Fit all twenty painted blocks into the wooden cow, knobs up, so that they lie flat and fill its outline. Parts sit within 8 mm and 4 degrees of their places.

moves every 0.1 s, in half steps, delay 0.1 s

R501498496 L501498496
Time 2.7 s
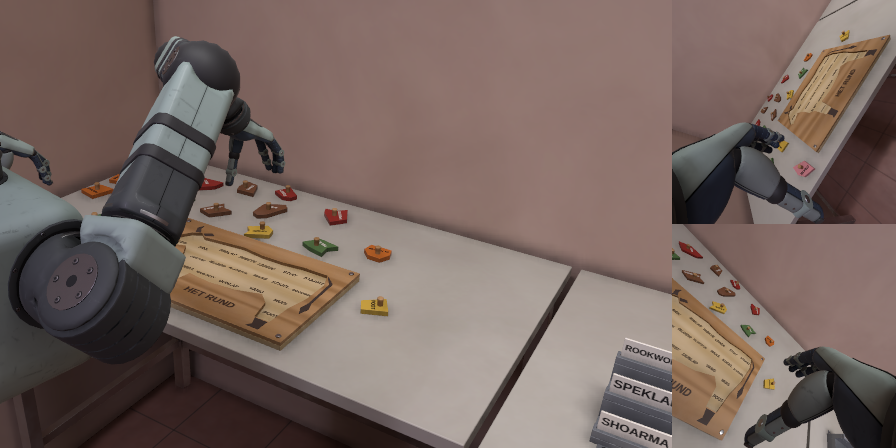C526 R470624546500600499565501576081t513490603i518589604m503590605r489590602e465560462 L361641561500600499435499424080t513510603i518411604m503411605r489410602e370541516

R501502496 L501502496
R501514496e497520503 L499514496e501518502
R499530496e497536503 L499530498e501534502
R499544496e499548503 L499544498e499546504
R501552497e499550504 L501552497e497550510
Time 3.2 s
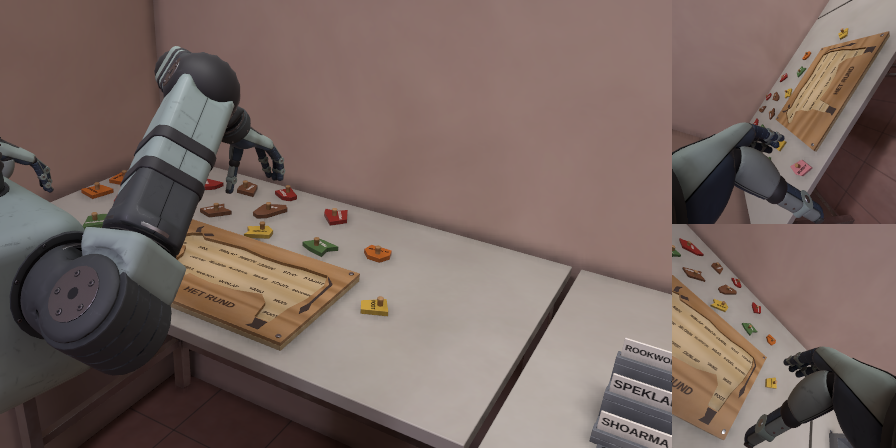C526 R470628546500600499565501576081t513490603i518589604m503590605r489590602e465563462 L361646561500600499435499424080t513510603i518411604m503411605r489410602e370545516

R501552497e499550504 L501550496e498550507
R501544496e499546503 L501542496e501546502
R500540494e499546503 L501540496e501544502
R500540494e499546503 L501540496e499544503
R501540496e497546503 L499538498e501544502
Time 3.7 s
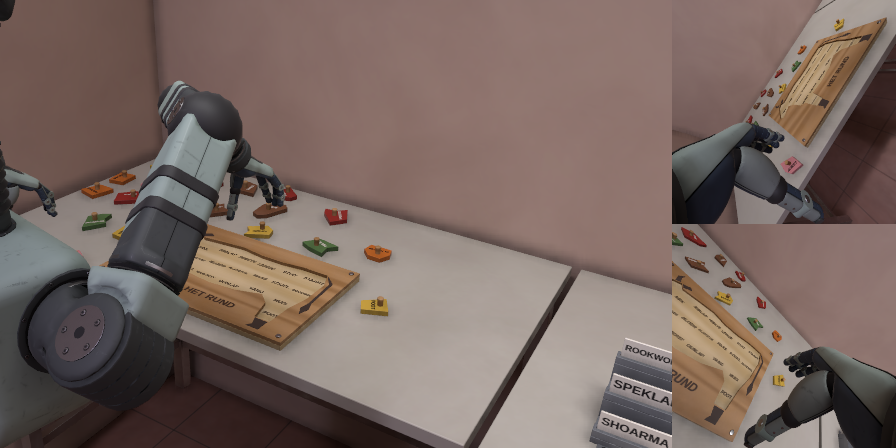C526 R470641546500600499565501576081t513490603i518589604m503590605r489590602e465575462 L361659560500600499435499424080t513510603i518411604m503411605r489410602e369557517

R499540498e497546503 L499538498e501544502
R499538498e497544503 L501538497e503542501
R501528496e496540501 L501528496e504538494
R501512496e496526499 L501512496e504524494
hold
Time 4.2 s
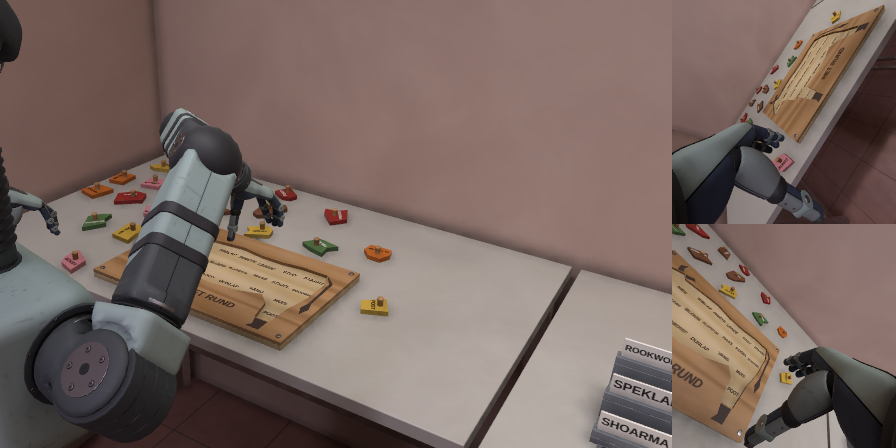C526 R470651546500600499565501576081t513490603i518589604m503590605r489590602e465586462 L361669561500600499435499424080t513510603i518411604m503411605r489410602e370568516

hold
hold
hold
L499500498
hold
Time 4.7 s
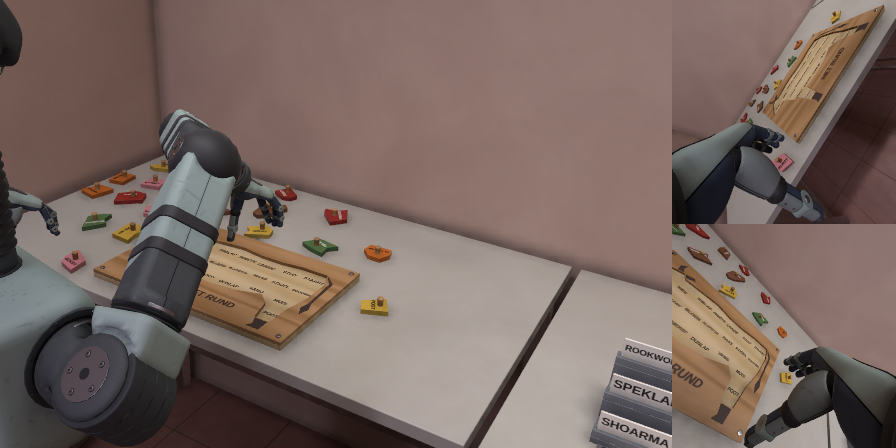C526 R470651546500600499565501576081t513490603i518589604m503590605r489590602e465587462 L361668561500600499435499424080t513510603i518411604m503411605r489410602e370568516

Li501500500r500513501
Li502500500m501500500r500537494
Lm502500500r502553471
Lr502541456
Lr502520464
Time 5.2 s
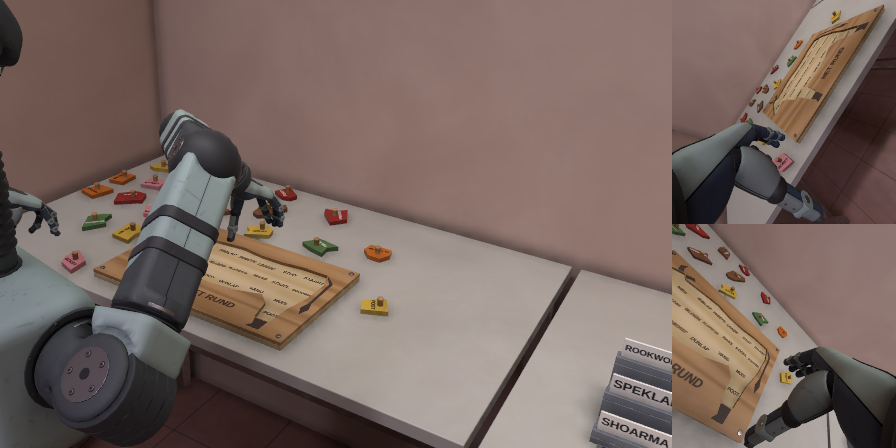C526 R470651546500600499565501576081t513490603i518589604m503590605r489590602e465587462 L361668561500600499435499424080t513510603i520411604m505411605r490457587e370568516

Lr501504482
Lr500501494
Lr500500496
Re506512506 Lr500499496
R501500496e516520509 Lr500499498
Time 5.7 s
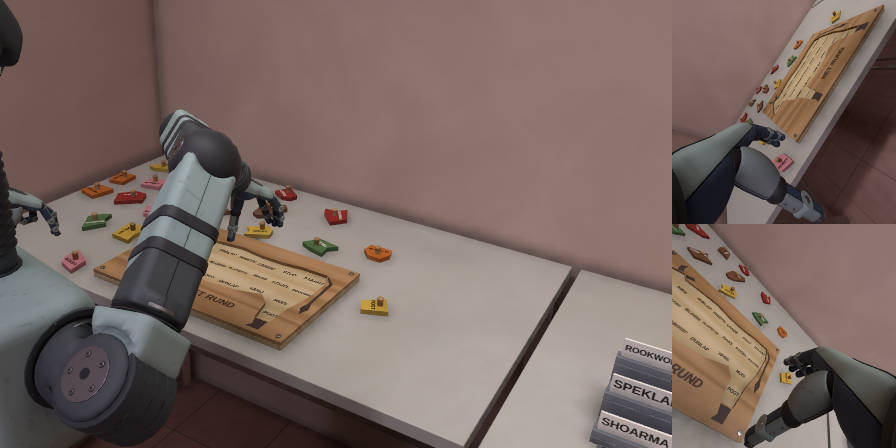C526 R470651546500600499565501576081t513490603i518589604m503590605r489590602e465587462 L361668561500600499435499424080t513511603i520411604m505411605r491467557e370569516

Re518526511
Re517528511
R501500496e515526512
Re507518508
hold
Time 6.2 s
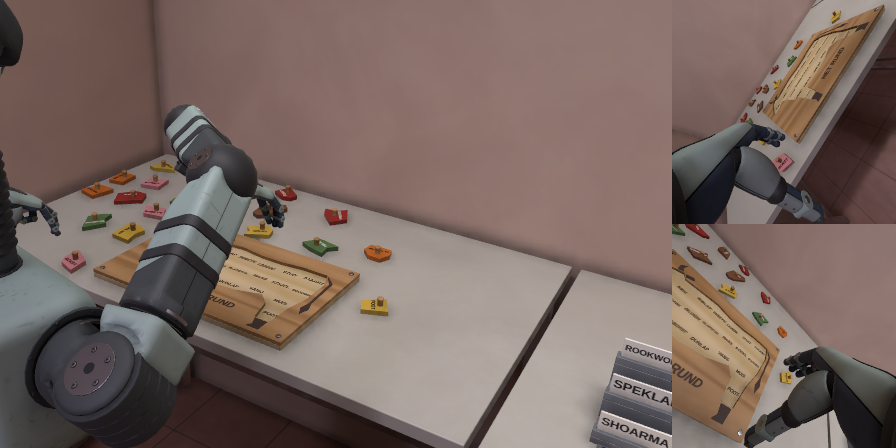C526 R470651546500600499565501576081t513490603i518589604m503590605r489590602e469592464 L361668561500600499435499424080t513511603i520411604m505411605r491466556e370568516

hold
hold
R501498496
B501501499
B505507494
B513516486
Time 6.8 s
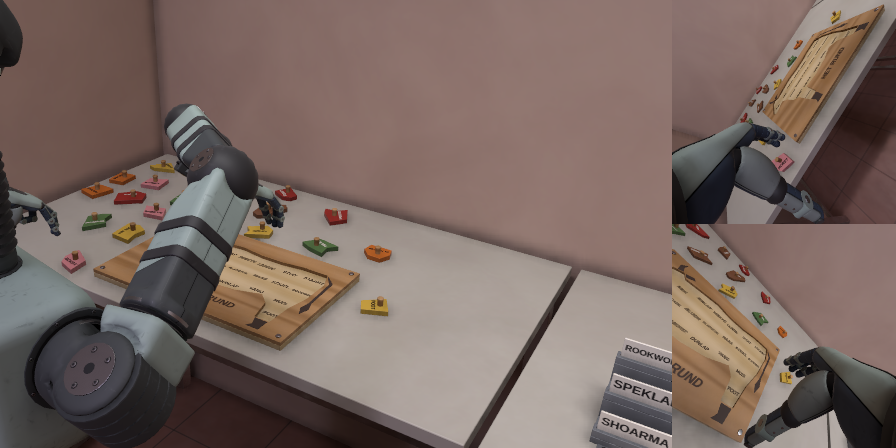C526 R470651546500600499565500576081t513490603i518589604m503590605r489590602e470593465 L361668561500600499435499424080t513511603i520411604m505411605r491466556e370569516

B522526477
B529535469
B535542463
B539546458
B542548456
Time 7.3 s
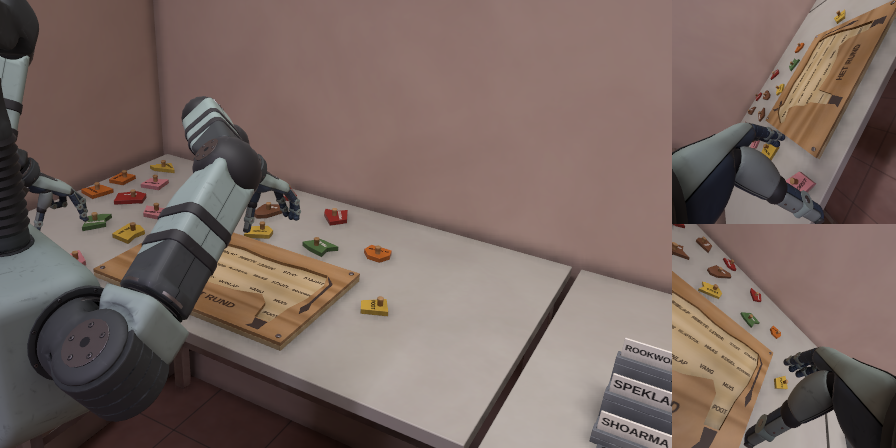C526 R478651557500600499572500570081t513490603i518589604m503590605r489590602e470593477 L370668582500600499429499430080t513511603i520411604m505411605r491466556e376569537

B542549455
B541547457
B538544460
B532538465
B525531472
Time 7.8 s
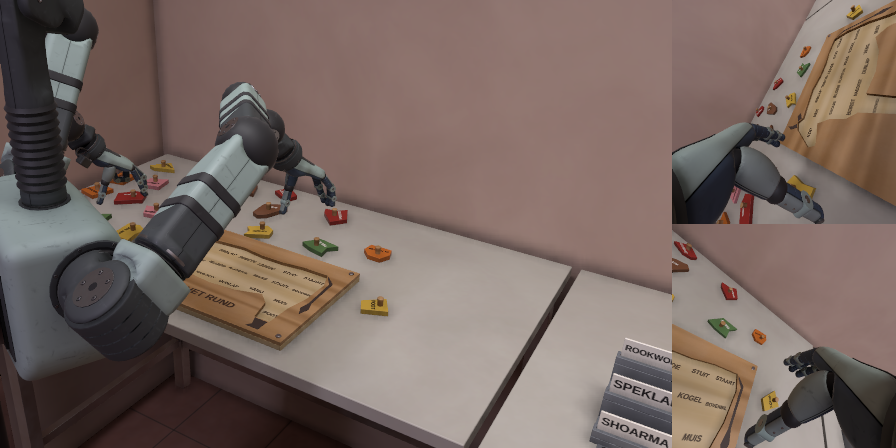C526 R495651576500600499582501557081t513490603i518589604m503590605r489590602e474593497 L392669618499600499418499442080t513511603i520411604m505411605r491466556e390569572

B518521480
B510512490
hold
hold
hold
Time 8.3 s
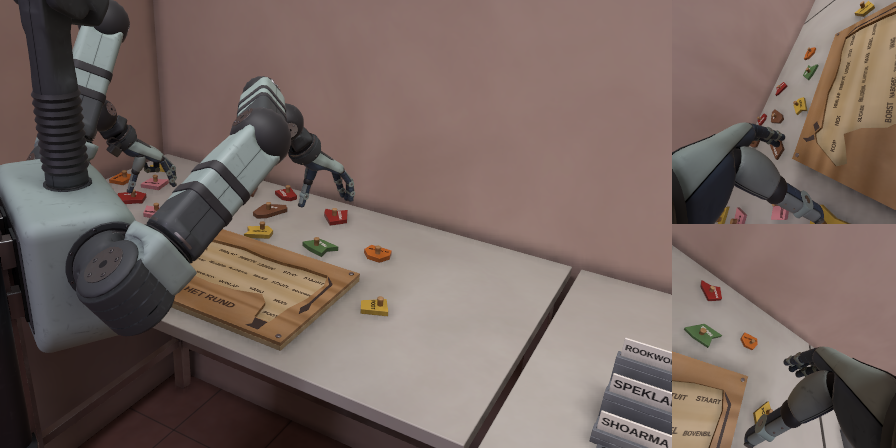C526 R502651583500600499585501552081t513490603i518589604m503590605r489590602e477593505 L403668630499600499415499448080t513511603i520411604m505411605r491466556e397568584

hold
hold
hold
hold
hold
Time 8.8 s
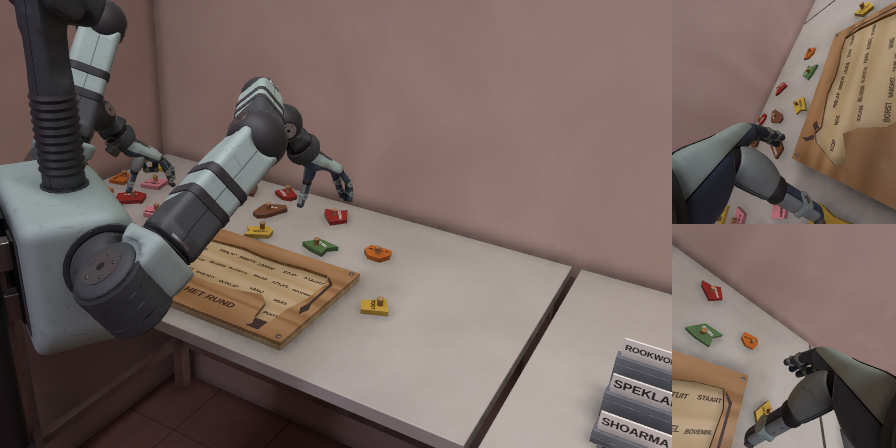C526 R502651582500600499585501552081t513490603i518589604m503590605r489590602e476593505 L402669630499600499415499448080t513511603i520411604m505411605r491466556e397569585

hold
hold
R506464485500502500500e487474492 L499504503500490500500t500498501i500504501m500502500
R517434471500506500500e481452475 L498510507500474500500t500495501i500508501m500505500
R534436444502510499500e495444455 L496516514502452499500t500492501i500510501m500508500
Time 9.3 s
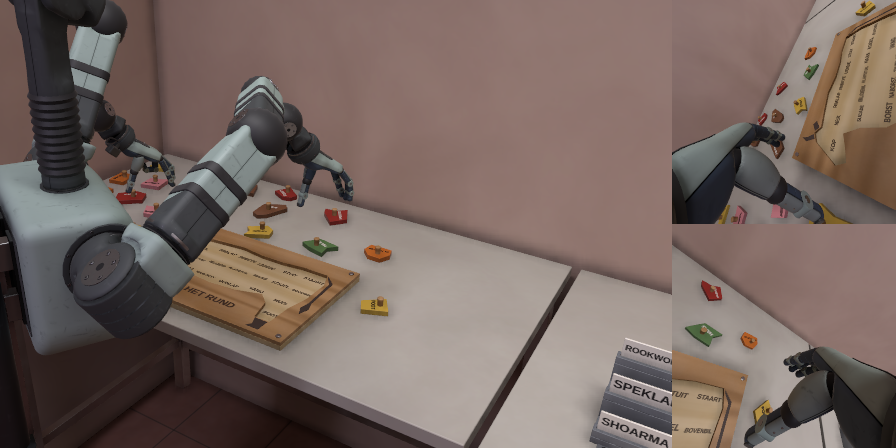C526 R502649581500600499586501552081t513490603i518589604m503590605r489590602e475591504 L402669631499600499416499445080t513510603i520412605m505411605r491466556e398569585

R547462421502514499500e517452439 L498522520502432499500t500490501i500511500m500510500
R558482404502518499500e527458430 L508528529500418500500t500489500i500510500m500511500e578522486
R564496398500520500500e532470428 L513534538500410500500t500489500i500511500m500511500e575520478
R562500398500520500500 L517536545501410502500t500489500i500511500m500511500e562518477
R558498404500520500500 L523532547501412502500t500489500i500511500m500511500e552522486
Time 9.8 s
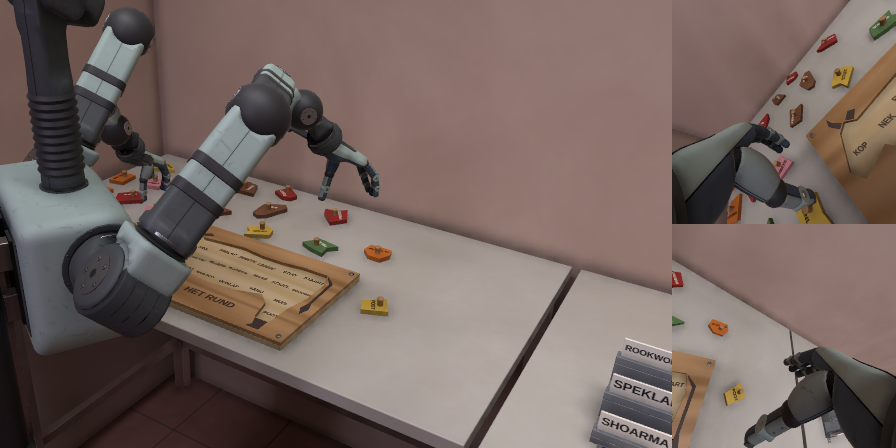C526 R515639561500600500592500540081t513490603i518589604m503590605r489590602e480578488 L403676638500600499464499407056t513496605i520429605m505425605r491466556e412572582

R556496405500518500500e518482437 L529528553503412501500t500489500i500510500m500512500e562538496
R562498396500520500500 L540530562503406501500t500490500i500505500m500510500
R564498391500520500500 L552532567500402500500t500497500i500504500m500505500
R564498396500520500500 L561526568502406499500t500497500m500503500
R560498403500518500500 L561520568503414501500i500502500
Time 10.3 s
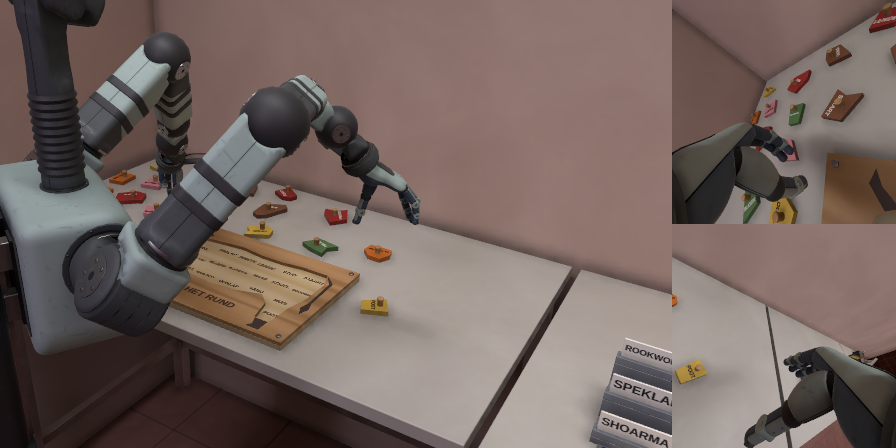C526 R531639535500600501597500522081t513490603i518589604m503590605r489590602e486575469 L412685653500600499545499410028t513482605i520441606m505441605r491466556e428584582

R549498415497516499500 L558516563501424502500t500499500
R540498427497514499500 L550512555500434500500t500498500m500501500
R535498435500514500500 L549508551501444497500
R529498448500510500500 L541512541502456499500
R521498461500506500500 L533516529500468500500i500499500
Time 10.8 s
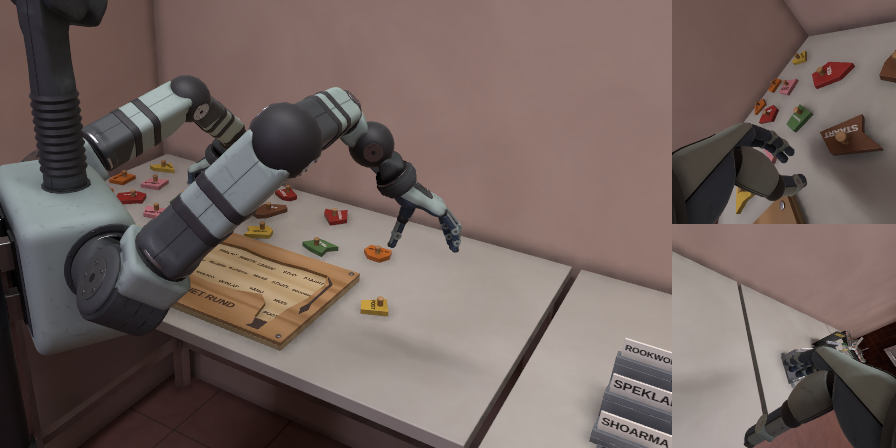C526 R544640514500600500600500508081t513490603i518589604m503590605r489590602e489576455 L427690670500600500591500458025t513480605i520443606m505442605r491466556e432607594

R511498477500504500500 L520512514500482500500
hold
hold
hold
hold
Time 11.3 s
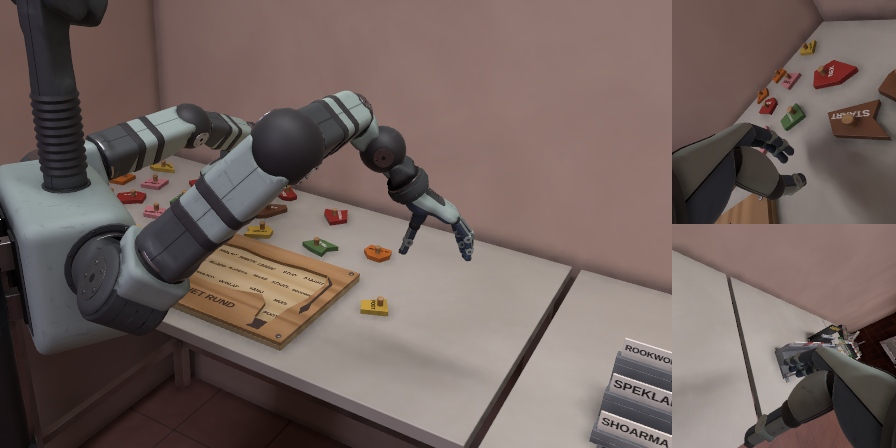C526 R547639509500600500600500505081t513490603i518589604m503590605r489590602e490576452 L432692674499600500596501473024t513479605i520442606m505443605r491466556e431621599

L499498498
L499492498
L497478497
L497462497502500499500
L497458497
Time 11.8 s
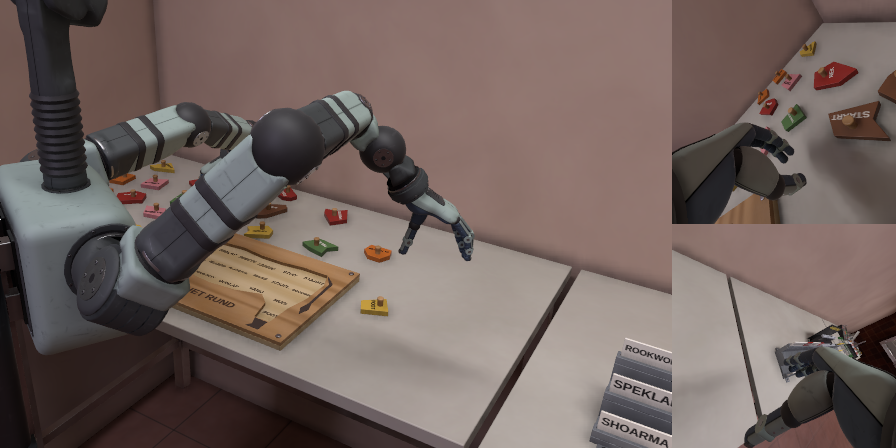C526 R547639509500600500600500505081t513490603i518589604m503590605r489590602e490576452 L432691674499600500596500472024t513479605i520442606m505443605r491466556e431619599

L499464496502498499500
L499480496
hold
hold
hold
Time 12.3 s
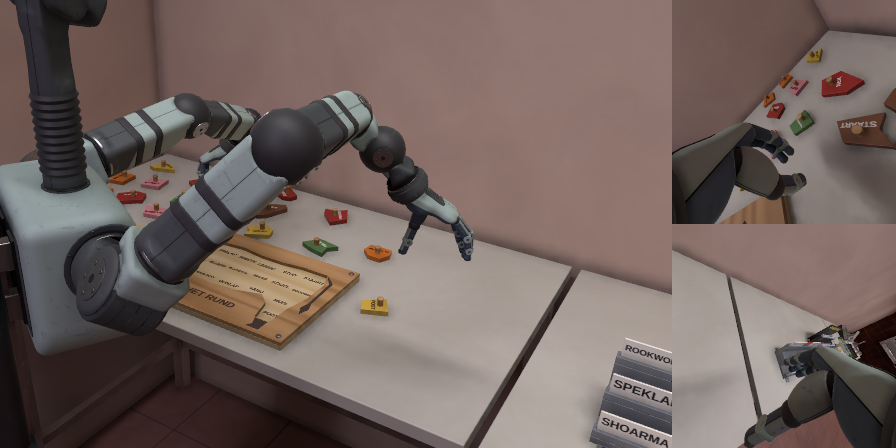C526 R547639509500600500600500505081t513490603i518589604m503590605r489590602e490576452 L432684674500600501596500473024t513479605i520442606m505443605r491466556e431615598

hold
hold
L496496495
hold
L498496494
hold
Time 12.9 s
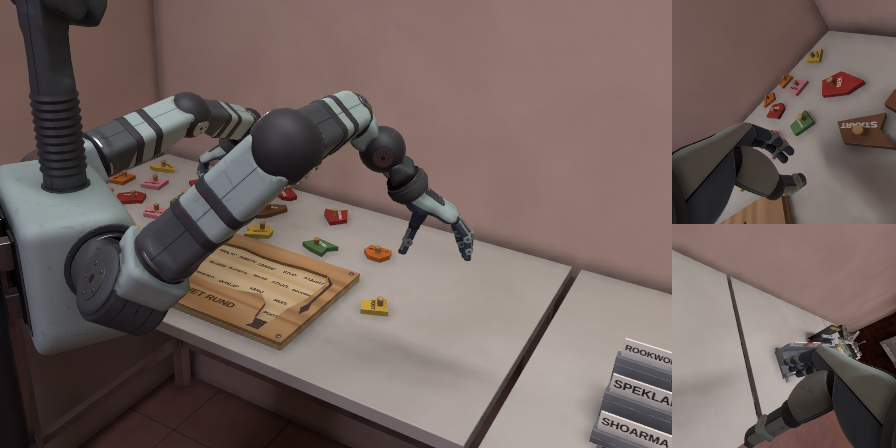C526 R547639509500600500600500505081t513490603i518589604m503590605r489590602e490576452 L432684674500600501596500473024t513479605i520442606m505443605r491466556e431614598

hold
hold
B505503500
B515509500
B527517500
B535522501
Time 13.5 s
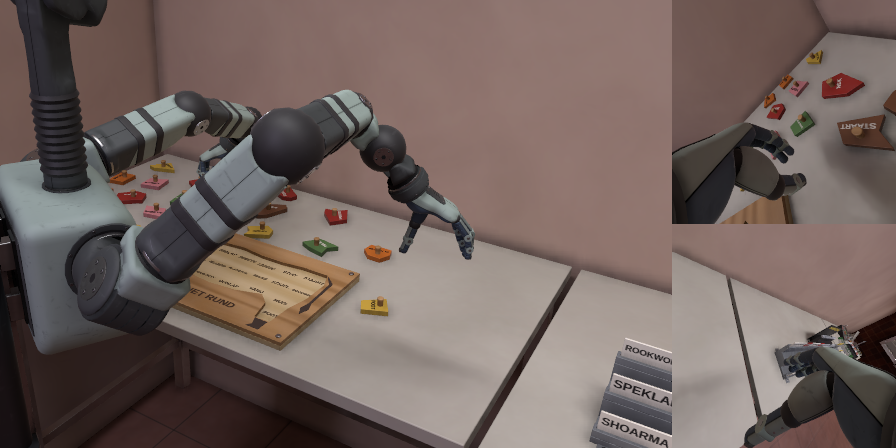C526 R548639510500600501600500505081t513490603i518589604m503590605r489590602e491576455 L433682675500600501596500473024t513479605i520442606m505443605r491466556e433614600

B538523501
B533520501
B522514500
hold
hold
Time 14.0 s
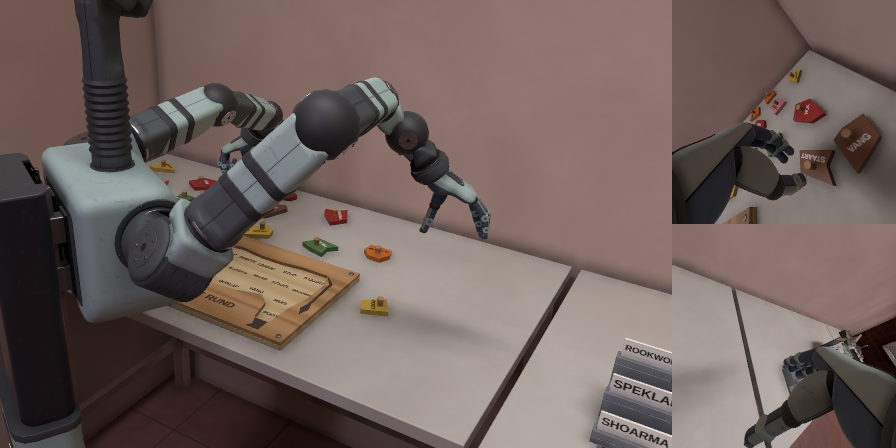C526 R559640532499600499600501505081t513490603i518589604m503590605r489590602e500576473 L443685696499600500596501473024t513479605i520442606m505443605r491466556e441614618

hold
L499498496
hold
hold
hold
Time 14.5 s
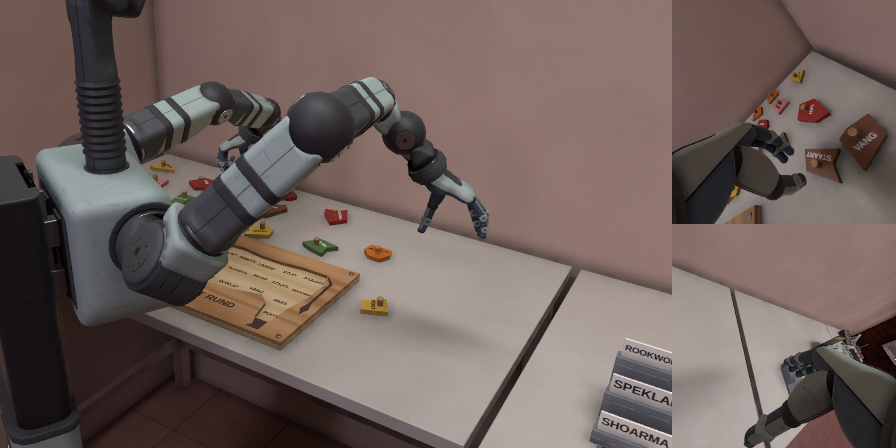C526 R557639529500600500600500505081t513490603i518589604m503590605r489590602e500576473 L442683693500600501596500473024t513479605i520442606m505443605r491466556e441614618

hold
hold
hold
hold
L496506501500506500500
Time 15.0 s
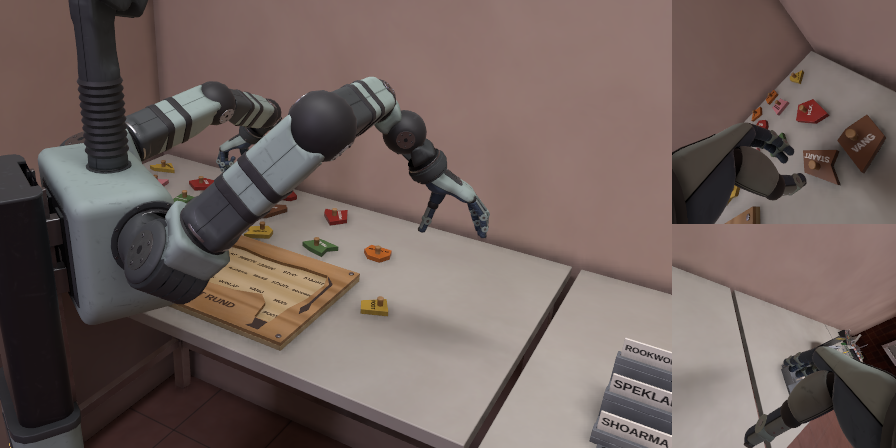C526 R557639529500600500600500505081t513490603i518589604m503590605r489590602e500576473 L442683694500600501596500473024t513479605i520442606m505443605r491466556e441614618

L492510503500514500500
L486522503500526500500
L482534504502534499500
L486538503502530499500
L491536503500520500500
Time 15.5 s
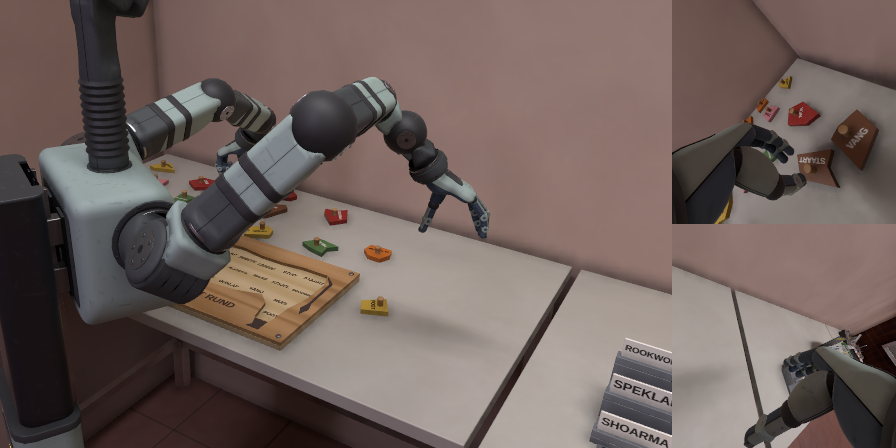C526 R558639530500600500600500505081t513490603i518589604m503590605r489590602e500576473 L439689695500600501590500457024t513479605i520442606m505443605r491466556e442612617

L496524501
L497508499
L499496498502500499500
hold
L499496496
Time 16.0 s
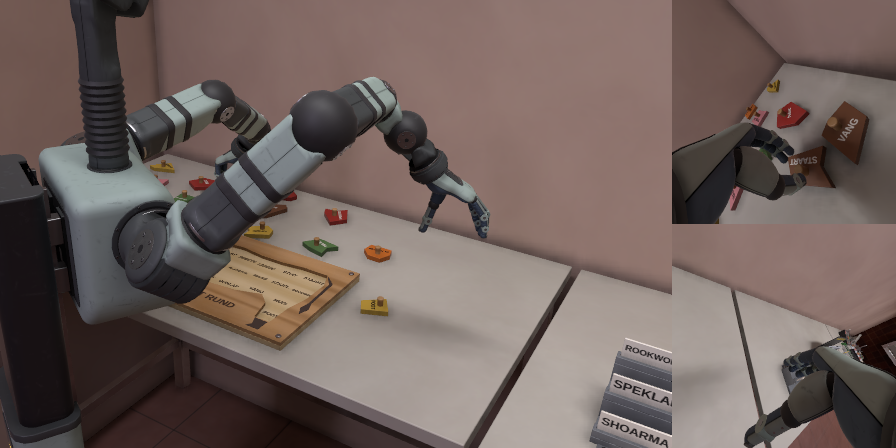C526 R558639530500600500600500505081t513490603i518589604m503590605r489590602e500576473 L438694696500600501586501449024t513479605i520442606m505443605r491466556e441613618

L499500496
L499510496
L499520496t500497500i500503500m500502500
L499526496t500498500i500501500m500501500
L497526497t500495499i500503499m500502499r500500499
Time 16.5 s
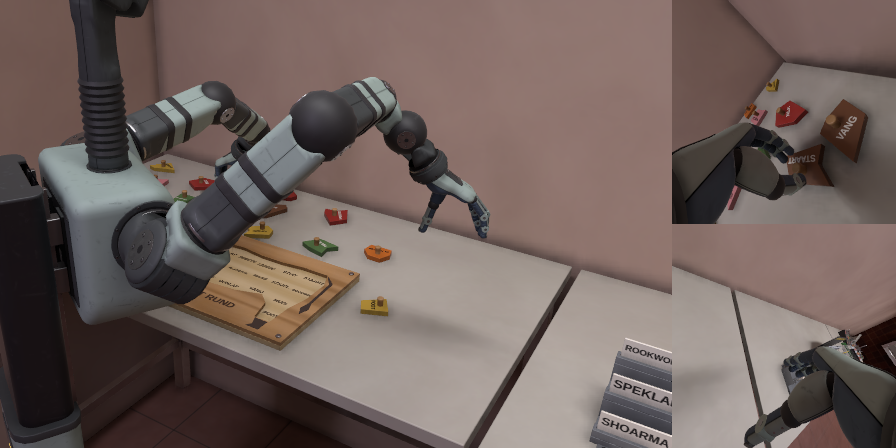C526 R558639530500600500600500505081t513490603i518589604m503590605r489590602e500576473 L439696696500600501586501449024t513479605i520442606m505443605r491466556e442614618

L497514497t500498500i500502500m500501500r500501500
Lt500496500i500505500m500505500
L499498496t500496500
Lt500495500i500505500m500505500
Lt500495500i500505500m500505500r500499500
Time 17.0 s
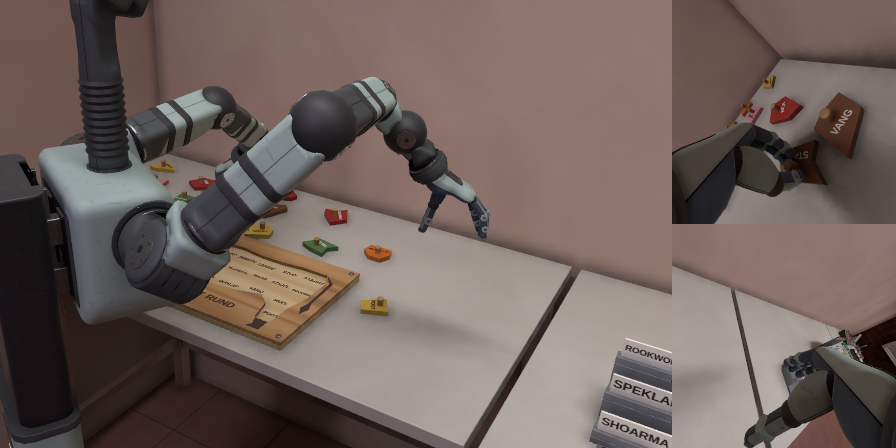C526 R558639530500600500600500505081t513490603i518589604m503590605r489590602e500576473 L438700695500600501586501450014t513474605i520448605m505447605r492467556e442617618

Lt500497499i500502499m500501499r500499499
Lt500497499i500502499m500502499r500499498
L497496499t500496499i500502499m500502499r500500497
L497478499i500502500
L499458496500502500500r500500498
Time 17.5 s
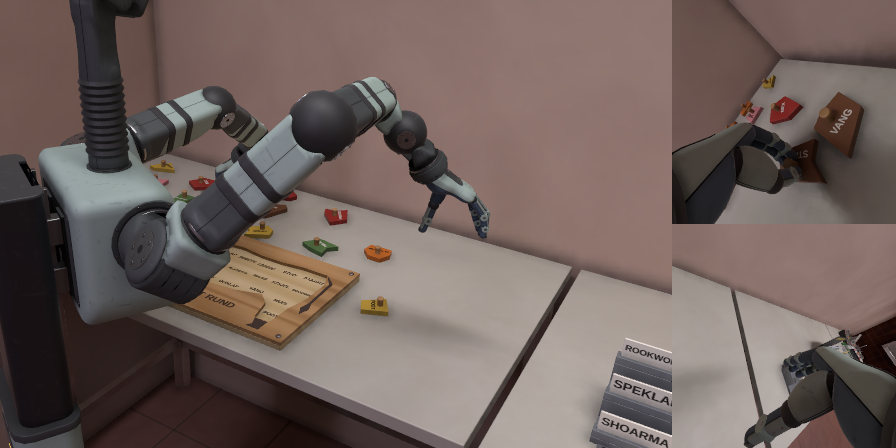C526 R558639530500600500600500505081t513490603i518589604m503590605r489590602e500576473 L438700695500600501586501449007t513470604i520451605m505450605r491466554e442617618

L504446486500510500500
L511444475500524500500m500503499
L521452457500546500500
L532464438500566500500
L538480421500582500500
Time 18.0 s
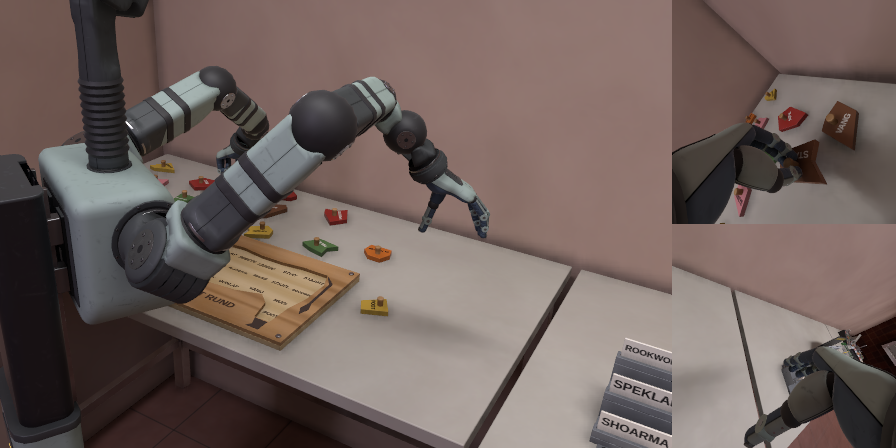C526 R558639530500600500600500505081t513490603i518589604m503590605r489590602e500576473 L441688691500600501576500434006t513470605i520452605m505451605r491466552e443602612

L543492411500594500500e516440425
L547498408500600500500
L547500410499600498500
L547500410499600498500
L547500410500600500500
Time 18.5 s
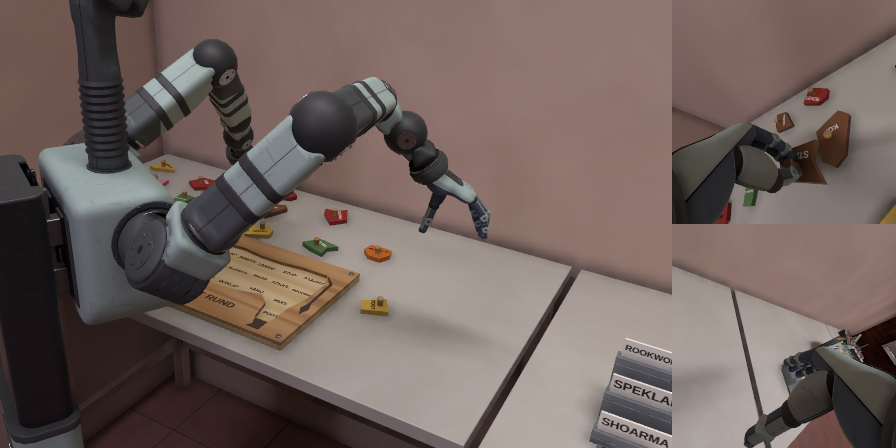C526 R558639529500600500600500505081t513490603i518589604m503590605r489590602e500576473 L454686668501600500500500400006t513470605i520452605m505451605r491466552e445586594

L547500410500602500500
L550500411497602499500
L550498411497602499500e477494525
L550498411499602498500
L549500409500602500500
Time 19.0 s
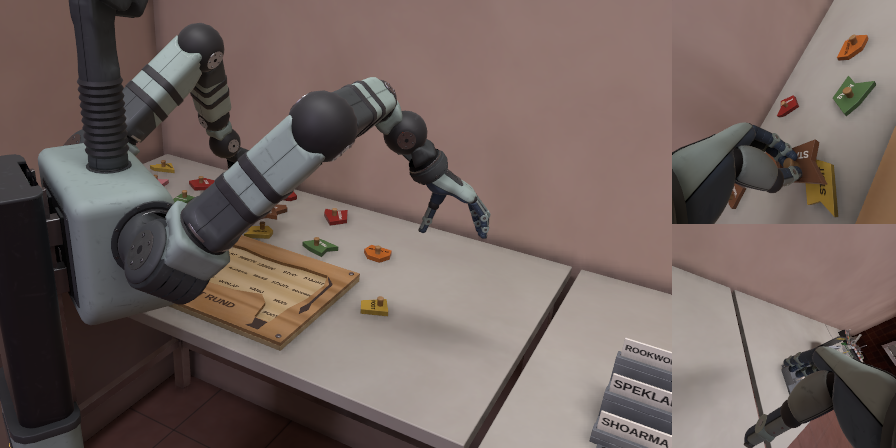C526 R558639529500600500600500505081t513490603i518589604m503590605r489590602e500576473 L467686645501600499421500439006t513470605i520452605m505451605r491466552e439580594

L549500409500602500500
L549500409498602501500
L549500409498602501500
L547500410500602500500
L547500410500602500500
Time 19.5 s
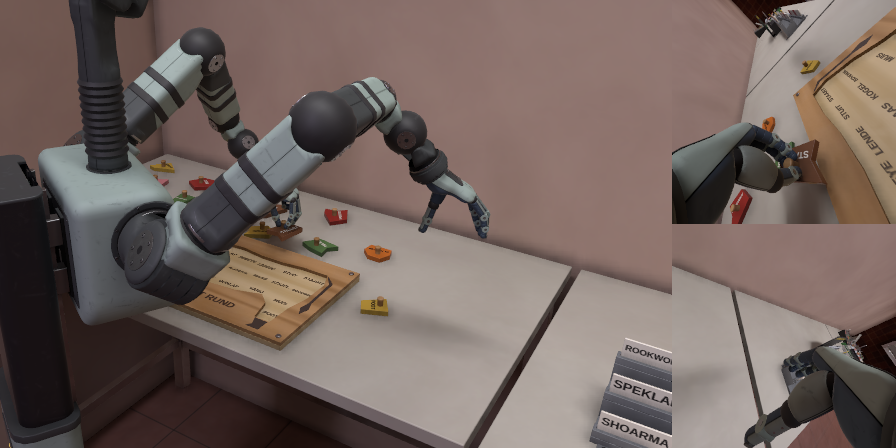C526 R558639529500600500600500505081t513490603i518589604m503590605r489590602e500576473 L481686621500600499404500527006t513470605i520452605m505451605r491466552e440583598

L547498410498602501500
L548498412498598501500
L540500421499588498500
L532502434500574500500
L522506452500552500500e520538504
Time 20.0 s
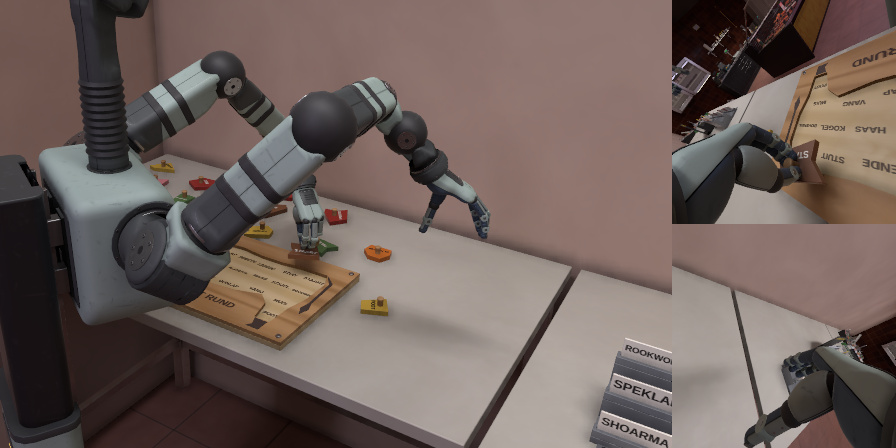C526 R558639529500600500600500505081t513490603i518589604m503590605r489590602e500576473 L494686598499600499462500592006t513470605i520452605m505451605r491466552e450594594

L513512470498532501500
L504524488492514501500
L499532498488504502500
L499522503
hold
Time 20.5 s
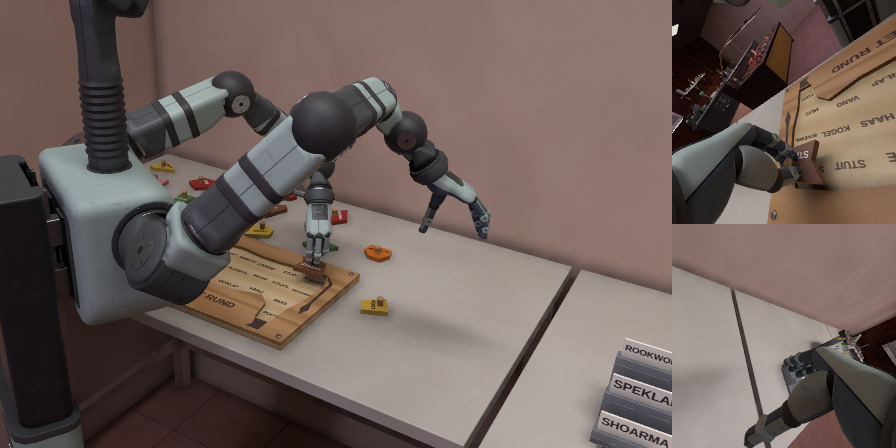C526 R558639529500600500600500505081t513490603i518589604m503590605r489590602e500576473 L497690591498600495489505599006t513470605i520452605m505451605r491466552e454604598

hold
L495498498500500500500
hold
hold
L497504499503496501500
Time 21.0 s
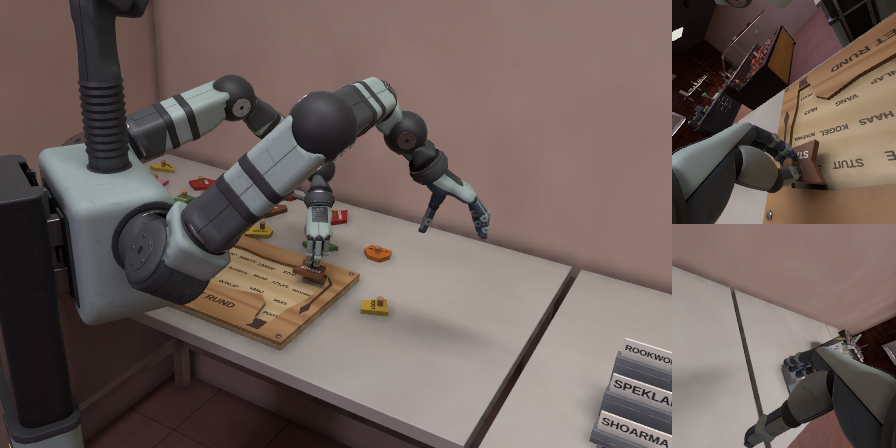C526 R558639529500600500600500505081t513490603i518589604m503590605r489590602e500576473 L497691591498600494489506599006t513470605i520452605m505451605r491466552e454605599

L495508498504494501500
L495510498503496501500
L497510499
L498512501
L498512501
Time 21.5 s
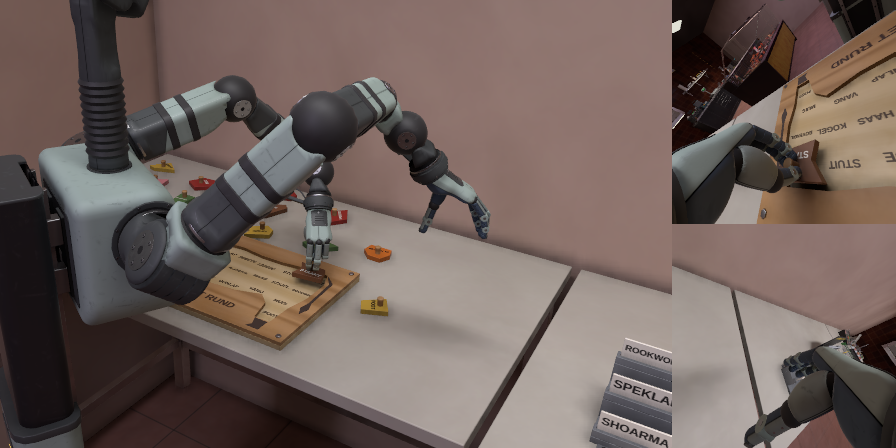C526 R558639529500600500600500505081t513490603i518589604m503590605r489590602e500576473 L497694591497600496486504599006t513470605i520452605m505451605r491466552e454605598

L500510500
L502506499t500497499m500501500
L502504499t500499500i500501500
L500504500t500501500i500499500m500499500
hold
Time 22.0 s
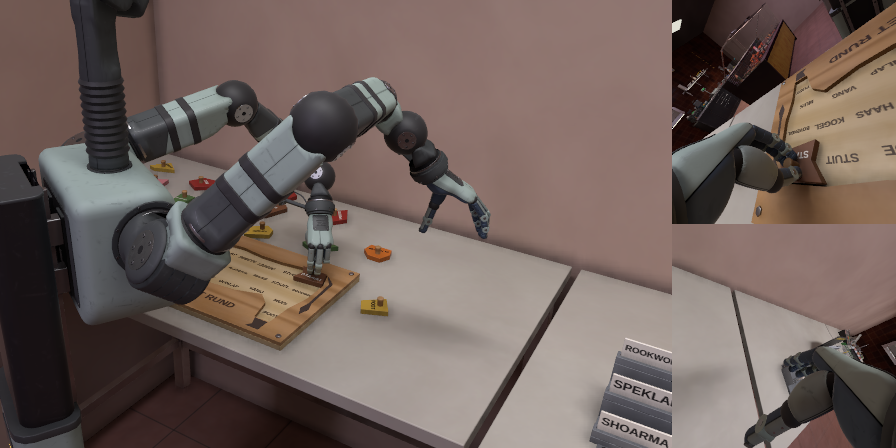C526 R558639529500600500600500505081t513490603i518589604m503590605r489590602e500576473 L498696591497600495486504599007t513470605i520452605m505450606r491466552e455608598

Lt500501500i500498500m500499500
Lt500501500m500499500
Lt500503500i500497500m500497500
Lt500504500i500497500m500496500
Li500497500m500498500
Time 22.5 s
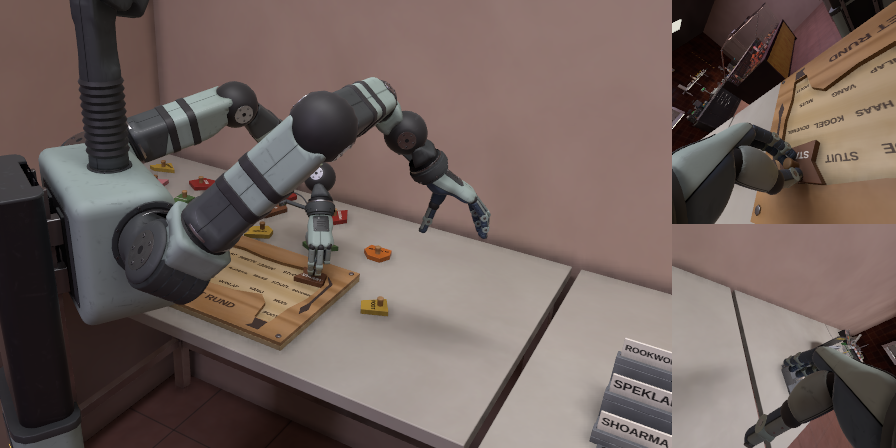C526 R558639529500600500600500505081t513490603i518589604m503590605r489590602e500576473 L498697591497600495486504599012t513473605i520449605m505448605r491466552e455608598

hold
hold
hold
L496500501
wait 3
L496478499t500504500i500497500m500497500r500500501
L496458499t500505500i500496500m500496500r500500502
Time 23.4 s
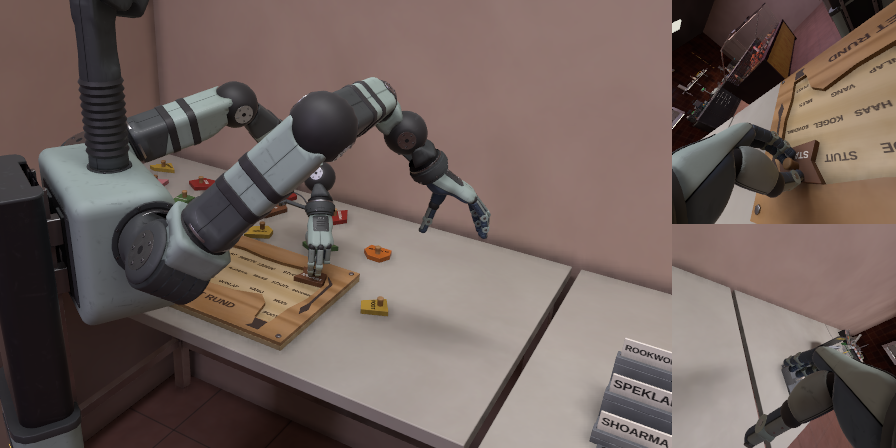C526 R558639529500600500600500505081t513490603i518589604m503590605r489590602e500576473 L498697591497600496486504599016t513475605i520446605m505447605r491466552e455608599

L497454499503500497500t500504500r500500503
L497460497505500496500t500501500
L495462498505500496500
L496464499505500496500
L497478499503500497500
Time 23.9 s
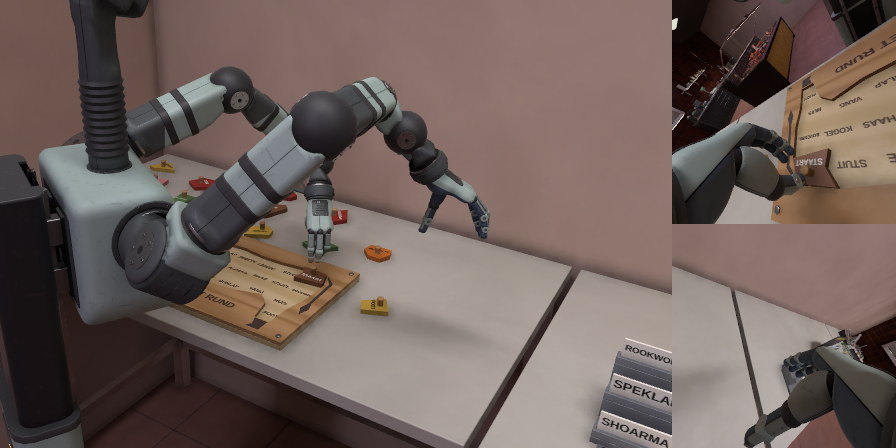C526 R558639529500600500600500505081t513490603i518589604m503590605r489590602e500576473 L498687591499600498486502599024t513479605i520443605m505443605r491466555e453599595

L497492499
hold
hold
B496498500
L497498499 B486492500
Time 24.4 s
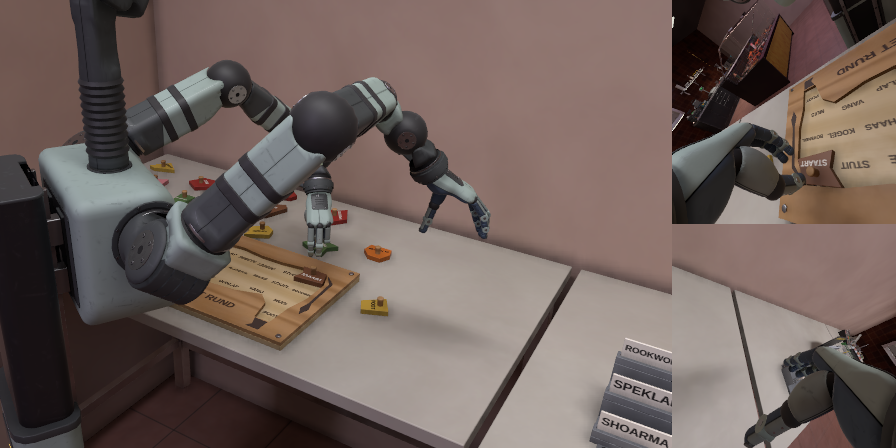C526 R558639529500600500600500505081t513490603i518589604m503590605r489590602e500576473 L498684592500600500486500599024t513479605i520442605m505443605r491466555e452597594

B472484501
B462478501
B460477501
B467481500
B481489500
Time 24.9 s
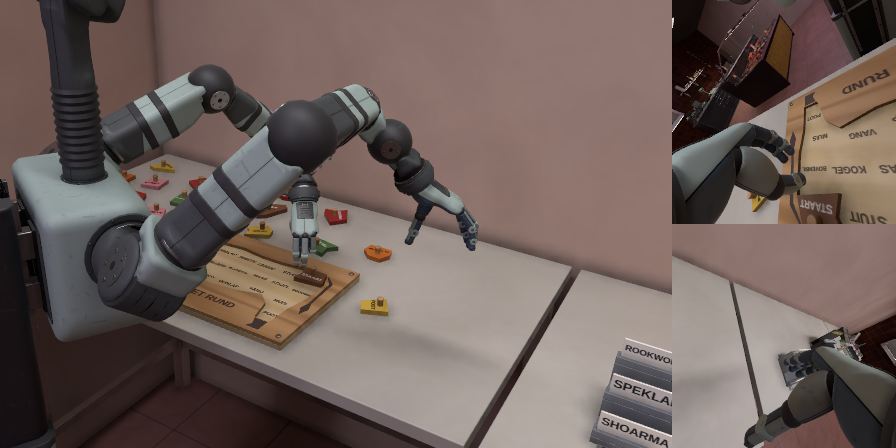C526 R549639515500600500600500505081t513490603i518589604m503590605r489590602e492576458 L489683577500600500486500599024t513479605i520442605m505443605r491466555e444596579

hold
hold
hold
hold
hold
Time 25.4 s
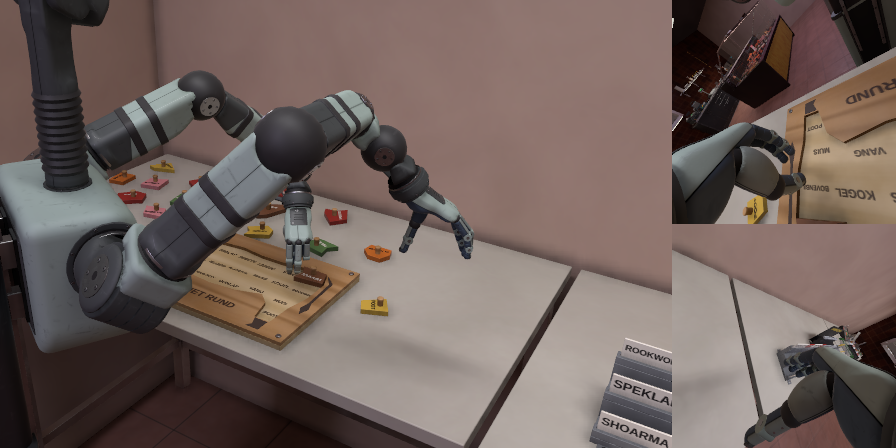C526 R548640513499600499600501505081t513490603i518589604m503590605r489590602e490576455 L488685574500600499485501599024t513479605i520442605m505443605r491466555e442598576

hold
hold
hold
hold
hold
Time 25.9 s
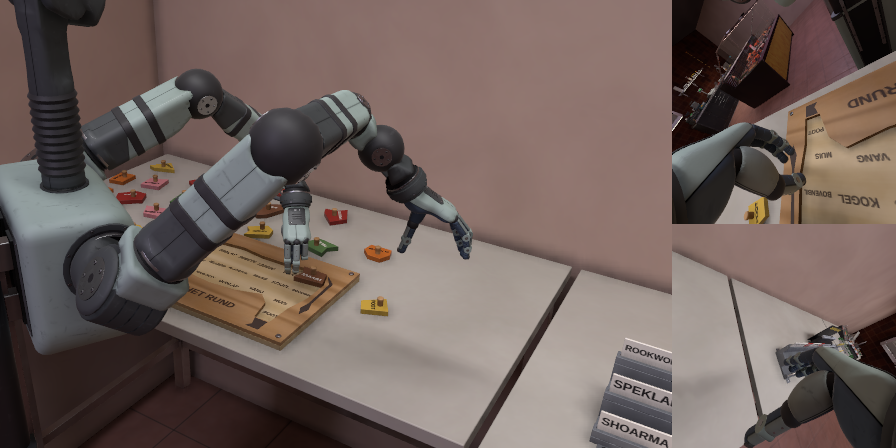C526 R547639510500600500600500505081t513490603i518589604m503590605r489590602e490576454 L487684572500600500486500599024t513479605i520442605m505443605r491466555e442597575

L507498496500492500500
L521500493500482500500
L546504493500466500500
L571508490502452499500
L589510488502440499500
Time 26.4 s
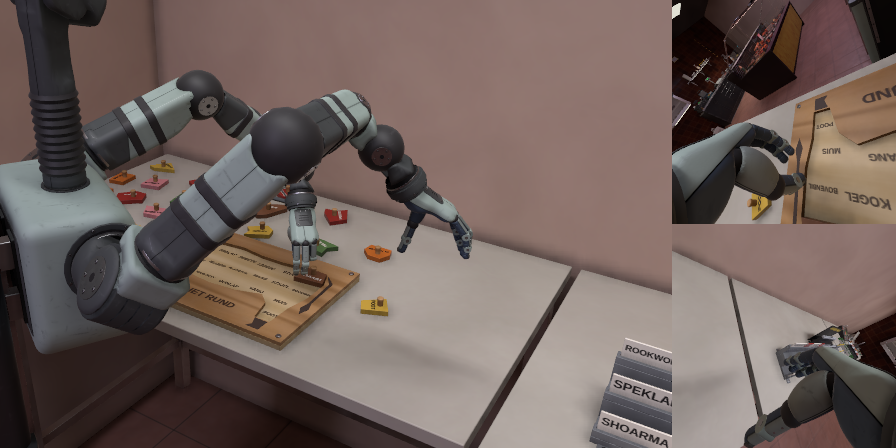C526 R547639510500600500600500505081t513490603i518589604m503590605r489590602e490576454 L492684572500600499472501596024t513479605i520442605m505443605r491466555e442598575

L601510486499430498500
L607512484499426498500
L605512485502428499500
L595512486502434499500
L579514490501444497500
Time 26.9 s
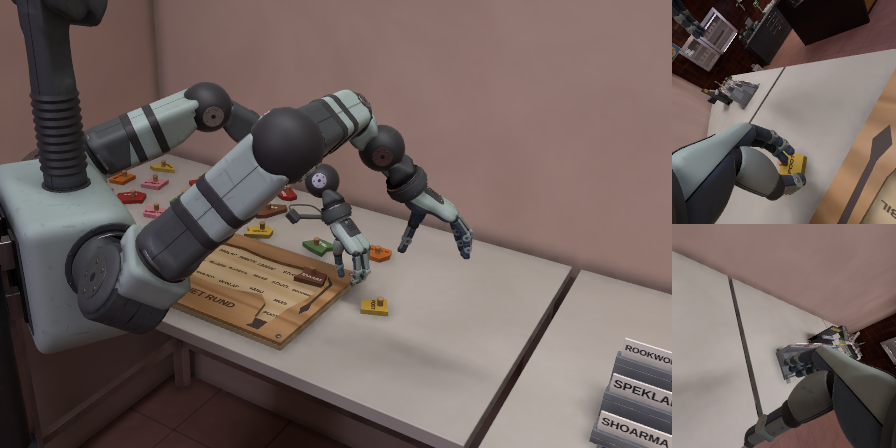C526 R547639510500600500600500505081t513490603i518589604m503590605r489590602e490576454 L519688569499600500422500563024t513479605i520442605m505443605r491466555e447602570

L555522494501460497500
L532528495501476497500
L514520497500488500500
hold
hold
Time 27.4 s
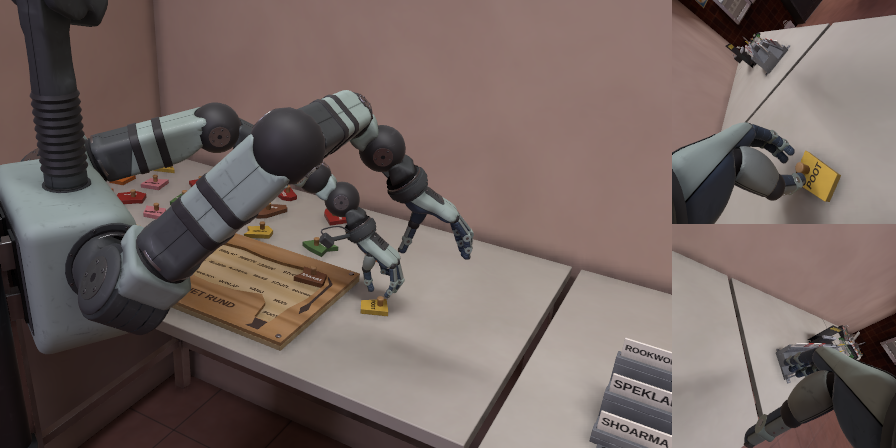C526 R547640510500600500600500505081t513490603i518589604m503590605r489590602e490576454 L533693567500600500406500535024t513479605i520442605m505443605r491466555e451609565

hold
hold
L498512501
L498528501t500497500i500502500m500502500
L498534501t500498500i500501500m500501500
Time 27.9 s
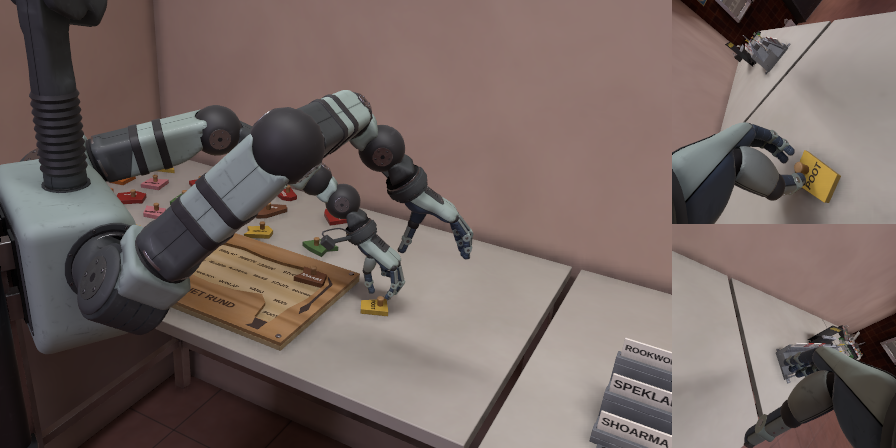C526 R547639510500600500600500505081t513490603i518589604m503590605r489590602e490576454 L533695567500600500406500534024t513479605i520442605m505443605r491466555e451610565

L498526501t500496499i500502499m500502499r500500499
L497514499t500499500i500502500m500501500r500500501
Lt500496500i500505500m500505500
L496500499i500504500
Lt500496500i500505500m500505500
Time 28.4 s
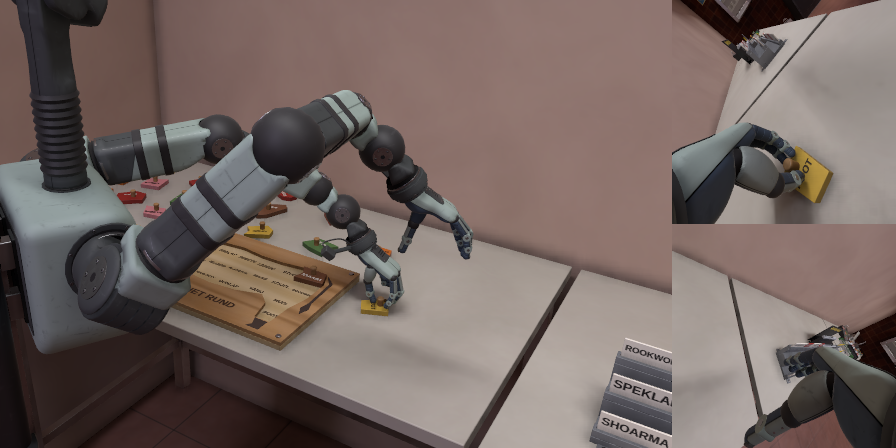C526 R547639510500600500600500505081t513490603i518589604m503590605r489590602e490576454 L533700567500600500406500534016t513475604i520447605m505446605r491466556e452615565

Lt500496500i500505500m500505500
Lt500495500
Lt500496499i499501499m500502499r500500499
L496498499r500500498
L496482499t500496499i499502500m500503499
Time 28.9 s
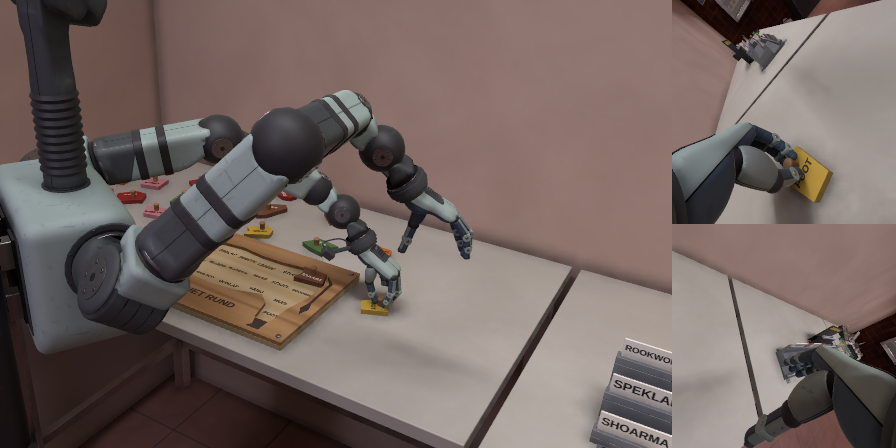C526 R547639510500600500600500505081t513490603i518589604m503590605r489590602e490576454 L533700567500600500406500534007t513471605i520451605m505451605r491466555e452615565

L496462499499498498500i500503500r500500498
L483446500501492497500
L467444497501484497500r500500498e480426490
L440454493501468496500e466406486
L416468489501452496500e456402488
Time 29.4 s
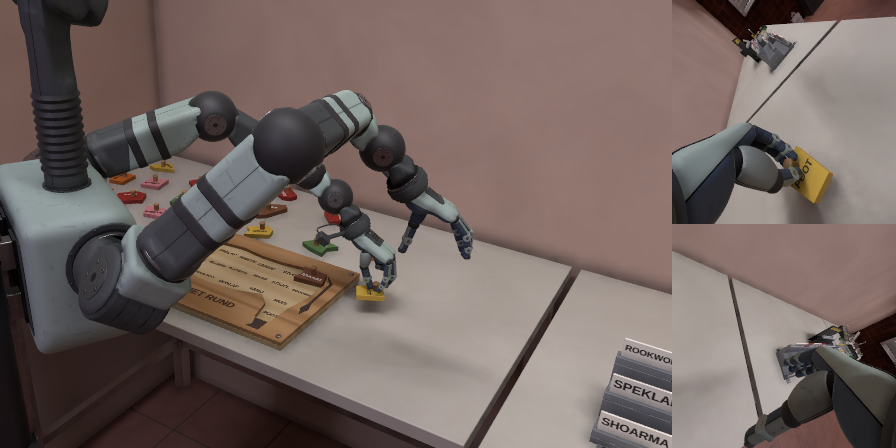C526 R547639510500600500600500505081t513490603i518589604m503590605r489590602e490576454 L529689567501600500403501526007t513471605i520452605m505452605r491466553e449603563

L391482485501440497500e447410495
L373494482500432500500e452426489
L366502480500428500500e462446481
L367502482501428502500e476462472
L380502484501434502500e488480472
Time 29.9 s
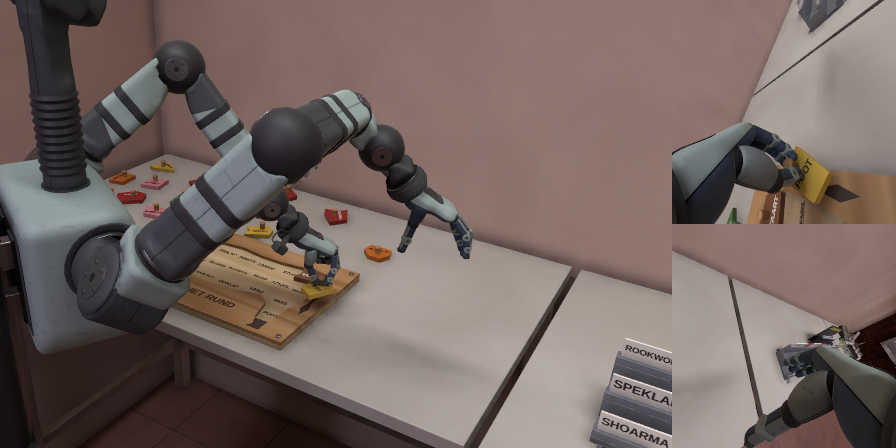C526 R547639510500600500600500505081t513490603i518589604m503590605r489590602e490576454 L500686562503600501405504468007t513471605i520452605m505452605r491466552e436581559

L401502488503442501500e499494479
L427508491503458501500e509508484
L452514495501472502500e516516497
L476524498494486502500e517524526
L490530501488496502500e514528542
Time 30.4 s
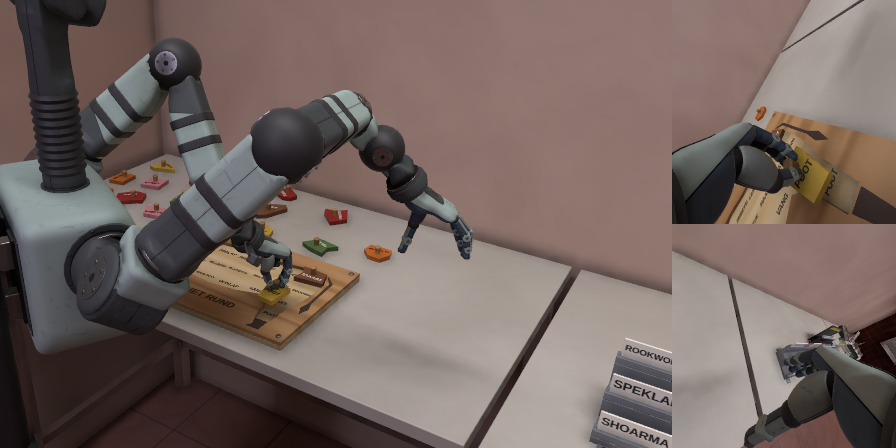C526 R547639510500600500600500505081t513490603i518589604m503590605r489590602e490576454 L480688559502600503424503435007t513471605i520452605m505452605r491466552e436579555

L497522503e509518531
hold
hold
hold
L496502495495494498500
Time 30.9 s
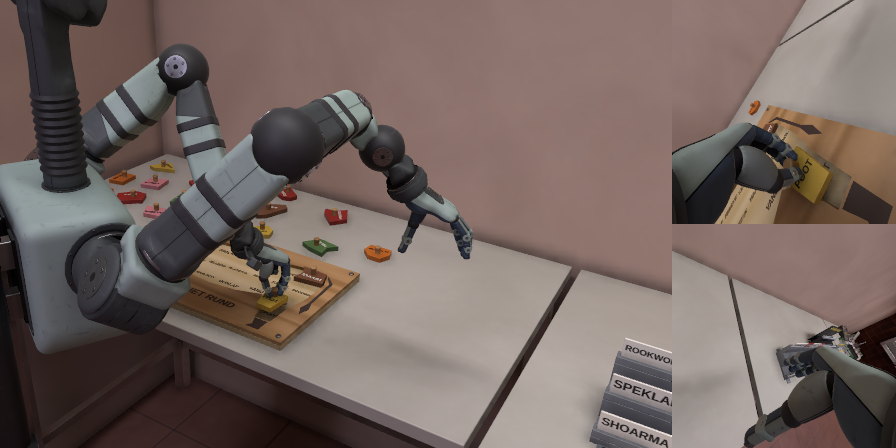C526 R547639510500600500600500505081t513490603i518589604m503590605r489590602e490576454 L480691559501600498425500434007t513471605i520452605m505452605r491466552e438582560

L497508492492488496500
L498510494
L497512499
L498512501499500498500
L497512499
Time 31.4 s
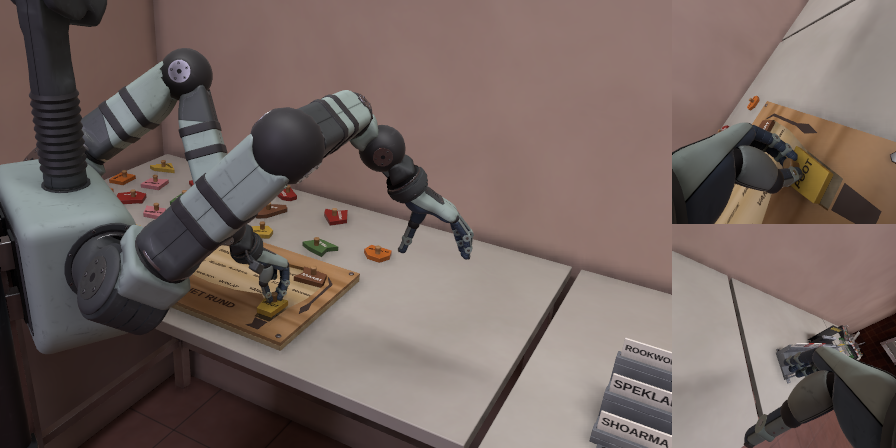C526 R547640510500600500600500505081t513490603i518589604m503590605r489590602e490576454 L480694558503600495428499430007t513471605i520452605m505452605r491466552e439584560

L494510494
L492508488i500501500m500501500
L492504490t500499500i500501500
L494504496t500501500i500499500m500499500
hold
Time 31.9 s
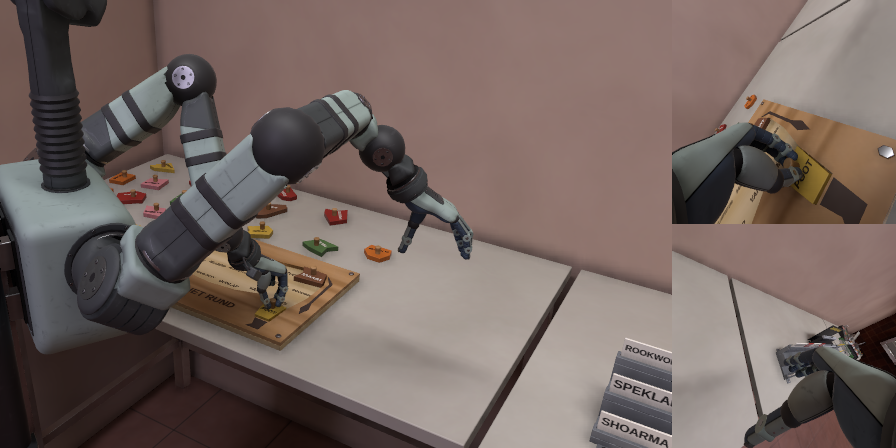C526 R547639510500600500600500505081t513490603i518589604m503590605r489590602e490576454 L479696556504600495428499430007t513472605i520452606m505451606r491466552e441586558

Lt500501500i500499500
Lt500501500i500498500m500498500
Lt500503500i500497500m500496500
Lt500505500i500496500m500494501
Lt500505500m500494501
Lt500503500i500499500m500496501
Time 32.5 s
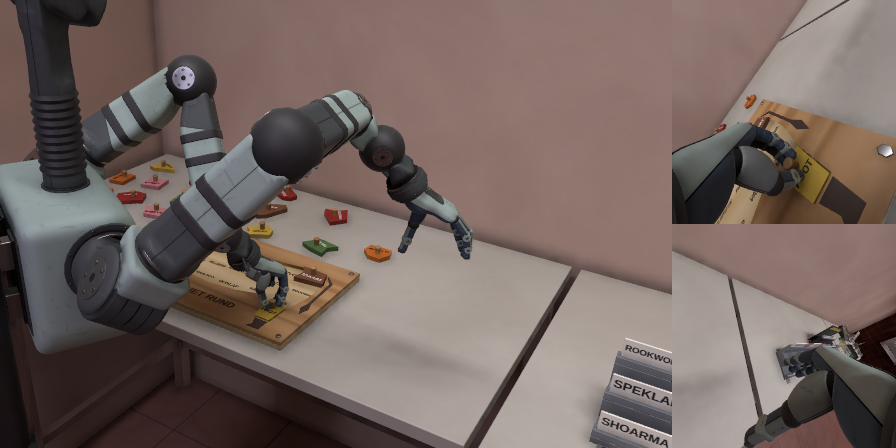C526 R547639510500600500600500505081t513490603i518589604m503590605r489590602e490576454 L479697556504600495428499430014t513475605i520448605m505448605r491466552e441586558

L498484501t500503500i500497500m500493501r500500501
L498464501t500503500i500495500m500491501r500500502
L498454501503500501500t500502500m500495500r500500503
L497458499505500502500m500500499
L497462499505500502500
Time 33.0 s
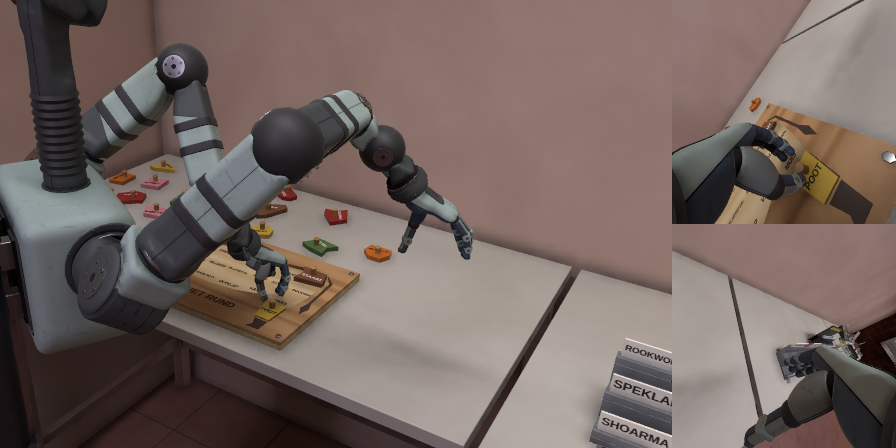C526 R547640510500600500600500505081t513490603i518589604m503590605r489590602e490576454 L479690556503600496428499430025t513479605i520443605m505440606r491466554e438582558

L497464499505498502500m500502500
L498474501505498502500
L498488501503500501500
hold
hold
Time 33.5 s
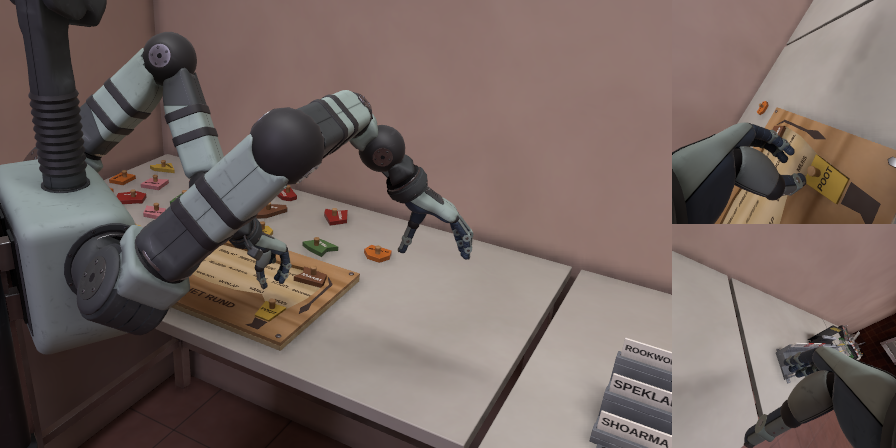C526 R547639510500600500600500505081t513490603i518589604m503590605r489590602e490576454 L479683556501600499429500430025t513479605i520442605m505442605r491466555e434577556

B500502500
B502509500
B506522500
B511536500
B514548500
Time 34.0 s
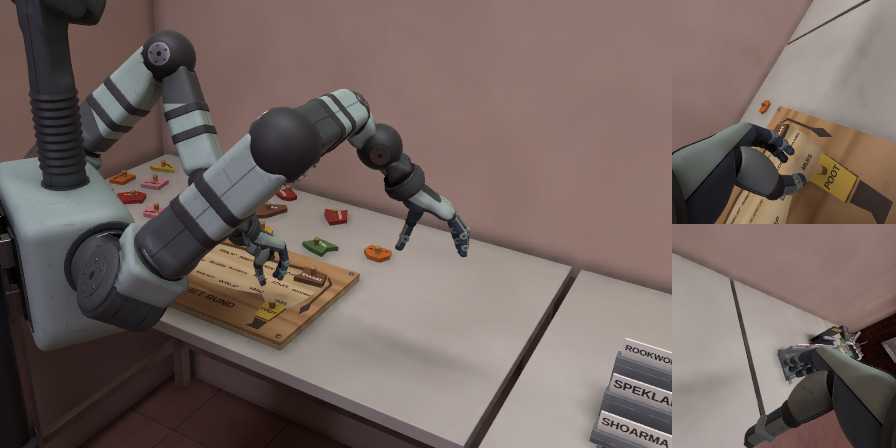C526 R546640514500600501600500505081t513490603i518589604m503590605r489590602e488576458 L477683560501600500429501430025t513479605i520442605m505442605r491466555e432577560

B516556500
B516559500
B516558500
B515553500
B513544500
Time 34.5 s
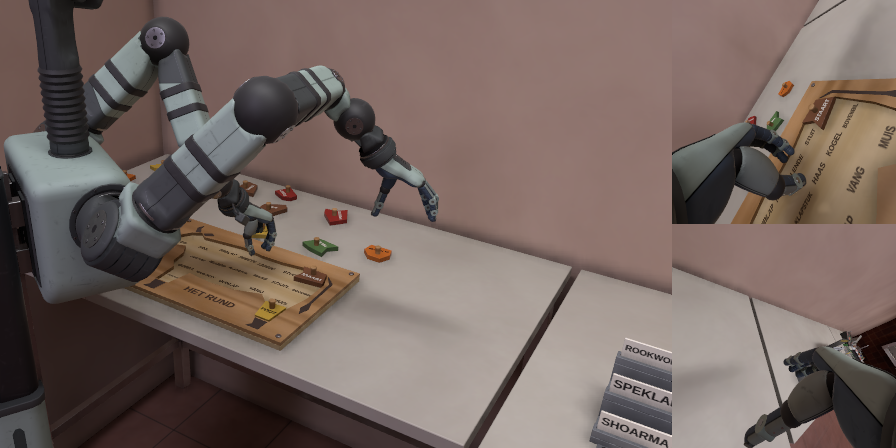C526 R537639547500600500600500505081t513490603i518589604m503590605r489590602e480576487 L468684592501600499429500430025t513479605i520442605m505442605r491466555e424577589

B509533501
B505520501
hold
hold
hold
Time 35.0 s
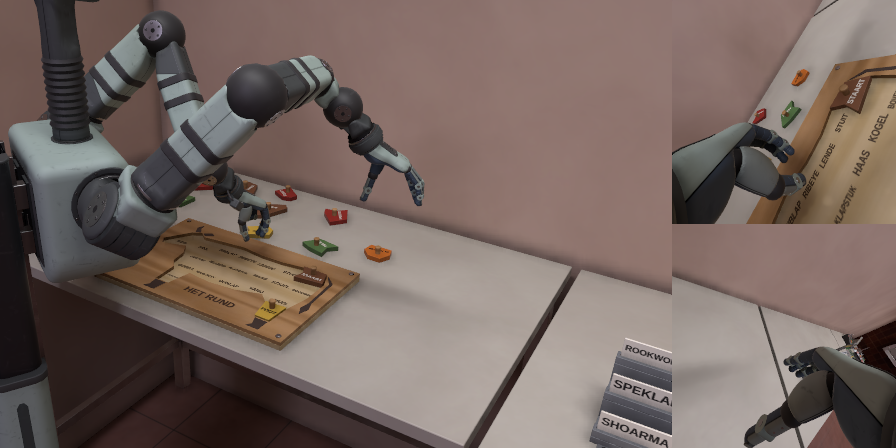C526 R533639559500600500600500505081t513490603i518589604m503590605r489590602e476576502 L465684605501600499429500430025t513479605i520442605m505442605r491466555e420577604

hold
hold
hold
hold
hold
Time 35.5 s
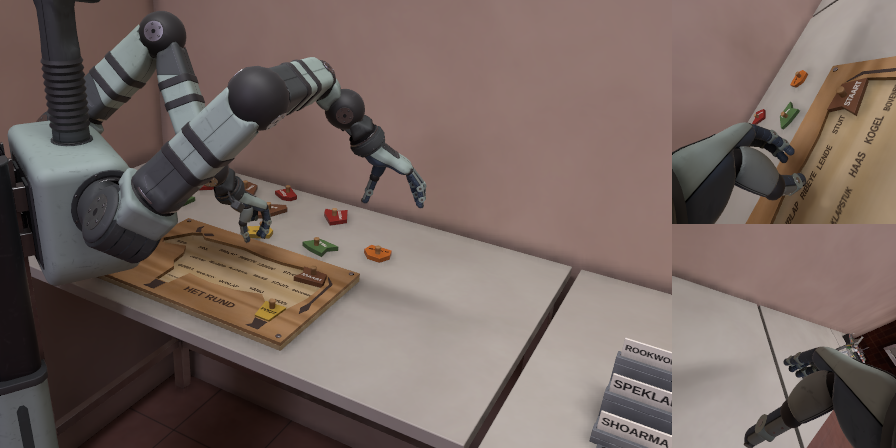C526 R534640559500600500600500505081t513490603i518589604m503590605r489590602e476576502 L465684604501600499429500430025t513479605i520442605m505442605r491466555e420577603

hold
hold
L489500510500490500500
L474500524500478500500
L454500543500462500500
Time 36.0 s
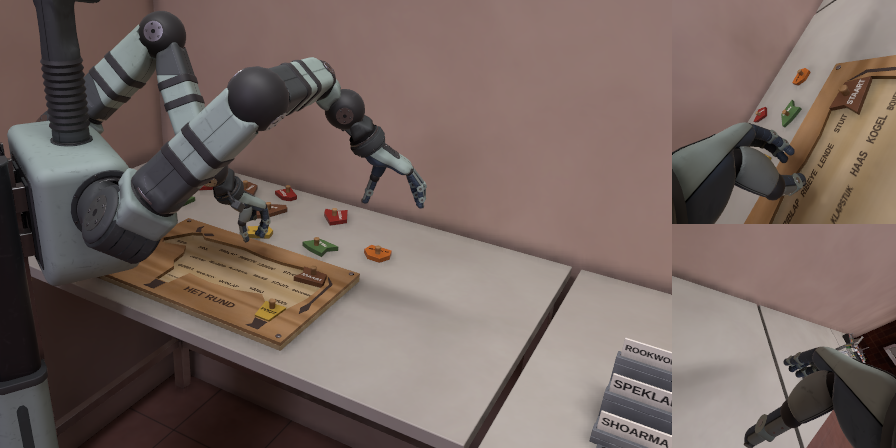C526 R534639558500600500600500505081t513490603i518589604m503590605r489590602e476576501 L464684605501600499432500426025t513479605i520442605m505442605r491466555e420577603

L434502561500446500500
L417502577502432499500
L407504587502426499500
L405504592500428500500
L403504593500432500500
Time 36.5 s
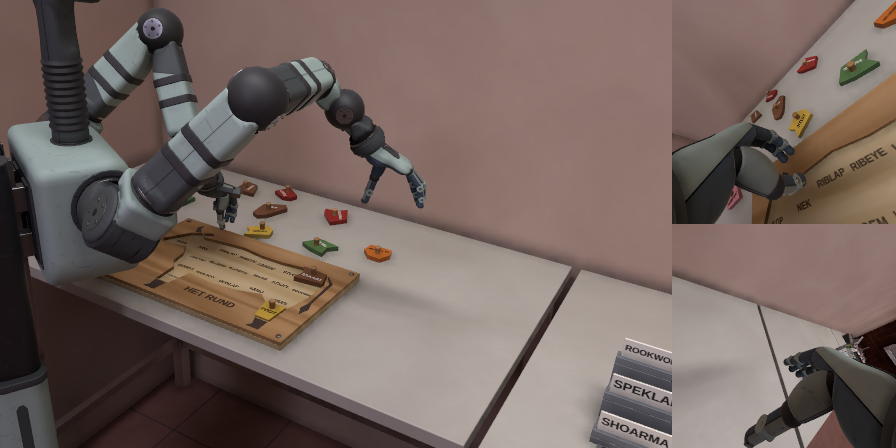C526 R534639558500600500600500505081t513490603i518589604m503590605r489590602e476576501 L444685623501600500481500402025t513479605i520442605m505442605r491466555e418576607

L402504591500438500500e473504570
L402504591500442500500e465506576
L404504590500446500500e456506576
L404502590502452499500e448506575
L404502590502458499500
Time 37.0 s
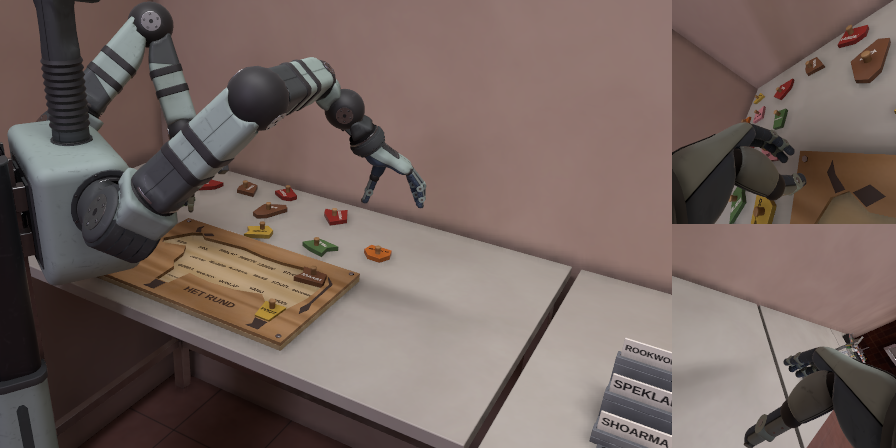C526 R534639558500600500600500505081t513490603i518589604m503590605r489590602e476576501 L419686648501600500535500406025t513479605i520442605m505442605r491466555e409576625

L404504590500462500500
L406504589500466500500
L406502589500470500500
L406500589502476499500
L407500587502480499500e414516540
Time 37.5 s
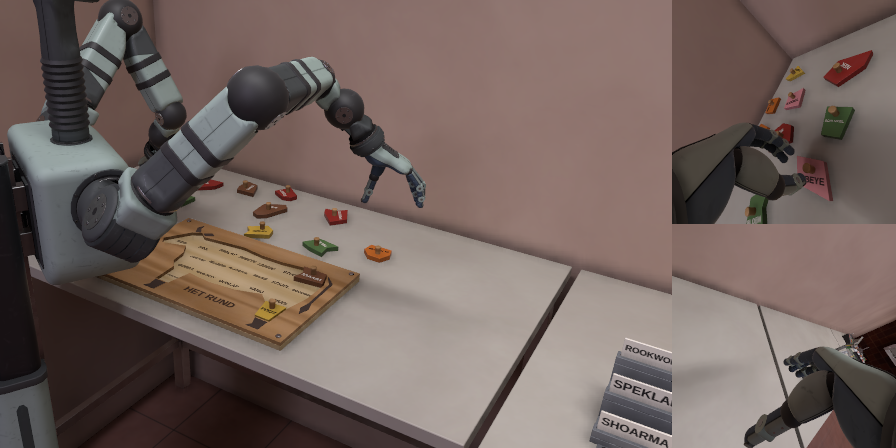C526 R533639558500600500600500505081t513490603i518589604m503590605r489590602e476576501 L394687672501600500563499422025t513479605i520442605m505442605r491466555e389578642

L417504577503486501500
L430512566501490502500
L450520547
L469526527502498499500
L487518511
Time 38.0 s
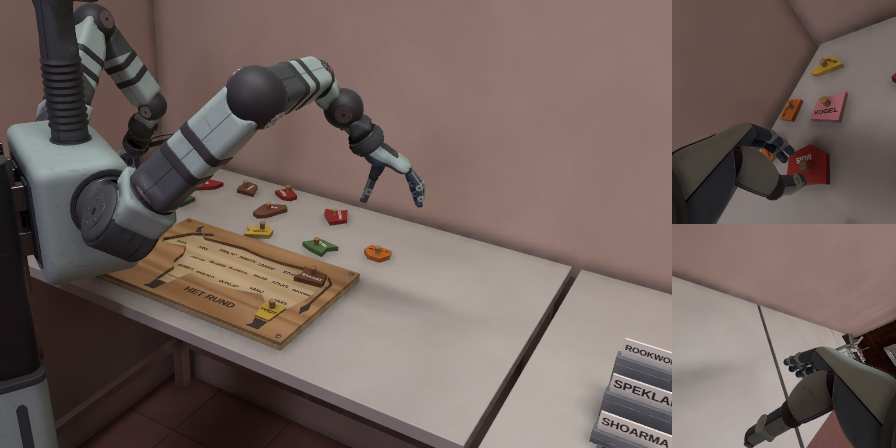C526 R533639559500600500600500505081t513490603i518589604m503590605r489590602e476576501 L375691689500600501570500429025t513479605i520442605m505442605r491466555e372582650

hold
hold
hold
hold
hold
hold
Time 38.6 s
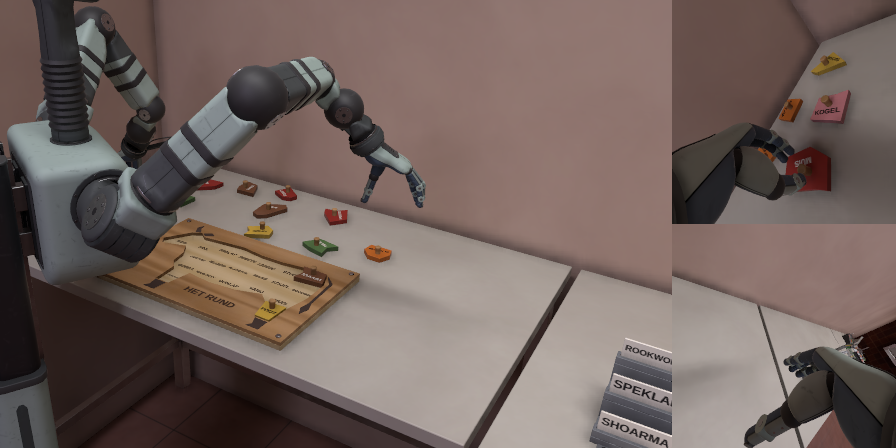C526 R533639558500600500600500505081t513490603i518589604m503590605r489590602e476576501 L374693690501600501570500429025t513479605i520442605m505442605r491466555e371584652

L501498497
hold
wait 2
L499514496
L499528496t500497500i500502500m500502500
L499532498i500503500
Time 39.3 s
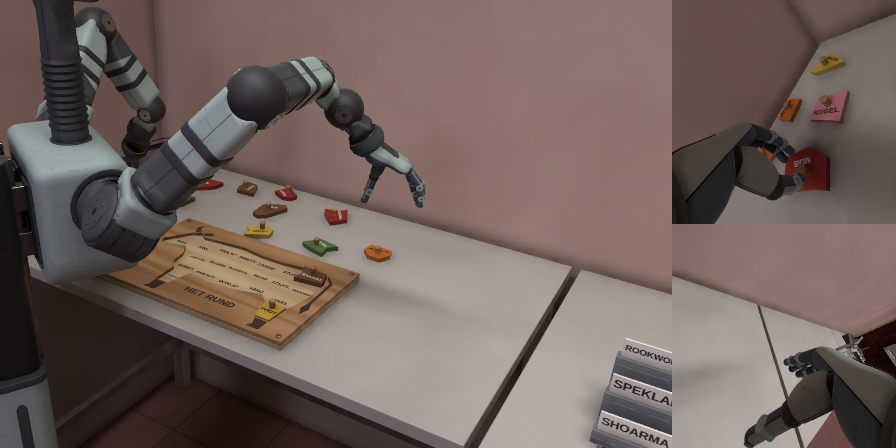C526 R533639558500600500600500505081t513490603i518589604m503590605r489590602e476576502 L375694690501600501570500429025t513479605i520442605m505442605r491466555e372585652

L499526498t500495499m500502499r500500499
L499516496t500499500m500501500r500500501
Lt500496500i500504500m500504500
Li500506500m500504500
Lt500495500i500506500m500505500
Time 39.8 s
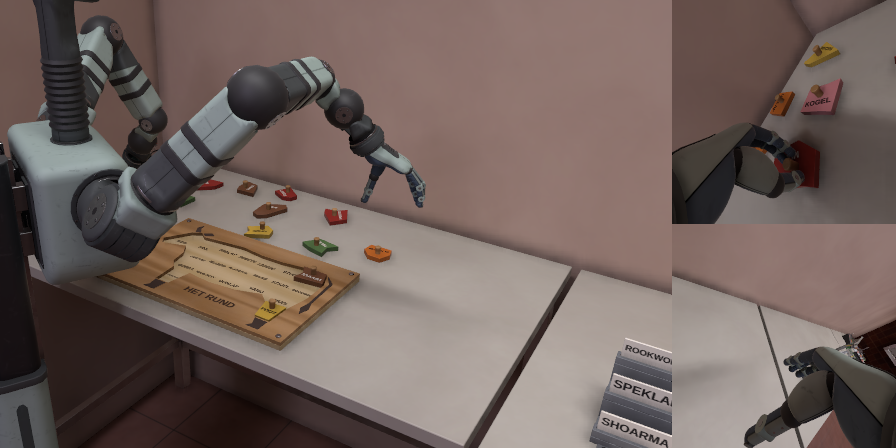C526 R533639559500600500600500505081t513490603i518589604m503590605r489590602e476576501 L375700690501600501570500429017t513475605i520446606m505445605r491466555e374590655

Lt500495500i500505500m500505500
Lt500499500i500502500m500501500
Lt500497499i499503499m500501499r500500498
L499494498t500497499
L497478499t500495498m500502499r500500497
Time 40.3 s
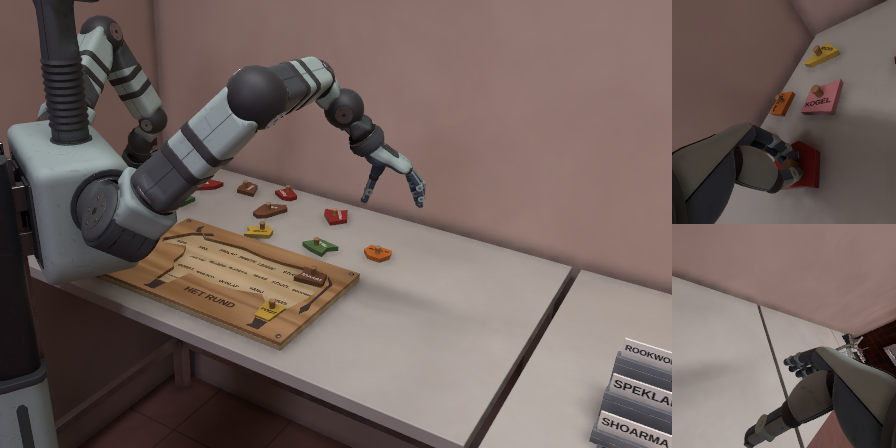C526 R533639558500600500600500505081t513490603i518589604m503590605r489590602e476576501 L375700690501600501570500429008t513471605i520452606m505450605r491466556e374590655

L501460497500502500500t500496499m500502500
L512448492500508500500r500500498
L528446484501518502500i500502500e495462472
L558452472501536502500
L584466461499554503500
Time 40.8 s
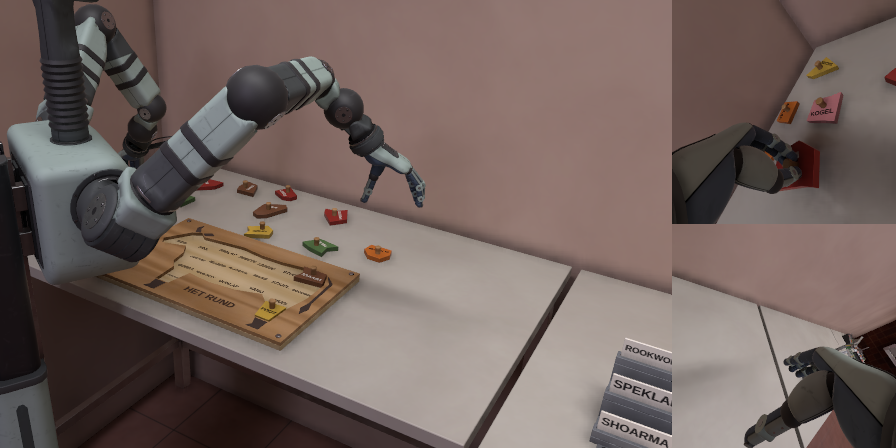C526 R533639558500600500600500505081t513490603i518589604m503590605r489590602e476576501 L378690689501600501565501424006t513470604i520452605m505450605r491466552e372582650

L605482449499570503500
L617494441500578500500
L618498436500582500500
L611498434500584500500
L607498429500584500500e507504502
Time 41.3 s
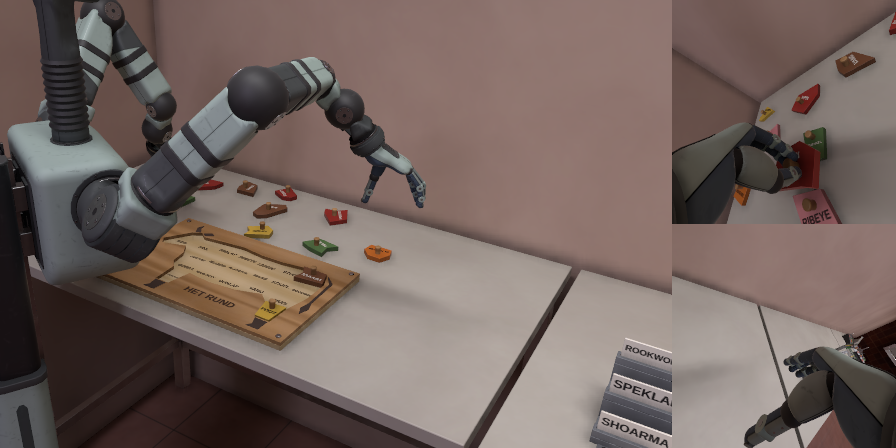C526 R534640558500600500600500505081t513490603i518589604m503590605r489590602e476576502 L405686676500600501508501400006t513470604i520453606m505450605r491466552e380577644

L602500427499582498500e499510509
L597500426499582498500e494514515
L594500423499582498500
L591498420498584501500
L586498418498584501500
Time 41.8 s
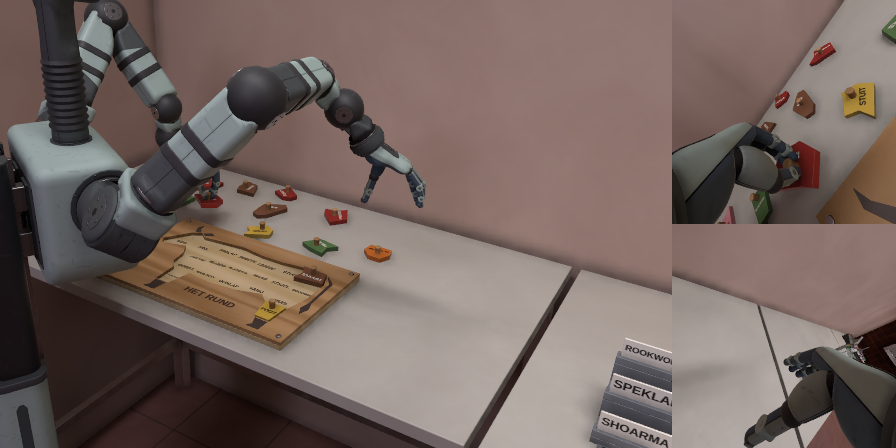C526 R533639558500600500600500505081t513490603i518589604m503590605r489590602e476576501 L433686657500600501437501422006t513470604i520453606m505450605r491466552e381578645

L581498415499582498500
L576498413499582498500
L571498410500584500500
L567500405498584501500
L562500403497584499500m500503498
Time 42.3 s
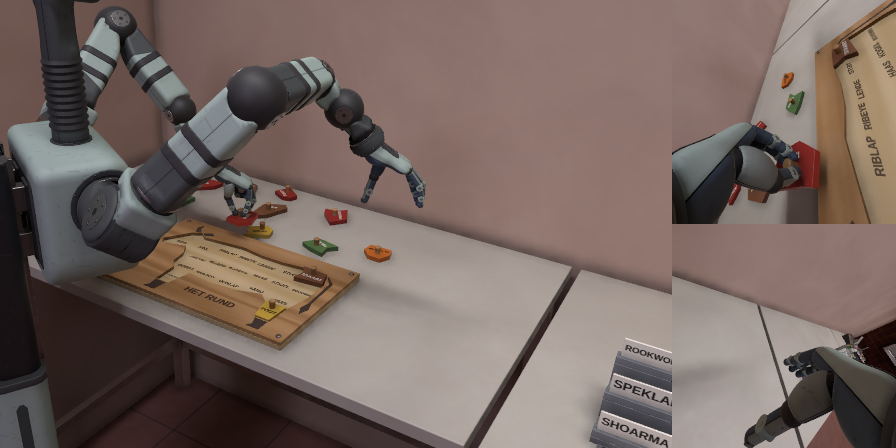C526 R533639558500600500600500505081t513490603i518589604m503590605r489590602e476576501 L454685635500600501401500487006t513470604i520453606m505450605r491466552e386584649

L557500402499584498500
L552498400500584500500
L548498395500582500500
L543500392500582500500
L539500391500582500500
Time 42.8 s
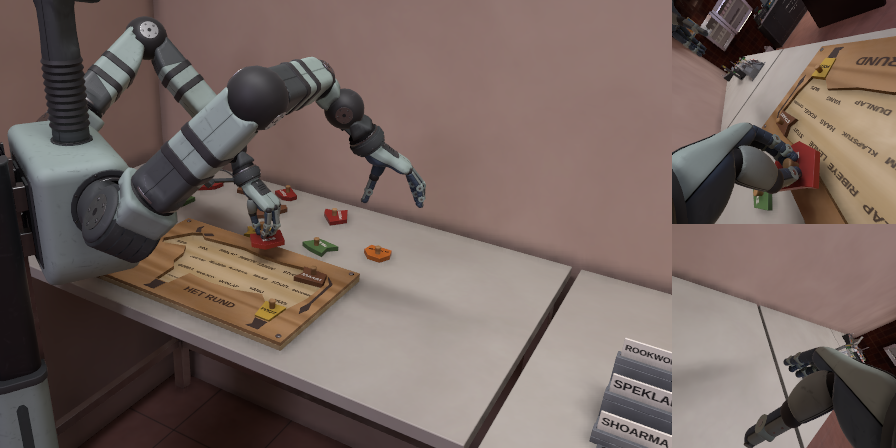C526 R533639558500600500600500505081t513490603i518589604m503590605r489590602e476576501 L470685609500600500420500560006t513470604i520453606m505450605r491466552e404588643

L534500389498582501500
L527500389498580501500
L520500398500572500500
L515500414500560500500
L508504438499544498500
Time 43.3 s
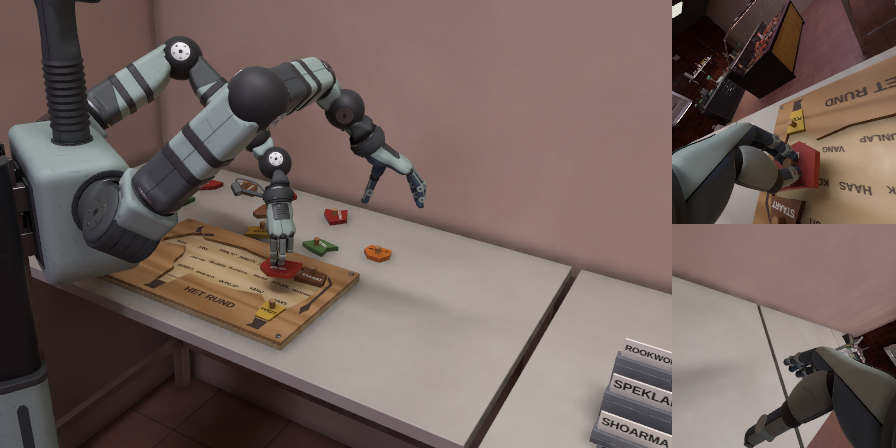C526 R534640558500600500600500505081t513490603i518589604m503590605r489590602e476576501 L479686580500600499480500598006t513470604i520453606m505450605r491466552e425594625

L504512463497526499500
L499522484493512498500
L497528499488504496500
L497520503
hold
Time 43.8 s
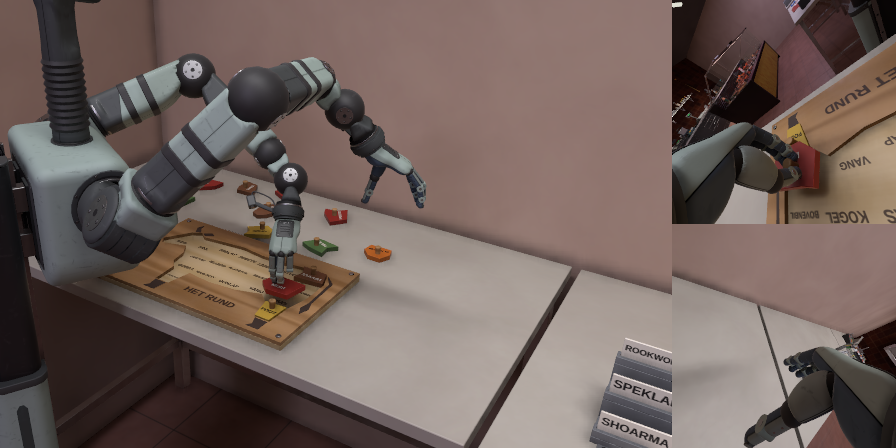C526 R534639558500600500600500505081t513490603i518589604m503590605r489590602e476576501 L481690570501600495504505600006t513470604i520453606m505450605r491466552e431601619

hold
hold
hold
hold
L495498504
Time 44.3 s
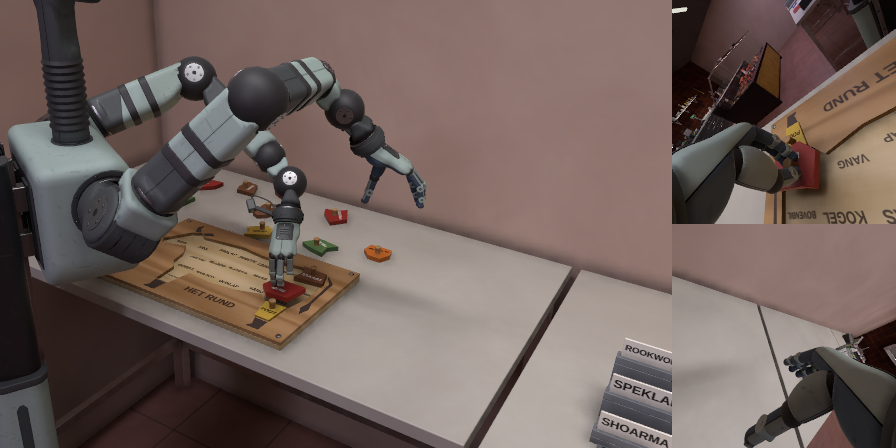C526 R534639558500600500600500505081t513490603i518589604m503590605r489590602e476576501 L481691570502600494504506600006t513470604i520453606m505450605r491466552e432602620

L495498504
hold
L496498501
hold
Lt501497499i500502499m500502500
L501502504499500503500
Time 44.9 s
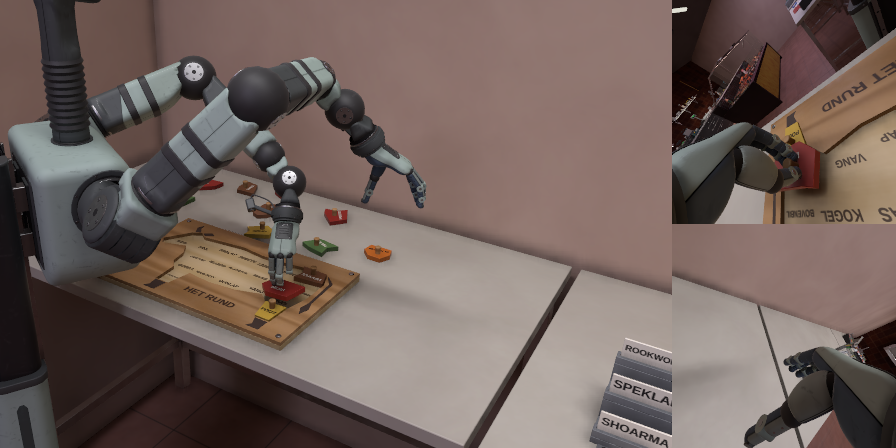C526 R534639558500600500600500505081t513490603i518589604m503590605r489590602e476576501 L481691571502600494503506600006t513470604i520453606m505450605r491466552e431601620

L502506506500500506500
L501512504
L499512503
L498512501
L497512499
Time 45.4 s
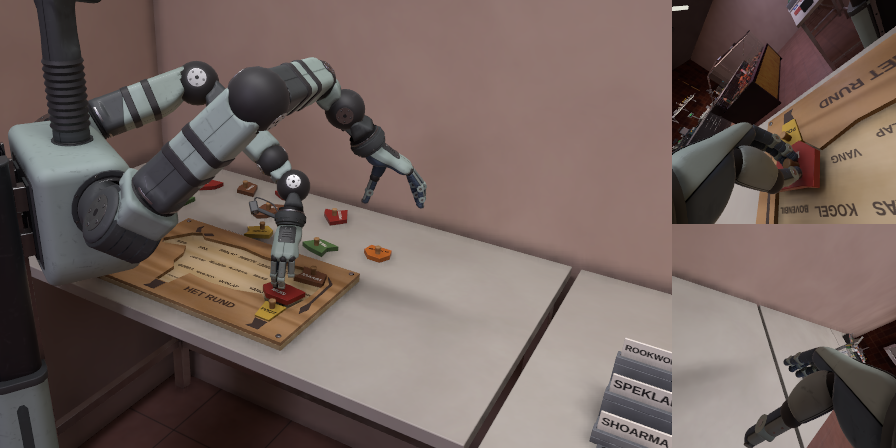C526 R534640558500600500600500505081t513490603i518589604m503590605r489590602e476576501 L482694572499600494503506600006t513470604i520453605m505450605r491466552e432604620

L496510493
L496508489498502501500
L496504489t500499500i500501500m500501500
L496502495500500500500t500501500i500499500m500499500
hold
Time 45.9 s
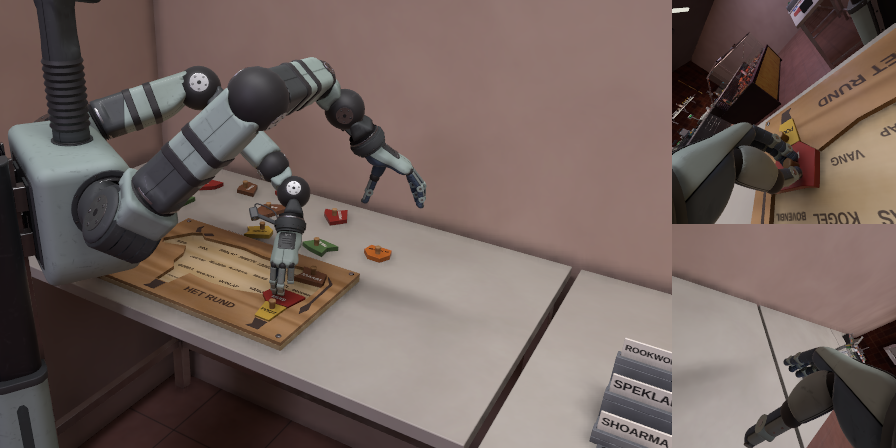C526 R534639558500600500600500505081t513490603i518589604m503590605r489590602e476576501 L481696569498600493504507600007t513471604i521453606m505450605r491466552e434606619

L496500501t500501500i500499500m500499500
Lt500501500i500498500m500498500
Lt500503500i500497500m500497500
Lt500504500i500496500m500496500
Lt500504500m500498500
Lt500504500
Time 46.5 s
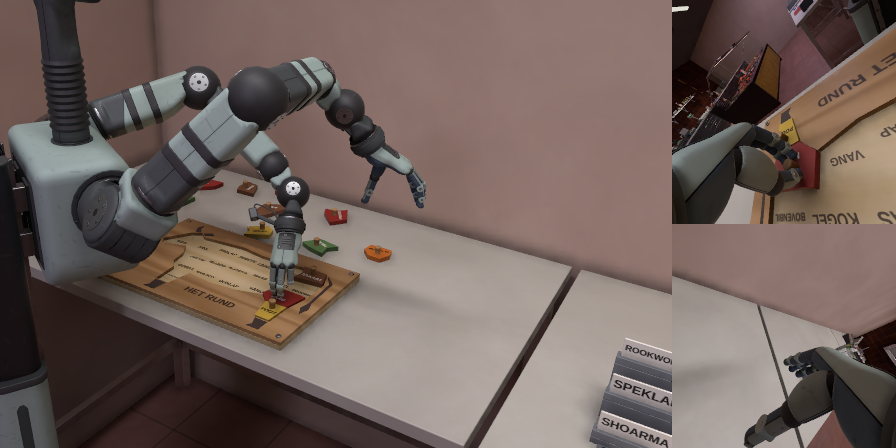C526 R534639558500600500600500505081t513490603i518589604m503590605r489590602e476576501 L481696569498600493504507600013t513474604i521450605m506447605r491466552e434606619

L498488501t500504500i500497500m500498500
L498468501t500507500i500494500m500496500r500500502
L496458508502496499500t500503500m500497500r500500503e486476513
L491462518504490499500t500501500
L487474542504478499500i499499500
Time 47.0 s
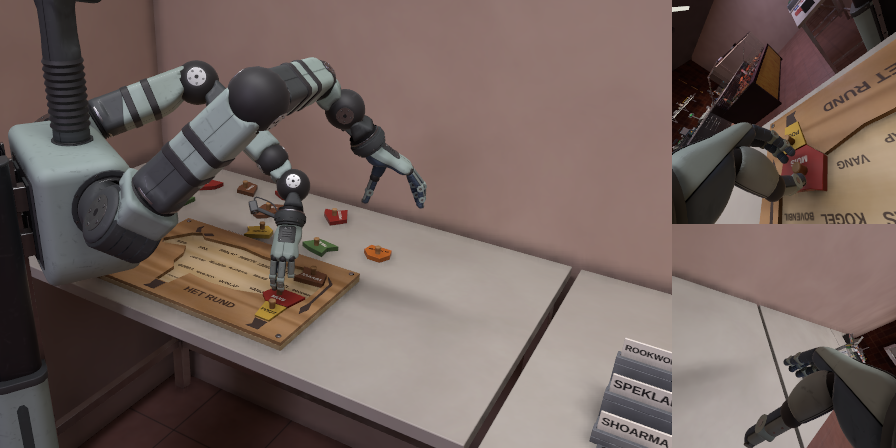C526 R534640558500600500600500505081t513490603i518589604m503590605r489590602e476576501 L481691570498600494503506600025t513480604i521443605m506443605r491466553e432603620

L482484572504464501500
L479492598506450500500
L474496615506442498500
L472496622504436499500
L471498624502434499500r500500501
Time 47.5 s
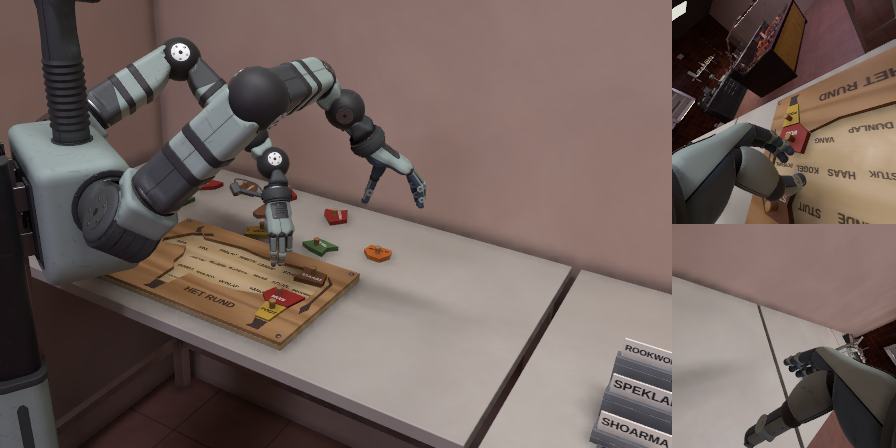C526 R534640558500600500600500505081t513490603i518589604m503590605r489590602e476576501 L477688590500600498467502594024t513480604i520442605m506443605r491466555e420594633

L473498625502436499500
L473498625500436500500
L473498625500434500500e426504551
L473498625500434500500e428508544
L475502617500440500500
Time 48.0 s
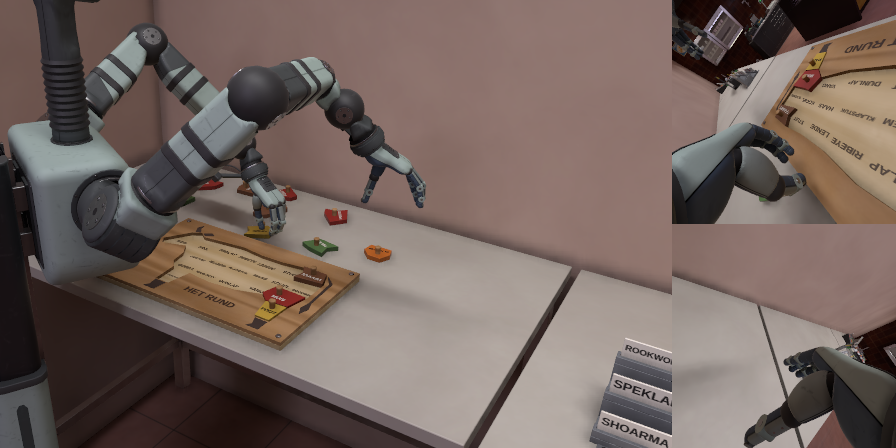C526 R534639558500600500600500505081t513490603i518589604m503590605r489590602e476576501 L470688624501600499419501559024t513480604i520442605m506443605r491466556e399591649

L478508601500448500500
L484516577502460499500
L490530550503472501500
L494530525501484502500
L497514510
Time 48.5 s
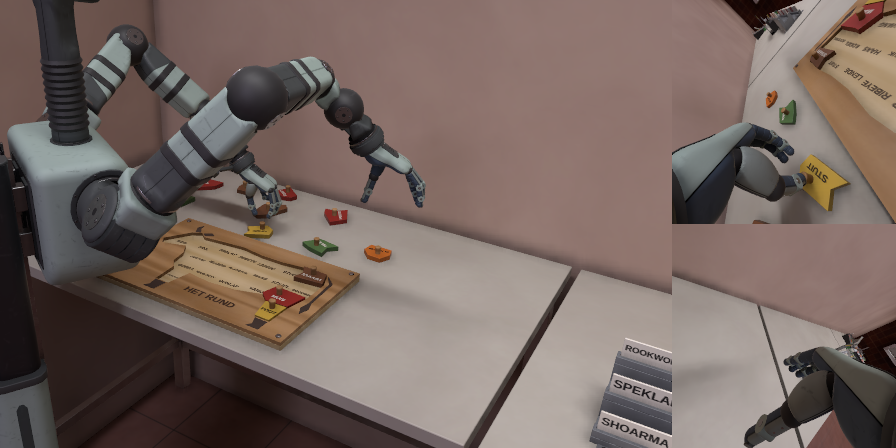C526 R533639558500600500600500505081t513490603i518589604m503590605r489590602e476576501 L465692648501600500402501520024t513480604i520442605m506443605r491466556e389595655

L498502501
hold
hold
hold
hold
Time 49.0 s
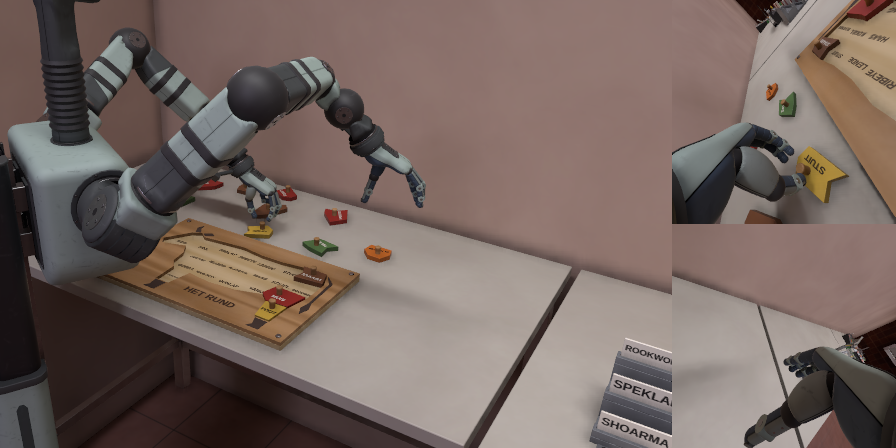C526 R533639558500600500600500505081t513490603i518589604m503590605r489590602e476576501 L464694650500600500401500517024t513480604i520442605m506443605r491466556e389596655

L502498495
hold
hold
hold
L496510499
L494522502t500499500i500502500m500502500
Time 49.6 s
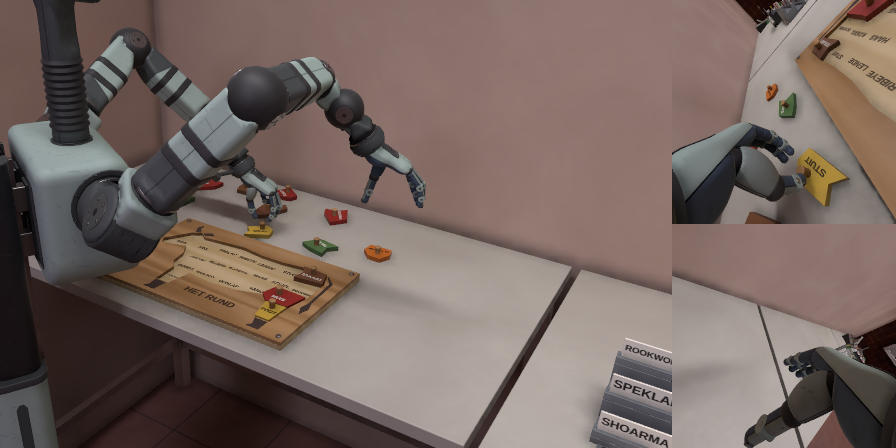C526 R533639558500600500600500505081t513490603i518589604m503590605r489590602e476576501 L465694649500600500401500517024t513480604i520442605m506443605r491466556e390596655

L494528502t500495500i500505500m500504500
L496526499i500505500m500505500
L497516499i500505500m500506500
Lt499496500i500506500m500506500
hold
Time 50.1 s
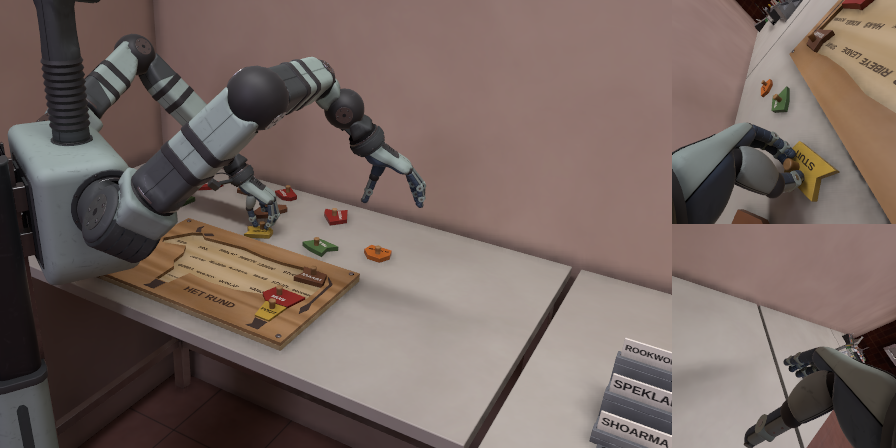C526 R534639558500600500600500505081t513490603i518589604m503590605r489590602e476576501 L464700650500600500401500517015t513475604i520447605m506448606r491466556e391600656

Lt500496500
Lt500496500
Lt500498499i500502499m500502499r500500499
Lt500498499m500503499r500500498
L499494498t500497499i500504499m500504498
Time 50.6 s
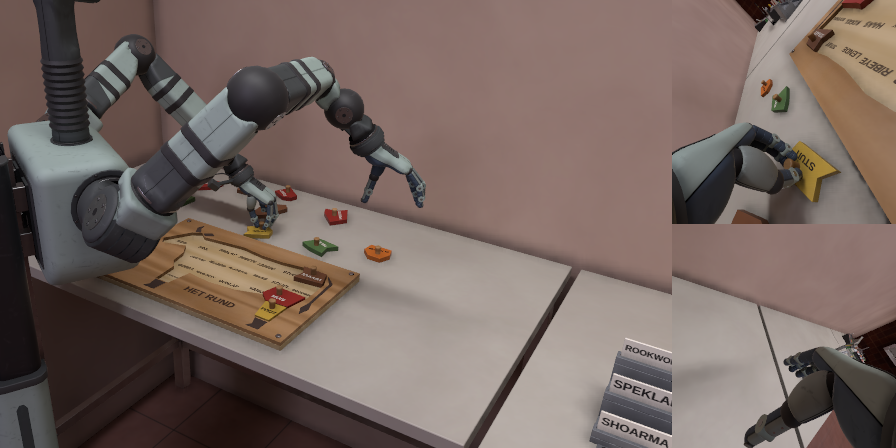C526 R533639558500600500600500505081t513490603i518589604m503590605r489590602e476576501 L464700650500600500401500517008t513472605i520452605m506451606r491466556e391600656

L499478498i500502500m500504499r500500498
L499460496r500500498
L502450487500504500500m499502500
L509448470500510500500
L522454440500518500500
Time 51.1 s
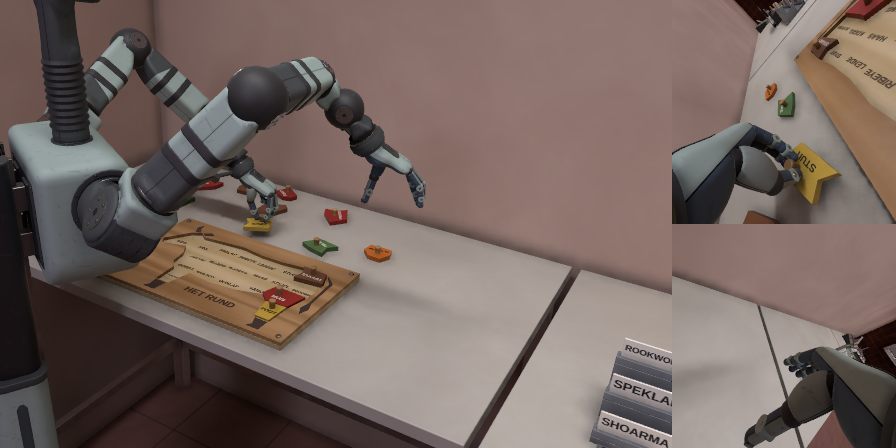C526 R533639558500600500600500505081t513490603i518589604m503590605r489590602e476576501 L464693649500600500402501518007t512472604i520453605m506453606r491466552e389595655

L532466415500526500500e536482475
L541482393500534500500e555492470
L545494379500538500500e572500463
L546500374500540500500e580504456
L544500377500540500500e579508452
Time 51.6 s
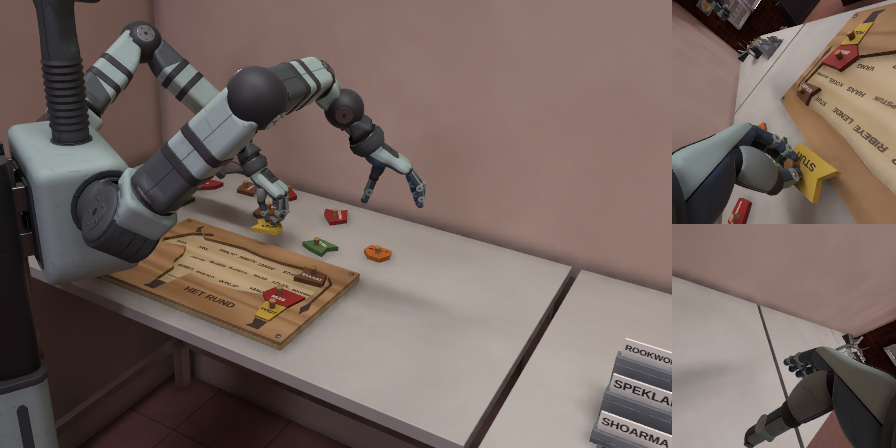C526 R533639558500600500600500505081t513490603i518589604m503590605r489590602e476576501 L474686626500600499409501542006t512472604i520453605m505453606r491466552e400590647

L540498389500534500500e569510453
L533500406500528500500
L524506435500520500500
L514512459497514499500
L505522484492506503500
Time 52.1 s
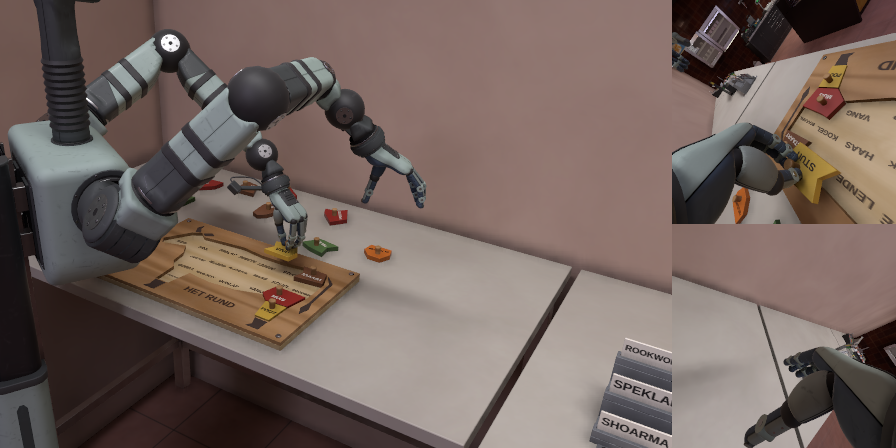C526 R534639558500600500600500505081t513490603i518589604m503590605r489590602e476576501 L484686599500600500425500566006t512472604i520453605m505453606r491466552e416592636

L501528497487502505500
L497520503489500504500
L497508503
L498498501500500500500
L497498499
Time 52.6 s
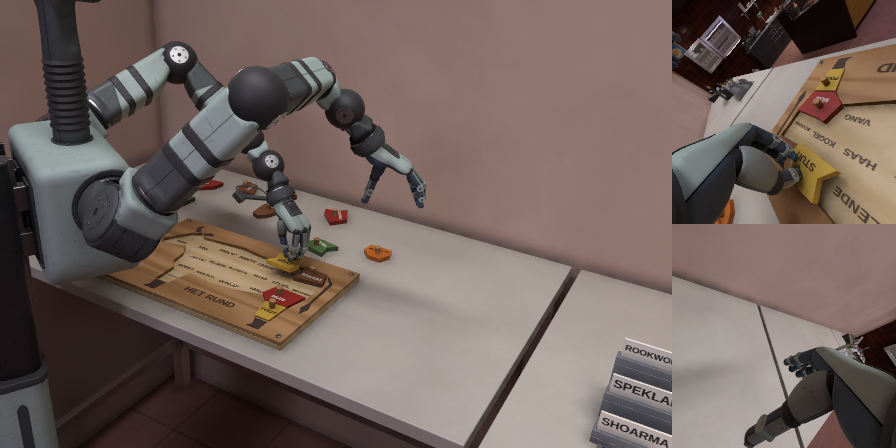C526 R534640558500600500600500505081t513490603i518589604m503590605r489590602e476576501 L485692597497600492427503568006t512472604i520453605m505453606r491466552e419598637

L497498499
L497502499501500496500
L499504498501502491500
L499508498
L497512499
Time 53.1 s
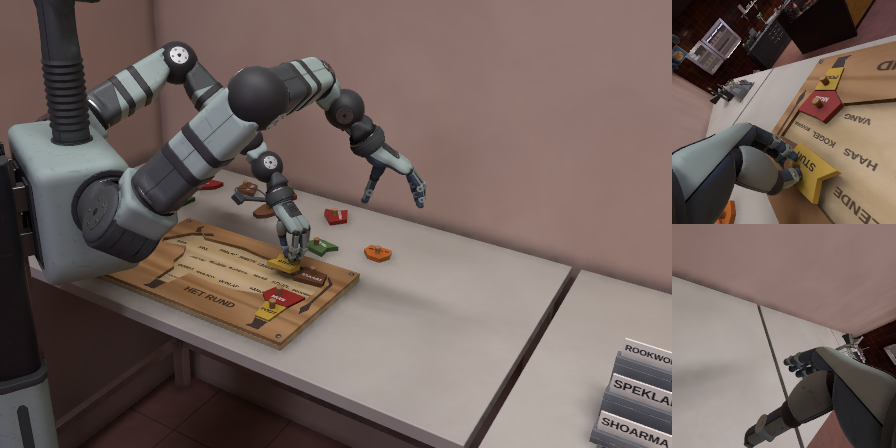C526 R534639558500600500600500505081t513490603i518589604m503590605r489590602e476576501 L486692597500600493428505569006t512472604i520453605m505453606r491466552e419598637

L497512499
L499512498
L504510499
L507506502
L507504502t500499500m500501500
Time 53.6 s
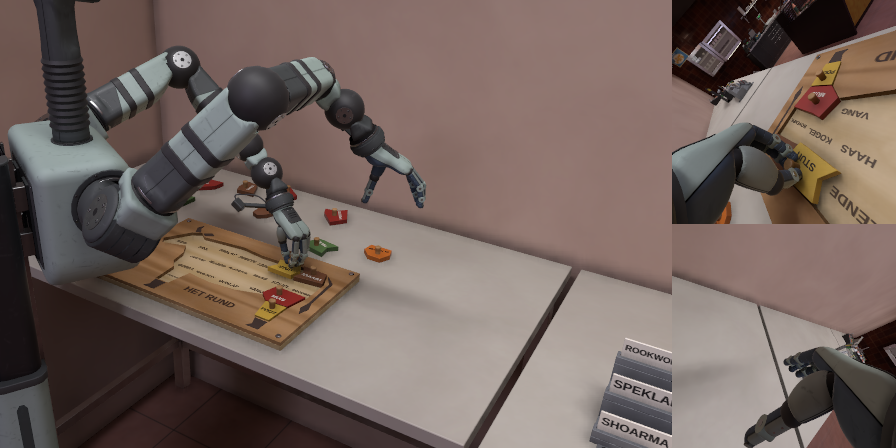C526 R534639558500600500600500505081t513490603i518589604m503590605r489590602e476576501 L486695597501600494428505569006t512472604i520453605m505453606r491466552e420601637

Lt500501500i500499500m500499500
hold
L497500499t500501500i500498500m500499500
Lt500501500m500498500
Lt500503500i500497500m500497500
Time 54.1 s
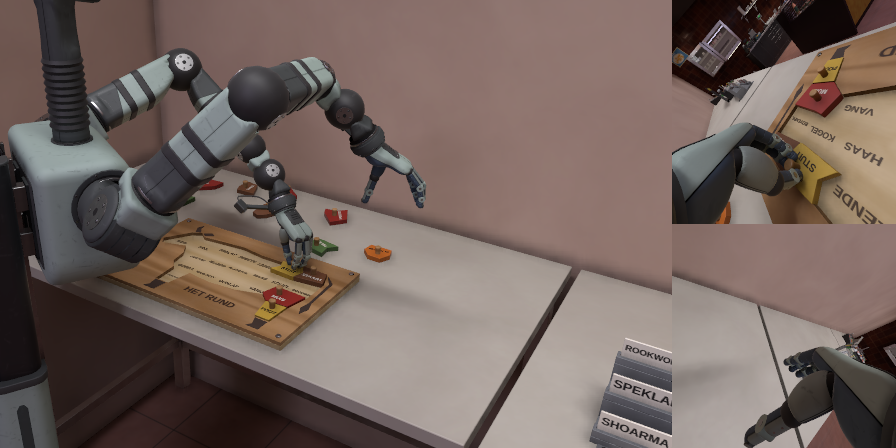C526 R534639558500600500600500505081t513490603i518589604m503590605r489590602e476576501 L487696597501600494428505569009t512473605i520452605m505452606r491466552e421602637

L498498501t500504500i500496500m500496500
Lt500502500i500495500m500495500r500500501
Lm500497499r500500502
Lt500499500r500500503
L496498501
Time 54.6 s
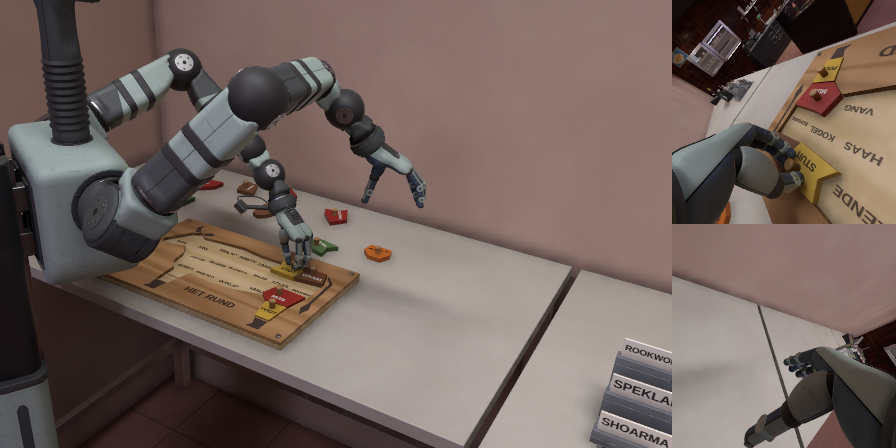C526 R534639558500600500600500505081t513490603i518589604m503590605r489590602e476576501 L487696597501600494428505569017t512477605i520447605m505446606r491466553e421602637

hold
L496500501
hold
hold
hold
L497476499t500503500i500497500m500497500
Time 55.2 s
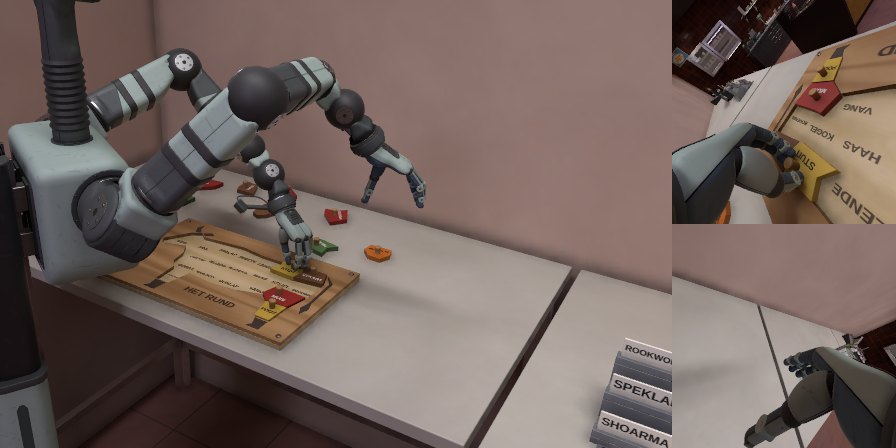C526 R534639558500600500600500505081t513490603i518589604m503590605r489590602e476576501 L487696597501600494428505569017t512476605i520446605m505446605r491466555e421602637

L496458501i500496500m500496500
L496456512502496499500i500497500
L495470529504492501500
L493482560504484501500
L489490586504476501500
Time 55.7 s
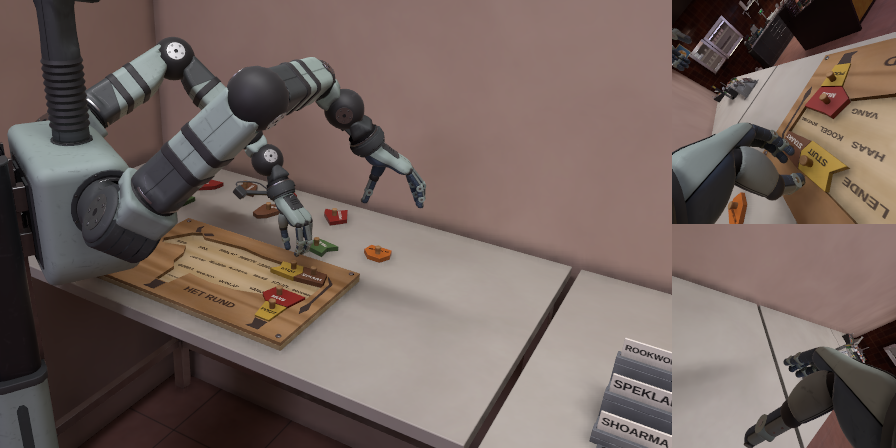C526 R533639558500600500600500505081t513490603i518589604m503590605r489590602e476576501 L487688601501600496425504566023t512479605i520443605m505442605r491466555e417596637

L487494610504470501500
L488496625504468501500e458504538
L487498629504466501500e459512540
L487498629503464501500
L487498629500464500500
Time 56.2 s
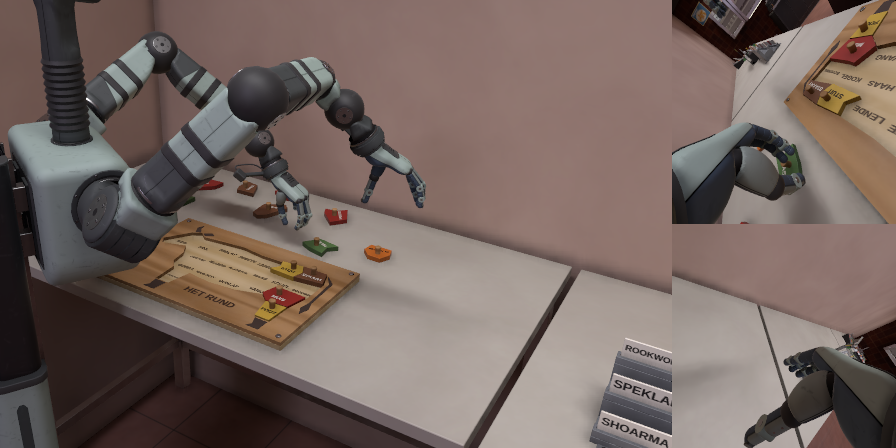C526 R533639558500600500600500505081t513490603i518589604m503590605r489590602e476576501 L484688633501600499409501542024t512479605i520443605m505442605r491466555e407595646

L487498629500466500500
L487498629502466499500
L487498629502464499500
L487498629500464500500
L487498629500466500500
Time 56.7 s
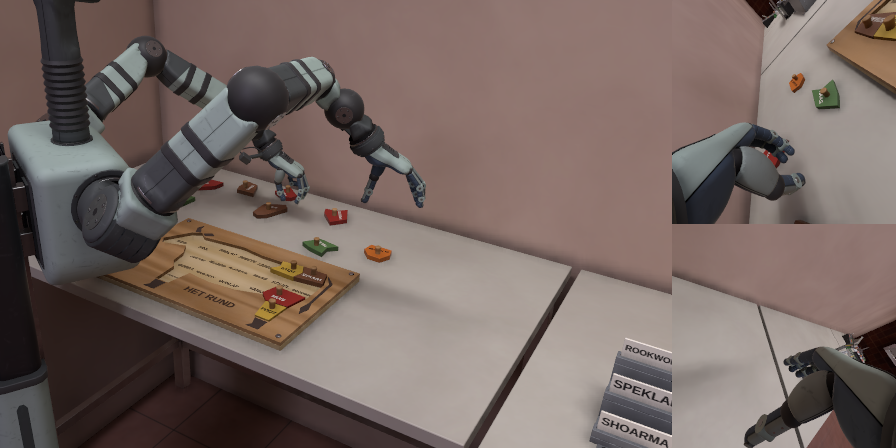C526 R533639558500600500600500505081t513490603i518589604m503590605r489590602e476576501 L480688667501600499401501511024t512479605i520443605m505442605r491466555e399599653

L489498628500466500500
L488500625502466499500
L490504611502470499500
L492510594502474499500
L494522563500482500500
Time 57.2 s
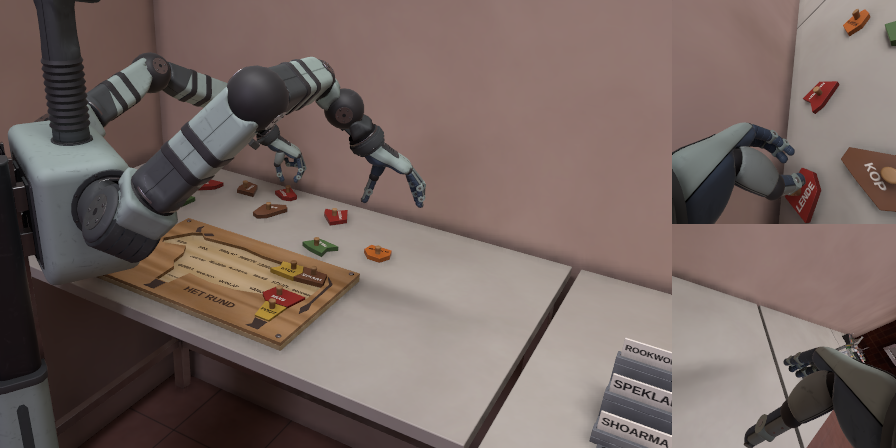C526 R533639558500600500600500505081t513490603i518589604m503590605r489590602e476576501 L477689700501600500402501482024t512479605i520443605m505442605r491466555e399610657

L496530537500488500500
L497522516
hold
hold
hold
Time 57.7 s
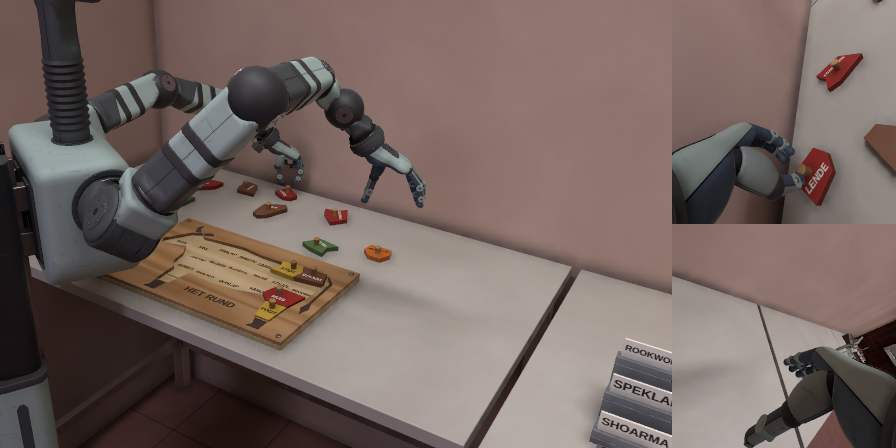C526 R533639559500600500600500505081t513490603i518589604m503590605r489590602e476576501 L476694708501600500403501474024t512479605i520443605m505442605r491466555e403619657

hold
hold
hold
L501498496
hold
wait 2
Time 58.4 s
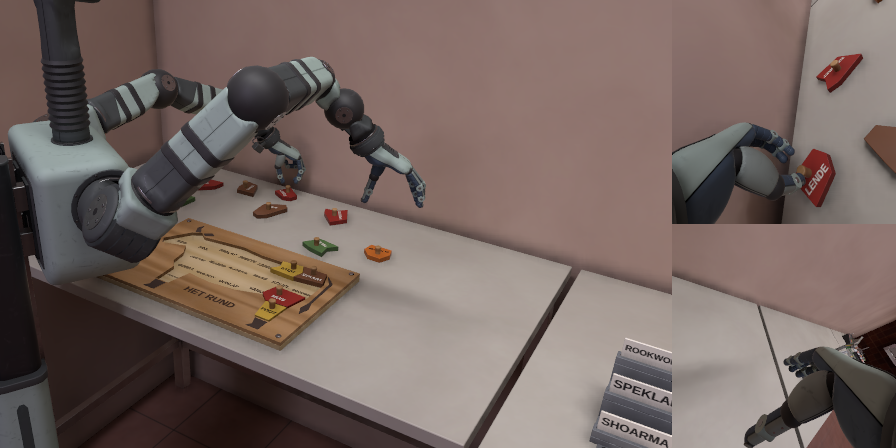C526 R533639558500600500600500505081t513490603i518589604m503590605r489590602e476576501 L476694708501600500403501474024t512479605i520443605m505442605r491466555e403619657

L494510496
L492522496t501497500i500502500m500501500
L492528496t501496500i500504500m500505500
L497524497t501495499i500502499m500501499
L499516496t500499500i500501500m500501500
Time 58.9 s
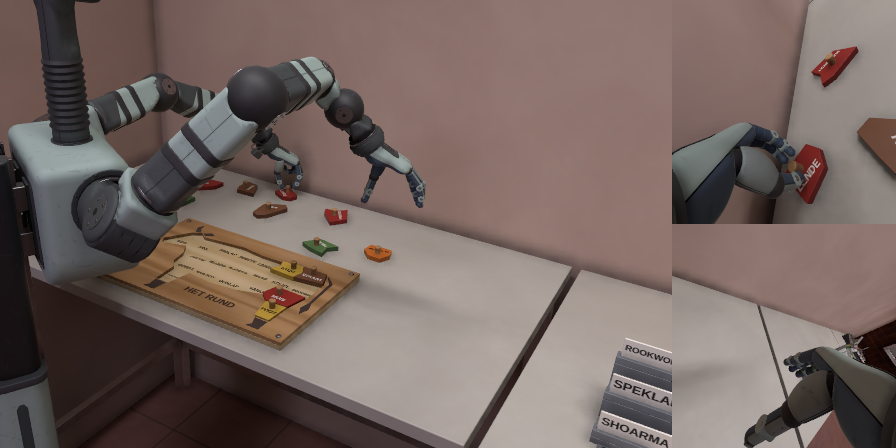C526 R533639558500600500600500505081t513490603i518589604m503590605r489590602e476576501 L475698708501600500403501474018t513476605i520445605m505445605r491466555e403621658

Lt500497500i500504500m500502500
Lm500503501
Lt500496500i500505500m500504500
L497496497t500496500i500504500m500505500
Li500503500m500505500
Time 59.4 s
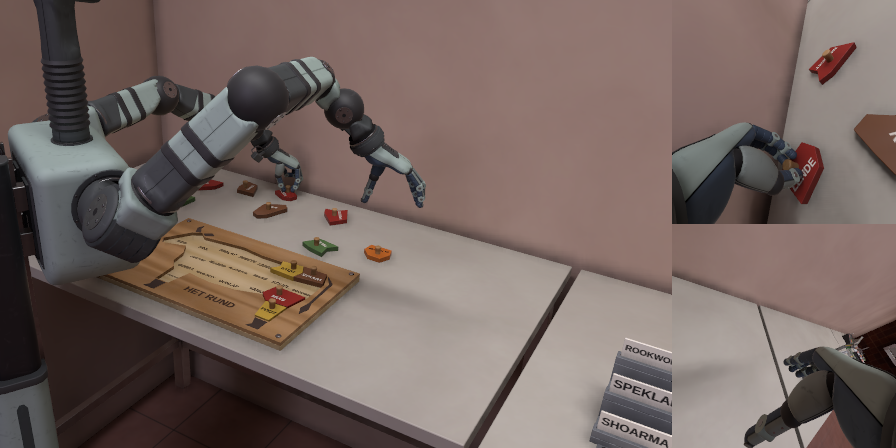C526 R533639558500600500600500505081t513490603i518589604m503590605r489590602e476576501 L476700708501600500403501474010t513472604i520450605m505448605r491466555e403623658

Lt500497499m500501499
L499494496r500500498
L499478496t500496499i499502499m500502499
L498460494r500500498
L497446484500498500500r500500498
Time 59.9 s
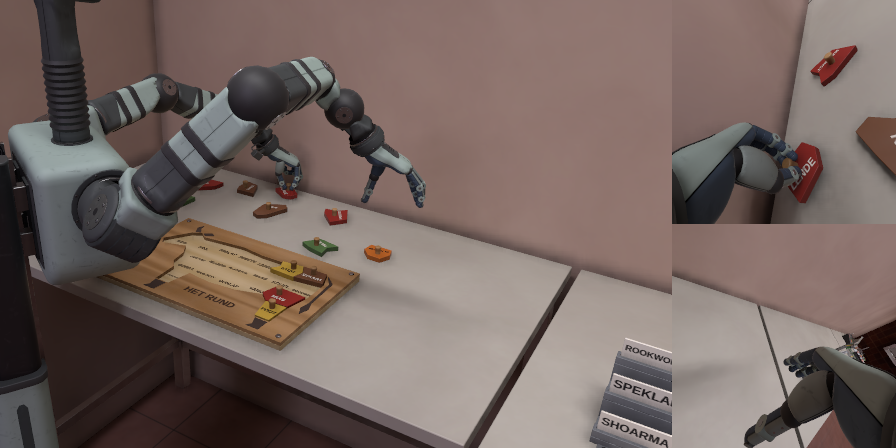C526 R533639559500600500600500505081t513490603i518589604m503590605r489590602e476576501 L476697708501600500403501474006t513470604i520452605m505449605r491466554e403621658

L494444470500494500500i500501500
L493452443500488500500e472434497
L490464417501484502500
L491480393501482502500
L491492381501480502500
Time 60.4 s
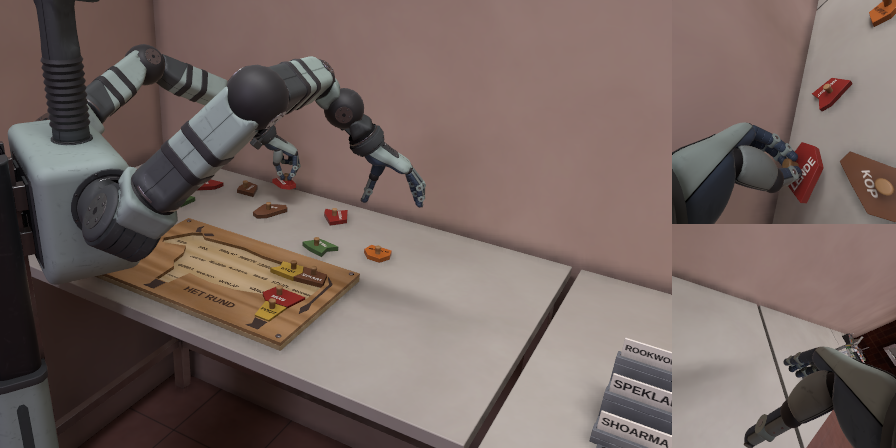C526 R533639558500600500600500505081t513490603i518589604m503590605r489590602e476576501 L475686694501600500406501465006t513470604i520452605m505450605r491466552e396605657

L491500374501478502500
L491500374500478500500
L491500374500478500500
L489500377500478500500
L489500377499478503500e550478455
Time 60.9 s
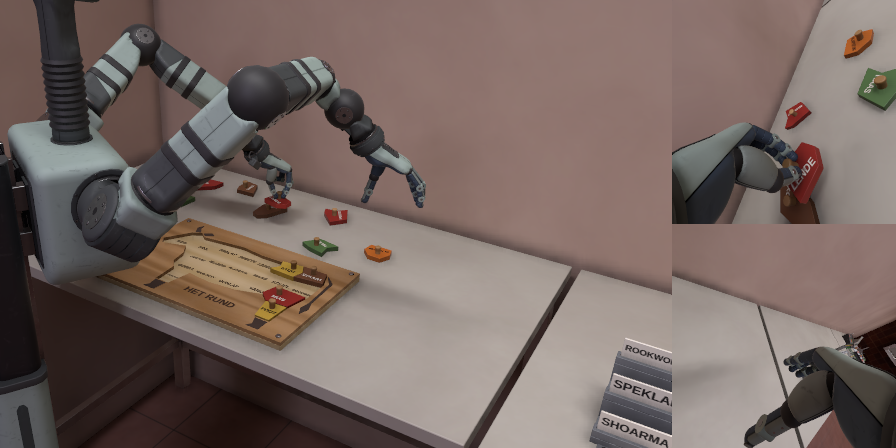C526 R533639558500600500600500505081t513490603i518589604m503590605r489590602e476576501 L473686662501600501415501447006t513470604i520453605m505450605r491466552e396593651

L491500376499478503500
L491500376500478500500
L489500377500476500500
L489500377500476500500
L491500381500478500500
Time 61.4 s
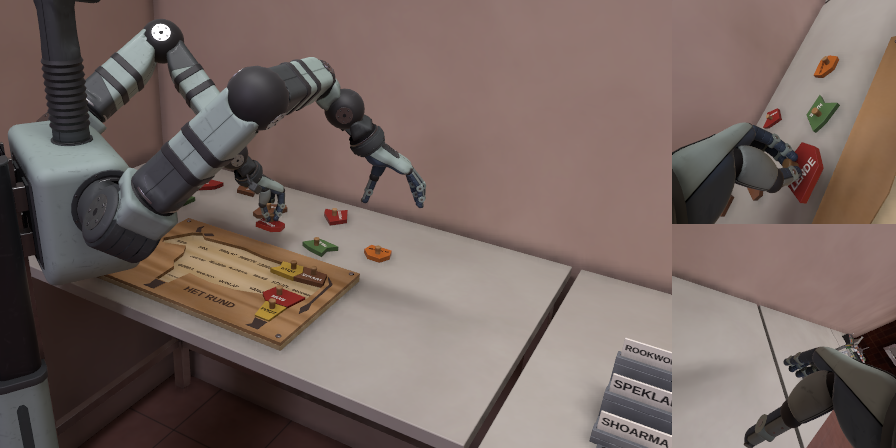C526 R534639558500600500600500505081t513490603i518589604m503590605r489590602e476576501 L471686629500600501427501432006t513470604i520453605m505450605r491466552e412586634

L491500393500480500500
L491500412500482500500
L494506439500486500500
L495514461497492499500
L496522482498496494500
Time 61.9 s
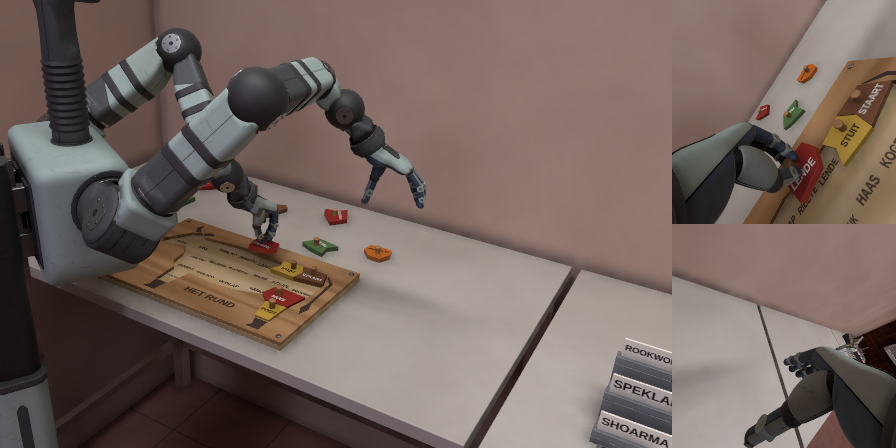C526 R534639558500600500600500505081t513490603i518589604m503590605r489590602e476576501 L470687605500600501438501421006t513470604i520453605m505450605r491466552e426586611

L496526495499500490500
L496520499499500492500
hold
hold
hold
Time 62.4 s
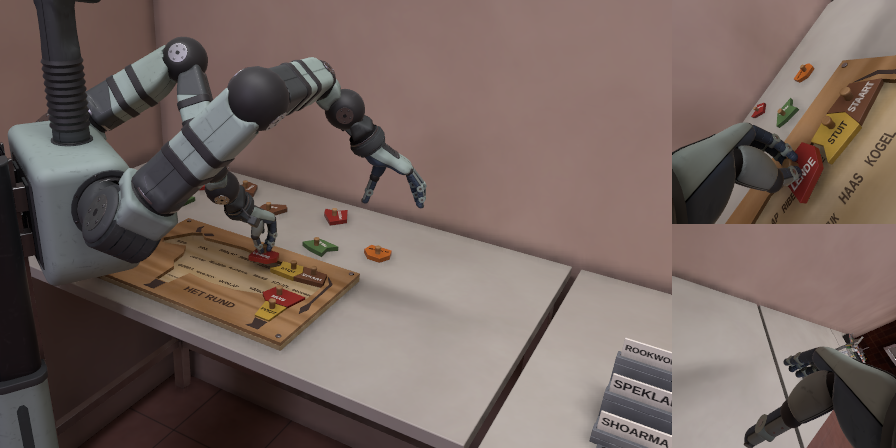C526 R534640558500600500600500505081t513490603i518589604m503590605r489590602e476576501 L470691604505600500439503421006t513470604i520453605m505450605r491466552e429589608

hold
hold
L497498503
L498500505
hold
hold
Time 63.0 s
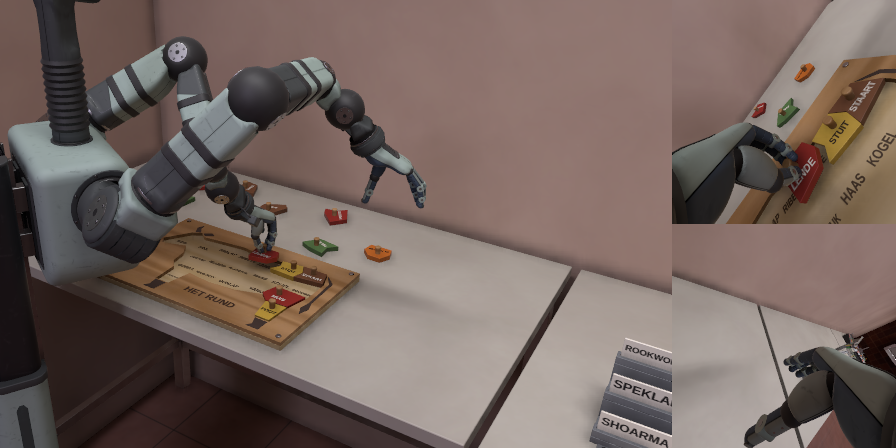C526 R534639558500600500600500505081t513490603i518589604m503590605r489590602e476576501 L470691604505600500439503421006t513470604i520453605m505450605r491466552e429589609

hold
L498502501
L497506499498498501500
L497510499
L498512501t499497499m500503499
L498514501e508518506
L500512500
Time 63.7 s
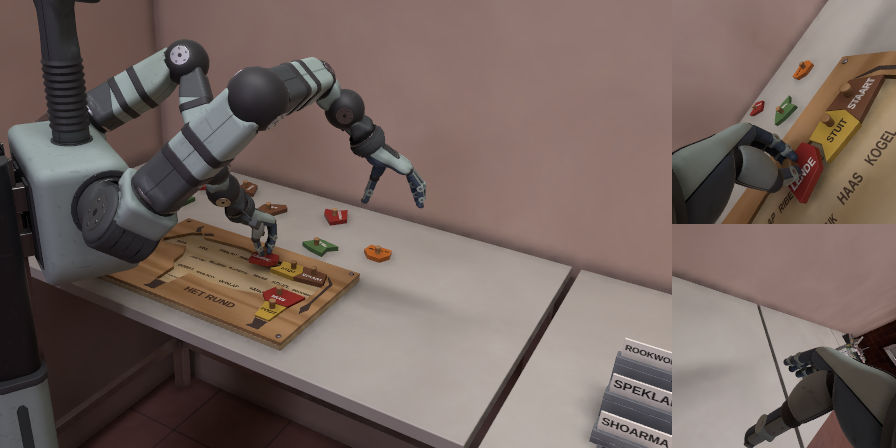C526 R534639558500600500600500505081t513490603i518589604m503590605r489590602e476576501 L470693604504600499440502420006t513470604i520453605m505450605r491466552e430591609

L504510499
L508506499t499498499m500502499
L506504500t500499500m500501500
L502504499t500501500i500499500m500499500
hold
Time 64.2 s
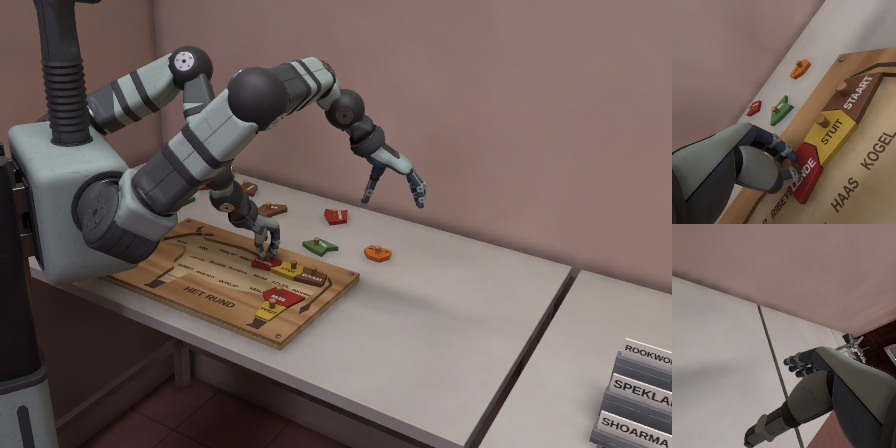C526 R534639558500600500600500505081t513490603i518589604m503590605r489590602e476576501 L472696604504600500440502420006t512470604i520453605m505450605r491466552e432594609

Lt500501500i500498500m500499500
Lt500501500i500498500m500499500
Lt500503500i500496500m500497500
Lt500503500m500496500
Lt500503500m500498500
L498496501t500501500
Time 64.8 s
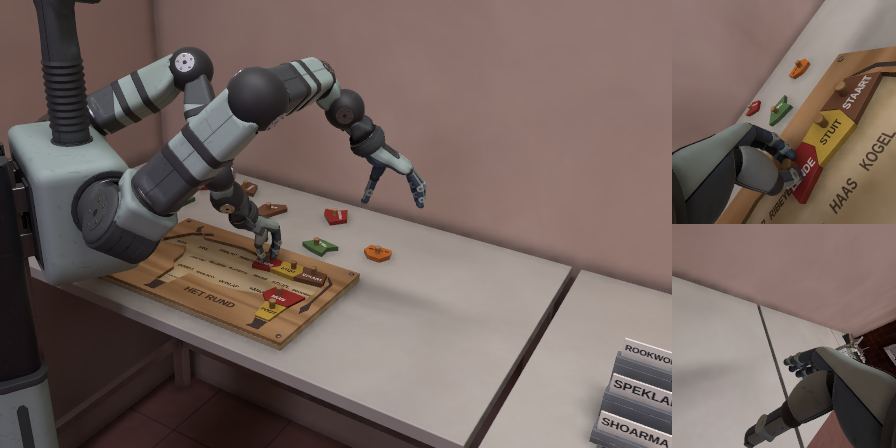C526 R534639558500600500600500505081t513490603i518589604m503590605r489590602e476576501 L472696604505600500440502420013t512473604i520449605m505446605r491466552e432594609

L498478501t500504500i500495500m500498500r500500501
L497460503t500504500i500495500m500497500r500500502
L496458512500494500500t500504500r500500503
L495466527499488503500i500498500
L493478553499476504500
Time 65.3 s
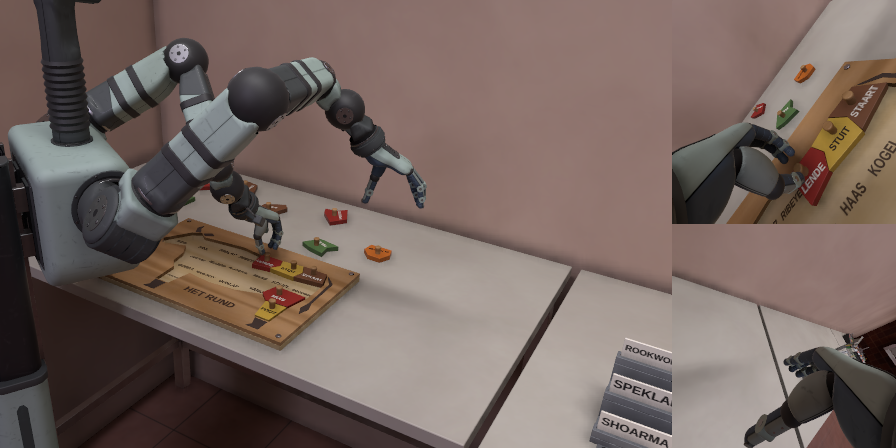C526 R534639558500600500600500505081t513490603i518589604m503590605r489590602e476576501 L472690605505600500441502419022t512478604i520444605m505443605r491466554e429590610

L492488581499464503500
L490494601501456502500
L490498613501450502500
L489498616501448502500
L488498618500446500500e493526549
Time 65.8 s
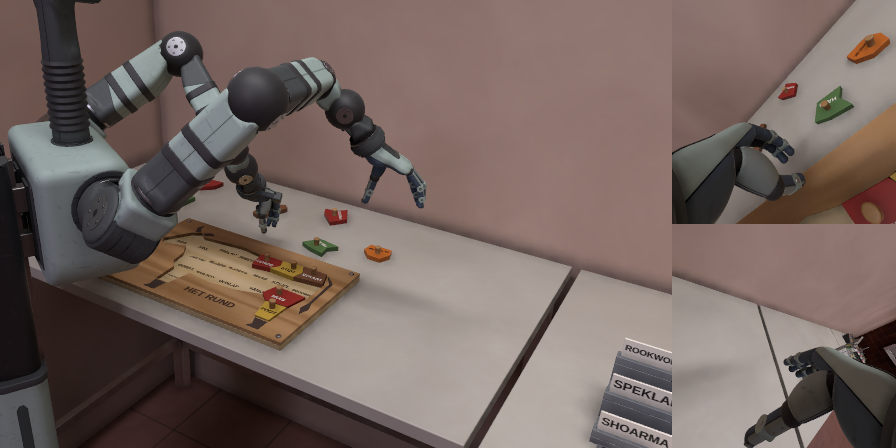C526 R534640558500600500600500505081t513490603i518589604m503590605r489590602e476576501 L470687627502600500471500404023t512478604i520443605m505443605r491466555e425589619

L488498618500446500500e496528544
L488500618500446500500e503524522
L489498616500448500500e508528512
L490498613502450499500
L490502601502454499500
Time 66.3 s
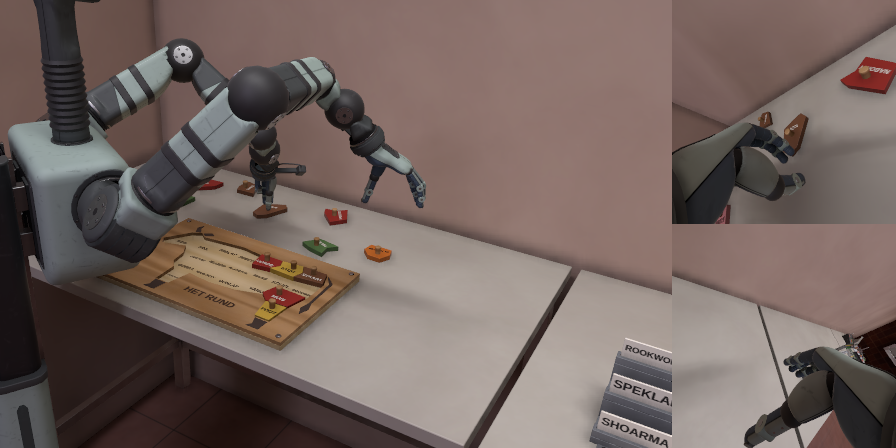C526 R534640558500600500600500505081t513490603i518589604m503590605r489590602e476576501 L467688658501600500520500402023t512478604i520443605m505443605r491466555e424595627

L491510585502462499500
L494524561501474497500
L496532537499484498500
L495522516500492500500
hold
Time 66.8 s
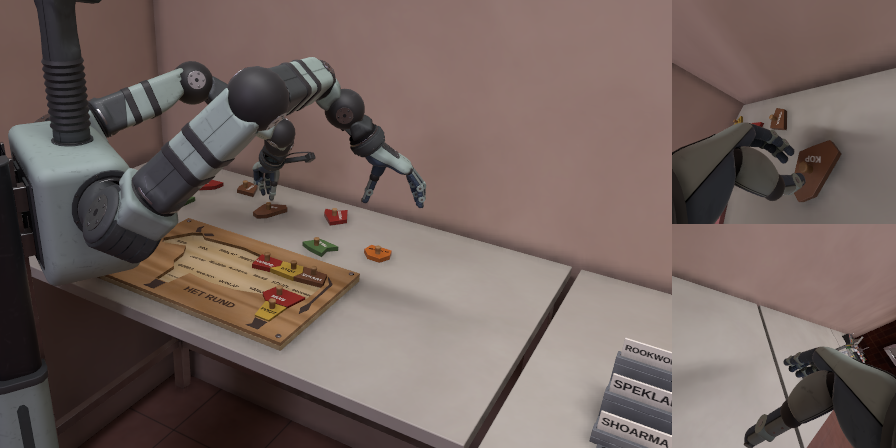C526 R534639558500600500600500505081t513490603i518589604m503590605r489590602e476576501 L466692678501600500549500413023t512479604i520443605m505442605r491466555e428608631

hold
hold
hold
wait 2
L497500497
hold
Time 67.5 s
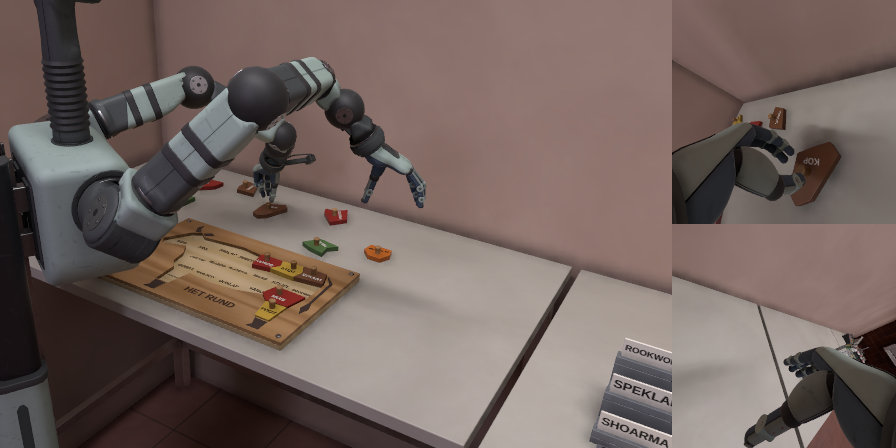C526 R534639558500600500600500505081t513490603i518589604m503590605r489590602e476576501 L465693679501600501550500413023t512479604i520443605m505442605r491466555e429609631

hold
L497498499
hold
L497506499
L497518499
L498526501t500496500i500503500m500504500
L498528501t501498500i500501500m500502500
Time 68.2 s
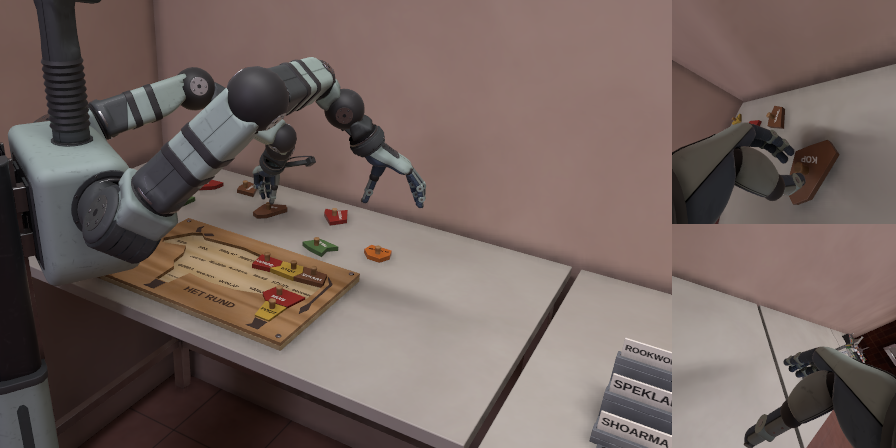C526 R534639558500600500600500505081t513490603i518589604m503590605r489590602e476576501 L465695679501600501549500413023t512479604i520443605m505442605r491466555e429611630

L497522499t501496499i500501500m500502499r500500499
Lt500498500i500502500m500502500r500500501
Lt500497500i500504500m500505500
Li500504500
Lt500497500i500505500m500505500
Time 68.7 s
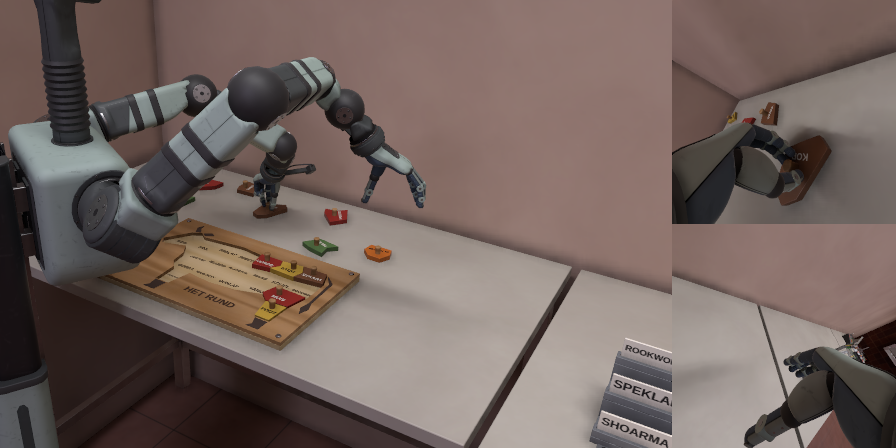C526 R534639558500600500600500505081t513490603i518589604m503590605r489590602e476576501 L466700679501600501549500413015t513474604i520446605m505447605r491466555e430614631

Lt500496500i500505500m500504500
hold
Lt500499500i500500499m500501499
Lt500498499i500500499m500502498r500500498
Lt500496499i500501500m500504499
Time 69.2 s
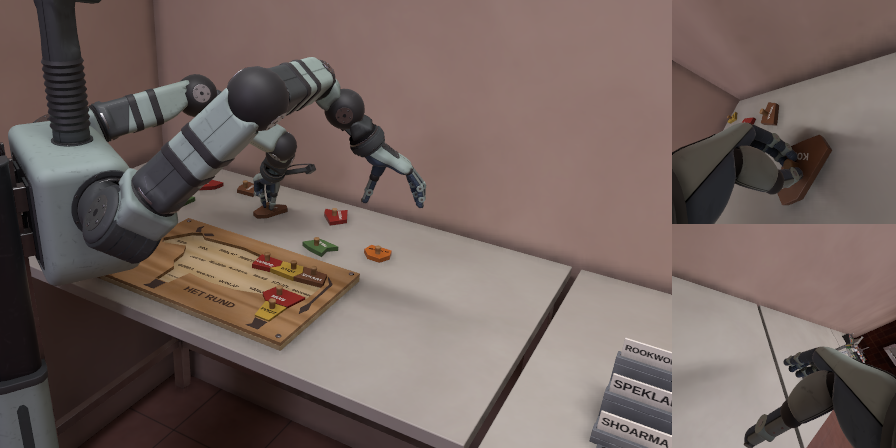C526 R534639558500600500600500505081t513490603i518589604m503590605r489590602e476576501 L466700679501600501549500413008t513472605i520451605m505451605r491466556e430614631

L497488499m500503499r500500497
L497470499
L495454498500504500500m500503499r500500498
L494444494500514500500
L492448490500534500500
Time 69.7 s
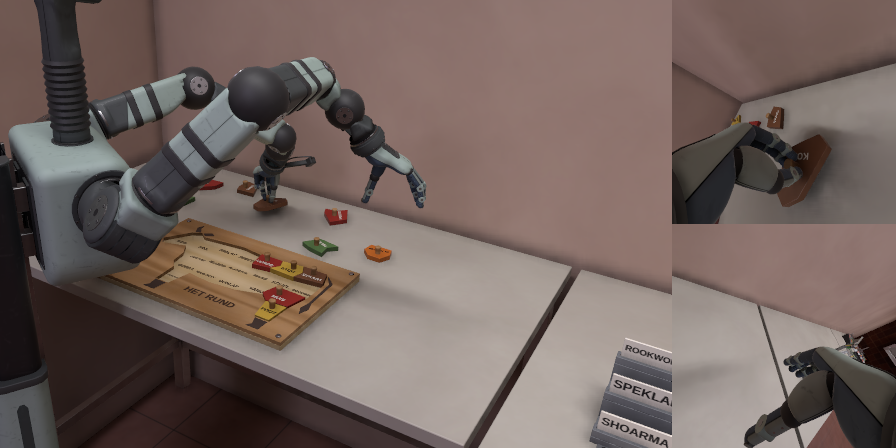C526 R534639558500600500600500505081t513490603i518589604m503590605r489590602e476576501 L466693679501600501547500412007t513471604i520452605m505452605r491466552e429610631

L488458483500558500500
L483474476500578500500
L481488469500590500500
L474498462498598501500
L471500457498602501500
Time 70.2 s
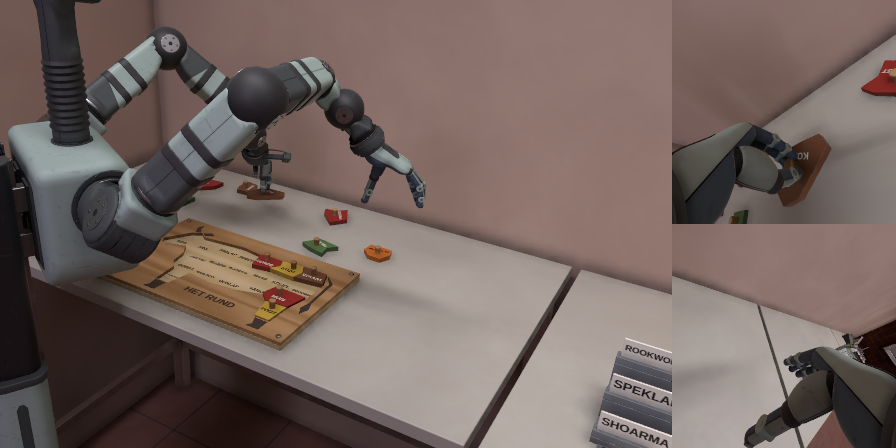C526 R533639558500600500600500505081t513490603i518589604m503590605r489590602e476576501 L463686673501600500485500401007t513471604i520452605m505452606r491466552e414591636

L466500457500602500500
L461500454500602500500
L458498451498602501500e381510560
L455498448497604499500e385522552
L450498445499604498500e401524538
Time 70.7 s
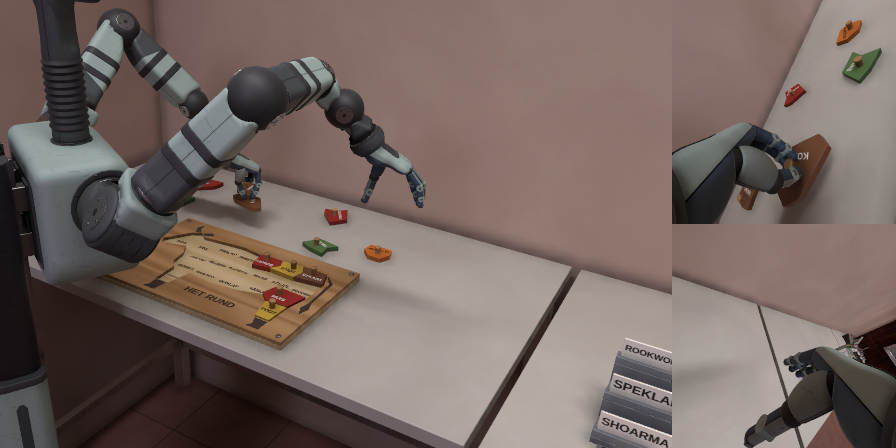C526 R533639558500600500600500505081t513490603i518589604m503590605r489590602e476576501 L453685661500600499412500453006t513471604i520452605m505452606r491466552e386584649

L446500442500604500500e426522523
L443498439500604500500
L436498437500604500500
L431498435500604500500
L426500432501604502500
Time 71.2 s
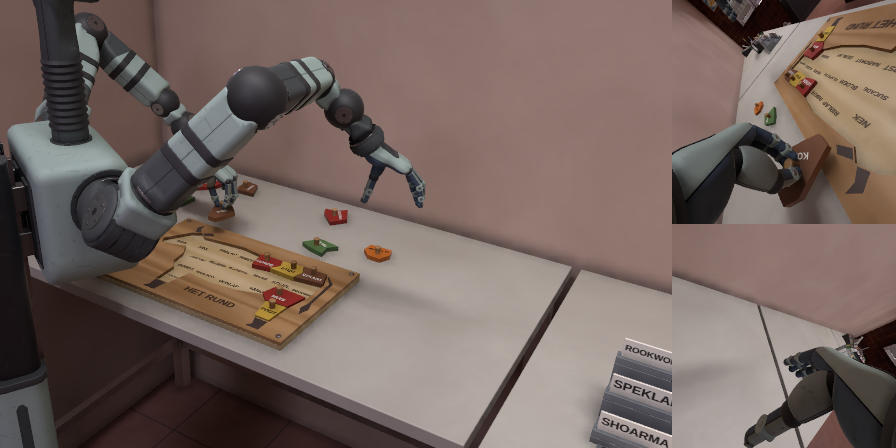C526 R533639558500600500600500505081t513490603i518589604m503590605r489590602e476576501 L439685645501600499410501544006t513471604i520452605m505452606r491466552e366588655

L427500436501598502500
L433500441501586502500
L446504453501566502500
L461510467501544502500
L477520483497524503500
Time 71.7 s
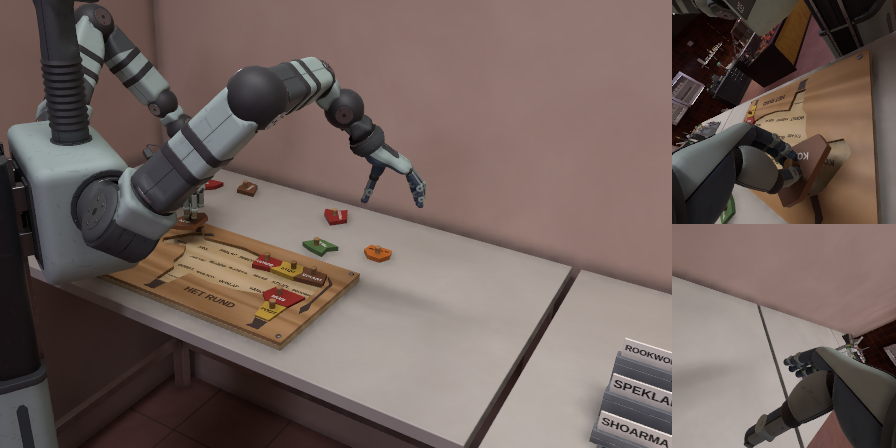C526 R533639558500600500600500505081t513490603i518589604m503590605r489590602e476576502 L423686630500600499465501593006t513471604i520452605m505452606r491466552e372583650

L489528493492510503500
L497526499492502503500
L500514500
hold
L497498497500500500500
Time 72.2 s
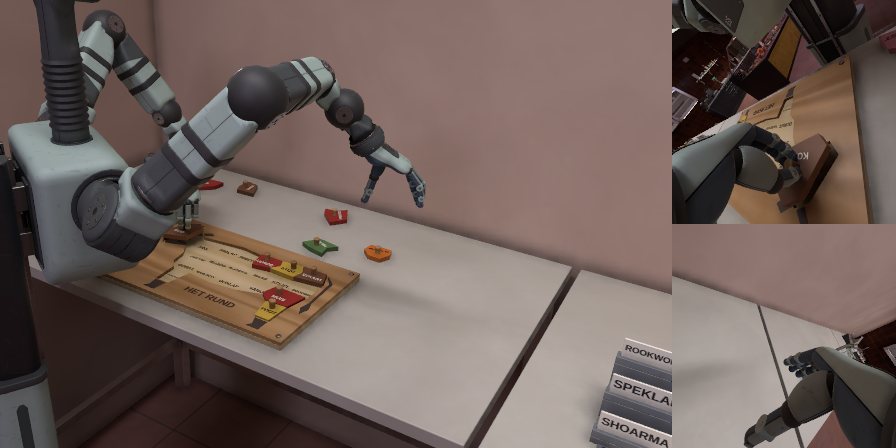C526 R533639559500600500600500505081t513490603i518589604m503590605r489590602e476576502 L421692629498600495471504596006t513471604i520452605m505452606r491466552e377586652

hold
L499498498500502500500
L500500500499506498500
L500502500497508497500
L498504501496508495500t498497499
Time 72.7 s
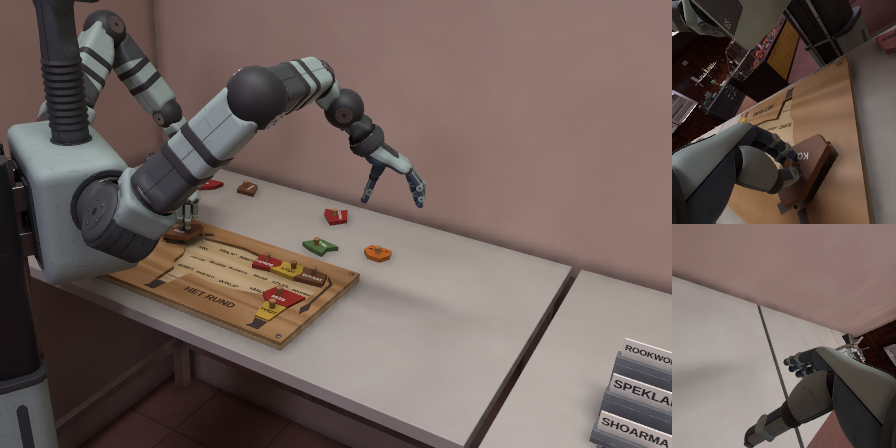C526 R533639558500600500600500505081t513490603i518589604m503590605r489590602e476576501 L421692629499600494474505597006t513471604i520452605m505452606r491466552e377586652

L498504501498508494500
L497502499499504498500
hold
hold
hold
hold
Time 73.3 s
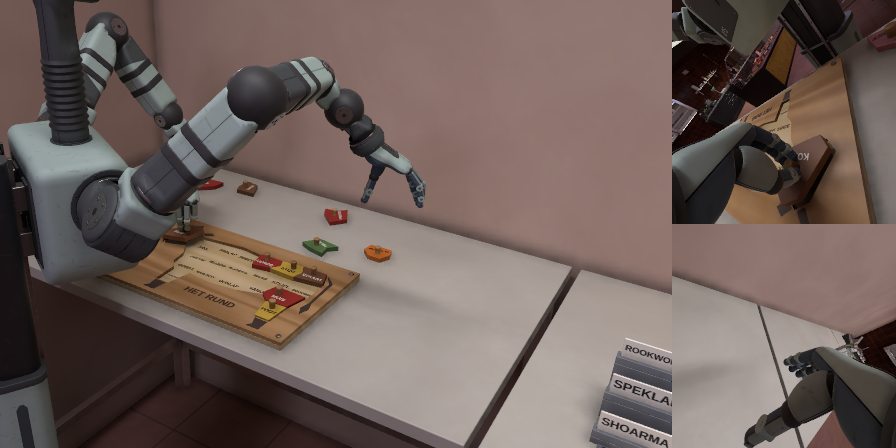C526 R533639558500600500600500505081t513490603i518589604m503590605r489590602e476576501 L421693629500600493478507597007t512471604i520452605m505452606r491466552e378587653

Lt501497499
L499498496
hold
hold
L499498498
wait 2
L500498500499500498500
L501500502497502497500
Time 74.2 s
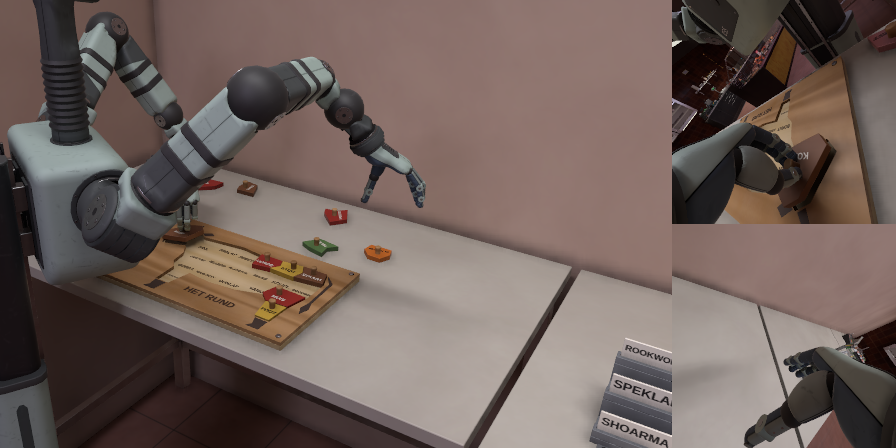C526 R533639558500600500600500505081t513490603i518589604m503590605r489590602e476576501 L421692629500600493478507597006t513471604i520452605m505452606r491466552e378587653

hold
hold
hold
hold
L497504497
L497508497
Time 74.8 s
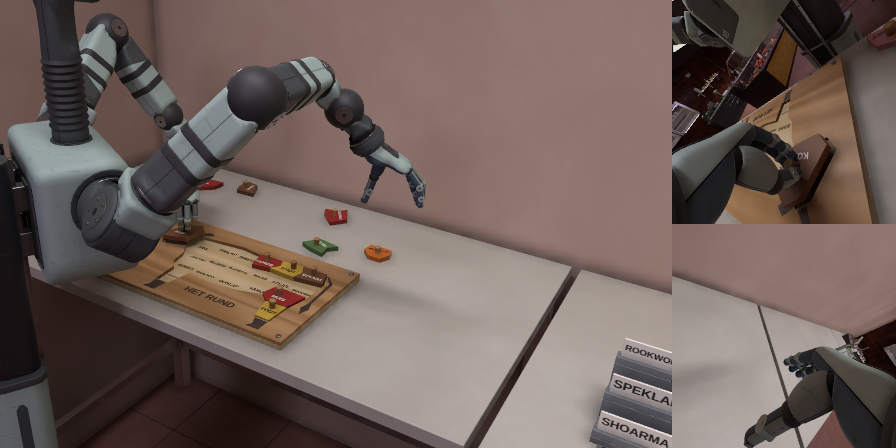C526 R533639558500600500600500505081t513490603i518589604m503590605r489590602e476576501 L421693629502600491479509597006t513471604i520452605m505452606r491466552e378588654

L497512499e504512507
L500512500e504514507
L499512498e506512506
L499510498
hold
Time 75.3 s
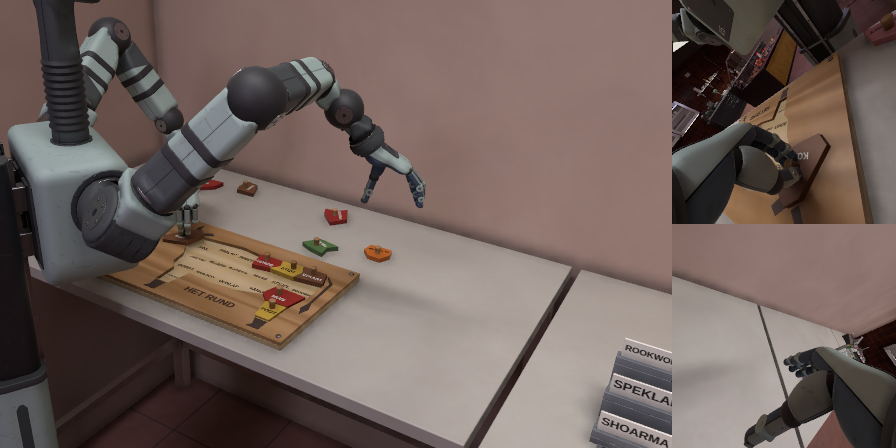C526 R533639558500600500600500505081t513490603i518589604m503590605r489590602e476576501 L421696629502600491479509597006t513471604i520452605m505452606r491466552e379591655

hold
hold
Lt500499500m500501500
Lt499500500m500501500
Lt500501500i500499500m500499500
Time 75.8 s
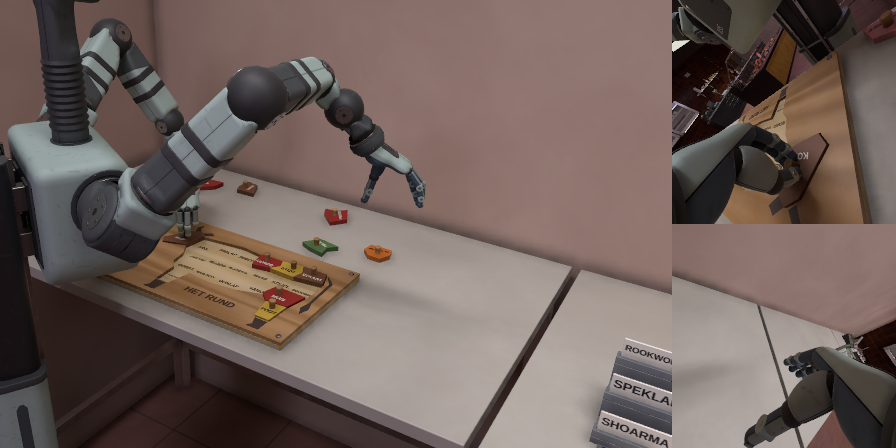C526 R533639558500600500600500505081t513490603i518589604m503590605r489590602e476576501 L421697629502600491479509597007t513471604i520452605m505452606r491466552e379591655

hold
Lt500501500i500498500m500498500
Lt500502500i500498500
Lt500502500i500497500m500498500
Li500497500m500497500r500500501
Lm500497499r500500502
Lr500500503
L497488497t500502500i500497500m500497500
L497468497t500505500i500495500m500495500
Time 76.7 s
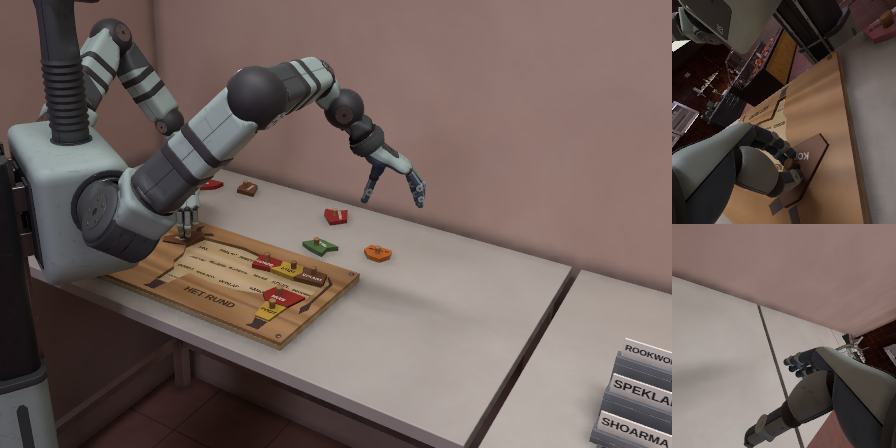C526 R533639558500600500600500505081t513490603i518589604m503590605r489590602e476576501 L421697629502600491479509597014t513474604i520448605m505447605r491466554e379591655

L495458504503496501500
L489464512505490502500t500503500
L477476531505480502500
L464486555505466502500
L452492576505452502500
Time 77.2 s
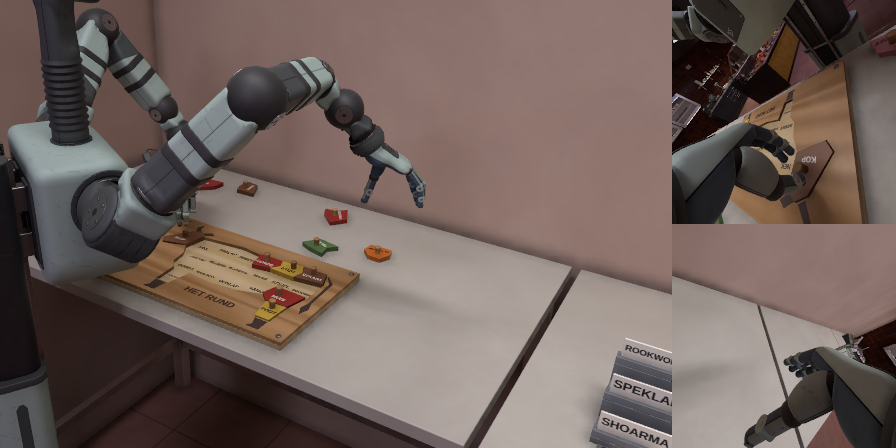C526 R533639558500600500600500505081t513490603i518589604m503590605r489590602e476576501 L419689633501600494472506596024t513479604i520443605m505442605r491466555e372585652

L441496588503442503500
L437498594503438503500e444490485
L437500594505438502500e481480481
L442502590506442504500e498484488
L449506579503448503500e497500499
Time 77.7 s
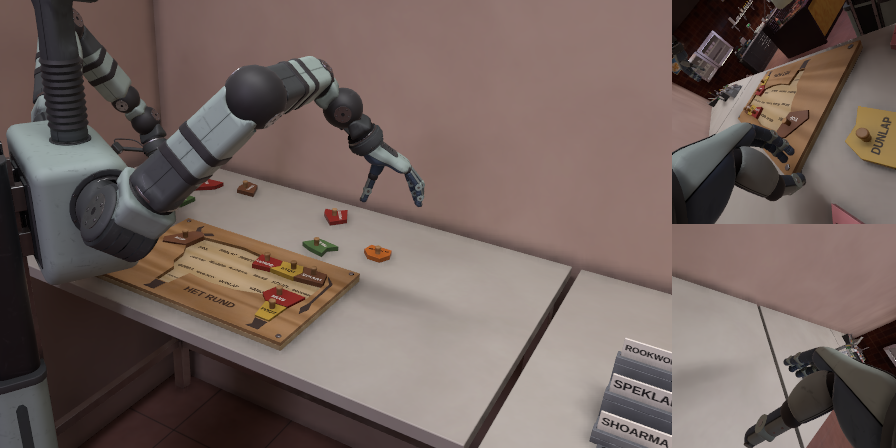C526 R533639559500600500600500505081t513490603i518589604m503590605r489590602e476576502 L403688656500600498428502570024t513479604i520443605m505442605r491466555e355583649

L459516560502460499500e501512510
L471528539502474499500e507522519
L484526520500486500500e510520518
L494514506
hold
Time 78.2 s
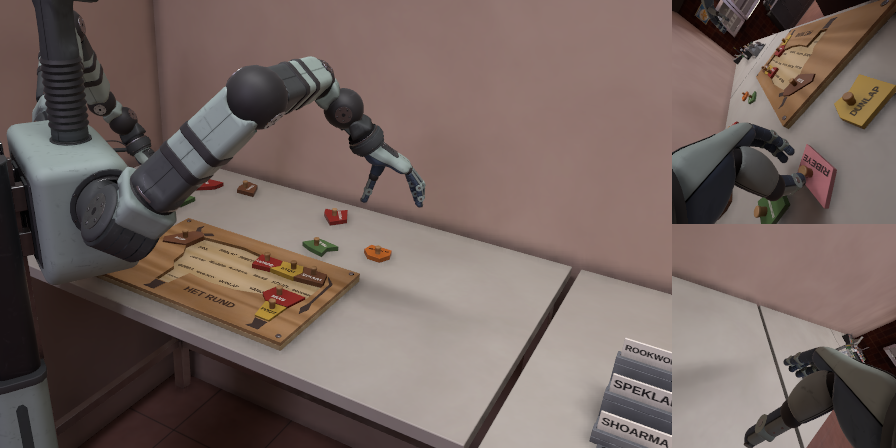C526 R533639559500600500600500505081t513490603i518589604m503590605r489590602e476576502 L394693671500600499410500543024t513479604i520443605m505442605r491466555e356586651

hold
hold
hold
L497512497e511508509
L497526497t500498500i500502500m500502500e522518516
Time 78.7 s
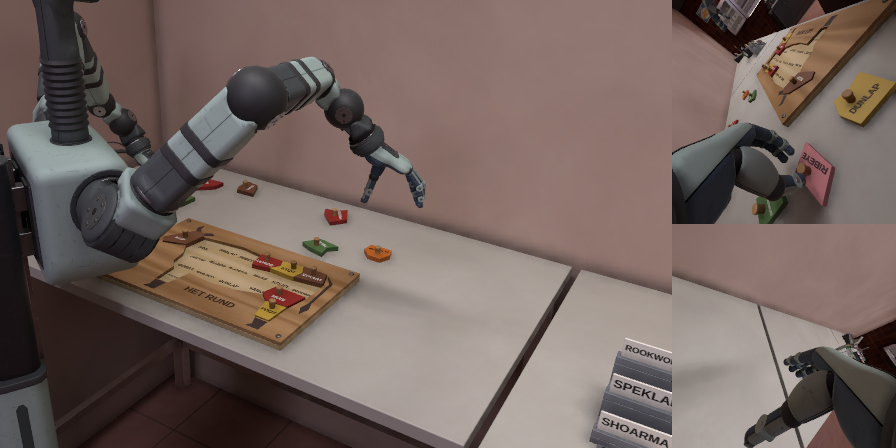C526 R533639558500600500600500505081t513490603i518589604m503590605r489590602e476576502 L394694671500600499410500543024t513479604i520443605m505442605r491466555e356586652

L499530496t500496500i500504500m500505500
L501526497i500502500m500502500
L499514498t500499500
Lt500497500i500503500m500503500
Lt500496500i500505500m500505500
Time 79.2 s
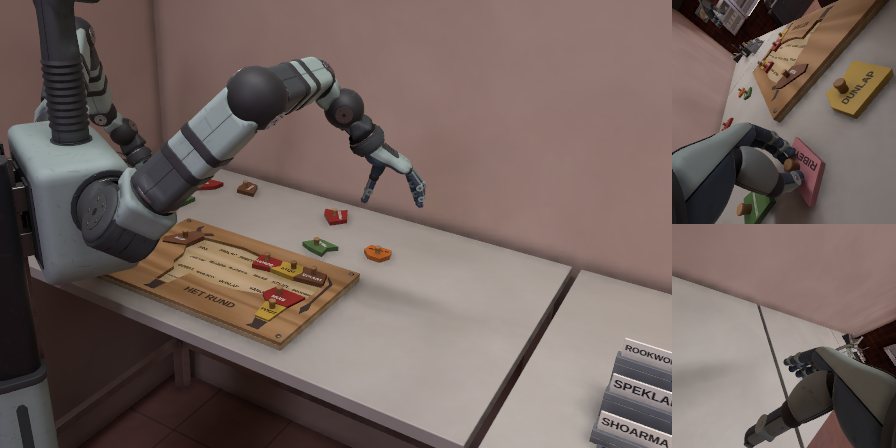C526 R533639559500600500600500505081t513490603i518589604m503590605r489590602e476576502 L394700671500600499410500543018t513476604i520445605m505445605r491466555e359591655

hold
Lt500496500i500505500m500505500
Lt500499500i500501500m500501500
Lt500497499i499502499m500502499r500500499
L499496496t500496499i499502499m500502499r500500498
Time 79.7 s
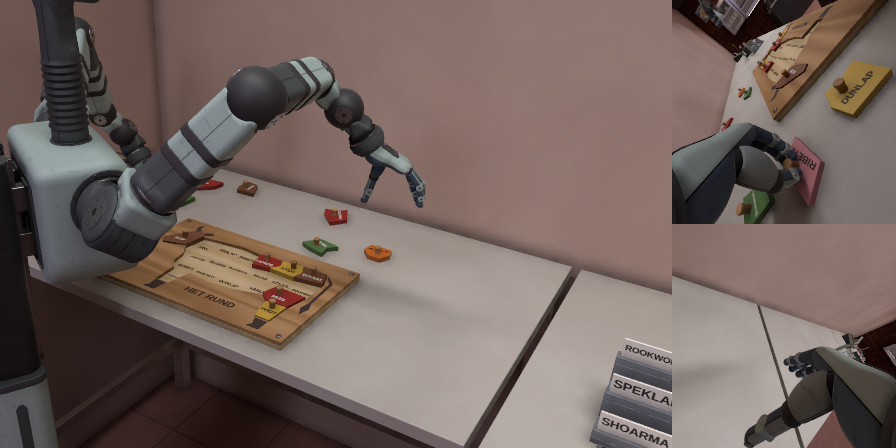C526 R533639559500600500600500505081t513490603i518589604m503590605r489590602e476576502 L394700671500600499410500543008t513472605i520451605m505450606r491466555e359591655

L499480496
L501460496r500500498e516470484
L509446489500506500500e533460478
L520444478500516500500
L541454460500530500500r500500499
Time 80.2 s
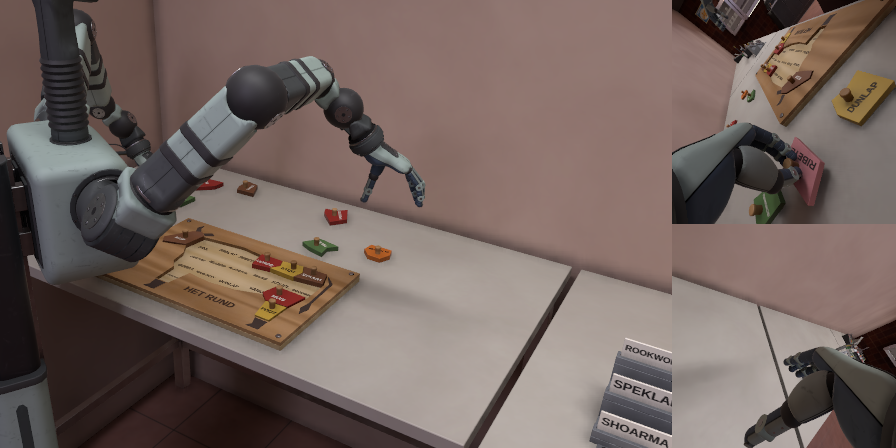C526 R533639559500600500600500505081t513490603i518589604m503590605r489590602e476576502 L394693670500600499410500544007t513471604i519452605m505451605r491466552e362585652

L559466444500540500500
L573482428501546502500
L583494421501546502500
L590498416500542500500
L590498416499534498500
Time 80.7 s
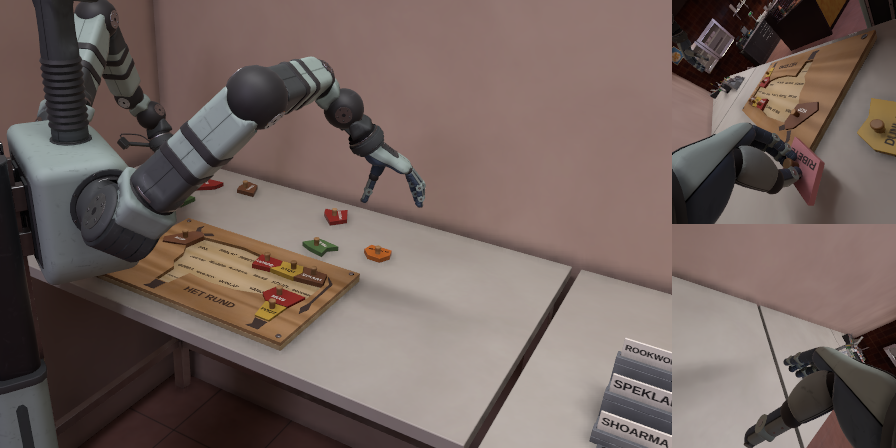C526 R533639559500600500600500505081t513490603i518589604m503590605r489590602e476576502 L411686655499600500431499573007t513471604i519452605m505451605r491466552e378578646

L588498417500526500500e559502480
L586500418500518500500e553504482
L586498418500510500500e554506479
L588498417
L588498419499494498500
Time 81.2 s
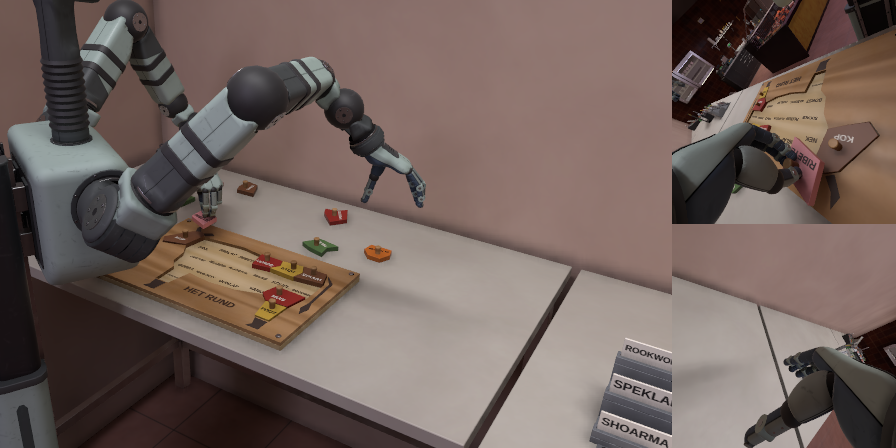C526 R533639558500600500600500505081t513490603i518589604m503590605r489590602e476576501 L435686634498600500449499586007t513471604i519452605m505451605r491466552e394578640

L585500420499488498500
L575500430501484497500
L564500440501482497500
L545506457500484500500
L527512474498488501500
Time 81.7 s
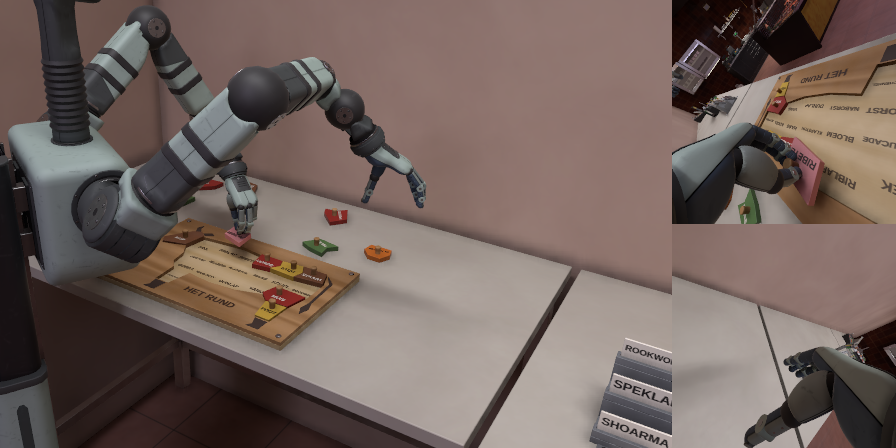C526 R534639558500600500600500505081t513490603i518589604m503590605r489590602e476576501 L457686615499600500440499580007t513471604i519452605m505451605r491466552e407580632

L511522490494494500500
L502526499489498498500
L497518503491500499500
L496506501
hold
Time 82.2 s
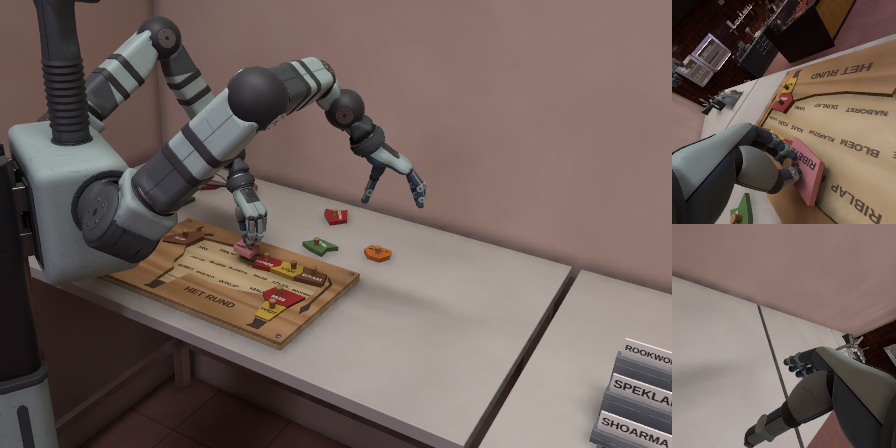C526 R534639558500600500600500505081t513490603i518589604m503590605r489590602e476576501 L461691611499600494436504577007t513471604i519452605m505451605r491466552e411585634

hold
L499504496502498499500
L499508496506496500500
L499512498
L499512498
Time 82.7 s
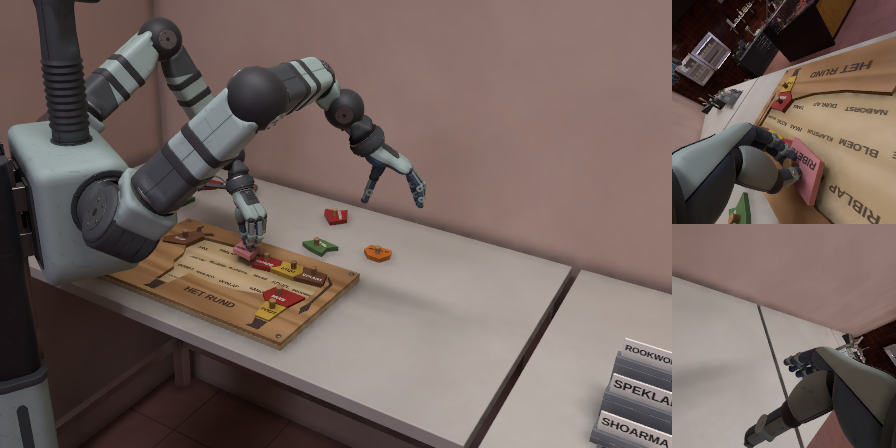C526 R533639558500600500600500505081t513490603i518589604m503590605r489590602e476576501 L461692611499600496435502576007t513471604i519452605m505451605r491466552e412585634

L497512499
L499512498
L503510501
L504506501t499498499i500501500
L503504501t500499500i500501500m500501500
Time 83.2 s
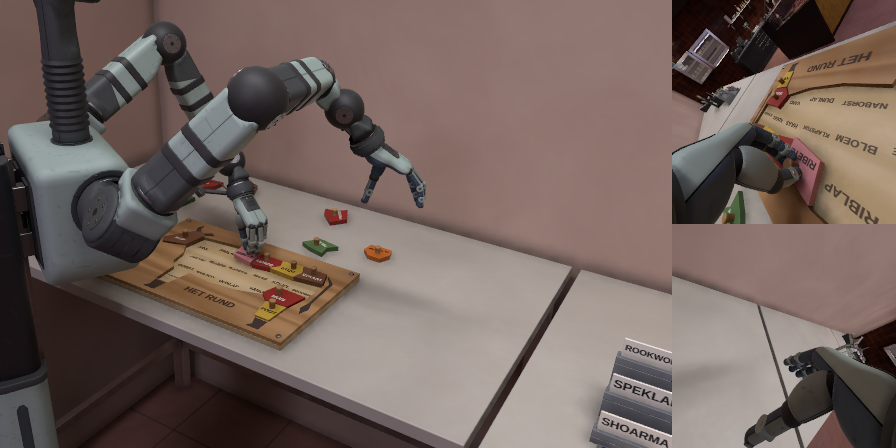C526 R534639558500600500600500505081t513490603i518589604m503590605r489590602e476576501 L461696611499600497435502576007t513471604i519452605m505451605r491466552e414588634

L500504500t500501500i500499500m500499500
hold
Lt500501500i500498500m500499500
Lt500501500m500498500
Lt500503500i500497500m500496500
Li500497500
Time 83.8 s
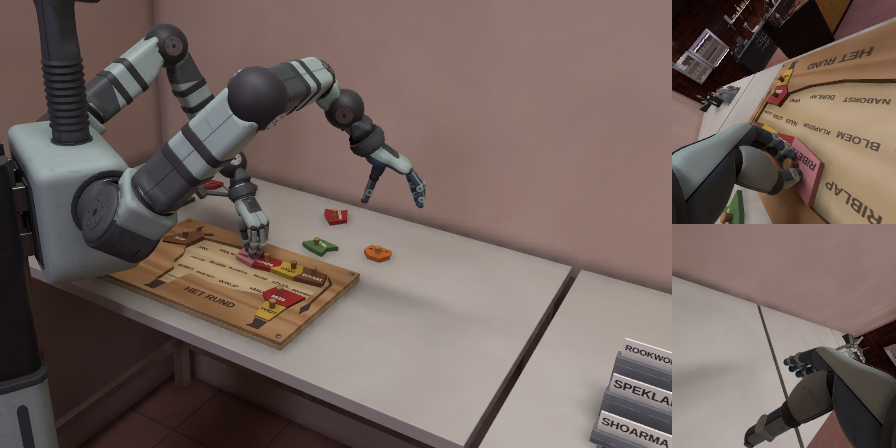C526 R534639558500600500600500505081t513490603i518589604m503590605r489590602e476576501 L462697611499600497435502576010t513472604i520450605m505449605r491466552e415589634

Li500497500r500500501
L497496499i500499500
L497478499t500504500i500496500m500496500r500500502
L498460501i500496500r500500502
L493458511500492500500r500500502
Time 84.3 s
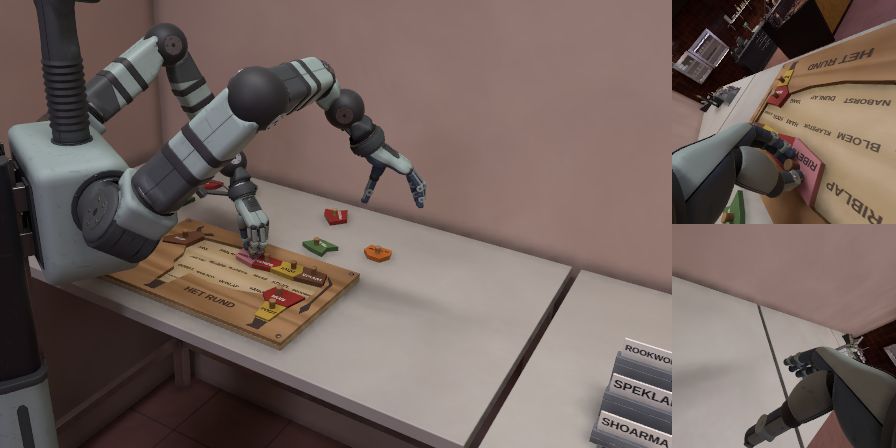C526 R534639558500600500600500505081t513490603i518589604m503590605r489590602e476576501 L462695611499600497435502576017t513475604i520446605m505445605r491466553e414587634

L485466524502482499500m500499500r500500502
L475478551502468499500t500501500i500499500
L467488575502454499500
L459494595502442499500
L452498607502434499500
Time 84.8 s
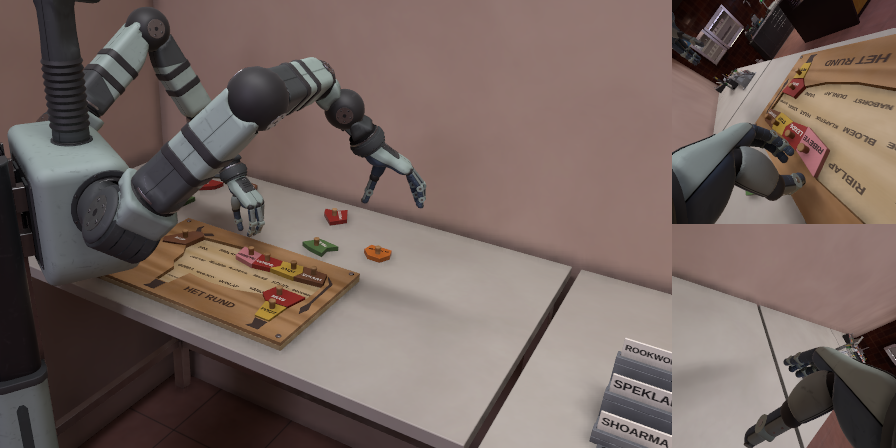C526 R534639558500600500600500505081t513490603i518589604m503590605r489590602e476576501 L458688621500600498419501559024t513479604i520443605m505442605r491466555e404580636

L449500611502430499500
L449498611502428499500
L449498611502428499500
L449498611500430500500
L452498612500430500500
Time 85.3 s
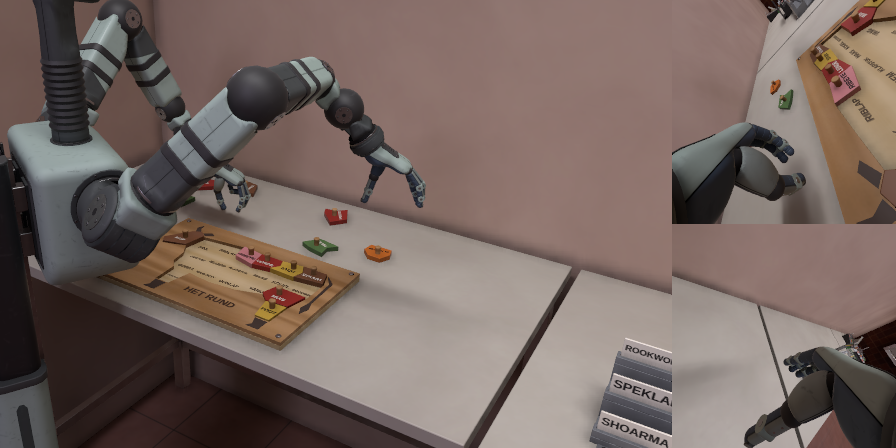C526 R533639558500600500600500505081t513490603i518589604m503590605r489590602e476576501 L445688651501600499400501500024t513479604i520443605m505442605r491466555e388578643

L452498612501430502500
L452498612503430501500
L451498610502430499500
L449500611500430500500
L449500611500428500500e508516512
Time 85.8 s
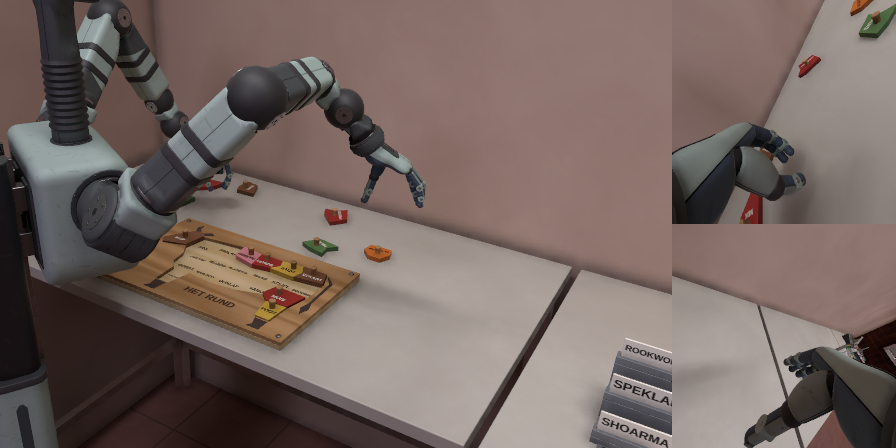C526 R533639558500600500600500505081t513490603i518589604m503590605r489590602e476576501 L431688681501600500420501439024t513479604i520442605m505442605r491466555e383578645

L451498610500428500500e513520514
L452498607500430500500
L457504597503438501500
L464512580503448501500
L475522555500462500500
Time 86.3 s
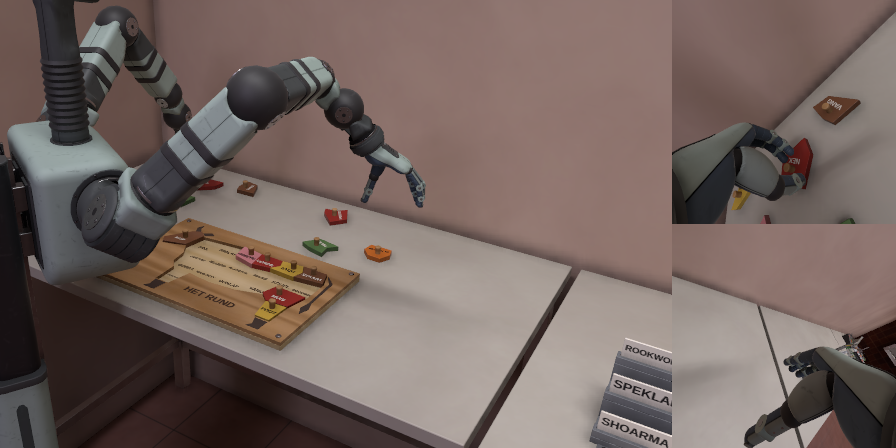C526 R533639558500600500600500505081t513490603i518589604m503590605r489590602e476576501 L418688710501600500471500404024t513479604i520442605m505442605r491466555e386584649

L484528533500476500500
L492520513
hold
hold
hold
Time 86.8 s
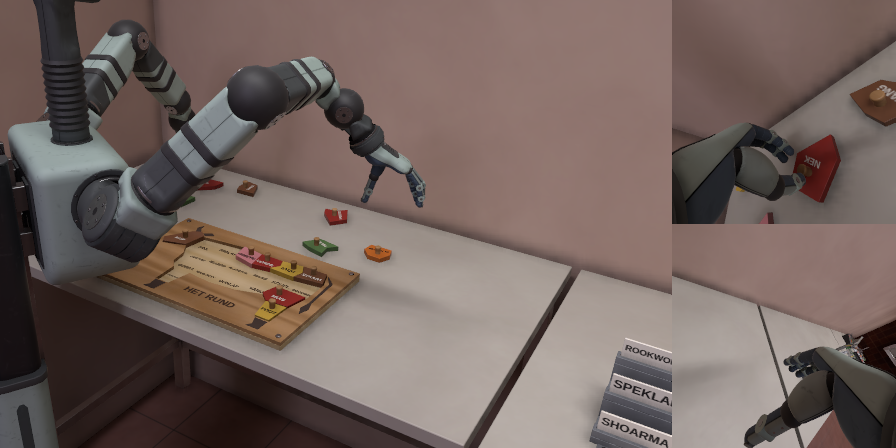C526 R533639559500600500600500505081t513490603i518589604m503590605r489590602e476576501 L414693719500600501491501400024t513479604i520442605m505442605r491466555e389591652

L499498498
hold
L499506498
L501518496
L501528496t500496500i500503500m500504500
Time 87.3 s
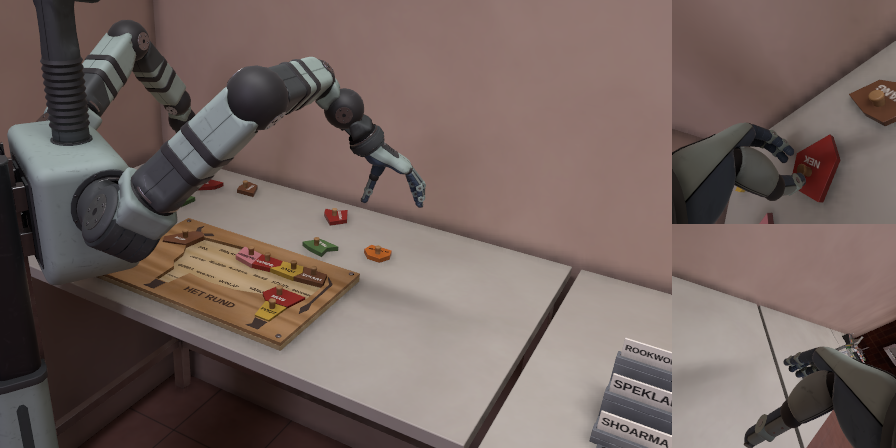C526 R533639558500600500600500505081t513490603i518589604m503590605r489590602e476576501 L415694719500600501491501400024t513479604i520442605m505442605r491466555e390591653

L501528496i500504500m500505500
L499520496t500495500i500504500m500505500
L499508498t500496500i500504500m500505500
L499500498t500496500i500504500m500505500
Lt500496500i500504500m500505500
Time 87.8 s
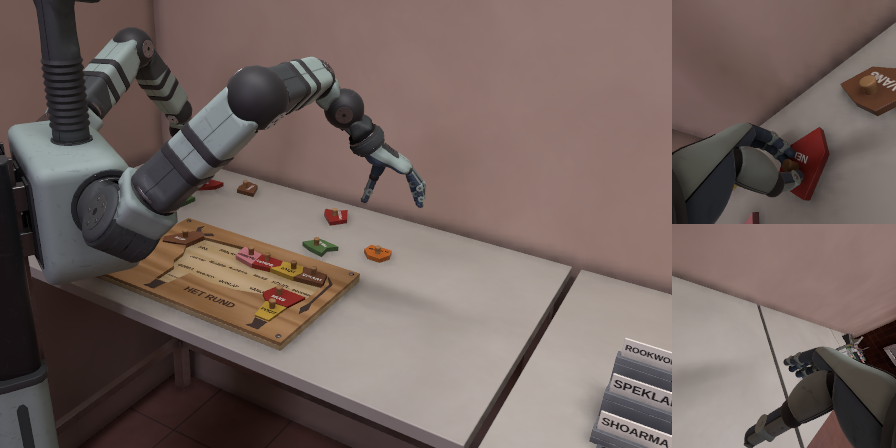C526 R533639559500600500600500505081t513490603i518589604m503590605r489590602e476576501 L415700718500600501490501400014t513474604i520447605m505448605r491466555e391595654

Lt500496500i500504500
Lt500497499i500500499m500502499r500500499
L499488498i500499500r500500498
L499470498t500495499i500501500m500504499
L499452490500504500500t500496499r500500498
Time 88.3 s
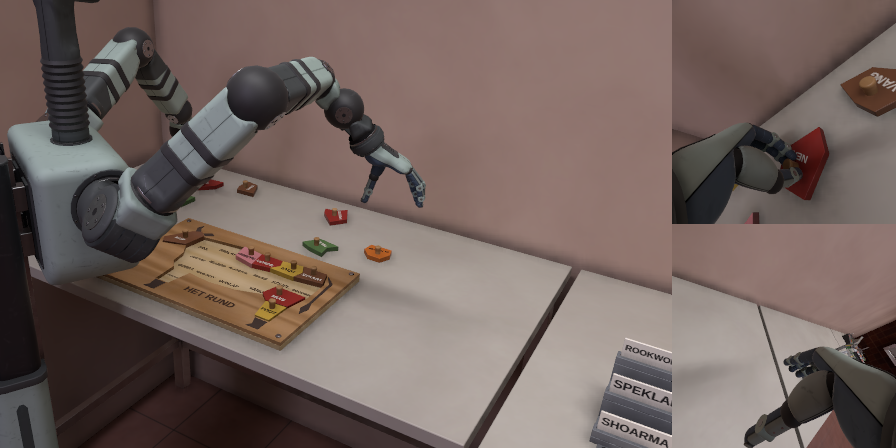C526 R533639559500600500600500505081t513490603i518589604m503590605r489590602e476576501 L415699718500600501491501400008t513471604i520450605m506451606r491466554e391595654

L502442476500514500500r500500498
L507446453500532500500
L512456424500554500500
L518474399500574500500
L522488380500588500500
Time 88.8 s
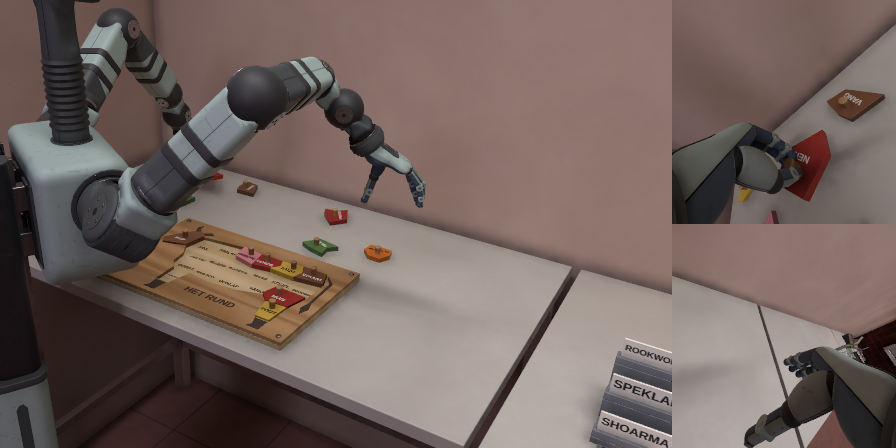C526 R533639558500600500600500505081t513490603i518589604m503590605r489590602e476576501 L417687709500600500468500405007t513471604i520451605m506452606r491466552e384583648

L523496371499596498500
L526498366499598498500
L526500366500598500500e473496501
L526500366500600500500
L526498366498600501500
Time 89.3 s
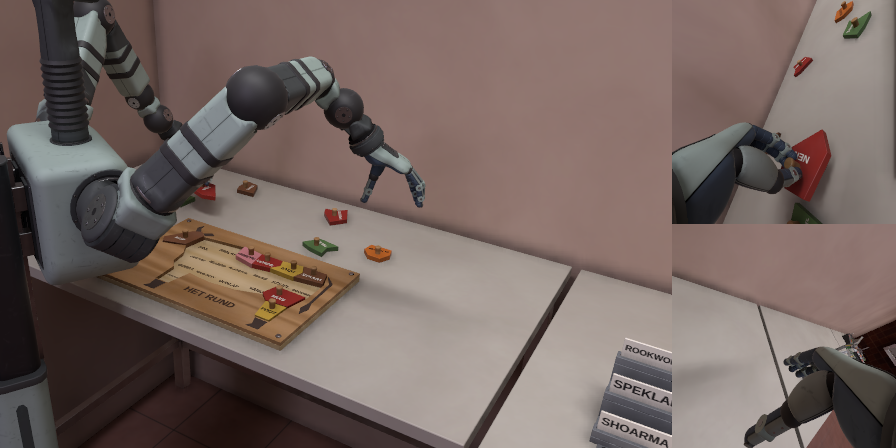C526 R533639558500600500600500505081t513490603i518589604m503590605r489590602e476576502 L423686676500600500408501461007t513471604i520451605m506452606r491466552e373577645

L526498366498600501500
L526500366500600500500
L526502366500598500500
L523500376498592501500
L518498392498580501500
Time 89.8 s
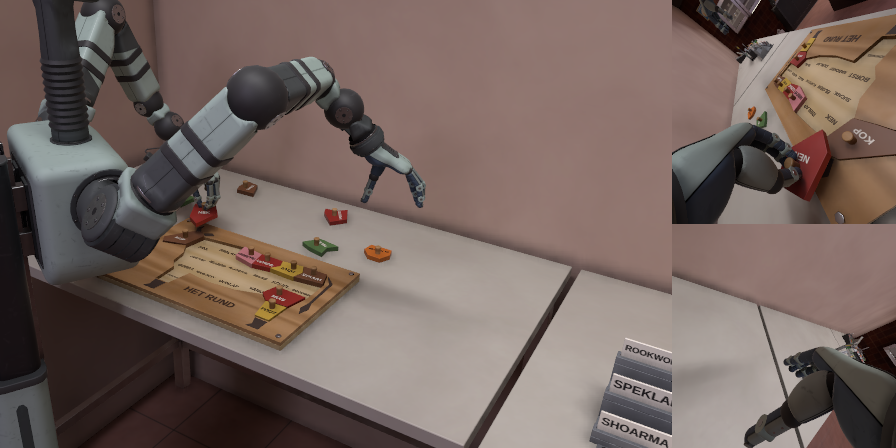C526 R533639558500600500600500505081t513490603i518589604m503590605r489590602e476576502 L431686641500600500413500549007t513471604i520451605m506452606r491466552e382576643

L514502417500562500500
L508510442500542500500
L504520469494522502500
L501528489486508503500
L500526500486502503500
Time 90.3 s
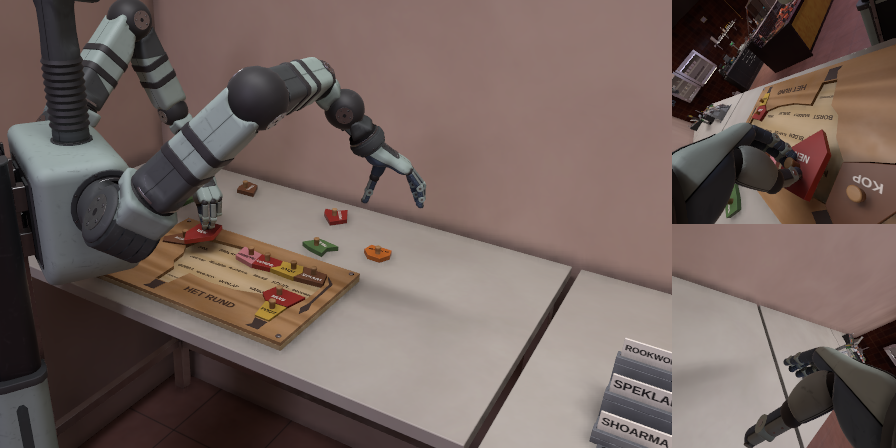C526 R534639558500600500600500505081t513490603i518589604m503590605r489590602e476576501 L435688622499600498447501585007t513471604i520451605m506452606r491466552e396578639

L499514503
hold
hold
hold
L500502500493500504500
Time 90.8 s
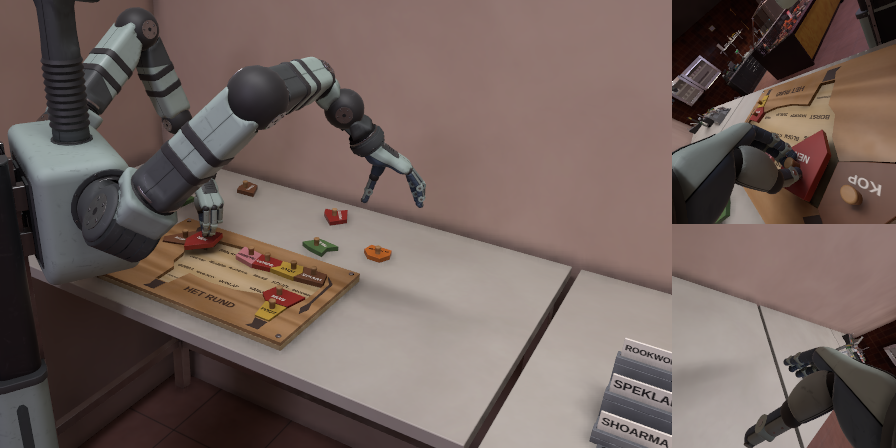C526 R533639558500600500600500505081t513490603i518589604m503590605r489590602e476576501 L435692622498600492448506585007t513471604i520451605m506452606r491466552e398582642

L501506504487502506500
L501510504
L500512500496500501500
L499512496
L497510499
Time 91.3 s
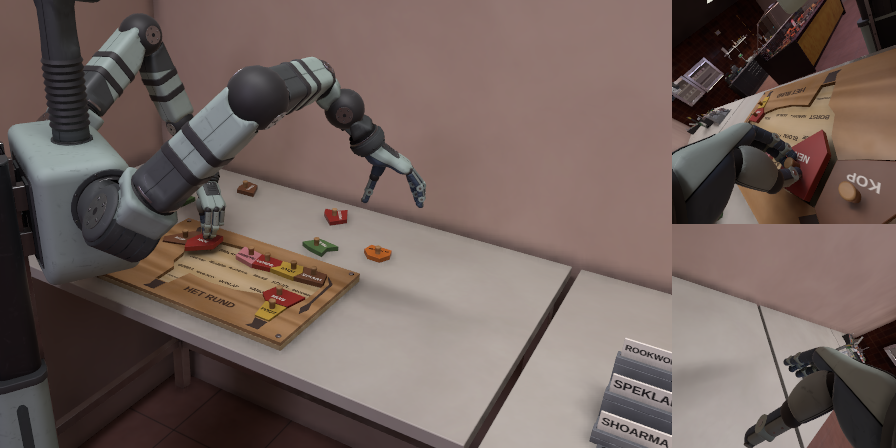C526 R534640559500600500600500505081t513490603i518589604m503590605r489590602e476576501 L435694622495599486448509585007t513471604i520451605m506452606r491466552e399586645

L495510504
L492508507t500497500
L494506506t500499500i500501500m500501500
Lt500501500i500499500m500499500
hold
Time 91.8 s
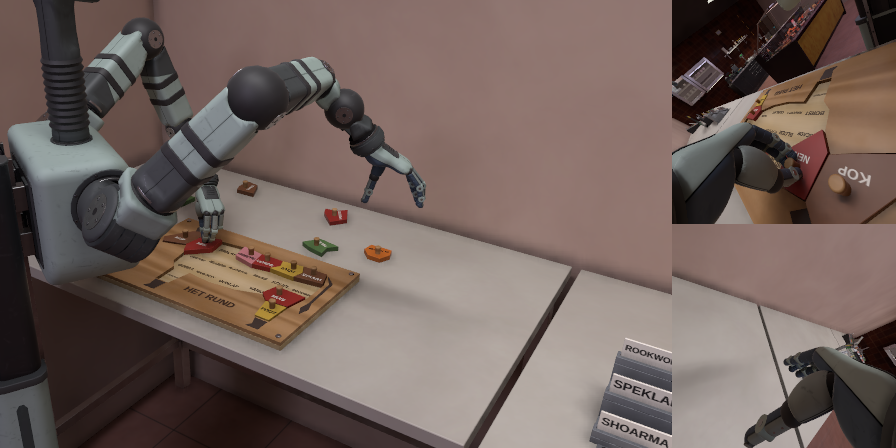C526 R533639558500600500600500505081t513490603i518589604m503590605r489590602e476576501 L434696623495599486448509585007t513472605i520451605m506452606r491466552e399588646

Li500498500m500499500
Lt500501500m500499500
Lt500503500i500497500m500497500
Lt500504500i500497500m500496500
L499500498t500503500m500495500r500500501
Lt500499500i500501500m500499499r500500502
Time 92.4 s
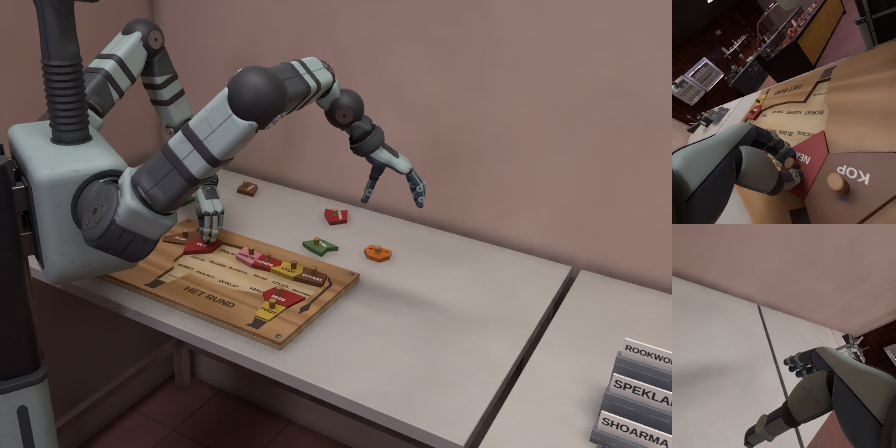C526 R533639558500600500600500505081t513490603i518589604m503590605r489590602e476576501 L434697623495599486448509585014t513475605i520447605m506448606r491466552e399588647

L497486499t500501500i500498500m500497499r500500503
L497466499t500504500i500496500m500496500
L495458504503494501500t500504500m500496500
L492466513506484500500i500497500
L487476536507464502500
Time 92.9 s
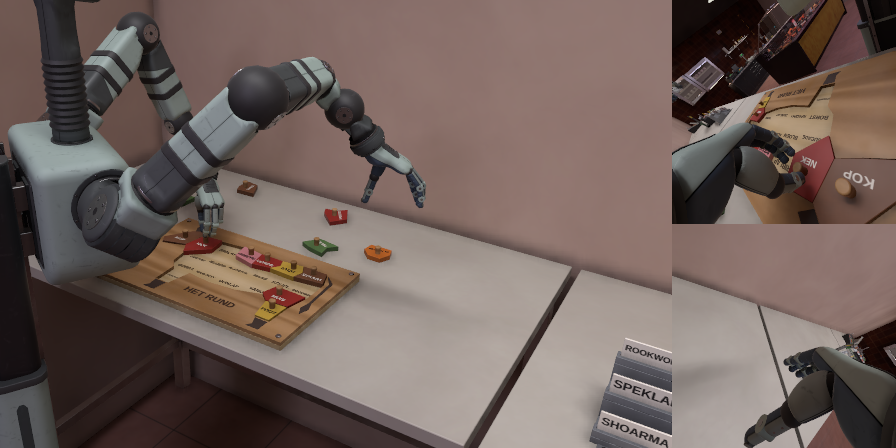C526 R534639558500600500600500505081t513490603i518589604m503590605r489590602e476576501 L434691624494599486447509584022t513478605i520444605m506443606r491466555e396584645

L478486560508440504500
L470492578508420506500r500501501
L464496591510406505500
L459498597510400505500
L455500596510398505500
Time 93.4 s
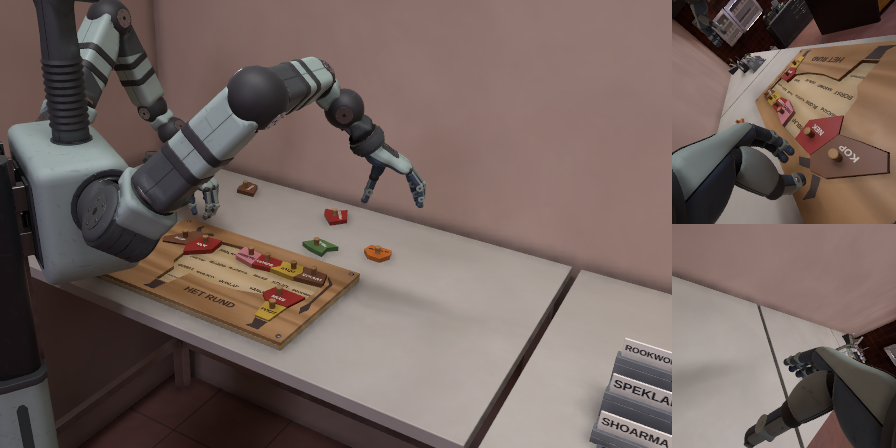C526 R533639558500600500600500505081t513490603i518589604m503590605r489590602e476576501 L428688641497600492409501541024t513479605i520442605m506443605r491466556e380578645

L452500595508398504500
L449498592507398502500
L446498590509396501500
L444498589509396501500
L441500586506396500500
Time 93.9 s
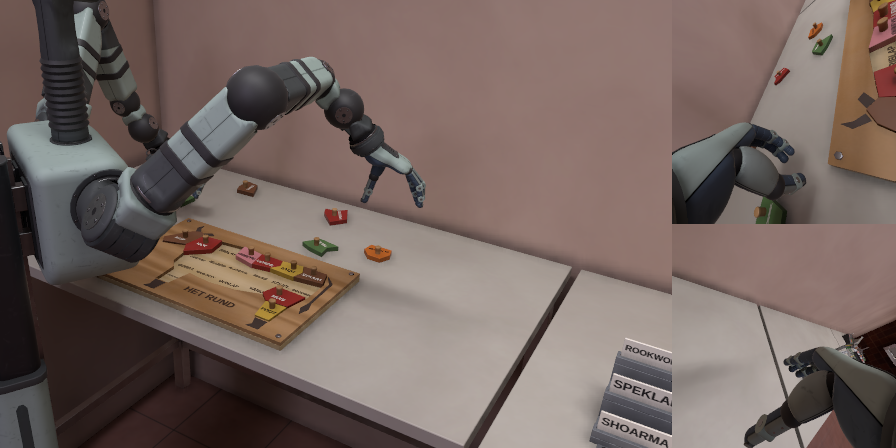C526 R533639558500600500600500505081t513490603i518589604m503590605r489590602e476576502 L415688666499600497413498450024t513479605i520442605m506443605r491467556e372574643

L438498585503396501500
L434498584500396500500e573506485
L433498582500398500500e568516494
L428500580501396502500e563526504
L425500578501396502500
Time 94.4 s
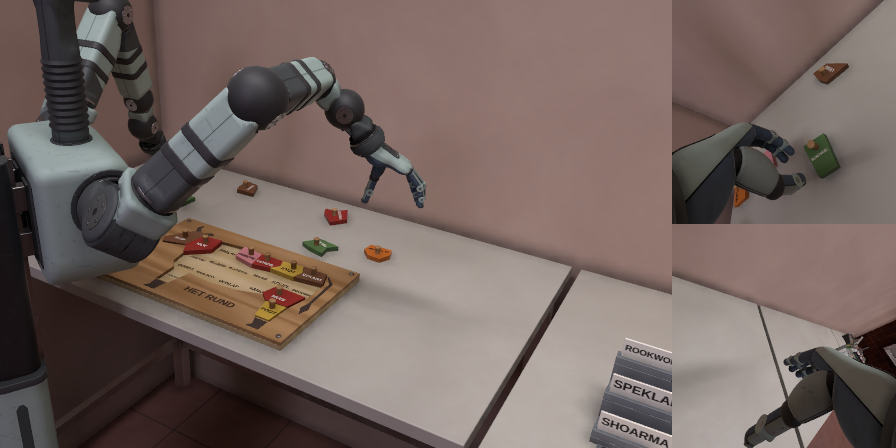C526 R534640558500600500600500505081t513490603i518589604m503590605r489590602e476576502 L398688689501600499490499401024t513479605i520442605m506443605r491467556e387574639

L423500577501396502500
L420500576501396502500
L417498573500396500500
L415498572500396500500
L418502564500404500500
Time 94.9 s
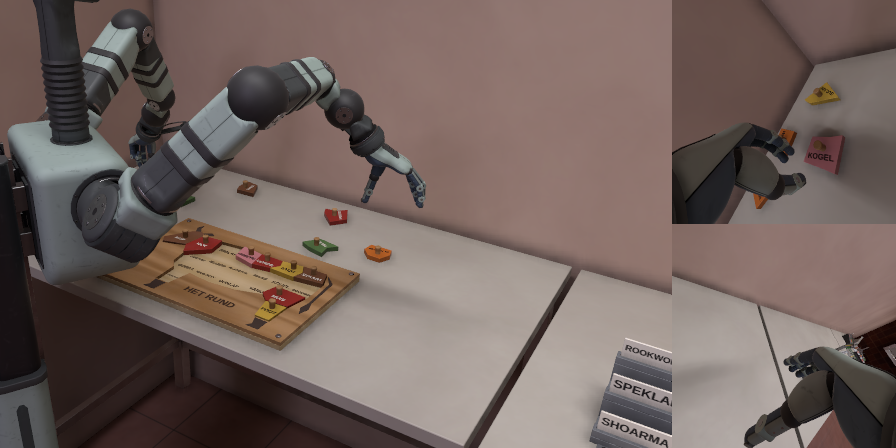C526 R534639558500600500600500505081t513490603i518589604m503590605r489590602e476576501 L377688710501600500575500434024t513479605i520442605m506443605r491467556e393585647

L427510553500418500500
L445518538500438500500
L464528525501458502500
L481524513501478502500
L492510503500492500500
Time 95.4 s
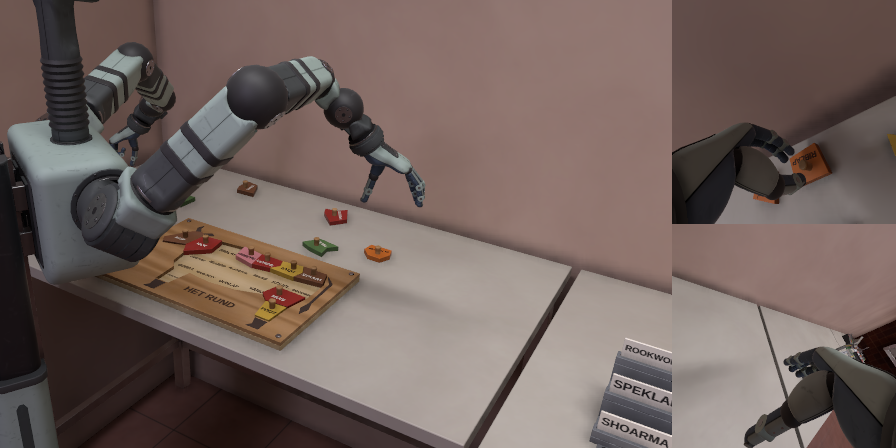C526 R533639559500600500600500505081t513490603i518589604m503590605r489590602e476576501 L360692723500600500600500496024t513479605i520442605m506442605r491467556e390606660

hold
hold
hold
hold
L499510496
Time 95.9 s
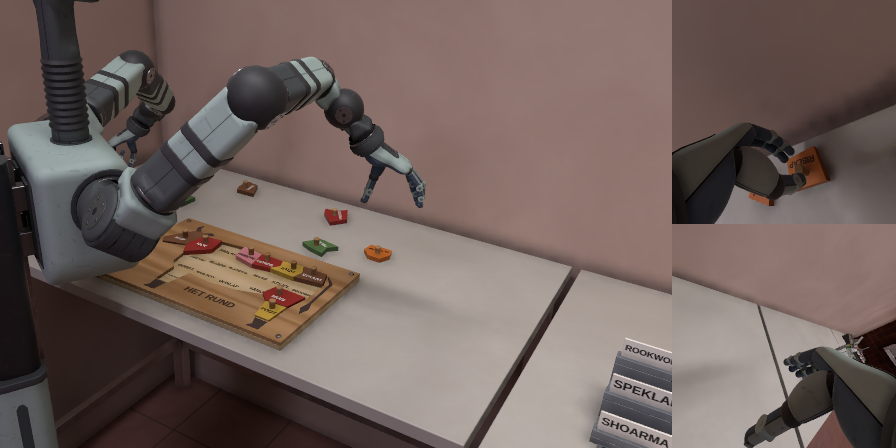C526 R533639558500600500600500505081t513490603i518589604m503590605r489590602e476576501 L359694724500600500600500500024t513479605i520442605m506442605r491467556e389609661

L500522494t500497500i500502500m500502500
L500526494t500498500i500501500m500501500
L499524496t500495499i500502499m499502499r500499499
L499514498t500498500i500502500m500502500r500499500
Lt500496500i500505500m500505500
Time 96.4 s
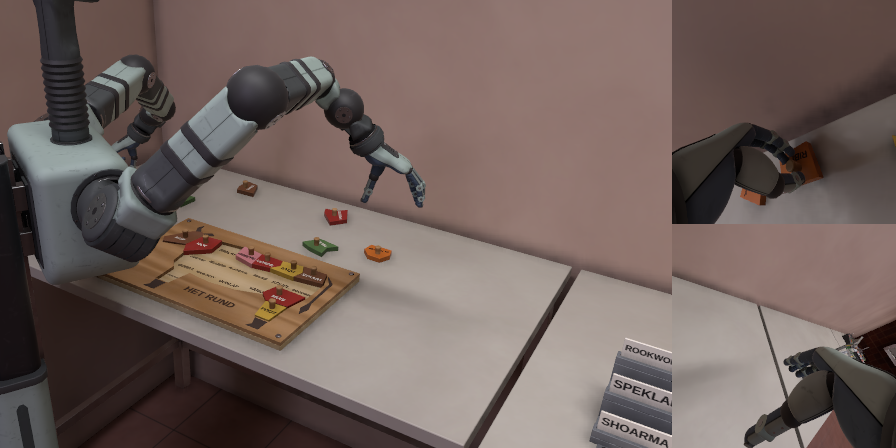C526 R533639559500600500600500505081t513490603i518589604m503590605r489590602e476576501 L359699723500600500600500499020t513477605i520444605m506444605r491466556e389613662

Lt500496500i500504500
Lt500495500i500505500m500505500
Lt500495500i500505500m500505500
Lt500497499i500501500m500502499r500500499
Lr500500498
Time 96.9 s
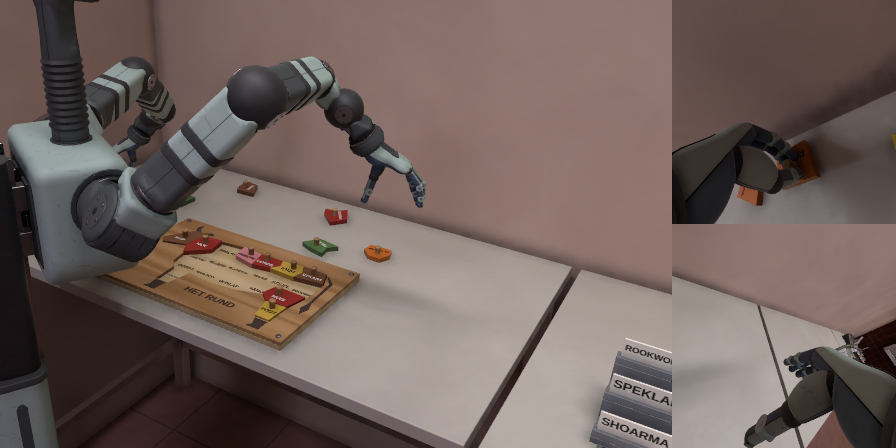C526 R533639558500600500600500505081t513490603i518589604m503590605r489590602e476576501 L359700723500600500600500499009t513471605i520450605m506450606r491466556e389613662

L499494496t500495499i500501500m500503499
L499478496t500496499r500500498
L501460496500502500500r500500498
L506446487502512499500
L515444476502524499500
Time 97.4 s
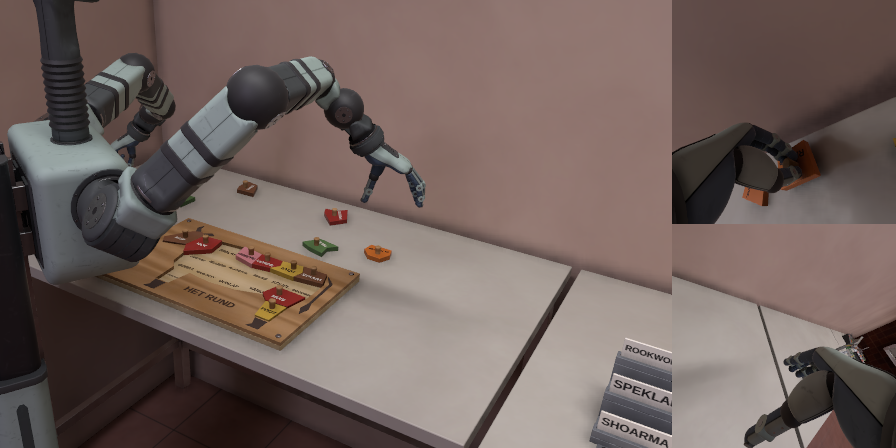C526 R533639559500600500600500505081t513490603i518589604m503590605r489590602e476576501 L359696723500600500600500499007t513470604i520451605m506450606r491466553e389610661

L528450459503548501500r500500499
L542464443503570501500
L556480428501590502500
L562492417501602502500
L566498414500606500500
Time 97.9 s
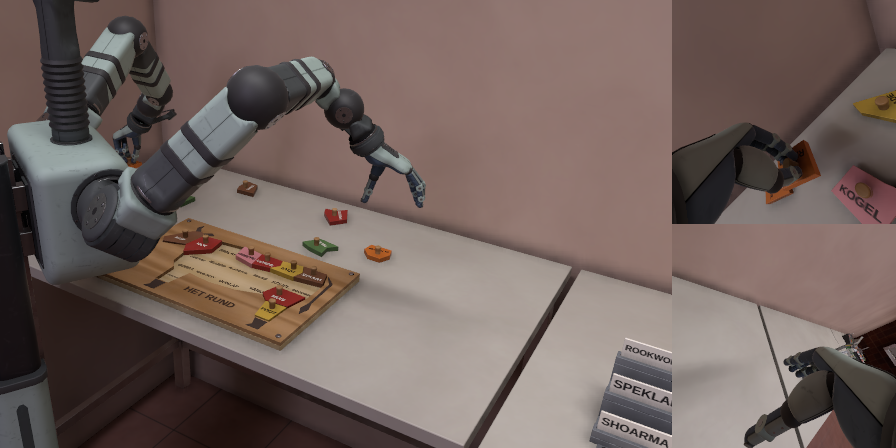C526 R533639558500600500600500505081t513490603i518589604m503590605r489590602e476576501 L369686712500600501587501450007t513470604i520452605m506450606r491466552e390586650

L566500414499606498500
L566500414499608498500
L566500416499608498500
L566500416500608500500e444478490
L568500415500610500500e474490492
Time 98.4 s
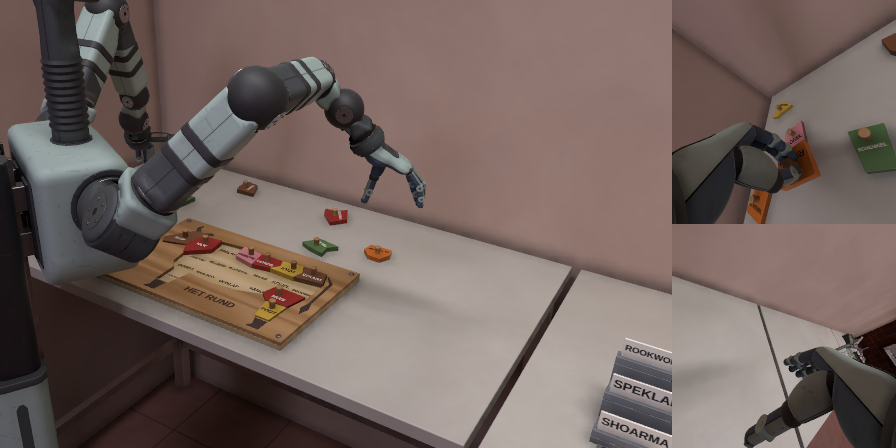C526 R533639558500600500600500505081t513490603i518589604m503590605r489590602e476576502 L387685690501600500506500400007t513470604i520452605m506450606r491466551e382572639

L569498417499610498500e496500501
L569498419501610497500e501508510
L569500417501610497500
L568500415500610500500
L566498416500610500500
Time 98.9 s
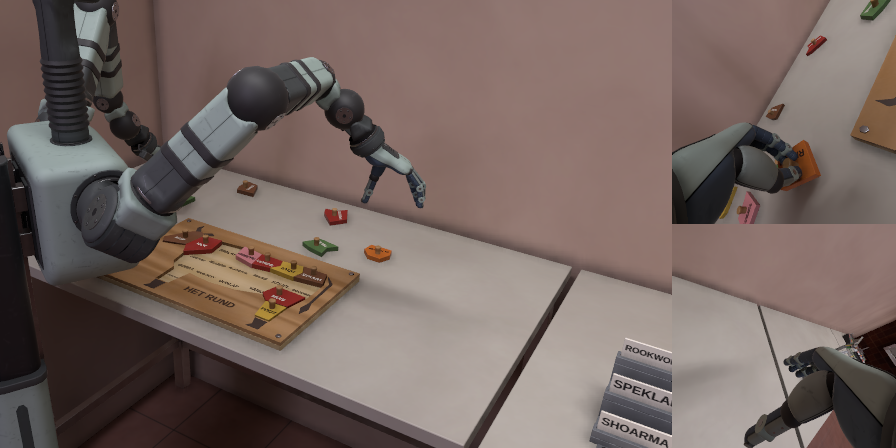C526 R534640558500600500600500505081t513490603i518589604m503590605r489590602e476576502 L406686668501600500420501440007t513470604i520452605m506450606r491466551e377572639

L566500416498610501500m499504498
L568500415498610501500
L568500415500610500500
L568500415500610500500
L566500416500608500500
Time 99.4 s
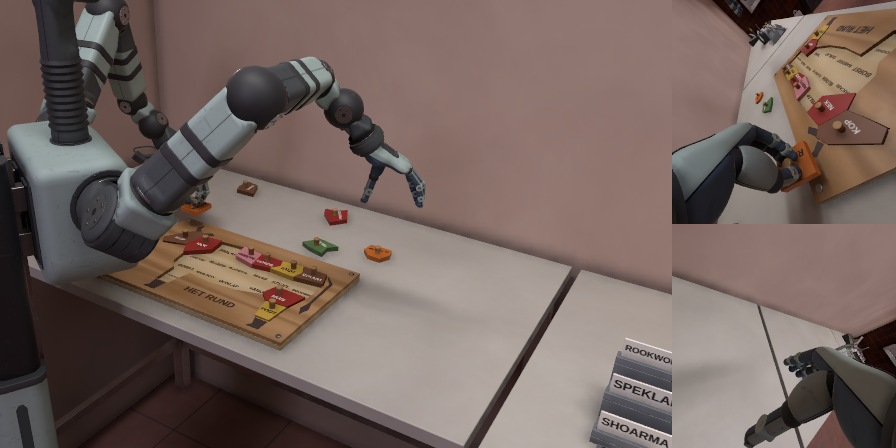C526 R533639558500600500600500505081t513490603i518589604m503590605r489590602e476576502 L424685647500600499407501536006t513470604i520452605m505450605r491466551e385574640

L566500416500608500500
L563498419498606501500
L557498425498594501500
L548500437500578500500
L533506455500556500500t499497500
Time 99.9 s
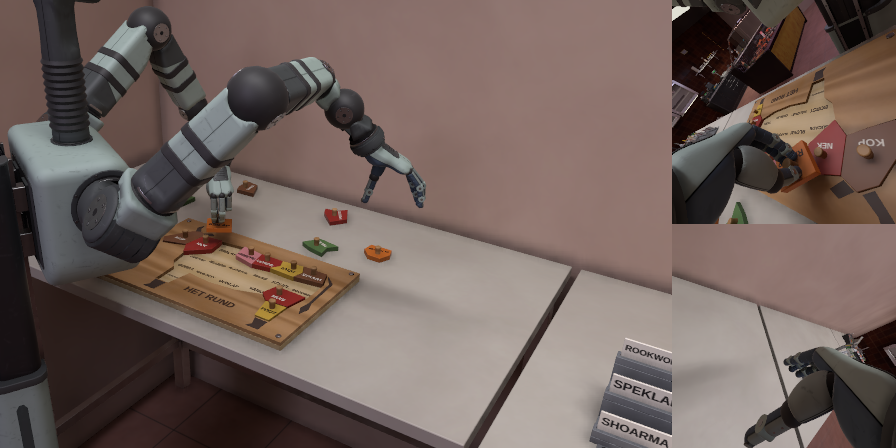C526 R534639558500600500600500505081t513490603i518589604m503590605r489590602e476576501 L442685626499600499476501597006t513470604i520452605m505450605r491466551e408580632

L518514473497534499500
L507524489492516496500
L500530500488504496500
L497522503490500497500
hold
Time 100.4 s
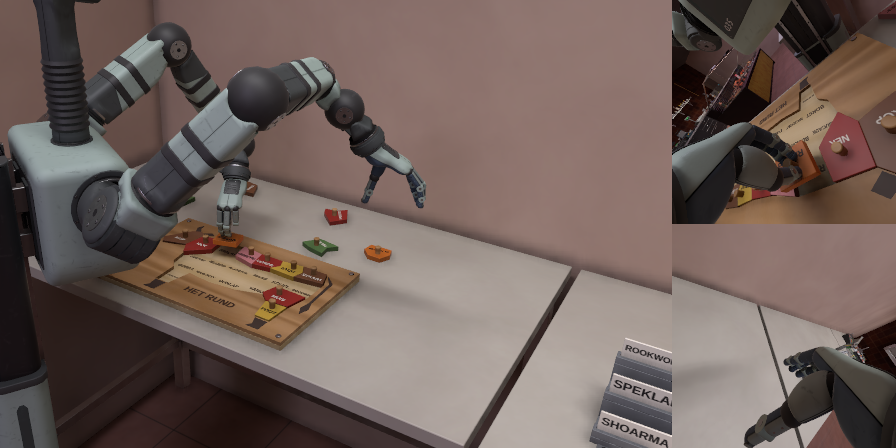C526 R534639558500600500600500505081t513490603i518589604m503590605r489590602e476576501 L447690619500600494506506600006t513470605i520452605m505450605r491466551e417588630

L497500499t498497499m500503499
hold
Lt499498499r500500501
L498500501503504503500m500503499
L498502501508510504500
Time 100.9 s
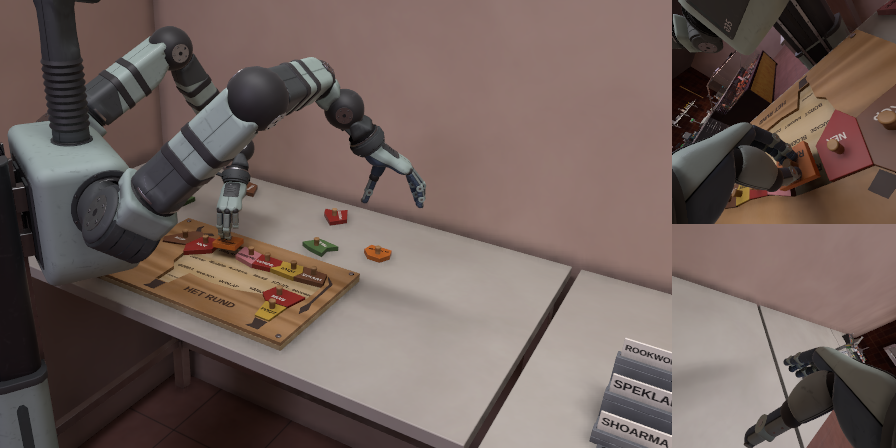C526 R533639558500600500600500505081t513490603i518589604m503590605r489590602e476576501 L447691619500600493506507600007t512470605i520452605m505450606r491466552e417589631

L498504501508514504500t500496499
L497506499508514504500
L497510499505510502500
L497512499r500500499
L498512501
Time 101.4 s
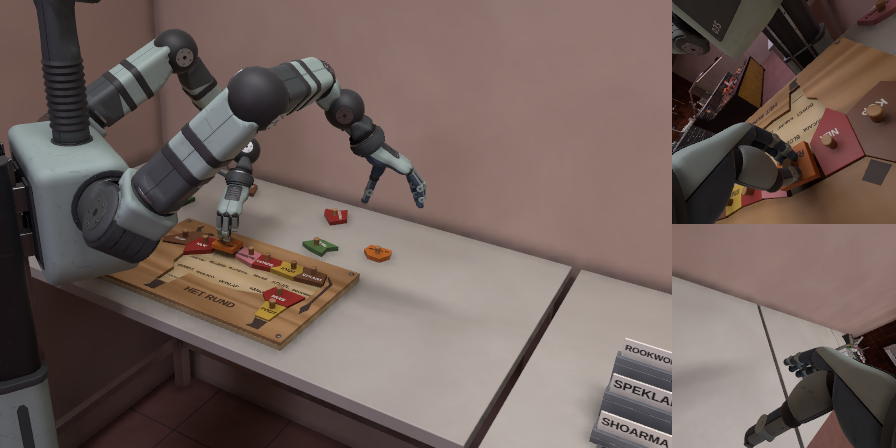C526 R534639558500600500600500505081t513490603i518589604m503590605r489590602e476576501 L447693619497600499516502599006t513470605i520452605m505450606r491466552e421590627

L498512501
L498510501
L499508503t499498499
L499504503t500499500m500501500
L498504501t500501500m500499500
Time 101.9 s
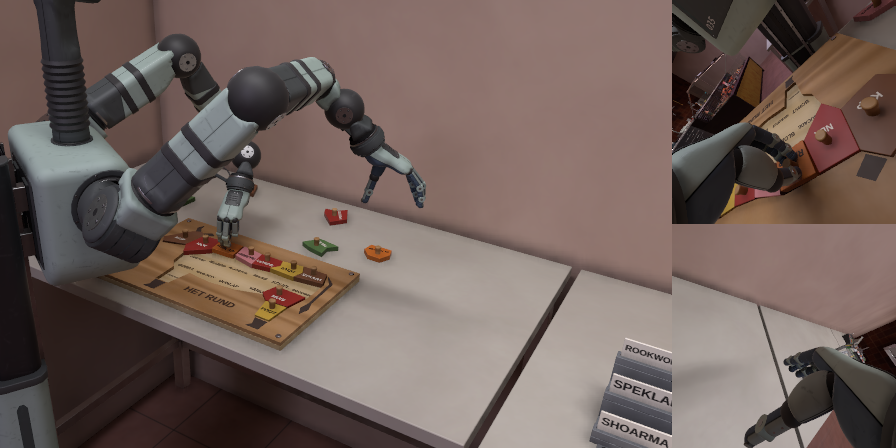C526 R534639558500600500600500505081t513490603i518589604m503590605r489590602e476576501 L447696620496600499516502599006t513470605i520452605m505450606r491466551e422592627

Li500499500
Lt500501500i500498500m500499500
Lt500501500m500498500
Lt500503500i500496500m500496500
Lt500506500i500496500m500494500
Lm500496500
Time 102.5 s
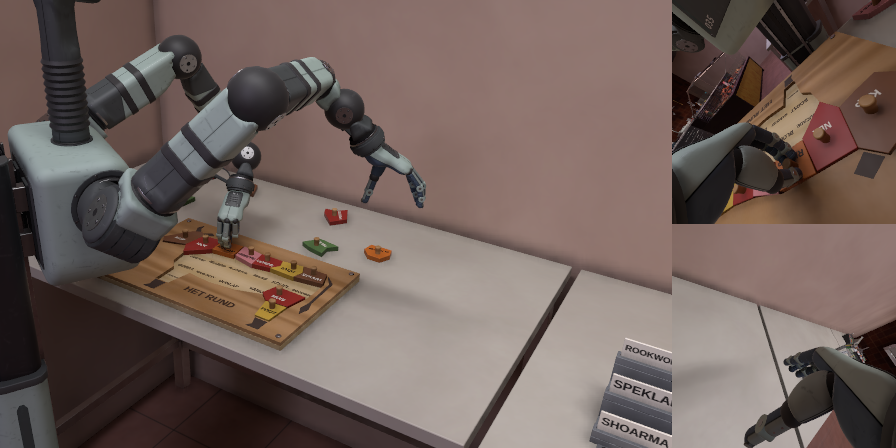C526 R534639558500600500600500505081t513490603i518589604m503590605r489590602e476576501 L447697620497600499516502599010t513472605i520450605m505448606r491466551e423593628

L498496501t500504500i500499500m500499500
L498478501t500506500i500497500m500498500r500500501
L496460501500498500500t500504500i500496500r500500503
L490458508501492497500t500502500i500496500
L482468521501486497500
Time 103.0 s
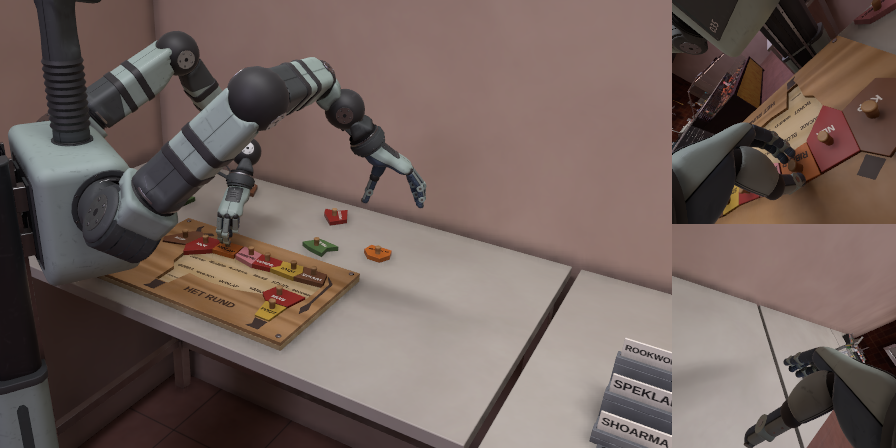C526 R534640558500600500600500505081t513490603i518589604m503590605r489590602e476576501 L447693620497600499516502599023t513480605i520445605m505443606r491466553e421590627

L467478545501472497500t500499500r500501502
L453488567501458497500
L441494588501448496500
L434498597499442496500
L431498600499438498500
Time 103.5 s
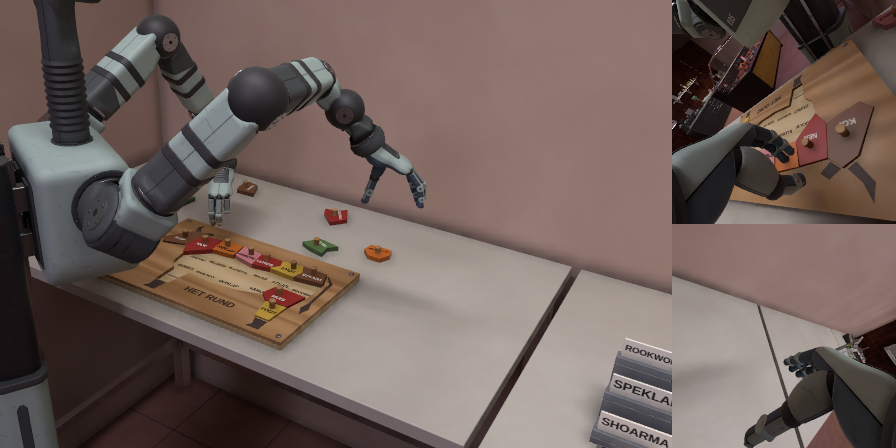C526 R534639558500600500600500505081t513490603i518589604m503590605r489590602e476576501 L438688634499600500486500599024t513479605i520443605m505442606r491467556e409584635

L431498602500436500500
L433498601501438502500
L433500599503438501500
L433498599502438499500
L433498599500438500500
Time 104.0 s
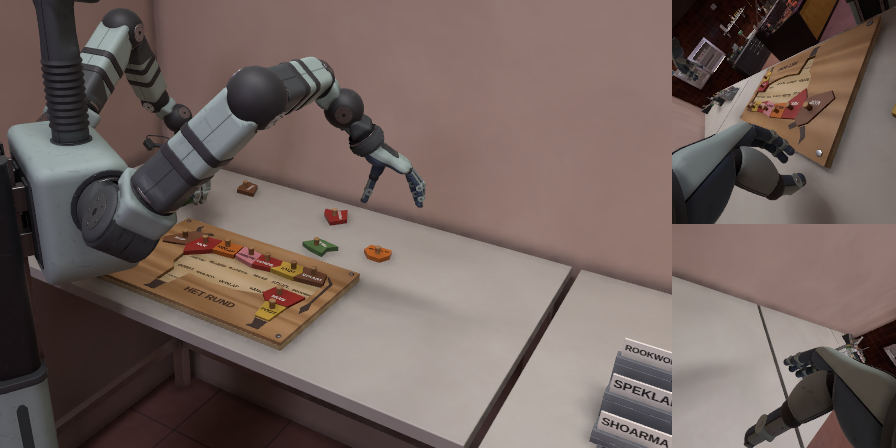C526 R533639558500600500600500505081t513490603i518589604m503590605r489590602e476576501 L420688661500600499434500575024t513479605i520443605m505442606r491467556e386584649

L433498601500438500500e414518525
L433498601502436499500
L433498599502436499500
L433498599500438500500
L435498599500438500500
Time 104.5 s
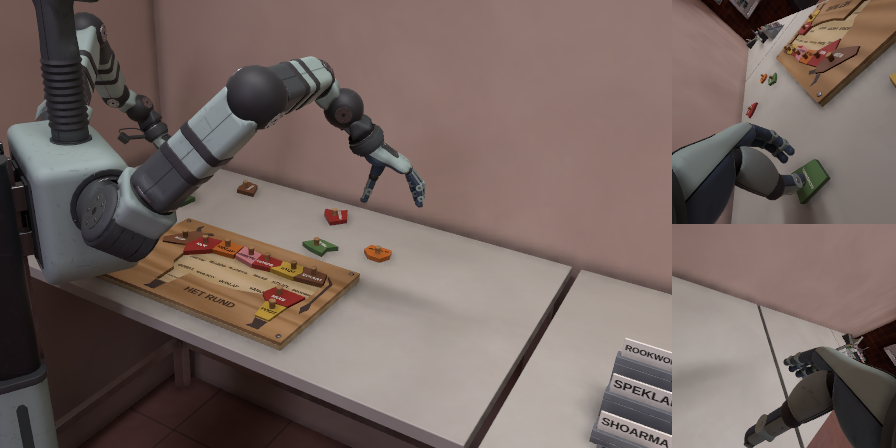C526 R533639559500600500600500505081t513490603i518589604m503590605r489590602e476576501 L402688689501600499404501526024t513479605i520443605m505442606r491467556e364589655

L434498597501440502500
L441502586503446501500
L451510572502454499500
L467522552502466499500
L479530531500480500500
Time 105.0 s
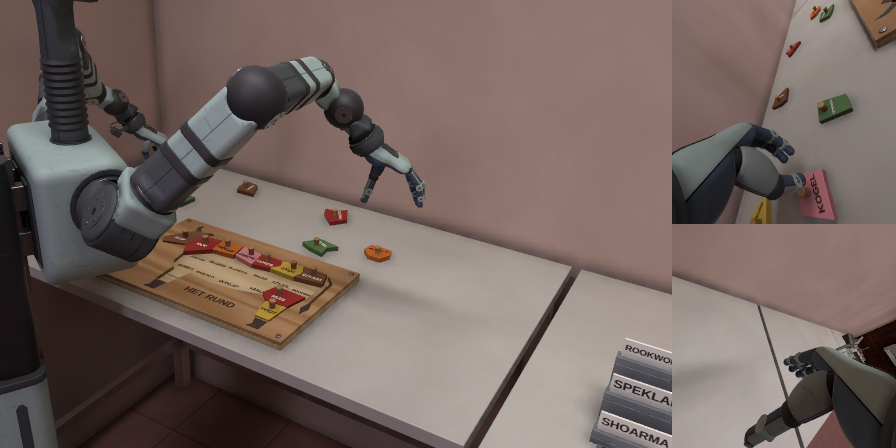C526 R533639559500600500600500505081t513490603i518589604m503590605r489590602e476576501 L385689713501600500403501475024t513479605i520443605m505442606r491467556e352596657

L489520512501490502500
L496506501
hold
hold
hold
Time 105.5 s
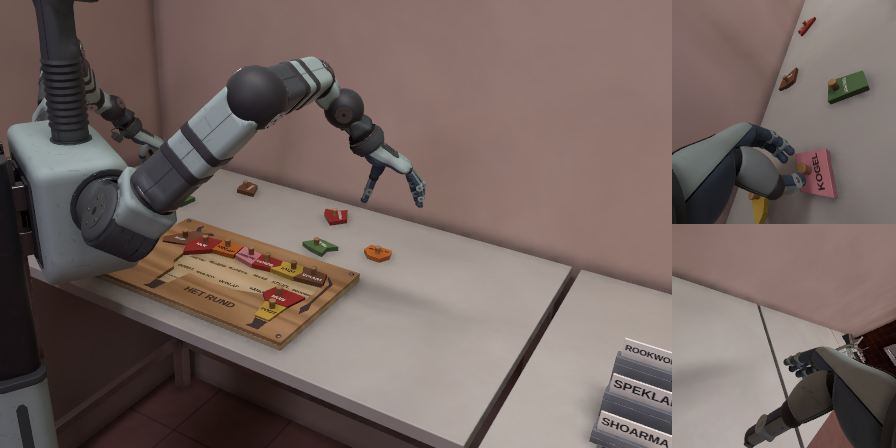C526 R533639559500600500600500505081t513490603i518589604m503590605r489590602e476576501 L383694717500600500406500466024t513479605i520443605m505442606r491467556e351600659

hold
L501498497
hold
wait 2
L498510494
L498524494t500497500i500502500m500503500
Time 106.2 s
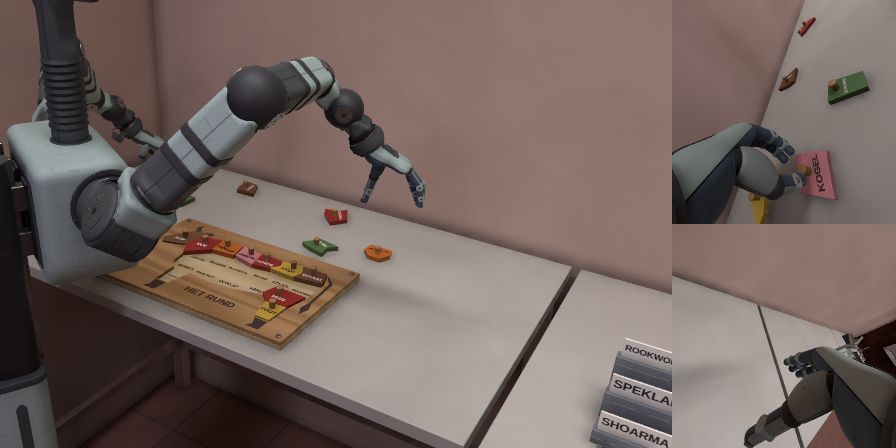C526 R533639559500600500600500505081t513490603i518589604m503590605r489590602e476576501 L383694717500600500406500466024t513479605i520443605m505442606r491467556e351600659

L498530494m500502500
L497526497t500495499m500502499r500499499
Lt500499500i500501500m500502500r500499500
L499502496t500496500i500504500m500505500
Lt500496500i500505500
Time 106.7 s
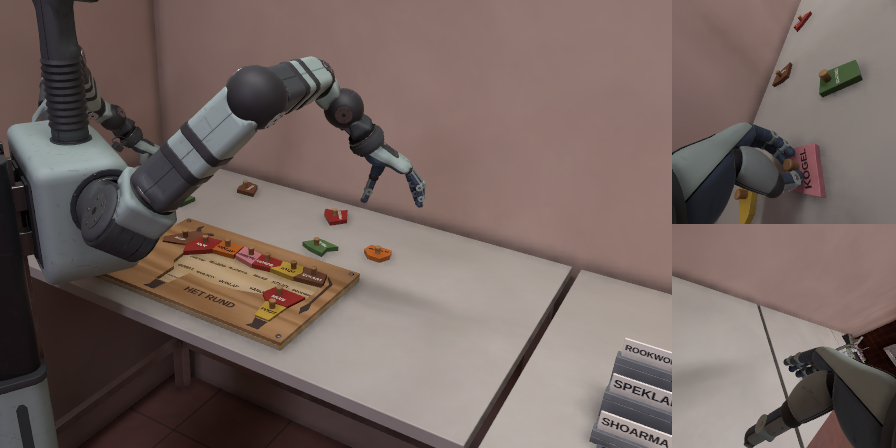C526 R533639559500600500600500505081t513490603i518589604m503590605r489590602e476576501 L382700717500600500406500466018t513475604i520445605m505445605r491466555e351604660

Lt500495500i500505500m500506500
L499498498t500496500i500505500
Lt500497499i500502499m500502499r500500499
Lr500500498
L499494496t500496499i499501500m500503499
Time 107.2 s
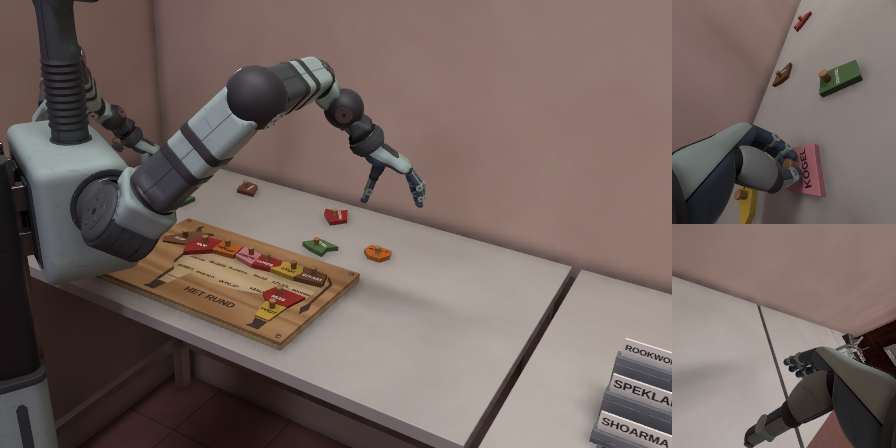C526 R533639559500600500600500505081t513490603i518589604m503590605r489590602e476576501 L382700717500600500406500466007t513471604i520451605m505450606r491466555e351605660

L499478496r500500498
L501460496r500500498
L511446490500498500500
L524442479500494500500
L548452462500486500500e538438476
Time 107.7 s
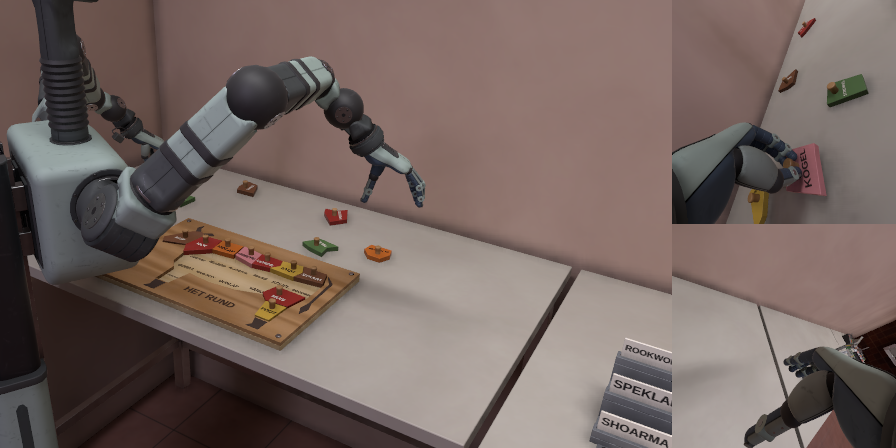C526 R533639559500600500600500505081t513490603i518589604m503590605r489590602e476576501 L384692716500600500406500465007t513470604i519451605m505451606r491466552e352599658

L568466447500480500500e552438474
L587482432500478500500
L596492423500478500500
L596498416500480500500
L593498415500482500500
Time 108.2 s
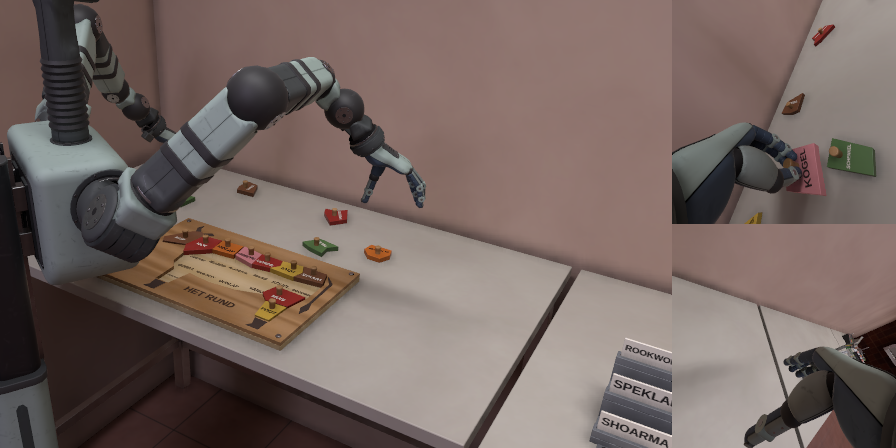C526 R533639558500600500600500505081t513490603i518589604m503590605r489590602e476576502 L405686700500600500414500448007t513470604i519451605m505451606r491466552e365583651

L590498412500486500500
L588498411500490500500
L585498409500494500500
L583498410500496500500
L580500407
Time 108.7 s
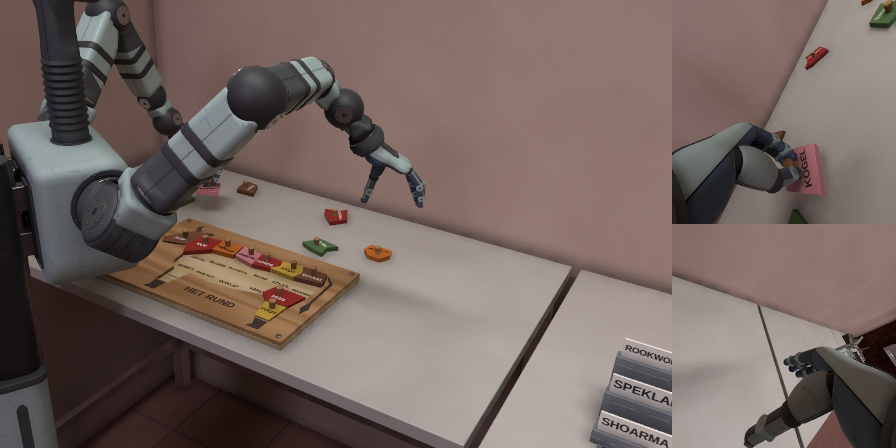C526 R533639558500600500600500505081t513490603i518589604m503590605r489590602e476576502 L429686678500600500420500440007t513470604i519451605m505451606r491466552e383576642

L576500406500502500500
L571498404500506500500
L571498404500508500500
L568498403500512500500
L565500399500516500500e546502450
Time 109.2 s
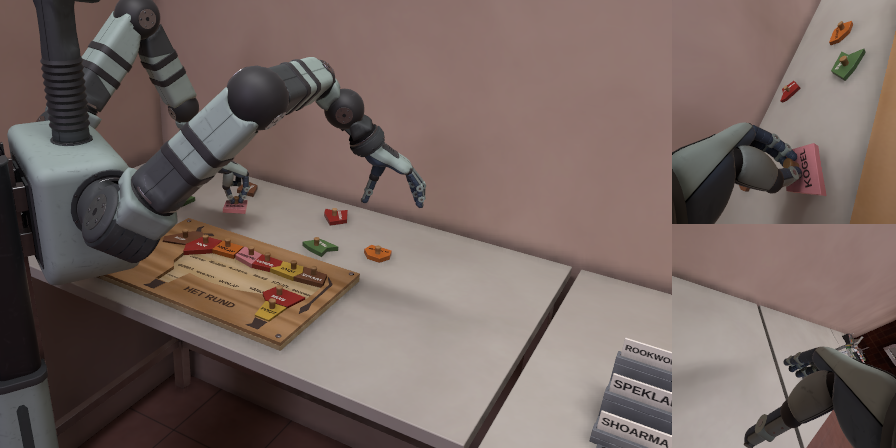C526 R533639558500600500600500505081t513490603i518589604m503590605r489590602e476576501 L450686653500600501418500443007t513470604i519451605m505451606r491466552e402573627

L560500399499518498500e538504455
L558500398499520498500e539506448
L555498396500524500500
L555498394500528500500t499497499i500501499
L551498391500532500500
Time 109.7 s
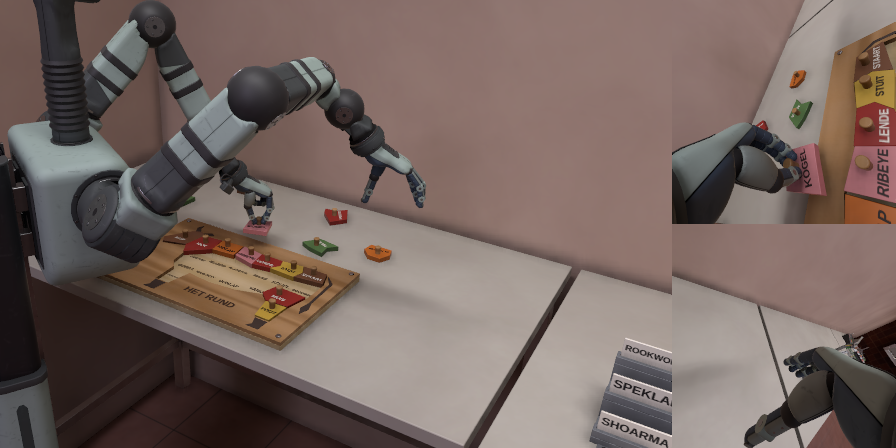C526 R534639558500600500600500505081t513490603i518589604m503590605r489590602e476576501 L466686625500600500408500460007t513470604i519451605m505451606r491466552e413573612

L547500391500534500500e524512464
L543500390500538500500e520514485
L539500391498540501500e519518500
L534500402497538499500e520520504
L526500417499534498500e518522511
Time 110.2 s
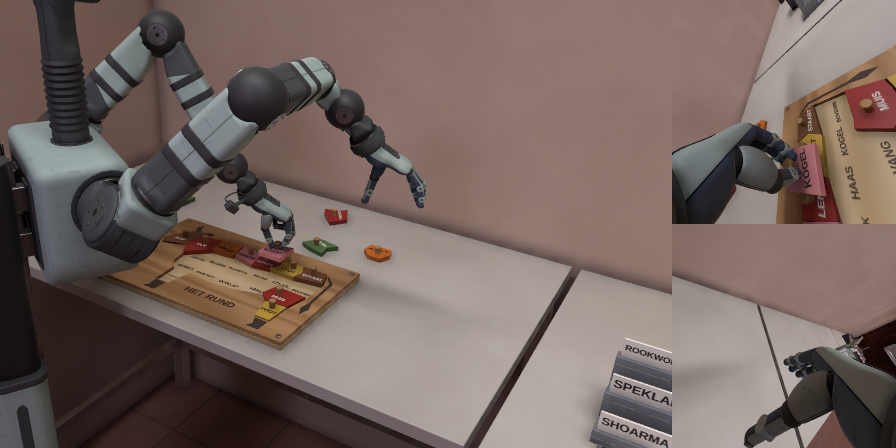C526 R534639558500600500600500505081t513490603i518589604m503590605r489590602e476576501 L479686596500600500400500492007t513471604i519452605m505451606r491466552e419576604

L517504439500526500500e518522509
L510512463497516499500
L503522484492508496500
L497526497490502495500
L497518503490500497500
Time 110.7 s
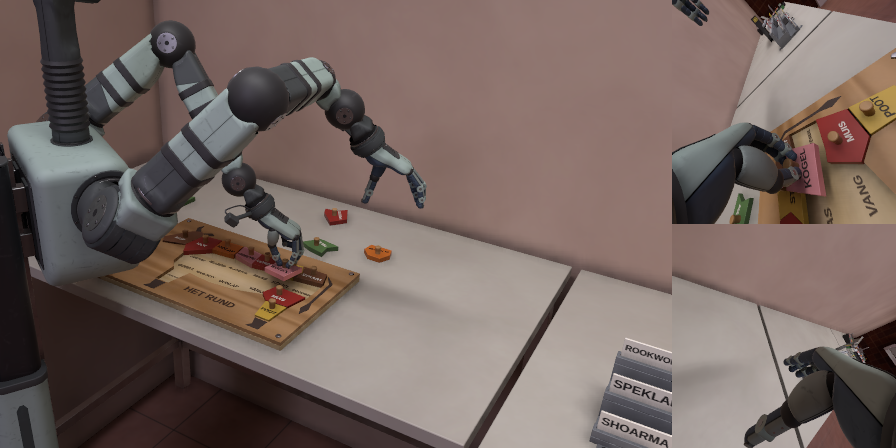C526 R534639558500600500600500505081t513490603i518589604m503590605r489590602e476576501 L483690584502600497400502509007t513471604i519452605m505451606r491466552e424581606

L496506501496500499500
hold
hold
hold
hold
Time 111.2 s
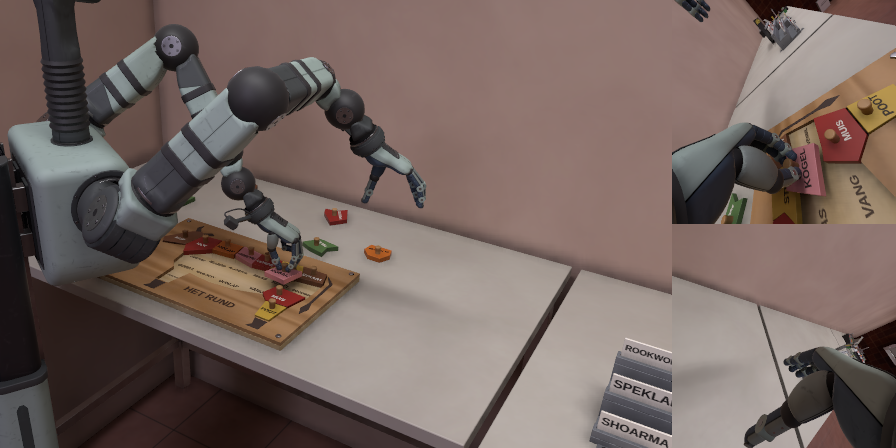C526 R534639558500600500600500505081t513490603i518589604m503590605r489590602e476576501 L483691584502600494400503509007t513471604i519452605m505451606r491466552e425584608

L497498503
L495500504
hold
hold
L498498501
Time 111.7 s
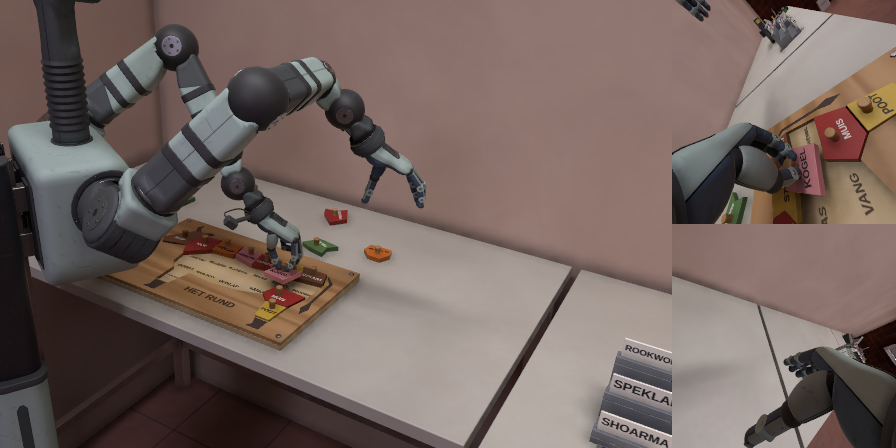C526 R534639558500600500600500505081t513490603i518589604m503590605r489590602e476576501 L483691585502600494400503509007t513471604i519452605m505451606r491466552e425584609

hold
L498498501497500503500
L501500502492500507500
L501500502489500510500
L501498504487500513500
L501500502491500510500
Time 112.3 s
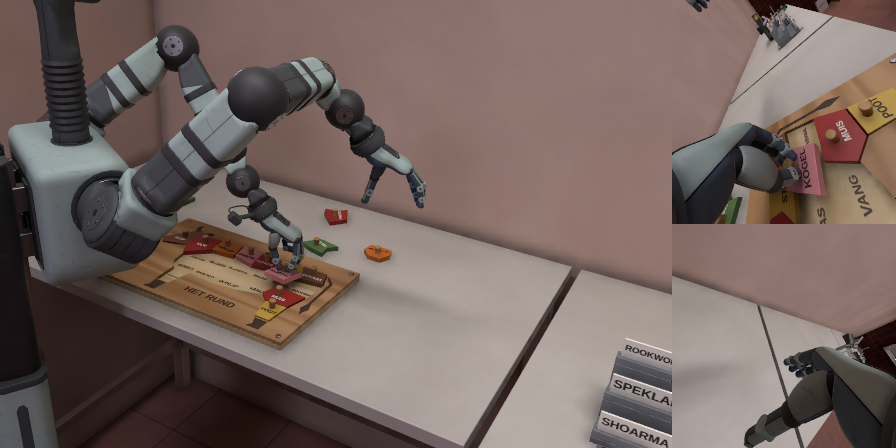C526 R534639558500600500600500505081t513490603i518589604m503590605r489590602e476576501 L483692585496599488400497509007t513471604i519452605m505451606r491466552e425585611

L500504500495500504500
L497506499
L498504501
L499502503
L499500504
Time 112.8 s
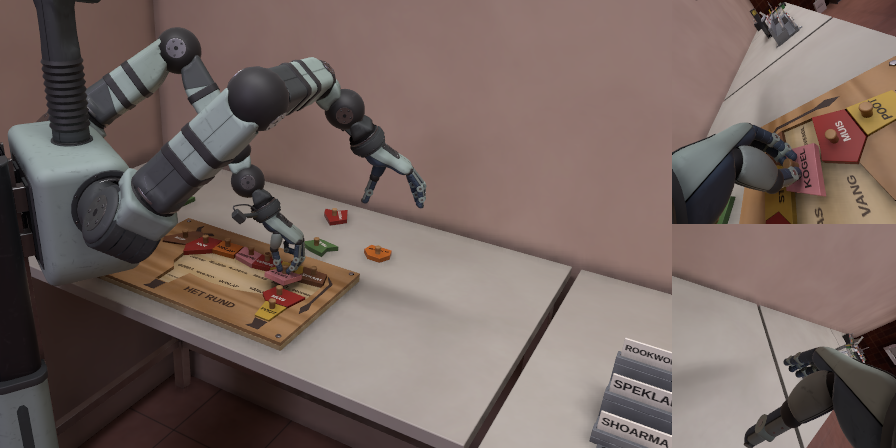C526 R534639558500600500600500505081t513490603i518589604m503590605r489590602e476576501 L483693585493599485401495509007t513471604i519452605m505451606r491466552e425586614

L498502505503498497500
L496504499508498493500
L492506496513500489500
L492506494514500487500
L494506496511500490500
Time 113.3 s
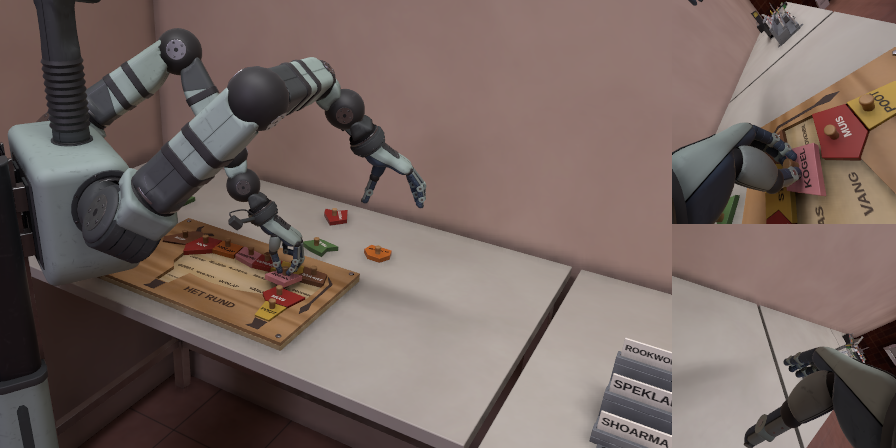C526 R534639558500600500600500505081t513490603i518589604m503590605r489590602e476576501 L483694585499600492400500508007t513471604i519452605m505451606r491466552e426586611

L495506498508500493500
L496506499505500496500
L497506499
L497504499
hold
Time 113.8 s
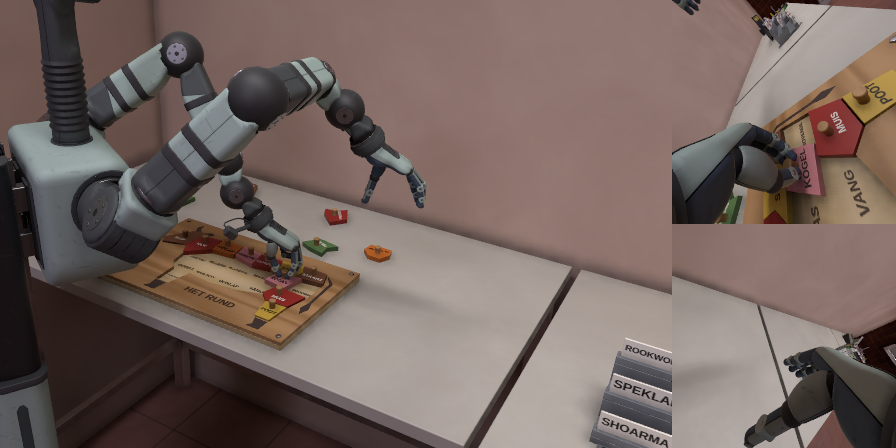C526 R534639558500600500600500505081t513490603i518589604m503590605r489590602e476576501 L483696585503600497400504508007t513471604i519452605m505451606r491466552e427587607

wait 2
L498500501t500498499m500502499
Lt500499500m500501500
Lt500501500i500499500m500499500
hold
Lt500501500i500498500m500498500
Lt500502500i500498500m500498500
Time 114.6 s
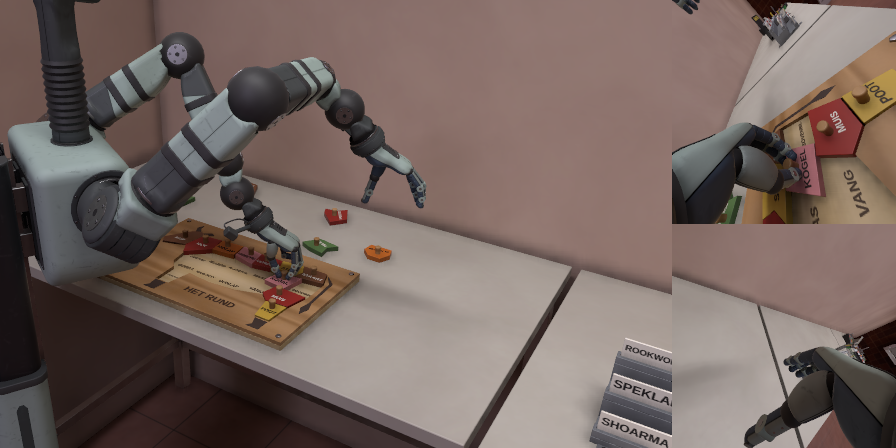C526 R534639558500600500600500505081t513490603i518589604m503590605r489590602e476576501 L483696585503600497400504508009t513472605i519451605m505450606r491466552e428587607

Lt500503500i500498500m500498500
Li500499500m500498500
hold
Lt500502500
L496488501t500505500i500497500m500496500
L496466501t500507500i500494501m500495500r500500502
L496456506t500504500
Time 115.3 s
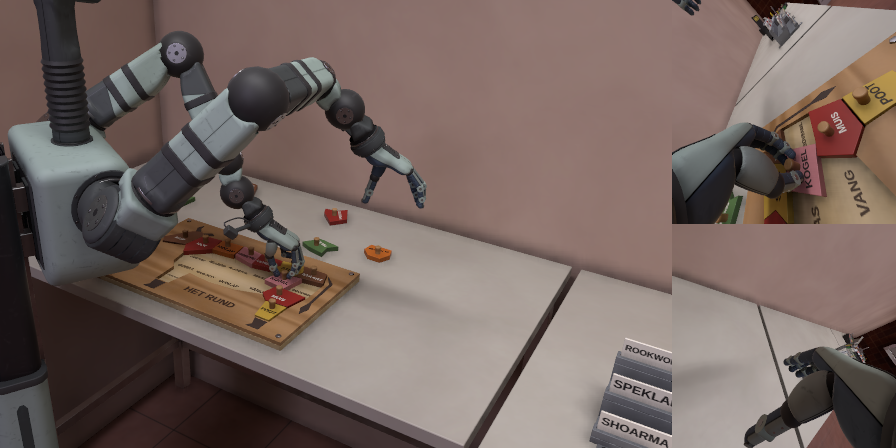C526 R534640558500600500600500505081t513490603i518589604m503590605r489590602e476576501 L483695585503600497400503508018t512477604i519448605m505445606r491466552e427587607

L491464518500496500500t500501500r500500503
L486476541503490501500m500499499
L479484569503484501500
L471492595501478502500
L466496611501474502500
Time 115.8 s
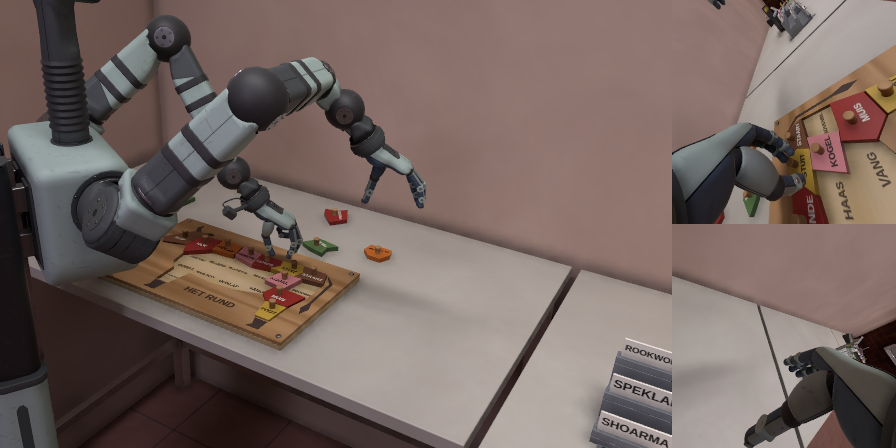C526 R534639558500600500600500505081t513490603i518589604m503590605r489590602e476576501 L480687595503600498400503500024t512479604i519443606m505442605r491466555e421580610

L464498618501474502500
L463496621501472502500
L463496621500472500500
L465498620502472499500
L466500622502472499500
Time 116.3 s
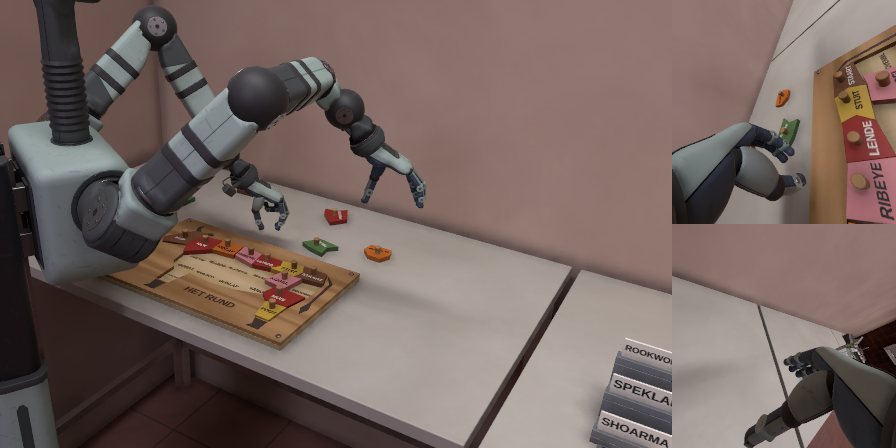C526 R534639558500600500600500505081t513490603i518589604m503590605r489590602e476576501 L471687627502600499403502475024t512479604i519443606m505442605r491466555e411578625

L466498622500472500500
L465498620500472500500
L465498620500472500500
L465498620502472499500
L465498620502470499500
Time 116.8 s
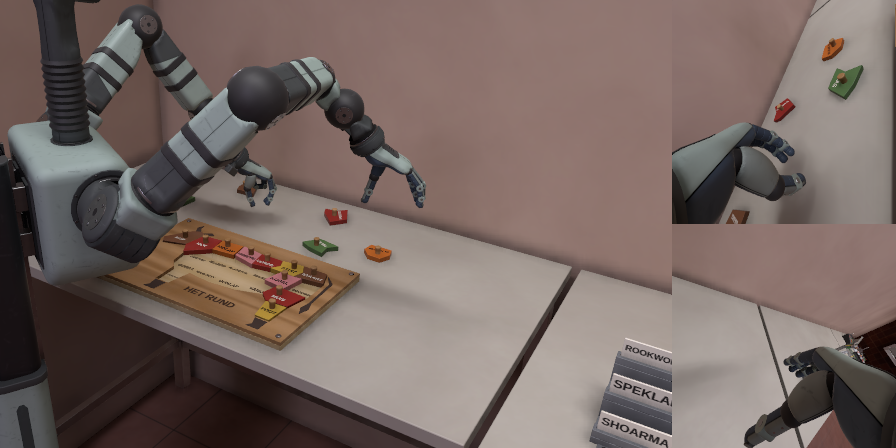C526 R533639558500600500600500505081t513490603i518589604m503590605r489590602e476576501 L461687660502600499413501451024t512479604i519443606m505442605r491466555e401580638

L465498620500472500500
L467498619500472500500e477526538
L465498620500472500500
L465498620502472499500
L468500610502474499500
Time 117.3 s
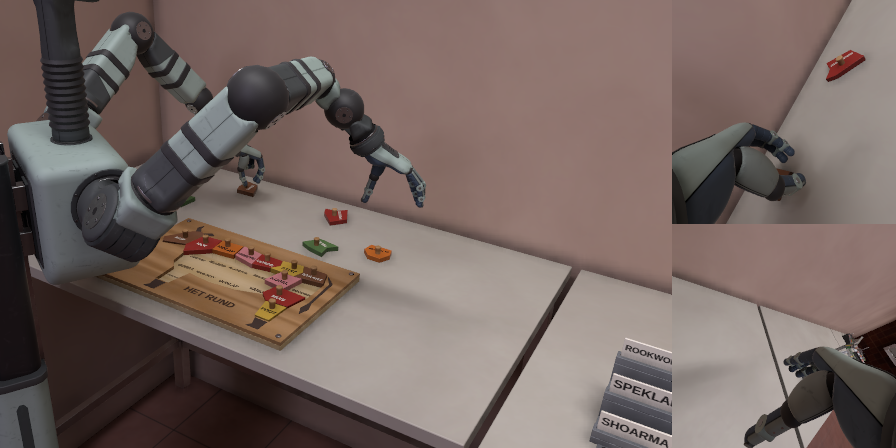C526 R533639558500600500600500505081t513490603i518589604m503590605r489590602e476576501 L452688692502600500429501430024t512479604i519443606m505442605r491466555e393586648

L473506594500476500500
L479516573500482500500
L485530548502488499500
L492528526502494499500
L496514508
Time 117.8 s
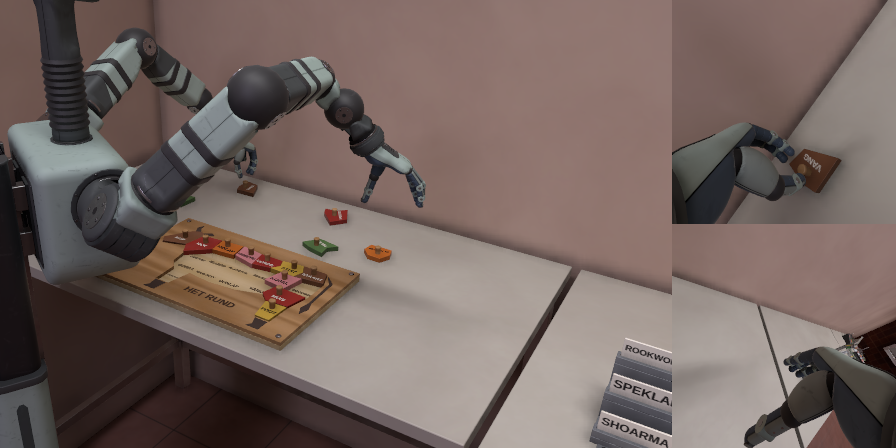C526 R533639559500600500600500505081t513490603i518589604m503590605r489590602e476576501 L446693713502600500442501419024t512479604i519443606m505442605r491466555e393595654

hold
hold
hold
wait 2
L501498496
L502498495
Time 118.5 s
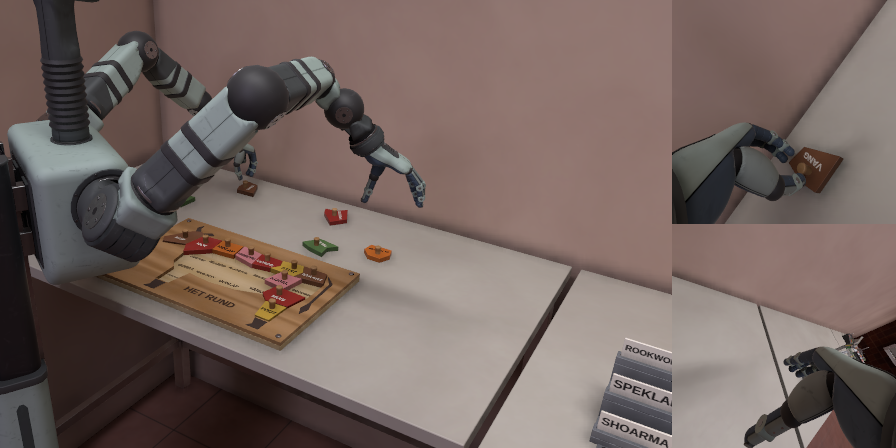C526 R533639558500600500600500505081t513490603i518589604m503590605r489590602e476576501 L446694714502600501442502419024t512479604i519443606m505442605r491466555e394597655

hold
hold
hold
L497510497
L497522497t500498500i500503500m500501500
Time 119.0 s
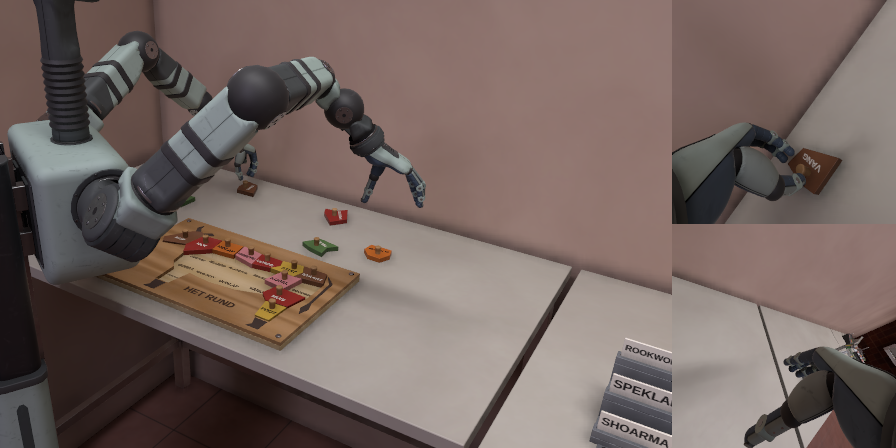C526 R533639558500600500600500505081t513490603i518589604m503590605r489590602e476576501 L446694713502600501442502419024t512479604i519443606m505442605r491466555e394597654

L497528499t500495500i500504500m500504500
L499524498t500495500i500505499
L499516496t500495500i500506499m500504500
L499504496t500496500i500506500m500504500
Lt500496500m500504500
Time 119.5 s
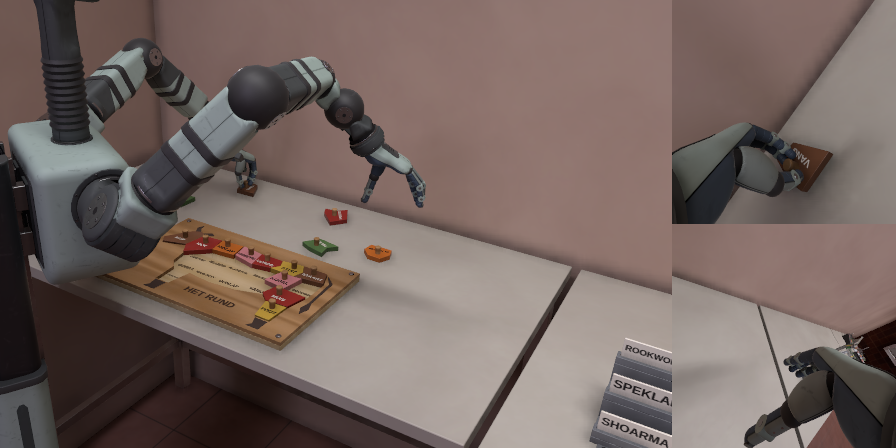C526 R533639559500600500600500505081t513490603i518589604m503590605r489590602e476576501 L446700713502600501442502419013t513474604i520449605m505446605r491466555e395601656

Lt500496500m500504500
Lt500499500m500501500
L499494498t500497499i500502499r500500499
L499478498r500500498
L499460496t500496499i500503499m500502499
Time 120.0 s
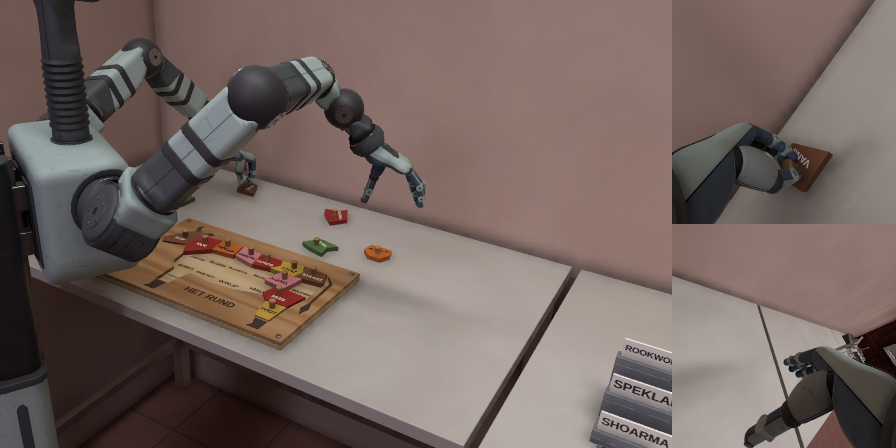C526 R533639559500600500600500505081t513490603i518589604m503590605r489590602e476576501 L446699713502600501442502419007t513471604i520453605m505449605r491466555e395601656

L499448485500504500500m500503499r500500498
L502444468501510502500r500500498
L507452440501522502500
L511464414501532502500
L515480391498540501500
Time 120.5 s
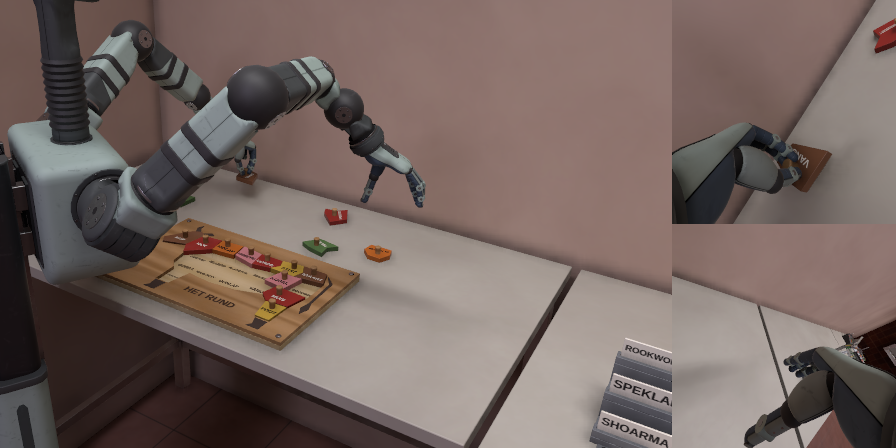C526 R533639558500600500600500505081t513490603i518589604m503590605r489590602e476576501 L447687704501600501433501426006t512470604i520454605m505450605r491466552e392591652

L517492378498544501500
L518498373500546500500e496476482
L517498371500548500500e499480484
L518498373498548501500e506484481
L518500373498548501500e514486480
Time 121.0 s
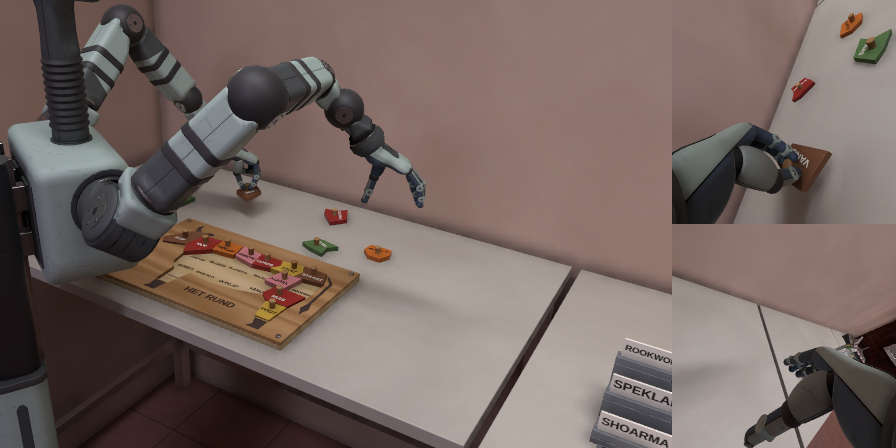C526 R533639558500600500600500505081t513490603i518589604m503590605r489590602e476576501 L453686672501600500409501459006t512470604i520454605m505450605r491466552e389582646

L518500373500548500500e521490480
L518498373500548500500e524490479
L518498373500548500500e530494477
L517500371500548500500e536496475
L518500373500546500500
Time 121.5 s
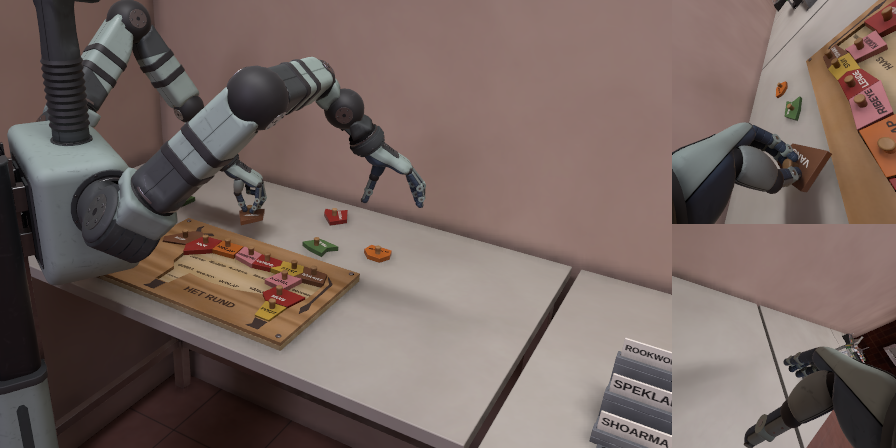C526 R533639558500600500600500505081t513490603i518589604m503590605r489590602e476576501 L458686639501600500400501503006t512470604i520454605m505450605r491466552e394578640

L518500373498546501500
L518500373498548501500
L518500373500548500500
L516498374500548500500
L517498378500546500500t501496499i500501500
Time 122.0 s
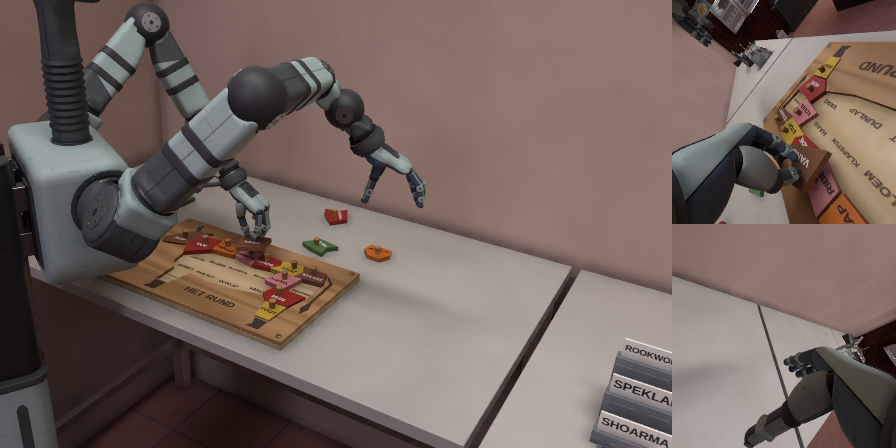C526 R534639558500600500600500505081t513490603i518589604m503590605r489590602e476576501 L464686605500600500411500545006t512470604i520454605m505450605r491466552e406577630

L515500391498542501500
L511502409498534501500
L507506434500524500500
L503512459497516499500
L500520483489508498500
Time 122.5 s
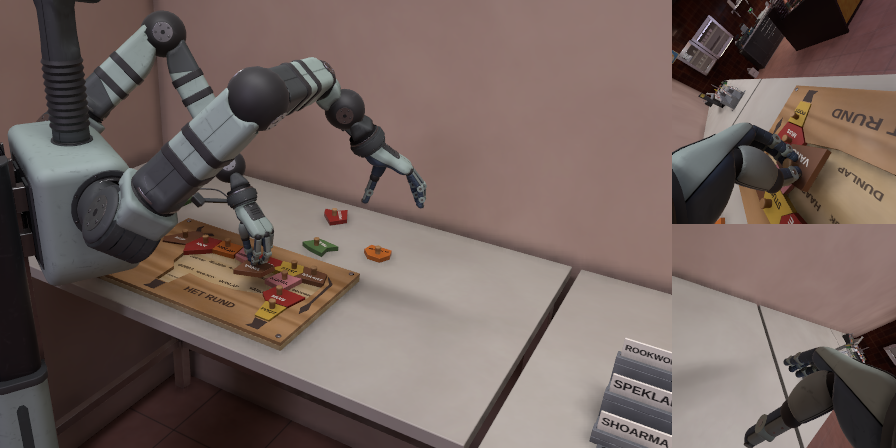C526 R534639558500600500600500505081t513490603i518589604m503590605r489590602e476576501 L467687581500600500429500570006t513470604i520453605m505450605r491466552e417579618

L499526498483502500500
L499518504487500500500
L497506503
L496500501
hold
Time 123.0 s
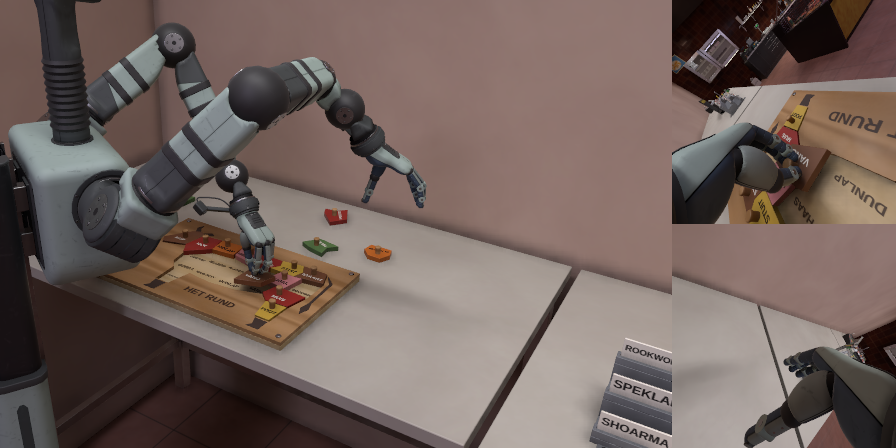C526 R534640558500600500600500505081t513490603i518589604m503590605r489590602e476576501 L468691580500600491431506572006t513470604i520453605m505450605r491466552e420586623

hold
hold
hold
L497498503
hold
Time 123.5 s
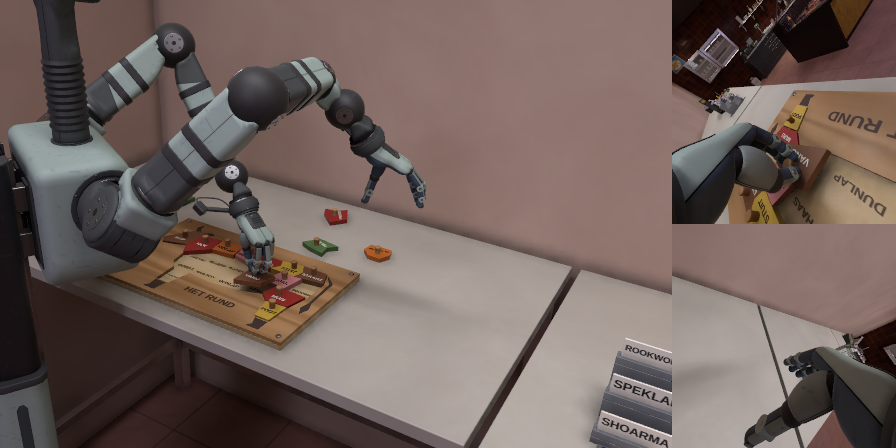C526 R534639558500600500600500505081t513490603i518589604m503590605r489590602e476576501 L468691580500600491430506572006t513470604i520453605m505450605r491466552e420586623

hold
hold
L497504499501506497500
L499508498501510497500
L499512498
L497512499
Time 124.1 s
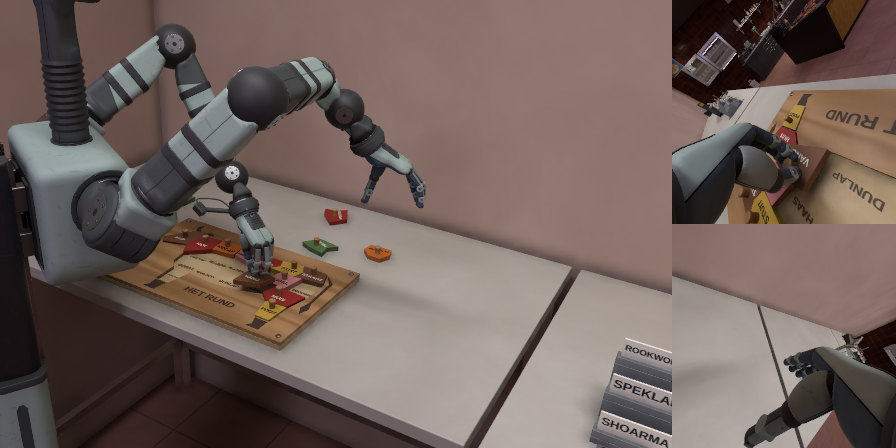C526 R534639558500600500600500505081t513490603i518589604m503590605r489590602e476576501 L468692580501600492433506574006t513470604i520453605m505450605r491466552e421587623

L497512499
L497512499
L502510495
L506506494500498500500t500498499
L504504494t500499500i500501500m500501500
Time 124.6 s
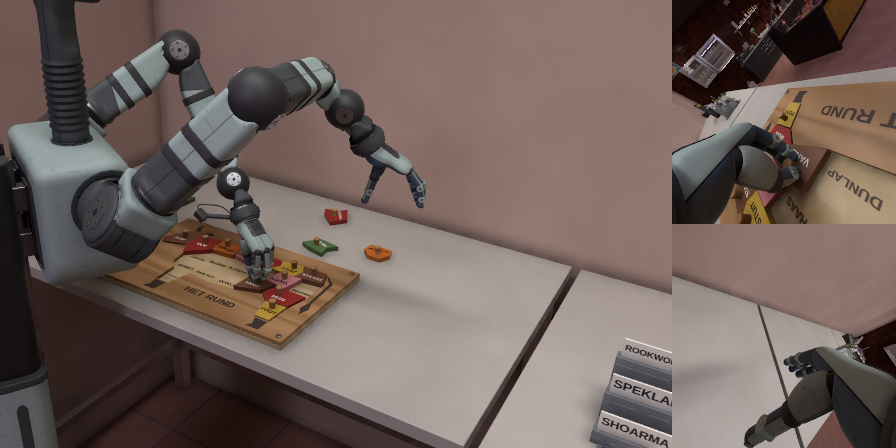C526 R534639558500600500600500505081t513490603i518589604m503590605r489590602e476576501 L468696580500600492434506575006t513470604i520454605m505450605r491466552e423589623

L501504497502498499500t500501500i500499500m500499500
hold
Lt500501500i500498500m500498500
Lt500501500i500498500
Lt500503500i500496500m500497500
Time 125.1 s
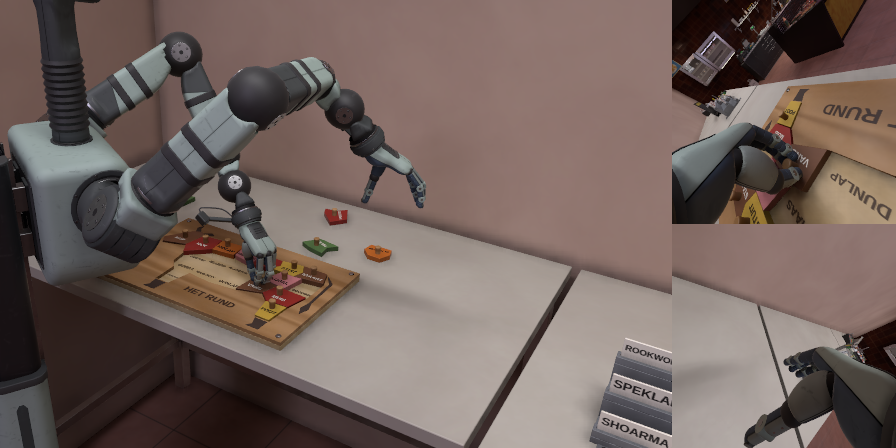C526 R534639558500600500600500505081t513490603i518589604m503590605r489590602e476576501 L469696579501600493433506574009t513472604i520452605m505448605r491466552e424590622

Lt500505500m500497500
Lm500499500
L496496499m500501500
L496478499t500506500i500495500m500498500r500500501
L496460501t500504500i500494500m500496500r500500502
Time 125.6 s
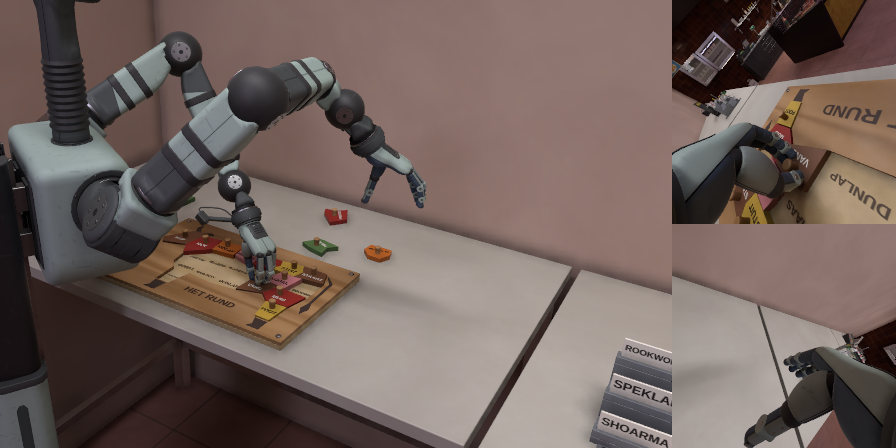C526 R534640558500600500600500505081t513490603i518589604m503590605r489590602e476576501 L469696579500600493433506574016t513476604i520449605m505447605r491466552e424590622

L491458511502496499500t500502500r500500503
L484468527504490501500
L473480551505480502500
L460488575505470502500
L450494593506464500500
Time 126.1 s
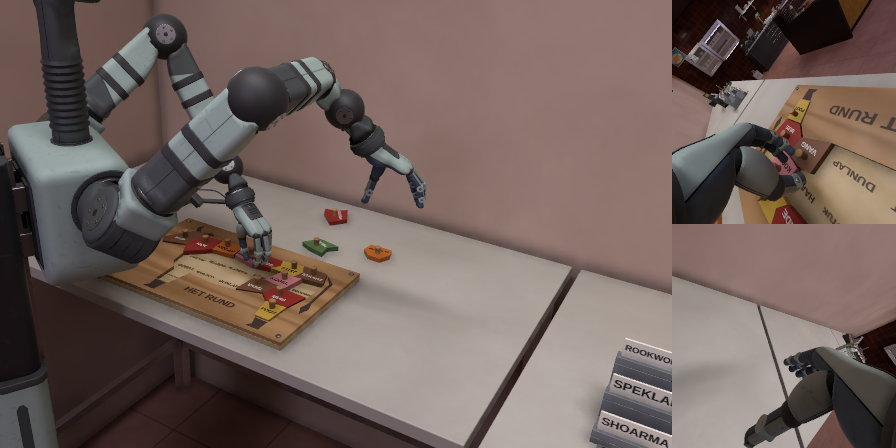C526 R534639558500600500600500505081t513490603i518589604m503590605r489590602e476576501 L465688587500600495425503566024t513479604i520443605m505442605r491466555e417582623

L443498606506460500500
L439498612504456501500
L439498612500456500500
L441498611500458500500
L443498611500458500500
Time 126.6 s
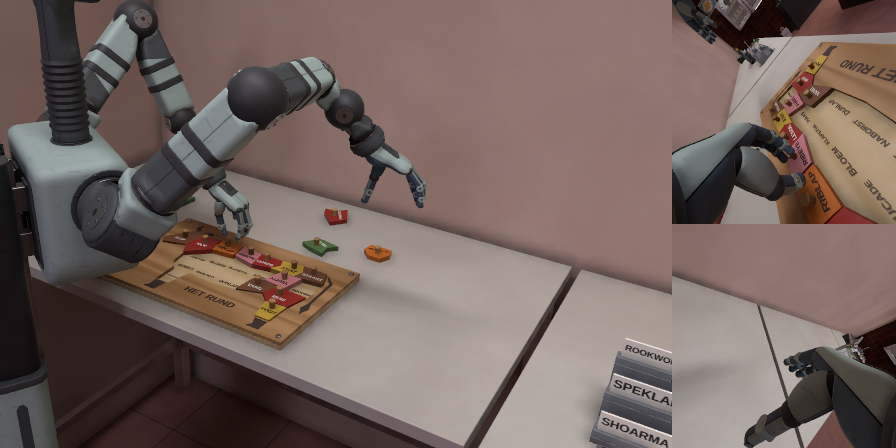C526 R533639558500600500600500505081t513490603i518589604m503590605r489590602e476576501 L450687615501600498406501534024t513479604i520443605m505442605r491466555e399577636

L443498611502456499500
L441500611502456499500
L441500611500458500500
L441498611500458500500
L443498611501456502500
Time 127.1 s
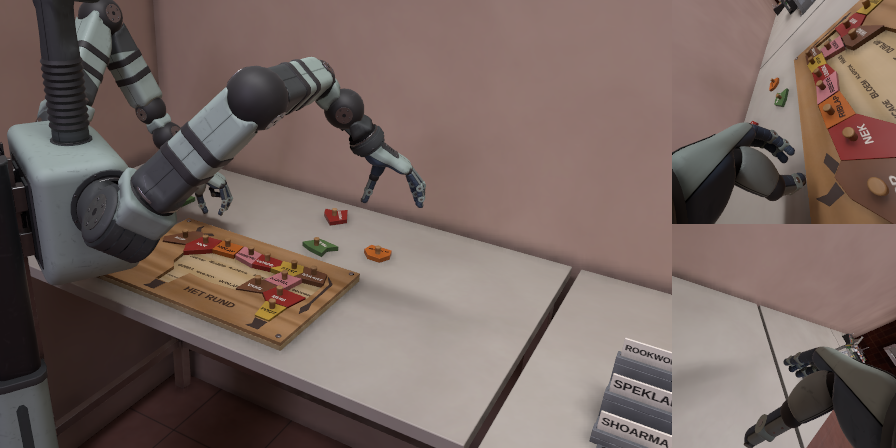C526 R533639558500600500600500505081t513490603i518589604m503590605r489590602e476576501 L434688645502600499400502495024t513479604i520443605m505442605r491466555e378577645

L443498611503456501500
L443498611502456499500
L443498611500458500500e480506505
L443498611500458500500e499504503
L443498611500456500500e515504506
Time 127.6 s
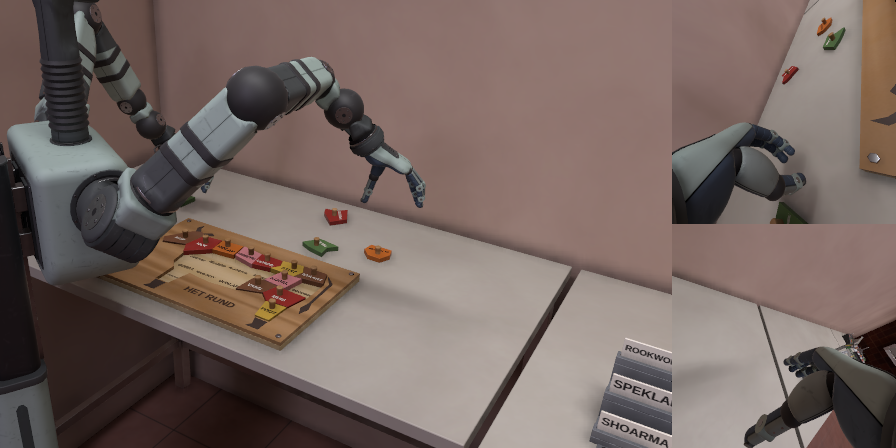C526 R533639558500600500600500505081t513490603i518589604m503590605r489590602e476576502 L419688675501600499410501457024t513479604i520443605m505442605r491466555e366579647

L443498611500456500500e518508511
L443498611503458501500
L442498609503458501500
L440498609500456500500
L440498609500456500500
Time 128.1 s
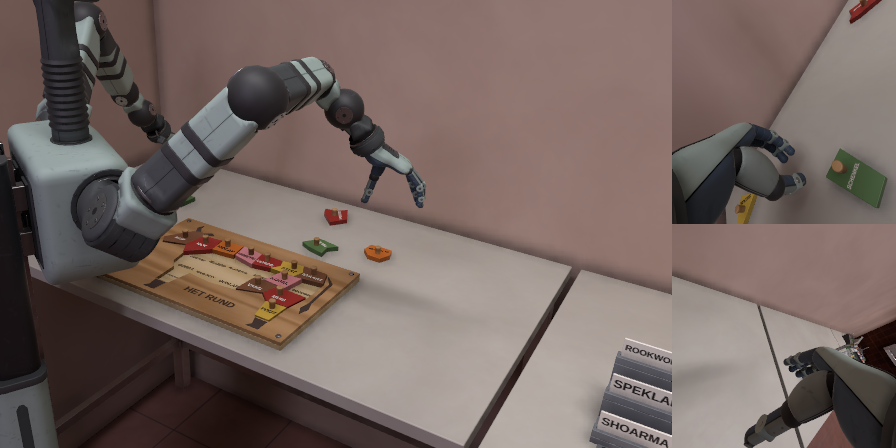C526 R533639558500600500600500505081t513490603i518589604m503590605r489590602e476576502 L403688705501600500434501425024t513479604i520443605m505442605r491466555e368582650

L443498611502458499500
L445498610503458501500
L444498608501458502500
L450502595500462500500
L458510580502468499500
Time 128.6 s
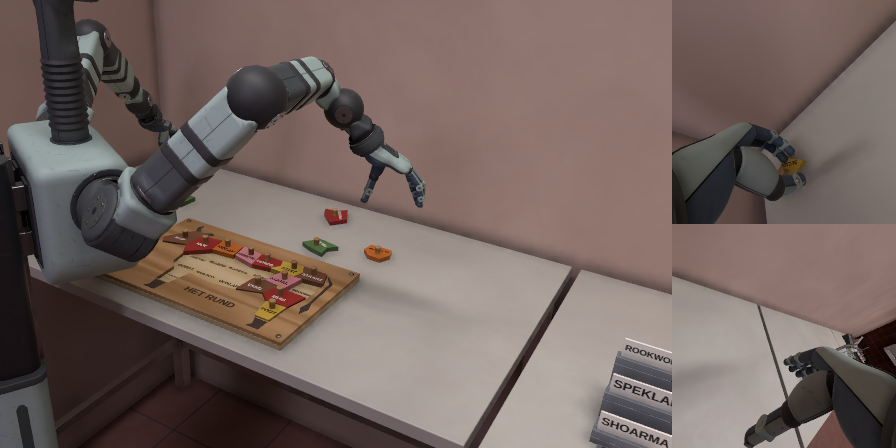C526 R533639559500600500600500505081t513490603i518589604m503590605r489590602e476576501 L388688735501600500468500405024t513479604i520443605m505442605r491466555e367592657

L471522557502478499500
L482530534503486501500
L492522513
L498506501502498499500
hold
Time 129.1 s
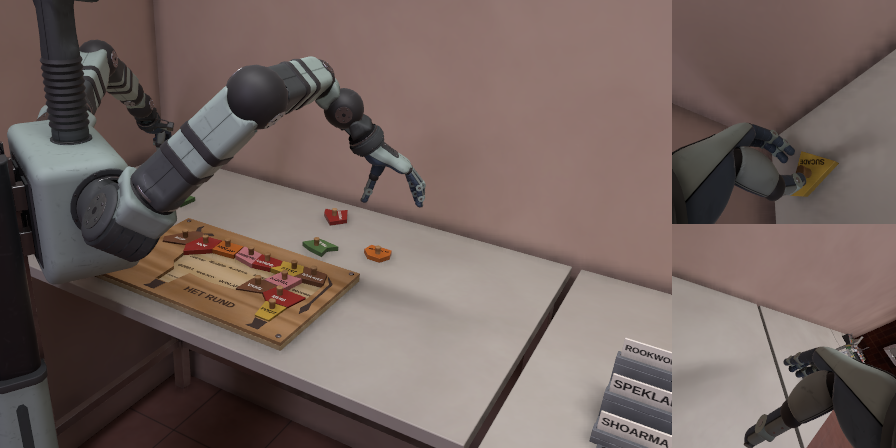C526 R533639559500600500600500505081t513490603i518589604m503590605r489590602e476576501 L382694746501600501482501402024t513479604i520443605m505442605r491466555e368605663

L499496496500500500500
hold
hold
hold
hold
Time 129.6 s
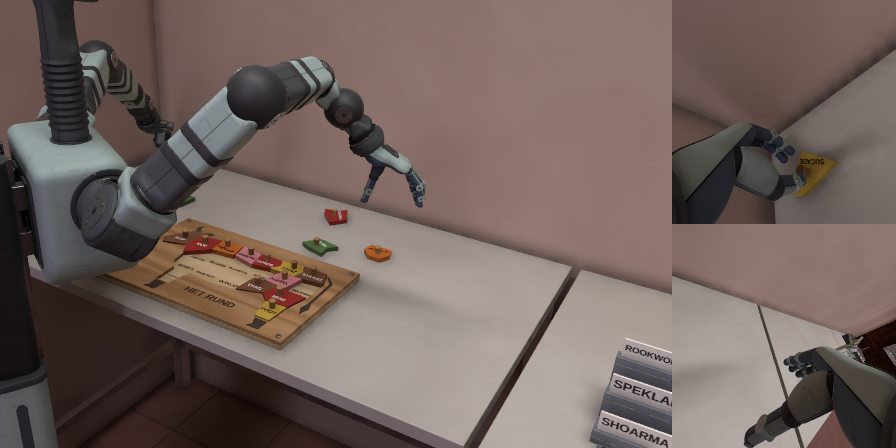C526 R533639559500600500600500505081t513490603i518589604m503590605r489590602e476576501 L382694746501600501483501402024t513479604i520443605m505442605r491466555e368605663

L500496494
L499494492
hold
hold
hold
L499514498
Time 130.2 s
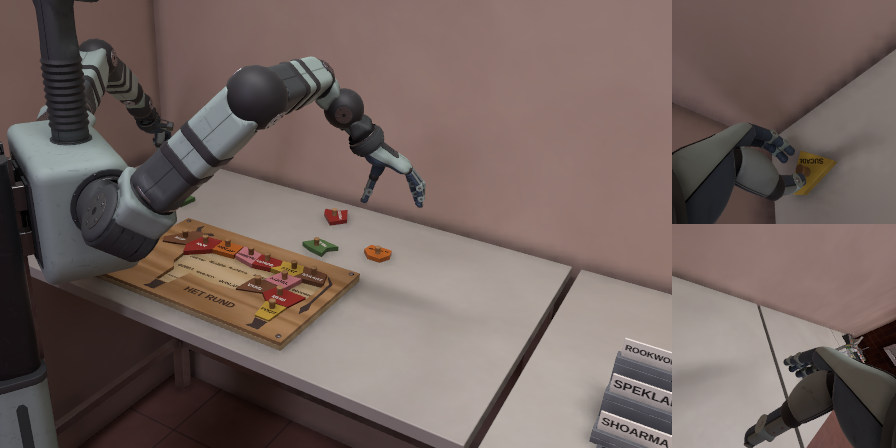C526 R533639558500600500600500505081t513490603i518589604m503590605r489590602e476576501 L382693746501600501483501402024t513479604i520443605m505442605r491466555e368604662

L497530499t500498500i500502500m500502500
L497534499
L497526499t500496499i499502499
L499512496t500499500i500502500
Lt500496500i500505500m500504500
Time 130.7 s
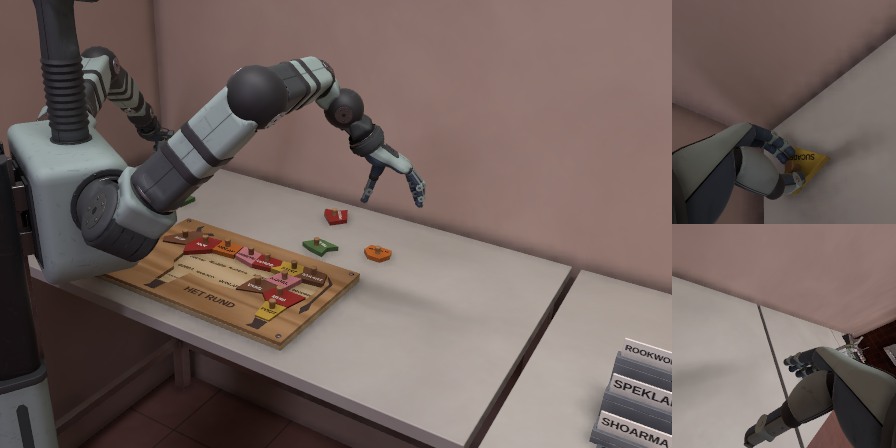C526 R533639559500600500600500505081t513490603i518589604m503590605r489590602e476576501 L382700746501600501483501402020t513477604i520445605m505444605r491466555e368609664

Li500504500m500504500
Lt500497500i500505500m500505500
Lt500496500i500504500m500505500
L499502498t500496500m500504500
Lt500496500i500502500
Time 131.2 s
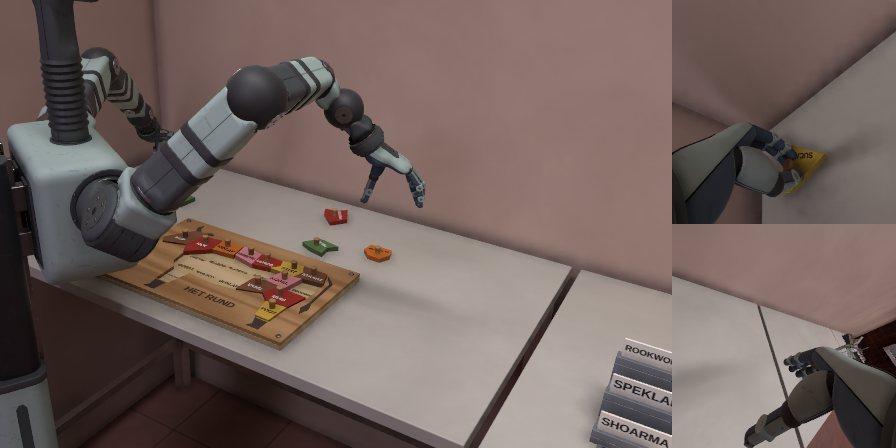C526 R533639558500600500600500505081t513490603i518589604m503590605r489590602e476576501 L382700746501600501483501402011t513474604i520450605m505450605r491466555e368609664

Lt500497499
Lt500497499i499501499m500501499r500500499
L499498498t500497499i499503499m500503499r500500498
L499482498
L499462496i500502500r500500498
L503444484500508500500t500496499
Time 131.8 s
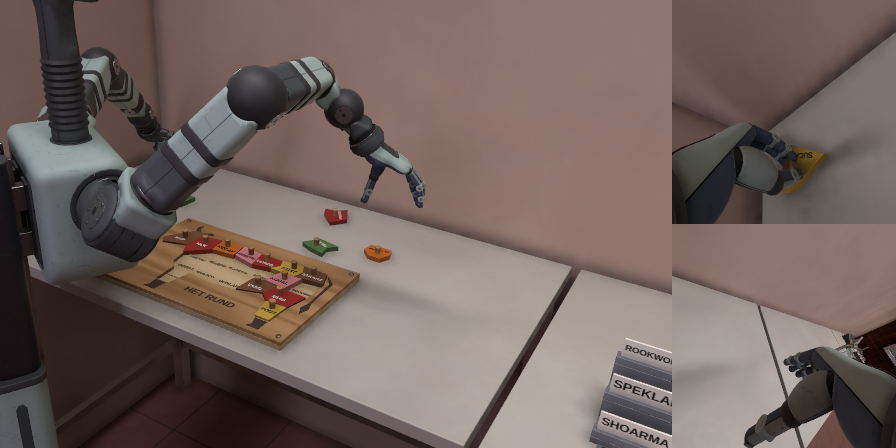C526 R533639559500600500600500505081t513490603i518589604m503590605r489590602e476576502 L382699746501600501483501402007t513472604i520453605m505452605r491466553e368609664

L508440468501516502500
L518448443503530501500
L527464419501546502500
L535480399501558502500e479448471
L541492386501566502500
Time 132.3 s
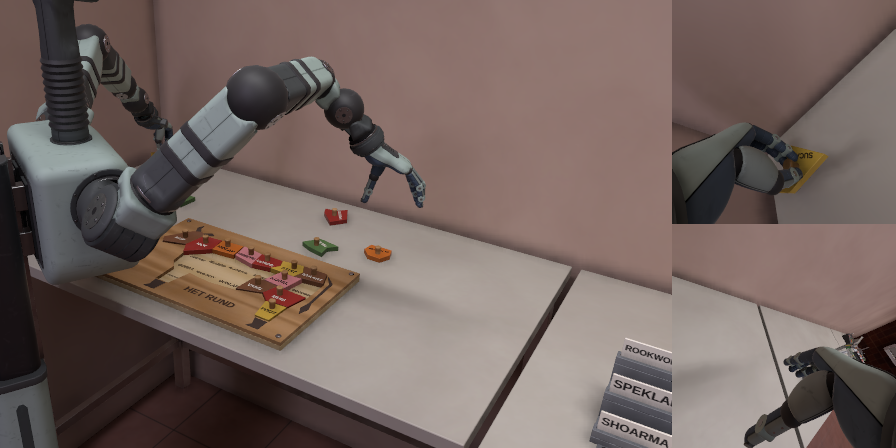C526 R533639558500600500600500505081t513490603i518589604m503590605r489590602e476576501 L386687735500600501462501408007t513472604i520453605m505452605r491466552e365594658

L543498379500570500500
L543498379500570500500
L543498379498570501500
L545498379498570501500
L545498379499570498500
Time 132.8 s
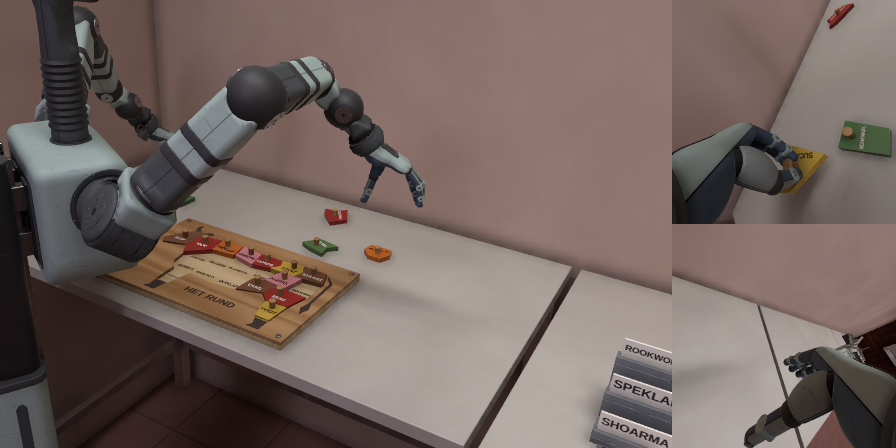C526 R533639559500600500600500505081t513490603i518589604m503590605r489590602e476576502 L397686705500600501415500447007t513472604i520453605m505452605r491466552e363584651

L543500379500570500500
L543500379500570500500e528486488
L543500379498570501500
L543498379498570501500
L543498379500570500500
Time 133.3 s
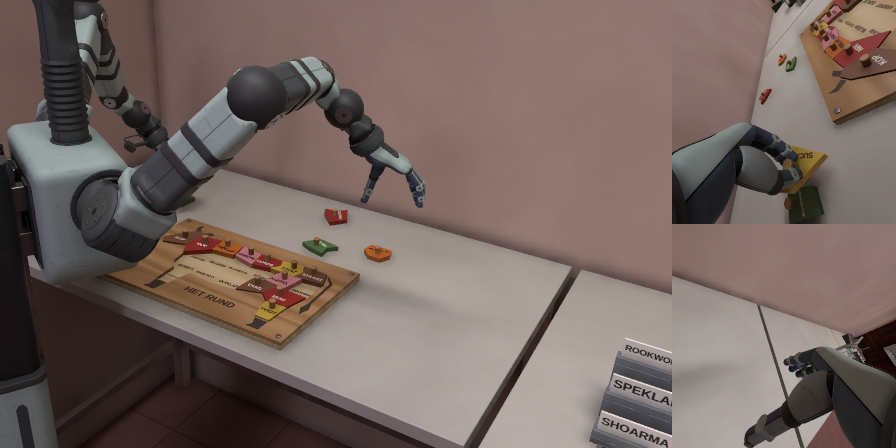C526 R533639559500600500600500505081t513490603i518589604m503590605r489590602e476576502 L410686673501600501400501509007t513472604i520453605m505452605r491466552e370579647

L543498379500570500500
L543500379500570500500
L541500380498570501500
L542498382498570501500
L542498382500568500500
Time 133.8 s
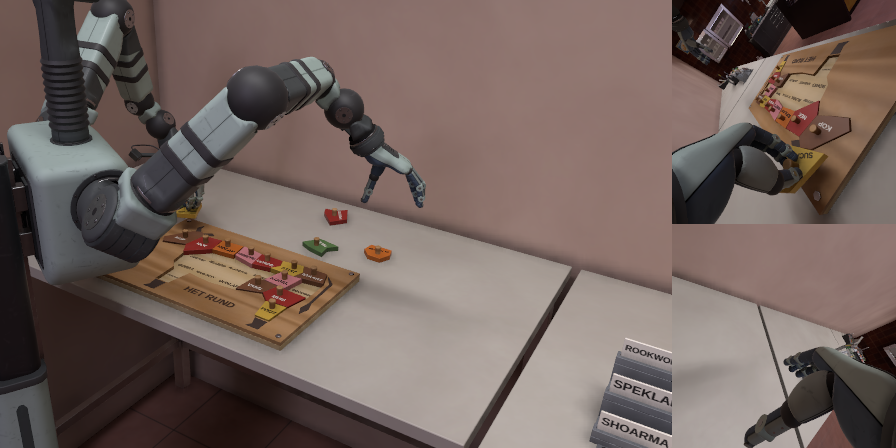C526 R533639558500600500600500505081t513490603i518589604m503590605r489590602e476576502 L422686642501600500426500567007t513472604i520453605m505452605r491466552e387576641

L540500383500568500500
L536500395500560500500
L531500413500550500500
L522506440500536500500
L510514463497522499500
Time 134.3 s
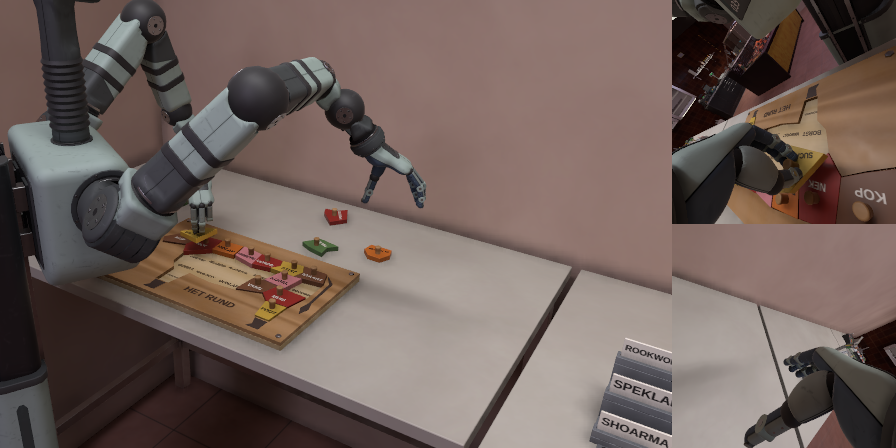C526 R534639558500600500600500505081t513490603i518589604m503590605r489590602e476576501 L432686614501600500474500597007t513472604i520453605m505452605r491466552e406575627

L503520484494510500500
L501524497491504503500
L499516503492500503500
L498506501
hold
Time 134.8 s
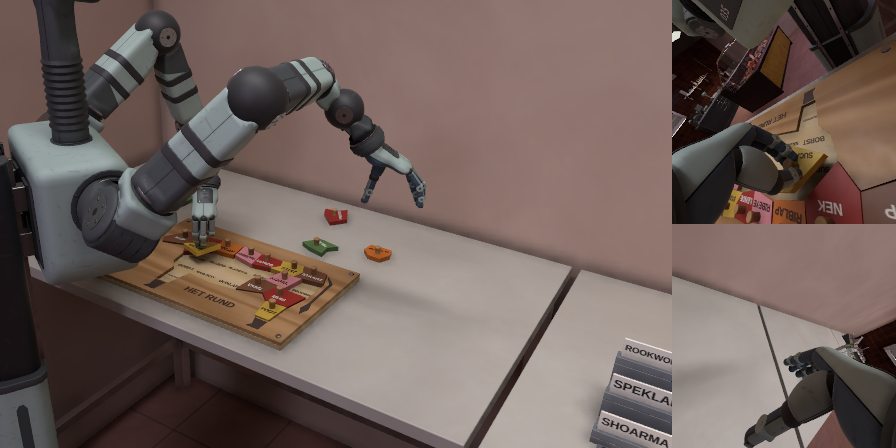C526 R534639558500600500600500505081t513490603i518589604m503590605r489590602e476576501 L434691609499600495485505599007t513472604i520453605m505452605r491466552e412581628

hold
hold
hold
L499500503
hold
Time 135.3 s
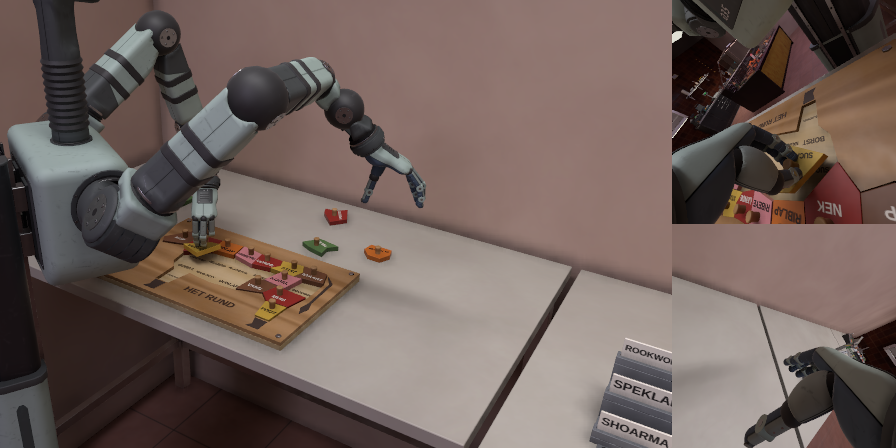C526 R533639558500600500600500505081t513490603i518589604m503590605r489590602e476576501 L434691609499600495484505599007t513472604i520453605m505452605r491466552e412581628

L498500501
hold
hold
L497506499504496501500
L497510499506492500500
L499512496504494501500
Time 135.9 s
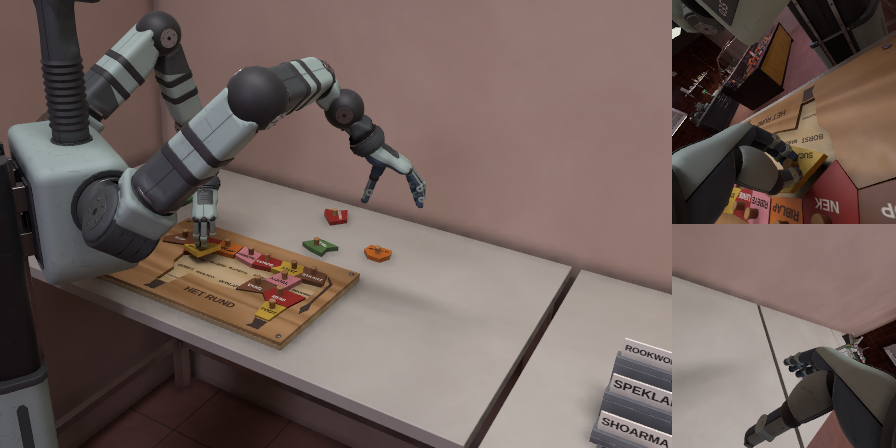C526 R533639558500600500600500505081t513490603i518589604m503590605r489590602e476576501 L434693609499600497482503598007t513472604i520453605m505452605r491466552e412581628

L499514498
L499514498
L498512501
L499510503
L498508505t500498500m500501500
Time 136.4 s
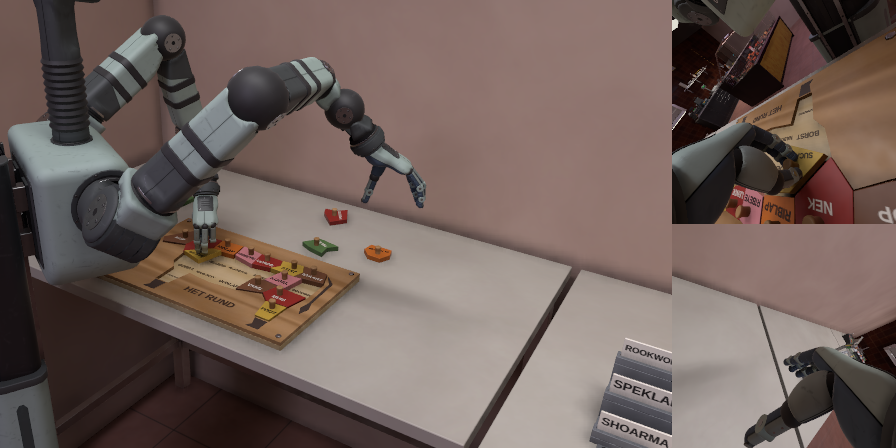C526 R534639558500600500600500505081t513490603i518589604m503590605r489590602e476576501 L434696609499600498481502598007t513472604i520453605m505452605r491466552e414583628

L498504505t500499500i500501500
L498502501t500501500i500499500m500499500
L498502501
Lt500502500i500499500m500499500
Li500498500m500498500
Lt500505500i500496500m500496500
Lt500505500m500495500
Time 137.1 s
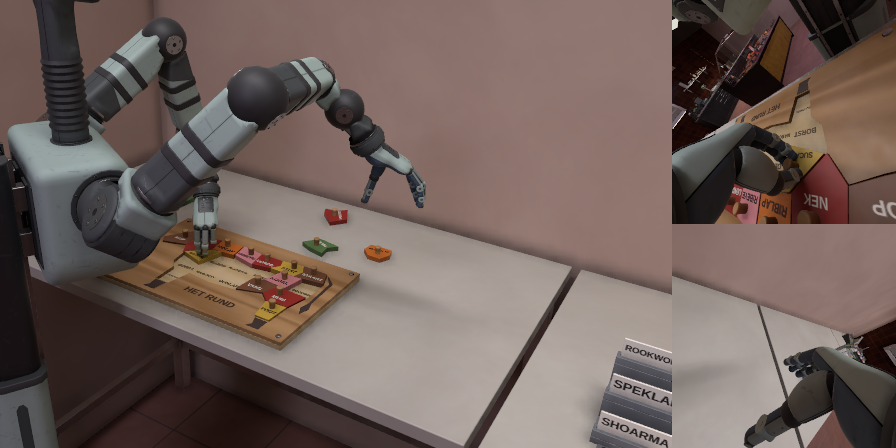C526 R534639558500600500600500505081t513490603i518589604m503590605r489590602e476576501 L435697610499600498481502598009t513473604i520451605m505450605r491466552e415584629

L497502499t500506500
L497498499t500503500
L497480499t500507500i500493500m500493500r500500501
L496460501t500508501i500493500r500500502
L495458510502496499500t500503500i500495500m500497500r500500503
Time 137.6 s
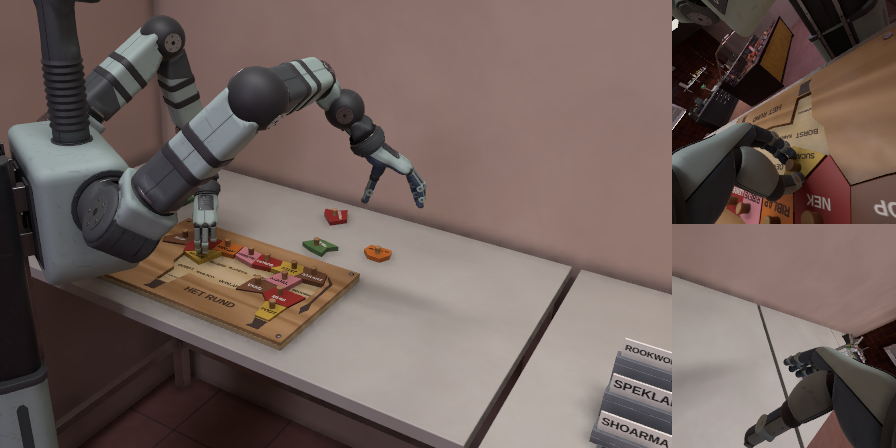C526 R534640558500600500600500505081t513490603i518589604m503590605r489590602e476576501 L435695610499600498481502598022t513479604i520446605m505443605r491466553e414583629

L489466525502490499500t500498500
L481478549502482499500
L474488572499474498500m500501500
L469496595499466498500
L465498607502462499500
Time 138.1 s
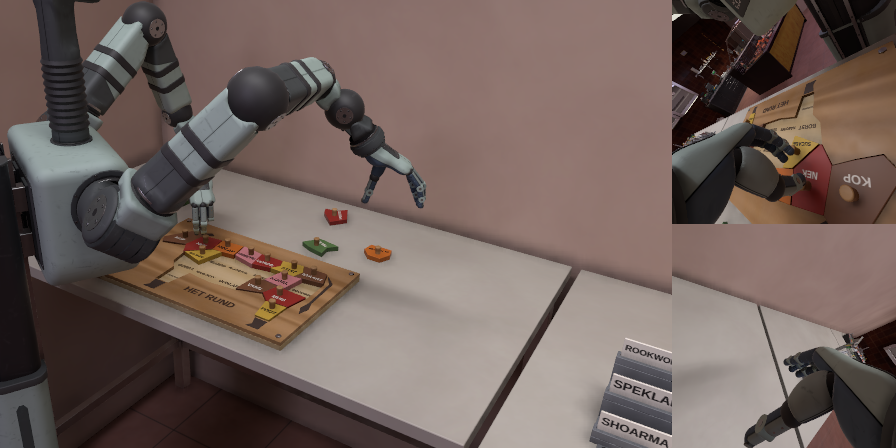C526 R534639558500600500600500505081t513490603i518589604m503590605r489590602e476576501 L430688622500600499466501594024t513479604i520442605m505442605r491466555e405577632

L464498610502460499500
L464498610500460500500
L464498610500460500500
L464500610502460499500
L464500610502462499500
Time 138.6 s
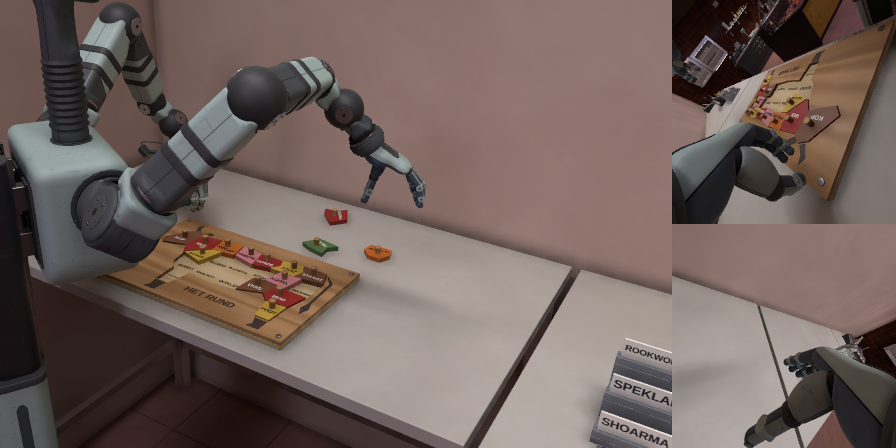C526 R533639558500600500600500505081t513490603i518589604m503590605r489590602e476576501 L421688652501600499434501575024t513479604i520442605m505442605r491466555e388580645

L464498610501462502500
L464498610501460502500
L465498607500460500500
L469504595502466499500
L474512579502472499500
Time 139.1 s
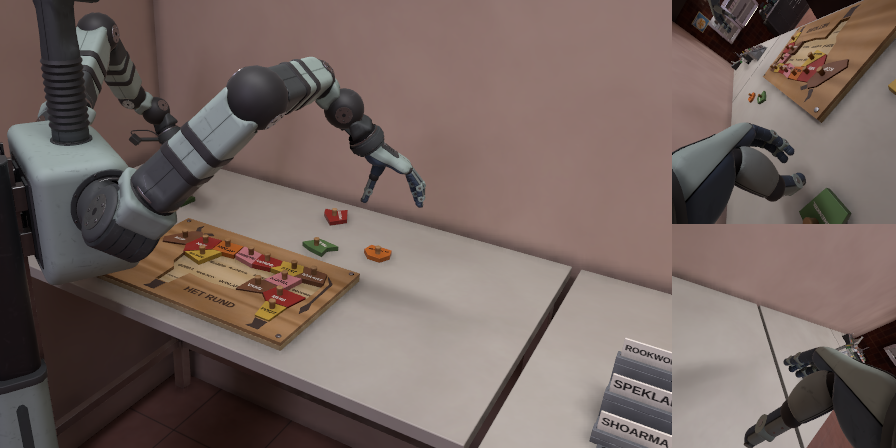C526 R533639559500600500600500505081t513490603i518589604m503590605r489590602e476576501 L411688681500600499412501547024t513479604i520442605m505442605r491466555e372588654

L483524555502480499500
L488530534500486500500
L494520515
L499506503
L499498496502500499500
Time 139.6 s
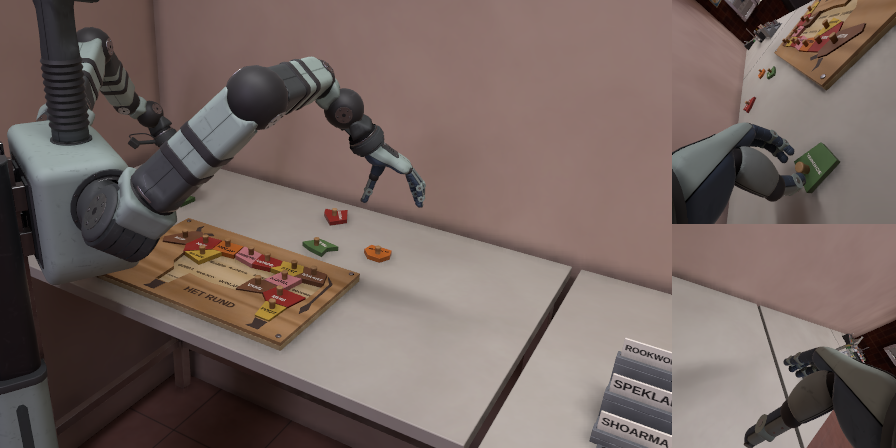C526 R533639559500600500600500505081t513490603i518589604m503590605r489590602e476576501 L407694693500600499406501534024t513479604i520442605m505442605r491466555e367597659

hold
hold
hold
hold
L501498496
hold
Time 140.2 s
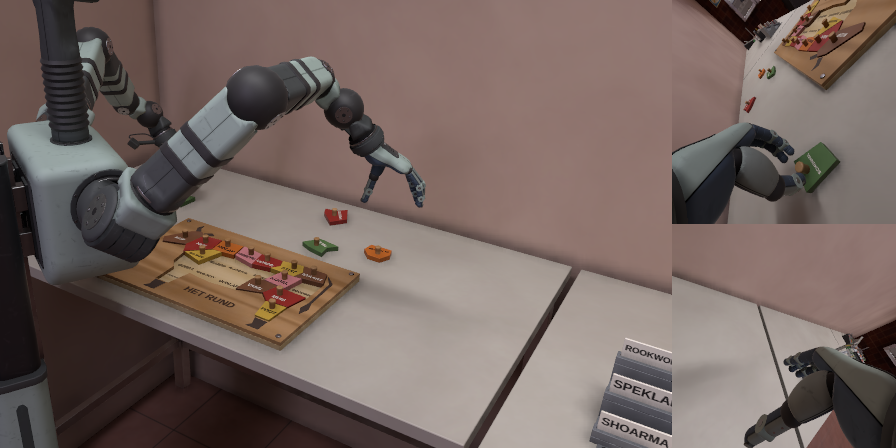C526 R533639559500600500600500505081t513490603i518589604m503590605r489590602e476576501 L407694693501600499406501534024t513479604i520442605m505442605r491466555e367597659

L501496496
hold
hold
hold
L499512496
L499524496i500501500m500501500
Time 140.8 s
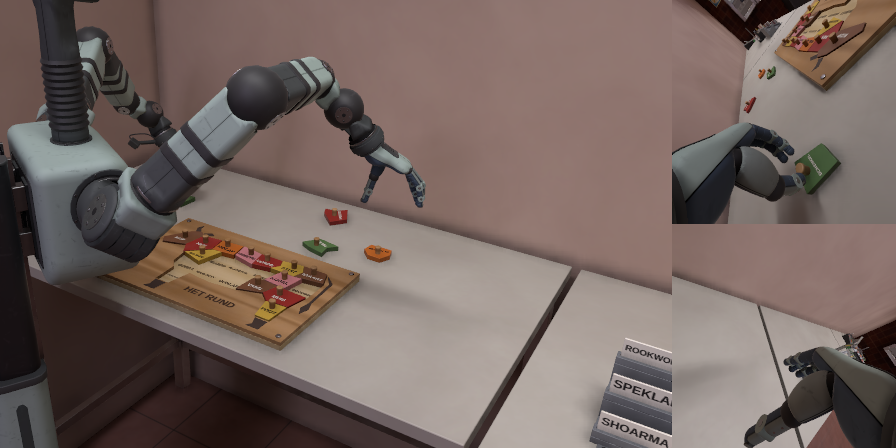C526 R533639559500600500600500505081t513490603i518589604m503590605r489590602e476576501 L408694692501600499406501534024t513479604i520442605m505442605r491466555e367597659

L499528496t500496500i500505500m500504500
L499524496m500504500
L499514496i500503500
Lt500498500
Lt500501500
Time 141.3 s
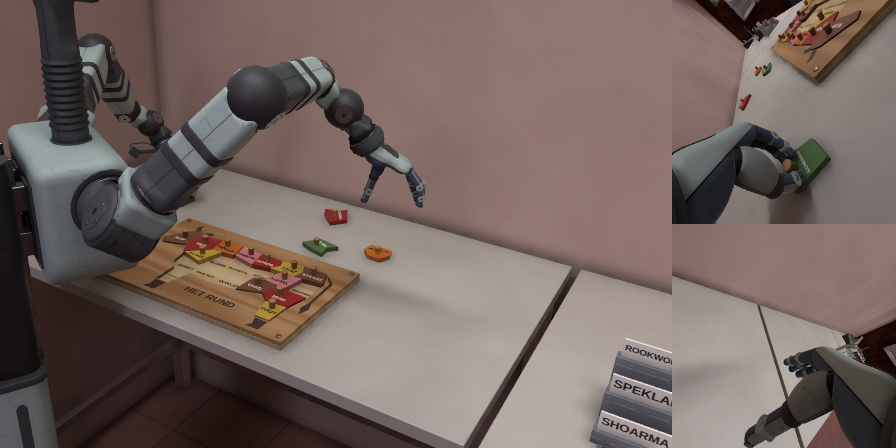C526 R533639559500600500600500505081t513490603i518589604m503590605r489590602e476576501 L407700692500600499406501534016t513476604i520447605m505446605r491466555e368601661

Lt500497500i500502500m500502500
L499498498t500496500i500505500m500505500
hold
Lt499496500i500504500m500504500
Lt499500500i500501500m500501500
Lt500498499i500501499m500501499r500500499
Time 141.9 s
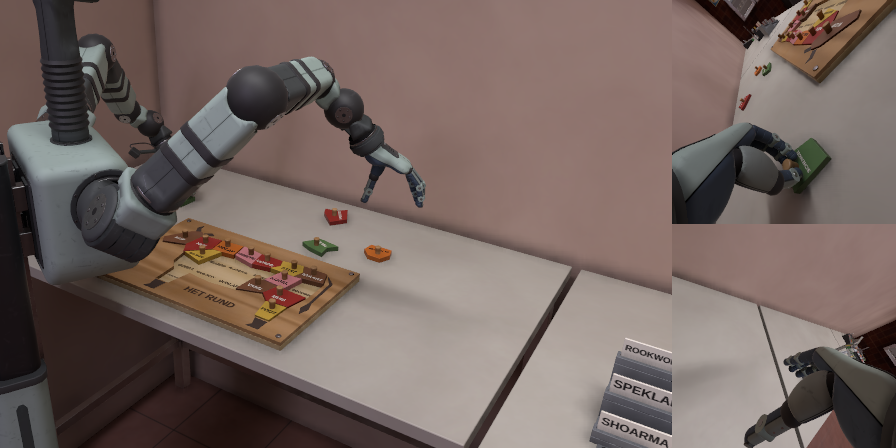C526 R533639559500600500600500505081t513490603i518589604m503590605r489590602e476576501 L407700692501600500406501534008t513472604i520452605m505451606r491466555e368601661

L499496498t500496499i500502499m500503499r500500498
L499480498
L499458496r500500498
L499442496
L499436496501500502500t500497499
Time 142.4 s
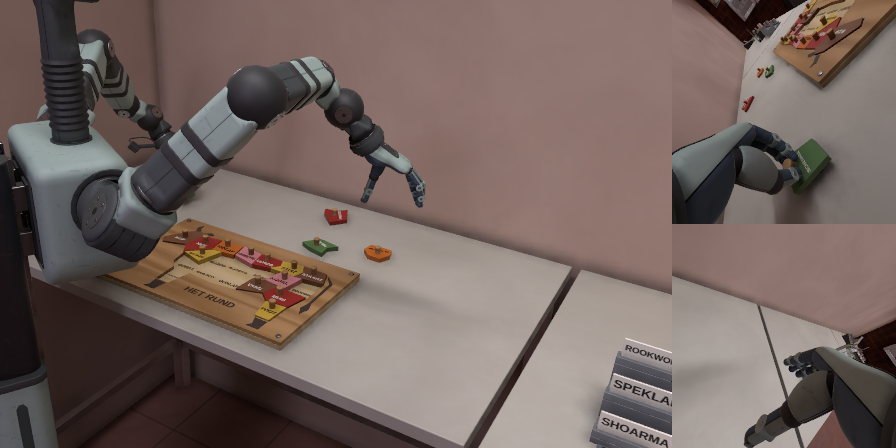C526 R533639559500600500600500505081t513490603i518589604m503590605r489590602e476576501 L407695692501600500406501534006t513471604i520453605m506451606r491466553e367598660

L499444496r500500499
L501456496
L499476498
hold
hold
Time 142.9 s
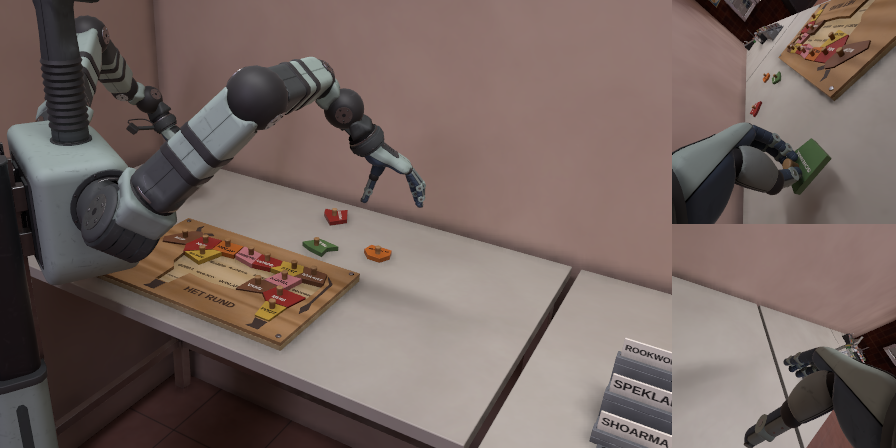C526 R533639558500600500600500505081t513490603i518589604m503590605r489590602e476576501 L407684692500600500406500534006t513471604i520453605m506451606r491466552e366590656

hold
B499500501
B493497504
B482493512
L496494493 B470487521
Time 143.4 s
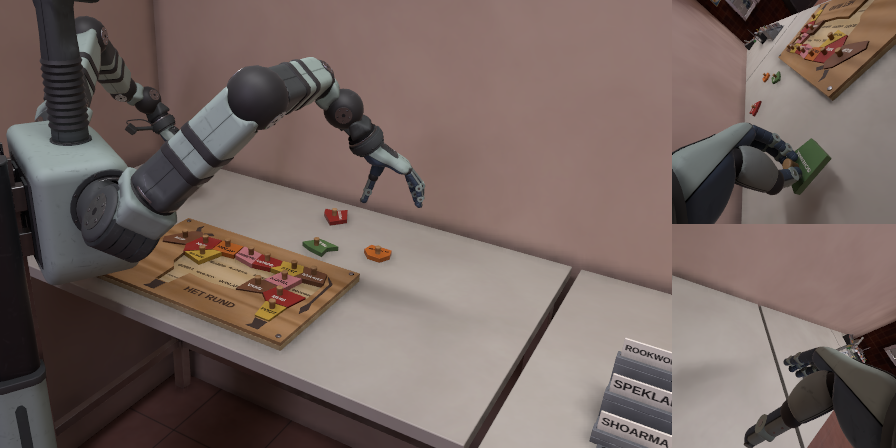C526 R533640559500600500600500506081t513490603i518589604m503590605r489590602e476576501 L406685692499600499406500534006t513471604i520453605m506451606r491466552e365590655

B458482528
B449478533
B444476537
B442474539
B443475539
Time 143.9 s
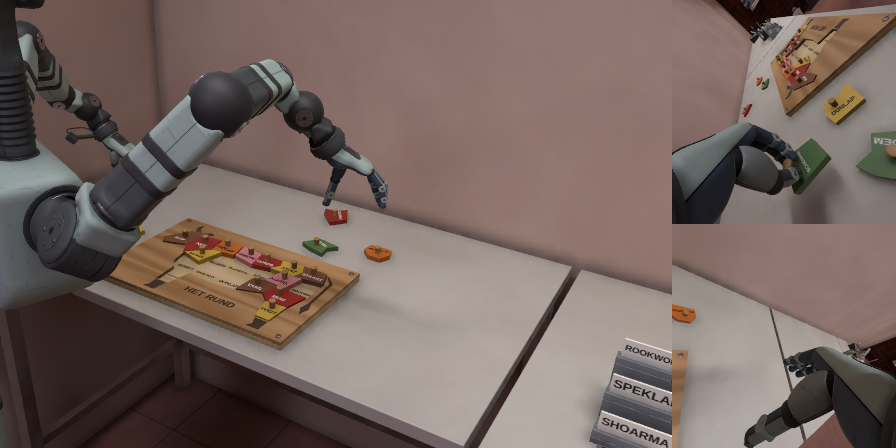C526 R513639552500600500598500518081t513490603i518589604m503590605r489590602e465576490 L372684670500600500403500523006t513471604i520453605m506451606r491466552e339590632

B447477536
B454480531
B463484525
B475489517
B488495508
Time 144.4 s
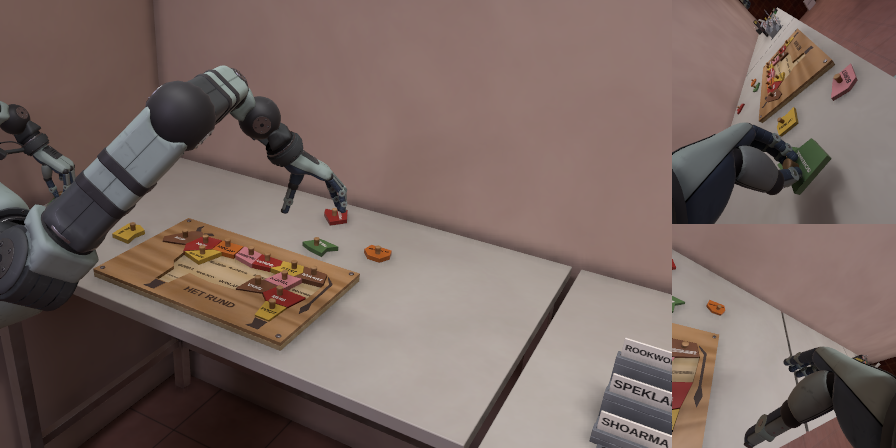C526 R496639545500600500596500529081t513490603i518589604m503590605r489590602e455576478 L342684645500600500401500511006t513471604i520453605m506451606r491466552e312590602

hold
hold
hold
hold
hold
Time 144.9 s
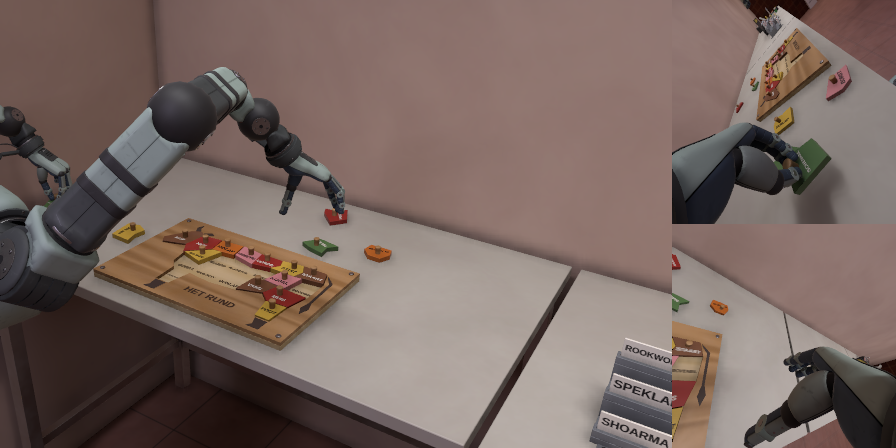C526 R496640546500600500596501530081t513490603i518589604m503590605r489590602e454576476 L341685645500600499401500510006t513471604i520453605m506451606r491466552e310590599

hold
hold
hold
hold
hold
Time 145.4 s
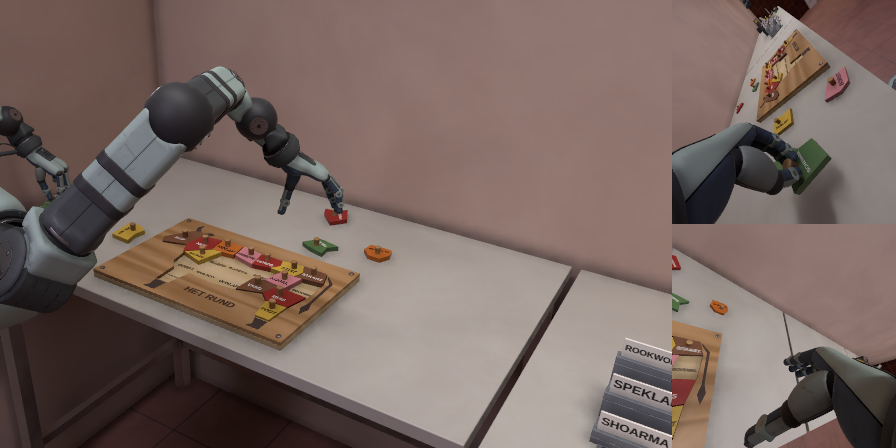C526 R495639545500600500596500530081t513490603i518589604m503590605r489590602e454576476 L341684644500600500401500510006t513471604i520453605m506451606r491466552e310590599

L511496488500502500500
L526498478500504500500
L553500463500508500500
L575500449500510500500
L594500436501514502500
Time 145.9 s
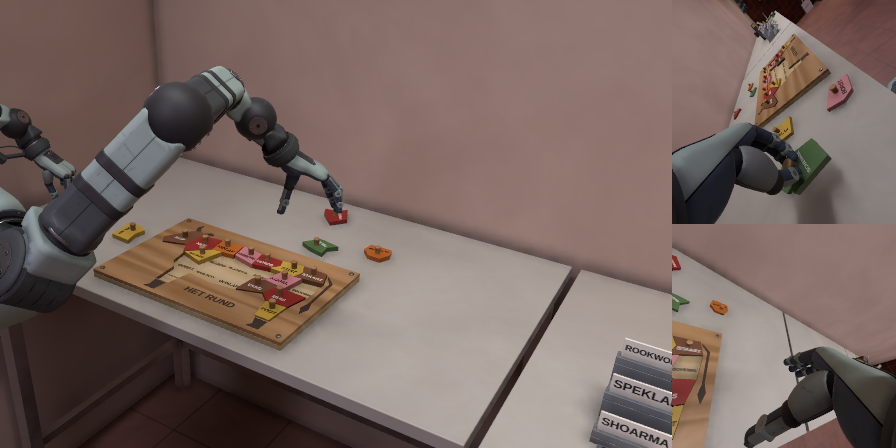C526 R495639545500600500596500530081t513490603i518589604m503590605r489590602e454576476 L348684639500600499401500515006t513471604i520453605m506451606r491466552e313588598

L606502428501516502500
L611502424500516500500t501498499
L611502424499516498500
L612502426500516500500
L612502426500516500500
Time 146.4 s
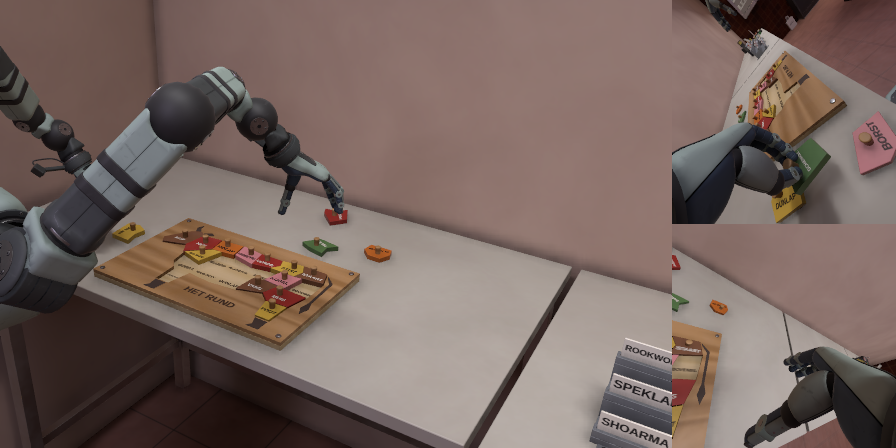C526 R495639545500600500596500530081t513490603i518589604m503590605r489590602e454576476 L377685621499600499404500529006t514471604i520453605m506451605r491466552e331582595

L611500424500516500500
L611500424500516500500
L610502426500516500500
L608500427499516498500
L596500435499514498500
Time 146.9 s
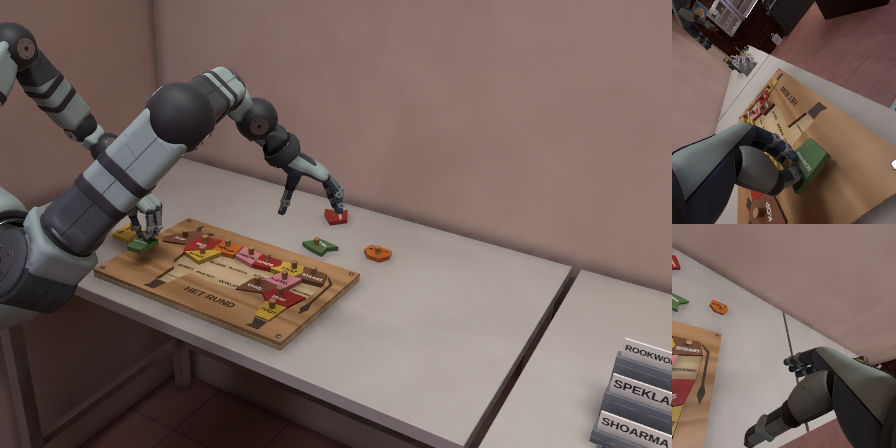C526 R496639545500600500596500530081t513490603i518589604m503590605r489590602e454576476 L407686602499600499409499542006t514472604i520453605m506451605r491466552e352582590

L580500445499512498500
L557506462502508499500
L534512476500506500500
L514522491492502501500t499497500
L502526499484500501500
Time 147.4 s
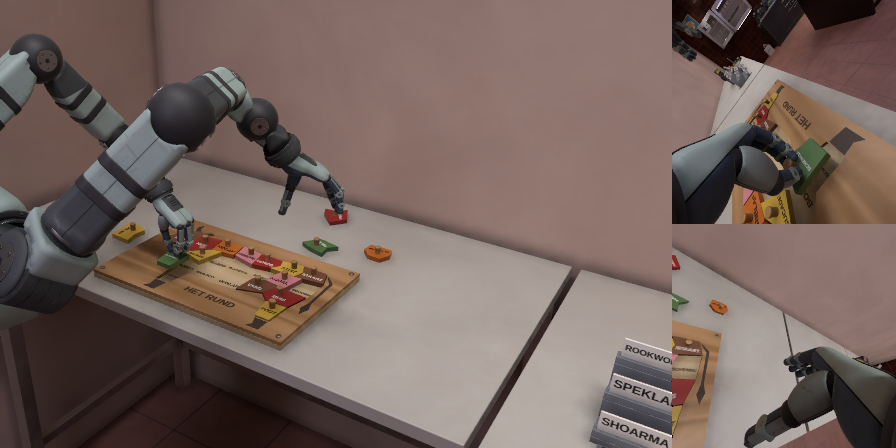C526 R496639545500600500596500530081t513490603i518589604m503590605r489590602e454576476 L425688591499600499413500550006t514472604i520453605m506451605r491466552e365586585

L497520503487500500500
hold
hold
L499496496500500500500
hold
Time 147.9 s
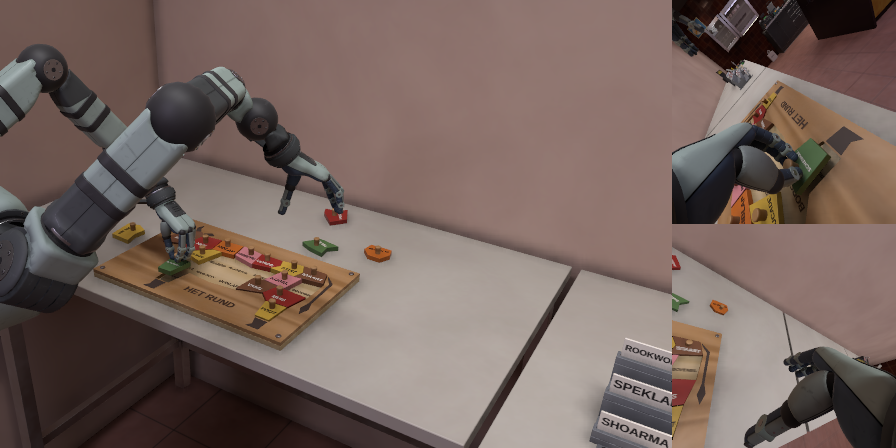C526 R496639545500600500596500530081t513490603i518589604m503590605r489590602e454576476 L424692591498600492413503550006t514471605i520453605m506451605r491466552e365592589

hold
hold
hold
hold
L496498499
hold
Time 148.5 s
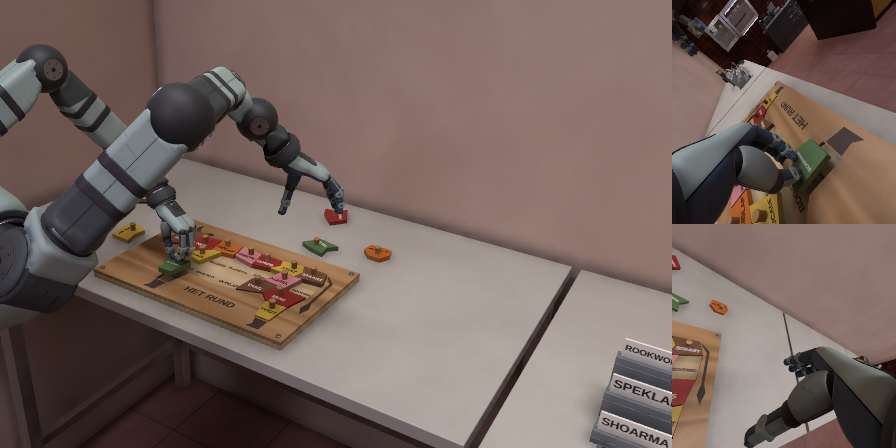C526 R496639545500600500596500530081t513490603i518589604m503590605r489590602e454576476 L425692591498600491413503550006t514471605i520453605m506451605r491466552e365592589

hold
hold
L499504498499506498500
L501508497501510497500
L499512498501508497500
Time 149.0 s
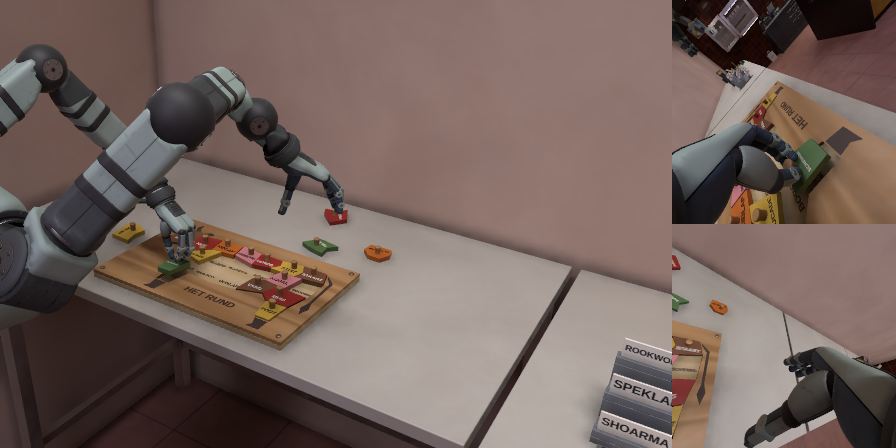C526 R496639545500600500596500530081t513490603i518589604m503590605r489590602e454576476 L424692591498600491414503551006t514471605i520453605m506451605r491466552e365592590

L499514498
L497514499
L497510499
L494508494
L490506491t499498499
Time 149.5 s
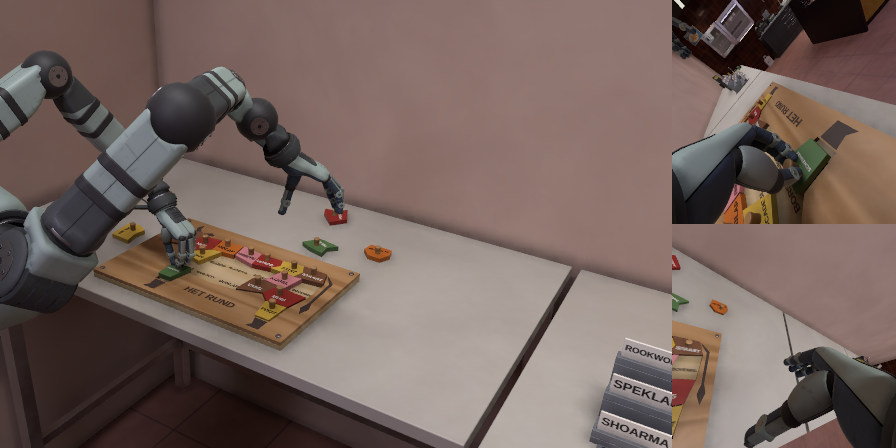C526 R496639545500600500596500530081t513490603i518589604m503590605r489590602e454576476 L425695591499600492416504554006t514471605i520453605m506451605r491466552e366595591

L493506492t500499500m500501500
L496504495t500501500i500499500m500499500
L497502497
Lt500501500i500498500m500498500
Lt500501500i500498500m500498500
Lt500504500i500496500m500496500
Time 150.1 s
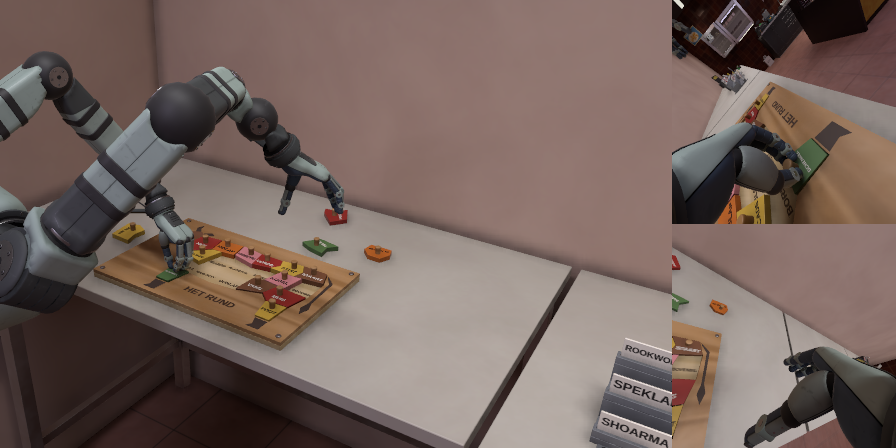C526 R496639545500600500596500530081t513490603i518589604m503590605r489590602e454576476 L424697590499600492416504554008t513472605i520452605m505451605r491466552e367595590

Lt500505500m500495500
Lt500505500m500497500
L497496499t500504500
L497478499t500507500i500495500m500496500r500500501
L497460499t500504500i500495501r500500503
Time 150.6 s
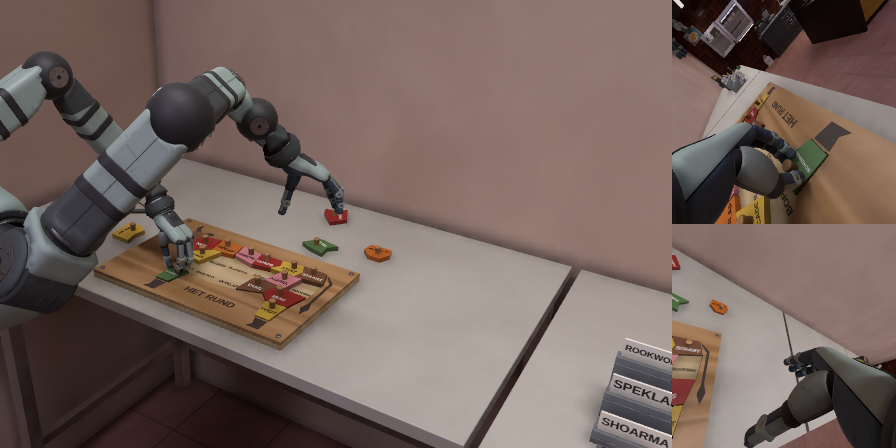C526 R496639545500600500596500530081t513490603i518589604m503590605r489590602e454576476 L423697589499600492416504554017t513477604i520448605m505446605r491466552e367595590

L497460499t499501500i500495501
L497472499
L499486498
Lt500499500r500501501
L500498500
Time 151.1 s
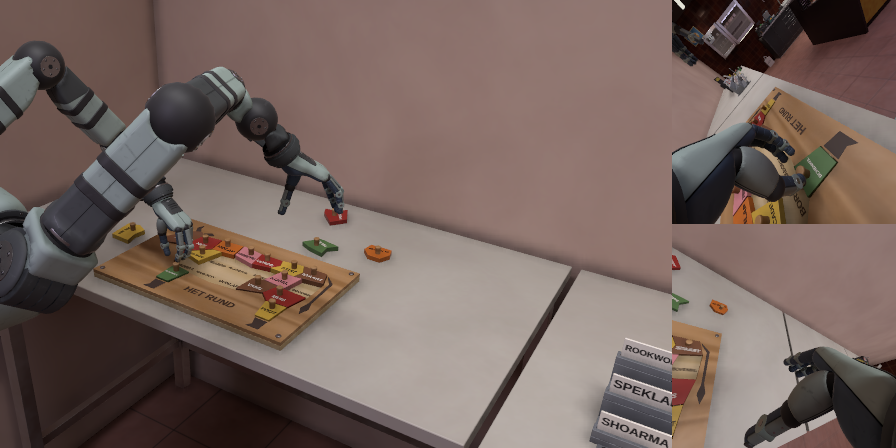C526 R495639545500600500596500530081t513490603i518589604m503590605r489590602e454576476 L423689589499600492416504554024t513480604i520443605m506442605r491466555e364590589

hold
L496498499
L485494501504498499500
L472492503506498498500
L446492510506498500500
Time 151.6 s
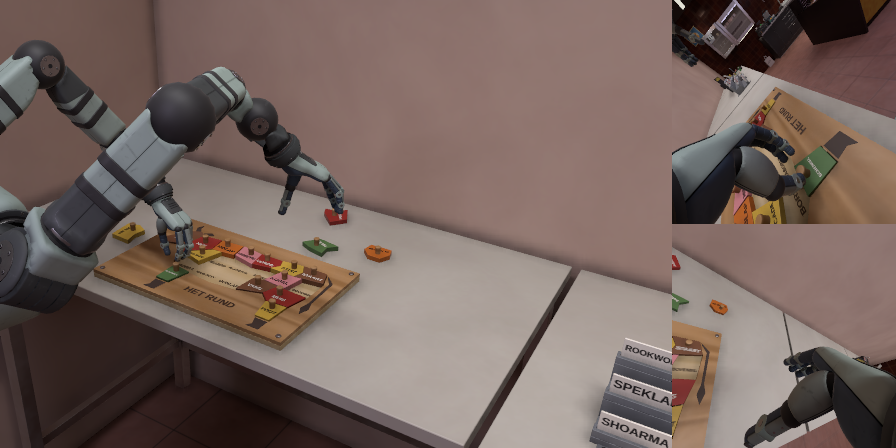C526 R496639545500600500596500530081t513490603i518589604m503590605r489590602e454576476 L423689590500600493416504554024t513479604i520443606m506442605r491467555e364589588

L423492516506496500500
L403494521506492500500
L392496524506492498500
L386498526504492499500
L386498526502492499500
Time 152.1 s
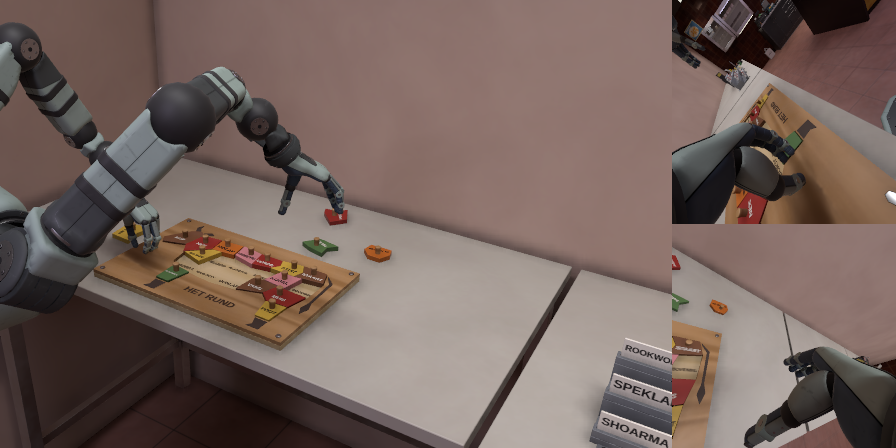C526 R496639545500600500596500530081t513490603i518589604m503590605r489590602e454576476 L402688594500600499413501550024t513479604i520443606m506442605r491467555e353581588

L386498526500494500500
L390500525500494500500
L402506521501494502500
L417512516501494502500
L443522511
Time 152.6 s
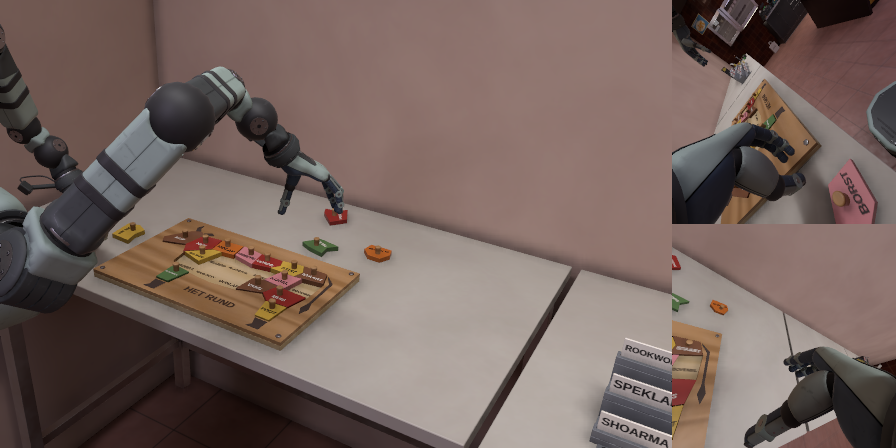C526 R495639545500600500596500530081t513490603i518589604m503590605r489590602e454576476 L373688601501600499410501544024t513479604i520443606m506442605r491467555e336578591

L465530508
L482524504
L494508500500498500500
hold
L501498496500500500500
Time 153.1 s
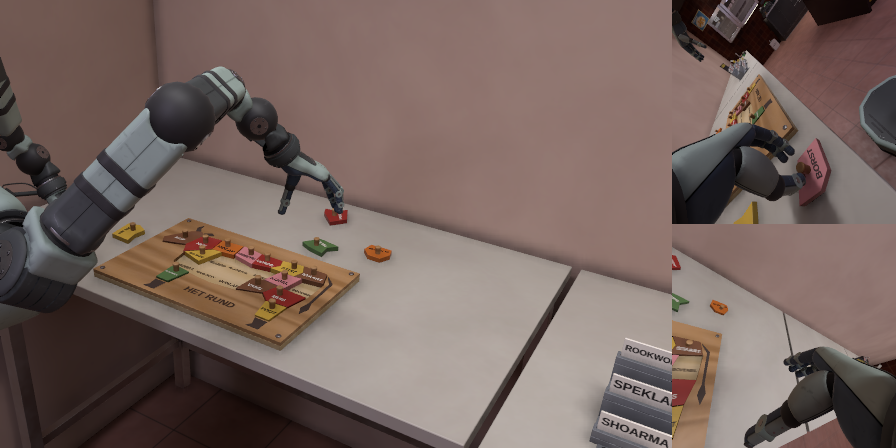C526 R496640545500600500596500530081t513490603i518589604m503590605r489590602e454576476 L364694604501600499409501542024t513479604i520443606m506442605r491467555e332582595

hold
L499500498
L499512498
L501526496t500499500i500502500m500502500
L501530496t500495500i500504500m500505500
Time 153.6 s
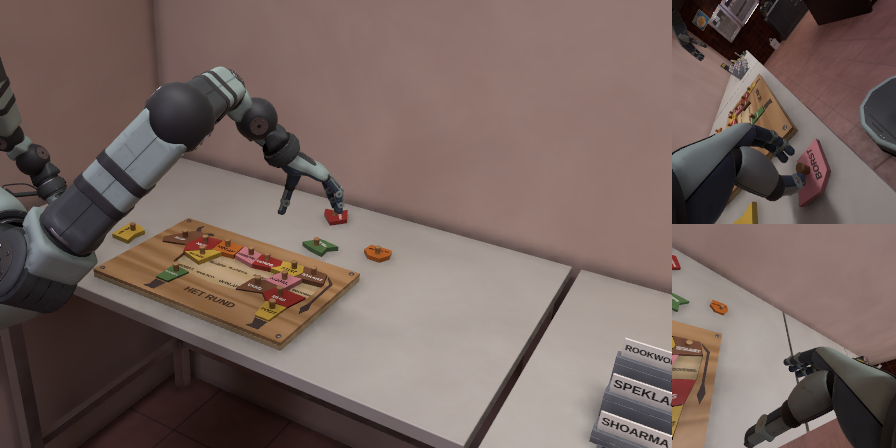C526 R495639545500600500596500530081t513490603i518589604m503590605r489590602e454576476 L364694603501600499409501542024t513479604i520443606m506442605r491467555e332583596

L499526498t500496499i500503499m500502499r500500499
L499516498t500499500i500502500m500501500r500499500
Lt500498500i500504500m500503500
Lt500498500m500504500r500500501
Lt500497500i500505500m500505500
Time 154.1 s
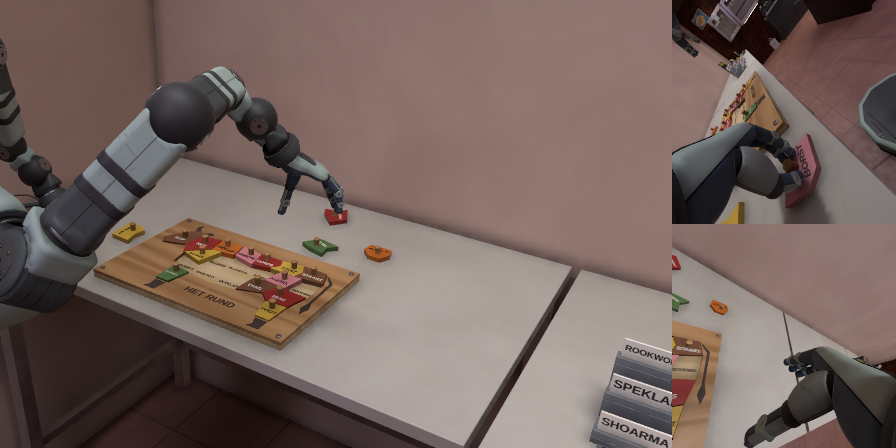C526 R495639545500600500596500530081t513490603i518589604m503590605r489590602e454576476 L364700603501600499409501542017t513476604i520447605m506445605r491466555e333588599

Lt500497500i500504500m500505500
Lt500497500
Lt500497500
Lt500499500i499502500
Lt500498499i499502499m500502499r500500498
L499496498t500497499i499503499m500503499
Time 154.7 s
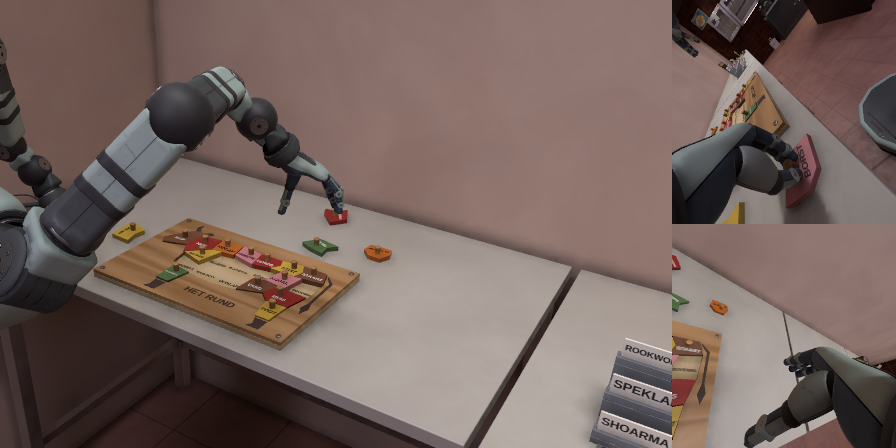C526 R495639545500600500596500530081t513490603i518589604m503590605r489590602e454576476 L364700603501600499409501542008t513472604i520453606m506451606r491466556e333587599

L499480498r500500497
L501460497
L511448496i500501500
L526446495501498502500t500496499r500499499
L553454494501496502500
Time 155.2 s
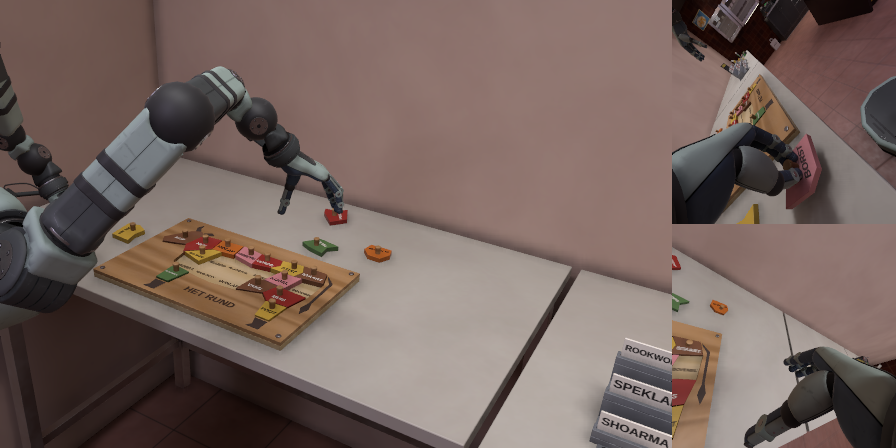C526 R495639545500600500596500530081t513490603i518589604m503590605r489590602e454576476 L366692603501600499409501542007t513472604i520454605m506452605r492466553e332582595

L578466494500494500500
L600482495500494500500
L613494495498492501500
L618498493500492500500
L618500491500492500500
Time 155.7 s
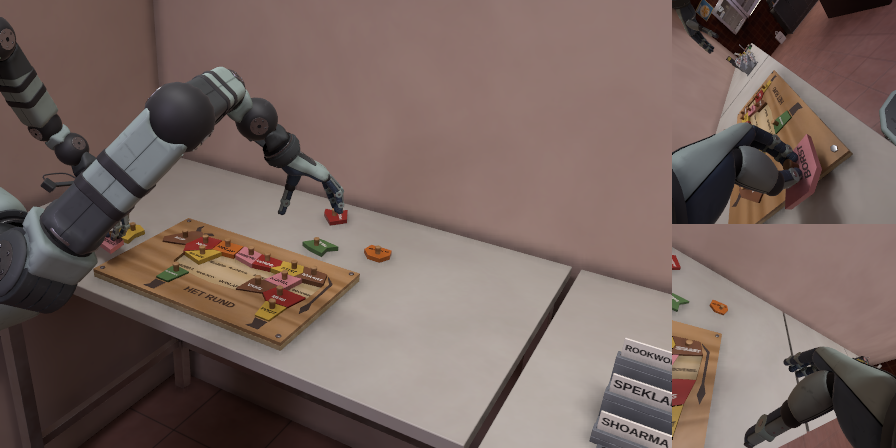C526 R496639545500600500596500530081t513490603i518589604m503590605r489590602e454576476 L390686602499600499407500537007t513472604i520454605m506452605r491465552e342578590

L618500491500492500500
L616498494502492499500
L604498494502492499500
L585500494
L560506496499496498500
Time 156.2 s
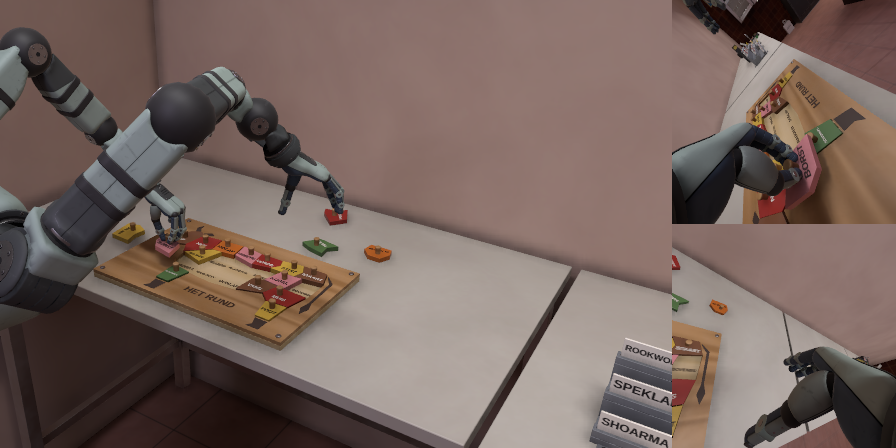C526 R496639545500600500596500530081t513490603i518589604m503590605r489590602e454576476 L420686601499600499405499530007t513472604i520454605m506452605r491465552e359584587

L535512498
L515522499499498496500
L502528499496498495500
L496518501
L496506499
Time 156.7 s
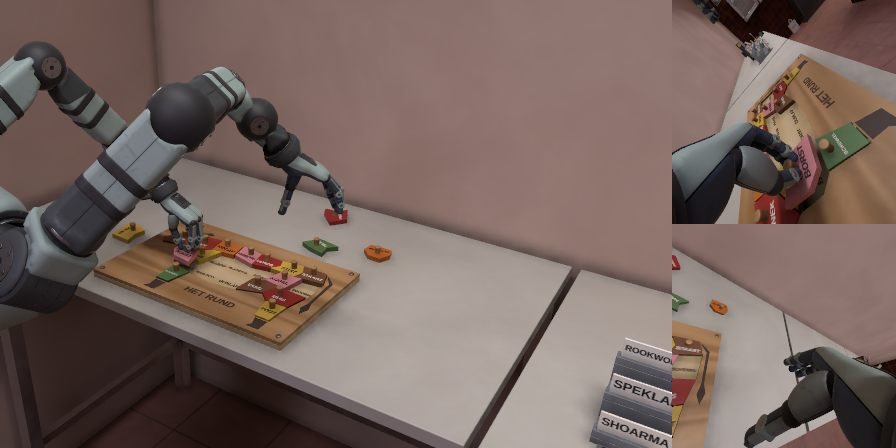C526 R496639545500600500596500530081t513490603i518589604m503590605r489590602e454576476 L427691601501600497404502528007t513472604i520454605m506452605r491465552e365590588

hold
hold
hold
hold
L500502500500496500500
L500506500501490497500
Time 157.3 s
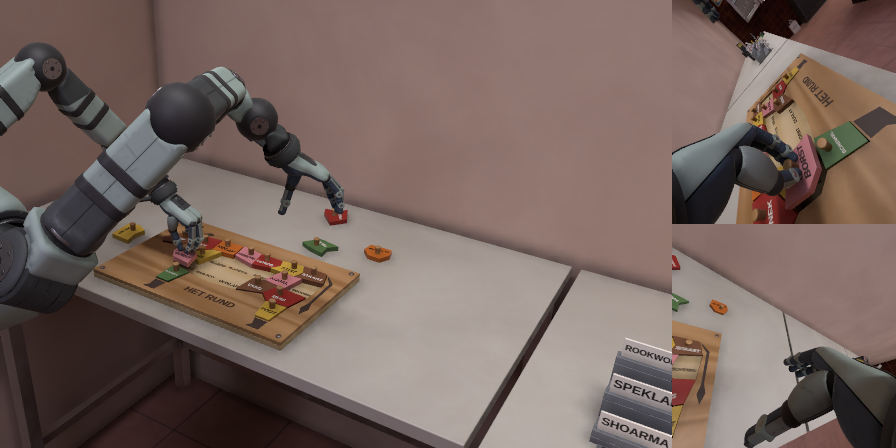C526 R496639545500600500596500530081t513490603i518589604m503590605r489590602e454576476 L427692601502600497404502528007t513472604i520454605m506452605r491465552e365591589

L499506498
hold
hold
hold
L497504499498498501500
L497510499
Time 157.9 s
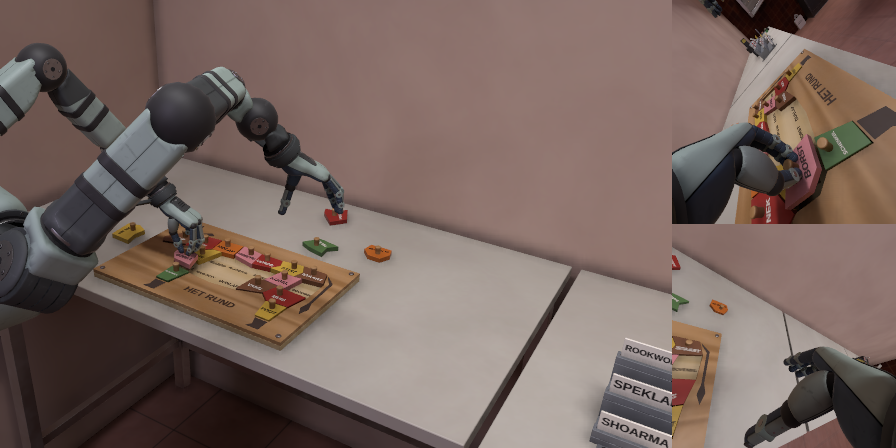C526 R496639545500600500596500530081t513490603i518589604m503590605r489590602e454576476 L428693601503600498403503524007t513472604i520454605m506452605r491465552e365591589

L497514499
L498512501
L498512501
L497510499
L497506499500498500500
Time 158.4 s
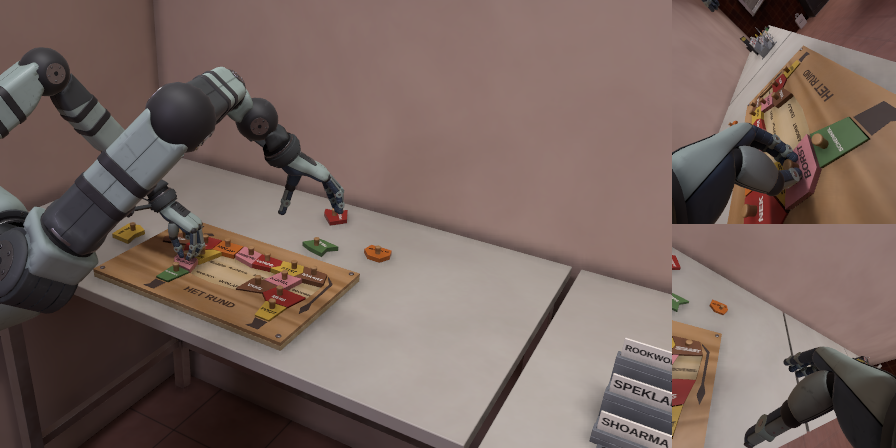C526 R496639545500600500596500530081t513490603i518589604m503590605r489590602e454576476 L427696601502600497403503523007t513472604i520454605m506452605r491465552e366594590

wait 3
Lt500498500
Lt500499500i500501500m500501500
Lt500501500i500499500m500499500
hold
Lt500501500i500498500m500498500
Lt500502500
Lt500503500i500497500m500497500
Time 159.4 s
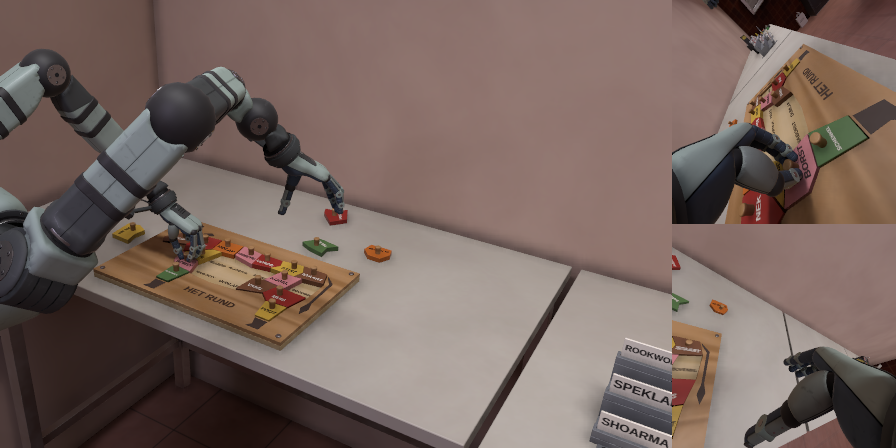C526 R496639545500600500596500530081t513490603i518589604m503590605r489590602e454576476 L427697601502600497403503522008t513473604i520452605m506451605r491465552e366594590

Lt500504500i500498500m500497500
Lm500497500
Lt500504500
L497496499t500505500i500498500m500497500
L497478499t500509501i500492500m500492500r500500501
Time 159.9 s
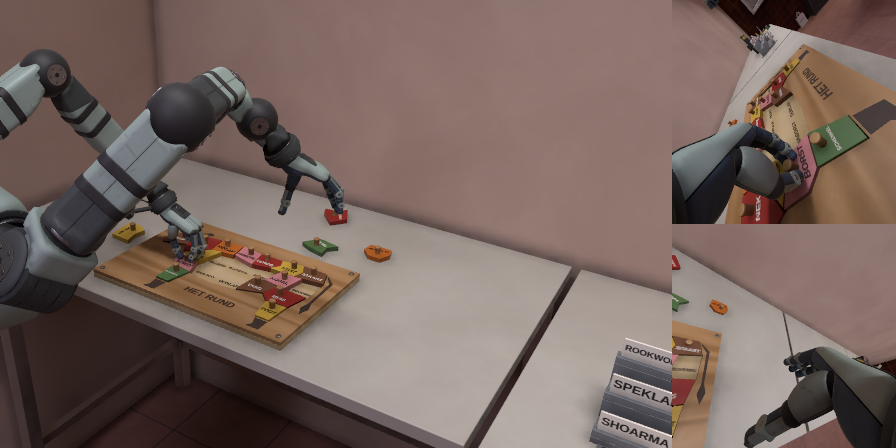C526 R496639545500600500596500530081t513490603i518589604m503590605r489590602e454576476 L427697601502600497403503522014t513476604i520450605m506448605r491465552e366594590

L496460499t500506501m500494500r500501502
L487456506503498501500t500502501m500497500r500501503
L474466515503496501500t500498500
L451478536503492501500t500497500
L428488554501488502500
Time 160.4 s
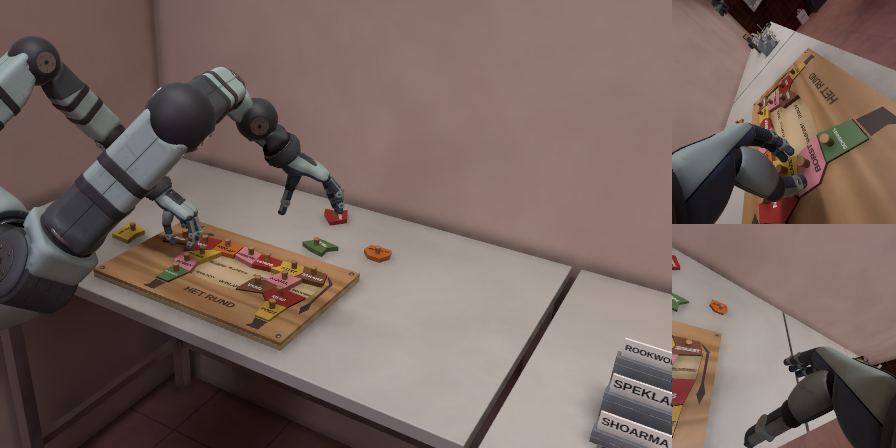C526 R496639545500600500596500530081t513490603i518589604m503590605r489590602e454576476 L424689604502600498402502520026t513481605i520442605m506442605r492466555e362588588

L408494572503486501500
L398498579503484501500e433498532
L393498581501482502500
L393498581501482502500
L393498581500482500500
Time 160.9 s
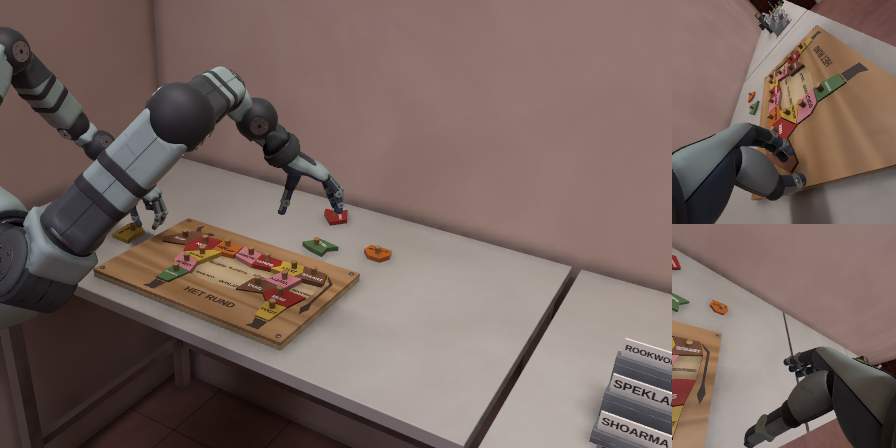C526 R495639545500600500596500530081t513490603i518589604m503590605r489590602e454576476 L398688624500600499400500506025t513479605i520442605m506442605r492466555e346585595

L393498581500482500500
L393498581500482500500
L396498580502482499500
L408504572502484499500
L423512558500488500500
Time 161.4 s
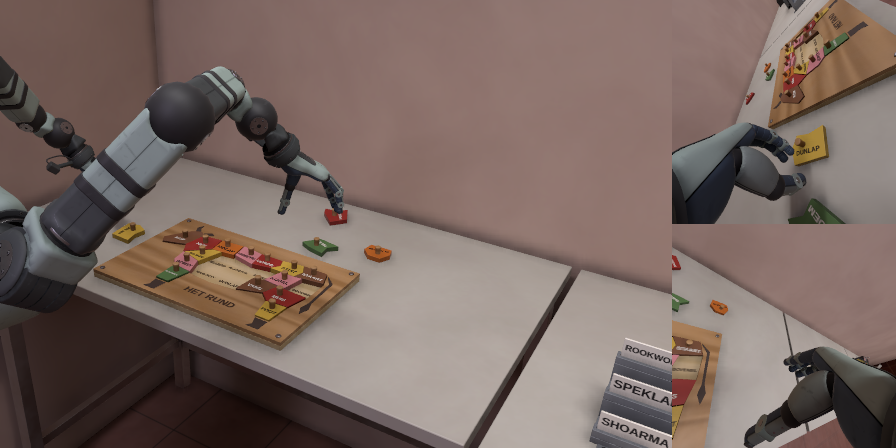C526 R495639545500600500596500530081t513490603i518589604m503590605r489590602e454576476 L370688645501600500401501489025t513479605i520442605m506442605r492466555e328589600

L444524540501490502500
L466530524
L484520510
L496506501500498500500
hold
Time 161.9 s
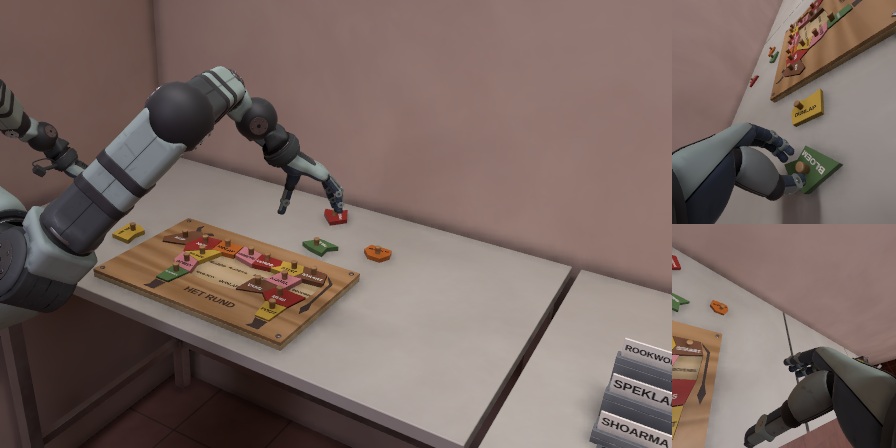C526 R495639545500600500596500530081t513490603i518589604m503590605r489590602e454576476 L359694654500600500401500484025t513479605i520442605m506442605r492466555e321597604

hold
hold
hold
L502498495
L504496494
hold
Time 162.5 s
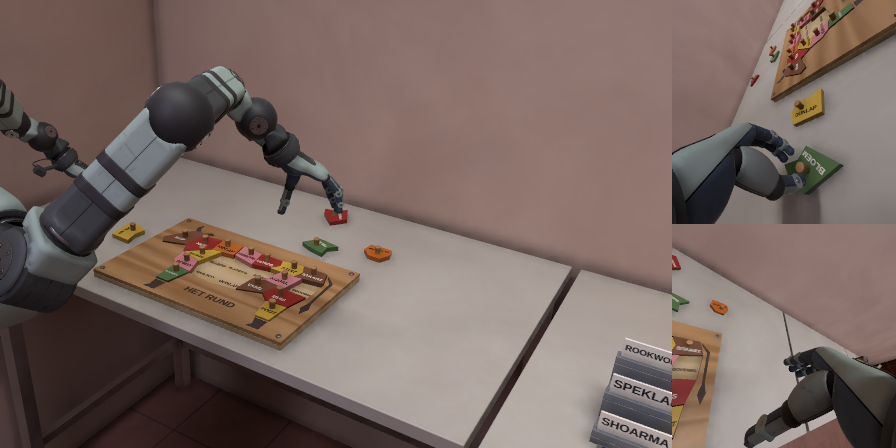C526 R495639545500600500596500530081t513490603i518589604m503590605r489590602e454576476 L359694654500600499401500483025t513479605i520442605m506442605r492466555e321597605

hold
hold
L497512499
L497524499t500498500i500502500m500501500
L499530496t500495500i500505500m500505500
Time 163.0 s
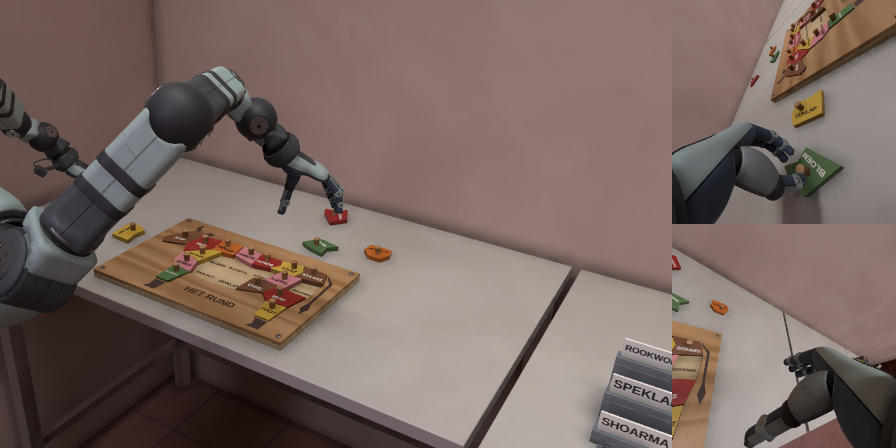C526 R495639545500600500596500530081t513490603i518589604m503590605r489590602e454576476 L360695653500600500401500483025t513479605i520442605m506442605r492466555e321598605

L499526496i500506500
L499516496t500495500i500506500m500505500
Lt500495500i500506500m500505500
Lt500495500m500505500
Lt500498500i500501500m500501500
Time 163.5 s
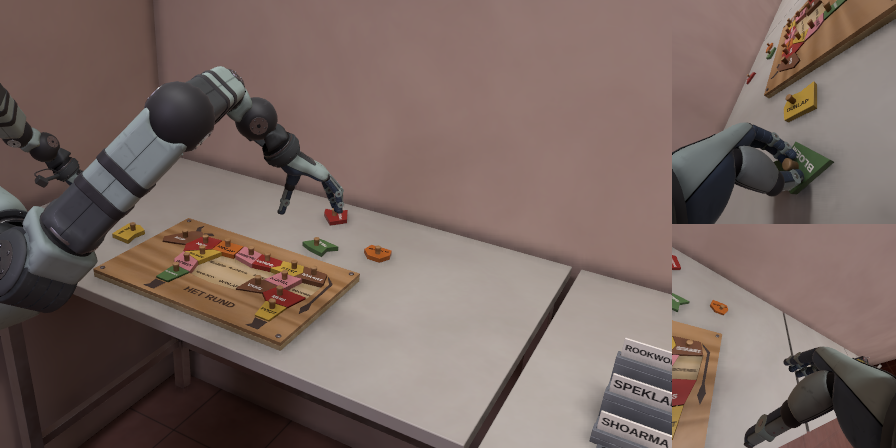C526 R495639545500600500596500530081t513490603i518589604m503590605r489590602e454576476 L359700653500600500401500483012t513474605i520450606m506448605r492466555e322602606

Lt500497499i500502499m499502499r500500499
L499496498r500500498
L499478498t500496499i500503499m500503499
L503458497500502500500r500500498
L513446489500504500500r500499498
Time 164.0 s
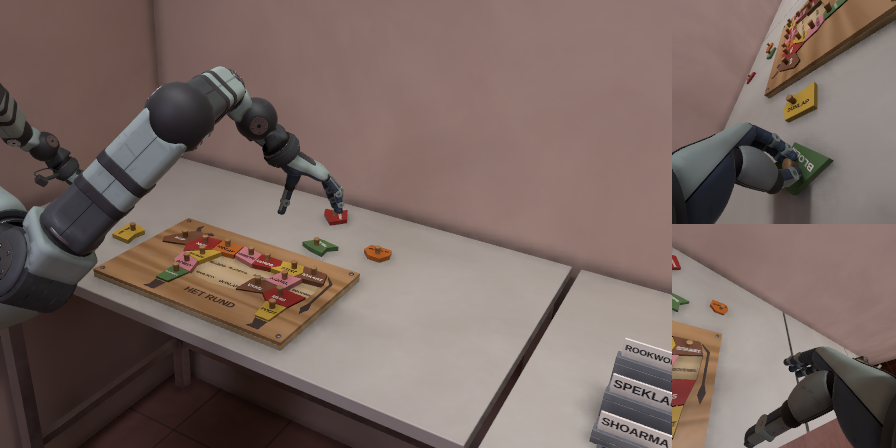C526 R495639545500600500596500530081t513490603i518589604m503590605r489590602e454576476 L359699654500600499401500483007t513471604i520452605m505450605r492466554e321600606

L527444480500508500500
L552452465500516500500
L576466451500524500500
L596482442500528500500
L608492433500532500500
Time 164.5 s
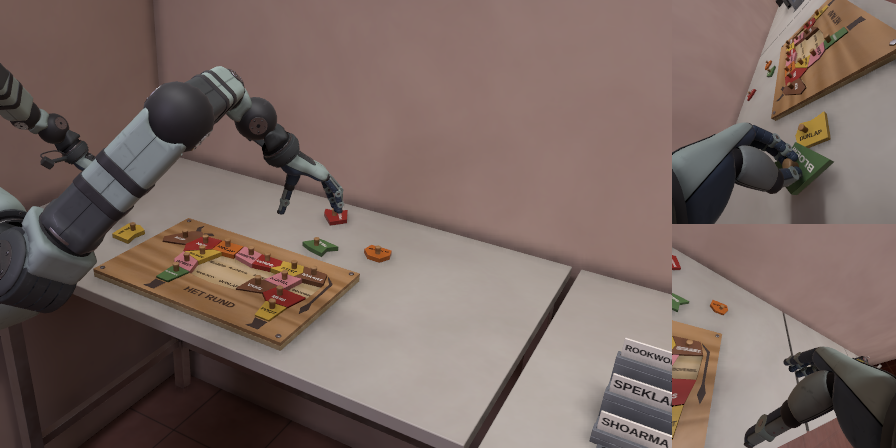C526 R495639545500600500596500530081t513490603i518589604m503590605r489590602e454576476 L370687647500600499400500494006t513471604i520453605m506450605r491465552e327591602

L613498429500534500500
L615498429500534500500
L613498429500534500500
L613498429500536500500
L614498431500536500500
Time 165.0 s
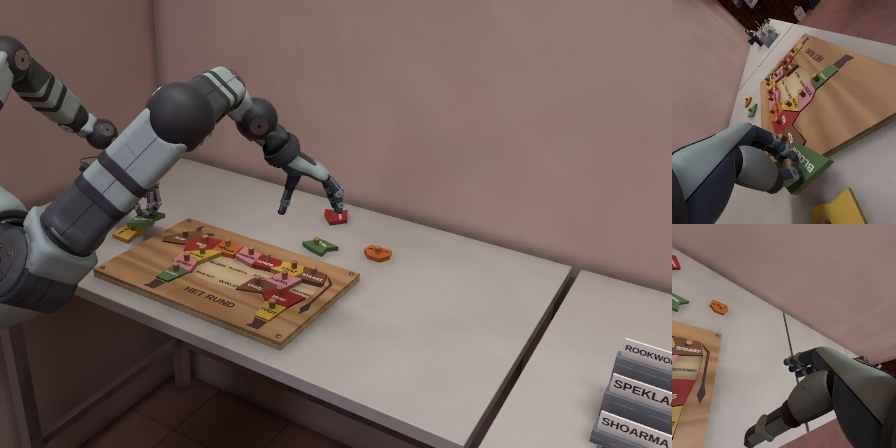C526 R495639545500600500596500530081t513490603i518589604m503590605r489590602e454576476 L400686630500600499403500524006t513471604i520453605m506450605r491465552e346591598

L614500431501534497500
L614500431499534498500
L609498431500534500500
L597498439500530500500
L582498449499526498500
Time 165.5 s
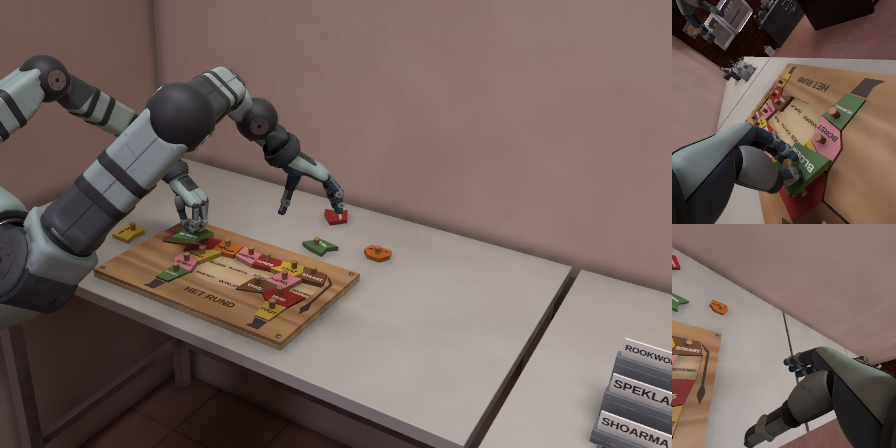C526 R496639545500600500596500530081t513490603i518589604m503590605r489590602e454576476 L431686612499600499416500554006t513471604i520453605m506450605r491465552e365599594

L557506463501518497500
L535512478501510497500
L513522489497504497500
L501528497496502495500
L496520501497500497500
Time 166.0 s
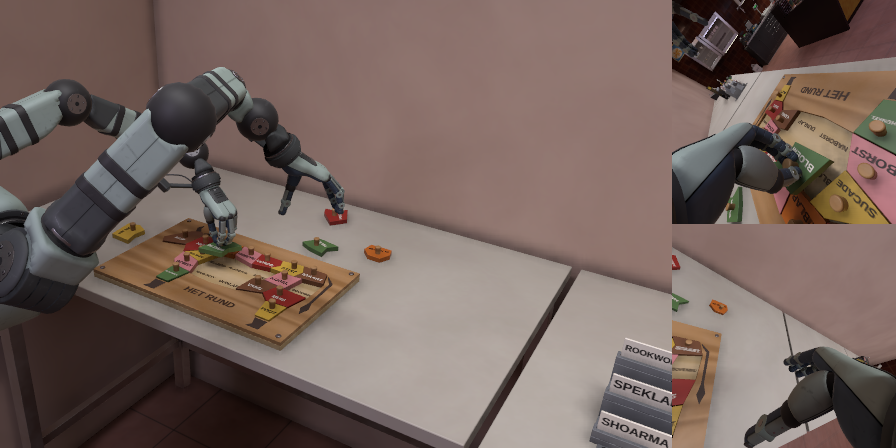C526 R496639545500600500596500530081t513490603i518589604m503590605r489590602e454576476 L445689604501600499425501566006t513471604i520453605m506450605r491465552e374610592

hold
hold
L497498497
hold
hold
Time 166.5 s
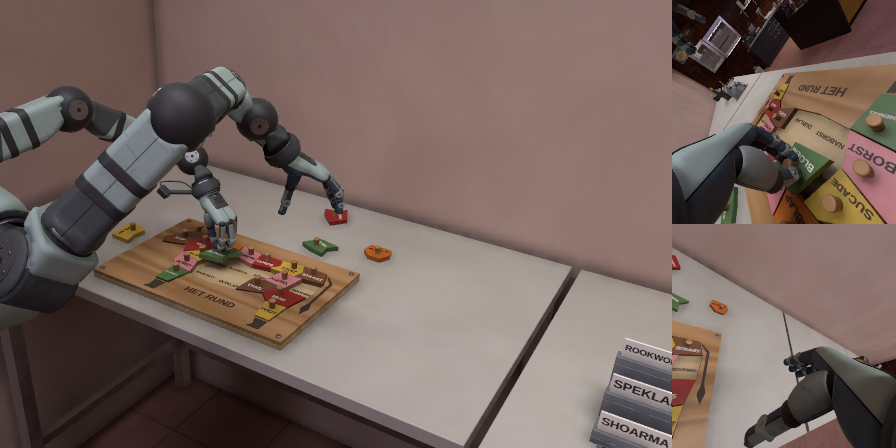C526 R496639545500600500596500530081t513490603i518589604m503590605r489590602e454576476 L445692604502600497425503566006t513471604i520453605m506450605r491465552e374612593

L496500499
L494500500
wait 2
L497498497
hold
L497500499
L499504498501496502500
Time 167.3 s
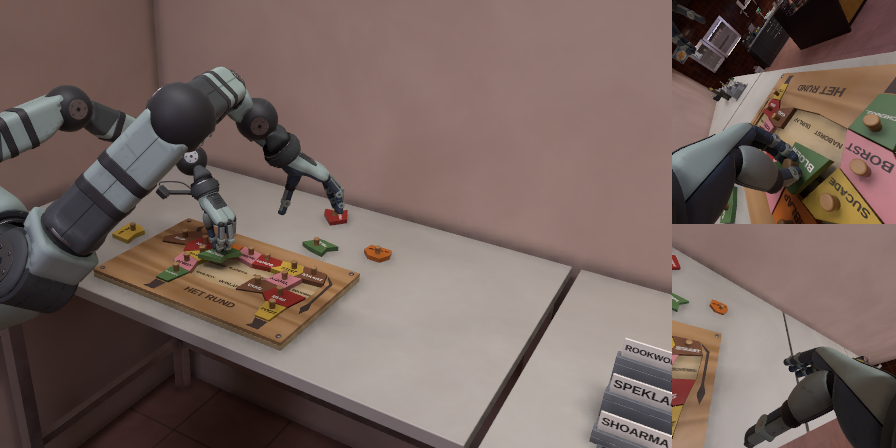C526 R496639545500600500596500530081t513490603i518589604m503590605r489590602e454576476 L445692604502600497425503566006t513471604i520453605m506450605r491465552e374612593

L499508498501494502500
L499510498501496502500
L497512499
L497512497
L497510499
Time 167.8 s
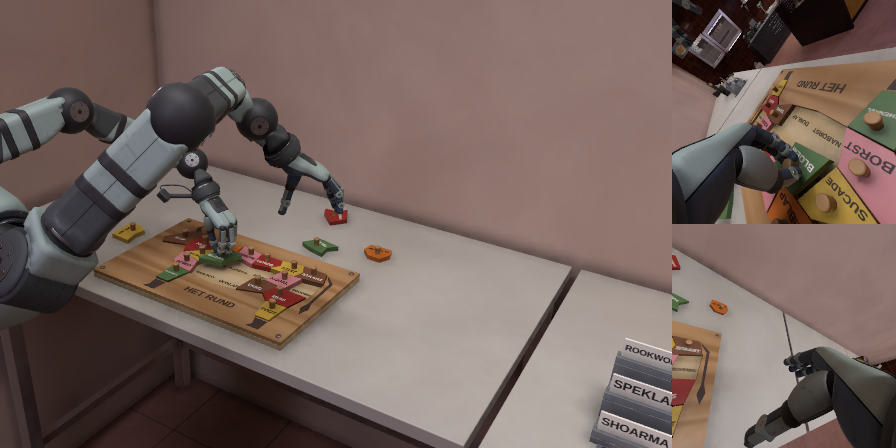C526 R496639545500600500596500530081t513490603i518589604m503590605r489590602e454576476 L445694604500600497423502564006t513471604i520453605m506450605r491465552e374613592

L497508503
L496506506t500498500i500501500m500501500
L497504503t500499500i500501500m500501500
Lt500501500i500499500m500499500
hold
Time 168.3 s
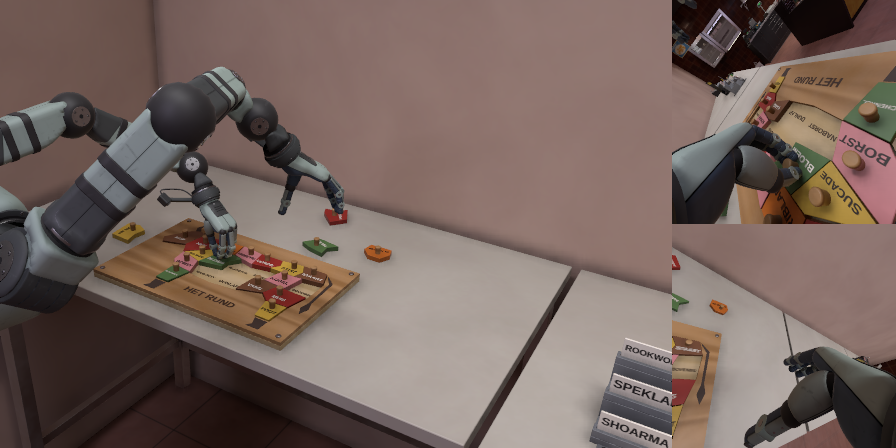C526 R496639545500600500596500530081t513490603i518589604m503590605r489590602e454576476 L445697605501600498423502564007t513471605i520453605m506450605r491465552e375616593

Lt500502500i500498500m500498500
Li500498500
Lt500504500i500496500m500497500
Lt500505500
hold
L497490499t500504500
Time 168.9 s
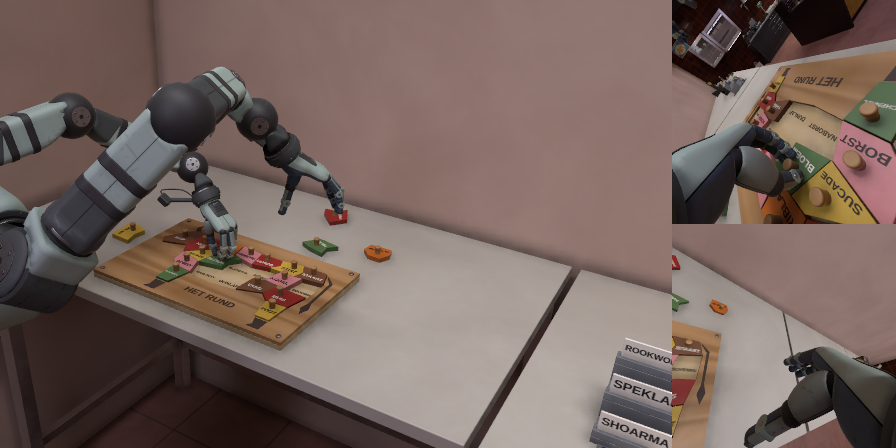C526 R496639545500600500596500530081t513490603i518589604m503590605r489590602e454576476 L445697605500600498423502564015t513475605i520449605m506446605r491465552e375616593

L497470497t500506500i500495500m500496500r500500501
L492458501t500504500i500495500r500501503
L480460509500502500500t500501500
L460472520502506499500i500498500
L438482536502508499500r500500501
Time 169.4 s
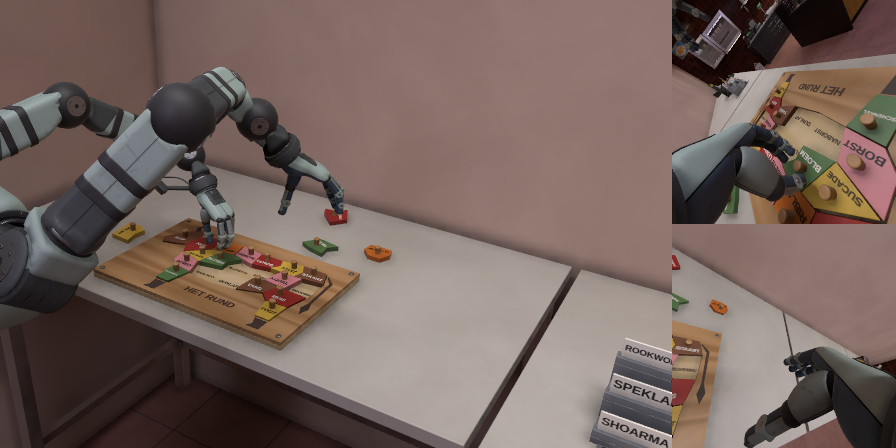C526 R496639545500600500596500530081t513490603i518589604m503590605r489590602e454576476 L442689607501600498424502564024t513480605i520443605m506442605r492466554e373610593

L416492550500510500500r500500501
L399496562500514500500
L388498568502516499500
L386498569502514499500
L387498566501514502500
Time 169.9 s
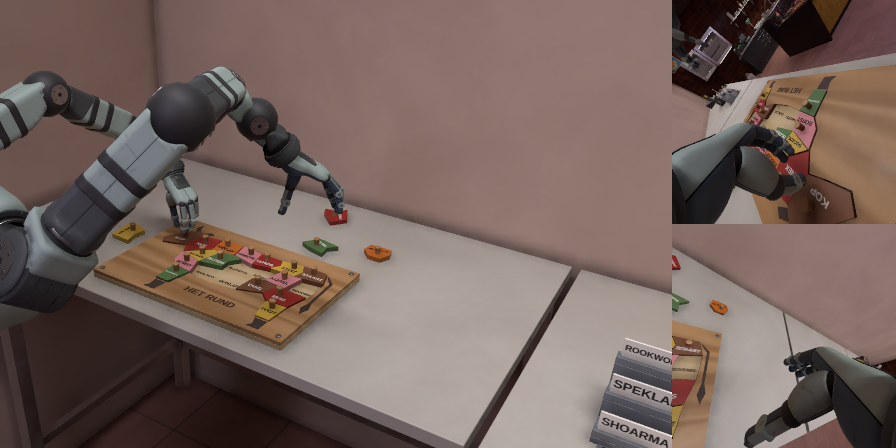C526 R496639545500600500596500530081t513490603i518589604m503590605r489590602e454576476 L418688622501600499431501573024t513479605i520443605m506442605r492466555e361607600

L388498568501516502500
L395502564500514500500
L407508555500512500500
L428516542500510500500e456546519
L452528527500506500500
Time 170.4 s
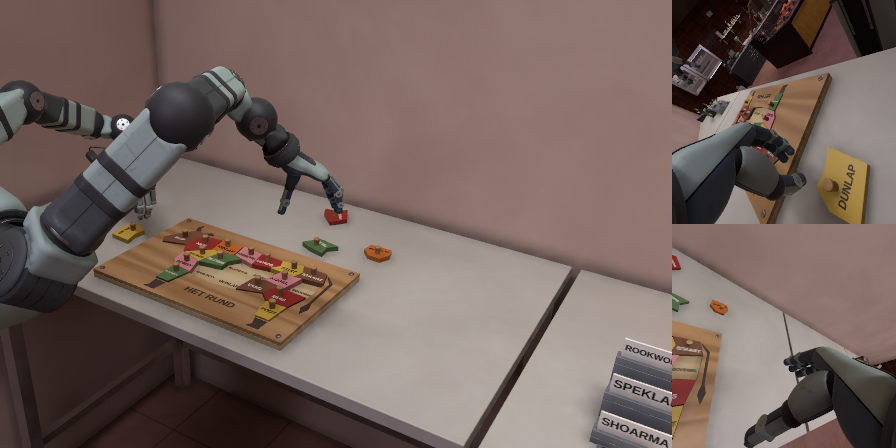C526 R495639545500600500596500530081t513490603i518589604m503590605r489590602e454576476 L391689639501600499441501581024t513479605i520443605m506442605r492466555e344615608

L472528512501504502500
L488516502501502502500
hold
hold
hold
hold
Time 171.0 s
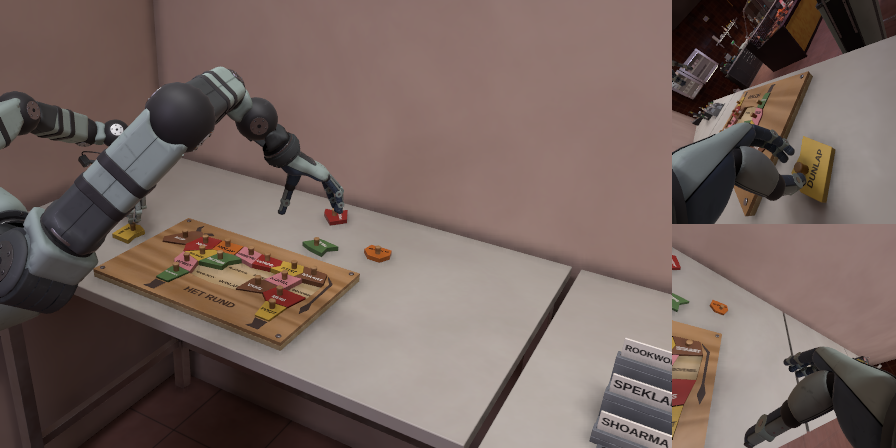C526 R495639545500600500596500530081t513490603i518589604m503590605r489590602e454576476 L385694642500600499443501582024t513479605i520443605m506442605r492466555e340621610

hold
L502496495
L504496492
hold
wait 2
L497510499
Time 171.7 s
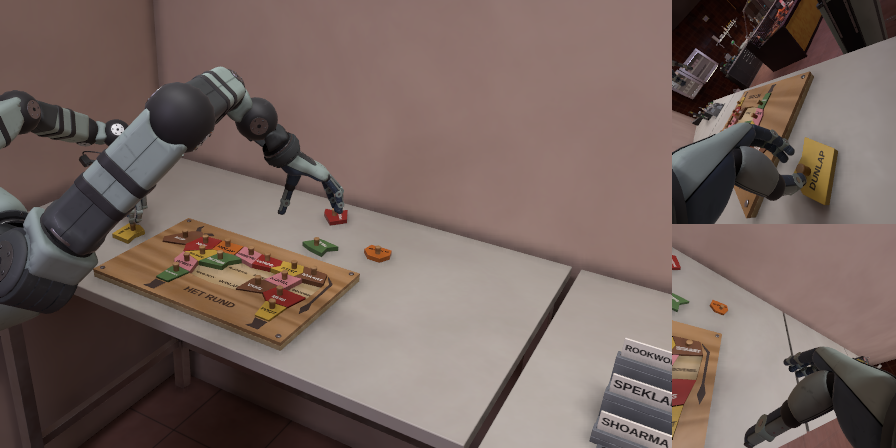C526 R495639545500600500596500530081t513490603i518589604m503590605r489590602e454576476 L386694642500600499443501582024t513479605i520443605m506442605r492466555e341621610

L497522499t500498500i500501500m500502500
L497528497t500495500i500504500m500505500
L499526496t500496499i499501500m499502499r500500499
L499516496t499499500m500501500r500500501
Lt499497500i500502500m500503500r500500501
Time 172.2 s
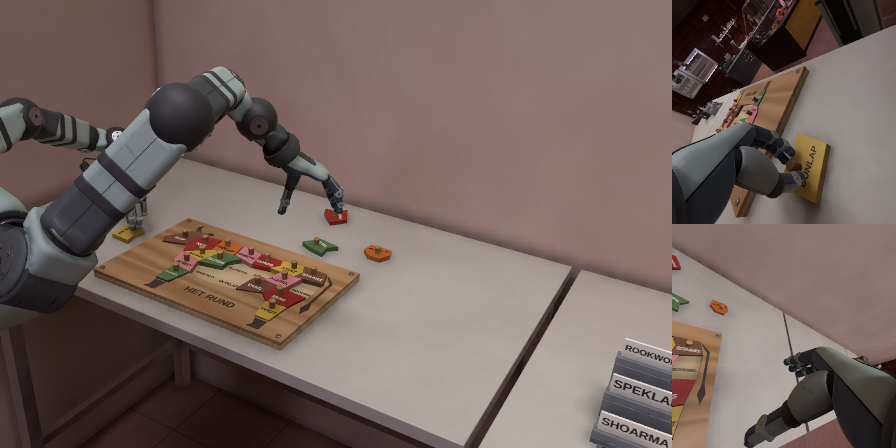C526 R495639545500600500596500530081t513490603i518589604m503590605r489590602e454576476 L386699642500600499443501582018t513476604i520445605m506446605r492466555e341625610

Li500504500m500504500r500500501
L498498494t500496500m500505500
Lt500495500i500504500m500505500
Li500504500
Lt500499500i500501500m500501500r500500499
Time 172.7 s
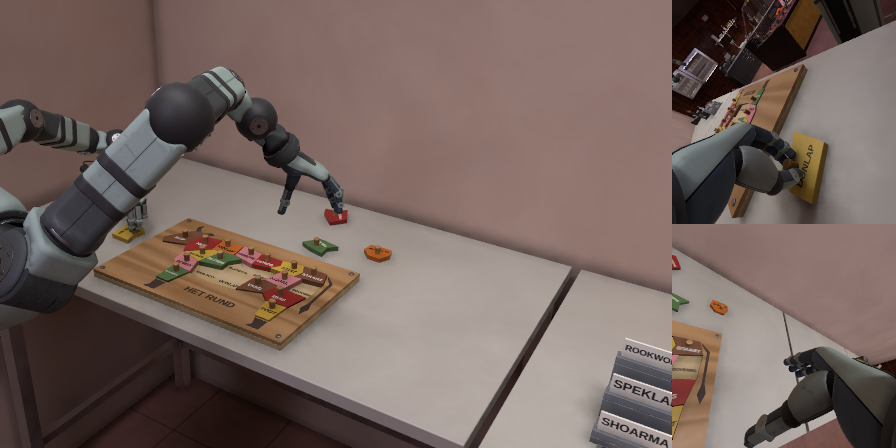C526 R495639545500600500596500530081t513490603i518589604m503590605r489590602e454576476 L386700642500600499443501582010t513472604i520449605m505450605r492466556e341625610

L499494496t500498499m500501499r500500498
L499478496t500495499i500501500m500503499
L501460496r500500498
L514448497500494500500t500496499r500500498
L535444497500488500500
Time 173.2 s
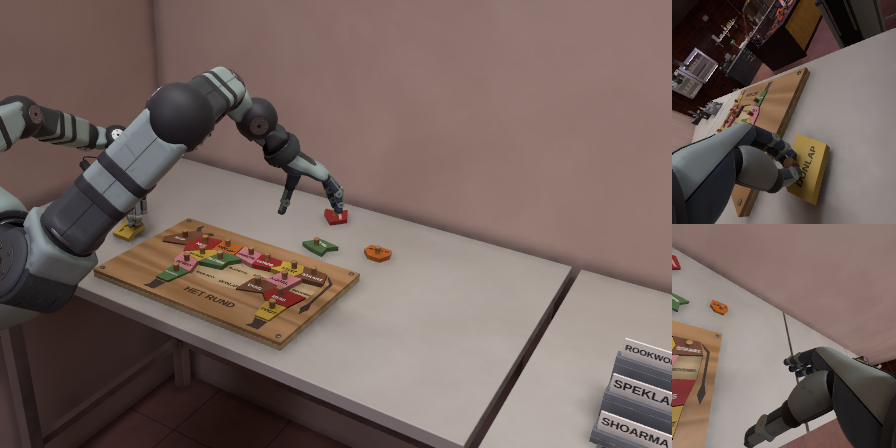C526 R495639545500600500596500530081t513490603i518589604m503590605r489590602e454576476 L386696642500600499443501582007t513470605i520450605m506451606r492466554e341622610

L566452496500478500500r500499498
L594466495501466502500
L615480490501456502500
L623492481502452499500
L617496470502450499500
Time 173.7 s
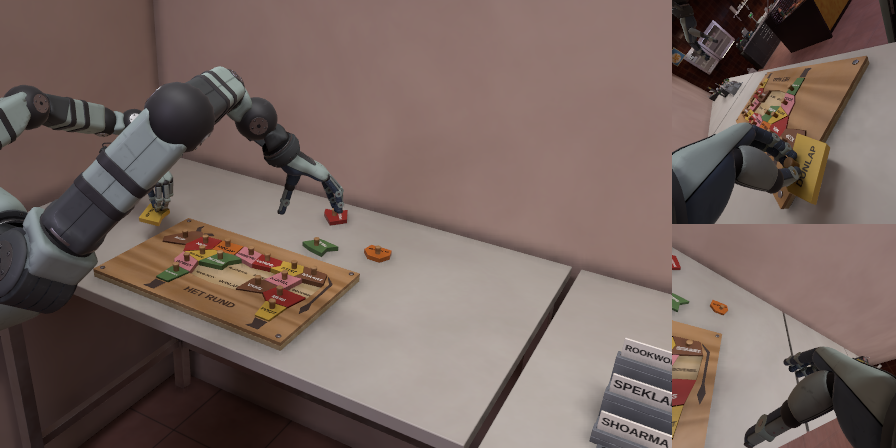C526 R495639545500600500596500530081t513490603i518589604m503590605r489590602e454576476 L405686642499600499424500565007t513470604i520451605m506451606r492465551e348617608

L608498463500448500500
L598498452500448500500
L588498442502448499500
L576498432502448499500
L567498424502448499500
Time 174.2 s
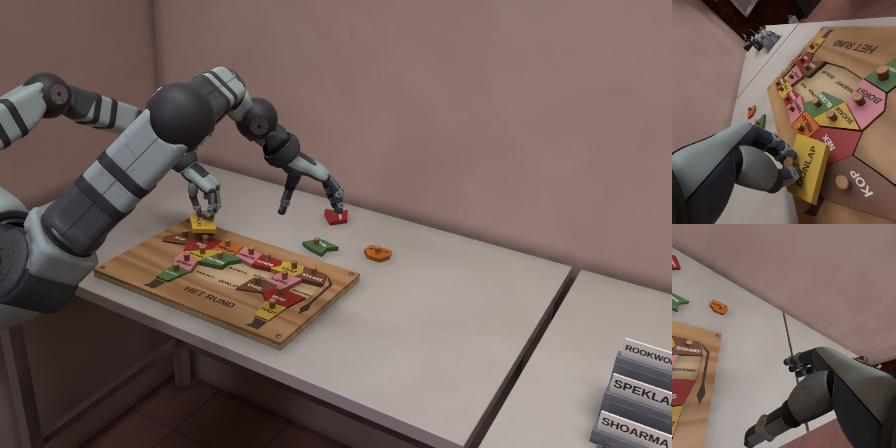C526 R495639545500600500596500530081t513490603i518589604m503590605r489590602e454576476 L434686632499600499403500524007t513470604i520451605m506451606r492465551e362606599

L557498413502448499500
L548498405502448499500
L538498394502448499500e539460436
L527500389500450500500e540466431
L516500393500456500500e539474429
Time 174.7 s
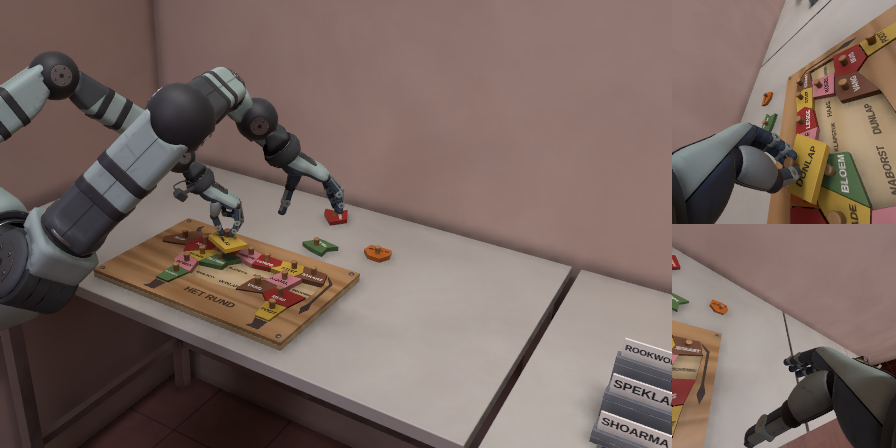C526 R496639545500600500596500530081t513490603i518589604m503590605r489590602e454576476 L449686608500600499403500477007t513470604i520451605m506451606r492465551e373592583

L508500406502462499500
L503506429502472499500
L499512454499482498500
L497522480494492494500
L496528495490498489500
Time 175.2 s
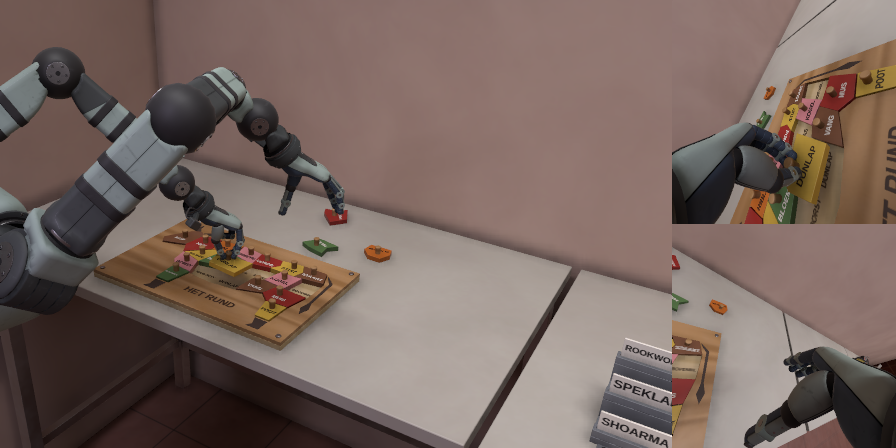C526 R496639545500600500596500530081t513490603i518589604m503590605r489590602e454576476 L452687586501600500414501449007t513470604i520451605m506451606r492465551e381588568

L494520502490498491500
hold
L497498499
hold
hold
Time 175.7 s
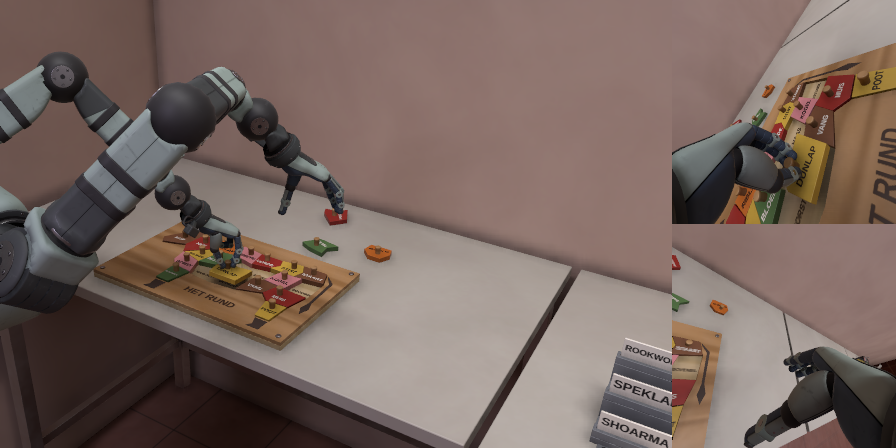C526 R496639545500600500596500530081t513490603i518589604m503590605r489590602e454576476 L452691586506600495415503447007t513470604i520451605m506451606r492465551e381591571

hold
L497500503
L496500506
hold
hold
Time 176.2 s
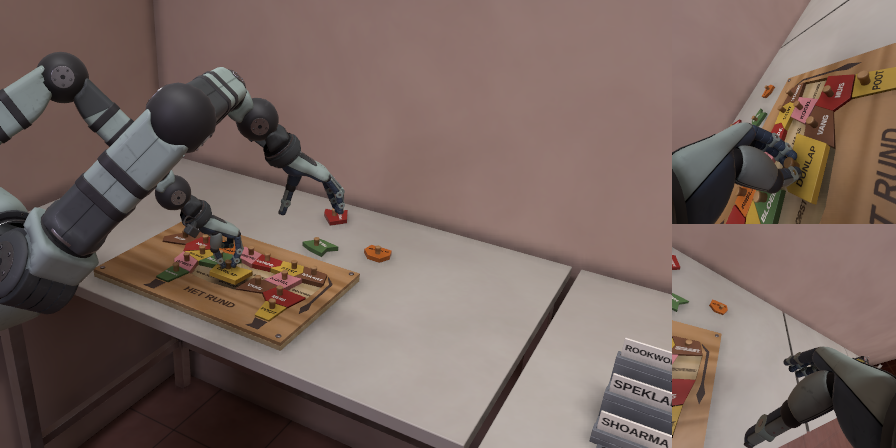C526 R496640545500600500596500530081t513490603i518589604m503590605r489590602e454576476 L452691586506600495415503447007t513470604i520451605m506451606r492465551e381591571

hold
L496500499499500496500
L494500500497500491500
L492502501496500489500
L494504500496500489500t500497499m499504498
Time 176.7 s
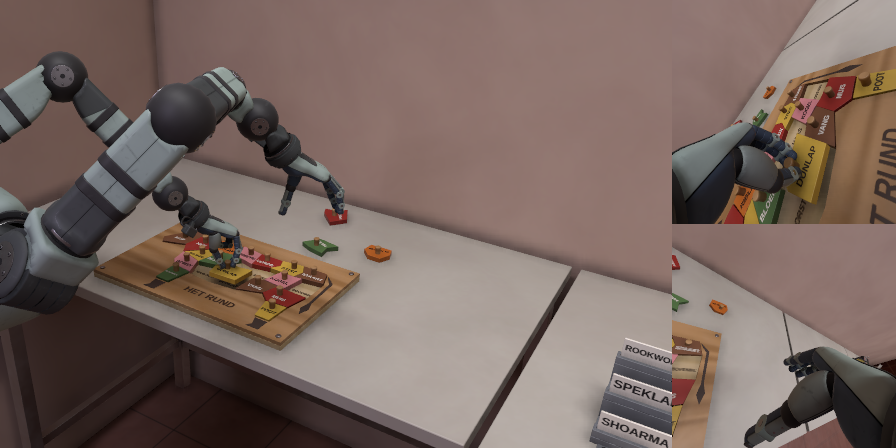C526 R496639545500600500596500530081t513490603i518589604m503590605r489590602e454576476 L452692586510599493415505447007t513470604i520451605m506451606r492465551e380591573

L496508499
L497512499
L497512499
L497512499
L499508496m500502499
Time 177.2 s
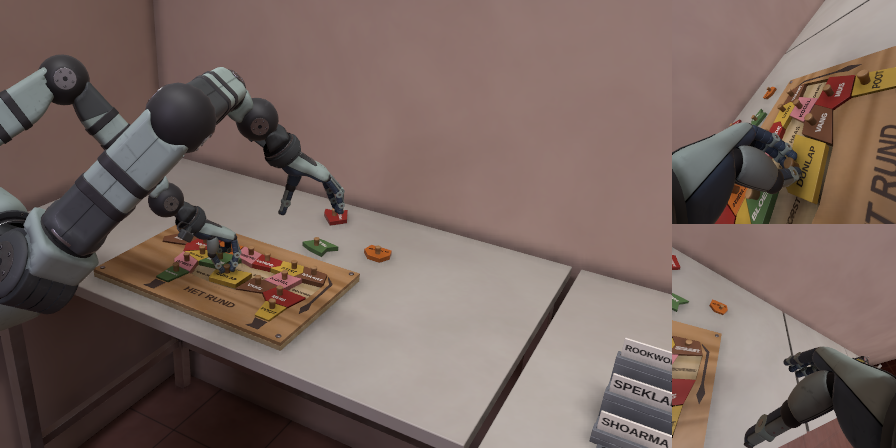C526 R496639545500600500596500530081t513490603i518589604m503590605r489590602e454576476 L452695586514599492415508447007t513471604i520451605m505452605r492465551e380593575

L500506494t500497499
L500504494t500499500m500501500
L499504496t500501500i500499500m500499500
hold
Lt500501500i500498500m500499500
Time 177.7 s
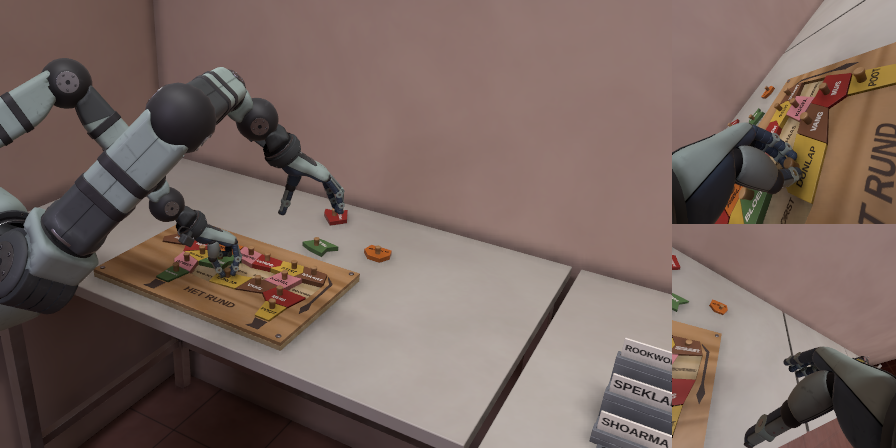C526 R496639545500600500596500530081t513490603i518589604m503590605r489590602e454576476 L452696585514599492415508447008t513471604i520450605m505451605r492465551e381594575

Lt500502500i500498500m500499500
L497500499t500504500i500496500m500497500
Lt500506500m500496500
Lm500497500
L497496499t500505501m500499500
L497478499t500508501i500496500m500496500r500500501
L496460501m500496500r500501503
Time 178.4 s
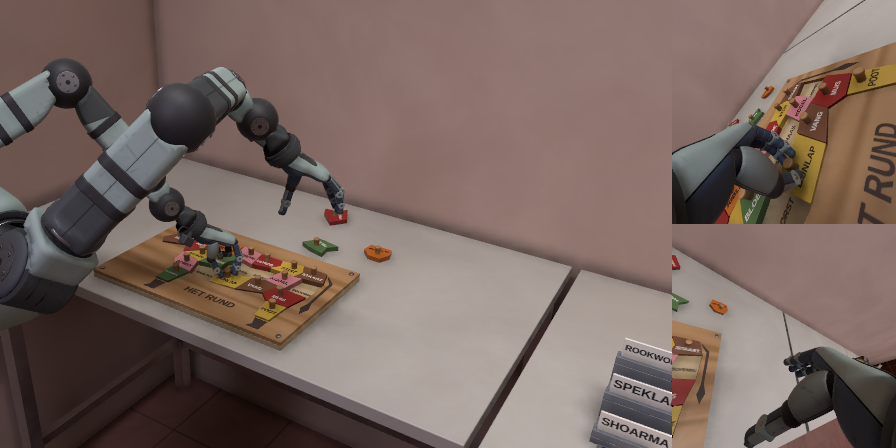C526 R496640545500600500596500530081t513490603i518589604m503590605r489590602e454576476 L452696585514599492415508447017t513476604i520446605m505447605r492465551e381594575

L489456510501498502500t500502500m500496500
L476468521501494504500t500499500r500501503
L456480545502490506500
L439488568502486506500r500500501
L424492585500480506500
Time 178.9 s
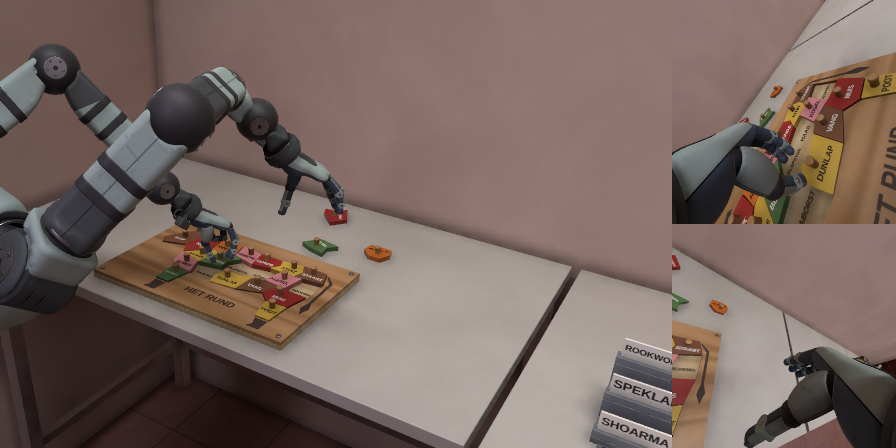C526 R496639545500600500596500530081t513490603i518589604m503590605r489590602e454576476 L447688590512599493417506444025t513480605i520442605m505443605r492467555e376587575

L412496594500478506500
L409498597502478506500
L409498597502478506500
L410498596502476506500
L411498598502476506500
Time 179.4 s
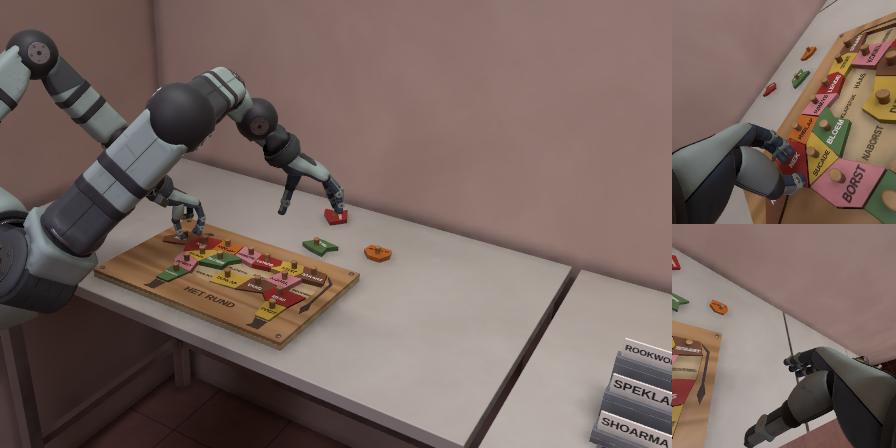C526 R496639545500600500596500530081t513490603i518589604m503590605r489590602e454576476 L425688615507600496429502429024t513479605i520442605m505442605r492466555e362584585

L411498598502476506500
L411498598504478505500
L410498596504478505500
L410498596504478505500
L411496598501476504500
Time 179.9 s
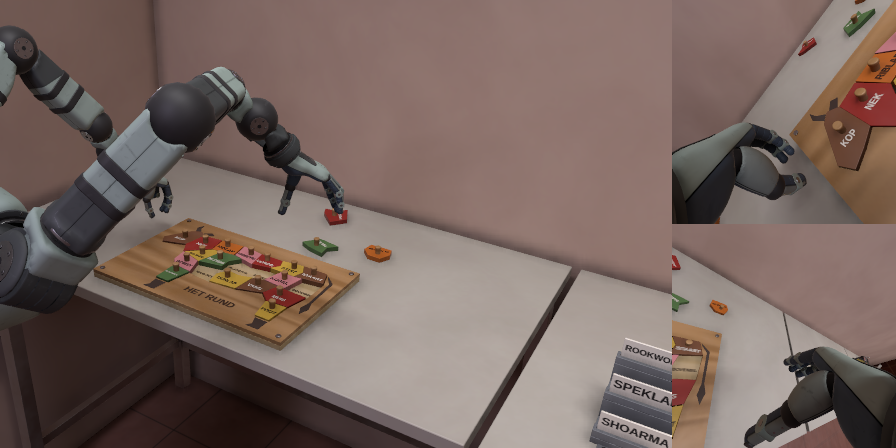C526 R496639545500600500596500530081t513490603i518589604m503590605r489590602e454576476 L401688641503600499446501416024t513479605i520442605m505442605r492466555e350584592

L411498598501476502500
L410498596500476500500
L410498596502478499500
L410498596502478499500
L410498596500478500500
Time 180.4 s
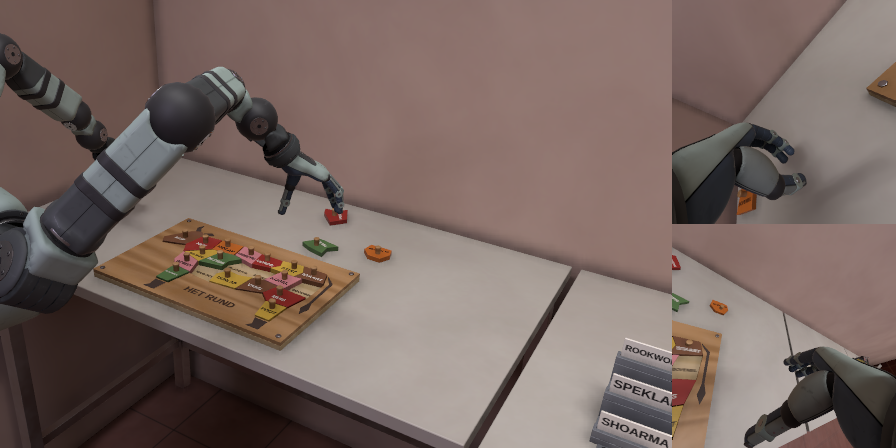C526 R495639545500600500596500530081t513490603i518589604m503590605r489590602e454576476 L377688667501600500465500406024t513479605i520442605m505442605r492466555e339590600

L410498596500478500500
L414498595502478499500
L423504584502478499500
L435510569500482500500
L456524549500488500500
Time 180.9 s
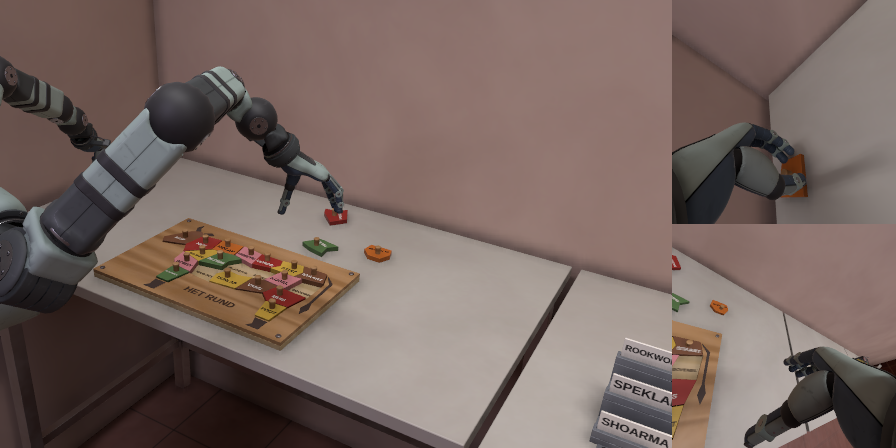C526 R495639545500600500596500530081t513490603i518589604m503590605r489590602e454576476 L354688692502600500485500401024t513479605i520442605m505442605r492466555e333604607

L474532530502492499500
L487522513
hold
hold
hold
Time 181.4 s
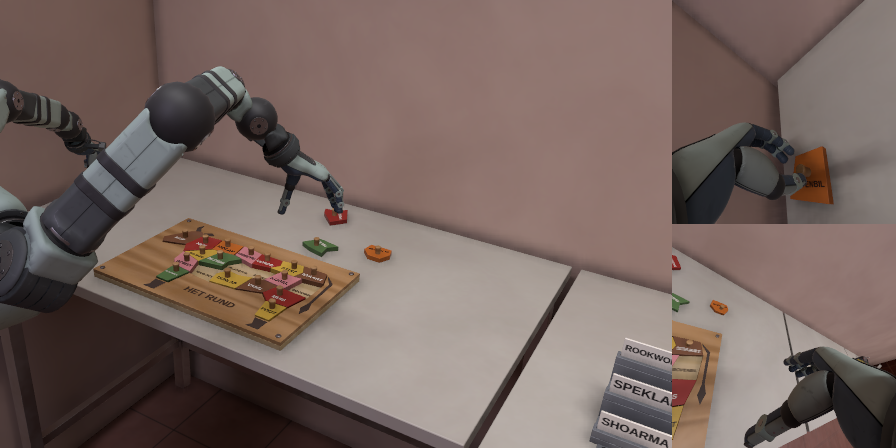C526 R495639545500600500596500530081t513490603i518589604m503590605r489590602e454576476 L347694701502600500491500400024t513479605i520442605m505442605r492466555e332616610

L501498496
hold
L502498495
L502496493
hold
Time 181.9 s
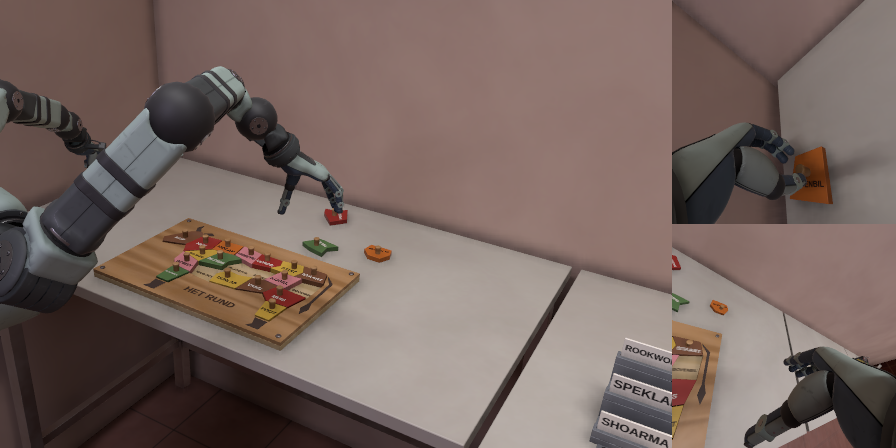C526 R495639545500600500596500530081t513490603i518589604m503590605r489590602e454576476 L347694700502600500491500400024t513479605i520442605m505442605r492466555e332615610

L500496494
hold
hold
L499508496
L499518496t500497500i500502500m500502500
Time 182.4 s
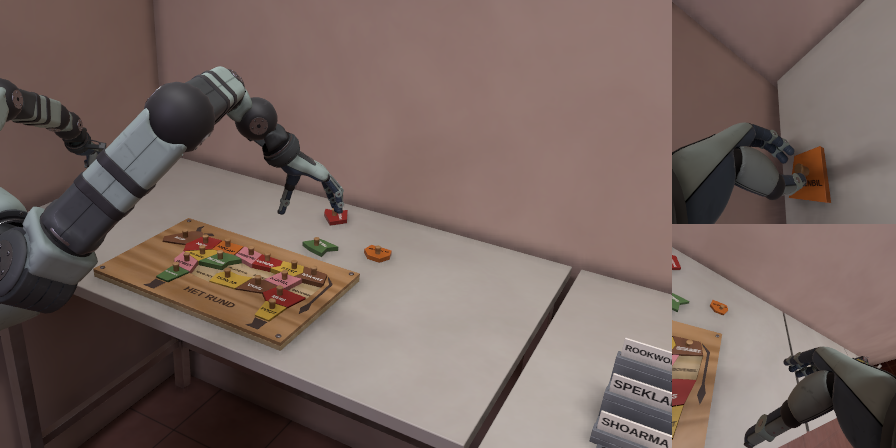C526 R495639545500600500596500530081t513490603i518589604m503590605r489590602e454576476 L347694700502600500491500400024t513479605i520442605m505442605r492466555e332615610

L499526496i500503500
L501524496t500495499r500500499
L501514496t500498500r500499500
Lt500498500i500501500m500501500r500500501
Lt500497499i500502499m500502499r500500499
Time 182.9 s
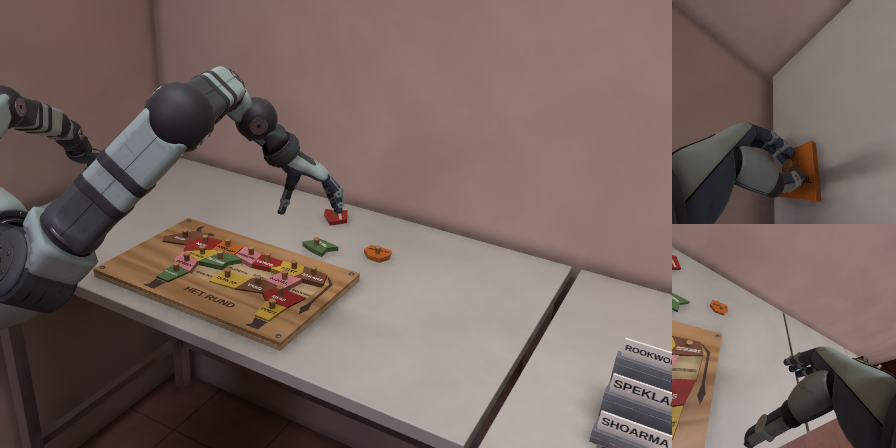C526 R495639545500600500596500530081t513490603i518589604m503590605r489590602e454576476 L347700700502600500491500400018t513475604i520445605m505444605r492466555e333619611

Lt500498500i500503500m500503500r500501500
Lt500495500i500505500m500505500
Lt499497500r500500501
Lt499496500i500505500m500505500
Lt500497499i500502499m500501499r500499500
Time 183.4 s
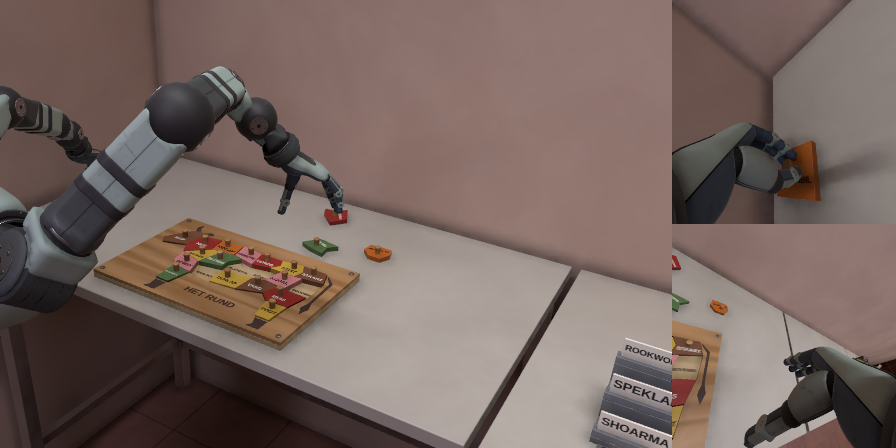C526 R495639545500600500596500530081t513490603i518589604m503590605r489590602e454576476 L347700700502600500491501400009t513471604i520450605m505449605r492467555e333619611

Lr500499498
L499494496t500496499i500501500m500502499
L499478496r500500497
L499458496
L501440496501500502500
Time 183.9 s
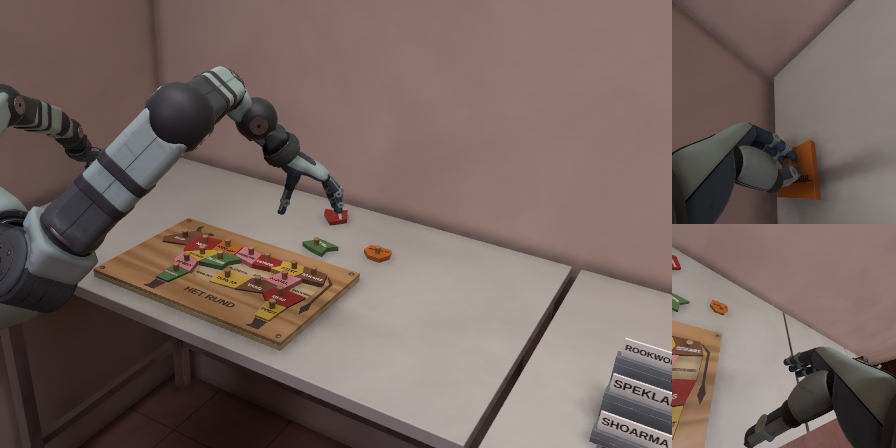C526 R495639545500600500596500530081t513490603i518589604m503590605r489590602e454576476 L347697700502600500491501400006t513470604i520452605m505449605r492466553e332618611

L501434496m500503499
L501442496501500504500
L499456496
L501476496
L499490496
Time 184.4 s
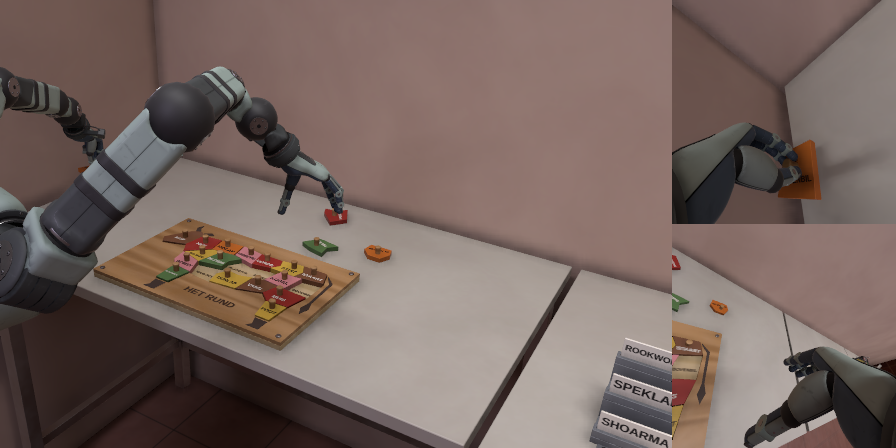C526 R495639545500600500596500530081t513490603i518589604m503590605r489590602e454576476 L347684700500600501491501400006t513470604i520452605m505450605r492466552e332608609

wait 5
L499496496
hold
hold
hold
B501498500
B506493500
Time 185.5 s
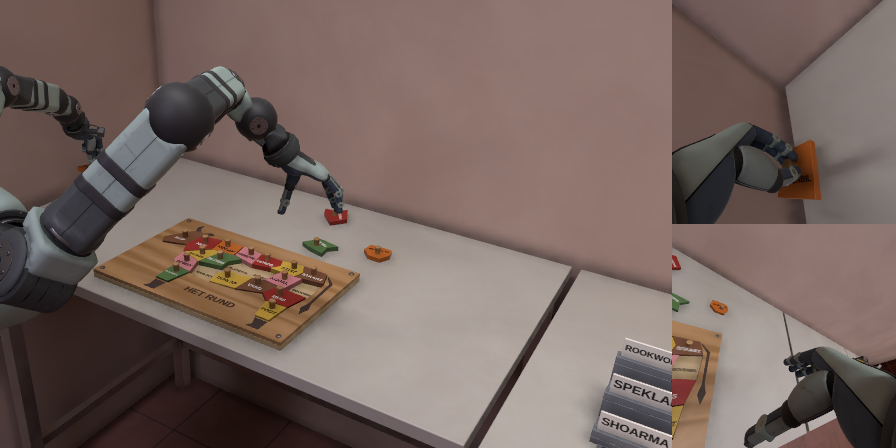C526 R495639545500600500596500530081t513490603i518589604m503590605r489590602e454576476 L347683700500600501491501400006t513470604i520452605m505450605r492466552e332607608

B513486500
L507496496 B520478500
B526471500
B532465499
B537459499
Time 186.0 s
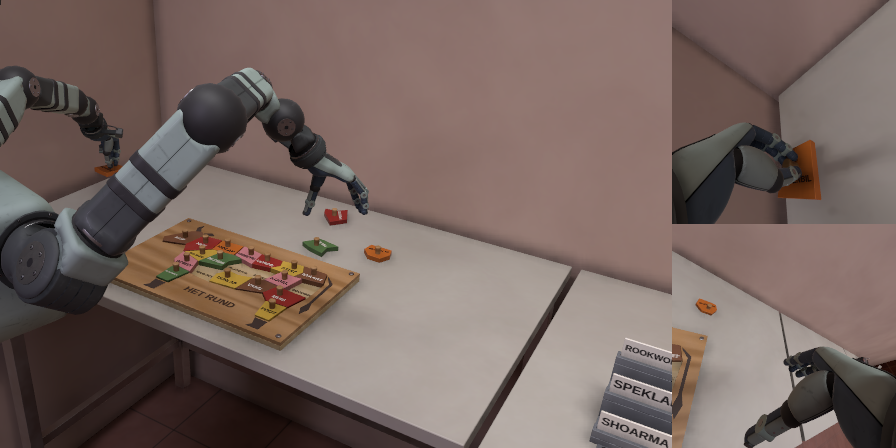C526 R509639545500600500596500530081t513490603i518589604m503590605r489590602e466576475 L361683699500600501491501400006t513470604i520452605m505450605r492466552e344607608

B540455500
B543452500
B545450499
B547448499
B547448500
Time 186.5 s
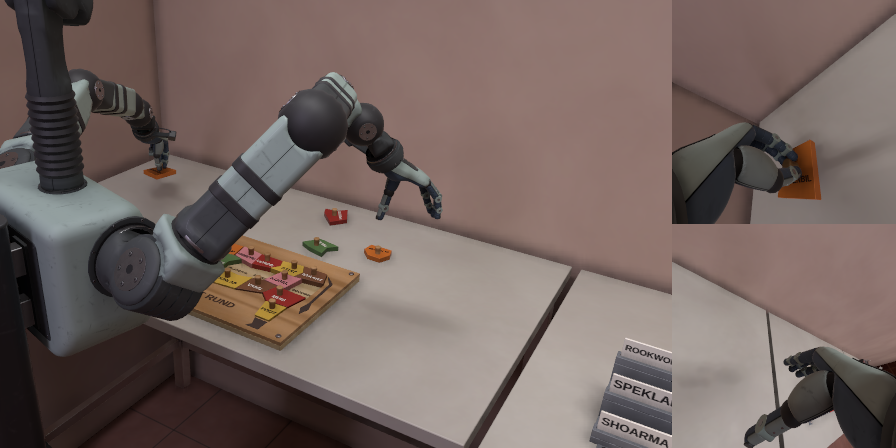C526 R543639543500600500596500529081t513490603i518589604m503590605r489590602e498576474 L395683698500600501491501400006t513470604i520452605m505450605r492466552e376607607

B546449500
B543451499
B540455499
B536459500
B532465500
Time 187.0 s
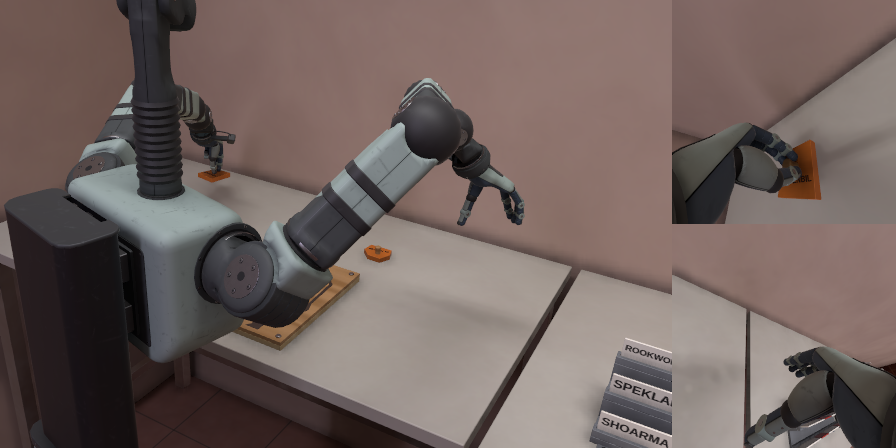C526 R578640541500600500596500529081t513490603i518589604m503590605r489590602e533576472 L430683696499600501491501400006t513470604i520452605m505450605r492466552e412607605

B526471500
B520478499
B513485500
B506493500
hold
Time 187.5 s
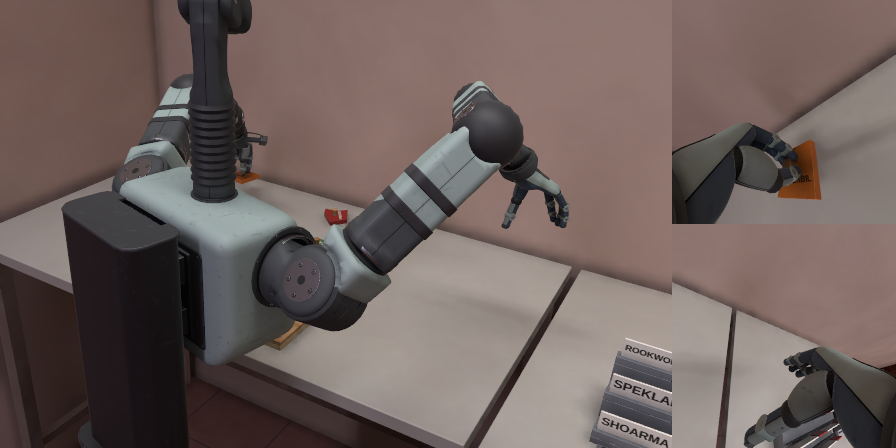C526 R596640540499600500596501529081t513490603i518589604m503590605r489590602e552576471 L448683695499600501491501400006t513470604i520452605m505450605r492466552e431607604

hold
hold
hold
hold
hold
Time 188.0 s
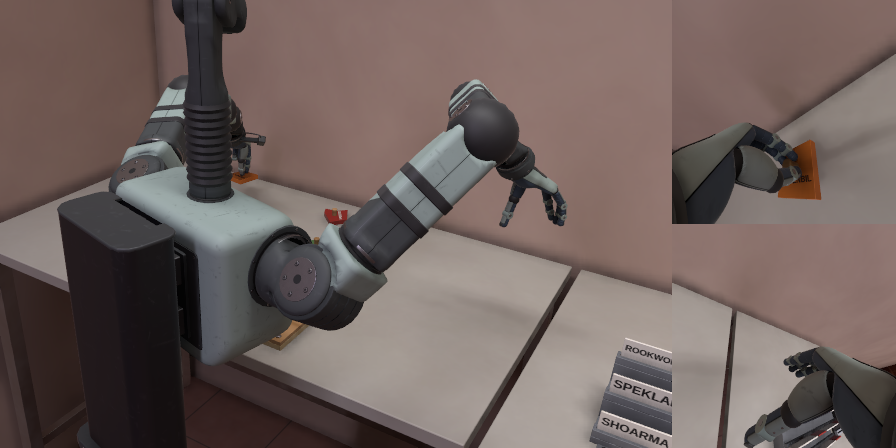C526 R594639540500600500596500529081t513490603i518589604m503590605r489590602e553576471 L446684696500600501491501400006t513470604i520452605m505450605r492466552e432607604

hold
L496496495500500500500
hold
hold
L505498484500496500500
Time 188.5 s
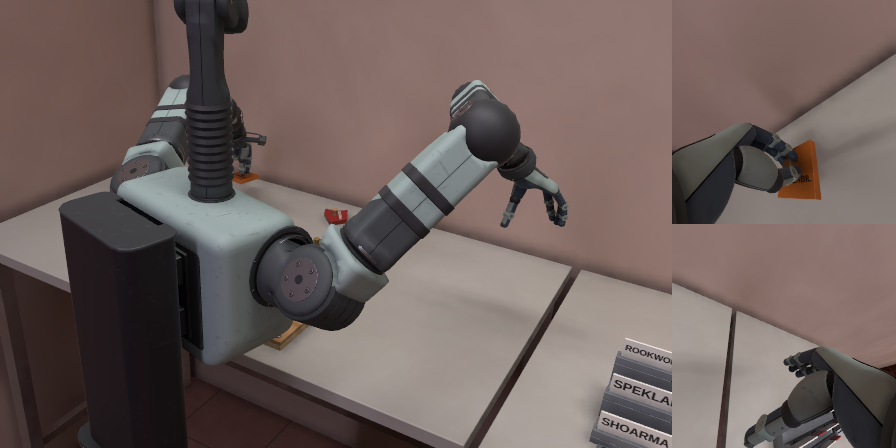C526 R595639540500600500596500529081t513490603i518589604m503590605r489590602e553576471 L447683695500600501491501400006t513470604i520452605m505450605r492466552e432607604

L512498466500490500500
L523498439500480500500
L531498413500472500500
L541498391500468500500
L544498377500468500500
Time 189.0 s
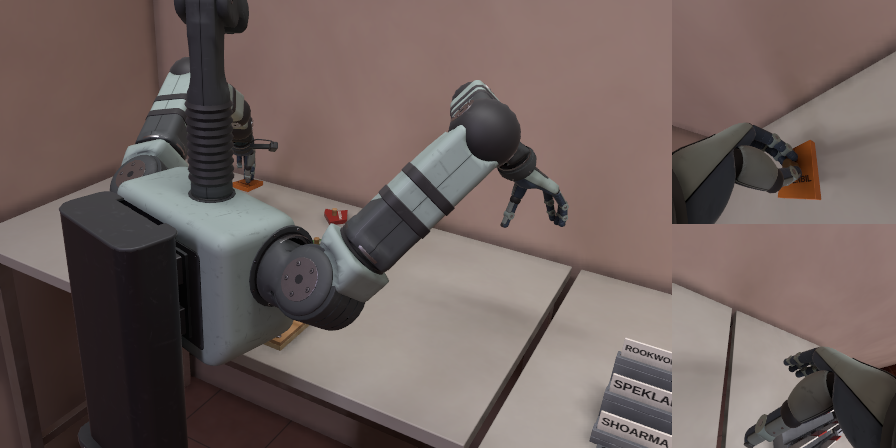C526 R595639540500600500596500529081t513490603i518589604m503590605r489590602e553576471 L452684682500600501507501400006t513470604i520452605m505450605r492466552e434597600

L547500372500472500500
L547502372500476500500
L547504372499480503500
L547504372499484503500
L548504374498490501500
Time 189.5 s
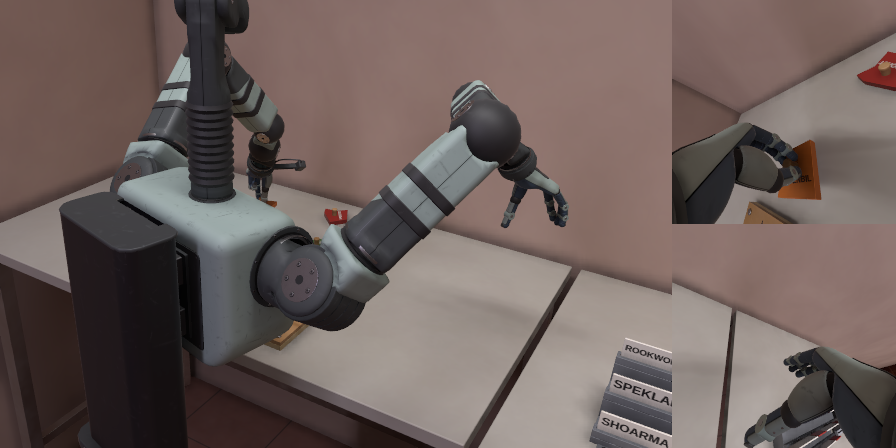C526 R595639540500600500596500529081t513490603i518589604m503590605r489590602e553576471 L466684649499600501529501404006t513470604i520452605m505450605r492466552e444584590

L548502374498494501500
L546502374500498500500
L546502374500502500500
L546504374498508501500
L546504374498512501500
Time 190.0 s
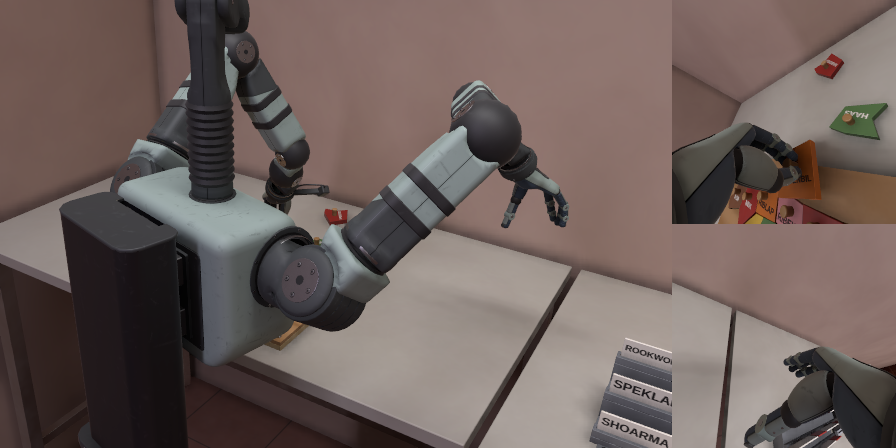C526 R595639540500600500596500529081t513490603i518589604m503590605r489590602e553576471 L479685615499600501530501405006t513470604i520452605m505450605r492466552e458578577

L546502376500518500500
L545500379500522500500
L541500391498524501500e537498441
L532500409498522501500e528500452
L523506437499516498500e523506469
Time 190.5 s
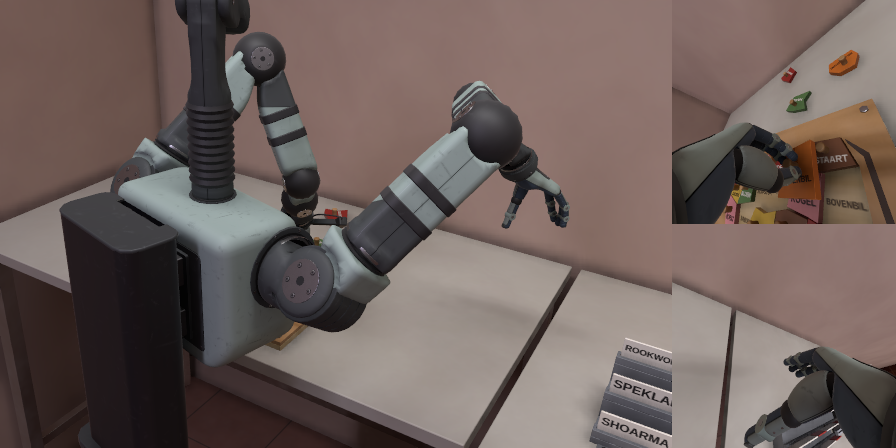C526 R595639540500600500596500529081t513490603i518589604m503590605r489590602e553576471 L491685584499600501512501401006t513470604i520452605m505450605r492466552e471576559

L514514461499512498500e521516493
L506524481501506497500e523530517
L500528494502502495500e526538525
L497520499e517528518
Le505512509
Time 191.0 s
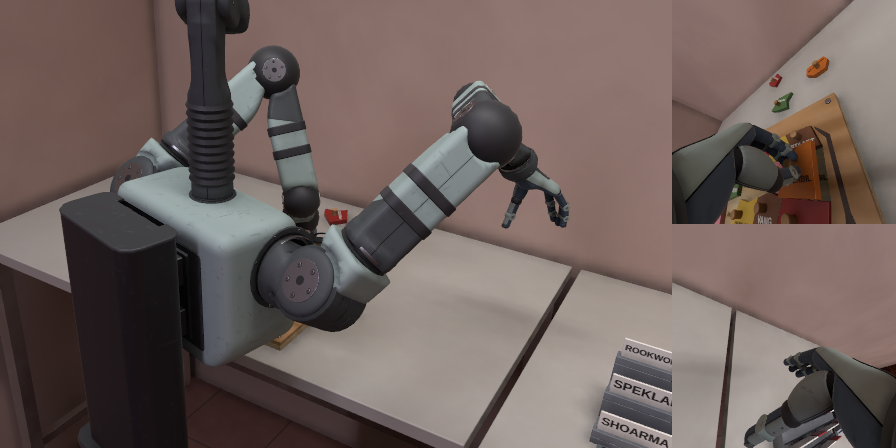C526 R595640540500600500596500529081t513490603i518589604m503590605r489590602e553576471 L494691577502600502505502400006t513470604i520452605m505450605r492466552e478581558

L496500499
hold
L497500499501500497500
L496500501499500490500
L494500502496502482500
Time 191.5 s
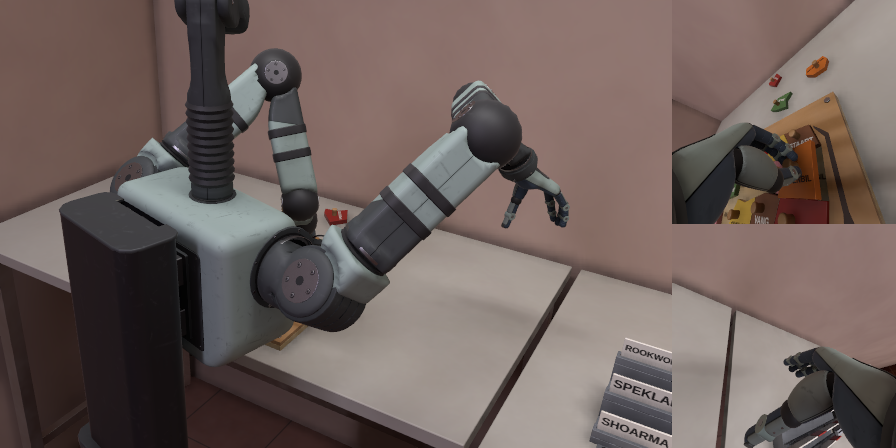C526 R595639540500600500596500529081t513490603i518589604m503590605r489590602e553576471 L494691577503600503505503400006t513470604i520452605m505450605r492466552e478582558

L492498503495502479500
L494500502495502480500
L496502501495502487500
L497506499
L497506499
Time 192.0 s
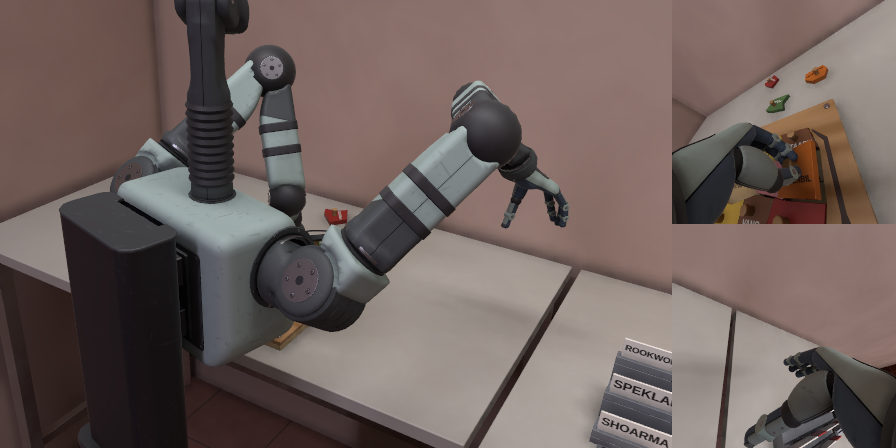C526 R595639540500600500596500529081t513490603i518589604m503590605r489590602e553576471 L494691577518598498504498400006t513470604i520452605m505450605r492466552e476582562

L497506499
L494502500
L492500501501498502500
L496502499503498508500
L501506497503500516500
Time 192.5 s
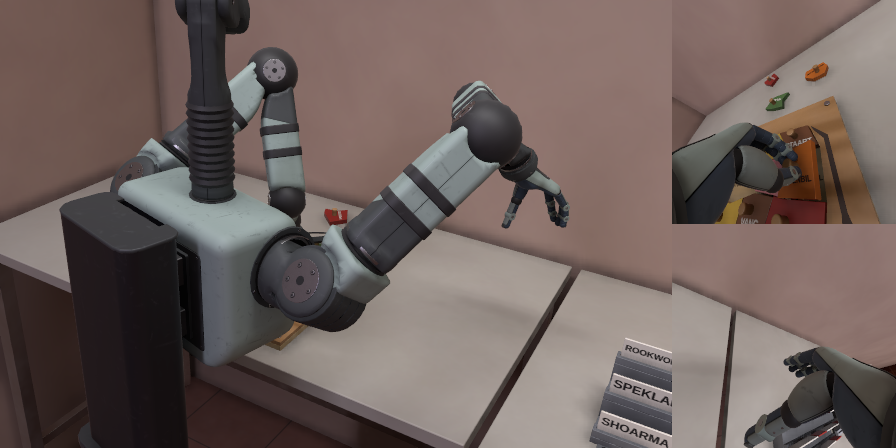C526 R595639540500600500596500529081t513490603i518589604m503590605r489590602e553576471 L493693577517599499504498400006t513470604i520452605m505450605r492466552e477583563

L506510498504500518500
L506510498503500516500
L501508497502500512500e511516502
L499508498501500508500e506518513
L500508500e506518517
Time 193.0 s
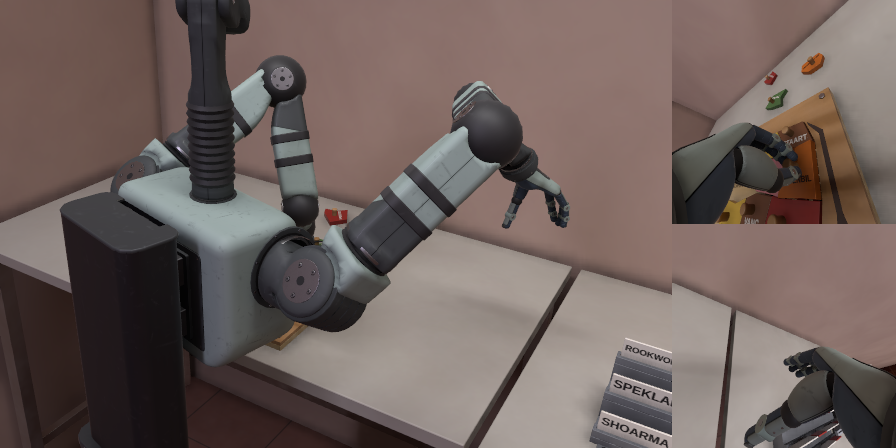C526 R595640540500600500596500529081t513490603i518589604m503590605r489590602e553576471 L494695577503600501504501400006t513470604i520452605m505450605r492466552e480586560

L498506501e503516516
L497502499e501510510
Le499506504
hold
hold
hold
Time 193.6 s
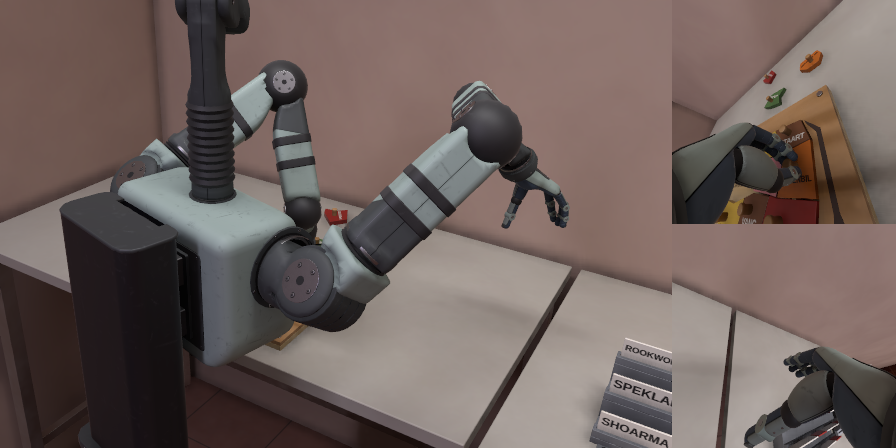C526 R595639540500600500596500529081t513490603i518589604m503590605r489590602e553576471 L494696577502600501504501400006t513470604i520452605m505450605r492466552e481588563

hold
L496500501
L497502503
hold
L496500501
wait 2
Lt500499500
Lt500499500m500501500
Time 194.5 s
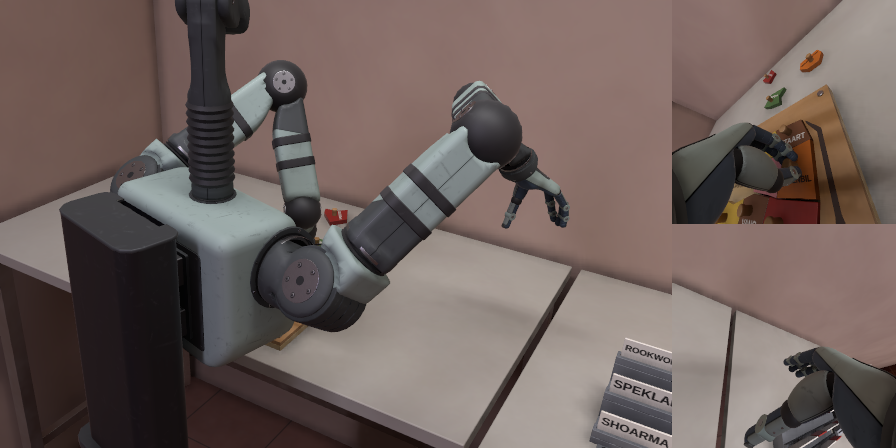C526 R595639540500600500596500529081t513490603i518589604m503590605r489590602e553576471 L494697578502600501504501400007t513471605i520452605m505449605r492466552e481589564

Lt500501500i500499500m500499500
hold
Lt500501500i500498500m500498500
Lt500501500i500498500m500498500
Lt500503500i500497500m500497500
Lm500499500
Lt500503500
hold
L497492499t500504500i500498500m500499500
L497472499t500507500i500494500m500495500r500500502
L498458505t500505500
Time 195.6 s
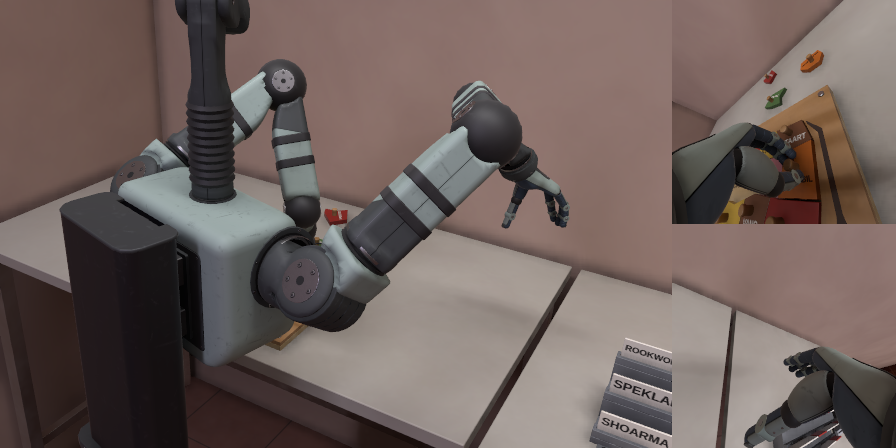C526 R595640540500600500596500529081t513490603i518589604m503590605r489590602e553576471 L494696577502600501504501400016t513476605i520448605m505446605r492466552e480588564

L499460515501496502500t500502500r500500503
L502472535499490503500
L506484566498484501500
L507492593498476501500
L507496614498472501500
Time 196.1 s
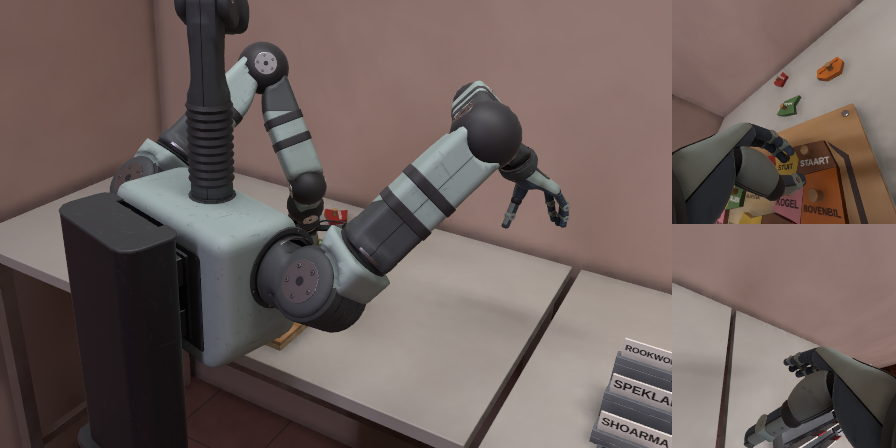C526 R595639540500600500596500529081t513490603i518589604m503590605r489590602e553576471 L495688588501600501513501401024t513479605i520443605m505442605r492466555e472582567

L511498623500470500500
L509498626500468500500
L509500619500468500500
L509504605502472499500
L508512584502480499500
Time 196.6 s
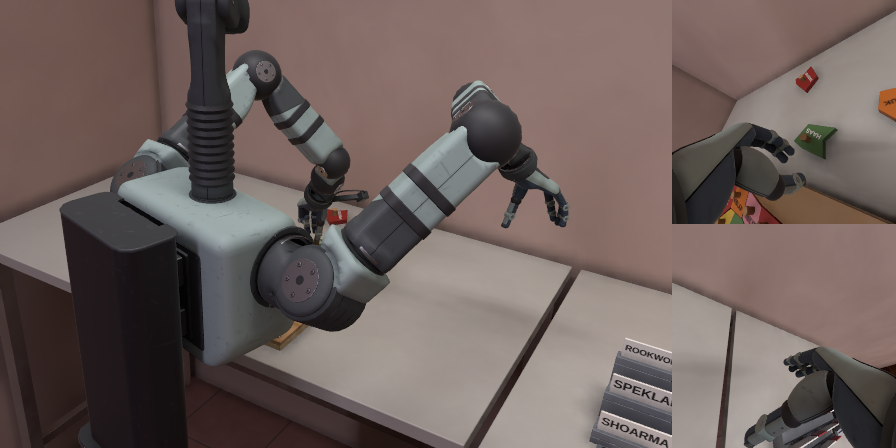C526 R595639540500600500596500529081t513490603i518589604m503590605r489590602e553576471 L497688620500600500541500409024t513479605i520443605m505442605r492466555e468588579

L505524558502486499500
L501528534502492499500
L500516513
L498504501
hold
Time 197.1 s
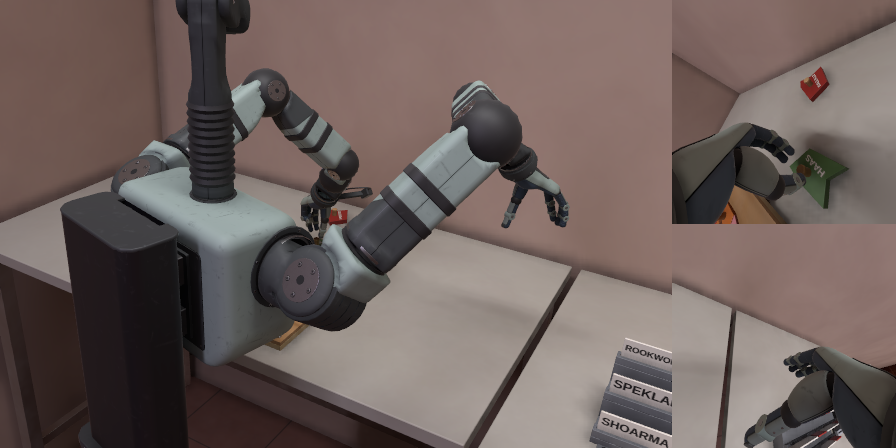C526 R595639540500600500596500529081t513490603i518589604m503590605r489590602e553576471 L498693632500600500549500413024t513479605i520443605m505442605r492466555e472597583

hold
hold
hold
L499498498
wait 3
L497512499
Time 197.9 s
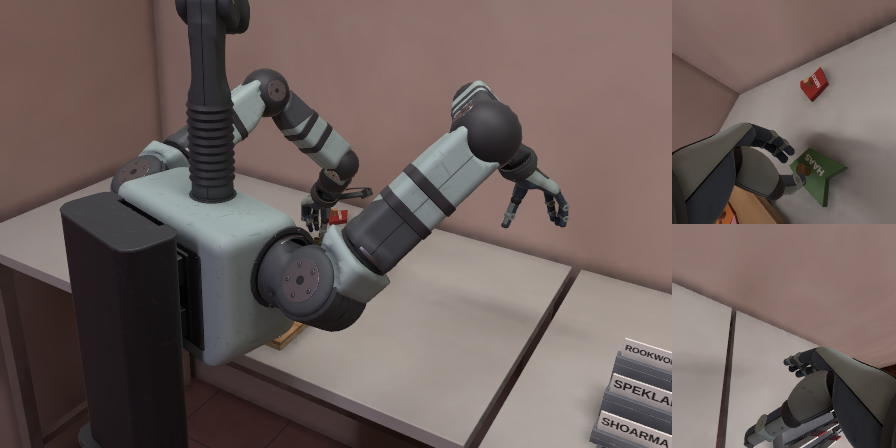C526 R595639540500600500596500529081t513490603i518589604m503590605r489590602e553576471 L499693631500600501549501413024t513479605i520443605m505442605r492466555e472597583

L499524498t500497500i500501500m500502500
L499530498t500496500i500504500m500505500
L497528499t500495499i500502499m500502499r500500499
L497516499t500499500i500501500m500501500r500501500
Lt500497500i500503500m500503500
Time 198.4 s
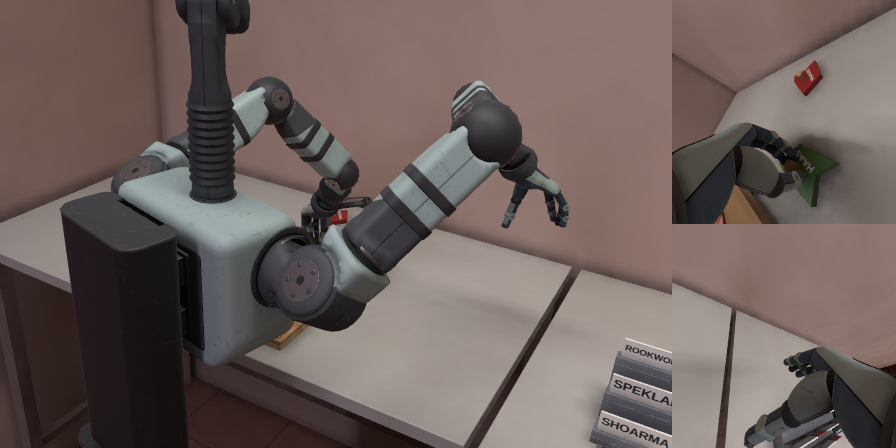C526 R595639540500600500596500529081t513490603i518589604m503590605r489590602e553576471 L499700631500600501549501413017t513475604i520445605m505445605r492466555e473601584

Lr500500501
L497498499t500496500i500504500m500505500
Lt500496500i500504500m500505500
Lt500498500m500502500
Lt500497499m500501499r500500499
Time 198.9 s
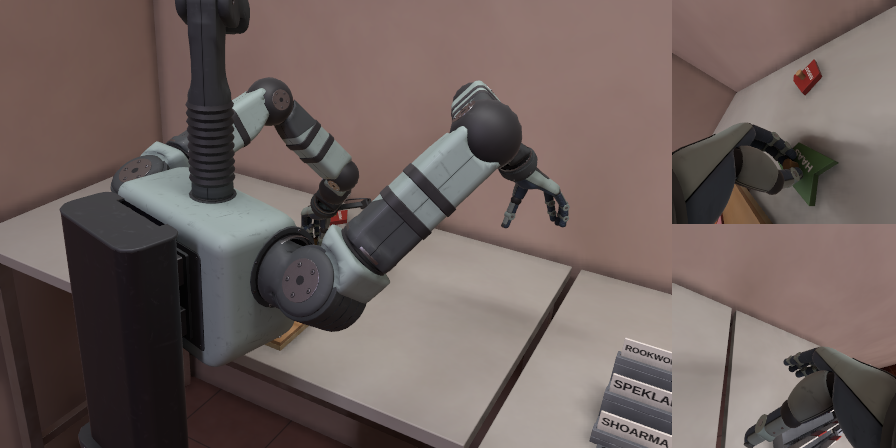C526 R595639540500600500596500529081t513490603i518589604m503590605r489590602e553576471 L499700631500600501549501413009t513472605i520450605m505450605r492466556e474602584

L497496499i499500500r500500498
L497480499t500496499i499501500m500502499r500500497
L497460499t499497500
L497448497499510498500r500500498
L498444494499524498500m500503499
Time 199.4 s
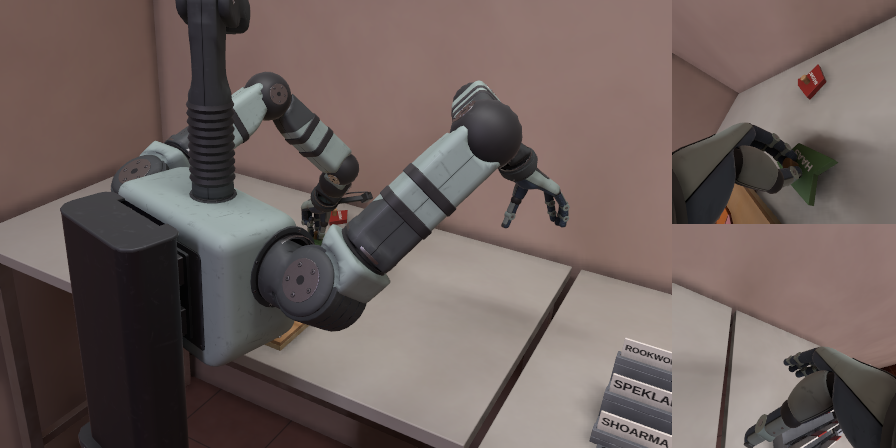C526 R595640540500600500596500529081t513490603i518589604m503590605r489590602e553576471 L499694631500600501548500412007t513470604i519451605m505450605r492466553e472599583

L495452491500548500500e453448504
L492466488500572500500r500499499
L487484481498590501500
L483494474498602501500
L478498467499606498500
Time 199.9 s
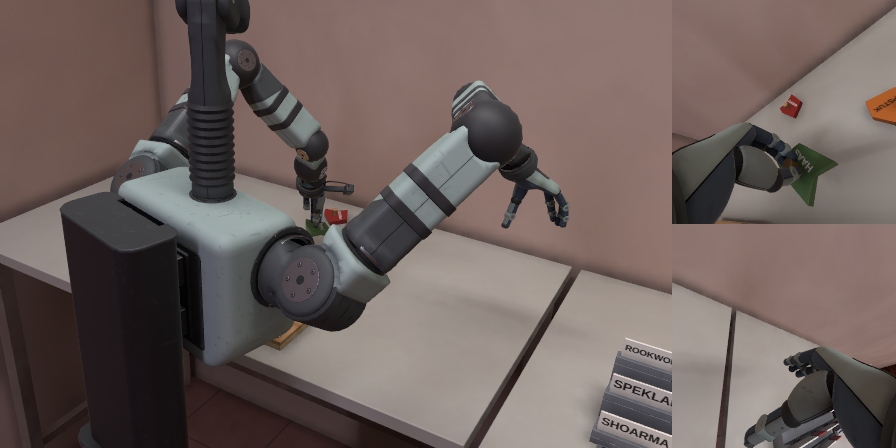C526 R595639540500600500596500529081t513490603i518589604m503590605r489590602e553576471 L497686628500600499491499400007t513470605i519451605m505450605r492465551e458585584

L474498460499604498500
L467500454500602500500
L464498451500604500500
L458498445500606500500
L451498437500608500500e410524510
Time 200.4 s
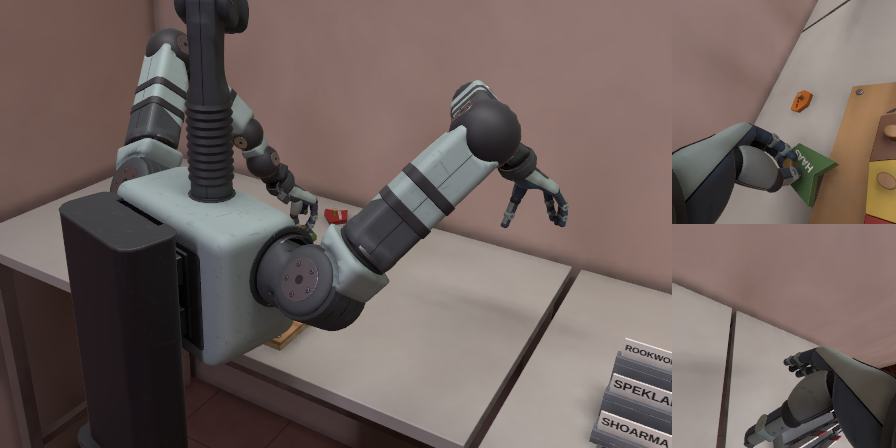C526 R595639540500600500596500529081t513490603i518589604m503590605r489590602e553576471 L490686617500600499414500450007t513470605i519451605m505450605r492465551e426582591

L444498428500610500500e433516502
L438498424500610500500
L439498426500600500500
L443500433498586501500
L457506447499562503500t501497499m500502500
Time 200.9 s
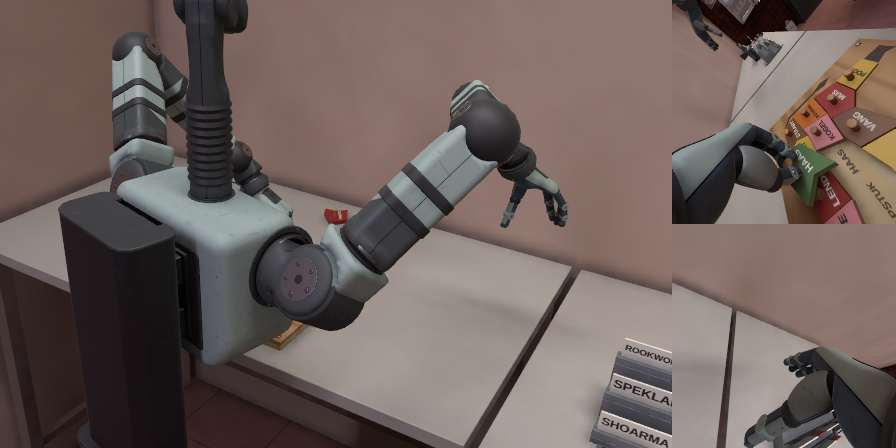C526 R595639540500600500596500529081t513490603i518589604m503590605r489590602e553576471 L475685598501600500408501540007t513470605i519451605m505450605r492465551e411584591

L471512464499540503500
L483522481494522502500
L492532494489508504500
L498526501
L500510500496500501500
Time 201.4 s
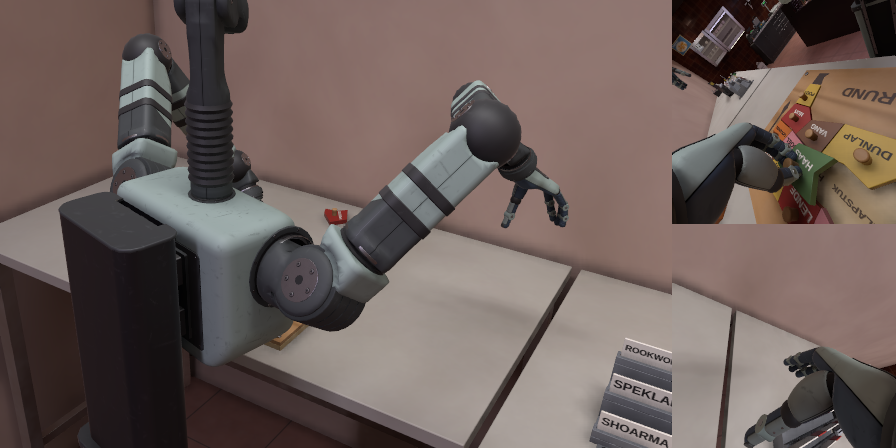C526 R595639540500600500596500529081t513490603i518589604m503590605r489590602e553576471 L469691592498600494422502563007t514470605i519451605m505450606r492465551e415586593

hold
hold
hold
hold
L498504501499500498500
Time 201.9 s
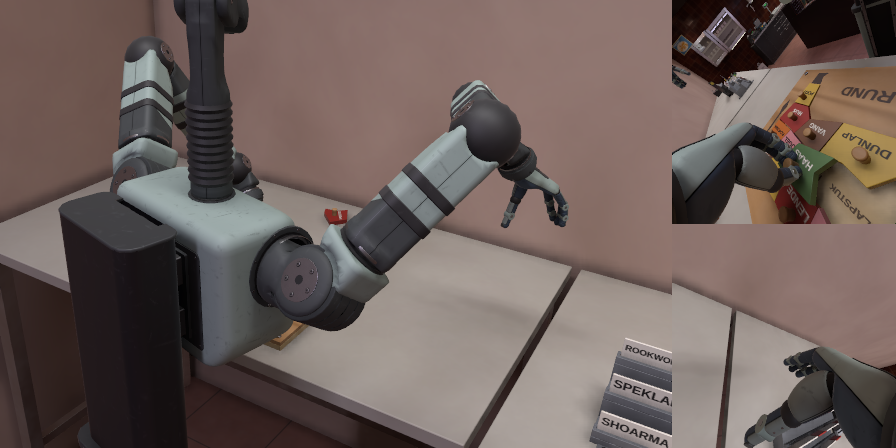C526 R595639540500600500596500529081t513490603i518589604m503590605r489590602e553576471 L469692592498600493422503563007t514470605i519451605m505450606r492465551e416587594

L494508502496498495500
hold
hold
hold
Lt499497499m500502499
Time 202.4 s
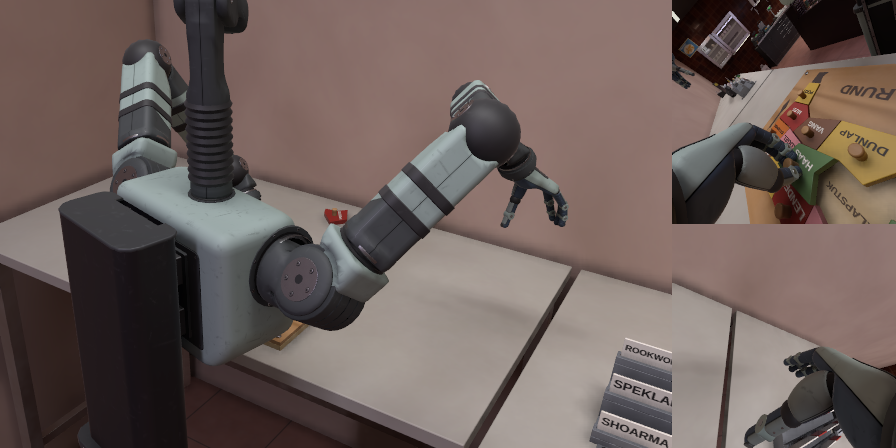C526 R595639540500600500596500529081t513490603i518589604m503590605r489590602e553576471 L469693592500600492422506562007t514470605i519451605m505450606r492465551e414589595

hold
hold
L500504500
L502510499499502498500
L501512497
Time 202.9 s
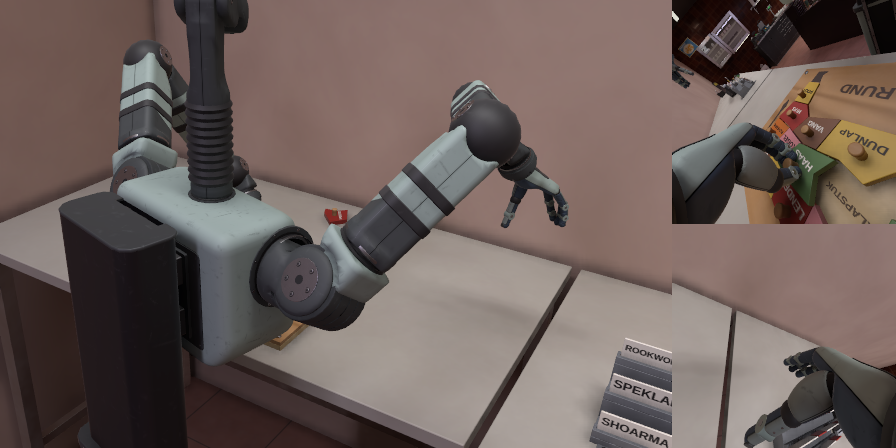C526 R595639540500600500596500529081t513490603i518589604m503590605r489590602e553576471 L469694593500600492422505562007t513470604i519451605m505450606r492465551e415589595

L501512497
L501510497
L504510499500502500500
L501508497
L499510498500502500500
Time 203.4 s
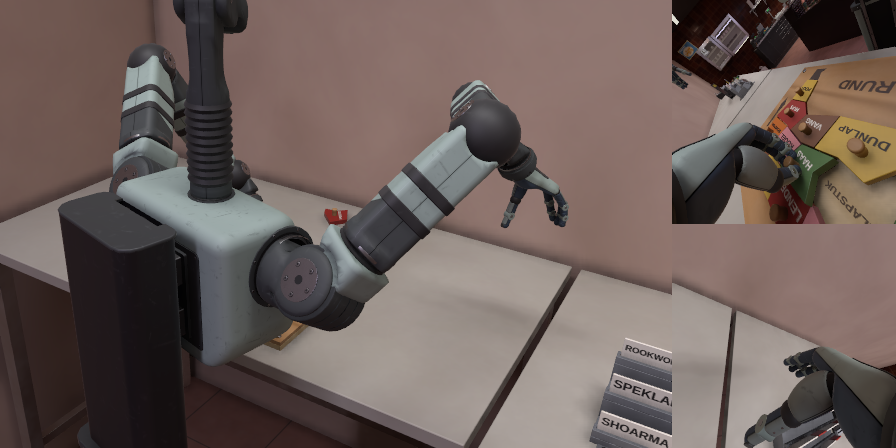C526 R595639540500600500596500529081t513490603i518589604m503590605r489590602e553576471 L470696592501600491423506564006t514469604i520449606m505450606r492465551e416591597

hold
hold
Lt498501500i500503499
L497508499
hold
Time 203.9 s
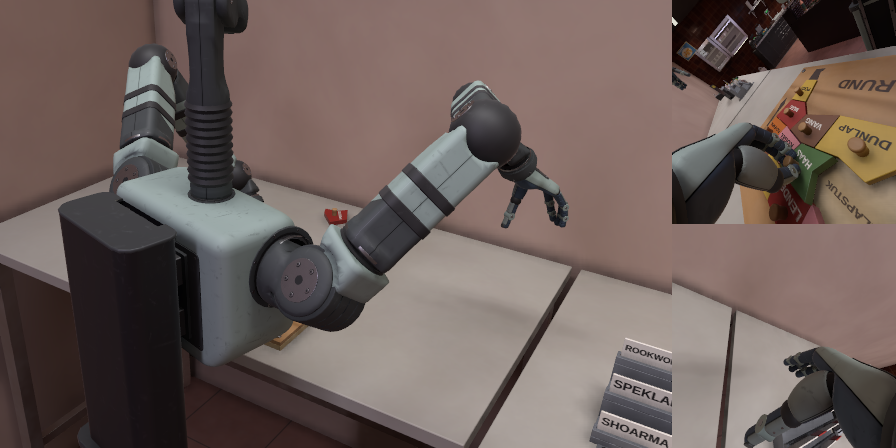C526 R595639540500600500596500529081t513490603i518589604m503590605r489590602e553576471 L470696592501600492424506564006t514468603i520449606m505450606r492465551e417591597

L497502499
L500492500
L500482500
L500478500
L499480498
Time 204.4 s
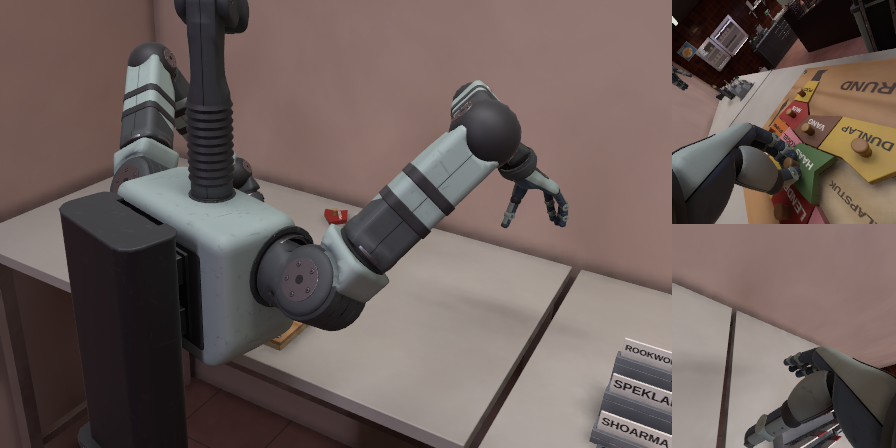C526 R595639540500600500596500529081t513490603i518589604m503590605r489590602e553576471 L470694593501600491423506564007t513470604i520451605m505451605r492465551e416590596

hold
hold
hold
hold
L498498494507498496500
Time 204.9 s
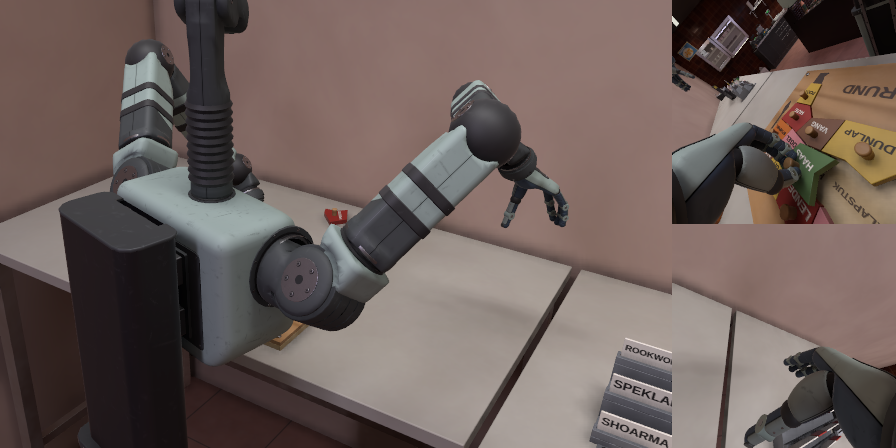C526 R595639540500600500596500529081t513490603i518589604m503590605r489590602e553576471 L470692593501600491423506564007t512470604i520451605m505451605r492465551e415589595

L495496491514496491500t501498500
L492496490518496490500
L492498490516496490500
L496502493510496492500
L499506498
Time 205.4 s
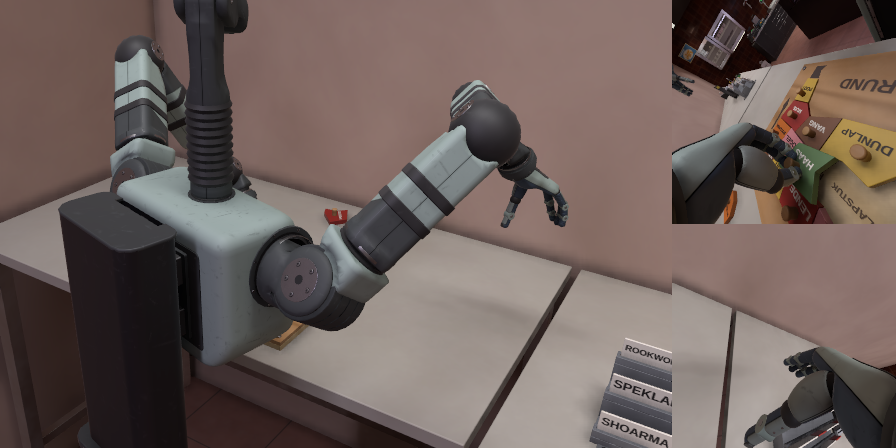C526 R595639540500600500596500529081t513490603i518589604m503590605r489590602e553576471 L469692591508600503422505562007t513471604i520451605m505451605r492465551e411586593

L500506500
L499504498
L501502496
hold
L501502497493500504500
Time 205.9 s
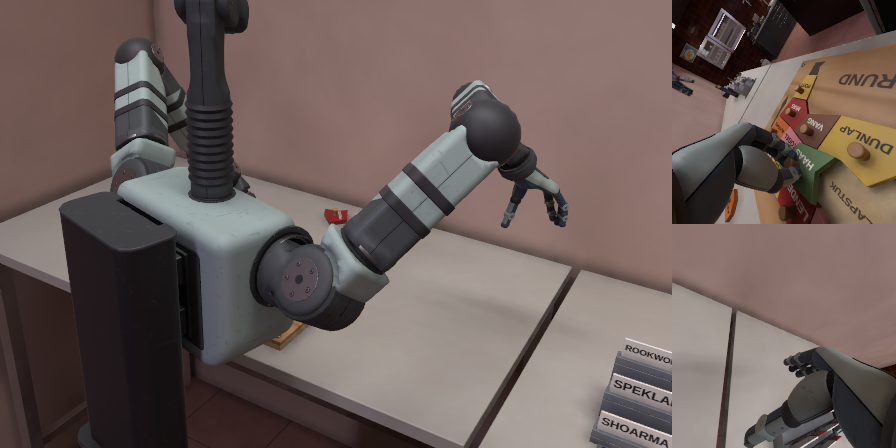C526 R595639540500600500596500529081t513490603i518589604m503590605r489590602e553576471 L469693592509600504422505562007t513471604i520451605m505451605r492465551e411587593

L503506501486500507500
L502508506483500506500
L502508506485500505500
L501508502489500504500
L500508500492500503500
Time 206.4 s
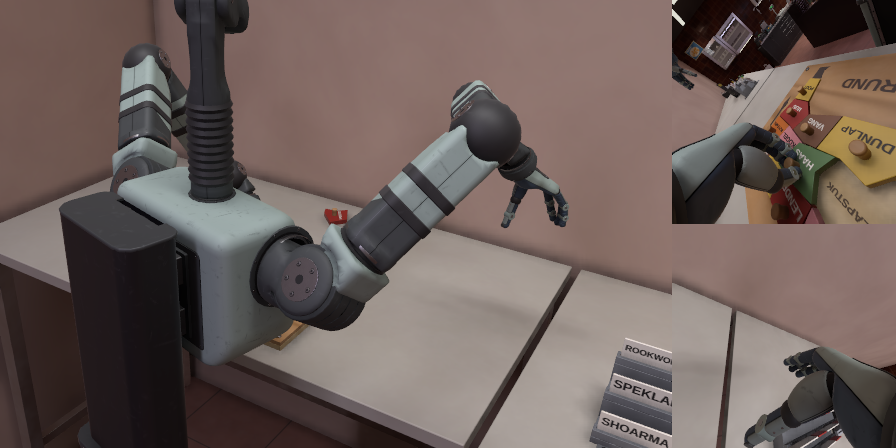C526 R595639540500600500596500529081t513490603i518589604m503590605r489590602e553576471 L470695592504600492421508561007t513471604i520451605m505451605r492465551e413591596

L499506498496500501500
L501504496t501497499i499502499m500502499
hold
L499500498
hold
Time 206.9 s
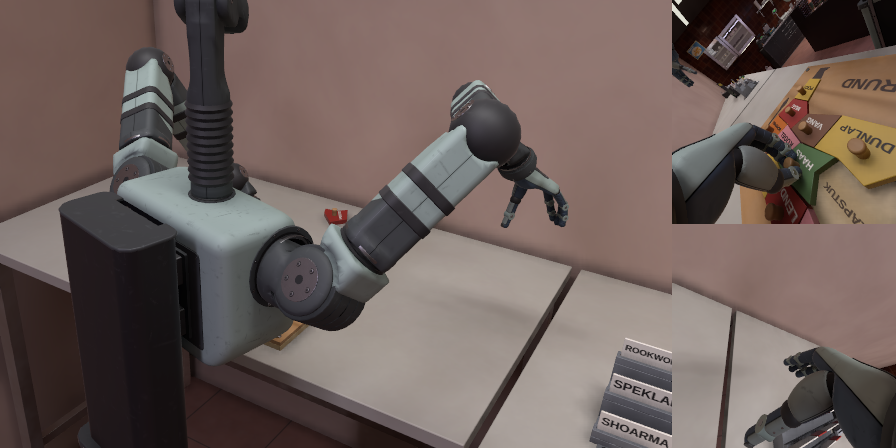C526 R595639540500600500596500529081t513490603i518589604m503590605r489590602e553576471 L470697592503599489421509561007t513470604i519451605m505451605r492465551e415593597

hold
L499500498497506499500
L499500498496510499500
hold
L499500498t500498500
Lt500499500i500501500m500501500
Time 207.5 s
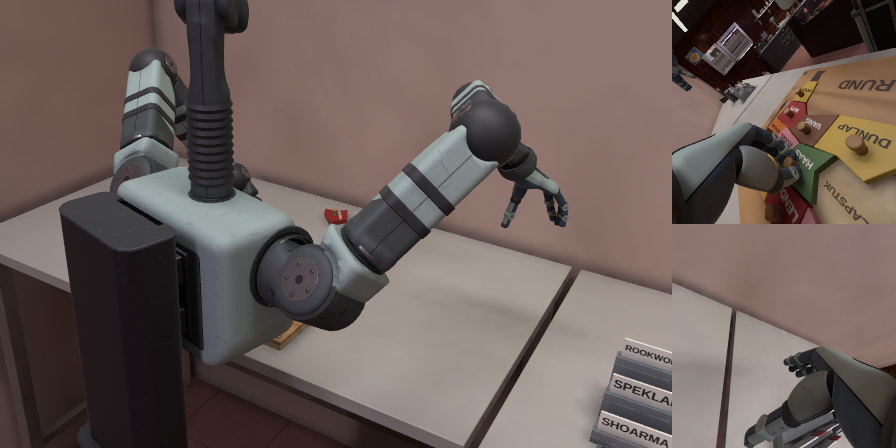C526 R595639540500600500596500529081t513490603i518589604m503590605r489590602e553576471 L470697592503599487424511564007t514470604i519450605m505451605r492465551e416594598

Lt500501500i500499500m500499500
hold
Lt500502500i500499500m500499500
Li500499500m500498500
Lt500503500i500498500m500498500
Lt500504500m500498500
L499498498i500499500m500499500
L499480498t500507501i500496500m500496500
L501460497t499509501i500495500m500495500r500501502e482480485
L511456502504494501500t499505500m500495500r500501503
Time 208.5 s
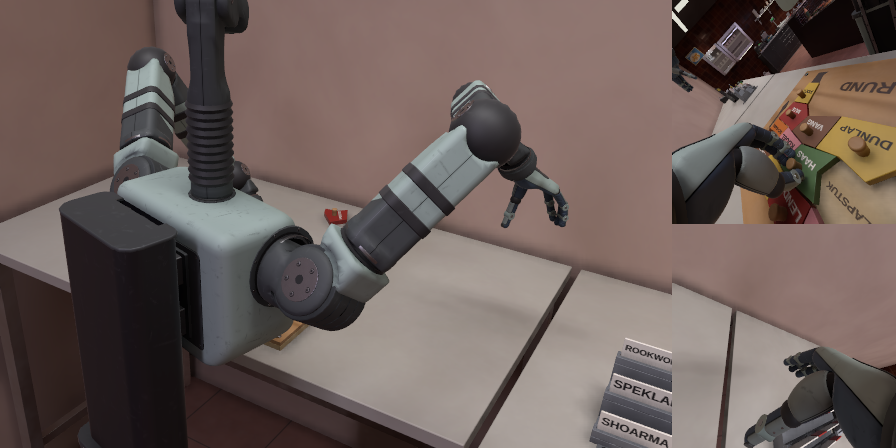C526 R595639540500600500596500529081t513490603i518589604m503590605r489590602e553576471 L470694593503599487424511564017t514476604i519446605m505446605r492465551e415593597

L527466510510486503500t499502500r500501503
L555480524510484503500r500500502
L582488535506484504500t500499500
L605496546506482504500r500500501
L617498553505480502500
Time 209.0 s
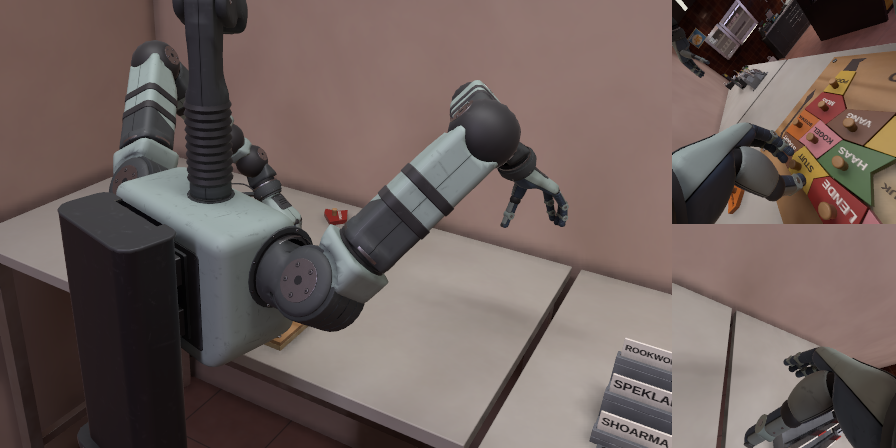C526 R595639540500600500596500529081t513490603i518589604m503590605r489590602e553576471 L484688599501600493416505555024t513479604i520443605m505442605r492466555e418589596

L623498555504478501500
L623498555507478502500
L620498554507478502500
L617498553506478500500
L608504550504480501500
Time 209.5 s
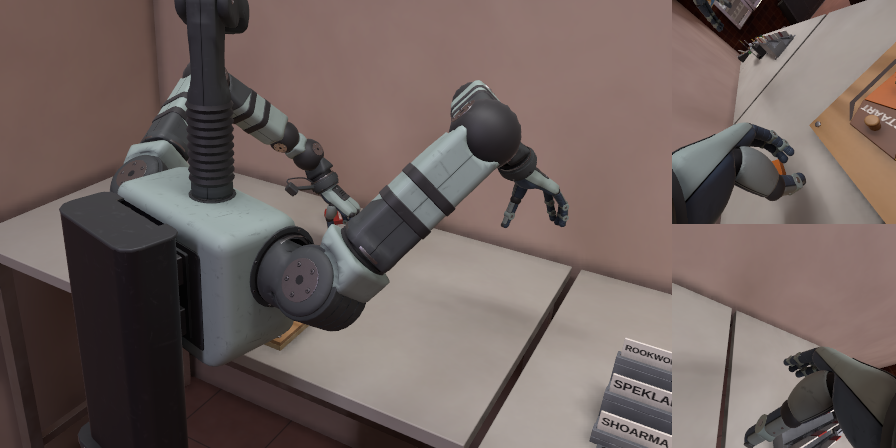C526 R595639540500600500596500529081t513490603i518589604m503590605r489590602e553576471 L516688615500600498407501537024t513479604i520443605m505442605r492466555e441597599

L591512543502484499500
L563524529502488499500
L536528517
L515518507501496497500
L503506501
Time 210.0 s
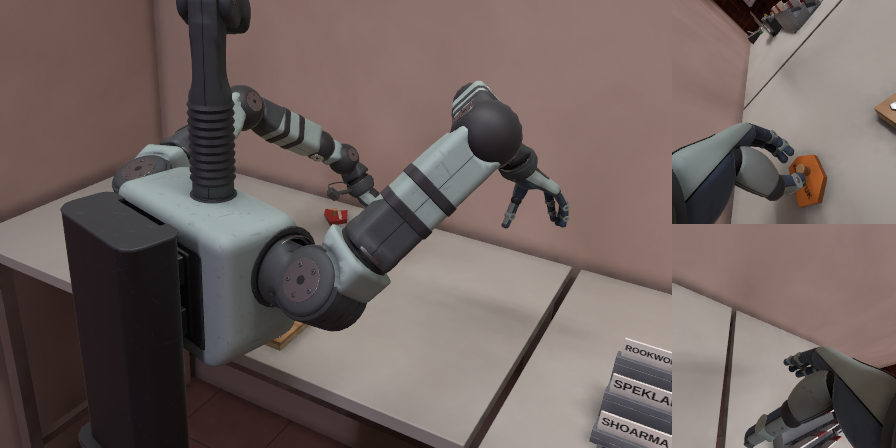C526 R595640540500600500596500529081t513490603i518589604m503590605r489590602e553576471 L534693624499600499404500527024t513479604i520443605m505442605r492466555e458610598

hold
hold
hold
hold
L497512499
L497524497t500499500i500501500m500501500
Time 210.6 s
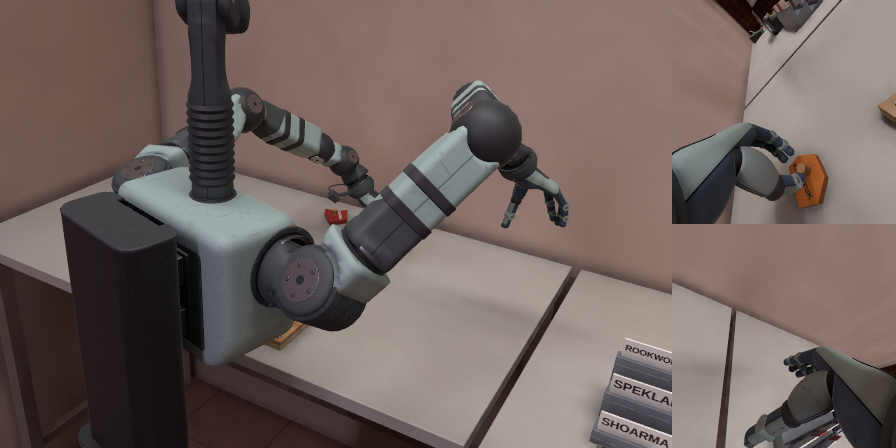C526 R595639540500600500596500529081t513490603i518589604m503590605r489590602e553576471 L534694624500600499403501526024t513479604i520443605m505442605r492466555e458611598

L497528497t500496500i500504500m500505500
L497524499i500501500m500501500r500500499
L499516498t499500500m500501500r500500501
Lt500498500i500503500m500502500r500500501
Lt500496500i500504500m500505500
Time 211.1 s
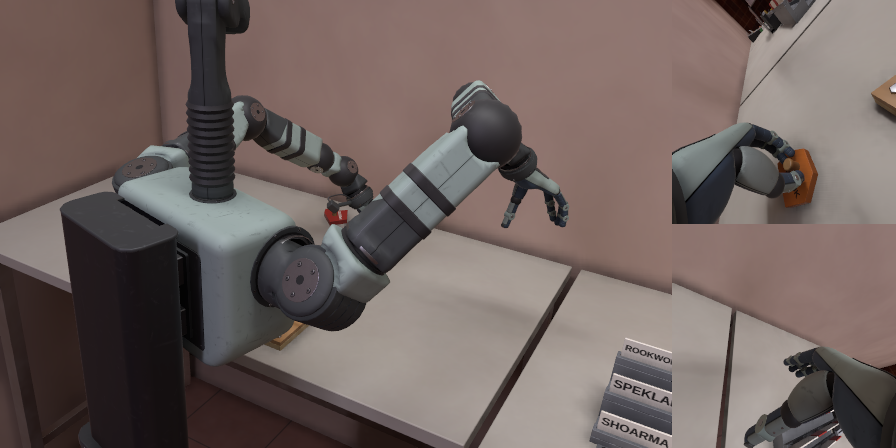C526 R595639540500600500596500529081t513490603i518589604m503590605r489590602e553576471 L534700624500600499403501526019t513476604i520444605m505445605r492466555e459615598

L497498497t500496500i500505500
Lt500496500i500505500m500505500r500500499
Lt500496500i500504500m500504500
Lt500497499i500501499m500502499
L497496499t500497499i500500499r500500498
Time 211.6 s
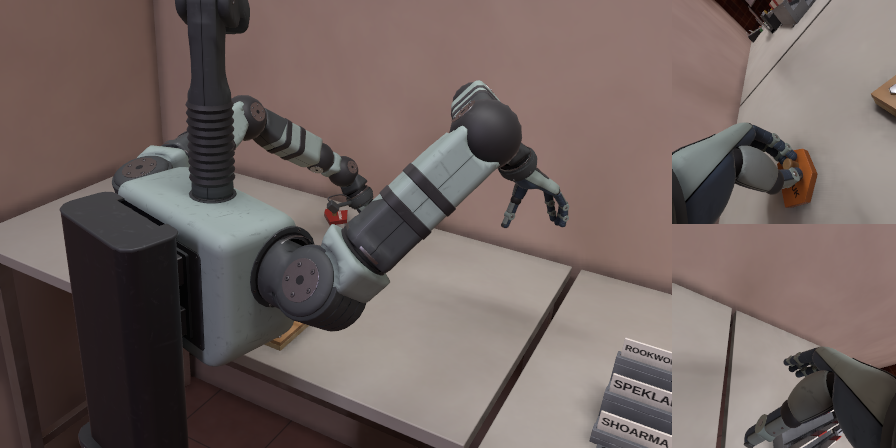C526 R595639540500600500596500529081t513490603i518589604m503590605r489590602e553576471 L534700624500600499403500526008t513472605i520451605m505451606r492466555e459615598

L497480499t500496499i500501500m500502499r500500498
L497460497r500500498
L490446495501490502500i500502500r500499498
L476444491501476502500m500503499
L457452485501456502500e444432498
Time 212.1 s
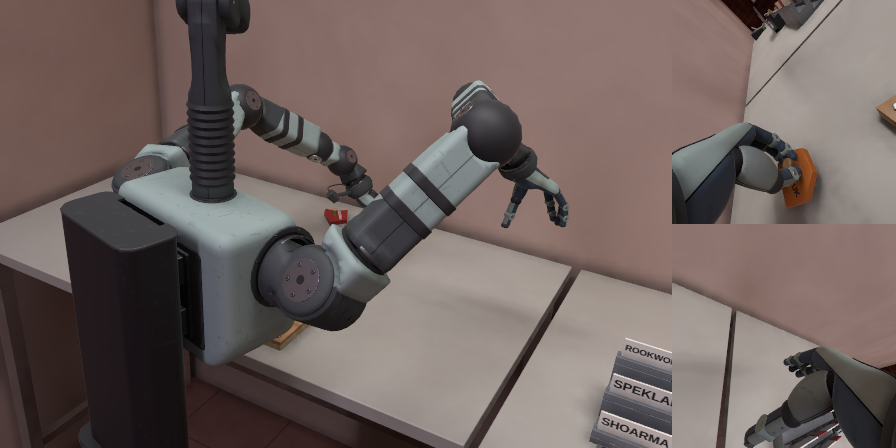C526 R595639540500600500596500529081t513490603i518589604m503590605r489590602e553576471 L533692623500600499402500521007t513471604i520452605m505451605r492466553e457609598

L436466480500436500500
L419482475500418500500
L410494472501406502500
L407498469501402502500
L409500468501400502500
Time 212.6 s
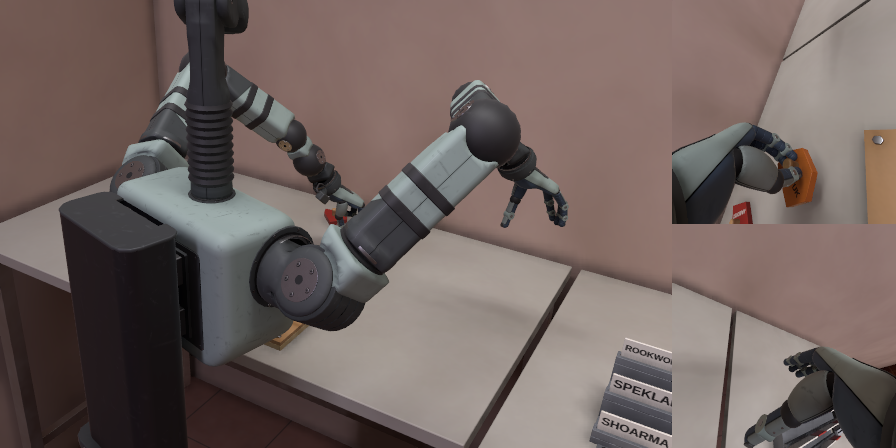C526 R595639540500600500596500529081t513490603i518589604m503590605r489590602e553576471 L514686617500600499411499454007t513471604i520452605m505451605r492465552e441592596

L409500470501402502500
L412500471501404502500
L410500472501404502500
L407500471501402502500
L407500471500400500500
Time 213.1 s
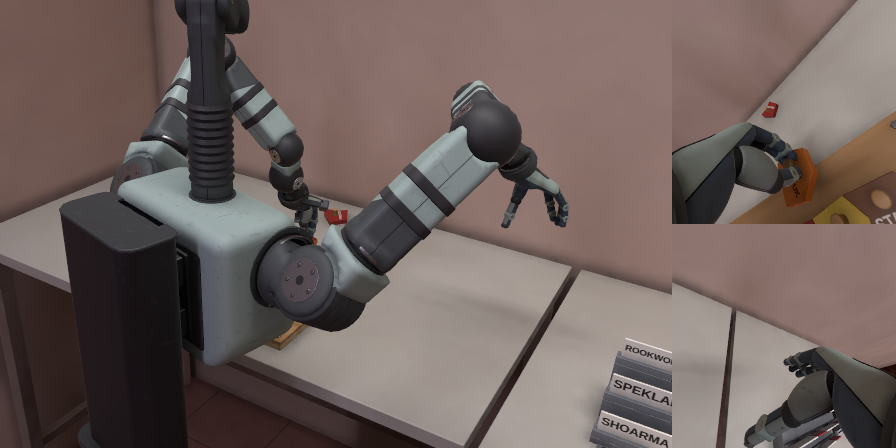C526 R595639540500600500596500529081t513490603i518589604m503590605r489590602e553576471 L491686610500600499479499402007t513471604i520452605m505451605r492465552e446582587

L407502471501398502500e544502481
L407502469501398502500
L407502469501400502500
L416500472498410501500
L428502474498422501500
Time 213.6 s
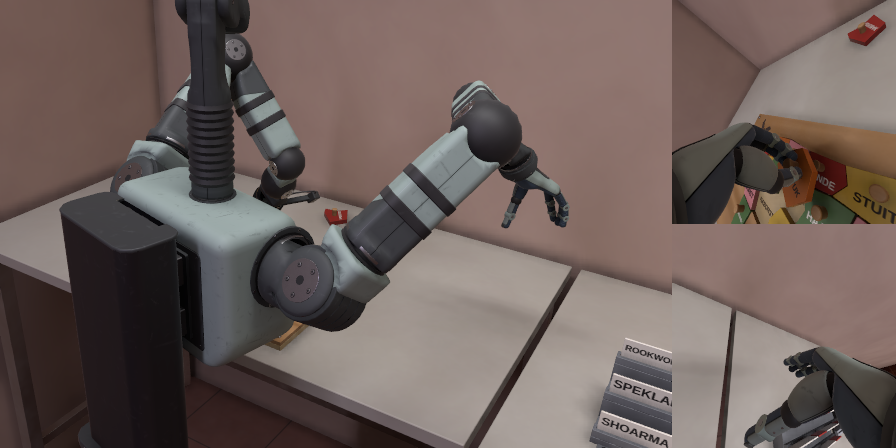C526 R595639540500600500596500529081t513490603i518589604m503590605r489590602e553576471 L467686602501600501563500423007t513471604i520452605m505451605r492465552e455581582

L449508481499444503500
L468514488499464503500
L485522493498482505500
L494528496495494510500
L499522498497500510500
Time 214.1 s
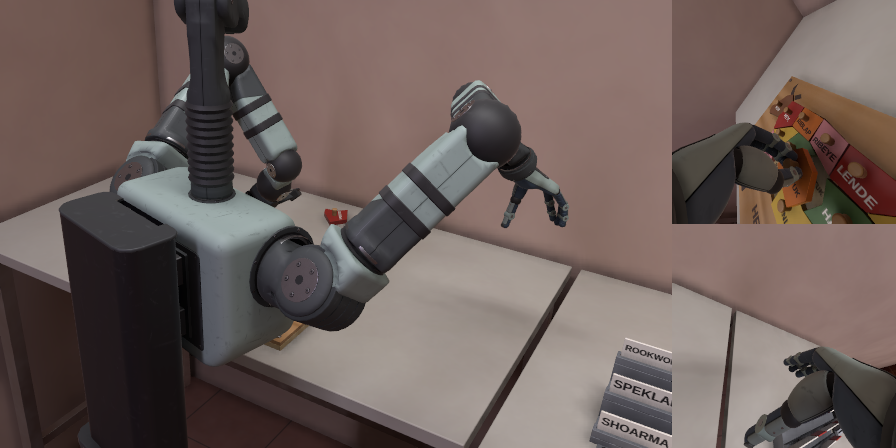C526 R595639540500600500596500529081t513490603i518589604m503590605r489590602e553576471 L457689599498600499587501451007t513471604i520452605m505451605r492465552e453584586

hold
L499500498
hold
L499498498499500498500
L497504499496496495500m500501500
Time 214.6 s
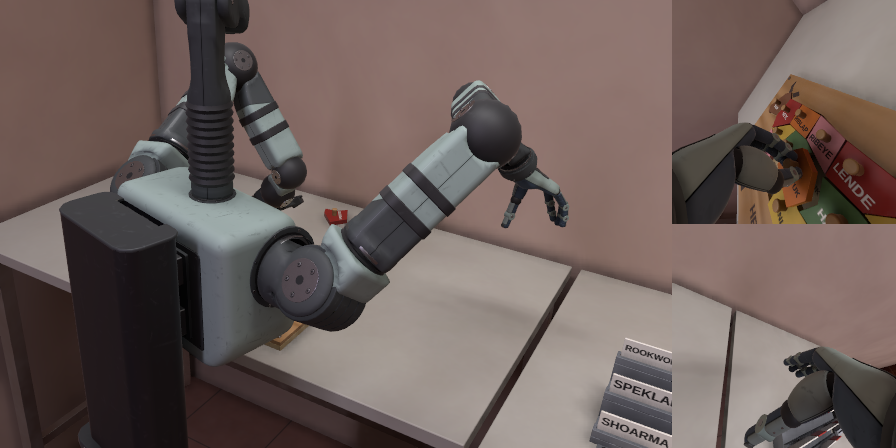C526 R595639540500600500596500529081t513490603i518589604m503590605r489590602e553576471 L457691599495600498587503451007t513471604i520452605m505451605r492465552e456586586

L497508497495494491500e477508519
L495506498497494492500
hold
hold
hold
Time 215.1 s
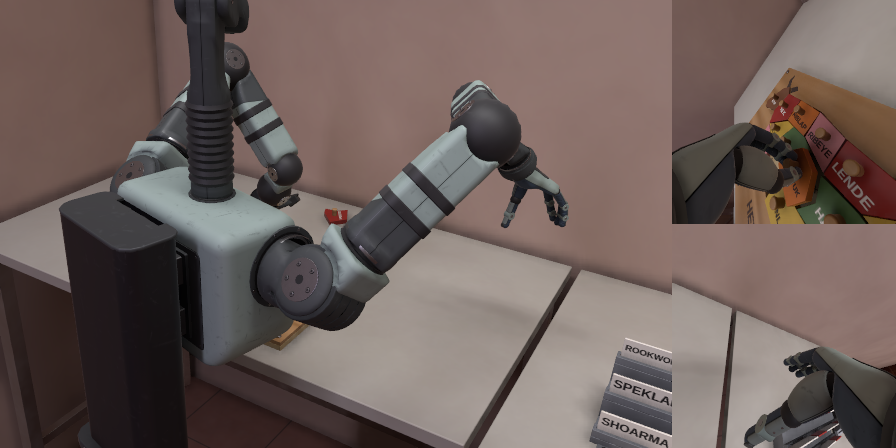C526 R595639540500600500596500529081t513490603i518589604m503590605r489590602e553576471 L457693599500600496589498455007t513471604i520452605m506450606r492465552e453587589

L502500499498500505500
L503500501494498508500
hold
hold
hold
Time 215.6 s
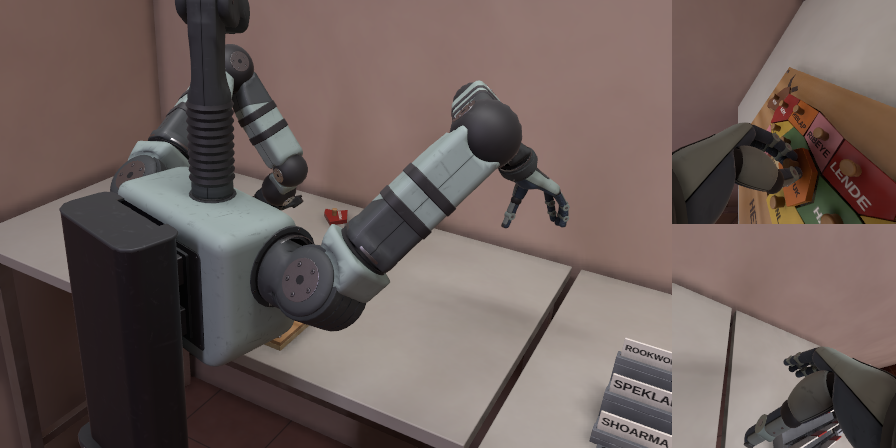C526 R595640540500600500596500529081t513490603i518589604m503590605r489590602e553576471 L457693599496600493589500455007t513471604i520452605m506450606r492465552e454588589

hold
hold
L497506499
L497512499
L497514499
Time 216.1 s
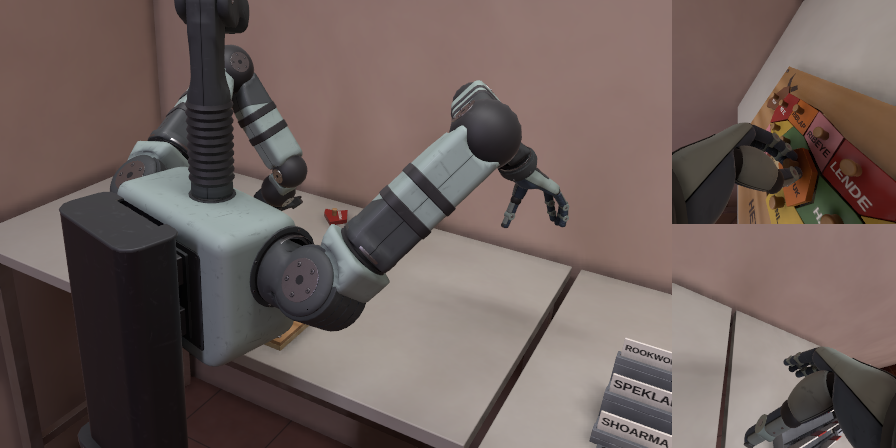C526 R595639540500600500596500529081t513490603i518589604m503590605r489590602e553576471 L457694599496600493589500455007t513471604i520452605m506450606r492465552e454588589

L497512499
L498510501
L501506502
L500504500
L499504498
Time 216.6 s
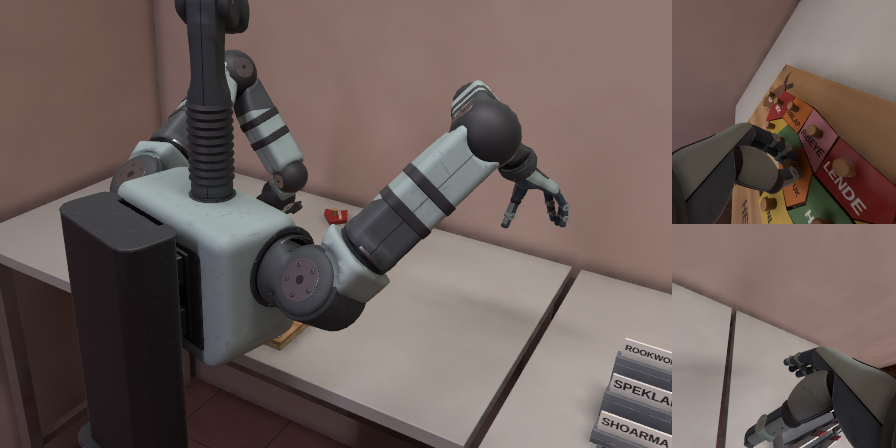C526 R595639540500600500596500529081t513490603i518589604m503590605r489590602e553576471 L457697599496600493589500455007t513471604i520452605m506450606r492465552e456591590

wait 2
Lt500499500
Lt500501500i500501500m500501500
Li500499500m500499500
Lt500501500
Lt500501500i500498500m500498500
Lt500502500i500497500m500498500
Lt500504500i500496500m500498500
Lt500504500m500498500
Li500497501
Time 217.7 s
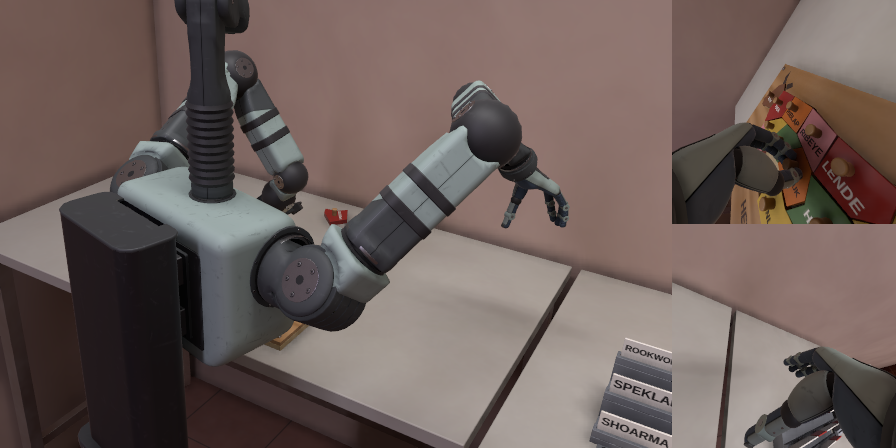C526 R595639540500600500596500529081t513490603i518589604m503590605r489590602e553576471 L457697599496600493589500455011t513472604i520449605m506448606r492465552e456591590

Lt500504501i500497501
L497490499t500507501i500493501m500496500r500500501
L497470499t500508500i500491500m500495499r500501502
L501458504502502499500t500504500i500495500r500501503
L508462512504508499500t500500499i500499500m500498500
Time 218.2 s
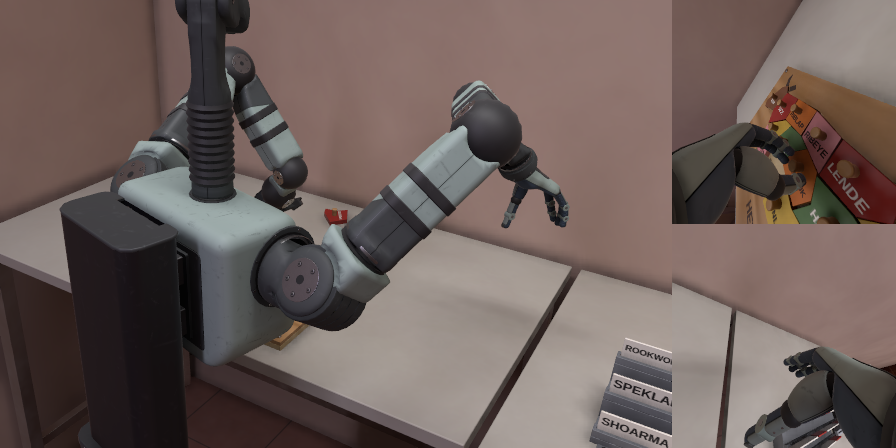C526 R595639540500600500596500529081t513490603i518589604m503590605r489590602e553576471 L457693599496600493589500455025t513480605i520442605m506443605r492466553e455589589

L521474531503514497500t500498500
L538484555503524497500
L553492575505532496500
L565496590505540496500
L569498595505544496500
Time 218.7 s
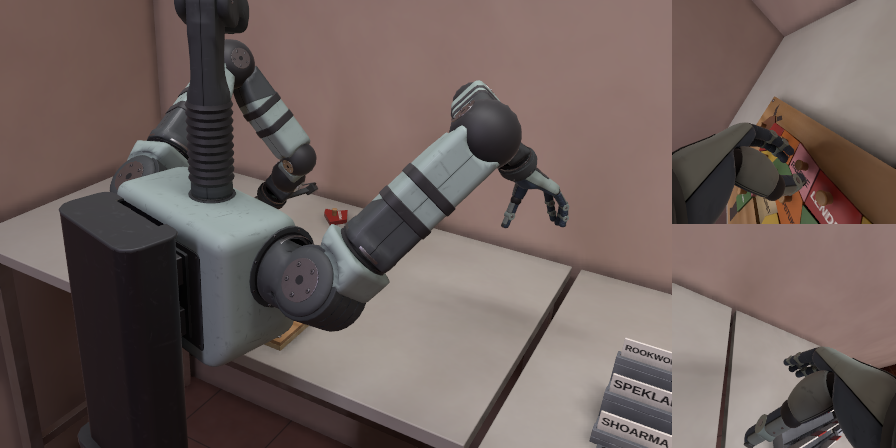C526 R595639540500600500596500529081t513490603i518589604m503590605r489590602e553576471 L467688613498600497578500438024t513479604i520442605m506442605r492466555e455585586

L567498597505544496500
L568498599505544496500
L570498599503544497500
L570500599501544497500
L570500599500544500500
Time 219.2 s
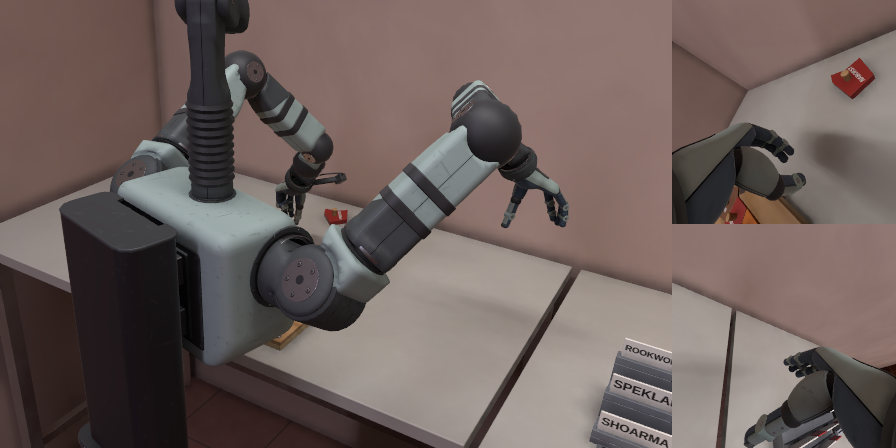C526 R595639540500600500596500529081t513490603i518589604m503590605r489590602e553576471 L485688640500600500548500412024t513479604i520442605m506442605r492466555e461590587

L570500599500544500500
L571498596501544497500
L565502590501542497500
L557508580499536498500
L544518561500528500500
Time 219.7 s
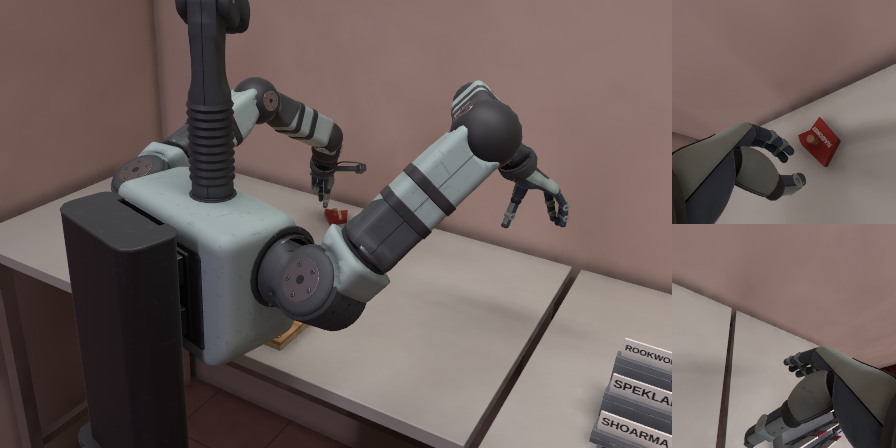C526 R595639540500600500596500529081t513490603i518589604m503590605r489590602e553576471 L503688665500600500512500401024t513479604i520442605m506442605r492466555e466604591

L528528539502520499500
L515528520501510497500
hold
hold
L497498497500500500500
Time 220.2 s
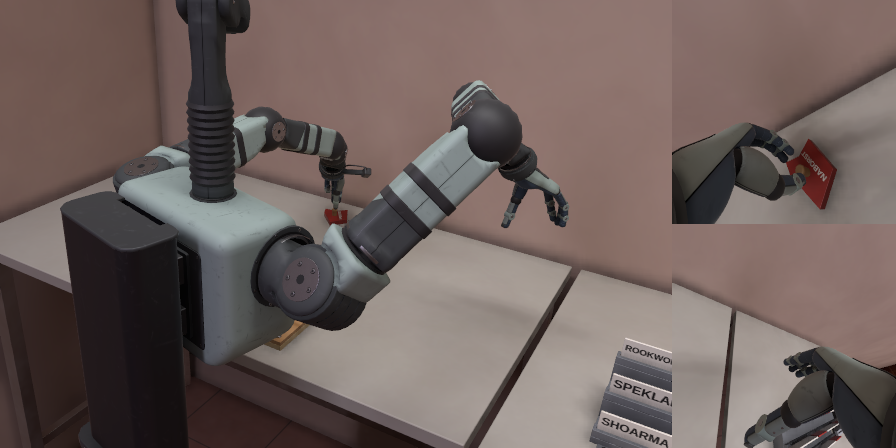C526 R595639540500600500596500529081t513490603i518589604m503590605r489590602e553576471 L509694674500600500500500400024t513479604i520442605m506442605r492466555e470619593

hold
hold
hold
hold
hold
L496496493
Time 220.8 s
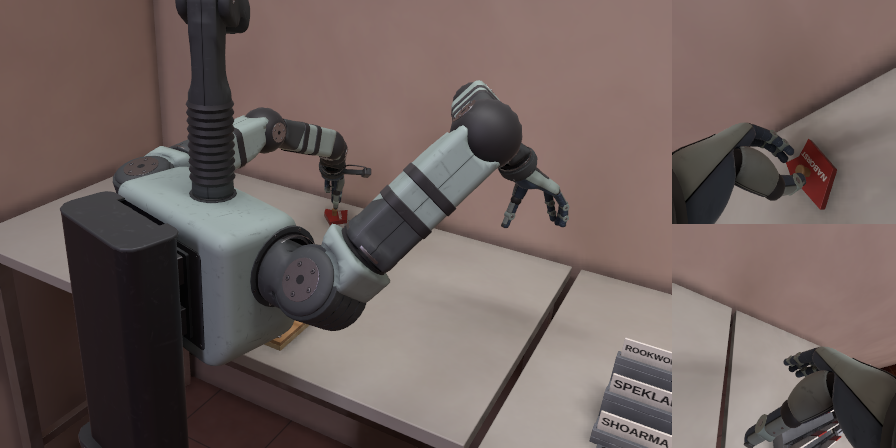C526 R595639540500600500596500529081t513490603i518589604m503590605r489590602e553576471 L509694674500600500499500400024t513479604i520442605m506442605r492466555e470619593

hold
hold
hold
L497512497
L497524497t500498500i500502500m500502500
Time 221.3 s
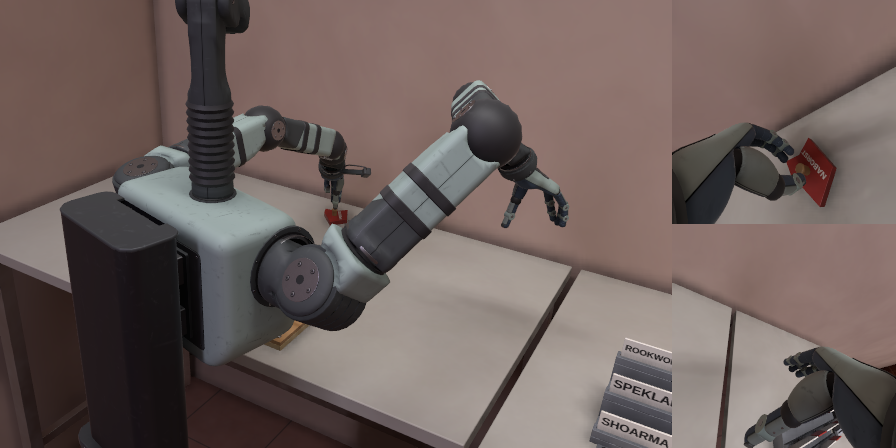C526 R595639540500600500596500529081t513490603i518589604m503590605r489590602e553576471 L508693673500600500499500400024t513479604i520442605m506442605r492466555e470618593

L497528497t500496500i500505500m500505500
L499524498t500496499i500502499m500502499
L499516496t500499500i500501500m500501500
Lt500497500i500503500m500503500
Lm500504500
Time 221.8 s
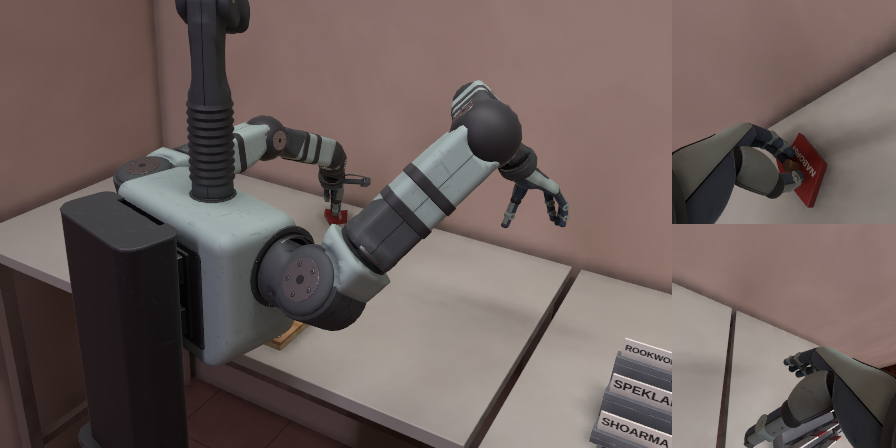C526 R595639540500600500596500529081t513490603i518589604m503590605r489590602e553576471 L508700673500600500500500400018t513475604i520445605m506445605r492466555e470624593

Lt500496500i500505500m500505500
Lt500496500i500505500m500505500
Lt500496500
Lt500497499i500501499m500502499
L497494497r500500498
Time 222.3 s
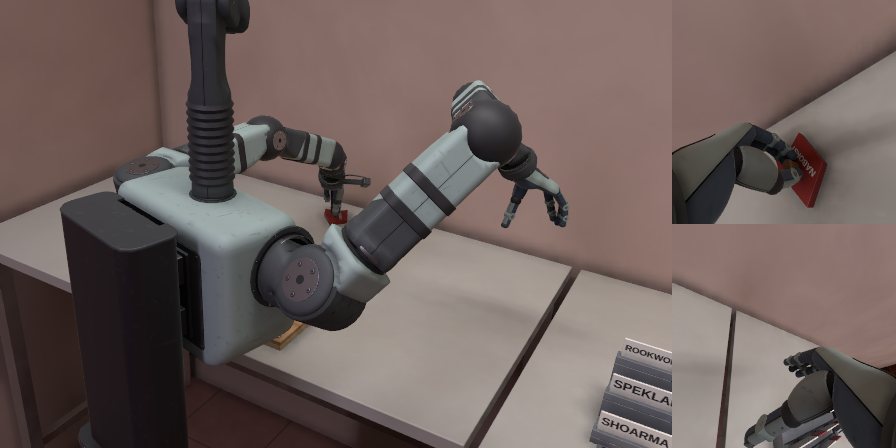C526 R595639540500600500596500529081t513490603i518589604m503590605r489590602e553576471 L508700673500600500499500400008t513472605i520451605m506451606r492466555e470623593

L497478497t500496499i500501500m499503499
L494460496500502500500r500500498
L487446487500508500500r500499498
L477444476500516500500
L461452461502530499500e436406511
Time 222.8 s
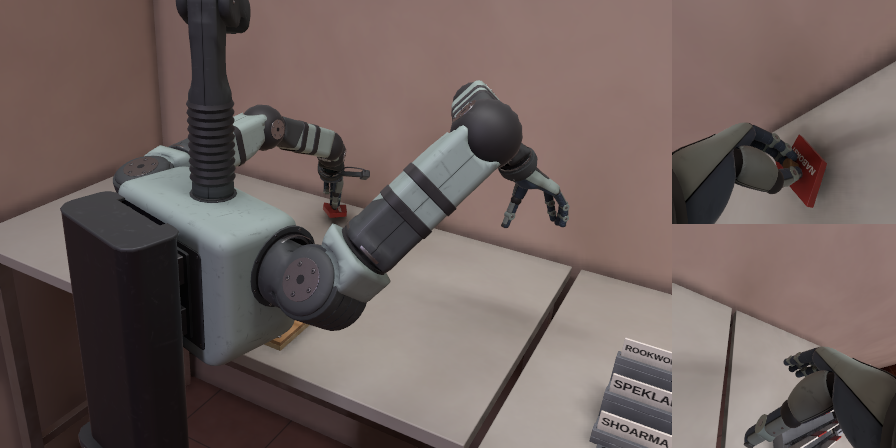C526 R595639540500600500596500529081t513490603i518589604m503590605r489590602e553576471 L508693672500600500497500400006t513471604i520452605m505451606r492466553e468616593

L447466444500542500500
L435480427499556498500
L423492412497568499500
L416500402498574501500
L415502400498574501500
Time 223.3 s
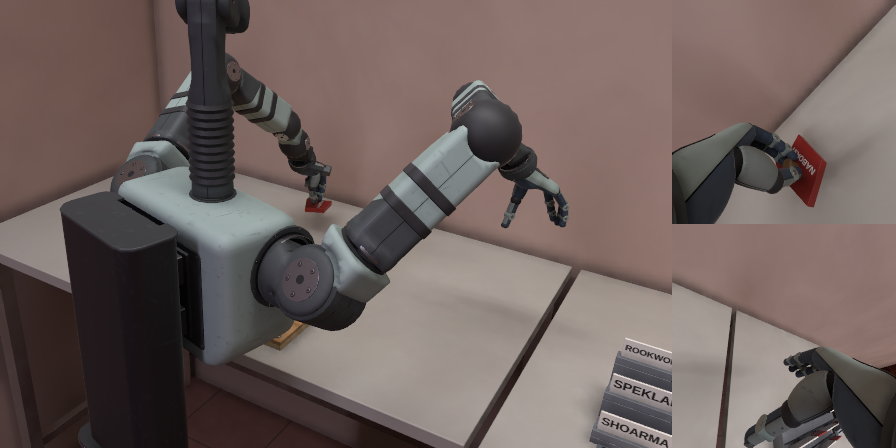C526 R595639540500600500596500529081t513490603i518589604m503590605r489590602e553576471 L494685657501600500456501410006t513471604i520452605m505451606r492465552e444591595

L415500400498574501500
L417500401498576501500
L416500402498576501500
L416500404498576501500
L416500402500576500500t499497499
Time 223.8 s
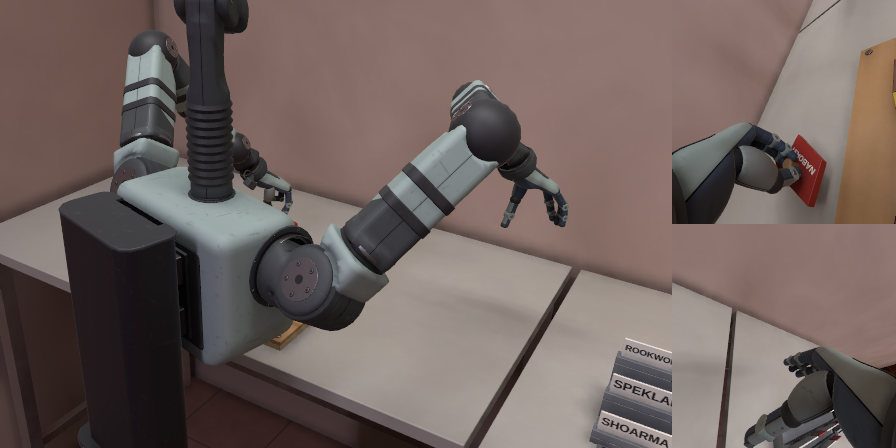C526 R595639540500600500596500529081t513490603i518589604m503590605r489590602e553576471 L473685631501600500409501458006t513471604i520452605m505451606r492465552e416583591

L416502402500576500500e473484477
L414502403499576503500e521474482
L414500405499576503500e548472486
L421498411499570503500e543478489
L431498422499560503500e531484491
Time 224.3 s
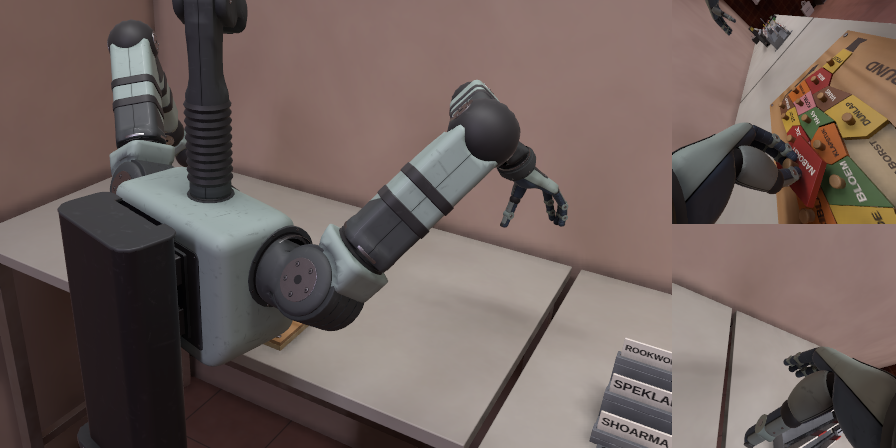C526 R595639540500600500596500529081t513490603i518589604m503590605r489590602e553576471 L451686606501600500403501526006t513471604i520452605m505451606r492465552e412577585

L446504442499546503500e525494498
L464512462499530503500e520504508
L480524479494516502500e511518520
L491532492490506501500e503532533
L497526499492502501500e499530528
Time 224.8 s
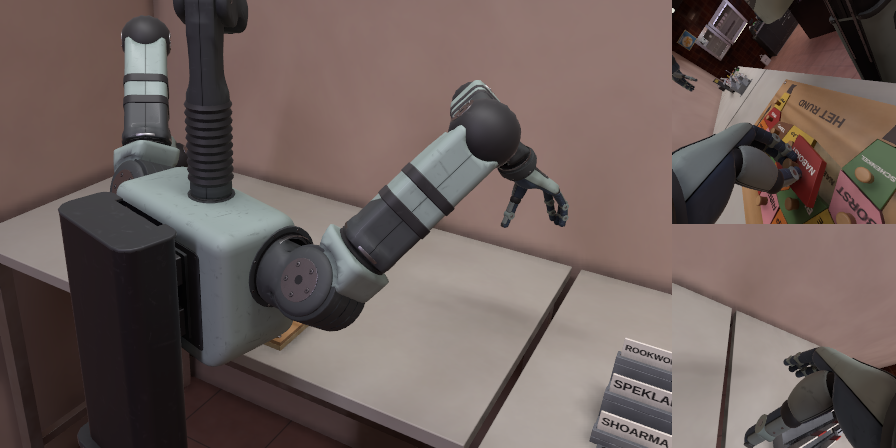C526 R595639540500600500596500529081t513490603i518589604m503590605r489590602e553576471 L440688593501600498419502558006t513471604i520452605m505451606r492465552e418577585

L500512500496500501500e498514513
hold
hold
L499496496
hold
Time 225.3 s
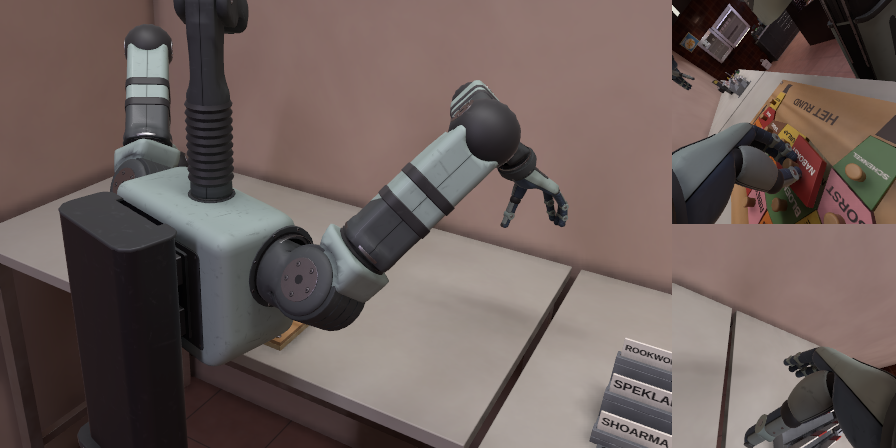C526 R595639540500600500596500529081t513490603i518589604m503590605r489590602e553576471 L439692593500600494419503559006t513471604i520452605m505451606r492465552e417580589

L499498498499502498500
L500500500497504497500
L497502499494504496500
L497504499494506496500
L497504499495506498500
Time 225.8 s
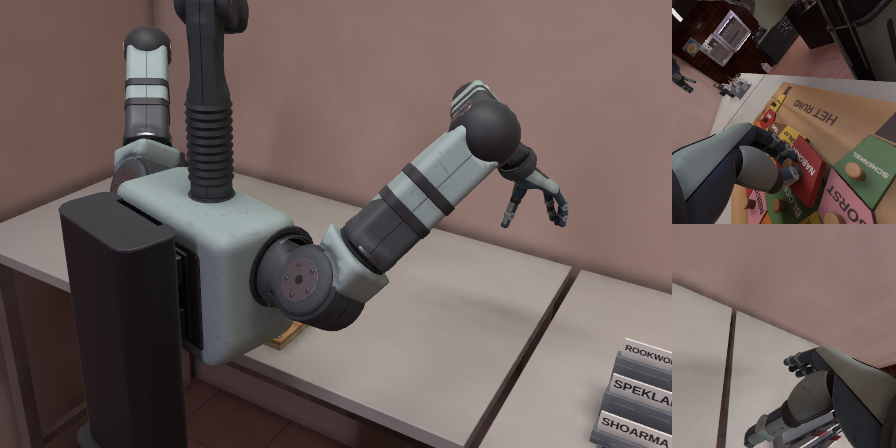C526 R595639540500600500596500529081t513490603i518589604m503590605r489590602e553576471 L439692593502600492420506560006t513471604i520452605m505451606r492465552e416581590

hold
hold
hold
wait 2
L502498499
L504498499
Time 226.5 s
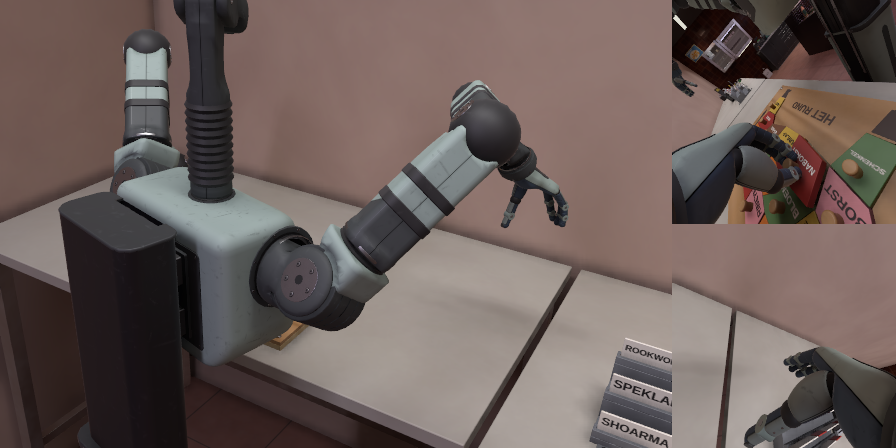C526 R595639540500600500596500529081t513490603i518589604m503590605r489590602e553576471 L439693593503599489422509562006t513471604i520452605m505451606r492465552e416583591

hold
hold
hold
L497504497501500497500
L497510497
L497514497
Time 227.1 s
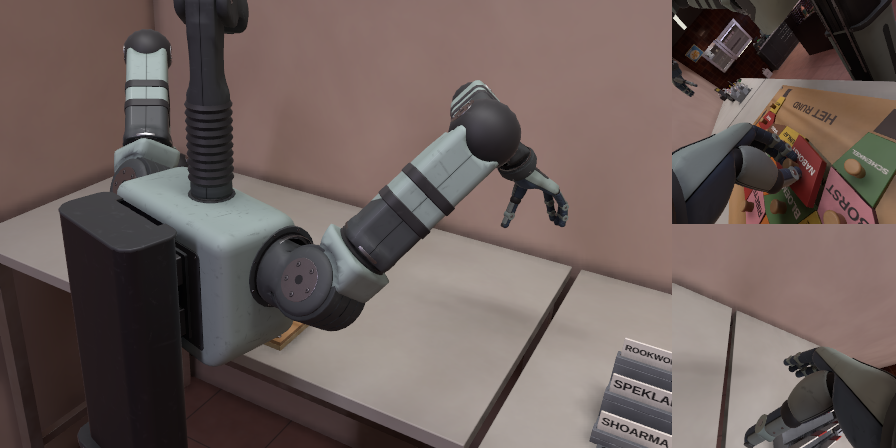C526 R595639540500600500596500529081t513490603i518589604m503590605r489590602e553576471 L439693593503599490422509562006t513471604i520452605m505451606r492465552e416583591

L499514496
L501512497
L501508497502498499500
L501504497
hold
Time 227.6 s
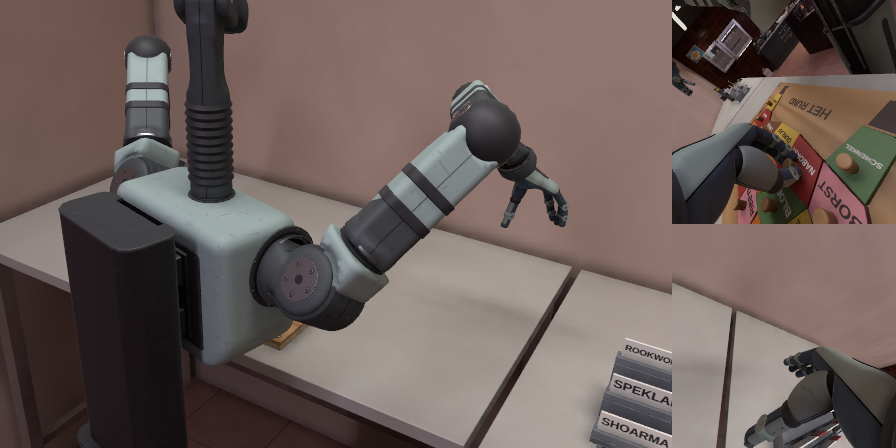C526 R595639540500600500596500529081t513490603i518589604m503590605r489590602e553576471 L439697593504599490422509562006t513471604i520452605m505451606r492465552e415586593

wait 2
L499500496t499499500m500502499
Lt499500500m500501500
Lt500501500i500499500m500499500
L499500498
Lt500502500i500498500m500498500
Lt500502500i500498500
Lt500504500i500497500m500497500
Lt500504500m500498500
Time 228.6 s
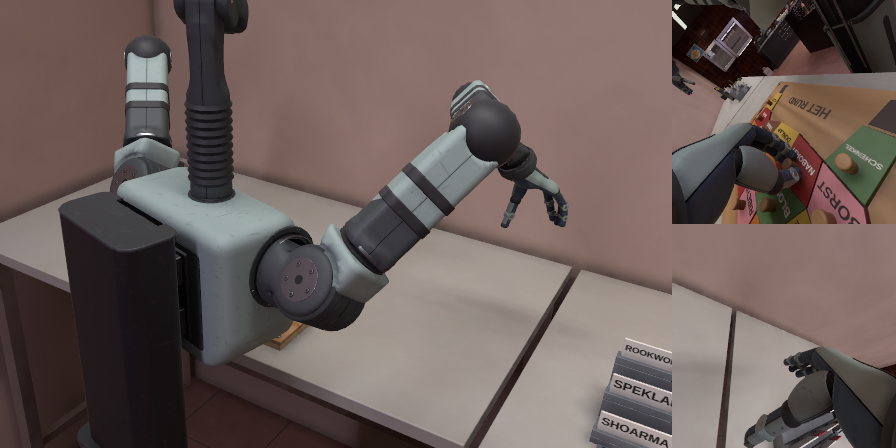C526 R595639540500600500596500529081t513490603i518589604m503590605r489590602e553576471 L439697593504599491422509561009t513472604i520450605m505449606r492465552e415586593

Lt500504500
Lt500504501
L499488498t500507501i500496500m500496500r500500501
L499468498t500510501i500494500m500495499r500501502
L499446496501500502500t500505500r500501503
L499432496503498503500t500501500
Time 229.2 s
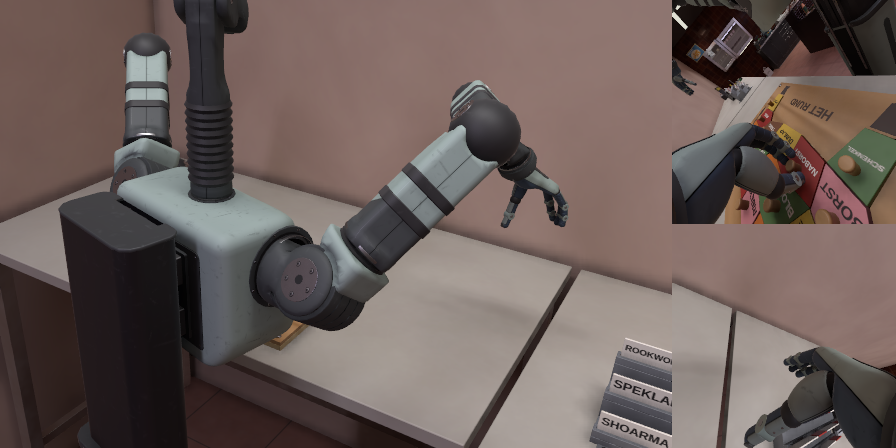C526 R595639540500600500596500529081t513490603i518589604m503590605r489590602e553576471 L439694593504599490422509561022t513479605i520445605m505444606r492465553e415584592

L501426496505496502500t500499500i500498500m500498500e512444447
L501426496505490502500t500502500i500496500m500496500r500500501e524448447
L501432496506486504500e533454448
L501438496506484504500t500505500i500494500m500494500e530460452
L499448498505482502500t500502500i500498500m500498500e527468457
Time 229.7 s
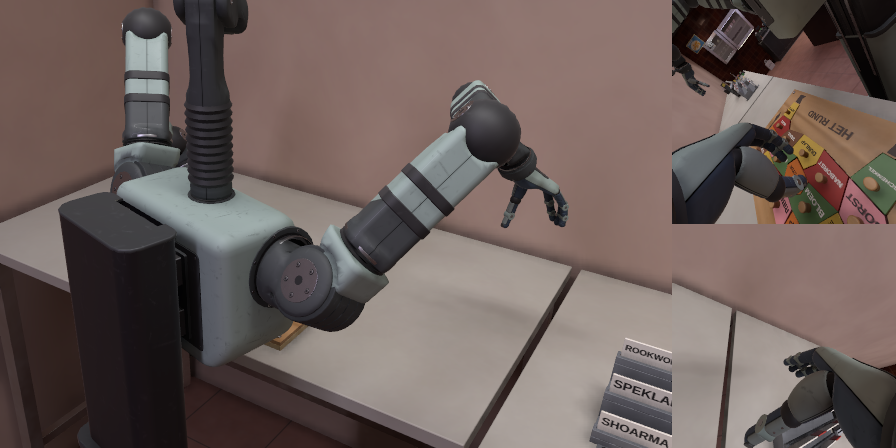C526 R595639540500600500596500529081t513490603i518589604m503590605r489590602e553576471 L439676593501600495418504556030t513482605i520440605m505439605r492466555e420570578

L499456496505480502500t500504500i500496500m500496500e528476465
L499468496505482502500t500502500i500498500m500499500e525484474
L499478498503484501500t500505500i500495500m500495500e516490484
L500486500500490500500t500508500i500493500m500493500e508498493
Lt500508500i500492500m500492500
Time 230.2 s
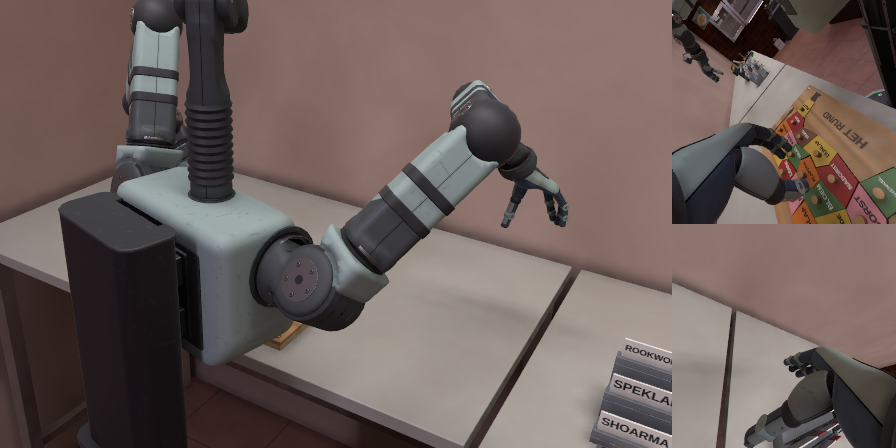C526 R595639540500600500596500529081t513490603i518589604m503590605r489590602e553576471 L439666593499600499409500542039t513487605i520435605m505434605r492466555e427563569

Lt500506500
hold
hold
hold
hold
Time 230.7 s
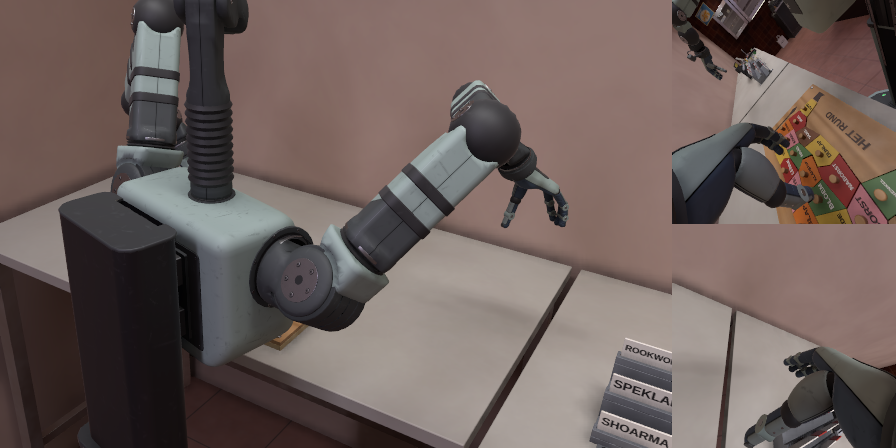C526 R595639540500600500596500529081t513490603i518589604m503590605r489590602e553576471 L439665593499600499409500541055t512495605i520427605m505427605r492466555e427563568

hold
hold
hold
hold
hold
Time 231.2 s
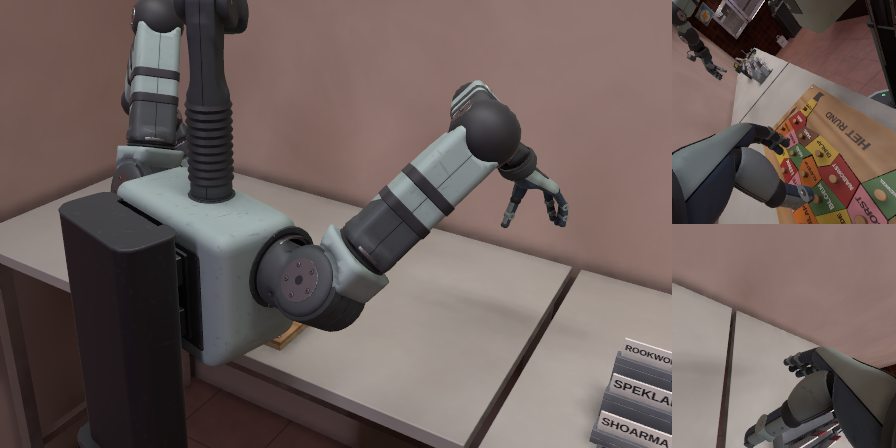C526 R595639540500600500596500529081t513490603i518589604m503590605r489590602e553576471 L439665593499600499409500541055t512495605i520427605m505427605r492466555e427563568

done
